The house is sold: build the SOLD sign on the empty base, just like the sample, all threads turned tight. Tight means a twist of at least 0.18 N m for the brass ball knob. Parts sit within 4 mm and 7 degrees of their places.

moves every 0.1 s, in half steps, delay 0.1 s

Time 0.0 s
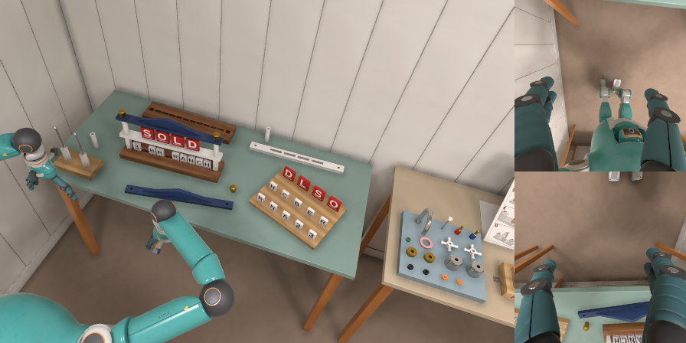C550 R449799409500600499404500529126t500425646i512574647m488574647e491747349 L352767444500600500596500471126t500575645i512426647m488426647e283731422

hold
R500496500 L500496500
R500484500e503502503 L500484500e503506512
R500470500e505496505 L499468498502500499500e505504519
R500458500502500499500e503484503 L499458498e506492515
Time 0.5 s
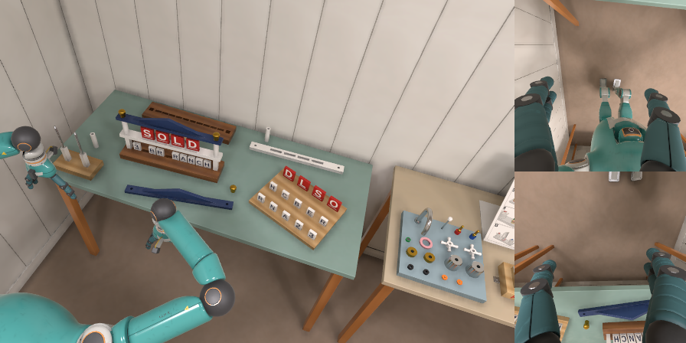C550 R449795409500600500404500529126t500425646i512574647m488574647e492747350 L351763444501600501596500471126t500575645i512426647m488426647e283731424

R500448500e501478504 L499448498e509484512
R499446498e499474504 L499446498e510476508
R498454499e498468501 L500452500e507470502
R500458500500500500500e498466499 L500458500502500499500e504468499
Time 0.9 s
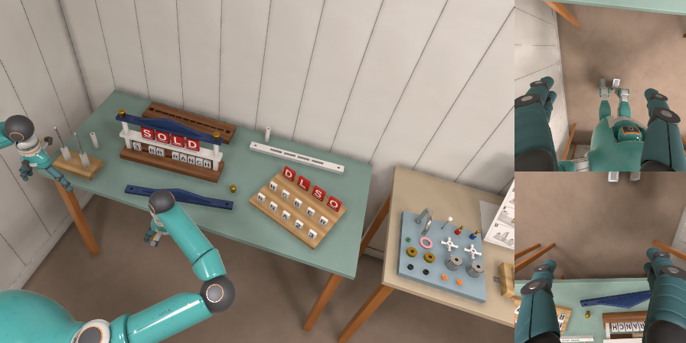C550 R449784409500600500404500529126t500425646i512574647m488574647e492741350 L351752444501600501596500471126t500575645i512426647m488426647e285726426

R500458500e498466499 L500458500e504468499
R500458500e497462497 L499458498e503464497
R500456500502500499500e495458495 L499456498e503460495
R500452500e495458495 L499452498e506460492
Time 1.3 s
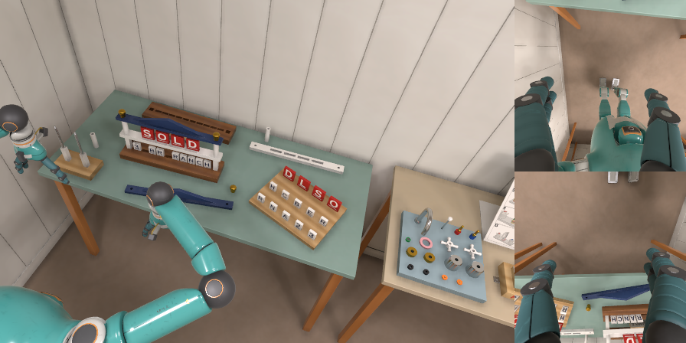C550 R449774409500600501404500529126t500425646i512574647m488574647e491732350 L351742443501600502596499471126t500575645i512426647m488426647e286718425

R499458498e493464496 L499458498e506464492
R499470498e495470495 L500470500e502470493
R500468500e493466496 L501466502e504468491
R501468502498500501500e491468496 L501468502e508470490
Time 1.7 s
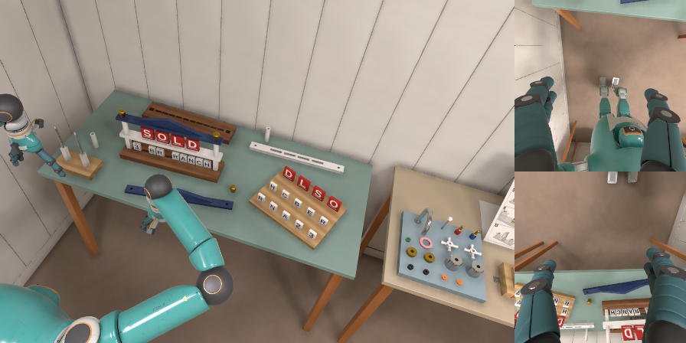C550 R449765409500600502404500529126t500425646i512574647m488574647e489724348 L351733443501600502596499471126t500575645i512426647m488426647e287710423

R501482502e489478499 L501484504498500501500e506480492
R501498504498500501500e492490500 L502498506496500501500e507490494
R499506502e496500501 L502506506
R500510500498500501500
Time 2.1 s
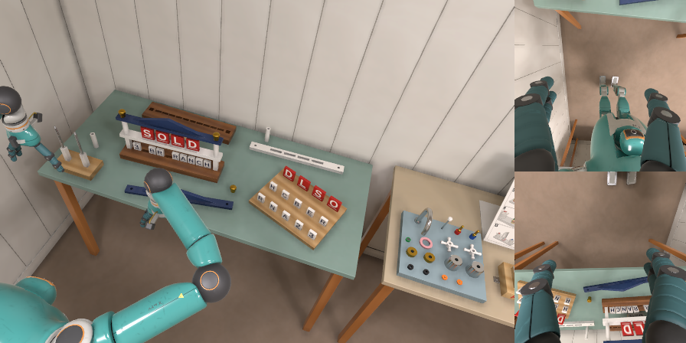C550 R449763409500600500404500529126t500425646i512574647m488574647e488721348 L352731444501600500596499471126t500575645i512426647m488426647e288707421

hold
hold
R501496496 Lt500499500i500501500m500501500
R513494486500494500500 Lt500491500i500509500m500509500
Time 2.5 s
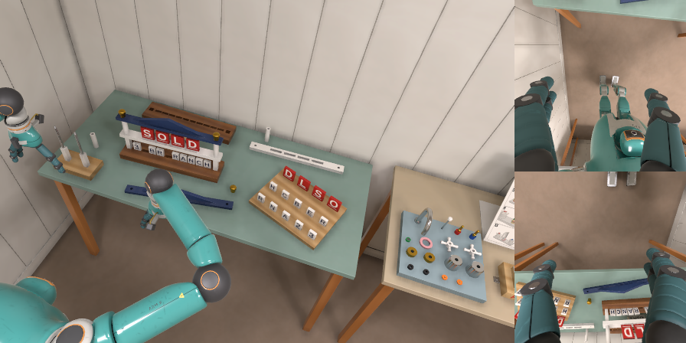C550 R449764409500600499404500529126t500425646i512574647m488574647e488722348 L352732444501600500596499471126t500575645i512426647m488426647e288708422

R528488474500488500500 Lt500488500i500512500m500512500
R546482457500480500500 Lt500489500i500511500m500511500
R561478442502474499500 Lt500492500i500511500m500511500
R567478434502472499500 Lt500494500i500511500m500511500
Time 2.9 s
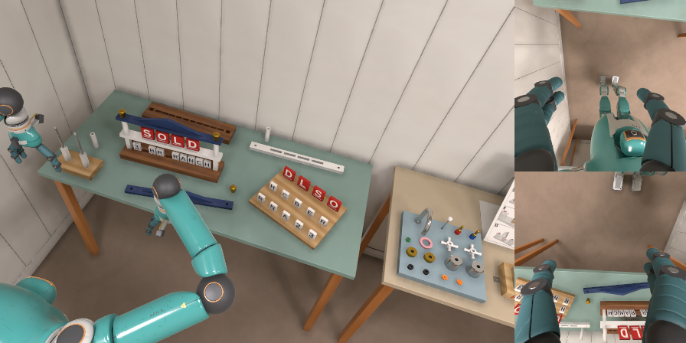C550 R459761400500600500401500515126t500425646i512574647m488574647e492721337 L352732444501600500596499471104t500561646i512441647m488441647e288708422

R569476434500472500500 Lt500494500i500511500m500511500
R563478440500474500500 Lt500494500i500511500m500511500
R552482449499476498500 Lt500493500i500511500m500511500
R539486461499482498500 Lt500492500i500511500m500511500
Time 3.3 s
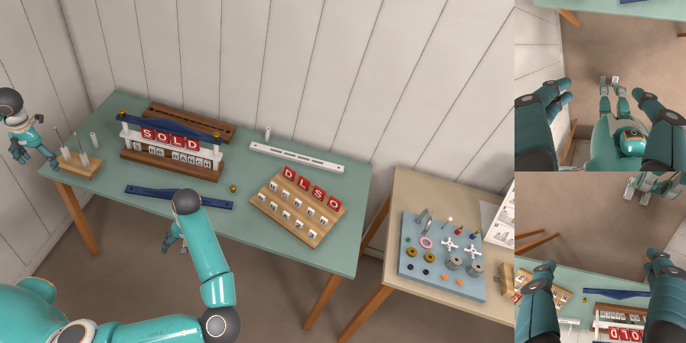C550 R471757388500600501400500498126t500425646i512574647m488574647e494718322 L352732444501600500596499471085t500555646i512453647m488453647e288708422

R528490474500488500500 Lt500492500i500511500m500511500
R515494488 Lt500491500i500512500m500512500
Lt500491500i500512500m500512500
Lt500491500i500512500m500512500
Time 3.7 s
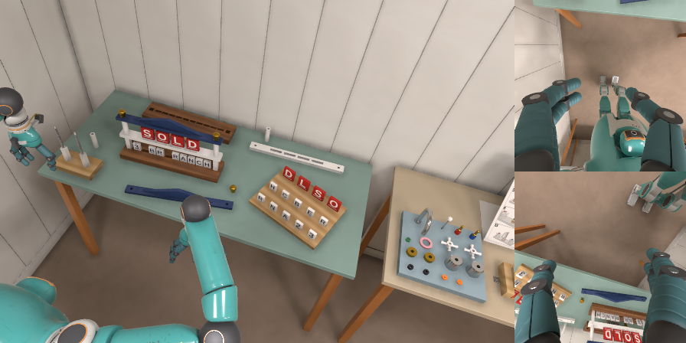C550 R476755384500600501401500490126t500425646i512574647m488574647e494717314 L352732444501600500596499471058t500543646i512468647m488468647e288708422

Lt500489500i500511500m500511500
Lt500488500i500506500m500506500
Lt500487499i500504499m500504499 B501500499
Lt500498499i500503499m500503499 B504499497
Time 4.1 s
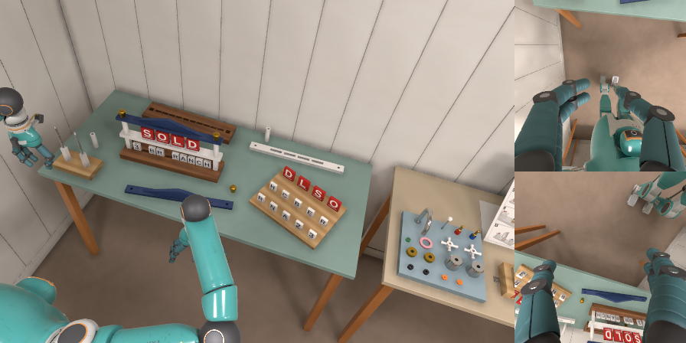C550 R476755384500600500400500490126t500425646i512574647m488574647e494717314 L352732444501600500596499471037t500531646i512477647m488477647e288708422

Lt500492498i500508498m500508498 B511497493
Lt500495500i500501500m500501500 B518495488
Lt500496501 B525493483
Lt500499500i500499500m500499500 B531492478
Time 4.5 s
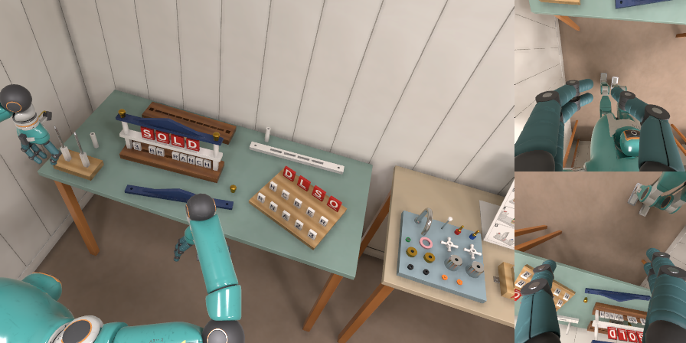C550 R482755386500600501400500494126t500425646i512574647m488574647e498717316 L360732450501600500595499468025t500523645i512481646m488481646e296708430

Lt500499500i500498500m500498500 B537490474
B543488470
B548487467
B552485464
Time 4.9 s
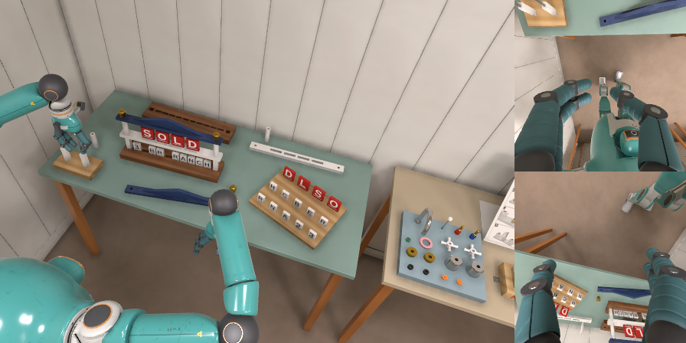C550 R498755390500600501400500503126t500425646i512574647m488574647e508717319 L382732466501600500591499460026t500523645i512479646m488479646e316708451

B556484460
B560483458
B563482456
B566480454
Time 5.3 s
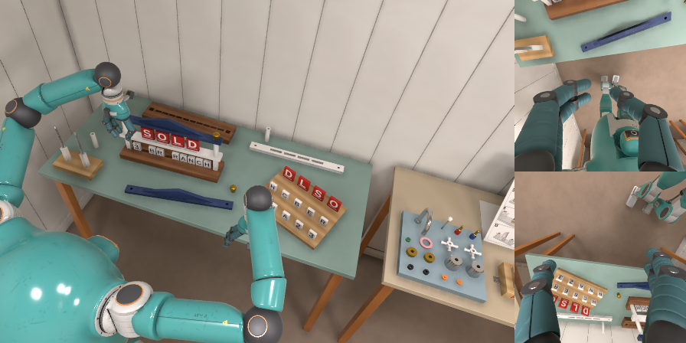C550 R521755394500600501401500515126t500425646i512574647m488574647e522717322 L415732484501600500586499448026t500522645i512479646m488479646e349708478

B567480453
B568480452
B569480452
B568480452
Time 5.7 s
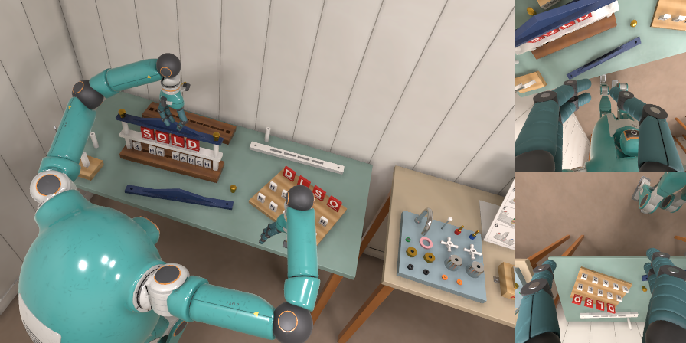C550 R545755395500600501404500528126t500425646i512574647m488574647e534717324 L452732497501600500578499438026t500522645i512479646m488479646e379708497

B567480453
B566480454
B564481455
B560482457
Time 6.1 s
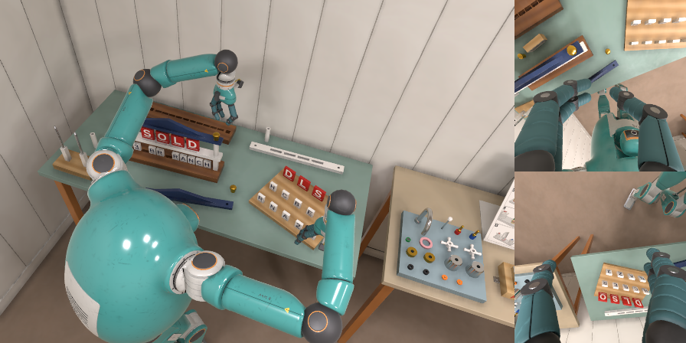C550 R574755392500600501410500543126t500425646i512574647m488574647e555717323 L499732508501600500567499426026t500522645i512479646m488479646e433708521

B557484460
B553485463
B548486466
R498500499 B543488470
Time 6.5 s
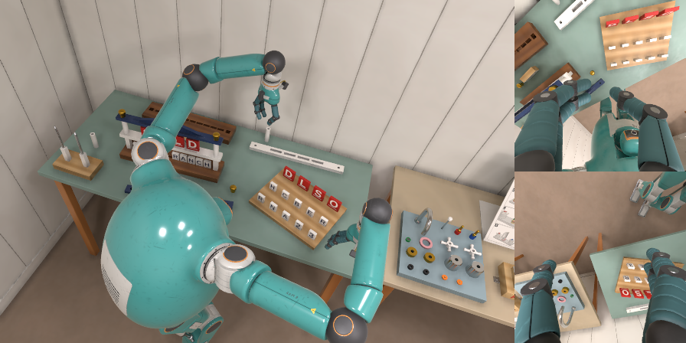C550 R595755387500600501415500553126t500425646i512574647m488574647e567717320 L534732511501600500558499419026t500522645i512479646m488479646e470708531

B538490474
B532492478
B525493482
B519495487
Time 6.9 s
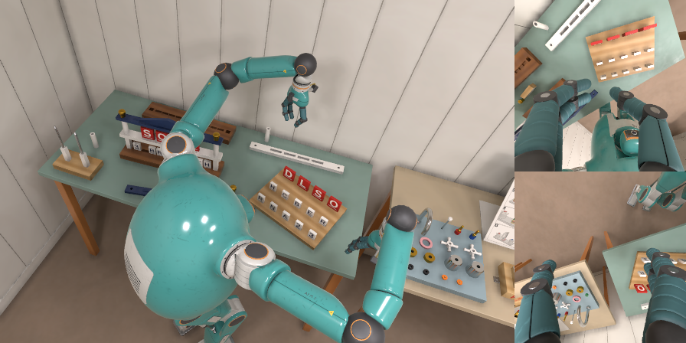C550 R607755382500600501419500559126t500425646i512574647m488574647e575717318 L555732510500600500552499415026t500522645i512479646m488479646e492708535

B512497492
B505499496
hold
hold
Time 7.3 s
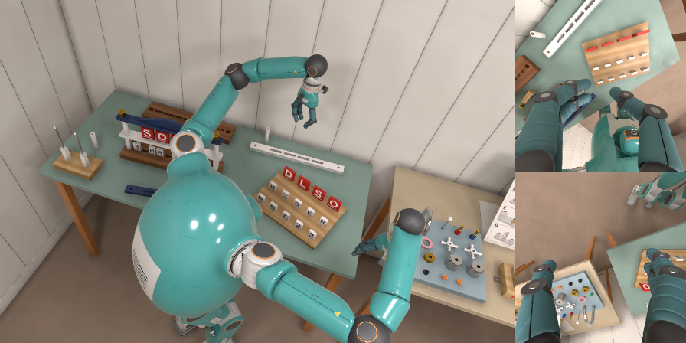C550 R610755381500600501420500560126t500425646i512574647m488574647e577717317 L559732510501600500551499414026t500522645i512479646m488479646e497708536

hold
hold
L498522499500486500500e488500507
L492544497500470500500e479496510
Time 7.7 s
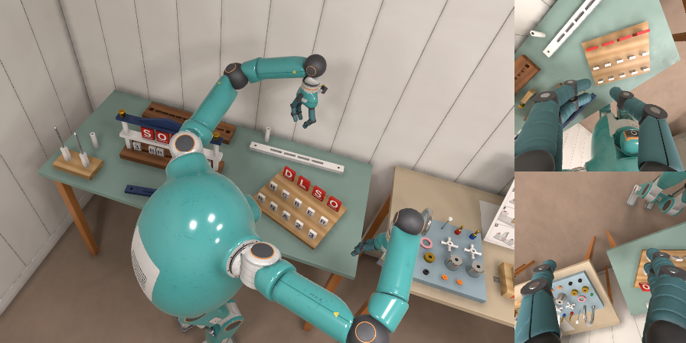C550 R610755381500600501420500560126t500425646i512574647m488574647e577717318 L559734510501600500555500416026t500522645i512479646m488479646e496708537

L488568497502456501500e467494515
L485586498502444501500e470504517
L483596496499436502500e477524521
L484596495500434500500e481526519
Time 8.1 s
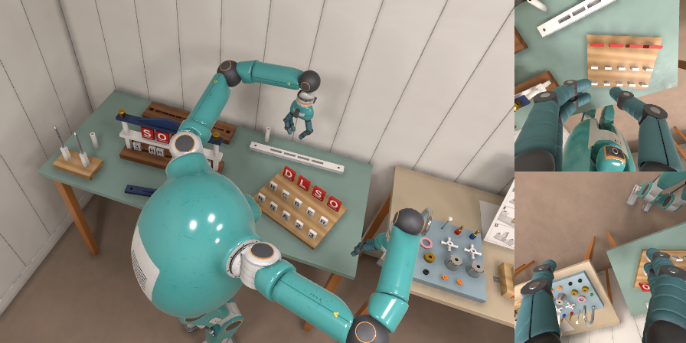C550 R610755381500600501420500560126t500425646i512574647m488574647e576717317 L556751509500600501583501444026t500522645i512479646m488479646e490709540

L485600498502434501500
L483598496502434501500
L484598495499434502500
L484598495499434502500
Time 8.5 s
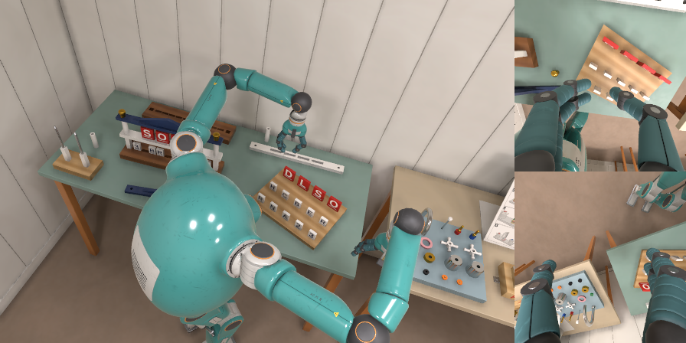C550 R610755381500600501420500560126t500425646i512574647m488574647e577717317 L553773508498600501600502491026t500522645i512479646m488479646e488716544

L485598498499434502500
L483598496500434500500
L483598496500434500500
L484598495499434502500
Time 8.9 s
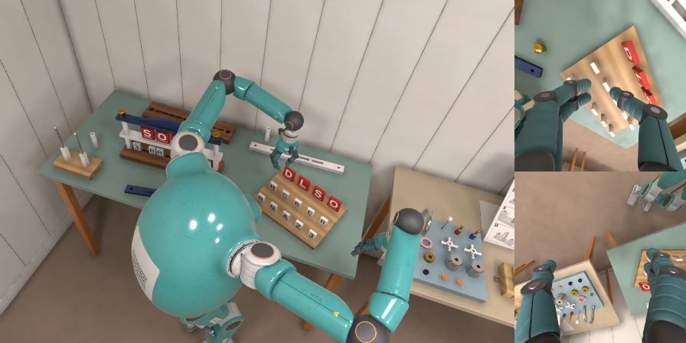C550 R610755381500600501420500560126t500425646i512574647m488574647e576717317 L549795507498600499592503540026t500522645i512479646m488479646e487725546

L486590496499440502500
L488580497500446500500
L489560498500458500500
L494540498500472500500
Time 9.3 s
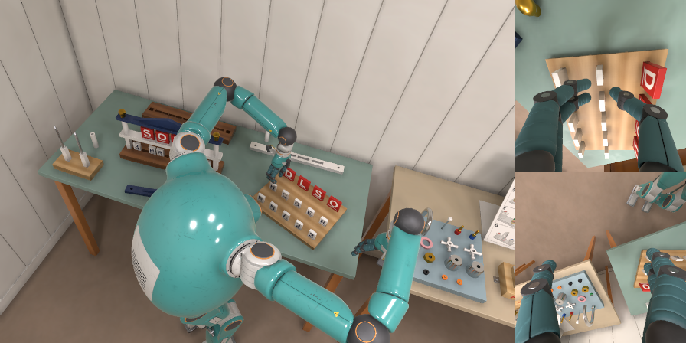C550 R610755381500600501420500560126t500425646i512574647m488574647e577717317 L547812507497600497569504572026t500522645i512479646m488479646e487733547

L496520500500486500500
hold
L500500500
hold
L500504500t500496500i500503500m500503500
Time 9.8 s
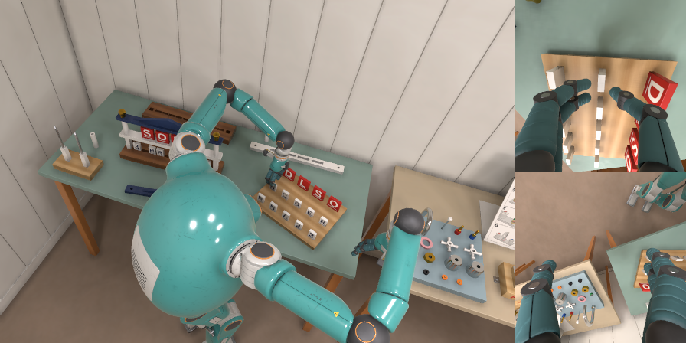C550 R610755381500600501420500560126t500425646i512574647m488574647e576717317 L546815507498600497564504576026t500522645i512479646m488479646e487735547

L499520502t500495500i500504500m500504500
L498536503498500499500
L498538503t500495500i500504500m500504500
L498532503501500498500t500495500i500504500m500504500
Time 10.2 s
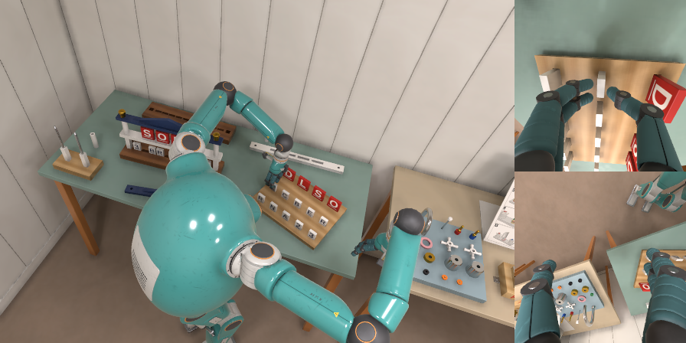C550 R610755381500600501420500560126t500425646i512574647m488574647e577717317 L546821507498600496564504576017t500517645i512483646m488483646e487738547

L501520503501500498500t500495500i500504500m500504500
Lt500495500i500504500m500504500
L500500500t500495500i500504500m500504500
Lt500496498i500502499m500502499
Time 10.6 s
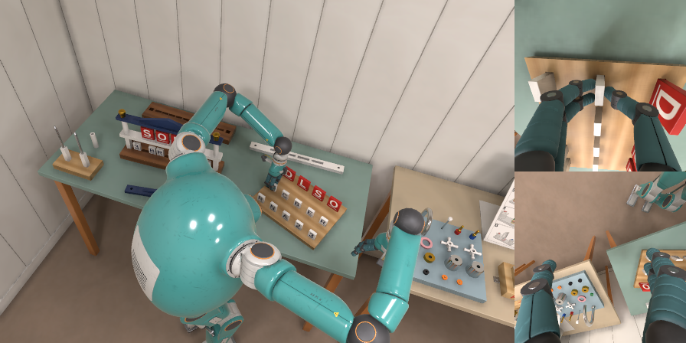C550 R610755381500600501420500560126t500425646i512574647m488574647e576717317 L546824507499600497564503576009t500512646i512486647m488486647e487740547

Lt500488494i500509496m500509496
Lt500481489i500515493m500515493
Lt500479489i500517493m500517493
L500496500i500517493m500517493
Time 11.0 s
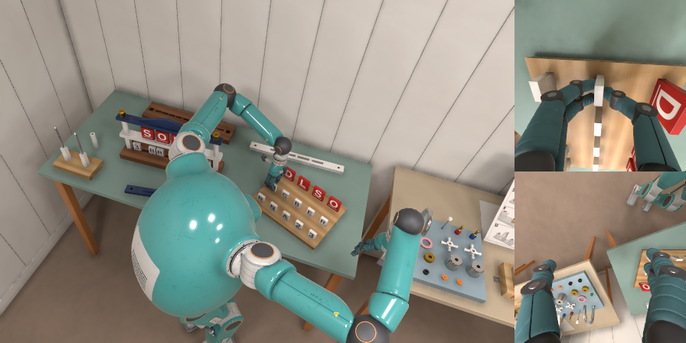C550 R610755381500600501420500560126t500425646i512574647m488574647e577717317 L546824507499600497564503576006t500510644i512487646m488487646e487740547

L500476500
L497454505
L479448529501498498500
L458456554501496498500
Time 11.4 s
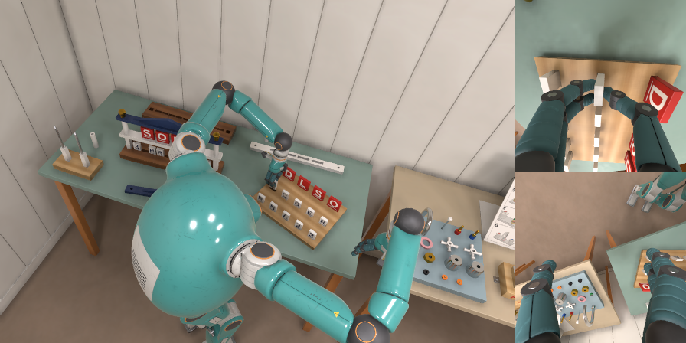C550 R610755381500600501420500560126t500425646i512574647m488574647e576717317 L544816510499600497564503577006t500511644i512487646m488487646e483735549

L443474575501492498500e410466519
L434488586502488497500e402470513
L431494589503488495500e399474507
L431496589503488495500
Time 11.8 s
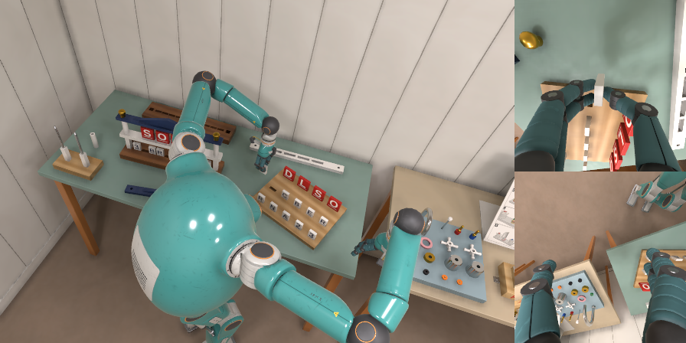C550 R610755381500600501420500560126t500425646i512574647m488574647e576717317 L532812525502600498559500581006t500510644i512487646m488487646e467730551

L433496587503486495500
L433496587503486495500
L433496590505488496500
L433494590505488496500
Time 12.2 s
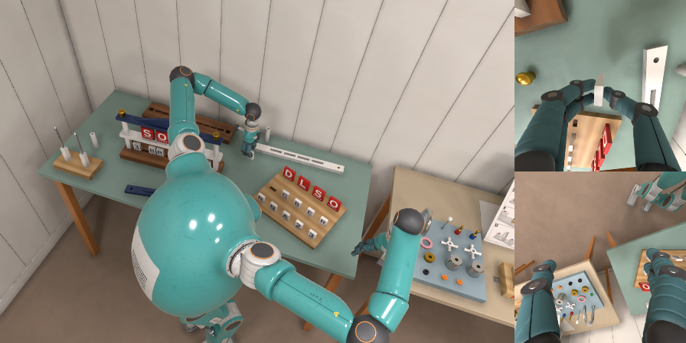C550 R610755381500600501420500560126t500425646i512574647m488574647e576717317 L516811548506600502550495587006t500510644i512487646m488487646e442724549

L433494590505486496500
L433496590505486496500
L434496589505488496500
L434494589505488496500
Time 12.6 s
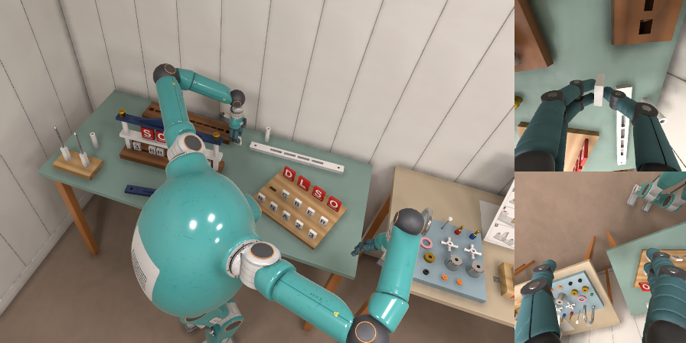C550 R610755381500600501420500560126t500425646i512574647m488574647e576717317 L501810568509599506540491591006t500511644i512487646m488487646e430720545

L433494587505488496500
L433498587505488496500
L440508580505490496500
L450518568504494498500
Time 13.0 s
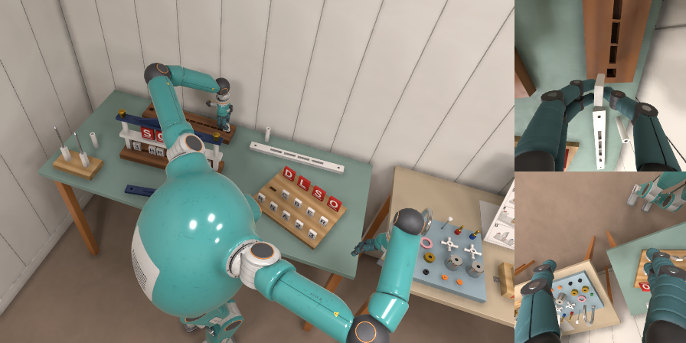C550 R610755381500600501420500560126t500425646i512574647m488574647e576717317 L487810587512599510532487594006t500511644i512487646m488487646e425719542

L470530540
L491534514
L499524502
hold
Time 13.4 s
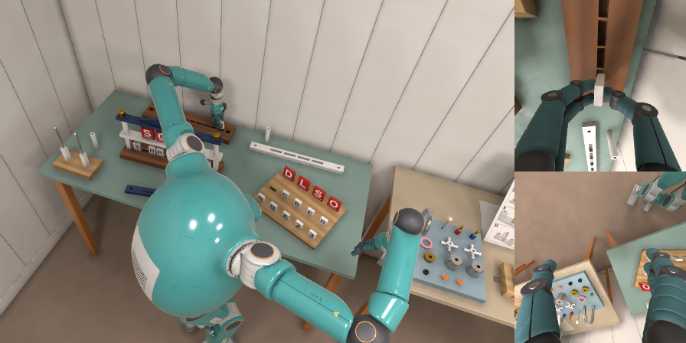C550 R610755381500600501420500560126t500425646i512574647m488574647e576717317 L483816592512599510531486594006t500511644i512487646m488487646e427720543

hold
hold
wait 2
L501504503497498501500
L501508506493498500500
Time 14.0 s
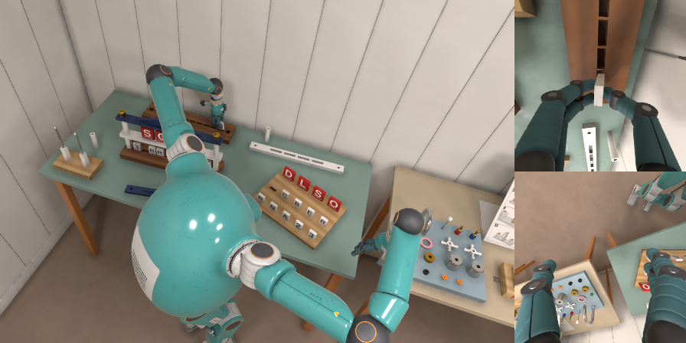C550 R610755381500600501420500560126t500425646i512574647m488574647e576717317 L483816592512599511531486594006t500510644i512487646m488487646e427721544

L500508504
L500506500
L498504499
L497502498
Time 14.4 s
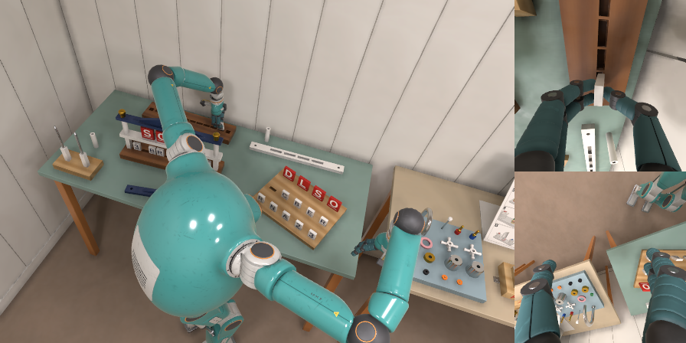C550 R610755381500600501420500560126t500425646i512574647m488574647e576717317 L483818592512599508531489595006t500510644i512487646m488487646e428722544

L498502499
L498502499
L499504502496500502500
L502506504490500508500
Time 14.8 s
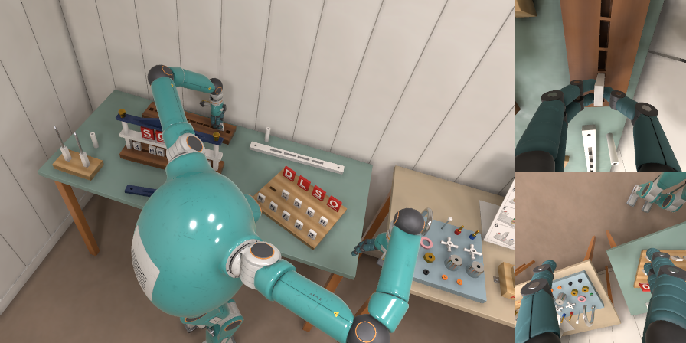C550 R610755381500600501420500560126t500425646i512574647m488574647e576717317 L482818592512599507530489595006t500511644i512487646m488487646e428722544

L507508507486500510500
L507508507485500512500
Re498500499 L507506507486500510500e540516516
L506506506490500508500
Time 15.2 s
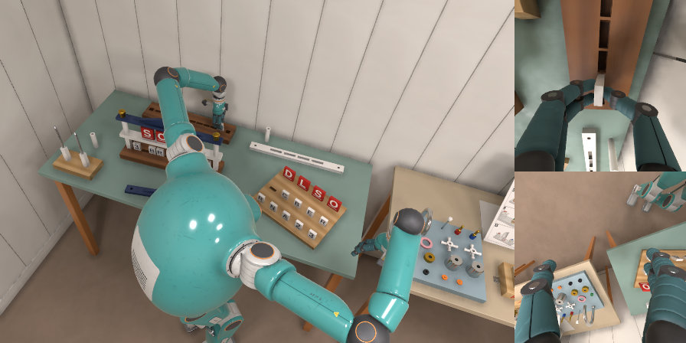C550 R610755381500600501420500560126t500425646i512574647m488574647e576717317 L483820593504600497531501595006t500510644i512487646m488487646e436726548

L502506504493500507500
L500504500
L500506500
hold
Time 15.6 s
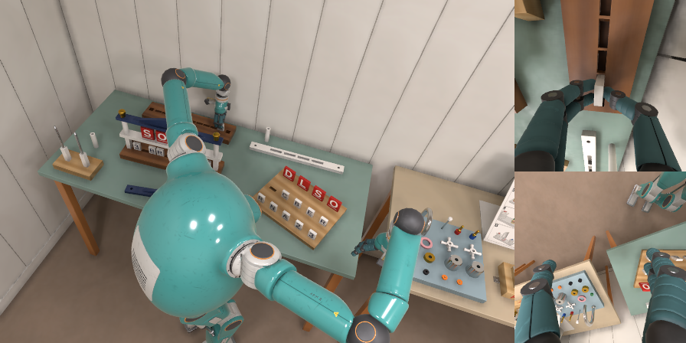C550 R610755381500600501420500560126t500425646i512574647m488574647e576717317 L484821594500600493531507595006t500510644i512487646m488487646e439728549

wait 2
Lt500481490i500517492m500518492
Lt500489495i500510496m500510496
L500500500t500499500i500501500m500501500
L500498500t500501500i500499500m500499500
Lt500502500i500497500m500497500
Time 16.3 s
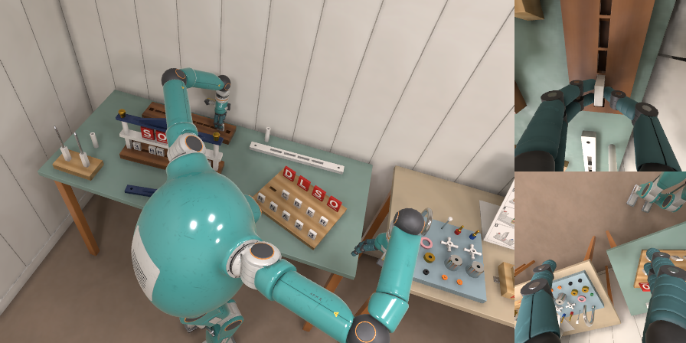C550 R610755381500600501420500560126t500425646i512574647m488574647e576717317 L484821594500600493531507595009t500512645i512486646m488486646e439728549

L500488500t500503500i500497500m500497500
L500468500t500508500i500493500m500493500
L507452493t500509500i500493500m500493500
L521446475500502500500t500507500
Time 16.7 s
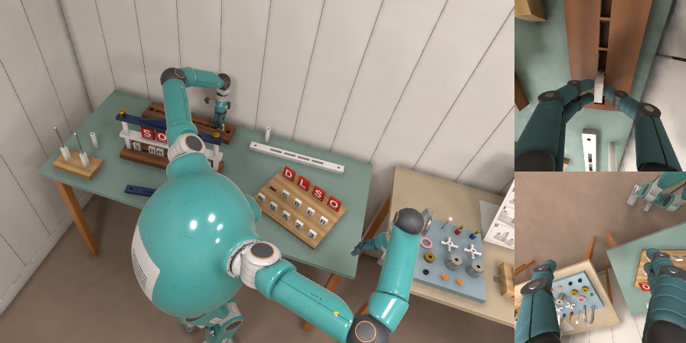C550 R610755381500600501420500560126t500425646i512574647m488574647e576717318 L484816594500600493531507595019t500518645i512481646m488481646e437725548

L537456453500504500500t500504500
L552480433500506500500
L561500423500508500500
L564506418500510500500
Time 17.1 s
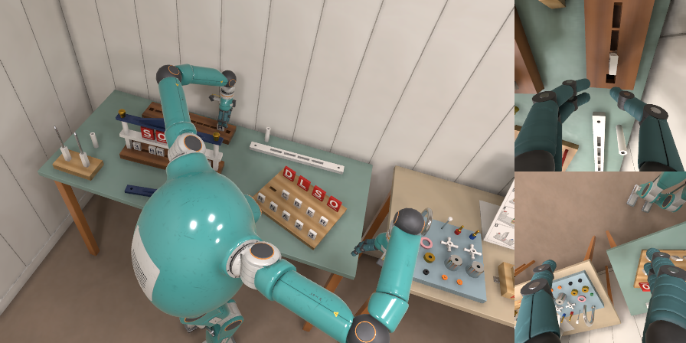C550 R610755381500600501420500560126t500425646i512574647m488574647e576717318 L493809582500600493534506594029t500523645i512478646m488478646e436723547

L564506418500510500500
L564506418500510500500
L564506418500510500500e537502512
L564506418500510500500
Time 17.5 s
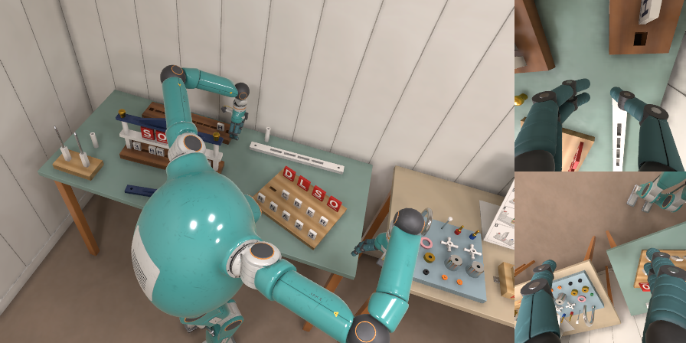C550 R610755381500600501420500560126t500425646i512574647m488574647e576716317 L507811564499600494541506591029t500523645i512478646m488477646e442724549

L564506418501510498500
L563510417500510500500
L565504420500510500500
L563506419500510500500e569512506
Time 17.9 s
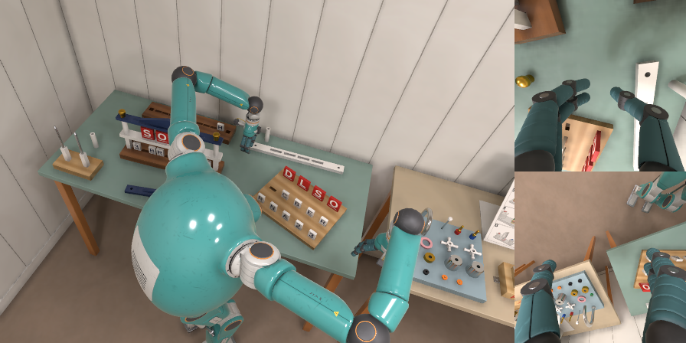C550 R610755381500600501420500560126t500425646i512574647m488574647e576716317 L521812546499600495548505588029t500523645i512478646m488477646e454727551

L564506418501510498500e574510502
L564506418501510498500e577512499
L564502418501508498500
L563508417500510500500
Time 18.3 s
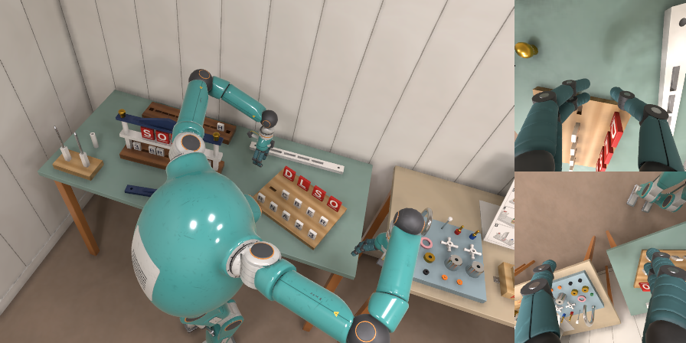C550 R610755381500600501420500560126t500425646i512574647m488574647e576716317 L535813528499600496554504584029t500523645i512478646m488477646e471729551

L564506418500510500500
L565506420500510500500
L561504423501508498500e585510471
L555504428501508498500e577508468
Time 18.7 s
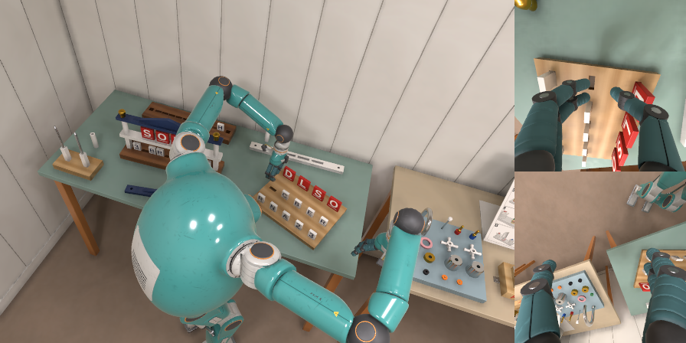C550 R610755381500600500420500560126t500425646i512574647m488574647e576716317 L549814509498600496560504580029t500523645i512478646m488477646e490733546

L546504442498508499500e561510470
L534504458498506499500
L519502474
L508502488
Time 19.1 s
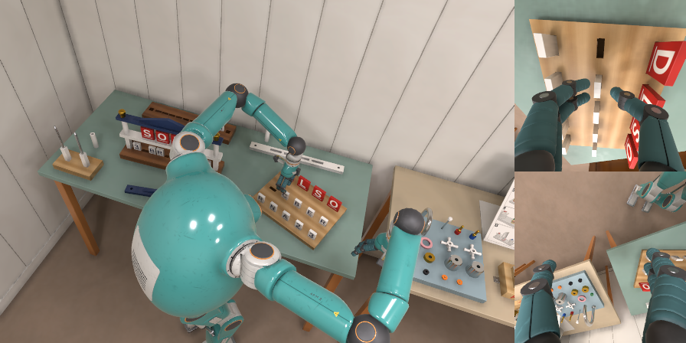C550 R610755381500600501420500560126t500425646i512574647m488574647e576716317 L558815498499600497564503577029t500523645i512478646m488477646e500735541

hold
hold
hold
hold
L498518499t500497500i500502500m500503500
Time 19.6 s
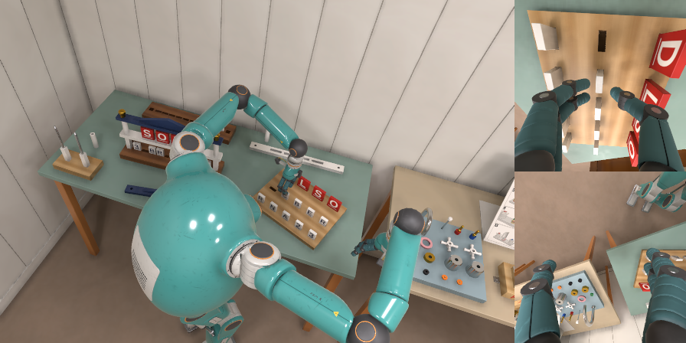C550 R610755381500600501420500560126t500425646i512574647m488574647e576716317 L559815497499600496564503577029t500523645i512478646m488477646e501735541

L497536498t500496500i500504500m500504500
L497542498t500496500m500504500
L498534499t500496500i500504500m500504500
L500518500t500496500i500504500m500504500
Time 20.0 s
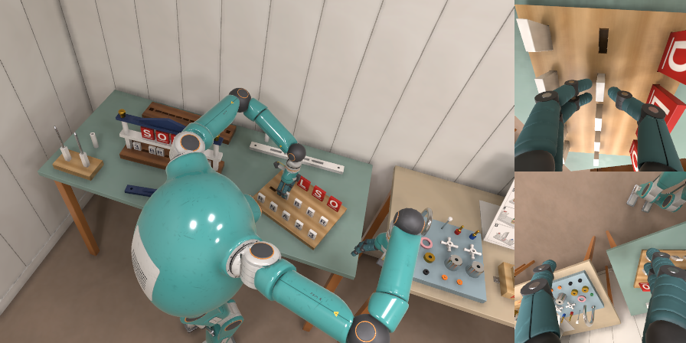C550 R610755381500600501420500560126t500425646i512574647m488574647e576716317 L558823497499600496564503577020t500519645i512481646m488482646e502739540

Lt500496500i500504500m500504500
L500500500t500496500i500504500m500504500
Lt500496500i500504500m500504500
Lt500496500i500504500m500504500
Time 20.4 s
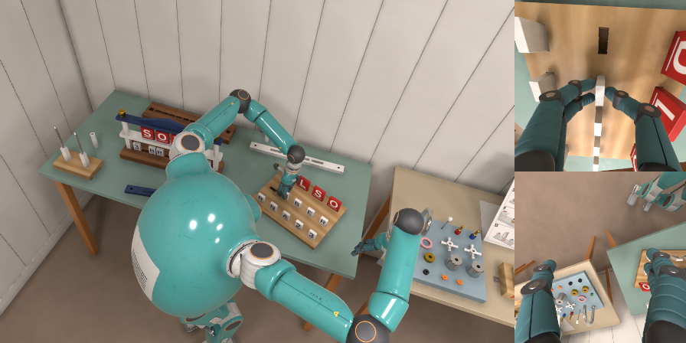C550 R610755381500600501420500560126t500425646i512574647m488574647e576716317 L558824497499600496564503577011t500514645i512486646m488486646e502740540

Lt500501500i500504500m500505500
Lt500496499i500503499m500503499
L500496500t500487494i500509496m500509496
L500478500t500478489i500514493m500514493
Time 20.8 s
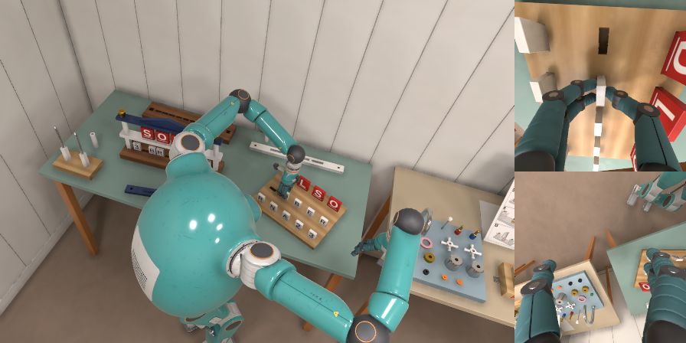C550 R610755381500600501420500560126t500425646i512574647m488574647e576716317 L558823497499600496564503577008t500513645i512488646m488488646e502740540

L498456503t500478488i500515493m500516492
L479448525t500478489i500516493
L457452549500498500500m500516493
L440466568501494498500t500479489
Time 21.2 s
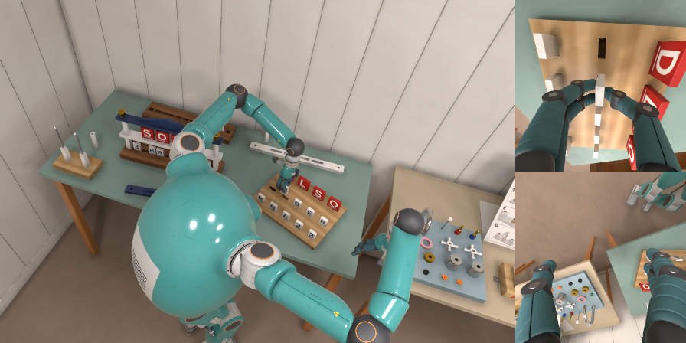C550 R610755381500600501420500560126t500425646i512574647m488574647e576716317 L554813502500600497564503577006t500512644i512488646m488489646e494733544

L432482577502492497500e405472534
L429490583502490497500e402474528
L430490581502490497500
L427492581504490498500
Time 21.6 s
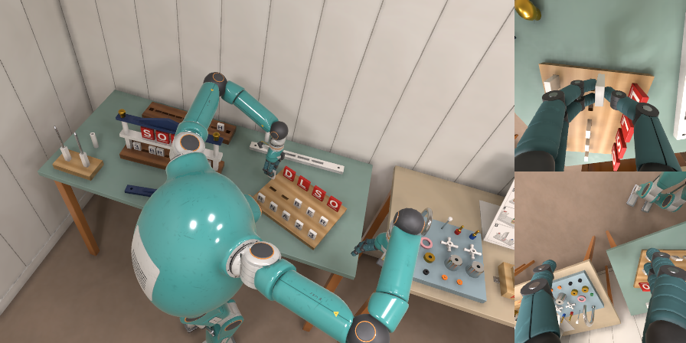C550 R610755381500600501420500560126t500425646i512574647m488574647e576716317 L541810517502600498559500581006t500512644i512488646m488489646e478729550

L429490583505490496500
L429492583502490497500
L429490583502490497500
L430490581504490498500
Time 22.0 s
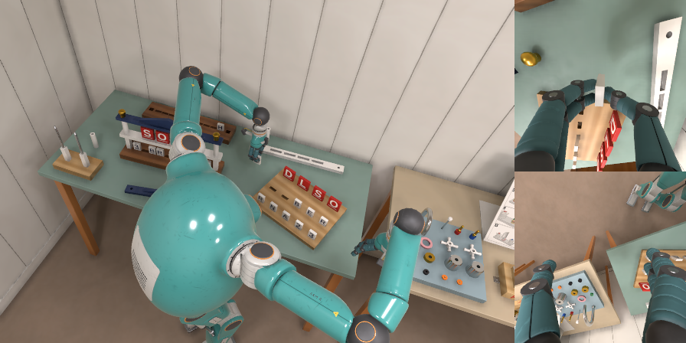C550 R610755381500600501420500560126t500425646i512574647m488574647e576716317 L523808538506600501552496586006t500512644i512488646m488489646e450724551

L430490581504490498500
L430490584504490498500
L430490584504490498500
L430490581504490498500
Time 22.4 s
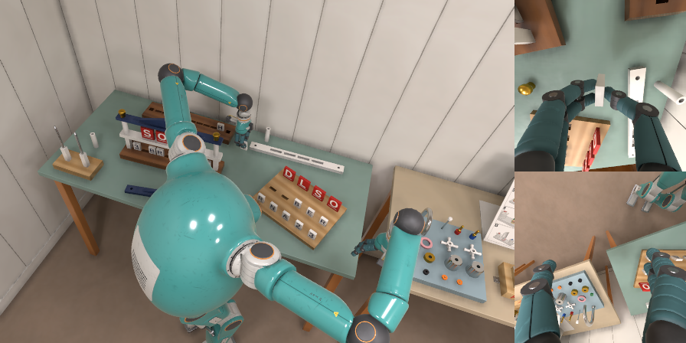C550 R610755381500600501420500560126t500425646i512574647m488574647e576716317 L509806554508600504546493589006t500512644i512488646m488489646e437721547

L430490581505490496500
L430492581505490496500
L429492583504490498500
L429490583504490498500
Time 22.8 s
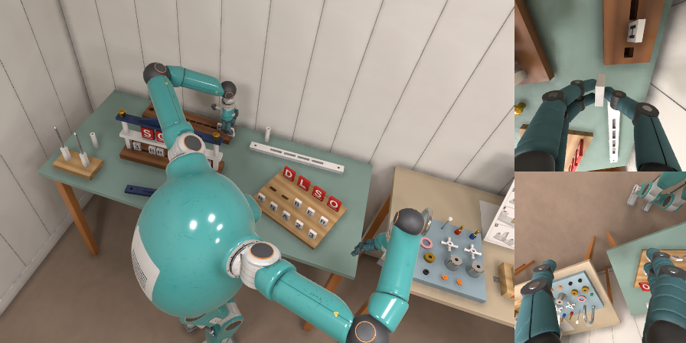C550 R610755381500600501420500560126t500425646i512574647m488574647e576716317 L492804574510599507538489592006t500512644i512488646m488489646e423717541

L430490581504490498500
L430494581504492498500
L435506577504494498500
L457536553
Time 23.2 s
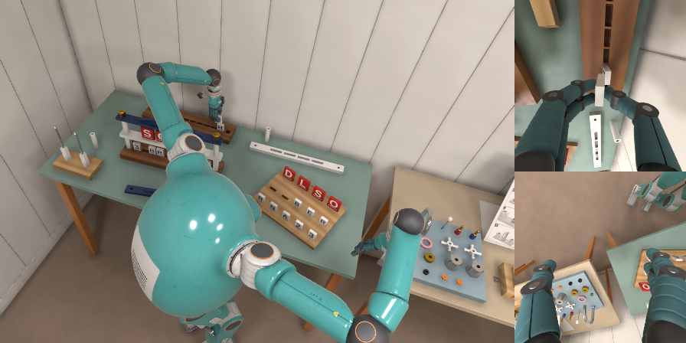C550 R610755381500600501420500560126t500425646i512574647m488574647e576716317 L477803592512599510532486594006t500512644i512488646m488489646e420716538

L481566523
L494564506
L499544502500498500500
L501522498
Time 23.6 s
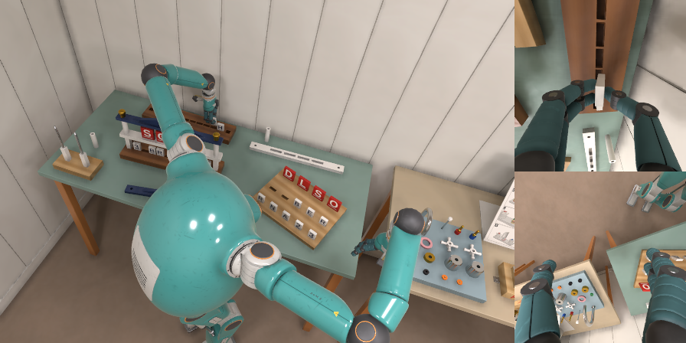C550 R610755381500600501420500560126t500425646i512574647m488574647e576716317 L474815595512599511531486594006t500512644i512488646m488489646e424719541

hold
hold
hold
L500502500
L500508500498502499500
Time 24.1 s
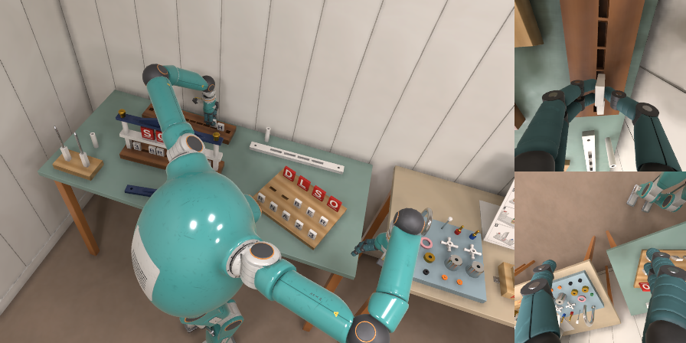C550 R610755381500600501420500560126t500425646i512574647m488574647e576716317 L474816595512599511531486594006t500512644i512488646m488489646e424719542

L498510499497502498500
L497508501
L497504498
L497502498
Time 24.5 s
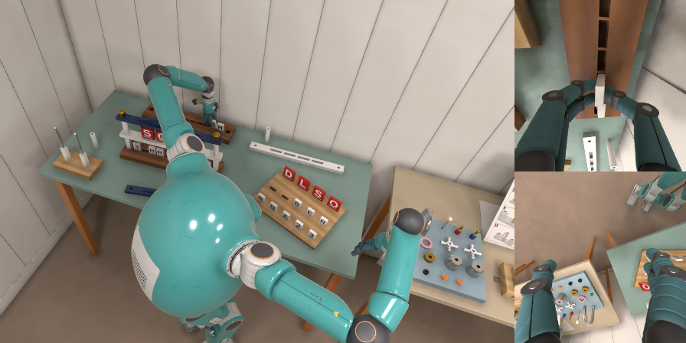C550 R610755381500600501420500560126t500425646i512574647m488574647e576716317 L474818595513599509531487594006t500512644i512488646m488489646e425720542

L498502499
L501504503495500504500
L504506505489500510500
L507508507485500512500
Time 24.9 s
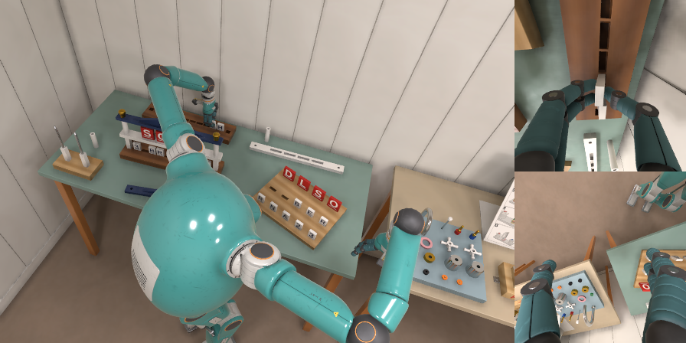C550 R610755381500600501420500560126t500425646i512574647m488574647e576716317 L474819595509599505532492594006t500512644i512488646m488489646e427721544

L507508507485500512500
L507508507486502510500
L504506505490500508500
L502506504494500506500
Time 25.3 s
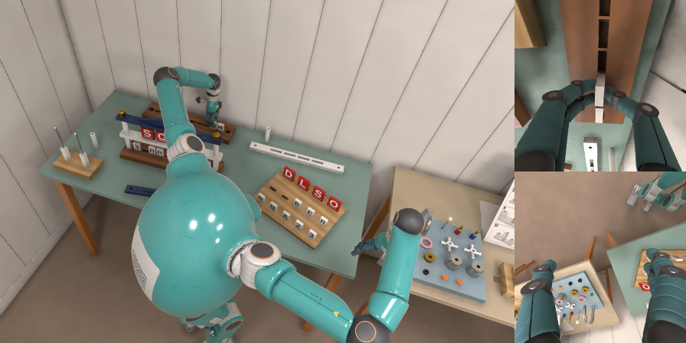C550 R610755381500600501420500560126t500425646i512574647m488574647e576716317 L475821596502600495532504594006t500512644i512488646m488489646e433726547

L502504501
L500504500
hold
hold
Lt500487495i500510496m500511496
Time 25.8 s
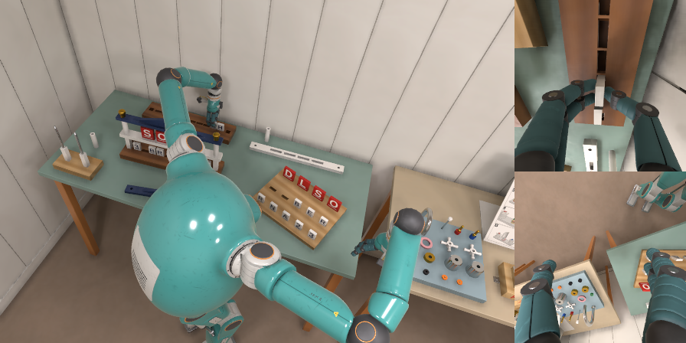C550 R610755381500600501420500560126t500425646i512574647m488574647e576716317 L475821597501600494533505594006t500512644i512488646m488489646e435727548

Lt500498499i500502499m500502499
L500498500t500501500i500499500m500499500
L500494500t500502500i500498500m500498500
L500478500t500503500i500497500m500497500
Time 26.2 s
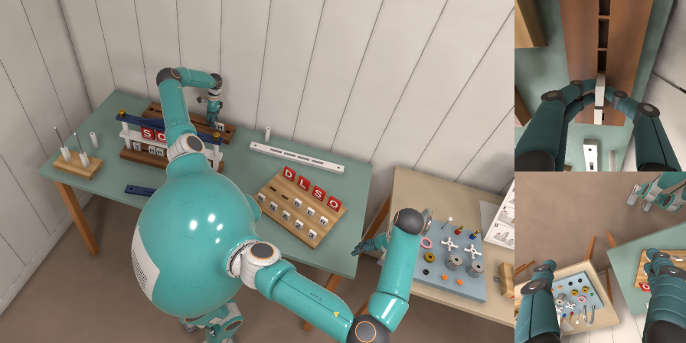C550 R610755381500600501420500560126t500425646i512574647m488574647e576716317 L475821597501600494533505594011t500514645i512486646m488487646e434726548

L502458497t500506500i500494500m500493500
L513446480t500508500i500492500m500492500
L527446458t500507500
L540470433500504500500m500496500
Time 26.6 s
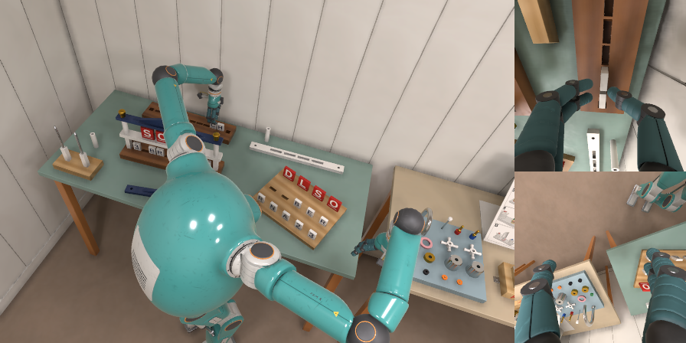C550 R610755381500600501420500560126t500425646i512574647m488574647e576716317 L478810592501600495533505594025t500522645i512479646m488479646e430722545

L550494418500508500500
L554504411500510500500
L555506409500508500500
L555506409500508500500
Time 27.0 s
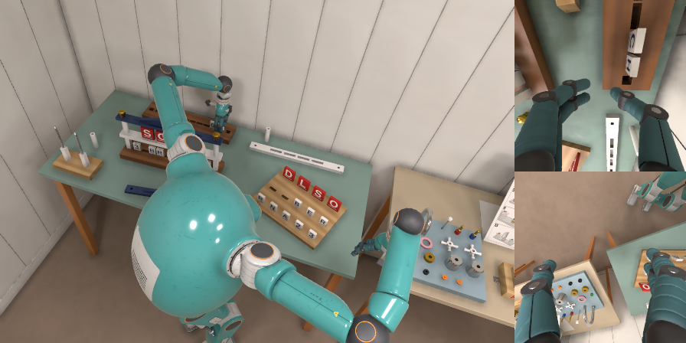C550 R610755381500600501420500560126t500425646i512574647m488574647e576716317 L489810573500600495538504592029t500523645i512478646m488477647e428720544

L554506411500508500500
L556504412500508500500
L555506409498510499500
L555506409498510499500e538510515
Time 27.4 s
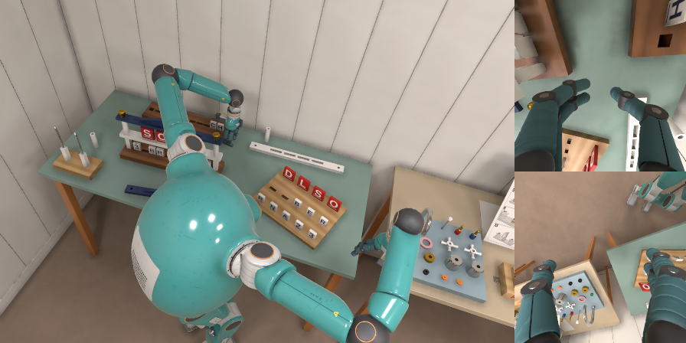C550 R610755381500600501420500560126t500425646i512574647m488574647e576716317 L501811553500600496545504589029t500523645i512478646m488477647e433722546

L554506411500508500500e549510517
L554504411500508500500
L552506410500508500500
L554506411500508500500
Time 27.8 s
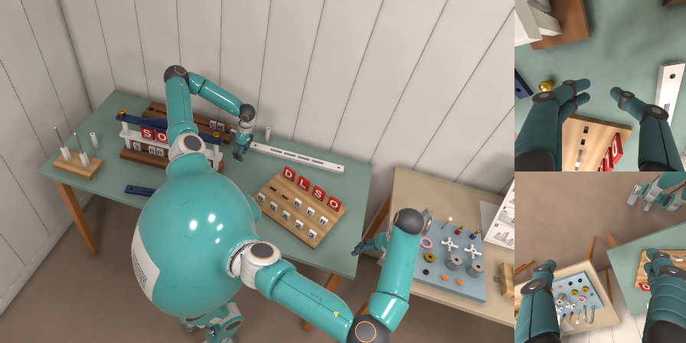C550 R610755381500600501420500560126t500425646i512574647m488574647e576717318 L513812533500600496550503586029t500523645i512478646m488477647e445725550

L555506409500508500500
L555506409500508500500
L554506411500510500500e593520502
L554504411500510500500
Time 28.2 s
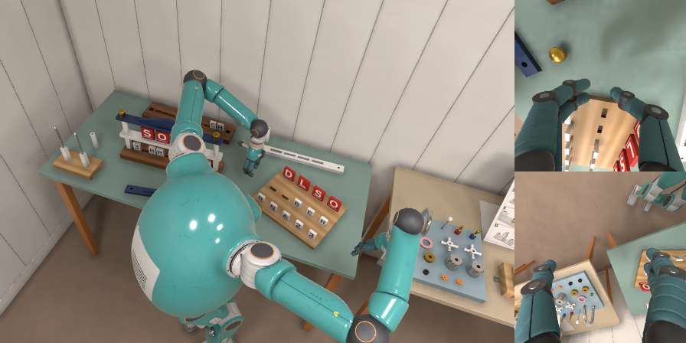C550 R610755381500600500420500560126t500425646i512574647m488574647e576716318 L525814514499600497556503583029t500523645i512478646m488477647e464731552

L554504411500508500500
L554506411498508499500
L554506411498508499500
L550504418500508500500e595516466
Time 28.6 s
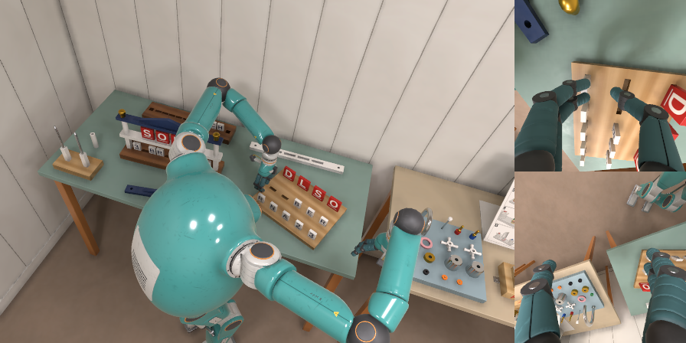C550 R610755381500600500420500560126t500425646i512574647m488574647e576716318 L537815494499600496561503579029t500523645i512478646m488477647e487737548

L545504429500508500500e582510464
L534502446
L521502463500502500500
L511500483501502498500
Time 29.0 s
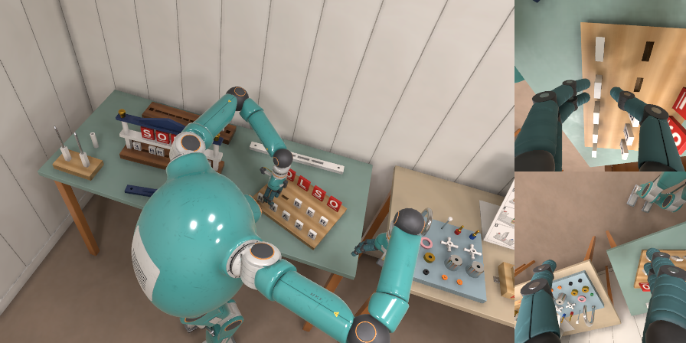C550 R610755381500600501420500560126t500425646i512574647m488574647e576716318 L544815481498600497564503577029t500523645i512478646m488477647e501739541

hold
hold
L500502500
hold
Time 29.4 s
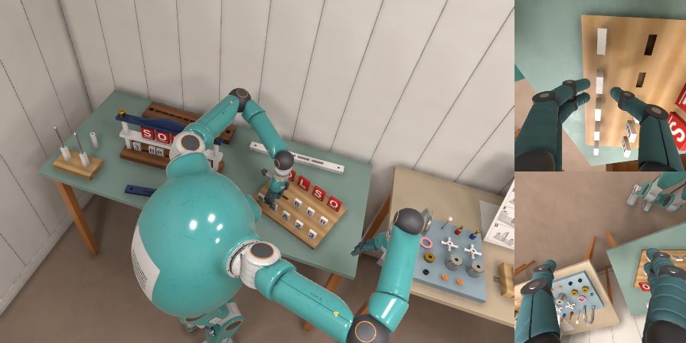C550 R610755381500600501420500560126t500425646i512574647m488574647e576716317 L545815481499600497564503576029t500523645i512478646m488477647e501739541

L500510500t500496500i500504500m500505500
L498528499
L497540498t500496500i500504500m500505500
L498538499t500496500i500504500m500505500
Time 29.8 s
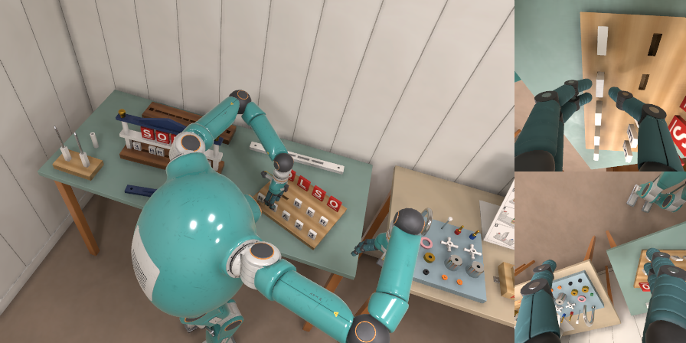C550 R610755381500600501420500560126t500425646i512574647m488574647e576716317 L544821480499600497564503577021t500520645i512481646m488482647e502742540

L498526499497500501500t500496500i500504500m500505500
Lt500496500i500504500m500505500
L500502500500500500500t500496500i500504500m500505500
Lt500496500i500504500m500505500
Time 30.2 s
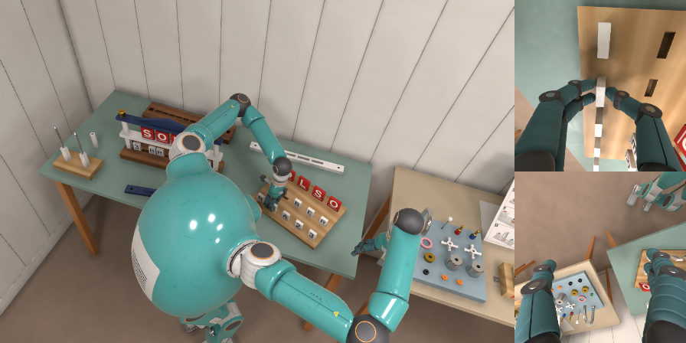C550 R610755381500600501420500560126t500425646i512574647m488574647e576716317 L544824480499600496564504576012t500515645i512485646m488487647e502745540

Lt500496500i500504500m500505500
Lt500501500i500499500m500501499
Lt500492497i500506498m500507497
Lt500483492i500512495m500513494
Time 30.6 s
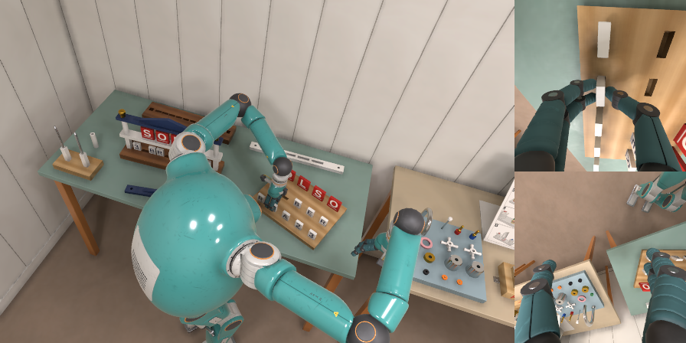C550 R610755381500600501420500560126t500425646i512574647m488574647e576716317 L544824480499600497564503576009t500514645i512487646m488489647e502744540

L500488500t500477488i500517492m500518492
L500466500
L499440502m500519491
L498416506i500517493e488444507
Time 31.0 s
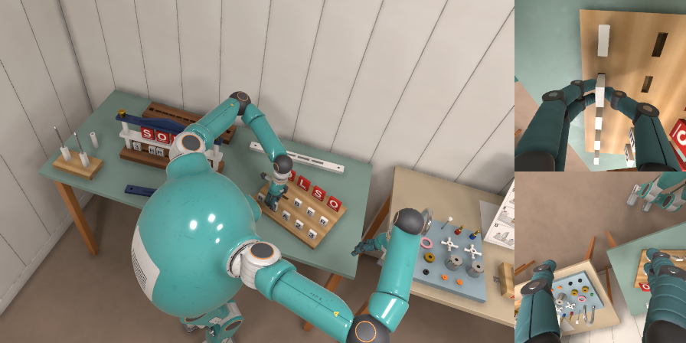C550 R610755381500600501420500560126t500425646i512574647m488574647e576716317 L544819480499600497564503576006t500512644i512488646m488489646e502743541

L489424529500498500500e466444516
L469458563501496498500
L458486589502494497500
L455500597501492498500
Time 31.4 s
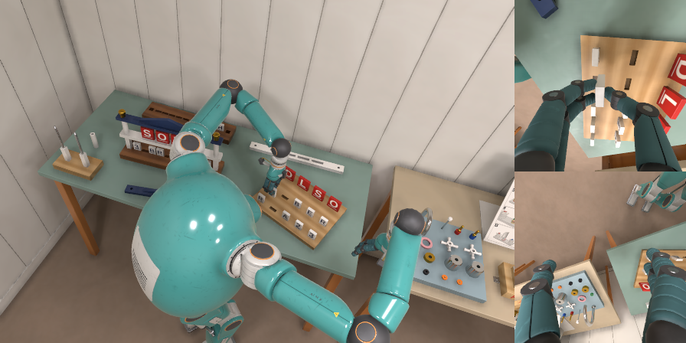C550 R610755381500600501420500560126t500425646i512574647m488574647e576716317 L539806493501600497562502578006t500512645i512488646m488489646e487732547

L457502598502492497500
L457502598504492498500
L455502597504492498500
L455502597502490497500e405478504
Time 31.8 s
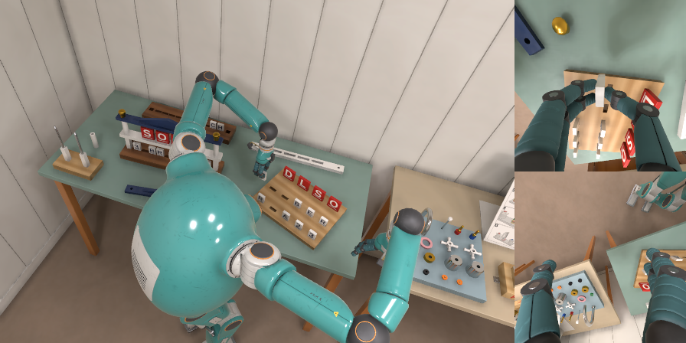C550 R610755381500600501420500560126t500425646i512574647m488574647e576716317 L529806514503600499557499582006t500512645i512488646m488489646e465729552

L455502597502490497500e412476496
L457502598504492498500
L453500596504492498500
L447502592504492498500
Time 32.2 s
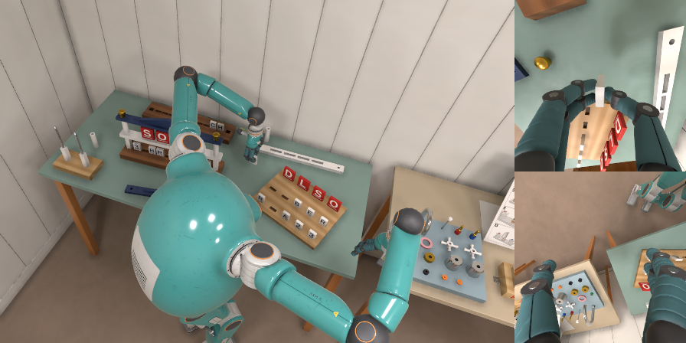C550 R610755381500600501420500560126t500425646i512574647m488574647e576716317 L519807536505600501551496586006t500512645i512488646m488490646e446725550

L441498588504492498500
L436496585502492497500
L433494583502492497500
L430492581505490496500
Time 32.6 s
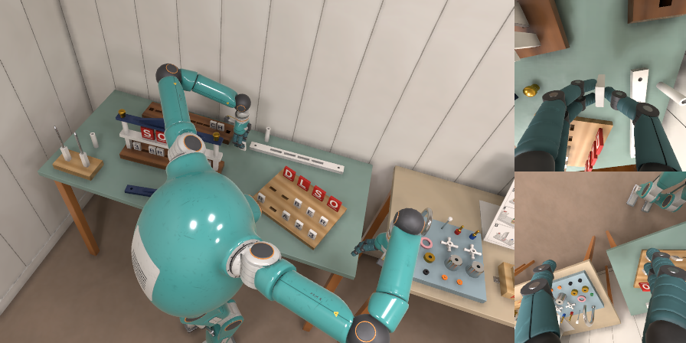C550 R610755381500600501420500560126t500425646i512574647m488574647e576716317 L506806555508600503546493589006t500512645i512488646m488490646e432720545

L428492580505490496500
L427492577504492498500
L427492577504492498500
L426492576504492498500
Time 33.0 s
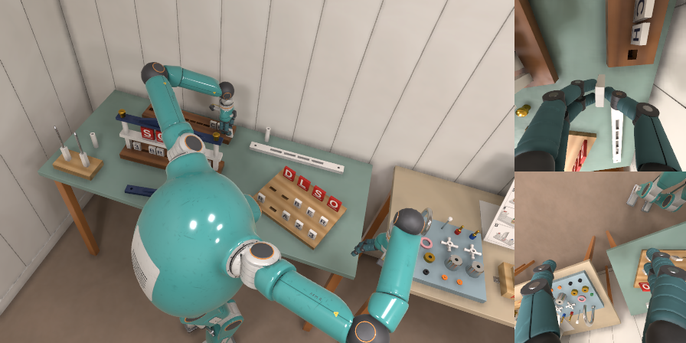C550 R610755381500600501420500560126t500425646i512574647m488574647e576716317 L492805570510599506540490591006t500512645i512488646m488490646e423717541

L426492576504492498500
L426492576504492498500e478498486
L427494577504492498500
L428498575502492497500
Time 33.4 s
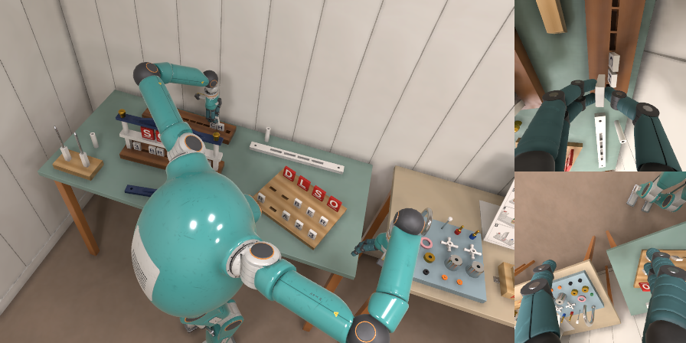C550 R610755381500600501420500560126t500425646i512574647m488574647e576716317 L473803590512599510534487593006t500512645i512488646m488490646e417715536

L441522560501494498500
L468554532
L489568510
L499556502502500501500
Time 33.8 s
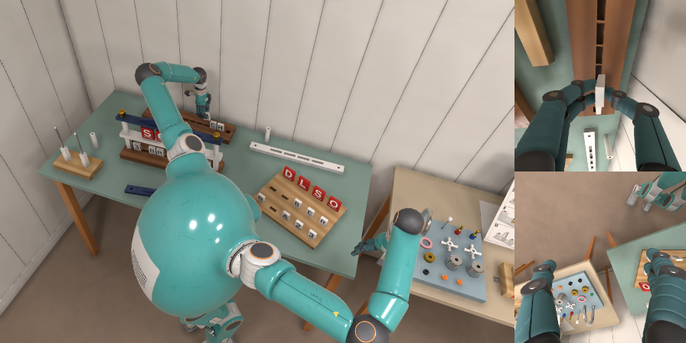C550 R610755381500600501420500560126t500425646i512574647m488574647e576716317 L465812598512599510531486594006t500512645i512488646m488490646e420717539

L500532500
L501512498500500500500
L500502500
hold
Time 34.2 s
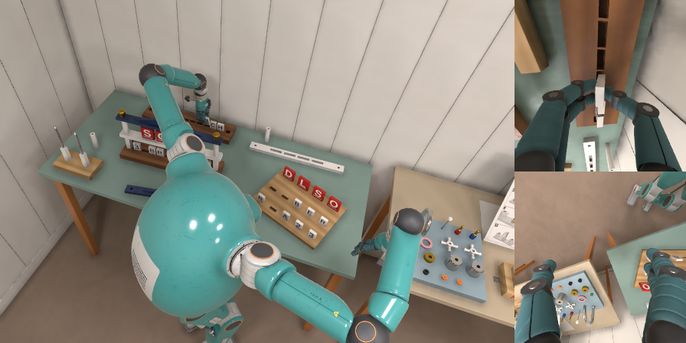C550 R610755381500600501420500560126t500425646i512574647m488574647e576716317 L465816598512599511531486594006t500512645i512488646m488490646e421718540

hold
L500502500
L498506499497500501500
L497510501496500500500
L499510502
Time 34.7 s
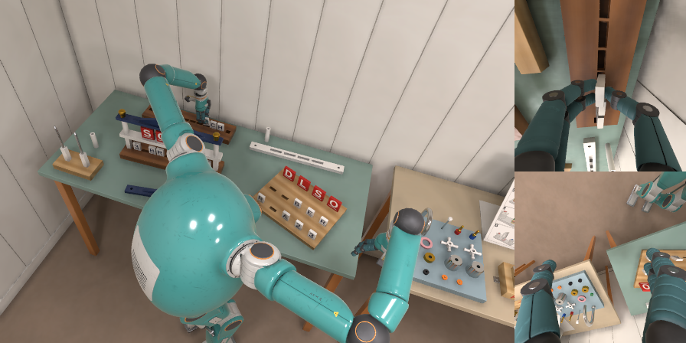C550 R610755381500600501420500560126t500425646i512574647m488574647e576716317 L465818598512599509531488594006t500512645i512488646m488490646e422719541

L497506501
L497502498
L497502498499500502500
L499504502495500504500
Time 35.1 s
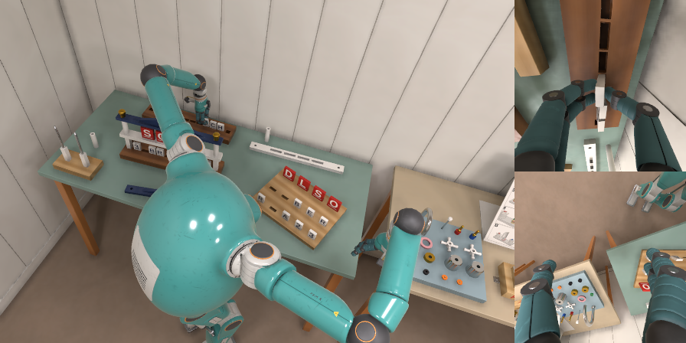C550 R610755381500600501420500560126t500425646i512574647m488574647e576716317 L464819598512599509531488594006t500512644i512489646m488489646e423719541

L504506505490500508500
L506506506488500511500
L507508507485500512500
L506508509486500510500
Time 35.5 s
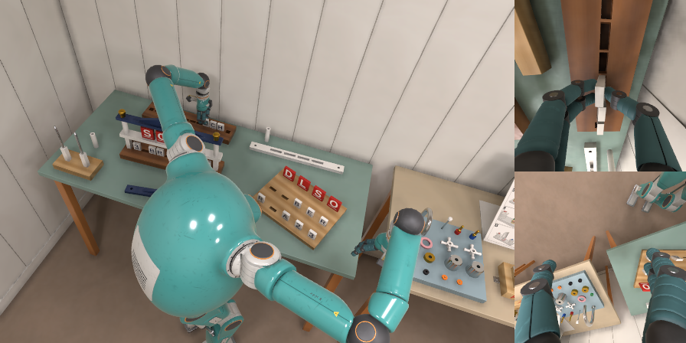C550 R610755381500600501420500560126t500425646i512574647m488574647e576716317 L465820599505600500532499595006t500512644i512488646m488489646e428723544

L506508506489500510500
L503506502494500506500
L502506501496500502500t500480490i500517492
L499504502
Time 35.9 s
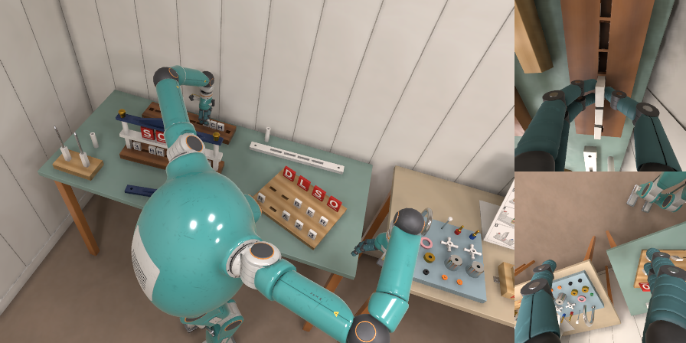C550 R610755381500600501420500560126t500425646i512574647m488574647e576716317 L466821599500600494532506595006t500512644i512489646m488489646e433726547

L499504502
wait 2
L500502500t500485493i500513494m500514494
L500500500t500495498i500505498m500505498
Lt500501500i500499500m500499500
L499496502t500502500i500498500m500498500
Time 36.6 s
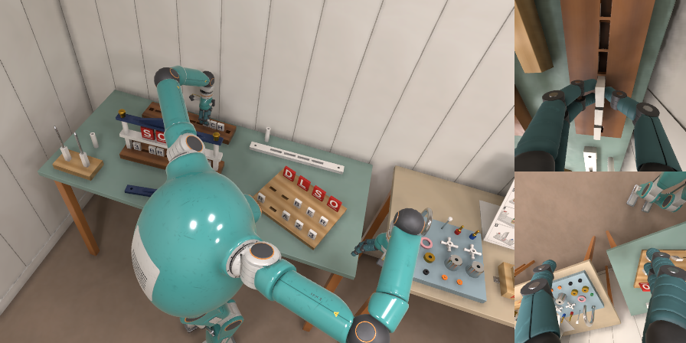C550 R610755381500600501420500560126t500425646i512574647m488574647e576716317 L466821600500600493532506595008t500513645i512488646m488489647e433726547

L500476500t500503500i500497500m500497500
L502456497t500503500i500496500m500496500
L516444479t500509500i500492500m500490500
L531446456500502500500t500507500
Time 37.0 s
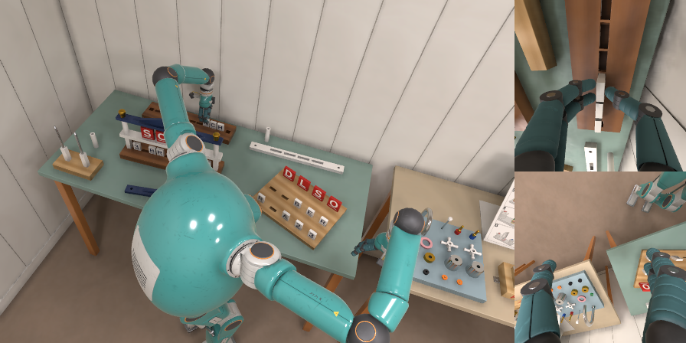C550 R610755381500600501420500560126t500425646i512574647m488574647e576716317 L466815599500600494532506595015t500517645i512484646m488485647e429722545

L547466433500506500500i500495500m500494500
L559490419500508500500
L563500412500508500500
L563500412500506500500t500501501
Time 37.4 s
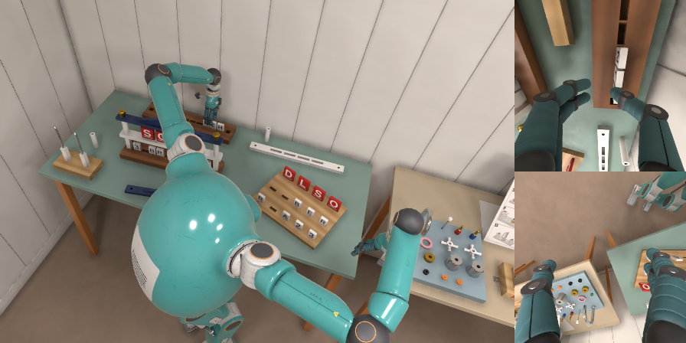C550 R610755381500600501420500560126t500425646i512574647m488574647e576716317 L477809583500600494536505593028t500523645i512478646m488478647e425719542

L563500412500508500500
L563500412500508500500i500499500
L563500412500508500500
L563500412498508499500
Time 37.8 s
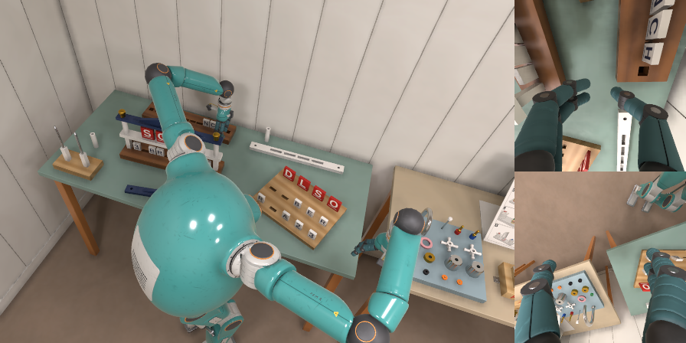C550 R610755381500600501420500560126t500425646i512574647m488574647e576716317 L489809566499600495540505591029t500524646i512478646m488477647e427719543

L563500412498508499500
L563500412500508500500e546506517
L563500412500508500500
L563498412500508500500
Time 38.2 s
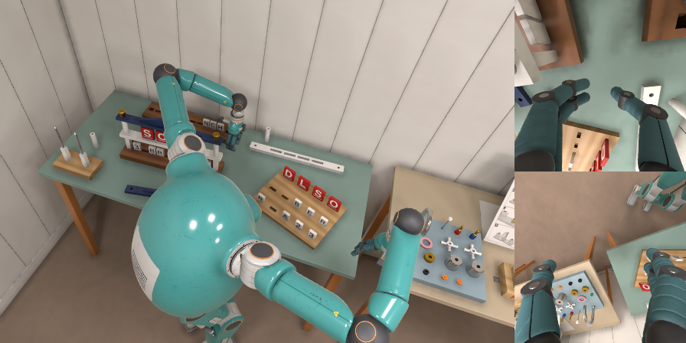C550 R610755381500600500420500560126t500425646i512574647m488574647e576716318 L505809545499600496547504588030t500524646i512477646m488477647e438721547

L560500413500508500500
L563500412500508500500
L563500412500506500500
L563500412498506499500
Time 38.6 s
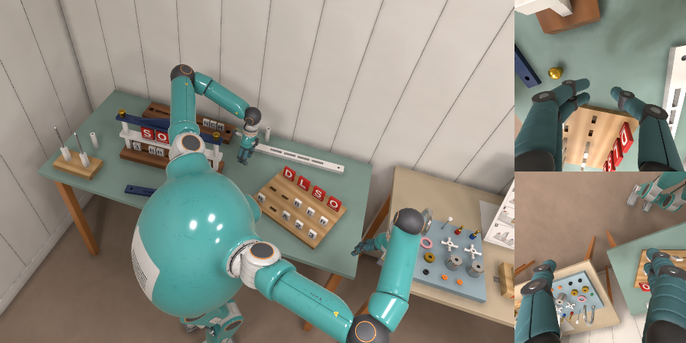C550 R610755381500600501420500560126t500425646i512574647m488574647e576716317 L518808525499600496552504585030t500524646i512477646m488477647e455725551

L563500412498508499500e600512499
L563500412500508500500
L563500412501508498500
L563500412501508498500
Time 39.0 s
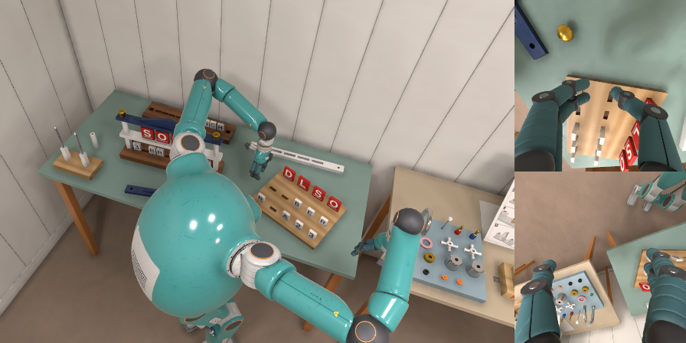C550 R610755381500600500420500560126t500425646i512574647m488574647e576717318 L532808505499600496557504582030t500524646i512477646m488477647e478728550

L563500412500508500500
L563498412500508500500e603508457
L563500412500508500500e599506449
L562502414499508497500e592508445
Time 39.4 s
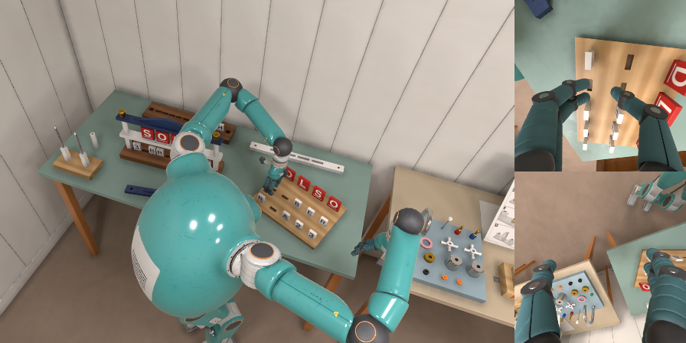C550 R610755381500600501420500560126t500425646i512574647m488574647e576716317 L546808486498600497562503579030t500524646i512477646m488477647e501731540

L554512423
L544522438500502500500
L527530465500502500500
L508534488
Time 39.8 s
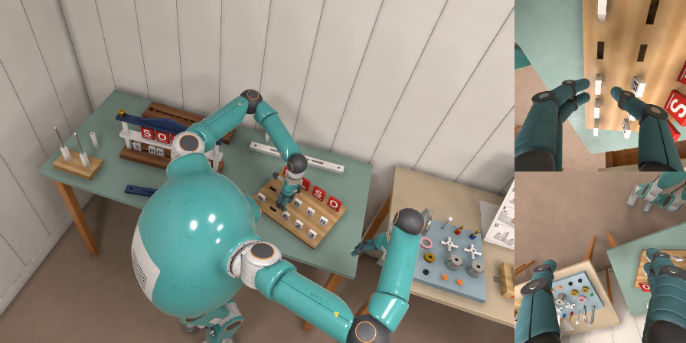C550 R610755381500600501420500560126t500425646i512574647m488574647e576717318 L557812470498600497564503577030t500524646i512477646m488477647e515735530

L500522500
L499508502
hold
hold
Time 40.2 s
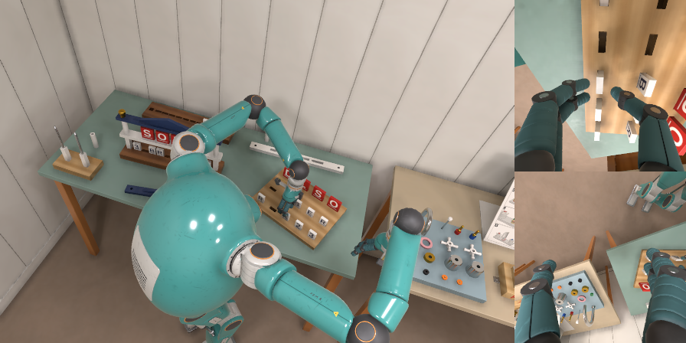C550 R610755381500600501420500560126t500425646i512574647m488574647e576717318 L557815470499600497564503576030t500524646i512477646m488477647e515737530

L500518500t500495500i500504500m500505500
L498536499t500494500
L497540498t500494500i500504501m500506500
L499532497t500494500i500505500m500506500
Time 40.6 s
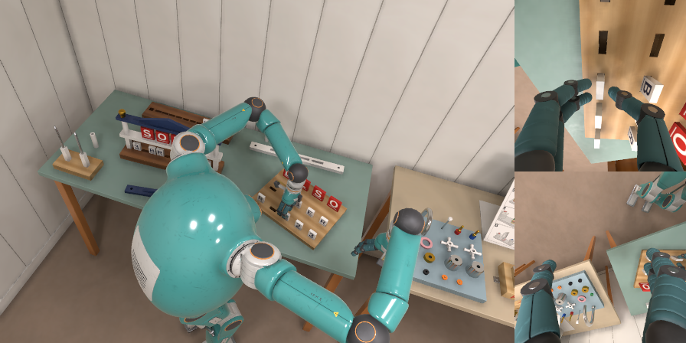C550 R610755381500600501420500560126t500425646i512574647m488574647e576717318 L557820470499600497564503576022t500519646i512480646m488481647e516740530

L499520497t500494500i500505500m500506500
Lt500494500i500506500m500506500
Lt500494500i500505500m500506500
Lt500499500i500505500m500501500
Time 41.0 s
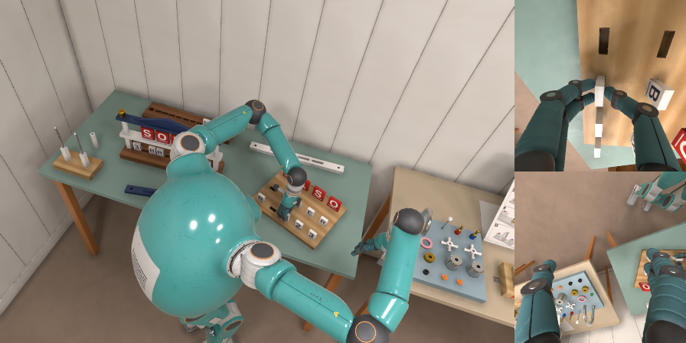C550 R610755381500600501420500560126t500425646i512574647m488574647e576717318 L557824469499600497564503576010t500513646i512486647m488487647e516742529

Lt500497499i500501500m500503499
Lt500489495i500507497m500509496
Lt500480490i500513494m500515493
L500496500t500475486i500518491m500520490
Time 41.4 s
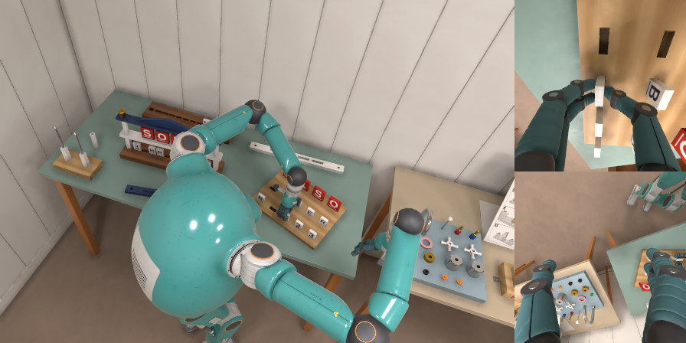C550 R610755381500600501420500560126t500425646i512574647m488574647e576717318 L557824469499600497564503576008t500512646i512487647m488488647e516742529

L500476500t500476487m500519491
L498452503
L490436520i500517492
L478434538498498499500
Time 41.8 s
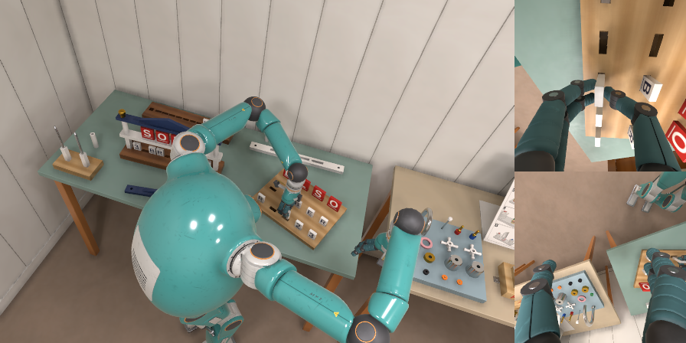C550 R610755381500600501420500560126t500425646i512574647m488574647e576717318 L556815471499600497564503576006t500511645i512488646m488488647e514737532

L463456566501496498500e435460546
L451484588501494498500e416474553
L446498596501492498500e405484556
L443504597501492498500e401490551
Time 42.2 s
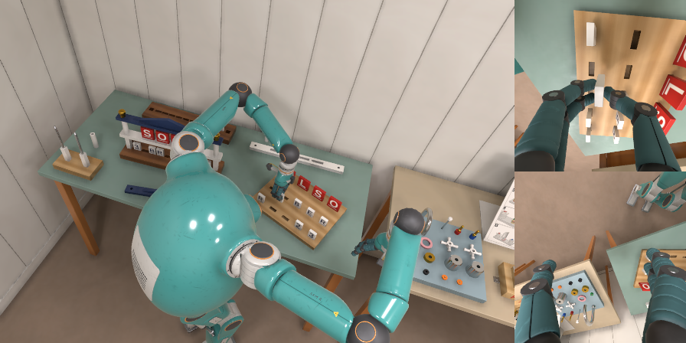C550 R610755381500600501420500560126t500425646i512574647m488574647e576716317 L548809486501600497562502579006t500511645i512488646m488488647e502731540

L445500598502492497500e395486542
L445498598504492498500e394484532
L446500596504494498500e395484523
L446502596502494497500e399488514
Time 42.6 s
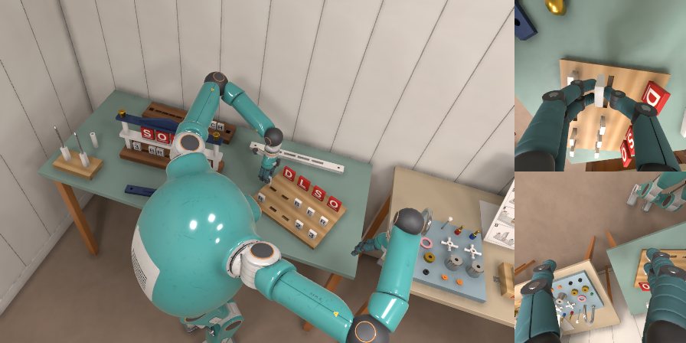C550 R610755381500600501420500560126t500425646i512574647m488574647e576716317 L534809510504600499556498582006t500511645i512488646m488488647e473728550

L445500598502492497500e399484507
L445500598503492499500
L444498595503492499500
L441496593504492498500
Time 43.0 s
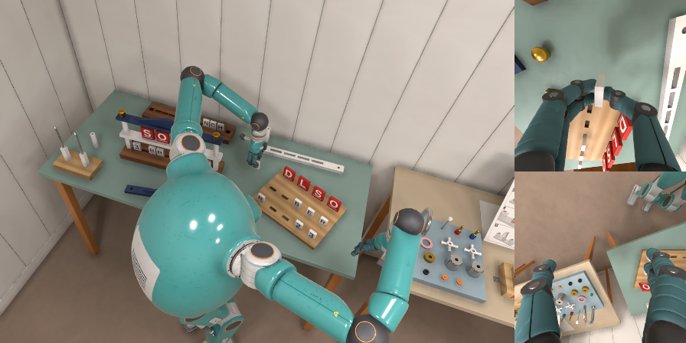C550 R610755381500600501420500560126t500425646i512574647m488574647e576717317 L522809532506600501552496586006t500511645i512488646m488488647e452724551

L433496590504492498500
L431494586502492497500
L429492583502492497500
L425492580504492498500
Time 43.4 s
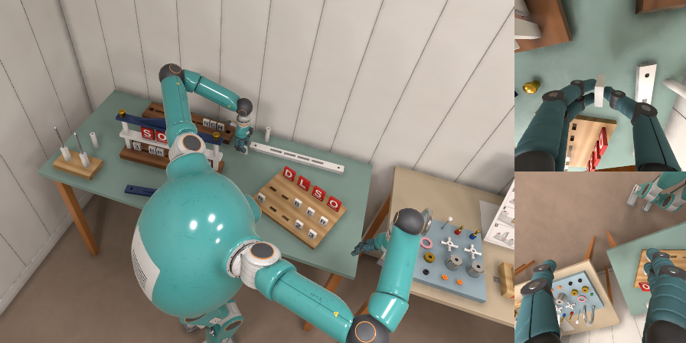C550 R610755381500600501420500560126t500425646i512574647m488574647e576717317 L507808551508600503546493588006t500511645i512488646m488488647e433721546

L422490578504492498500
L420490577504492498500
L420490577504494498500
L420490577503494499500
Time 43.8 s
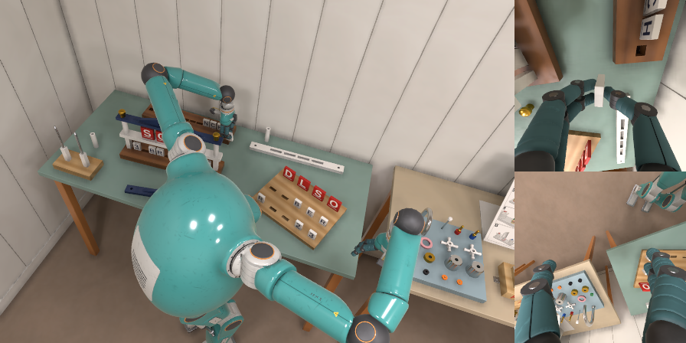C550 R610755381500600501420500560126t500425646i512574647m488574647e576717317 L490806568510599506541490591006t500511645i512488646m488488647e421716539

L421490576504492498500
L420492577504492498500e470496481
L420490577502492497500
L421490575502492497500
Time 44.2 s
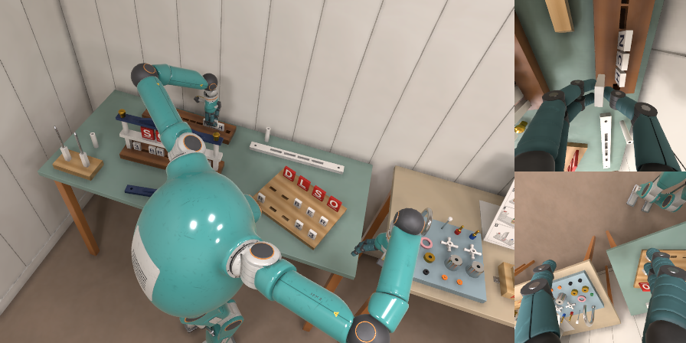C550 R610755381500600501420500560126t500425646i512574647m488574647e576716317 L473803586512599509535488593006t500511645i512488646m488488647e415715535

L418496576503492499500
L426502572503494499500
L450534549
L475566524
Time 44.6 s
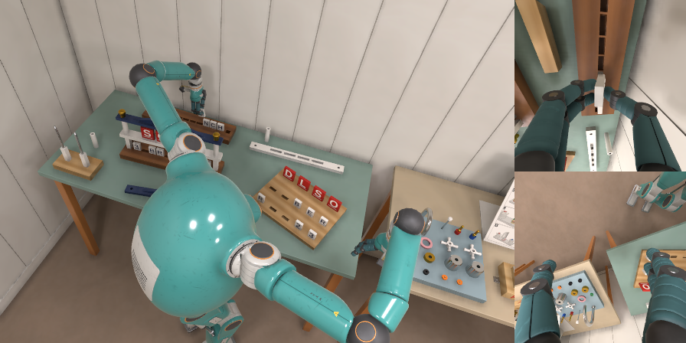C550 R610755381500600501420500560126t500425646i512574647m488574647e576716317 L457806600512599510531486594006t500511645i512488646m488488647e416716536

L492564509502500501500
L497546501
L499524497
hold
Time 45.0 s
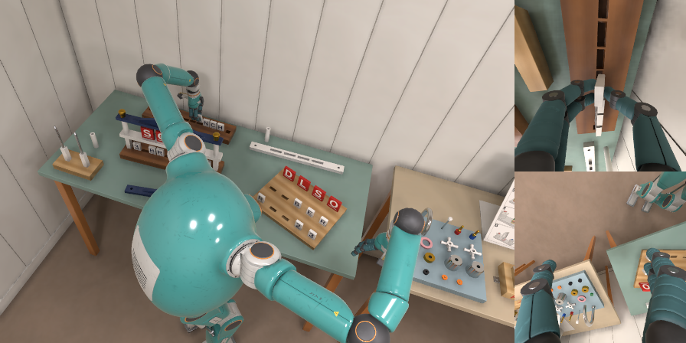C550 R610755381500600501420500560126t500425646i512574647m488574647e576716317 L456816601512599511531486594006t500511645i512488646m488488647e419718539

hold
hold
L502502501498500499500
L502506501496502500500
L501510503494504501500
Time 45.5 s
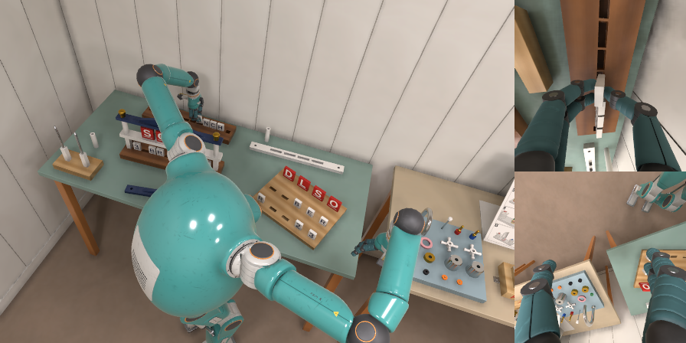C550 R610755381500600501420500560126t500425646i512574647m488574647e576716317 L456817601512599510531487594006t500511645i512488646m488488647e420718540

L499508502496502502500
L498506499
L497504498
hold
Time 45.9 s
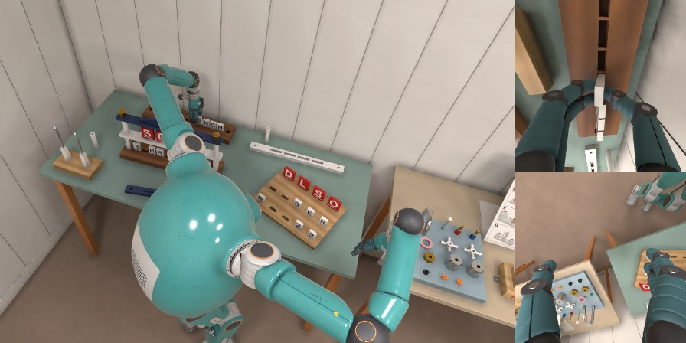C550 R610755381500600501420500560126t500425646i512574647m488574647e576716317 L456818601511599508533489594006t500511645i512488646m488488647e422719540

L499502502495500504500
L502506504490500508500
L506508506486500510500
L507508507485500512500
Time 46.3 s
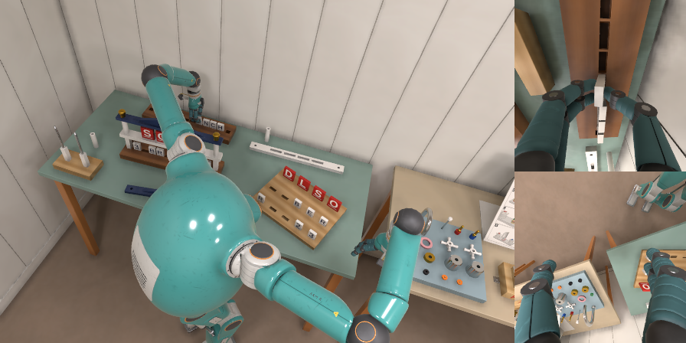C550 R610755381500600501420500560126t500425646i512574647m488574647e576716317 L456819601509600504533493594006t500511645i512488646m488488647e424720542

L507508507485500512500
L504508505490500508500
L502506504494500506500
L501504503
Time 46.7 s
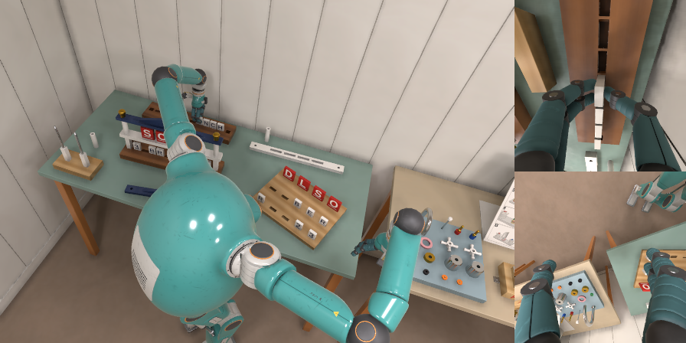C550 R610755381500600501420500560126t500425646i512574647m488574647e576716317 L457821603500600494533506594006t500511645i512488646m488488647e432725547

L500504500
hold
hold
Lt500478489m500518492
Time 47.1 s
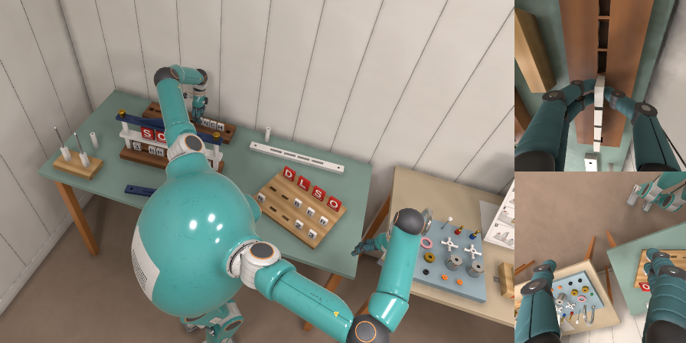C550 R610755381500600501420500560126t500425646i512574647m488574647e576716317 L457821603499600493533507594007t500512646i512488646m488488647e433725547

Lt500489496i500508497m500509497
L500500500t500501500i500500501m500500501
Lt500502500i500498500m500498500
L500496500t500502499i500497499m500497499
L500476500t500503499i500496499m500496499
L503452499t500509500i500492500m500492500
L510432492t500509500m500492500
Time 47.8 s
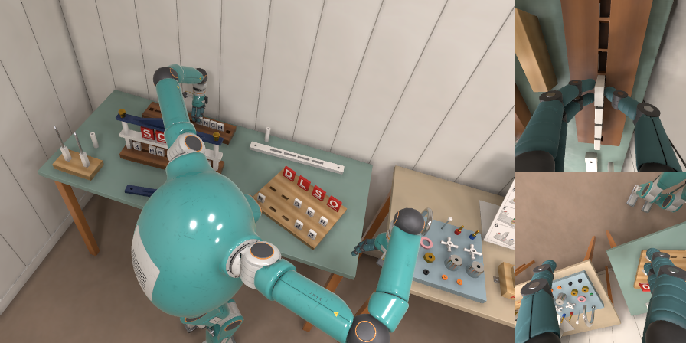C550 R610755381500600501420500560126t500425646i512574647m488574647e576716317 L457819603499600493533507594013t500515645i512485646m488485647e432724546

L520426480
L545452455498502499500
L568486434500504500500i500499500
L578502426500506500500
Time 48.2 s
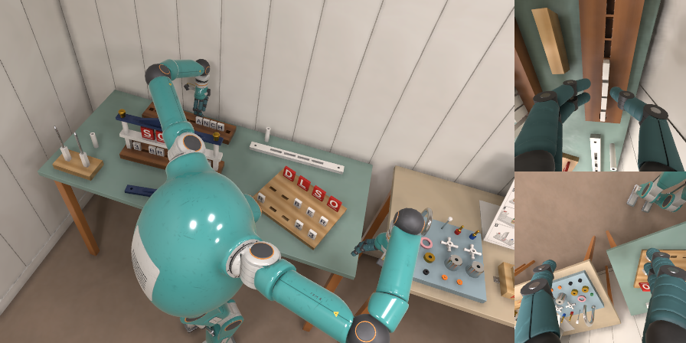C550 R610755381500600501420500560126t500425646i512574647m488574647e576716317 L464806595500600493534507594029t500523645i512478647m488477647e425719542

L579504424500506500500
L577506423500506500500
L577508423498506499500
L577506423498506499500
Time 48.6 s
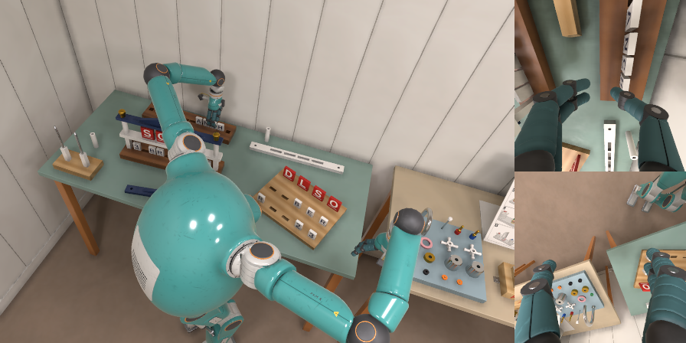C550 R610755381500600501420500560126t500425646i512574647m488574647e576716317 L481807579499600494538506592029t500523645i512478647m488477647e426719543

L576506425500506500500
L576506425500506500500
L576506425500506500500e547502516
L576506425501506498500
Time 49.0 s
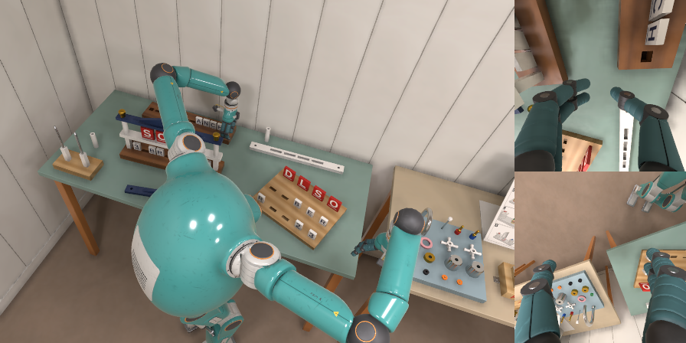C550 R610755381500600501420500560126t500425646i512574647m488574647e576716317 L498808562499600494542506590029t500523645i512478647m488477647e434720546

L579504424501506498500
L576508425500506500500
L576506425498506499500
L576506425498506499500
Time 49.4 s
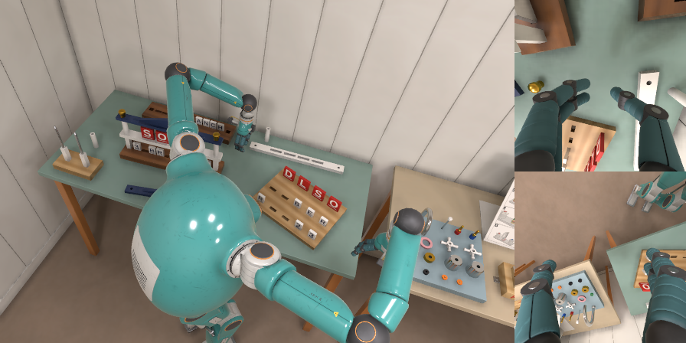C550 R610755381500600501420500560126t500425646i512574647m488574647e576716317 L515810545499600495547505588029t500523645i512478647m488477647e449722550

L577506423500506500500e586504507
L577506423500506500500
L578506426501506498500
L576506425501506498500
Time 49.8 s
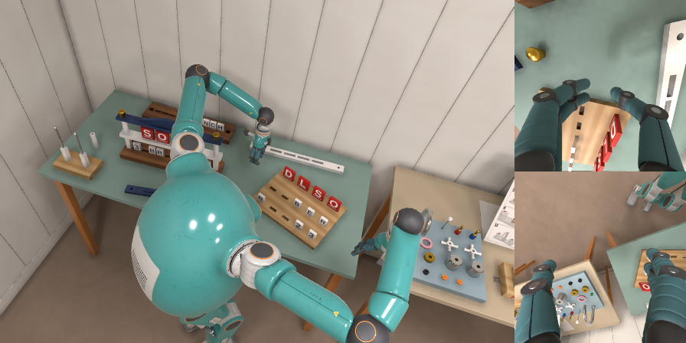C550 R610755381500600501420500560126t500425646i512574647m488574647e576716317 L530810531499600495550505586029t500523645i512478647m488477647e464723551

L576506425500506500500
L578506426500506500500e596510476
L578506426e596508469
L577504423499506497500e592510464
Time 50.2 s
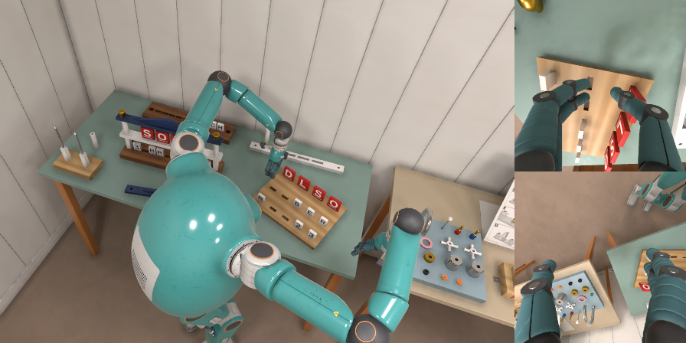C550 R610755381500600501420500560126t500425646i512574647m488574647e576716317 L549812512498600496554505584029t500523645i512478647m488477647e490726545

L576506425501506498500
L578504426501506498500
L577506423500506500500
L576506425500506500500
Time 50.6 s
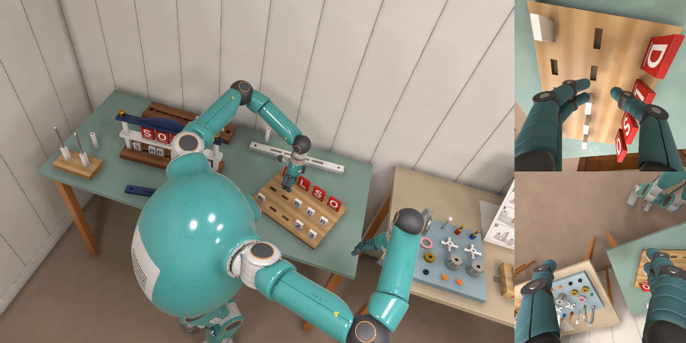C550 R610755381500600501420500560126t500425646i512574647m488574647e576717318 L566813495498600496558504581029t500523645i512478647m488477647e510730534

L576506425501506498500
L577506423499506497500
L576506425499506497500
L572504432501506498500
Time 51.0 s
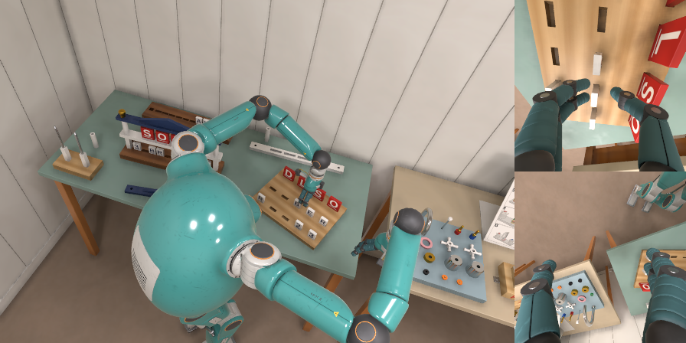C550 R610755381500600500420500560126t500425646i512574647m488574647e576717318 L581814480498600496561504579029t500524645i512478647m488477647e522734523

L563504438
L547504452501504498500
L531504470
L516500486
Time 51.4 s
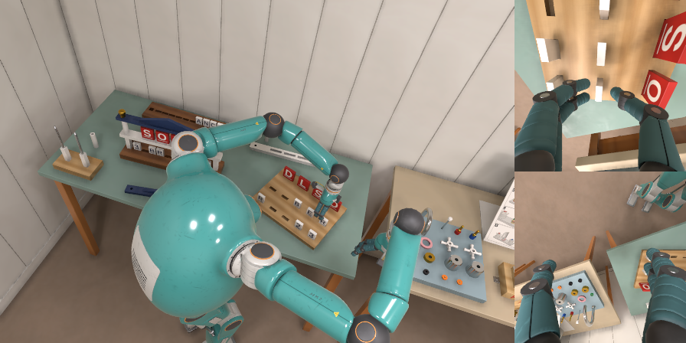C550 R610755381500600501420500560126t500425646i512574647m488574647e576717318 L595815466499600497564503577029t500524645i512478647m488477647e533739504

L505500496
hold
hold
L498520499t500496500i500504500m500504500
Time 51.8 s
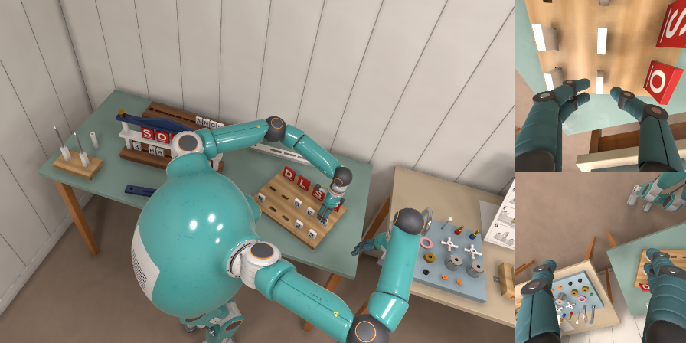C550 R610755381500600501420500560126t500425646i512574647m488574647e576717318 L596815465499600497564503577029t500524645i512478647m488477647e534739504

L498538499i500505500m500505500
L498540499t500496500i500505500m500505500
L500530500t500496500i500505500m500505500
L498518499t500496500i500505500m500505500
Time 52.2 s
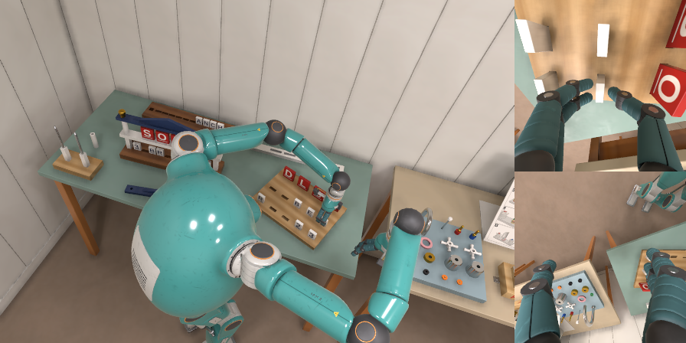C550 R610755381500600501420500560126t500425646i512574647m488574647e576717317 L596823465499600497564503577019t500519645i512483647m488483647e534743503

Lt500496500i500505500m500505500
Lt500496500i500505500m500505500
Lt500496500i500505500m500505500
Lt500498500i500505500m500505500
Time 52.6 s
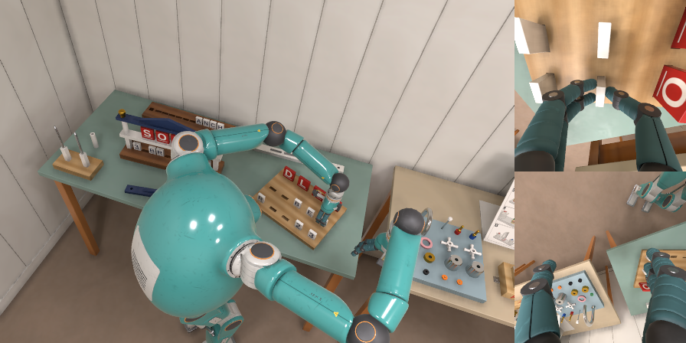C550 R610755381500600501420500560126t500425646i512574647m488574647e576717317 L596824465499600497564503577010t500515645i512488647m488487647e534744503

Lt500496498i500503498m500503498
Lt500487494i500509495m500509495
L500498500t500479489i500515492m500515492
L500480500t500478488i500517492m500517492
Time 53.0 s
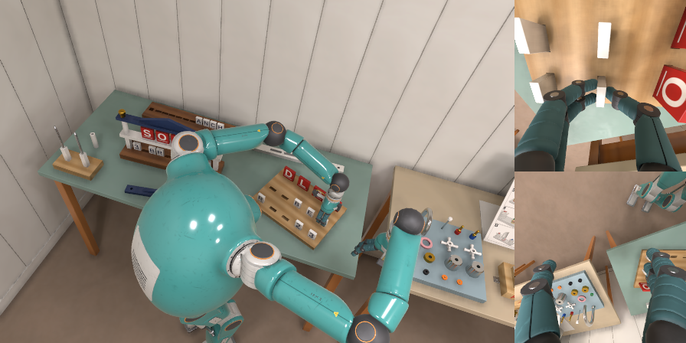C550 R610755381500600501420500560126t500425646i512574647m488574647e576717317 L596824465499600497564503577007t500513645i512490646m488489646e534743503

L500462500t500479489m500516493
L502458501
L500466500
L500480500
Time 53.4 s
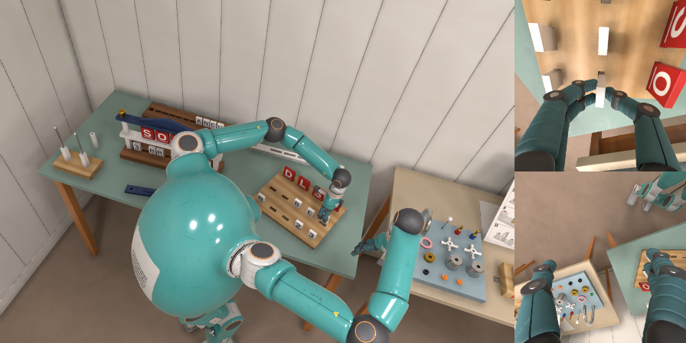C550 R610755381500600501420500560126t500425646i512574647m488574647e576717317 L596816465499600497564503577006t500513644i512490646m488489646e534739504

L500494500499500502500
hold
hold
L500476500
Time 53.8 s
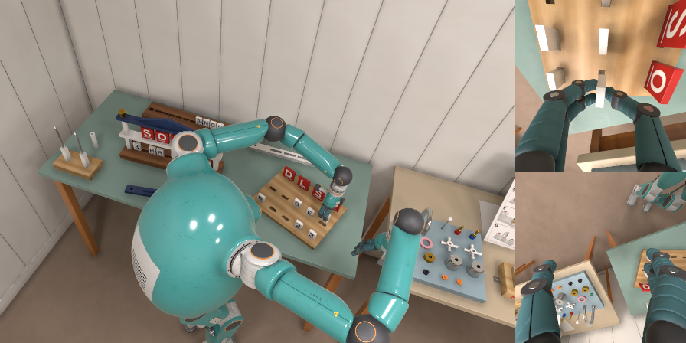C550 R610755381500600501420500560126t500425646i512574647m488574647e576717318 L596815465499600496564504577006t500513644i512490646m488489646e534738504

L496454502
L477446521e479454534
L452456545500498500500
L433472564501496498500
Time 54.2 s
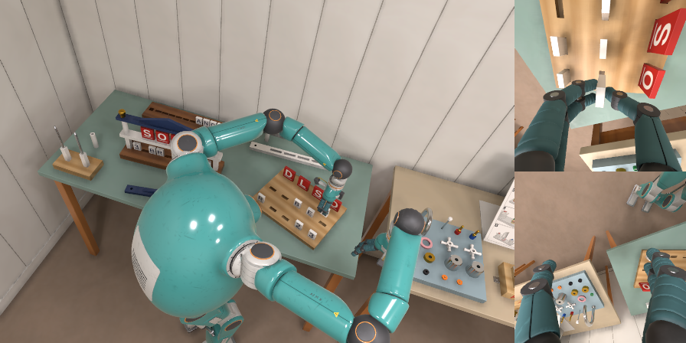C550 R610755381500600501420500560126t500425646i512574647m488574647e576716317 L591804469499600497564503577006t500513644i512490646m488489646e529730511

L423492572501496498500
L419500574501494498500
L418500576501494498500
L419498574501494498500
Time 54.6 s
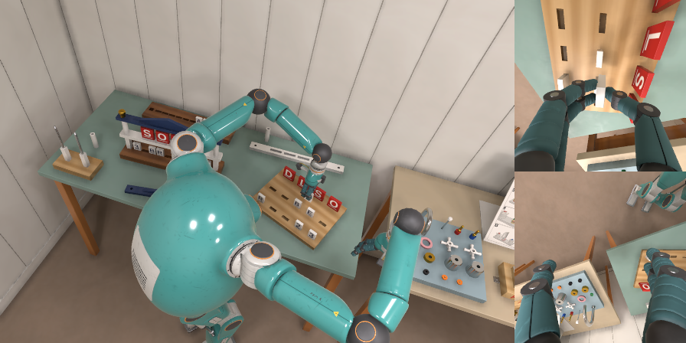C550 R610755381500600501420500560126t500425646i512574647m488574647e576716317 L576804484501600498561501579006t500513644i512490646m488489646e518726525

L419498574501494498500
L418500573501494498500
L419500574503494499500e411484547
L419498574503494499500e406482540
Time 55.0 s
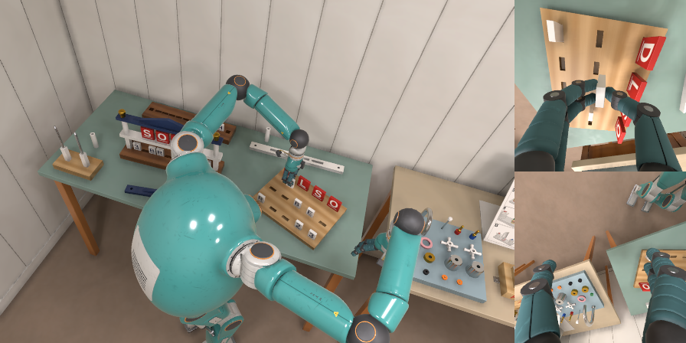C550 R610755381500600501420500560126t500425646i512574647m488574647e576716317 L556803502504600499557499582006t500513644i512490646m488489646e494722543

L419498574501494498500
L419500574501494498500
L419500574503494499500
L421498573503494499500
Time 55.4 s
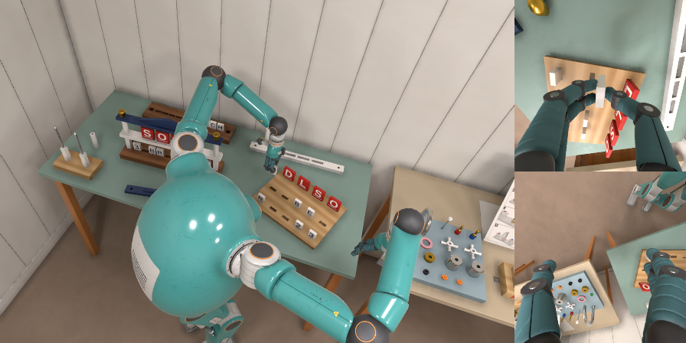C550 R610755381500600501420500560126t500425646i512574647m488574647e576716317 L538803519506600501553497585006t500513644i512490646m488489646e471720549

L421498573501494498500
L421498576501494498500
L421498576503494499500
L421498573503494499500
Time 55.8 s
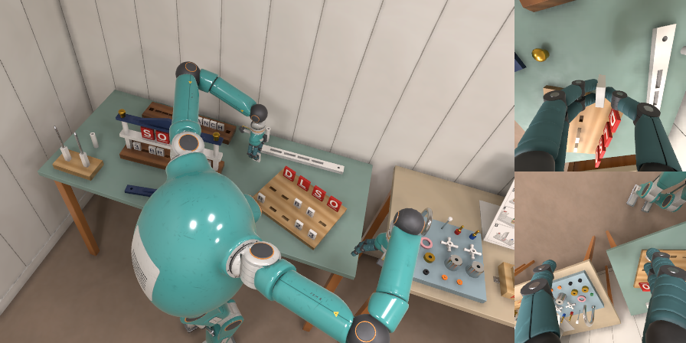C550 R610755381500600501420500560126t500425646i512574647m488574647e576716317 L521803535507600502549495587006t500513644i512490646m488489646e447720549

L419500574503494499500
L419498574504494498500
L419498574502494497500
L419498574501492498500
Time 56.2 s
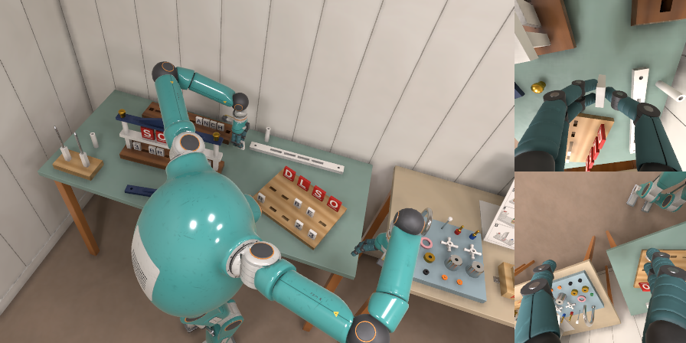C550 R610755381500600501420500560126t500425646i512574647m488574647e576716317 L503802552509600504545492589006t500513644i512490646m488489646e428718543

L421500576503492499500e438498468
L422500574503494499500
L422498574504494498500
L418498576504494498500
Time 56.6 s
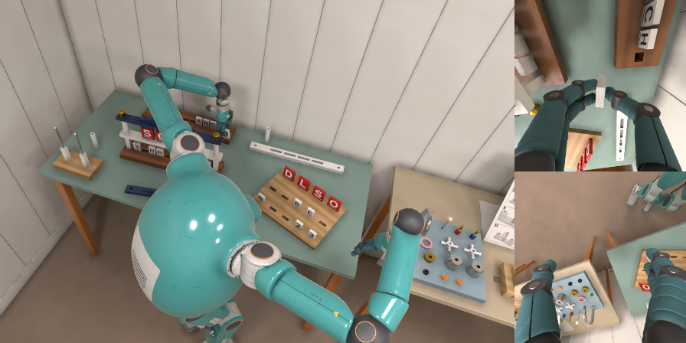C550 R610755381500600501420500560126t500425646i512574647m488574647e576717317 L486802569510599506540490591006t500513644i512490646m488489646e416717536

L419500574503494499500
L421498573503494499500
L421498573504494498500e480506487
L419500574504494498500
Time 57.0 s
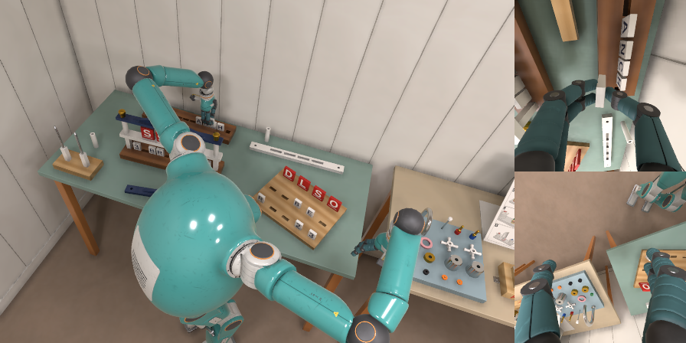C550 R610755381500600501420500560126t500425646i512574647m488574647e576716317 L468802585511599509536488593006t500513644i512490646m488489646e410717532

L421500576501494498500
L419504574503494499500
L425512569503496499500
L452540545
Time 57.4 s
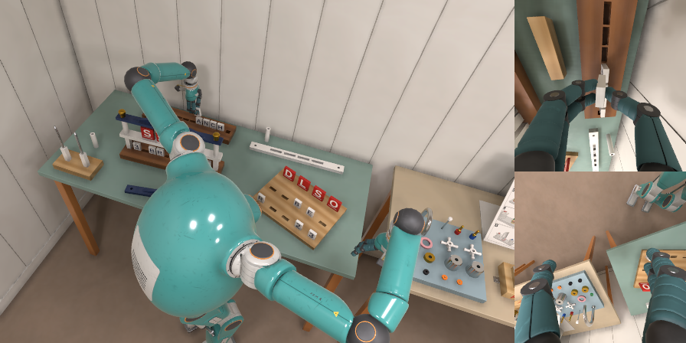C550 R610755381500600501420500560126t500425646i512574647m488574647e576716317 L450803601512599510532486594006t500513644i512490646m488489646e411718533

L479566522
L493564507
L497546501
L502526497
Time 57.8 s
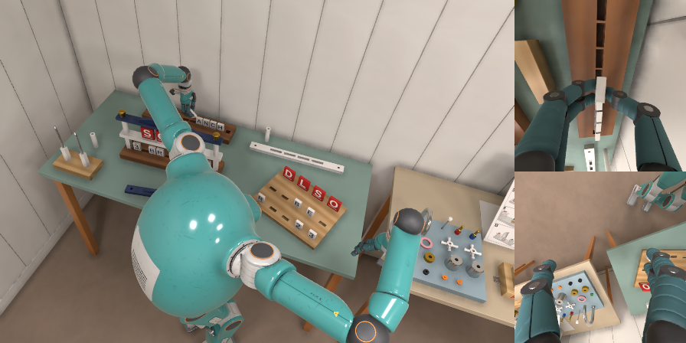C550 R610755381500600501420500560126t500425646i512574647m488574647e576716317 L447815604512599511532486594006t500513644i512490646m488489646e417719538

L504510498
hold
hold
hold
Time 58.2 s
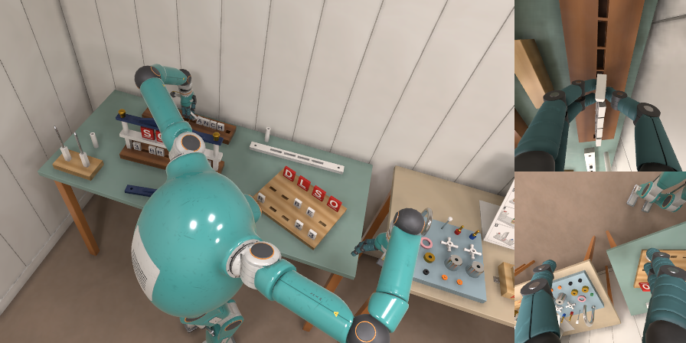C550 R610755381500600501420500560126t500425646i512574647m488574647e576716317 L448816604512599511532486594006t500513644i512490646m488489646e418719538

hold
L500502500497500501500
L498506499494498501500
L498508499493498503500
L498508499
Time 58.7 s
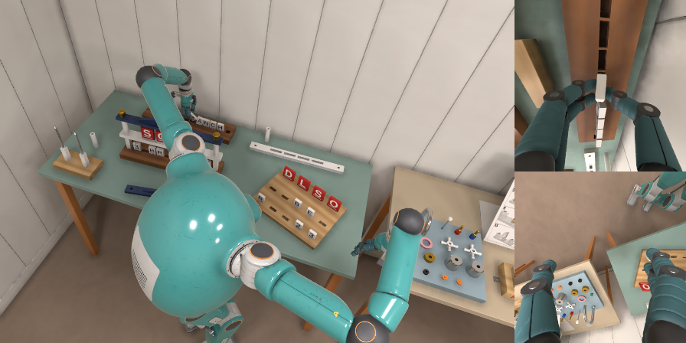C550 R610755381500600501420500560126t500425646i512574647m488574647e576716317 L447817604511599508531489594006t500513644i512490646m488489646e420720539

L497504498
L497502498
L497502498499500502500
L501504503494500506500
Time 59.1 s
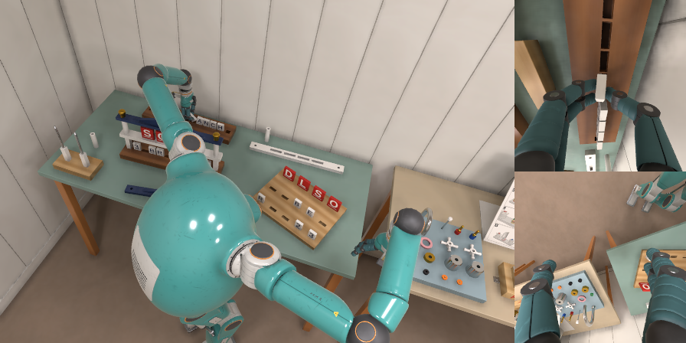C550 R610755381500600501420500560126t500425646i512574647m488574647e576716317 L447818604510599507531490595006t500513644i512490646m488489646e420720539

L503506507489500510500
L506508509485500512500
L507508507485500512500
L500500500500500500500
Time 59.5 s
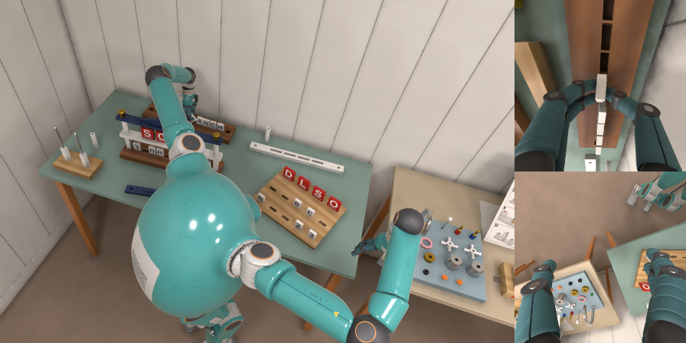C550 R610755381500600501420500560126t500425646i512574647m488574647e576716317 L447819605502600497531502595006t500512644i512490646m488489646e428722544

hold
Lt500481491i500517492m500517492
hold
hold
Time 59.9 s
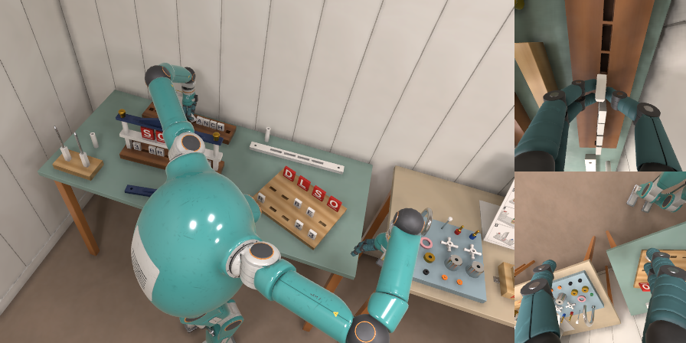C550 R610755381500600501420500560126t500425646i512574647m488574647e576716317 L447819604504600500531499595006t500513644i512490646m488489646e426722543

hold
hold
L502502504495500504500
L506504509488500511500
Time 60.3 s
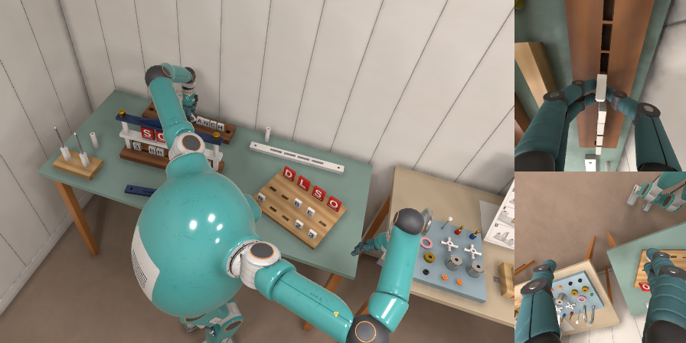C550 R610755381500600501420500560126t500425646i512574647m488574647e576716317 L447819604504600500531499595006t500513644i512490646m488489646e426722543

L508506510484500514500
L506510506487500509500
L503512502
L500500500500500500500
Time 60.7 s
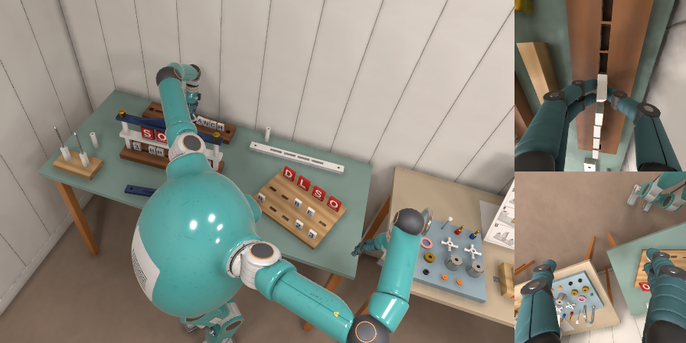C550 R610755381500600501420500560126t500425646i512574647m488574647e576716317 L448819606497599490531510595006t500513644i512490645m488490645e435725548

L501500498
hold
hold
hold
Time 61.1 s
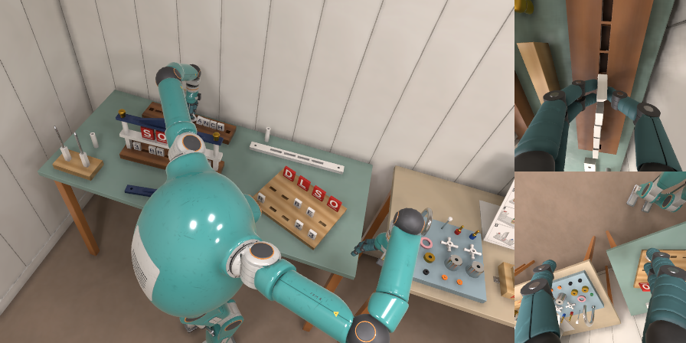C550 R610755381500600501420500560126t500425646i512574647m488574647e576716317 L448819606497600491531510595006t500513644i512490645m488490646e434725547

hold
L503496499
L501490498501500498500
L495488492516500486500
L491488487528500478500
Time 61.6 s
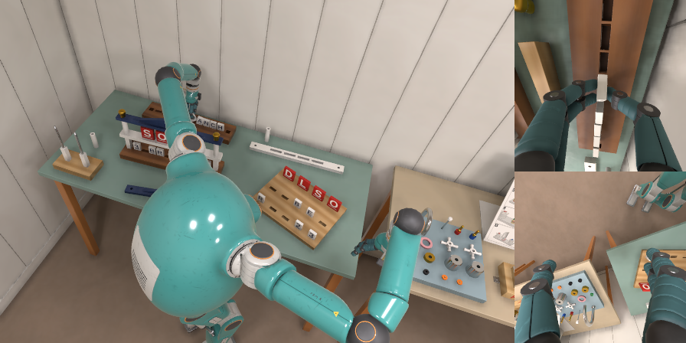C550 R610755381500600501420500560126t500425646i512574647m488574647e576716317 L448818606498600492531508595006t500513644i512490645m488490646e429723545

L493490488521500482500
L500496496507500493500
L502502501501500498500
hold
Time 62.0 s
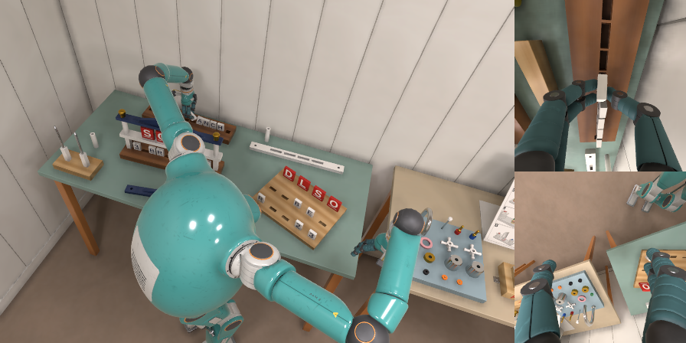C550 R609755381500600501420500560126t500425646i512574647m488574647e576716317 L448816604509600505531493595006t500513644i512490645m488490646e421720540

hold
Lt500479490i500516493m500516493
L500500500
hold
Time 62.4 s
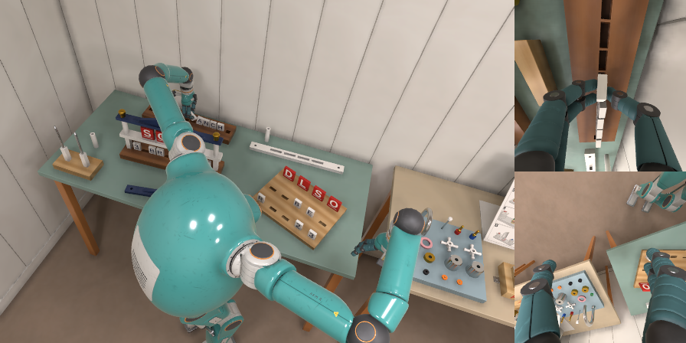C550 R610755381500600501420500560126t500425646i512574647m488574647e576716317 L447816604509599505531493595006t500513644i512490646m488489646e421720540

hold
L499504497504504498500
L498508496506508494500
L496508495503506495500
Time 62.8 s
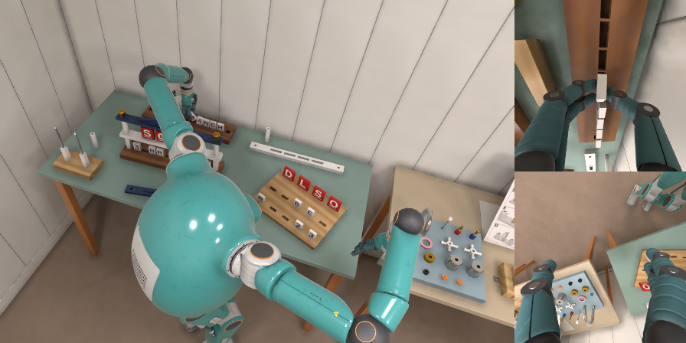C550 R610755381500600501420500560126t500425646i512574647m488574647e576716317 L447817604509599506532491594006t500513645i512490646m488489646e421720540

L497506498
L498504499
L498502499
L498502499
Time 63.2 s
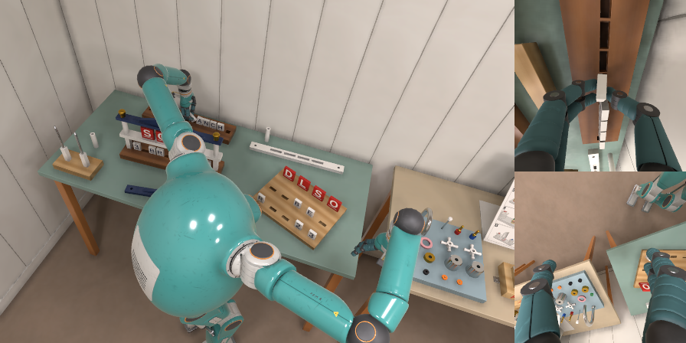C550 R610755381500600501420500560126t500425646i512574647m488574647e576716317 L447818604512599507534489593006t500513645i512490646m488489646e420720539

L498502499
L499504502496502502500
L502506504490502508500
L507508507485500512500
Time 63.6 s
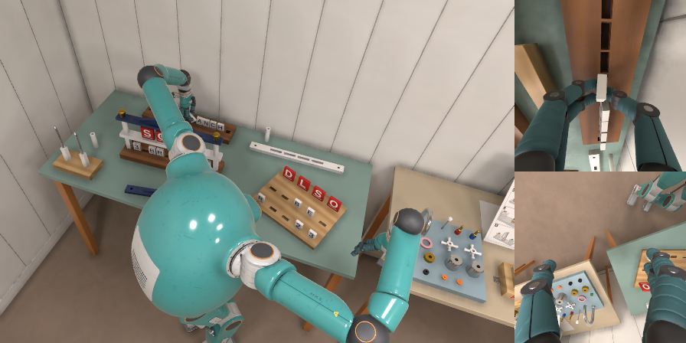C550 R610755381500600501420500560126t500425646i512574647m488574647e576716317 L446819604510599505535492593006t500513644i512490646m488489646e422721541

L507510507484500514500
L498500496505500496500
hold
L498502496505500496500
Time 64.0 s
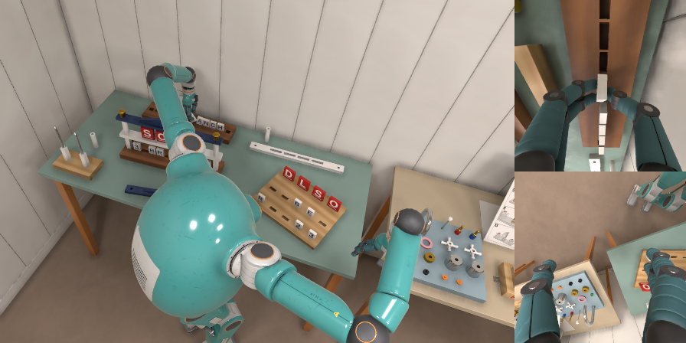C550 R610755381500600501420500560126t500425646i512574647m488574647e576716318 L446819604508600503535495594006t500513645i512490646m488489646e422721541

hold
hold
hold
L501498498497500501500
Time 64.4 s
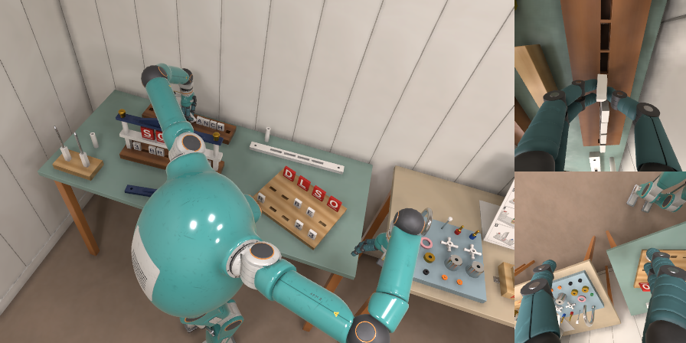C550 R610755381500600501420500560126t500425646i512574647m488574647e576716317 L447819604508600503535494593006t500513645i512490646m488489646e423721541

L501494498500500500500
L501492498505500496500
L501490498510500492500
hold
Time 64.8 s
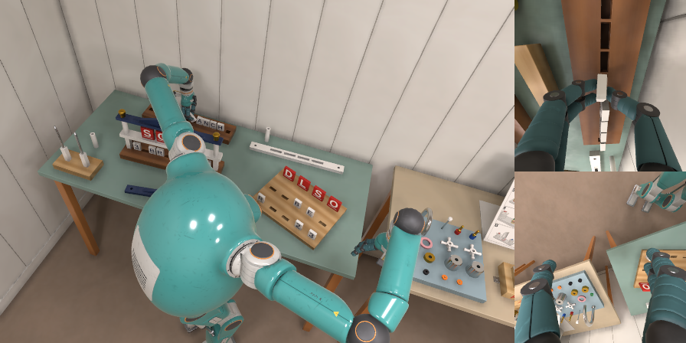C550 R610755381500600501420500560126t500425646i512574647m488574647e576716317 L447818603510599505535492593006t500513645i512490646m488489646e420720540

L501498498502500497500
hold
hold
hold
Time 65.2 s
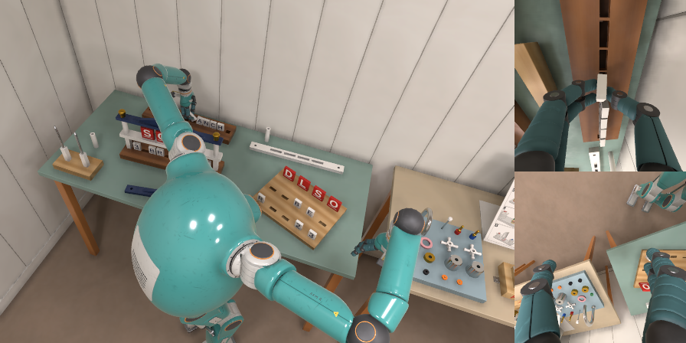C550 R610755381500600501420500560126t500425646i512574647m488574647e576716317 L447817603512599507535489593006t500513645i512490646m488489646e419720539

L500500500499498497500
L503500499497496486500
L506498499493496474500
L510496499493494467500
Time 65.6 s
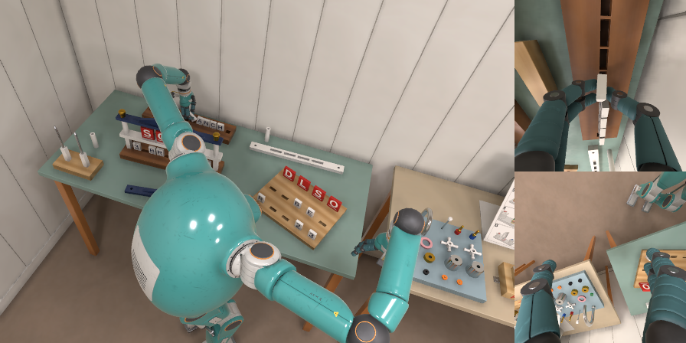C550 R610755381500600501420500560126t500425646i512574647m488574647e576716317 L447817603519598506532489594006t500513645i512490646m488489646e419720539

L512498500494496475500
L500500500502502508500
hold
hold
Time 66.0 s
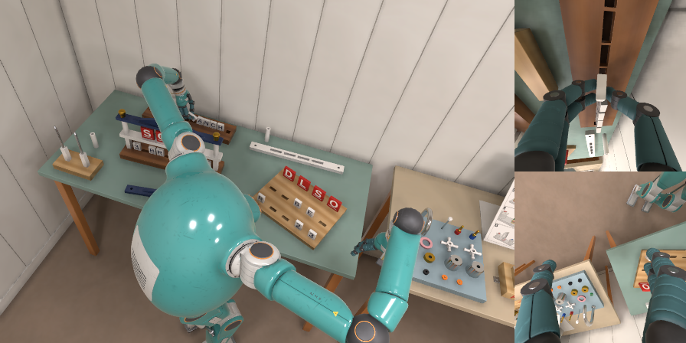C550 R609755381500600501420500560126t500425646i512574647m488574647e576716317 L447817603525597504531488594006t500513644i512490646m488489646e419720539

hold
hold
hold
L503498499
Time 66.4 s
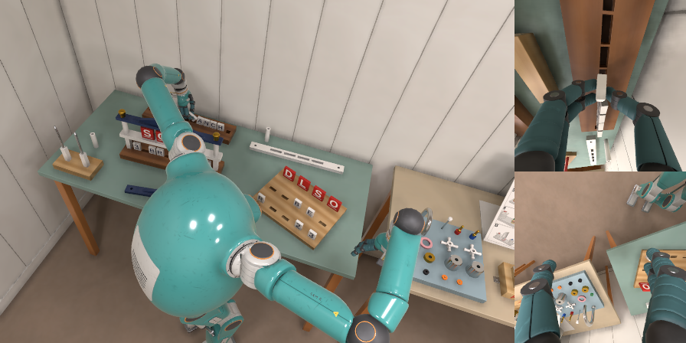C550 R610755381500600501420500560126t500425646i512574647m488574647e576716317 L447817603524597504531488594006t500513644i512490646m488489646e419720539

L503494499
L507494500496500491500
L512496500496500483500
L513498501499500487500
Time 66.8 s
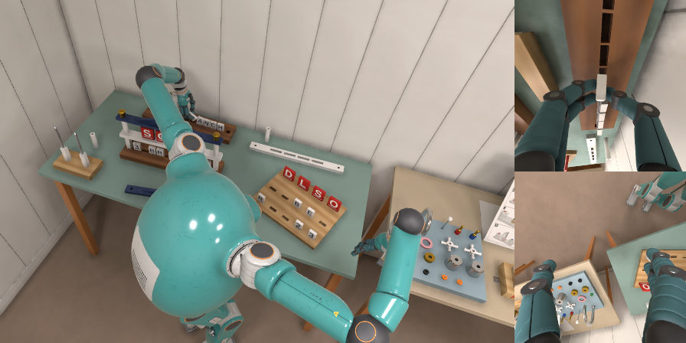C550 R610755381500600501420500560126t500425646i512574647m488574647e576716318 L447816603528596503530488595006t500513644i512490646m488489646e419720539

L513498499
L511498498499500497500
hold
hold
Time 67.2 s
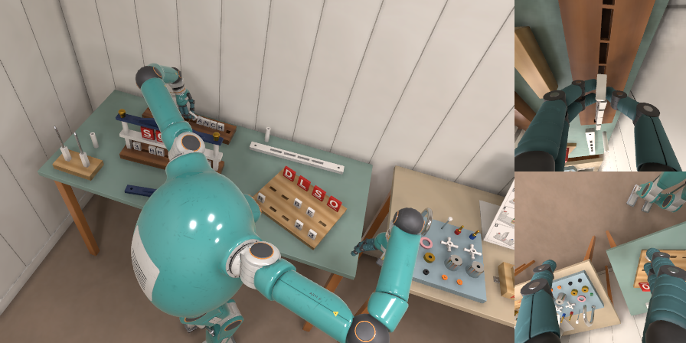C550 R609755381500600501420500560126t500425646i512574647m488574647e576716317 L448816603531595503529487595006t500512644i512490646m488489646e419720539

L510500499
hold
hold
L503496499501500503500
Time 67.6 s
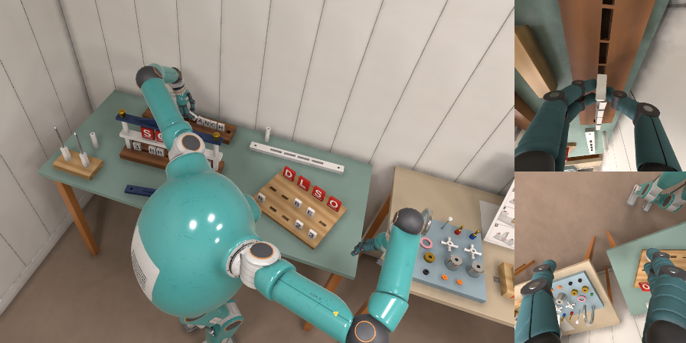C550 R609755381500600501420500560126t500425646i512574647m488574647e576716317 L448816603531595503529487595006t500512644i512490646m488489646e419720539

L497492501501500510500
L494492498503500518500
L492496497504498527500
L492498497506498532500
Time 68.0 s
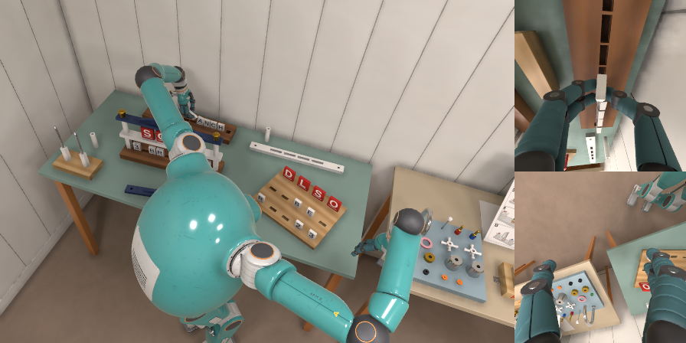C550 R610755381500600501420500560126t500425646i512574647m488574647e576716317 L447814603519598505530489595006t500512644i512490646m488489646e418719538

L492498497506498535500
L495500497506498535500
L496502495506498535500
L496504495506498535500
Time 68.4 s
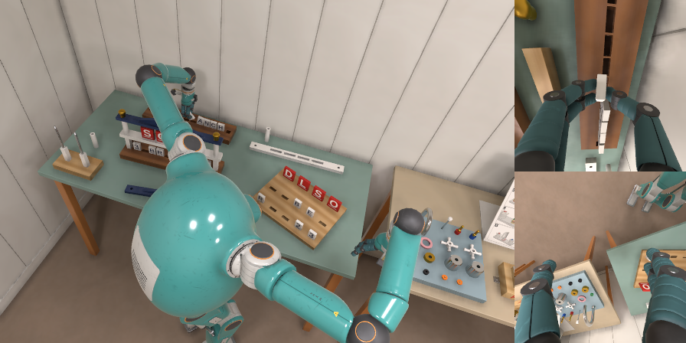C550 R610755381500600501420500560126t500425646i512574647m488574647e576716317 L445814602493599510531493595006t500512644i512490646m488489646e419719539

L497504493505498534500
L497504493505498534500
L497504493506498535500
L497506493506498535500
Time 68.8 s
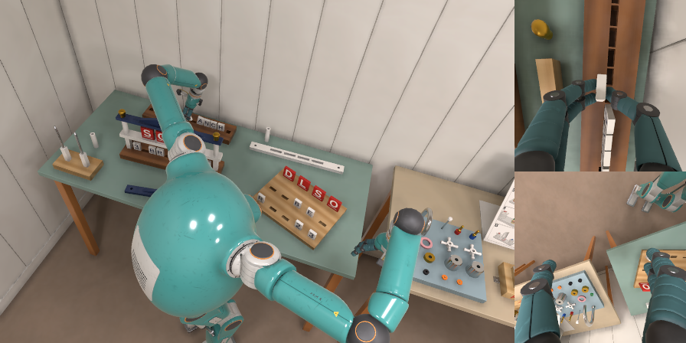C550 R610755381500600501420500560126t500425646i512574647m488574647e576716317 L443815601468594514531497595006t500512644i512490646m488489646e425720542

L499508494505498534500
L499508497507498530500
L499508497504498527500
L499514497503498518500
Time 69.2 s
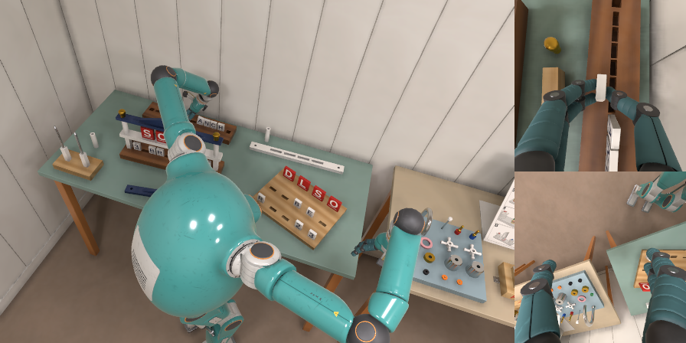C550 R610755381500600501420500560126t500425646i512574647m488574647e576716317 L443817600447583516529500596006t500512644i512490646m488489646e432724546

L498520496
L498514496501500503500
hold
L500500500
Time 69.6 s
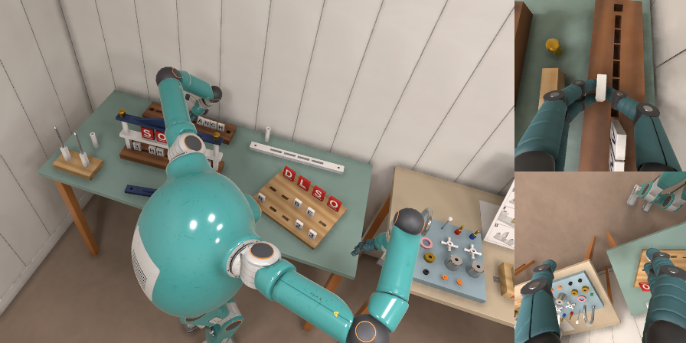C550 R610755381500600501420500560126t500425646i512574647m488574647e576716317 L442819600444581517529500596006t500512644i512490646m488489646e434725547

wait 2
L497504501501500503500
L494508501501500506500
L496508500501500506500
L498504499
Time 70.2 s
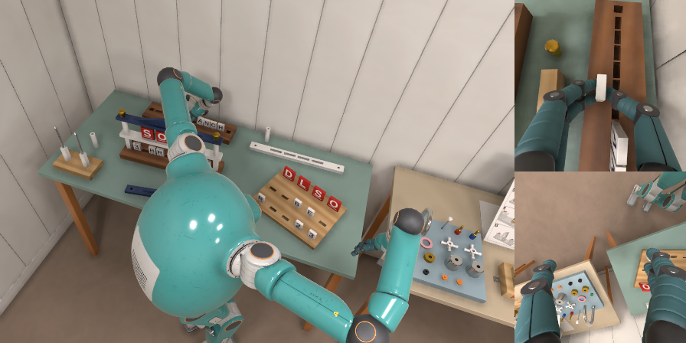C550 R610755381500600501420500560126t500425646i512574647m488574647e576716317 L442821600441579518529500596006t500512644i512490646m488489646e436726548

L500504500
L500504500
L500504500
L500500500
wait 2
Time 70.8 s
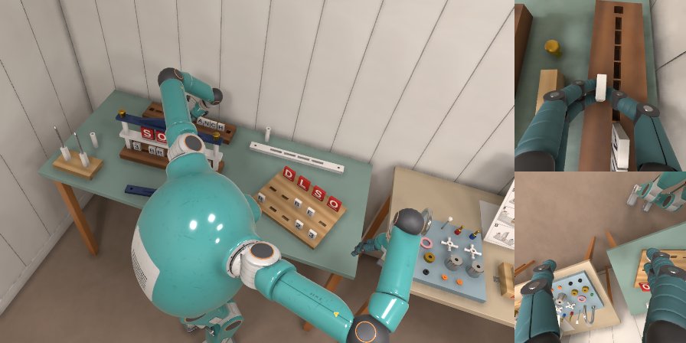C550 R610755381500600501420500560126t500425646i512574647m488574647e576716317 L442821600441579518529500596006t500512644i512489646m488489646e436727548

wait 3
Lt500490496i500508497m500509497
Lt500501500i500501500m500501500
Lt500501500i500499500m500499500
Lt500502500i500497500m500497500
Lt500503500i500496500m500496500
Lt500508500i500491500m500491500
hold
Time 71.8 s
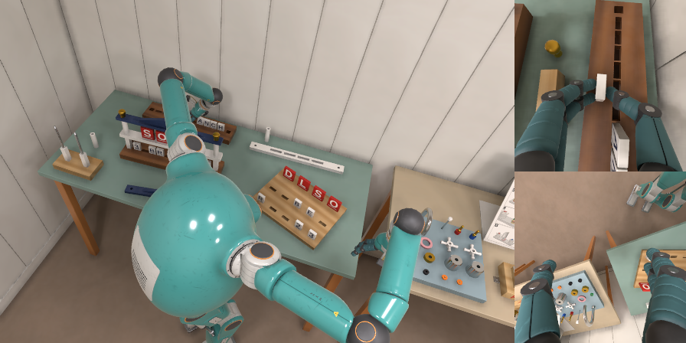C550 R610755381500600501420500560126t500425646i512574647m488574647e576716317 L442821600441579518529500596014t500517645i512486646m488485647e436727548

hold
hold
hold
Li500499500
hold
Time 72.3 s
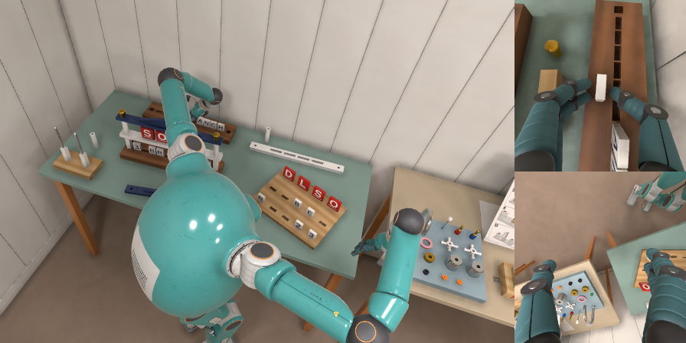C550 R610755381500600501420500560126t500425646i512574647m488574647e576716317 L442821600441579518529500596028t500523645i512478647m488478647e436727548

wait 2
L500498500499500494500
L497496501496500488500
L494490501494500480500
L493488503489500472500
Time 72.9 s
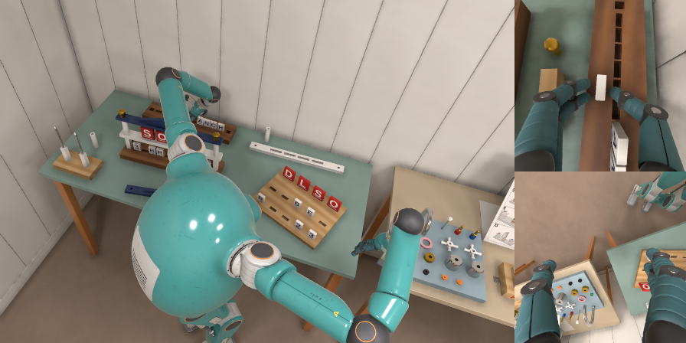C550 R610755381500600501420500560126t500425646i512574647m488574647e576716317 L441820600448584515529501596028t500523645i512478647m488478647e432725546

L493486503488502466500
L493486503488502464500
L492486502486500463500
L493486503485500464500
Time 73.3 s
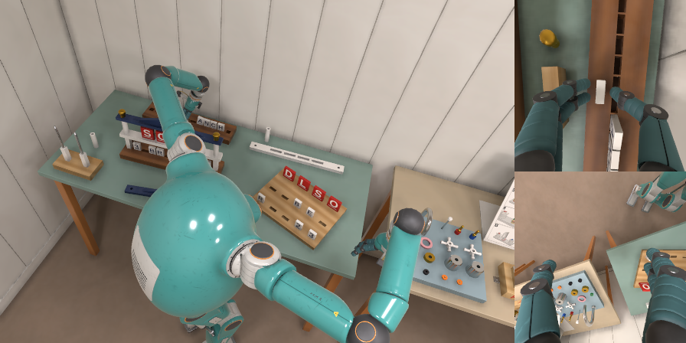C550 R610755381500600501420500560126t500425646i512574647m488574647e576716317 L440817600472596507530502595028t500523645i512478647m488478647e424720542

L493486503488500466500
L493488503489502469500
L493490503489502472500
L496492502491500480500
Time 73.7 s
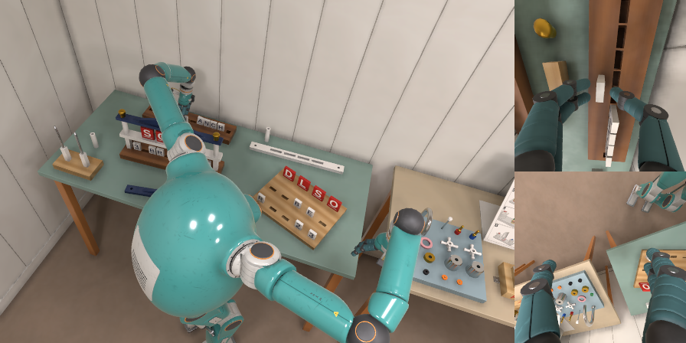C550 R610755381500600501420500560126t500425646i512574647m488574647e576716317 L439815601495600498532503595028t500523645i512478647m488478647e421719540

L499496502496500488500
hold
hold
L499514497t500497501i500504500m500504500
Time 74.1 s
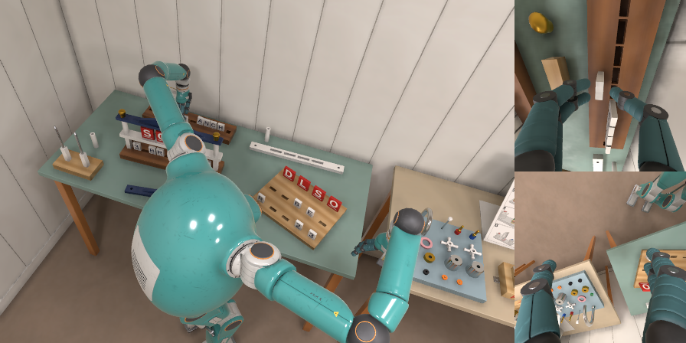C550 R610755381500600501420500560126t500425646i512574647m488574647e576716317 L439814601501600496532503595028t500523645i512478647m488478647e421719540

L499528497499502502500t500496500i500505500m500505500
L501522498t500496500i500505500m500505500
L502506501500502500500t500495500i500505500m500505500
L500500500t500495500i500505500m500505500
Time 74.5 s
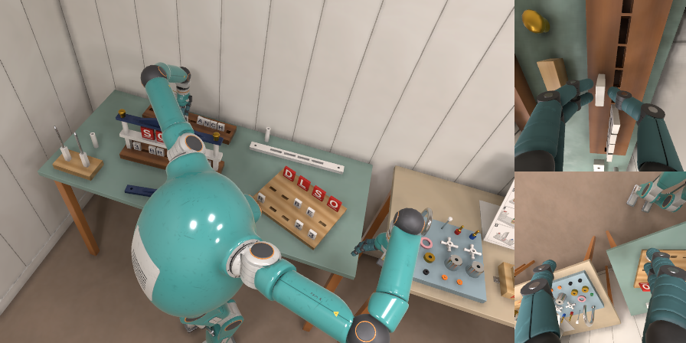C550 R610755381500600501420500560126t500425646i512574647m488574647e576716317 L440818601500600496533504594018t500518645i512483647m488484647e422720541

Lt500495500i500505500m500505500
Lt500495500i500505500m500505500
Lt500495500i500505500m500505500
Lt500497499i500503499m500503499
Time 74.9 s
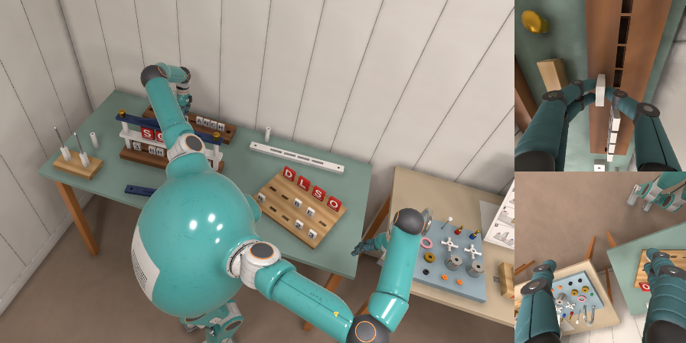C550 R610755381500600501420500560126t500425646i512574647m488574647e576716317 L439818601500600496533504594009t500514646i512488647m488488647e422720541

Lt500488495i500509496m500510496
Lt500480489i500516492m500516492
L500498500t500478488i500517492m500517492
L500486500t500477488i500518492m500518492
L502474501503500499500
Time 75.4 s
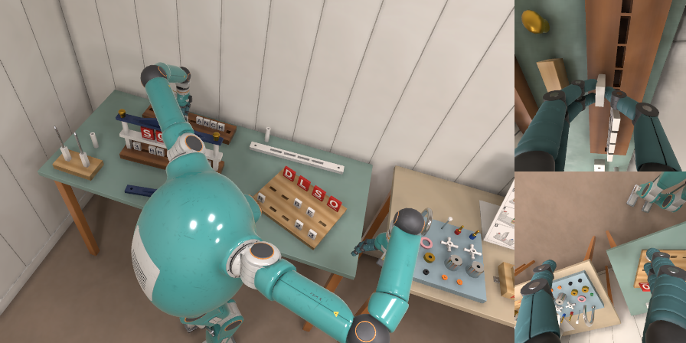C550 R610755381500600501420500560126t500425646i512574647m488574647e576716317 L439818601500600496533504594006t500512645i512489646m488489646e422720541

L512474508509498494500t500478489
L521484516515498488500
L523498519517498485500
L521508516517498485500
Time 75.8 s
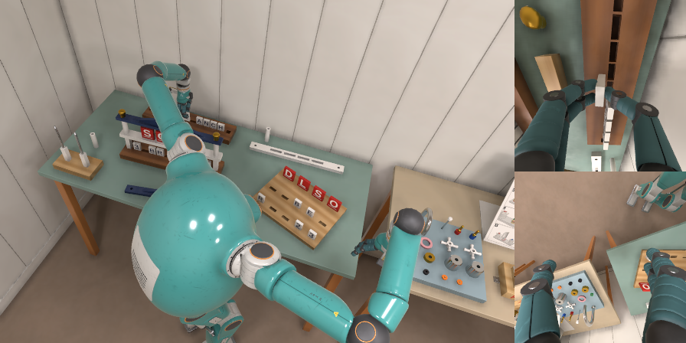C550 R610755381500600501420500560126t500425646i512574647m488574647e576716317 L442813602505600502533496594006t500512645i512489646m488489647e419718539

L517514506511498490500
L517514499
L514510497
L508506498
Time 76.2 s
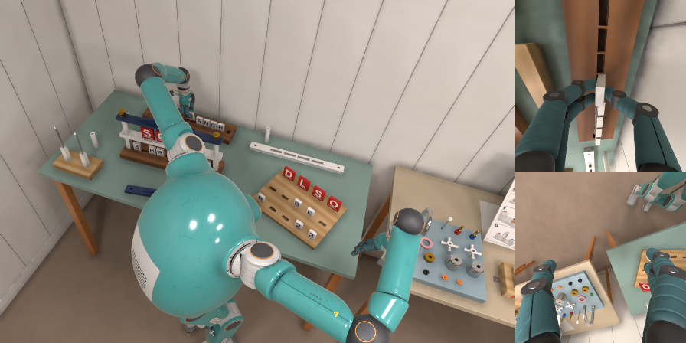C550 R610755381500600501420500560126t500425646i512574647m488574647e576716317 L447816604512599510531487594006t500512645i512489646m488489647e419718538

L504502498
hold
hold
hold
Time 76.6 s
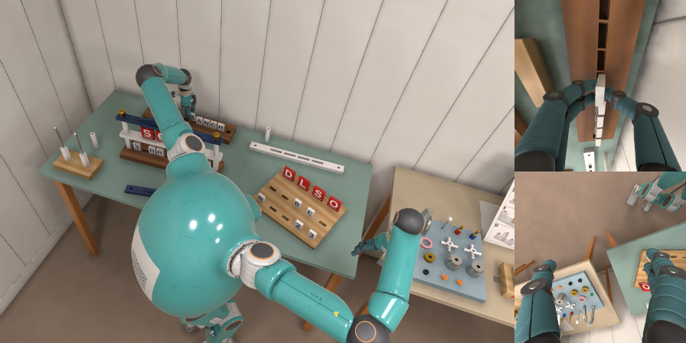C550 R610755381500600501420500560126t500425646i512574647m488574647e576716317 L447816604512599510531487594006t500512645i512489646m488489647e419718538

L500502500
L500506500498502499500
L500510500496502500500
L498508499
L498506499
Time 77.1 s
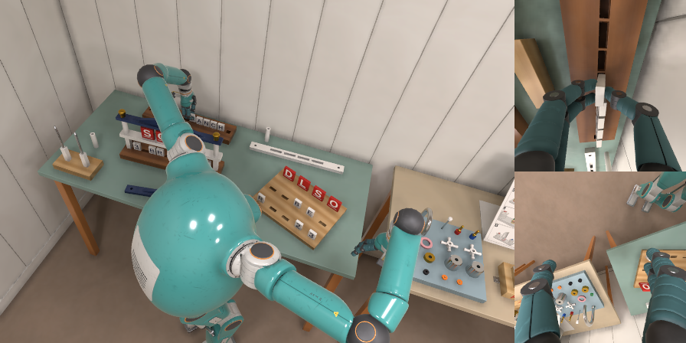C550 R610755381500600501420500560126t500425646i512574647m488574647e576716317 L448818604512599508532488594006t500512645i512489646m488489647e420719539

L497504498
hold
L499504502495500504500
L504506505490500508500
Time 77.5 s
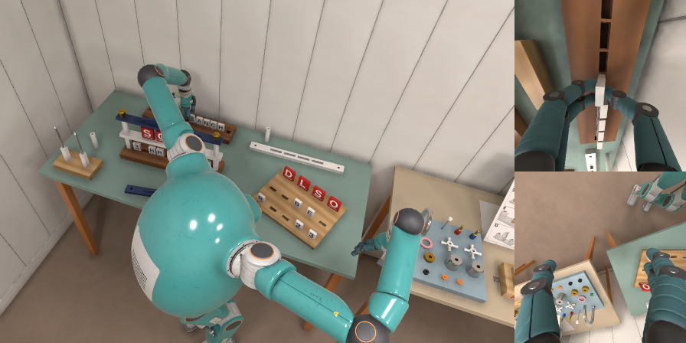C550 R610755381500600501420500560126t500425646i512574647m488574647e576716317 L447818604511599507532490594006t500512645i512489646m488489647e421719540

L506508506485502512500
L506508509485500512500
L506508506486500510500
L504506505490500508500
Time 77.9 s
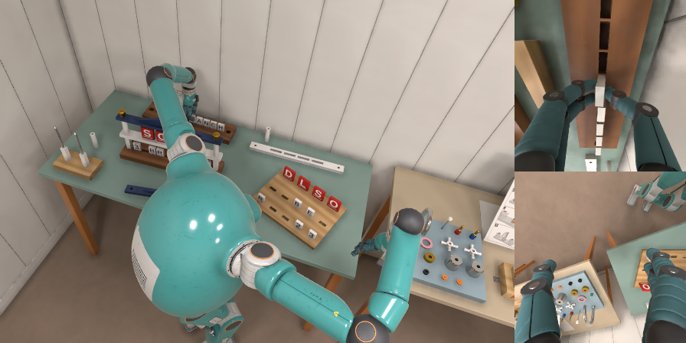C550 R610755381500600501420500560126t500425646i512574647m488574647e576716317 L448820605503600496532503595006t500512645i512489646m488489647e428724545

L502506504494500506500
L502506501
hold
L500502500
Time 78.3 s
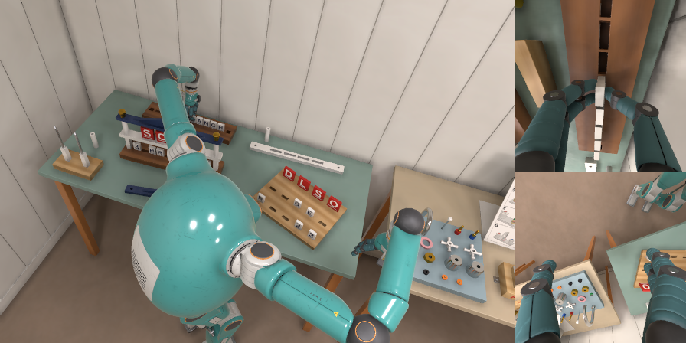C550 R610755381500600501420500560126t500425646i512574647m488574647e576716317 L449821605501600494532506594006t500512645i512489646m488489647e431726546

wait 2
L500500500t500487494i500511496m500512495
Lt500498499i500502499m500502499
L500498500t500501500i500499500m500499500
L502496501t500502500i500498500m500497500
L508492498501500503500t500503500i500497500m500497500
L518486495503500507500t500506500i500494500m500493500
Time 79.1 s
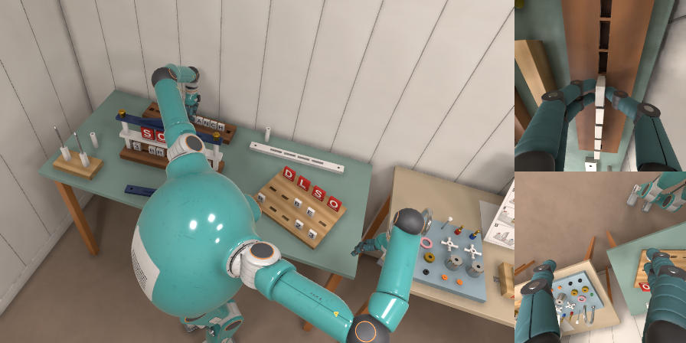C550 R610755381500600501420500560126t500425646i512574647m488574647e576716317 L449821605500600494532506594011t500515645i512487647m488486647e431725546

L529484492505500515500t500507500i500492500m500492500
L537486490508498521500
L539492491508498521500
L536494492507498519500m500499500
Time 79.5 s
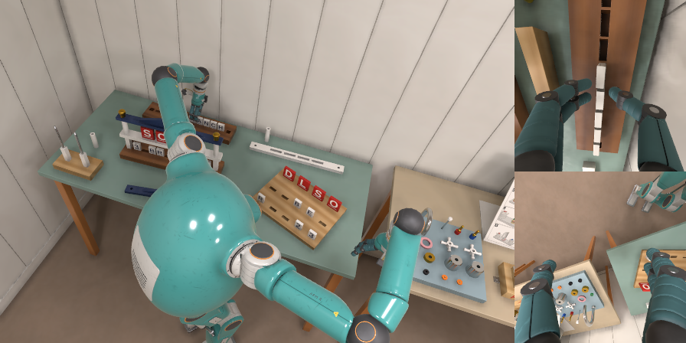C550 R610755381500600501420500560126t500425646i512574647m488574647e576716317 L456817603487599499531505595026t500522645i512479647m488479647e432724546

L528496494505500515500
L517498496504500509500
L507498497
hold
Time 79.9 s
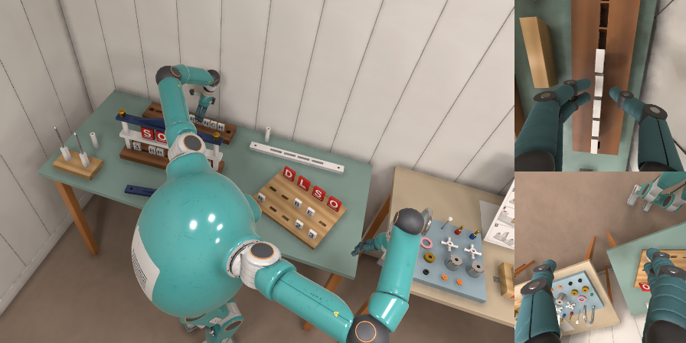C550 R610755381500600501420500560126t500425646i512574647m488574647e576716317 L460817602479598502530505595027t500522645i512478647m488478647e434724547

L500500500
hold
L500498500i500501500
L500486500
L501468498
L508452488
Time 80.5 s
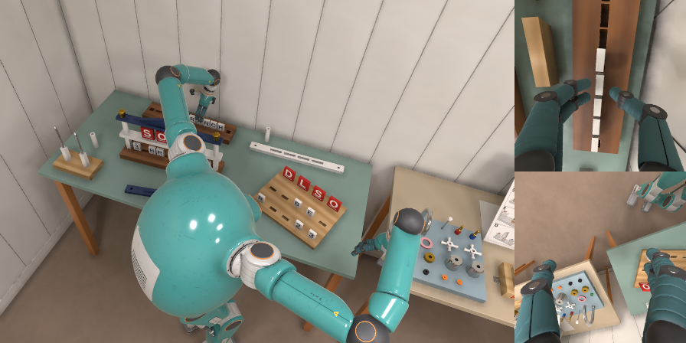C550 R610755381500600501420500560126t500425646i512574647m488574647e576716317 L460814602479598501530505595026t500522645i512479647m488478647e433723546

L515448476
L524460466
L529478459
L524490466
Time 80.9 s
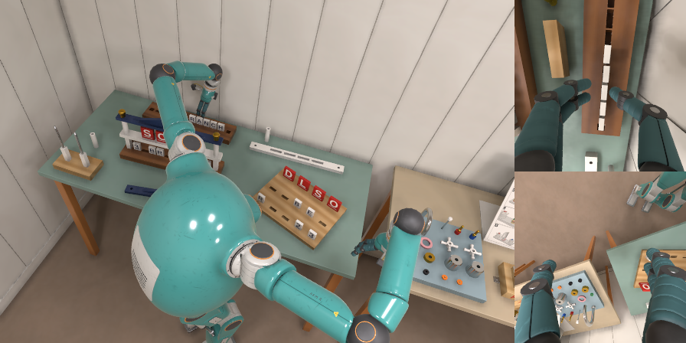C550 R610755381500600501420500560126t500425646i512574647m488574647e576716317 L464805596479598502530505595026t500522645i512479647m488478647e428720544

L516498475
L509500486
hold
hold
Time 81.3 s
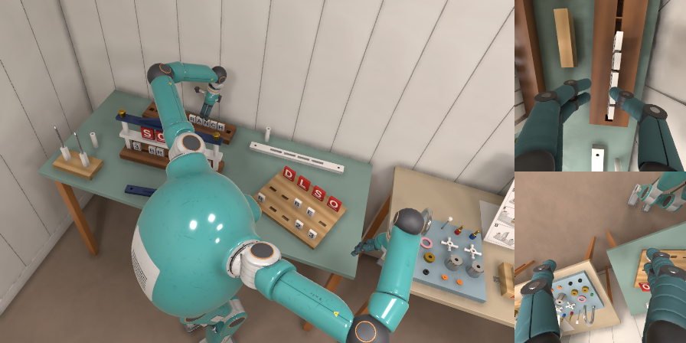C550 R610755381500600501420500560126t500425646i512574647m488574647e576716317 L467804592479598502530505595026t500522645i512479647m488478647e428719543

hold
B498505501
B494513502
L496502502 B490520503
B489522504
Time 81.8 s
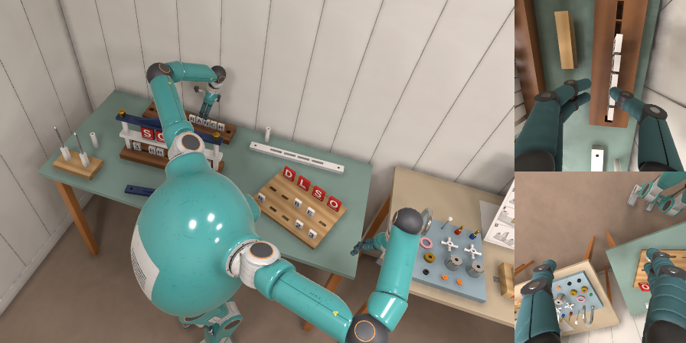C550 R607755383500600501420499560126t500425646i512574647m488574647e572716321 L464804594479598502529505595026t500522645i512479647m488478647e423719546

B491519504
B496510502
hold
hold
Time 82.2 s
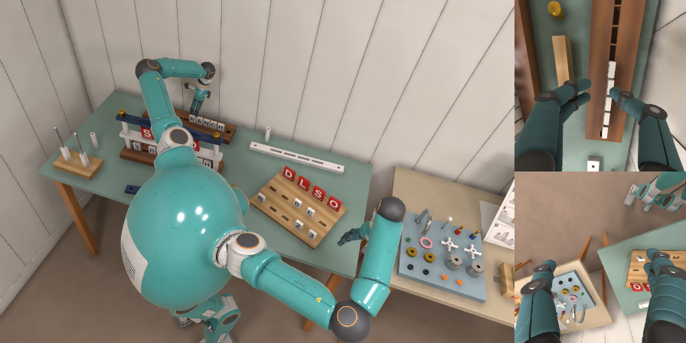C550 R600755390500600500419500559126t500425646i512574647m488574647e568716325 L455804598480598501529505596026t500522645i512479647m488478647e417719549

hold
hold
hold
hold
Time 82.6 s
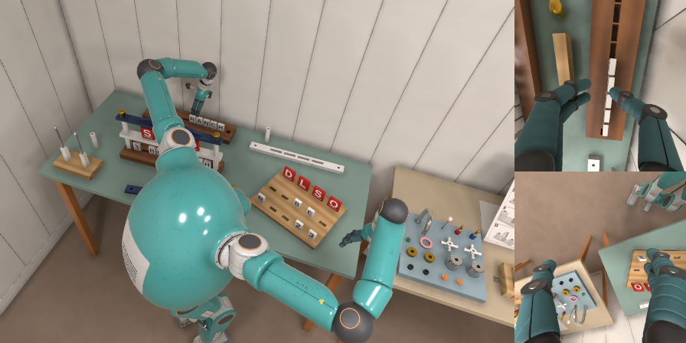C550 R601755389500600501419500559126t500425646i512574647m488574647e569716325 L456804598479598501529505596026t500522645i512479647m488478647e417719549

hold
L515502484500502500500
L532504469499504497500
L552506453499506497500
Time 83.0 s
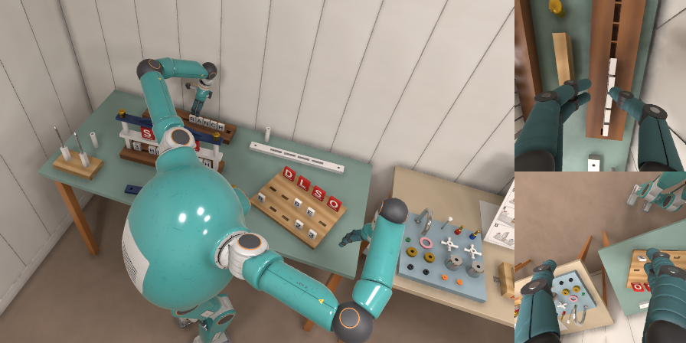C550 R601755389500600501419500559126t500425646i512574647m488574647e569716325 L458804595480598501530505595026t500522645i512479647m488478647e418719549

L567506438499508497500
L574508431499508494500
L573508428497508493500
L575508429498510496500
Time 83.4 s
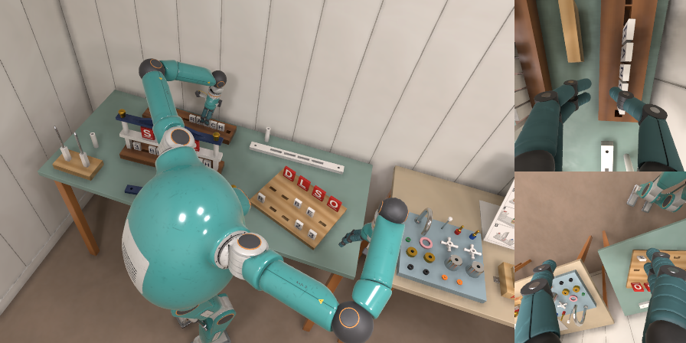C550 R601755389500600501419500559126t500425646i512574647m488574647e569716325 L473806582483599502535504594026t500522645i512479647m488478647e421720551

L575510429498510496500
L576510428499508494500
L574508427499508494500e549504513
L573508426497510493500
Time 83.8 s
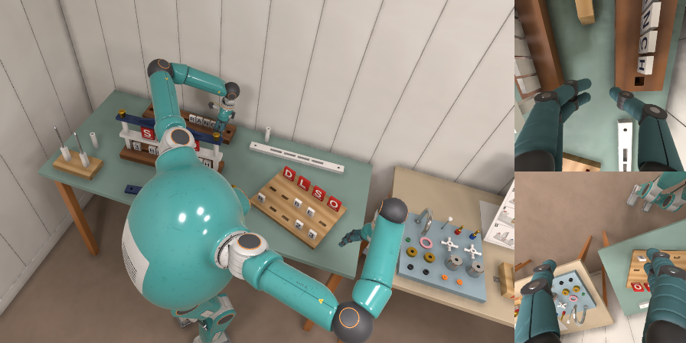C550 R601755389500600501419500559126t500425646i512574647m488574647e569716325 L489808566486599502542504591026t500522645i512479647m488478647e430722554

L569508423496510495500
L562510419498508496500
L557510416498508496500
L552508412496510495500
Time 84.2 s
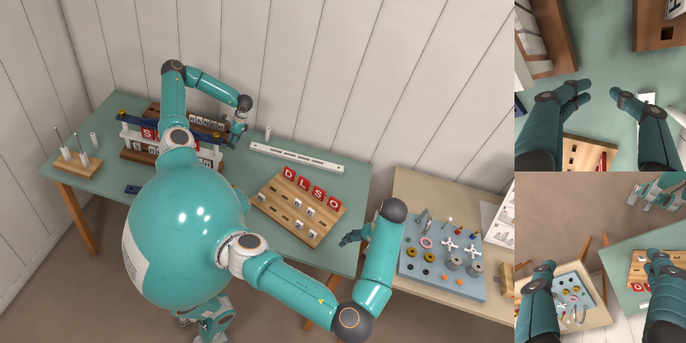C550 R601755389500600501419500559126t500425646i512574647m488574647e569716325 L504810548490599502548504588026t500522645i512479647m488478647e443724556

L551508411496510495500e562508504
L547508409497508493500e567508500
L547508406499508494500e570510498
L544508407498508496500e579512492
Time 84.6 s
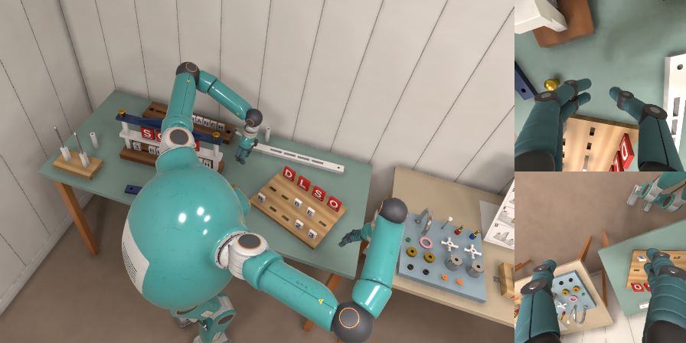C550 R601755389500600501419500559126t500425646i512574647m488574647e569716325 L515812528493600500554503584026t500522645i512479647m488478647e457726557

L544510407496510495500e579514489
L544510407496510495500e579516485
L544508407496508495500e582516480
L540508414498508496500
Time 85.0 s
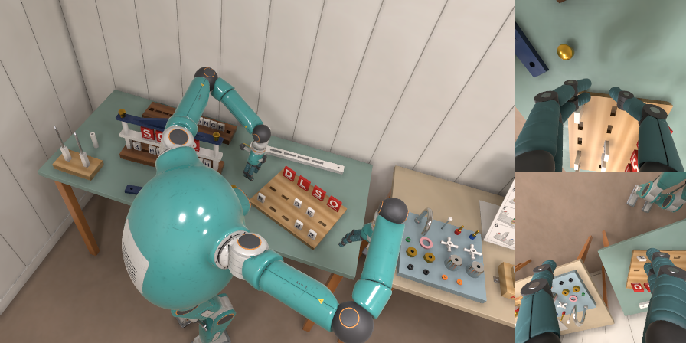C550 R601755389500600501419500559126t500425646i512574647m488574647e569716325 L525813508496600499560503580026t500522645i512479647m488478647e476729553

L534508426498508496500
L526502445498506496500
L518504462
L509502482
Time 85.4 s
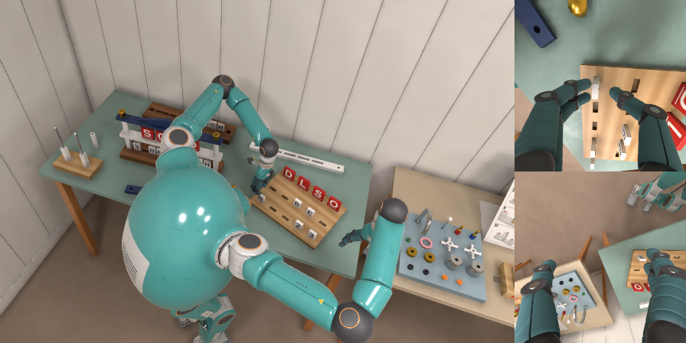C550 R601755389500600501419500559126t500425646i512574647m488574647e569717325 L531815493498600498564503577026t500522645i512479647m488478647e488732549

L503500495
hold
hold
L498520499t500495500i500505500m500506500
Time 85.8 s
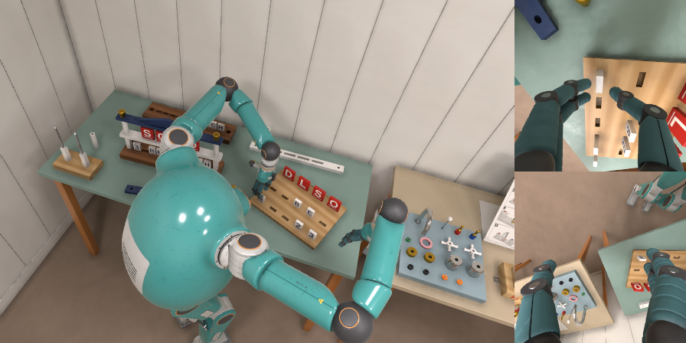C550 R601755389500600501419500559126t500425646i512574647m488574647e569717325 L532815491499600497564503577026t500522645i512479647m488478647e488732548

L498538499
L498542499498500499500t500495500i500505500m500506500
L498534499t500495500i500505500m500506500
L497520498t500495500i500505500m500506500
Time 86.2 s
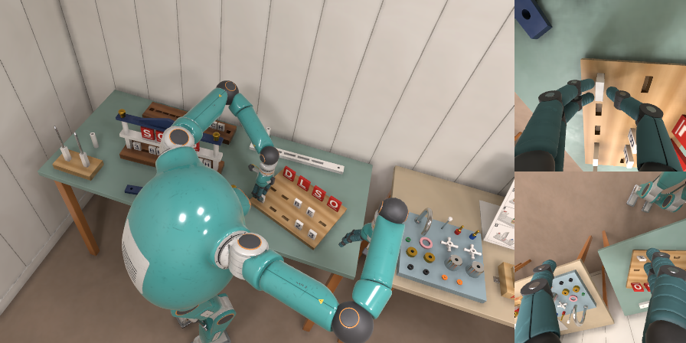C550 R601755389500600501419500559126t500425646i512574647m488574647e569717325 L532823491499600497564503577014t500516645i512485647m488485647e489738548

Lt500495500i500505500m500506500
L500500500t500501500i500506500m500506500
Lt500495498i500504498m500504498
Lt500486494i500509496m500510495
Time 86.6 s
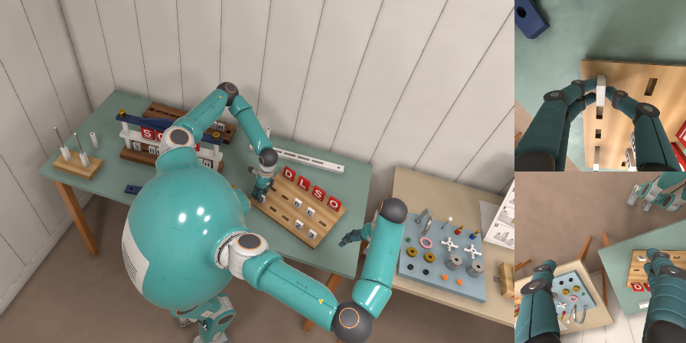C550 R601755389500600501419500559126t500425646i512574647m488574647e569717325 L532824491499600497564503577009t500515646i512489647m488489648e489738548

L502496501t500477489i500514493m500515492
L500476500t500477488i500516492m500517492e498478499
L498454503t500477488i500517492m500518492
L494436517
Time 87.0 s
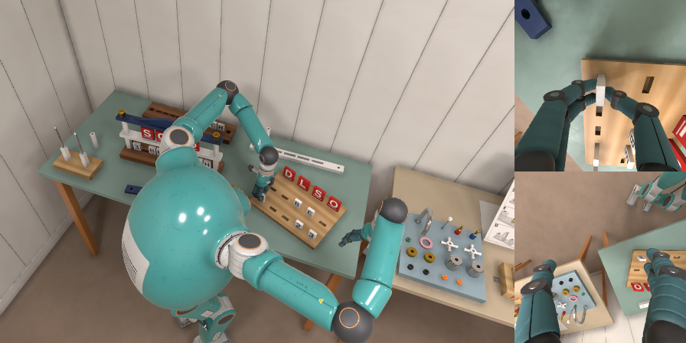C550 R601755389500600501419500559126t500425646i512574647m488574647e569716325 L532818491500600497564503577006t500512645i512489646m488490647e488734548

L485434538
L472456565500498500500
L461484589501494498500
L457498599502492497500
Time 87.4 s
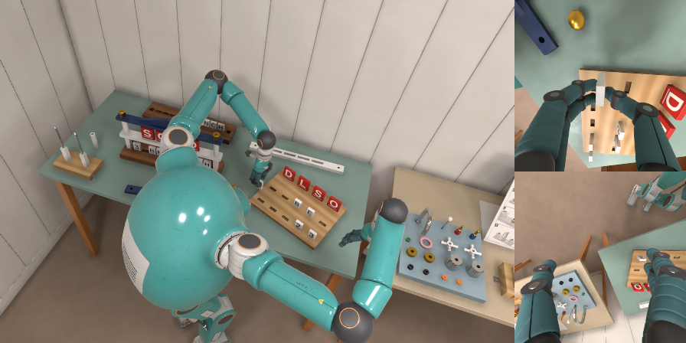C550 R601755389500600501419500559126t500425646i512574647m488574647e569716325 L526809505500600497562502578006t500512645i512489646m488490647e473728554

L456500600502492497500e400482518
L456500600502492497500
L458500601502492497500
L458500601504492498500
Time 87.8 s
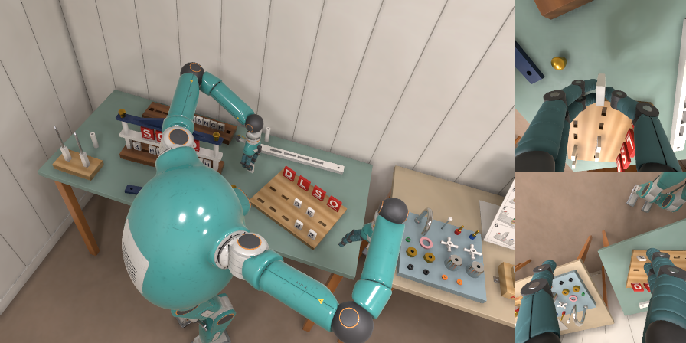C550 R601755389500600501419500559126t500425646i512574647m488574647e569716325 L517809527503600498558499582006t500512645i512489646m488490647e451725557

L457500599504492498500
L457500599504492498500
L456500600502492497500
L453498598502494497500
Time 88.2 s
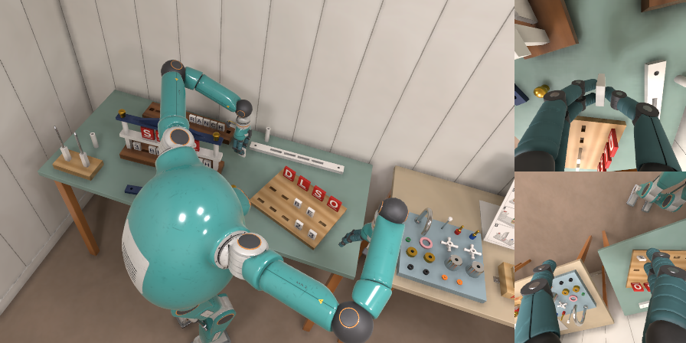C550 R601755389500600501419500559126t500425646i512574647m488574647e569716325 L507809549506600501553497585006t500512645i512489646m488490647e434723555

L446496594504494498500
L436496587504492498500
L426494581504492498500
L418492571504492498500
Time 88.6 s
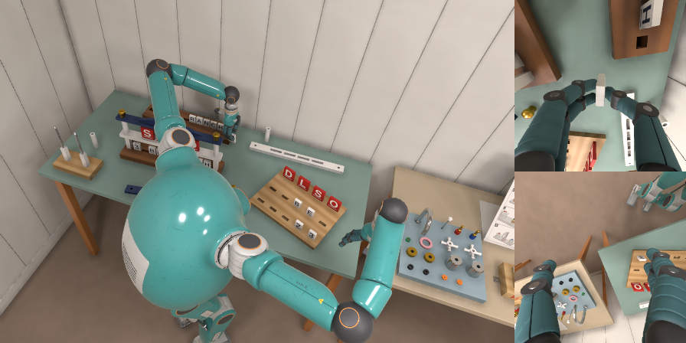C550 R601755389500600501419500559126t500425646i512574647m488574647e569716325 L494808569508600503548494588006t500512645i512489646m488490647e422720551

L414492566504492498500
L412492562501492498500
L410490561501492498500
L408490557504492498500e453490469
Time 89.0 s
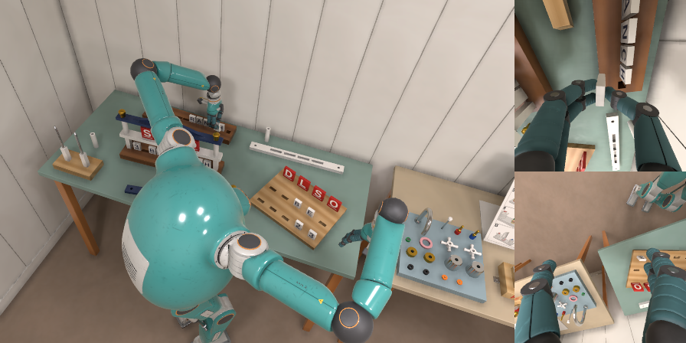C550 R601755389500600501419500559126t500425646i512574647m488574647e569716325 L474806583509599505542492590006t500512645i512489646m488490647e410717544

L408490557504492498500
L409490555504492498500
L406492556503492499500
L408490557504492498500
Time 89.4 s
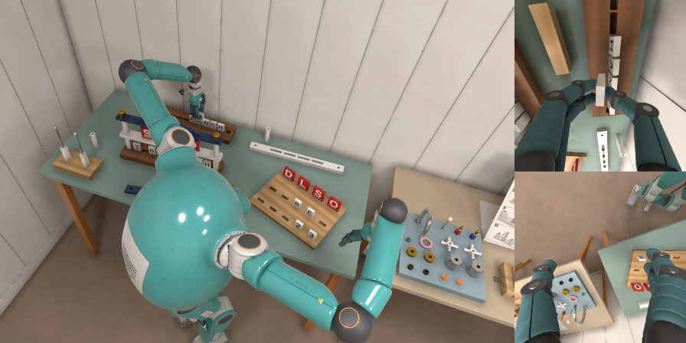C550 R601755389500600501419500559126t500425646i512574647m488574647e569716325 L454804595511599508537489592006t500512645i512489646m488490647e403715539

L408490557504492498500
L408494557502494497500e490506493
L413504553501494498500e498512503
L444536535
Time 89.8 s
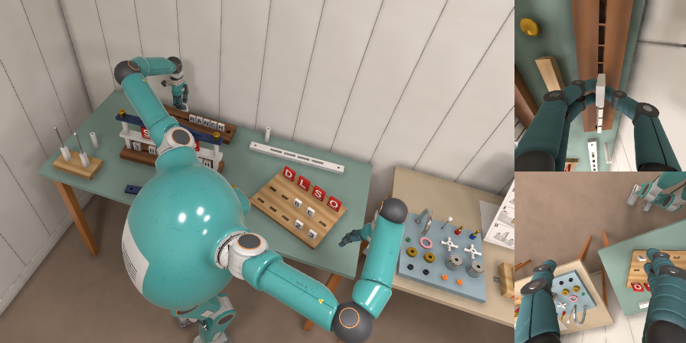C550 R601755389500600501419500559126t500425646i512574647m488574647e569716325 L434803608512599510531486594006t500512645i512489646m488490647e401716538

L475564517
L492564505502500501500
L497544501
L499524497
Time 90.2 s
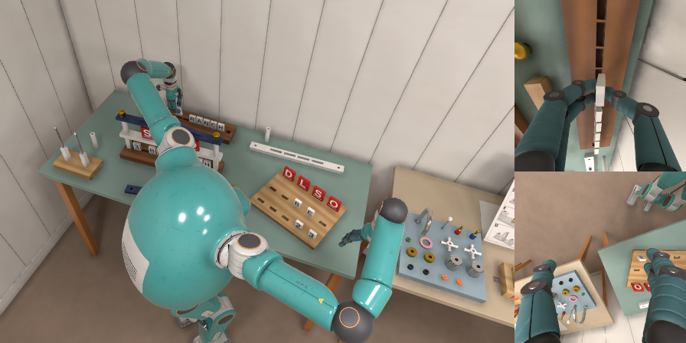C550 R601755389500600501419500559126t500425646i512574647m488574647e569716325 L430815610512599511531486594006t500512645i512489646m488490647e406718542

hold
hold
L502500501
hold
L500504500498502499500
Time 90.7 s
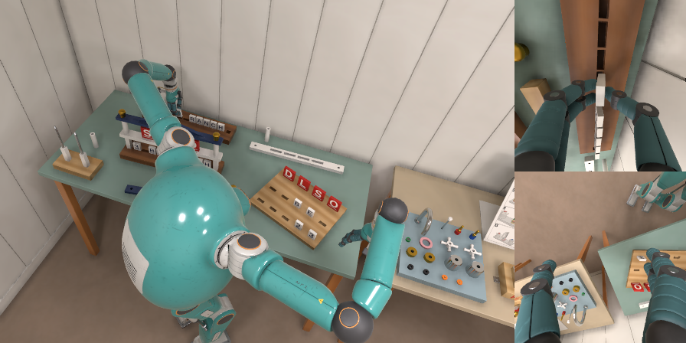C550 R601755389500600501419500559126t500425646i512574647m488574647e569716325 L430816610512599511531486594006t500512645i512489646m488490647e406718542

L498508499498504499500
L498508499
L498506499
L498504499
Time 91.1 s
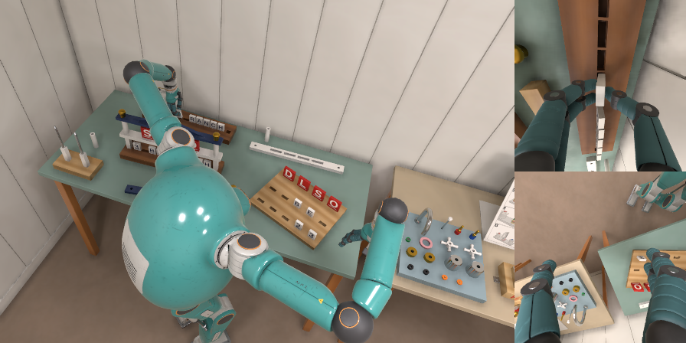C550 R601755389500600501419500559126t500425646i512574647m488574647e569716325 L430818610512599510533486593006t500512645i512489646m488490647e407719543

L497502498
L499504502496500502500
L502506504491500506500
L506506506488500511500
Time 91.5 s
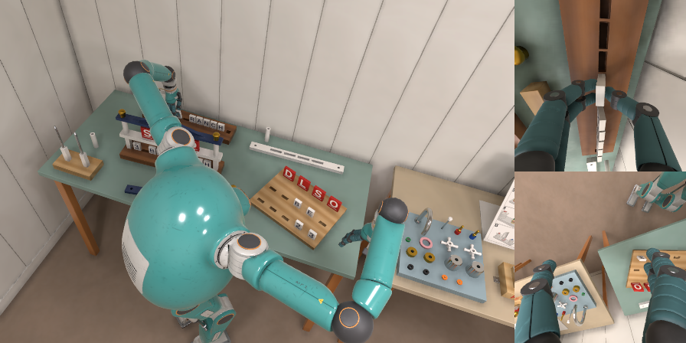C550 R601755389500600501419500559126t500425646i512574647m488574647e569716325 L430819610511599508533489594006t500512645i512489646m488490647e409720545

L507506507485500512500
L506508509485500512500
L506506506489500510500
L505506503494500506500
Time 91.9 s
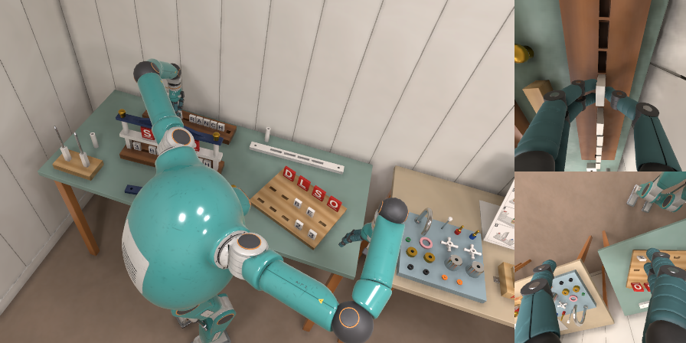C550 R601755389500600501419500559126t500425646i512574647m488574647e569716325 L431820611503600498533501594006t500512645i512489646m488490647e417723550

L502506501
hold
L499502502
hold
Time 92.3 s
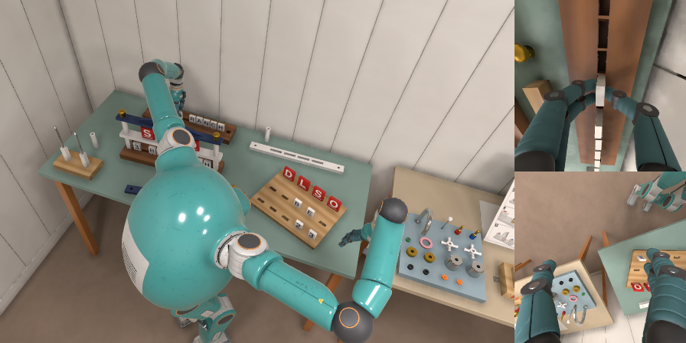C550 R601755389500600501419500559126t500425646i512574647m488574647e569716325 L431821611501600496533503594006t500512645i512489646m488490647e419724551

hold
L500500500t500483492i500513494m500514494
L500498500t500494498i500505498m500505498
Lt500501500i500499500m500499500
L500494500t500502500i500498500m500498500
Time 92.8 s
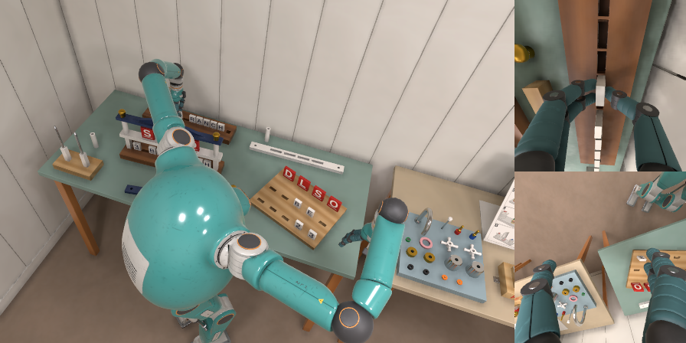C550 R601755389500600501419500559126t500425646i512574647m488574647e569716325 L431821611501600496533503594009t500514645i512488647m488488647e418724550

L500476500t500503500i500497500m500497500
L504456498t500504500i500496500m500496500
L519446482t500509500i500491500m500490500
L541450462497502501500t500507500
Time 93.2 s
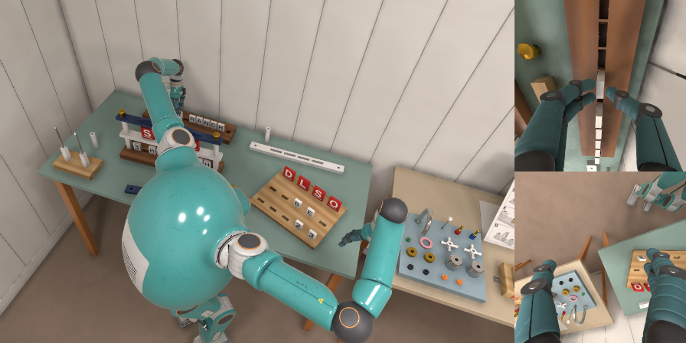C550 R601755389500600501419500559126t500425646i512574647m488574647e569716325 L433813610501600496533503594019t500519645i512483647m488483647e414721547

L561470447499504502500
L574492434500506500500
L582502429500506500500
L582504429500506500500
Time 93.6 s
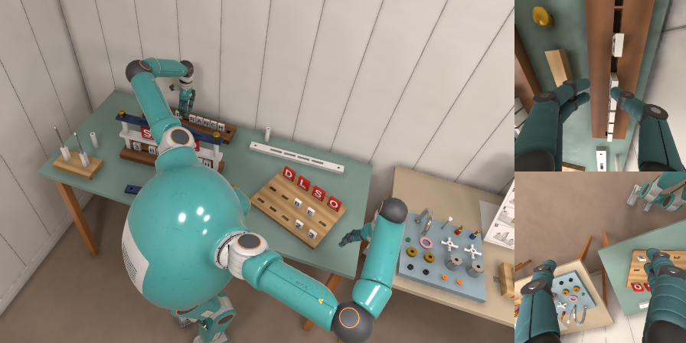C550 R601755389500600501419500559126t500425646i512574647m488574647e569716325 L448809596501600496537503593029t500523645i512478647m488477647e408718544

L580506428498506499500
L580504428498506499500
L580504428500506500500
L580504428500506500500
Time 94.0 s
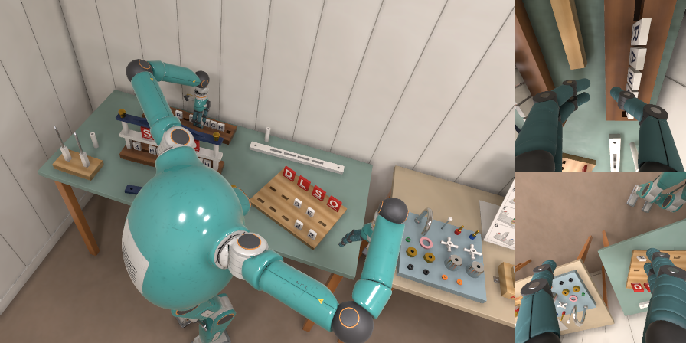C550 R601755389500600501419500559126t500425646i512574647m488574647e569716325 L466810580500600496541503591029t500523645i512478647m488477647e410718545

L581506427498506499500
L580506428498506499500
L580504428500506500500
L580504428500506500500
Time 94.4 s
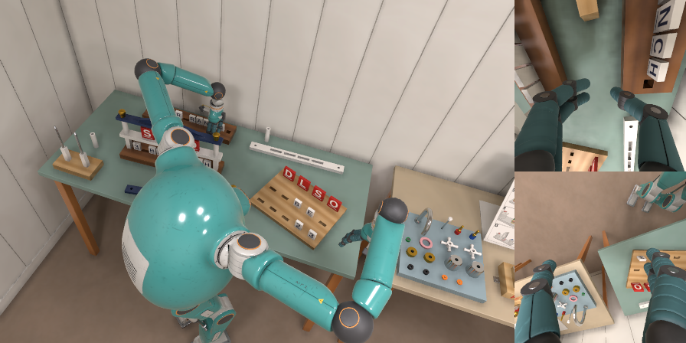C550 R601755389500600501419500559126t500425646i512574647m488574647e569716325 L484811564500600496545503589029t500523645i512478647m488477647e418719549

L579504430500506500500
L582504429500506500500e571508523
L582504429498506499500e580504521
L582502429498506499500
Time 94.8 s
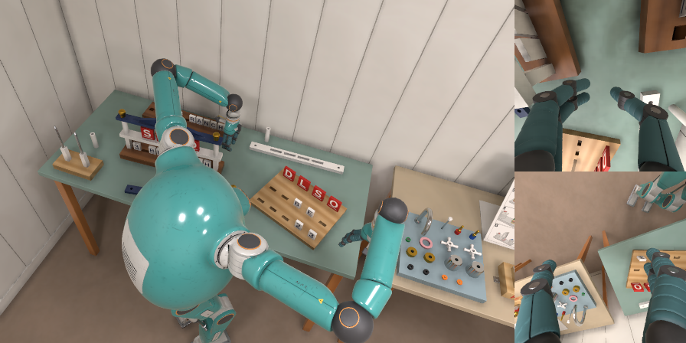C550 R601755389500600500419500559126t500425646i512574647m488574647e569716325 L499812551500600497549503587029t500523645i512478647m488477647e429721554

L580504428500506500500
L580506428500506500500
L579504430500506500500
L579504430500506500500e599508495
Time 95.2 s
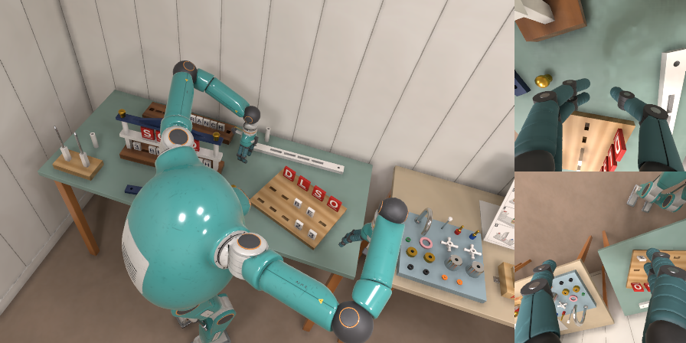C550 R601755389500600500419500559126t500425646i512574647m488574647e569716325 L519813533499600496553503584029t500523645i512478647m488477647e454725557

L582502429500506500500e601506487
L582504429500506500500e597510482
L580504428498506499500e598514474
L579504430500506500500e596514467
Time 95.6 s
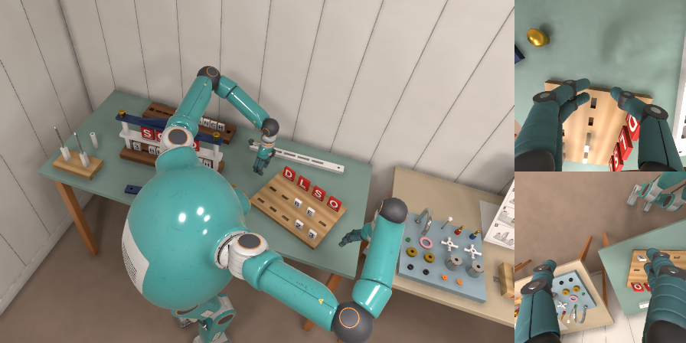C550 R601755389500600500419500559126t500425646i512574647m488574647e569716325 L537814517499600496557504582029t500523645i512478647m488477647e477727553

L582502429501506498500e593514460
L580504428500506500500e590516454
L580506428500506500500e586516449
L581502431499506497500e580514443
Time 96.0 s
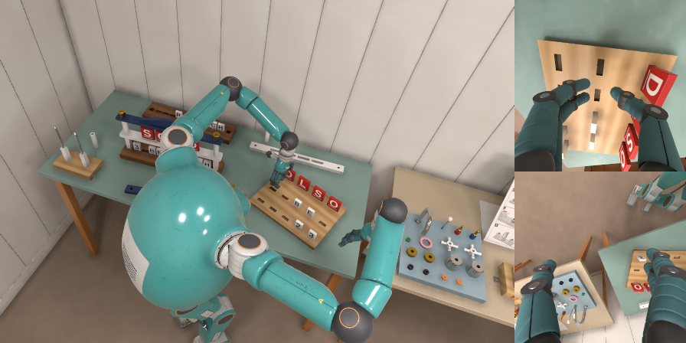C550 R601755389500600501419500559126t500425646i512574647m488574647e569716325 L555814501498600497561504579029t500523645i512478647m488477647e497730542

L573504436499506497500
L566502443500506500500
L550504456500504500500
L534502470
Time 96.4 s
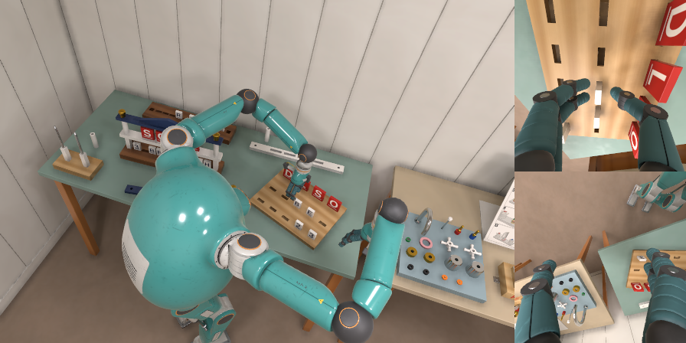C550 R601755389500600501419500559126t500425646i512574647m488574647e569716325 L569815488498600497564504577029t500523645i512478647m488477647e511734530

L517500485
hold
hold
L497520501500502500500t500496500i500505500m500505500
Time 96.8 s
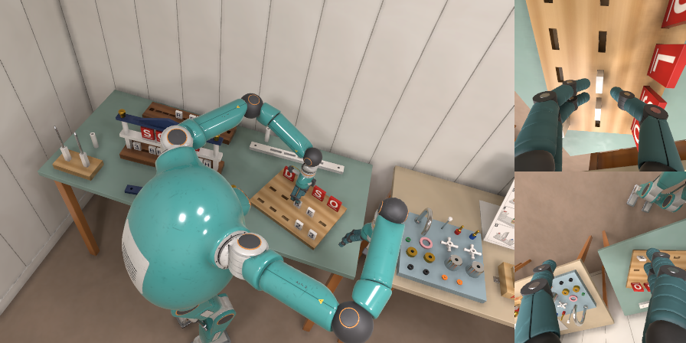C550 R601755389500600501419500559126t500425646i512574647m488574647e569716325 L571815486499600497564504577029t500523645i512478647m488477647e512734528

L498538499t500495500m500506500
L497542498t500495500i500505500m500506500
L498532499t500495500i500505500m500506500
L498518499499500497500t500495500i500505500m500506500
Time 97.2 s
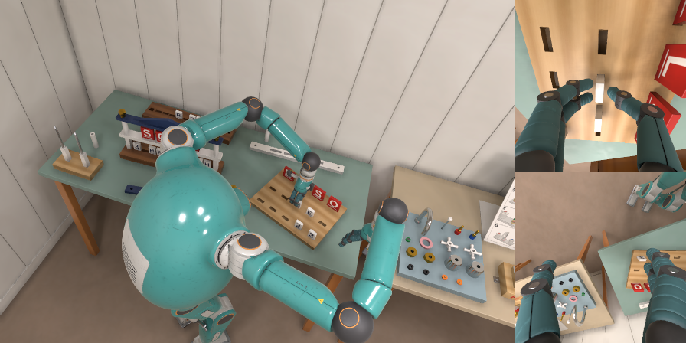C550 R601755389500600501419500559126t500425646i512574647m488574647e569716325 L571823486498600497565504576017t500518645i512483647m488484647e513739528

Lt500495500i500505500m500506500
Lt500495500i500506500m500506499
Lt500497500i500506500m500507499
Lt500496498i500504498m500505498
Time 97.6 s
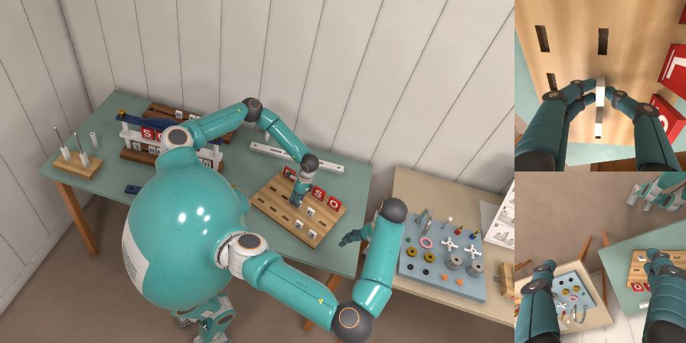C550 R601755389500600501419500559126t500425646i512574647m488574647e569716325 L570823486499600496565503576009t500514646i512488648m488489647e513739528

Lt500486493i500509495m500510495
Lt500478488i500515492m500516492
L500498500t500477488i500517492m500517492
L500480500
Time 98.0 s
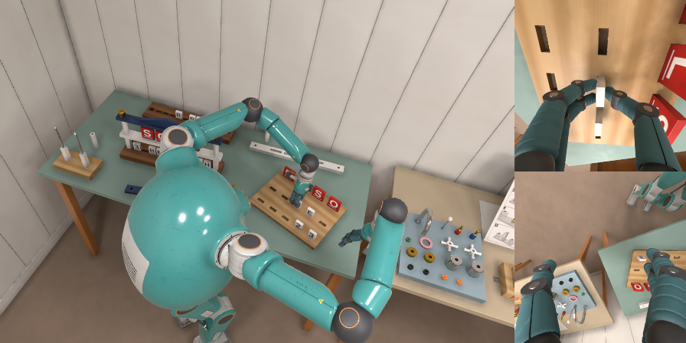C550 R601755389500600501419500559126t500425646i512574647m488574647e569716325 L570824486499600496565503576006t500513645i512489646m488490647e513739528

L500462500m500518492
L500458500
L501466498
L500480500
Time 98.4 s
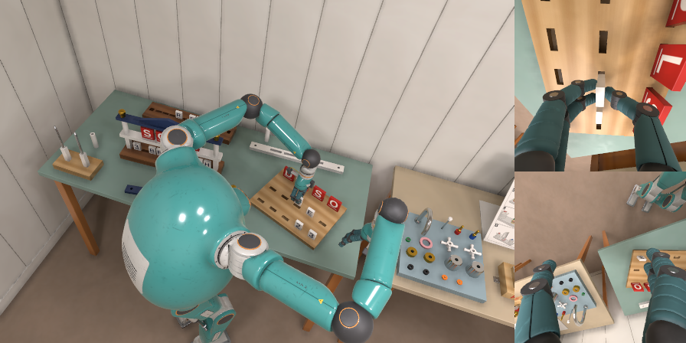C550 R601755389500600501419500559126t500425646i512574647m488574647e569716325 L571815486500600496565503576006t500512645i512489646m488490647e512734529

hold
hold
hold
L484498513500498500500
L464496529
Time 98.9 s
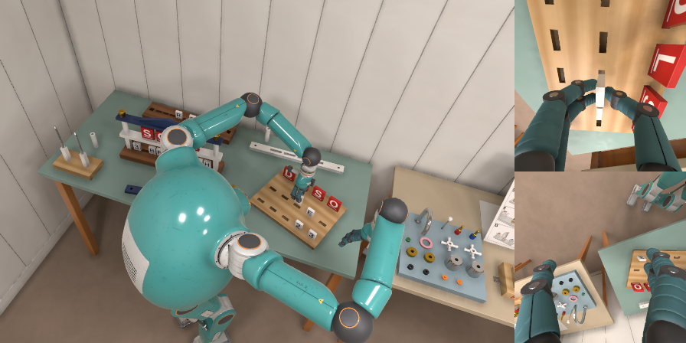C550 R601755389500600501419500559126t500425646i512574647m488574647e569716325 L570815486499600496565503576006t500512645i512489646m488490647e511733530

L444494549501496498500
L427494560501494498500
L419492566501494498500e423474560
L417492568501494498500
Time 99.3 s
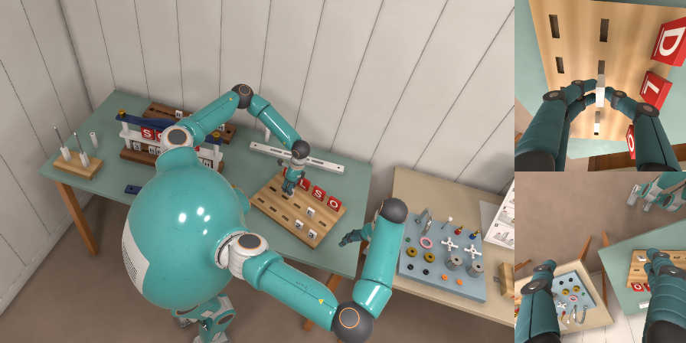C550 R601755389500600501419500559126t500425646i512574647m488574647e569716325 L559813496501600497562502578006t500512645i512489646m488490647e501731539

L417492568501494498500
L417492568503494499500
L419492569503494499500
L419492569501494498500
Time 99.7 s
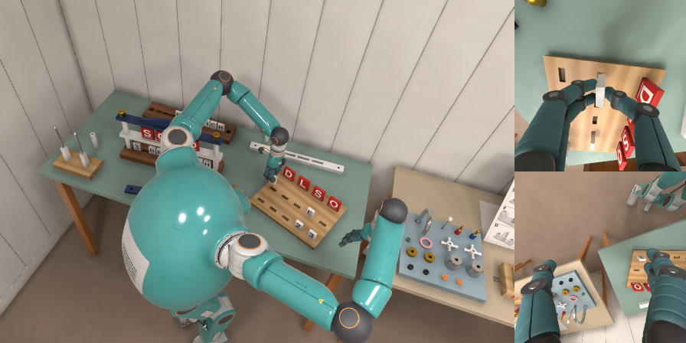C550 R601755389500600501419500559126t500425646i512574647m488574647e569716325 L539811513503600499558499581006t500512645i512489646m488490647e476725553

L419492566501494498500e394480524
L419492566503494499500e398482514
L420492567503494499500e395484508
L417494568501494498500e393488499
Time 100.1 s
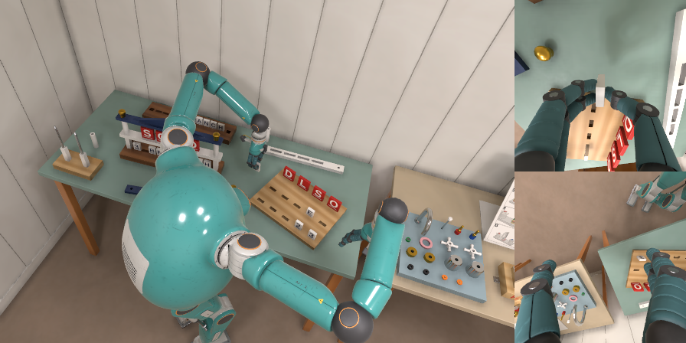C550 R601755389500600501419500559126t500425646i512574647m488574647e569716325 L521810528505600500554497584006t500512645i512489646m488490647e452722556

L419490566501494498500e391488491
L419490566503494499500e396490484
L419490569503494499500e403490477
L419494569501494498500
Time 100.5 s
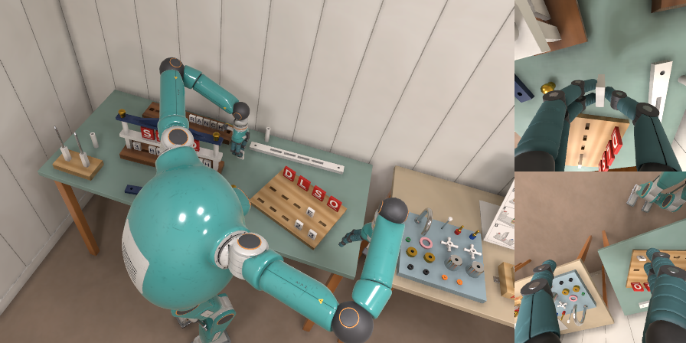C550 R601755389500600501419500559126t500425646i512574647m488574647e568716325 L505808541506600502551495586006t500512645i512489646m488490647e434720554

L419492569502494497500
L417492568504494498500
L419492566503494499500
L420492567503494499500
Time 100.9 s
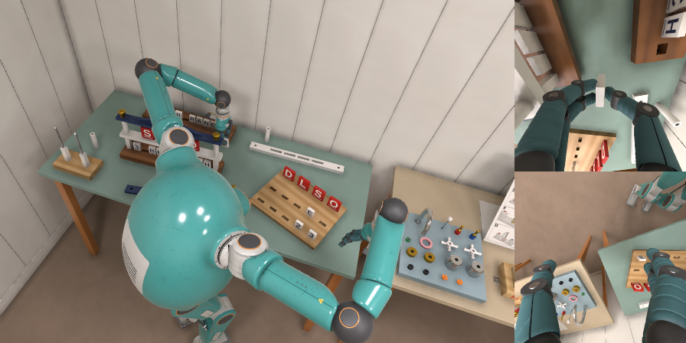C550 R601755389500600501419500559126t500425646i512574647m488574647e569716325 L485806558508600504546493588006t500512645i512489646m488490647e411717545

L420492567503494499500e443498463
L420492567503494499500
L420492567501494498500
L417492568501494498500
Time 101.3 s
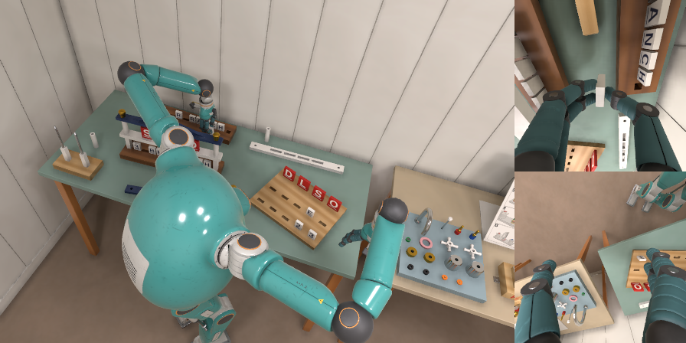C550 R601755389500600501419500559126t500425646i512574647m488574647e569716325 L470804571509599505543491590006t500512645i512489646m488490647e402717539

L417492568504494498500
L419492569504494498500e477504480
L419492569503494499500e484508487
L420492567503494499500e491506492
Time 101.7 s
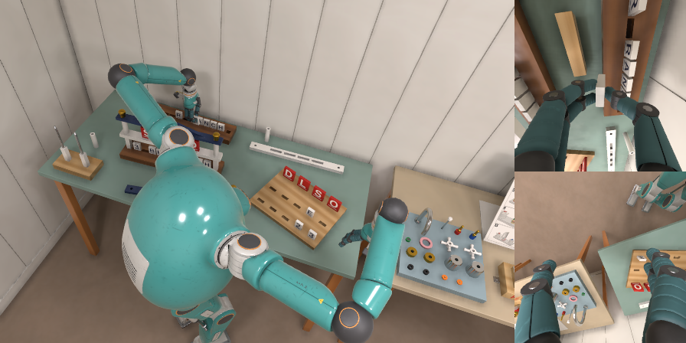C550 R601755389500600501419500559126t500425646i512574647m488574647e569716325 L449803588511599507538489592006t500512645i512489646m488490647e395717533

L417492568503494499500e497504498
L419490569504494498500e501504503
L419490569504494498500e508506510
L422498564503494499500e516510520
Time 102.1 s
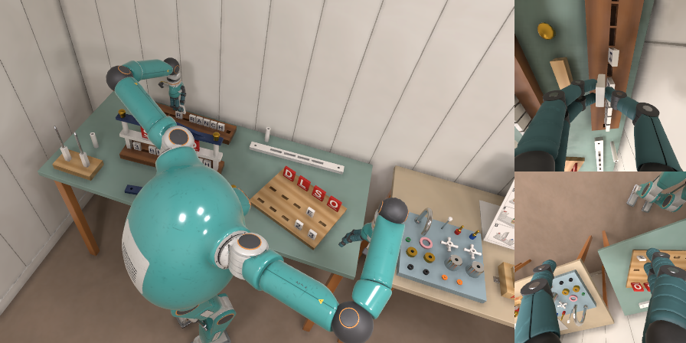C550 R601755389500600501419500559126t500425646i512574647m488574647e569716325 L431801603512599510533487593006t500512645i512489646m488490647e395718534

L438526551
L457552536
L477564521e540502533
L495558508e538498530
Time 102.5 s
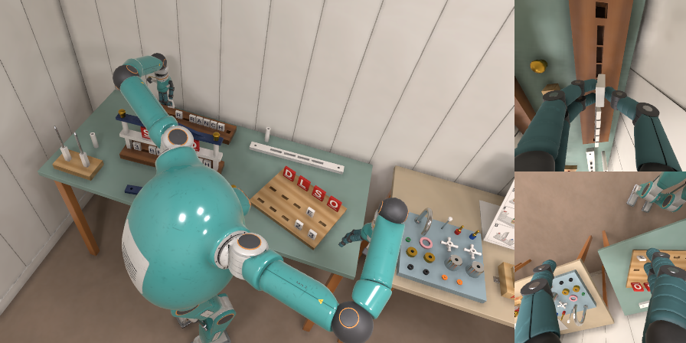C550 R601755389500600501419500559126t500425646i512574647m488574647e569716325 L419808613512599511531486594006t500512645i512489646m488490647e402720540

L506542499e525498516
L513524494e512500508
L512512493e505498503
L509504497
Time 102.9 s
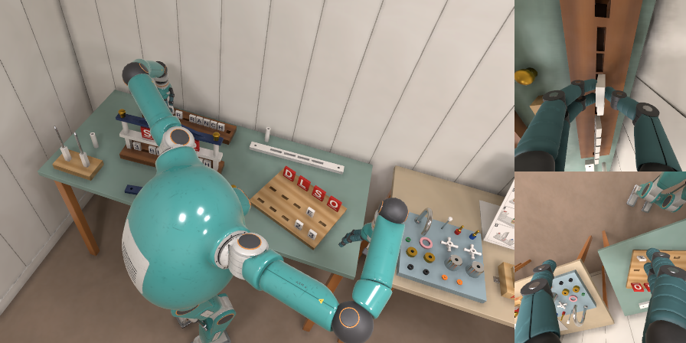C550 R601755389500600501419500559126t500425646i512574647m488574647e569716325 L421816613512599511531486594006t500512645i512489646m488490647e406720543

hold
hold
hold
hold
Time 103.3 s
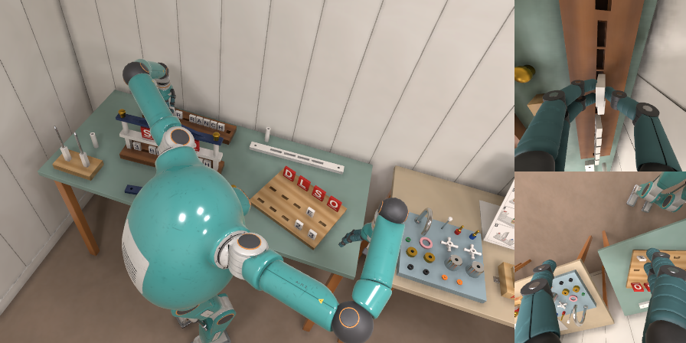C550 R601755389500600501419500559126t500425646i512574647m488574647e569716325 L422816613511599511531486594006t500512645i512489646m488490647e406719543

L498502499498502499500
L498506499498504496500
L497510501498504496500
L496508499
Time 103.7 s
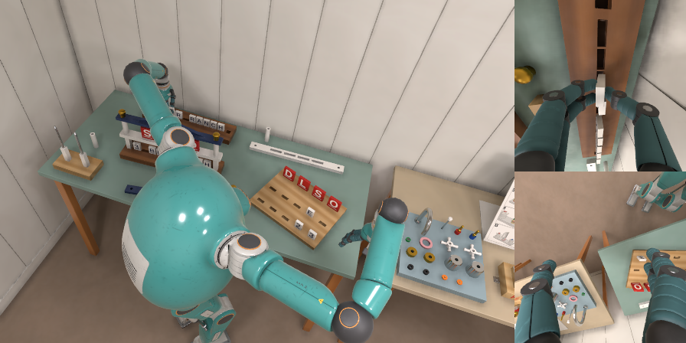C550 R601755389500600501419500559126t500425646i512574647m488574647e569716325 L421817613514599509533486593006t500512645i512489646m488490647e407720544

L496504499500502500500
L497502498
L498502499
L502504501495500504500
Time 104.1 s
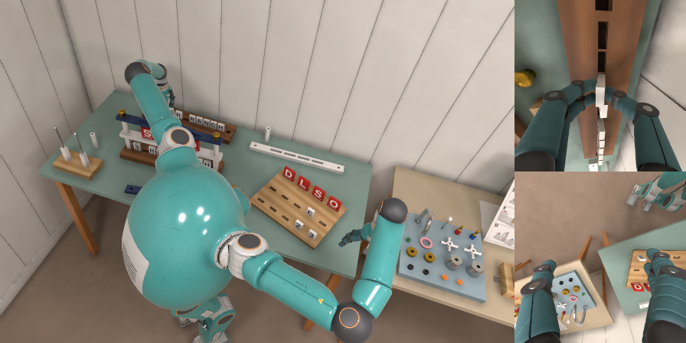C550 R601755389500600501419500559126t500425646i512574647m488574647e569716325 L421818613514599509534486593006t500512645i512489646m488490647e408720544

L504504505490500508500
L506506506486500510500
L506508509485500512500
L506508509485500512500e540524523
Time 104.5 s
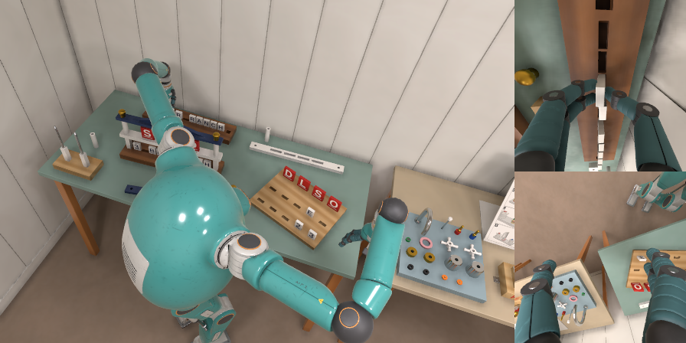C550 R601755389500600501419500559126t500425646i512574647m488574647e569716325 L422820614507600500535498594006t500512645i512489646m488490647e416723549

L504506505490500508500e522522514
L501508503494500506500
L503506502
hold
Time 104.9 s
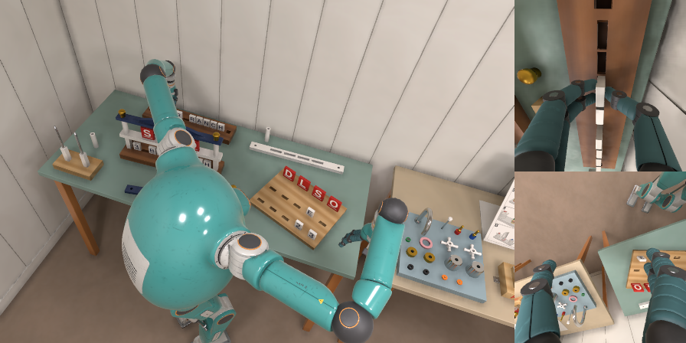C550 R601755389500600501419500559126t500425646i512574647m488574647e569717325 L422821614502600495535504594006t500512645i512489646m488490647e420727552

hold
Lt500481490i500515493m500516492
Lt500491496i500507497m500508497
L500498500t500501500i500499500m500499500
L500492500t500502500i500498500m500498500
L500474500t500502500i500497500m500497500
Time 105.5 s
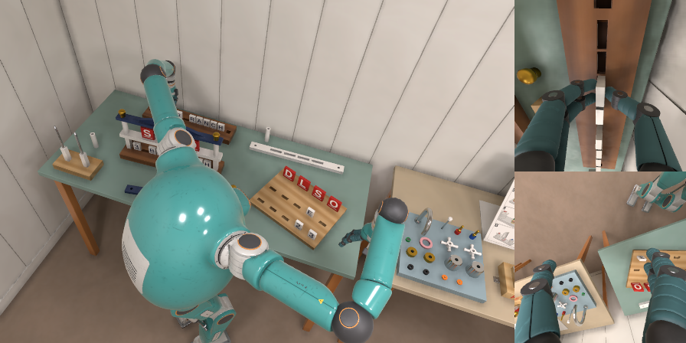C550 R601755389500600501419500559126t500425646i512574647m488574647e569717325 L422820614502600495535504594010t500514645i512487646m488488647e419726551

L504454498t500503500i500497500m500497500
L522446481t500509500i500492500m500490500
L547450461t500507500i500492500
L568472444500504500500t500505500
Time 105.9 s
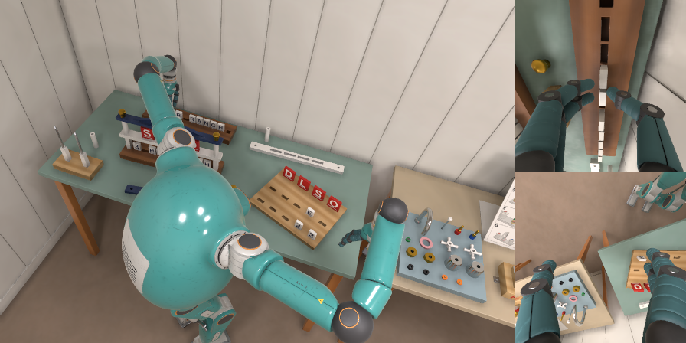C550 R601755389500600501419500559126t500425646i512574647m488574647e569717325 L427810610502600495535504594024t500522645i512480646m488480647e412720546

L581494434
L586504430500504500500
L586506430500506500500t500501500
L585506429
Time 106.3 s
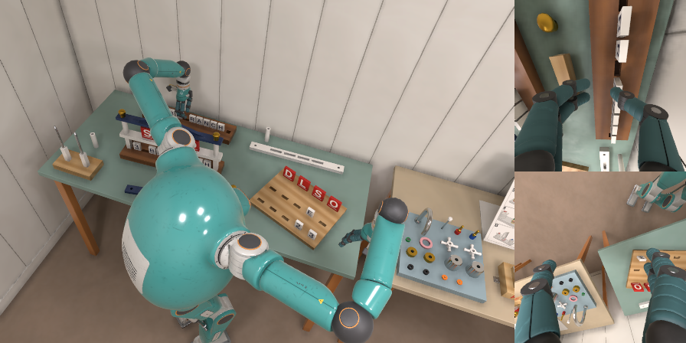C550 R601755389500600501419500559126t500425646i512574647m488574647e569717325 L446810595502600496538503592029t500523645i512478646m488477647e407717542

L586506427498504499500
L588506428498506499500
L588506428499506502500
L586504430499504502500
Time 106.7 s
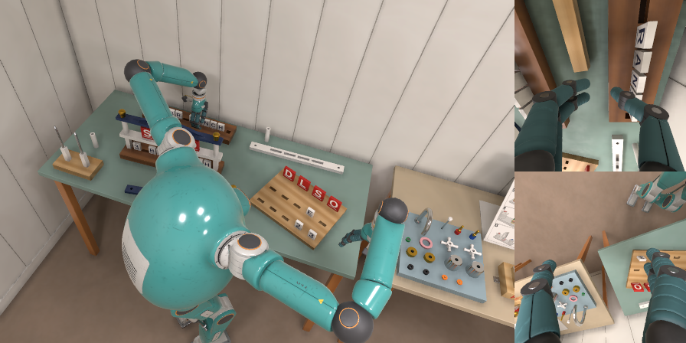C550 R601755389500600501419500559126t500425646i512574647m488574647e569717325 L464811579501600495542504591029t500524645i512478646m488477647e409717544

L586504430500504500500
L585506429498504499500
L585506429498506499500
L586506430500506500500
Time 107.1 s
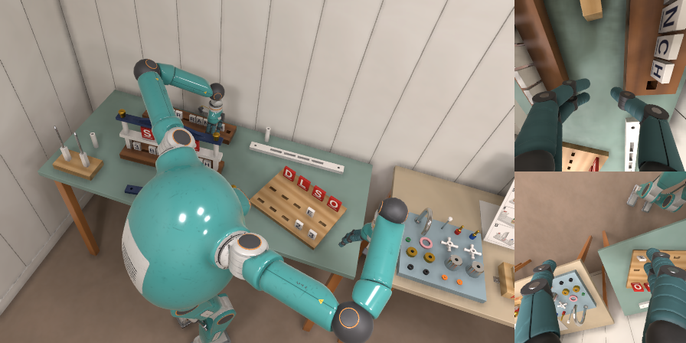C550 R601755389500600501419500559126t500425646i512574647m488574647e569717325 L483812563501600495545504589029t500524645i512478646m488477647e418720549

L586504430500504500500e563510527
L586504427500504500500e576508526
L586504427501504498500
L581508424500506500500
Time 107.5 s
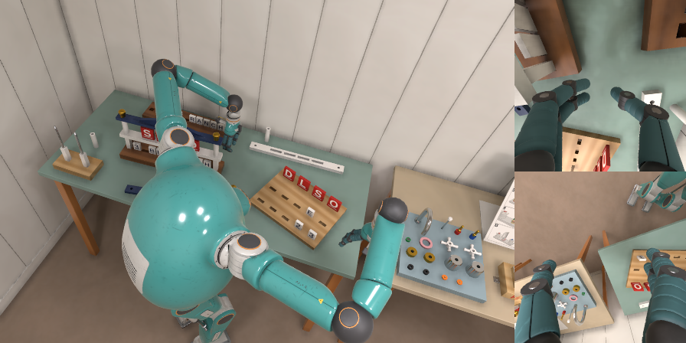C550 R601755389500600501419500559126t500425646i512574647m488574647e569716325 L502813547500600496548504588029t500524645i512478646m488477647e434723555

L581502424
L577502422500504500500
L574502419500506500500e597512501
L572502416500506500500e599510495
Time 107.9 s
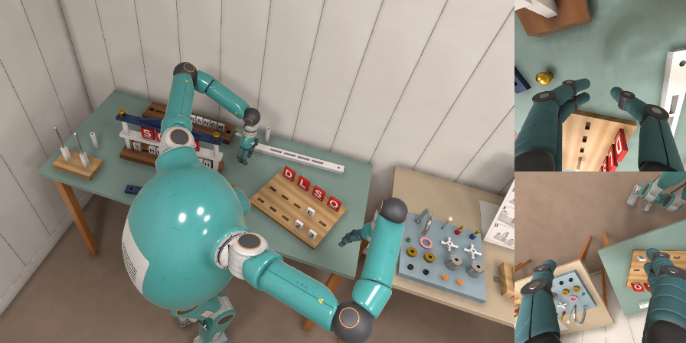C550 R601755389500600500419500559126t500425646i512574647m488574647e569716325 L519814530500600496552504586029t500524645i512478646m488477647e455726557

L570502414500504500500e599512488
L569504413500504500500e599514481
L570502412498506499500e600512472
L570502412498506499500
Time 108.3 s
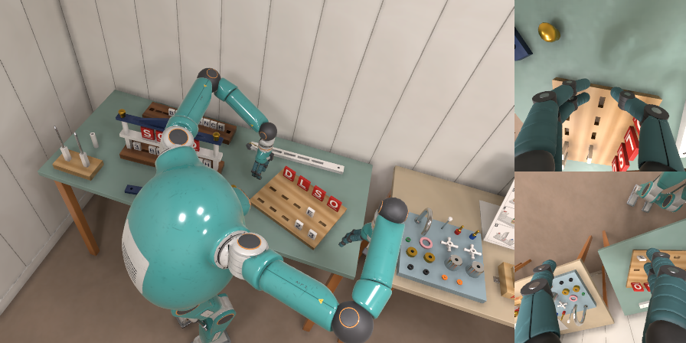C550 R601755389500600501419500559126t500425646i512574647m488574647e569716325 L535814510499600496555504583029t500524645i512478646m488477647e477729553

L569500413500504500500
L569500413501504498500
L568502411501506498500
L570502412500506500500
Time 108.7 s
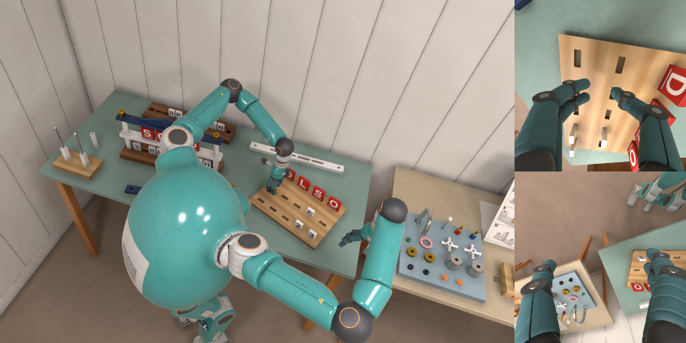C550 R601755389500600500419500559126t500425646i512574647m488574647e569716325 L550814491499600496558503581029t500524645i512478646m488477647e498733542

L569502413500504500500e581508431
L569502413499504497500
L570502412500506500500
L570500412500506500500
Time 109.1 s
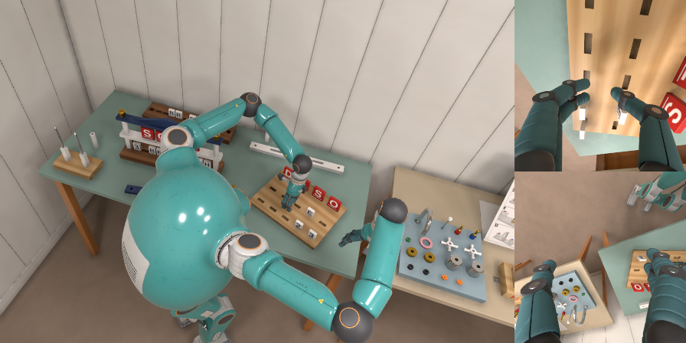C550 R601755389500600501419500559126t500425646i512574647m488574647e569717325 L565815471499600496561504579029t500524645i512478646m488477647e515735525

L569502413
L564502420501504498500
L557500427
L543500445499504497500
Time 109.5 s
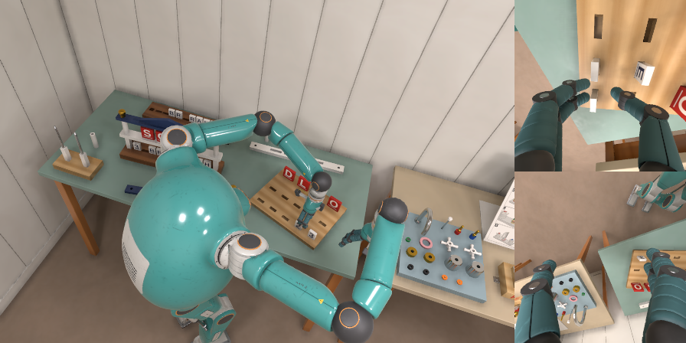C550 R601755389500600500419500559126t500425646i512574647m488574647e569716325 L579815454498600497563503577029t500524645i512478646m488477647e526739505

L529500464
L515500484
hold
L500500500500500500500
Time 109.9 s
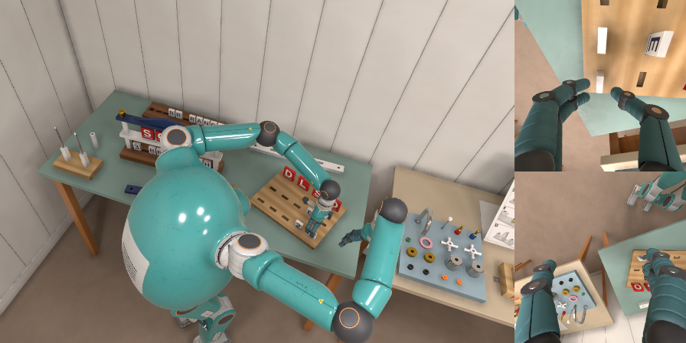C550 R601755389500600501419500559126t500425646i512574647m488574647e569716325 L583815449499600497564503577029t500524645i512478646m488477647e528740499

hold
L500500500
L500504500t500497500i500504500m500505500
L500520500t500496500m500506500
L498536499t500496500i500505500
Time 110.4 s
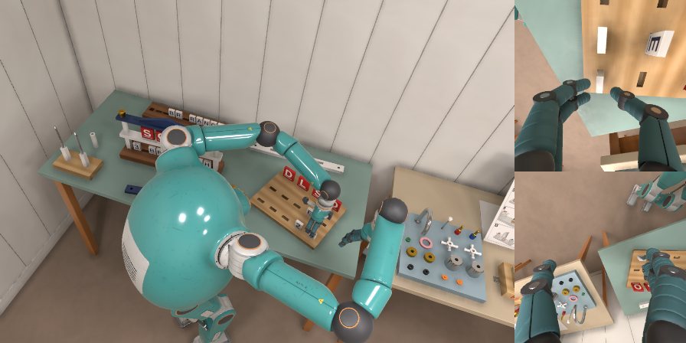C550 R601755389500600501419500559126t500425646i512574647m488574647e569716325 L583817448499600497564503577024t500522645i512480646m488480647e528741498

L497540498t500496500i500505500m500506499
L498534499t500496500i500505500m500506499
L500518500t500496500i500505500m500505500
Lt500496500i500505500m500504500
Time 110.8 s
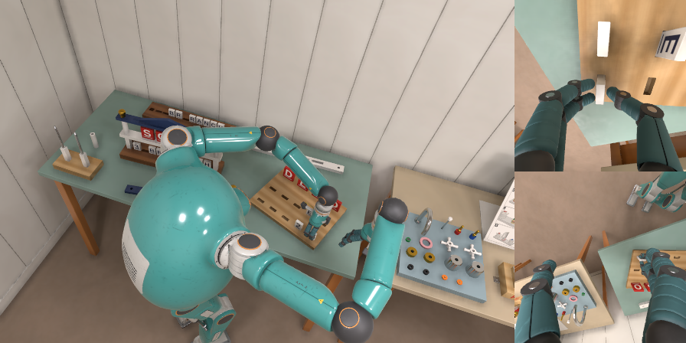C550 R601755389500600501419500559126t500425646i512574647m488574647e569717325 L582824448499600497564503576014t500517645i512486646m488487646e528745497

Lt500496500i500505500m500504500
Lt500496500i500505500m500505500
Lt500497499i500503499m500503499
Lt500488495i500509496m500509496
L500502500t500480490i500515493m500515493
L500498500t500478488i500516492m500516492
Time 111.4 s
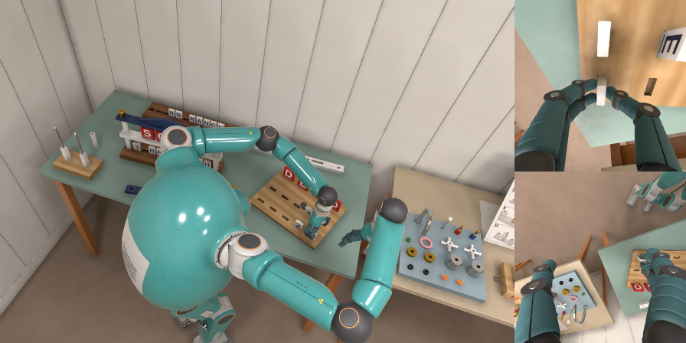C550 R601755389500600501419500559126t500425646i512574647m488574647e569716325 L582824448499600497564503576007t500514645i512489646m488490646e528745497

L500476500t500478489i500517492m500518492
L500452500
L500432500
L500422500
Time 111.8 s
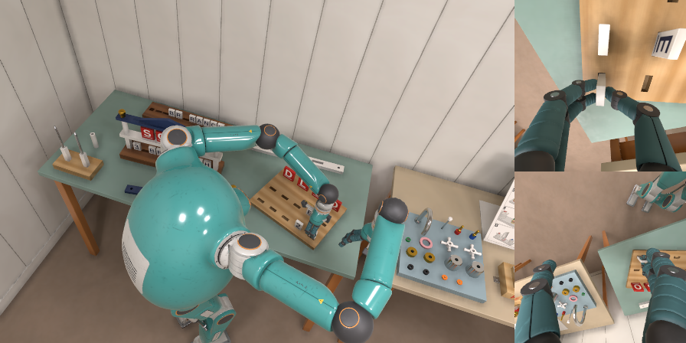C550 R601755389500600501419500559126t500425646i512574647m488574647e569716325 L582817448499600497564503576006t500513645i512490646m488490646e528740499

L500432500
L500454500
L500478500
hold
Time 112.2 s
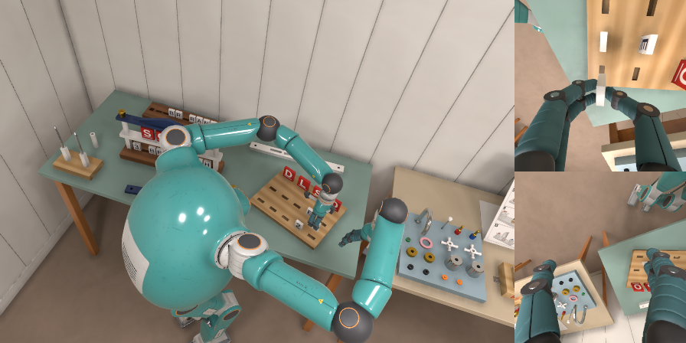C550 R601755389500600501419500559126t500425646i512574647m488574647e569716325 L582804448499600497564503577006t500513645i512490646m488490646e527734500

hold
hold
B499502503
B498508510
B495516521
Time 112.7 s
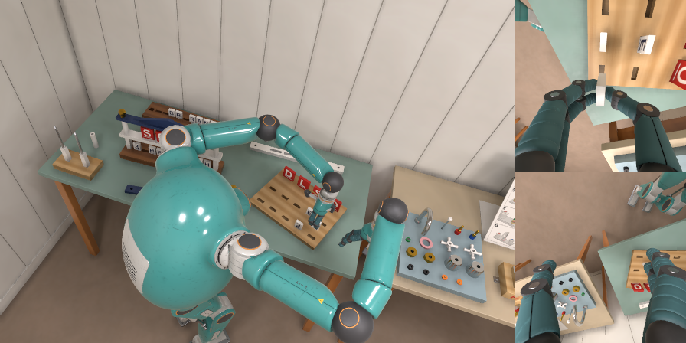C550 R601755390500600501419500559126t500425646i512574647m488574647e569716327 L582804449499600497564503577006t500513645i512490646m488490646e525734501

L498498503 B493523530
B491528536
B491530538
B492528536
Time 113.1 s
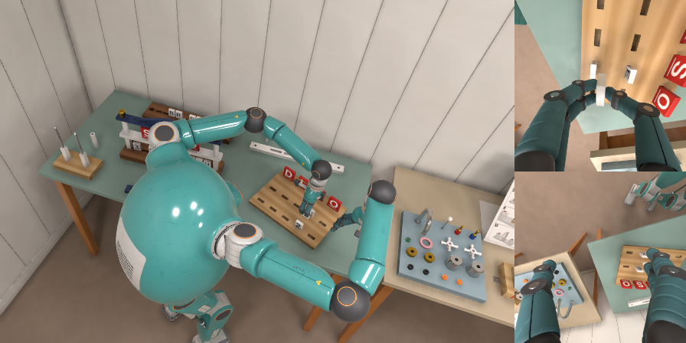C550 R595755410500600501414500551126t500425646i512574647m488574647e569717345 L570804467499600497556503583006t500513645i512490646m488490646e508734514

B493522530
B495515521
B498507510
hold
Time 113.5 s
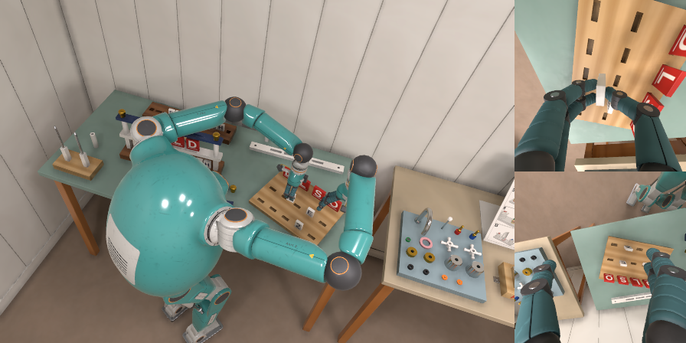C550 R588755426500600500410500543126t500425646i512574647m488574647e568717357 L558804481500600496549503587006t500513645i512490646m488490646e495734522

hold
L488502516 B500500500
L466500536501498499500
L446498559
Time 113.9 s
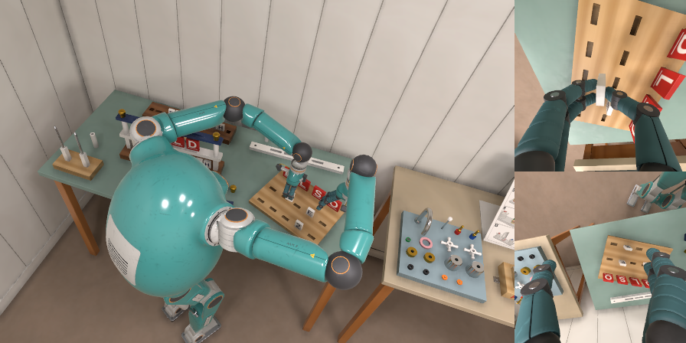C550 R589755426500600501410500543126t500425646i512574647m488574647e568716357 L557804483500600497549503587006t500513645i512490646m488490646e493733526

L437500572501498499500
L431502578501498499500
L428502578501496499500
L427500580
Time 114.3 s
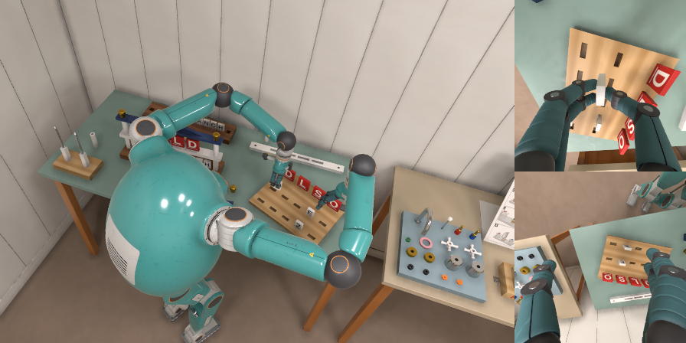C550 R588755426500600501410500543126t500425646i512574647m488574647e568716357 L543804499502600498548501588006t500513645i512490646m488490646e479730544

L427500580501498499500
L428500581503498500500
L430502580503496500500
L430502580501496499500
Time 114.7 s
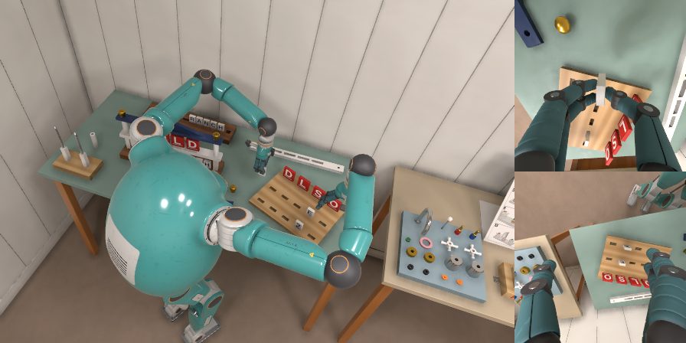C550 R588755426500600501410500543126t500425646i512574647m488574647e568716357 L527804517503600499546499589006t500513645i512490646m488490646e460729557

L428500581501498499500e408486536
L427500580503498500500
L428500578503496500500
L430502580501496499500
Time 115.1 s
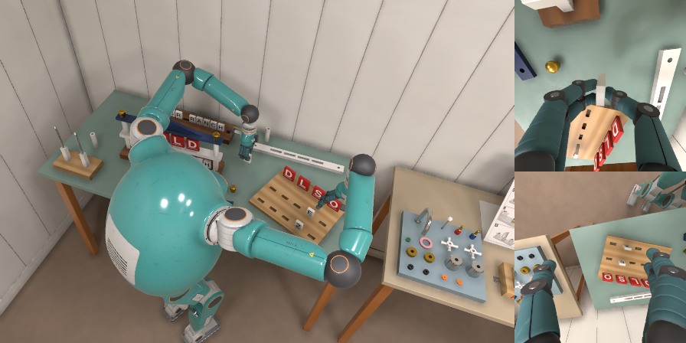C550 R588755426500600501410500543126t500425646i512574647m488574647e568716357 L511804535505600501544497590006t500513645i512490646m488490646e440726564

L428500581501498499500
L426500578503498500500
L425500575503496500500
L422500570501496499500e411486492
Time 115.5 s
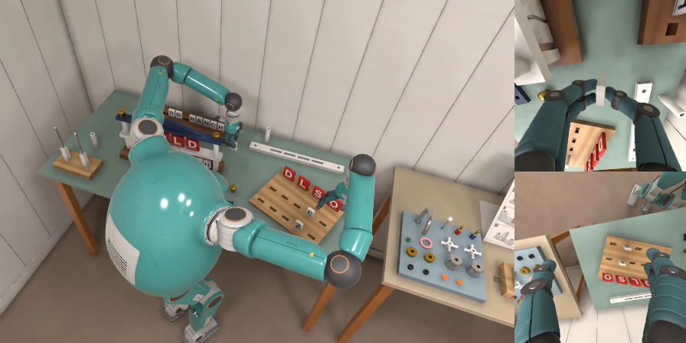C550 R588755426500600501410500543126t500425646i512574647m488574647e568716357 L495804552506600503541495591006t500513645i512490646m488490646e419725565

L418498568503498497500e409484485
L417498567504498498500e410486481
L415496566503496500500
L412500563501496499500
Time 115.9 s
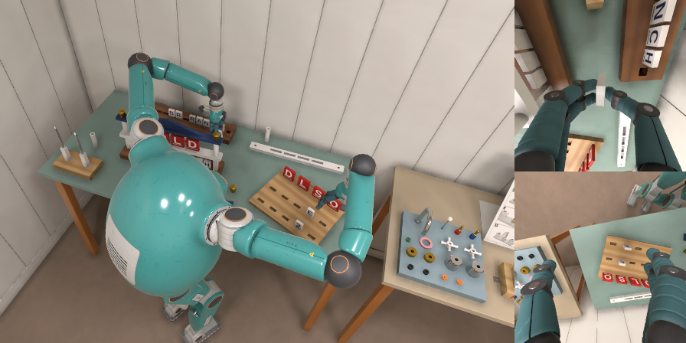C550 R588755426500600501410500543126t500425646i512574647m488574647e568717357 L477804567507600505539493592006t500513645i512490646m488490646e400722561

L412496563
L412496560501498499500
L412496560503496500500
L412498560503496500500
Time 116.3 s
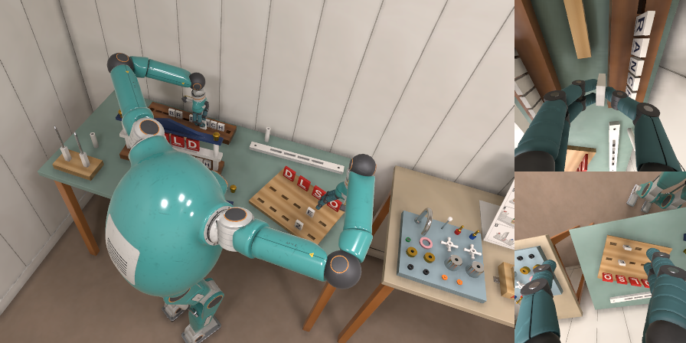C550 R588755426500600501410500543126t500425646i512574647m488574647e568716357 L458803581509599506537491592006t500513645i512490646m488490646e384720554

L412498560503496497500
L411496562
L411496562503498500500
L412498560503496500500
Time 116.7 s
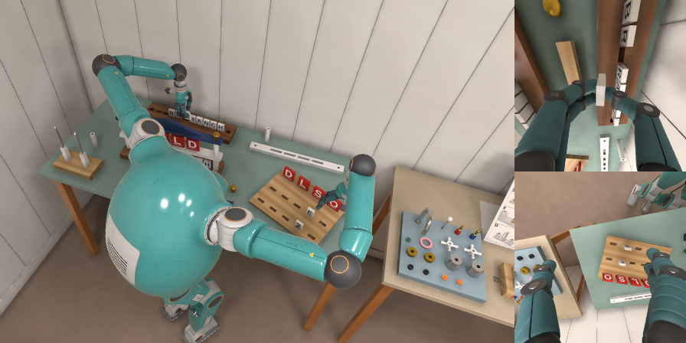C550 R588755426500600501410500543126t500425646i512574647m488574647e568716357 L441803593510599507535489593006t500513645i512490646m488490646e377718549

L412498560503496497500
L412498560
L412498560503498500500
L412502560503496500500
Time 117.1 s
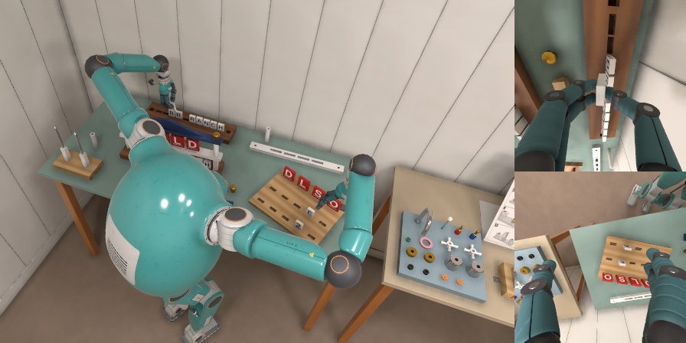C550 R588755426500600501410500543126t500425646i512574647m488574647e568716357 L419802608511599509532487594006t500513645i512490646m488490646e373717545

L419512556
L447540538503500500500
L476566516t500479490m500518491
L494564503
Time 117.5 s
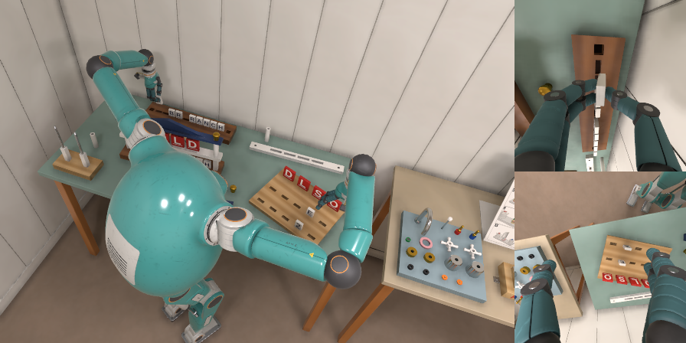C550 R588755426500600501410500543126t500425646i512574647m488574647e568716357 L405808618512599511531486594006t500513645i512490646m488490646e375720548

L500544500500500500500
L500522500
hold
hold
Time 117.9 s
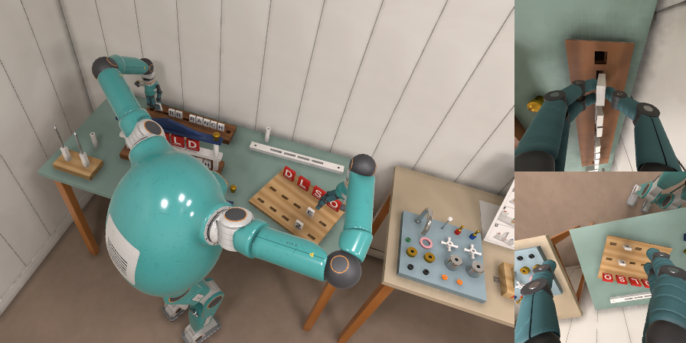C550 R588755426500600501410500543126t500425646i512574647m488574647e568716357 L404816618512599511531486594006t500513645i512490646m488490646e377722550

hold
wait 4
L497502500
L496504499499502499500
L496506499
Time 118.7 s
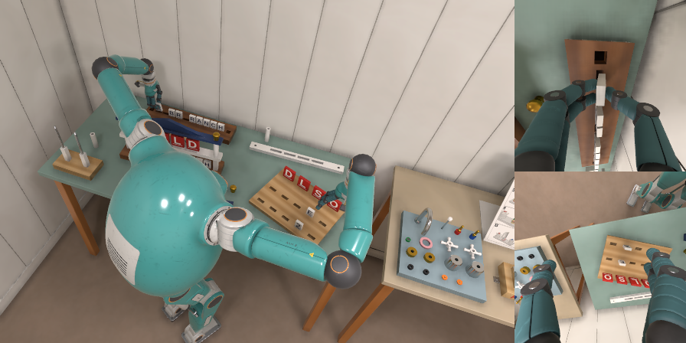C550 R588755426500600501410500543126t500425646i512574647m488574647e568716357 L404816618512599511531486594006t500513645i512490646m488490646e377722550

L497506500
L499506499
L497504497
L497502497
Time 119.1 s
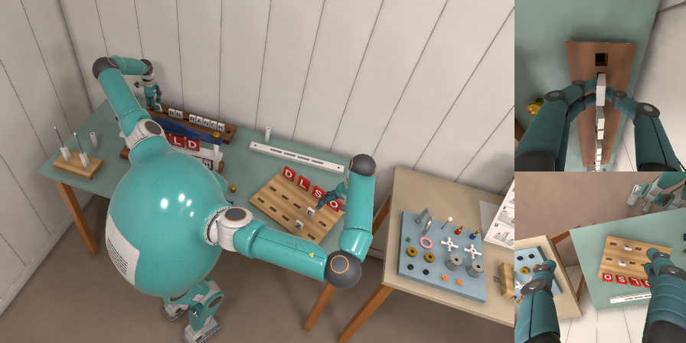C550 R588755426500600501410500543126t500425646i512574647m488574647e568716357 L404818618512599510532486594006t500513645i512490646m488490646e377722550

L497502497
L500504500496500502500
L502504504492500506500
L504506507488500510500
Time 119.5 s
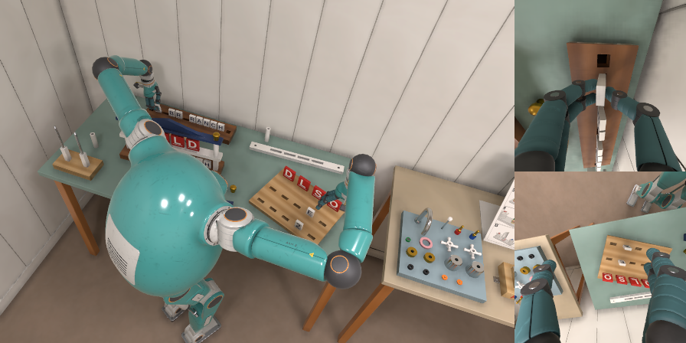C550 R588755426500600501410500543126t500425646i512574647m488574647e568716357 L403818618512599509532487594006t500513645i512490646m488490646e378722551

L507508507486500512500
L507510507486500512500
L506508506489500509500
L504506504492500506500
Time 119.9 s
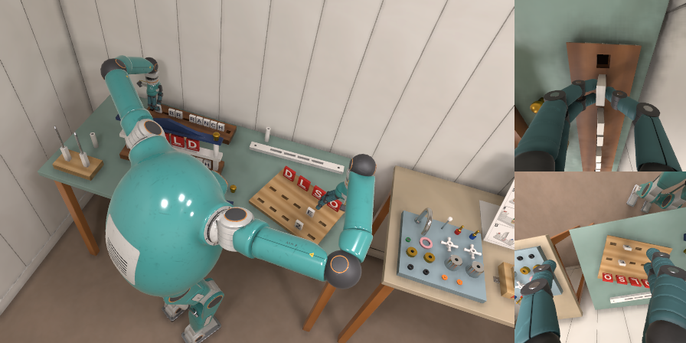C550 R588755426500600501410500543126t500425646i512574647m488574647e568716357 L405820619503600498533501595006t500513645i512490646m488490646e385728556

L503504503
L501504501
hold
hold
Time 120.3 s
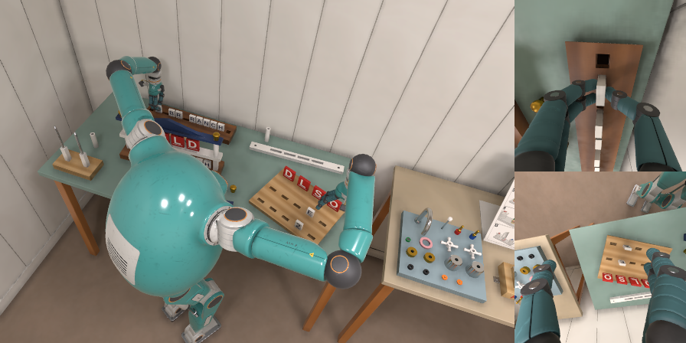C550 R588755426500600501410500543126t500425646i512574647m488574647e568716357 L405821619501600496532504595006t500513645i512490646m488490646e386729557

hold
hold
L499502501
L497504500
hold
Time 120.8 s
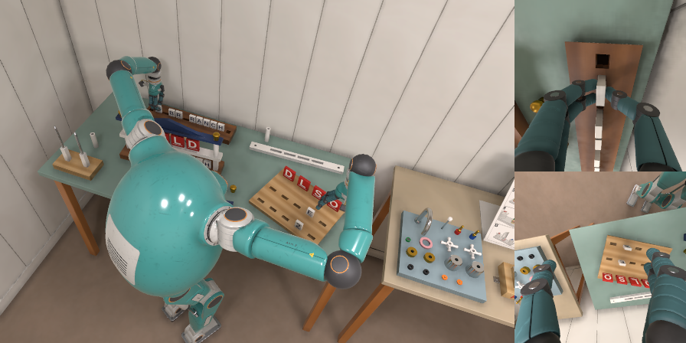C550 R588755426500600501410500543126t500425646i512574647m488574647e568716357 L405821619502600496533503595006t500513645i512490646m488490646e386729557

hold
L499502501t500483492i500514494m500515493
Lt500493498i500506498m500506498
L500500500t500501500i500499500m500499500
L499496499t500502500i500498500m500498500
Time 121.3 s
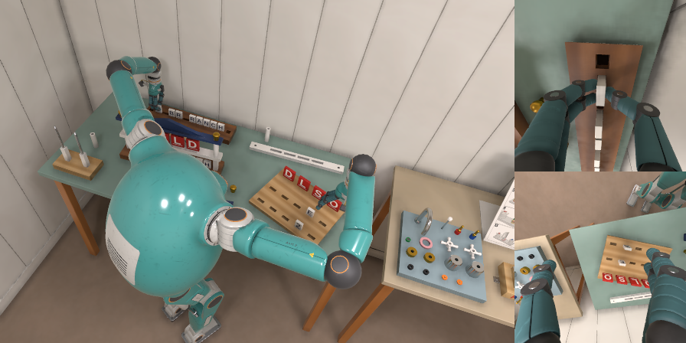C550 R588755426500600501410500543126t500425646i512574647m488574647e568716357 L405821620502600496533504595007t500514645i512489646m488489647e386729557

L497480500t500503500i500497500m500497500
L500458500t500503500i500496500m500496500
L503432500t500511500i500488500m500488500
L500414500i500488500m500488500
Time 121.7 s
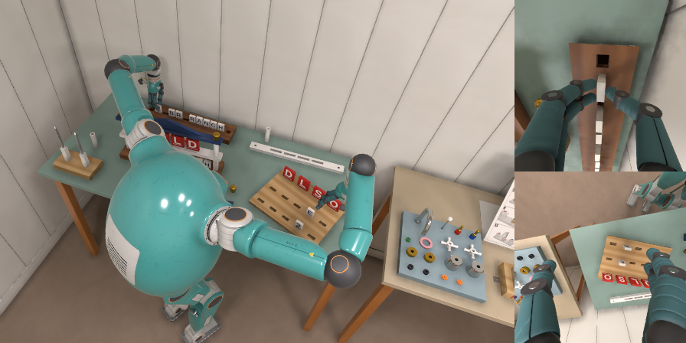C550 R588755426500600501410500543126t500425646i512574647m488574647e568716357 L405815619501600496533503594016t500518645i512485647m488485647e384725555

L500404500
L500400500
L501400501m500498500
L501402501
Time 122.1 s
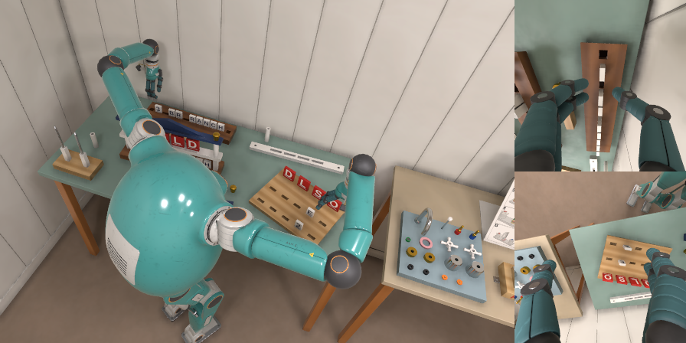C550 R588755426500600501410500543126t500425646i512574647m488574647e568716357 L405796619502600496533503595035t500527645i512475647m488475647e381721552

L500410500
L500422500
L500442500
L500462500
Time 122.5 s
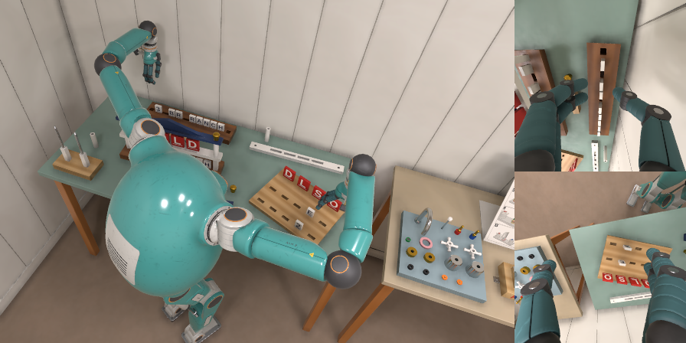C550 R588755426500600501410500543126t500425646i512574647m488574647e568716357 L405776619502600496533503595036t500527645i512474647m488474647e380718551

L501482501
hold
L500500500
hold
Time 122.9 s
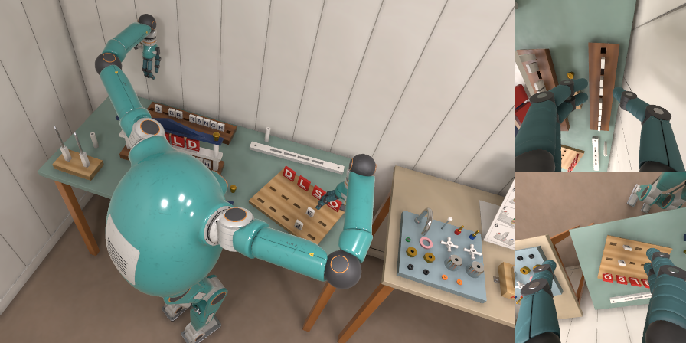C550 R588755426500600501410500543126t500425646i512574647m488574647e568716357 L405771619502600496532504595036t500527645i512474647m488474647e380718551

B500500501
B500498507
B501493517
B502488530
B504483542
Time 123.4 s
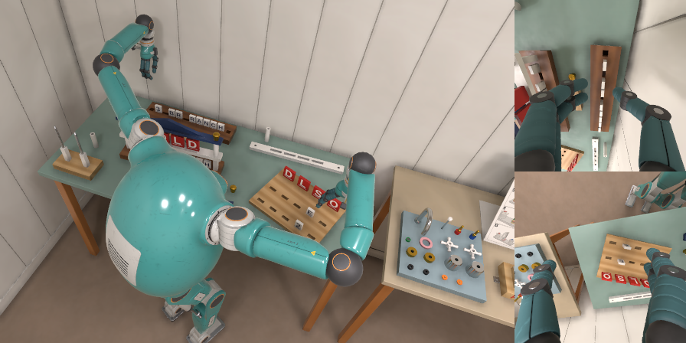C550 R589755429500600501409500541126t500425646i512574647m488574647e571716359 L401771618502600496530504595036t500527645i512474647m488474647e379718548

B505479552
B505476560
B506474567
B507471572
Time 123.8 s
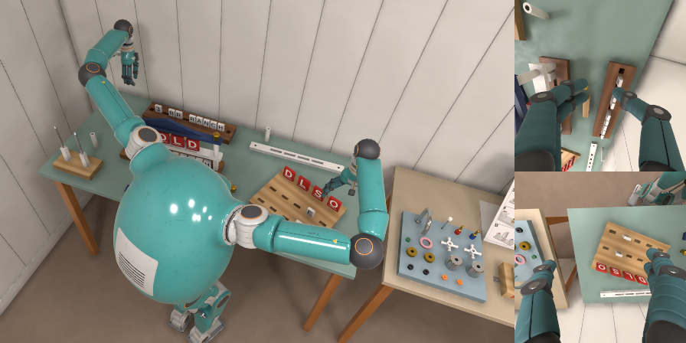C550 R596755447500600500403500525126t500425646i512574647m488574647e593716378 L378771600502600496513504599036t500527645i512474647m488474647e367718524

B507470576
B507470576
B507471574
B507472571
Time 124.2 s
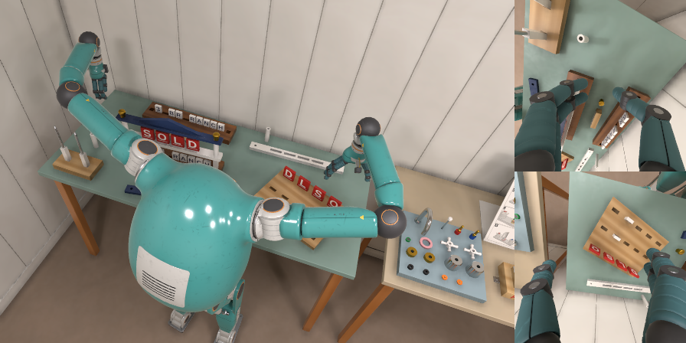C550 R601755472500600500400500502126t500425646i512574647m488574647e613716405 L353771571503600497490503599036t500527645i512474647m488474647e359718495

B506474566
B505477558
B504481549
B503485539
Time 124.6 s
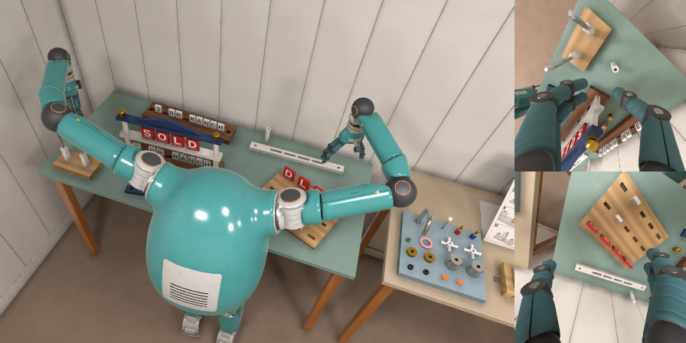C550 R600755494500600500402500483126t500425646i512574647m488574647e625716429 L338771543504600498471503596036t500527645i512474647m488474647e359718471

B502489528
B501494515
hold
hold
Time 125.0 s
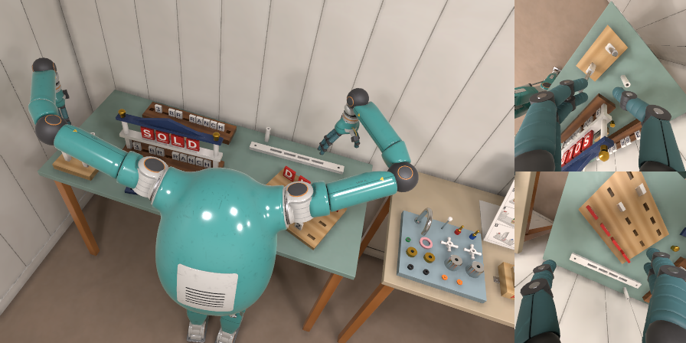C550 R599755502500600500403500475126t500425646i512574647m488574647e627716436 L334771532504600498464503593036t500527645i512474647m488474647e359718464

hold
hold
hold
L503498494503488494500
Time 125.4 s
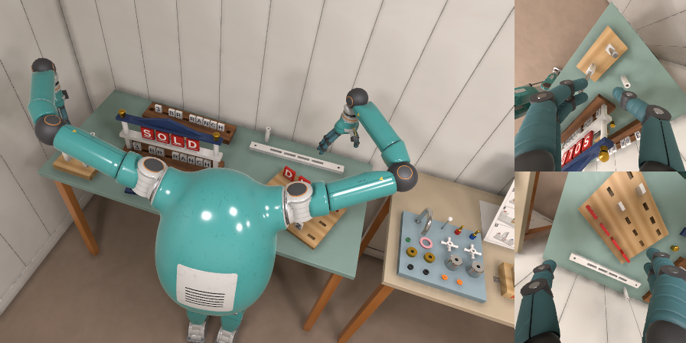C550 R599755502500600500403500476126t500425646i512574647m488574647e627716436 L334771533504600498464504593036t500527645i512474647m488474647e359718464

L507498487507472487500
L510498479512458483500
L513496474516448478500
L515494470520442478500
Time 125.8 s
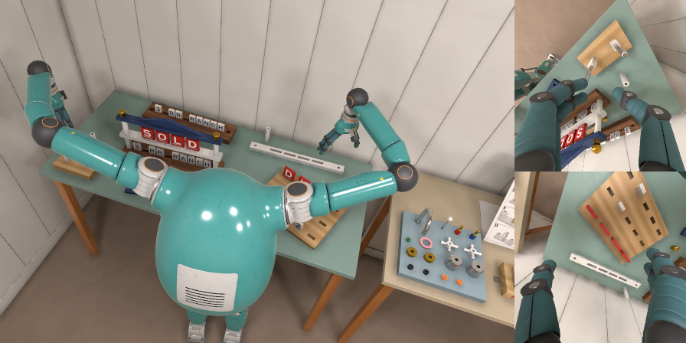C550 R599755502500600500403500476126t500425646i512574647m488574647e627716436 L335771530512599504448503585036t500527645i512474647m488474647e358716459

L517496470524440479500
L519500470526440481500
L517508472526442485500e508488396
L514534478523454489500
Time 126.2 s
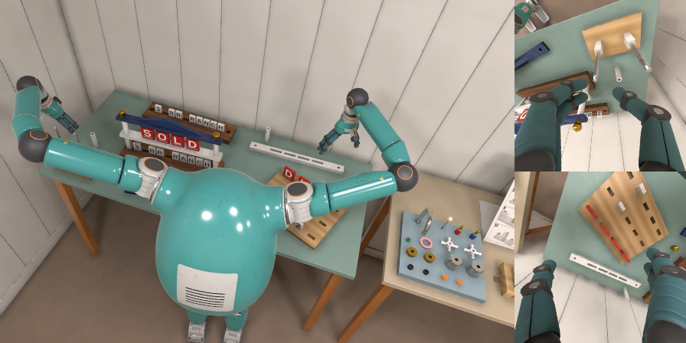C550 R599755502500600500403500476126t500425646i512574647m488574647e627716436 L340770524520593532413501550036t500527645i512474647m488474647e358711434

L510564485517470492500
L505592491508484497500
L500602498
L500602502500500500500e489520527
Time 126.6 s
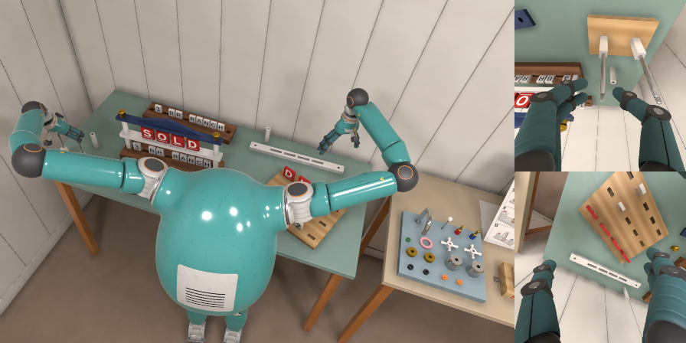C550 R599755502500600500403500476126t500425646i512574647m488574647e627716436 L341785521516588545405501531036t500527645i512474647m488474647e359712429

L500592500e489524527
L500568498
L500544500
L500522500
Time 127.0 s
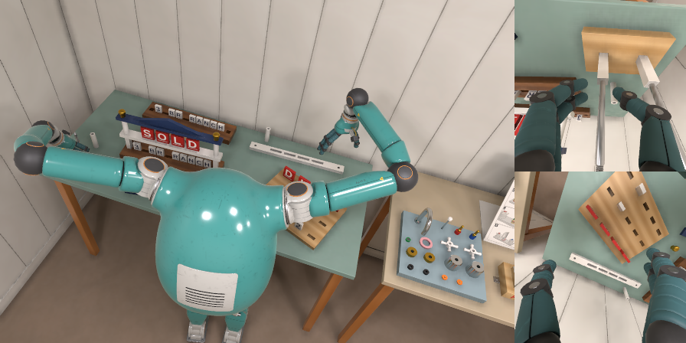C550 R599755502500600500403500476126t500425646i512574647m488574647e627717436 L341803521516588545405501532036t500527645i512474647m488474647e357716434

L500508500
hold
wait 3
L500498502
hold
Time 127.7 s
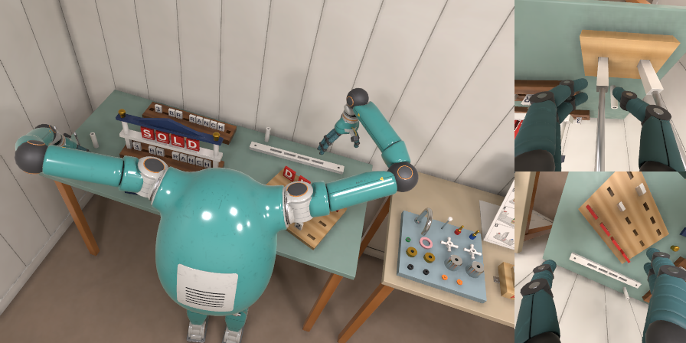C550 R599755502500600500403500476126t500425646i512574647m488574647e627717436 L341805521516588545405501532036t500527645i512474647m488474647e357716435

hold
hold
L503518508t500495500i500505500m500505500
L504534516502500502500
L502536518t500495500i500505500m500505500
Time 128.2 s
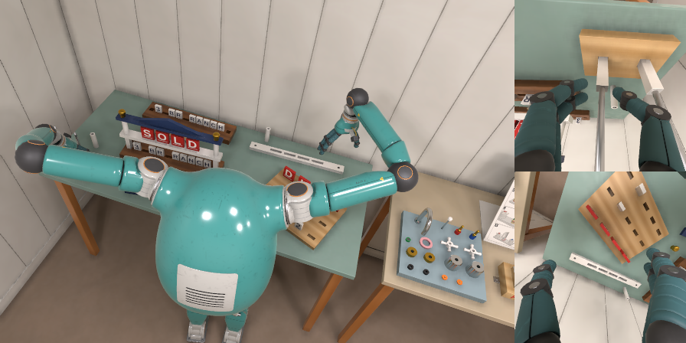C550 R599755502500600501403500476126t500425646i512574647m488574647e627717436 L342807523516588545405501532031t500524645i512476647m488476647e356717438

L499528512t500495500i500505500m500505500
L501516508t500495500i500505500m500505500
Lt500495500i500505500m500505500
Lt500495500i500505500m500505500
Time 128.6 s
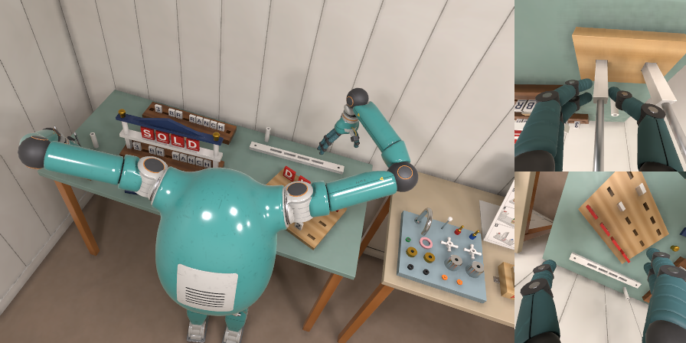C550 R599755502500600500403500476126t500425646i512574647m488574647e627717436 L342812525515588546405500532019t500518645i512482647m488482647e356718441

Lt500501500i500502500m500502500
Lt500493497i500506498m500506498
Lt500484493i500511495m500512495
Lt500478490i500516493m500516493
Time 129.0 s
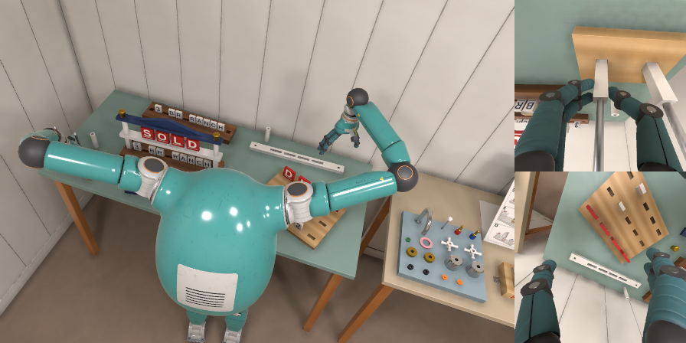C550 R599755502500600500403500476126t500425646i512574647m488574647e627717436 L342812525515588545405500532015t500517645i512485646m488484647e356718441

L500498500
L500484500
L500470500m500516494
L500456500
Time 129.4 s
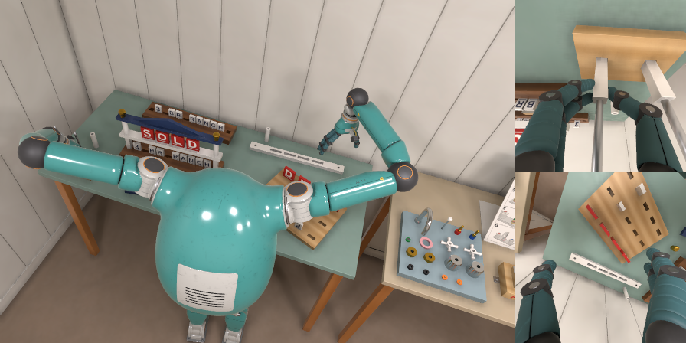C550 R599755502500600500403500476126t500425646i512574647m488574647e627717436 L342809525515588546405500532014t500516645i512485646m488485646e356717440

L500450498
L500458500
L500472500
L500486502
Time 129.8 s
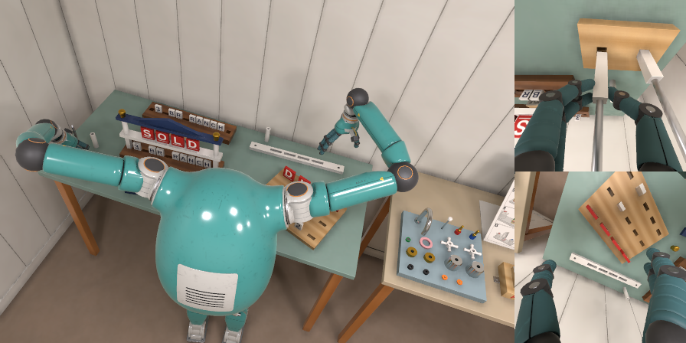C550 R599755502500600500403500476126t500425646i512574647m488574647e627717436 L342800525515588545405500532014t500516645i512485646m488485646e357715436

L500494500
hold
hold
L500478500e501502488
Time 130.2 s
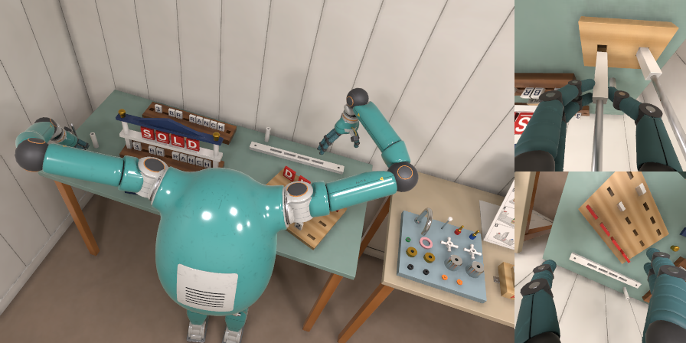C550 R599755502500600500403500476126t500425646i512574647m488574647e627717436 L342800525515588546405500532014t500516645i512485646m488485646e357714436

L500450500e503498477
L500422500e507490473
L500404500e507486475
L500394502e508486479
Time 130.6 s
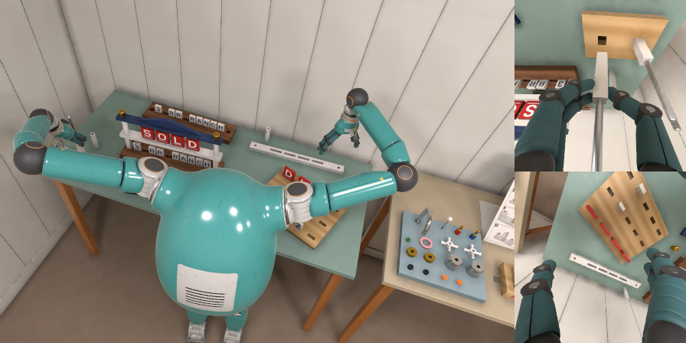C550 R599755502500600501403500476126t500425646i512574647m488574647e627717436 L342784525515588546405500532014t500516645i512485646m488485646e358713430

L503396506e507488487
L515420526
L532446551
L545480573
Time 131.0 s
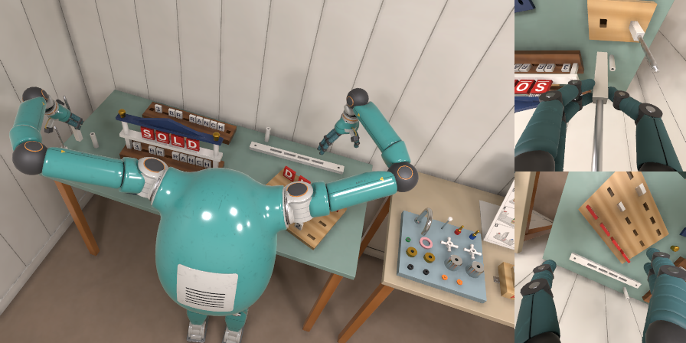C550 R599755502500600500403500476126t500425646i512574647m488574647e627717436 L345766530515588545405500532014t500516645i512485646m488485646e359711432

L554506586502500498500
L557520590
L557520590502500498500
L557518592502500498500
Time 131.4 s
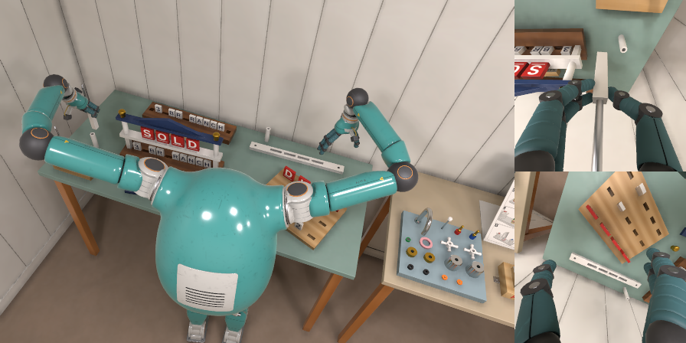C550 R599755502500600500403500476126t500425646i512574647m488574647e627717436 L357769550517587546405501532014t500516645i512485646m488485646e358713448

L557518590502500498500
L557518590502500498500
L557518590502500498500
L559518590502500498500e524526586
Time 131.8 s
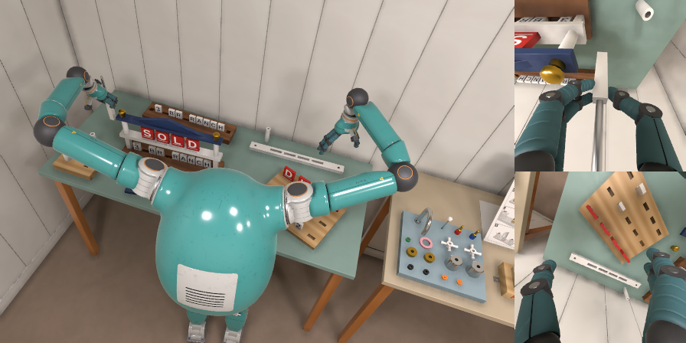C550 R599755502500600500403500476126t500425646i512574647m488574647e627717436 L370773570519587546405503532014t500516645i512485646m488485646e360719467

L559518590502500498500e532522587
L559516592
L558518588502500498500
L564518585504500498500
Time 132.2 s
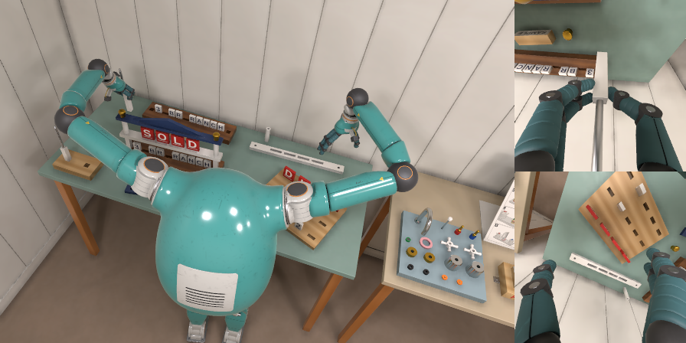C550 R599755502500600500403500476126t500425646i512574647m488574647e627717436 L383777589520586547405505532014t500516645i512485646m488485646e368725487

L570518581
L578518570502498498500
L589518554
L598516527502500498500
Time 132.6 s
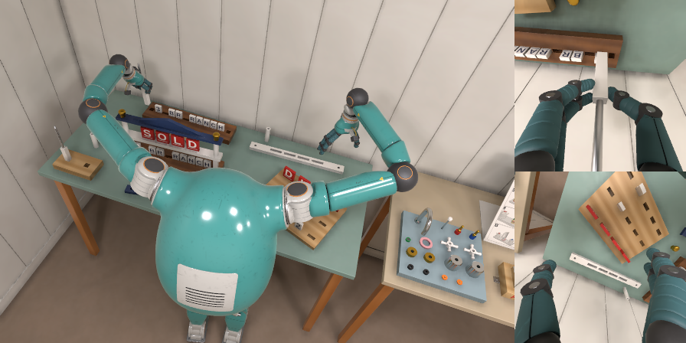C550 R599755502500600500403500476126t500425646i512574647m488574647e627717436 L401781605521585548405506532014t500516645i512485646m488485646e381730502

L603514502
L605512486502500498500
L606510480502500498500
L606510476502500498500e515486508
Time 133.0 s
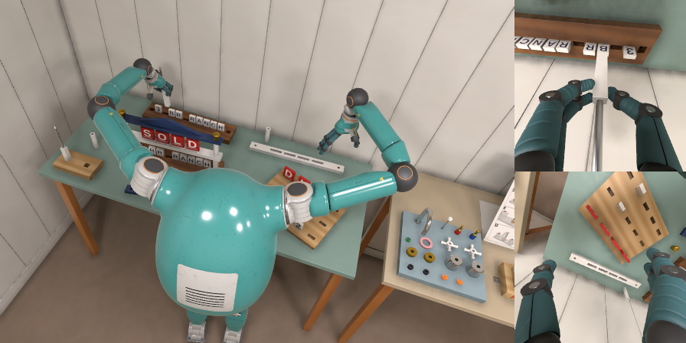C550 R599755502500600500403500476126t500425646i512574647m488574647e627717436 L424784603523584549405507532014t500516645i512485646m488485646e384729505

L606510476502500496500e522486514
L604510476
L604514476500500498500
L606510478502500498500
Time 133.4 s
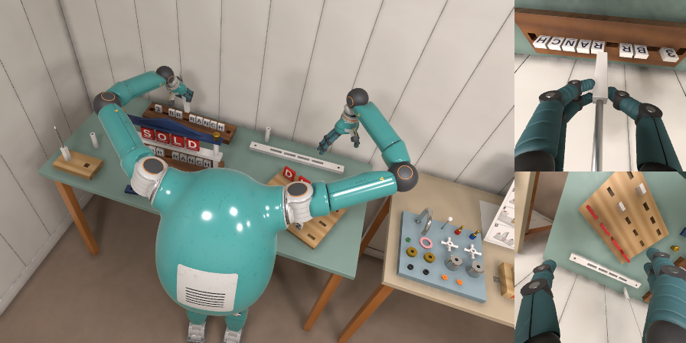C550 R599755502500600500403500476126t500425646i512574647m488574647e627716436 L447786598524584549406508532014t500516645i512485646m488485646e390727508

L606508478502500496500
L606510476
L606512476500500498500e553496526
L604510476502500498500
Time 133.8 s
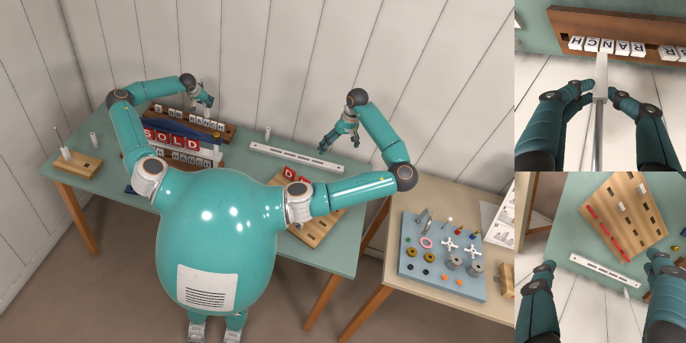C550 R599755502500600500403500476126t500425646i512574647m488574647e627716436 L471789593526583550406510532014t500516645i512485646m488485646e400727514

L602512478502500498500
L596524479
L582538480500502498500
L547552489
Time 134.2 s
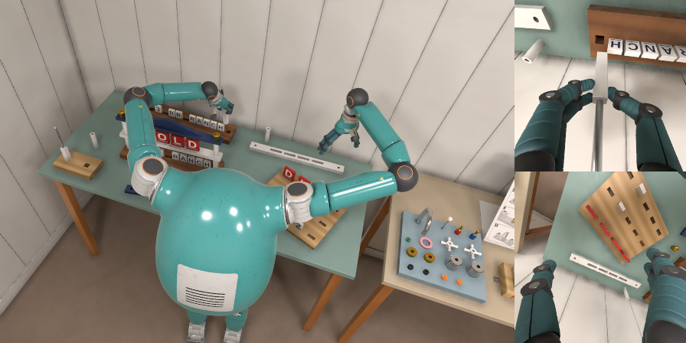C550 R599755502500600500403500476126t500425646i512574647m488574647e627716436 L491794588527582550406511532014t500516645i512485646m488485646e413730520

L512558497e515526506
L490544503
L485522506
L486510504
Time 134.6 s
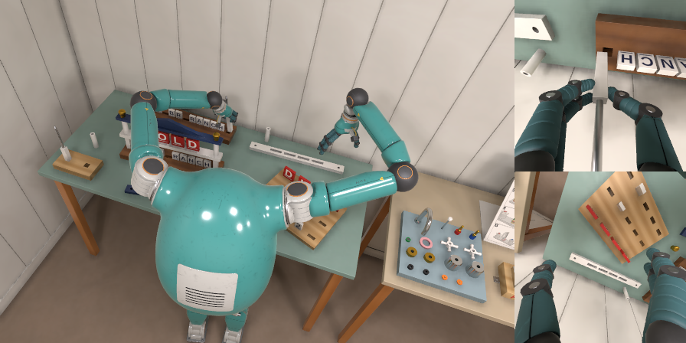C550 R599755502500600500403500476126t500425646i512574647m488574647e627716436 L492803588528582550406511533014t500516645i512485646m488485646e415734520

L492504501
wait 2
L500500500
hold
L500500500500498500500
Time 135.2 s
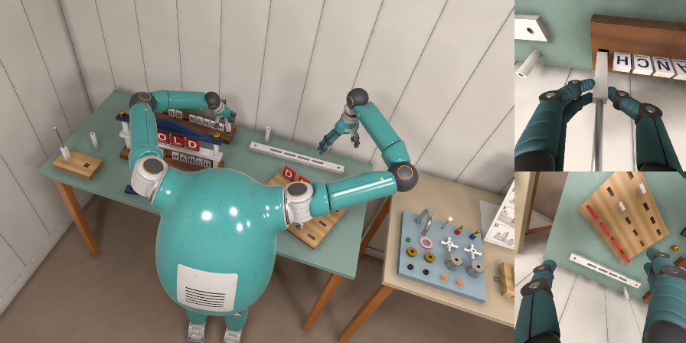C550 R599755502500600500403500476126t500425646i512574647m488574647e627716436 L491804588528582550406511533014t500516645i512485646m488485646e414735520

L498504500500496500500
L498506498500496498500
L498506496
L496502498
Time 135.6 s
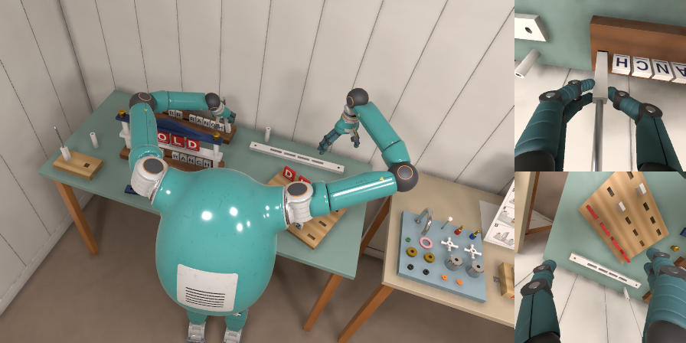C550 R599755502500600500403500476126t500425646i512574647m488574647e627716436 L490805588527582551406512531014t500516645i512485646m488485646e414735520

L496502498
L498502500
L504504502498500504500
L508504503495500509500
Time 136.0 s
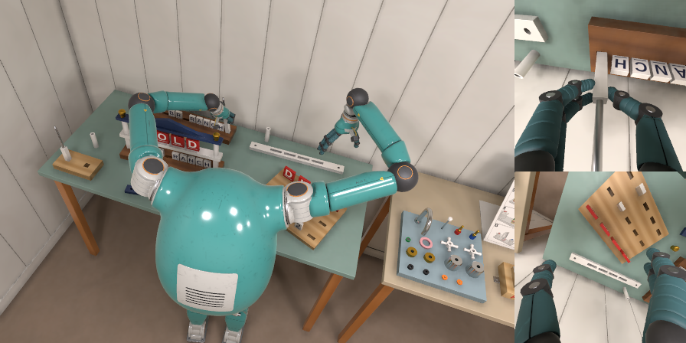C550 R599755502500600500403500476126t500425646i512574647m488574647e627716436 L490806588526582550405511530014t500516645i512485646m488485646e414736520

L511504505495500511500
L511504505495498511500
L510506503495500511500
L509504505495500511500
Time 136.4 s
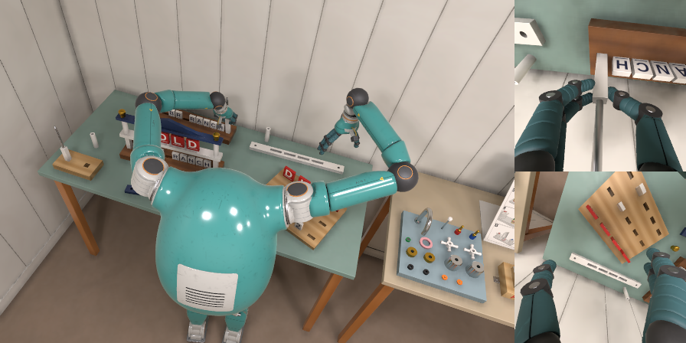C550 R599755502500600500403500476126t500425646i512574647m488574647e627716436 L492807589520586547405506530014t500516645i512485646m488485646e419736521

L506506503497500508500
L504508502498500504500
L502510502
L500510502
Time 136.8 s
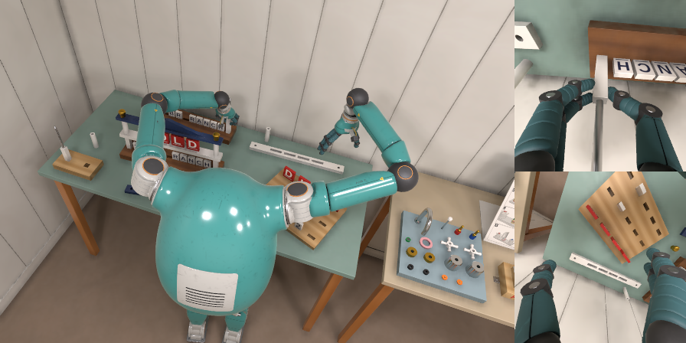C550 R599755502500600500403500476126t500425646i512574647m488574647e627716436 L493809590516588546405502530014t500516645i512485646m488485646e424737522

L500510500
L500510498
L500508500
L500506500
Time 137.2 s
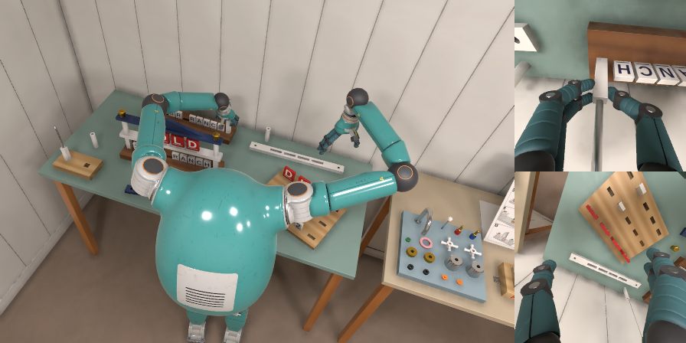C550 R599755502500600500403500476126t500425646i512574647m488574647e627716436 L493811590516588546405502530014t500516645i512485646m488485646e425738522

L500506500i500515494m500517493
hold
L500502500
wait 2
L500500500t500486494i500511496m500512495
L500498500t500496499i500503499m500504499
Lt500501500i500499500m500499500
L500496500t500502500i500498500m500498500
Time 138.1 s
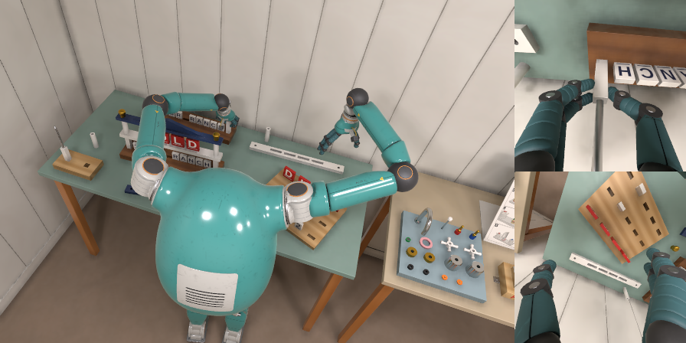C550 R599755502500600500403500476126t500425646i512574647m488574647e627716436 L493812590516588546405502530017t500517645i512484646m488484647e425738522

L498492496t500503500i500497500m500497500
L497484490t500504500i500496500m500495500
L496476484t500508500i500492500m500491500
L494466485m500493500
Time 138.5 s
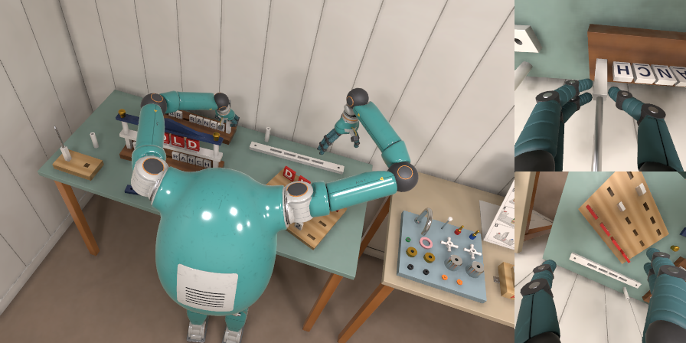C550 R599755502500600500403500476126t500425646i512574647m488574647e627716436 L492809588516588546405502530027t500523645i512479646m488478647e423736522

L497454490i500495500e492466497
L500444496t500502500i500497500
L500422500
L500404502
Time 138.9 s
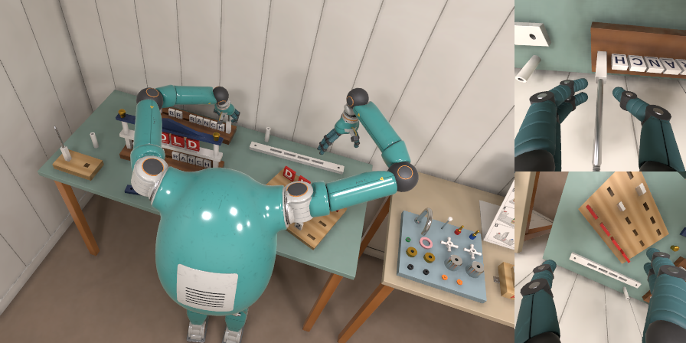C550 R599755502500600500403500476126t500425646i512574647m488574647e627716436 L492796586516588546405502530036t500527645i512474647m488474647e421728521

L500390502
L500390500
L496390498
L485398496
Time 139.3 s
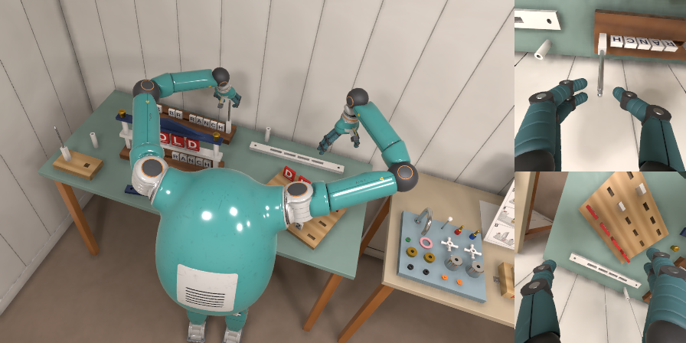C550 R599755502500600500403500476126t500425646i512574647m488574647e627716436 L492772586516587546405502530037t500527645i512474647m488474647e419718518

L452432483e457460479
L414470472
L395494466
L393498464
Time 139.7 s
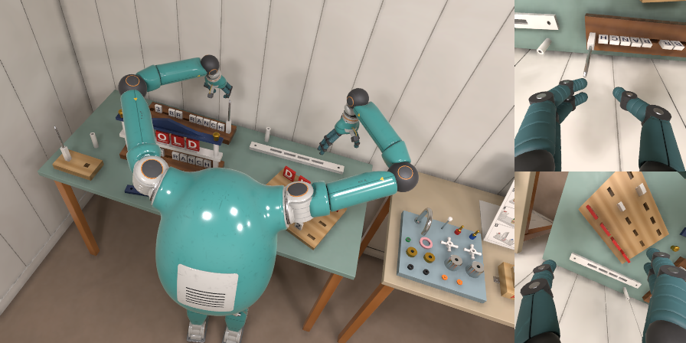C550 R599755502499600500403500476126t500425646i512574647m488574647e627717436 L476762581516587546405502530037t500527645i512473647m488474647e404712512

L395500464498500502500
L395500464
L395500464
L393498464e420500431
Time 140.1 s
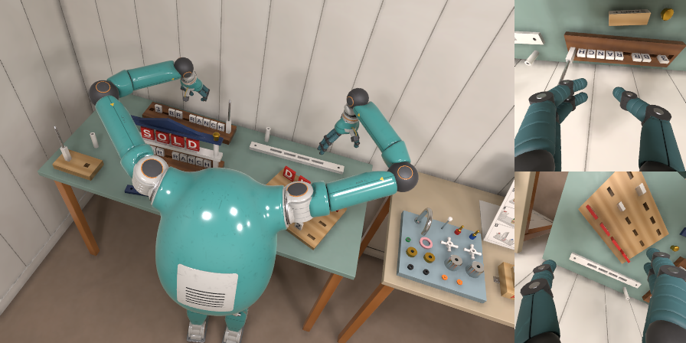C550 R599755502499600500403500476126t500425646i512574647m488574647e627716436 L455762574515588546405501530037t500527645i512473647m488474647e389712504

L395500464e428498430
L395500464e435502425
L395500466498502500500
L404498469
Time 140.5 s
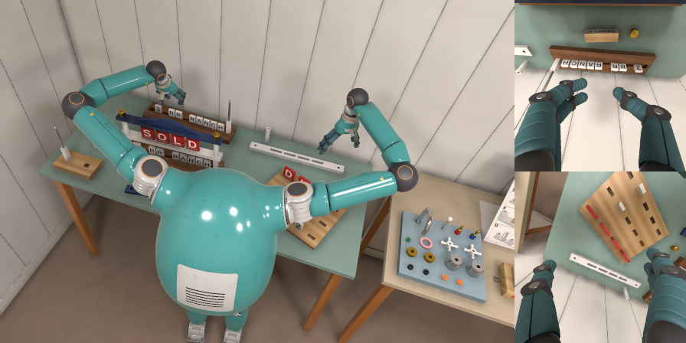C550 R599755502500600501403500476126t500425646i512574647m488574647e627716436 L429762565516588545405501530037t500527645i512473647m488474647e369713483

L439500479
hold
L500500500500500502500
hold
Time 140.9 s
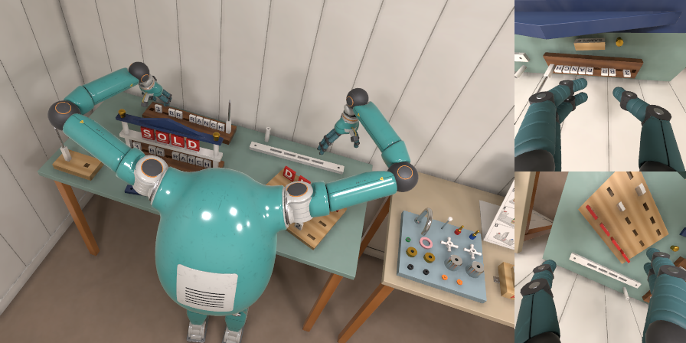C550 R599755502500600500403500476126t500425646i512574647m488574647e627716436 L421762563515588545405501531037t500527645i512473647m488474647e366714477

L500500500
L492500499
L456500485
L416500471
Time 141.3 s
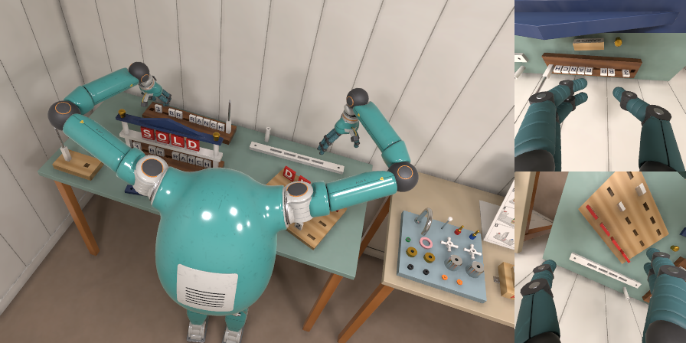C550 R599755502500600500403500476126t500425646i512574647m488574647e627716436 L417762562515588545405501531037t500527645i512473647m488474647e364714474

L395500464
L391498462
L393498464
L397500465
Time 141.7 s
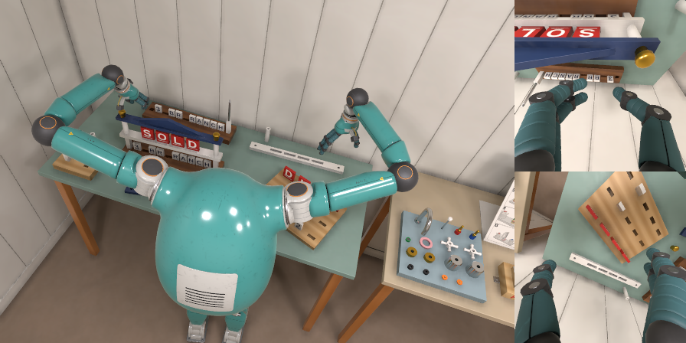C550 R599755502500600501403500476126t500425646i512574647m488574647e627716436 L397762554515588546405501531037t500527645i512473647m488474647e359715461

L395500466e489508439
L395500464e492512447
L395498464500502500500e495510452
L393498464e495508460
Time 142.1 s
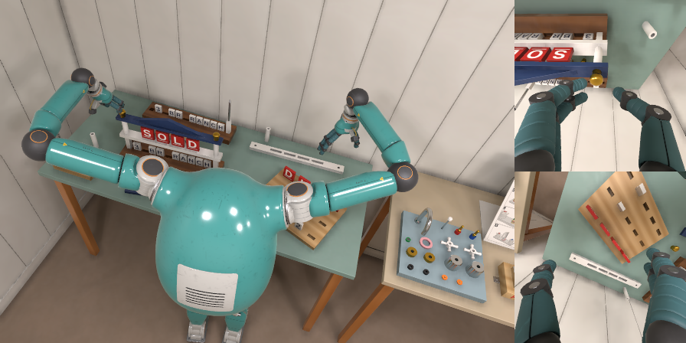C550 R599755502500600500403500476126t500425646i512574647m488574647e627717436 L371762546516588546405501531037t500527645i512473647m488474647e356717445

L393500464
L395500466
L395500466498500502500
L395500466
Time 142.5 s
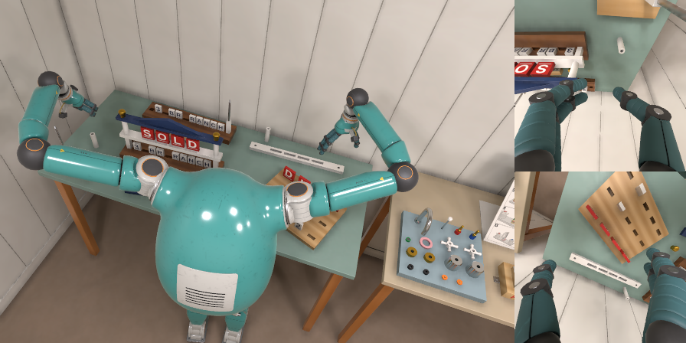C550 R599755502500600500403500476126t500425646i512574647m488574647e627716436 L348761538516588545405501532037t500527645i512473647m488474647e356718439

L395500464e498508500
L395502464
L404516469
L418536473
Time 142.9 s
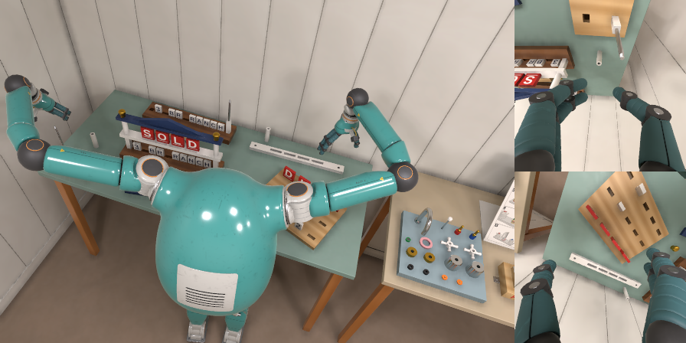C550 R599755502500600501403500476126t500425646i512574647m488574647e627716436 L325763530516588545405501532037t500527645i512473647m488474647e356719441

L452568485
L483598494
L500612498e496514504
L502610500e497516510
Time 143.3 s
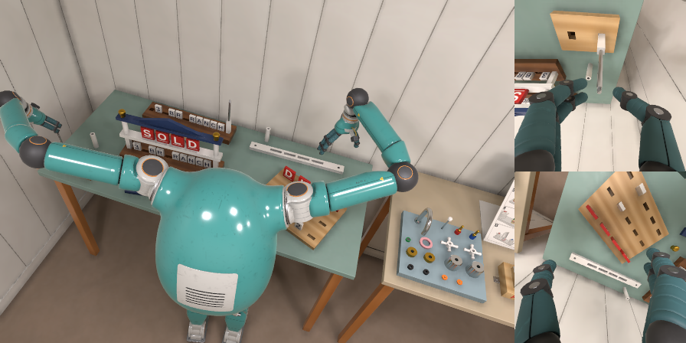C550 R599755502500600500403500476126t500425646i512574647m488574647e627717436 L319782528515588545405500532037t500527645i512473647m488474647e355721443

L502602502e499508524
L500592500500500500500e502498538
L498570496e504494538
L498546498e503498530
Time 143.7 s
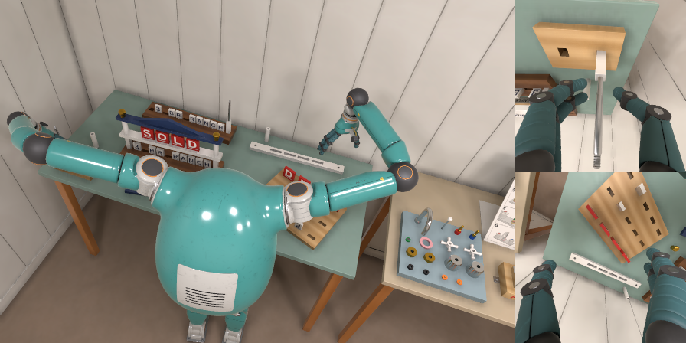C550 R599755502500600500403500476126t500425646i512574647m488574647e627716436 L319802528515588545405500532037t500527645i512473647m488474647e355721450

L500522500e502500514
L500508500e503498506
hold
hold
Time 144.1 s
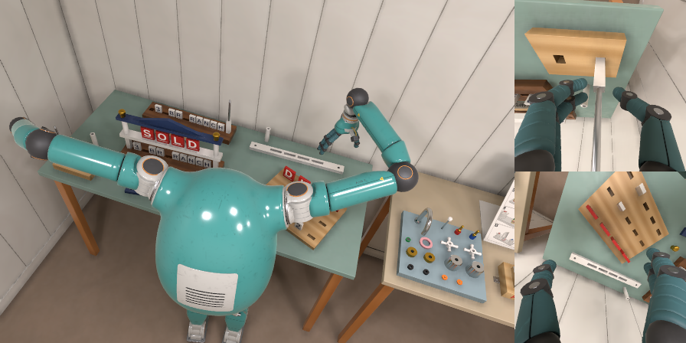C550 R599755502500600500403500476126t500425646i512574647m488574647e627717436 L318805528515588545405500532037t500527645i512473647m488474647e356721453

L505514509t500496500i500504500m500505500
L508532515502500500500t500495500i500505500m500506500
L508536517t500495500i500505500
L506530513500500502500t500495500i500505500m500506500
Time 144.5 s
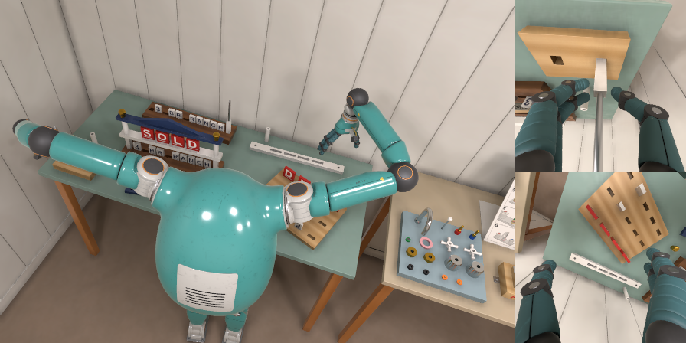C550 R599755502500600500403500476126t500425646i512574647m488574647e627717436 L320810531515588546405500532028t500523645i512478647m488479647e356722458

L503518508t500495500i500505500m500506500
Lt500495500i500505500m500506500
Lt500495500i500505500m500506500
Lt500501500i500505500m500501500
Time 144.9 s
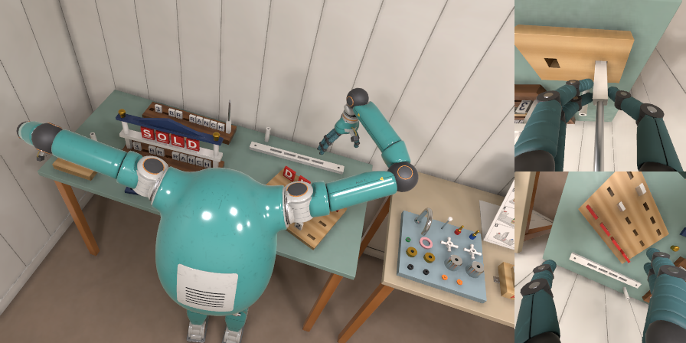C550 R599755502500600500403500476126t500425646i512574647m488574647e627717436 L320813532515588546405499532018t500518646i512483647m488484647e357722460

Lt500496498i500502499m500504498
Lt500488495i500508497m500510496
Lt500480492i500512495m500515494
L500496500t500478490i500515494m500517493
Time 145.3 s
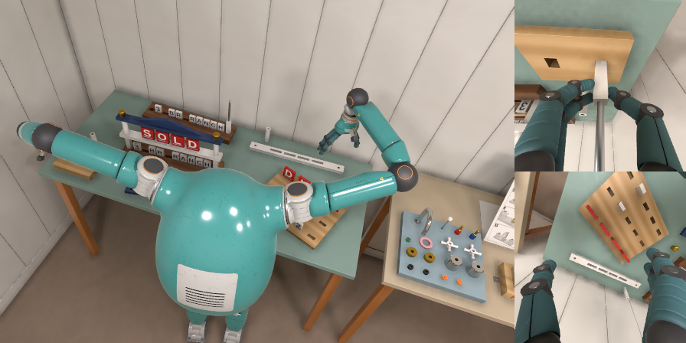C550 R599755502500600500403500476126t500425646i512574647m488574647e627717436 L320813532515588546405499532015t500517645i512484646m488485647e357722460

L500480500
L500458502i500516494
L500432500t500480491e496486462
L500414500
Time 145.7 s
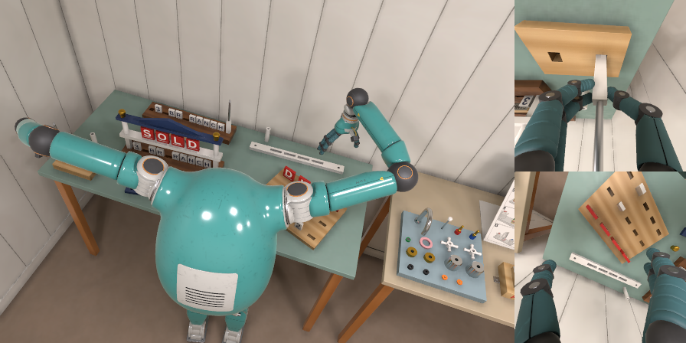C550 R599755502500600500403500476126t500425646i512574647m488574647e627716436 L320804532515588546405499532014t500516645i512484646m488485647e356720454

L500414498
L502422502
L500442502
L500462500
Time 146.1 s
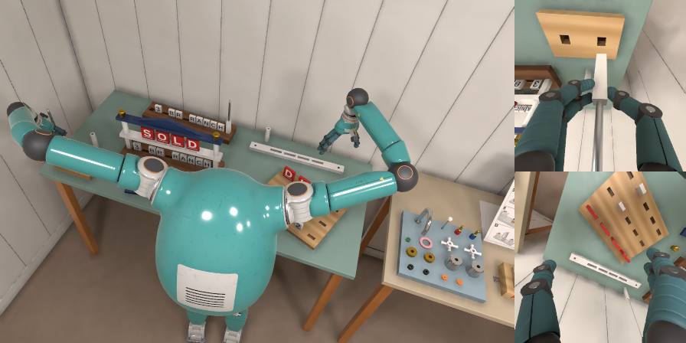C550 R599755502500600500403500476126t500425646i512574647m488574647e627716436 L320787532514588545405499532014t500516645i512484646m488485647e356718448

L500480500
hold
hold
hold
hold
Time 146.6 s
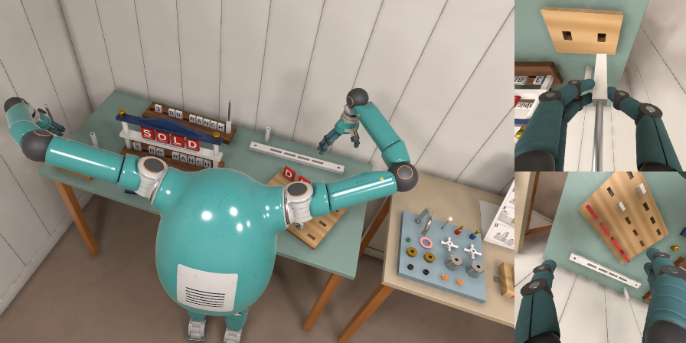C550 R599755502500600500403500476126t500425646i512574647m488574647e627716436 L320785532515588546405499532014t500516645i512484646m488485647e356717447

B500501499
B502502490
B504505475
B507508458
B510511445
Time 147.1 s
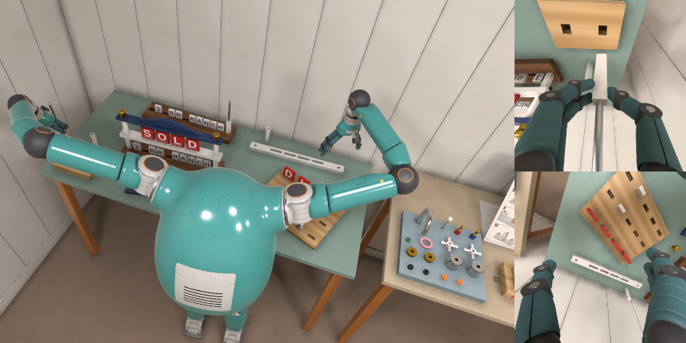C550 R601755499500600501402500479126t500425646i512574647m488574647e627716432 L323785538516588545406499535014t500516645i512484646m488485647e356717452

B511512437
B512513435
B511512439
B509510448
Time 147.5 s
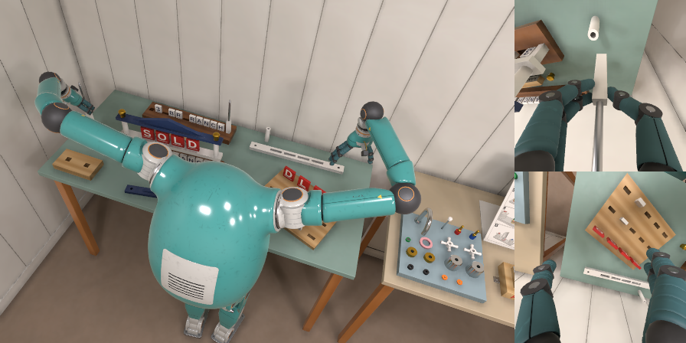C550 R609755481500600501400500499126t500425646i512574647m488574647e621716408 L346785577525588541415499553014t500516645i512484646m488485647e362717489

B506507460
B504504477
hold
hold
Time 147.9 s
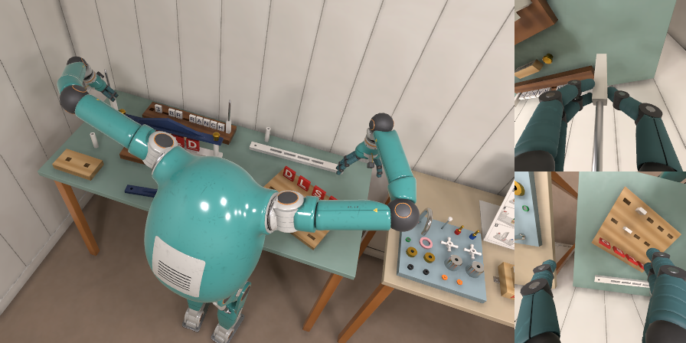C550 R613755471500600501400500510126t500425646i512574647m488574647e617716399 L361785594529588538421499562014t500516645i512484646m488485647e366717502

hold
hold
hold
hold
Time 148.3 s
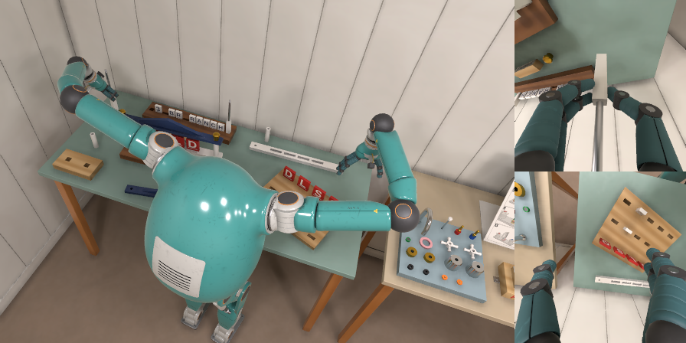C550 R613755471500600501400500509126t500425646i512574647m488574647e618716400 L360785593529588538421499562014t500516645i512484646m488485647e366717501

L513508514501496497500
L529516528500490496500
L549528545499484494500
L559534558501480493500
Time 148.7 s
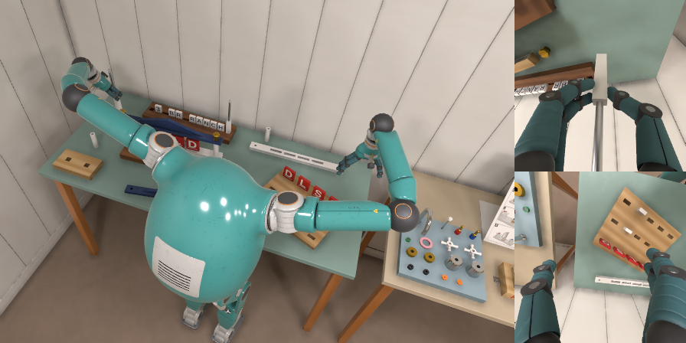C550 R613755471500600501400500509126t500425646i512574647m488574647e618716400 L367789599529587540417502556014t500516645i512484646m488485647e368718505

L567538563502478490500
L567538565504478489500
L567538565505478491500i500517493
L563536560503480492500
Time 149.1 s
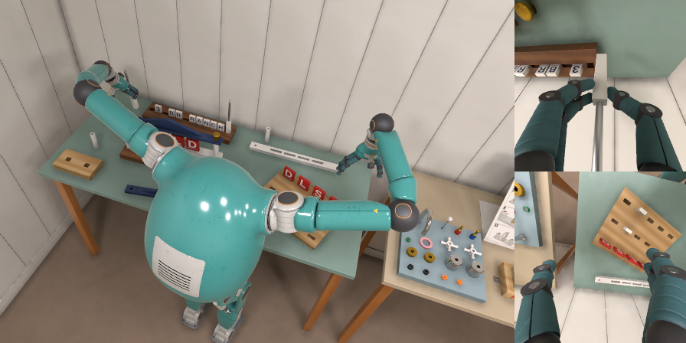C550 R613755471500600501400500509126t500425646i512574647m488574647e618716400 L381797613528584546409507542014t500516645i512484646m488485647e373721516

L554532551503482492500
L542526540504486494500
L529518519503492496500
L521514501
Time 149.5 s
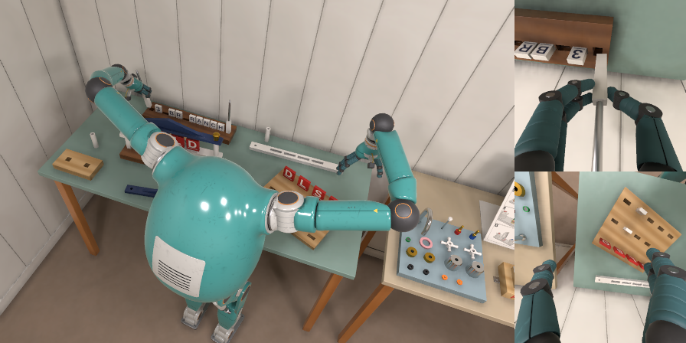C550 R613755472500600501400500509126t500425646i512574647m488574647e618716400 L391803622527582551406511532014t500516645i512484646m488485647e378725524

L513508496
L507504496
hold
hold
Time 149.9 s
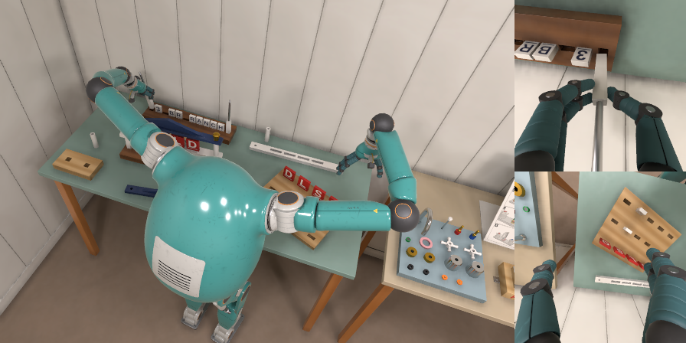C550 R613755471500600501400500509126t500425646i512574647m488574647e618716400 L393804621527582551406511532014t500516645i512484646m488485647e378725524

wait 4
L499500498
hold
hold
hold
L500500500498504501500
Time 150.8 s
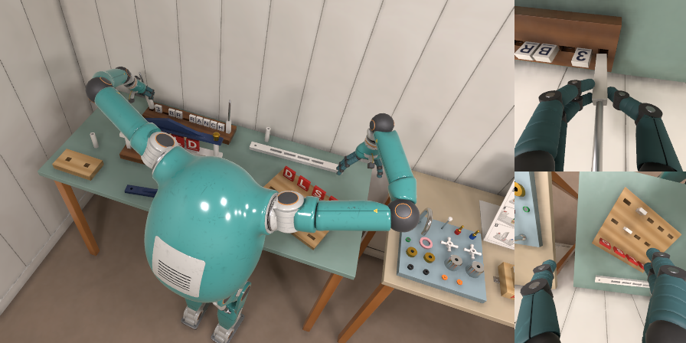C550 R613755471500600501400500509126t500425646i512574647m488574647e618716400 L393804621527582551406511532014t500516645i512484646m488485647e378724523

L499504498498510501500
L498506496498510501500
L496506497
hold
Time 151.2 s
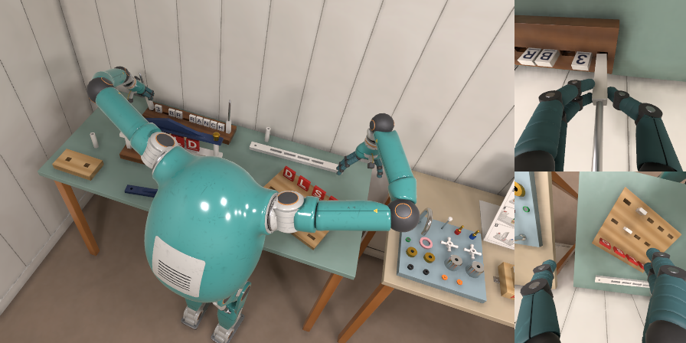C550 R613755472500600501400500509126t500425646i512574647m488574647e618716400 L393806620529583548408511537014t500516645i512484646m488485647e379725524

L497502499
L497502499
L497502499
L500502500499500503500
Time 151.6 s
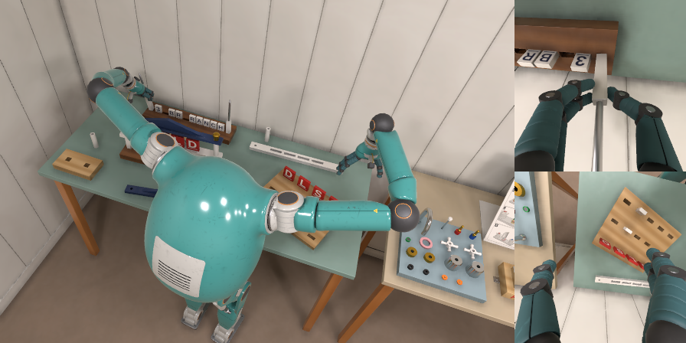C550 R613755471500600501400500509126t500425646i512574647m488574647e618716400 L392806620529582548408511537014t500516645i512484646m488485647e379726524

L505504502497500508500
L511506504495500509500
Re499500498 L511506504494500510500e516494514
L509506505494500510500
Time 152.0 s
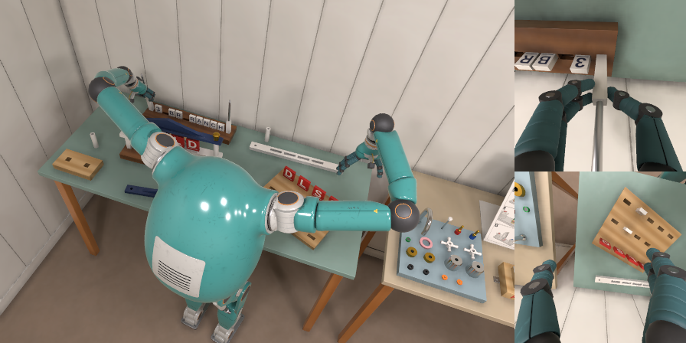C550 R613755471500600500400500510126t500425646i512574647m488574647e618716400 L394807621524586546407506537014t500516645i512484646m488485647e381725526

L509504505496500511500
L506504504495500509500
L506508504496500506500
L504510503
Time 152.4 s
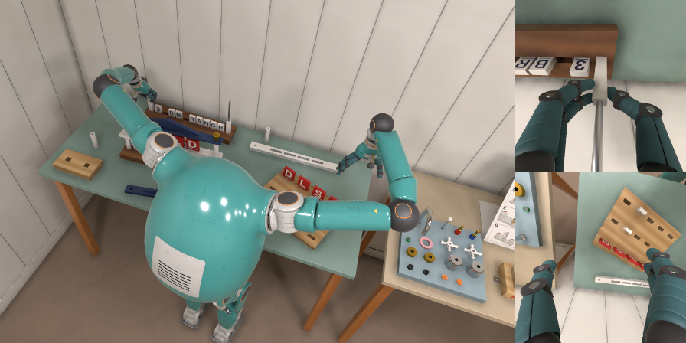C550 R613755471500600501400500509126t500425646i512574647m488574647e618716400 L395809622519588543407502537014t500516645i512484646m488485647e384725529

L500510500499500503500
L500510500
L500510500
L500508500
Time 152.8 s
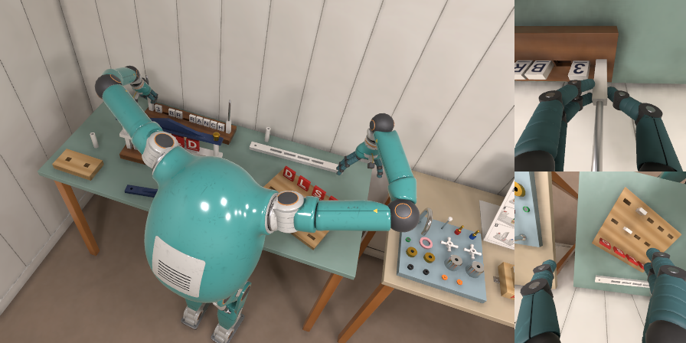C550 R613755471500600501400500509126t500425646i512574647m488574647e618716400 L395811622518589543407501537014t500516645i512484646m488485647e384726530

L500506500
L500506500
L500504500
L500502500
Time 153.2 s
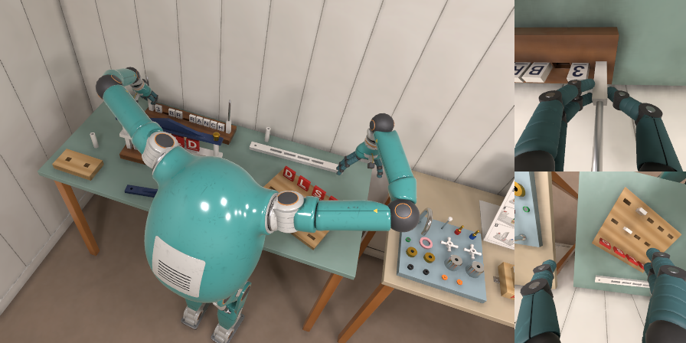C550 R613755471500600501400500509126t500425646i512574647m488574647e618716400 L395812622518589543407501537014t500516645i512484646m488485647e385726530

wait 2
Lt500486495i500512495m500512496
L500498500t500496499i500504499m500504499
Lt500501500i500499500m500499500
L499496498t500502500i500498500m500498500
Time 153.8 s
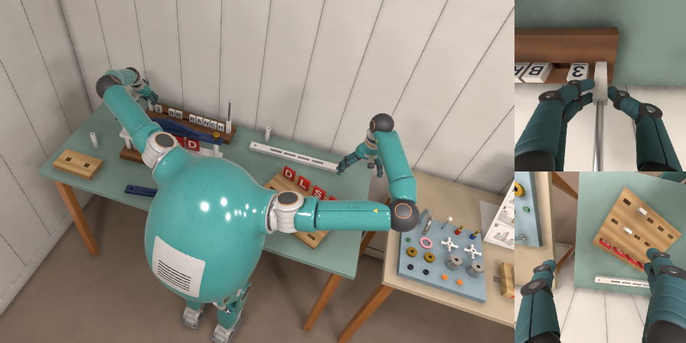C550 R613755471500600501400500509126t500425646i512574647m488574647e618716400 L395812622518589543407501537017t500518646i512484647m488484647e385726530

L499490494t500503500i500497500m500497500
L497484490t500504500i500496500m500495500
L494476487t500512500i500488500m500487500
L493468486t500516500i500483500m500482500
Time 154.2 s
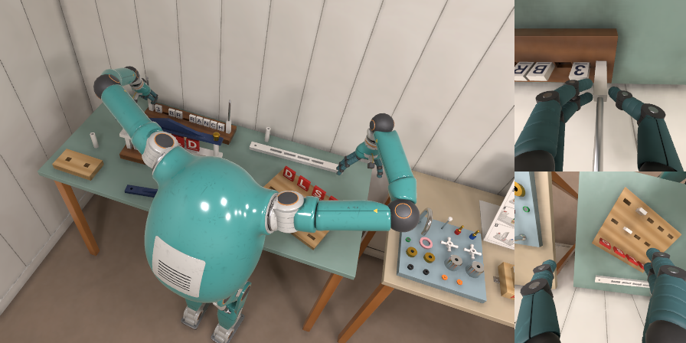C550 R613755471500600501400500509126t500425646i512574647m488574647e618716400 L395809620518589543407501537029t500524646i512478647m488478647e383724528

L496460491
L498450496
L500430500t500503500
L503410501
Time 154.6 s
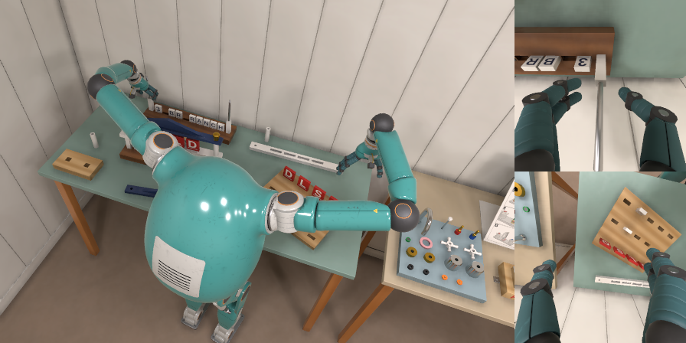C550 R613755472500600501400500509126t500425646i512574647m488574647e618716400 L394797619518589543407501537055t500536646i512464647m488464647e379721523

L503400501
L502398499
L505398496
L514402487
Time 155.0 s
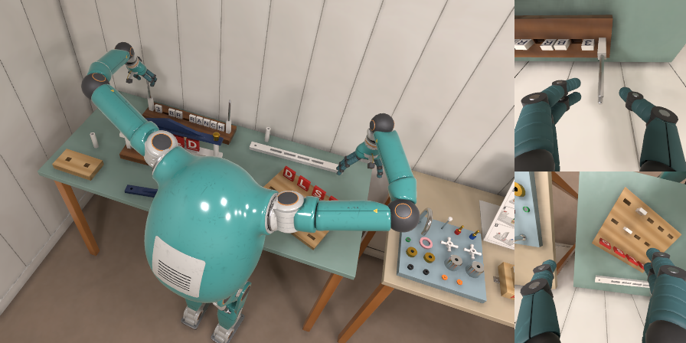C550 R613755471500600501400500509126t500425646i512574647m488574647e618716400 L394778619518589543407501537056t500537646i512464647m488464647e377718520

L532428464
L550458442
L557482434
L555494440
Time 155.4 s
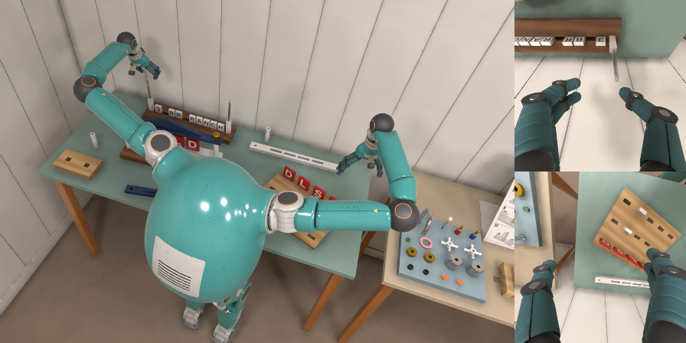C550 R613755471500600501400500509126t500425646i512574647m488574647e618716400 L404764607517589543407500537056t500537646i512464647m488464647e371717511

L542500453
L527502469
L514502484
hold
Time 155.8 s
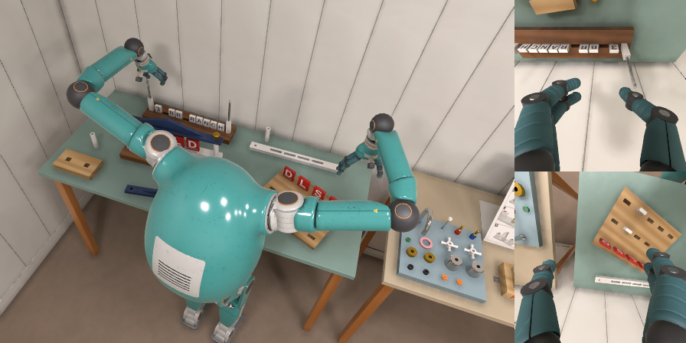C550 R613755471500600501400500509126t500425646i512574647m488574647e618716400 L410764600517589543407501537056t500537646i512464647m488464647e369718507

hold
hold
B500498496
B499493484
B499486467
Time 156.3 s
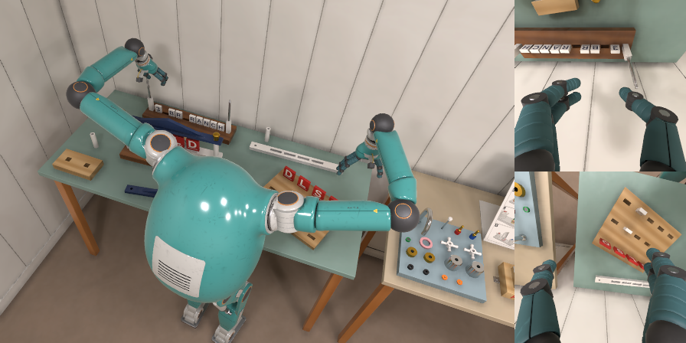C550 R613755470500600500401500510126t500425646i512574647m488574647e618716397 L412764600518589542407501538056t500537646i512464647m488464647e371718508

B498479451
B498475440
B498473435
B497473435
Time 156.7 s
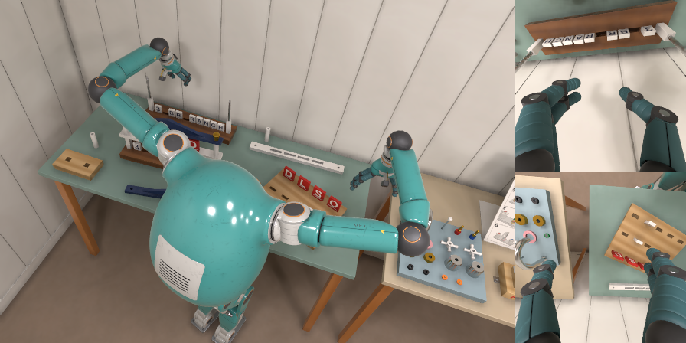C550 R624755448500600501403500523126t500425646i512574647m488574647e619716377 L442764604524589539413501550056t500537646i512464647m488464647e387718517

B497475440
B498479450
B499485465
B500492482
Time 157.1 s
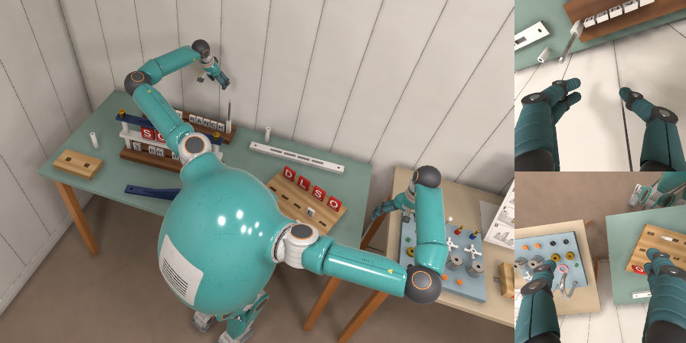C550 R634755416500600501409500540126t500425646i512574647m488574647e616716347 L483764602530589535423501564056t500537646i512464647m488464647e414718527

hold
hold
hold
hold
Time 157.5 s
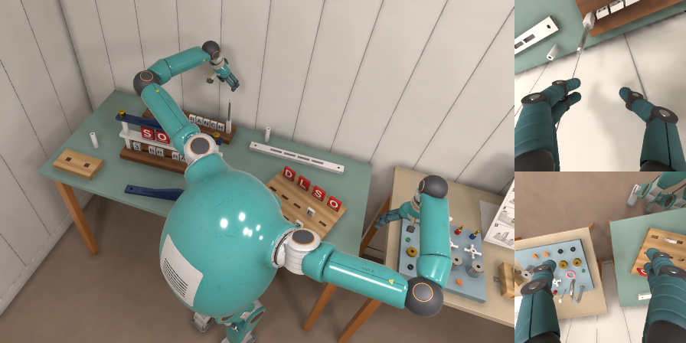C550 R635755411500600501410500543126t500425646i512574647m488574647e615716341 L490764601531589534426501567056t500537646i512464647m488464647e419718528

hold
hold
hold
L503502500
L517512491499506501500
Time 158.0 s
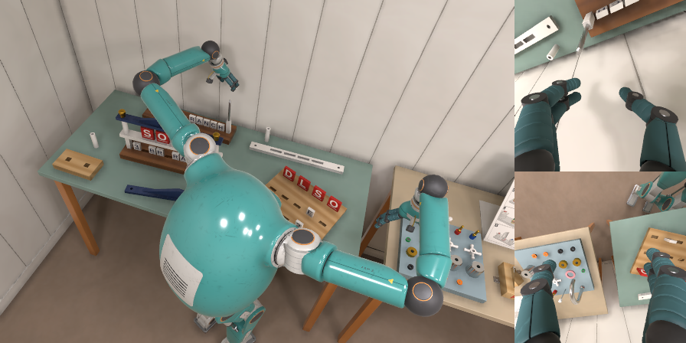C550 R635755411500600501410500543126t500425646i512574647m488574647e615716342 L490764601531589534426501567056t500537646i512464647m488464647e418718528

L536524482496514504500
L556538473493522507500
L570548467492526509500
L580554463493530510500
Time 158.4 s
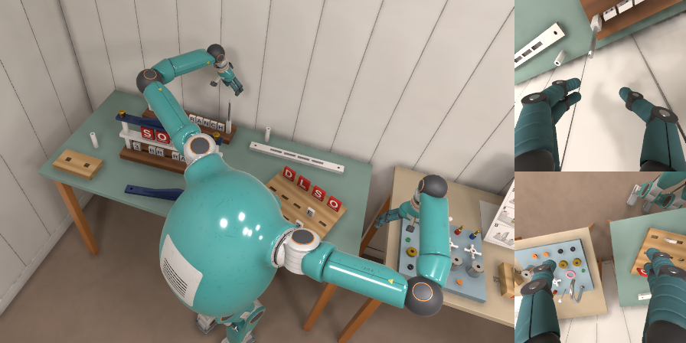C550 R635755410500600501410500543126t500425646i512574647m488574647e615716342 L499770596531591527434501575056t500537646i512464647m488464647e425716533

L581554461493532510500
L581556461493530510500
L581556461493530510500
L583556460495530511500e577500532
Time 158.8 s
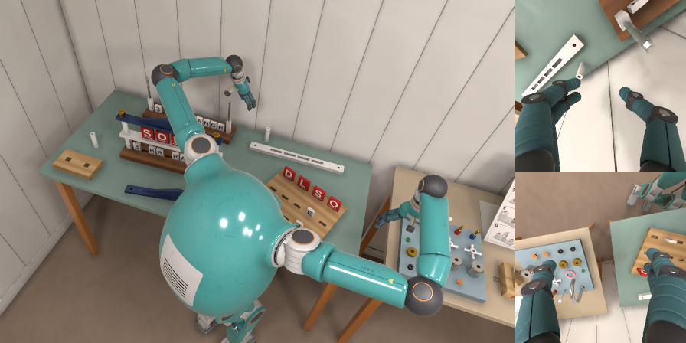C550 R635755410500600501410500543126t500425646i512574647m488574647e615716342 L517783588529595515453500588056t500537646i512464647m488464647e439717541

L581554461495530511500
L584552461497530511500
L583554463497530511500
L581556461497532511500
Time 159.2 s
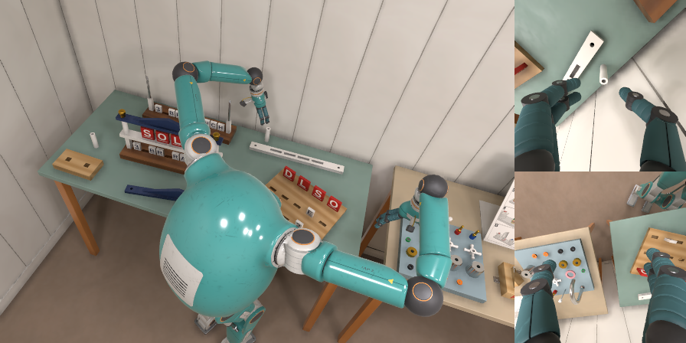C550 R635755410500600501410500543126t500425646i512574647m488574647e615716342 L535795579522597506475500597056t500537646i512464647m488464647e458719547

L581556461497532511500
L583556460499530513500
L583554460500530511500
L584554461500530511500e607528489
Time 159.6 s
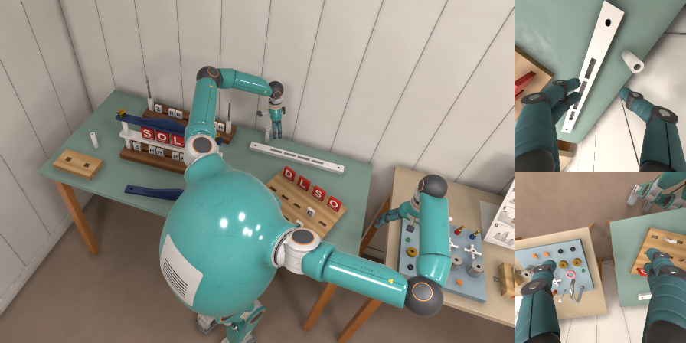C550 R635755411500600501410500543126t500425646i512574647m488574647e615716342 L551806571514599500495500600056t500537646i512464647m488464647e475723549

L583554460502530513500e609534482
L577550463503528511500
L564548467503524508500
L552532478503518506500
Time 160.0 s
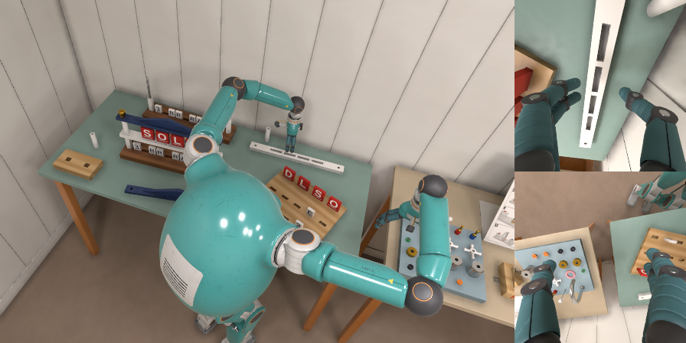C550 R635755410500600500410500543126t500425646i512574647m488574647e615717342 L570819561504600499520500598056t500537646i512464647m488464647e502734544

L534522485502512504500
L517510491501506501500
hold
L500500500
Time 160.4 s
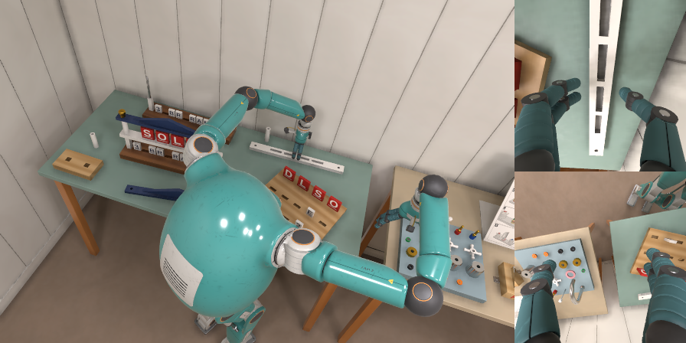C550 R635755410500600501410500543126t500425646i512574647m488574647e615717342 L576823558501600500528500596056t500537646i512464647m488464647e508737542

L499500501500500500500
hold
L500504500t500496500i500504500m500505500
L500520500t500495500i500505500
L500536500t500495500i500505500m500506500
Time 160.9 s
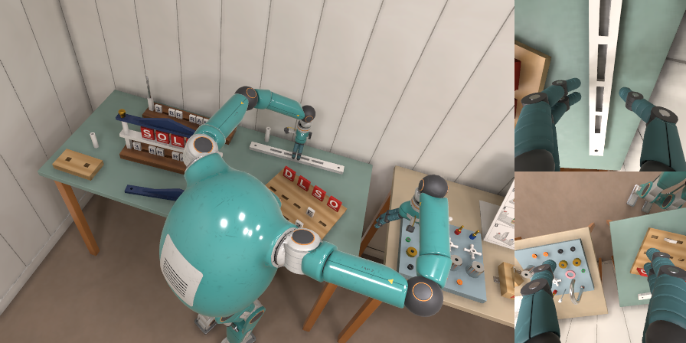C550 R635755410500600501410500543126t500425646i512574647m488574647e615716342 L576824558501600500528500596052t500535646i512466647m488466647e508738542

L500542500500502500500t500495500i500505500m500506500
L500534500t500494500i500505500m500506500
L500520500t500494500i500505500m500506500
Lt500494500i500505500m500506500
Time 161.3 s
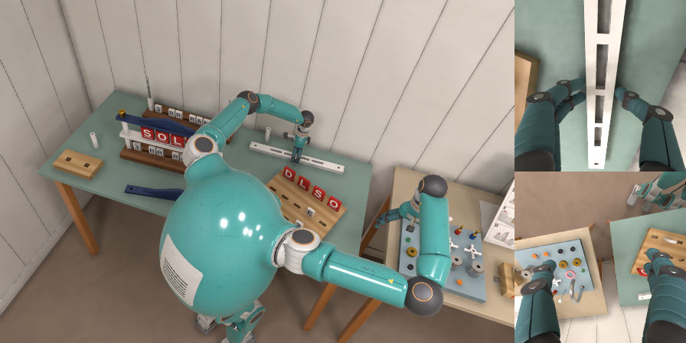C550 R635755411500600501410500543126t500425646i512574647m488574647e615717342 L576832558501600500529500596039t500529646i512472647m488473647e509742541

Lt500500499i500505500m500502500
Lt500490497i500507498m500509497
Lt500479492i500514495m500516494
Lt500471488i500520493m500521492
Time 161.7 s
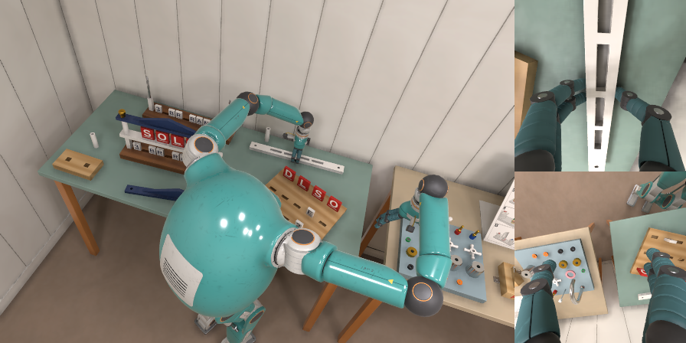C550 R635755411500600501410500543126t500425646i512574647m488574647e615717342 L576832558501600500529500596035t500526645i512475646m488475646e509742541

hold
Lt500473489m500521493
hold
L499496499
L493478499
L483458500
L452452501
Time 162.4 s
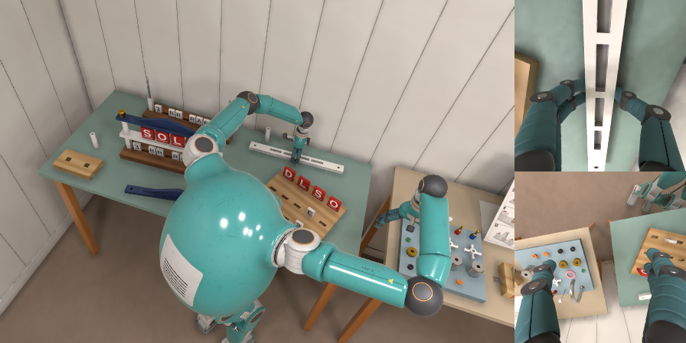C550 R635755411500600501410500543126t500425646i512574647m488574647e615717342 L575829558501600500529500596034t500526645i512475646m488475646e506739542

L421454502
L404456502
L401460499
L398462499e403454512
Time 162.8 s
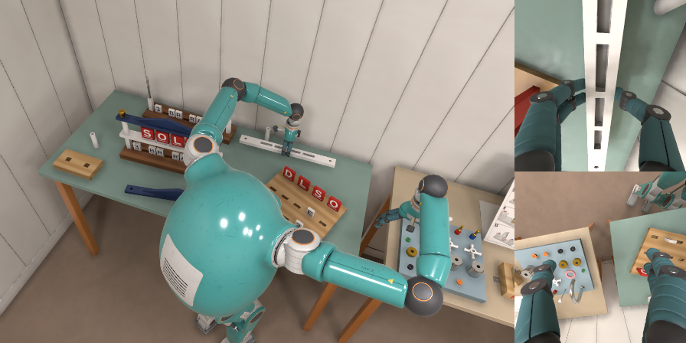C550 R635755411500600501410500543126t500425646i512574647m488574647e615717342 L558819559502600500529499596034t500526645i512475646m488475646e487728548

L401460499
L400460501500502500500
L398462499
L400460501
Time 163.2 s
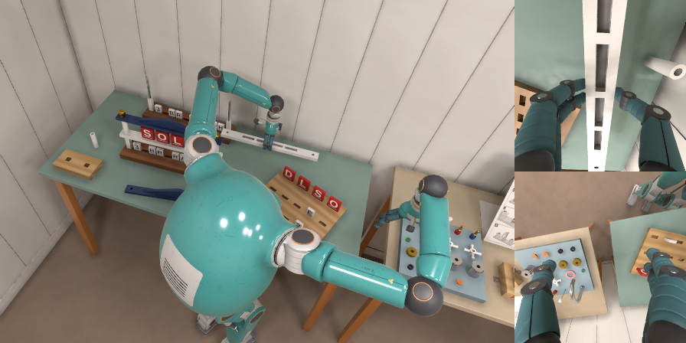C550 R635755410500600501410500543126t500425646i512574647m488574647e615716342 L536811559502600501529499596034t500526645i512475646m488475646e464720548

L400460501
L401460502
L401458508499502501500
L406456521
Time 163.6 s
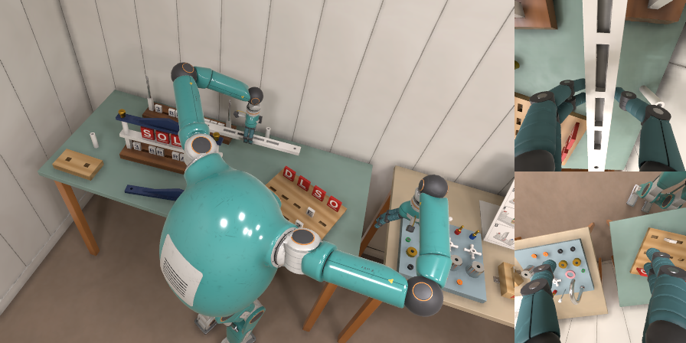C550 R635755411500600501410500543126t500425646i512574647m488574647e615716342 L513802559502600501530499596034t500526645i512475646m488475646e441717542

L410456533
L415454543
L418454549
L421452554
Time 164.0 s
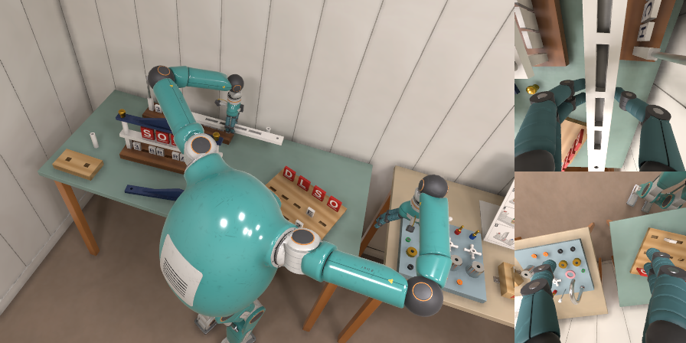C550 R635755410500600501410500543126t500425646i512574647m488574647e615716342 L496794566502600500530499595034t500526645i512475646m488475646e428717535

L422452558
L425452561501502501500
L425454561
L426454562
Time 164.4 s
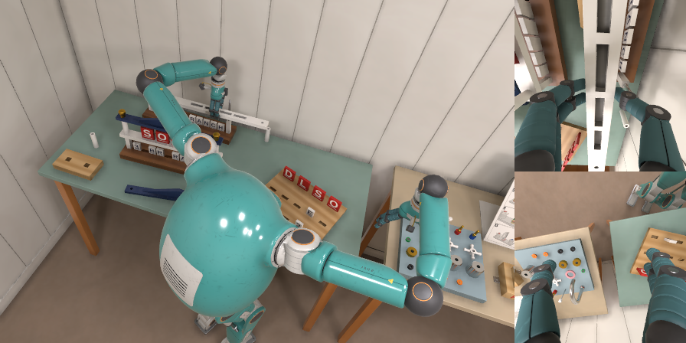C550 R635755411500600501410500543126t500425646i512574647m488574647e615716342 L477782580502600500531499595034t500526645i512475646m488475646e420717529

L425454564
L426452562
L426452562499502501500
L426452562
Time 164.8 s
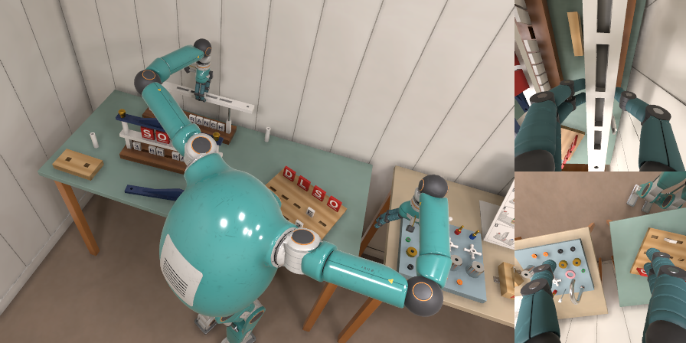C550 R635755411500600501410500543126t500425646i512574647m488574647e615716342 L460772594502600500531499595034t500526645i512475646m488475646e421717530

L429460560
L443490548
L460522533
L478538517
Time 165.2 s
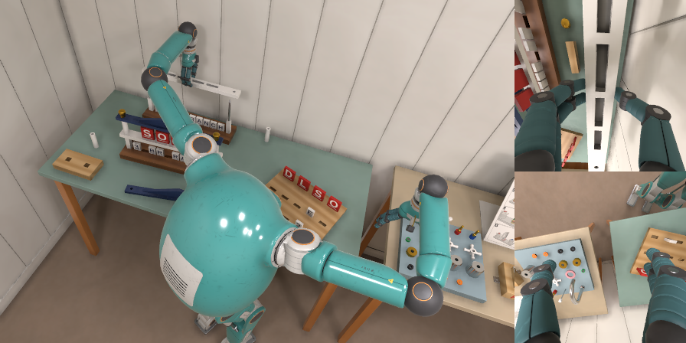C550 R635755411500600501410500543126t500425646i512574647m488574647e615716342 L446767605502600499532500595034t500526645i512475646m488475646e426717534

L494536506
L500522500
hold
hold
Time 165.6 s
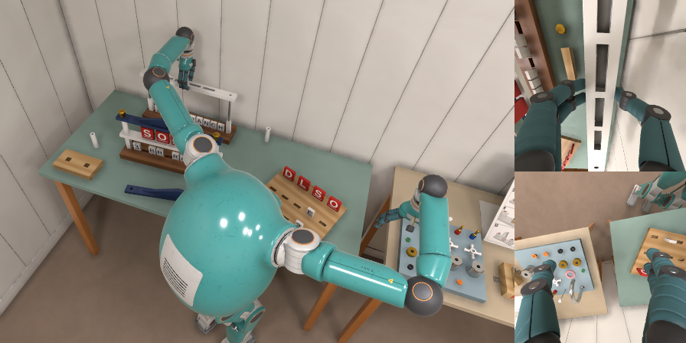C550 R635755411500600501410500543126t500425646i512574647m488574647e615716342 L444773607501600500532500595034t500526645i512475646m488475646e426718534

hold
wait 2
L503498500
hold
hold
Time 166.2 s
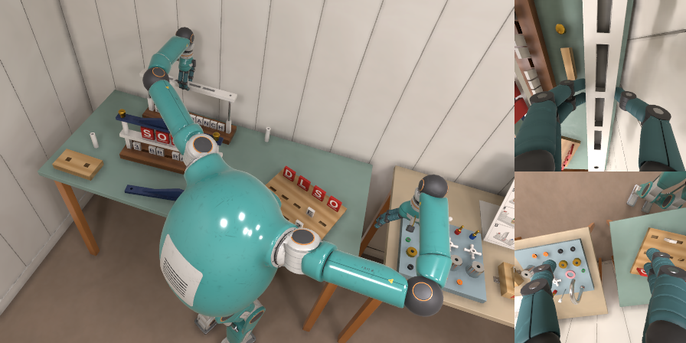C550 R635755411500600501410500543126t500425646i512574647m488574647e615716342 L445773607501600500532500595034t500526645i512475646m488475646e426718534

L500498500
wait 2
L499502499
L499506499500502500500
L497506500
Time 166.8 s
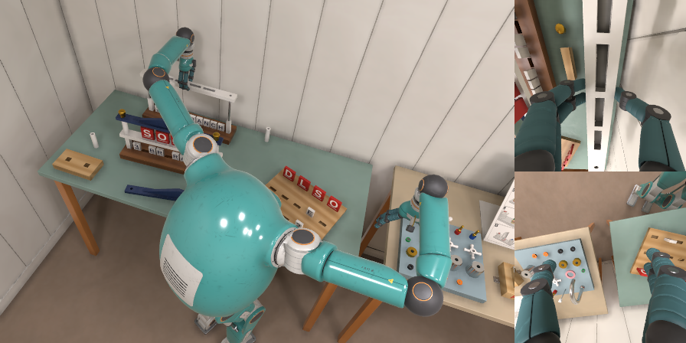C550 R635755411500600501410500543126t500425646i512574647m488574647e615716342 L445774607501600500532500595034t500526645i512475646m488475646e426718534

L499504499
L500504500
L500506500
L500510500
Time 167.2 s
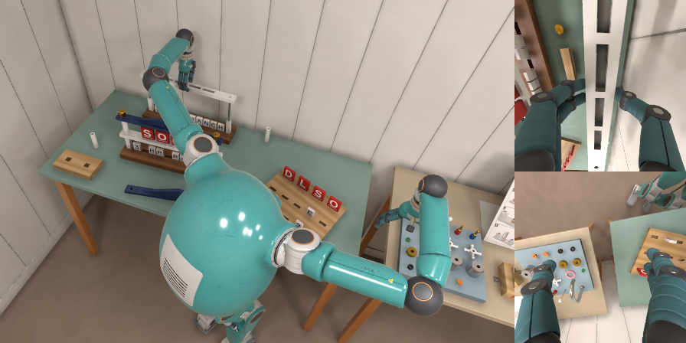C550 R635755411500600501410500543126t500425646i512574647m488574647e615716342 L444775607501600500533500594034t500526645i512475646m488475646e426718534

L500512500
L499514499
L500514500
L500510500
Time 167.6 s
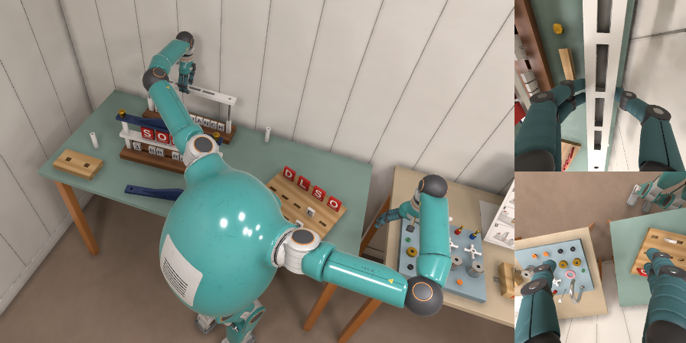C550 R635755411500600501410500543126t500425646i512574647m488574647e615716342 L444779607501600500533500595034t500526645i512475646m488475646e426718534

hold
hold
hold
L500520500
L500546500
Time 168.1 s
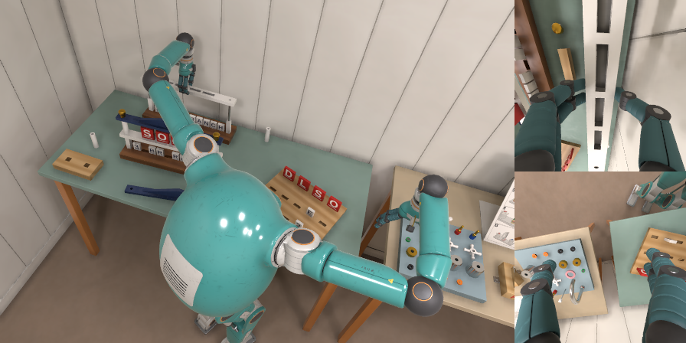C550 R635755410500600501410500543126t500425646i512574647m488574647e615716342 L444780607501600500533500595034t500526645i512475646m488475646e426718534

L500564500
L500570500
L500570500
L499568499t500474490i500520493
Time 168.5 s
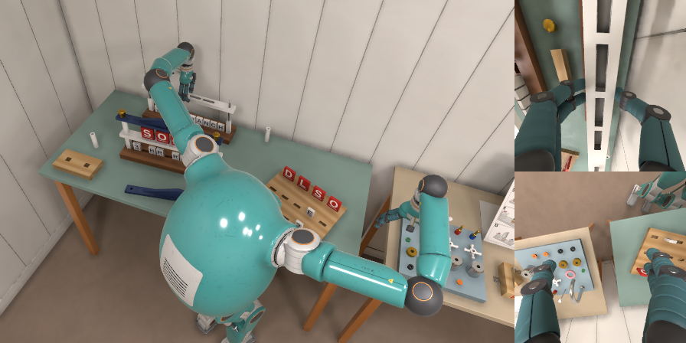C550 R635755411500600501410500543126t500425646i512574647m488574647e615716342 L444794607501600499533500595034t500526645i512475646m488475646e427721536

L499554499
L499538499
L501522499
L500510500
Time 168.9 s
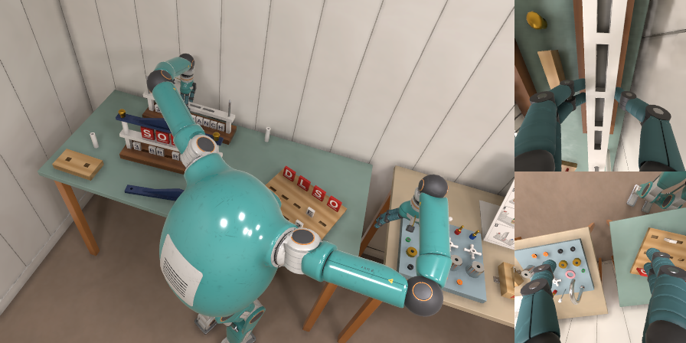C550 R635755411500600501410500543126t500425646i512574647m488574647e615716342 L444805607501600500533500594034t500526645i512475646m488475646e429723537

L500502500
L500500500
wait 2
Lt500486496i500511497m500511497
L500498500t500499500i500501500m500501500
L500496500t500501500i500499500m500499500
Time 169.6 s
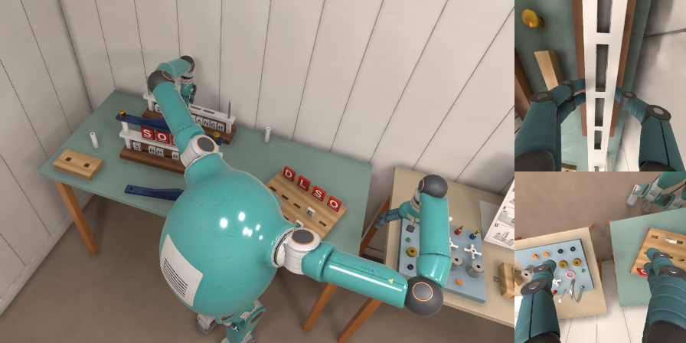C550 R635755411500600501410500543126t500425646i512574647m488574647e615716342 L444806607501600500533500594035t500526645i512475646m488475646e429723538

L500492500t500502500i500497500m500497500
L500474500t500503500i500496500m500497500
L501454499t500508500i500492500m500492500
L510436490t500508500m500492500
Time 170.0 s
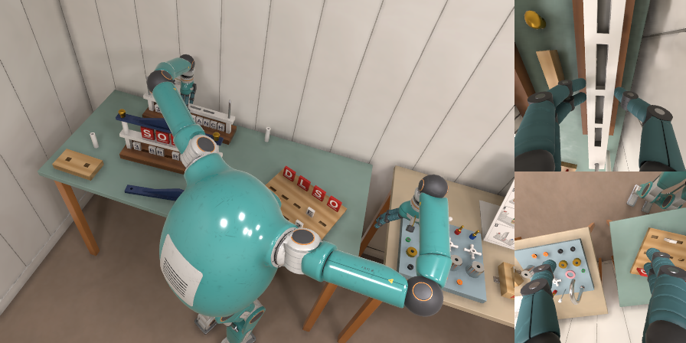C550 R635755411500600501410500543126t500425646i512574647m488574647e615716342 L444802607501600500533500595042t500530645i512471647m488471647e427721536

L525432477
L548460455499504501500
L566498436499506501500
L575516428499508501500i500499500
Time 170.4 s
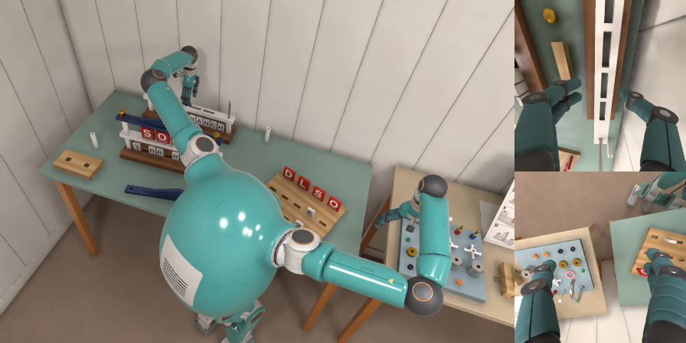C550 R635755410500600501410500543126t500425646i512574647m488574647e615716342 L452792599501600500534500594055t500537645i512465647m488464647e422718531

L576516426499508499500
L578518425499508499500
L578518425499508499500
L579518426497508500500
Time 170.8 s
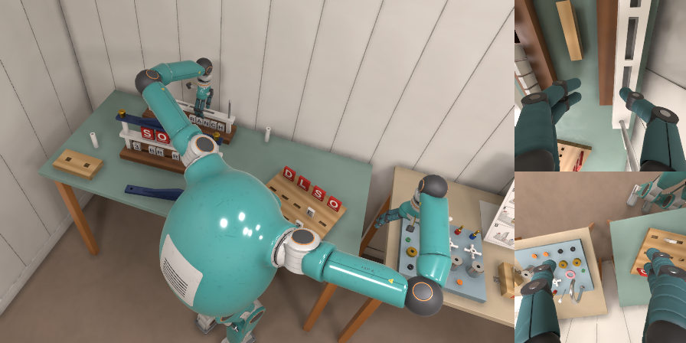C550 R635755410500600501410500543126t500425646i512574647m488574647e615716342 L469795583500600499540500592056t500537645i512465647m488464647e420717529

L578516428497508500500
L579516429499508499500
L579518429499508499500
L581516433499508501500
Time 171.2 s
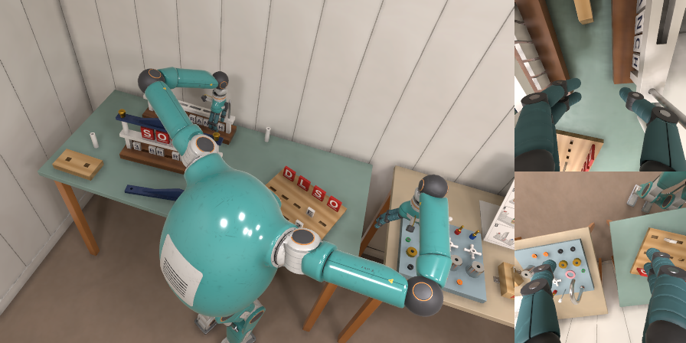C550 R635755411500600501410500543126t500425646i512574647m488574647e615716342 L484799569500600499545501589056t500537645i512464647m488464647e423718532

L583516436499508501500e549506533
L588516440499508499500e560502535
L592512444499508499500
L592514447499508501500
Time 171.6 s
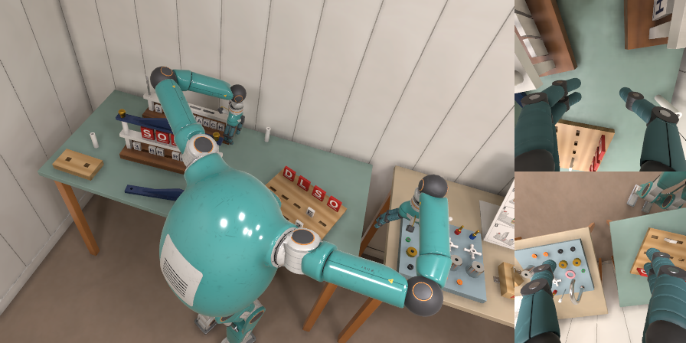C550 R635755411500600501410500543126t500425646i512574647m488574647e615716342 L505802553500600498551502586056t500537645i512464647m488464647e438719541

L595512453500508500500
L597512457499508499500
L598512458499508499500
L598512455499508499500
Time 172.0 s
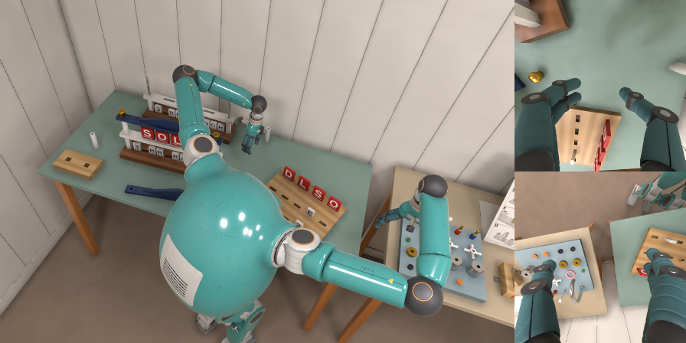C550 R635755411500600501410500543126t500425646i512574647m488574647e615716342 L523805544499600498555502583056t500537645i512464647m488464647e453721547

L598512455500508500500e605510509
L597512457500508500500e608508500
L597512457499508499500
L588512460499508499500
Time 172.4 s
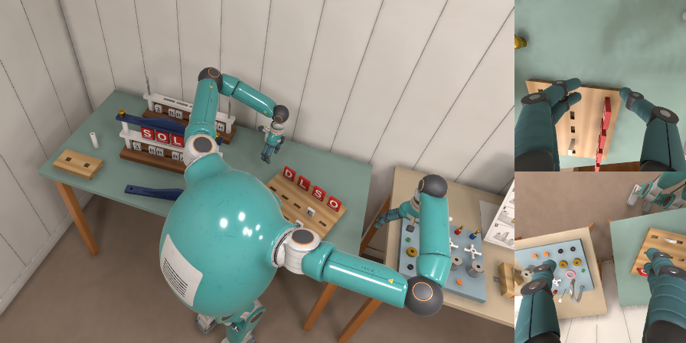C550 R635755411500600501410500543126t500425646i512574647m488574647e615716342 L545807534499600497560503580056t500537645i512464647m488464647e476724549

L578510464500506500500
L560506475500504500500
L542504482
L520502491
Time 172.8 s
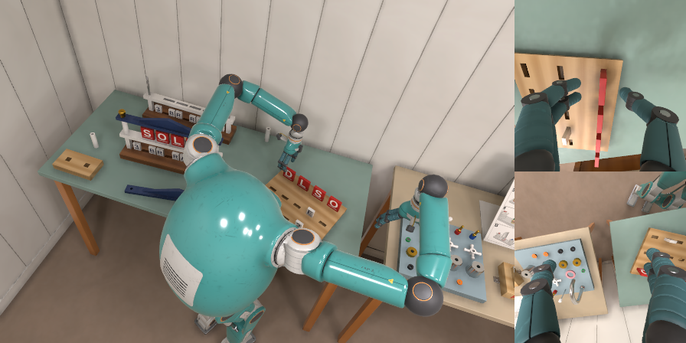C550 R635755410500600501410500543126t500425646i512574647m488574647e615716342 L563810526498600497564504577056t500537645i512464647m488464647e496728546

hold
hold
L500500500500502500500
hold
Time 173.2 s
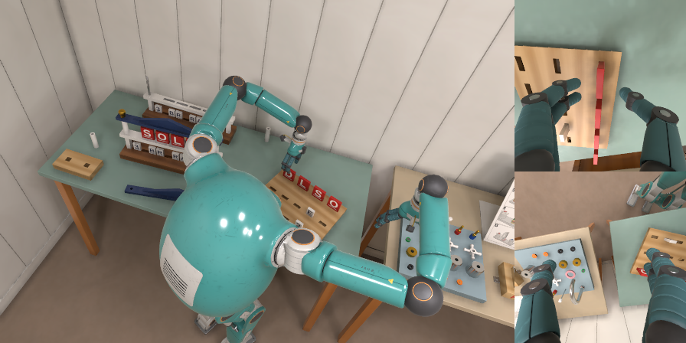C550 R635755411500600501410500543126t500425646i512574647m488574647e615716342 L564810525498600497564504577056t500537645i512464647m488464647e496729546

L500510500t500495500i500505500m500505500
L497530500
L496540499t500495500i500505500m500505500
L499538499t500495500i500505500m500505500
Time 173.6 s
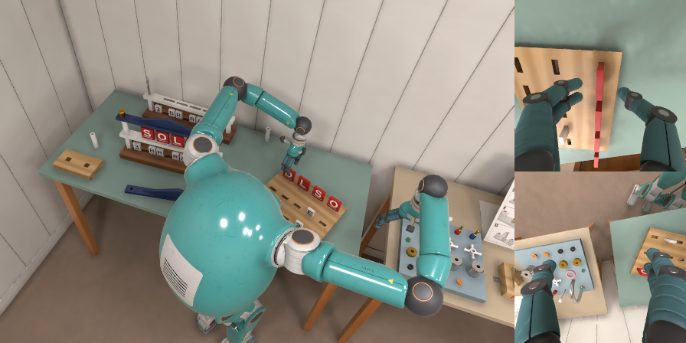C550 R635755410500600501410500543126t500425646i512574647m488574647e615716342 L564814525498600497565504576048t500533645i512468647m488468647e497731546

L501526499t500495500i500505500m500505500
L500512500t500495500i500505500m500505500
Lt500495500i500505500m500505500
Lt500495500i500505500m500505500
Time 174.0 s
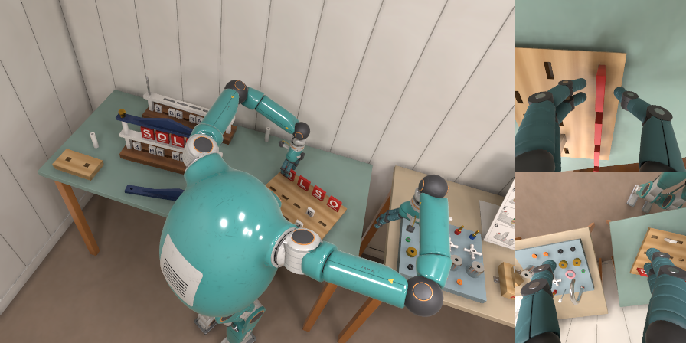C550 R635755410500600501410500543126t500425646i512574647m488574647e615716342 L564819525498600497565504576037t500527645i512474647m488474647e498733546

Lt500495500i500505500m500505500
Lt500495500i500505500m500505500
Lt500495500i500505500m500505500
Lt500495500i500505500m500505500
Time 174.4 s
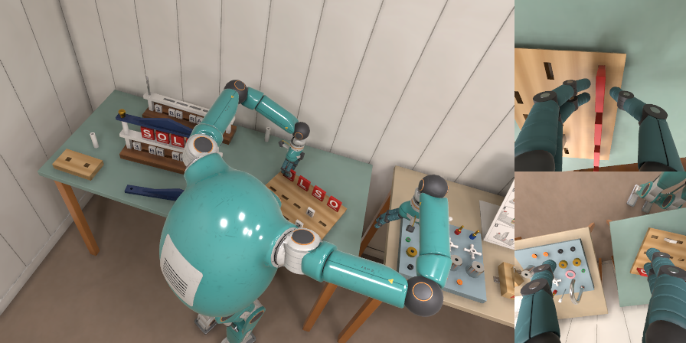C550 R635755410500600501410500543126t500425646i512574647m488574647e615716342 L564819525498600497565504576025t500521645i512480647m488479647e498733546

Lt500495500i500505500m500505500
Lt500495500i500505500m500505500
Lt500495500i500505500m500505500
Lt500495500i500505500m500506500
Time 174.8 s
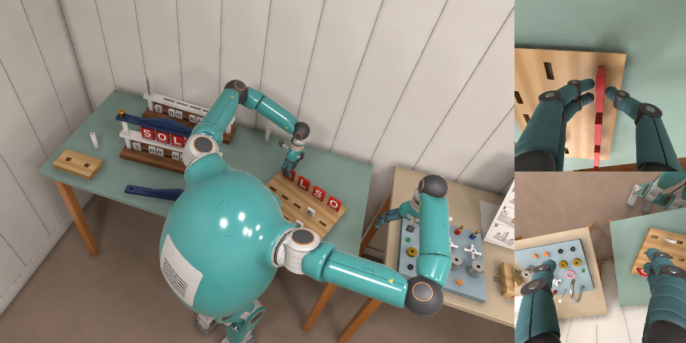C550 R635755410500600501410500543126t500425646i512574647m488574647e615716342 L564819525498600497565504576013t500515645i512485647m488485647e498733546

Lt500495500i500505500m500506500
Lt500496498i500503498m500504498
Lt500486493i500510495m500510495
Lt500478488i500517492m500517492
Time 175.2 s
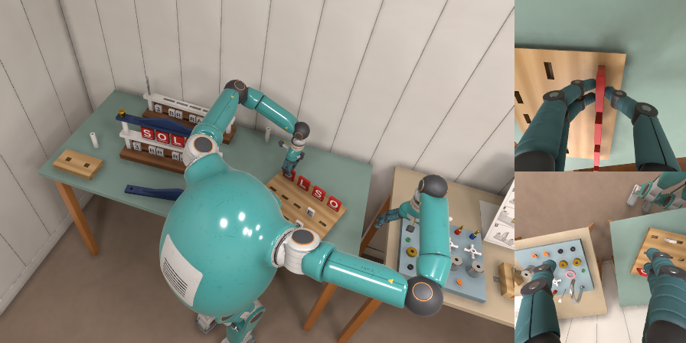C550 R635755410500600501410500543126t500425646i512574647m488574647e615716342 L564818525498600497565504576008t500513646i512488647m488488647e497733546

L497488500t500476486i500519491m500519491
L496466502
L475454512501498499500t500477487
L441458527501496499500t500477488e431462514
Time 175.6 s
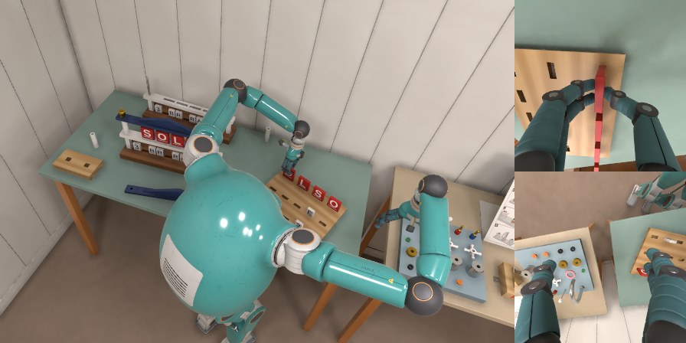C550 R635755410500600501410500543126t500425646i512574647m488574647e615716342 L563814525499600497565503576006t500511644i512488646m488488646e494730547

L415466540500494497500m500519491
L403472543501492496500
L401476543503490497500
L403476543504490498500
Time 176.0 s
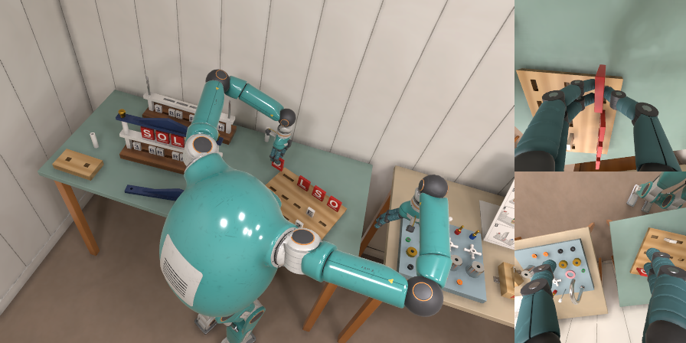C550 R635755411500600501410500543126t500425646i512574647m488574647e615716342 L544807534502600498560500580006t500511645i512488646m488488646e471723549

L403476543503490497500
L403476543503490497500
L405474547503490497500
L408474553504490498500
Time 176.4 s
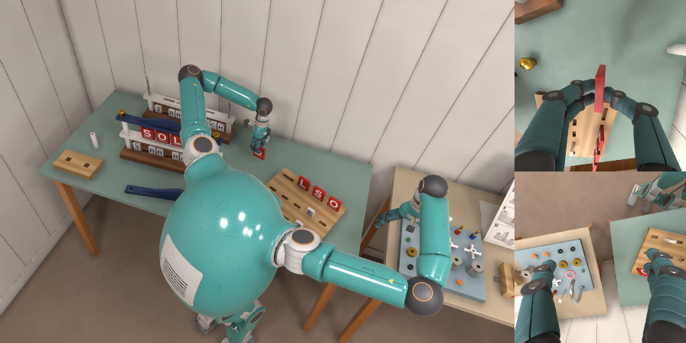C550 R635755411500600501410500543126t500425646i512574647m488574647e615716341 L523801544504600501554497584006t500511645i512488646m488488646e446720545

L412472557504490498500
L417470564503490497500
L421468568503490497500
L424466571504490498500
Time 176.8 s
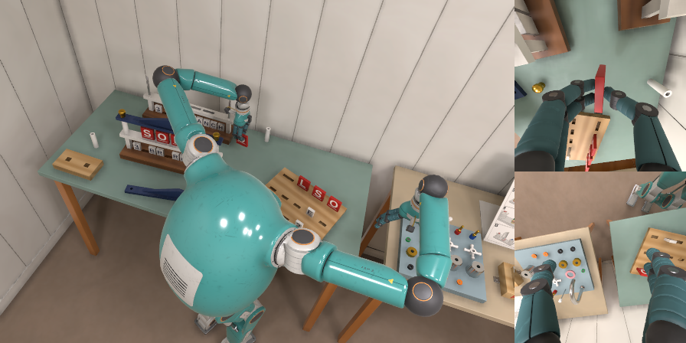C550 R635755410500600501410500543126t500425646i512574647m488574647e615716341 L506796555506600504548494587006t500511645i512488646m488488646e432718538

L428466575504490498500
L430466577504490498500
L430464577504490498500
L431464578504490498500
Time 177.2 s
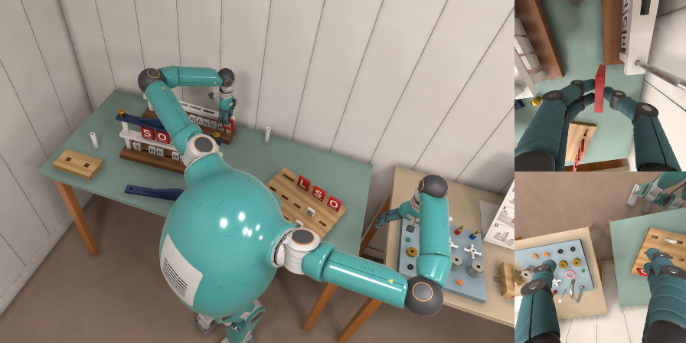C550 R635755410500600501410500543126t500425646i512574647m488574647e615716342 L488787574508599507540490591006t500511645i512488646m488488646e420716529

L432466577504490498500e487506490
L432466577504490498500
L441482568504490498500
L453514552
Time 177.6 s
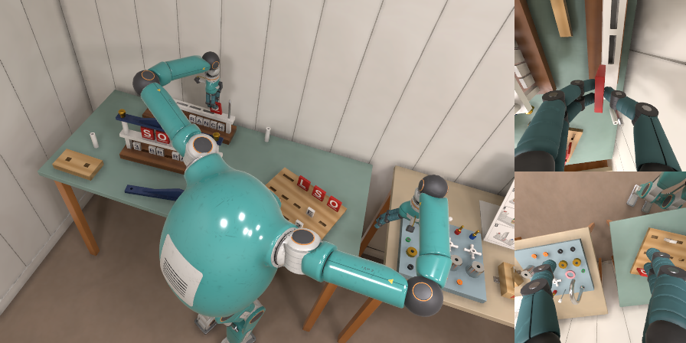C550 R635755411500600501410500543126t500425646i512574647m488574647e615716342 L473780591509599510533487593006t500511645i512488646m488488646e419717528

L472538532
L489542514
L499530501501500499500
L501514499
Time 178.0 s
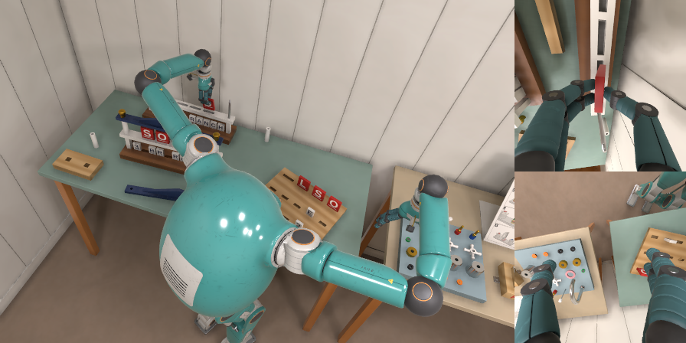C550 R635755411500600501410500543126t500425646i512574647m488574647e615716342 L468787596509599511532487594006t500511645i512488646m488488646e420717529

hold
hold
L500500500
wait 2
L499502501497500503500
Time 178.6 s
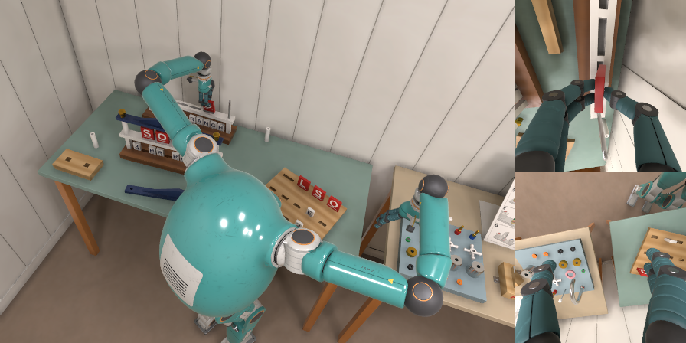C550 R635755410500600501410500543126t500425646i512574647m488574647e615716342 L468788596510599512532486594006t500511645i512488646m488488646e420717529

L499506501494502503500
L499506501
L497504500
L497502497
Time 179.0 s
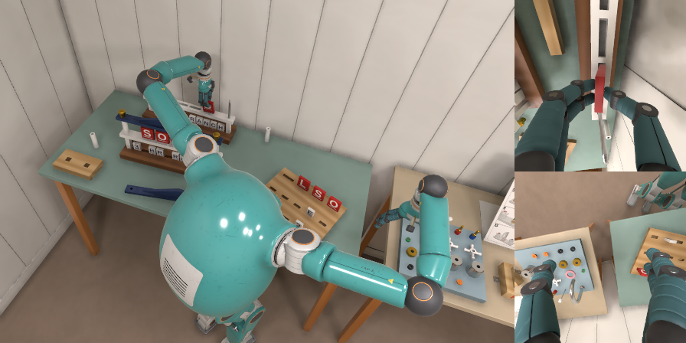C550 R635755411500600501410500543126t500425646i512574647m488574647e615716342 L468789597508599509533489594006t500511645i512488646m488488646e421718530

L497502497
L497502500
L497502500
L500504503494500503500
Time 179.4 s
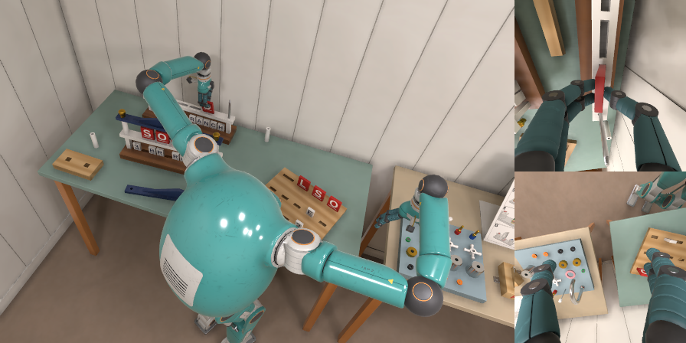C550 R635755411500600501410500543126t500425646i512574647m488574647e615716342 L467790596508599509533489594006t500511645i512488646m488488646e421718530

L504506507487500507500
L507508510486500509500
L507510510486500509500
L506508508487500507500
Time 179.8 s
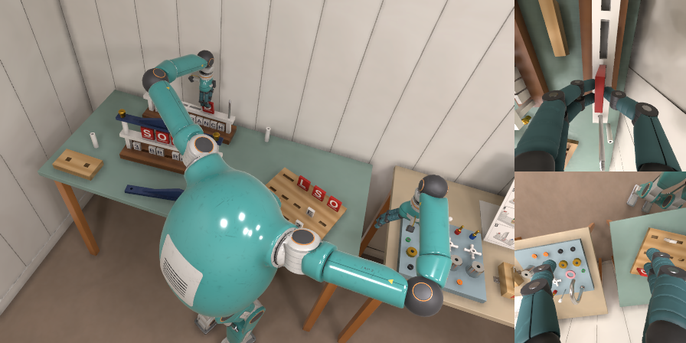C550 R635755411500600501410500543126t500425646i512574647m488574647e615716342 L468791598504600501533498594006t500511645i512488646m488488646e425719534

L504506507490500507500
L503504506493500504500
L501506501
L500508500
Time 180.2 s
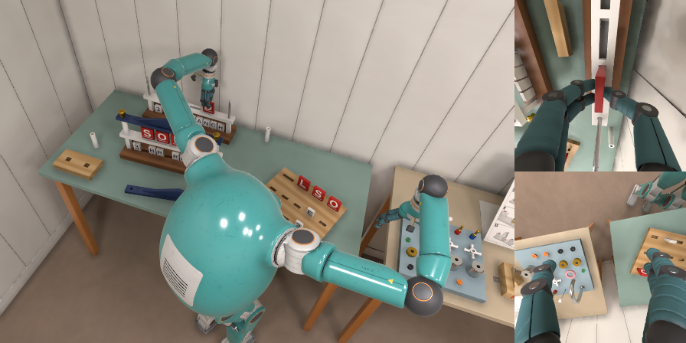C550 R635755411500600501410500543126t500425646i512574647m488574647e615716342 L469793599500600494533506594006t500511645i512488646m488488646e432720539

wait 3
Lt500483492i500515494m500515493
L499502501t500494498i500505498m500505498
L499500501t500501500i500499500m500499500
L500496500t500502500i500498500m500498500
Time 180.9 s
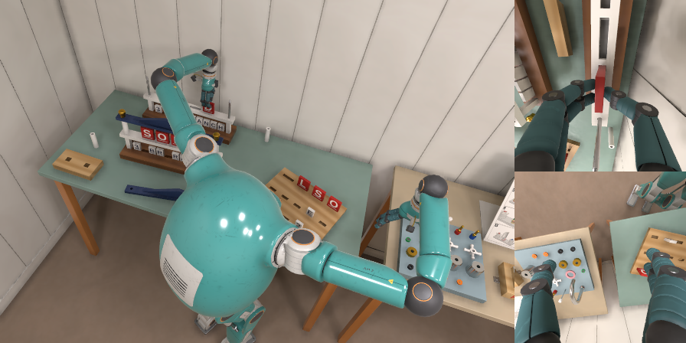C550 R635755410500600501410500543126t500425646i512574647m488574647e615717342 L469793599500600494533506594008t500512645i512488646m488488647e432720539

L500478500t500503500i500497500m500497500
L501454499t500503500i500496500m500496500
L508434488t500509500i500492500m500492500
L519432471
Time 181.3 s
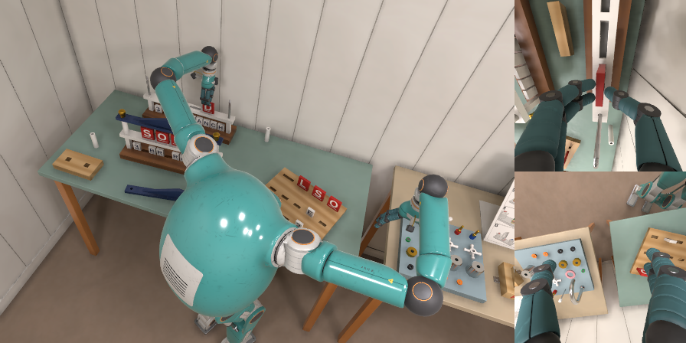C550 R635755411500600501410500543126t500425646i512574647m488574647e615716342 L469786598500600494533506594015t500516645i512484646m488484647e431719537

L536464445500504500500m500495500
L551504421500506500500
L556524410500508500500t500501500
L556528410499508501500
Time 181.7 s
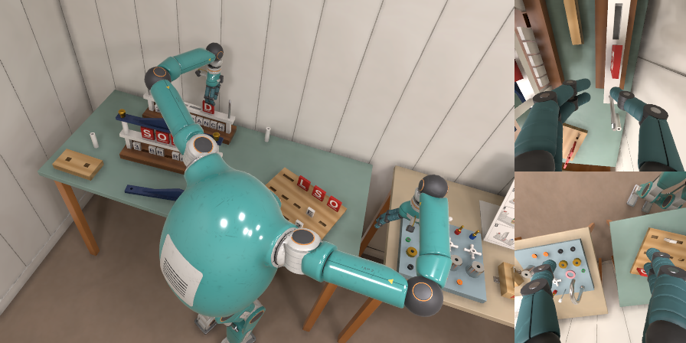C550 R635755410500600501410500543126t500425646i512574647m488574647e615716342 L478781585499600495536505593028t500523645i512478646m488478647e425717534

L557528411499508501500
L559526410499508499500
L557526411499508499500
L557528411499508499500
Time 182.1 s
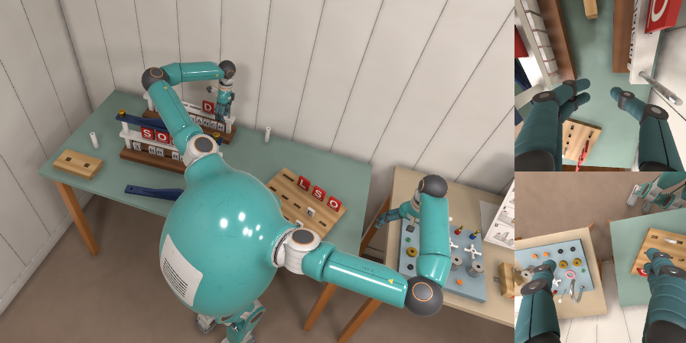C550 R635755410500600501410500543126t500425646i512574647m488574647e615716342 L490787565498600495542505591029t500523645i512478646m488478647e426717534

L562528412499508499500
L565526415500506500500e539496523
L569526419500508500500e554494530
L575524425501508499500e567498534
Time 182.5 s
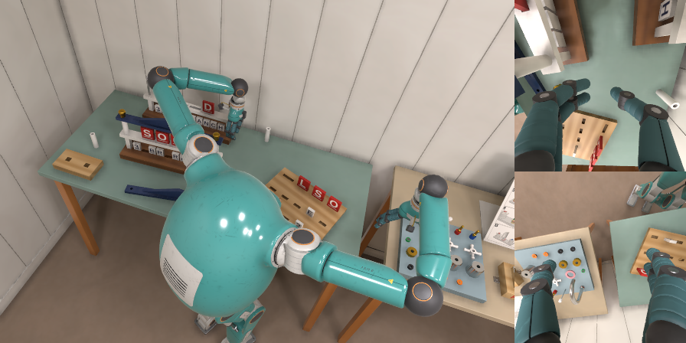C550 R635755411500600501410500543126t500425646i512574647m488574647e615716342 L504792546498600495547505588029t500523645i512478646m488478647e434717539

L579528432499508499500e584504536
L586526441499508499500
L594524454500508500500
L600522462500508500500
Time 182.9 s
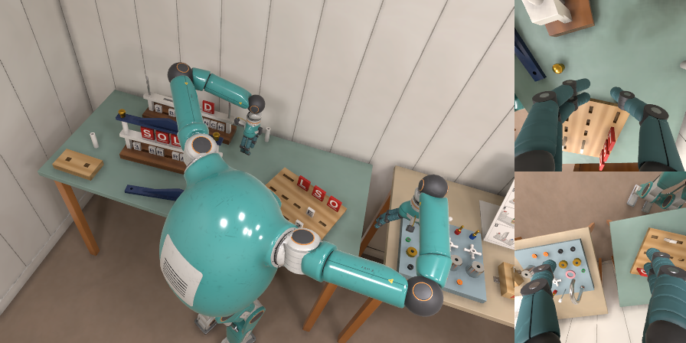C550 R635755411500600501410500543126t500425646i512574647m488574647e615716342 L522798531498600495552505585029t500523645i512478646m488478647e456718547

L604522467500506497500
L604522467500506497500e615512504
L603522468501508499500
L601520467501508499500
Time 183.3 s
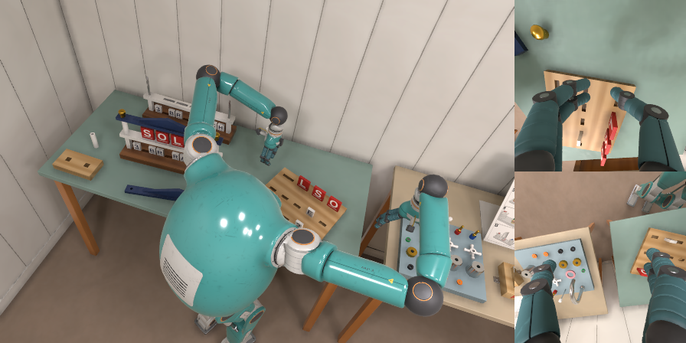C550 R635755411500600500410500543126t500425646i512574647m488574647e615717342 L544803524498600496557505582029t500524645i512478646m488478647e481722548

L603520468501508499500
L600522468500508500500
L594522468500508500500
L584518473500506497500
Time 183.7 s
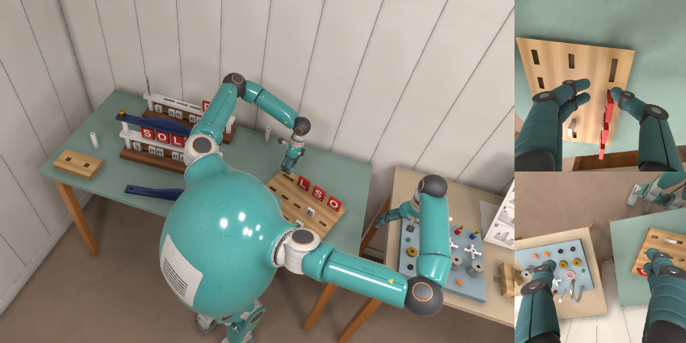C550 R635755410500600501410500543126t500425646i512574647m488574647e615716342 L567808516497600496562505579029t500524645i512478646m488478647e504728543

L563514480500504497500
L541510486501504499500
L521504492
hold
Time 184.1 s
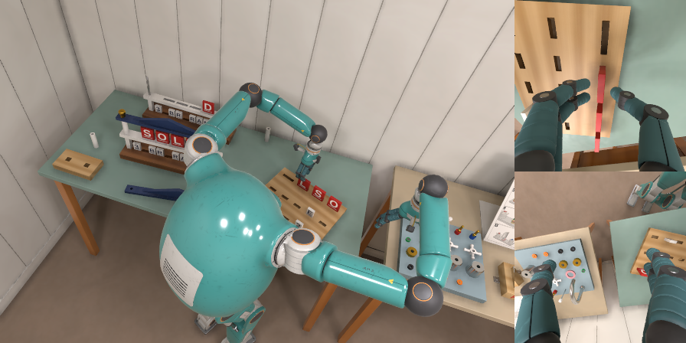C550 R635755410500600501410500543126t500425646i512574647m488574647e615716342 L579811512497600497564504577029t500524645i512478646m488478647e513731538

hold
hold
hold
hold
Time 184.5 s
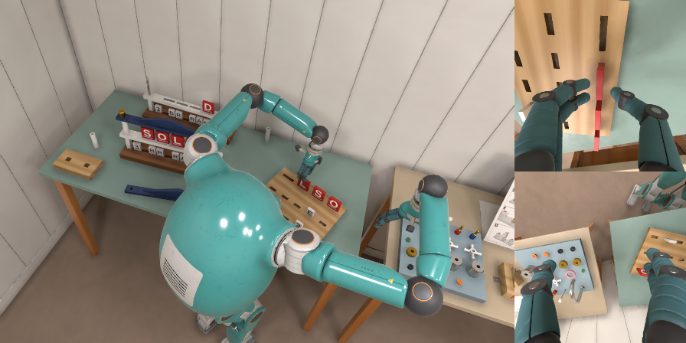C550 R635755410500600501410500543126t500425646i512574647m488574647e615716342 L579811512498600497564504577029t500524645i512478646m488478647e513731538

L499502501e500494497
hold
hold
hold
hold
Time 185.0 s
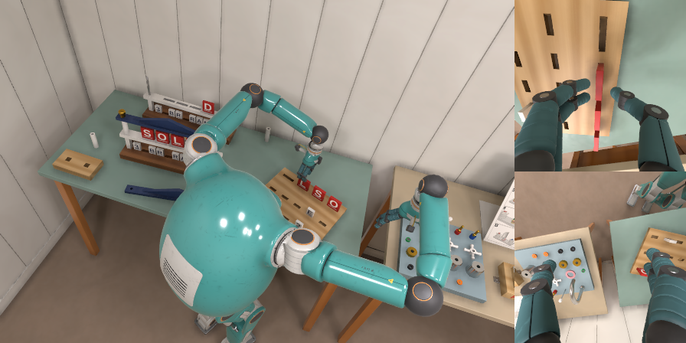C550 R635755410500600501410500543126t500425646i512574647m488574647e615716342 L579811512498600497564504577029t500524645i512478646m488478647e513730538

L501516499t500496500i500504500m500504500
L501534496499500499500m500505500
L500538494t500496500i500504500m500505500
L500530497t500496500i500505500m500505500
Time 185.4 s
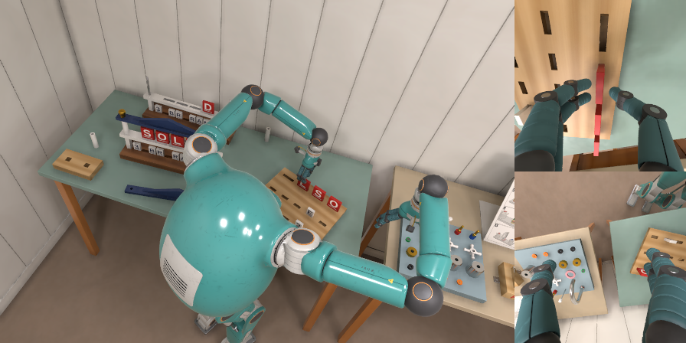C550 R635755410500600501410500543126t500425646i512574647m488574647e615716342 L579816512498600496564504577022t500520645i512481646m488481647e514733538

L500516500t500496500m500505500
L500506500t500496500i500505500m500505500
L500500500t500496500i500505500m500505500
Lt500496500i500505500m500505500
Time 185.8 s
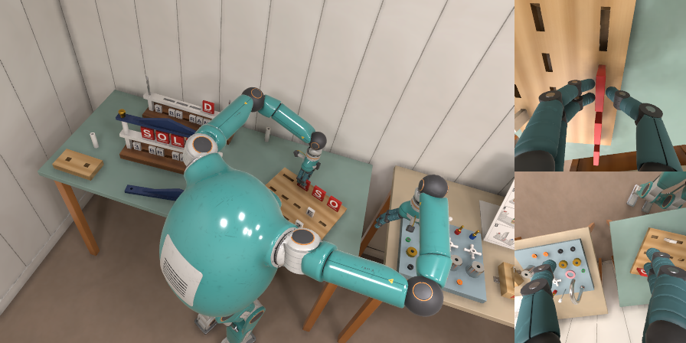C550 R635755410500600501410500543126t500425646i512574647m488574647e615716342 L579819511499600496564504577012t500516645i512486646m488487647e514734538

Lt500498500i500505500m500506500
Lt500496499i500503499m500504499
Lt500486494i500509496m500510495
L500498500t500477488i500516492m500517491
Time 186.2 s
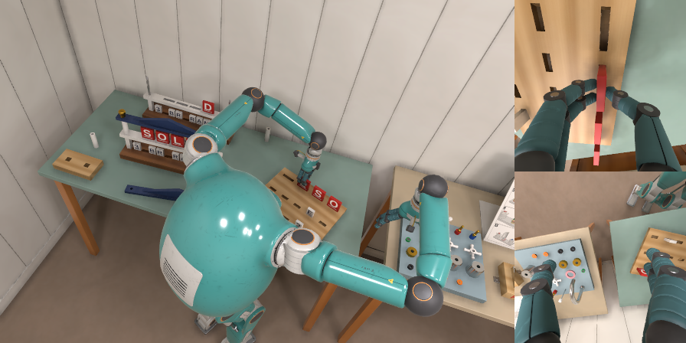C550 R635755410500600501410500543126t500425646i512574647m488574647e615716342 L579818511499600496564504577009t500515646i512489647m488489647e514734538

L500480500t500475486i500518491m500518490
L500462500i500518491m500519491
L500458500
L500464500
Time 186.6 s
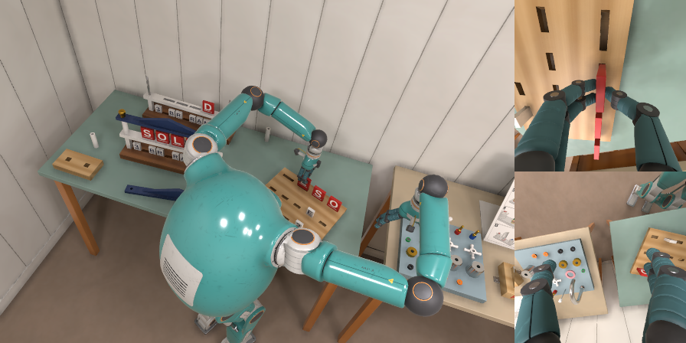C550 R635755410500600501410500543126t500425646i512574647m488574647e615716342 L579813512499600496564504577006t500512645i512489646m488490646e513731538

L500480500t500477488
L500494500
L500500500
hold
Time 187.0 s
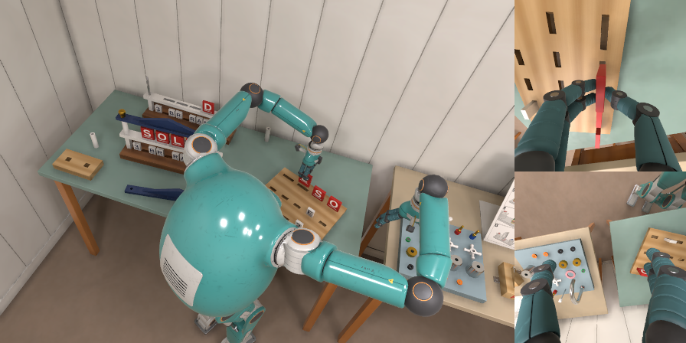C550 R635755410500600501410500543126t500425646i512574647m488574647e615716342 L579810512499600496564504577006t500512645i512489646m488490646e512730538

L497498503
L482494513501498499500
L461486526501496499500
L437478542501496499500
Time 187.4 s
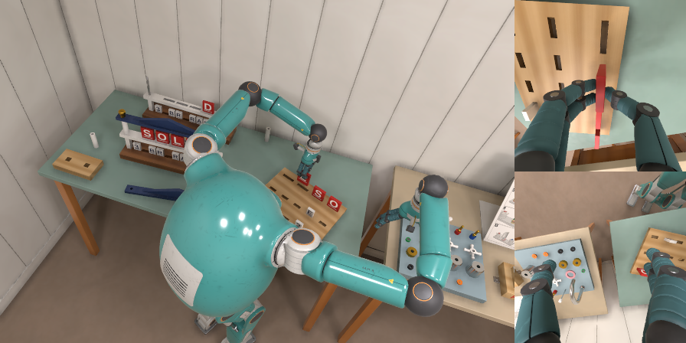C550 R635755410500600501410500543126t500425646i512574647m488574647e615716342 L575808514499600497563503578006t500512645i512489646m488490646e508728540

L419472556501494499500
L412468560503492497500
L412468560503492497500e397468524
L411468561501492499500e394470515
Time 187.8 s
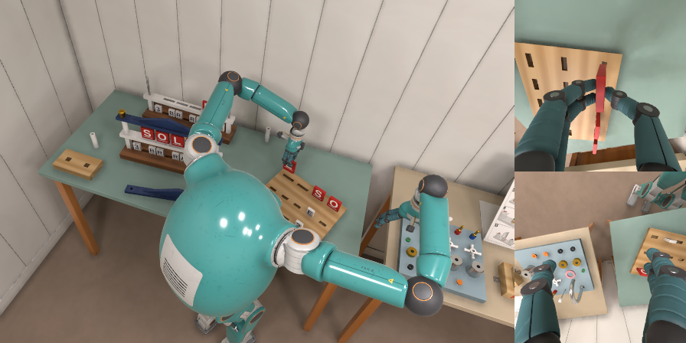C550 R635755411500600501410500543126t500425646i512574647m488574647e615716342 L557801527502600499559500581006t500512645i512489646m488490646e486722547

L411468561501492499500
L411466561501494499500
L409470560503494500500
L412468560504492498500
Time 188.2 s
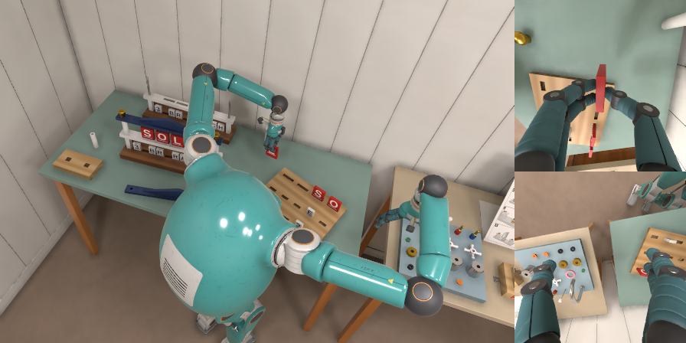C550 R635755411500600501410500543126t500425646i512574647m488574647e615716342 L537794541504600500555498584006t500512645i512489646m488490646e462718548

L414468561503492497500
L411468561501492499500
L411468561503492500500
L414468561503492500500
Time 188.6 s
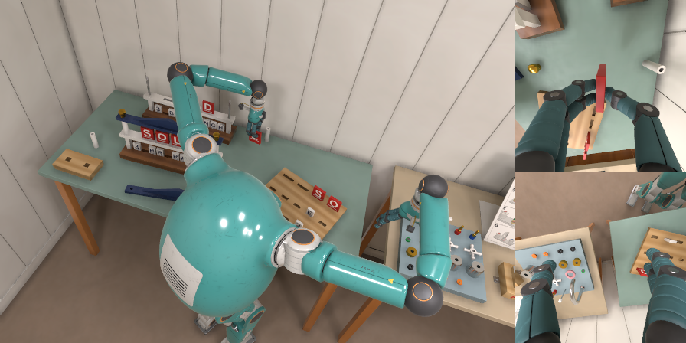C550 R635755411500600501410500543126t500425646i512574647m488574647e615716342 L518787554505600503549495587006t500512645i512489646m488490646e441717542

L412468563503494497500
L412468560503494497500
L412468560503492500500
L412468563503492500500
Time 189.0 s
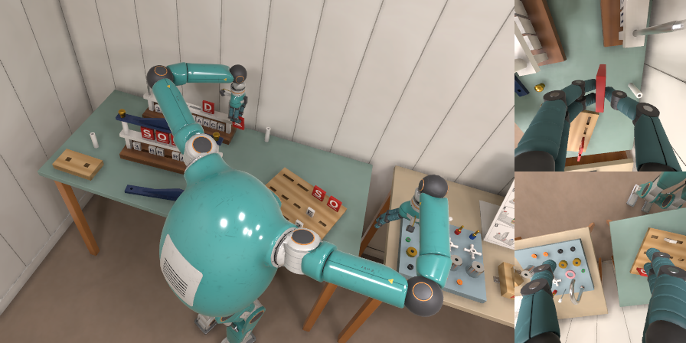C550 R635755410500600501410500543126t500425646i512574647m488574647e615716342 L501781566507600504545493589006t500512645i512489646m488490646e429716536

L411468561504492498500
L411468561504492498500
L412468560504492498500e470506477
L414468561504492498500e477506481
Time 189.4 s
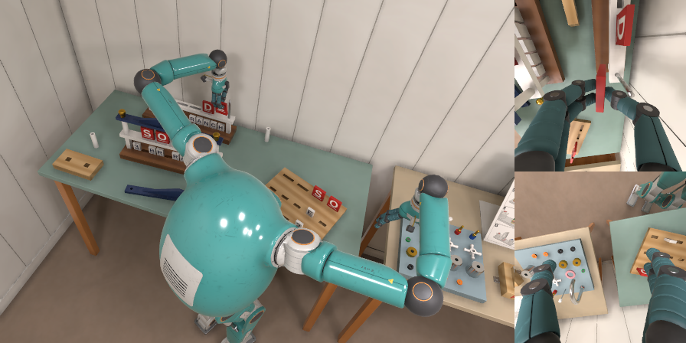C550 R635755410500600501410500543126t500425646i512574647m488574647e615716341 L479773582508599508539490592006t500512645i512489646m488490646e418716527

L414468561504492498500e484506488
L411470561503492500500
L414470561504494498500
L416486558503494500500
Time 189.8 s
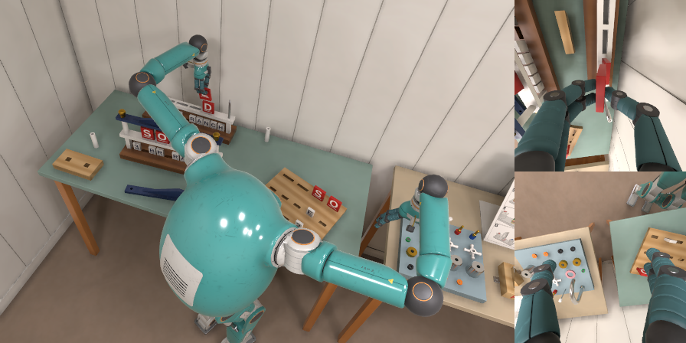C550 R635755410500600501410500543126t500425646i512574647m488574647e615716342 L460766595509599510534487593006t500512645i512489646m488490646e416717525

L425506553
L457550531501498501500
L486588509
L499590499
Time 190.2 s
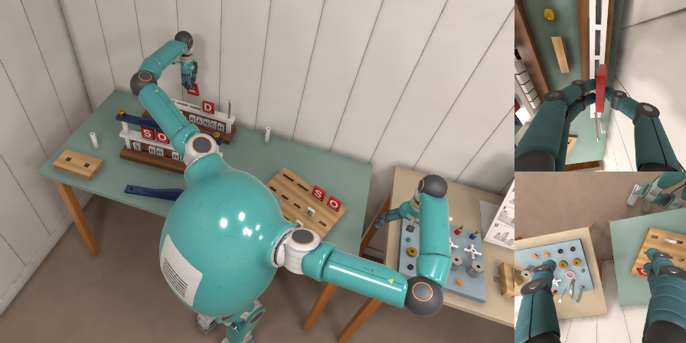C550 R635755411500600501410500543126t500425646i512574647m488574647e615716342 L449776603509599511532487594006t500512645i512489646m488490646e417717526

L501572499
L508546497501500499500
L514524494
L513510495
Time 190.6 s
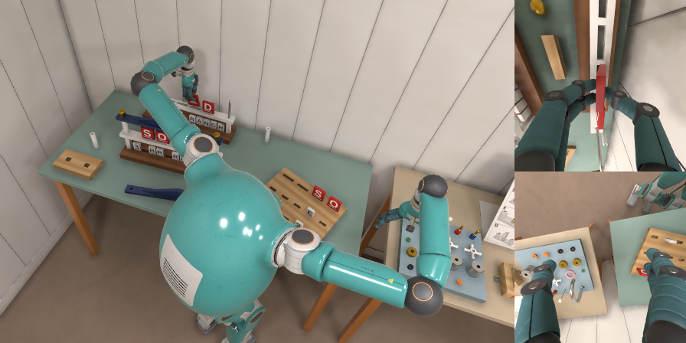C550 R635755411500600501410500543126t500425646i512574647m488574647e615716342 L451787602509599512532486594006t500512645i512489646m488490646e417718527

L508504497
hold
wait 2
L500502500
L499506499499502501500
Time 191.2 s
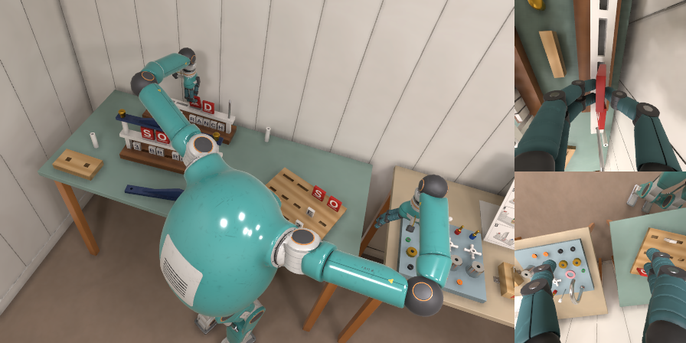C550 R635755410500600501410500543126t500425646i512574647m488574647e615716342 L452788602509599512532486594006t500512645i512489646m488490646e417718527

L497508500497504503500
L497506500
L499504499
L497502497
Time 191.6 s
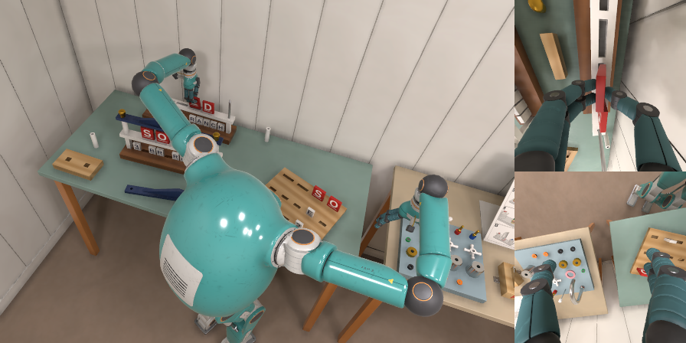C550 R635755411500600501410500543126t500425646i512574647m488574647e615716342 L451790602508599510533487593006t500512645i512489646m488490646e418718527

L497502500497500500500
L502504504492500503500
L506506508487500507500
L506508511486500509500
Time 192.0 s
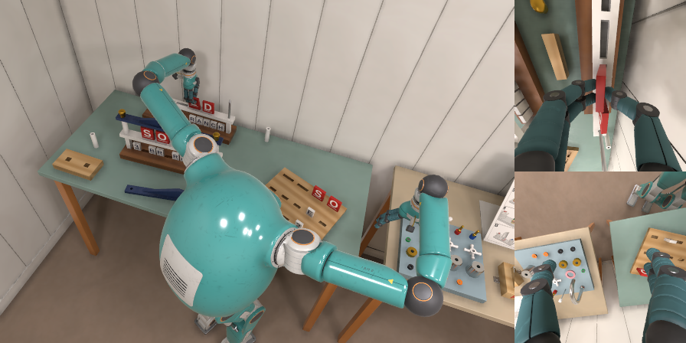C550 R635755410500600501410500543126t500425646i512574647m488574647e615716342 L451790602507600506534492594006t500512645i512489646m488490646e421718531

L506508511486500509500
L506506508489500509500
L504506504492500506500
L503506503494500503500
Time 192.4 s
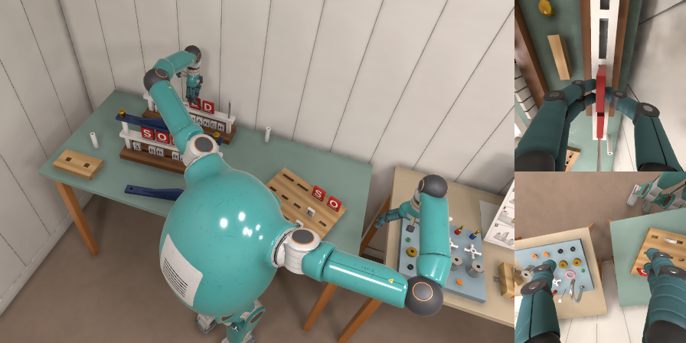C550 R635755411500600501410500543126t500425646i512574647m488574647e615716342 L452792604500600497534503594006t500512645i512489646m488490646e428720536

L500506503
L500506500
L500504500
hold
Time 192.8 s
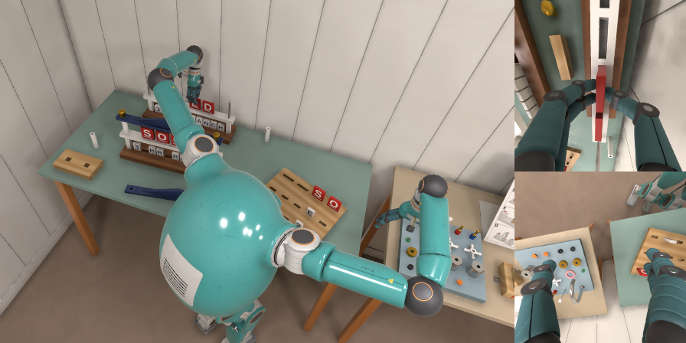C550 R635755410500600501410500543126t500425646i512574647m488574647e615716342 L453793604500600495534505594006t500512645i512489646m488490646e429720537

hold
L500502500t500481491i500515493m500516493
Lt500493497i500506498m500506498
L500500500t500501500i500499500m500499500
L500496500t500502500i500498500m500498500
L500476500t500503500i500497500m500497500
L501452499t500503500i500496500m500496500
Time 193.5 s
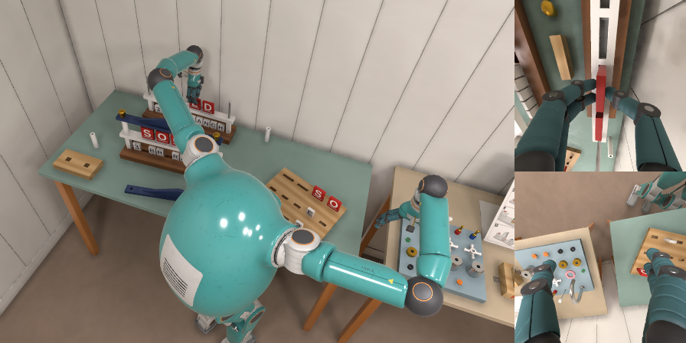C550 R635755411500600501410500543126t500425646i512574647m488574647e615716342 L453792604499600495534505594011t500515645i512487646m488488647e429720537

L510434490t500509500i500491500m500490500
L525430477t500507500
L548462455500502500500i500494500
L568500435499504501500
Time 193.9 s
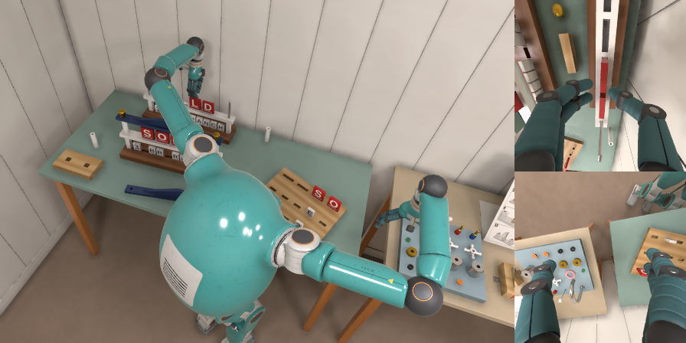C550 R635755410500600501410500543126t500425646i512574647m488574647e615716342 L457779600500600496534504594027t500523645i512479646m488479647e425717534

L578518425499506501500
L578520425500506500500
L580520425499506499500
L579520423499506499500
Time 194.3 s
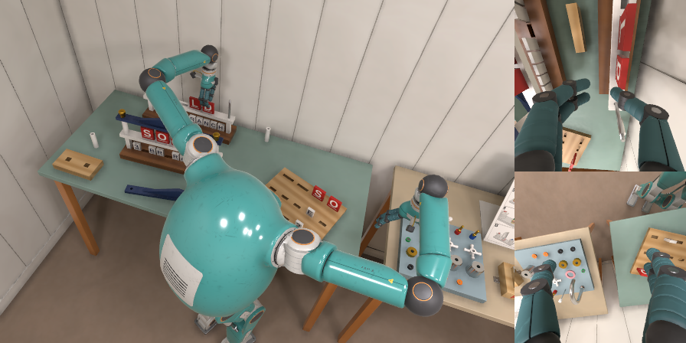C550 R635755410500600501410500543126t500425646i512574647m488574647e615716342 L471781586499600496537504593029t500523645i512478646m488477647e423717532

L579522426499506499500
L578522425500506500500
L578520425500506500500
L578520425499506499500e536498520
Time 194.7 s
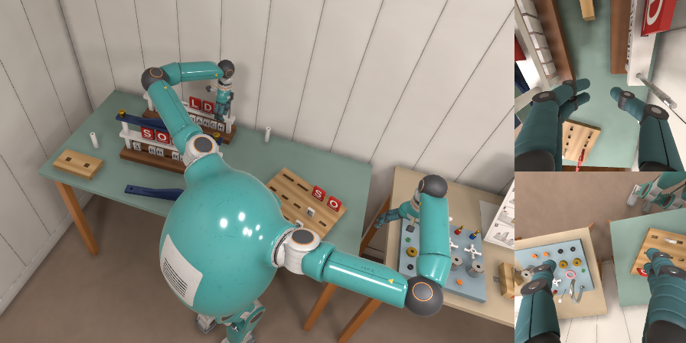C550 R635755410500600501410500543126t500425646i512574647m488574647e615716342 L488786569498600496542504591029t500523645i512478646m488477647e425717534

L579520426499506499500e542492523
L579518426
L578520428499504499500
L580522427499506499500
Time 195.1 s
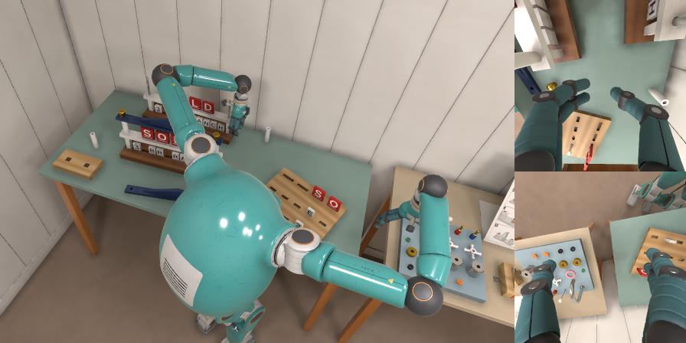C550 R635755410500600501410500543126t500425646i512574647m488574647e615716342 L505790553498600496545504589029t500523645i512478646m488477647e435716539

L582520429500506500500
L585520432500506500500e590494528
L586520436499506499500e601492519
L588518437499506499500e602500515
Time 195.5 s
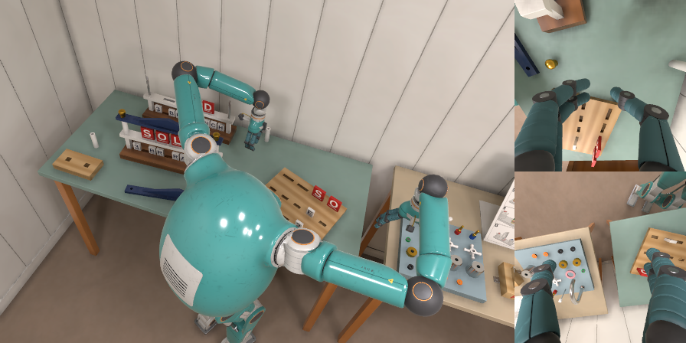C550 R635755411500600500410500543126t500425646i512574647m488574647e615716342 L526796535498600496550504587029t500523645i512478646m488477647e459715546

L591516443501506499500e605506509
L594518446500506500500e612510502
L595516447499506499500e610510492
L595516447499506499500
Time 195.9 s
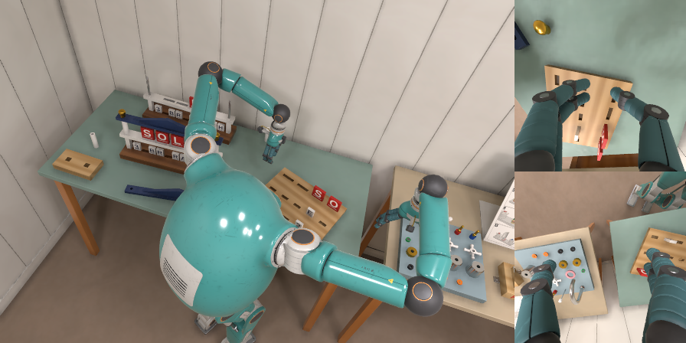C550 R635755411500600500410500543126t500425646i512574647m488574647e615716342 L546799522498600496554505584029t500523645i512478646m488477647e483717547

L595516447501506499500
L594518448501506499500
L595516447501506499500
L595516447500506500500
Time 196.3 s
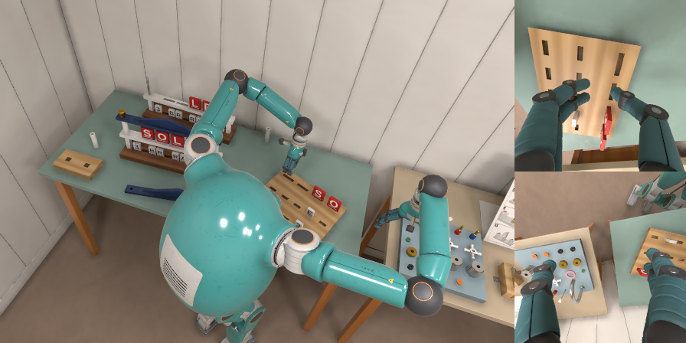C550 R635755411500600500410500543126t500425646i512574647m488574647e615716342 L567803511498600496557504582029t500523645i512478646m488477647e506721540

L595518447499506499500
L595518447500506497500e588522443
L595516447501504499500
L594514448501506499500
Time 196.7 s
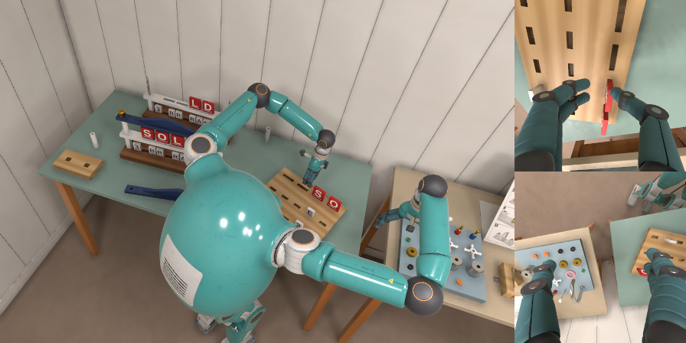C550 R635755411500600500410500543126t500425646i512574647m488574647e615716342 L588807499498600496561505579029t500523645i512478646m488477647e526727527

L588514451
L578516456500504497500
L560510466500504497500
L542506479
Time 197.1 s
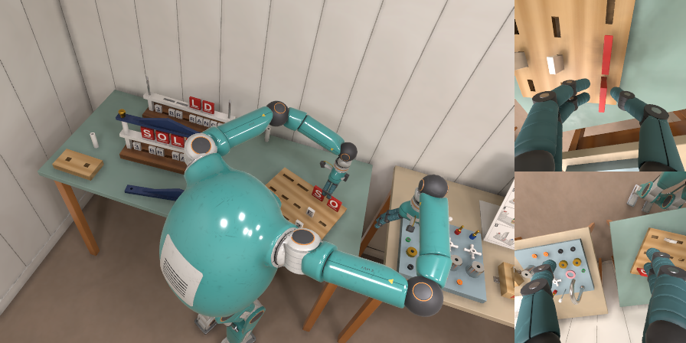C550 R635755410500600501410500543126t500425646i512574647m488574647e615716342 L606810488498600496564504577029t500523645i512478646m488477647e539734512

L520504491
hold
hold
hold
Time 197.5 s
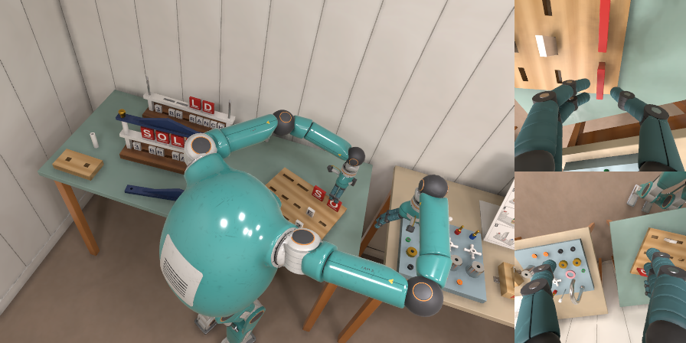C550 R635755411500600501410500543126t500425646i512574647m488574647e615716342 L610811486498600496564504577029t500523645i512478646m488477647e541735509

L501500501
L501510501t500496500i500505500m500506499
L500526500
L499536499501502501500t500496500m500505500
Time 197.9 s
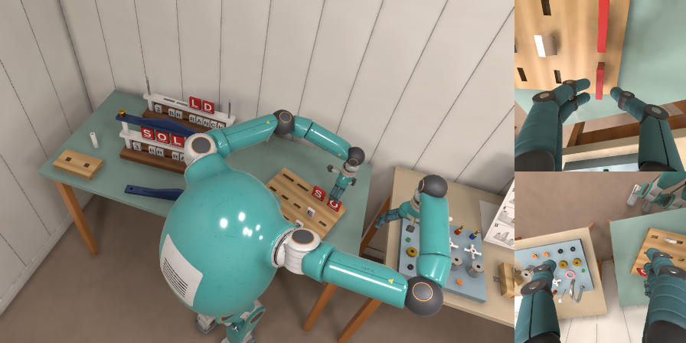C550 R635755410500600501410500543126t500425646i512574647m488574647e615716342 L610812486499600497564504577025t500522645i512480646m488480646e541737509

L500536497t500496500i500505500m500504500
L500524497t500496500i500505500m500504500
L500510500t500496500i500505500m500505500
Lt500496500i500505500m500504500
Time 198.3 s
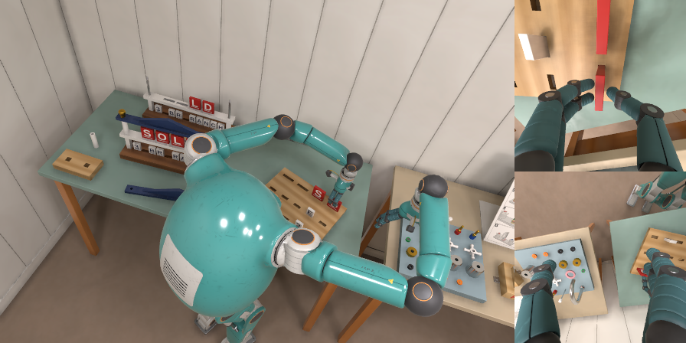C550 R635755410500600501410500543126t500425646i512574647m488574647e615716342 L610818486498600497565504576014t500517645i512485647m488485646e542740508

Lt500496500i500505500m500504500
Lt500499500i500505500m500505500
Lt500497499i500503499m500503499
Lt500487494i500510495m500509496
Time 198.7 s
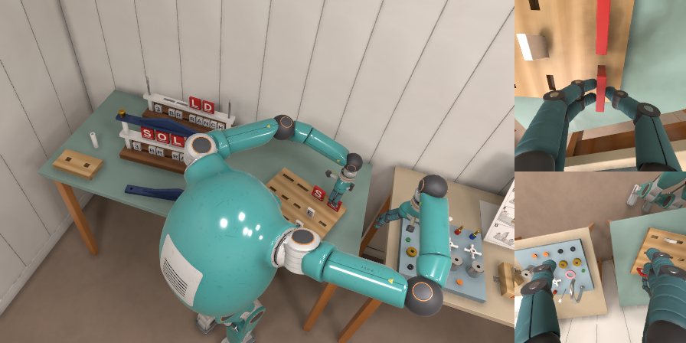C550 R635755410500600501410500543126t500425646i512574647m488574647e615716342 L610818486498600497565504576009t500515646i512489647m488489647e542740508

L500502500t500478489i500516492m500515493
L500490500t500476487i500518491m500517492
L500470500i500518491m500518491
L500458500t500477488
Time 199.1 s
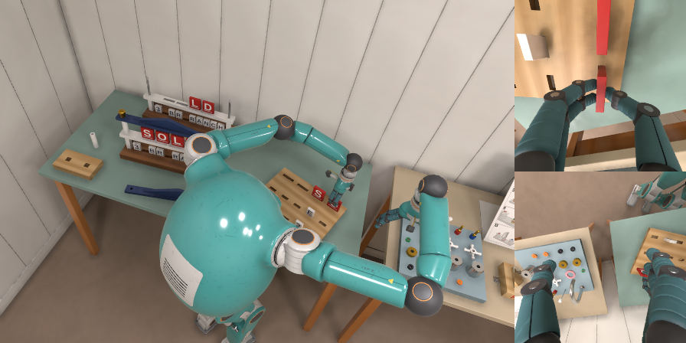C550 R635755411500600501410500543126t500425646i512574647m488574647e615716342 L610817486498600497565504576006t500513644i512490646m488490646e541738508

L500460500
L501472499
L500488500
hold
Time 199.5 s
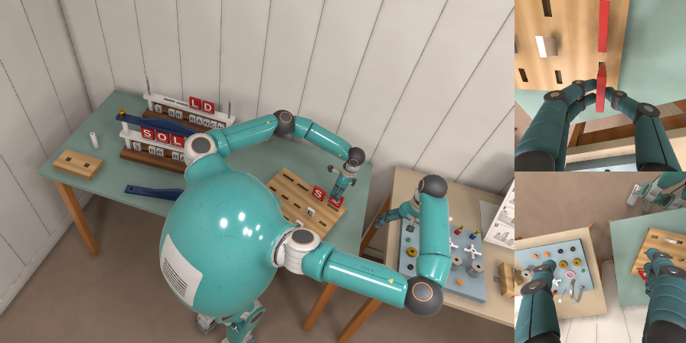C550 R635755410500600501410500543126t500425646i512574647m488574647e615716342 L610810486498600497565504576006t500513644i512490646m488490646e541735509

hold
L500476500
L500450500
L499424501
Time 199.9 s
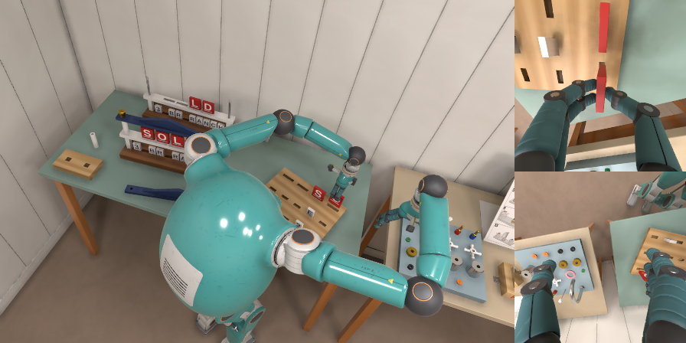C550 R635755411500600501410500543126t500425646i512574647m488574647e615716342 L610806486498600497565503576006t500513644i512490646m488490646e541732509

L489414506
L460432528500498500500
L430460550500496500500
L415480560501496499500
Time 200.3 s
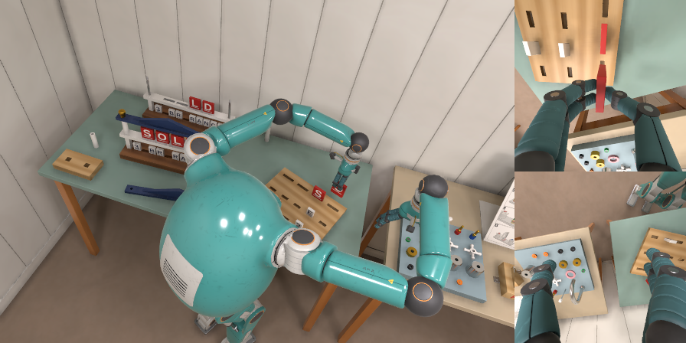C550 R635755410500600501410500543126t500425646i512574647m488574647e615716342 L606792488498600497564503577006t500513644i512490646m488490646e536723514

L411486561501494499500
L409488560501494499500e414470567
L411488559500494500500
L411488559500496500500
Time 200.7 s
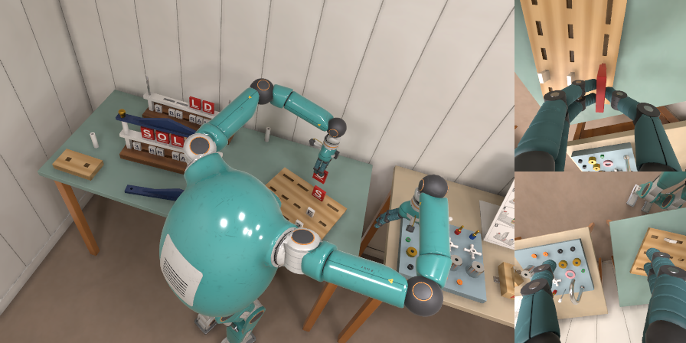C550 R635755411500600501410500543126t500425646i512574647m488574647e615716342 L587788502500600499561501579006t500513644i512490646m488490646e518716531

L411492561501494499500
L412488560501494499500
L412488560501494499500
L412488560
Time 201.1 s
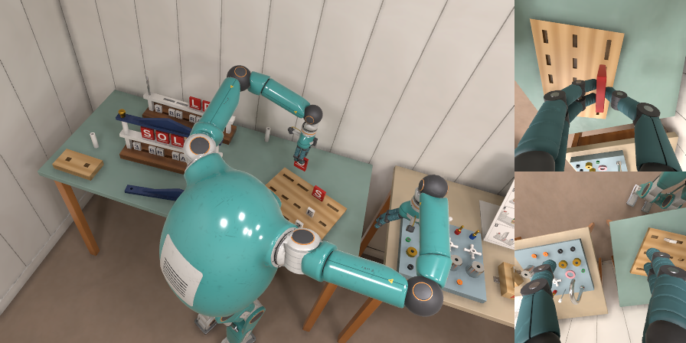C550 R635755411500600501410500543126t500425646i512574647m488574647e615716342 L568785515502600499558499582006t500513644i512490646m488490646e497713542

L412488560503494500500e399488516
L412488560503494500500e397490509
L412488560501494499500e397498504
L412488560501494499500e398502497
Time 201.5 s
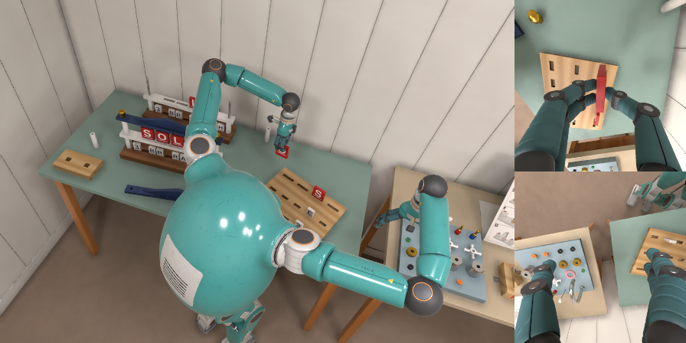C550 R635755410500600501410500543126t500425646i512574647m488574647e615717342 L546783530504600501554497584006t500513644i512490646m488490646e468711546

L412488560503494500500
L412486560503494500500
L411490559
L412488560501496499500
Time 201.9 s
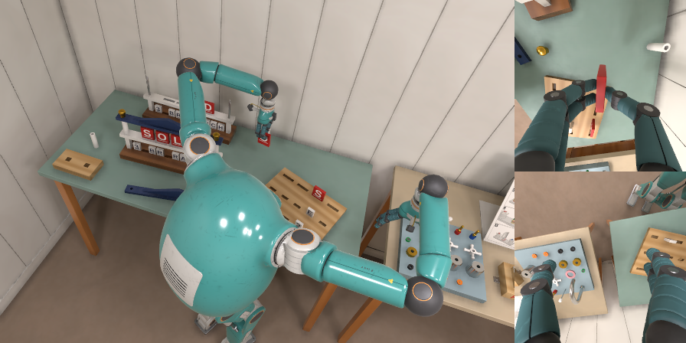C550 R635755410500600501410500543126t500425646i512574647m488574647e615716342 L526780544505600503550495587006t500513644i512490646m488490646e446713543

L412488560501494499500
L412488560503494500500
L412488560503494500500
L412488560501494499500
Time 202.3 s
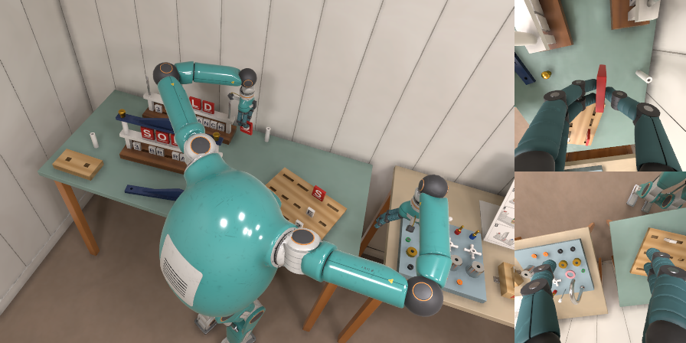C550 R635755410500600501410500543126t500425646i512574647m488574647e615716341 L507777557506600504546493588006t500513644i512490646m488490646e429715535

L412488560501494499500
L412488560504494498500
L412488560504494498500e458512468
L412488560503494500500e467514474
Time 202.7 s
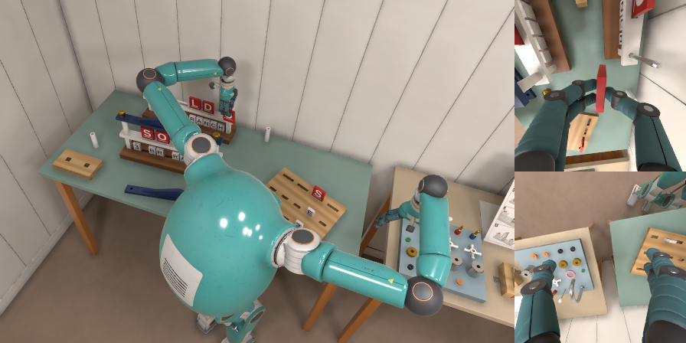C550 R635755411500600501410500543126t500425646i512574647m488574647e615716342 L487775570507600506542491590006t500513644i512490646m488490646e418717527

L415488560503494500500
L412488560503494500500
L411488561503494500500
L412488560503494500500
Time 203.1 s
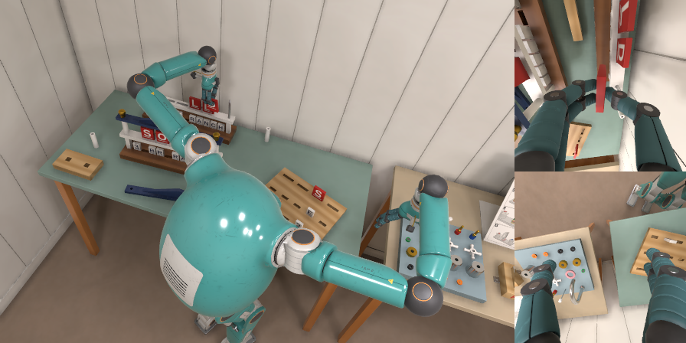C550 R635755410500600501410500543126t500425646i512574647m488574647e615716342 L468772584508599508538490592006t500513644i512490646m488490646e413718523

L412488560504494498500
L412488560504494498500e499504501
L412490560503494500500e507504510
L414492561503496500500e516500518
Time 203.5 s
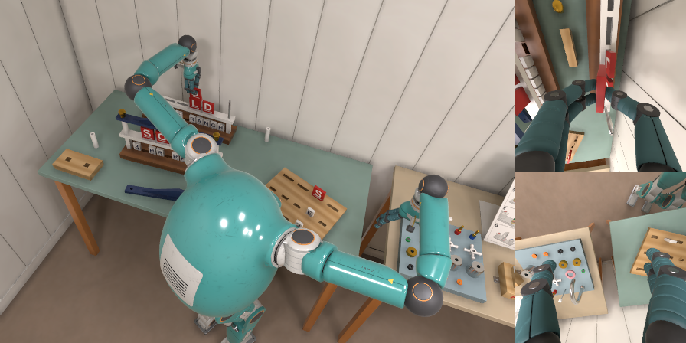C550 R635755410500600501410500543126t500425646i512574647m488574647e615716342 L451770596509599510534487593006t500513644i512490646m488490646e412718523

L418502557503496500500
L446534539
L471574519
L489580506
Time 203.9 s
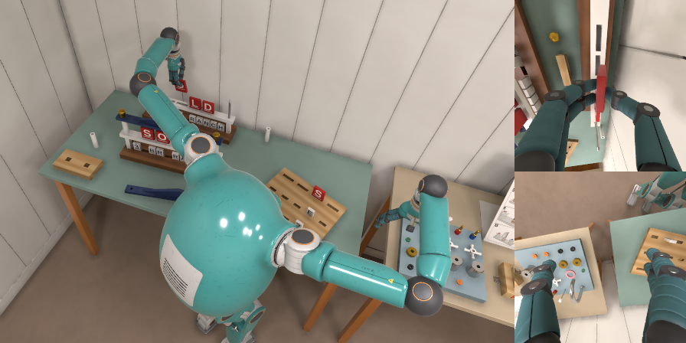C550 R635755411500600501410500543126t500425646i512574647m488574647e615716342 L434774607509599511532486594006t500513644i512490646m488490646e417718527

L499566501
L508544497
L514524494
L513510495
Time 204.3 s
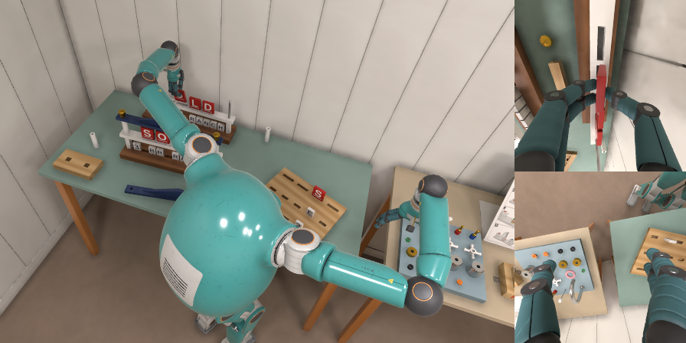C550 R635755411500600501410500543126t500425646i512574647m488574647e615716342 L434787608509599512532486594006t500513644i512490646m488490646e417719527

L508504497
hold
hold
hold
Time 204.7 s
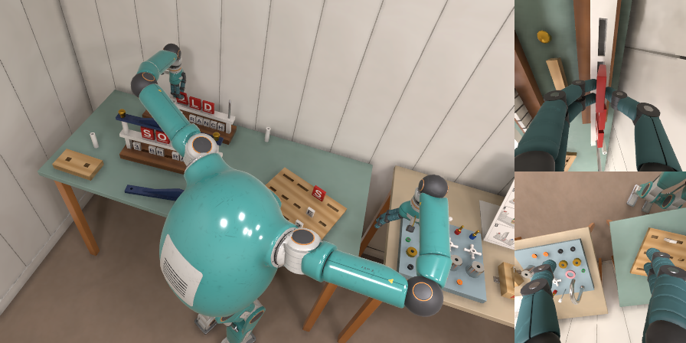C550 R635755410500600501410500543126t500425646i512574647m488574647e615716342 L436788607509599512532486594006t500513644i512490646m488490646e417719527

L500502500
L499506499
L497508497501500501500
L497506497
L496502499
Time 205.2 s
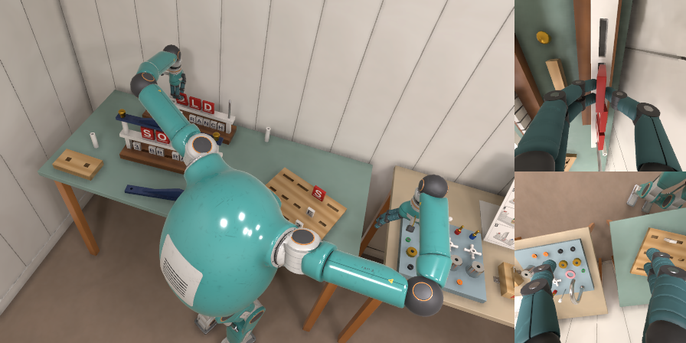C550 R635755411500600501410500543126t500425646i512574647m488574647e615716342 L435789607508599513532485594006t500513644i512490646m488490646e416719527

L496502499
L497504500496500502500
L502504504492500506500
L506506508487500507500
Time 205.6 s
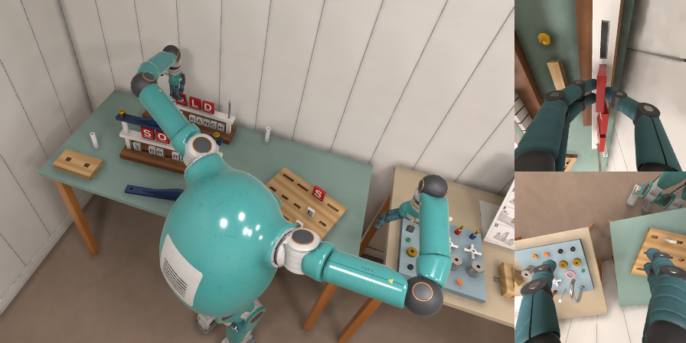C550 R635755410500600501410500543126t500425646i512574647m488574647e615716342 L435790607507599510532489594006t500513644i512490646m488490646e418719528

L507508510486500509500
L507508510486500509500
L506506508487500507500
L504506507492500506500
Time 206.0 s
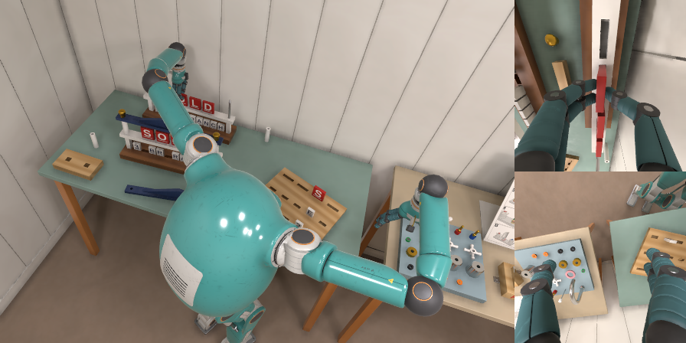C550 R635755411500600501410500543126t500425646i512574647m488574647e615716342 L436791609501600499532500595006t500513644i512490646m488490646e427720536

L502506504496500504500
L501506501
L500506500
L500504500
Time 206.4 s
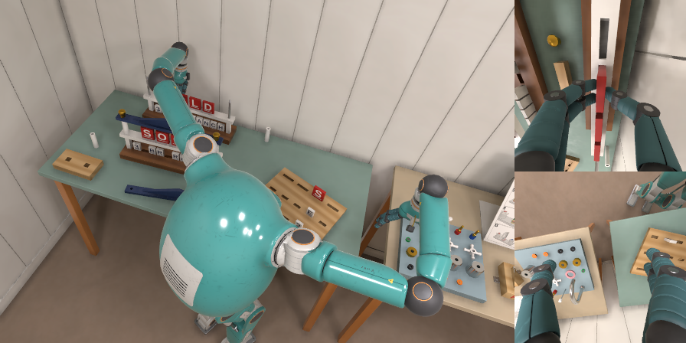C550 R635755410500600501410500543126t500425646i512574647m488574647e615716342 L437793609499600498532503595006t500513644i512490646m488490646e430720537

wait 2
Lt500486494i500512495m500511495
L500500500t500498499i500502499m500502499
Lt500501500i500499500m500499500
L500496500t500502500i500498500m500498500
L500476500t500503500i500497500m500497500
L501454499t500506500i500492500m500493500
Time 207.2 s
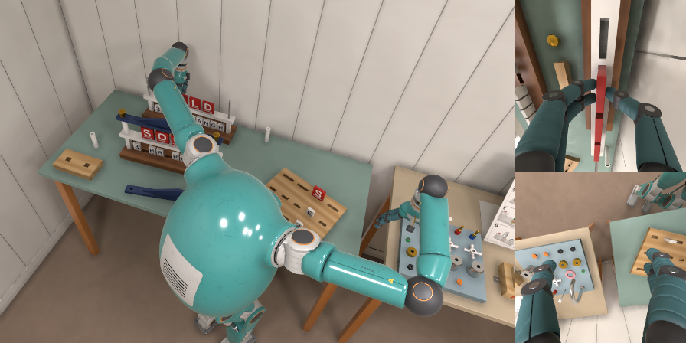C550 R635755411500600501410500543126t500425646i512574647m488574647e615716342 L437792609499600498532503595011t500515645i512487646m488487646e429720537

L510434490t500509500i500491500m500491500
L524430478t500506500
L546462458497502500500i500496500m500495500
L569500439497504500500i500498500
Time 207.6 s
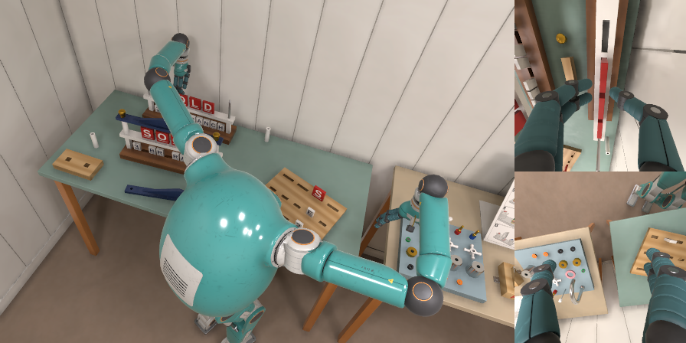C550 R635755410500600501410500543126t500425646i512574647m488574647e615716342 L440778606499600498532502595027t500523645i512479646m488479646e424718533

L579518429500506500500
L579520429500506500500e471508478
L579520429499506499500
L580522427499506499500t500500501
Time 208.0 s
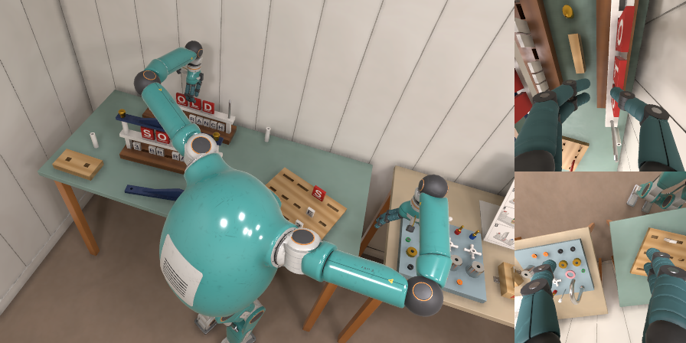C550 R635755410500600501410500543126t500425646i512574647m488574647e615717342 L457782590498600498536503593029t500523645i512478647m488477646e418719528

L578522428499506499500
L579520429499506499500
L580520427497506500500
L582520429499508499500
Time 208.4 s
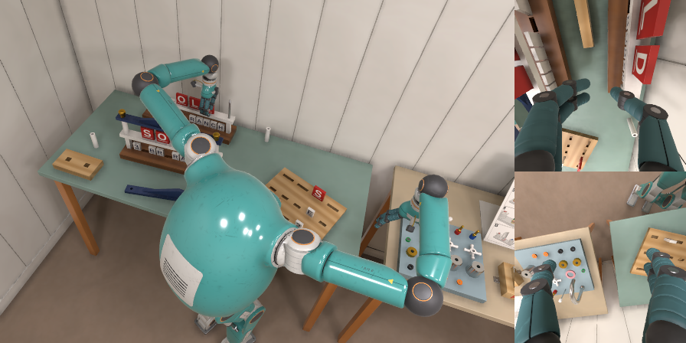C550 R635755410500600501410500543126t500425646i512574647m488574647e615716342 L472786577498600498540503592029t500524646i512478647m488477646e418718528

L579522429499508499500
L578522430499506499500
L579520432499506499500
L580520430499506499500e554488530
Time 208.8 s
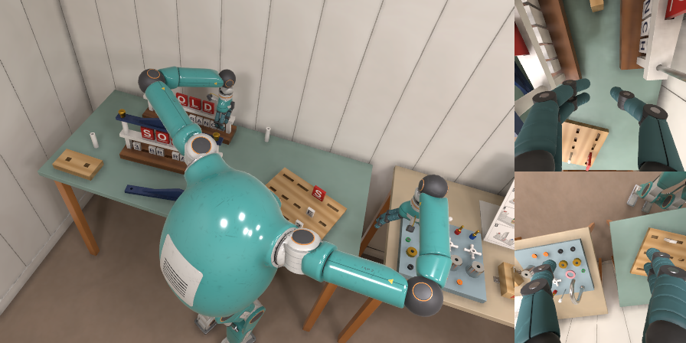C550 R635755410500600501410500543126t500425646i512574647m488574647e615716342 L490790561499600497545503589029t500523646i512478647m488477646e424717532

L583520433499506499500e564486534
L585516437499506499500
L585522437497506500500
L589518441499506499500
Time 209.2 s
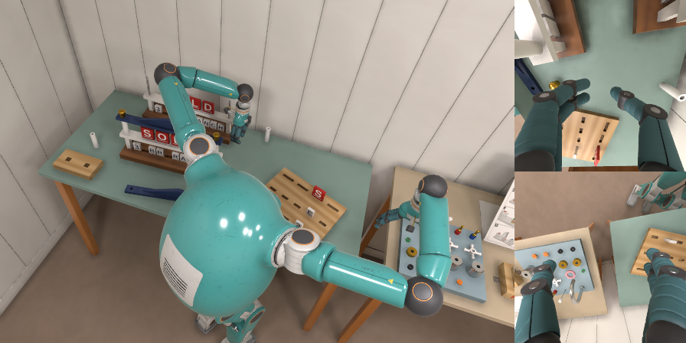C550 R635755410500600500410500543126t500425646i512574647m488574647e615717342 L510795544498600497549504587029t500523646i512478647m488477646e442714542

L592518447500506500500
L594516451500506500500
L595516453499506499500e611494512
L596516451500506497500e609498505
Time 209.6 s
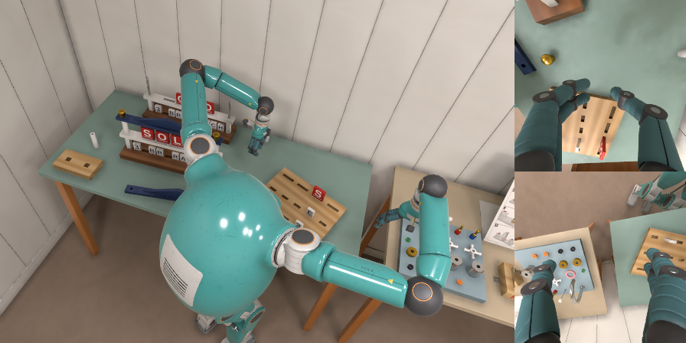C550 R635755410500600501410500543126t500425646i512574647m488574647e615716342 L531799532498600496553504585029t500523646i512478647m488477646e466713546

L595516450500506497500e607506498
L594518451500506500500e607512492
L595516453500506500500e604512483
L595518453499506499500e601518478
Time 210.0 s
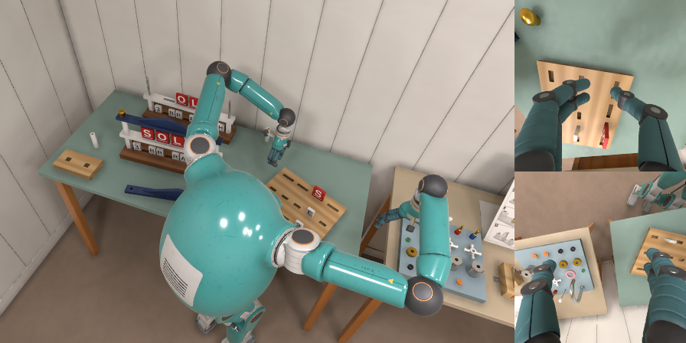C550 R635755411500600501410500543126t500425646i512574647m488574647e615716342 L552803521498600496557504582029t500523646i512478647m488477646e490716545

L596514451500506497500
L594518451500506500500
L595516453500506500500
L595518453500506497500
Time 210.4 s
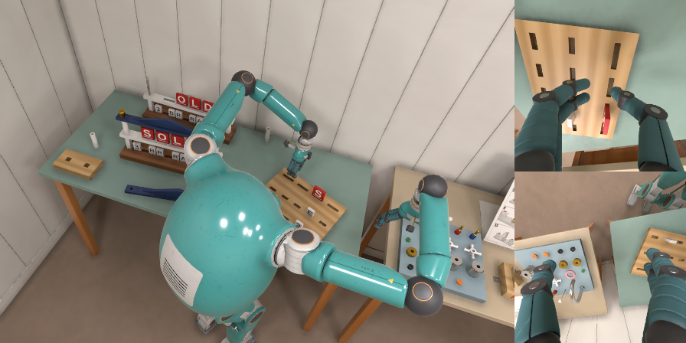C550 R635755411500600501410500543126t500425646i512574647m488574647e615716342 L573806511498600496561505579029t500523646i512478647m488477646e512721537

L588516454500506497500
L577514460
L559510470500504500500
L539506479
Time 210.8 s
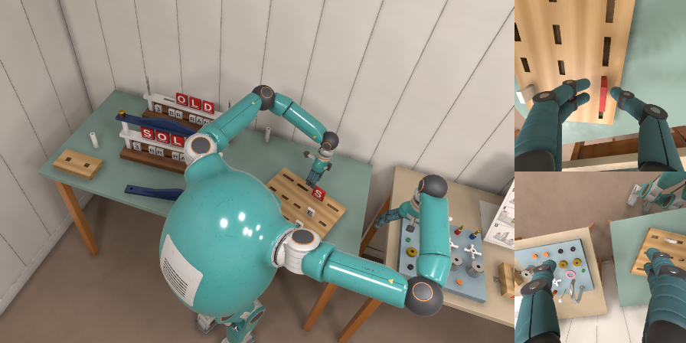C550 R635755410500600501410500543126t500425646i512574647m488574647e615716342 L591810501498600496564505577029t500523646i512478647m488477646e527727527

L520504491
hold
hold
hold
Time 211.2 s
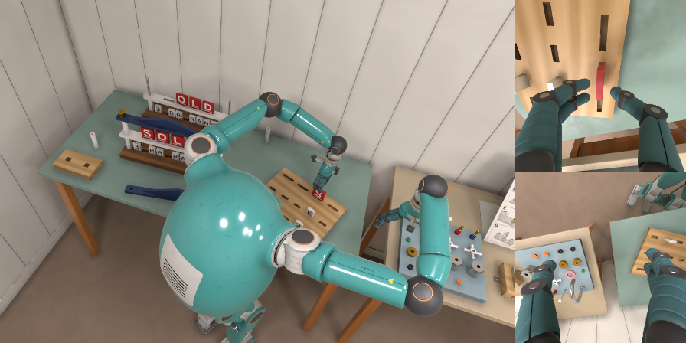C550 R635755411500600501410500543126t500425646i512574647m488574647e615716342 L595811499498600496564505576029t500523646i512478647m488477646e529728525

L499518499501500499500t500495500i500504500m500503500
L500534497t500494500i500505500m500504500
L500538497t500494500i500505500m500504500
L500530500500500497500t500494500i500505500m500504500
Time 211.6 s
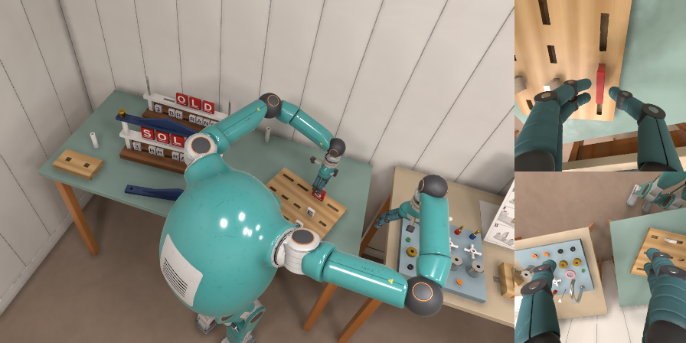C550 R635755410500600501410500543126t500425646i512574647m488574647e615716342 L595815499498600496564504576021t500519646i512481647m488480646e529731524

L499518499t500494500i500505500m500504500
Lt500494500i500505500m500504500
Lt500494500i500505500m500504500
Lt500499500i500501500m500504501
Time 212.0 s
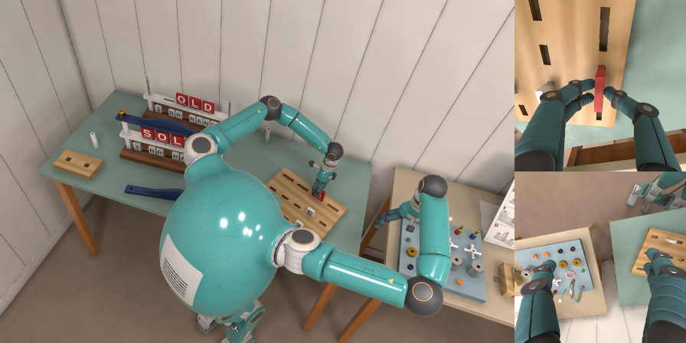C550 R635755411500600501410500543126t500425646i512574647m488574647e615716342 L594818499499600496564503576011t500513646i512486647m488484646e529732525

Lm500501500
Lt500489495i500508497m500506497
Lt500479490i500515494m500513494
L500498500t500473485i500521491m500518492
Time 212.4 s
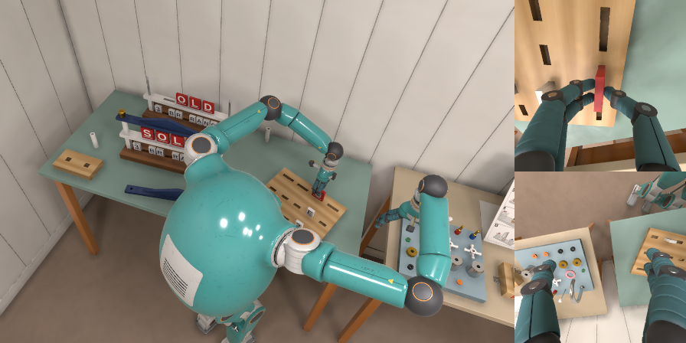C550 R635755410500600501410500543126t500425646i512574647m488574647e615716342 L594818499499600496564503576008t500511646i512487647m488486646e529732525

L500484500t500475486m500518492
L500470500i500521490
L500456500
L500452500
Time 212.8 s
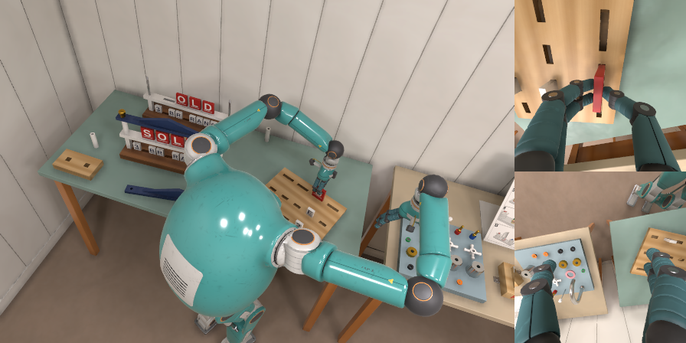C550 R635755410500600501410500543126t500425646i512574647m488574647e615716342 L594814499499600496564503576006t500509645i512487647m488486646e528729525

L501458501
L500472500
L500484500
Le501490496
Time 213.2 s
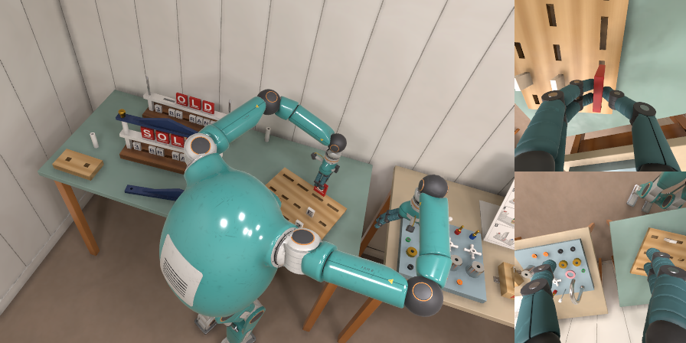C550 R635755410500600501410500543126t500425646i512574647m488574647e615716342 L595806499500600496564503576006t500509645i512487647m488486646e527725525

hold
hold
hold
hold
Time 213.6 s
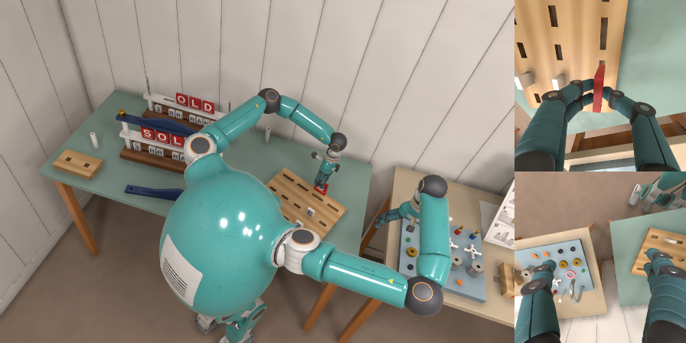C550 R635755410500600501410500543126t500425646i512574647m488574647e615716342 L594806499499600496564503576006t500509645i512487647m488486646e528724525

B499502500
B495509500
B490517500
B486524500
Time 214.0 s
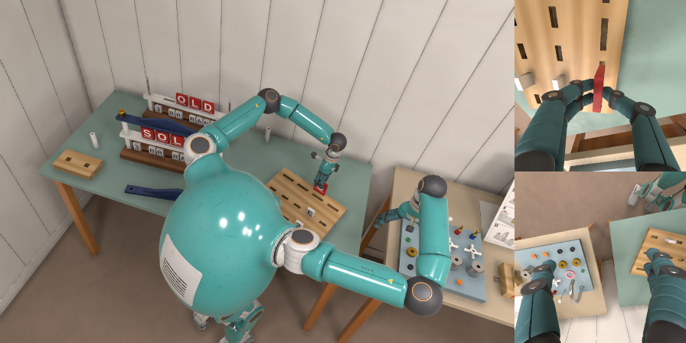C550 R633755411500600501410499543126t500425646i512574647m488574647e611716343 L593806499499600496564503576006t500509645i512487647m488486646e524724526

B484527499
B484527499
B487523499
B491516500
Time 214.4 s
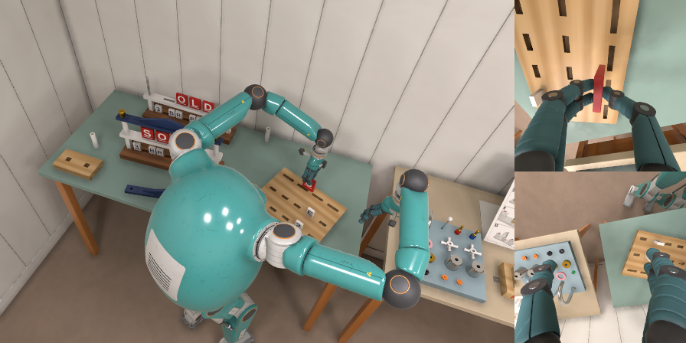C550 R619755415500600501410500543126t500425646i512574647m488574647e598716347 L579806504499600496565503576006t500509645i512487647m488486646e511724530

B495508500
Lt500477487m500519491
hold
hold
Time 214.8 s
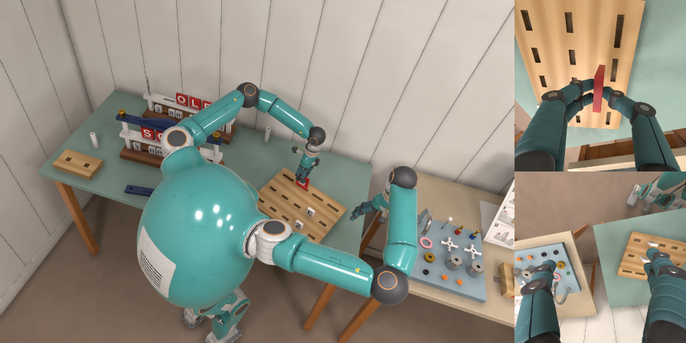C550 R616755416500600501410500544126t500425646i512574647m488574647e596716347 L576806505499600496565503576006t500510645i512487647m488486646e509724531

hold
hold
hold
hold
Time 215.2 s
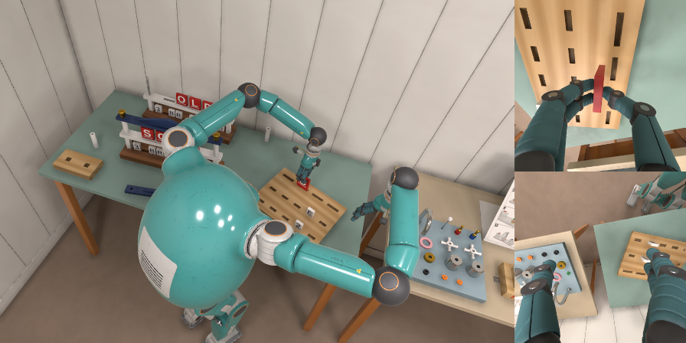C550 R616755416500600501410500543126t500425646i512574647m488574647e596716347 L576806505499600496565503576006t500510645i512487647m488486646e509724531

L482494513500498500500
L460488528
L436482544501496499500
L421480552503494497500
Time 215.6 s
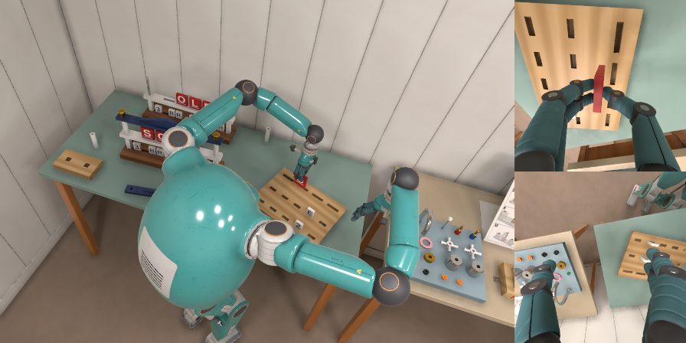C550 R616755416500600501410500543126t500425646i512574647m488574647e596716347 L570804509500600497564503577006t500510645i512487647m488486646e501721537

L412476557501494499500
L412476560501494499500
L412476560501494499500
L411476559501494499500e402476531
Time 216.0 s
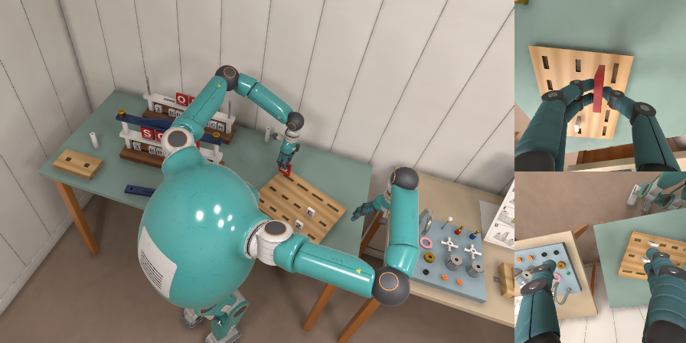C550 R616755416500600501410500544126t500425646i512574647m488574647e596716347 L551799522502600498560500580006t500510645i512487647m488486646e480715548

L411476559503494500500e397476524
L411476559503494500500e399482517
L411476562501494499500
L411476562501494499500
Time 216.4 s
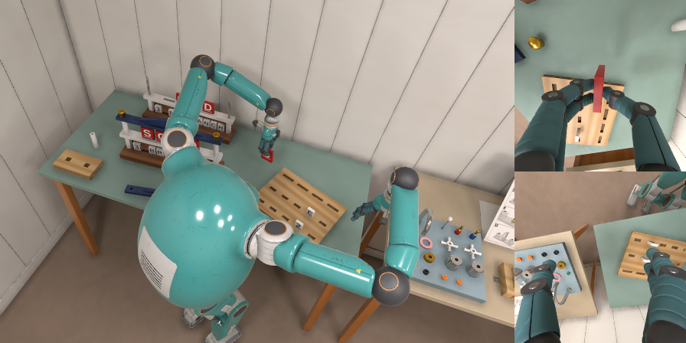C550 R616755416500600501410500544126t500425646i512574647m488574647e596716347 L532794535504600500556498583006t500510645i512487647m488486646e457711552

L412476560503494500500
L411476559503494500500
L411476559501494499500
L412476560501494499500
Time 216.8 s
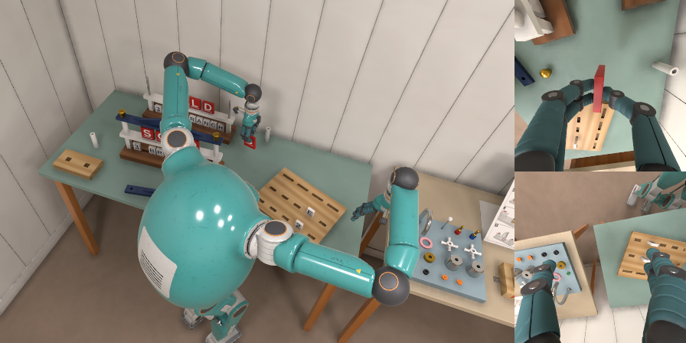C550 R616755416500600501410500544126t500425646i512574647m488574647e596716347 L512789548505600502552496585006t500510645i512487647m488486646e433712550

L412476560503494500500
L412476560503494500500
L412476560503494500500
L411476559503492500500
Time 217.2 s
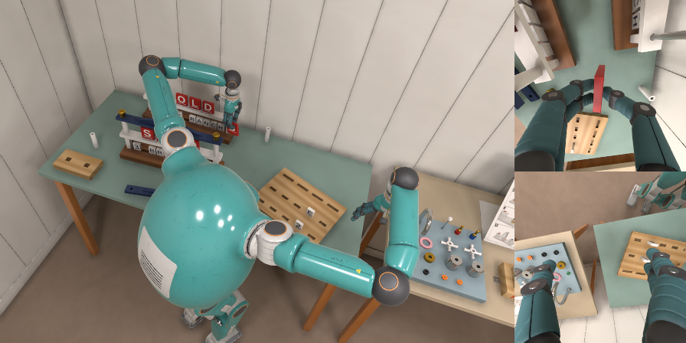C550 R616755416500600501410500544126t500425646i512574647m488574647e596716347 L493783562506600504548494587006t500510645i512487647m488486646e414715543

L411476559503492500500
L411476562501494499500
L411476562501494499500
L412476560503494500500e460516473
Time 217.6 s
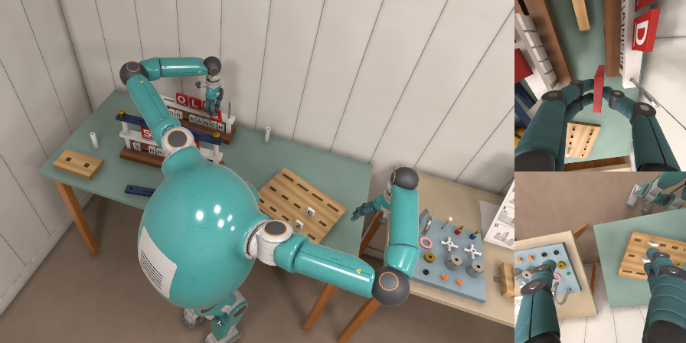C550 R616755416500600501410500544126t500425646i512574647m488574647e596716347 L473778575507600505543492590006t500510645i512487647m488486646e401717535

L412476560503494500500
L415476560504494498500
L410478560503494500500
L412476560503494500500
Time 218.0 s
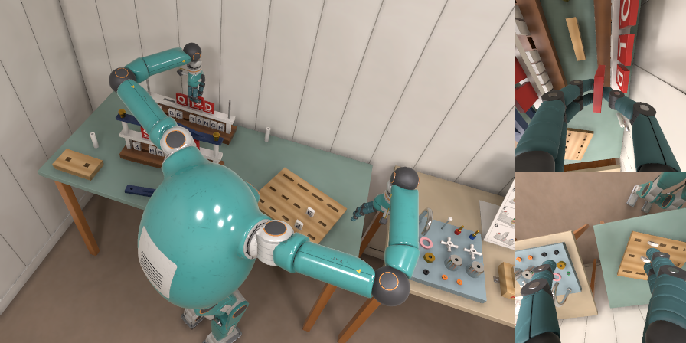C550 R616755416500600501410500544126t500425646i512574647m488574647e596716347 L453773589508599508539490591006t500510645i512487647m488486646e395720531

L412476560503494500500
L412476560504494498500
L412476560504494498500e503502503
L412478560503492500500e512502511
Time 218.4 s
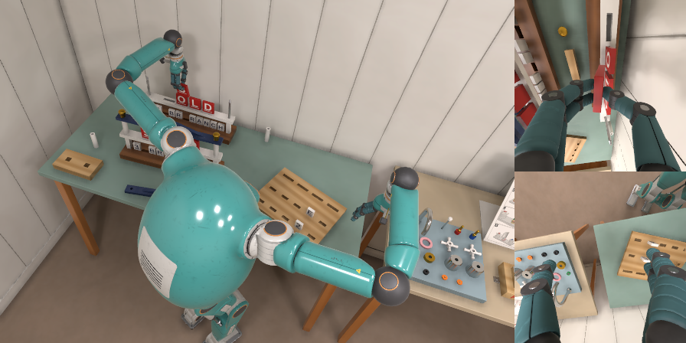C550 R616755416500600501410500544126t500425646i512574647m488574647e596716347 L434767602509599510535488593006t500510645i512487647m488486646e395720530

L419494556
L432518548501496501500
L458558529
L486588509
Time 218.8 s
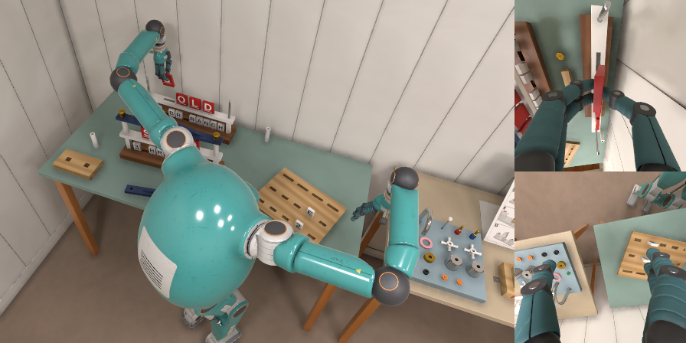C550 R616755416500600501410500544126t500425646i512574647m488574647e596716347 L418769613509599511531487594006t500510645i512487647m488486646e399719534

L499588499
L501570499
L508544497
L514524494
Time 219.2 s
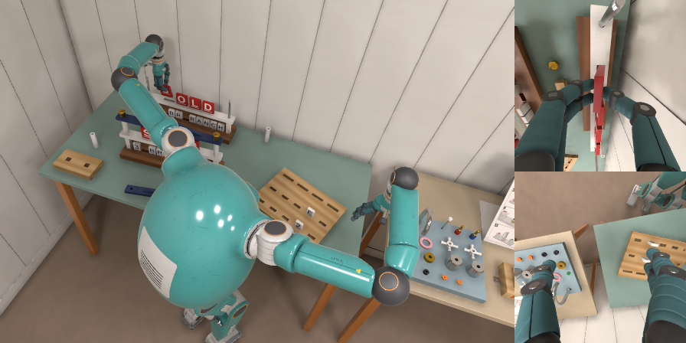C550 R616755416500600501410500544126t500425646i512574647m488574647e596716347 L417786613508599511531487594006t500510645i512487647m488486646e398720534

L513510495
L507502498501500499500
L504500498
hold
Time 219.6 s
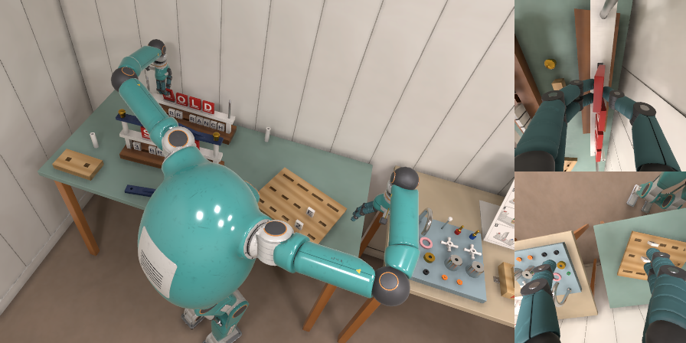C550 R616755416500600501410500544126t500425646i512574647m488574647e596716347 L419788613509599512531486594006t500510645i512487647m488486646e398720533

hold
hold
L500502503497500503500
L499502504494498503500
L497504503
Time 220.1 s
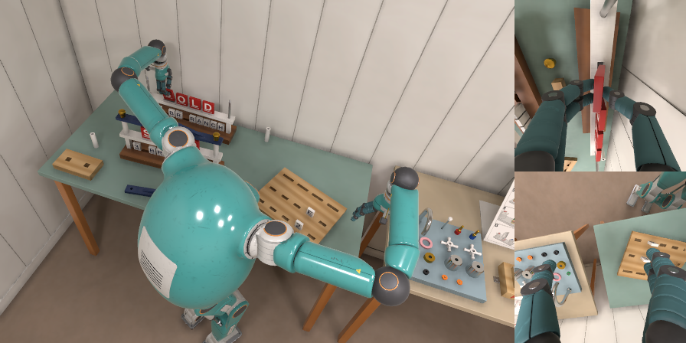C550 R616755416500600501410500544126t500425646i512574647m488574647e596716347 L420789613508599510531488594006t500510645i512487647m488486646e400719535

L496504502
L497504500
L499502499
L497502497
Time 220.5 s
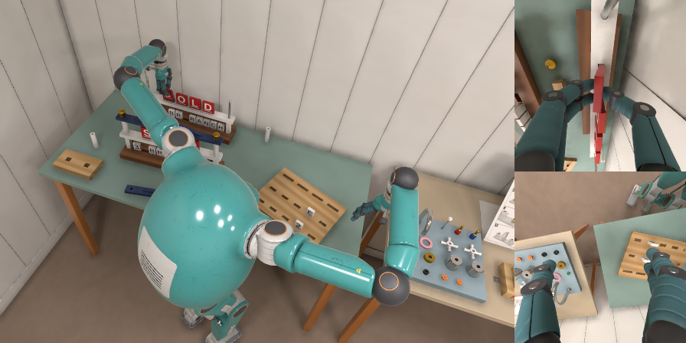C550 R616755416500600501410500543126t500425646i512574647m488574647e596716347 L419789613508599509531489595006t500510645i512487647m488486646e400719535

L499502499
L500504503494500503500
L504506507487500507500
L507506510486500509500
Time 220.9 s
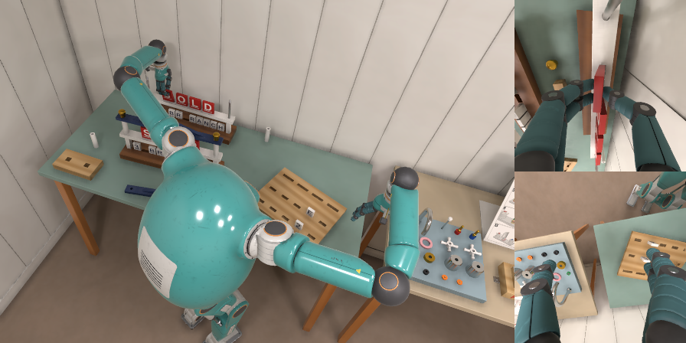C550 R616755416500600501410500544126t500425646i512574647m488574647e596716347 L419790613506600506531492595006t500510645i512487647m488487646e403719538

L500500500501500499500
L496500496506500497500
hold
hold
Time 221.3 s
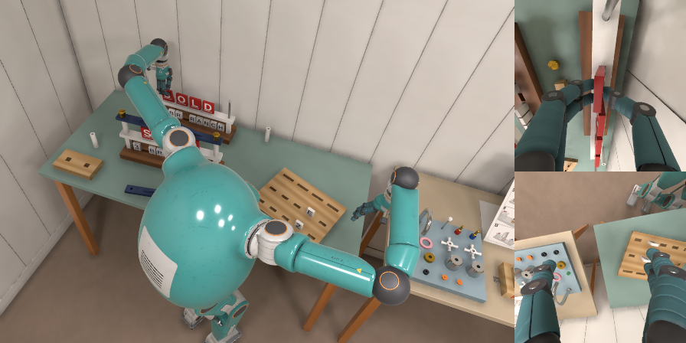C550 R616755416500600501410500543126t500425646i512574647m488574647e596716347 L419790613506600505531493595006t500510645i512487647m488487646e403719537

hold
hold
L501496499499500501500
L501492499t500478488i500522490
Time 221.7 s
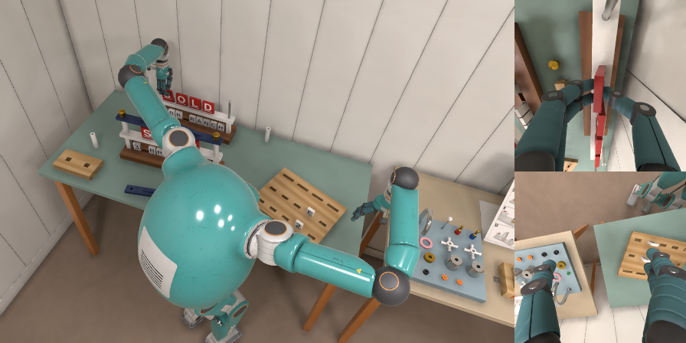C550 R616755416500600501410500544126t500425646i512574647m488574647e596716347 L419790614505600505531494595006t500510645i512487647m488487646e403719538

L503490497504500498500
L503492494511500494500
L501494496
hold
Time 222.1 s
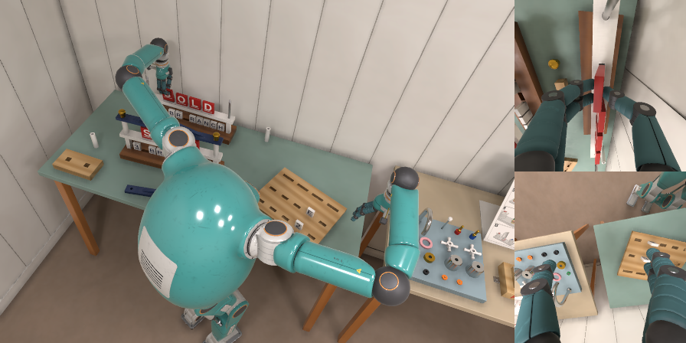C550 R616755416500600501410500543126t500425646i512574647m488574647e596716347 L419788613507599509530489595006t500510645i512487647m488487646e399719535

hold
hold
hold
hold
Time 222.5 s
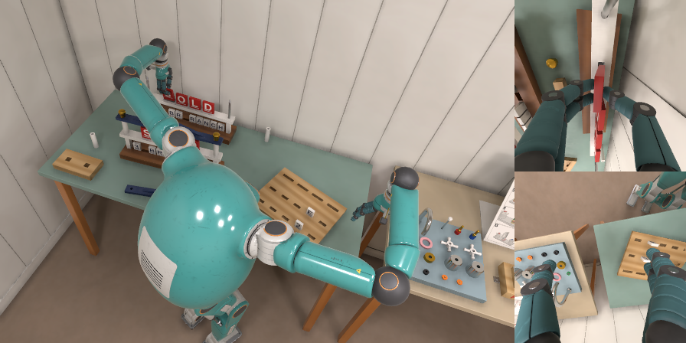C550 R616755416500600501410500544126t500425646i512574647m488574647e596716347 L419788613507599509531489595006t500510645i512487647m488487646e400719535

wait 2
L497504500
L496508499501500499500
L496508499
hold
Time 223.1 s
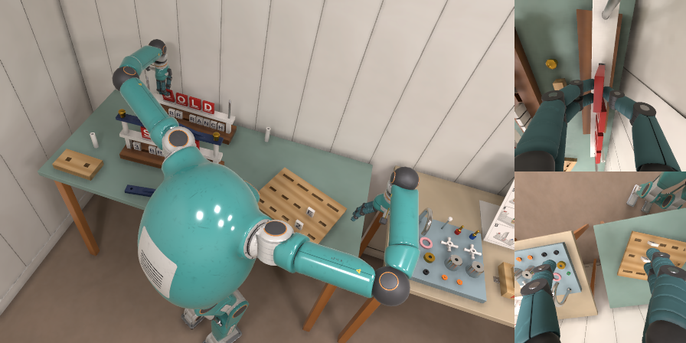C550 R616755416500600501410500544126t500425646i512574647m488574647e596716347 L419789613508599510530488595006t500510645i512487647m488487646e399719534

L499502499
L497502500
L500504503494500503500
L503508506489500506500
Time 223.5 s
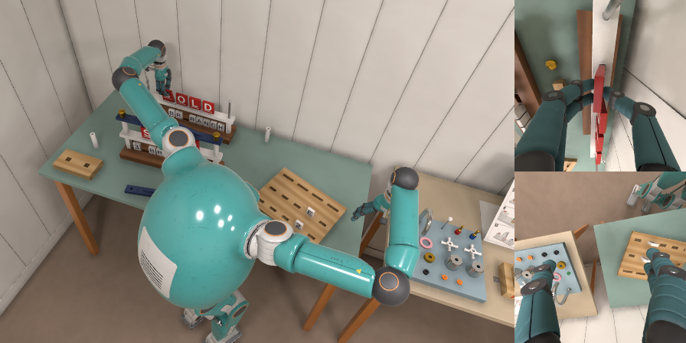C550 R616755416500600501410500544126t500425646i512574647m488574647e596716347 L419789613507599509531490595006t500510645i512487646m488487646e400719535

L504510510486500509500
L499500499504500498500
hold
hold
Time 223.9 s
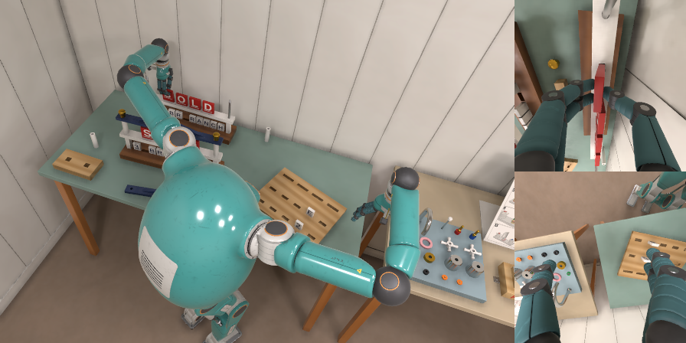C550 R616755416500600501410500543126t500425646i512574647m488574647e596716347 L419789613507599508531490595006t500510645i512487646m488487646e400719535

L500502500
hold
hold
L497498500
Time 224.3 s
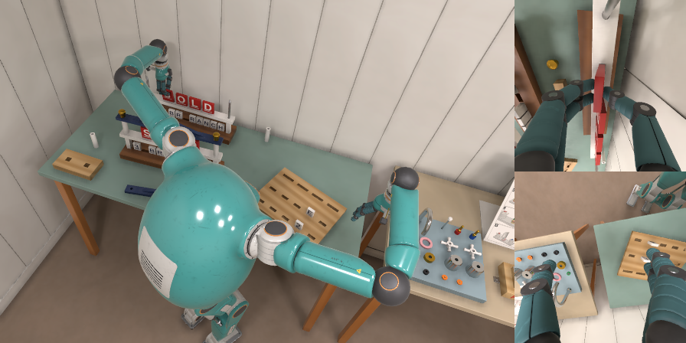C550 R617755416500600501410500544126t500425646i512574647m488574647e596716347 L419789613507599508531490595006t500510645i512487646m488487646e400719535

L500494500
L504494501
L507494501
hold
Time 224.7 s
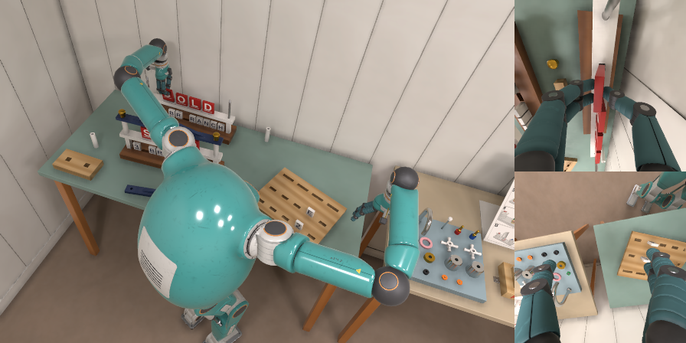C550 R616755416500600501410500544126t500425646i512574647m488574647e596716347 L419788613507599508531490595006t500510645i512487646m488487646e400719535

hold
L500498500
hold
hold
hold
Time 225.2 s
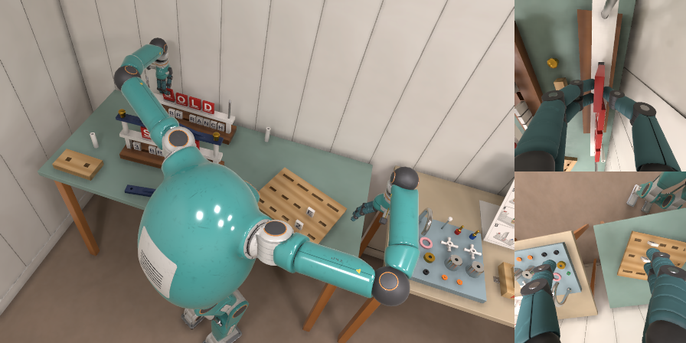C550 R616755416500600501410500544126t500425646i512574647m488574647e596716347 L420788613507599508531490595006t500510645i512487646m488487646e400719535

L500502500501500499500
L497506500503498497500
L496508499504498498500
L496506499
L496504499501500499500
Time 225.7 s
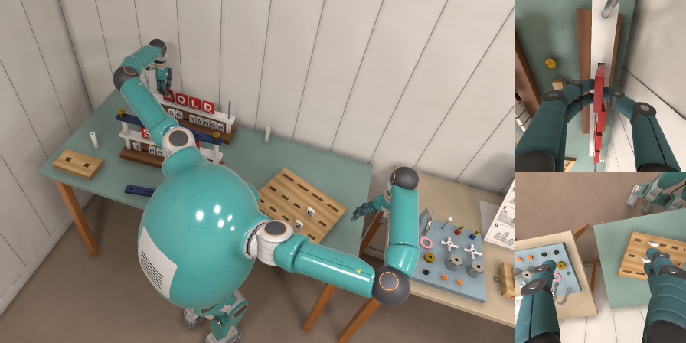C550 R616755416500600501410500544126t500425646i512574647m488574647e596716347 L419789613508599510530488595006t500510645i512487646m488487646e399719534

hold
L497502497
L499502499
L499504501496500502500
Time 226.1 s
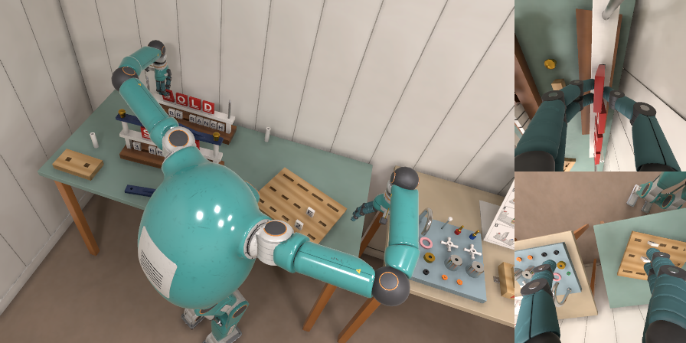C550 R616755416500600501410500544126t500425646i512574647m488574647e596716347 L418790613509599511530487595006t500510645i512487646m488487646e399719534

L503506506492500506500
L506508508487500507500
L499500499503500497500
hold
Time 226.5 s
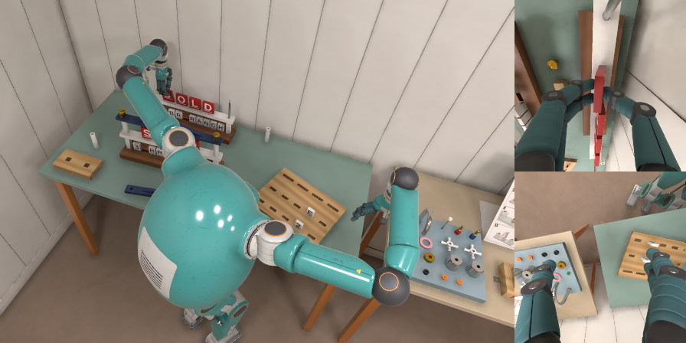C550 R616755416500600501410500544126t500425646i512574647m488574647e596716347 L419790614506600505530493595006t500510645i512487646m488487646e401719536

hold
hold
hold
hold
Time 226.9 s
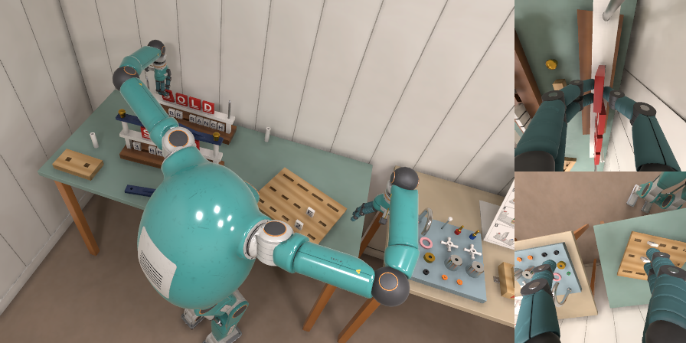C550 R616755416500600501410500544126t500425646i512574647m488574647e596716347 L418790613508599509530489595006t500510645i512487646m488487646e400719535

L500496500
L500494500
L504492501
L509490503
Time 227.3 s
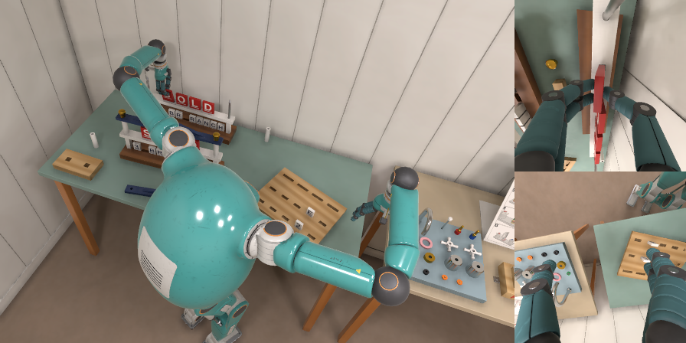C550 R616755416500600501410500544126t500425646i512574647m488574647e596716347 L418789613508599509530489595006t500510645i512487646m488487646e400719535

hold
L503498500
hold
hold
hold
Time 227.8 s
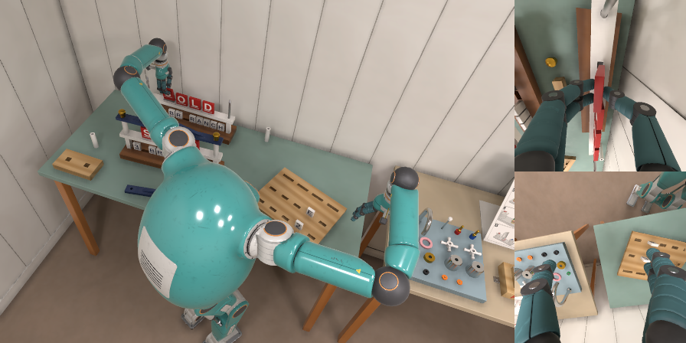C550 R616755416500600501410500544126t500425646i512574647m488574647e596716347 L420788613508599509530489595006t500510645i512487646m488487646e400719535

L500502500
L497506500503500500500
L496510499506500500500
hold
L497502497
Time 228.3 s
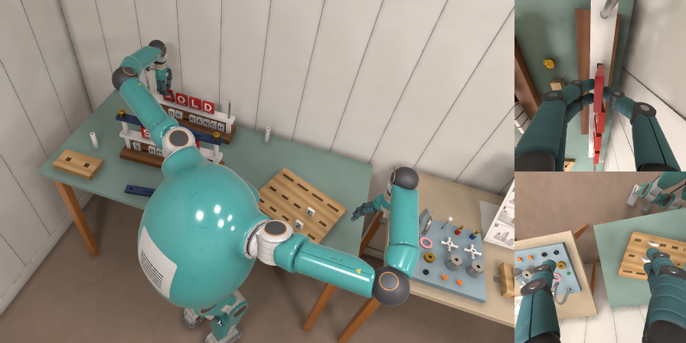C550 R616755416500600501410500543126t500425646i512574647m488574647e596716347 L419789613508599511530487595006t500510645i512487646m488487646e399719534

L499502499
L499504501499500501500
L502504504493500504500
L504506507487500507500
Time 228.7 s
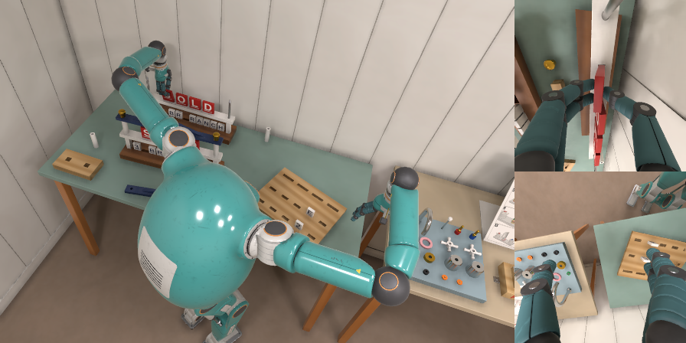C550 R616755416500600501410500544126t500425646i512574647m488574647e596716347 L419790613507599511530488595006t500510645i512487646m488487646e399719534

L506508508486500509500
L504508510486500509500
L504506510487500507500
L504506507489500506500
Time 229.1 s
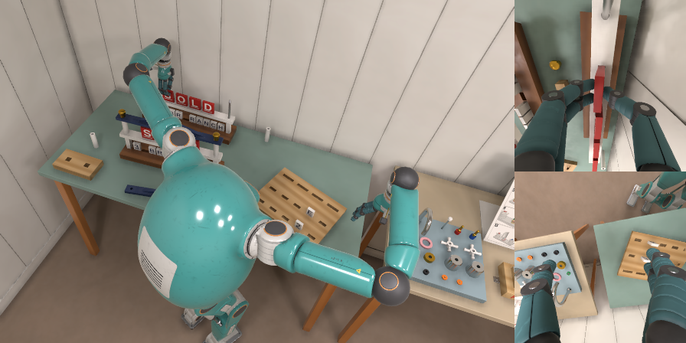C550 R616755416500600501410500544126t500425646i512574647m488574647e596716347 L420792615501600499530501595006t500510645i512487646m488487646e410719542

L503506503493500504500
L501506501
L500506500
hold
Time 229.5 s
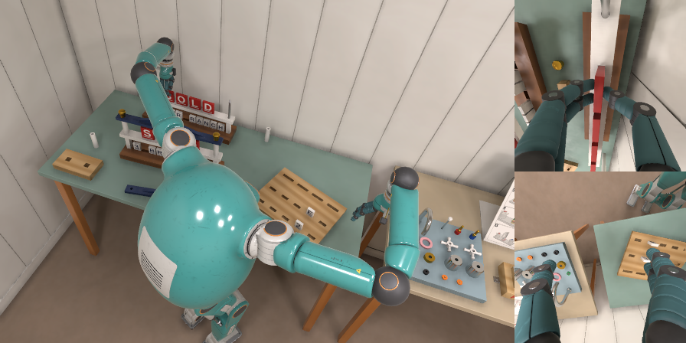C550 R616755416500600501410500543126t500425646i512574647m488574647e596716347 L420793615499600496530504595006t500510645i512487646m488487646e413720544

hold
L499500501
hold
hold
hold
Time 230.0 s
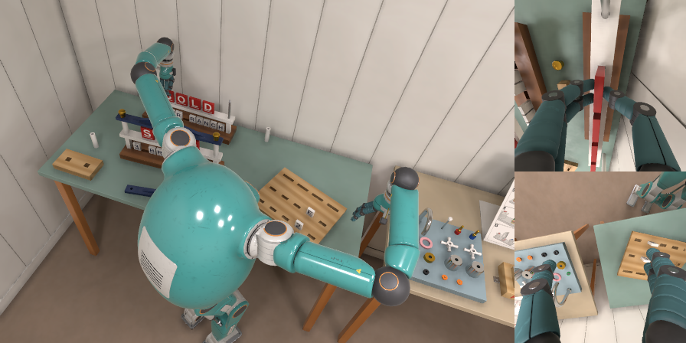C550 R616755416500600501410500544126t500425646i512574647m488574647e596716347 L420793615499600496530504595006t500510645i512487646m488487646e413720544

hold
Lt500478489i500522489
Lt500489495i500512495m500510496
L500500500t500500499i500500501m500501500
L500498500t500501500i500498500m500498500
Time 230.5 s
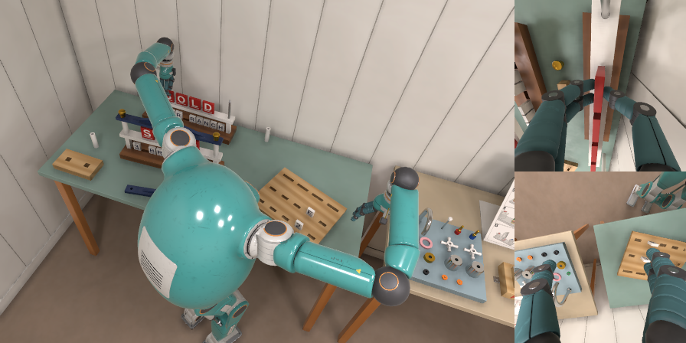C550 R616755416500600501410500544126t500425646i512574647m488574647e596716347 L420793615499600496530504595008t500511646i512487647m488486646e413720544

L500498500t500502500i500497500m500497500
L500486500t500503500i500496500m500496500
L500466500t500510499i500493499m500492500
L506444494t500513500i500490500m500489501
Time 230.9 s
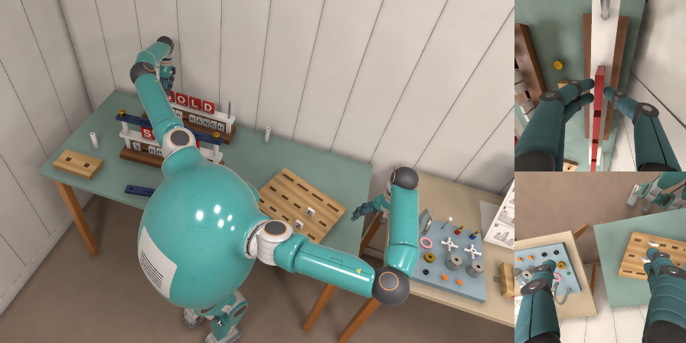C550 R616755416500600501410500544126t500425646i512574647m488574647e596716347 L420789615499600496530504595017t500516646i512482647m488481646e412719544

L514428486i500492500m500493501
L530444468500492500500m500497500
L554486446499480499500
L568516429499470499500
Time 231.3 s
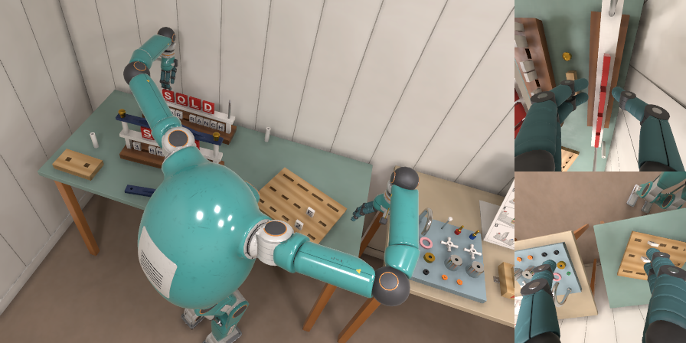C550 R616755416500600501410500544126t500425646i512574647m488574647e596716347 L427779608500600496523504597034t500526646i512475647m488475646e405718539

L573526423499466499500
L573526423500466497500
L573526423498466496500
L572526425498466496500e483508486
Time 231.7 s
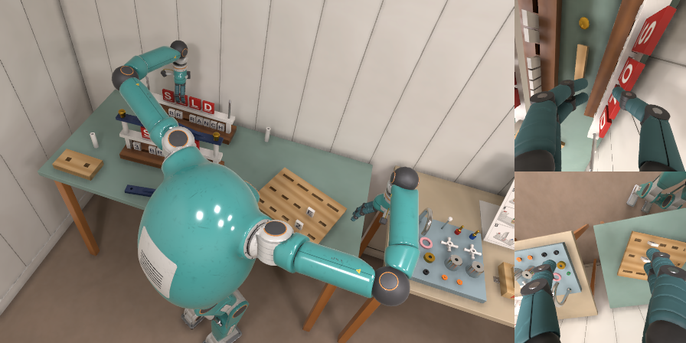C550 R616755416500600501410500544126t500425646i512574647m488574647e596716347 L443784591502600497498503600035t500526646i512474647m488475646e398718533

L572528425499466499500e490508493
L576528426499466499500e497506500
L577526430500466497500e507498507
L582526437500466497500
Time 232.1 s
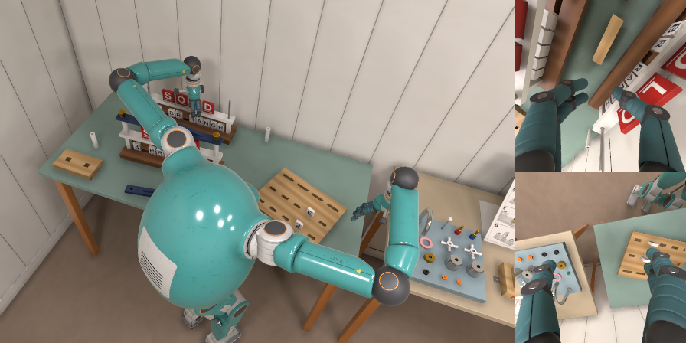C550 R616755416500600501410500544126t500425646i512574647m488574647e596716347 L459790575504600498473503596035t500526646i512474647m488475646e397719533

L585528446500466497500
L592528461500466497500
L599526481500466497500
L600526502500464497500
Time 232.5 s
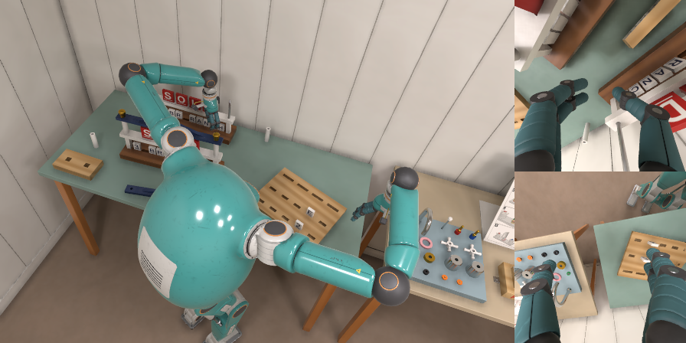C550 R616755416500600501410500544126t500425646i512574647m488574647e596716347 L479796567506600499450504587035t500526646i512474647m488475646e409717541

L598524522500464497500
L598522533500466497500
L599522536503466497500
L599522536503466497500e603500529
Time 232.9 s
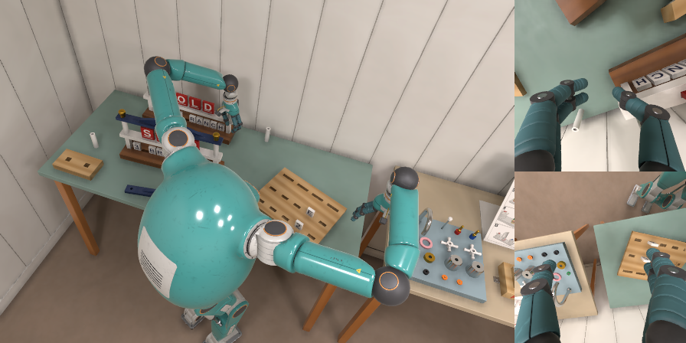C550 R616755416500600501410500544126t500425646i512574647m488574647e596716347 L501801573508600501429505570035t500526646i512474647m488475646e430716551

L599520536503468497500e604504521
L599518536503468500500
L599520536503466500500
L593522533503468497500
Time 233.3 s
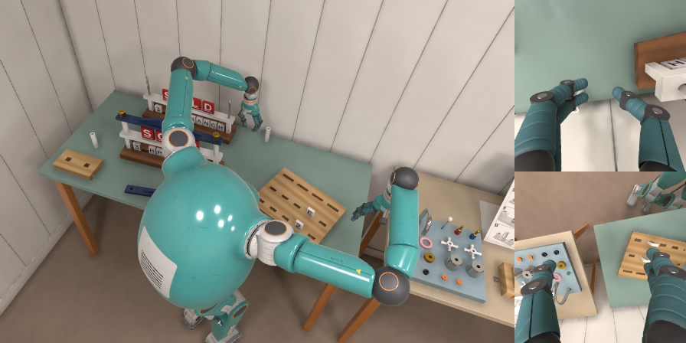C550 R616755416500600501410500544126t500425646i512574647m488574647e596716347 L523806580507600504414504550035t500526646i512474647m488475646e454719554

L587520530503470497500
L570514525503476500500
L550510517503484500500
L530506512501490499500
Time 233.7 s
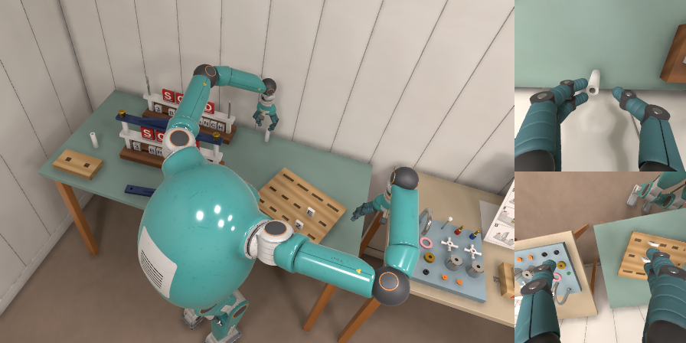C550 R616755416500600501410500544126t500425646i512574647m488574647e596716347 L539809586507600507406504534035t500526646i512474647m488475646e471725553

L513502504
hold
L497500500501500499500
L499500501
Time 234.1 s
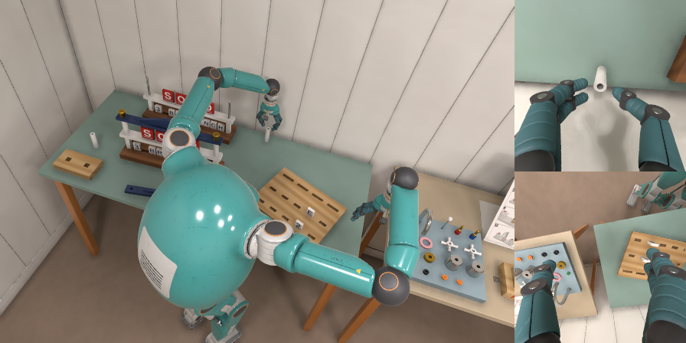C550 R616755416500600501410500543126t500425646i512574647m488574647e596716347 L541809586507599507405505532035t500526646i512474647m488475646e472725553

hold
L500510500t500494500i500505500m500504501
L500528500
L500538503t500494500i500505500m500505500
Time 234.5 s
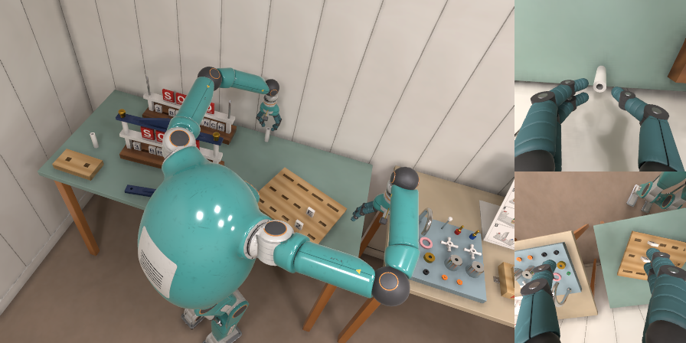C550 R616755416500600501410500544126t500425646i512574647m488574647e596716347 L541812586508599507405505532028t500522646i512477647m488477647e472727553

L500536503501500501500t500494500i500505500m500506500
L500524503t500494500i500505500m500506500
Lt500494500i500505500m500506500
L500502500t500494500i500506500m500506500
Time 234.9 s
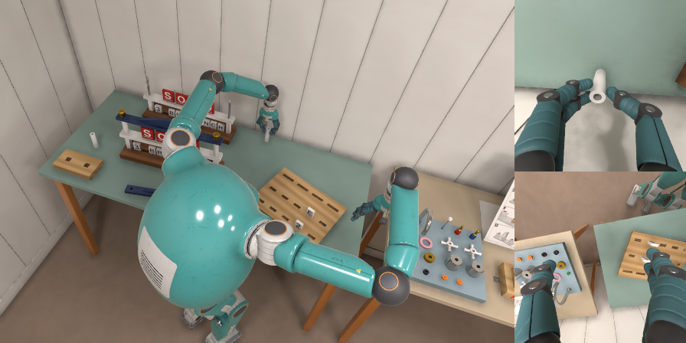C550 R616755416500600501410500543126t500425646i512574647m488574647e596716347 L541817587507599508405504532016t500516646i512483647m488483647e474730553

Lt500499500i500503500m500501500
Lt500493497i500505498m500506498
Lt500486493i500509496m500511495
Lt500481491i500513495m500514494
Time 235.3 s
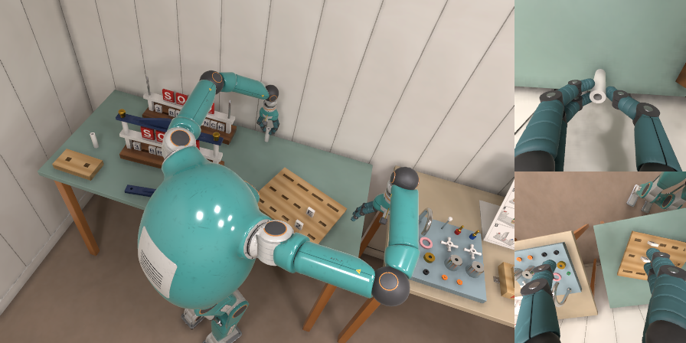C550 R616755416500600501410500544126t500425646i512574647m488574647e596716347 L541818587507599508405504532014t500515646i512484647m488484647e474730553

Li500513495
L499488501t500483492
L493470502
L482448502
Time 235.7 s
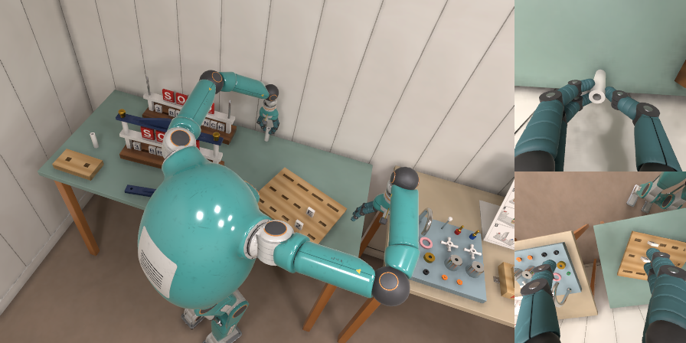C550 R616755416500600501410500543126t500425646i512574647m488574647e596716347 L540815587507599508405504532012t500514645i512484647m488485647e473728553

L462432502
L446422504
L438420504
L435420504e432450493
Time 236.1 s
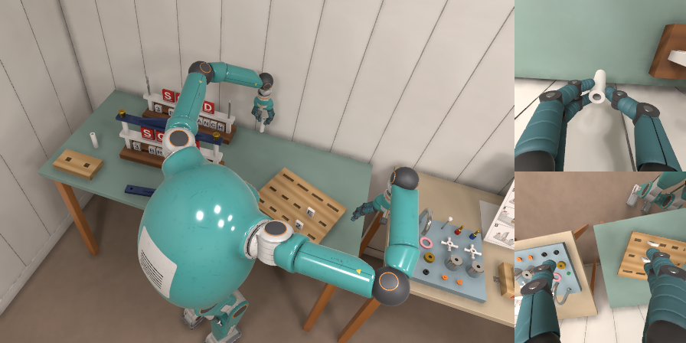C550 R616755416500600501410500544126t500425646i512574647m488574647e596716347 L529798588507599508405504532012t500514645i512484647m488485647e460718554

L436420506e432458490
L438420504e433466489
L438422504
L438418504
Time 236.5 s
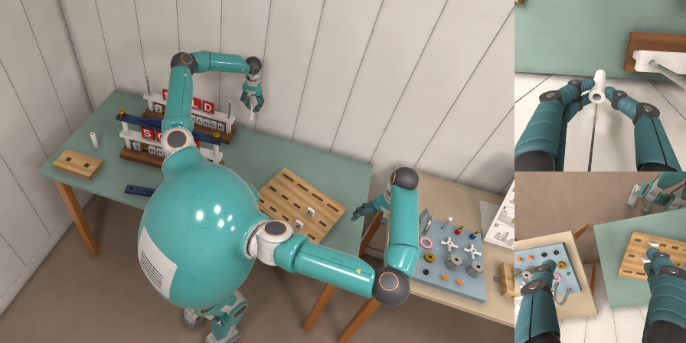C550 R616755416500600501410500543126t500425646i512574647m488574647e596716347 L515781589508599508405505532012t500514645i512484647m488485647e445710551

L436420506
L436420506
L438420504
L441430504
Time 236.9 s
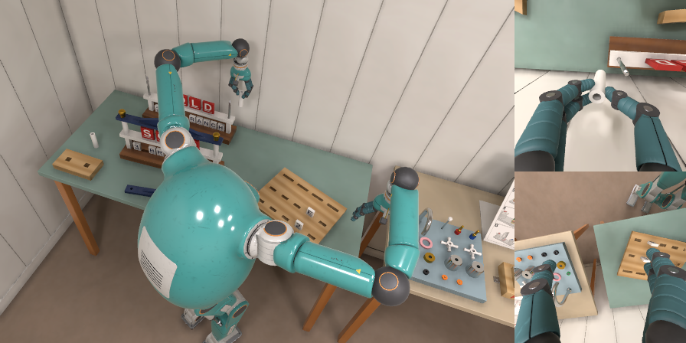C550 R616755416500600501410500544126t500425646i512574647m488574647e596716347 L501763590507599508405504532012t500513645i512484647m488485647e432707548

L445448506
L459478505
L482512502
L497524500
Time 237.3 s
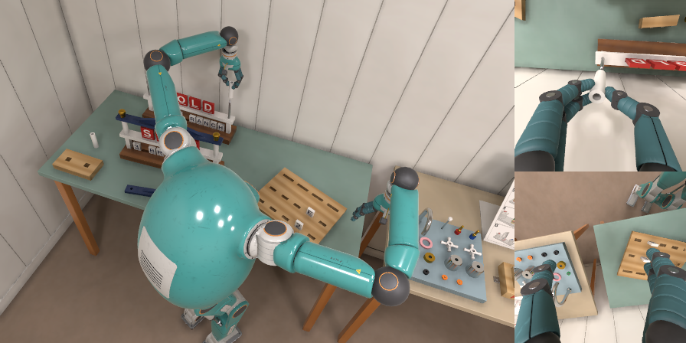C550 R616755416500600501410500544126t500425646i512574647m488574647e596716347 L492758591507599508405504532012t500513645i512484647m488485647e425708546

hold
L500502500499500499500
hold
Lt500485493i500514494
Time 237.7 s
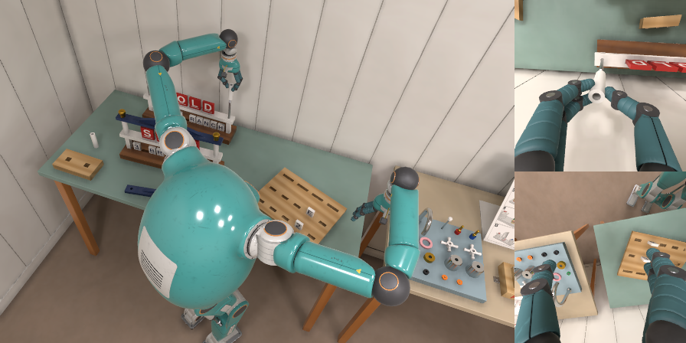C550 R616755416500600501410500544126t500425646i512574647m488574647e596716347 L492759591508599507405505532011t500513645i512484647m488486646e425708546

L500502500497500500500
L497502500493500499500
L494502500491500497500
L497504500
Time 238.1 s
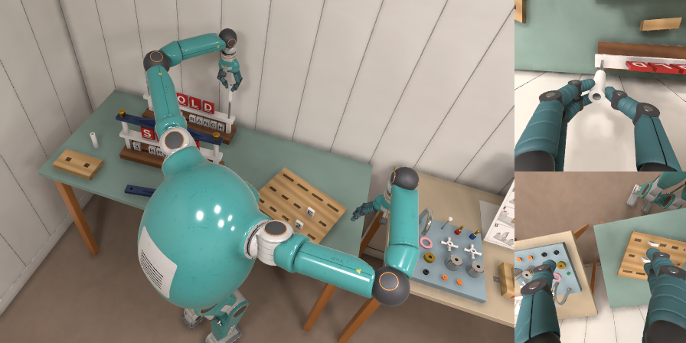C550 R616755416500600501410500544126t500425646i512574647m488574647e596716347 L492760591509600503405507532011t500513645i512485646m488486646e425709546

L499506499
L501508499
L500510500
L500512500
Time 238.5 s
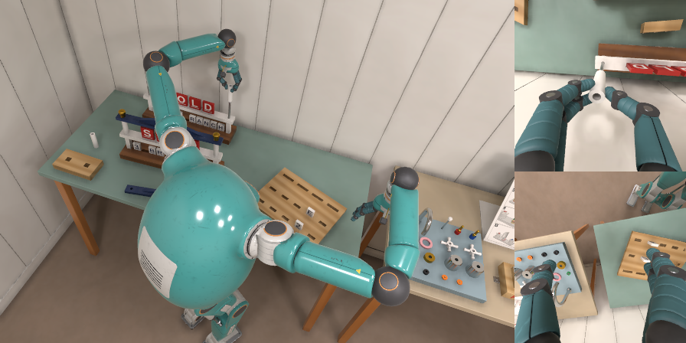C550 R616755416500600501410500544126t500425646i512574647m488574647e596716347 L492762590509600503405507532011t500513645i512485646m488486646e425709546

L500514500
L500516500
L500524500
L500536500
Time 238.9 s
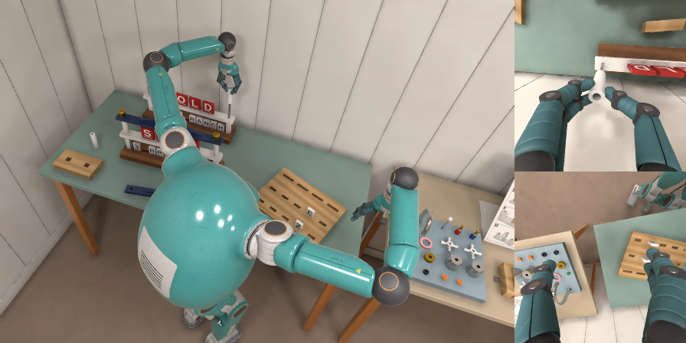C550 R616755416500600501410500544126t500425646i512574647m488574647e596716347 L492765590509600503405507532011t500513645i512485646m488486646e425710547

L499548501
L499556501e501502501
L499560499e501502501
L501558499e502510504
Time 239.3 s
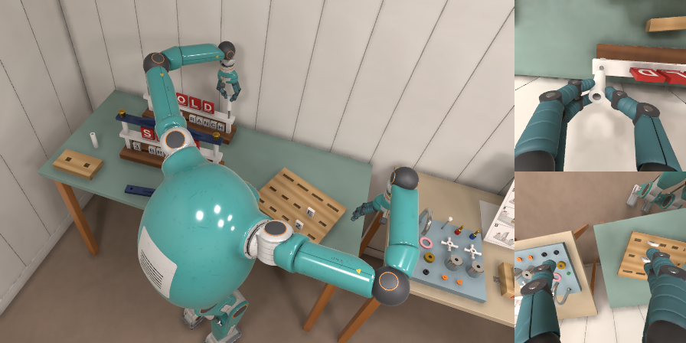C550 R616755416500600501410500544126t500425646i512574647m488574647e596716347 L492775591509600503405507532011t500513645i512485646m488486646e425711547

L499554499
L500538500
L500524500
L500516500
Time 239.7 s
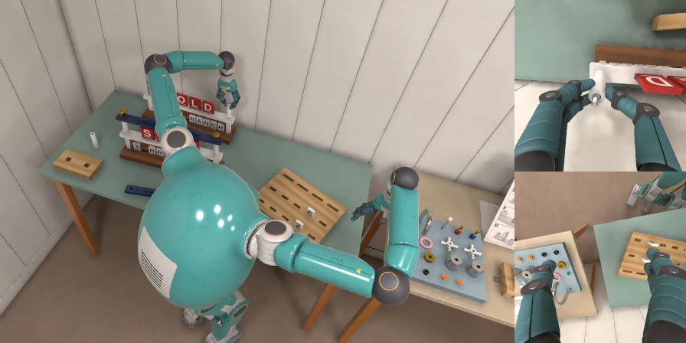C550 R616755416500600501410500543126t500425646i512574647m488574647e596716347 L492786591509600503405507532011t500513645i512485646m488486646e425713548

L500508500
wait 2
Lt500488495i500511496m500509497
L500498500t500496499i500504499m500503499
Lt500501500i500499500m500499500
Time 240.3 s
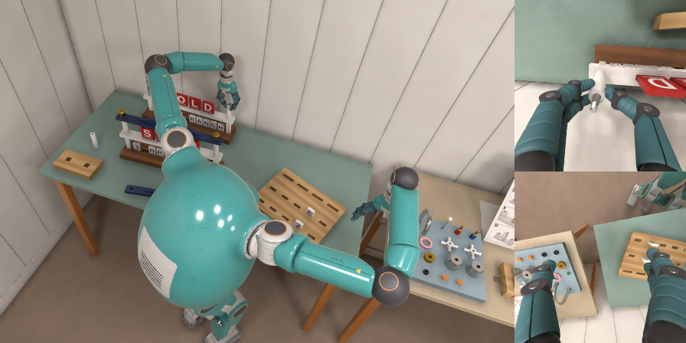C550 R616755416500600501410500544126t500425646i512574647m488574647e596716347 L492787591509600503405507532011t500513645i512484646m488486646e426713548

L500494500t500502500i500498500m500498500
L500474500t500503500i500497500m500497500
L500452500t500504500i500496500m500496500
L500432500t500510500i500491500m500491500
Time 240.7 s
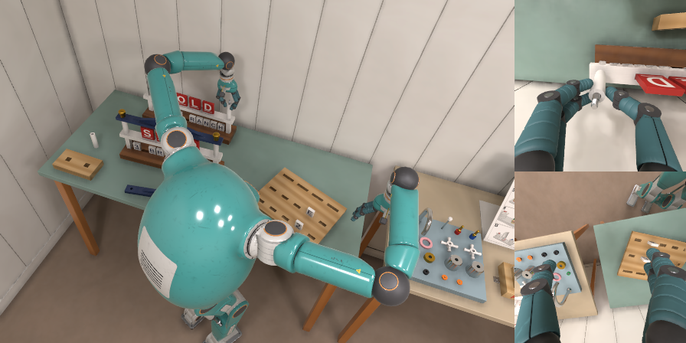C550 R616755416500600501410500544126t500425646i512574647m488574647e596716347 L492783591509600503405508532017t500517646i512481647m488483647e425713548

L500422500i500494500
L500434500
L500454500
L500478500t500501500
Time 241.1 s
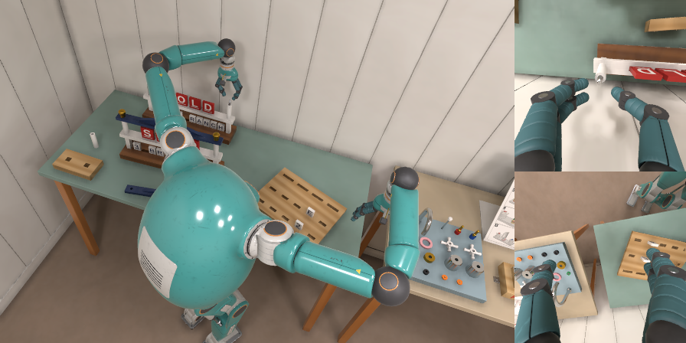C550 R616755416500600501410500544126t500425646i512574647m488574647e596716347 L492770590509600503405508532033t500525646i512475647m488475647e424711547

hold
L501500501
hold
L500500500
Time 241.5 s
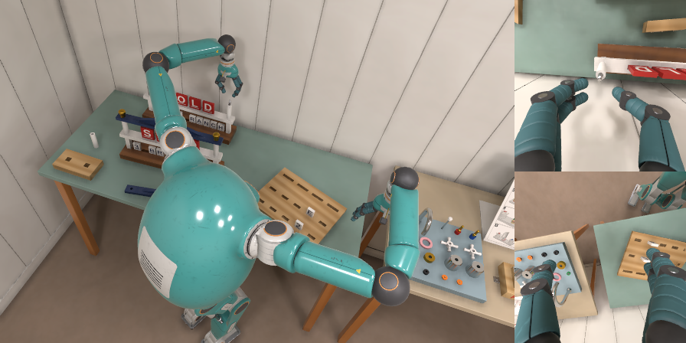C550 R616755416500600501410500544126t500425646i512574647m488574647e596716347 L492767591509600503405508532034t500526646i512475647m488475647e425710547

B498503503
B495508509
B492514516
B489520522
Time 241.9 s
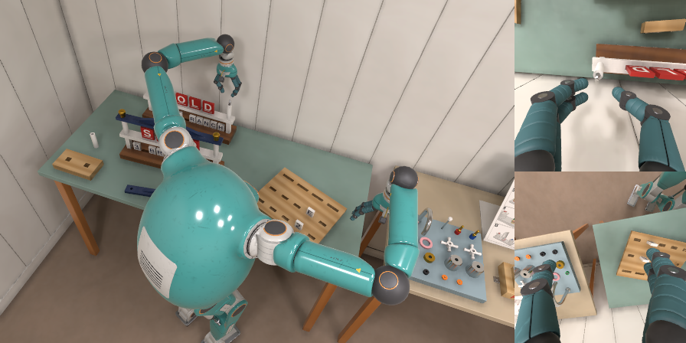C550 R615755419500600501409499542126t500425646i512574647m488574647e594716351 L487767591509600503405507530034t500526646i512475647m488475647e418710546

B486525527
B484529531
B482531535
B480533537
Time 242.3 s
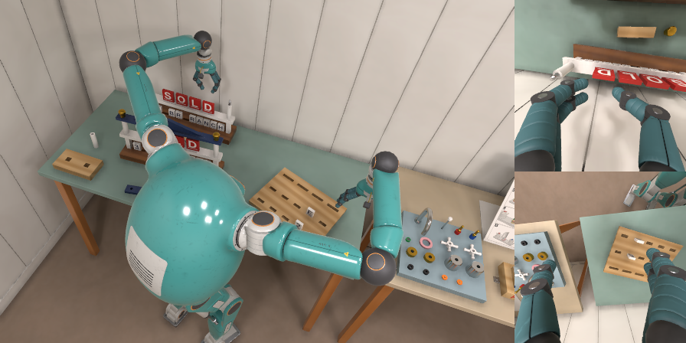C550 R602755435500600501406500534126t500425646i512574647m488574647e587716366 L460767595508600504403507522034t500526646i512475647m488475647e394710544

B480534538
B480535538
B480533537
B482531535
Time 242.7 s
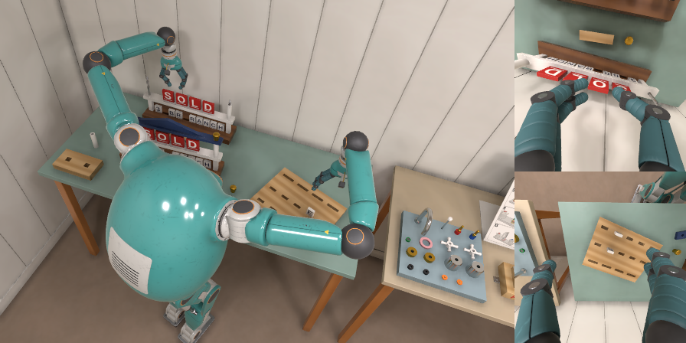C550 R583755454500600500403500523126t500425646i512574647m488574647e576716384 L423767597508600505401508510034t500526646i512475647m488475647e363710538

B484528532
B486524527
B488520522
B492515516
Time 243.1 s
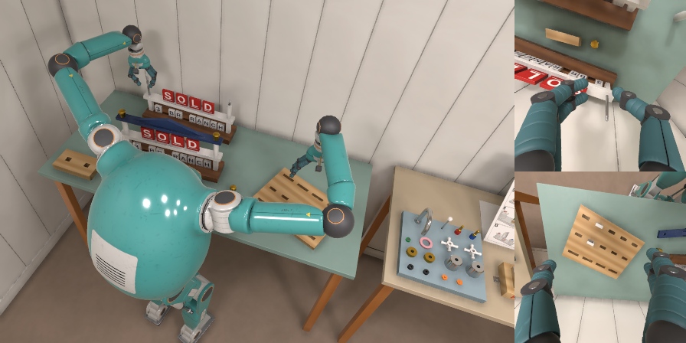C550 R566755467500600500401500514126t500425646i512574647m488574647e567716396 L394767595508600505400508501034t500526646i512475647m488475647e342710531

B495509510
hold
hold
hold
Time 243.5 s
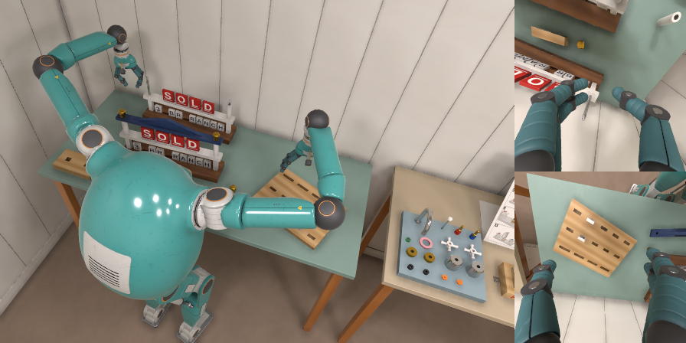C550 R561755470500600500401500511126t500425646i512574647m488574647e565716398 L386767593508600506400508499034t500526646i512475647m488475647e338710530

hold
hold
L483514489500512500500
L468532476498524501500
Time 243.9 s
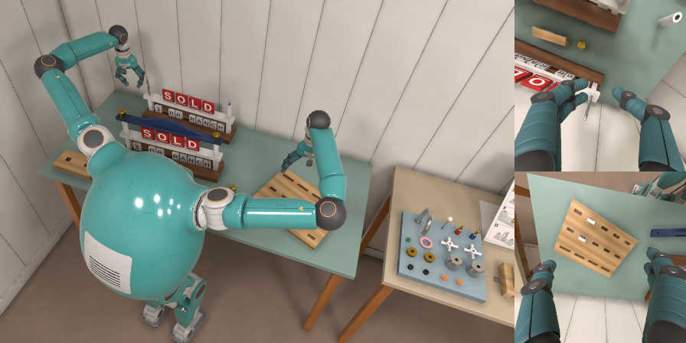C550 R562755470500600501401500511126t500425646i512574647m488574647e565716398 L386767593508600506400508500034t500526646i512475647m488475647e336711529

L448550464498536501500
L434560455498546501500
L429566449498550501500
L429568449498552501500
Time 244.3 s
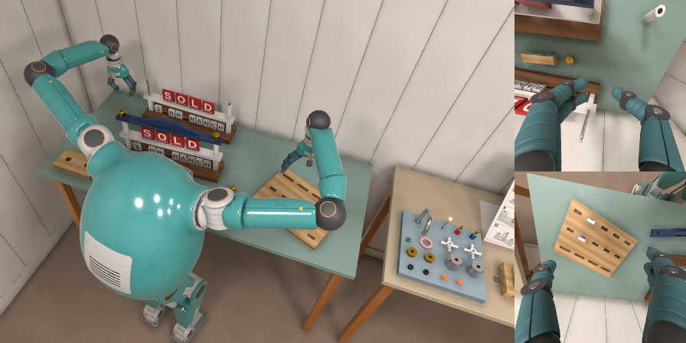C550 R562755470500600501401500511126t500425646i512574647m488574647e565716398 L374778585508600502404507529035t500526646i512475647m488475647e326716520

L427568450499552503500
L426566448499552503500
L428566447499552503500
L429568449499552503500e471514452
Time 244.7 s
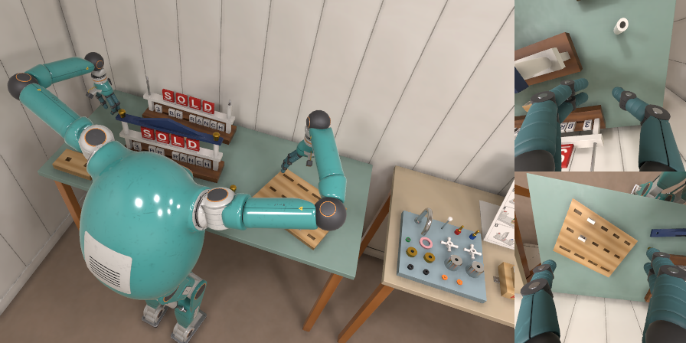C550 R562755470500600501401500511126t500425646i512574647m488574647e565716398 L358793573506600499423505563035t500526646i512475647m488475647e317719509

L433564453499548503500e475514456
L441556459499544503500e479516464
L454540467500534500500e485508472
L470528477500522500500e493502481
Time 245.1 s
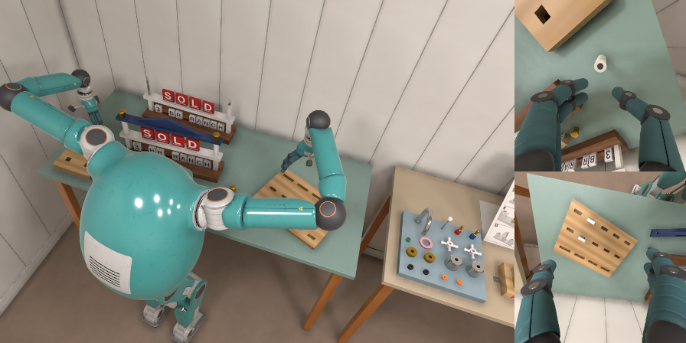C550 R562755470500600501401500511126t500425646i512574647m488574647e565716398 L344807564503600497449504586035t500526646i512475647m488475647e313722501

L485516488499512503500
hold
L500498500500500500500
L500500500
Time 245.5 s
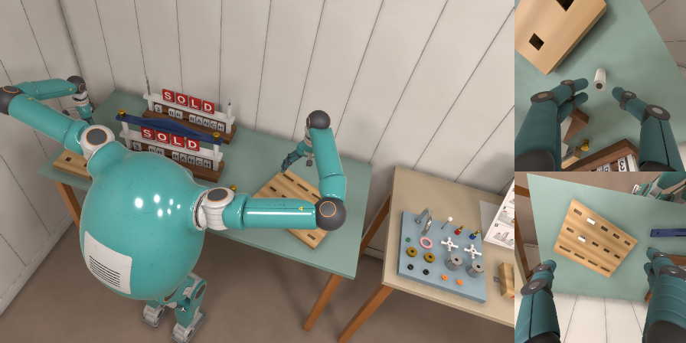C550 R562755470500600501401500511126t500425646i512574647m488574647e565716398 L341809562503600497456504590035t500526646i512475647m488475647e312722499

L498504501t500496500i500505500m500505500
L498518501t500495500i500506500
L500534500t500495500i500506500m500505500
L500538500502500499500t500495500i500506500m500505500
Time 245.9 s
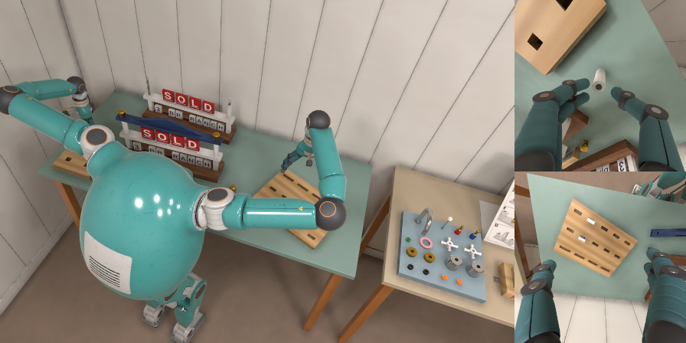C550 R562755470500600501401500511126t500425646i512574647m488574647e565716398 L341812561503600497456504589027t500522646i512479647m488478647e313722501

L500532500t500495500i500506500m500505500
L500516500t500495500i500506500m500505500
Lt500495500i500506500m500505500
L499500498t500495500i500506500m500506500
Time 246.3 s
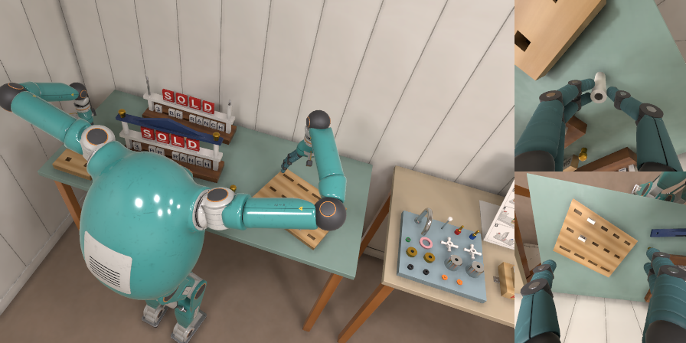C550 R562755470500600501401500511126t500425646i512574647m488574647e565716398 L341818562503600497456504590016t500517646i512485647m488483647e314721503

Lt500497499i500503499m500503499
Lt500491496i500507497m500506497
Lt500484492i500512494m500511495
Lt500483492i500513494m500512495
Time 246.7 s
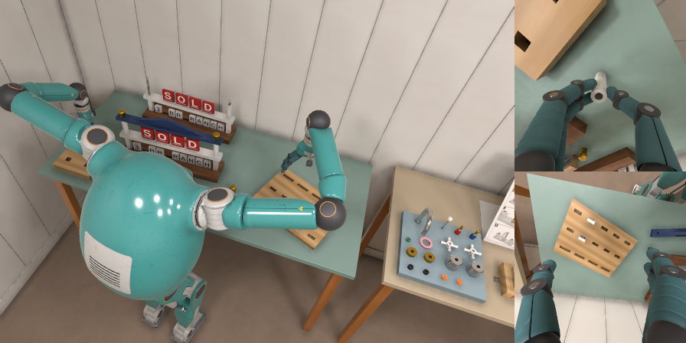C550 R562755470500600501401500511126t500425646i512574647m488574647e565716398 L341818561503600498456504590012t500516646i512487647m488486647e314721503

L500498500t500483492i500514494m500512495
L501486502t500484493
L501474502
L502472499
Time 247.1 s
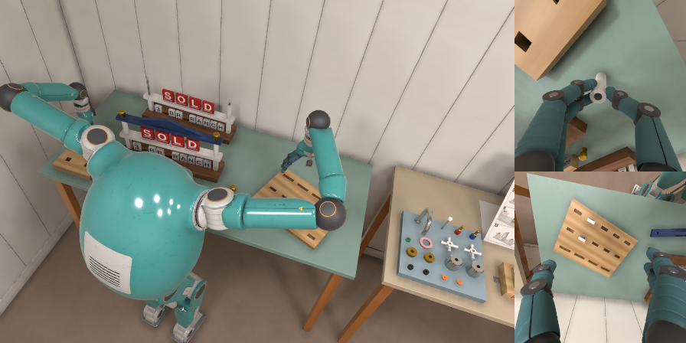C550 R562755470500600501401500511126t500425646i512574647m488574647e565716398 L341816562503600498456504590010t500514645i512488647m488486646e313721502

L502476499
L500484500
hold
hold
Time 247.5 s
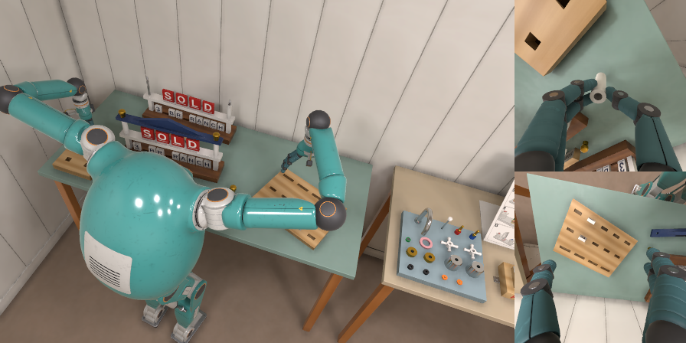C550 R562755470500600501401500511126t500425646i512574647m488574647e565716398 L341811561503600498456504589010t500514645i512488647m488486646e313721500

hold
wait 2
L503502501
hold
L500500500
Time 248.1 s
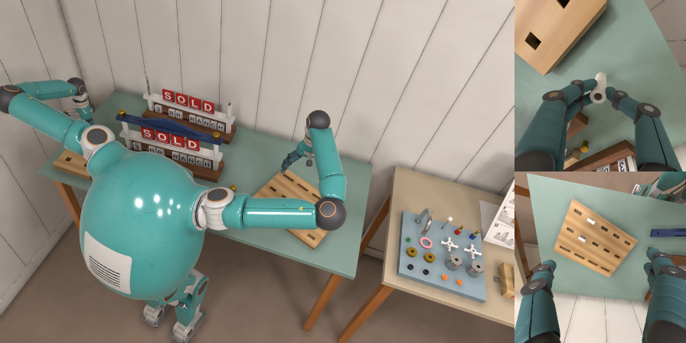C550 R562755470500600501401500511126t500425646i512574647m488574647e565716398 L341812561503600497456504590010t500514645i512488647m488486646e313721500

hold
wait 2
B500502498
B499506494
B497512490
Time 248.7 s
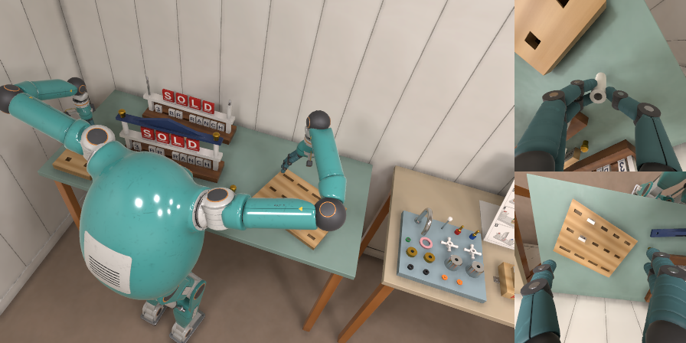C550 R561755469500600501401500512126t500425646i512574647m488574647e564716398 L342811562503600498456504590010t500514645i512488647m488486646e312721501

B496517486
B495522482
B495525479
B495529477
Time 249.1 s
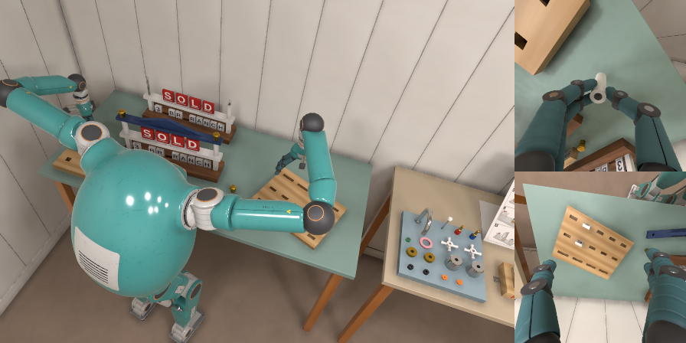C550 R555755466500600501401500516126t500425646i512574647m488574647e557716395 L340811568503600497460504592010t500514645i512488647m488486646e309721507

B494531474
B493534472
B493536470
B493537470
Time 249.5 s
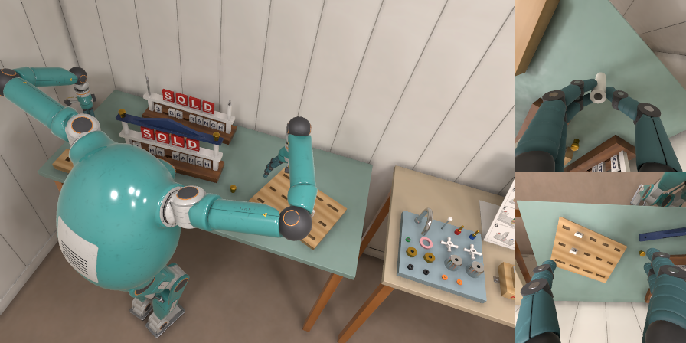C550 R542755460500600501403500525126t500425646i512574647m488574647e535716388 L337811582503600497469504595010t500514645i512488647m488486646e300721525

B493537469
B493536470
B493535470
B493534472
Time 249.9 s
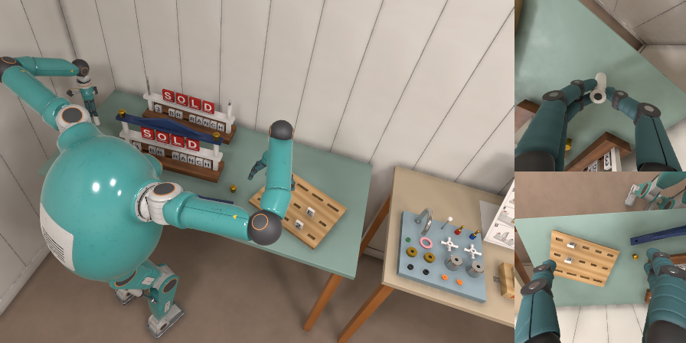C550 R529755455500600501406500534126t500425646i512574647m488574647e515716384 L336811595503600497478504597010t500514645i512488647m488486646e294721543

B494532474
B494529476
B495525479
B496521482
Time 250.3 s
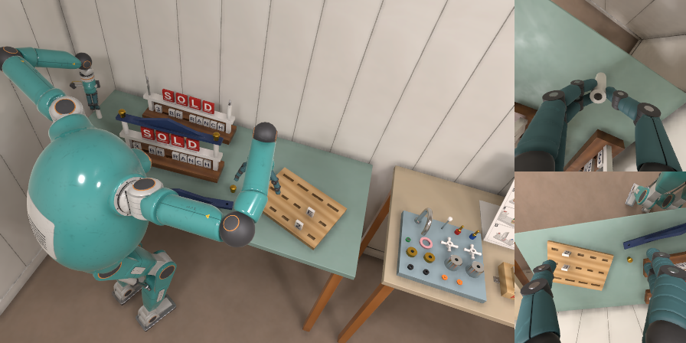C550 R517755452500600501409500541126t500425646i512574647m488574647e499716382 L336812606502600497485504599010t500514645i512488647m488486646e290721557

B496517486
B497512490
B498507494
hold
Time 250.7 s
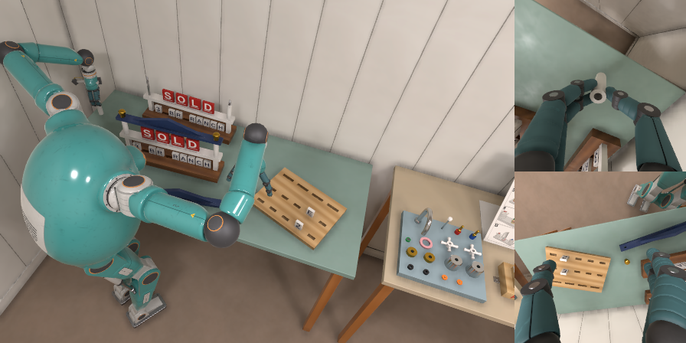C550 R512755451500600501410500544126t500425646i512574647m488574647e492716382 L336812611502600496488504599010t500514645i512488647m488486646e289721563

hold
hold
hold
hold
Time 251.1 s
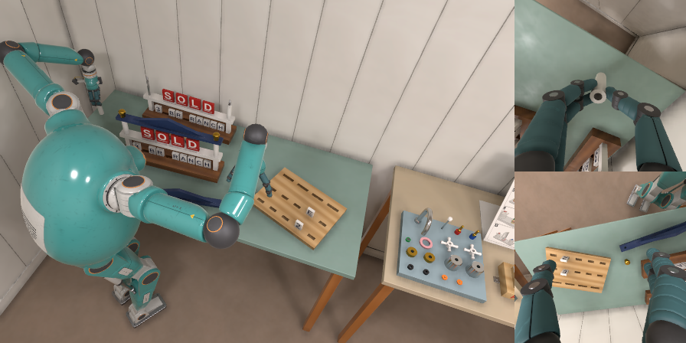C550 R513755450500600501410500544126t500425646i512574647m488574647e492716382 L336811611502600497488504599010t500514645i512488647m488486646e289721563

L516484504500498500500
L534466507500494500500
L553450511500490500500i500515493m500512496
L564438513500488500500
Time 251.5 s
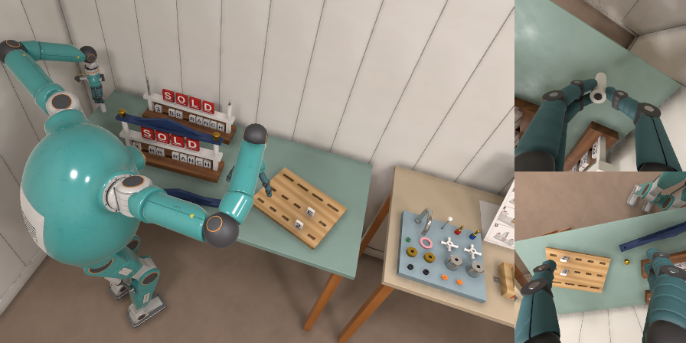C550 R513755450500600501410500544126t500425646i512574647m488574647e492716382 L341806612502600497485504599010t500514645i512488647m488486646e290721564

L570430516500488500500
L574426517499486501500
L574426517499486501500
L576426516500488500500
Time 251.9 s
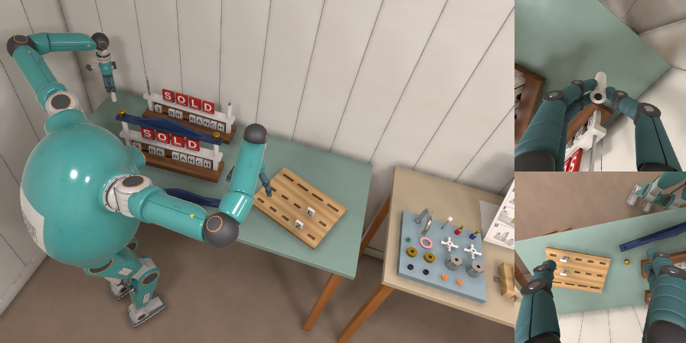C550 R513755450500600501410500544126t500425646i512574647m488574647e492716382 L359789616502600496474504597010t500514645i512488646m488487646e299718572

L574426517500488500500
L574428517500486500500
L574428517500486500500
L574428515500486500500e566474526
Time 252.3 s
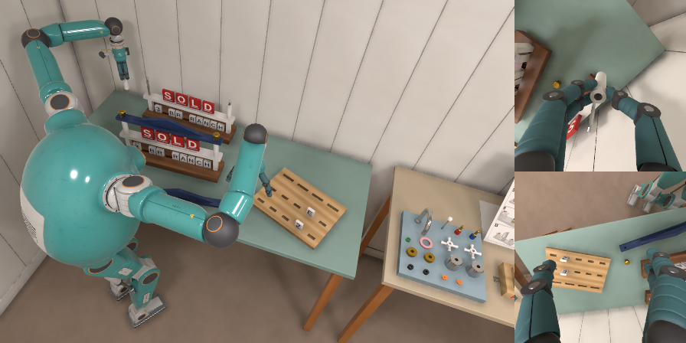C550 R513755450500600501410500544126t500425646i512574647m488574647e492716382 L375773619503600497465504594010t500514645i512488646m488487646e311715579

L574426515500488500500e570470522
L573428516500488500500
L567446516500490500500
L560464515500494500500
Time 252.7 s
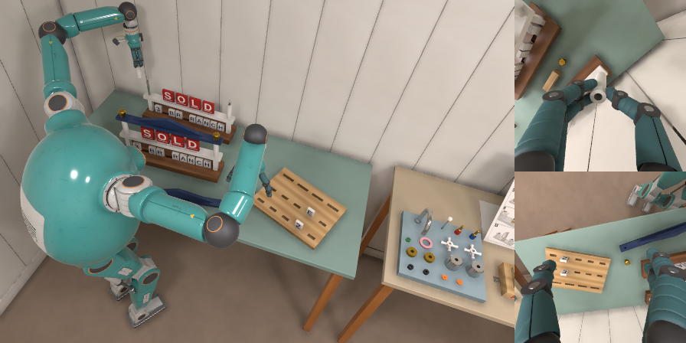C550 R513755450500600501410500544126t500425646i512574647m488574647e492717382 L389759622503600496457505590010t500514645i512488646m488487646e323710583

L536498509
L511522502
L500522500
L497508500
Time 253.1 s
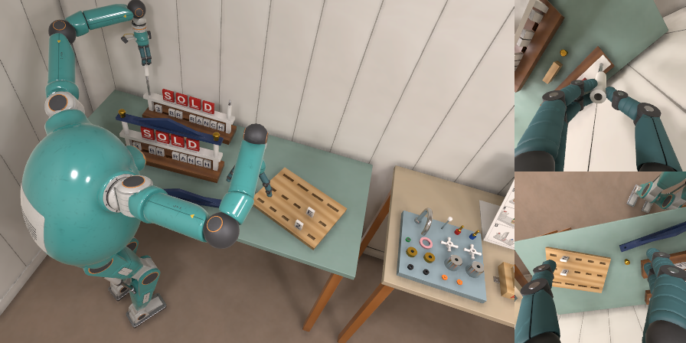C550 R513755450500600501410500544126t500425646i512574647m488574647e492717382 L396759624503600496456505590010t500514645i512488646m488487646e332709585

hold
hold
L498502496500500497500
L497504492498500496500
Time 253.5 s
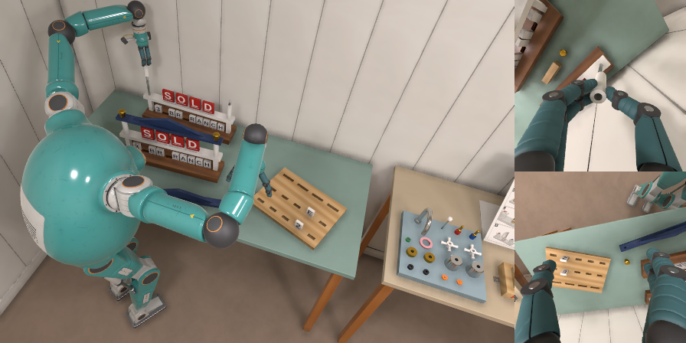C550 R513755450500600501410500544126t500425646i512574647m488574647e492717382 L395760623504600496456505590010t500514645i512488646m488487646e331709584

L497504494
L499504499
L500506500
L500508500
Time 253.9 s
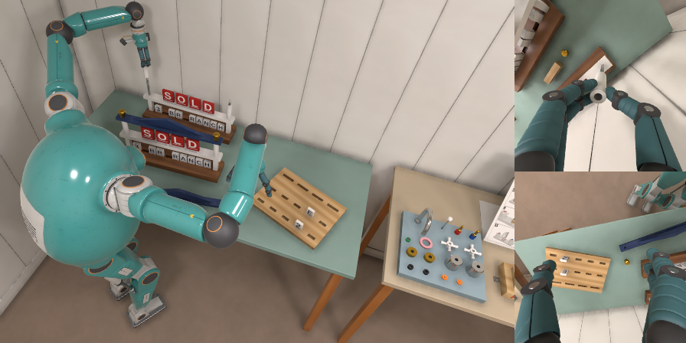C550 R513755450500600501410500544126t500425646i512574647m488574647e492717382 L395761622505600496456506590010t500514645i512488646m488487646e329710584

L500512500
L500514500
L500516500
L500518500
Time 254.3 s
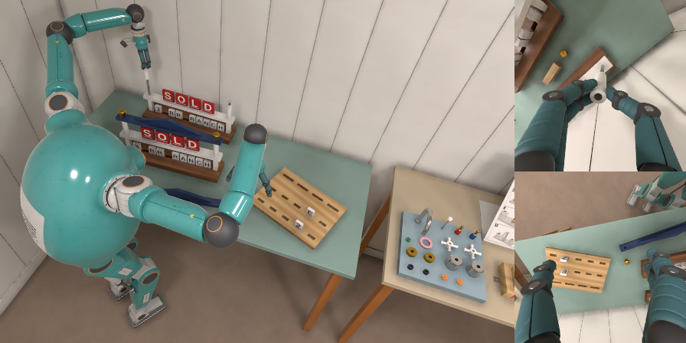C550 R513755450500600501410500544126t500425646i512574647m488574647e492717382 L395764622505600496456506590010t500514645i512488646m488487646e329710584

L500528500
L500540500
L500554500
L500560500
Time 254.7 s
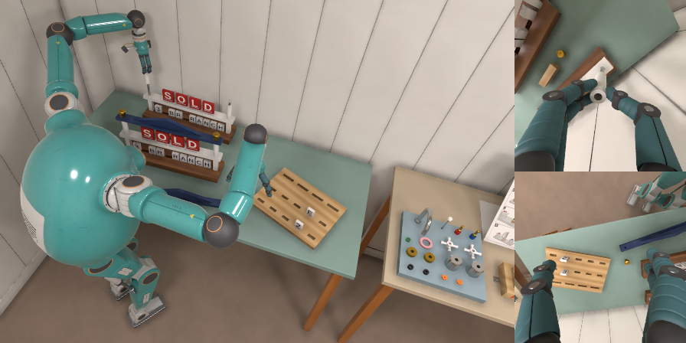C550 R513755450500600501410500544126t500425646i512574647m488574647e492717382 L395770622505600496456506590010t500514645i512488646m488487646e329712585

L500562500
L499558501e500510503
L499546499e501504501
L499530499
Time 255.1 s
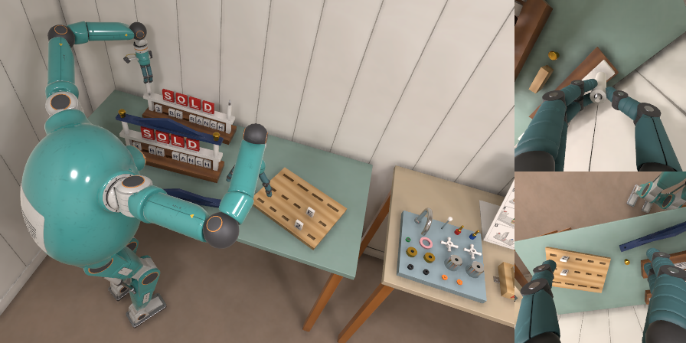C550 R513755450500600501410500544126t500425646i512574647m488574647e492716382 L395784623505600496456506590010t500514645i512488646m488487646e329715586

L500520500
L500512500
hold
hold
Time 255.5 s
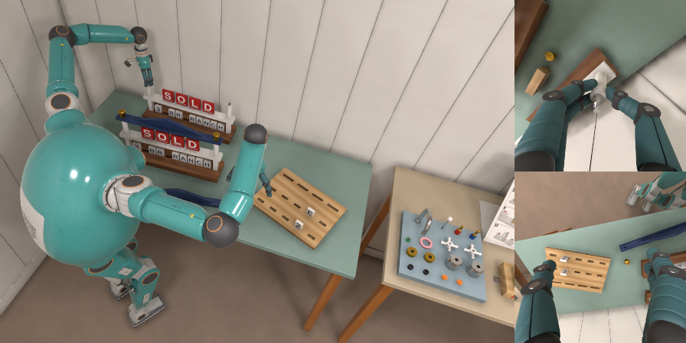C550 R513755450500600501410500544126t500425646i512574647m488574647e492716382 L395787622505600496456506590010t500514645i512488646m488487646e329715586

hold
Lt500492497i500507497m500506498
L499500501t500501500i500501500m500501500
Lt500502500i500499500m500499500
L500494500t500502500i500497500m500497500
L500476500t500503500i500496500m500496500
L500452500t500507500i500490500m500492500
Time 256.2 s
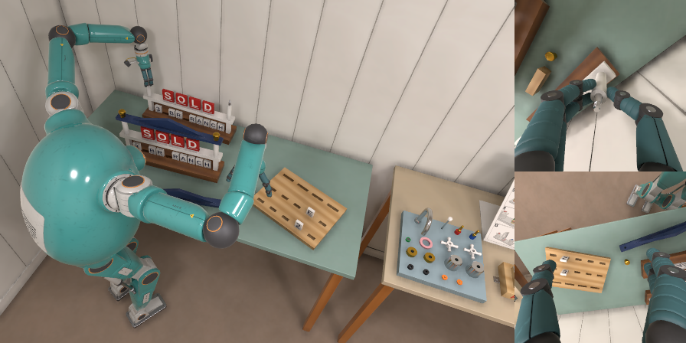C550 R513755450500600501410500544126t500425646i512574647m488574647e492716382 L395785622505600496456506590017t500518645i512485647m488484647e329715586

L500424500t500509500i500489500m500490500
L501408496i500492500m500493500
L507424466500502500500
L513450433500506500500
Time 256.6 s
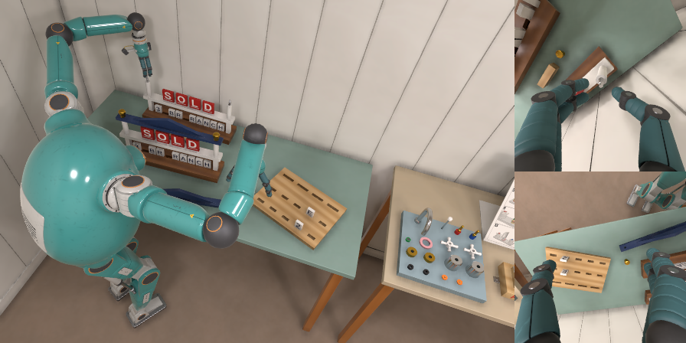C550 R513755450500600501410500544126t500425646i512574647m488574647e492716382 L395768619505600496456506590034t500526645i512475647m488475647e327711584

L518476410501510501500
L521496399501512501500
L522504395500514500500e493490493
L521506393499514501500e500486494
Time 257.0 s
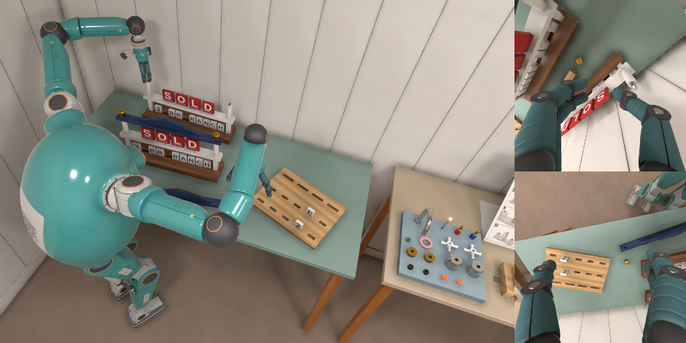C550 R513755450500600501410500544126t500425646i512574647m488574647e492716382 L400765598504600497464504593035t500527645i512475647m488475647e324709583

L521504393499514501500
L521504393500514500500
L521506393500514500500
L523504393500514500500
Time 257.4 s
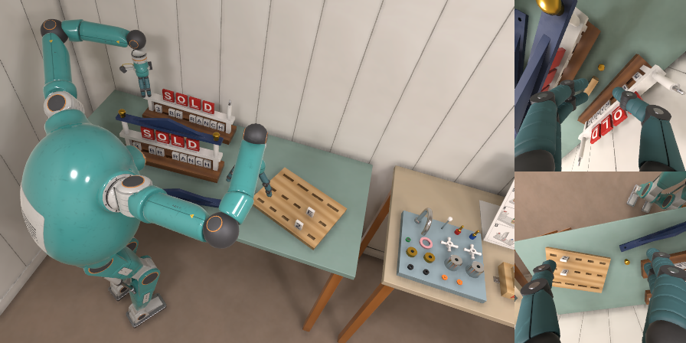C550 R513755450500600501410500544126t500425646i512574647m488574647e492716382 L404766575503600498475503597035t500527645i512475647m488475647e327707583

L526502396500512500500e548472498
L532500398500512500500e562470498
L539500400500514500500e578470496
L543500401500514500500
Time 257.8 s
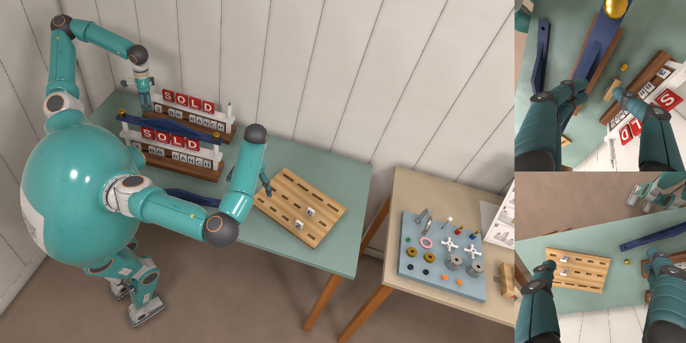C550 R513755450500600501410500544126t500425646i512574647m488574647e492716382 L411767552503600499484502599035t500527645i512475647m488475647e341700582

L549496404500514500500
L552494406500514500500
L554494408500514500500
L555494406500514500500e600470457
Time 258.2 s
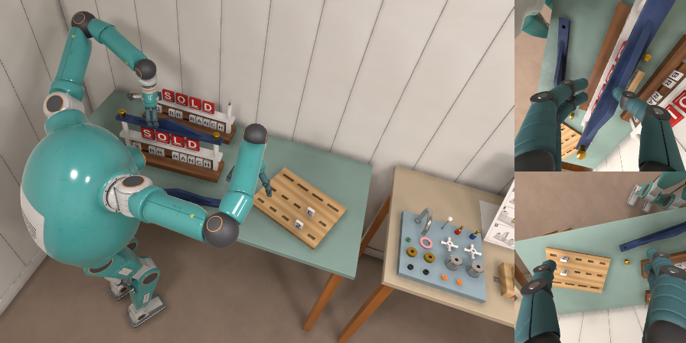C550 R513755450500600501410500544126t500425646i512574647m488574647e492717382 L422766531502600499495501600035t500527645i512475647m488475647e363694577

L556492408500514500500
L556492408500514500500
L558494409500512500500
L558496409501514499500
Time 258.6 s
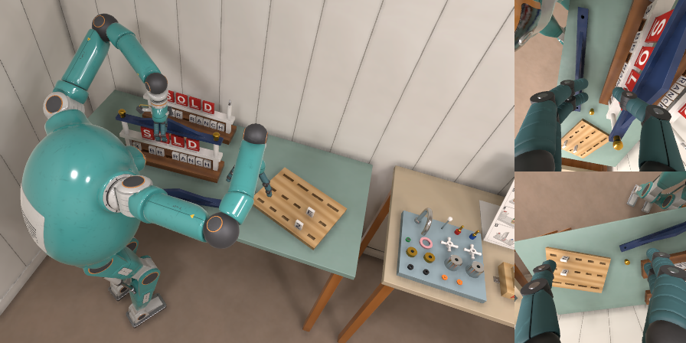C550 R513755450500600501410500544126t500425646i512574647m488574647e492717382 L434764510501600500505500600035t500527645i512475647m488475647e385689565

L555498409501514499500
L552510415500512500500
L534548447500508500500
L513588480
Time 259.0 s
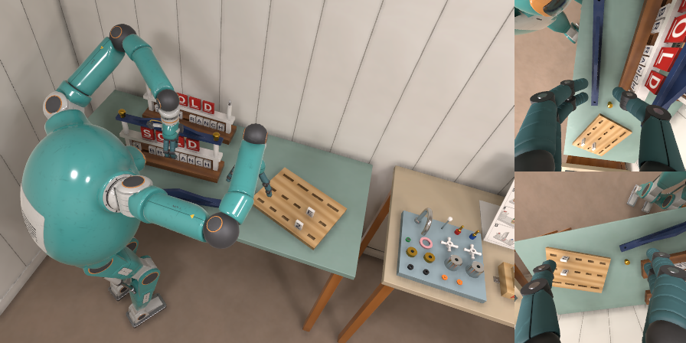C550 R513755450500600501410500544126t500425646i512574647m488574647e492717382 L445769493501600501514499599035t500527645i512475647m488475647e401691551

L503606497
L500608500e534540493
L497608500
L497608500
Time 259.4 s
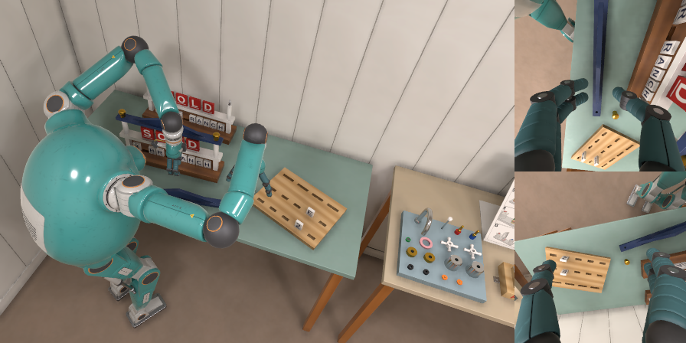C550 R513755450500600501410500544126t500425646i512574647m488574647e492717382 L445792493501600501514499599035t500527645i512475647m488475647e409701549

L500600500
L500586500
L500566500
L500544500
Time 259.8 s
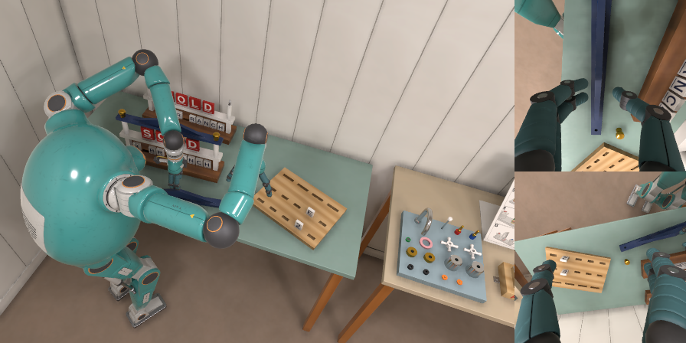C550 R513755450500600501410500544126t500425646i512574647m488574647e492717382 L445811493501600501514499599035t500527645i512475647m488475647e416711547

L500522500
hold
hold
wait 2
L499522499t500496500i500504500m500505500
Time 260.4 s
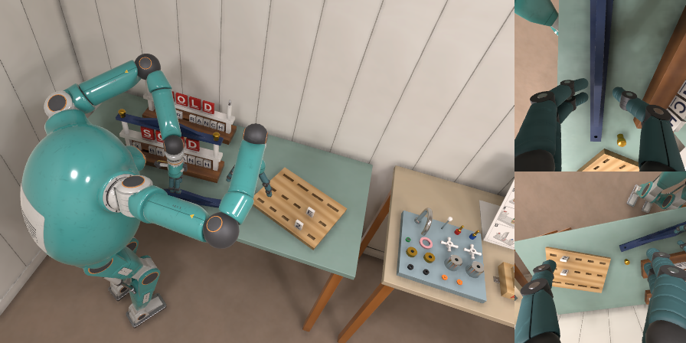C550 R513755450500600501410500544126t500425646i512574647m488574647e492717382 L445814493501600501514499599035t500527645i512475647m488475647e417713547

L498546496t500495500i500505500
L500550494i500505500m500505500
L501540496t500495500i500505500m500505500
L501522499t500496500i500505500m500505500
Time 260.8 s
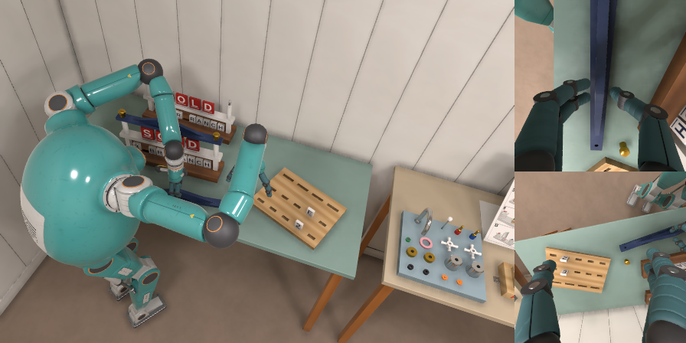C550 R513755450500600501410500544126t500425646i512574647m488574647e492717382 L445822492501600501514499599026t500522645i512479647m488479647e419718546

L500508500t500496500i500505500m500505500
Lt500496500i500505500m500506500
Lt500496500i500505500m500505500
Lt500496500i500505500m500506500
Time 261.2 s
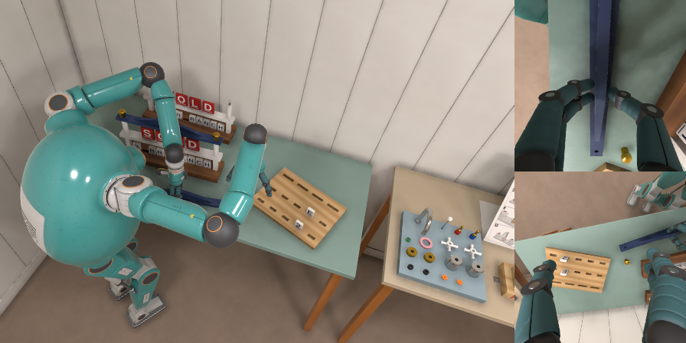C550 R513755450500600501410500544126t500425646i512574647m488574647e492717382 L445825492501600501514499599016t500517645i512485647m488485647e420720545

Lt500496500i500505500m500501500
Lt500495498i500504498m500505498
Lt500486494i500511495m500512495
Lt500477488i500518491m500519491
Lt500476487i500519491m500520490
Lt500475487i500520491m500521490
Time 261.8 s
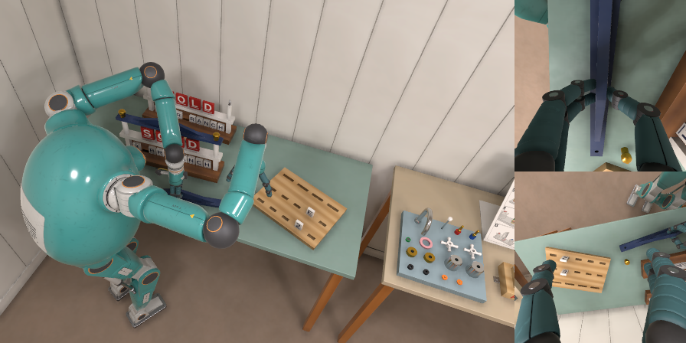C550 R513755450500600501410500544126t500425646i512574647m488574647e492717382 L445825492501600501514499599008t500514645i512488646m488488647e420720545

L500496500t500476487
L500482500
L500468500
L500464500
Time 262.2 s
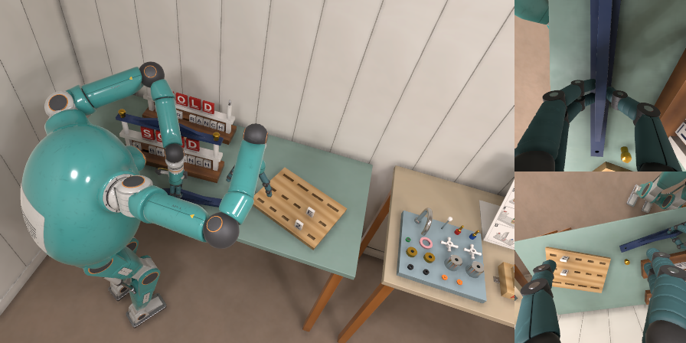C550 R513755450500600501410500544126t500425646i512574647m488574647e492717382 L445822492501600501514499599008t500513645i512488646m488488647e419718546

L499468499
L500480500
hold
hold
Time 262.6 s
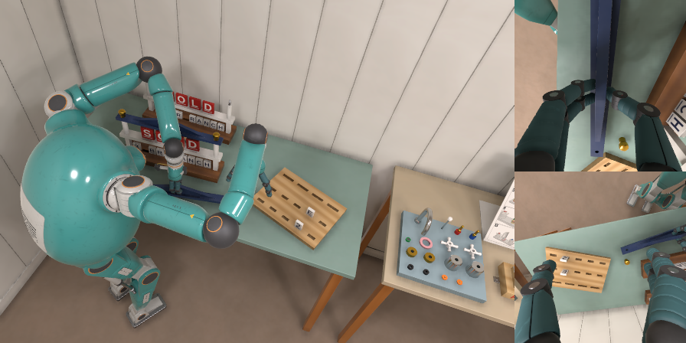C550 R513755450500600501410500544126t500425646i512574647m488574647e492717382 L445817492501600501514499599008t500513645i512488646m488488647e418715546

L512494508
L522488518
L535484530
L542480540
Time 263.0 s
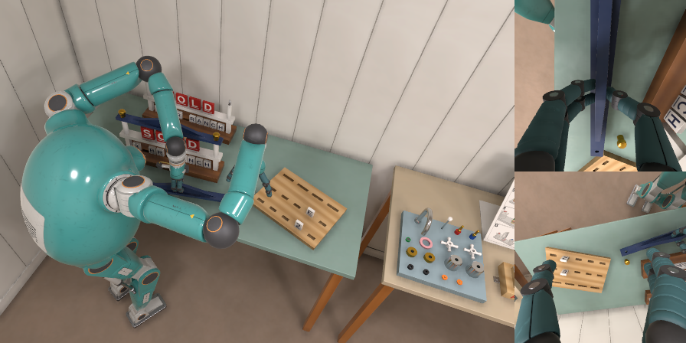C550 R513755450500600501410500544126t500425646i512574647m488574647e492717382 L448816494501600501514499599008t500513645i512488646m488488647e416715549

L548476542
L545470540
L526444525e483472509
L509414508e476450505
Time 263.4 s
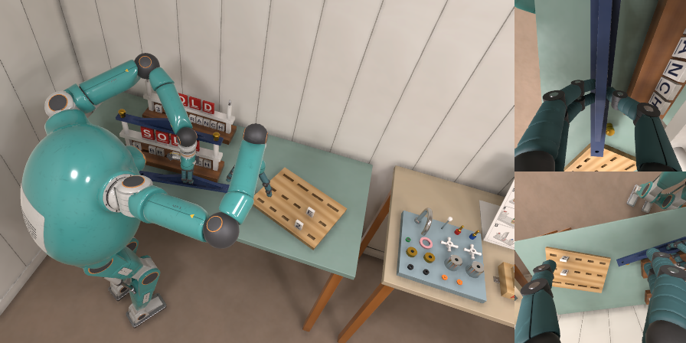C550 R513755450500600501410500544126t500425646i512574647m488574647e492717382 L458809503501600500514499599008t500513645i512488646m488488647e413713553

L500394500e473444502
L499392499e470444502
L500390500
L503390500
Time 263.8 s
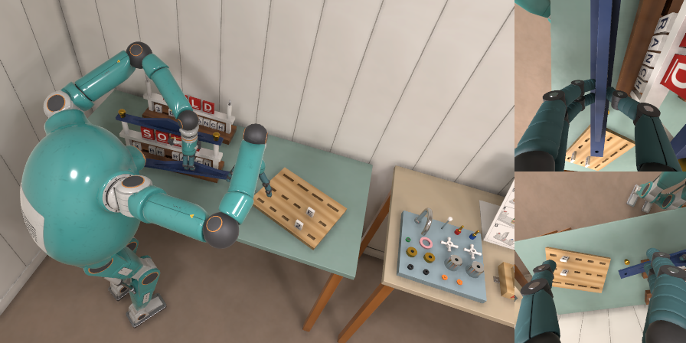C550 R513755450500600501410500544126t500425646i512574647m488574647e492716382 L458787503502600501514499599008t500513645i512488646m488488647e407701553

L503390500
L500390503
L499396510
L495408526
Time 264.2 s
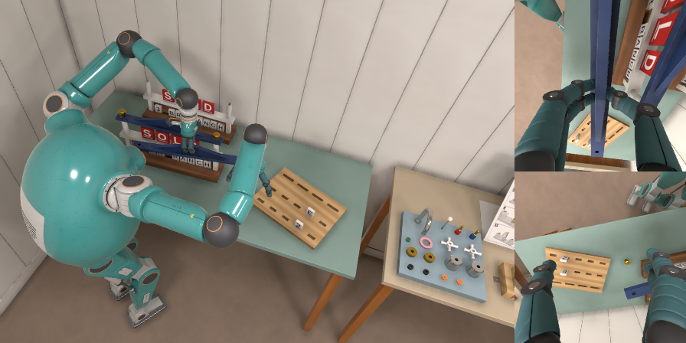C550 R513755450500600501410500544126t500425646i512574647m488574647e492716382 L458763504502600501514499599008t500513645i512488646m488488647e401691552

L492444561500502500500
L487480592500504500500
L485500609500506500500
L485502609500506500500
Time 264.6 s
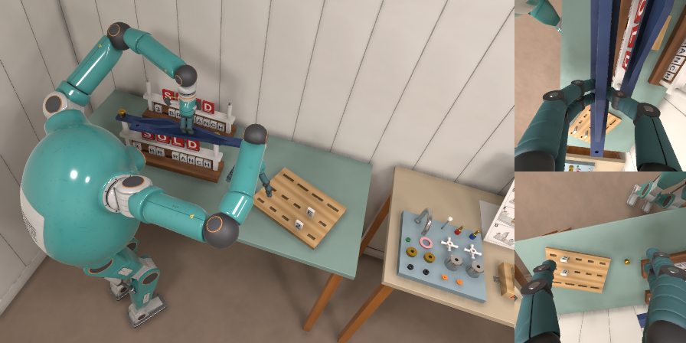C550 R513755450500600501410500544126t500425646i512574647m488574647e492716382 L456753519502600500516499599008t500513645i512488646m488488647e391692562

L485504607501506501500
L485502607501506501500
L487502608500506500500
L485502609500506500500e460518534
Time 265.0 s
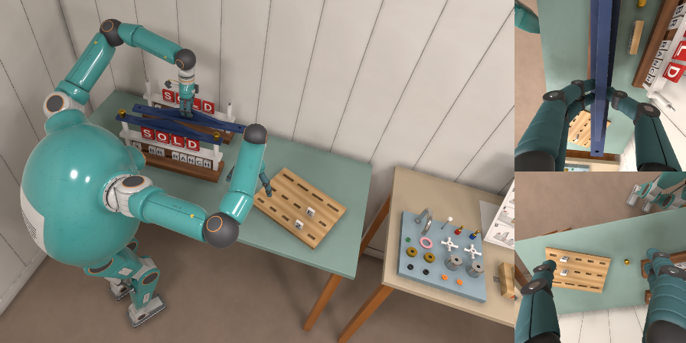C550 R513755450500600501410500544126t500425646i512574647m488574647e492716382 L453753543501600500521500598008t500513645i512488646m488488647e381696572

L485502609500506500500e464514527
L485500607503506500500
L485500607503506500500
L485502609500506500500
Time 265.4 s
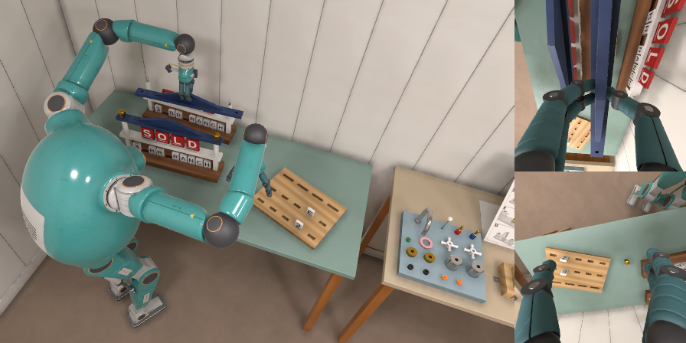C550 R513755450500600501410500544126t500425646i512574647m488574647e492717382 L450754567501600500525499597008t500513645i512488646m488488647e374700578

L485502609500506500500
L485502607
L485502607501506499500
L486506602501506499500
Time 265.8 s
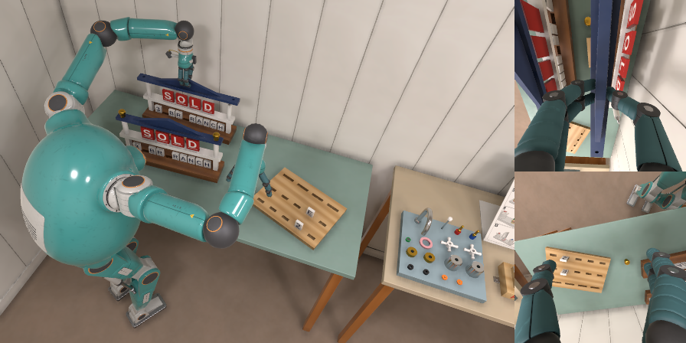C550 R513755450500600501410500544126t500425646i512574647m488574647e492717382 L446754591501600500529500596008t500513645i512488646m488489647e372705581

L490528581
L493548554
L498550526
L499538507
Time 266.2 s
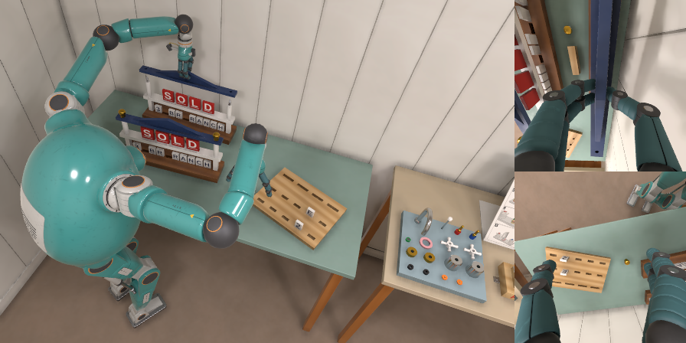C550 R513755450500600501410500544126t500425646i512574647m488574647e492717382 L444760606502600500531500595008t500513645i512488646m488489646e372710583

L499520499
L499506499
hold
hold
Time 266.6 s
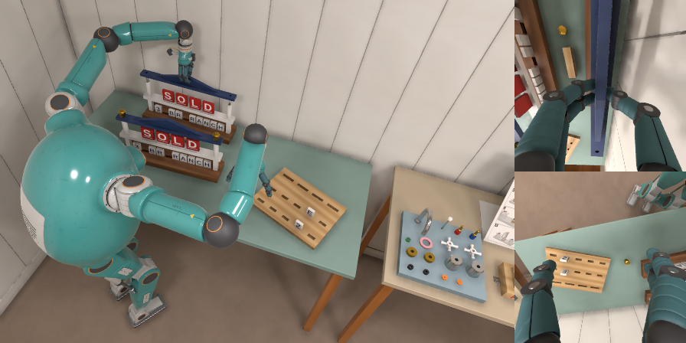C550 R513755450500600501410500544126t500425646i512574647m488574647e492717382 L444766607502600500531499595008t500513645i512488646m488489646e372712584

L501500496497502503500
L501502493495502506500
L503504494
L501504499
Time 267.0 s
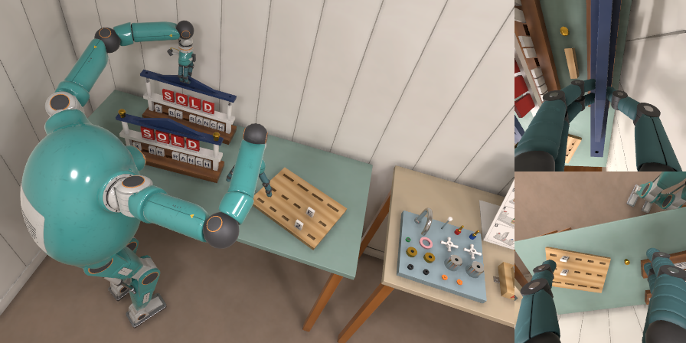C550 R513755450500600501410500544126t500425646i512574647m488574647e492717382 L444766606499600498532502595008t500513645i512488646m488489647e374713584

L500506500
L500508500
L500510500e499498499
L499510499
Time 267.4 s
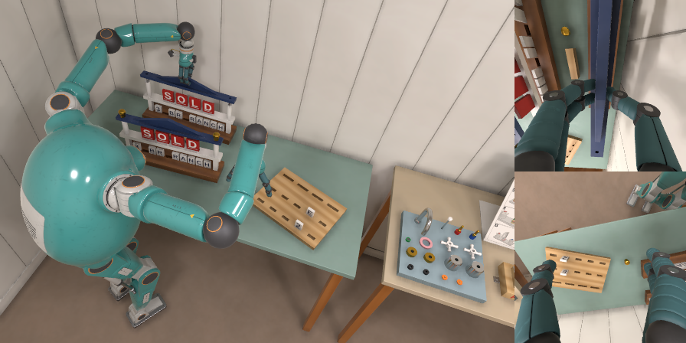C550 R513755450500600501410500544126t500425646i512574647m488574647e492717382 L444768606499600498532502595008t500513645i512488646m488489647e374713584

L500512500
L499518501
L500516500
L500512500
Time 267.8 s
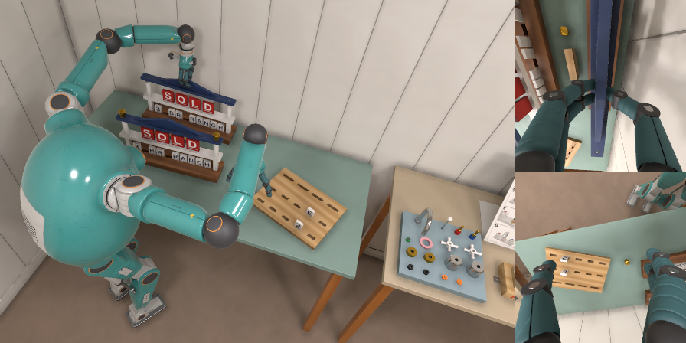C550 R513755450500600501410500544126t500425646i512574647m488574647e492716382 L444772606499600498532502595008t500513645i512488646m488489647e373714584

L500508500
L500506500
L500504500
hold
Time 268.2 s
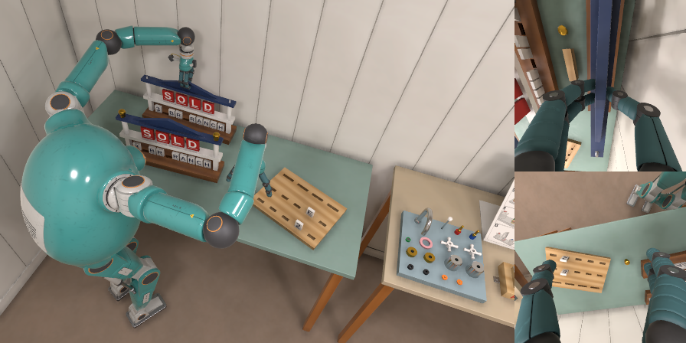C550 R513755450500600501410500544126t500425646i512574647m488574647e492716382 L444774606499600498532502595008t500513645i512488646m488489646e373715584

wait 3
Lt500487495i500511496m500511496
L499498499t500501500i500501500m500501500
Lt500501500i500499500m500499500
L500494500t500502500i500497500m500497500
L500476500t500503499i500496499m500496499
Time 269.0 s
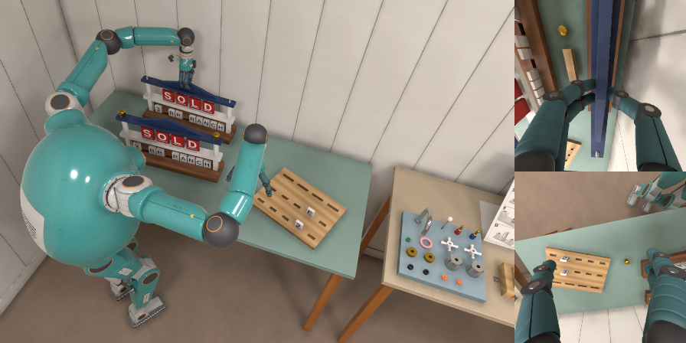C550 R513755450500600501410500544126t500425646i512574647m488574647e492716382 L444774606499600498532502595012t500516645i512487647m488487647e373715585

L500456500t500508500i500491500m500491500
L497432497t500513500i500487500m500487500
L487424491t500510500m500489500
L459458473497500500500
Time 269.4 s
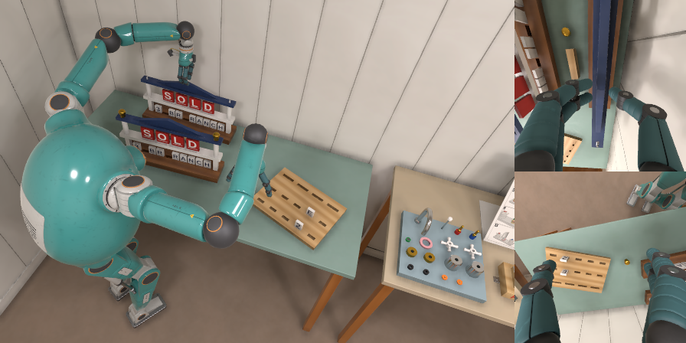C550 R513755450500600501410500544126t500425646i512574647m488574647e492716382 L444762605499600498532502595032t500526645i512477647m488477647e372709583

L431506457t500502500
L416530449497500500500
L416536446497500500500e404500512
L419536446496500502500e414498504
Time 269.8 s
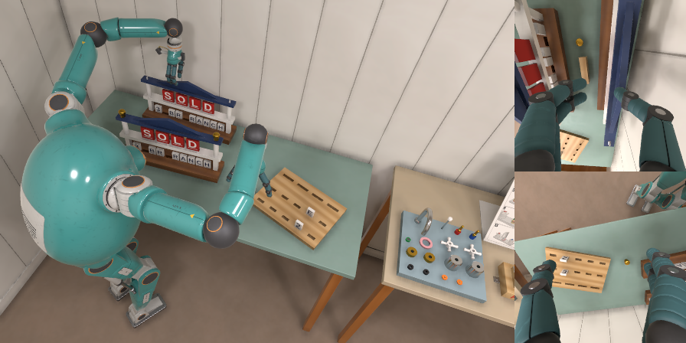C550 R513755450500600501410500544126t500425646i512574647m488574647e492716382 L429763596500600497532503595040t500529645i512472647m488472647e353708586

L423538447496500502500
L431548454496500502500
L439564462496500502500
L465580478
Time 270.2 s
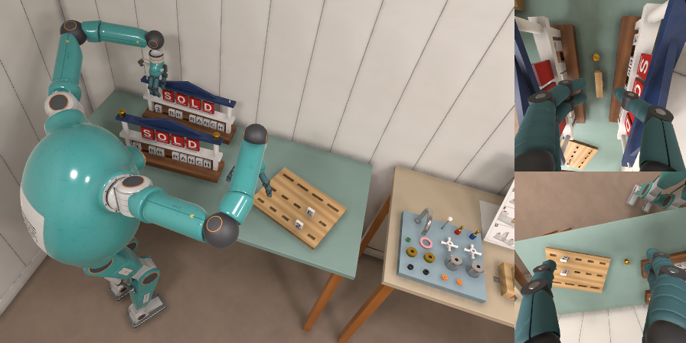C550 R513755450500600501410500544126t500425646i512574647m488574647e492716382 L413773585499600495532505595040t500529645i512472647m488472647e337711586

L488594492
L500602497
L500604500e517526511
L500602500
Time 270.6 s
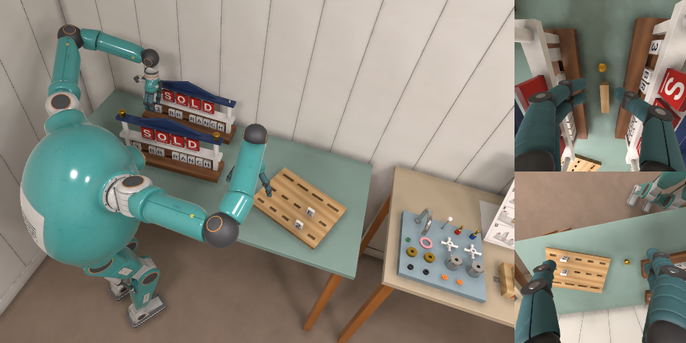C550 R513755450500600501410500544126t500425646i512574647m488574647e492716382 L410794583498600494532506595040t500529645i512472647m488472647e339717589

L500600500
L500592500
L499582501
L500562500
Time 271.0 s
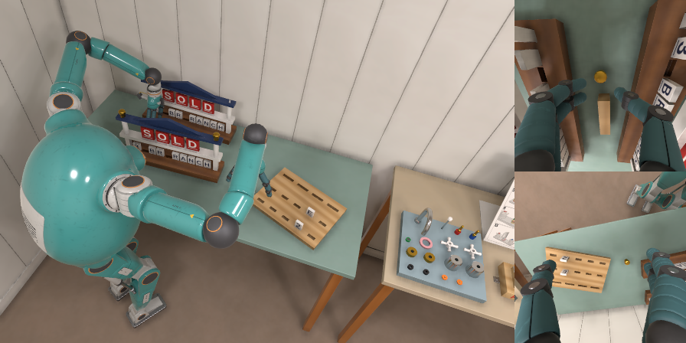C550 R513755450500600501410500544126t500425646i512574647m488574647e492716382 L410813583498600494532506595040t500529645i512472647m488472647e343723590

L500540500
L501518501
L500506500
hold
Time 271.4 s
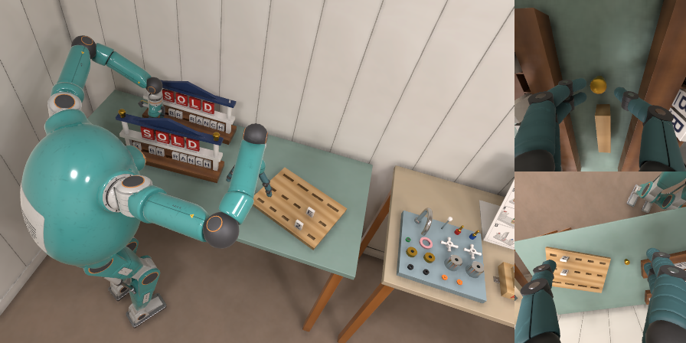C550 R513755450500600501410500544126t500425646i512574647m488574647e492716382 L410823583499600494532506595040t500529645i512472647m488472647e345728591

hold
hold
L501520499t500497500i500505500m500504500
L503540497t500496500m500505500e517514502
L503544497t500496500i500505500m500505500
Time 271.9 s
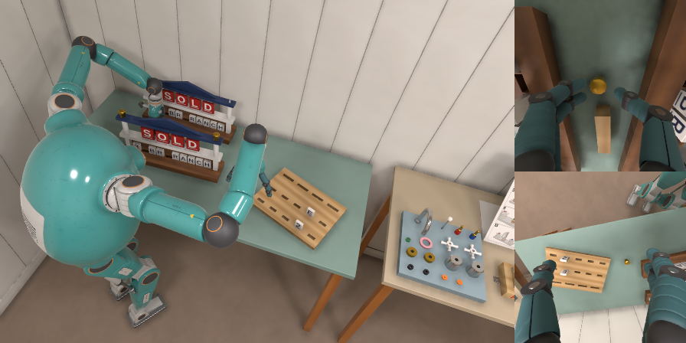C550 R513755450500600501410500544126t500425646i512574647m488574647e492716382 L410826583499600494532506595036t500528645i512475647m488474647e347729592

L501534499t500496501i500505500m500505500
L499520499t500496501i500505500m500505500
L500506500t500495500i500505500m500505500
Lt500495500i500505500m500505500
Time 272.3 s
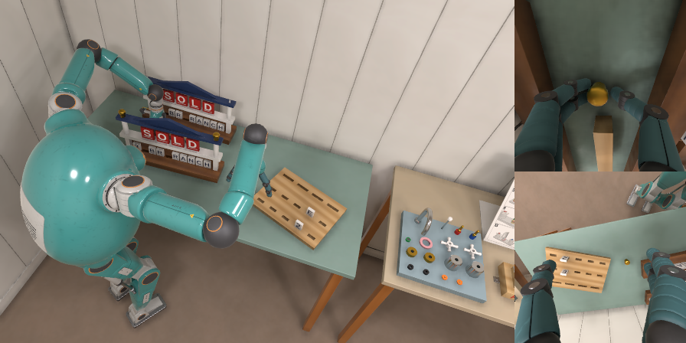C550 R513755450500600501410500544126t500425646i512574647m488574647e492716382 L410832583499600494532506595026t500523646i512480647m488480647e349732592

Lt500494500i500506500m500505500
Lt500495500i500506500m500505500
Lt500495500i500506500m500505500
Lt500496499i500503499m500503499
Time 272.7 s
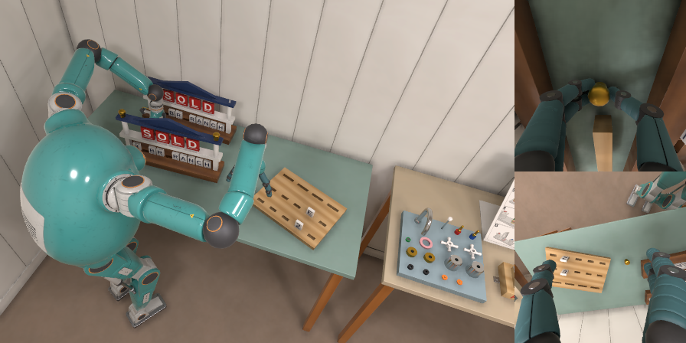C550 R513755450500600501410500544126t500425646i512574647m488574647e492716382 L411832583499600494532506595017t500519646i512485647m488484647e349732592

Lt500490496i500507497m500507497
Lt500484493i500512494m500511495
L500498497t500482492i500513494m500512495
L500478497i500513495m500513495
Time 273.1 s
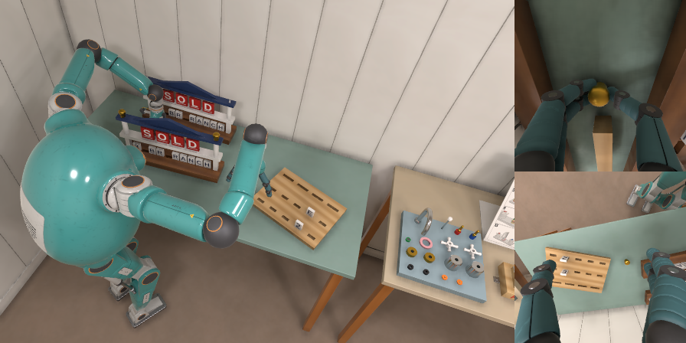C550 R513755450500600501410500544126t500425646i512574647m488574647e492716382 L410832583499600494532506595012t500516645i512487646m488486646e349732592

L501454501
L501426501i500513495
L500404500
L500394500
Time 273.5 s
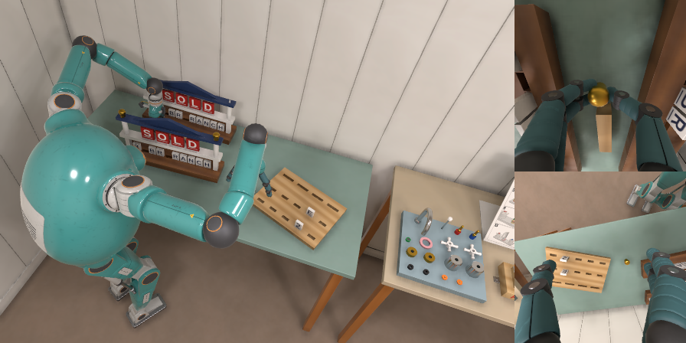C550 R513755450500600501410500544126t500425646i512574647m488574647e492716382 L410817583499600494532506595012t500516645i512487646m488486646e344725591

L501394501e473454488
L501394501e476458488
L501394501e480458487
L499396504
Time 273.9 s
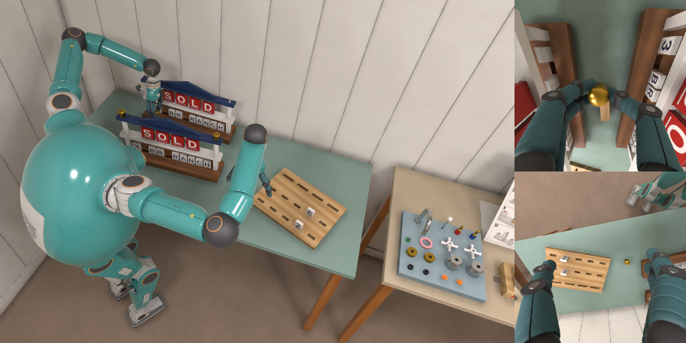C550 R513755450500600500410500544126t500425646i512574647m488574647e492717382 L410794583499600494532506595012t500516645i512487646m488486646e339716588

L496396516
L483426547
L473450579
L468466593
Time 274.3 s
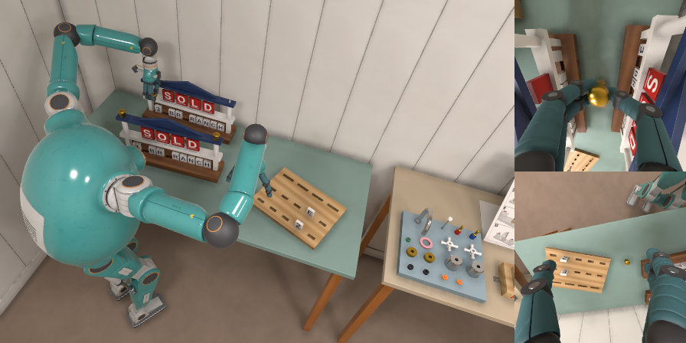C550 R513755450500600501410500544126t500425646i512574647m488574647e492716382 L408777590499600494532506595012t500516645i512487646m488486646e335712586

L466468594
L466468594
L466472594
L469486586
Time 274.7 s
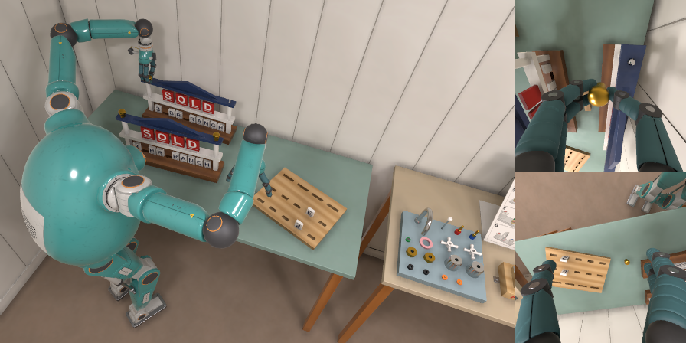C550 R513755450500600501410500544126t500425646i512574647m488574647e492716382 L400770613499600493532507595012t500516645i512487646m488486646e332713586

L474500572e510502501
L484518540e504504501
L496528513e501506501
L500522500500500500500e499504501
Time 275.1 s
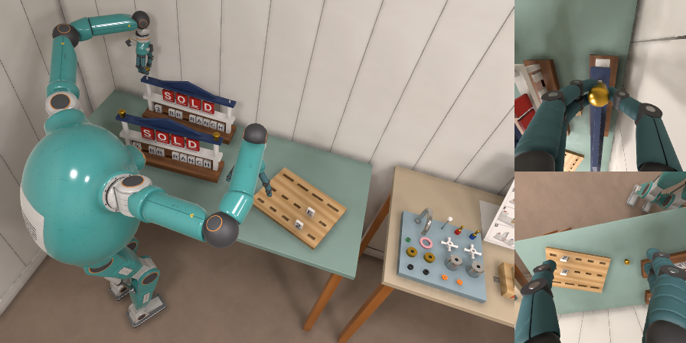C550 R513755450500600500410500544126t500425646i512574647m488574647e492716382 L396773623499600494532507595012t500516645i512487646m488486646e333714587

L501504499
hold
hold
hold
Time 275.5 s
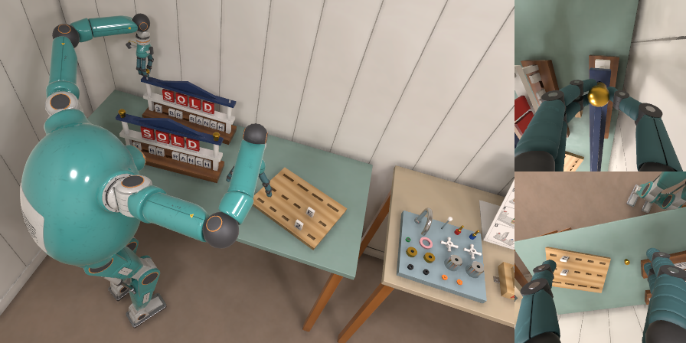C550 R513755450500600501410500544126t500425646i512574647m488574647e492716382 L396774623499600493532506595012t500516645i512487646m488486646e333714587

L501500499
L500502497
L498504496
L499506499
L500506500
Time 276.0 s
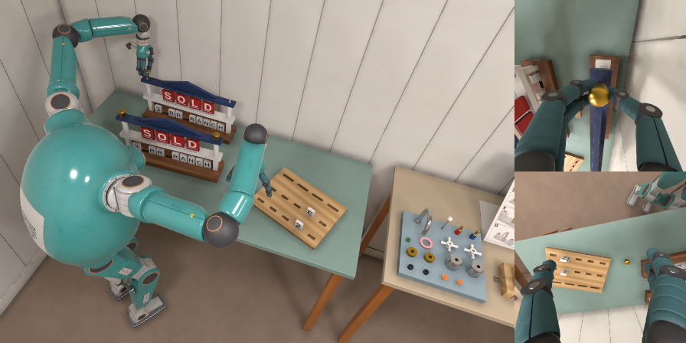C550 R513755450500600501410500544126t500425646i512574647m488574647e492716382 L396774623499600494532506595012t500516645i512487646m488486646e333714587

L500504500
L500504500
L500506500
L500506500
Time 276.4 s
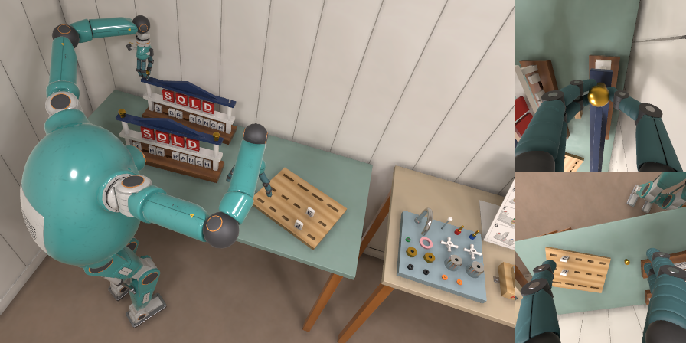C550 R513755450500600501410500544126t500425646i512574647m488574647e492716382 L396776623499600494532506595012t500516645i512487646m488486646e333715587

L500506500
L500506500
L500506500
L500500500
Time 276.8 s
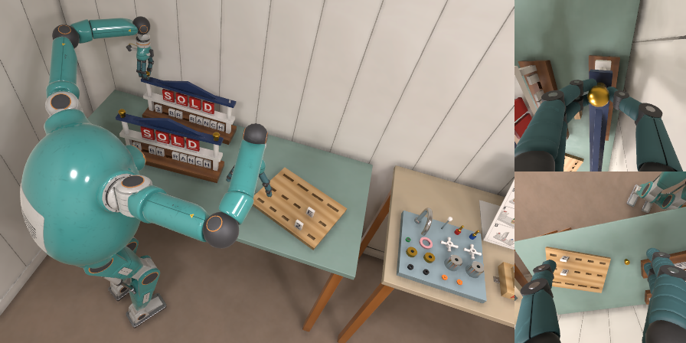C550 R513755450500600501410500544126t500425646i512574647m488574647e492716382 L396776623499600494532506595012t500516645i512487646m488486646e333715587

hold
hold
hold
hold
hold
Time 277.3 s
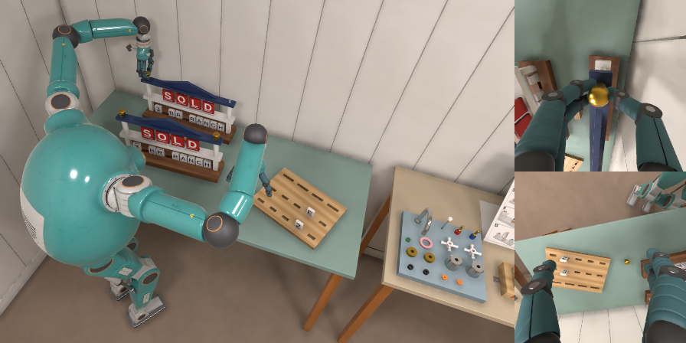C550 R513755450500600501410500544126t500426646i512573647m488573647e492716382 L396776623499600494532506595012t500516645i512487646m488486646e333715587

Rt500502500i500498500m500498500 Lt500487495i500511496m500511496
Rt500511500i500489500m500489500 Lt500494498i500505498m500505498
Rt500512500i500488500m500488500 Lt500501500i500499500m500499500
Rt500510499i500489499m500489499 Lt500502500i500498500m500498500
Rt500507499i500490499m500490499 Lt500503500i500497500m500497500
Rt500506500i500489500m500489500 Lt500503500i500496500m500496500
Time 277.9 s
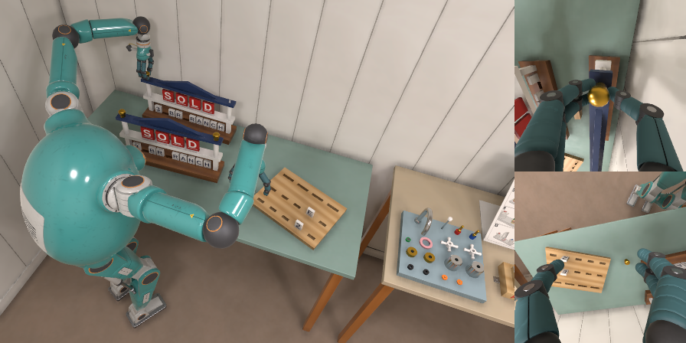C550 R513755450500600501410500544101t500439645i512558647m488558647e492716382 L396776623499600494532506595017t500518645i512484647m488484646e333715587

Rt500506500i500488500m500488500 Lt500510500i500487500m500489500
Rt500506500i500488500m500488500 Lm500489500
Rt500508500i500488500m500488500 Li500492500m500492500
Rt500508500i500488500m500488500 Lt500503500
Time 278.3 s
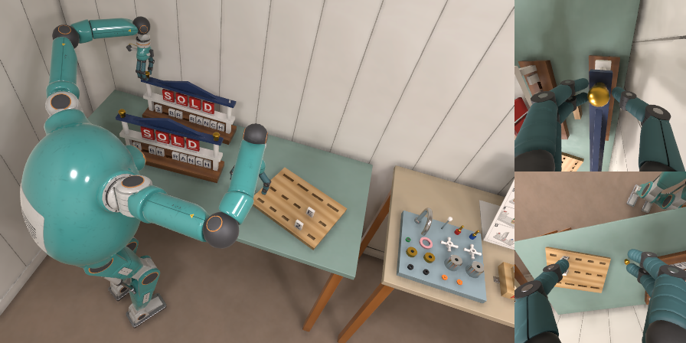C550 R513755450500600501410500544079t500447646i512543647m488543647e492716382 L396776623499600494532506595038t500528645i512473647m488473647e333715587

Rt500509500i500488500m500488500
Rt500509500i500488500m500488500
Rt500509500i500495500m500495500
Rt500510500i500495500m500495500
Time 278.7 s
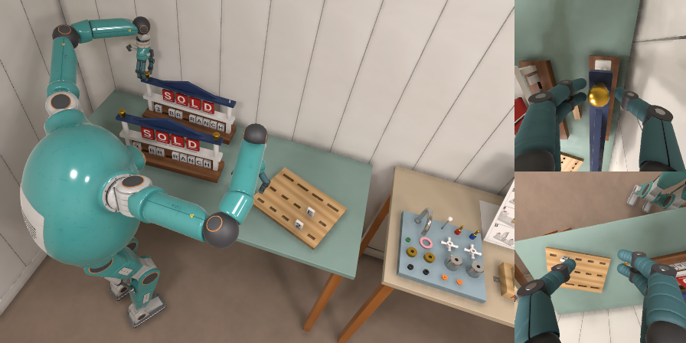C550 R513755450500600501410500544056t500458646i512531647m488531647e492716382 L396776623499600494532506595040t500529645i512472647m488472647e333715587

Rt500512500
Rt500502500
Rt500509498i500491498m500491498
Rt500505500i500499500m500499500
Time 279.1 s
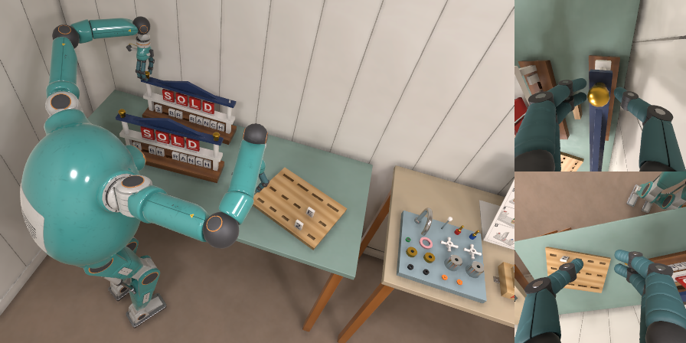C550 R513755450500600501410500544043t500467645i512526646m488526646e492716382 L396776623499600494532506595040t500529645i512472647m488472647e333715587

Rt500509498i500495499m500495499
Rt500501501i500504501m500504501
Rt500499501
hold
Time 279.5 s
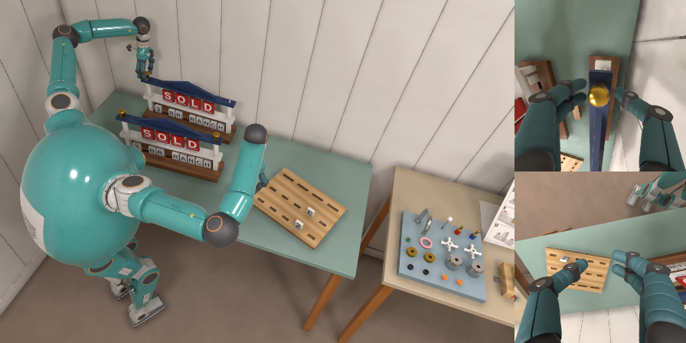C550 R513755450500600501410500544037t500472645i512526646m488526646e492716382 L396776623499600494532506595040t500529645i512472647m488472647e333715587

hold
L500498500
L500496500
L500478500
L501456499
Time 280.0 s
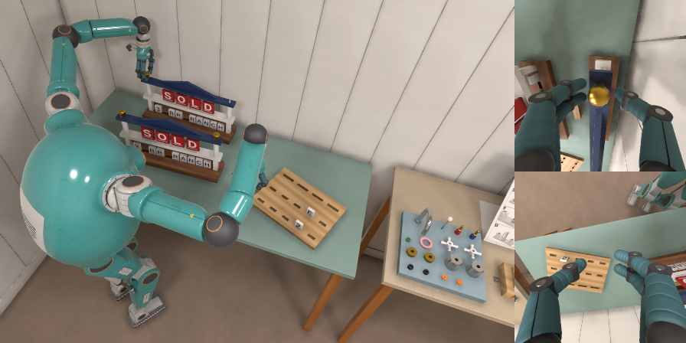C550 R513755450500600501410500544040t500471646i512528647m488528647e492716382 L396776623499600494532506595040t500529645i512472647m488472647e333714587

L497434489
L492422473501500499500
L481434444504500498500
L467462415506500500500
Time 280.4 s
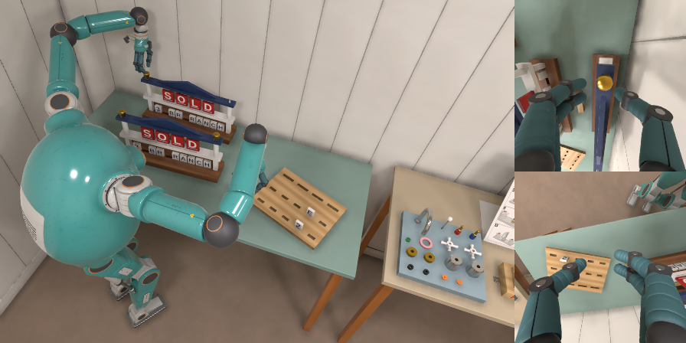C550 R513755450500600501410500544040t500471646i512528647m488528647e492716382 L395761618500600495532505595040t500529645i512472647m488472647e328711584

L463480405506500500500
L467484409504500501500
L476488429503500500500
L483494451
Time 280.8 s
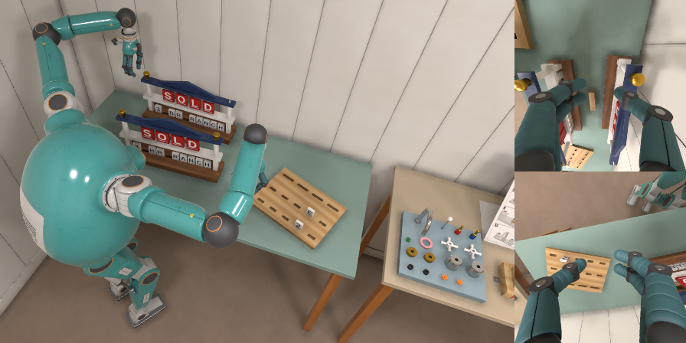C550 R513755450500600501410500544040t500471646i512528647m488528647e492716382 L387756599500600500532500595040t500529645i512472647m488472647e315711580

L491496475500500500500
L497498492
hold
hold
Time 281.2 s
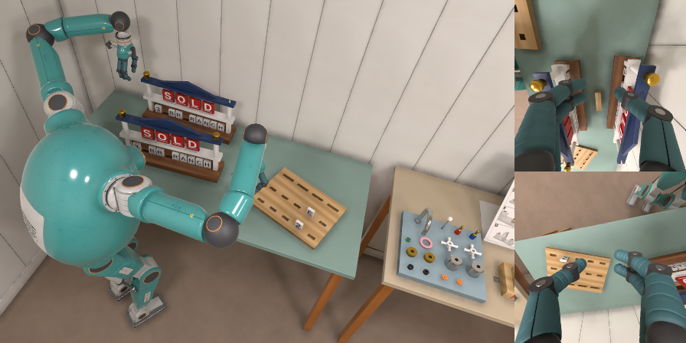C550 R513755450500600501410500544040t500471646i512528647m488528647e492716382 L386755594500600500532500595040t500529645i512472647m488472647e313711579

B501500502
B503499511
B506498525
B509497539
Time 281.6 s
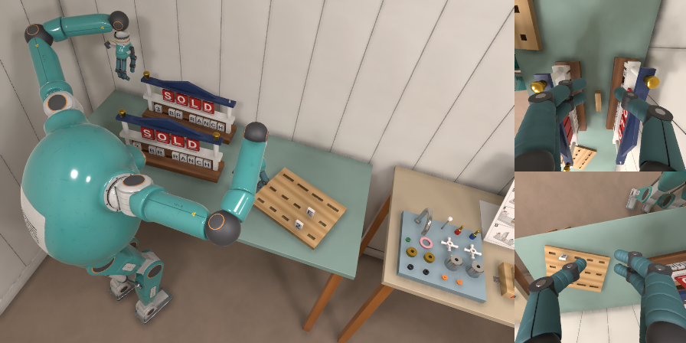C550 R514755456500600501409500541040t500471646i512528647m488528647e496716386 L382755595500600500528500596040t500529645i512472647m488472647e310711577

B512497552
B515496561
B516495568
B517495572
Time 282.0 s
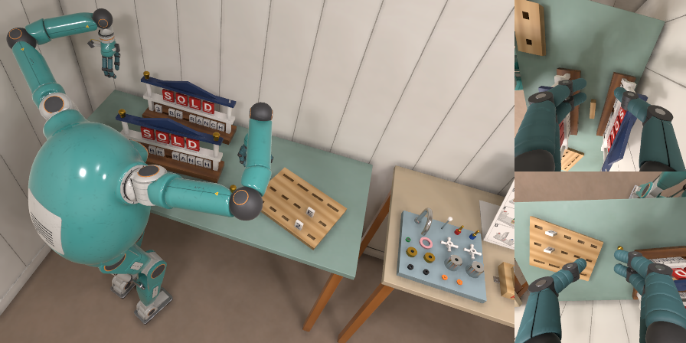C550 R518755483500600501403500524040t500471646i512528647m488528647e512716412 L363755597500600500511500599040t500529645i512472647m488472647e296711566

B517496572
B517496569
B515496564
B513496556
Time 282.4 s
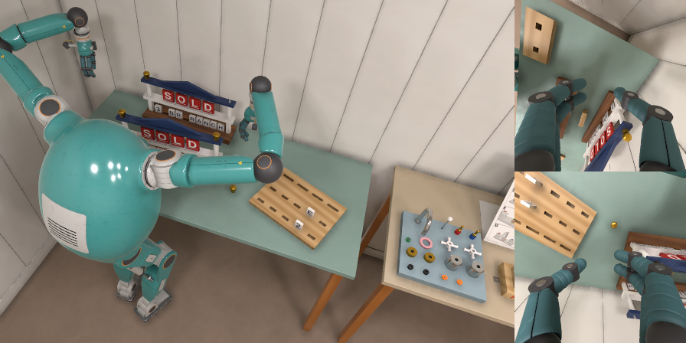C550 R516755516500600500400500503040t500471646i512528647m488528647e526716445 L341756594500600500490500599040t500529645i512472647m488472647e282711550

B510497544
B507498530
B504499516
hold
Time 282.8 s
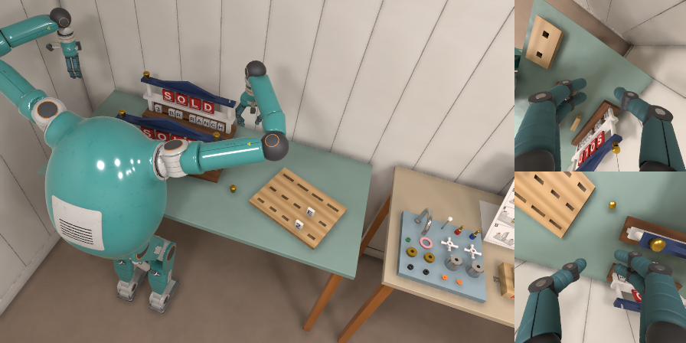C550 R513755531500600500400500493040t500471646i512528647m488528647e529716461 L331755591500600500480500598040t500529645i512472647m488472647e276711541

hold
hold
hold
hold
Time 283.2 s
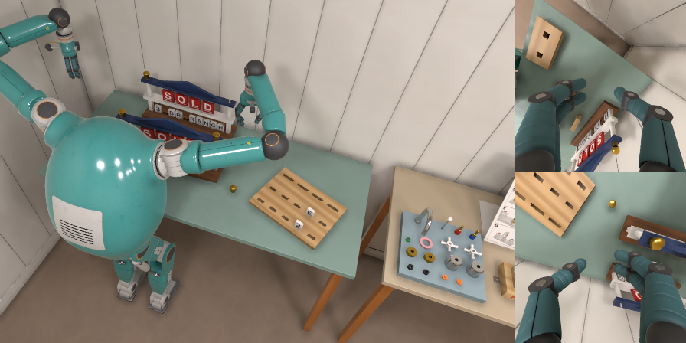C550 R513755531500600501400500493040t500471646i512528647m488528647e529716461 L331755591500600500480500598040t500529645i512472647m488472647e276711542

R498520492500504500500
R493540483501506502500
R490562474501510502500
R488580468501514502500
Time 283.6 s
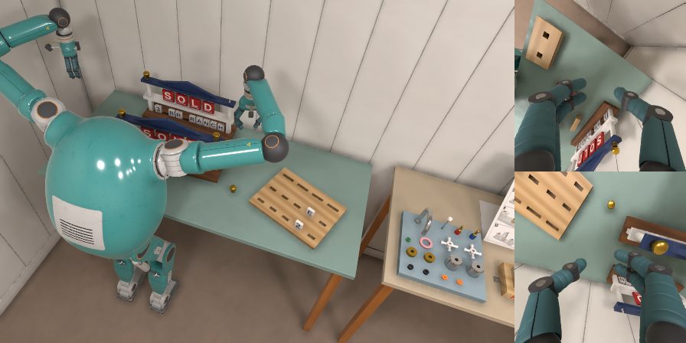C550 R512761529499600501400499496040t500471646i512528647m488528647e529716458 L331755591500600500480500598040t500529645i512472647m488472647e276711542

R487590464501516502500
R485594465501516504500
R485594463501514504500
R487592462499514502500
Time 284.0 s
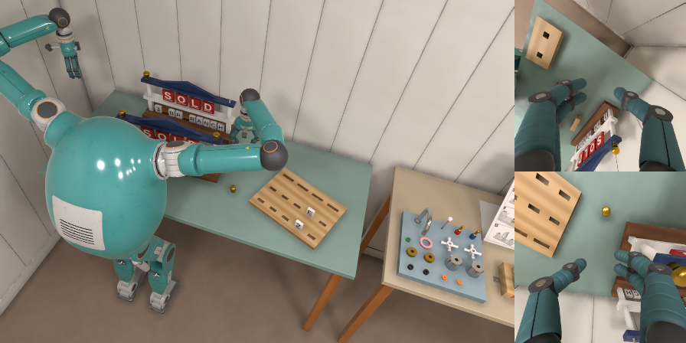C550 R509784520497600501400497509040t500471646i512528647m488528647e528716448 L331755591500600500480500598040t500529645i512472647m488472647e276711542

R485592463499516502500
R485594465501516504500
R485594465501516504500
R485592463501516502500
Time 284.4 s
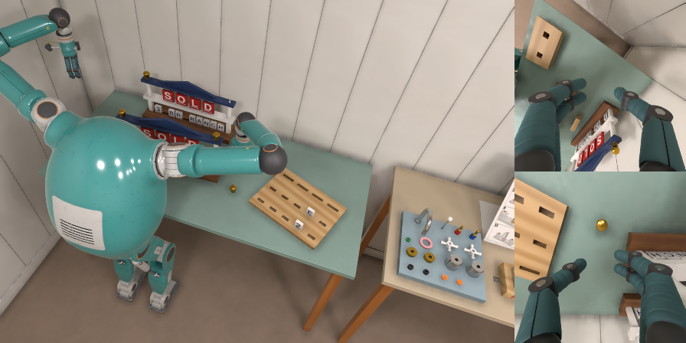C550 R506802513496600501402496520040t500471646i512528647m488528647e528717446 L331755591500600500480500598040t500529645i512472647m488472647e276711542

R486582467501514502500
R487572470501512502500
R491554478501508502500
R494536485502506501500
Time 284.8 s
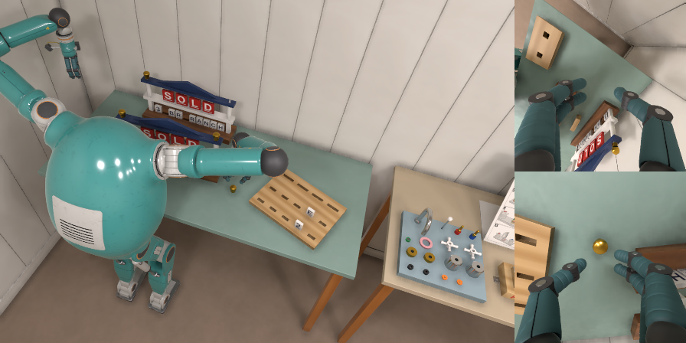C550 R503820506494600502405494530040t500471646i512528647m488528647e529721447 L331755591500600500480500598040t500529645i512472647m488472647e276711542

R496518493
R499506498
hold
hold
R500520500t500505500i500496500m500496500 Lt500504500i500496500m500496500
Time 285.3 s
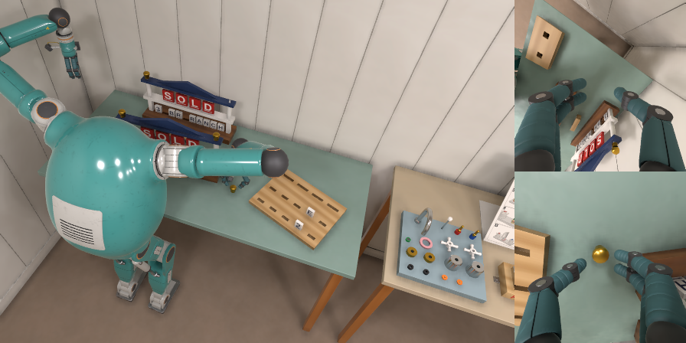C550 R502823505494600503405494532040t500471646i512528647m488528647e529721447 L331755591500600500480500598040t500529645i512472647m488472647e276711542

R499540498i500495500m500495500
R499544498498500501500t500506500i500495500m500495500
R500536500t500506500i500495500m500495500
R498520499t500506500i500495500m500495500
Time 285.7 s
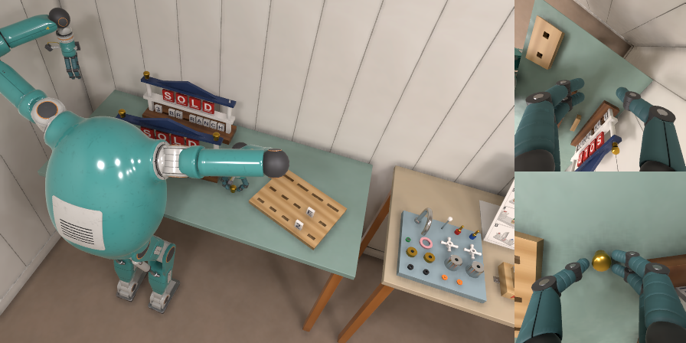C550 R502830505494600502405494532029t500477646i512523647m488523647e531727451 L331755591500600500480500598047t500532645i512469647m488469647e276711542

Rt500506500i500495500m500495500
Rt500505500i500495500m500495500
Rt500505500i500495500m500495500
Rt500501500i500495500m500495500
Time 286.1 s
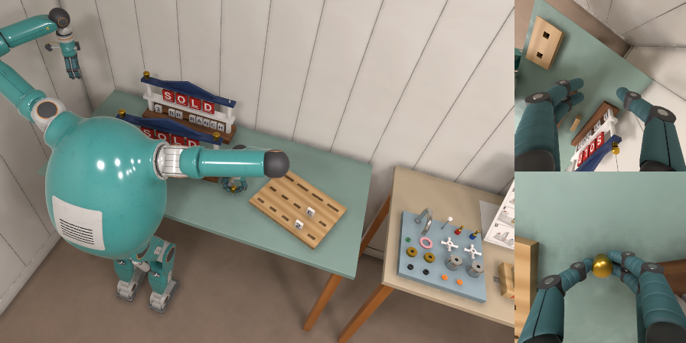C550 R502832504495600502405494532018t500483646i512517647m488518647e531727451 L331755591500600500480500598047t500533645i512469647m488468647e276711542

Rt500501500i500499500m500499500
R500502500500502500500t500508497i500495498m500495498
Rt500515494i500491496m500490496
R500502500500500500500t500519491i500487494m500486494
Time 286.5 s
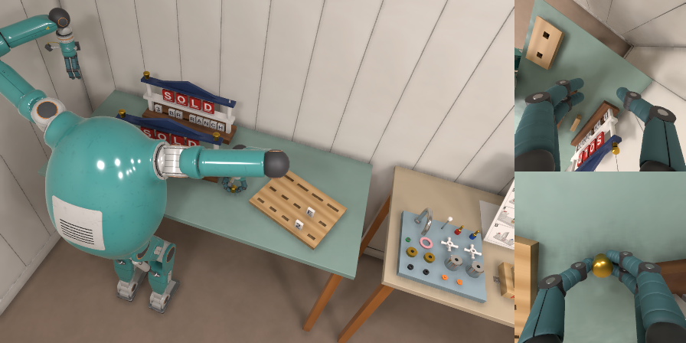C550 R502832504495600502406494532015t500484646i512515647m488517647e531727451 L331755591500600500480500598047t500533645i512469647m488468647e276711542

R501496502t500517492i500488495
R500478508t500516493m500486495
R504458520500494500500i500488496
R507450538500470500500
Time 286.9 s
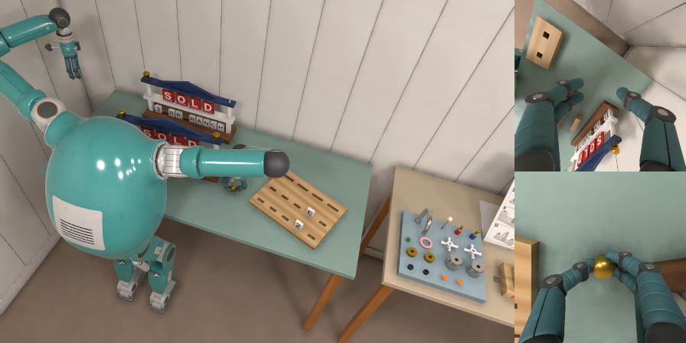C550 R503829506495600502405494532012t500486645i512514646m488516646e531725451 L331755591500600500480500598047t500533645i512469647m488468647e276711542

R511452551500442500500
R511456557500422500500e505500530
R511460557501408498500
R511460557501402498500
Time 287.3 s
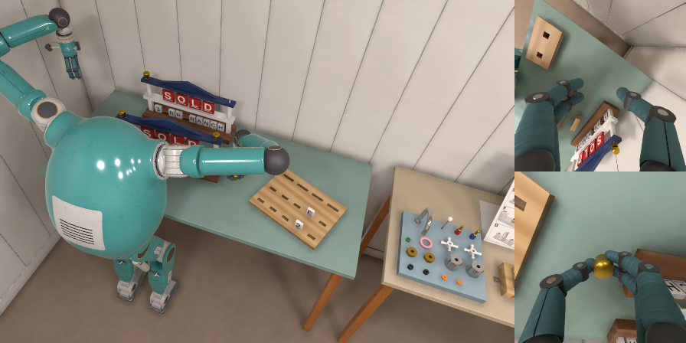C550 R505819517494600499401494485012t500486645i512514646m488516646e532726457 L331755591500600500480500598047t500533645i512469647m488468647e276711542

R510462555500402500500
R510460555500402500500
R510460555499402498500
R509460558501400498500
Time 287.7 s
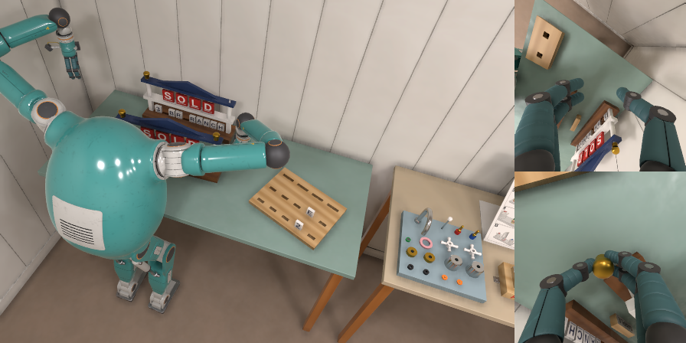C550 R507810529496600496437494423012t500486645i512514646m488516646e532729466 L331755591500600500480500598047t500533645i512469647m488468647e276711542

R508462556502400499500
R506462555500402500500e495502547
R502458556499402498500e493496548
R498458555501402498500
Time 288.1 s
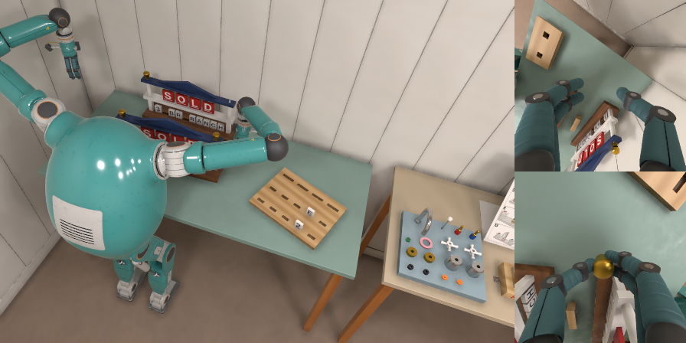C550 R509801541500600494506494400012t500486645i512514646m488516646e531729476 L331755591500600500480500598047t500533645i512469647m488468647e276711542

R493458552500400500500
R490456551500400500500
R490456551501402498500 L502500501500498500500
R488456550501402498500 L522502510500484500500
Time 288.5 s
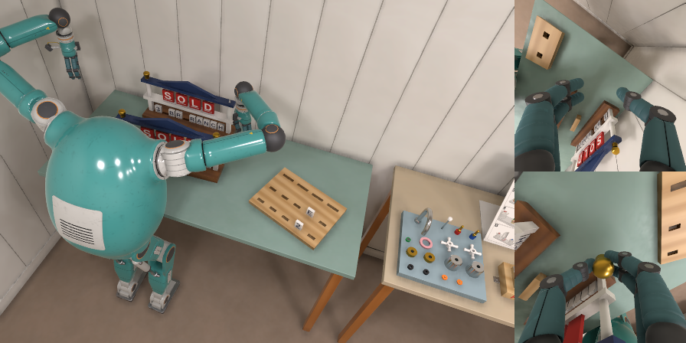C550 R507792552504600495572494431012t500486645i512514646m488516646e529730486 L331755591500600500480500598047t500533645i512469647m488468647e276711542

R486456550499402498500 L544504522500466500500
R484456551500402500500 L569506534500448500500
R483456549500402500500e482488539 L588508543500434500500
R483456547500402500500e480486539 L597508546500426500500
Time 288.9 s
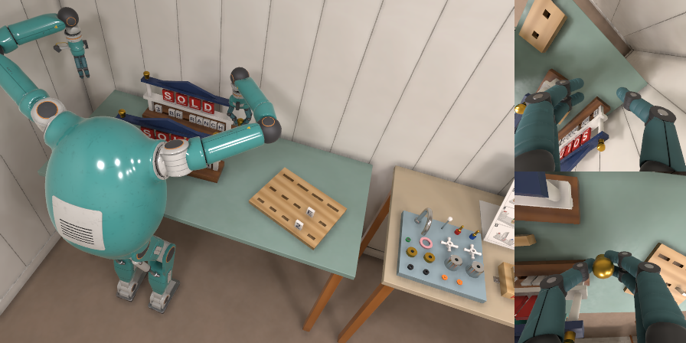C550 R504782563506600500600494498012t500486645i512514646m488516646e526729495 L342756597500600500451500587047t500533645i512469647m488468647e286708553

R481454547499402498500e480486537 L598508548502422499500
R478456546499402498500 L598510550502422501500
R479456548502400499500 L598508550501422502500
R481456547502400499500 L600508549502422499500e600490547
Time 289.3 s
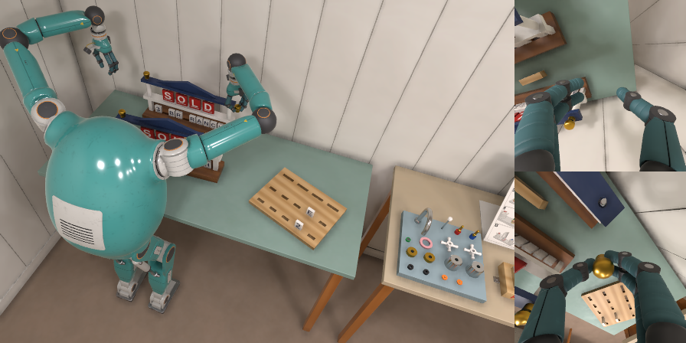C550 R499772574505600503575494566012t500486645i512514646m488516646e521726504 L364758608499600500411500546047t500533645i512469647m488468647e306706566

R481456547499402498500 L600510547502424499500e598490535
R481456547499404498500 L598508548502424499500
R481464547500410500500 L593512547502428499500
R486508536500444500500 L575534536502452499500
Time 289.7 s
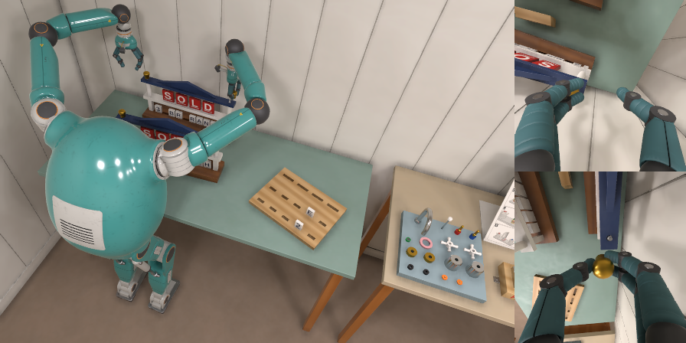C550 R495763585501600506512494599012t500486645i512514646m488516646e514724514 L386760618500600500400500490047t500533645i512469647m488468647e329705574

R490550522502480499500 L549552523502480499500
R495558510 L522554512500494500500
R499542502 L507540502
R499522498 L500522500
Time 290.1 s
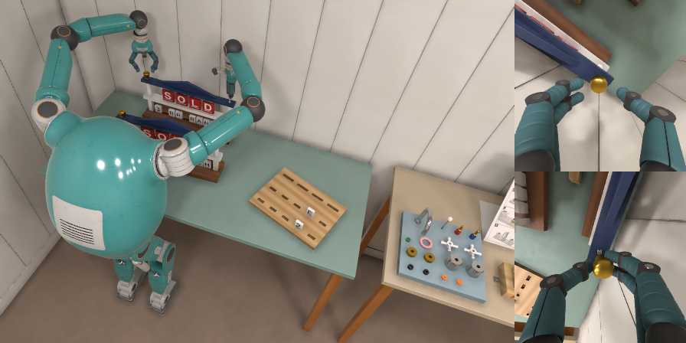C550 R493771589500600506495494600012t500486645i512514646m488516646e513729515 L395770623499600499403499475047t500533645i512469647m488468647e337711577

hold
hold
hold
hold
hold
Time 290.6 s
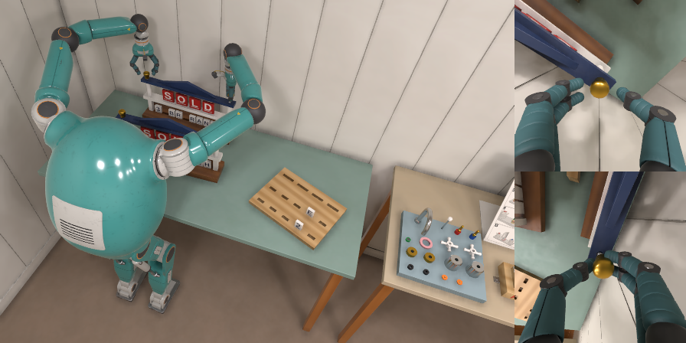C550 R493773589500600507495493600012t500486645i512514646m488516646e514729515 L395772623500600500403500475047t500533645i512469647m488468647e336711577

L498500499
hold
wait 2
R498500501
R493498498499500498500t500515494i500488495m500485494 L499504498
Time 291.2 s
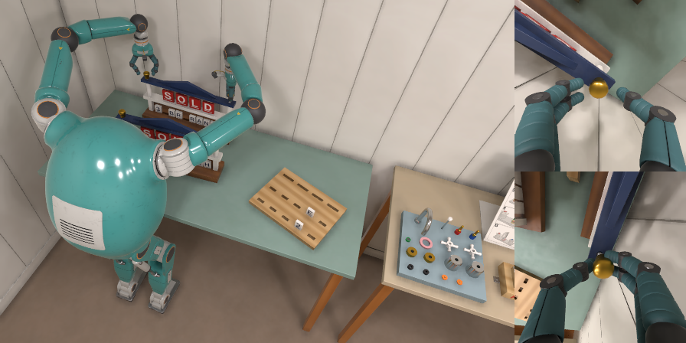C550 R493773589500600507495493600012t500486645i512514646m488516646e514729515 L395772623500600500403500475047t500533645i512469647m488468647e336711577

R493498496 L499506498
R494500495 L499506498
R499504498 L499506498
R500506500 L500504500
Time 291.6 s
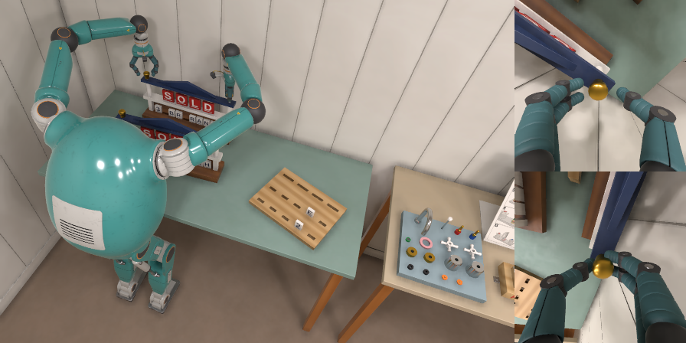C550 R492774588501600506495494600012t500486645i512514646m488515646e514729515 L395773622500600500403500475047t500533645i512469647m488468647e335711577

R500506500
R500504500
R500504500
R500506500
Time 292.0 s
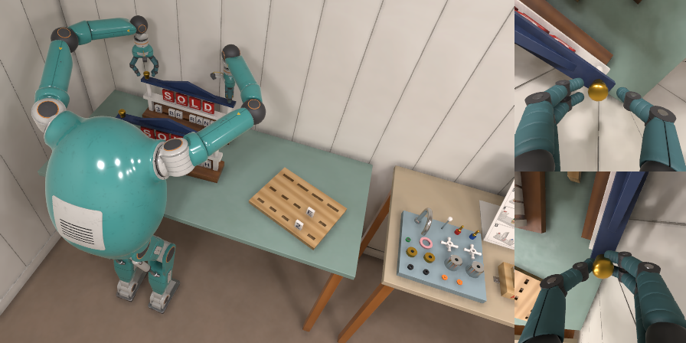C550 R492775588501600506495494600012t500486645i512514646m488515646e514730515 L395773622500600500403500475047t500533645i512469647m488468647e335711577

R500508500
R500510500
R500498500
hold
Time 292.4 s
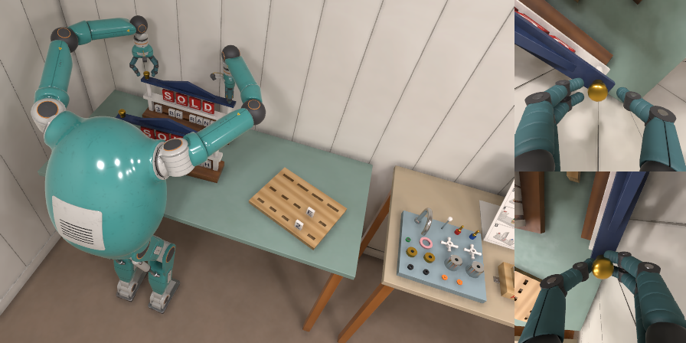C550 R492775588501600506495494600011t500486645i512513646m488515646e514730515 L395774622500600500403500475047t500533645i512469647m488468647e336712577

hold
hold
hold
hold
hold
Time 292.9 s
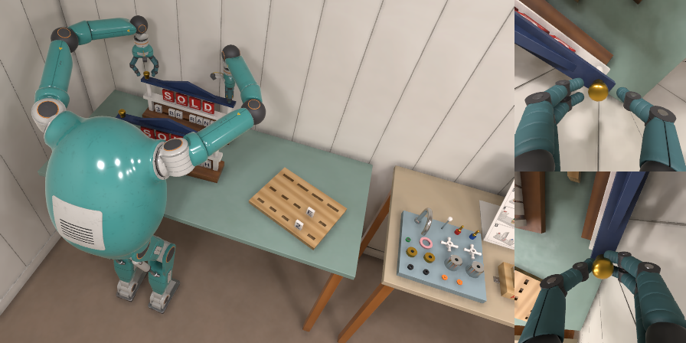C550 R492775588501600506495494600011t500486645i512513646m488515646e514730515 L395773622500600500403500475047t500533645i512469647m488468647e335711577

R502498499
R502498501
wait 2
R500502500
R500504500
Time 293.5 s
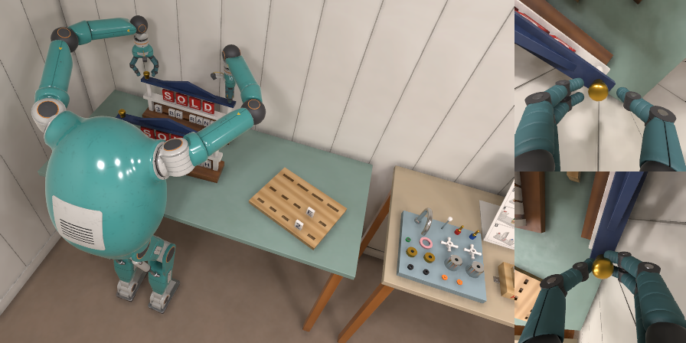C550 R493775588501600506495494600011t500486645i512513646m488515646e514730515 L395773622500600500403500475047t500533645i512469647m488468647e335711577

R499504498
R499504498
R500506500
R500508500
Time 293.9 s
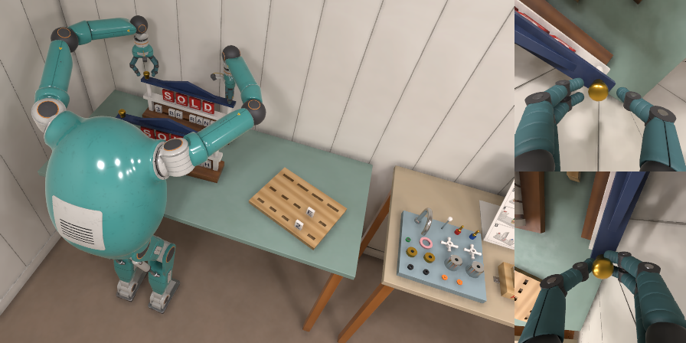C550 R493776588501600506495494600011t500486645i512513646m488515646e514731515 L395773622500600500403500475047t500533645i512469647m488468647e335711577

R500508500
R500506500
R500500500
hold
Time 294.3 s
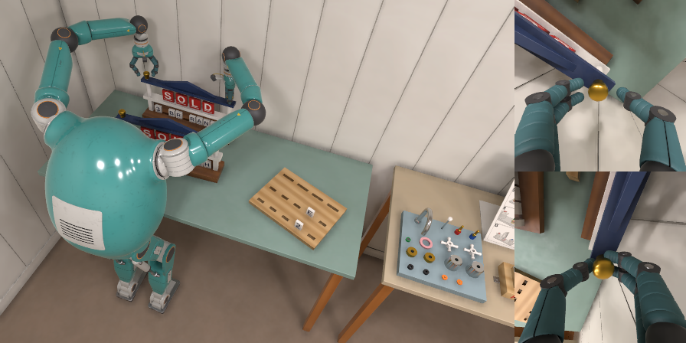C550 R493777588501600506495494600011t500486645i512514646m488515646e514731515 L395773622500600500403500475047t500533645i512469647m488468647e336711577

hold
hold
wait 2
R500500500502502499500 L500500500500502500500t500497500i500504500m500503500
R500498500502504499500 L500500500500504500500t500495500i500505500m500505500
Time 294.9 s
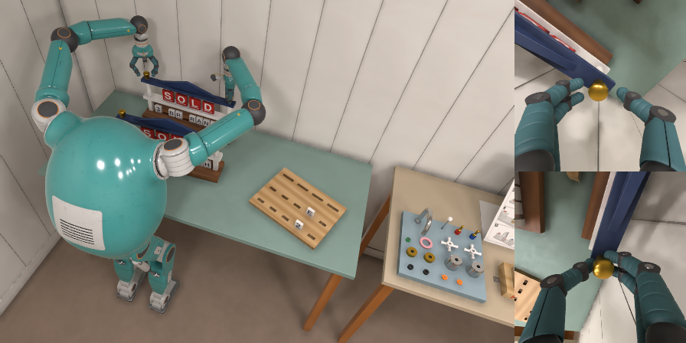C550 R493777588501600506496494600011t500486645i512514646m488515646e514731515 L395773622500600500403500475046t500532645i512469647m488469647e335711577

R500498500500506500500t500514494i500490496m500487495 L500500500500506500500i500505500m500505500
R499498502500510500500 L500500500500510500500t500495500i500506500m500505500
R499498502502522499500 L500500500500522500500t500495500i500506500m500505500
R498498501502538499500t500513495 L500500500500538500500t500496500i500506500m500505500
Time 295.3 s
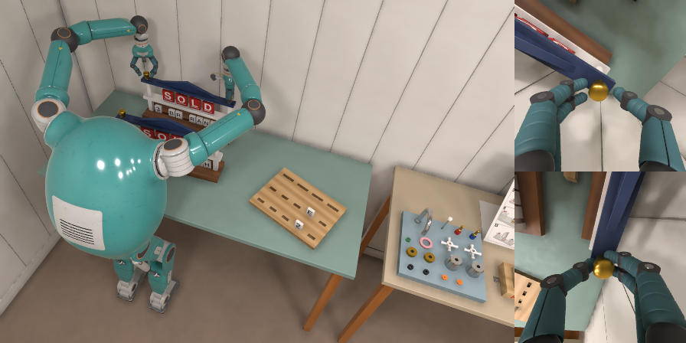C550 R492777588502600506505494600011t500486645i512514646m488515646e514731515 L395773622500600500401500485033t500526645i512476647m488475647e335712577

R498498501502566501500 L501500502500566500500t500496500i500506500m500505500
R497498503502590501500 L501500502500590500500t500496500i500506500m500505500
R497498503500602500500 L499502502500602500500t500496500i500501499m500505500
R497498503500604500500 L498500501498604499500t500496500m500505500
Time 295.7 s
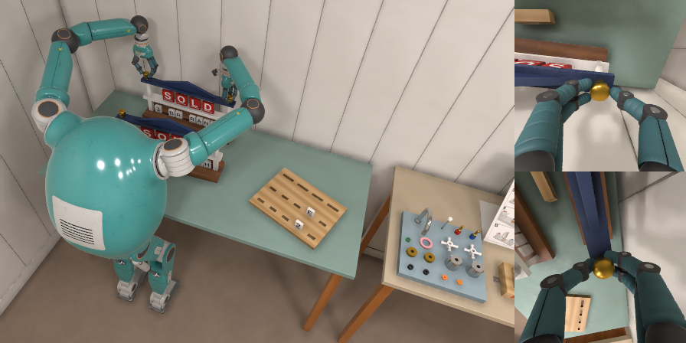C550 R492777589505600504562494578011t500486645i512514646m488515646e512730517 L395773623500600500411499545024t500522645i512481647m488480647e335714578

R499500502500604500500 L501500502498604501500t500498500i500504499m500501500
R499500504502604499500 L502502501500606500500t500493497i500511497m500504498
R501500504502604499500 L500502500500606500500t500491496i500514496m500506497
R501500504502604499500 L500500500499604498500
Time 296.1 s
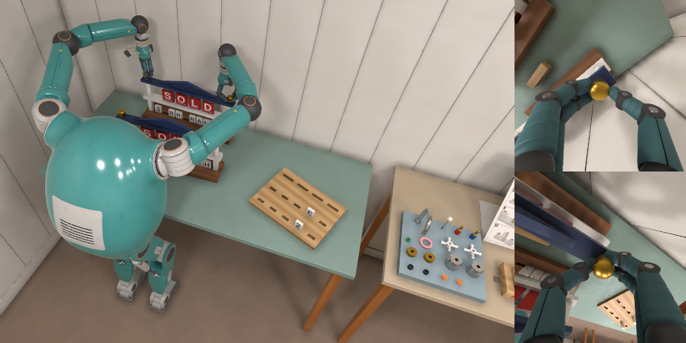C550 R492777589507600499599493512011t500486645i512513646m488515646e510730520 L396773623500600500469500595021t500520645i512480647m488483646e335716578

R502500501500604500500 L500500500499604498500t500490496i500513496m500506498
R502500501500604500500 L498500501500606500500t500488496i500514496m500507498e498502501
R503500503500604500500 L500500500500606500500i500515496
R505500503500604500500 L500500500500604500500t500486495i500515495m500508497
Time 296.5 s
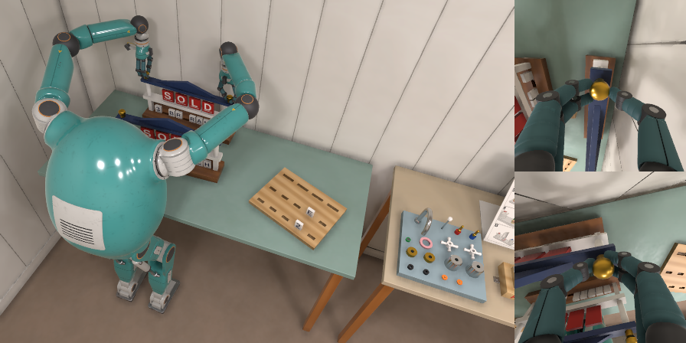C550 R492777590504600495579494439011t500486645i512513646m488515646e507730522 L396773623500600500546500589020t500520645i512481647m488484646e335718579

R504500501500604500500 L500500500500604500500
R504500499500604500500 L500502500500606500500m500507498
R504500499500604500500e503494497 L500500500499606498500
R504500499500604500500 L501500498499604498500
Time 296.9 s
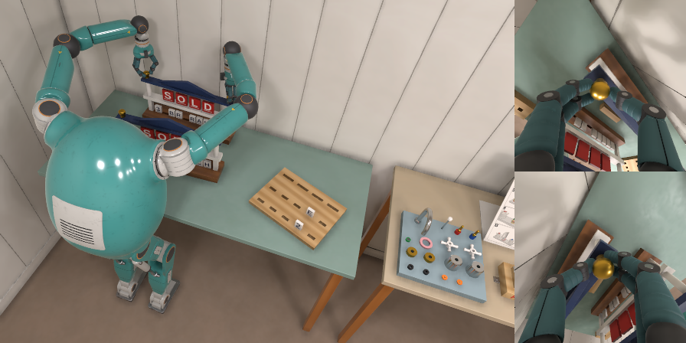C550 R493777590499600494513494401011t500486645i512513646m488515646e508730522 L396773623500600500595500530020t500520645i512481647m488484646e334720579

R504500499500604500500 L501502498500604500500
R503500497500604500500 L501502498500606500500
R503500497501604502500 L501500498499606498500e500502500
R501500498501604502500i500491497 L499500498499606498500
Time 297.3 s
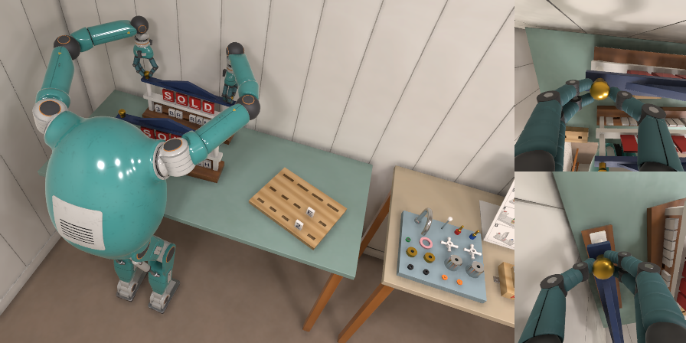C550 R494777590495600496447494415011t500486645i512513646m488515646e509730520 L396774622500600500593500463020t500520645i512481647m488484646e334721580

R499500496500604500500 L498502499500604500500
R499500496498606501500 L499502498498606501500
R499500496499604502500 L499500498498606501500
R499500496501604502500 L500500500499604498500
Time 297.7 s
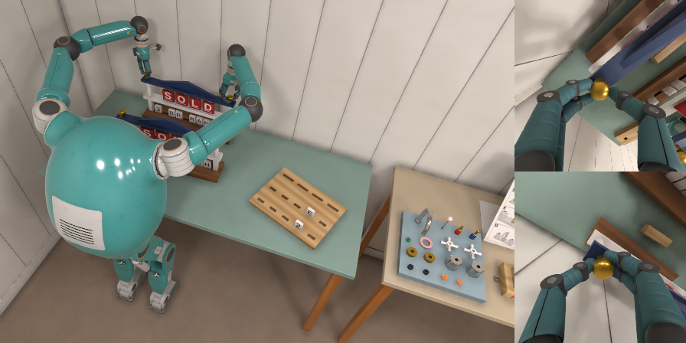C550 R494777589494600501401494487011t500486645i512513646m488515646e512729517 L395774622500600500529500404020t500520645i512481647m488484646e334723580

R499500496501604502500 L498500501499604498500
R497500497501604502500 L498502501500606500500
R497500497501604502500 L498502501500606500500
R498500499501598502500 L500500500498598501500
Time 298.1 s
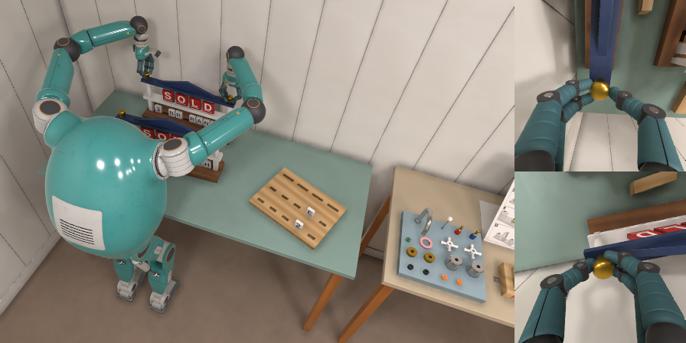C550 R493777588496600505421494561011t500486645i512513646m488515646e514729514 L395774622501600500453500412020t500520645i512481647m488484646e333724580

R498500501501562502500 L500500500498562501500
hold
hold
R500498500500500500500
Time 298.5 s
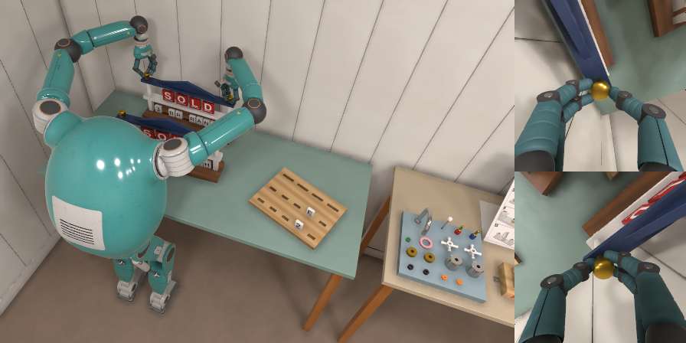C550 R493777588497600506440494580011t500486645i512513646m488515646e514728514 L395774622500600499431500428020t500520645i512481647m488484646e334725580

hold
R500500500t500509496i500493497m500490496 Lt500489496i500511496m500505498
R500500500500498500500t500503499i500498499m500496499 L498500499500498500500t500496499i500504499m500502500
R500500500500494500500t500499500i500501500m500501500 L498500499500494500500t500501500i500499500m500499500
R500500500500486500500t500498500i500502500m500502500 L500502500501486502500t500502500i500498500m500498500
R500500500500472500500t500497500i500503500m500503500 L500502500501472502500t500503500i500497500m500497500e502492499
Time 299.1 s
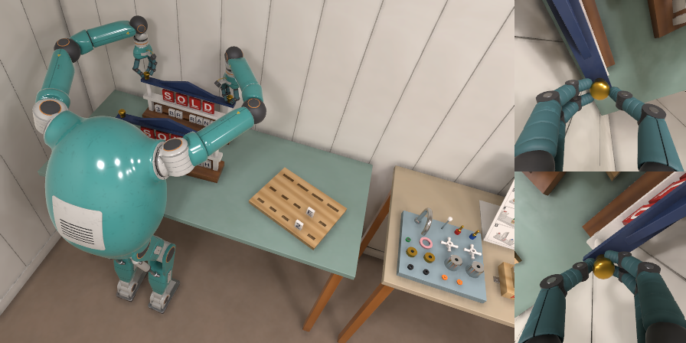C550 R493777588497600506437494578014t500485645i512515646m488517647e514728514 L395774622500600500433500425023t500521645i512480647m488483646e334725580

R502500501500440500500t500496500i500504500m500504500 L502500499500440500500t500503500m500497500
R503500503500410500500t500490500i500510500m500510499 L502500499500410500500i500498500
R503500503500396500500m500507499 L502500499500396500500t500499500
R501500504500394500500i500506500m500504500 L502500499500392500500t500499500
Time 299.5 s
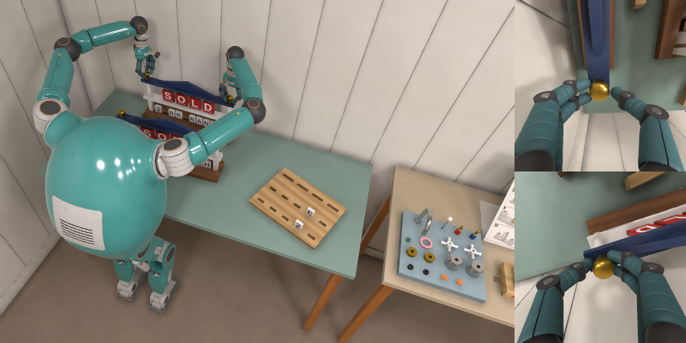C550 R494777589495600504407494537028t500478645i512522646m488524646e513730515 L395774622500600499479500402029t500524645i512477647m488480646e334724580

R501500504499392498500 L500500500500392500500
R499498502499392498500 L501500502501392502500i500499500m500498500
R499498502501392498500 L502500501501392502500t500501500e501486496
R499498504501392498500 L502500501502392499500m500498500
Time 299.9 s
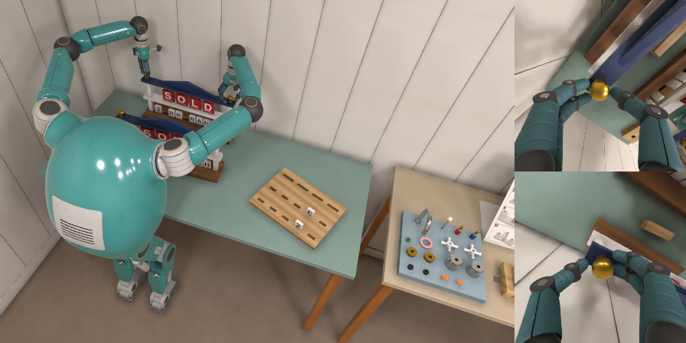C550 R493776589494600499409494458035t500474645i512525646m488526647e511730518 L396774622500600499556500417029t500523645i512477647m488479646e334722580

R499498502501392498500 L501500502502394499500m500498500
R497496503501392498500 L501500502500394500500
R497496503501392498500 L502500501500392500500
R496498501501392498500 L500500500500392500500
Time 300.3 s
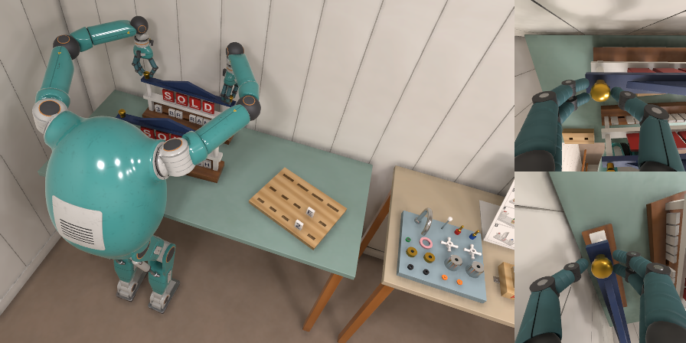C550 R493776590497600496468495405035t500474645i512525646m488526647e509730520 L396774622501600500599499484031t500524645i512476647m488477646e334720579

R496498499502392499500 L498500501501392502500
R496498499502392499500 L499500502501392502500
R498498499502392499500 L501500502500392500500
R499498498500394500500 L500500500500392500500
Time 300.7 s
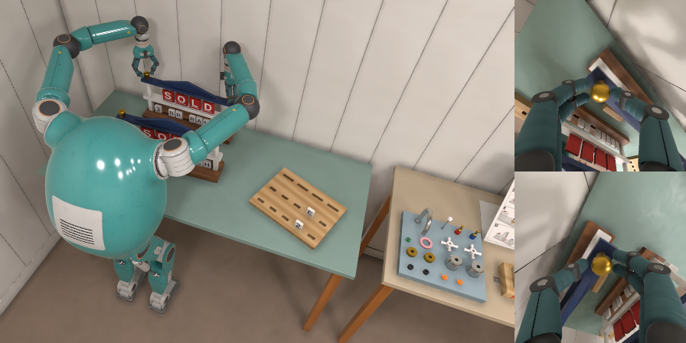C550 R492775590501600497547497412035t500474645i512525646m488526647e509730520 L396774623500600500580500560031t500524645i512476647m488477646e335719579

R499496498500394500500 L498500501500392500500e499488496
R497496497500392500500 L498500501500394500500
R499498496501392502500 L498500501501392502500
R499500498501392502500 L498500501501392502500
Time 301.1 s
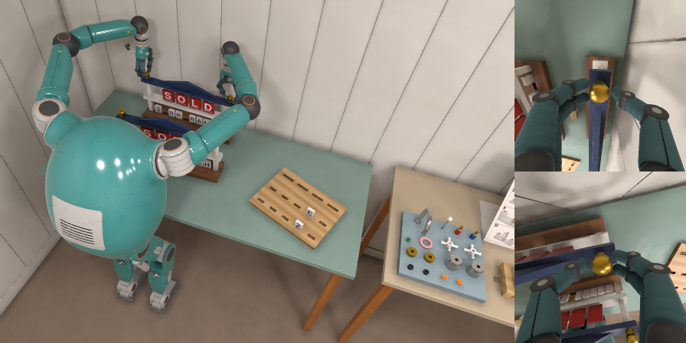C550 R492775589502600499596497473035t500474645i512525646m488526647e510730519 L395774623500600500511500599031t500524645i512476647m488477646e335717579

R501498498501392502500 L500500500500392500500
R501496498501392502500 L498500499500392500500
R501498498500392500500 L498500499501392502500e503484495
R501498498498392501500 L499500498501392502500
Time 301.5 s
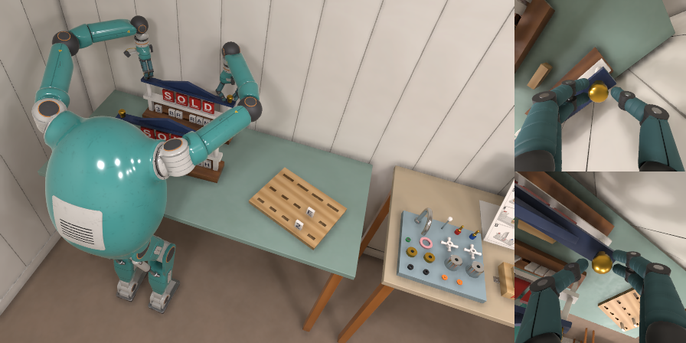C550 R492774589501600501586499552035t500474645i512525646m488526647e511730518 L395774623500600500435500576031t500524645i512476647m488477646e335715578

R502498499498394501500 L499500498500394500500
R502498499498394501500 L499500498500394500500
R502498499498392501500 L500498500502392499500
R502500499500400500500 L499500498500400500500
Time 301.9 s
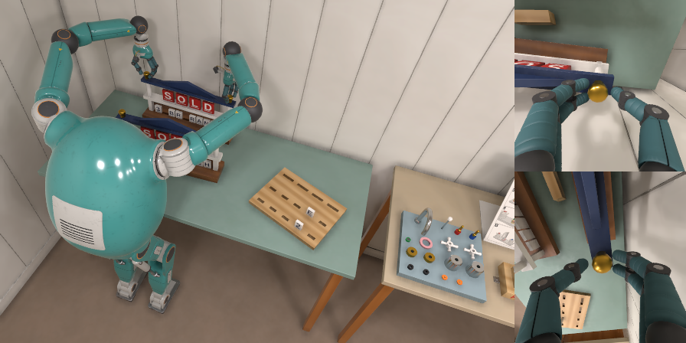C550 R493774589500600500532500595035t500474645i512525646m488526647e511730518 L395774622500600500401500516031t500524645i512476647m488476646e335713577

R500502500500436500500 L499500498500436500500
L500500500
hold
hold
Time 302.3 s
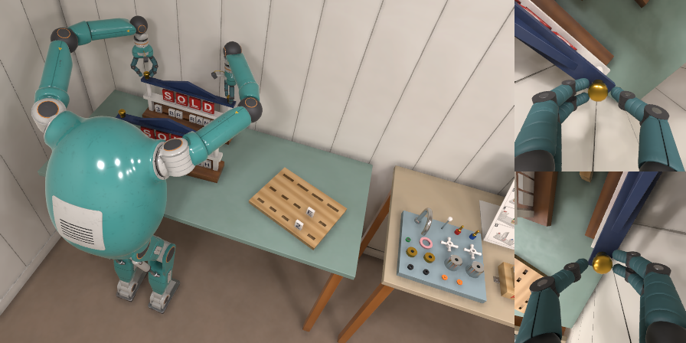C550 R493774589500600500484500599035t500474645i512525646m488526647e511731518 L395774622500600500405500468031t500524645i512476647m488477646e335712577

R500500500500502500500t500503500i500496500m500496500 L500500500500502500500t500496500i500505499m500503500
R500500500500504500500t500504500i500495500m500495500 L500500500500504500500i500506499m500504500
R500500500500506500500t500504500m500495500 L500500500500508500500t500495500m500504500
R500500500500510500500t500504500i500495500m500495500 L500500500500510500500t500496500i500500499m500504500
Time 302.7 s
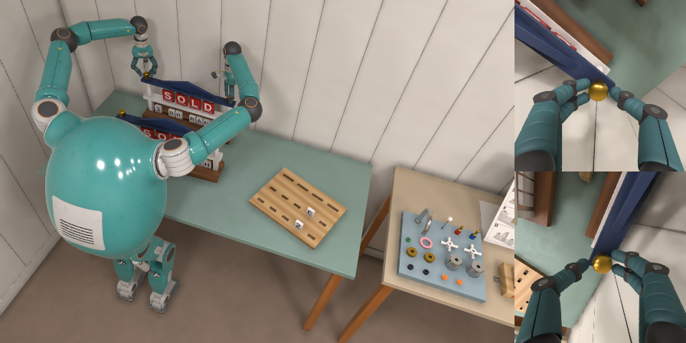C550 R493774589500600500486500599028t500477645i512522646m488523647e511731518 L395774622500600500405500470025t500521645i512479647m488479646e335712577

R500498500500522500500t500504500i500495500m500495500 L500500500500520500500t500501500i500499500m500504500
R500500500500538500500t500504500i500495500m500499500 L500500500500538500500t500497499i500504499m500502499
R498500501500566500500t500503499i500498499m500497499 L501500502500568500500t500491497i500509498m500505498
R498500501500594500500t500508497i500495498m500493498 L501502502500594500500t500488496i500509498m500506498
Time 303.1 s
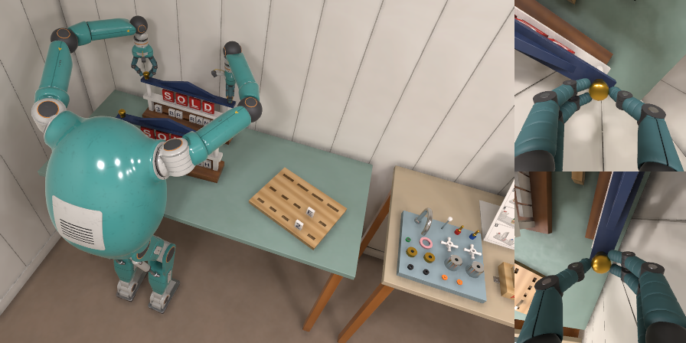C550 R493774589500600500509500600023t500479646i512519647m488520647e511731518 L395774622500600500400500493023t500520645i512479646m488481646e335713577

R498500501500604500500t500512495i500491496m500489496 L500502500498604501500t500490496
R498500501500606500500i500491497e501492498 L500500500500606500500t500490496i500509497m500506498
R498500501500608500500t500512496i500490497m500489497 L501500502500606500500t500489496i500511497m500507498e501504502
R500500500500608500500t500512496m500489497 L501500502500608500500
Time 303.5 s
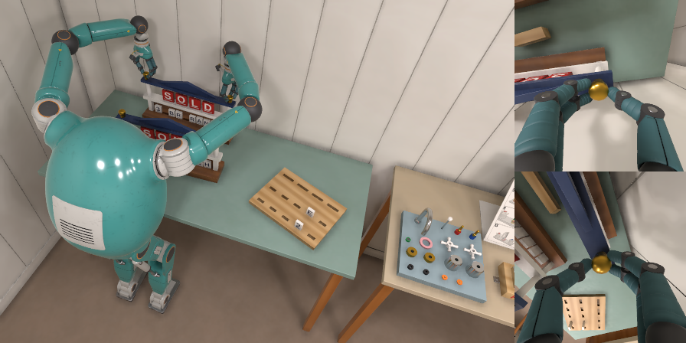C550 R492774589500600500576500565021t500481645i512518646m488519646e511730519 L395774623500600500424500565021t500518645i512479646m488482646e335715578

R501500502502606501500t500513496 L501500502500608500500m500508498
R501500502502608501500t500513495m500489496 L500500500500608500500
R501500502500608500500t500514495i500490497 L502500499500608500500t500488496i500511497
R501500502500608500500 L502502499500608500500
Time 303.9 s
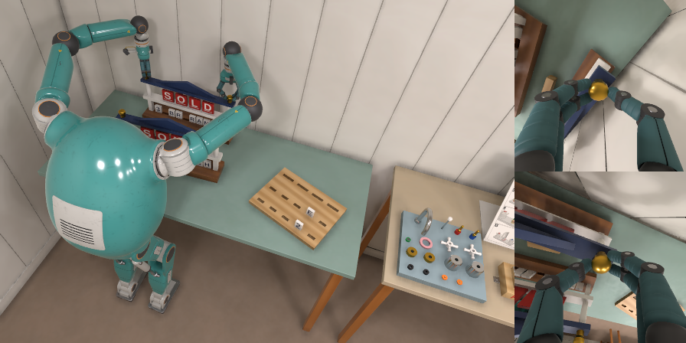C550 R492774589500600501599500489021t500481645i512518646m488519647e511729518 L395774623500600500495500600021t500519645i512480647m488482646e335717579

R501500502500608500500 L500502500500606500500i500512496m500508497
R501500502501608502500i500489496m500488496 L500500500500608500500t500487495
R501500502501606502500 L500502500500608500500t500486495i500513496m500509497
R500500500500606500500 L500502500498608501500e502502499
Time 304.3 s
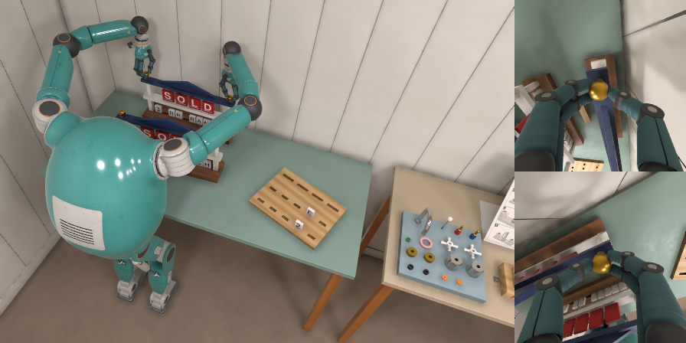C550 R493774590500600500561501421020t500481645i512518646m488519647e511729519 L396774623500600501569500573020t500518645i512480647m488482646e334720579

R500500500500608500500 L499500498498608501500
R502500501500608500500 L499500498499608498500
R502500499500606500500 L499502498499606498500
R500500500500606500500 L499502498500606500500
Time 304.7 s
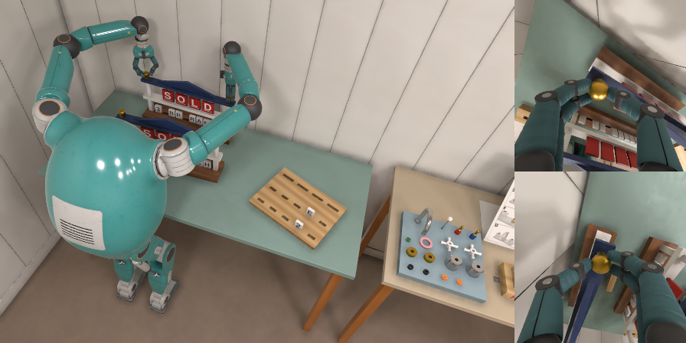C550 R493774590500600500485500401020t500481645i512518646m488519647e510729519 L396774622501600500600499500020t500518645i512480647m488482646e334721579

R502500499501608502500 L499500498500608500500
R502500499501608502500 L500500500500608500500
R501500498500608500500 L500502500500608500500
R499500498500608500500e501490498 L499502498498608501500
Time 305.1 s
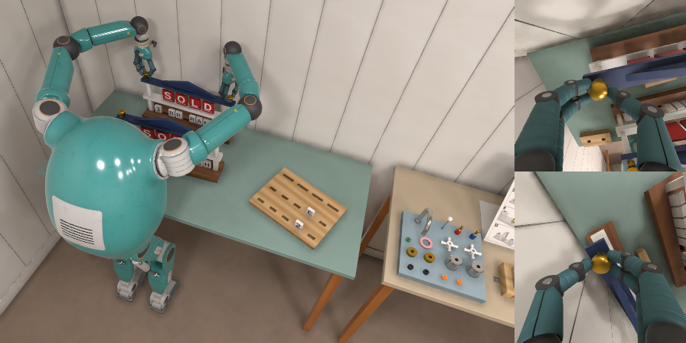C550 R493774589500600500425500434020t500481645i512518646m488519647e510728518 L396774622500600500577500436020t500518645i512480647m488482646e334722580

R500500500500606500500 L498500499498608501500
R500500500500606500500 L498500501499608498500e498500501
R499500498501608502500 L498502501499606498500
R499500498501608502500 L498502501500608500500
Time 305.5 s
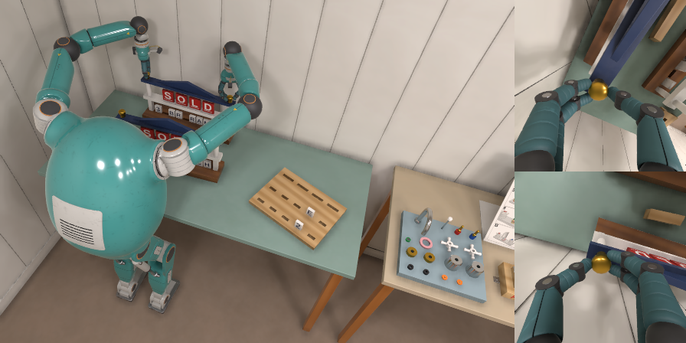C550 R493774589501600499400501509020t500481645i512518646m488519647e510727518 L395774622500600500506500400020t500518645i512480647m488482646e333723580

R499500498500608500500 L500500500500608500500
R499500498500600500500 L500502500498600501500
R500500500500562500500 L500502500498562501500
R500500500500522500500 L500500500500522500500
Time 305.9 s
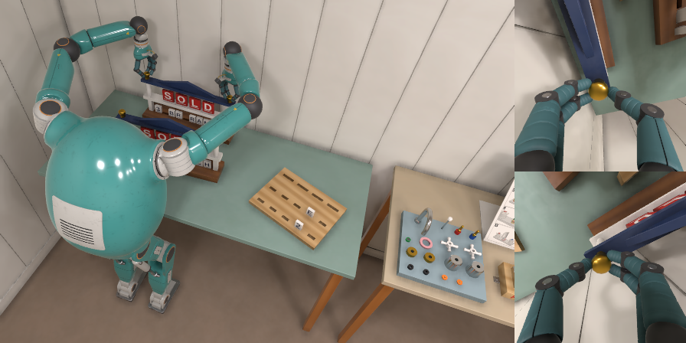C550 R493774589500600500436500577020t500481645i512518646m488519647e511726518 L395774622500600500434500425020t500518645i512480647m488482646e333724580

hold
hold
R500500500500498500500t500511496i500492497m500491497 L500500500500498500500t500490496i500510497m500507498
R500500500500494500500t500504499i500497499m500497499 L500500500500494500500t500496499i500503499m500502499
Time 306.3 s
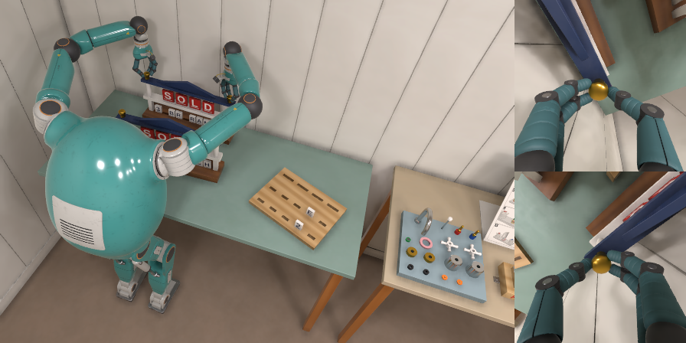C550 R493774589500600499444500583020t500481645i512518646m488519647e511726518 L395774622500600500427500432020t500518645i512480647m488482646e333725580

R500500500500486500500t500499500i500501500m500501500 L500502500500486500500t500501500i500499500m500499500
R500500500500472500500t500498500i500502500m500502500 L500502500500472500500t500502500i500498500m500498500
R500500500500440500500t500497500i500503500m500503500 L502502499501440502500t500503500i500497500m500497500
R502502501500410500500t500497500m500503500 L502500499501408502500t500503500i500497500m500497500
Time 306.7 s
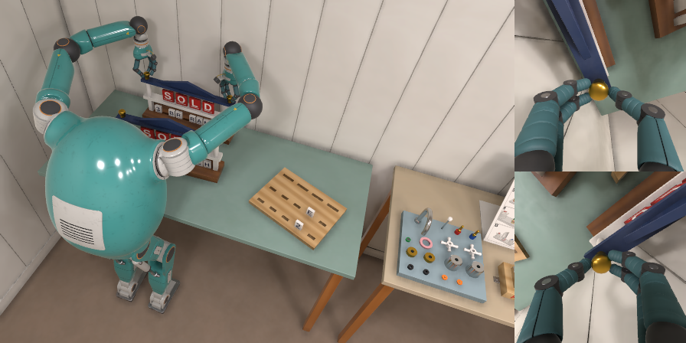C550 R493774589500600500430500572025t500478645i512520647m488521647e511727518 L395774622500600500440500420025t500521645i512478647m488480646e333725580

R502502501500396500500i500502500 L502498499500394500500
R501500502500392500500t500499500i500502500 L500500500500392500500t500502500i500500499e499490498
R499498502499392498500 L500500500500392500500i500501500m500499500
R499500502499392498500 L502500499500392500500t500501500
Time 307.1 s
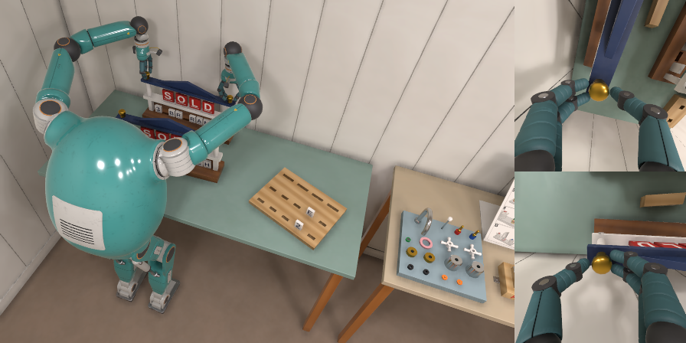C550 R493774589500600500400500502030t500476645i512523647m488523647e511727518 L395774622500600500514500401030t500524646i512476646m488478646e334723580

R499500502500392500500 L502500501500392500500
R501500502500392500500t500499500 L502500501501392502500
R500500500500392500500 L502500501502390501500
R498500501500394500500 L501500502502390499500
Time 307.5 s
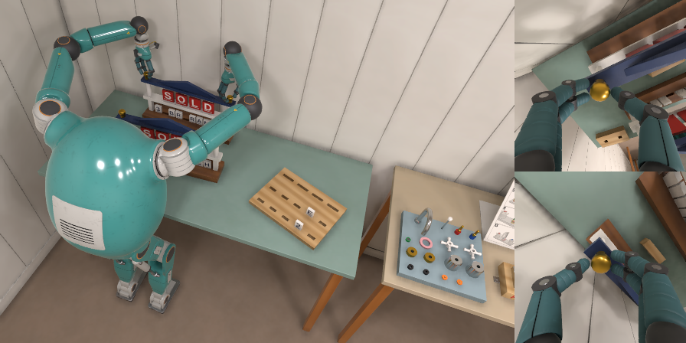C550 R493774590500600500430500429030t500476645i512523647m488523647e511728518 L396774622500600500582500442030t500524646i512477647m488477646e334722580

R498500501499394498500 L498500501500392500500e499488498
R498500501499392498500 L498500501500392500500
R498500501500392500500 L501500502500390500500
R498500499500392500500 L501500502500392500500
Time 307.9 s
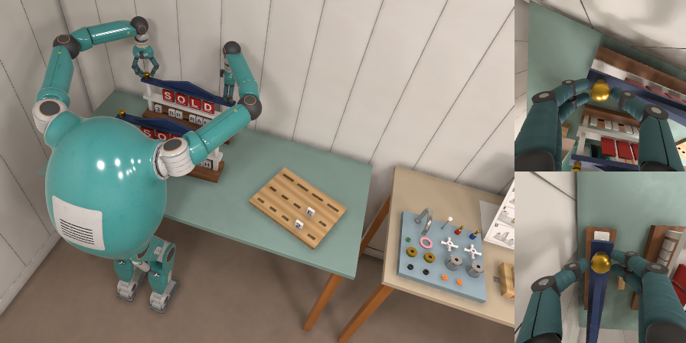C550 R493774590500600500503500400031t500475645i512523647m488523647e510729519 L396774622501600500598499521030t500524646i512477647m488477646e334720579

R498502499500392500500 L501500502501392502500
R498500499500392500500 L498500501501392502500
R499500498500392500500 L500500500500392500500
R499500498499392498500 L498500501500390500500
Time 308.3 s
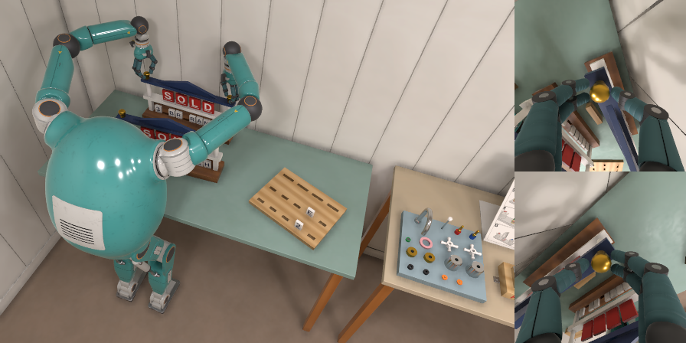C550 R492774589500600500575500434031t500475645i512523647m488523647e511730519 L396774623500600500552500585030t500524646i512477647m488477646e334719579

R500500500499392498500 L498500501501390502500e503486495
R498500501500392500500 L498500501501392502500
R499500498500394500500 L500500500500392500500
R501502498500392500500 L498502499500390500500
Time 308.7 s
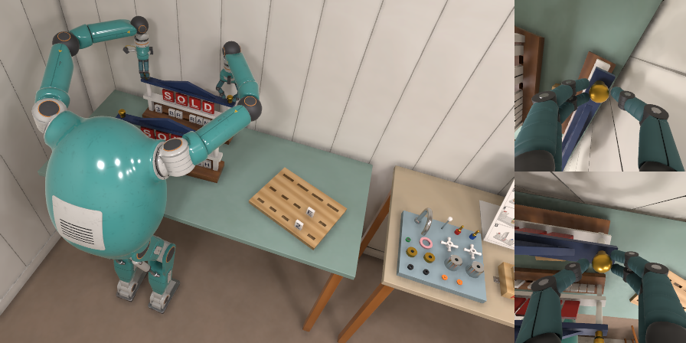C550 R492774589500600500600500508031t500475645i512523647m488523647e511730519 L395774623500600500473500596030t500524646i512477647m488477646e335717578

R502500499500392500500 L498500499502392499500
R501500498500392500500 L498498499501392502500
R501500498499392498500 L499500498501390502500
R502500499499392498500 L502500499500390500500e503484495
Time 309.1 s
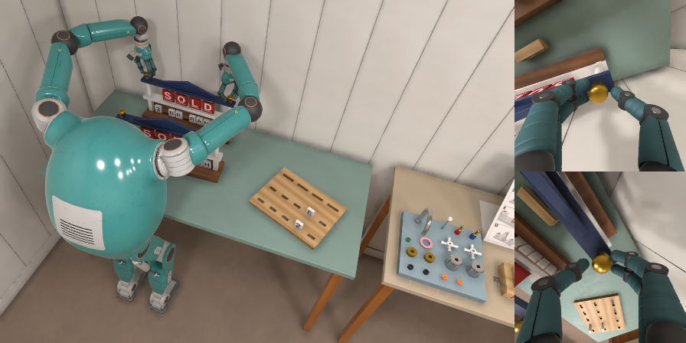C550 R492774589500600500563500578031t500475645i512523647m488523647e511730518 L395774622499600500411499546031t500524646i512477647m488477646e335715578

R500500500500392500500 L499500498500392500500
R502500499500400500500 L498500499500400500500
R502498499500438500500 L500500500500438500500
L500500500500476500500
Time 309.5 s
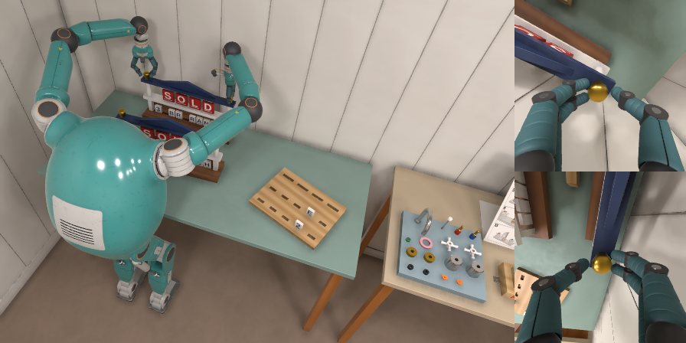C550 R493774589500600500493500600031t500475645i512523647m488523647e511731518 L395774622500600500404500473031t500524646i512477647m488477646e335712577

hold
R500500500500500500500 L500500500
hold
Rt500504500i500496500m500495500 L500500500500502500500t500496500i500505500m500504500
R500500500500502500500t500505500i500495500 L500500500500504500500t500495500
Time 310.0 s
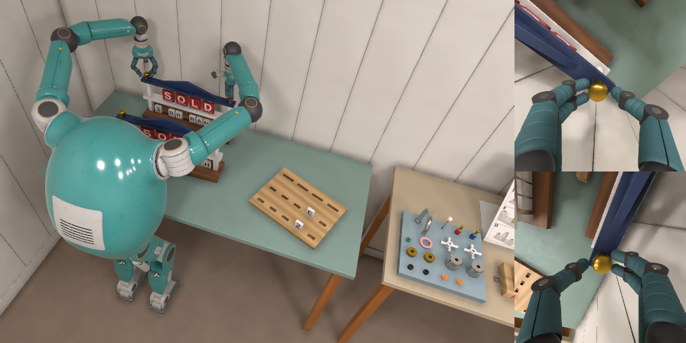C550 R493774589500600500489500599031t500475645i512523647m488523647e511731518 L395774622500600500405500468030t500524646i512477647m488477646e335712577

R500502500500504500500t500505500i500495500m500494500 L500500500500504500500t500495500i500506500m500504500
R500502500500506500500t500505500i500495500m500499500 L500500500500506500500t500495500i500499500m500504500
R500500500500510500500t500503499i500498499m500497499 L500500500500510500500t500499499i500502499m500501500
R500500500500522500500t500509497i500494498m500492497 L500502500500522500500t500494498i500507498m500504499
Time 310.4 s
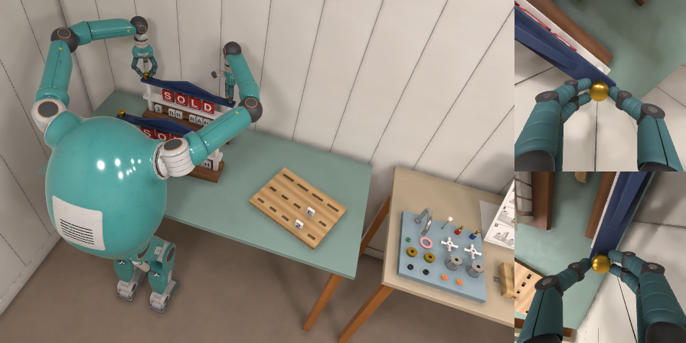C550 R493774589500600500492500600023t500479646i512519647m488520647e511731518 L395774622500600500404500473024t500520646i512478647m488480647e335712577

R498502501500538500500t500514494i500490496m500488495 L500502500500538500500t500489496i500511497m500508498
R498500501500566500500t500514494i500489496m500488496 L500500500500566500500m500507497
R498500501500592500500t500515494i500488496m500487496 L501500502500592500500t500489496i500510497m500507498
R498500501500604500500e498492499 L501500502500604500500
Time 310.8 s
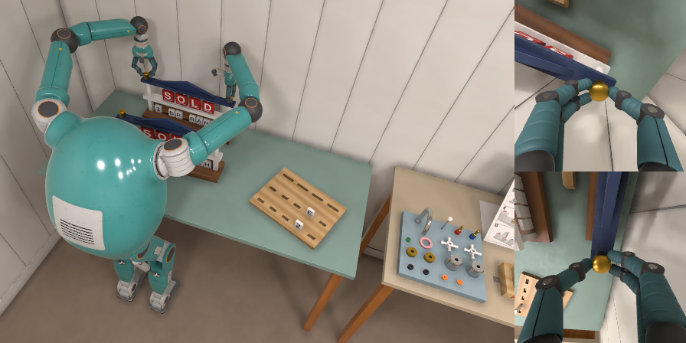C550 R493774589500600500522500598021t500481645i512518646m488519646e511731518 L395774622500600500400500502021t500519645i512480647m488481646e335713577

R498500501501606502500 L501500502500608500500m500507498
R498500501501606502500m500488496 L501500502500608500500t500489496i500510497
R499500502500608500500 L500500500498608501500
R499500502500606500500 L500500500498608501500i500511497m500508498
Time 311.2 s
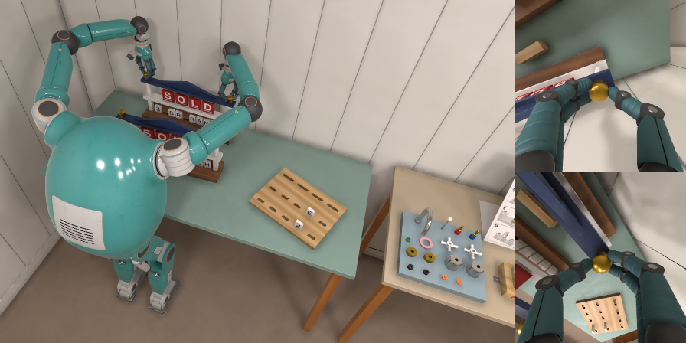C550 R492774589500600500590500544020t500481645i512518646m488518646e511730518 L395774623500600500439499579021t500519645i512480647m488481646e335716578

R501500502501606502500 L500500500499608498500t500488495m500508497
R500500500501606502500 L500500500499608498500
R500500500500606500500 L500500500500606500500i500511496m500509497
R501500502500606500500 L502500499500606500500i500512496
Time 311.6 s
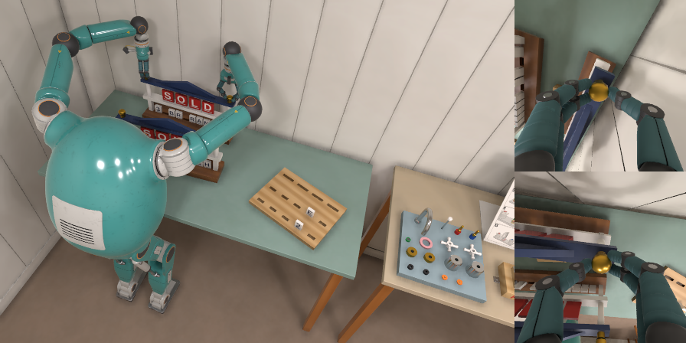C550 R492774589500600500594500467020t500481645i512518646m488518646e511730518 L395774623500600500516500599021t500519645i512480647m488481646e334719579

R501500502500606500500 L502500499500608500500t500487495
R501500502501608502500 L502500499500608500500e500502500
R502500501501608502500 L502500499499608498500m500510497
R502500501500606500500 L499500498499608498500
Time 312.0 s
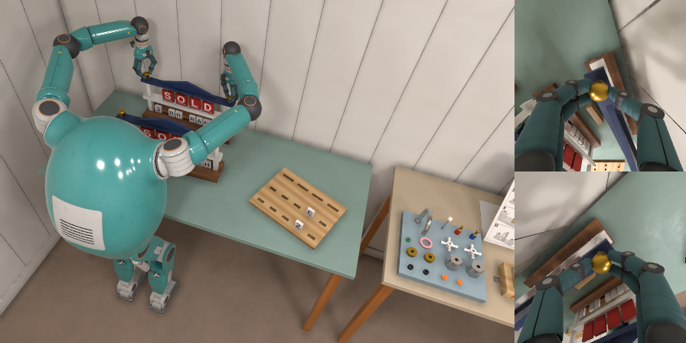C550 R492774590500600500541500409020t500481645i512518646m488518646e510729519 L396774622500600501582500557021t500519645i512480647m488481646e334720579

R500500500500606500500 L499500498500608500500t500486495i500513496
R500500500502606499500e501490498 L499500498500606500500
R502500499500606500500 L499500498498608501500m500510496
R502500499501606502500 L499500498500608500500m500511496
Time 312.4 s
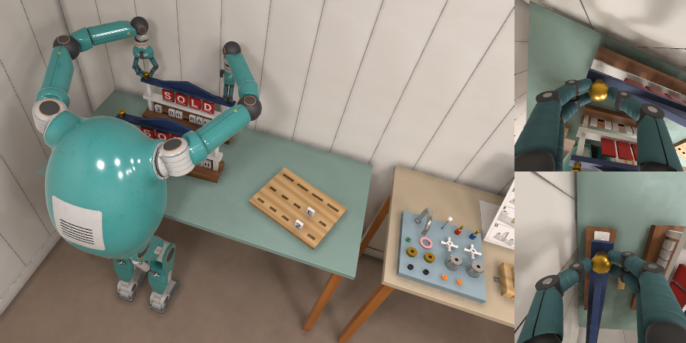C550 R493774590501600500463500407020t500481645i512518646m488518646e510728519 L396774622500600500598500480021t500519645i512481647m488482646e334722580

R502500499501606502500 L499500498500606500500
R501500498500608500500 L499500498500608500500
R501500498500608500500 L498500501498608499500
R499500498500606500500 L498500501498608499500e500500500
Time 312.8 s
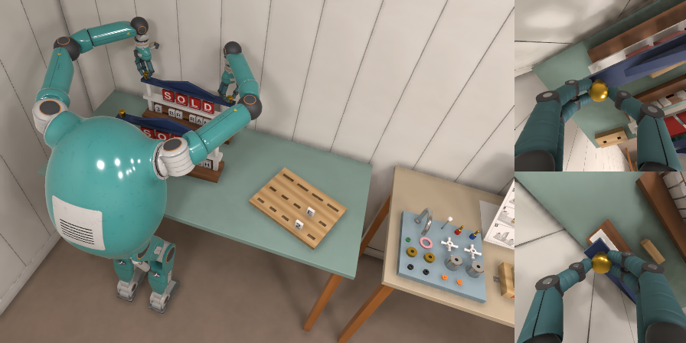C550 R493774589500600500408500462020t500481645i512518646m488518646e510728518 L396774622500600500553500415021t500519645i512481647m488482646e333724580

R499500498500606500500 L498500501500606500500
R499500498500606500500 L498500499500608500500
R499500498500606500500 L498500499500608500500
R499500498500606500500 L498500501500606500500
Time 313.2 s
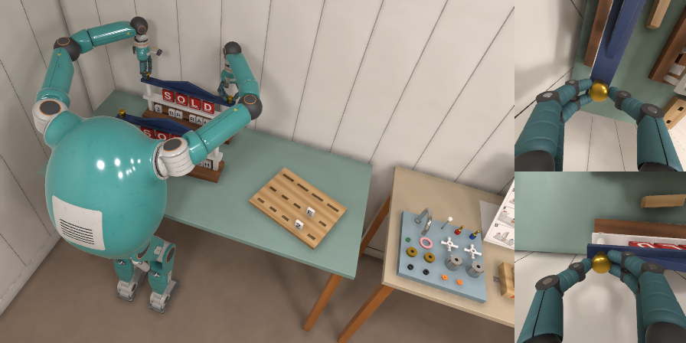C550 R493774589500600499408500539020t500481645i512518646m488518646e511727518 L395774622500600500475500403021t500519645i512481647m488482646e333724580

R499500498500600500500 L498500501498600501500
R500500500500562500500 L500500500498564501500
R500500500500522500500 L500500500
hold
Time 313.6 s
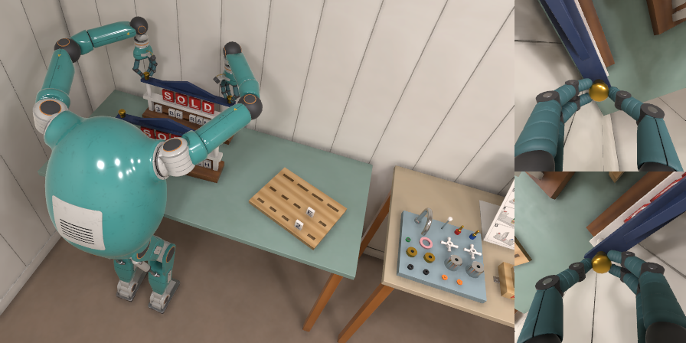C550 R493774589500600499444501583020t500481645i512518646m488518646e511727518 L395774622500600499426499433021t500519645i512481647m488482646e333725580

L500500500500500500500
Rt500511496i500491497m500491497 Lt500489496i500510497m500508498
R500500500500498500500t500504499i500497499m500497499 L500500500500498500500t500496499i500503499m500503499
R500500500500494500500t500499500i500501500m500501500 L500500500500494500500t500501500i500499500m500499500
R500500500500486500500t500498500i500502500m500502500 L500500500500486500500t500502500i500498500m500498500
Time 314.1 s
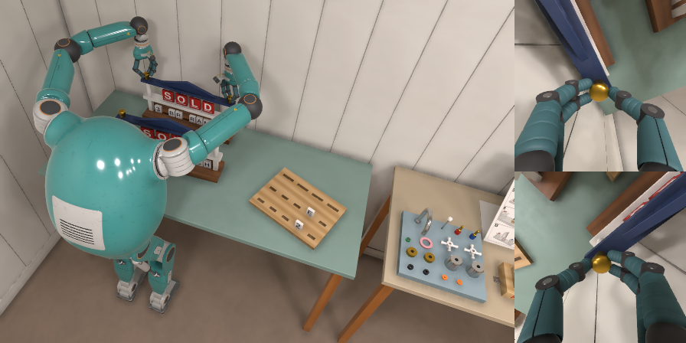C550 R493774589500600499444500583021t500480645i512518646m488519647e511727518 L395774622500600499426500432021t500519645i512480647m488481646e333725580

R500500500500472500500t500497500i500503500m500503500 L500500500500472500500t500503500i500497500m500497500
R500500500500440500500m500503500 L500500500500440500500t500503500i500497500m500497500
R501500502500410500500i500502500 L501500498500408500500
R501500502500396500500 L501500498501394502500m500499500
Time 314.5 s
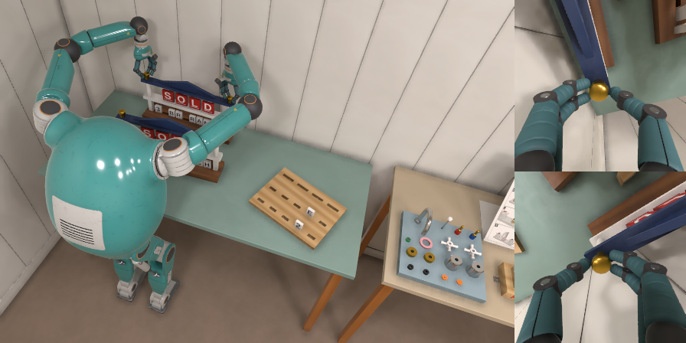C550 R493774589500600500425500566027t500477645i512521646m488522647e511727518 L395774622500600499446500416028t500523646i512477647m488478647e333725580

R501500502499392498500t500499500 L502500499501392502500t500501500e501488498
R501502502499392498500i500501500 L502500501502392499500
R499500502500392500500 L501500502502390499500m500499500
R498500501500392500500 L502500499500390500500
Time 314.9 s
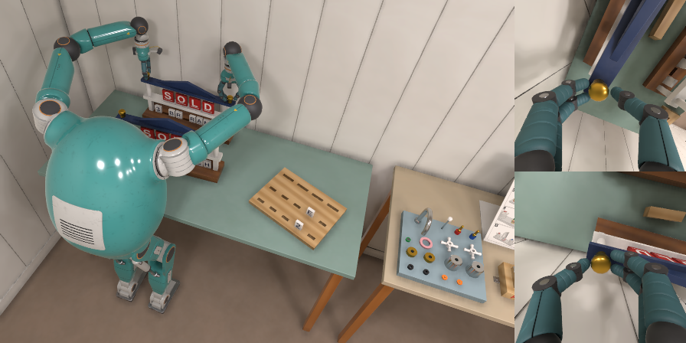C550 R493775589500600500402500482030t500476645i512523646m488523647e510728518 L395775622500600500533500406031t500524646i512476647m488477647e333723580

R500500500500392500500 L502500499500392500500
R500500500499392498500 L502500501500392500500
R498500501499392498500 L501500502500392500500
R498500501500392500500 L501500502501390502500
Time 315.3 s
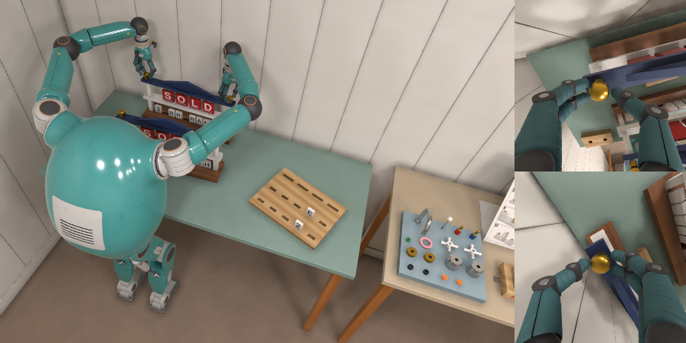C550 R493774589500600500437500422030t500476645i512523646m488523647e510729518 L396774622501600500587499450031t500524646i512476647m488476647e334722580

R498500501500392500500 L499500502501390502500e503486497
R498500501500392500500 L501500502500392500500
R498500501500392500500 L501498502500392500500
R498500501499392498500 L498502501500390500500
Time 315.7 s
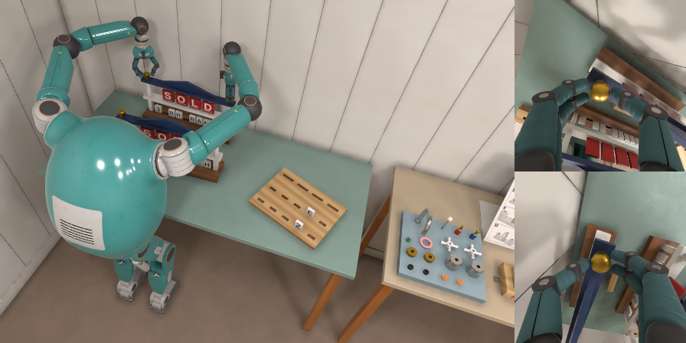C550 R493774590500600500523500403030t500476645i512523646m488523647e510730519 L396774622500600500592500539031t500524646i512476647m488476647e334720579

R498500501499392498500 L498500501501390502500
R499500498500392500500 L498500501501392502500
R501500498500392500500 L500500500502392499500
R499500498500392500500 L498500501502390499500
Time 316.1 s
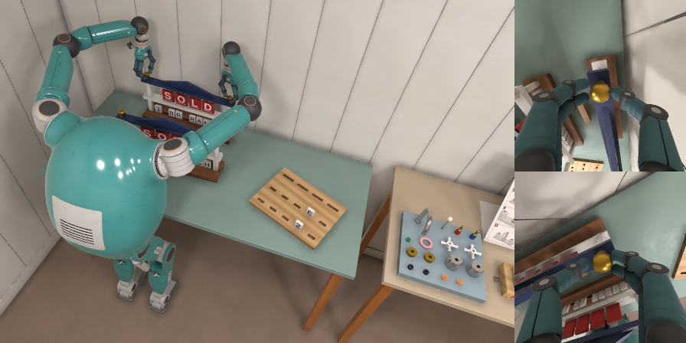C550 R492774589500600500587500450030t500476645i512523646m488523647e511730519 L396775622500600500534500594031t500524646i512476647m488476647e334719579

R498500499500392500500 L498500501500392500500e503486497
R499500498500392500500 L498500501500392500500
R501500498500392500500 L500500500500392500500
R501502498499392498500 L498500499500390500500
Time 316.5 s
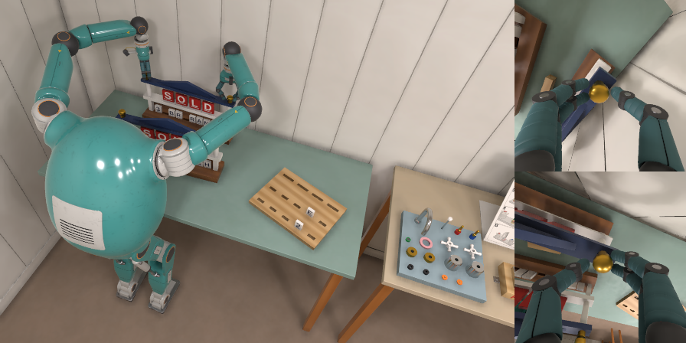C550 R492774589499600500596501529030t500476645i512523646m488523647e511730518 L395774623500600501454499589031t500524646i512476647m488476647e334716578

R502500499499392498500 L499500498500390500500
R502500499500392500500 L499500498501392502500
R502500499500392500500 L499500498500392500500
R502500499500392500500 L499500498500390500500
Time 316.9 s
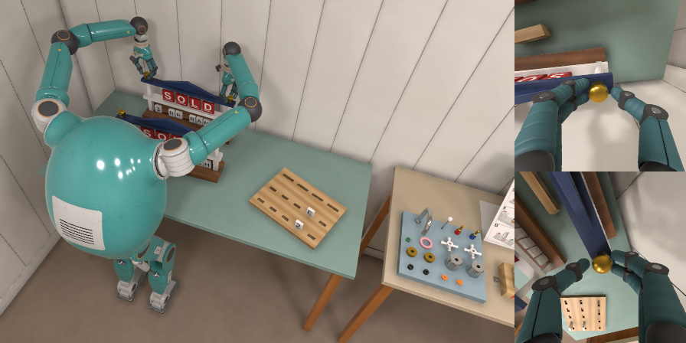C550 R492775589500600500545500589030t500476645i512523646m488523647e511731518 L395774622499600500404499527031t500524646i512476647m488476647e335714578

R500500500500400500500 L499500498500398500500e503484495
R500500500500438500500 L500500500500436500500
R500500500499478498500
R500500500
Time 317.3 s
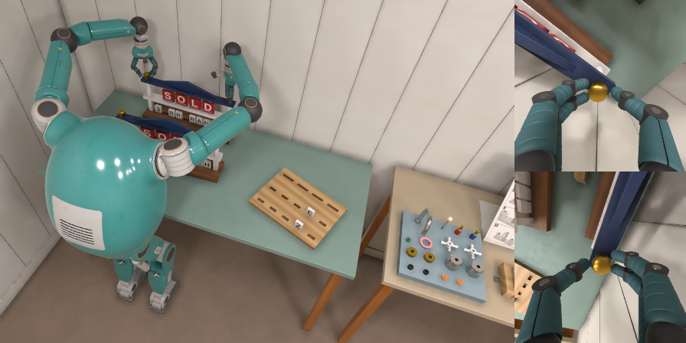C550 R493774589500600500489500599030t500476645i512523646m488523647e511731518 L395774622500600500405500469031t500524646i512476647m488476647e335712577

R500500500500500500500
hold
Rt500504500i500496500m500496500 Lt500495500i500505500m500504500
R500500500500502500500t500505500i500495500m500495500 L499500498500502500500i500506500m500505500
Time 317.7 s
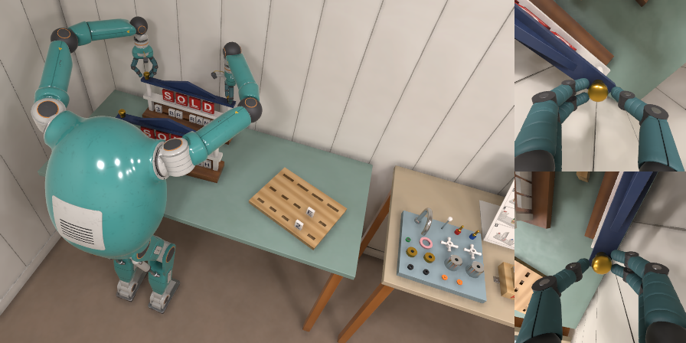C550 R493775589500600500488500599030t500476645i512523646m488523647e511731518 L395774622500600500405500469031t500524646i512476647m488476647e335712577

R500500500500504500500t500505500m500495500 L500500500500504500500t500494500i500506500m500505500
R500500500500506500500t500501500i500495500m500499500 L500500500500506500500t500497500i500502499m500501500
R500500500500510500500t500505498i500497499m500496498 L500500500500510500500t500494498i500506498m500504499
R500500500500522500500t500511496i500493498m500491497 L500500500500522500500t500489495i500510496m500508497
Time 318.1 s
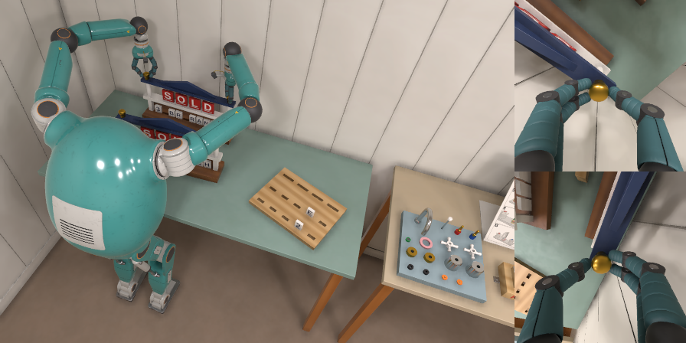C550 R493774589500600500492500600024t500479646i512519647m488520647e511731518 L395774622500600500404500472024t500520646i512479647m488479647e335712577

R498500501500538500500t500514495i500491497m500489497 L498500501500538500500t500484493i500513495m500512495
R498500501500566500500t500510496i500493497m500492497 L499500502500566500500t500485494m500512496
R498500501500592500500t500511496i500492497m500491497 L501500502500592500500i500513496
R498500501501604502500 L501498502500604500500
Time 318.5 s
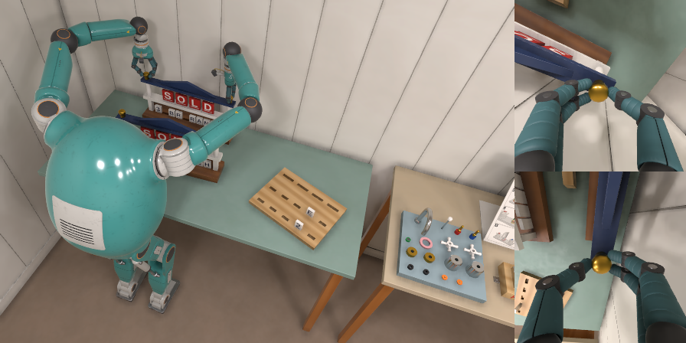C550 R493775589500600500530500595021t500481645i512519646m488519646e511731519 L395775622500600500401500511021t500519645i512480646m488480646e335714578

R498498501501606502500 L500500500500608500500
R498498501500606500500m500490497e501490498 L502500499500608500500
R498500501500606500500t500512496 L502498499500606500500
R498500501500606500500i500491497 L500500500498606501500
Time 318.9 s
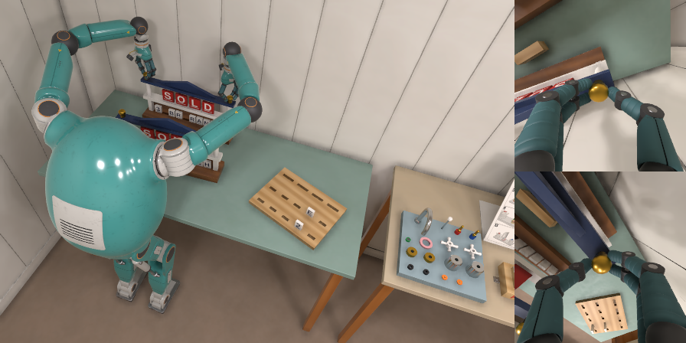C550 R492775589500600500584500554021t500481645i512519646m488519646e511730518 L395775623500600501431499573021t500519645i512481647m488481646e334716578

R501498502500606500500 L501500502498608501500
R501500502501608502500m500489497 L502500501500608500500e502502499
R501500502502608501500t500513495 L502500499499608498500
R500500500500606500500 L501500498499608498500
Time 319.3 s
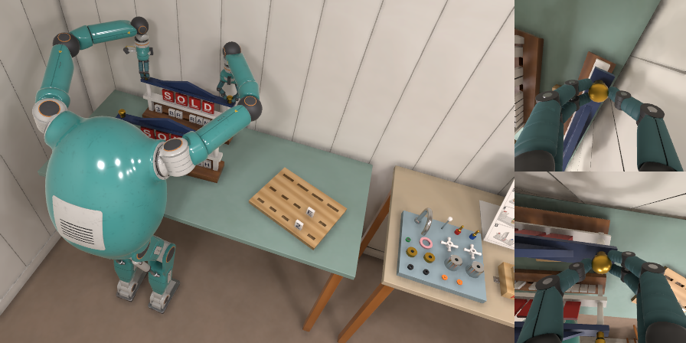C550 R492775589499600500594501467021t500481645i512519646m488519647e511729518 L395775623500600501515499599021t500519645i512481647m488481646e334718579

R500500500500606500500i500490497m500489496 L499500498500608500500
R501500502500606500500 L499500498500606500500
R502500501500608500500t500514495m500488496 L501500498498608501500
R500500500500608500500 L501500498498608501500
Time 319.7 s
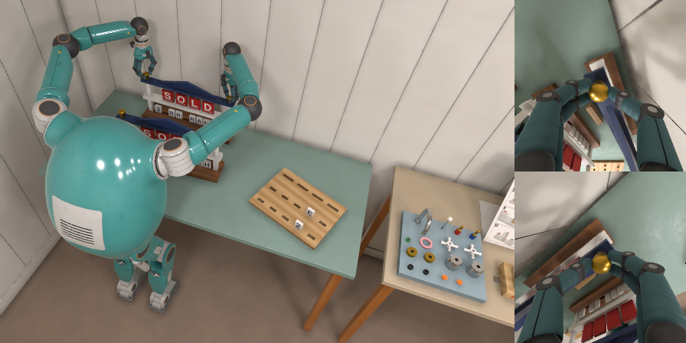C550 R493775590500600500542500409021t500481645i512519646m488519646e510729519 L396775622500600500582499558021t500519645i512481647m488481646e334720579

R500500500500606500500i500489496 L499500498500608500500
R502500499501606502500t500515494 L499500498499608498500
R502500499501606502500 L499500498499606498500
R502500499500606500500 L499500498500606500500
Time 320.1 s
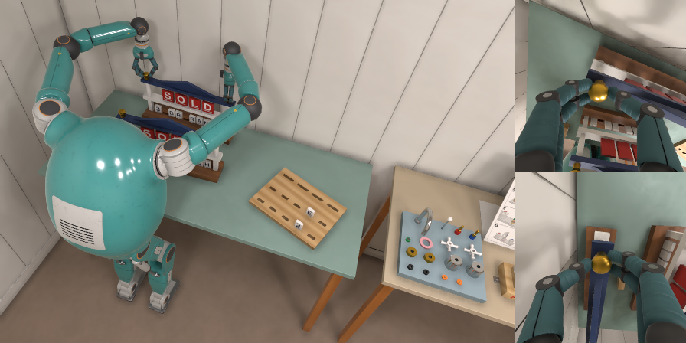C550 R493775590500600500464500407021t500481645i512519646m488519646e511729518 L396775622501600500598499480021t500519645i512481647m488481646e333722580

R502500499500606500500 L498500499500608500500e500498500
R501500498500608500500 L498500501500608500500
R499500498500608500500 L498500501500606500500
R499500498500606500500 L498500499500606500500
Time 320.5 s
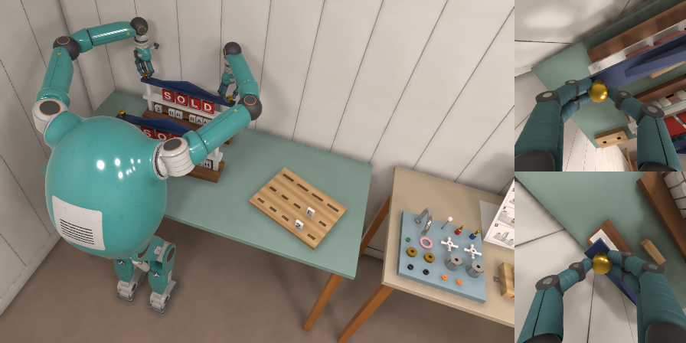C550 R493775589500600500408500462021t500481645i512519646m488519646e511728518 L396775622500600500554500416021t500519645i512481647m488481646e333723580

R499500498500606500500 L498500499500608500500
R499500498501606502500 L498500501498608501500
R499500498501606502500e501490498 L498500501498608501500
R499500498500606500500 L498500501500608500500
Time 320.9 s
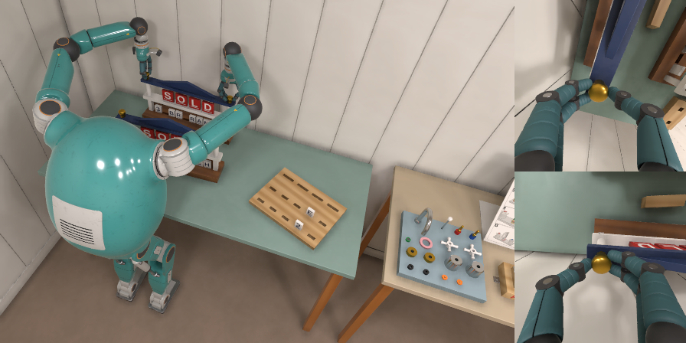C550 R493775589500600500408500539021t500481645i512519646m488519646e511727518 L395775622500600500476500403021t500519645i512481647m488481646e333725580

R498500499500600500500 L498500501499600498500
R500500500500562500500 L500500500500562500500
R500500500500522500500 L500500500500522500500
R500500500500504500500
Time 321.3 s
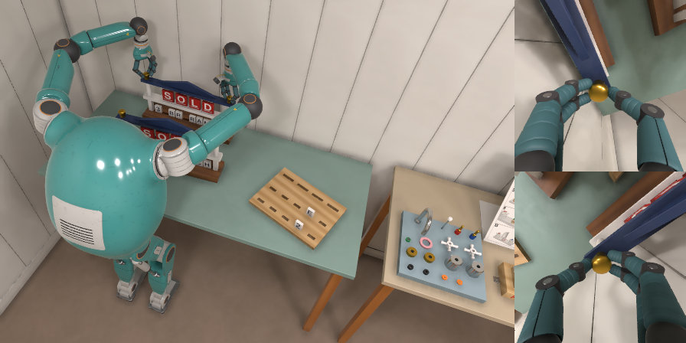C550 R493775589500600499443500582021t500481645i512519646m488519646e511727518 L395775622500600500428500431021t500519645i512481647m488481646e333725580

hold
Rt500511496i500492497m500491497 Lt500489496i500510497m500509497
R500500500500498500500t500504499i500497499m500497499 L500498500500498500500t500496499i500503499m500503499
R500500500500494500500t500499500i500501500m500501500 L500498500500494500500t500501500i500499500m500499500
R500500500500486500500t500498500i500502500m500502500 L500500500500486500500t500502500i500498500m500498500
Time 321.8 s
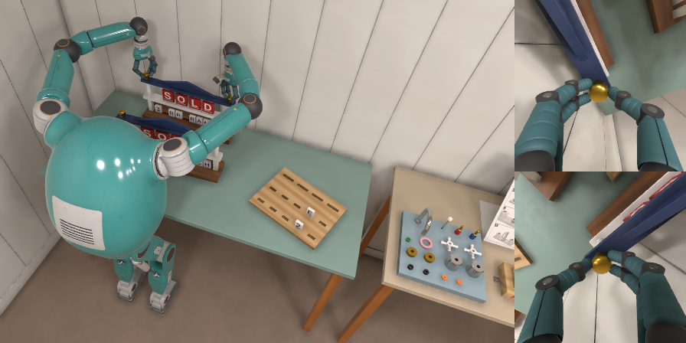C550 R493775589500600499444500583022t500480645i512519646m488520647e511727518 L395775622500600500427500432022t500519645i512480647m488480646e333725580

R500500500500472500500t500497500i500503500m500503500 L500500500500472500500t500503500i500497500m500497500
R500500500500442500500 L500500500501442502500i500497500
R501500502500412500500 L502500499501412502500m500498500
R501500502500398500500t500499500i500501500 L502500499500400500500m500500499e499490498
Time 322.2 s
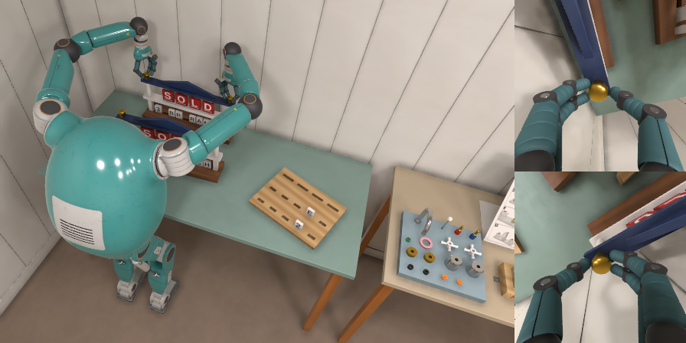C550 R493775589500600500420500560028t500477646i512522646m488523647e511727518 L395775622500600500454500411029t500522646i512477647m488477646e333725580

R501500502500396500500t500499500 L502500499500398500500t500502500m500501500
R501498502499396498500t500499500i500501500 L502498499500396500500m500500501
R501498502499396498500 L502500499500396500500m500500501
R499500502500398500500 L500500500502396499500
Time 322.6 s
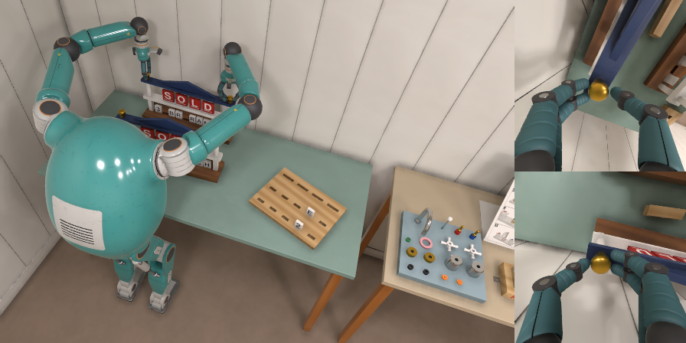C550 R493775589501600500401501486030t500476646i512523646m488523647e510728518 L395775622500600499529499404031t500524646i512476647m488477647e333723580

R498502501500396500500 L500500500502396501500
R498500501500396500500 L502500501501396502500
R500500500500396500500 L502500501500396500500
R500500500500396500500 L501500502500396500500e501488498
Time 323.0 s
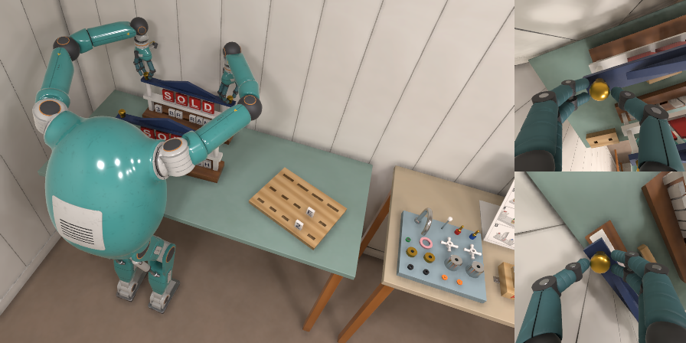C550 R493775590500600500440500420030t500476646i512523646m488523647e510729518 L396775622500600500588500453031t500524646i512476647m488477647e334723580

R498500501499396498500 L499500502500396500500
R498500501499396498500 L501500502500396500500
R498500501500396500500 L500500500500398500500
R498500501500396500500 L500500500501398502500
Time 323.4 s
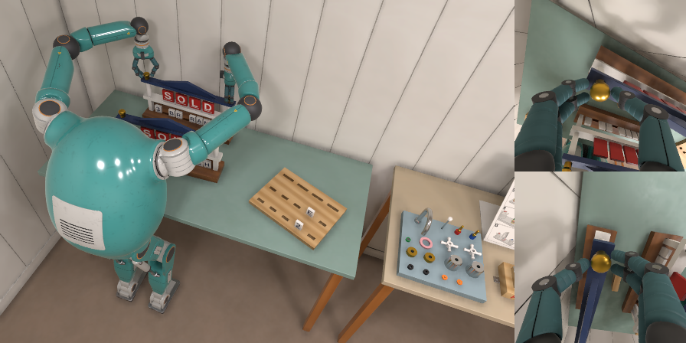C550 R493775590500600500514500401030t500476646i512523646m488523647e510729519 L396775622501600500596500529031t500524646i512476647m488477647e334721579

R499500498500396500500 L498500501501396502500
R499500498500396500500 L499500502500396500500
R499500498500398500500 L499500502500396500500
R498500499499398498500 L498500501501396502500e503486497
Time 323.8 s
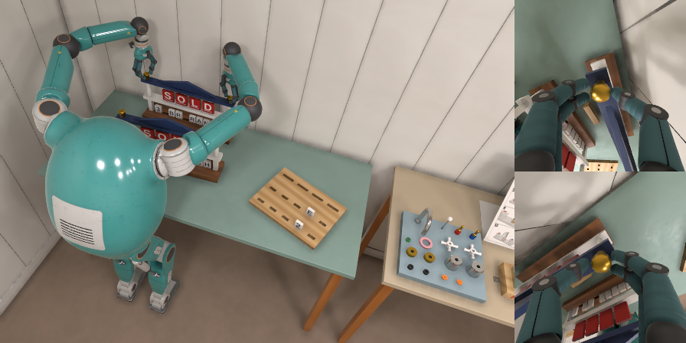C550 R492775589500600500580500440030t500476646i512523646m488523647e511730518 L395775622500600500548500588031t500524646i512476647m488477647e334719579

R499500498499396498500 L500500500502396501500
R500500500500396500500 L500500500502396499500
R500500500500396500500 L498500499500398500500
R499500498500396500500 L498500499500396500500
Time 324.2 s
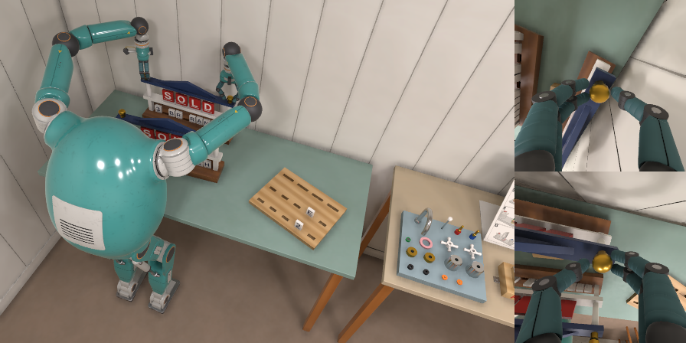C550 R492775589500600500600500503030t500476646i512523646m488523647e511730519 L395775623500600501481499598031t500524646i512476647m488477647e334717579

R501500498500396500500 L498500499500396500500
R502500499500396500500 L499500498500396500500
R502500499500404500500 L499500498500404500500
R500500500500440500500 L500500500500440500500
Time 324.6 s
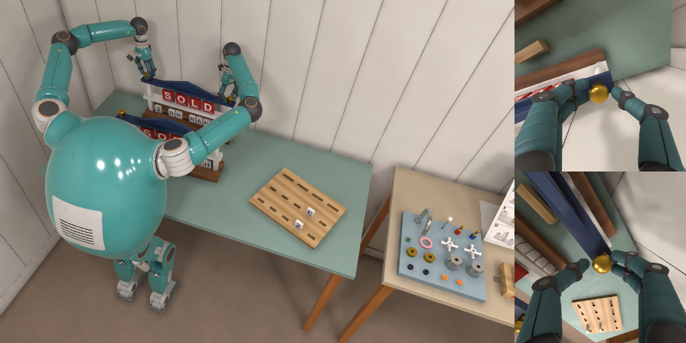C550 R492775589499600500562500579030t500476646i512523646m488523647e511731518 L395775622500600500413500549031t500524646i512476647m488477647e334716578

R500500500500478500500 L500500500500478500500
L500500500
hold
Rt500504500i500496500m500496500 Lt500495500i500505500m500505500
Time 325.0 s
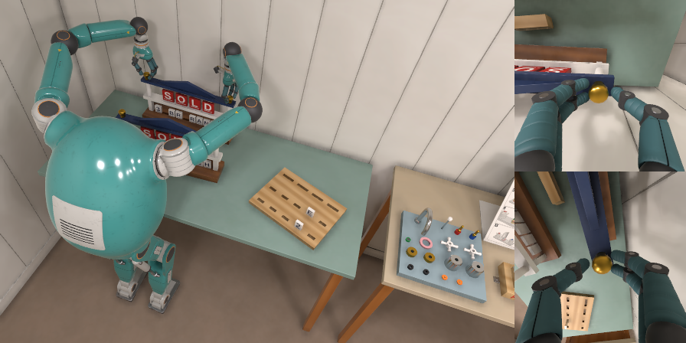C550 R492775589499600500546500589030t500476646i512523646m488523647e511731518 L395775622500600500405500532031t500524646i512476647m488477647e334715578

R500500500500502500500t500505500m500495500 L500500500500502500500i500506500m500506500
R500500500500504500500t500505500i500495500m500495500 L500500500500504500500t500495500i500506500m500506500
R500500500500506500500i500495500m500499500 L500500500500508500500t500499500i500506500m500500499
R500500500500510500500t500505498i500497499m500496498 L498500501500510500500t500498499i500502499m500503499
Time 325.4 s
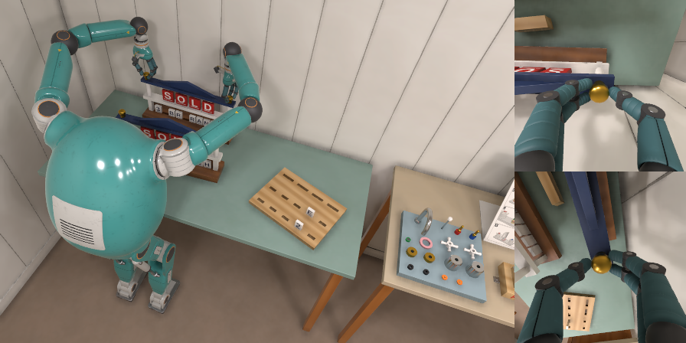C550 R492775589499600500549500587024t500479646i512520647m488520647e511731518 L395775622500600500407500535024t500521646i512481647m488479648e334715578

R500502500500522500500t500516493i500489496m500487495 L498500501500520500500t500487495i500509496m500511496
R500500500500538500500t500521491i500485494m500483494 L501500502500538500500t500478490i500516493m500519493e502498499
R500500500500566500500 L501500502500566500500t500479491
R498500501500590500500 L501498502500590500500
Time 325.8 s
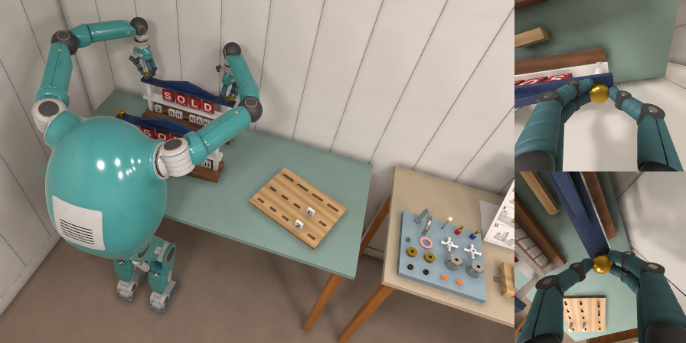C550 R492775589500600500573500568020t500481645i512519646m488519646e511731518 L395775622500600500421500562020t500519645i512483646m488481647e334716578

R498500501500600500500 L500498500500600500500
R498500501500602500500 L502500499500602500500
R498500501501602502500e498492501 L502500499500604500500
R499500502501604502500 L502498499500604500500
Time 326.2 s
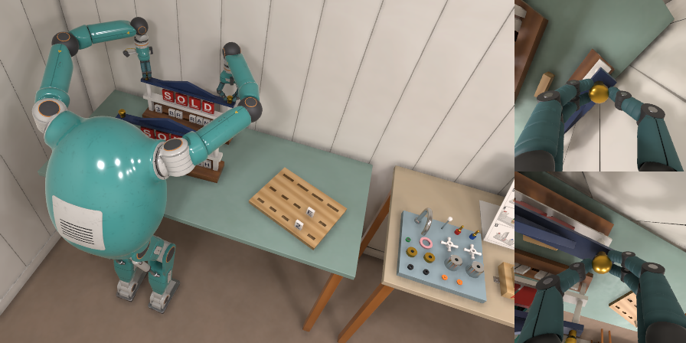C550 R492775589500600500600500500020t500482645i512519646m488519646e511730518 L395775623500600501486499599020t500519645i512483646m488481647e334718579

R501500502500604500500 L502498499498604499500
R500500500500602500500 L502500499498602501500
R500500500501602502500 L502500499500602500500
R501500502501602502500 L501500498499602498500
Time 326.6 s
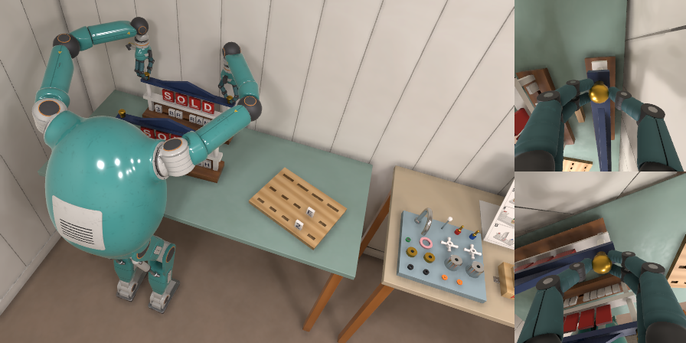C550 R492775589500600500578500437020t500482645i512519646m488519646e510730519 L395775623500600500551500586020t500519645i512483646m488481647e334719579

R500500500500594500500 L501500498499594498500
R500500500500584500500 L499500498500584500500
R502500499500572500500 L499498498500572500500
R502500499500562500500 L499498498500562500500e500494500
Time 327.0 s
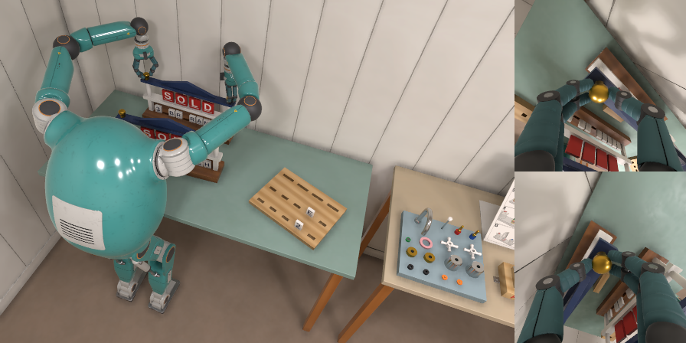C550 R493775590500600500515500401020t500481645i512519646m488519646e510729519 L396775622501600500595499530020t500519645i512483646m488481647e334721579

R500500500500550500500 L499500498500550500500
R500500500500542500500 L499498498500542500500
R500500500502540499500 L500498500498538501500
R500500500502538501500 L500500500498538501500
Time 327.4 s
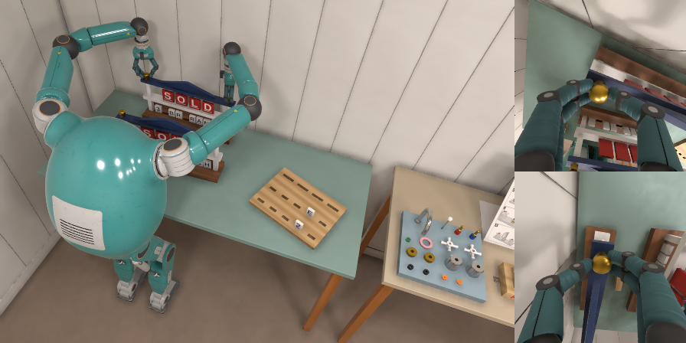C550 R493775590501600500484500401020t500482645i512519646m488519646e510729519 L396775622501600500600499499020t500519645i512483646m488481647e333721579

R500500500501538502500t500521490i500483493m500482493 L499498498500538500500
R500500500500538500500t500524488i500481492m500480492 L498498499500538500500
R500500500500538500500t500527486i500479491m500478491 L498498499500538500500
R500500500500538500500t500526487 L500498500500538500500t500479491i500516494m500518493
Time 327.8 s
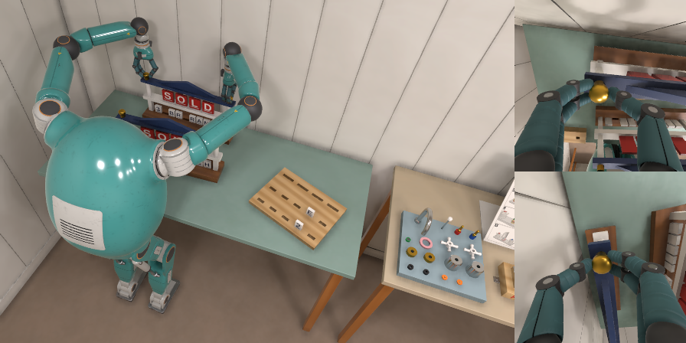C550 R493775589500600500454500411020t500482645i512518646m488519646e511729518 L396775622501600500595499467020t500519645i512483646m488481647e334722580

R500500500500538500500 L498498501500538500500t500476489i500518493m500520492
R500500500500538500500 L498498499500538500500t500474488i500520492m500523491
R500500500500538500500 L498498499500538500500t500479491i500516494m500518493
R500500500500540500500e499492498 L498498499500538500500t500478490m500519493
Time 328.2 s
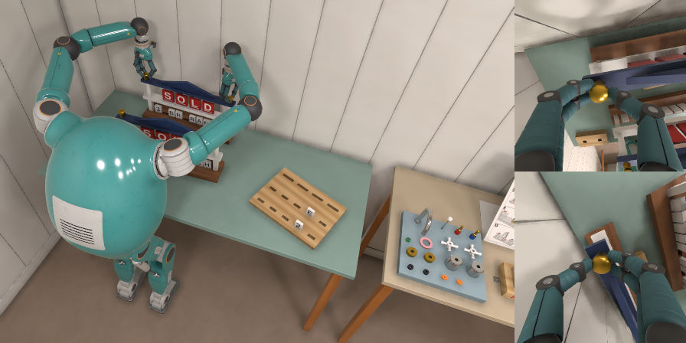C550 R493775589500600500430500428020t500482645i512518646m488519646e511729519 L396775622501600500581499442020t500519645i512483646m488481647e333723580

R500500500500540500500 L498498499500538500500t500475488i500518492m500521491
R500500500502536499500 L498498499500536500500t500473486i500520491m500523490
R498500501502528499500 L498498501500528500500
R498500501500518500500 L498498499500518500500
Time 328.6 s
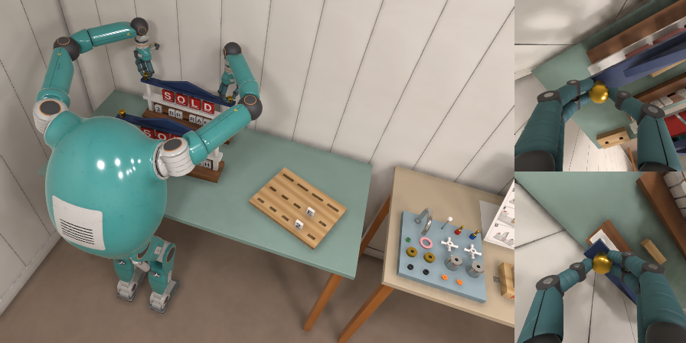C550 R493775589500600500414500448020t500482645i512518646m488519646e511728518 L396775622501600500564500423020t500519645i512483646m488481647e333723580

R498500501500514500500 L498498499500512500500
R498498501500514500500 L498498501500512500500
R500500500500500500500 L500500500500500500500
hold
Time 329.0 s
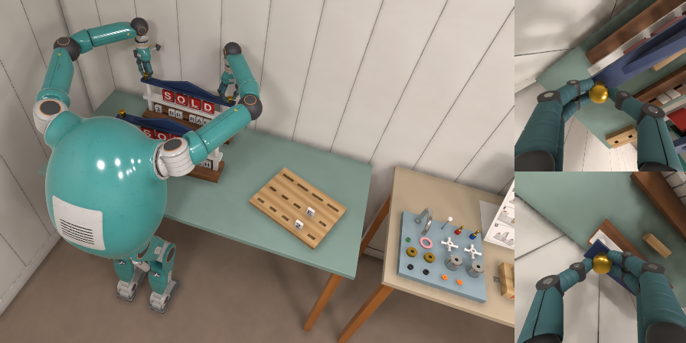C550 R493775589500600500412500453020t500482645i512518646m488519646e511728518 L396775622501600500559500419020t500519645i512483646m488481647e333723580

hold
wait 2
R498500501500502500500 L498500501500502500500t500474488i500520492
R498498501500514500500 L498498501500516500500t500479491i500515494m500518493
R498496501500526500500 L496498501499530502500t500481492i500514495m500517494
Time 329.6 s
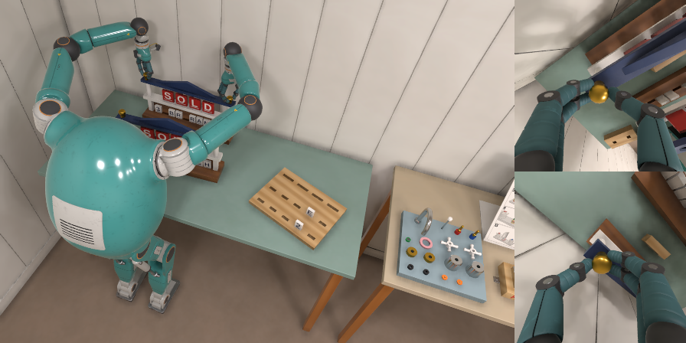C550 R493775589500600500411500454020t500482645i512518646m488519646e511728518 L396775622501600500558500418020t500519645i512483646m488481647e333723580

R498496501502530499500 L496498501499536502500t500479491i500515494m500518493
R498496501502532499500 L496498501500538500500t500476489i500517493m500520492
R500496500500532500500 L496498501500538500500t500474487i500519492m500522491
R498496501500530500500 L496498501500536500500t500473486i500521491m500523490
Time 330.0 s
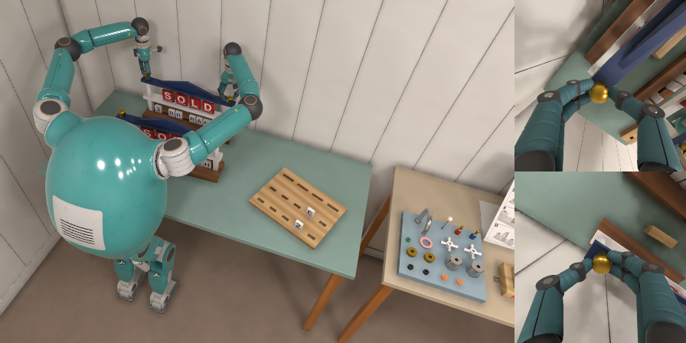C550 R493775589500600500404500472020t500482645i512518646m488519646e511728518 L396775622500600499537500407020t500519645i512483646m488481647e334724580

R498496501500520500500 L496498501500524500500
hold
hold
L496498499502498499500t500479491i500516494m500518493
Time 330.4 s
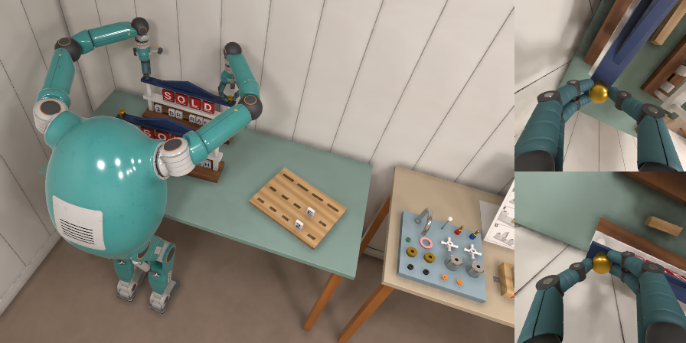C550 R493775589500600500401500485019t500482645i512518646m488519646e511728518 L396775622500600499520499402020t500519645i512483646m488481647e334724580

L496498499502494499500t500493497i500505498m500506498
L496498501500486500500t500501500i500499500m500499500
L498498501500474500500t500502500i500498500m500498500
L498498501500448500500t500503500i500497500m500497500
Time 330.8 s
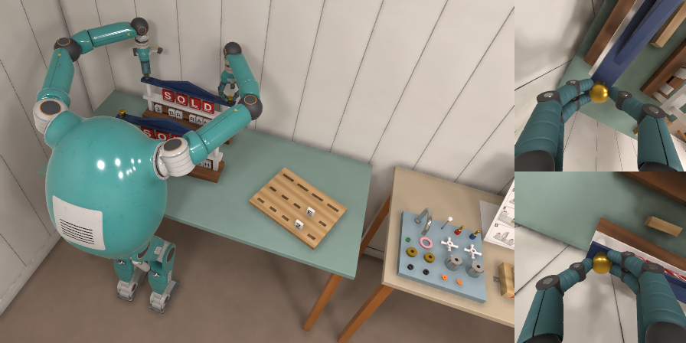C550 R493775589500600500401500485019t500482645i512518646m488519646e511728518 L396775622500600500525500403022t500520645i512482646m488480647e333724580

L498500501500424500500i500497500m500497500
L500500500500412500500
L500500500500412500500
L501500502500412500500i500498500
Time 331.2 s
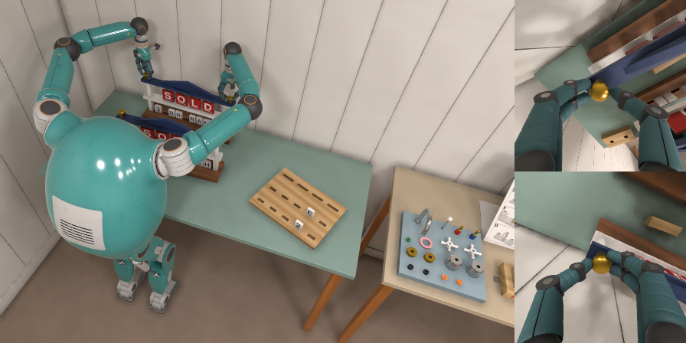C550 R493775589500600500401500485019t500482645i512518646m488519646e511728518 L396775622500600500575500434029t500523645i512478647m488477647e334723580

L501500502501418502500t500501500
L500500500501448502500
L500500500500482500500
hold
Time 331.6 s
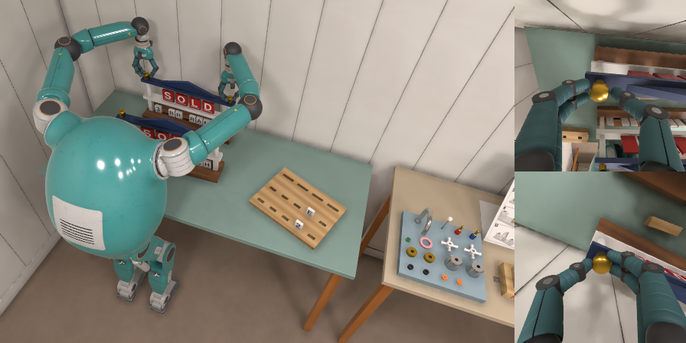C550 R493775589500600500401500485019t500482645i512518646m488519646e511728518 L396775622500600500597500475030t500524645i512477647m488476647e334723580

hold
L499500498500502500500t500497500i500504500m500505499
L499500498500504500500t500496500i500505500m500506499
L498498501500506500500t500496500i500505500
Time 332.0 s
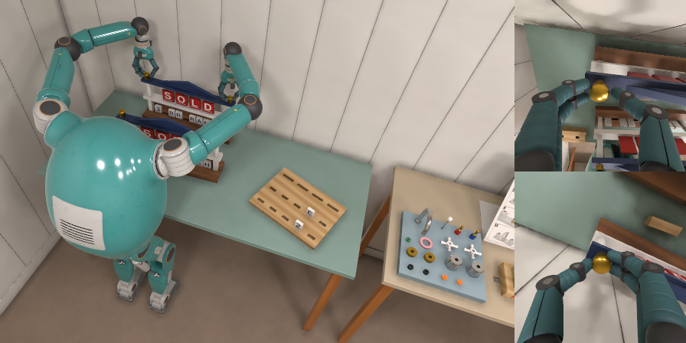C550 R493775589500600500401500485019t500482645i512518646m488519646e511728518 L396775622500600500597500475027t500523645i512478647m488479647e334723580

L498498501500510500500t500496500i500505500m500505500e499492498
L500500500500522500500t500495498i500504498m500503499
L499500498500534500500t500484494i500512496m500511496
L499500498500538500500t500475488i500519492m500518492
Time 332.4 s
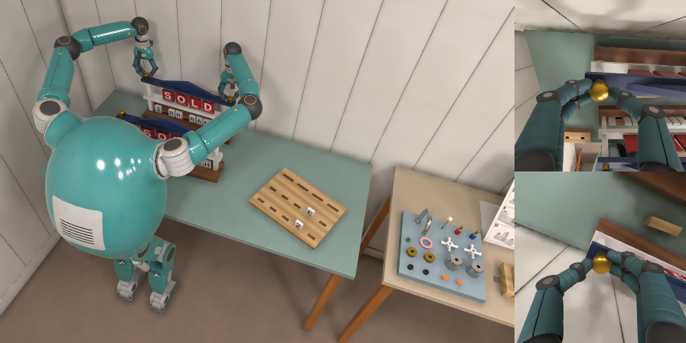C550 R493775589500600500401500485019t500482645i512518646m488519646e511728518 L396775622500600500593500463022t500520645i512481647m488482646e334722580

L498500501500538500500t500474487i500521491m500520491
L498500501500538500500t500474487i500522491m500521492
L498498499499536498500
L498498499499528498500m500520492
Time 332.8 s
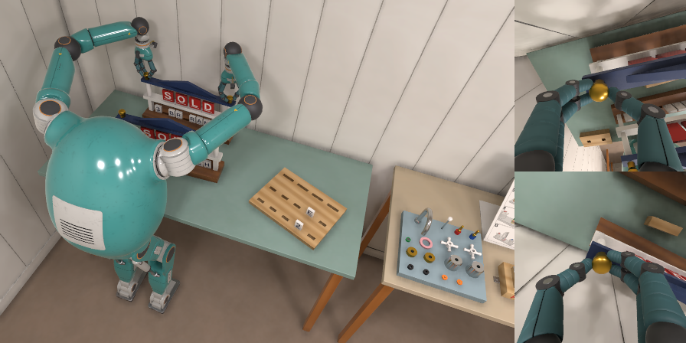C550 R493775589500600500401500485019t500482645i512518646m488519646e511728518 L396775622500600500579500438019t500519644i512482646m488483646e334723580

L498500501500518500500
L500500500500514500500
L500498500500514500500
L498500501500514500500
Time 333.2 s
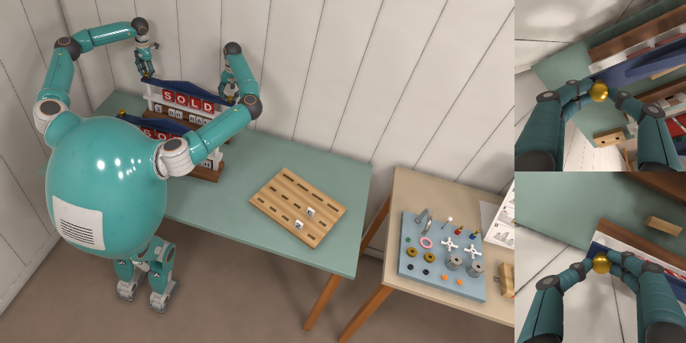C550 R493775589500600500401500485019t500482645i512518646m488519646e511728518 L396775622500600500569500428019t500519644i512482646m488483646e334723580

L498500501500512500500
L498498499500512500500
L498498499500514500500
L498500501499514498500
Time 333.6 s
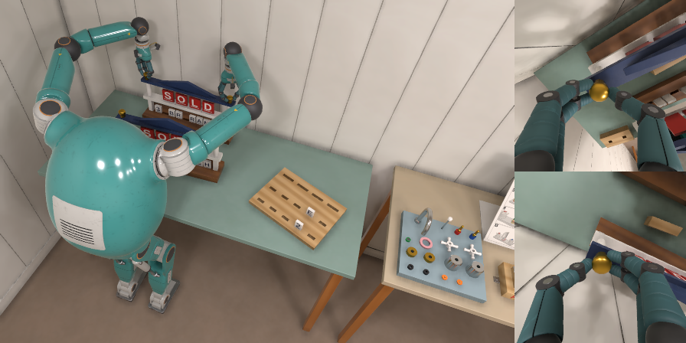C550 R493775589500600500401500485019t500482645i512518646m488519646e511728518 L396775622500600500562500422019t500519644i512482646m488483646e334723580

L500500500499514498500
L500498500500514500500
L500498500500514500500
L498500501500514500500
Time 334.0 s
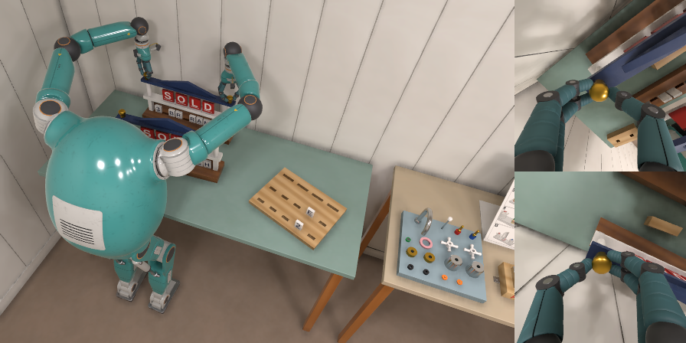C550 R493775589500600500401500485019t500482645i512518646m488519646e511728518 L396775622500600500554500416019t500519644i512482646m488483646e334724580

L498500499500514500500
R500500500500500500500 L500500500500500500500
hold
hold
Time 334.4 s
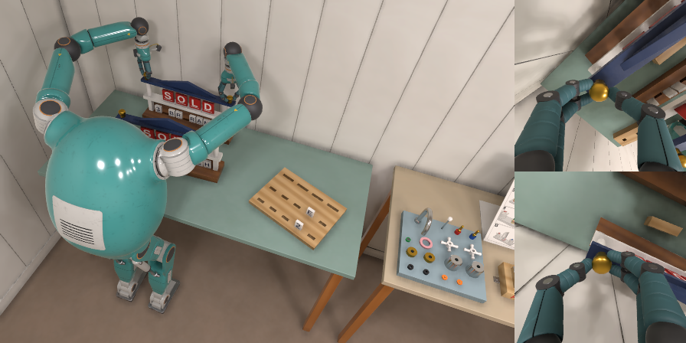C550 R493775589500600500401500484019t500482645i512518646m488519646e511728518 L396775622500600500551500414019t500519644i512482646m488483646e334724580

hold
hold
L498500499500512500500
L498498499499526498500
L498498501499532498500
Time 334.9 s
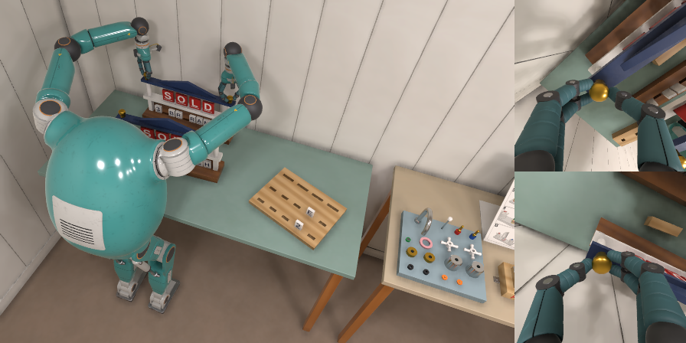C550 R493775589500600500401500484019t500482645i512518646m488519646e511728518 L396775622500600500546500411019t500519644i512482646m488483646e334724580

R498498501 L498500501500532500500
L498500499500532500500
L498498499500530500500
L498498501500518500500
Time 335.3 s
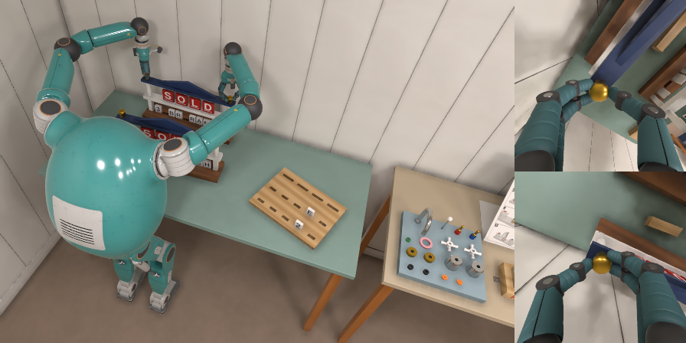C550 R493775589500600500401500485019t500482645i512518646m488519646e511728518 L396775622500600500525500403019t500519644i512482646m488483646e333724580

L498500501498508501500
hold
hold
Rt500520491i500485494m500483494 Lt500480491i500516494m500515494
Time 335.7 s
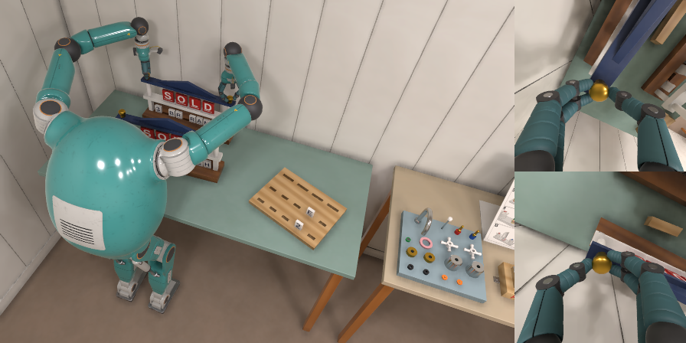C550 R493775589500600500401500485020t500481645i512518646m488519646e511728518 L396775622500600500520500402020t500519644i512481646m488483646e334724580

Rt500507497i500495498m500494498 L498498499t500493497i500506498m500505498
Rt500499500i500501500m500501500 Lt500501500i500499500m500499500
Rt500498500i500502500m500502500 Lt500502500i500498500m500498500
R500498500t500498500i500503500m500503500 Lt500503500i500497500m500497500
Rt500497500i500504500m500504500 L500500500t500504500i500497500m500496500
Rt500488500i500512500m500512500 Lt500512500i500487500m500487500
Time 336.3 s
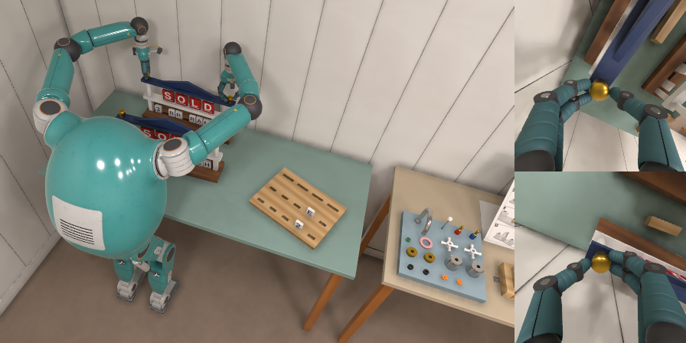C550 R493775589500600500401500485027t500477645i512521646m488522646e511728518 L395775622500600500519500402027t500523645i512478646m488480646e334724580

Rt500480500i500520500m500519500 Lt500520501i500480500m500479501
Rt500482500i500518500m500518500 Li500482500m500481500
Ri500512500 Lt500511500
hold
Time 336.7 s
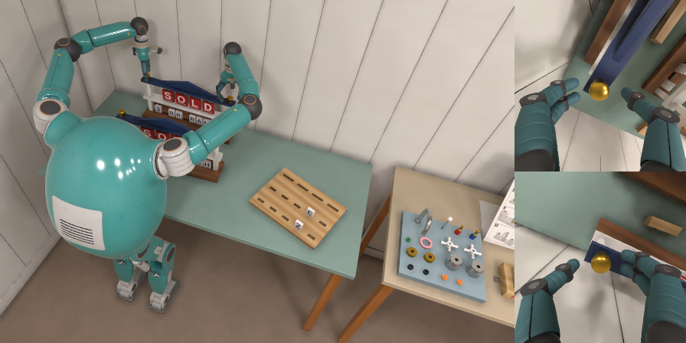C550 R493775589500600500401500485066t500458645i512541646m488541647e511728518 L395775622500600500519500402066t500542646i512459647m488459647e334724580

Rt500498500
Lm500499500
R500498500
R500494500 L500494500
R500480500 L500480500
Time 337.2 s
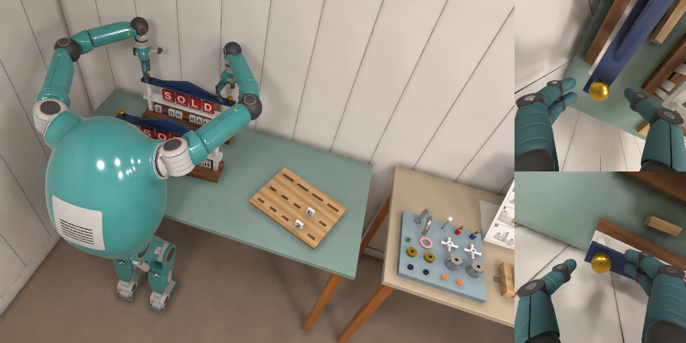C550 R493774589500600500401500485069t500456645i512542646m488543647e511728518 L395775622500600500519500402069t500544645i512457647m488458646e334724580

R500460500 L500460500
R503438495 L496438499
R509426487 L484424496
R526428467 L459428489
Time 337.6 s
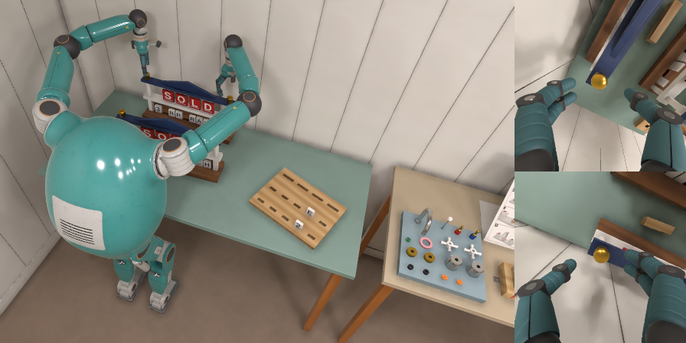C550 R494762588500600500401500485069t500456645i512542646m488543647e510722518 L394762621500600500519500402069t500544645i512457647m488457646e334718579

R541442450e528466454 L437444483
R548460444e533466444 L430460481
R543472448 L436472482
R532486459 L450484488500500500500
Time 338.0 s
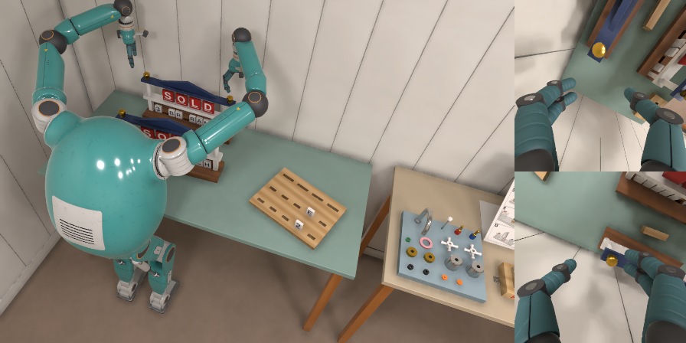C550 R503753577500600500401500485069t500456645i512542646m488543647e516716507 L380753618500600500519500402069t500544645i512457647m488457646e321714576

R524488474 L467488493
R513494488 L482496497
hold
hold
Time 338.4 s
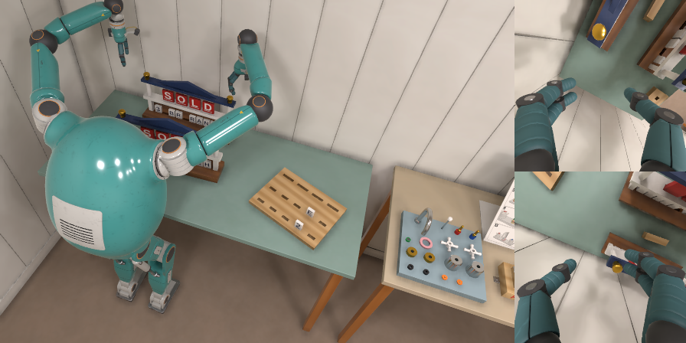C550 R506751573500600500401500485069t500456645i512542646m488543647e518715503 L375751617500600500519500402069t500544645i512457647m488457646e317714574

hold
hold
hold
hold
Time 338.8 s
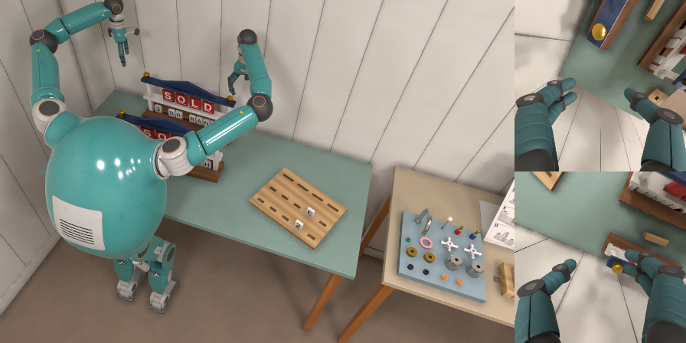C550 R506751573500600500401500485069t500456645i512542646m488543647e518715504 L375751617500600500519500402069t500544645i512457647m488457646e317714574

hold
hold
hold
hold
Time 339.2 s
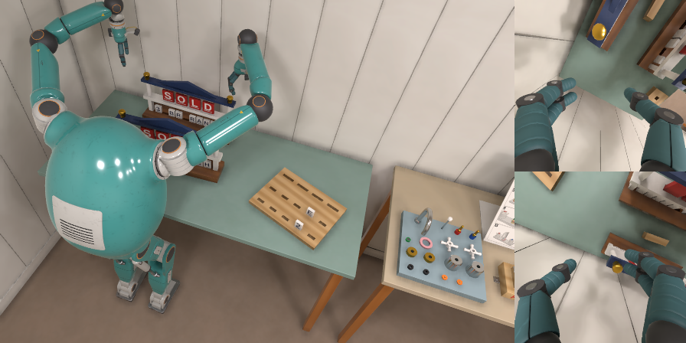C550 R506751573500600500401500485069t500456645i512542646m488543647e518715504 L375751617500600500519500402069t500544645i512457647m488457646e317714574

done
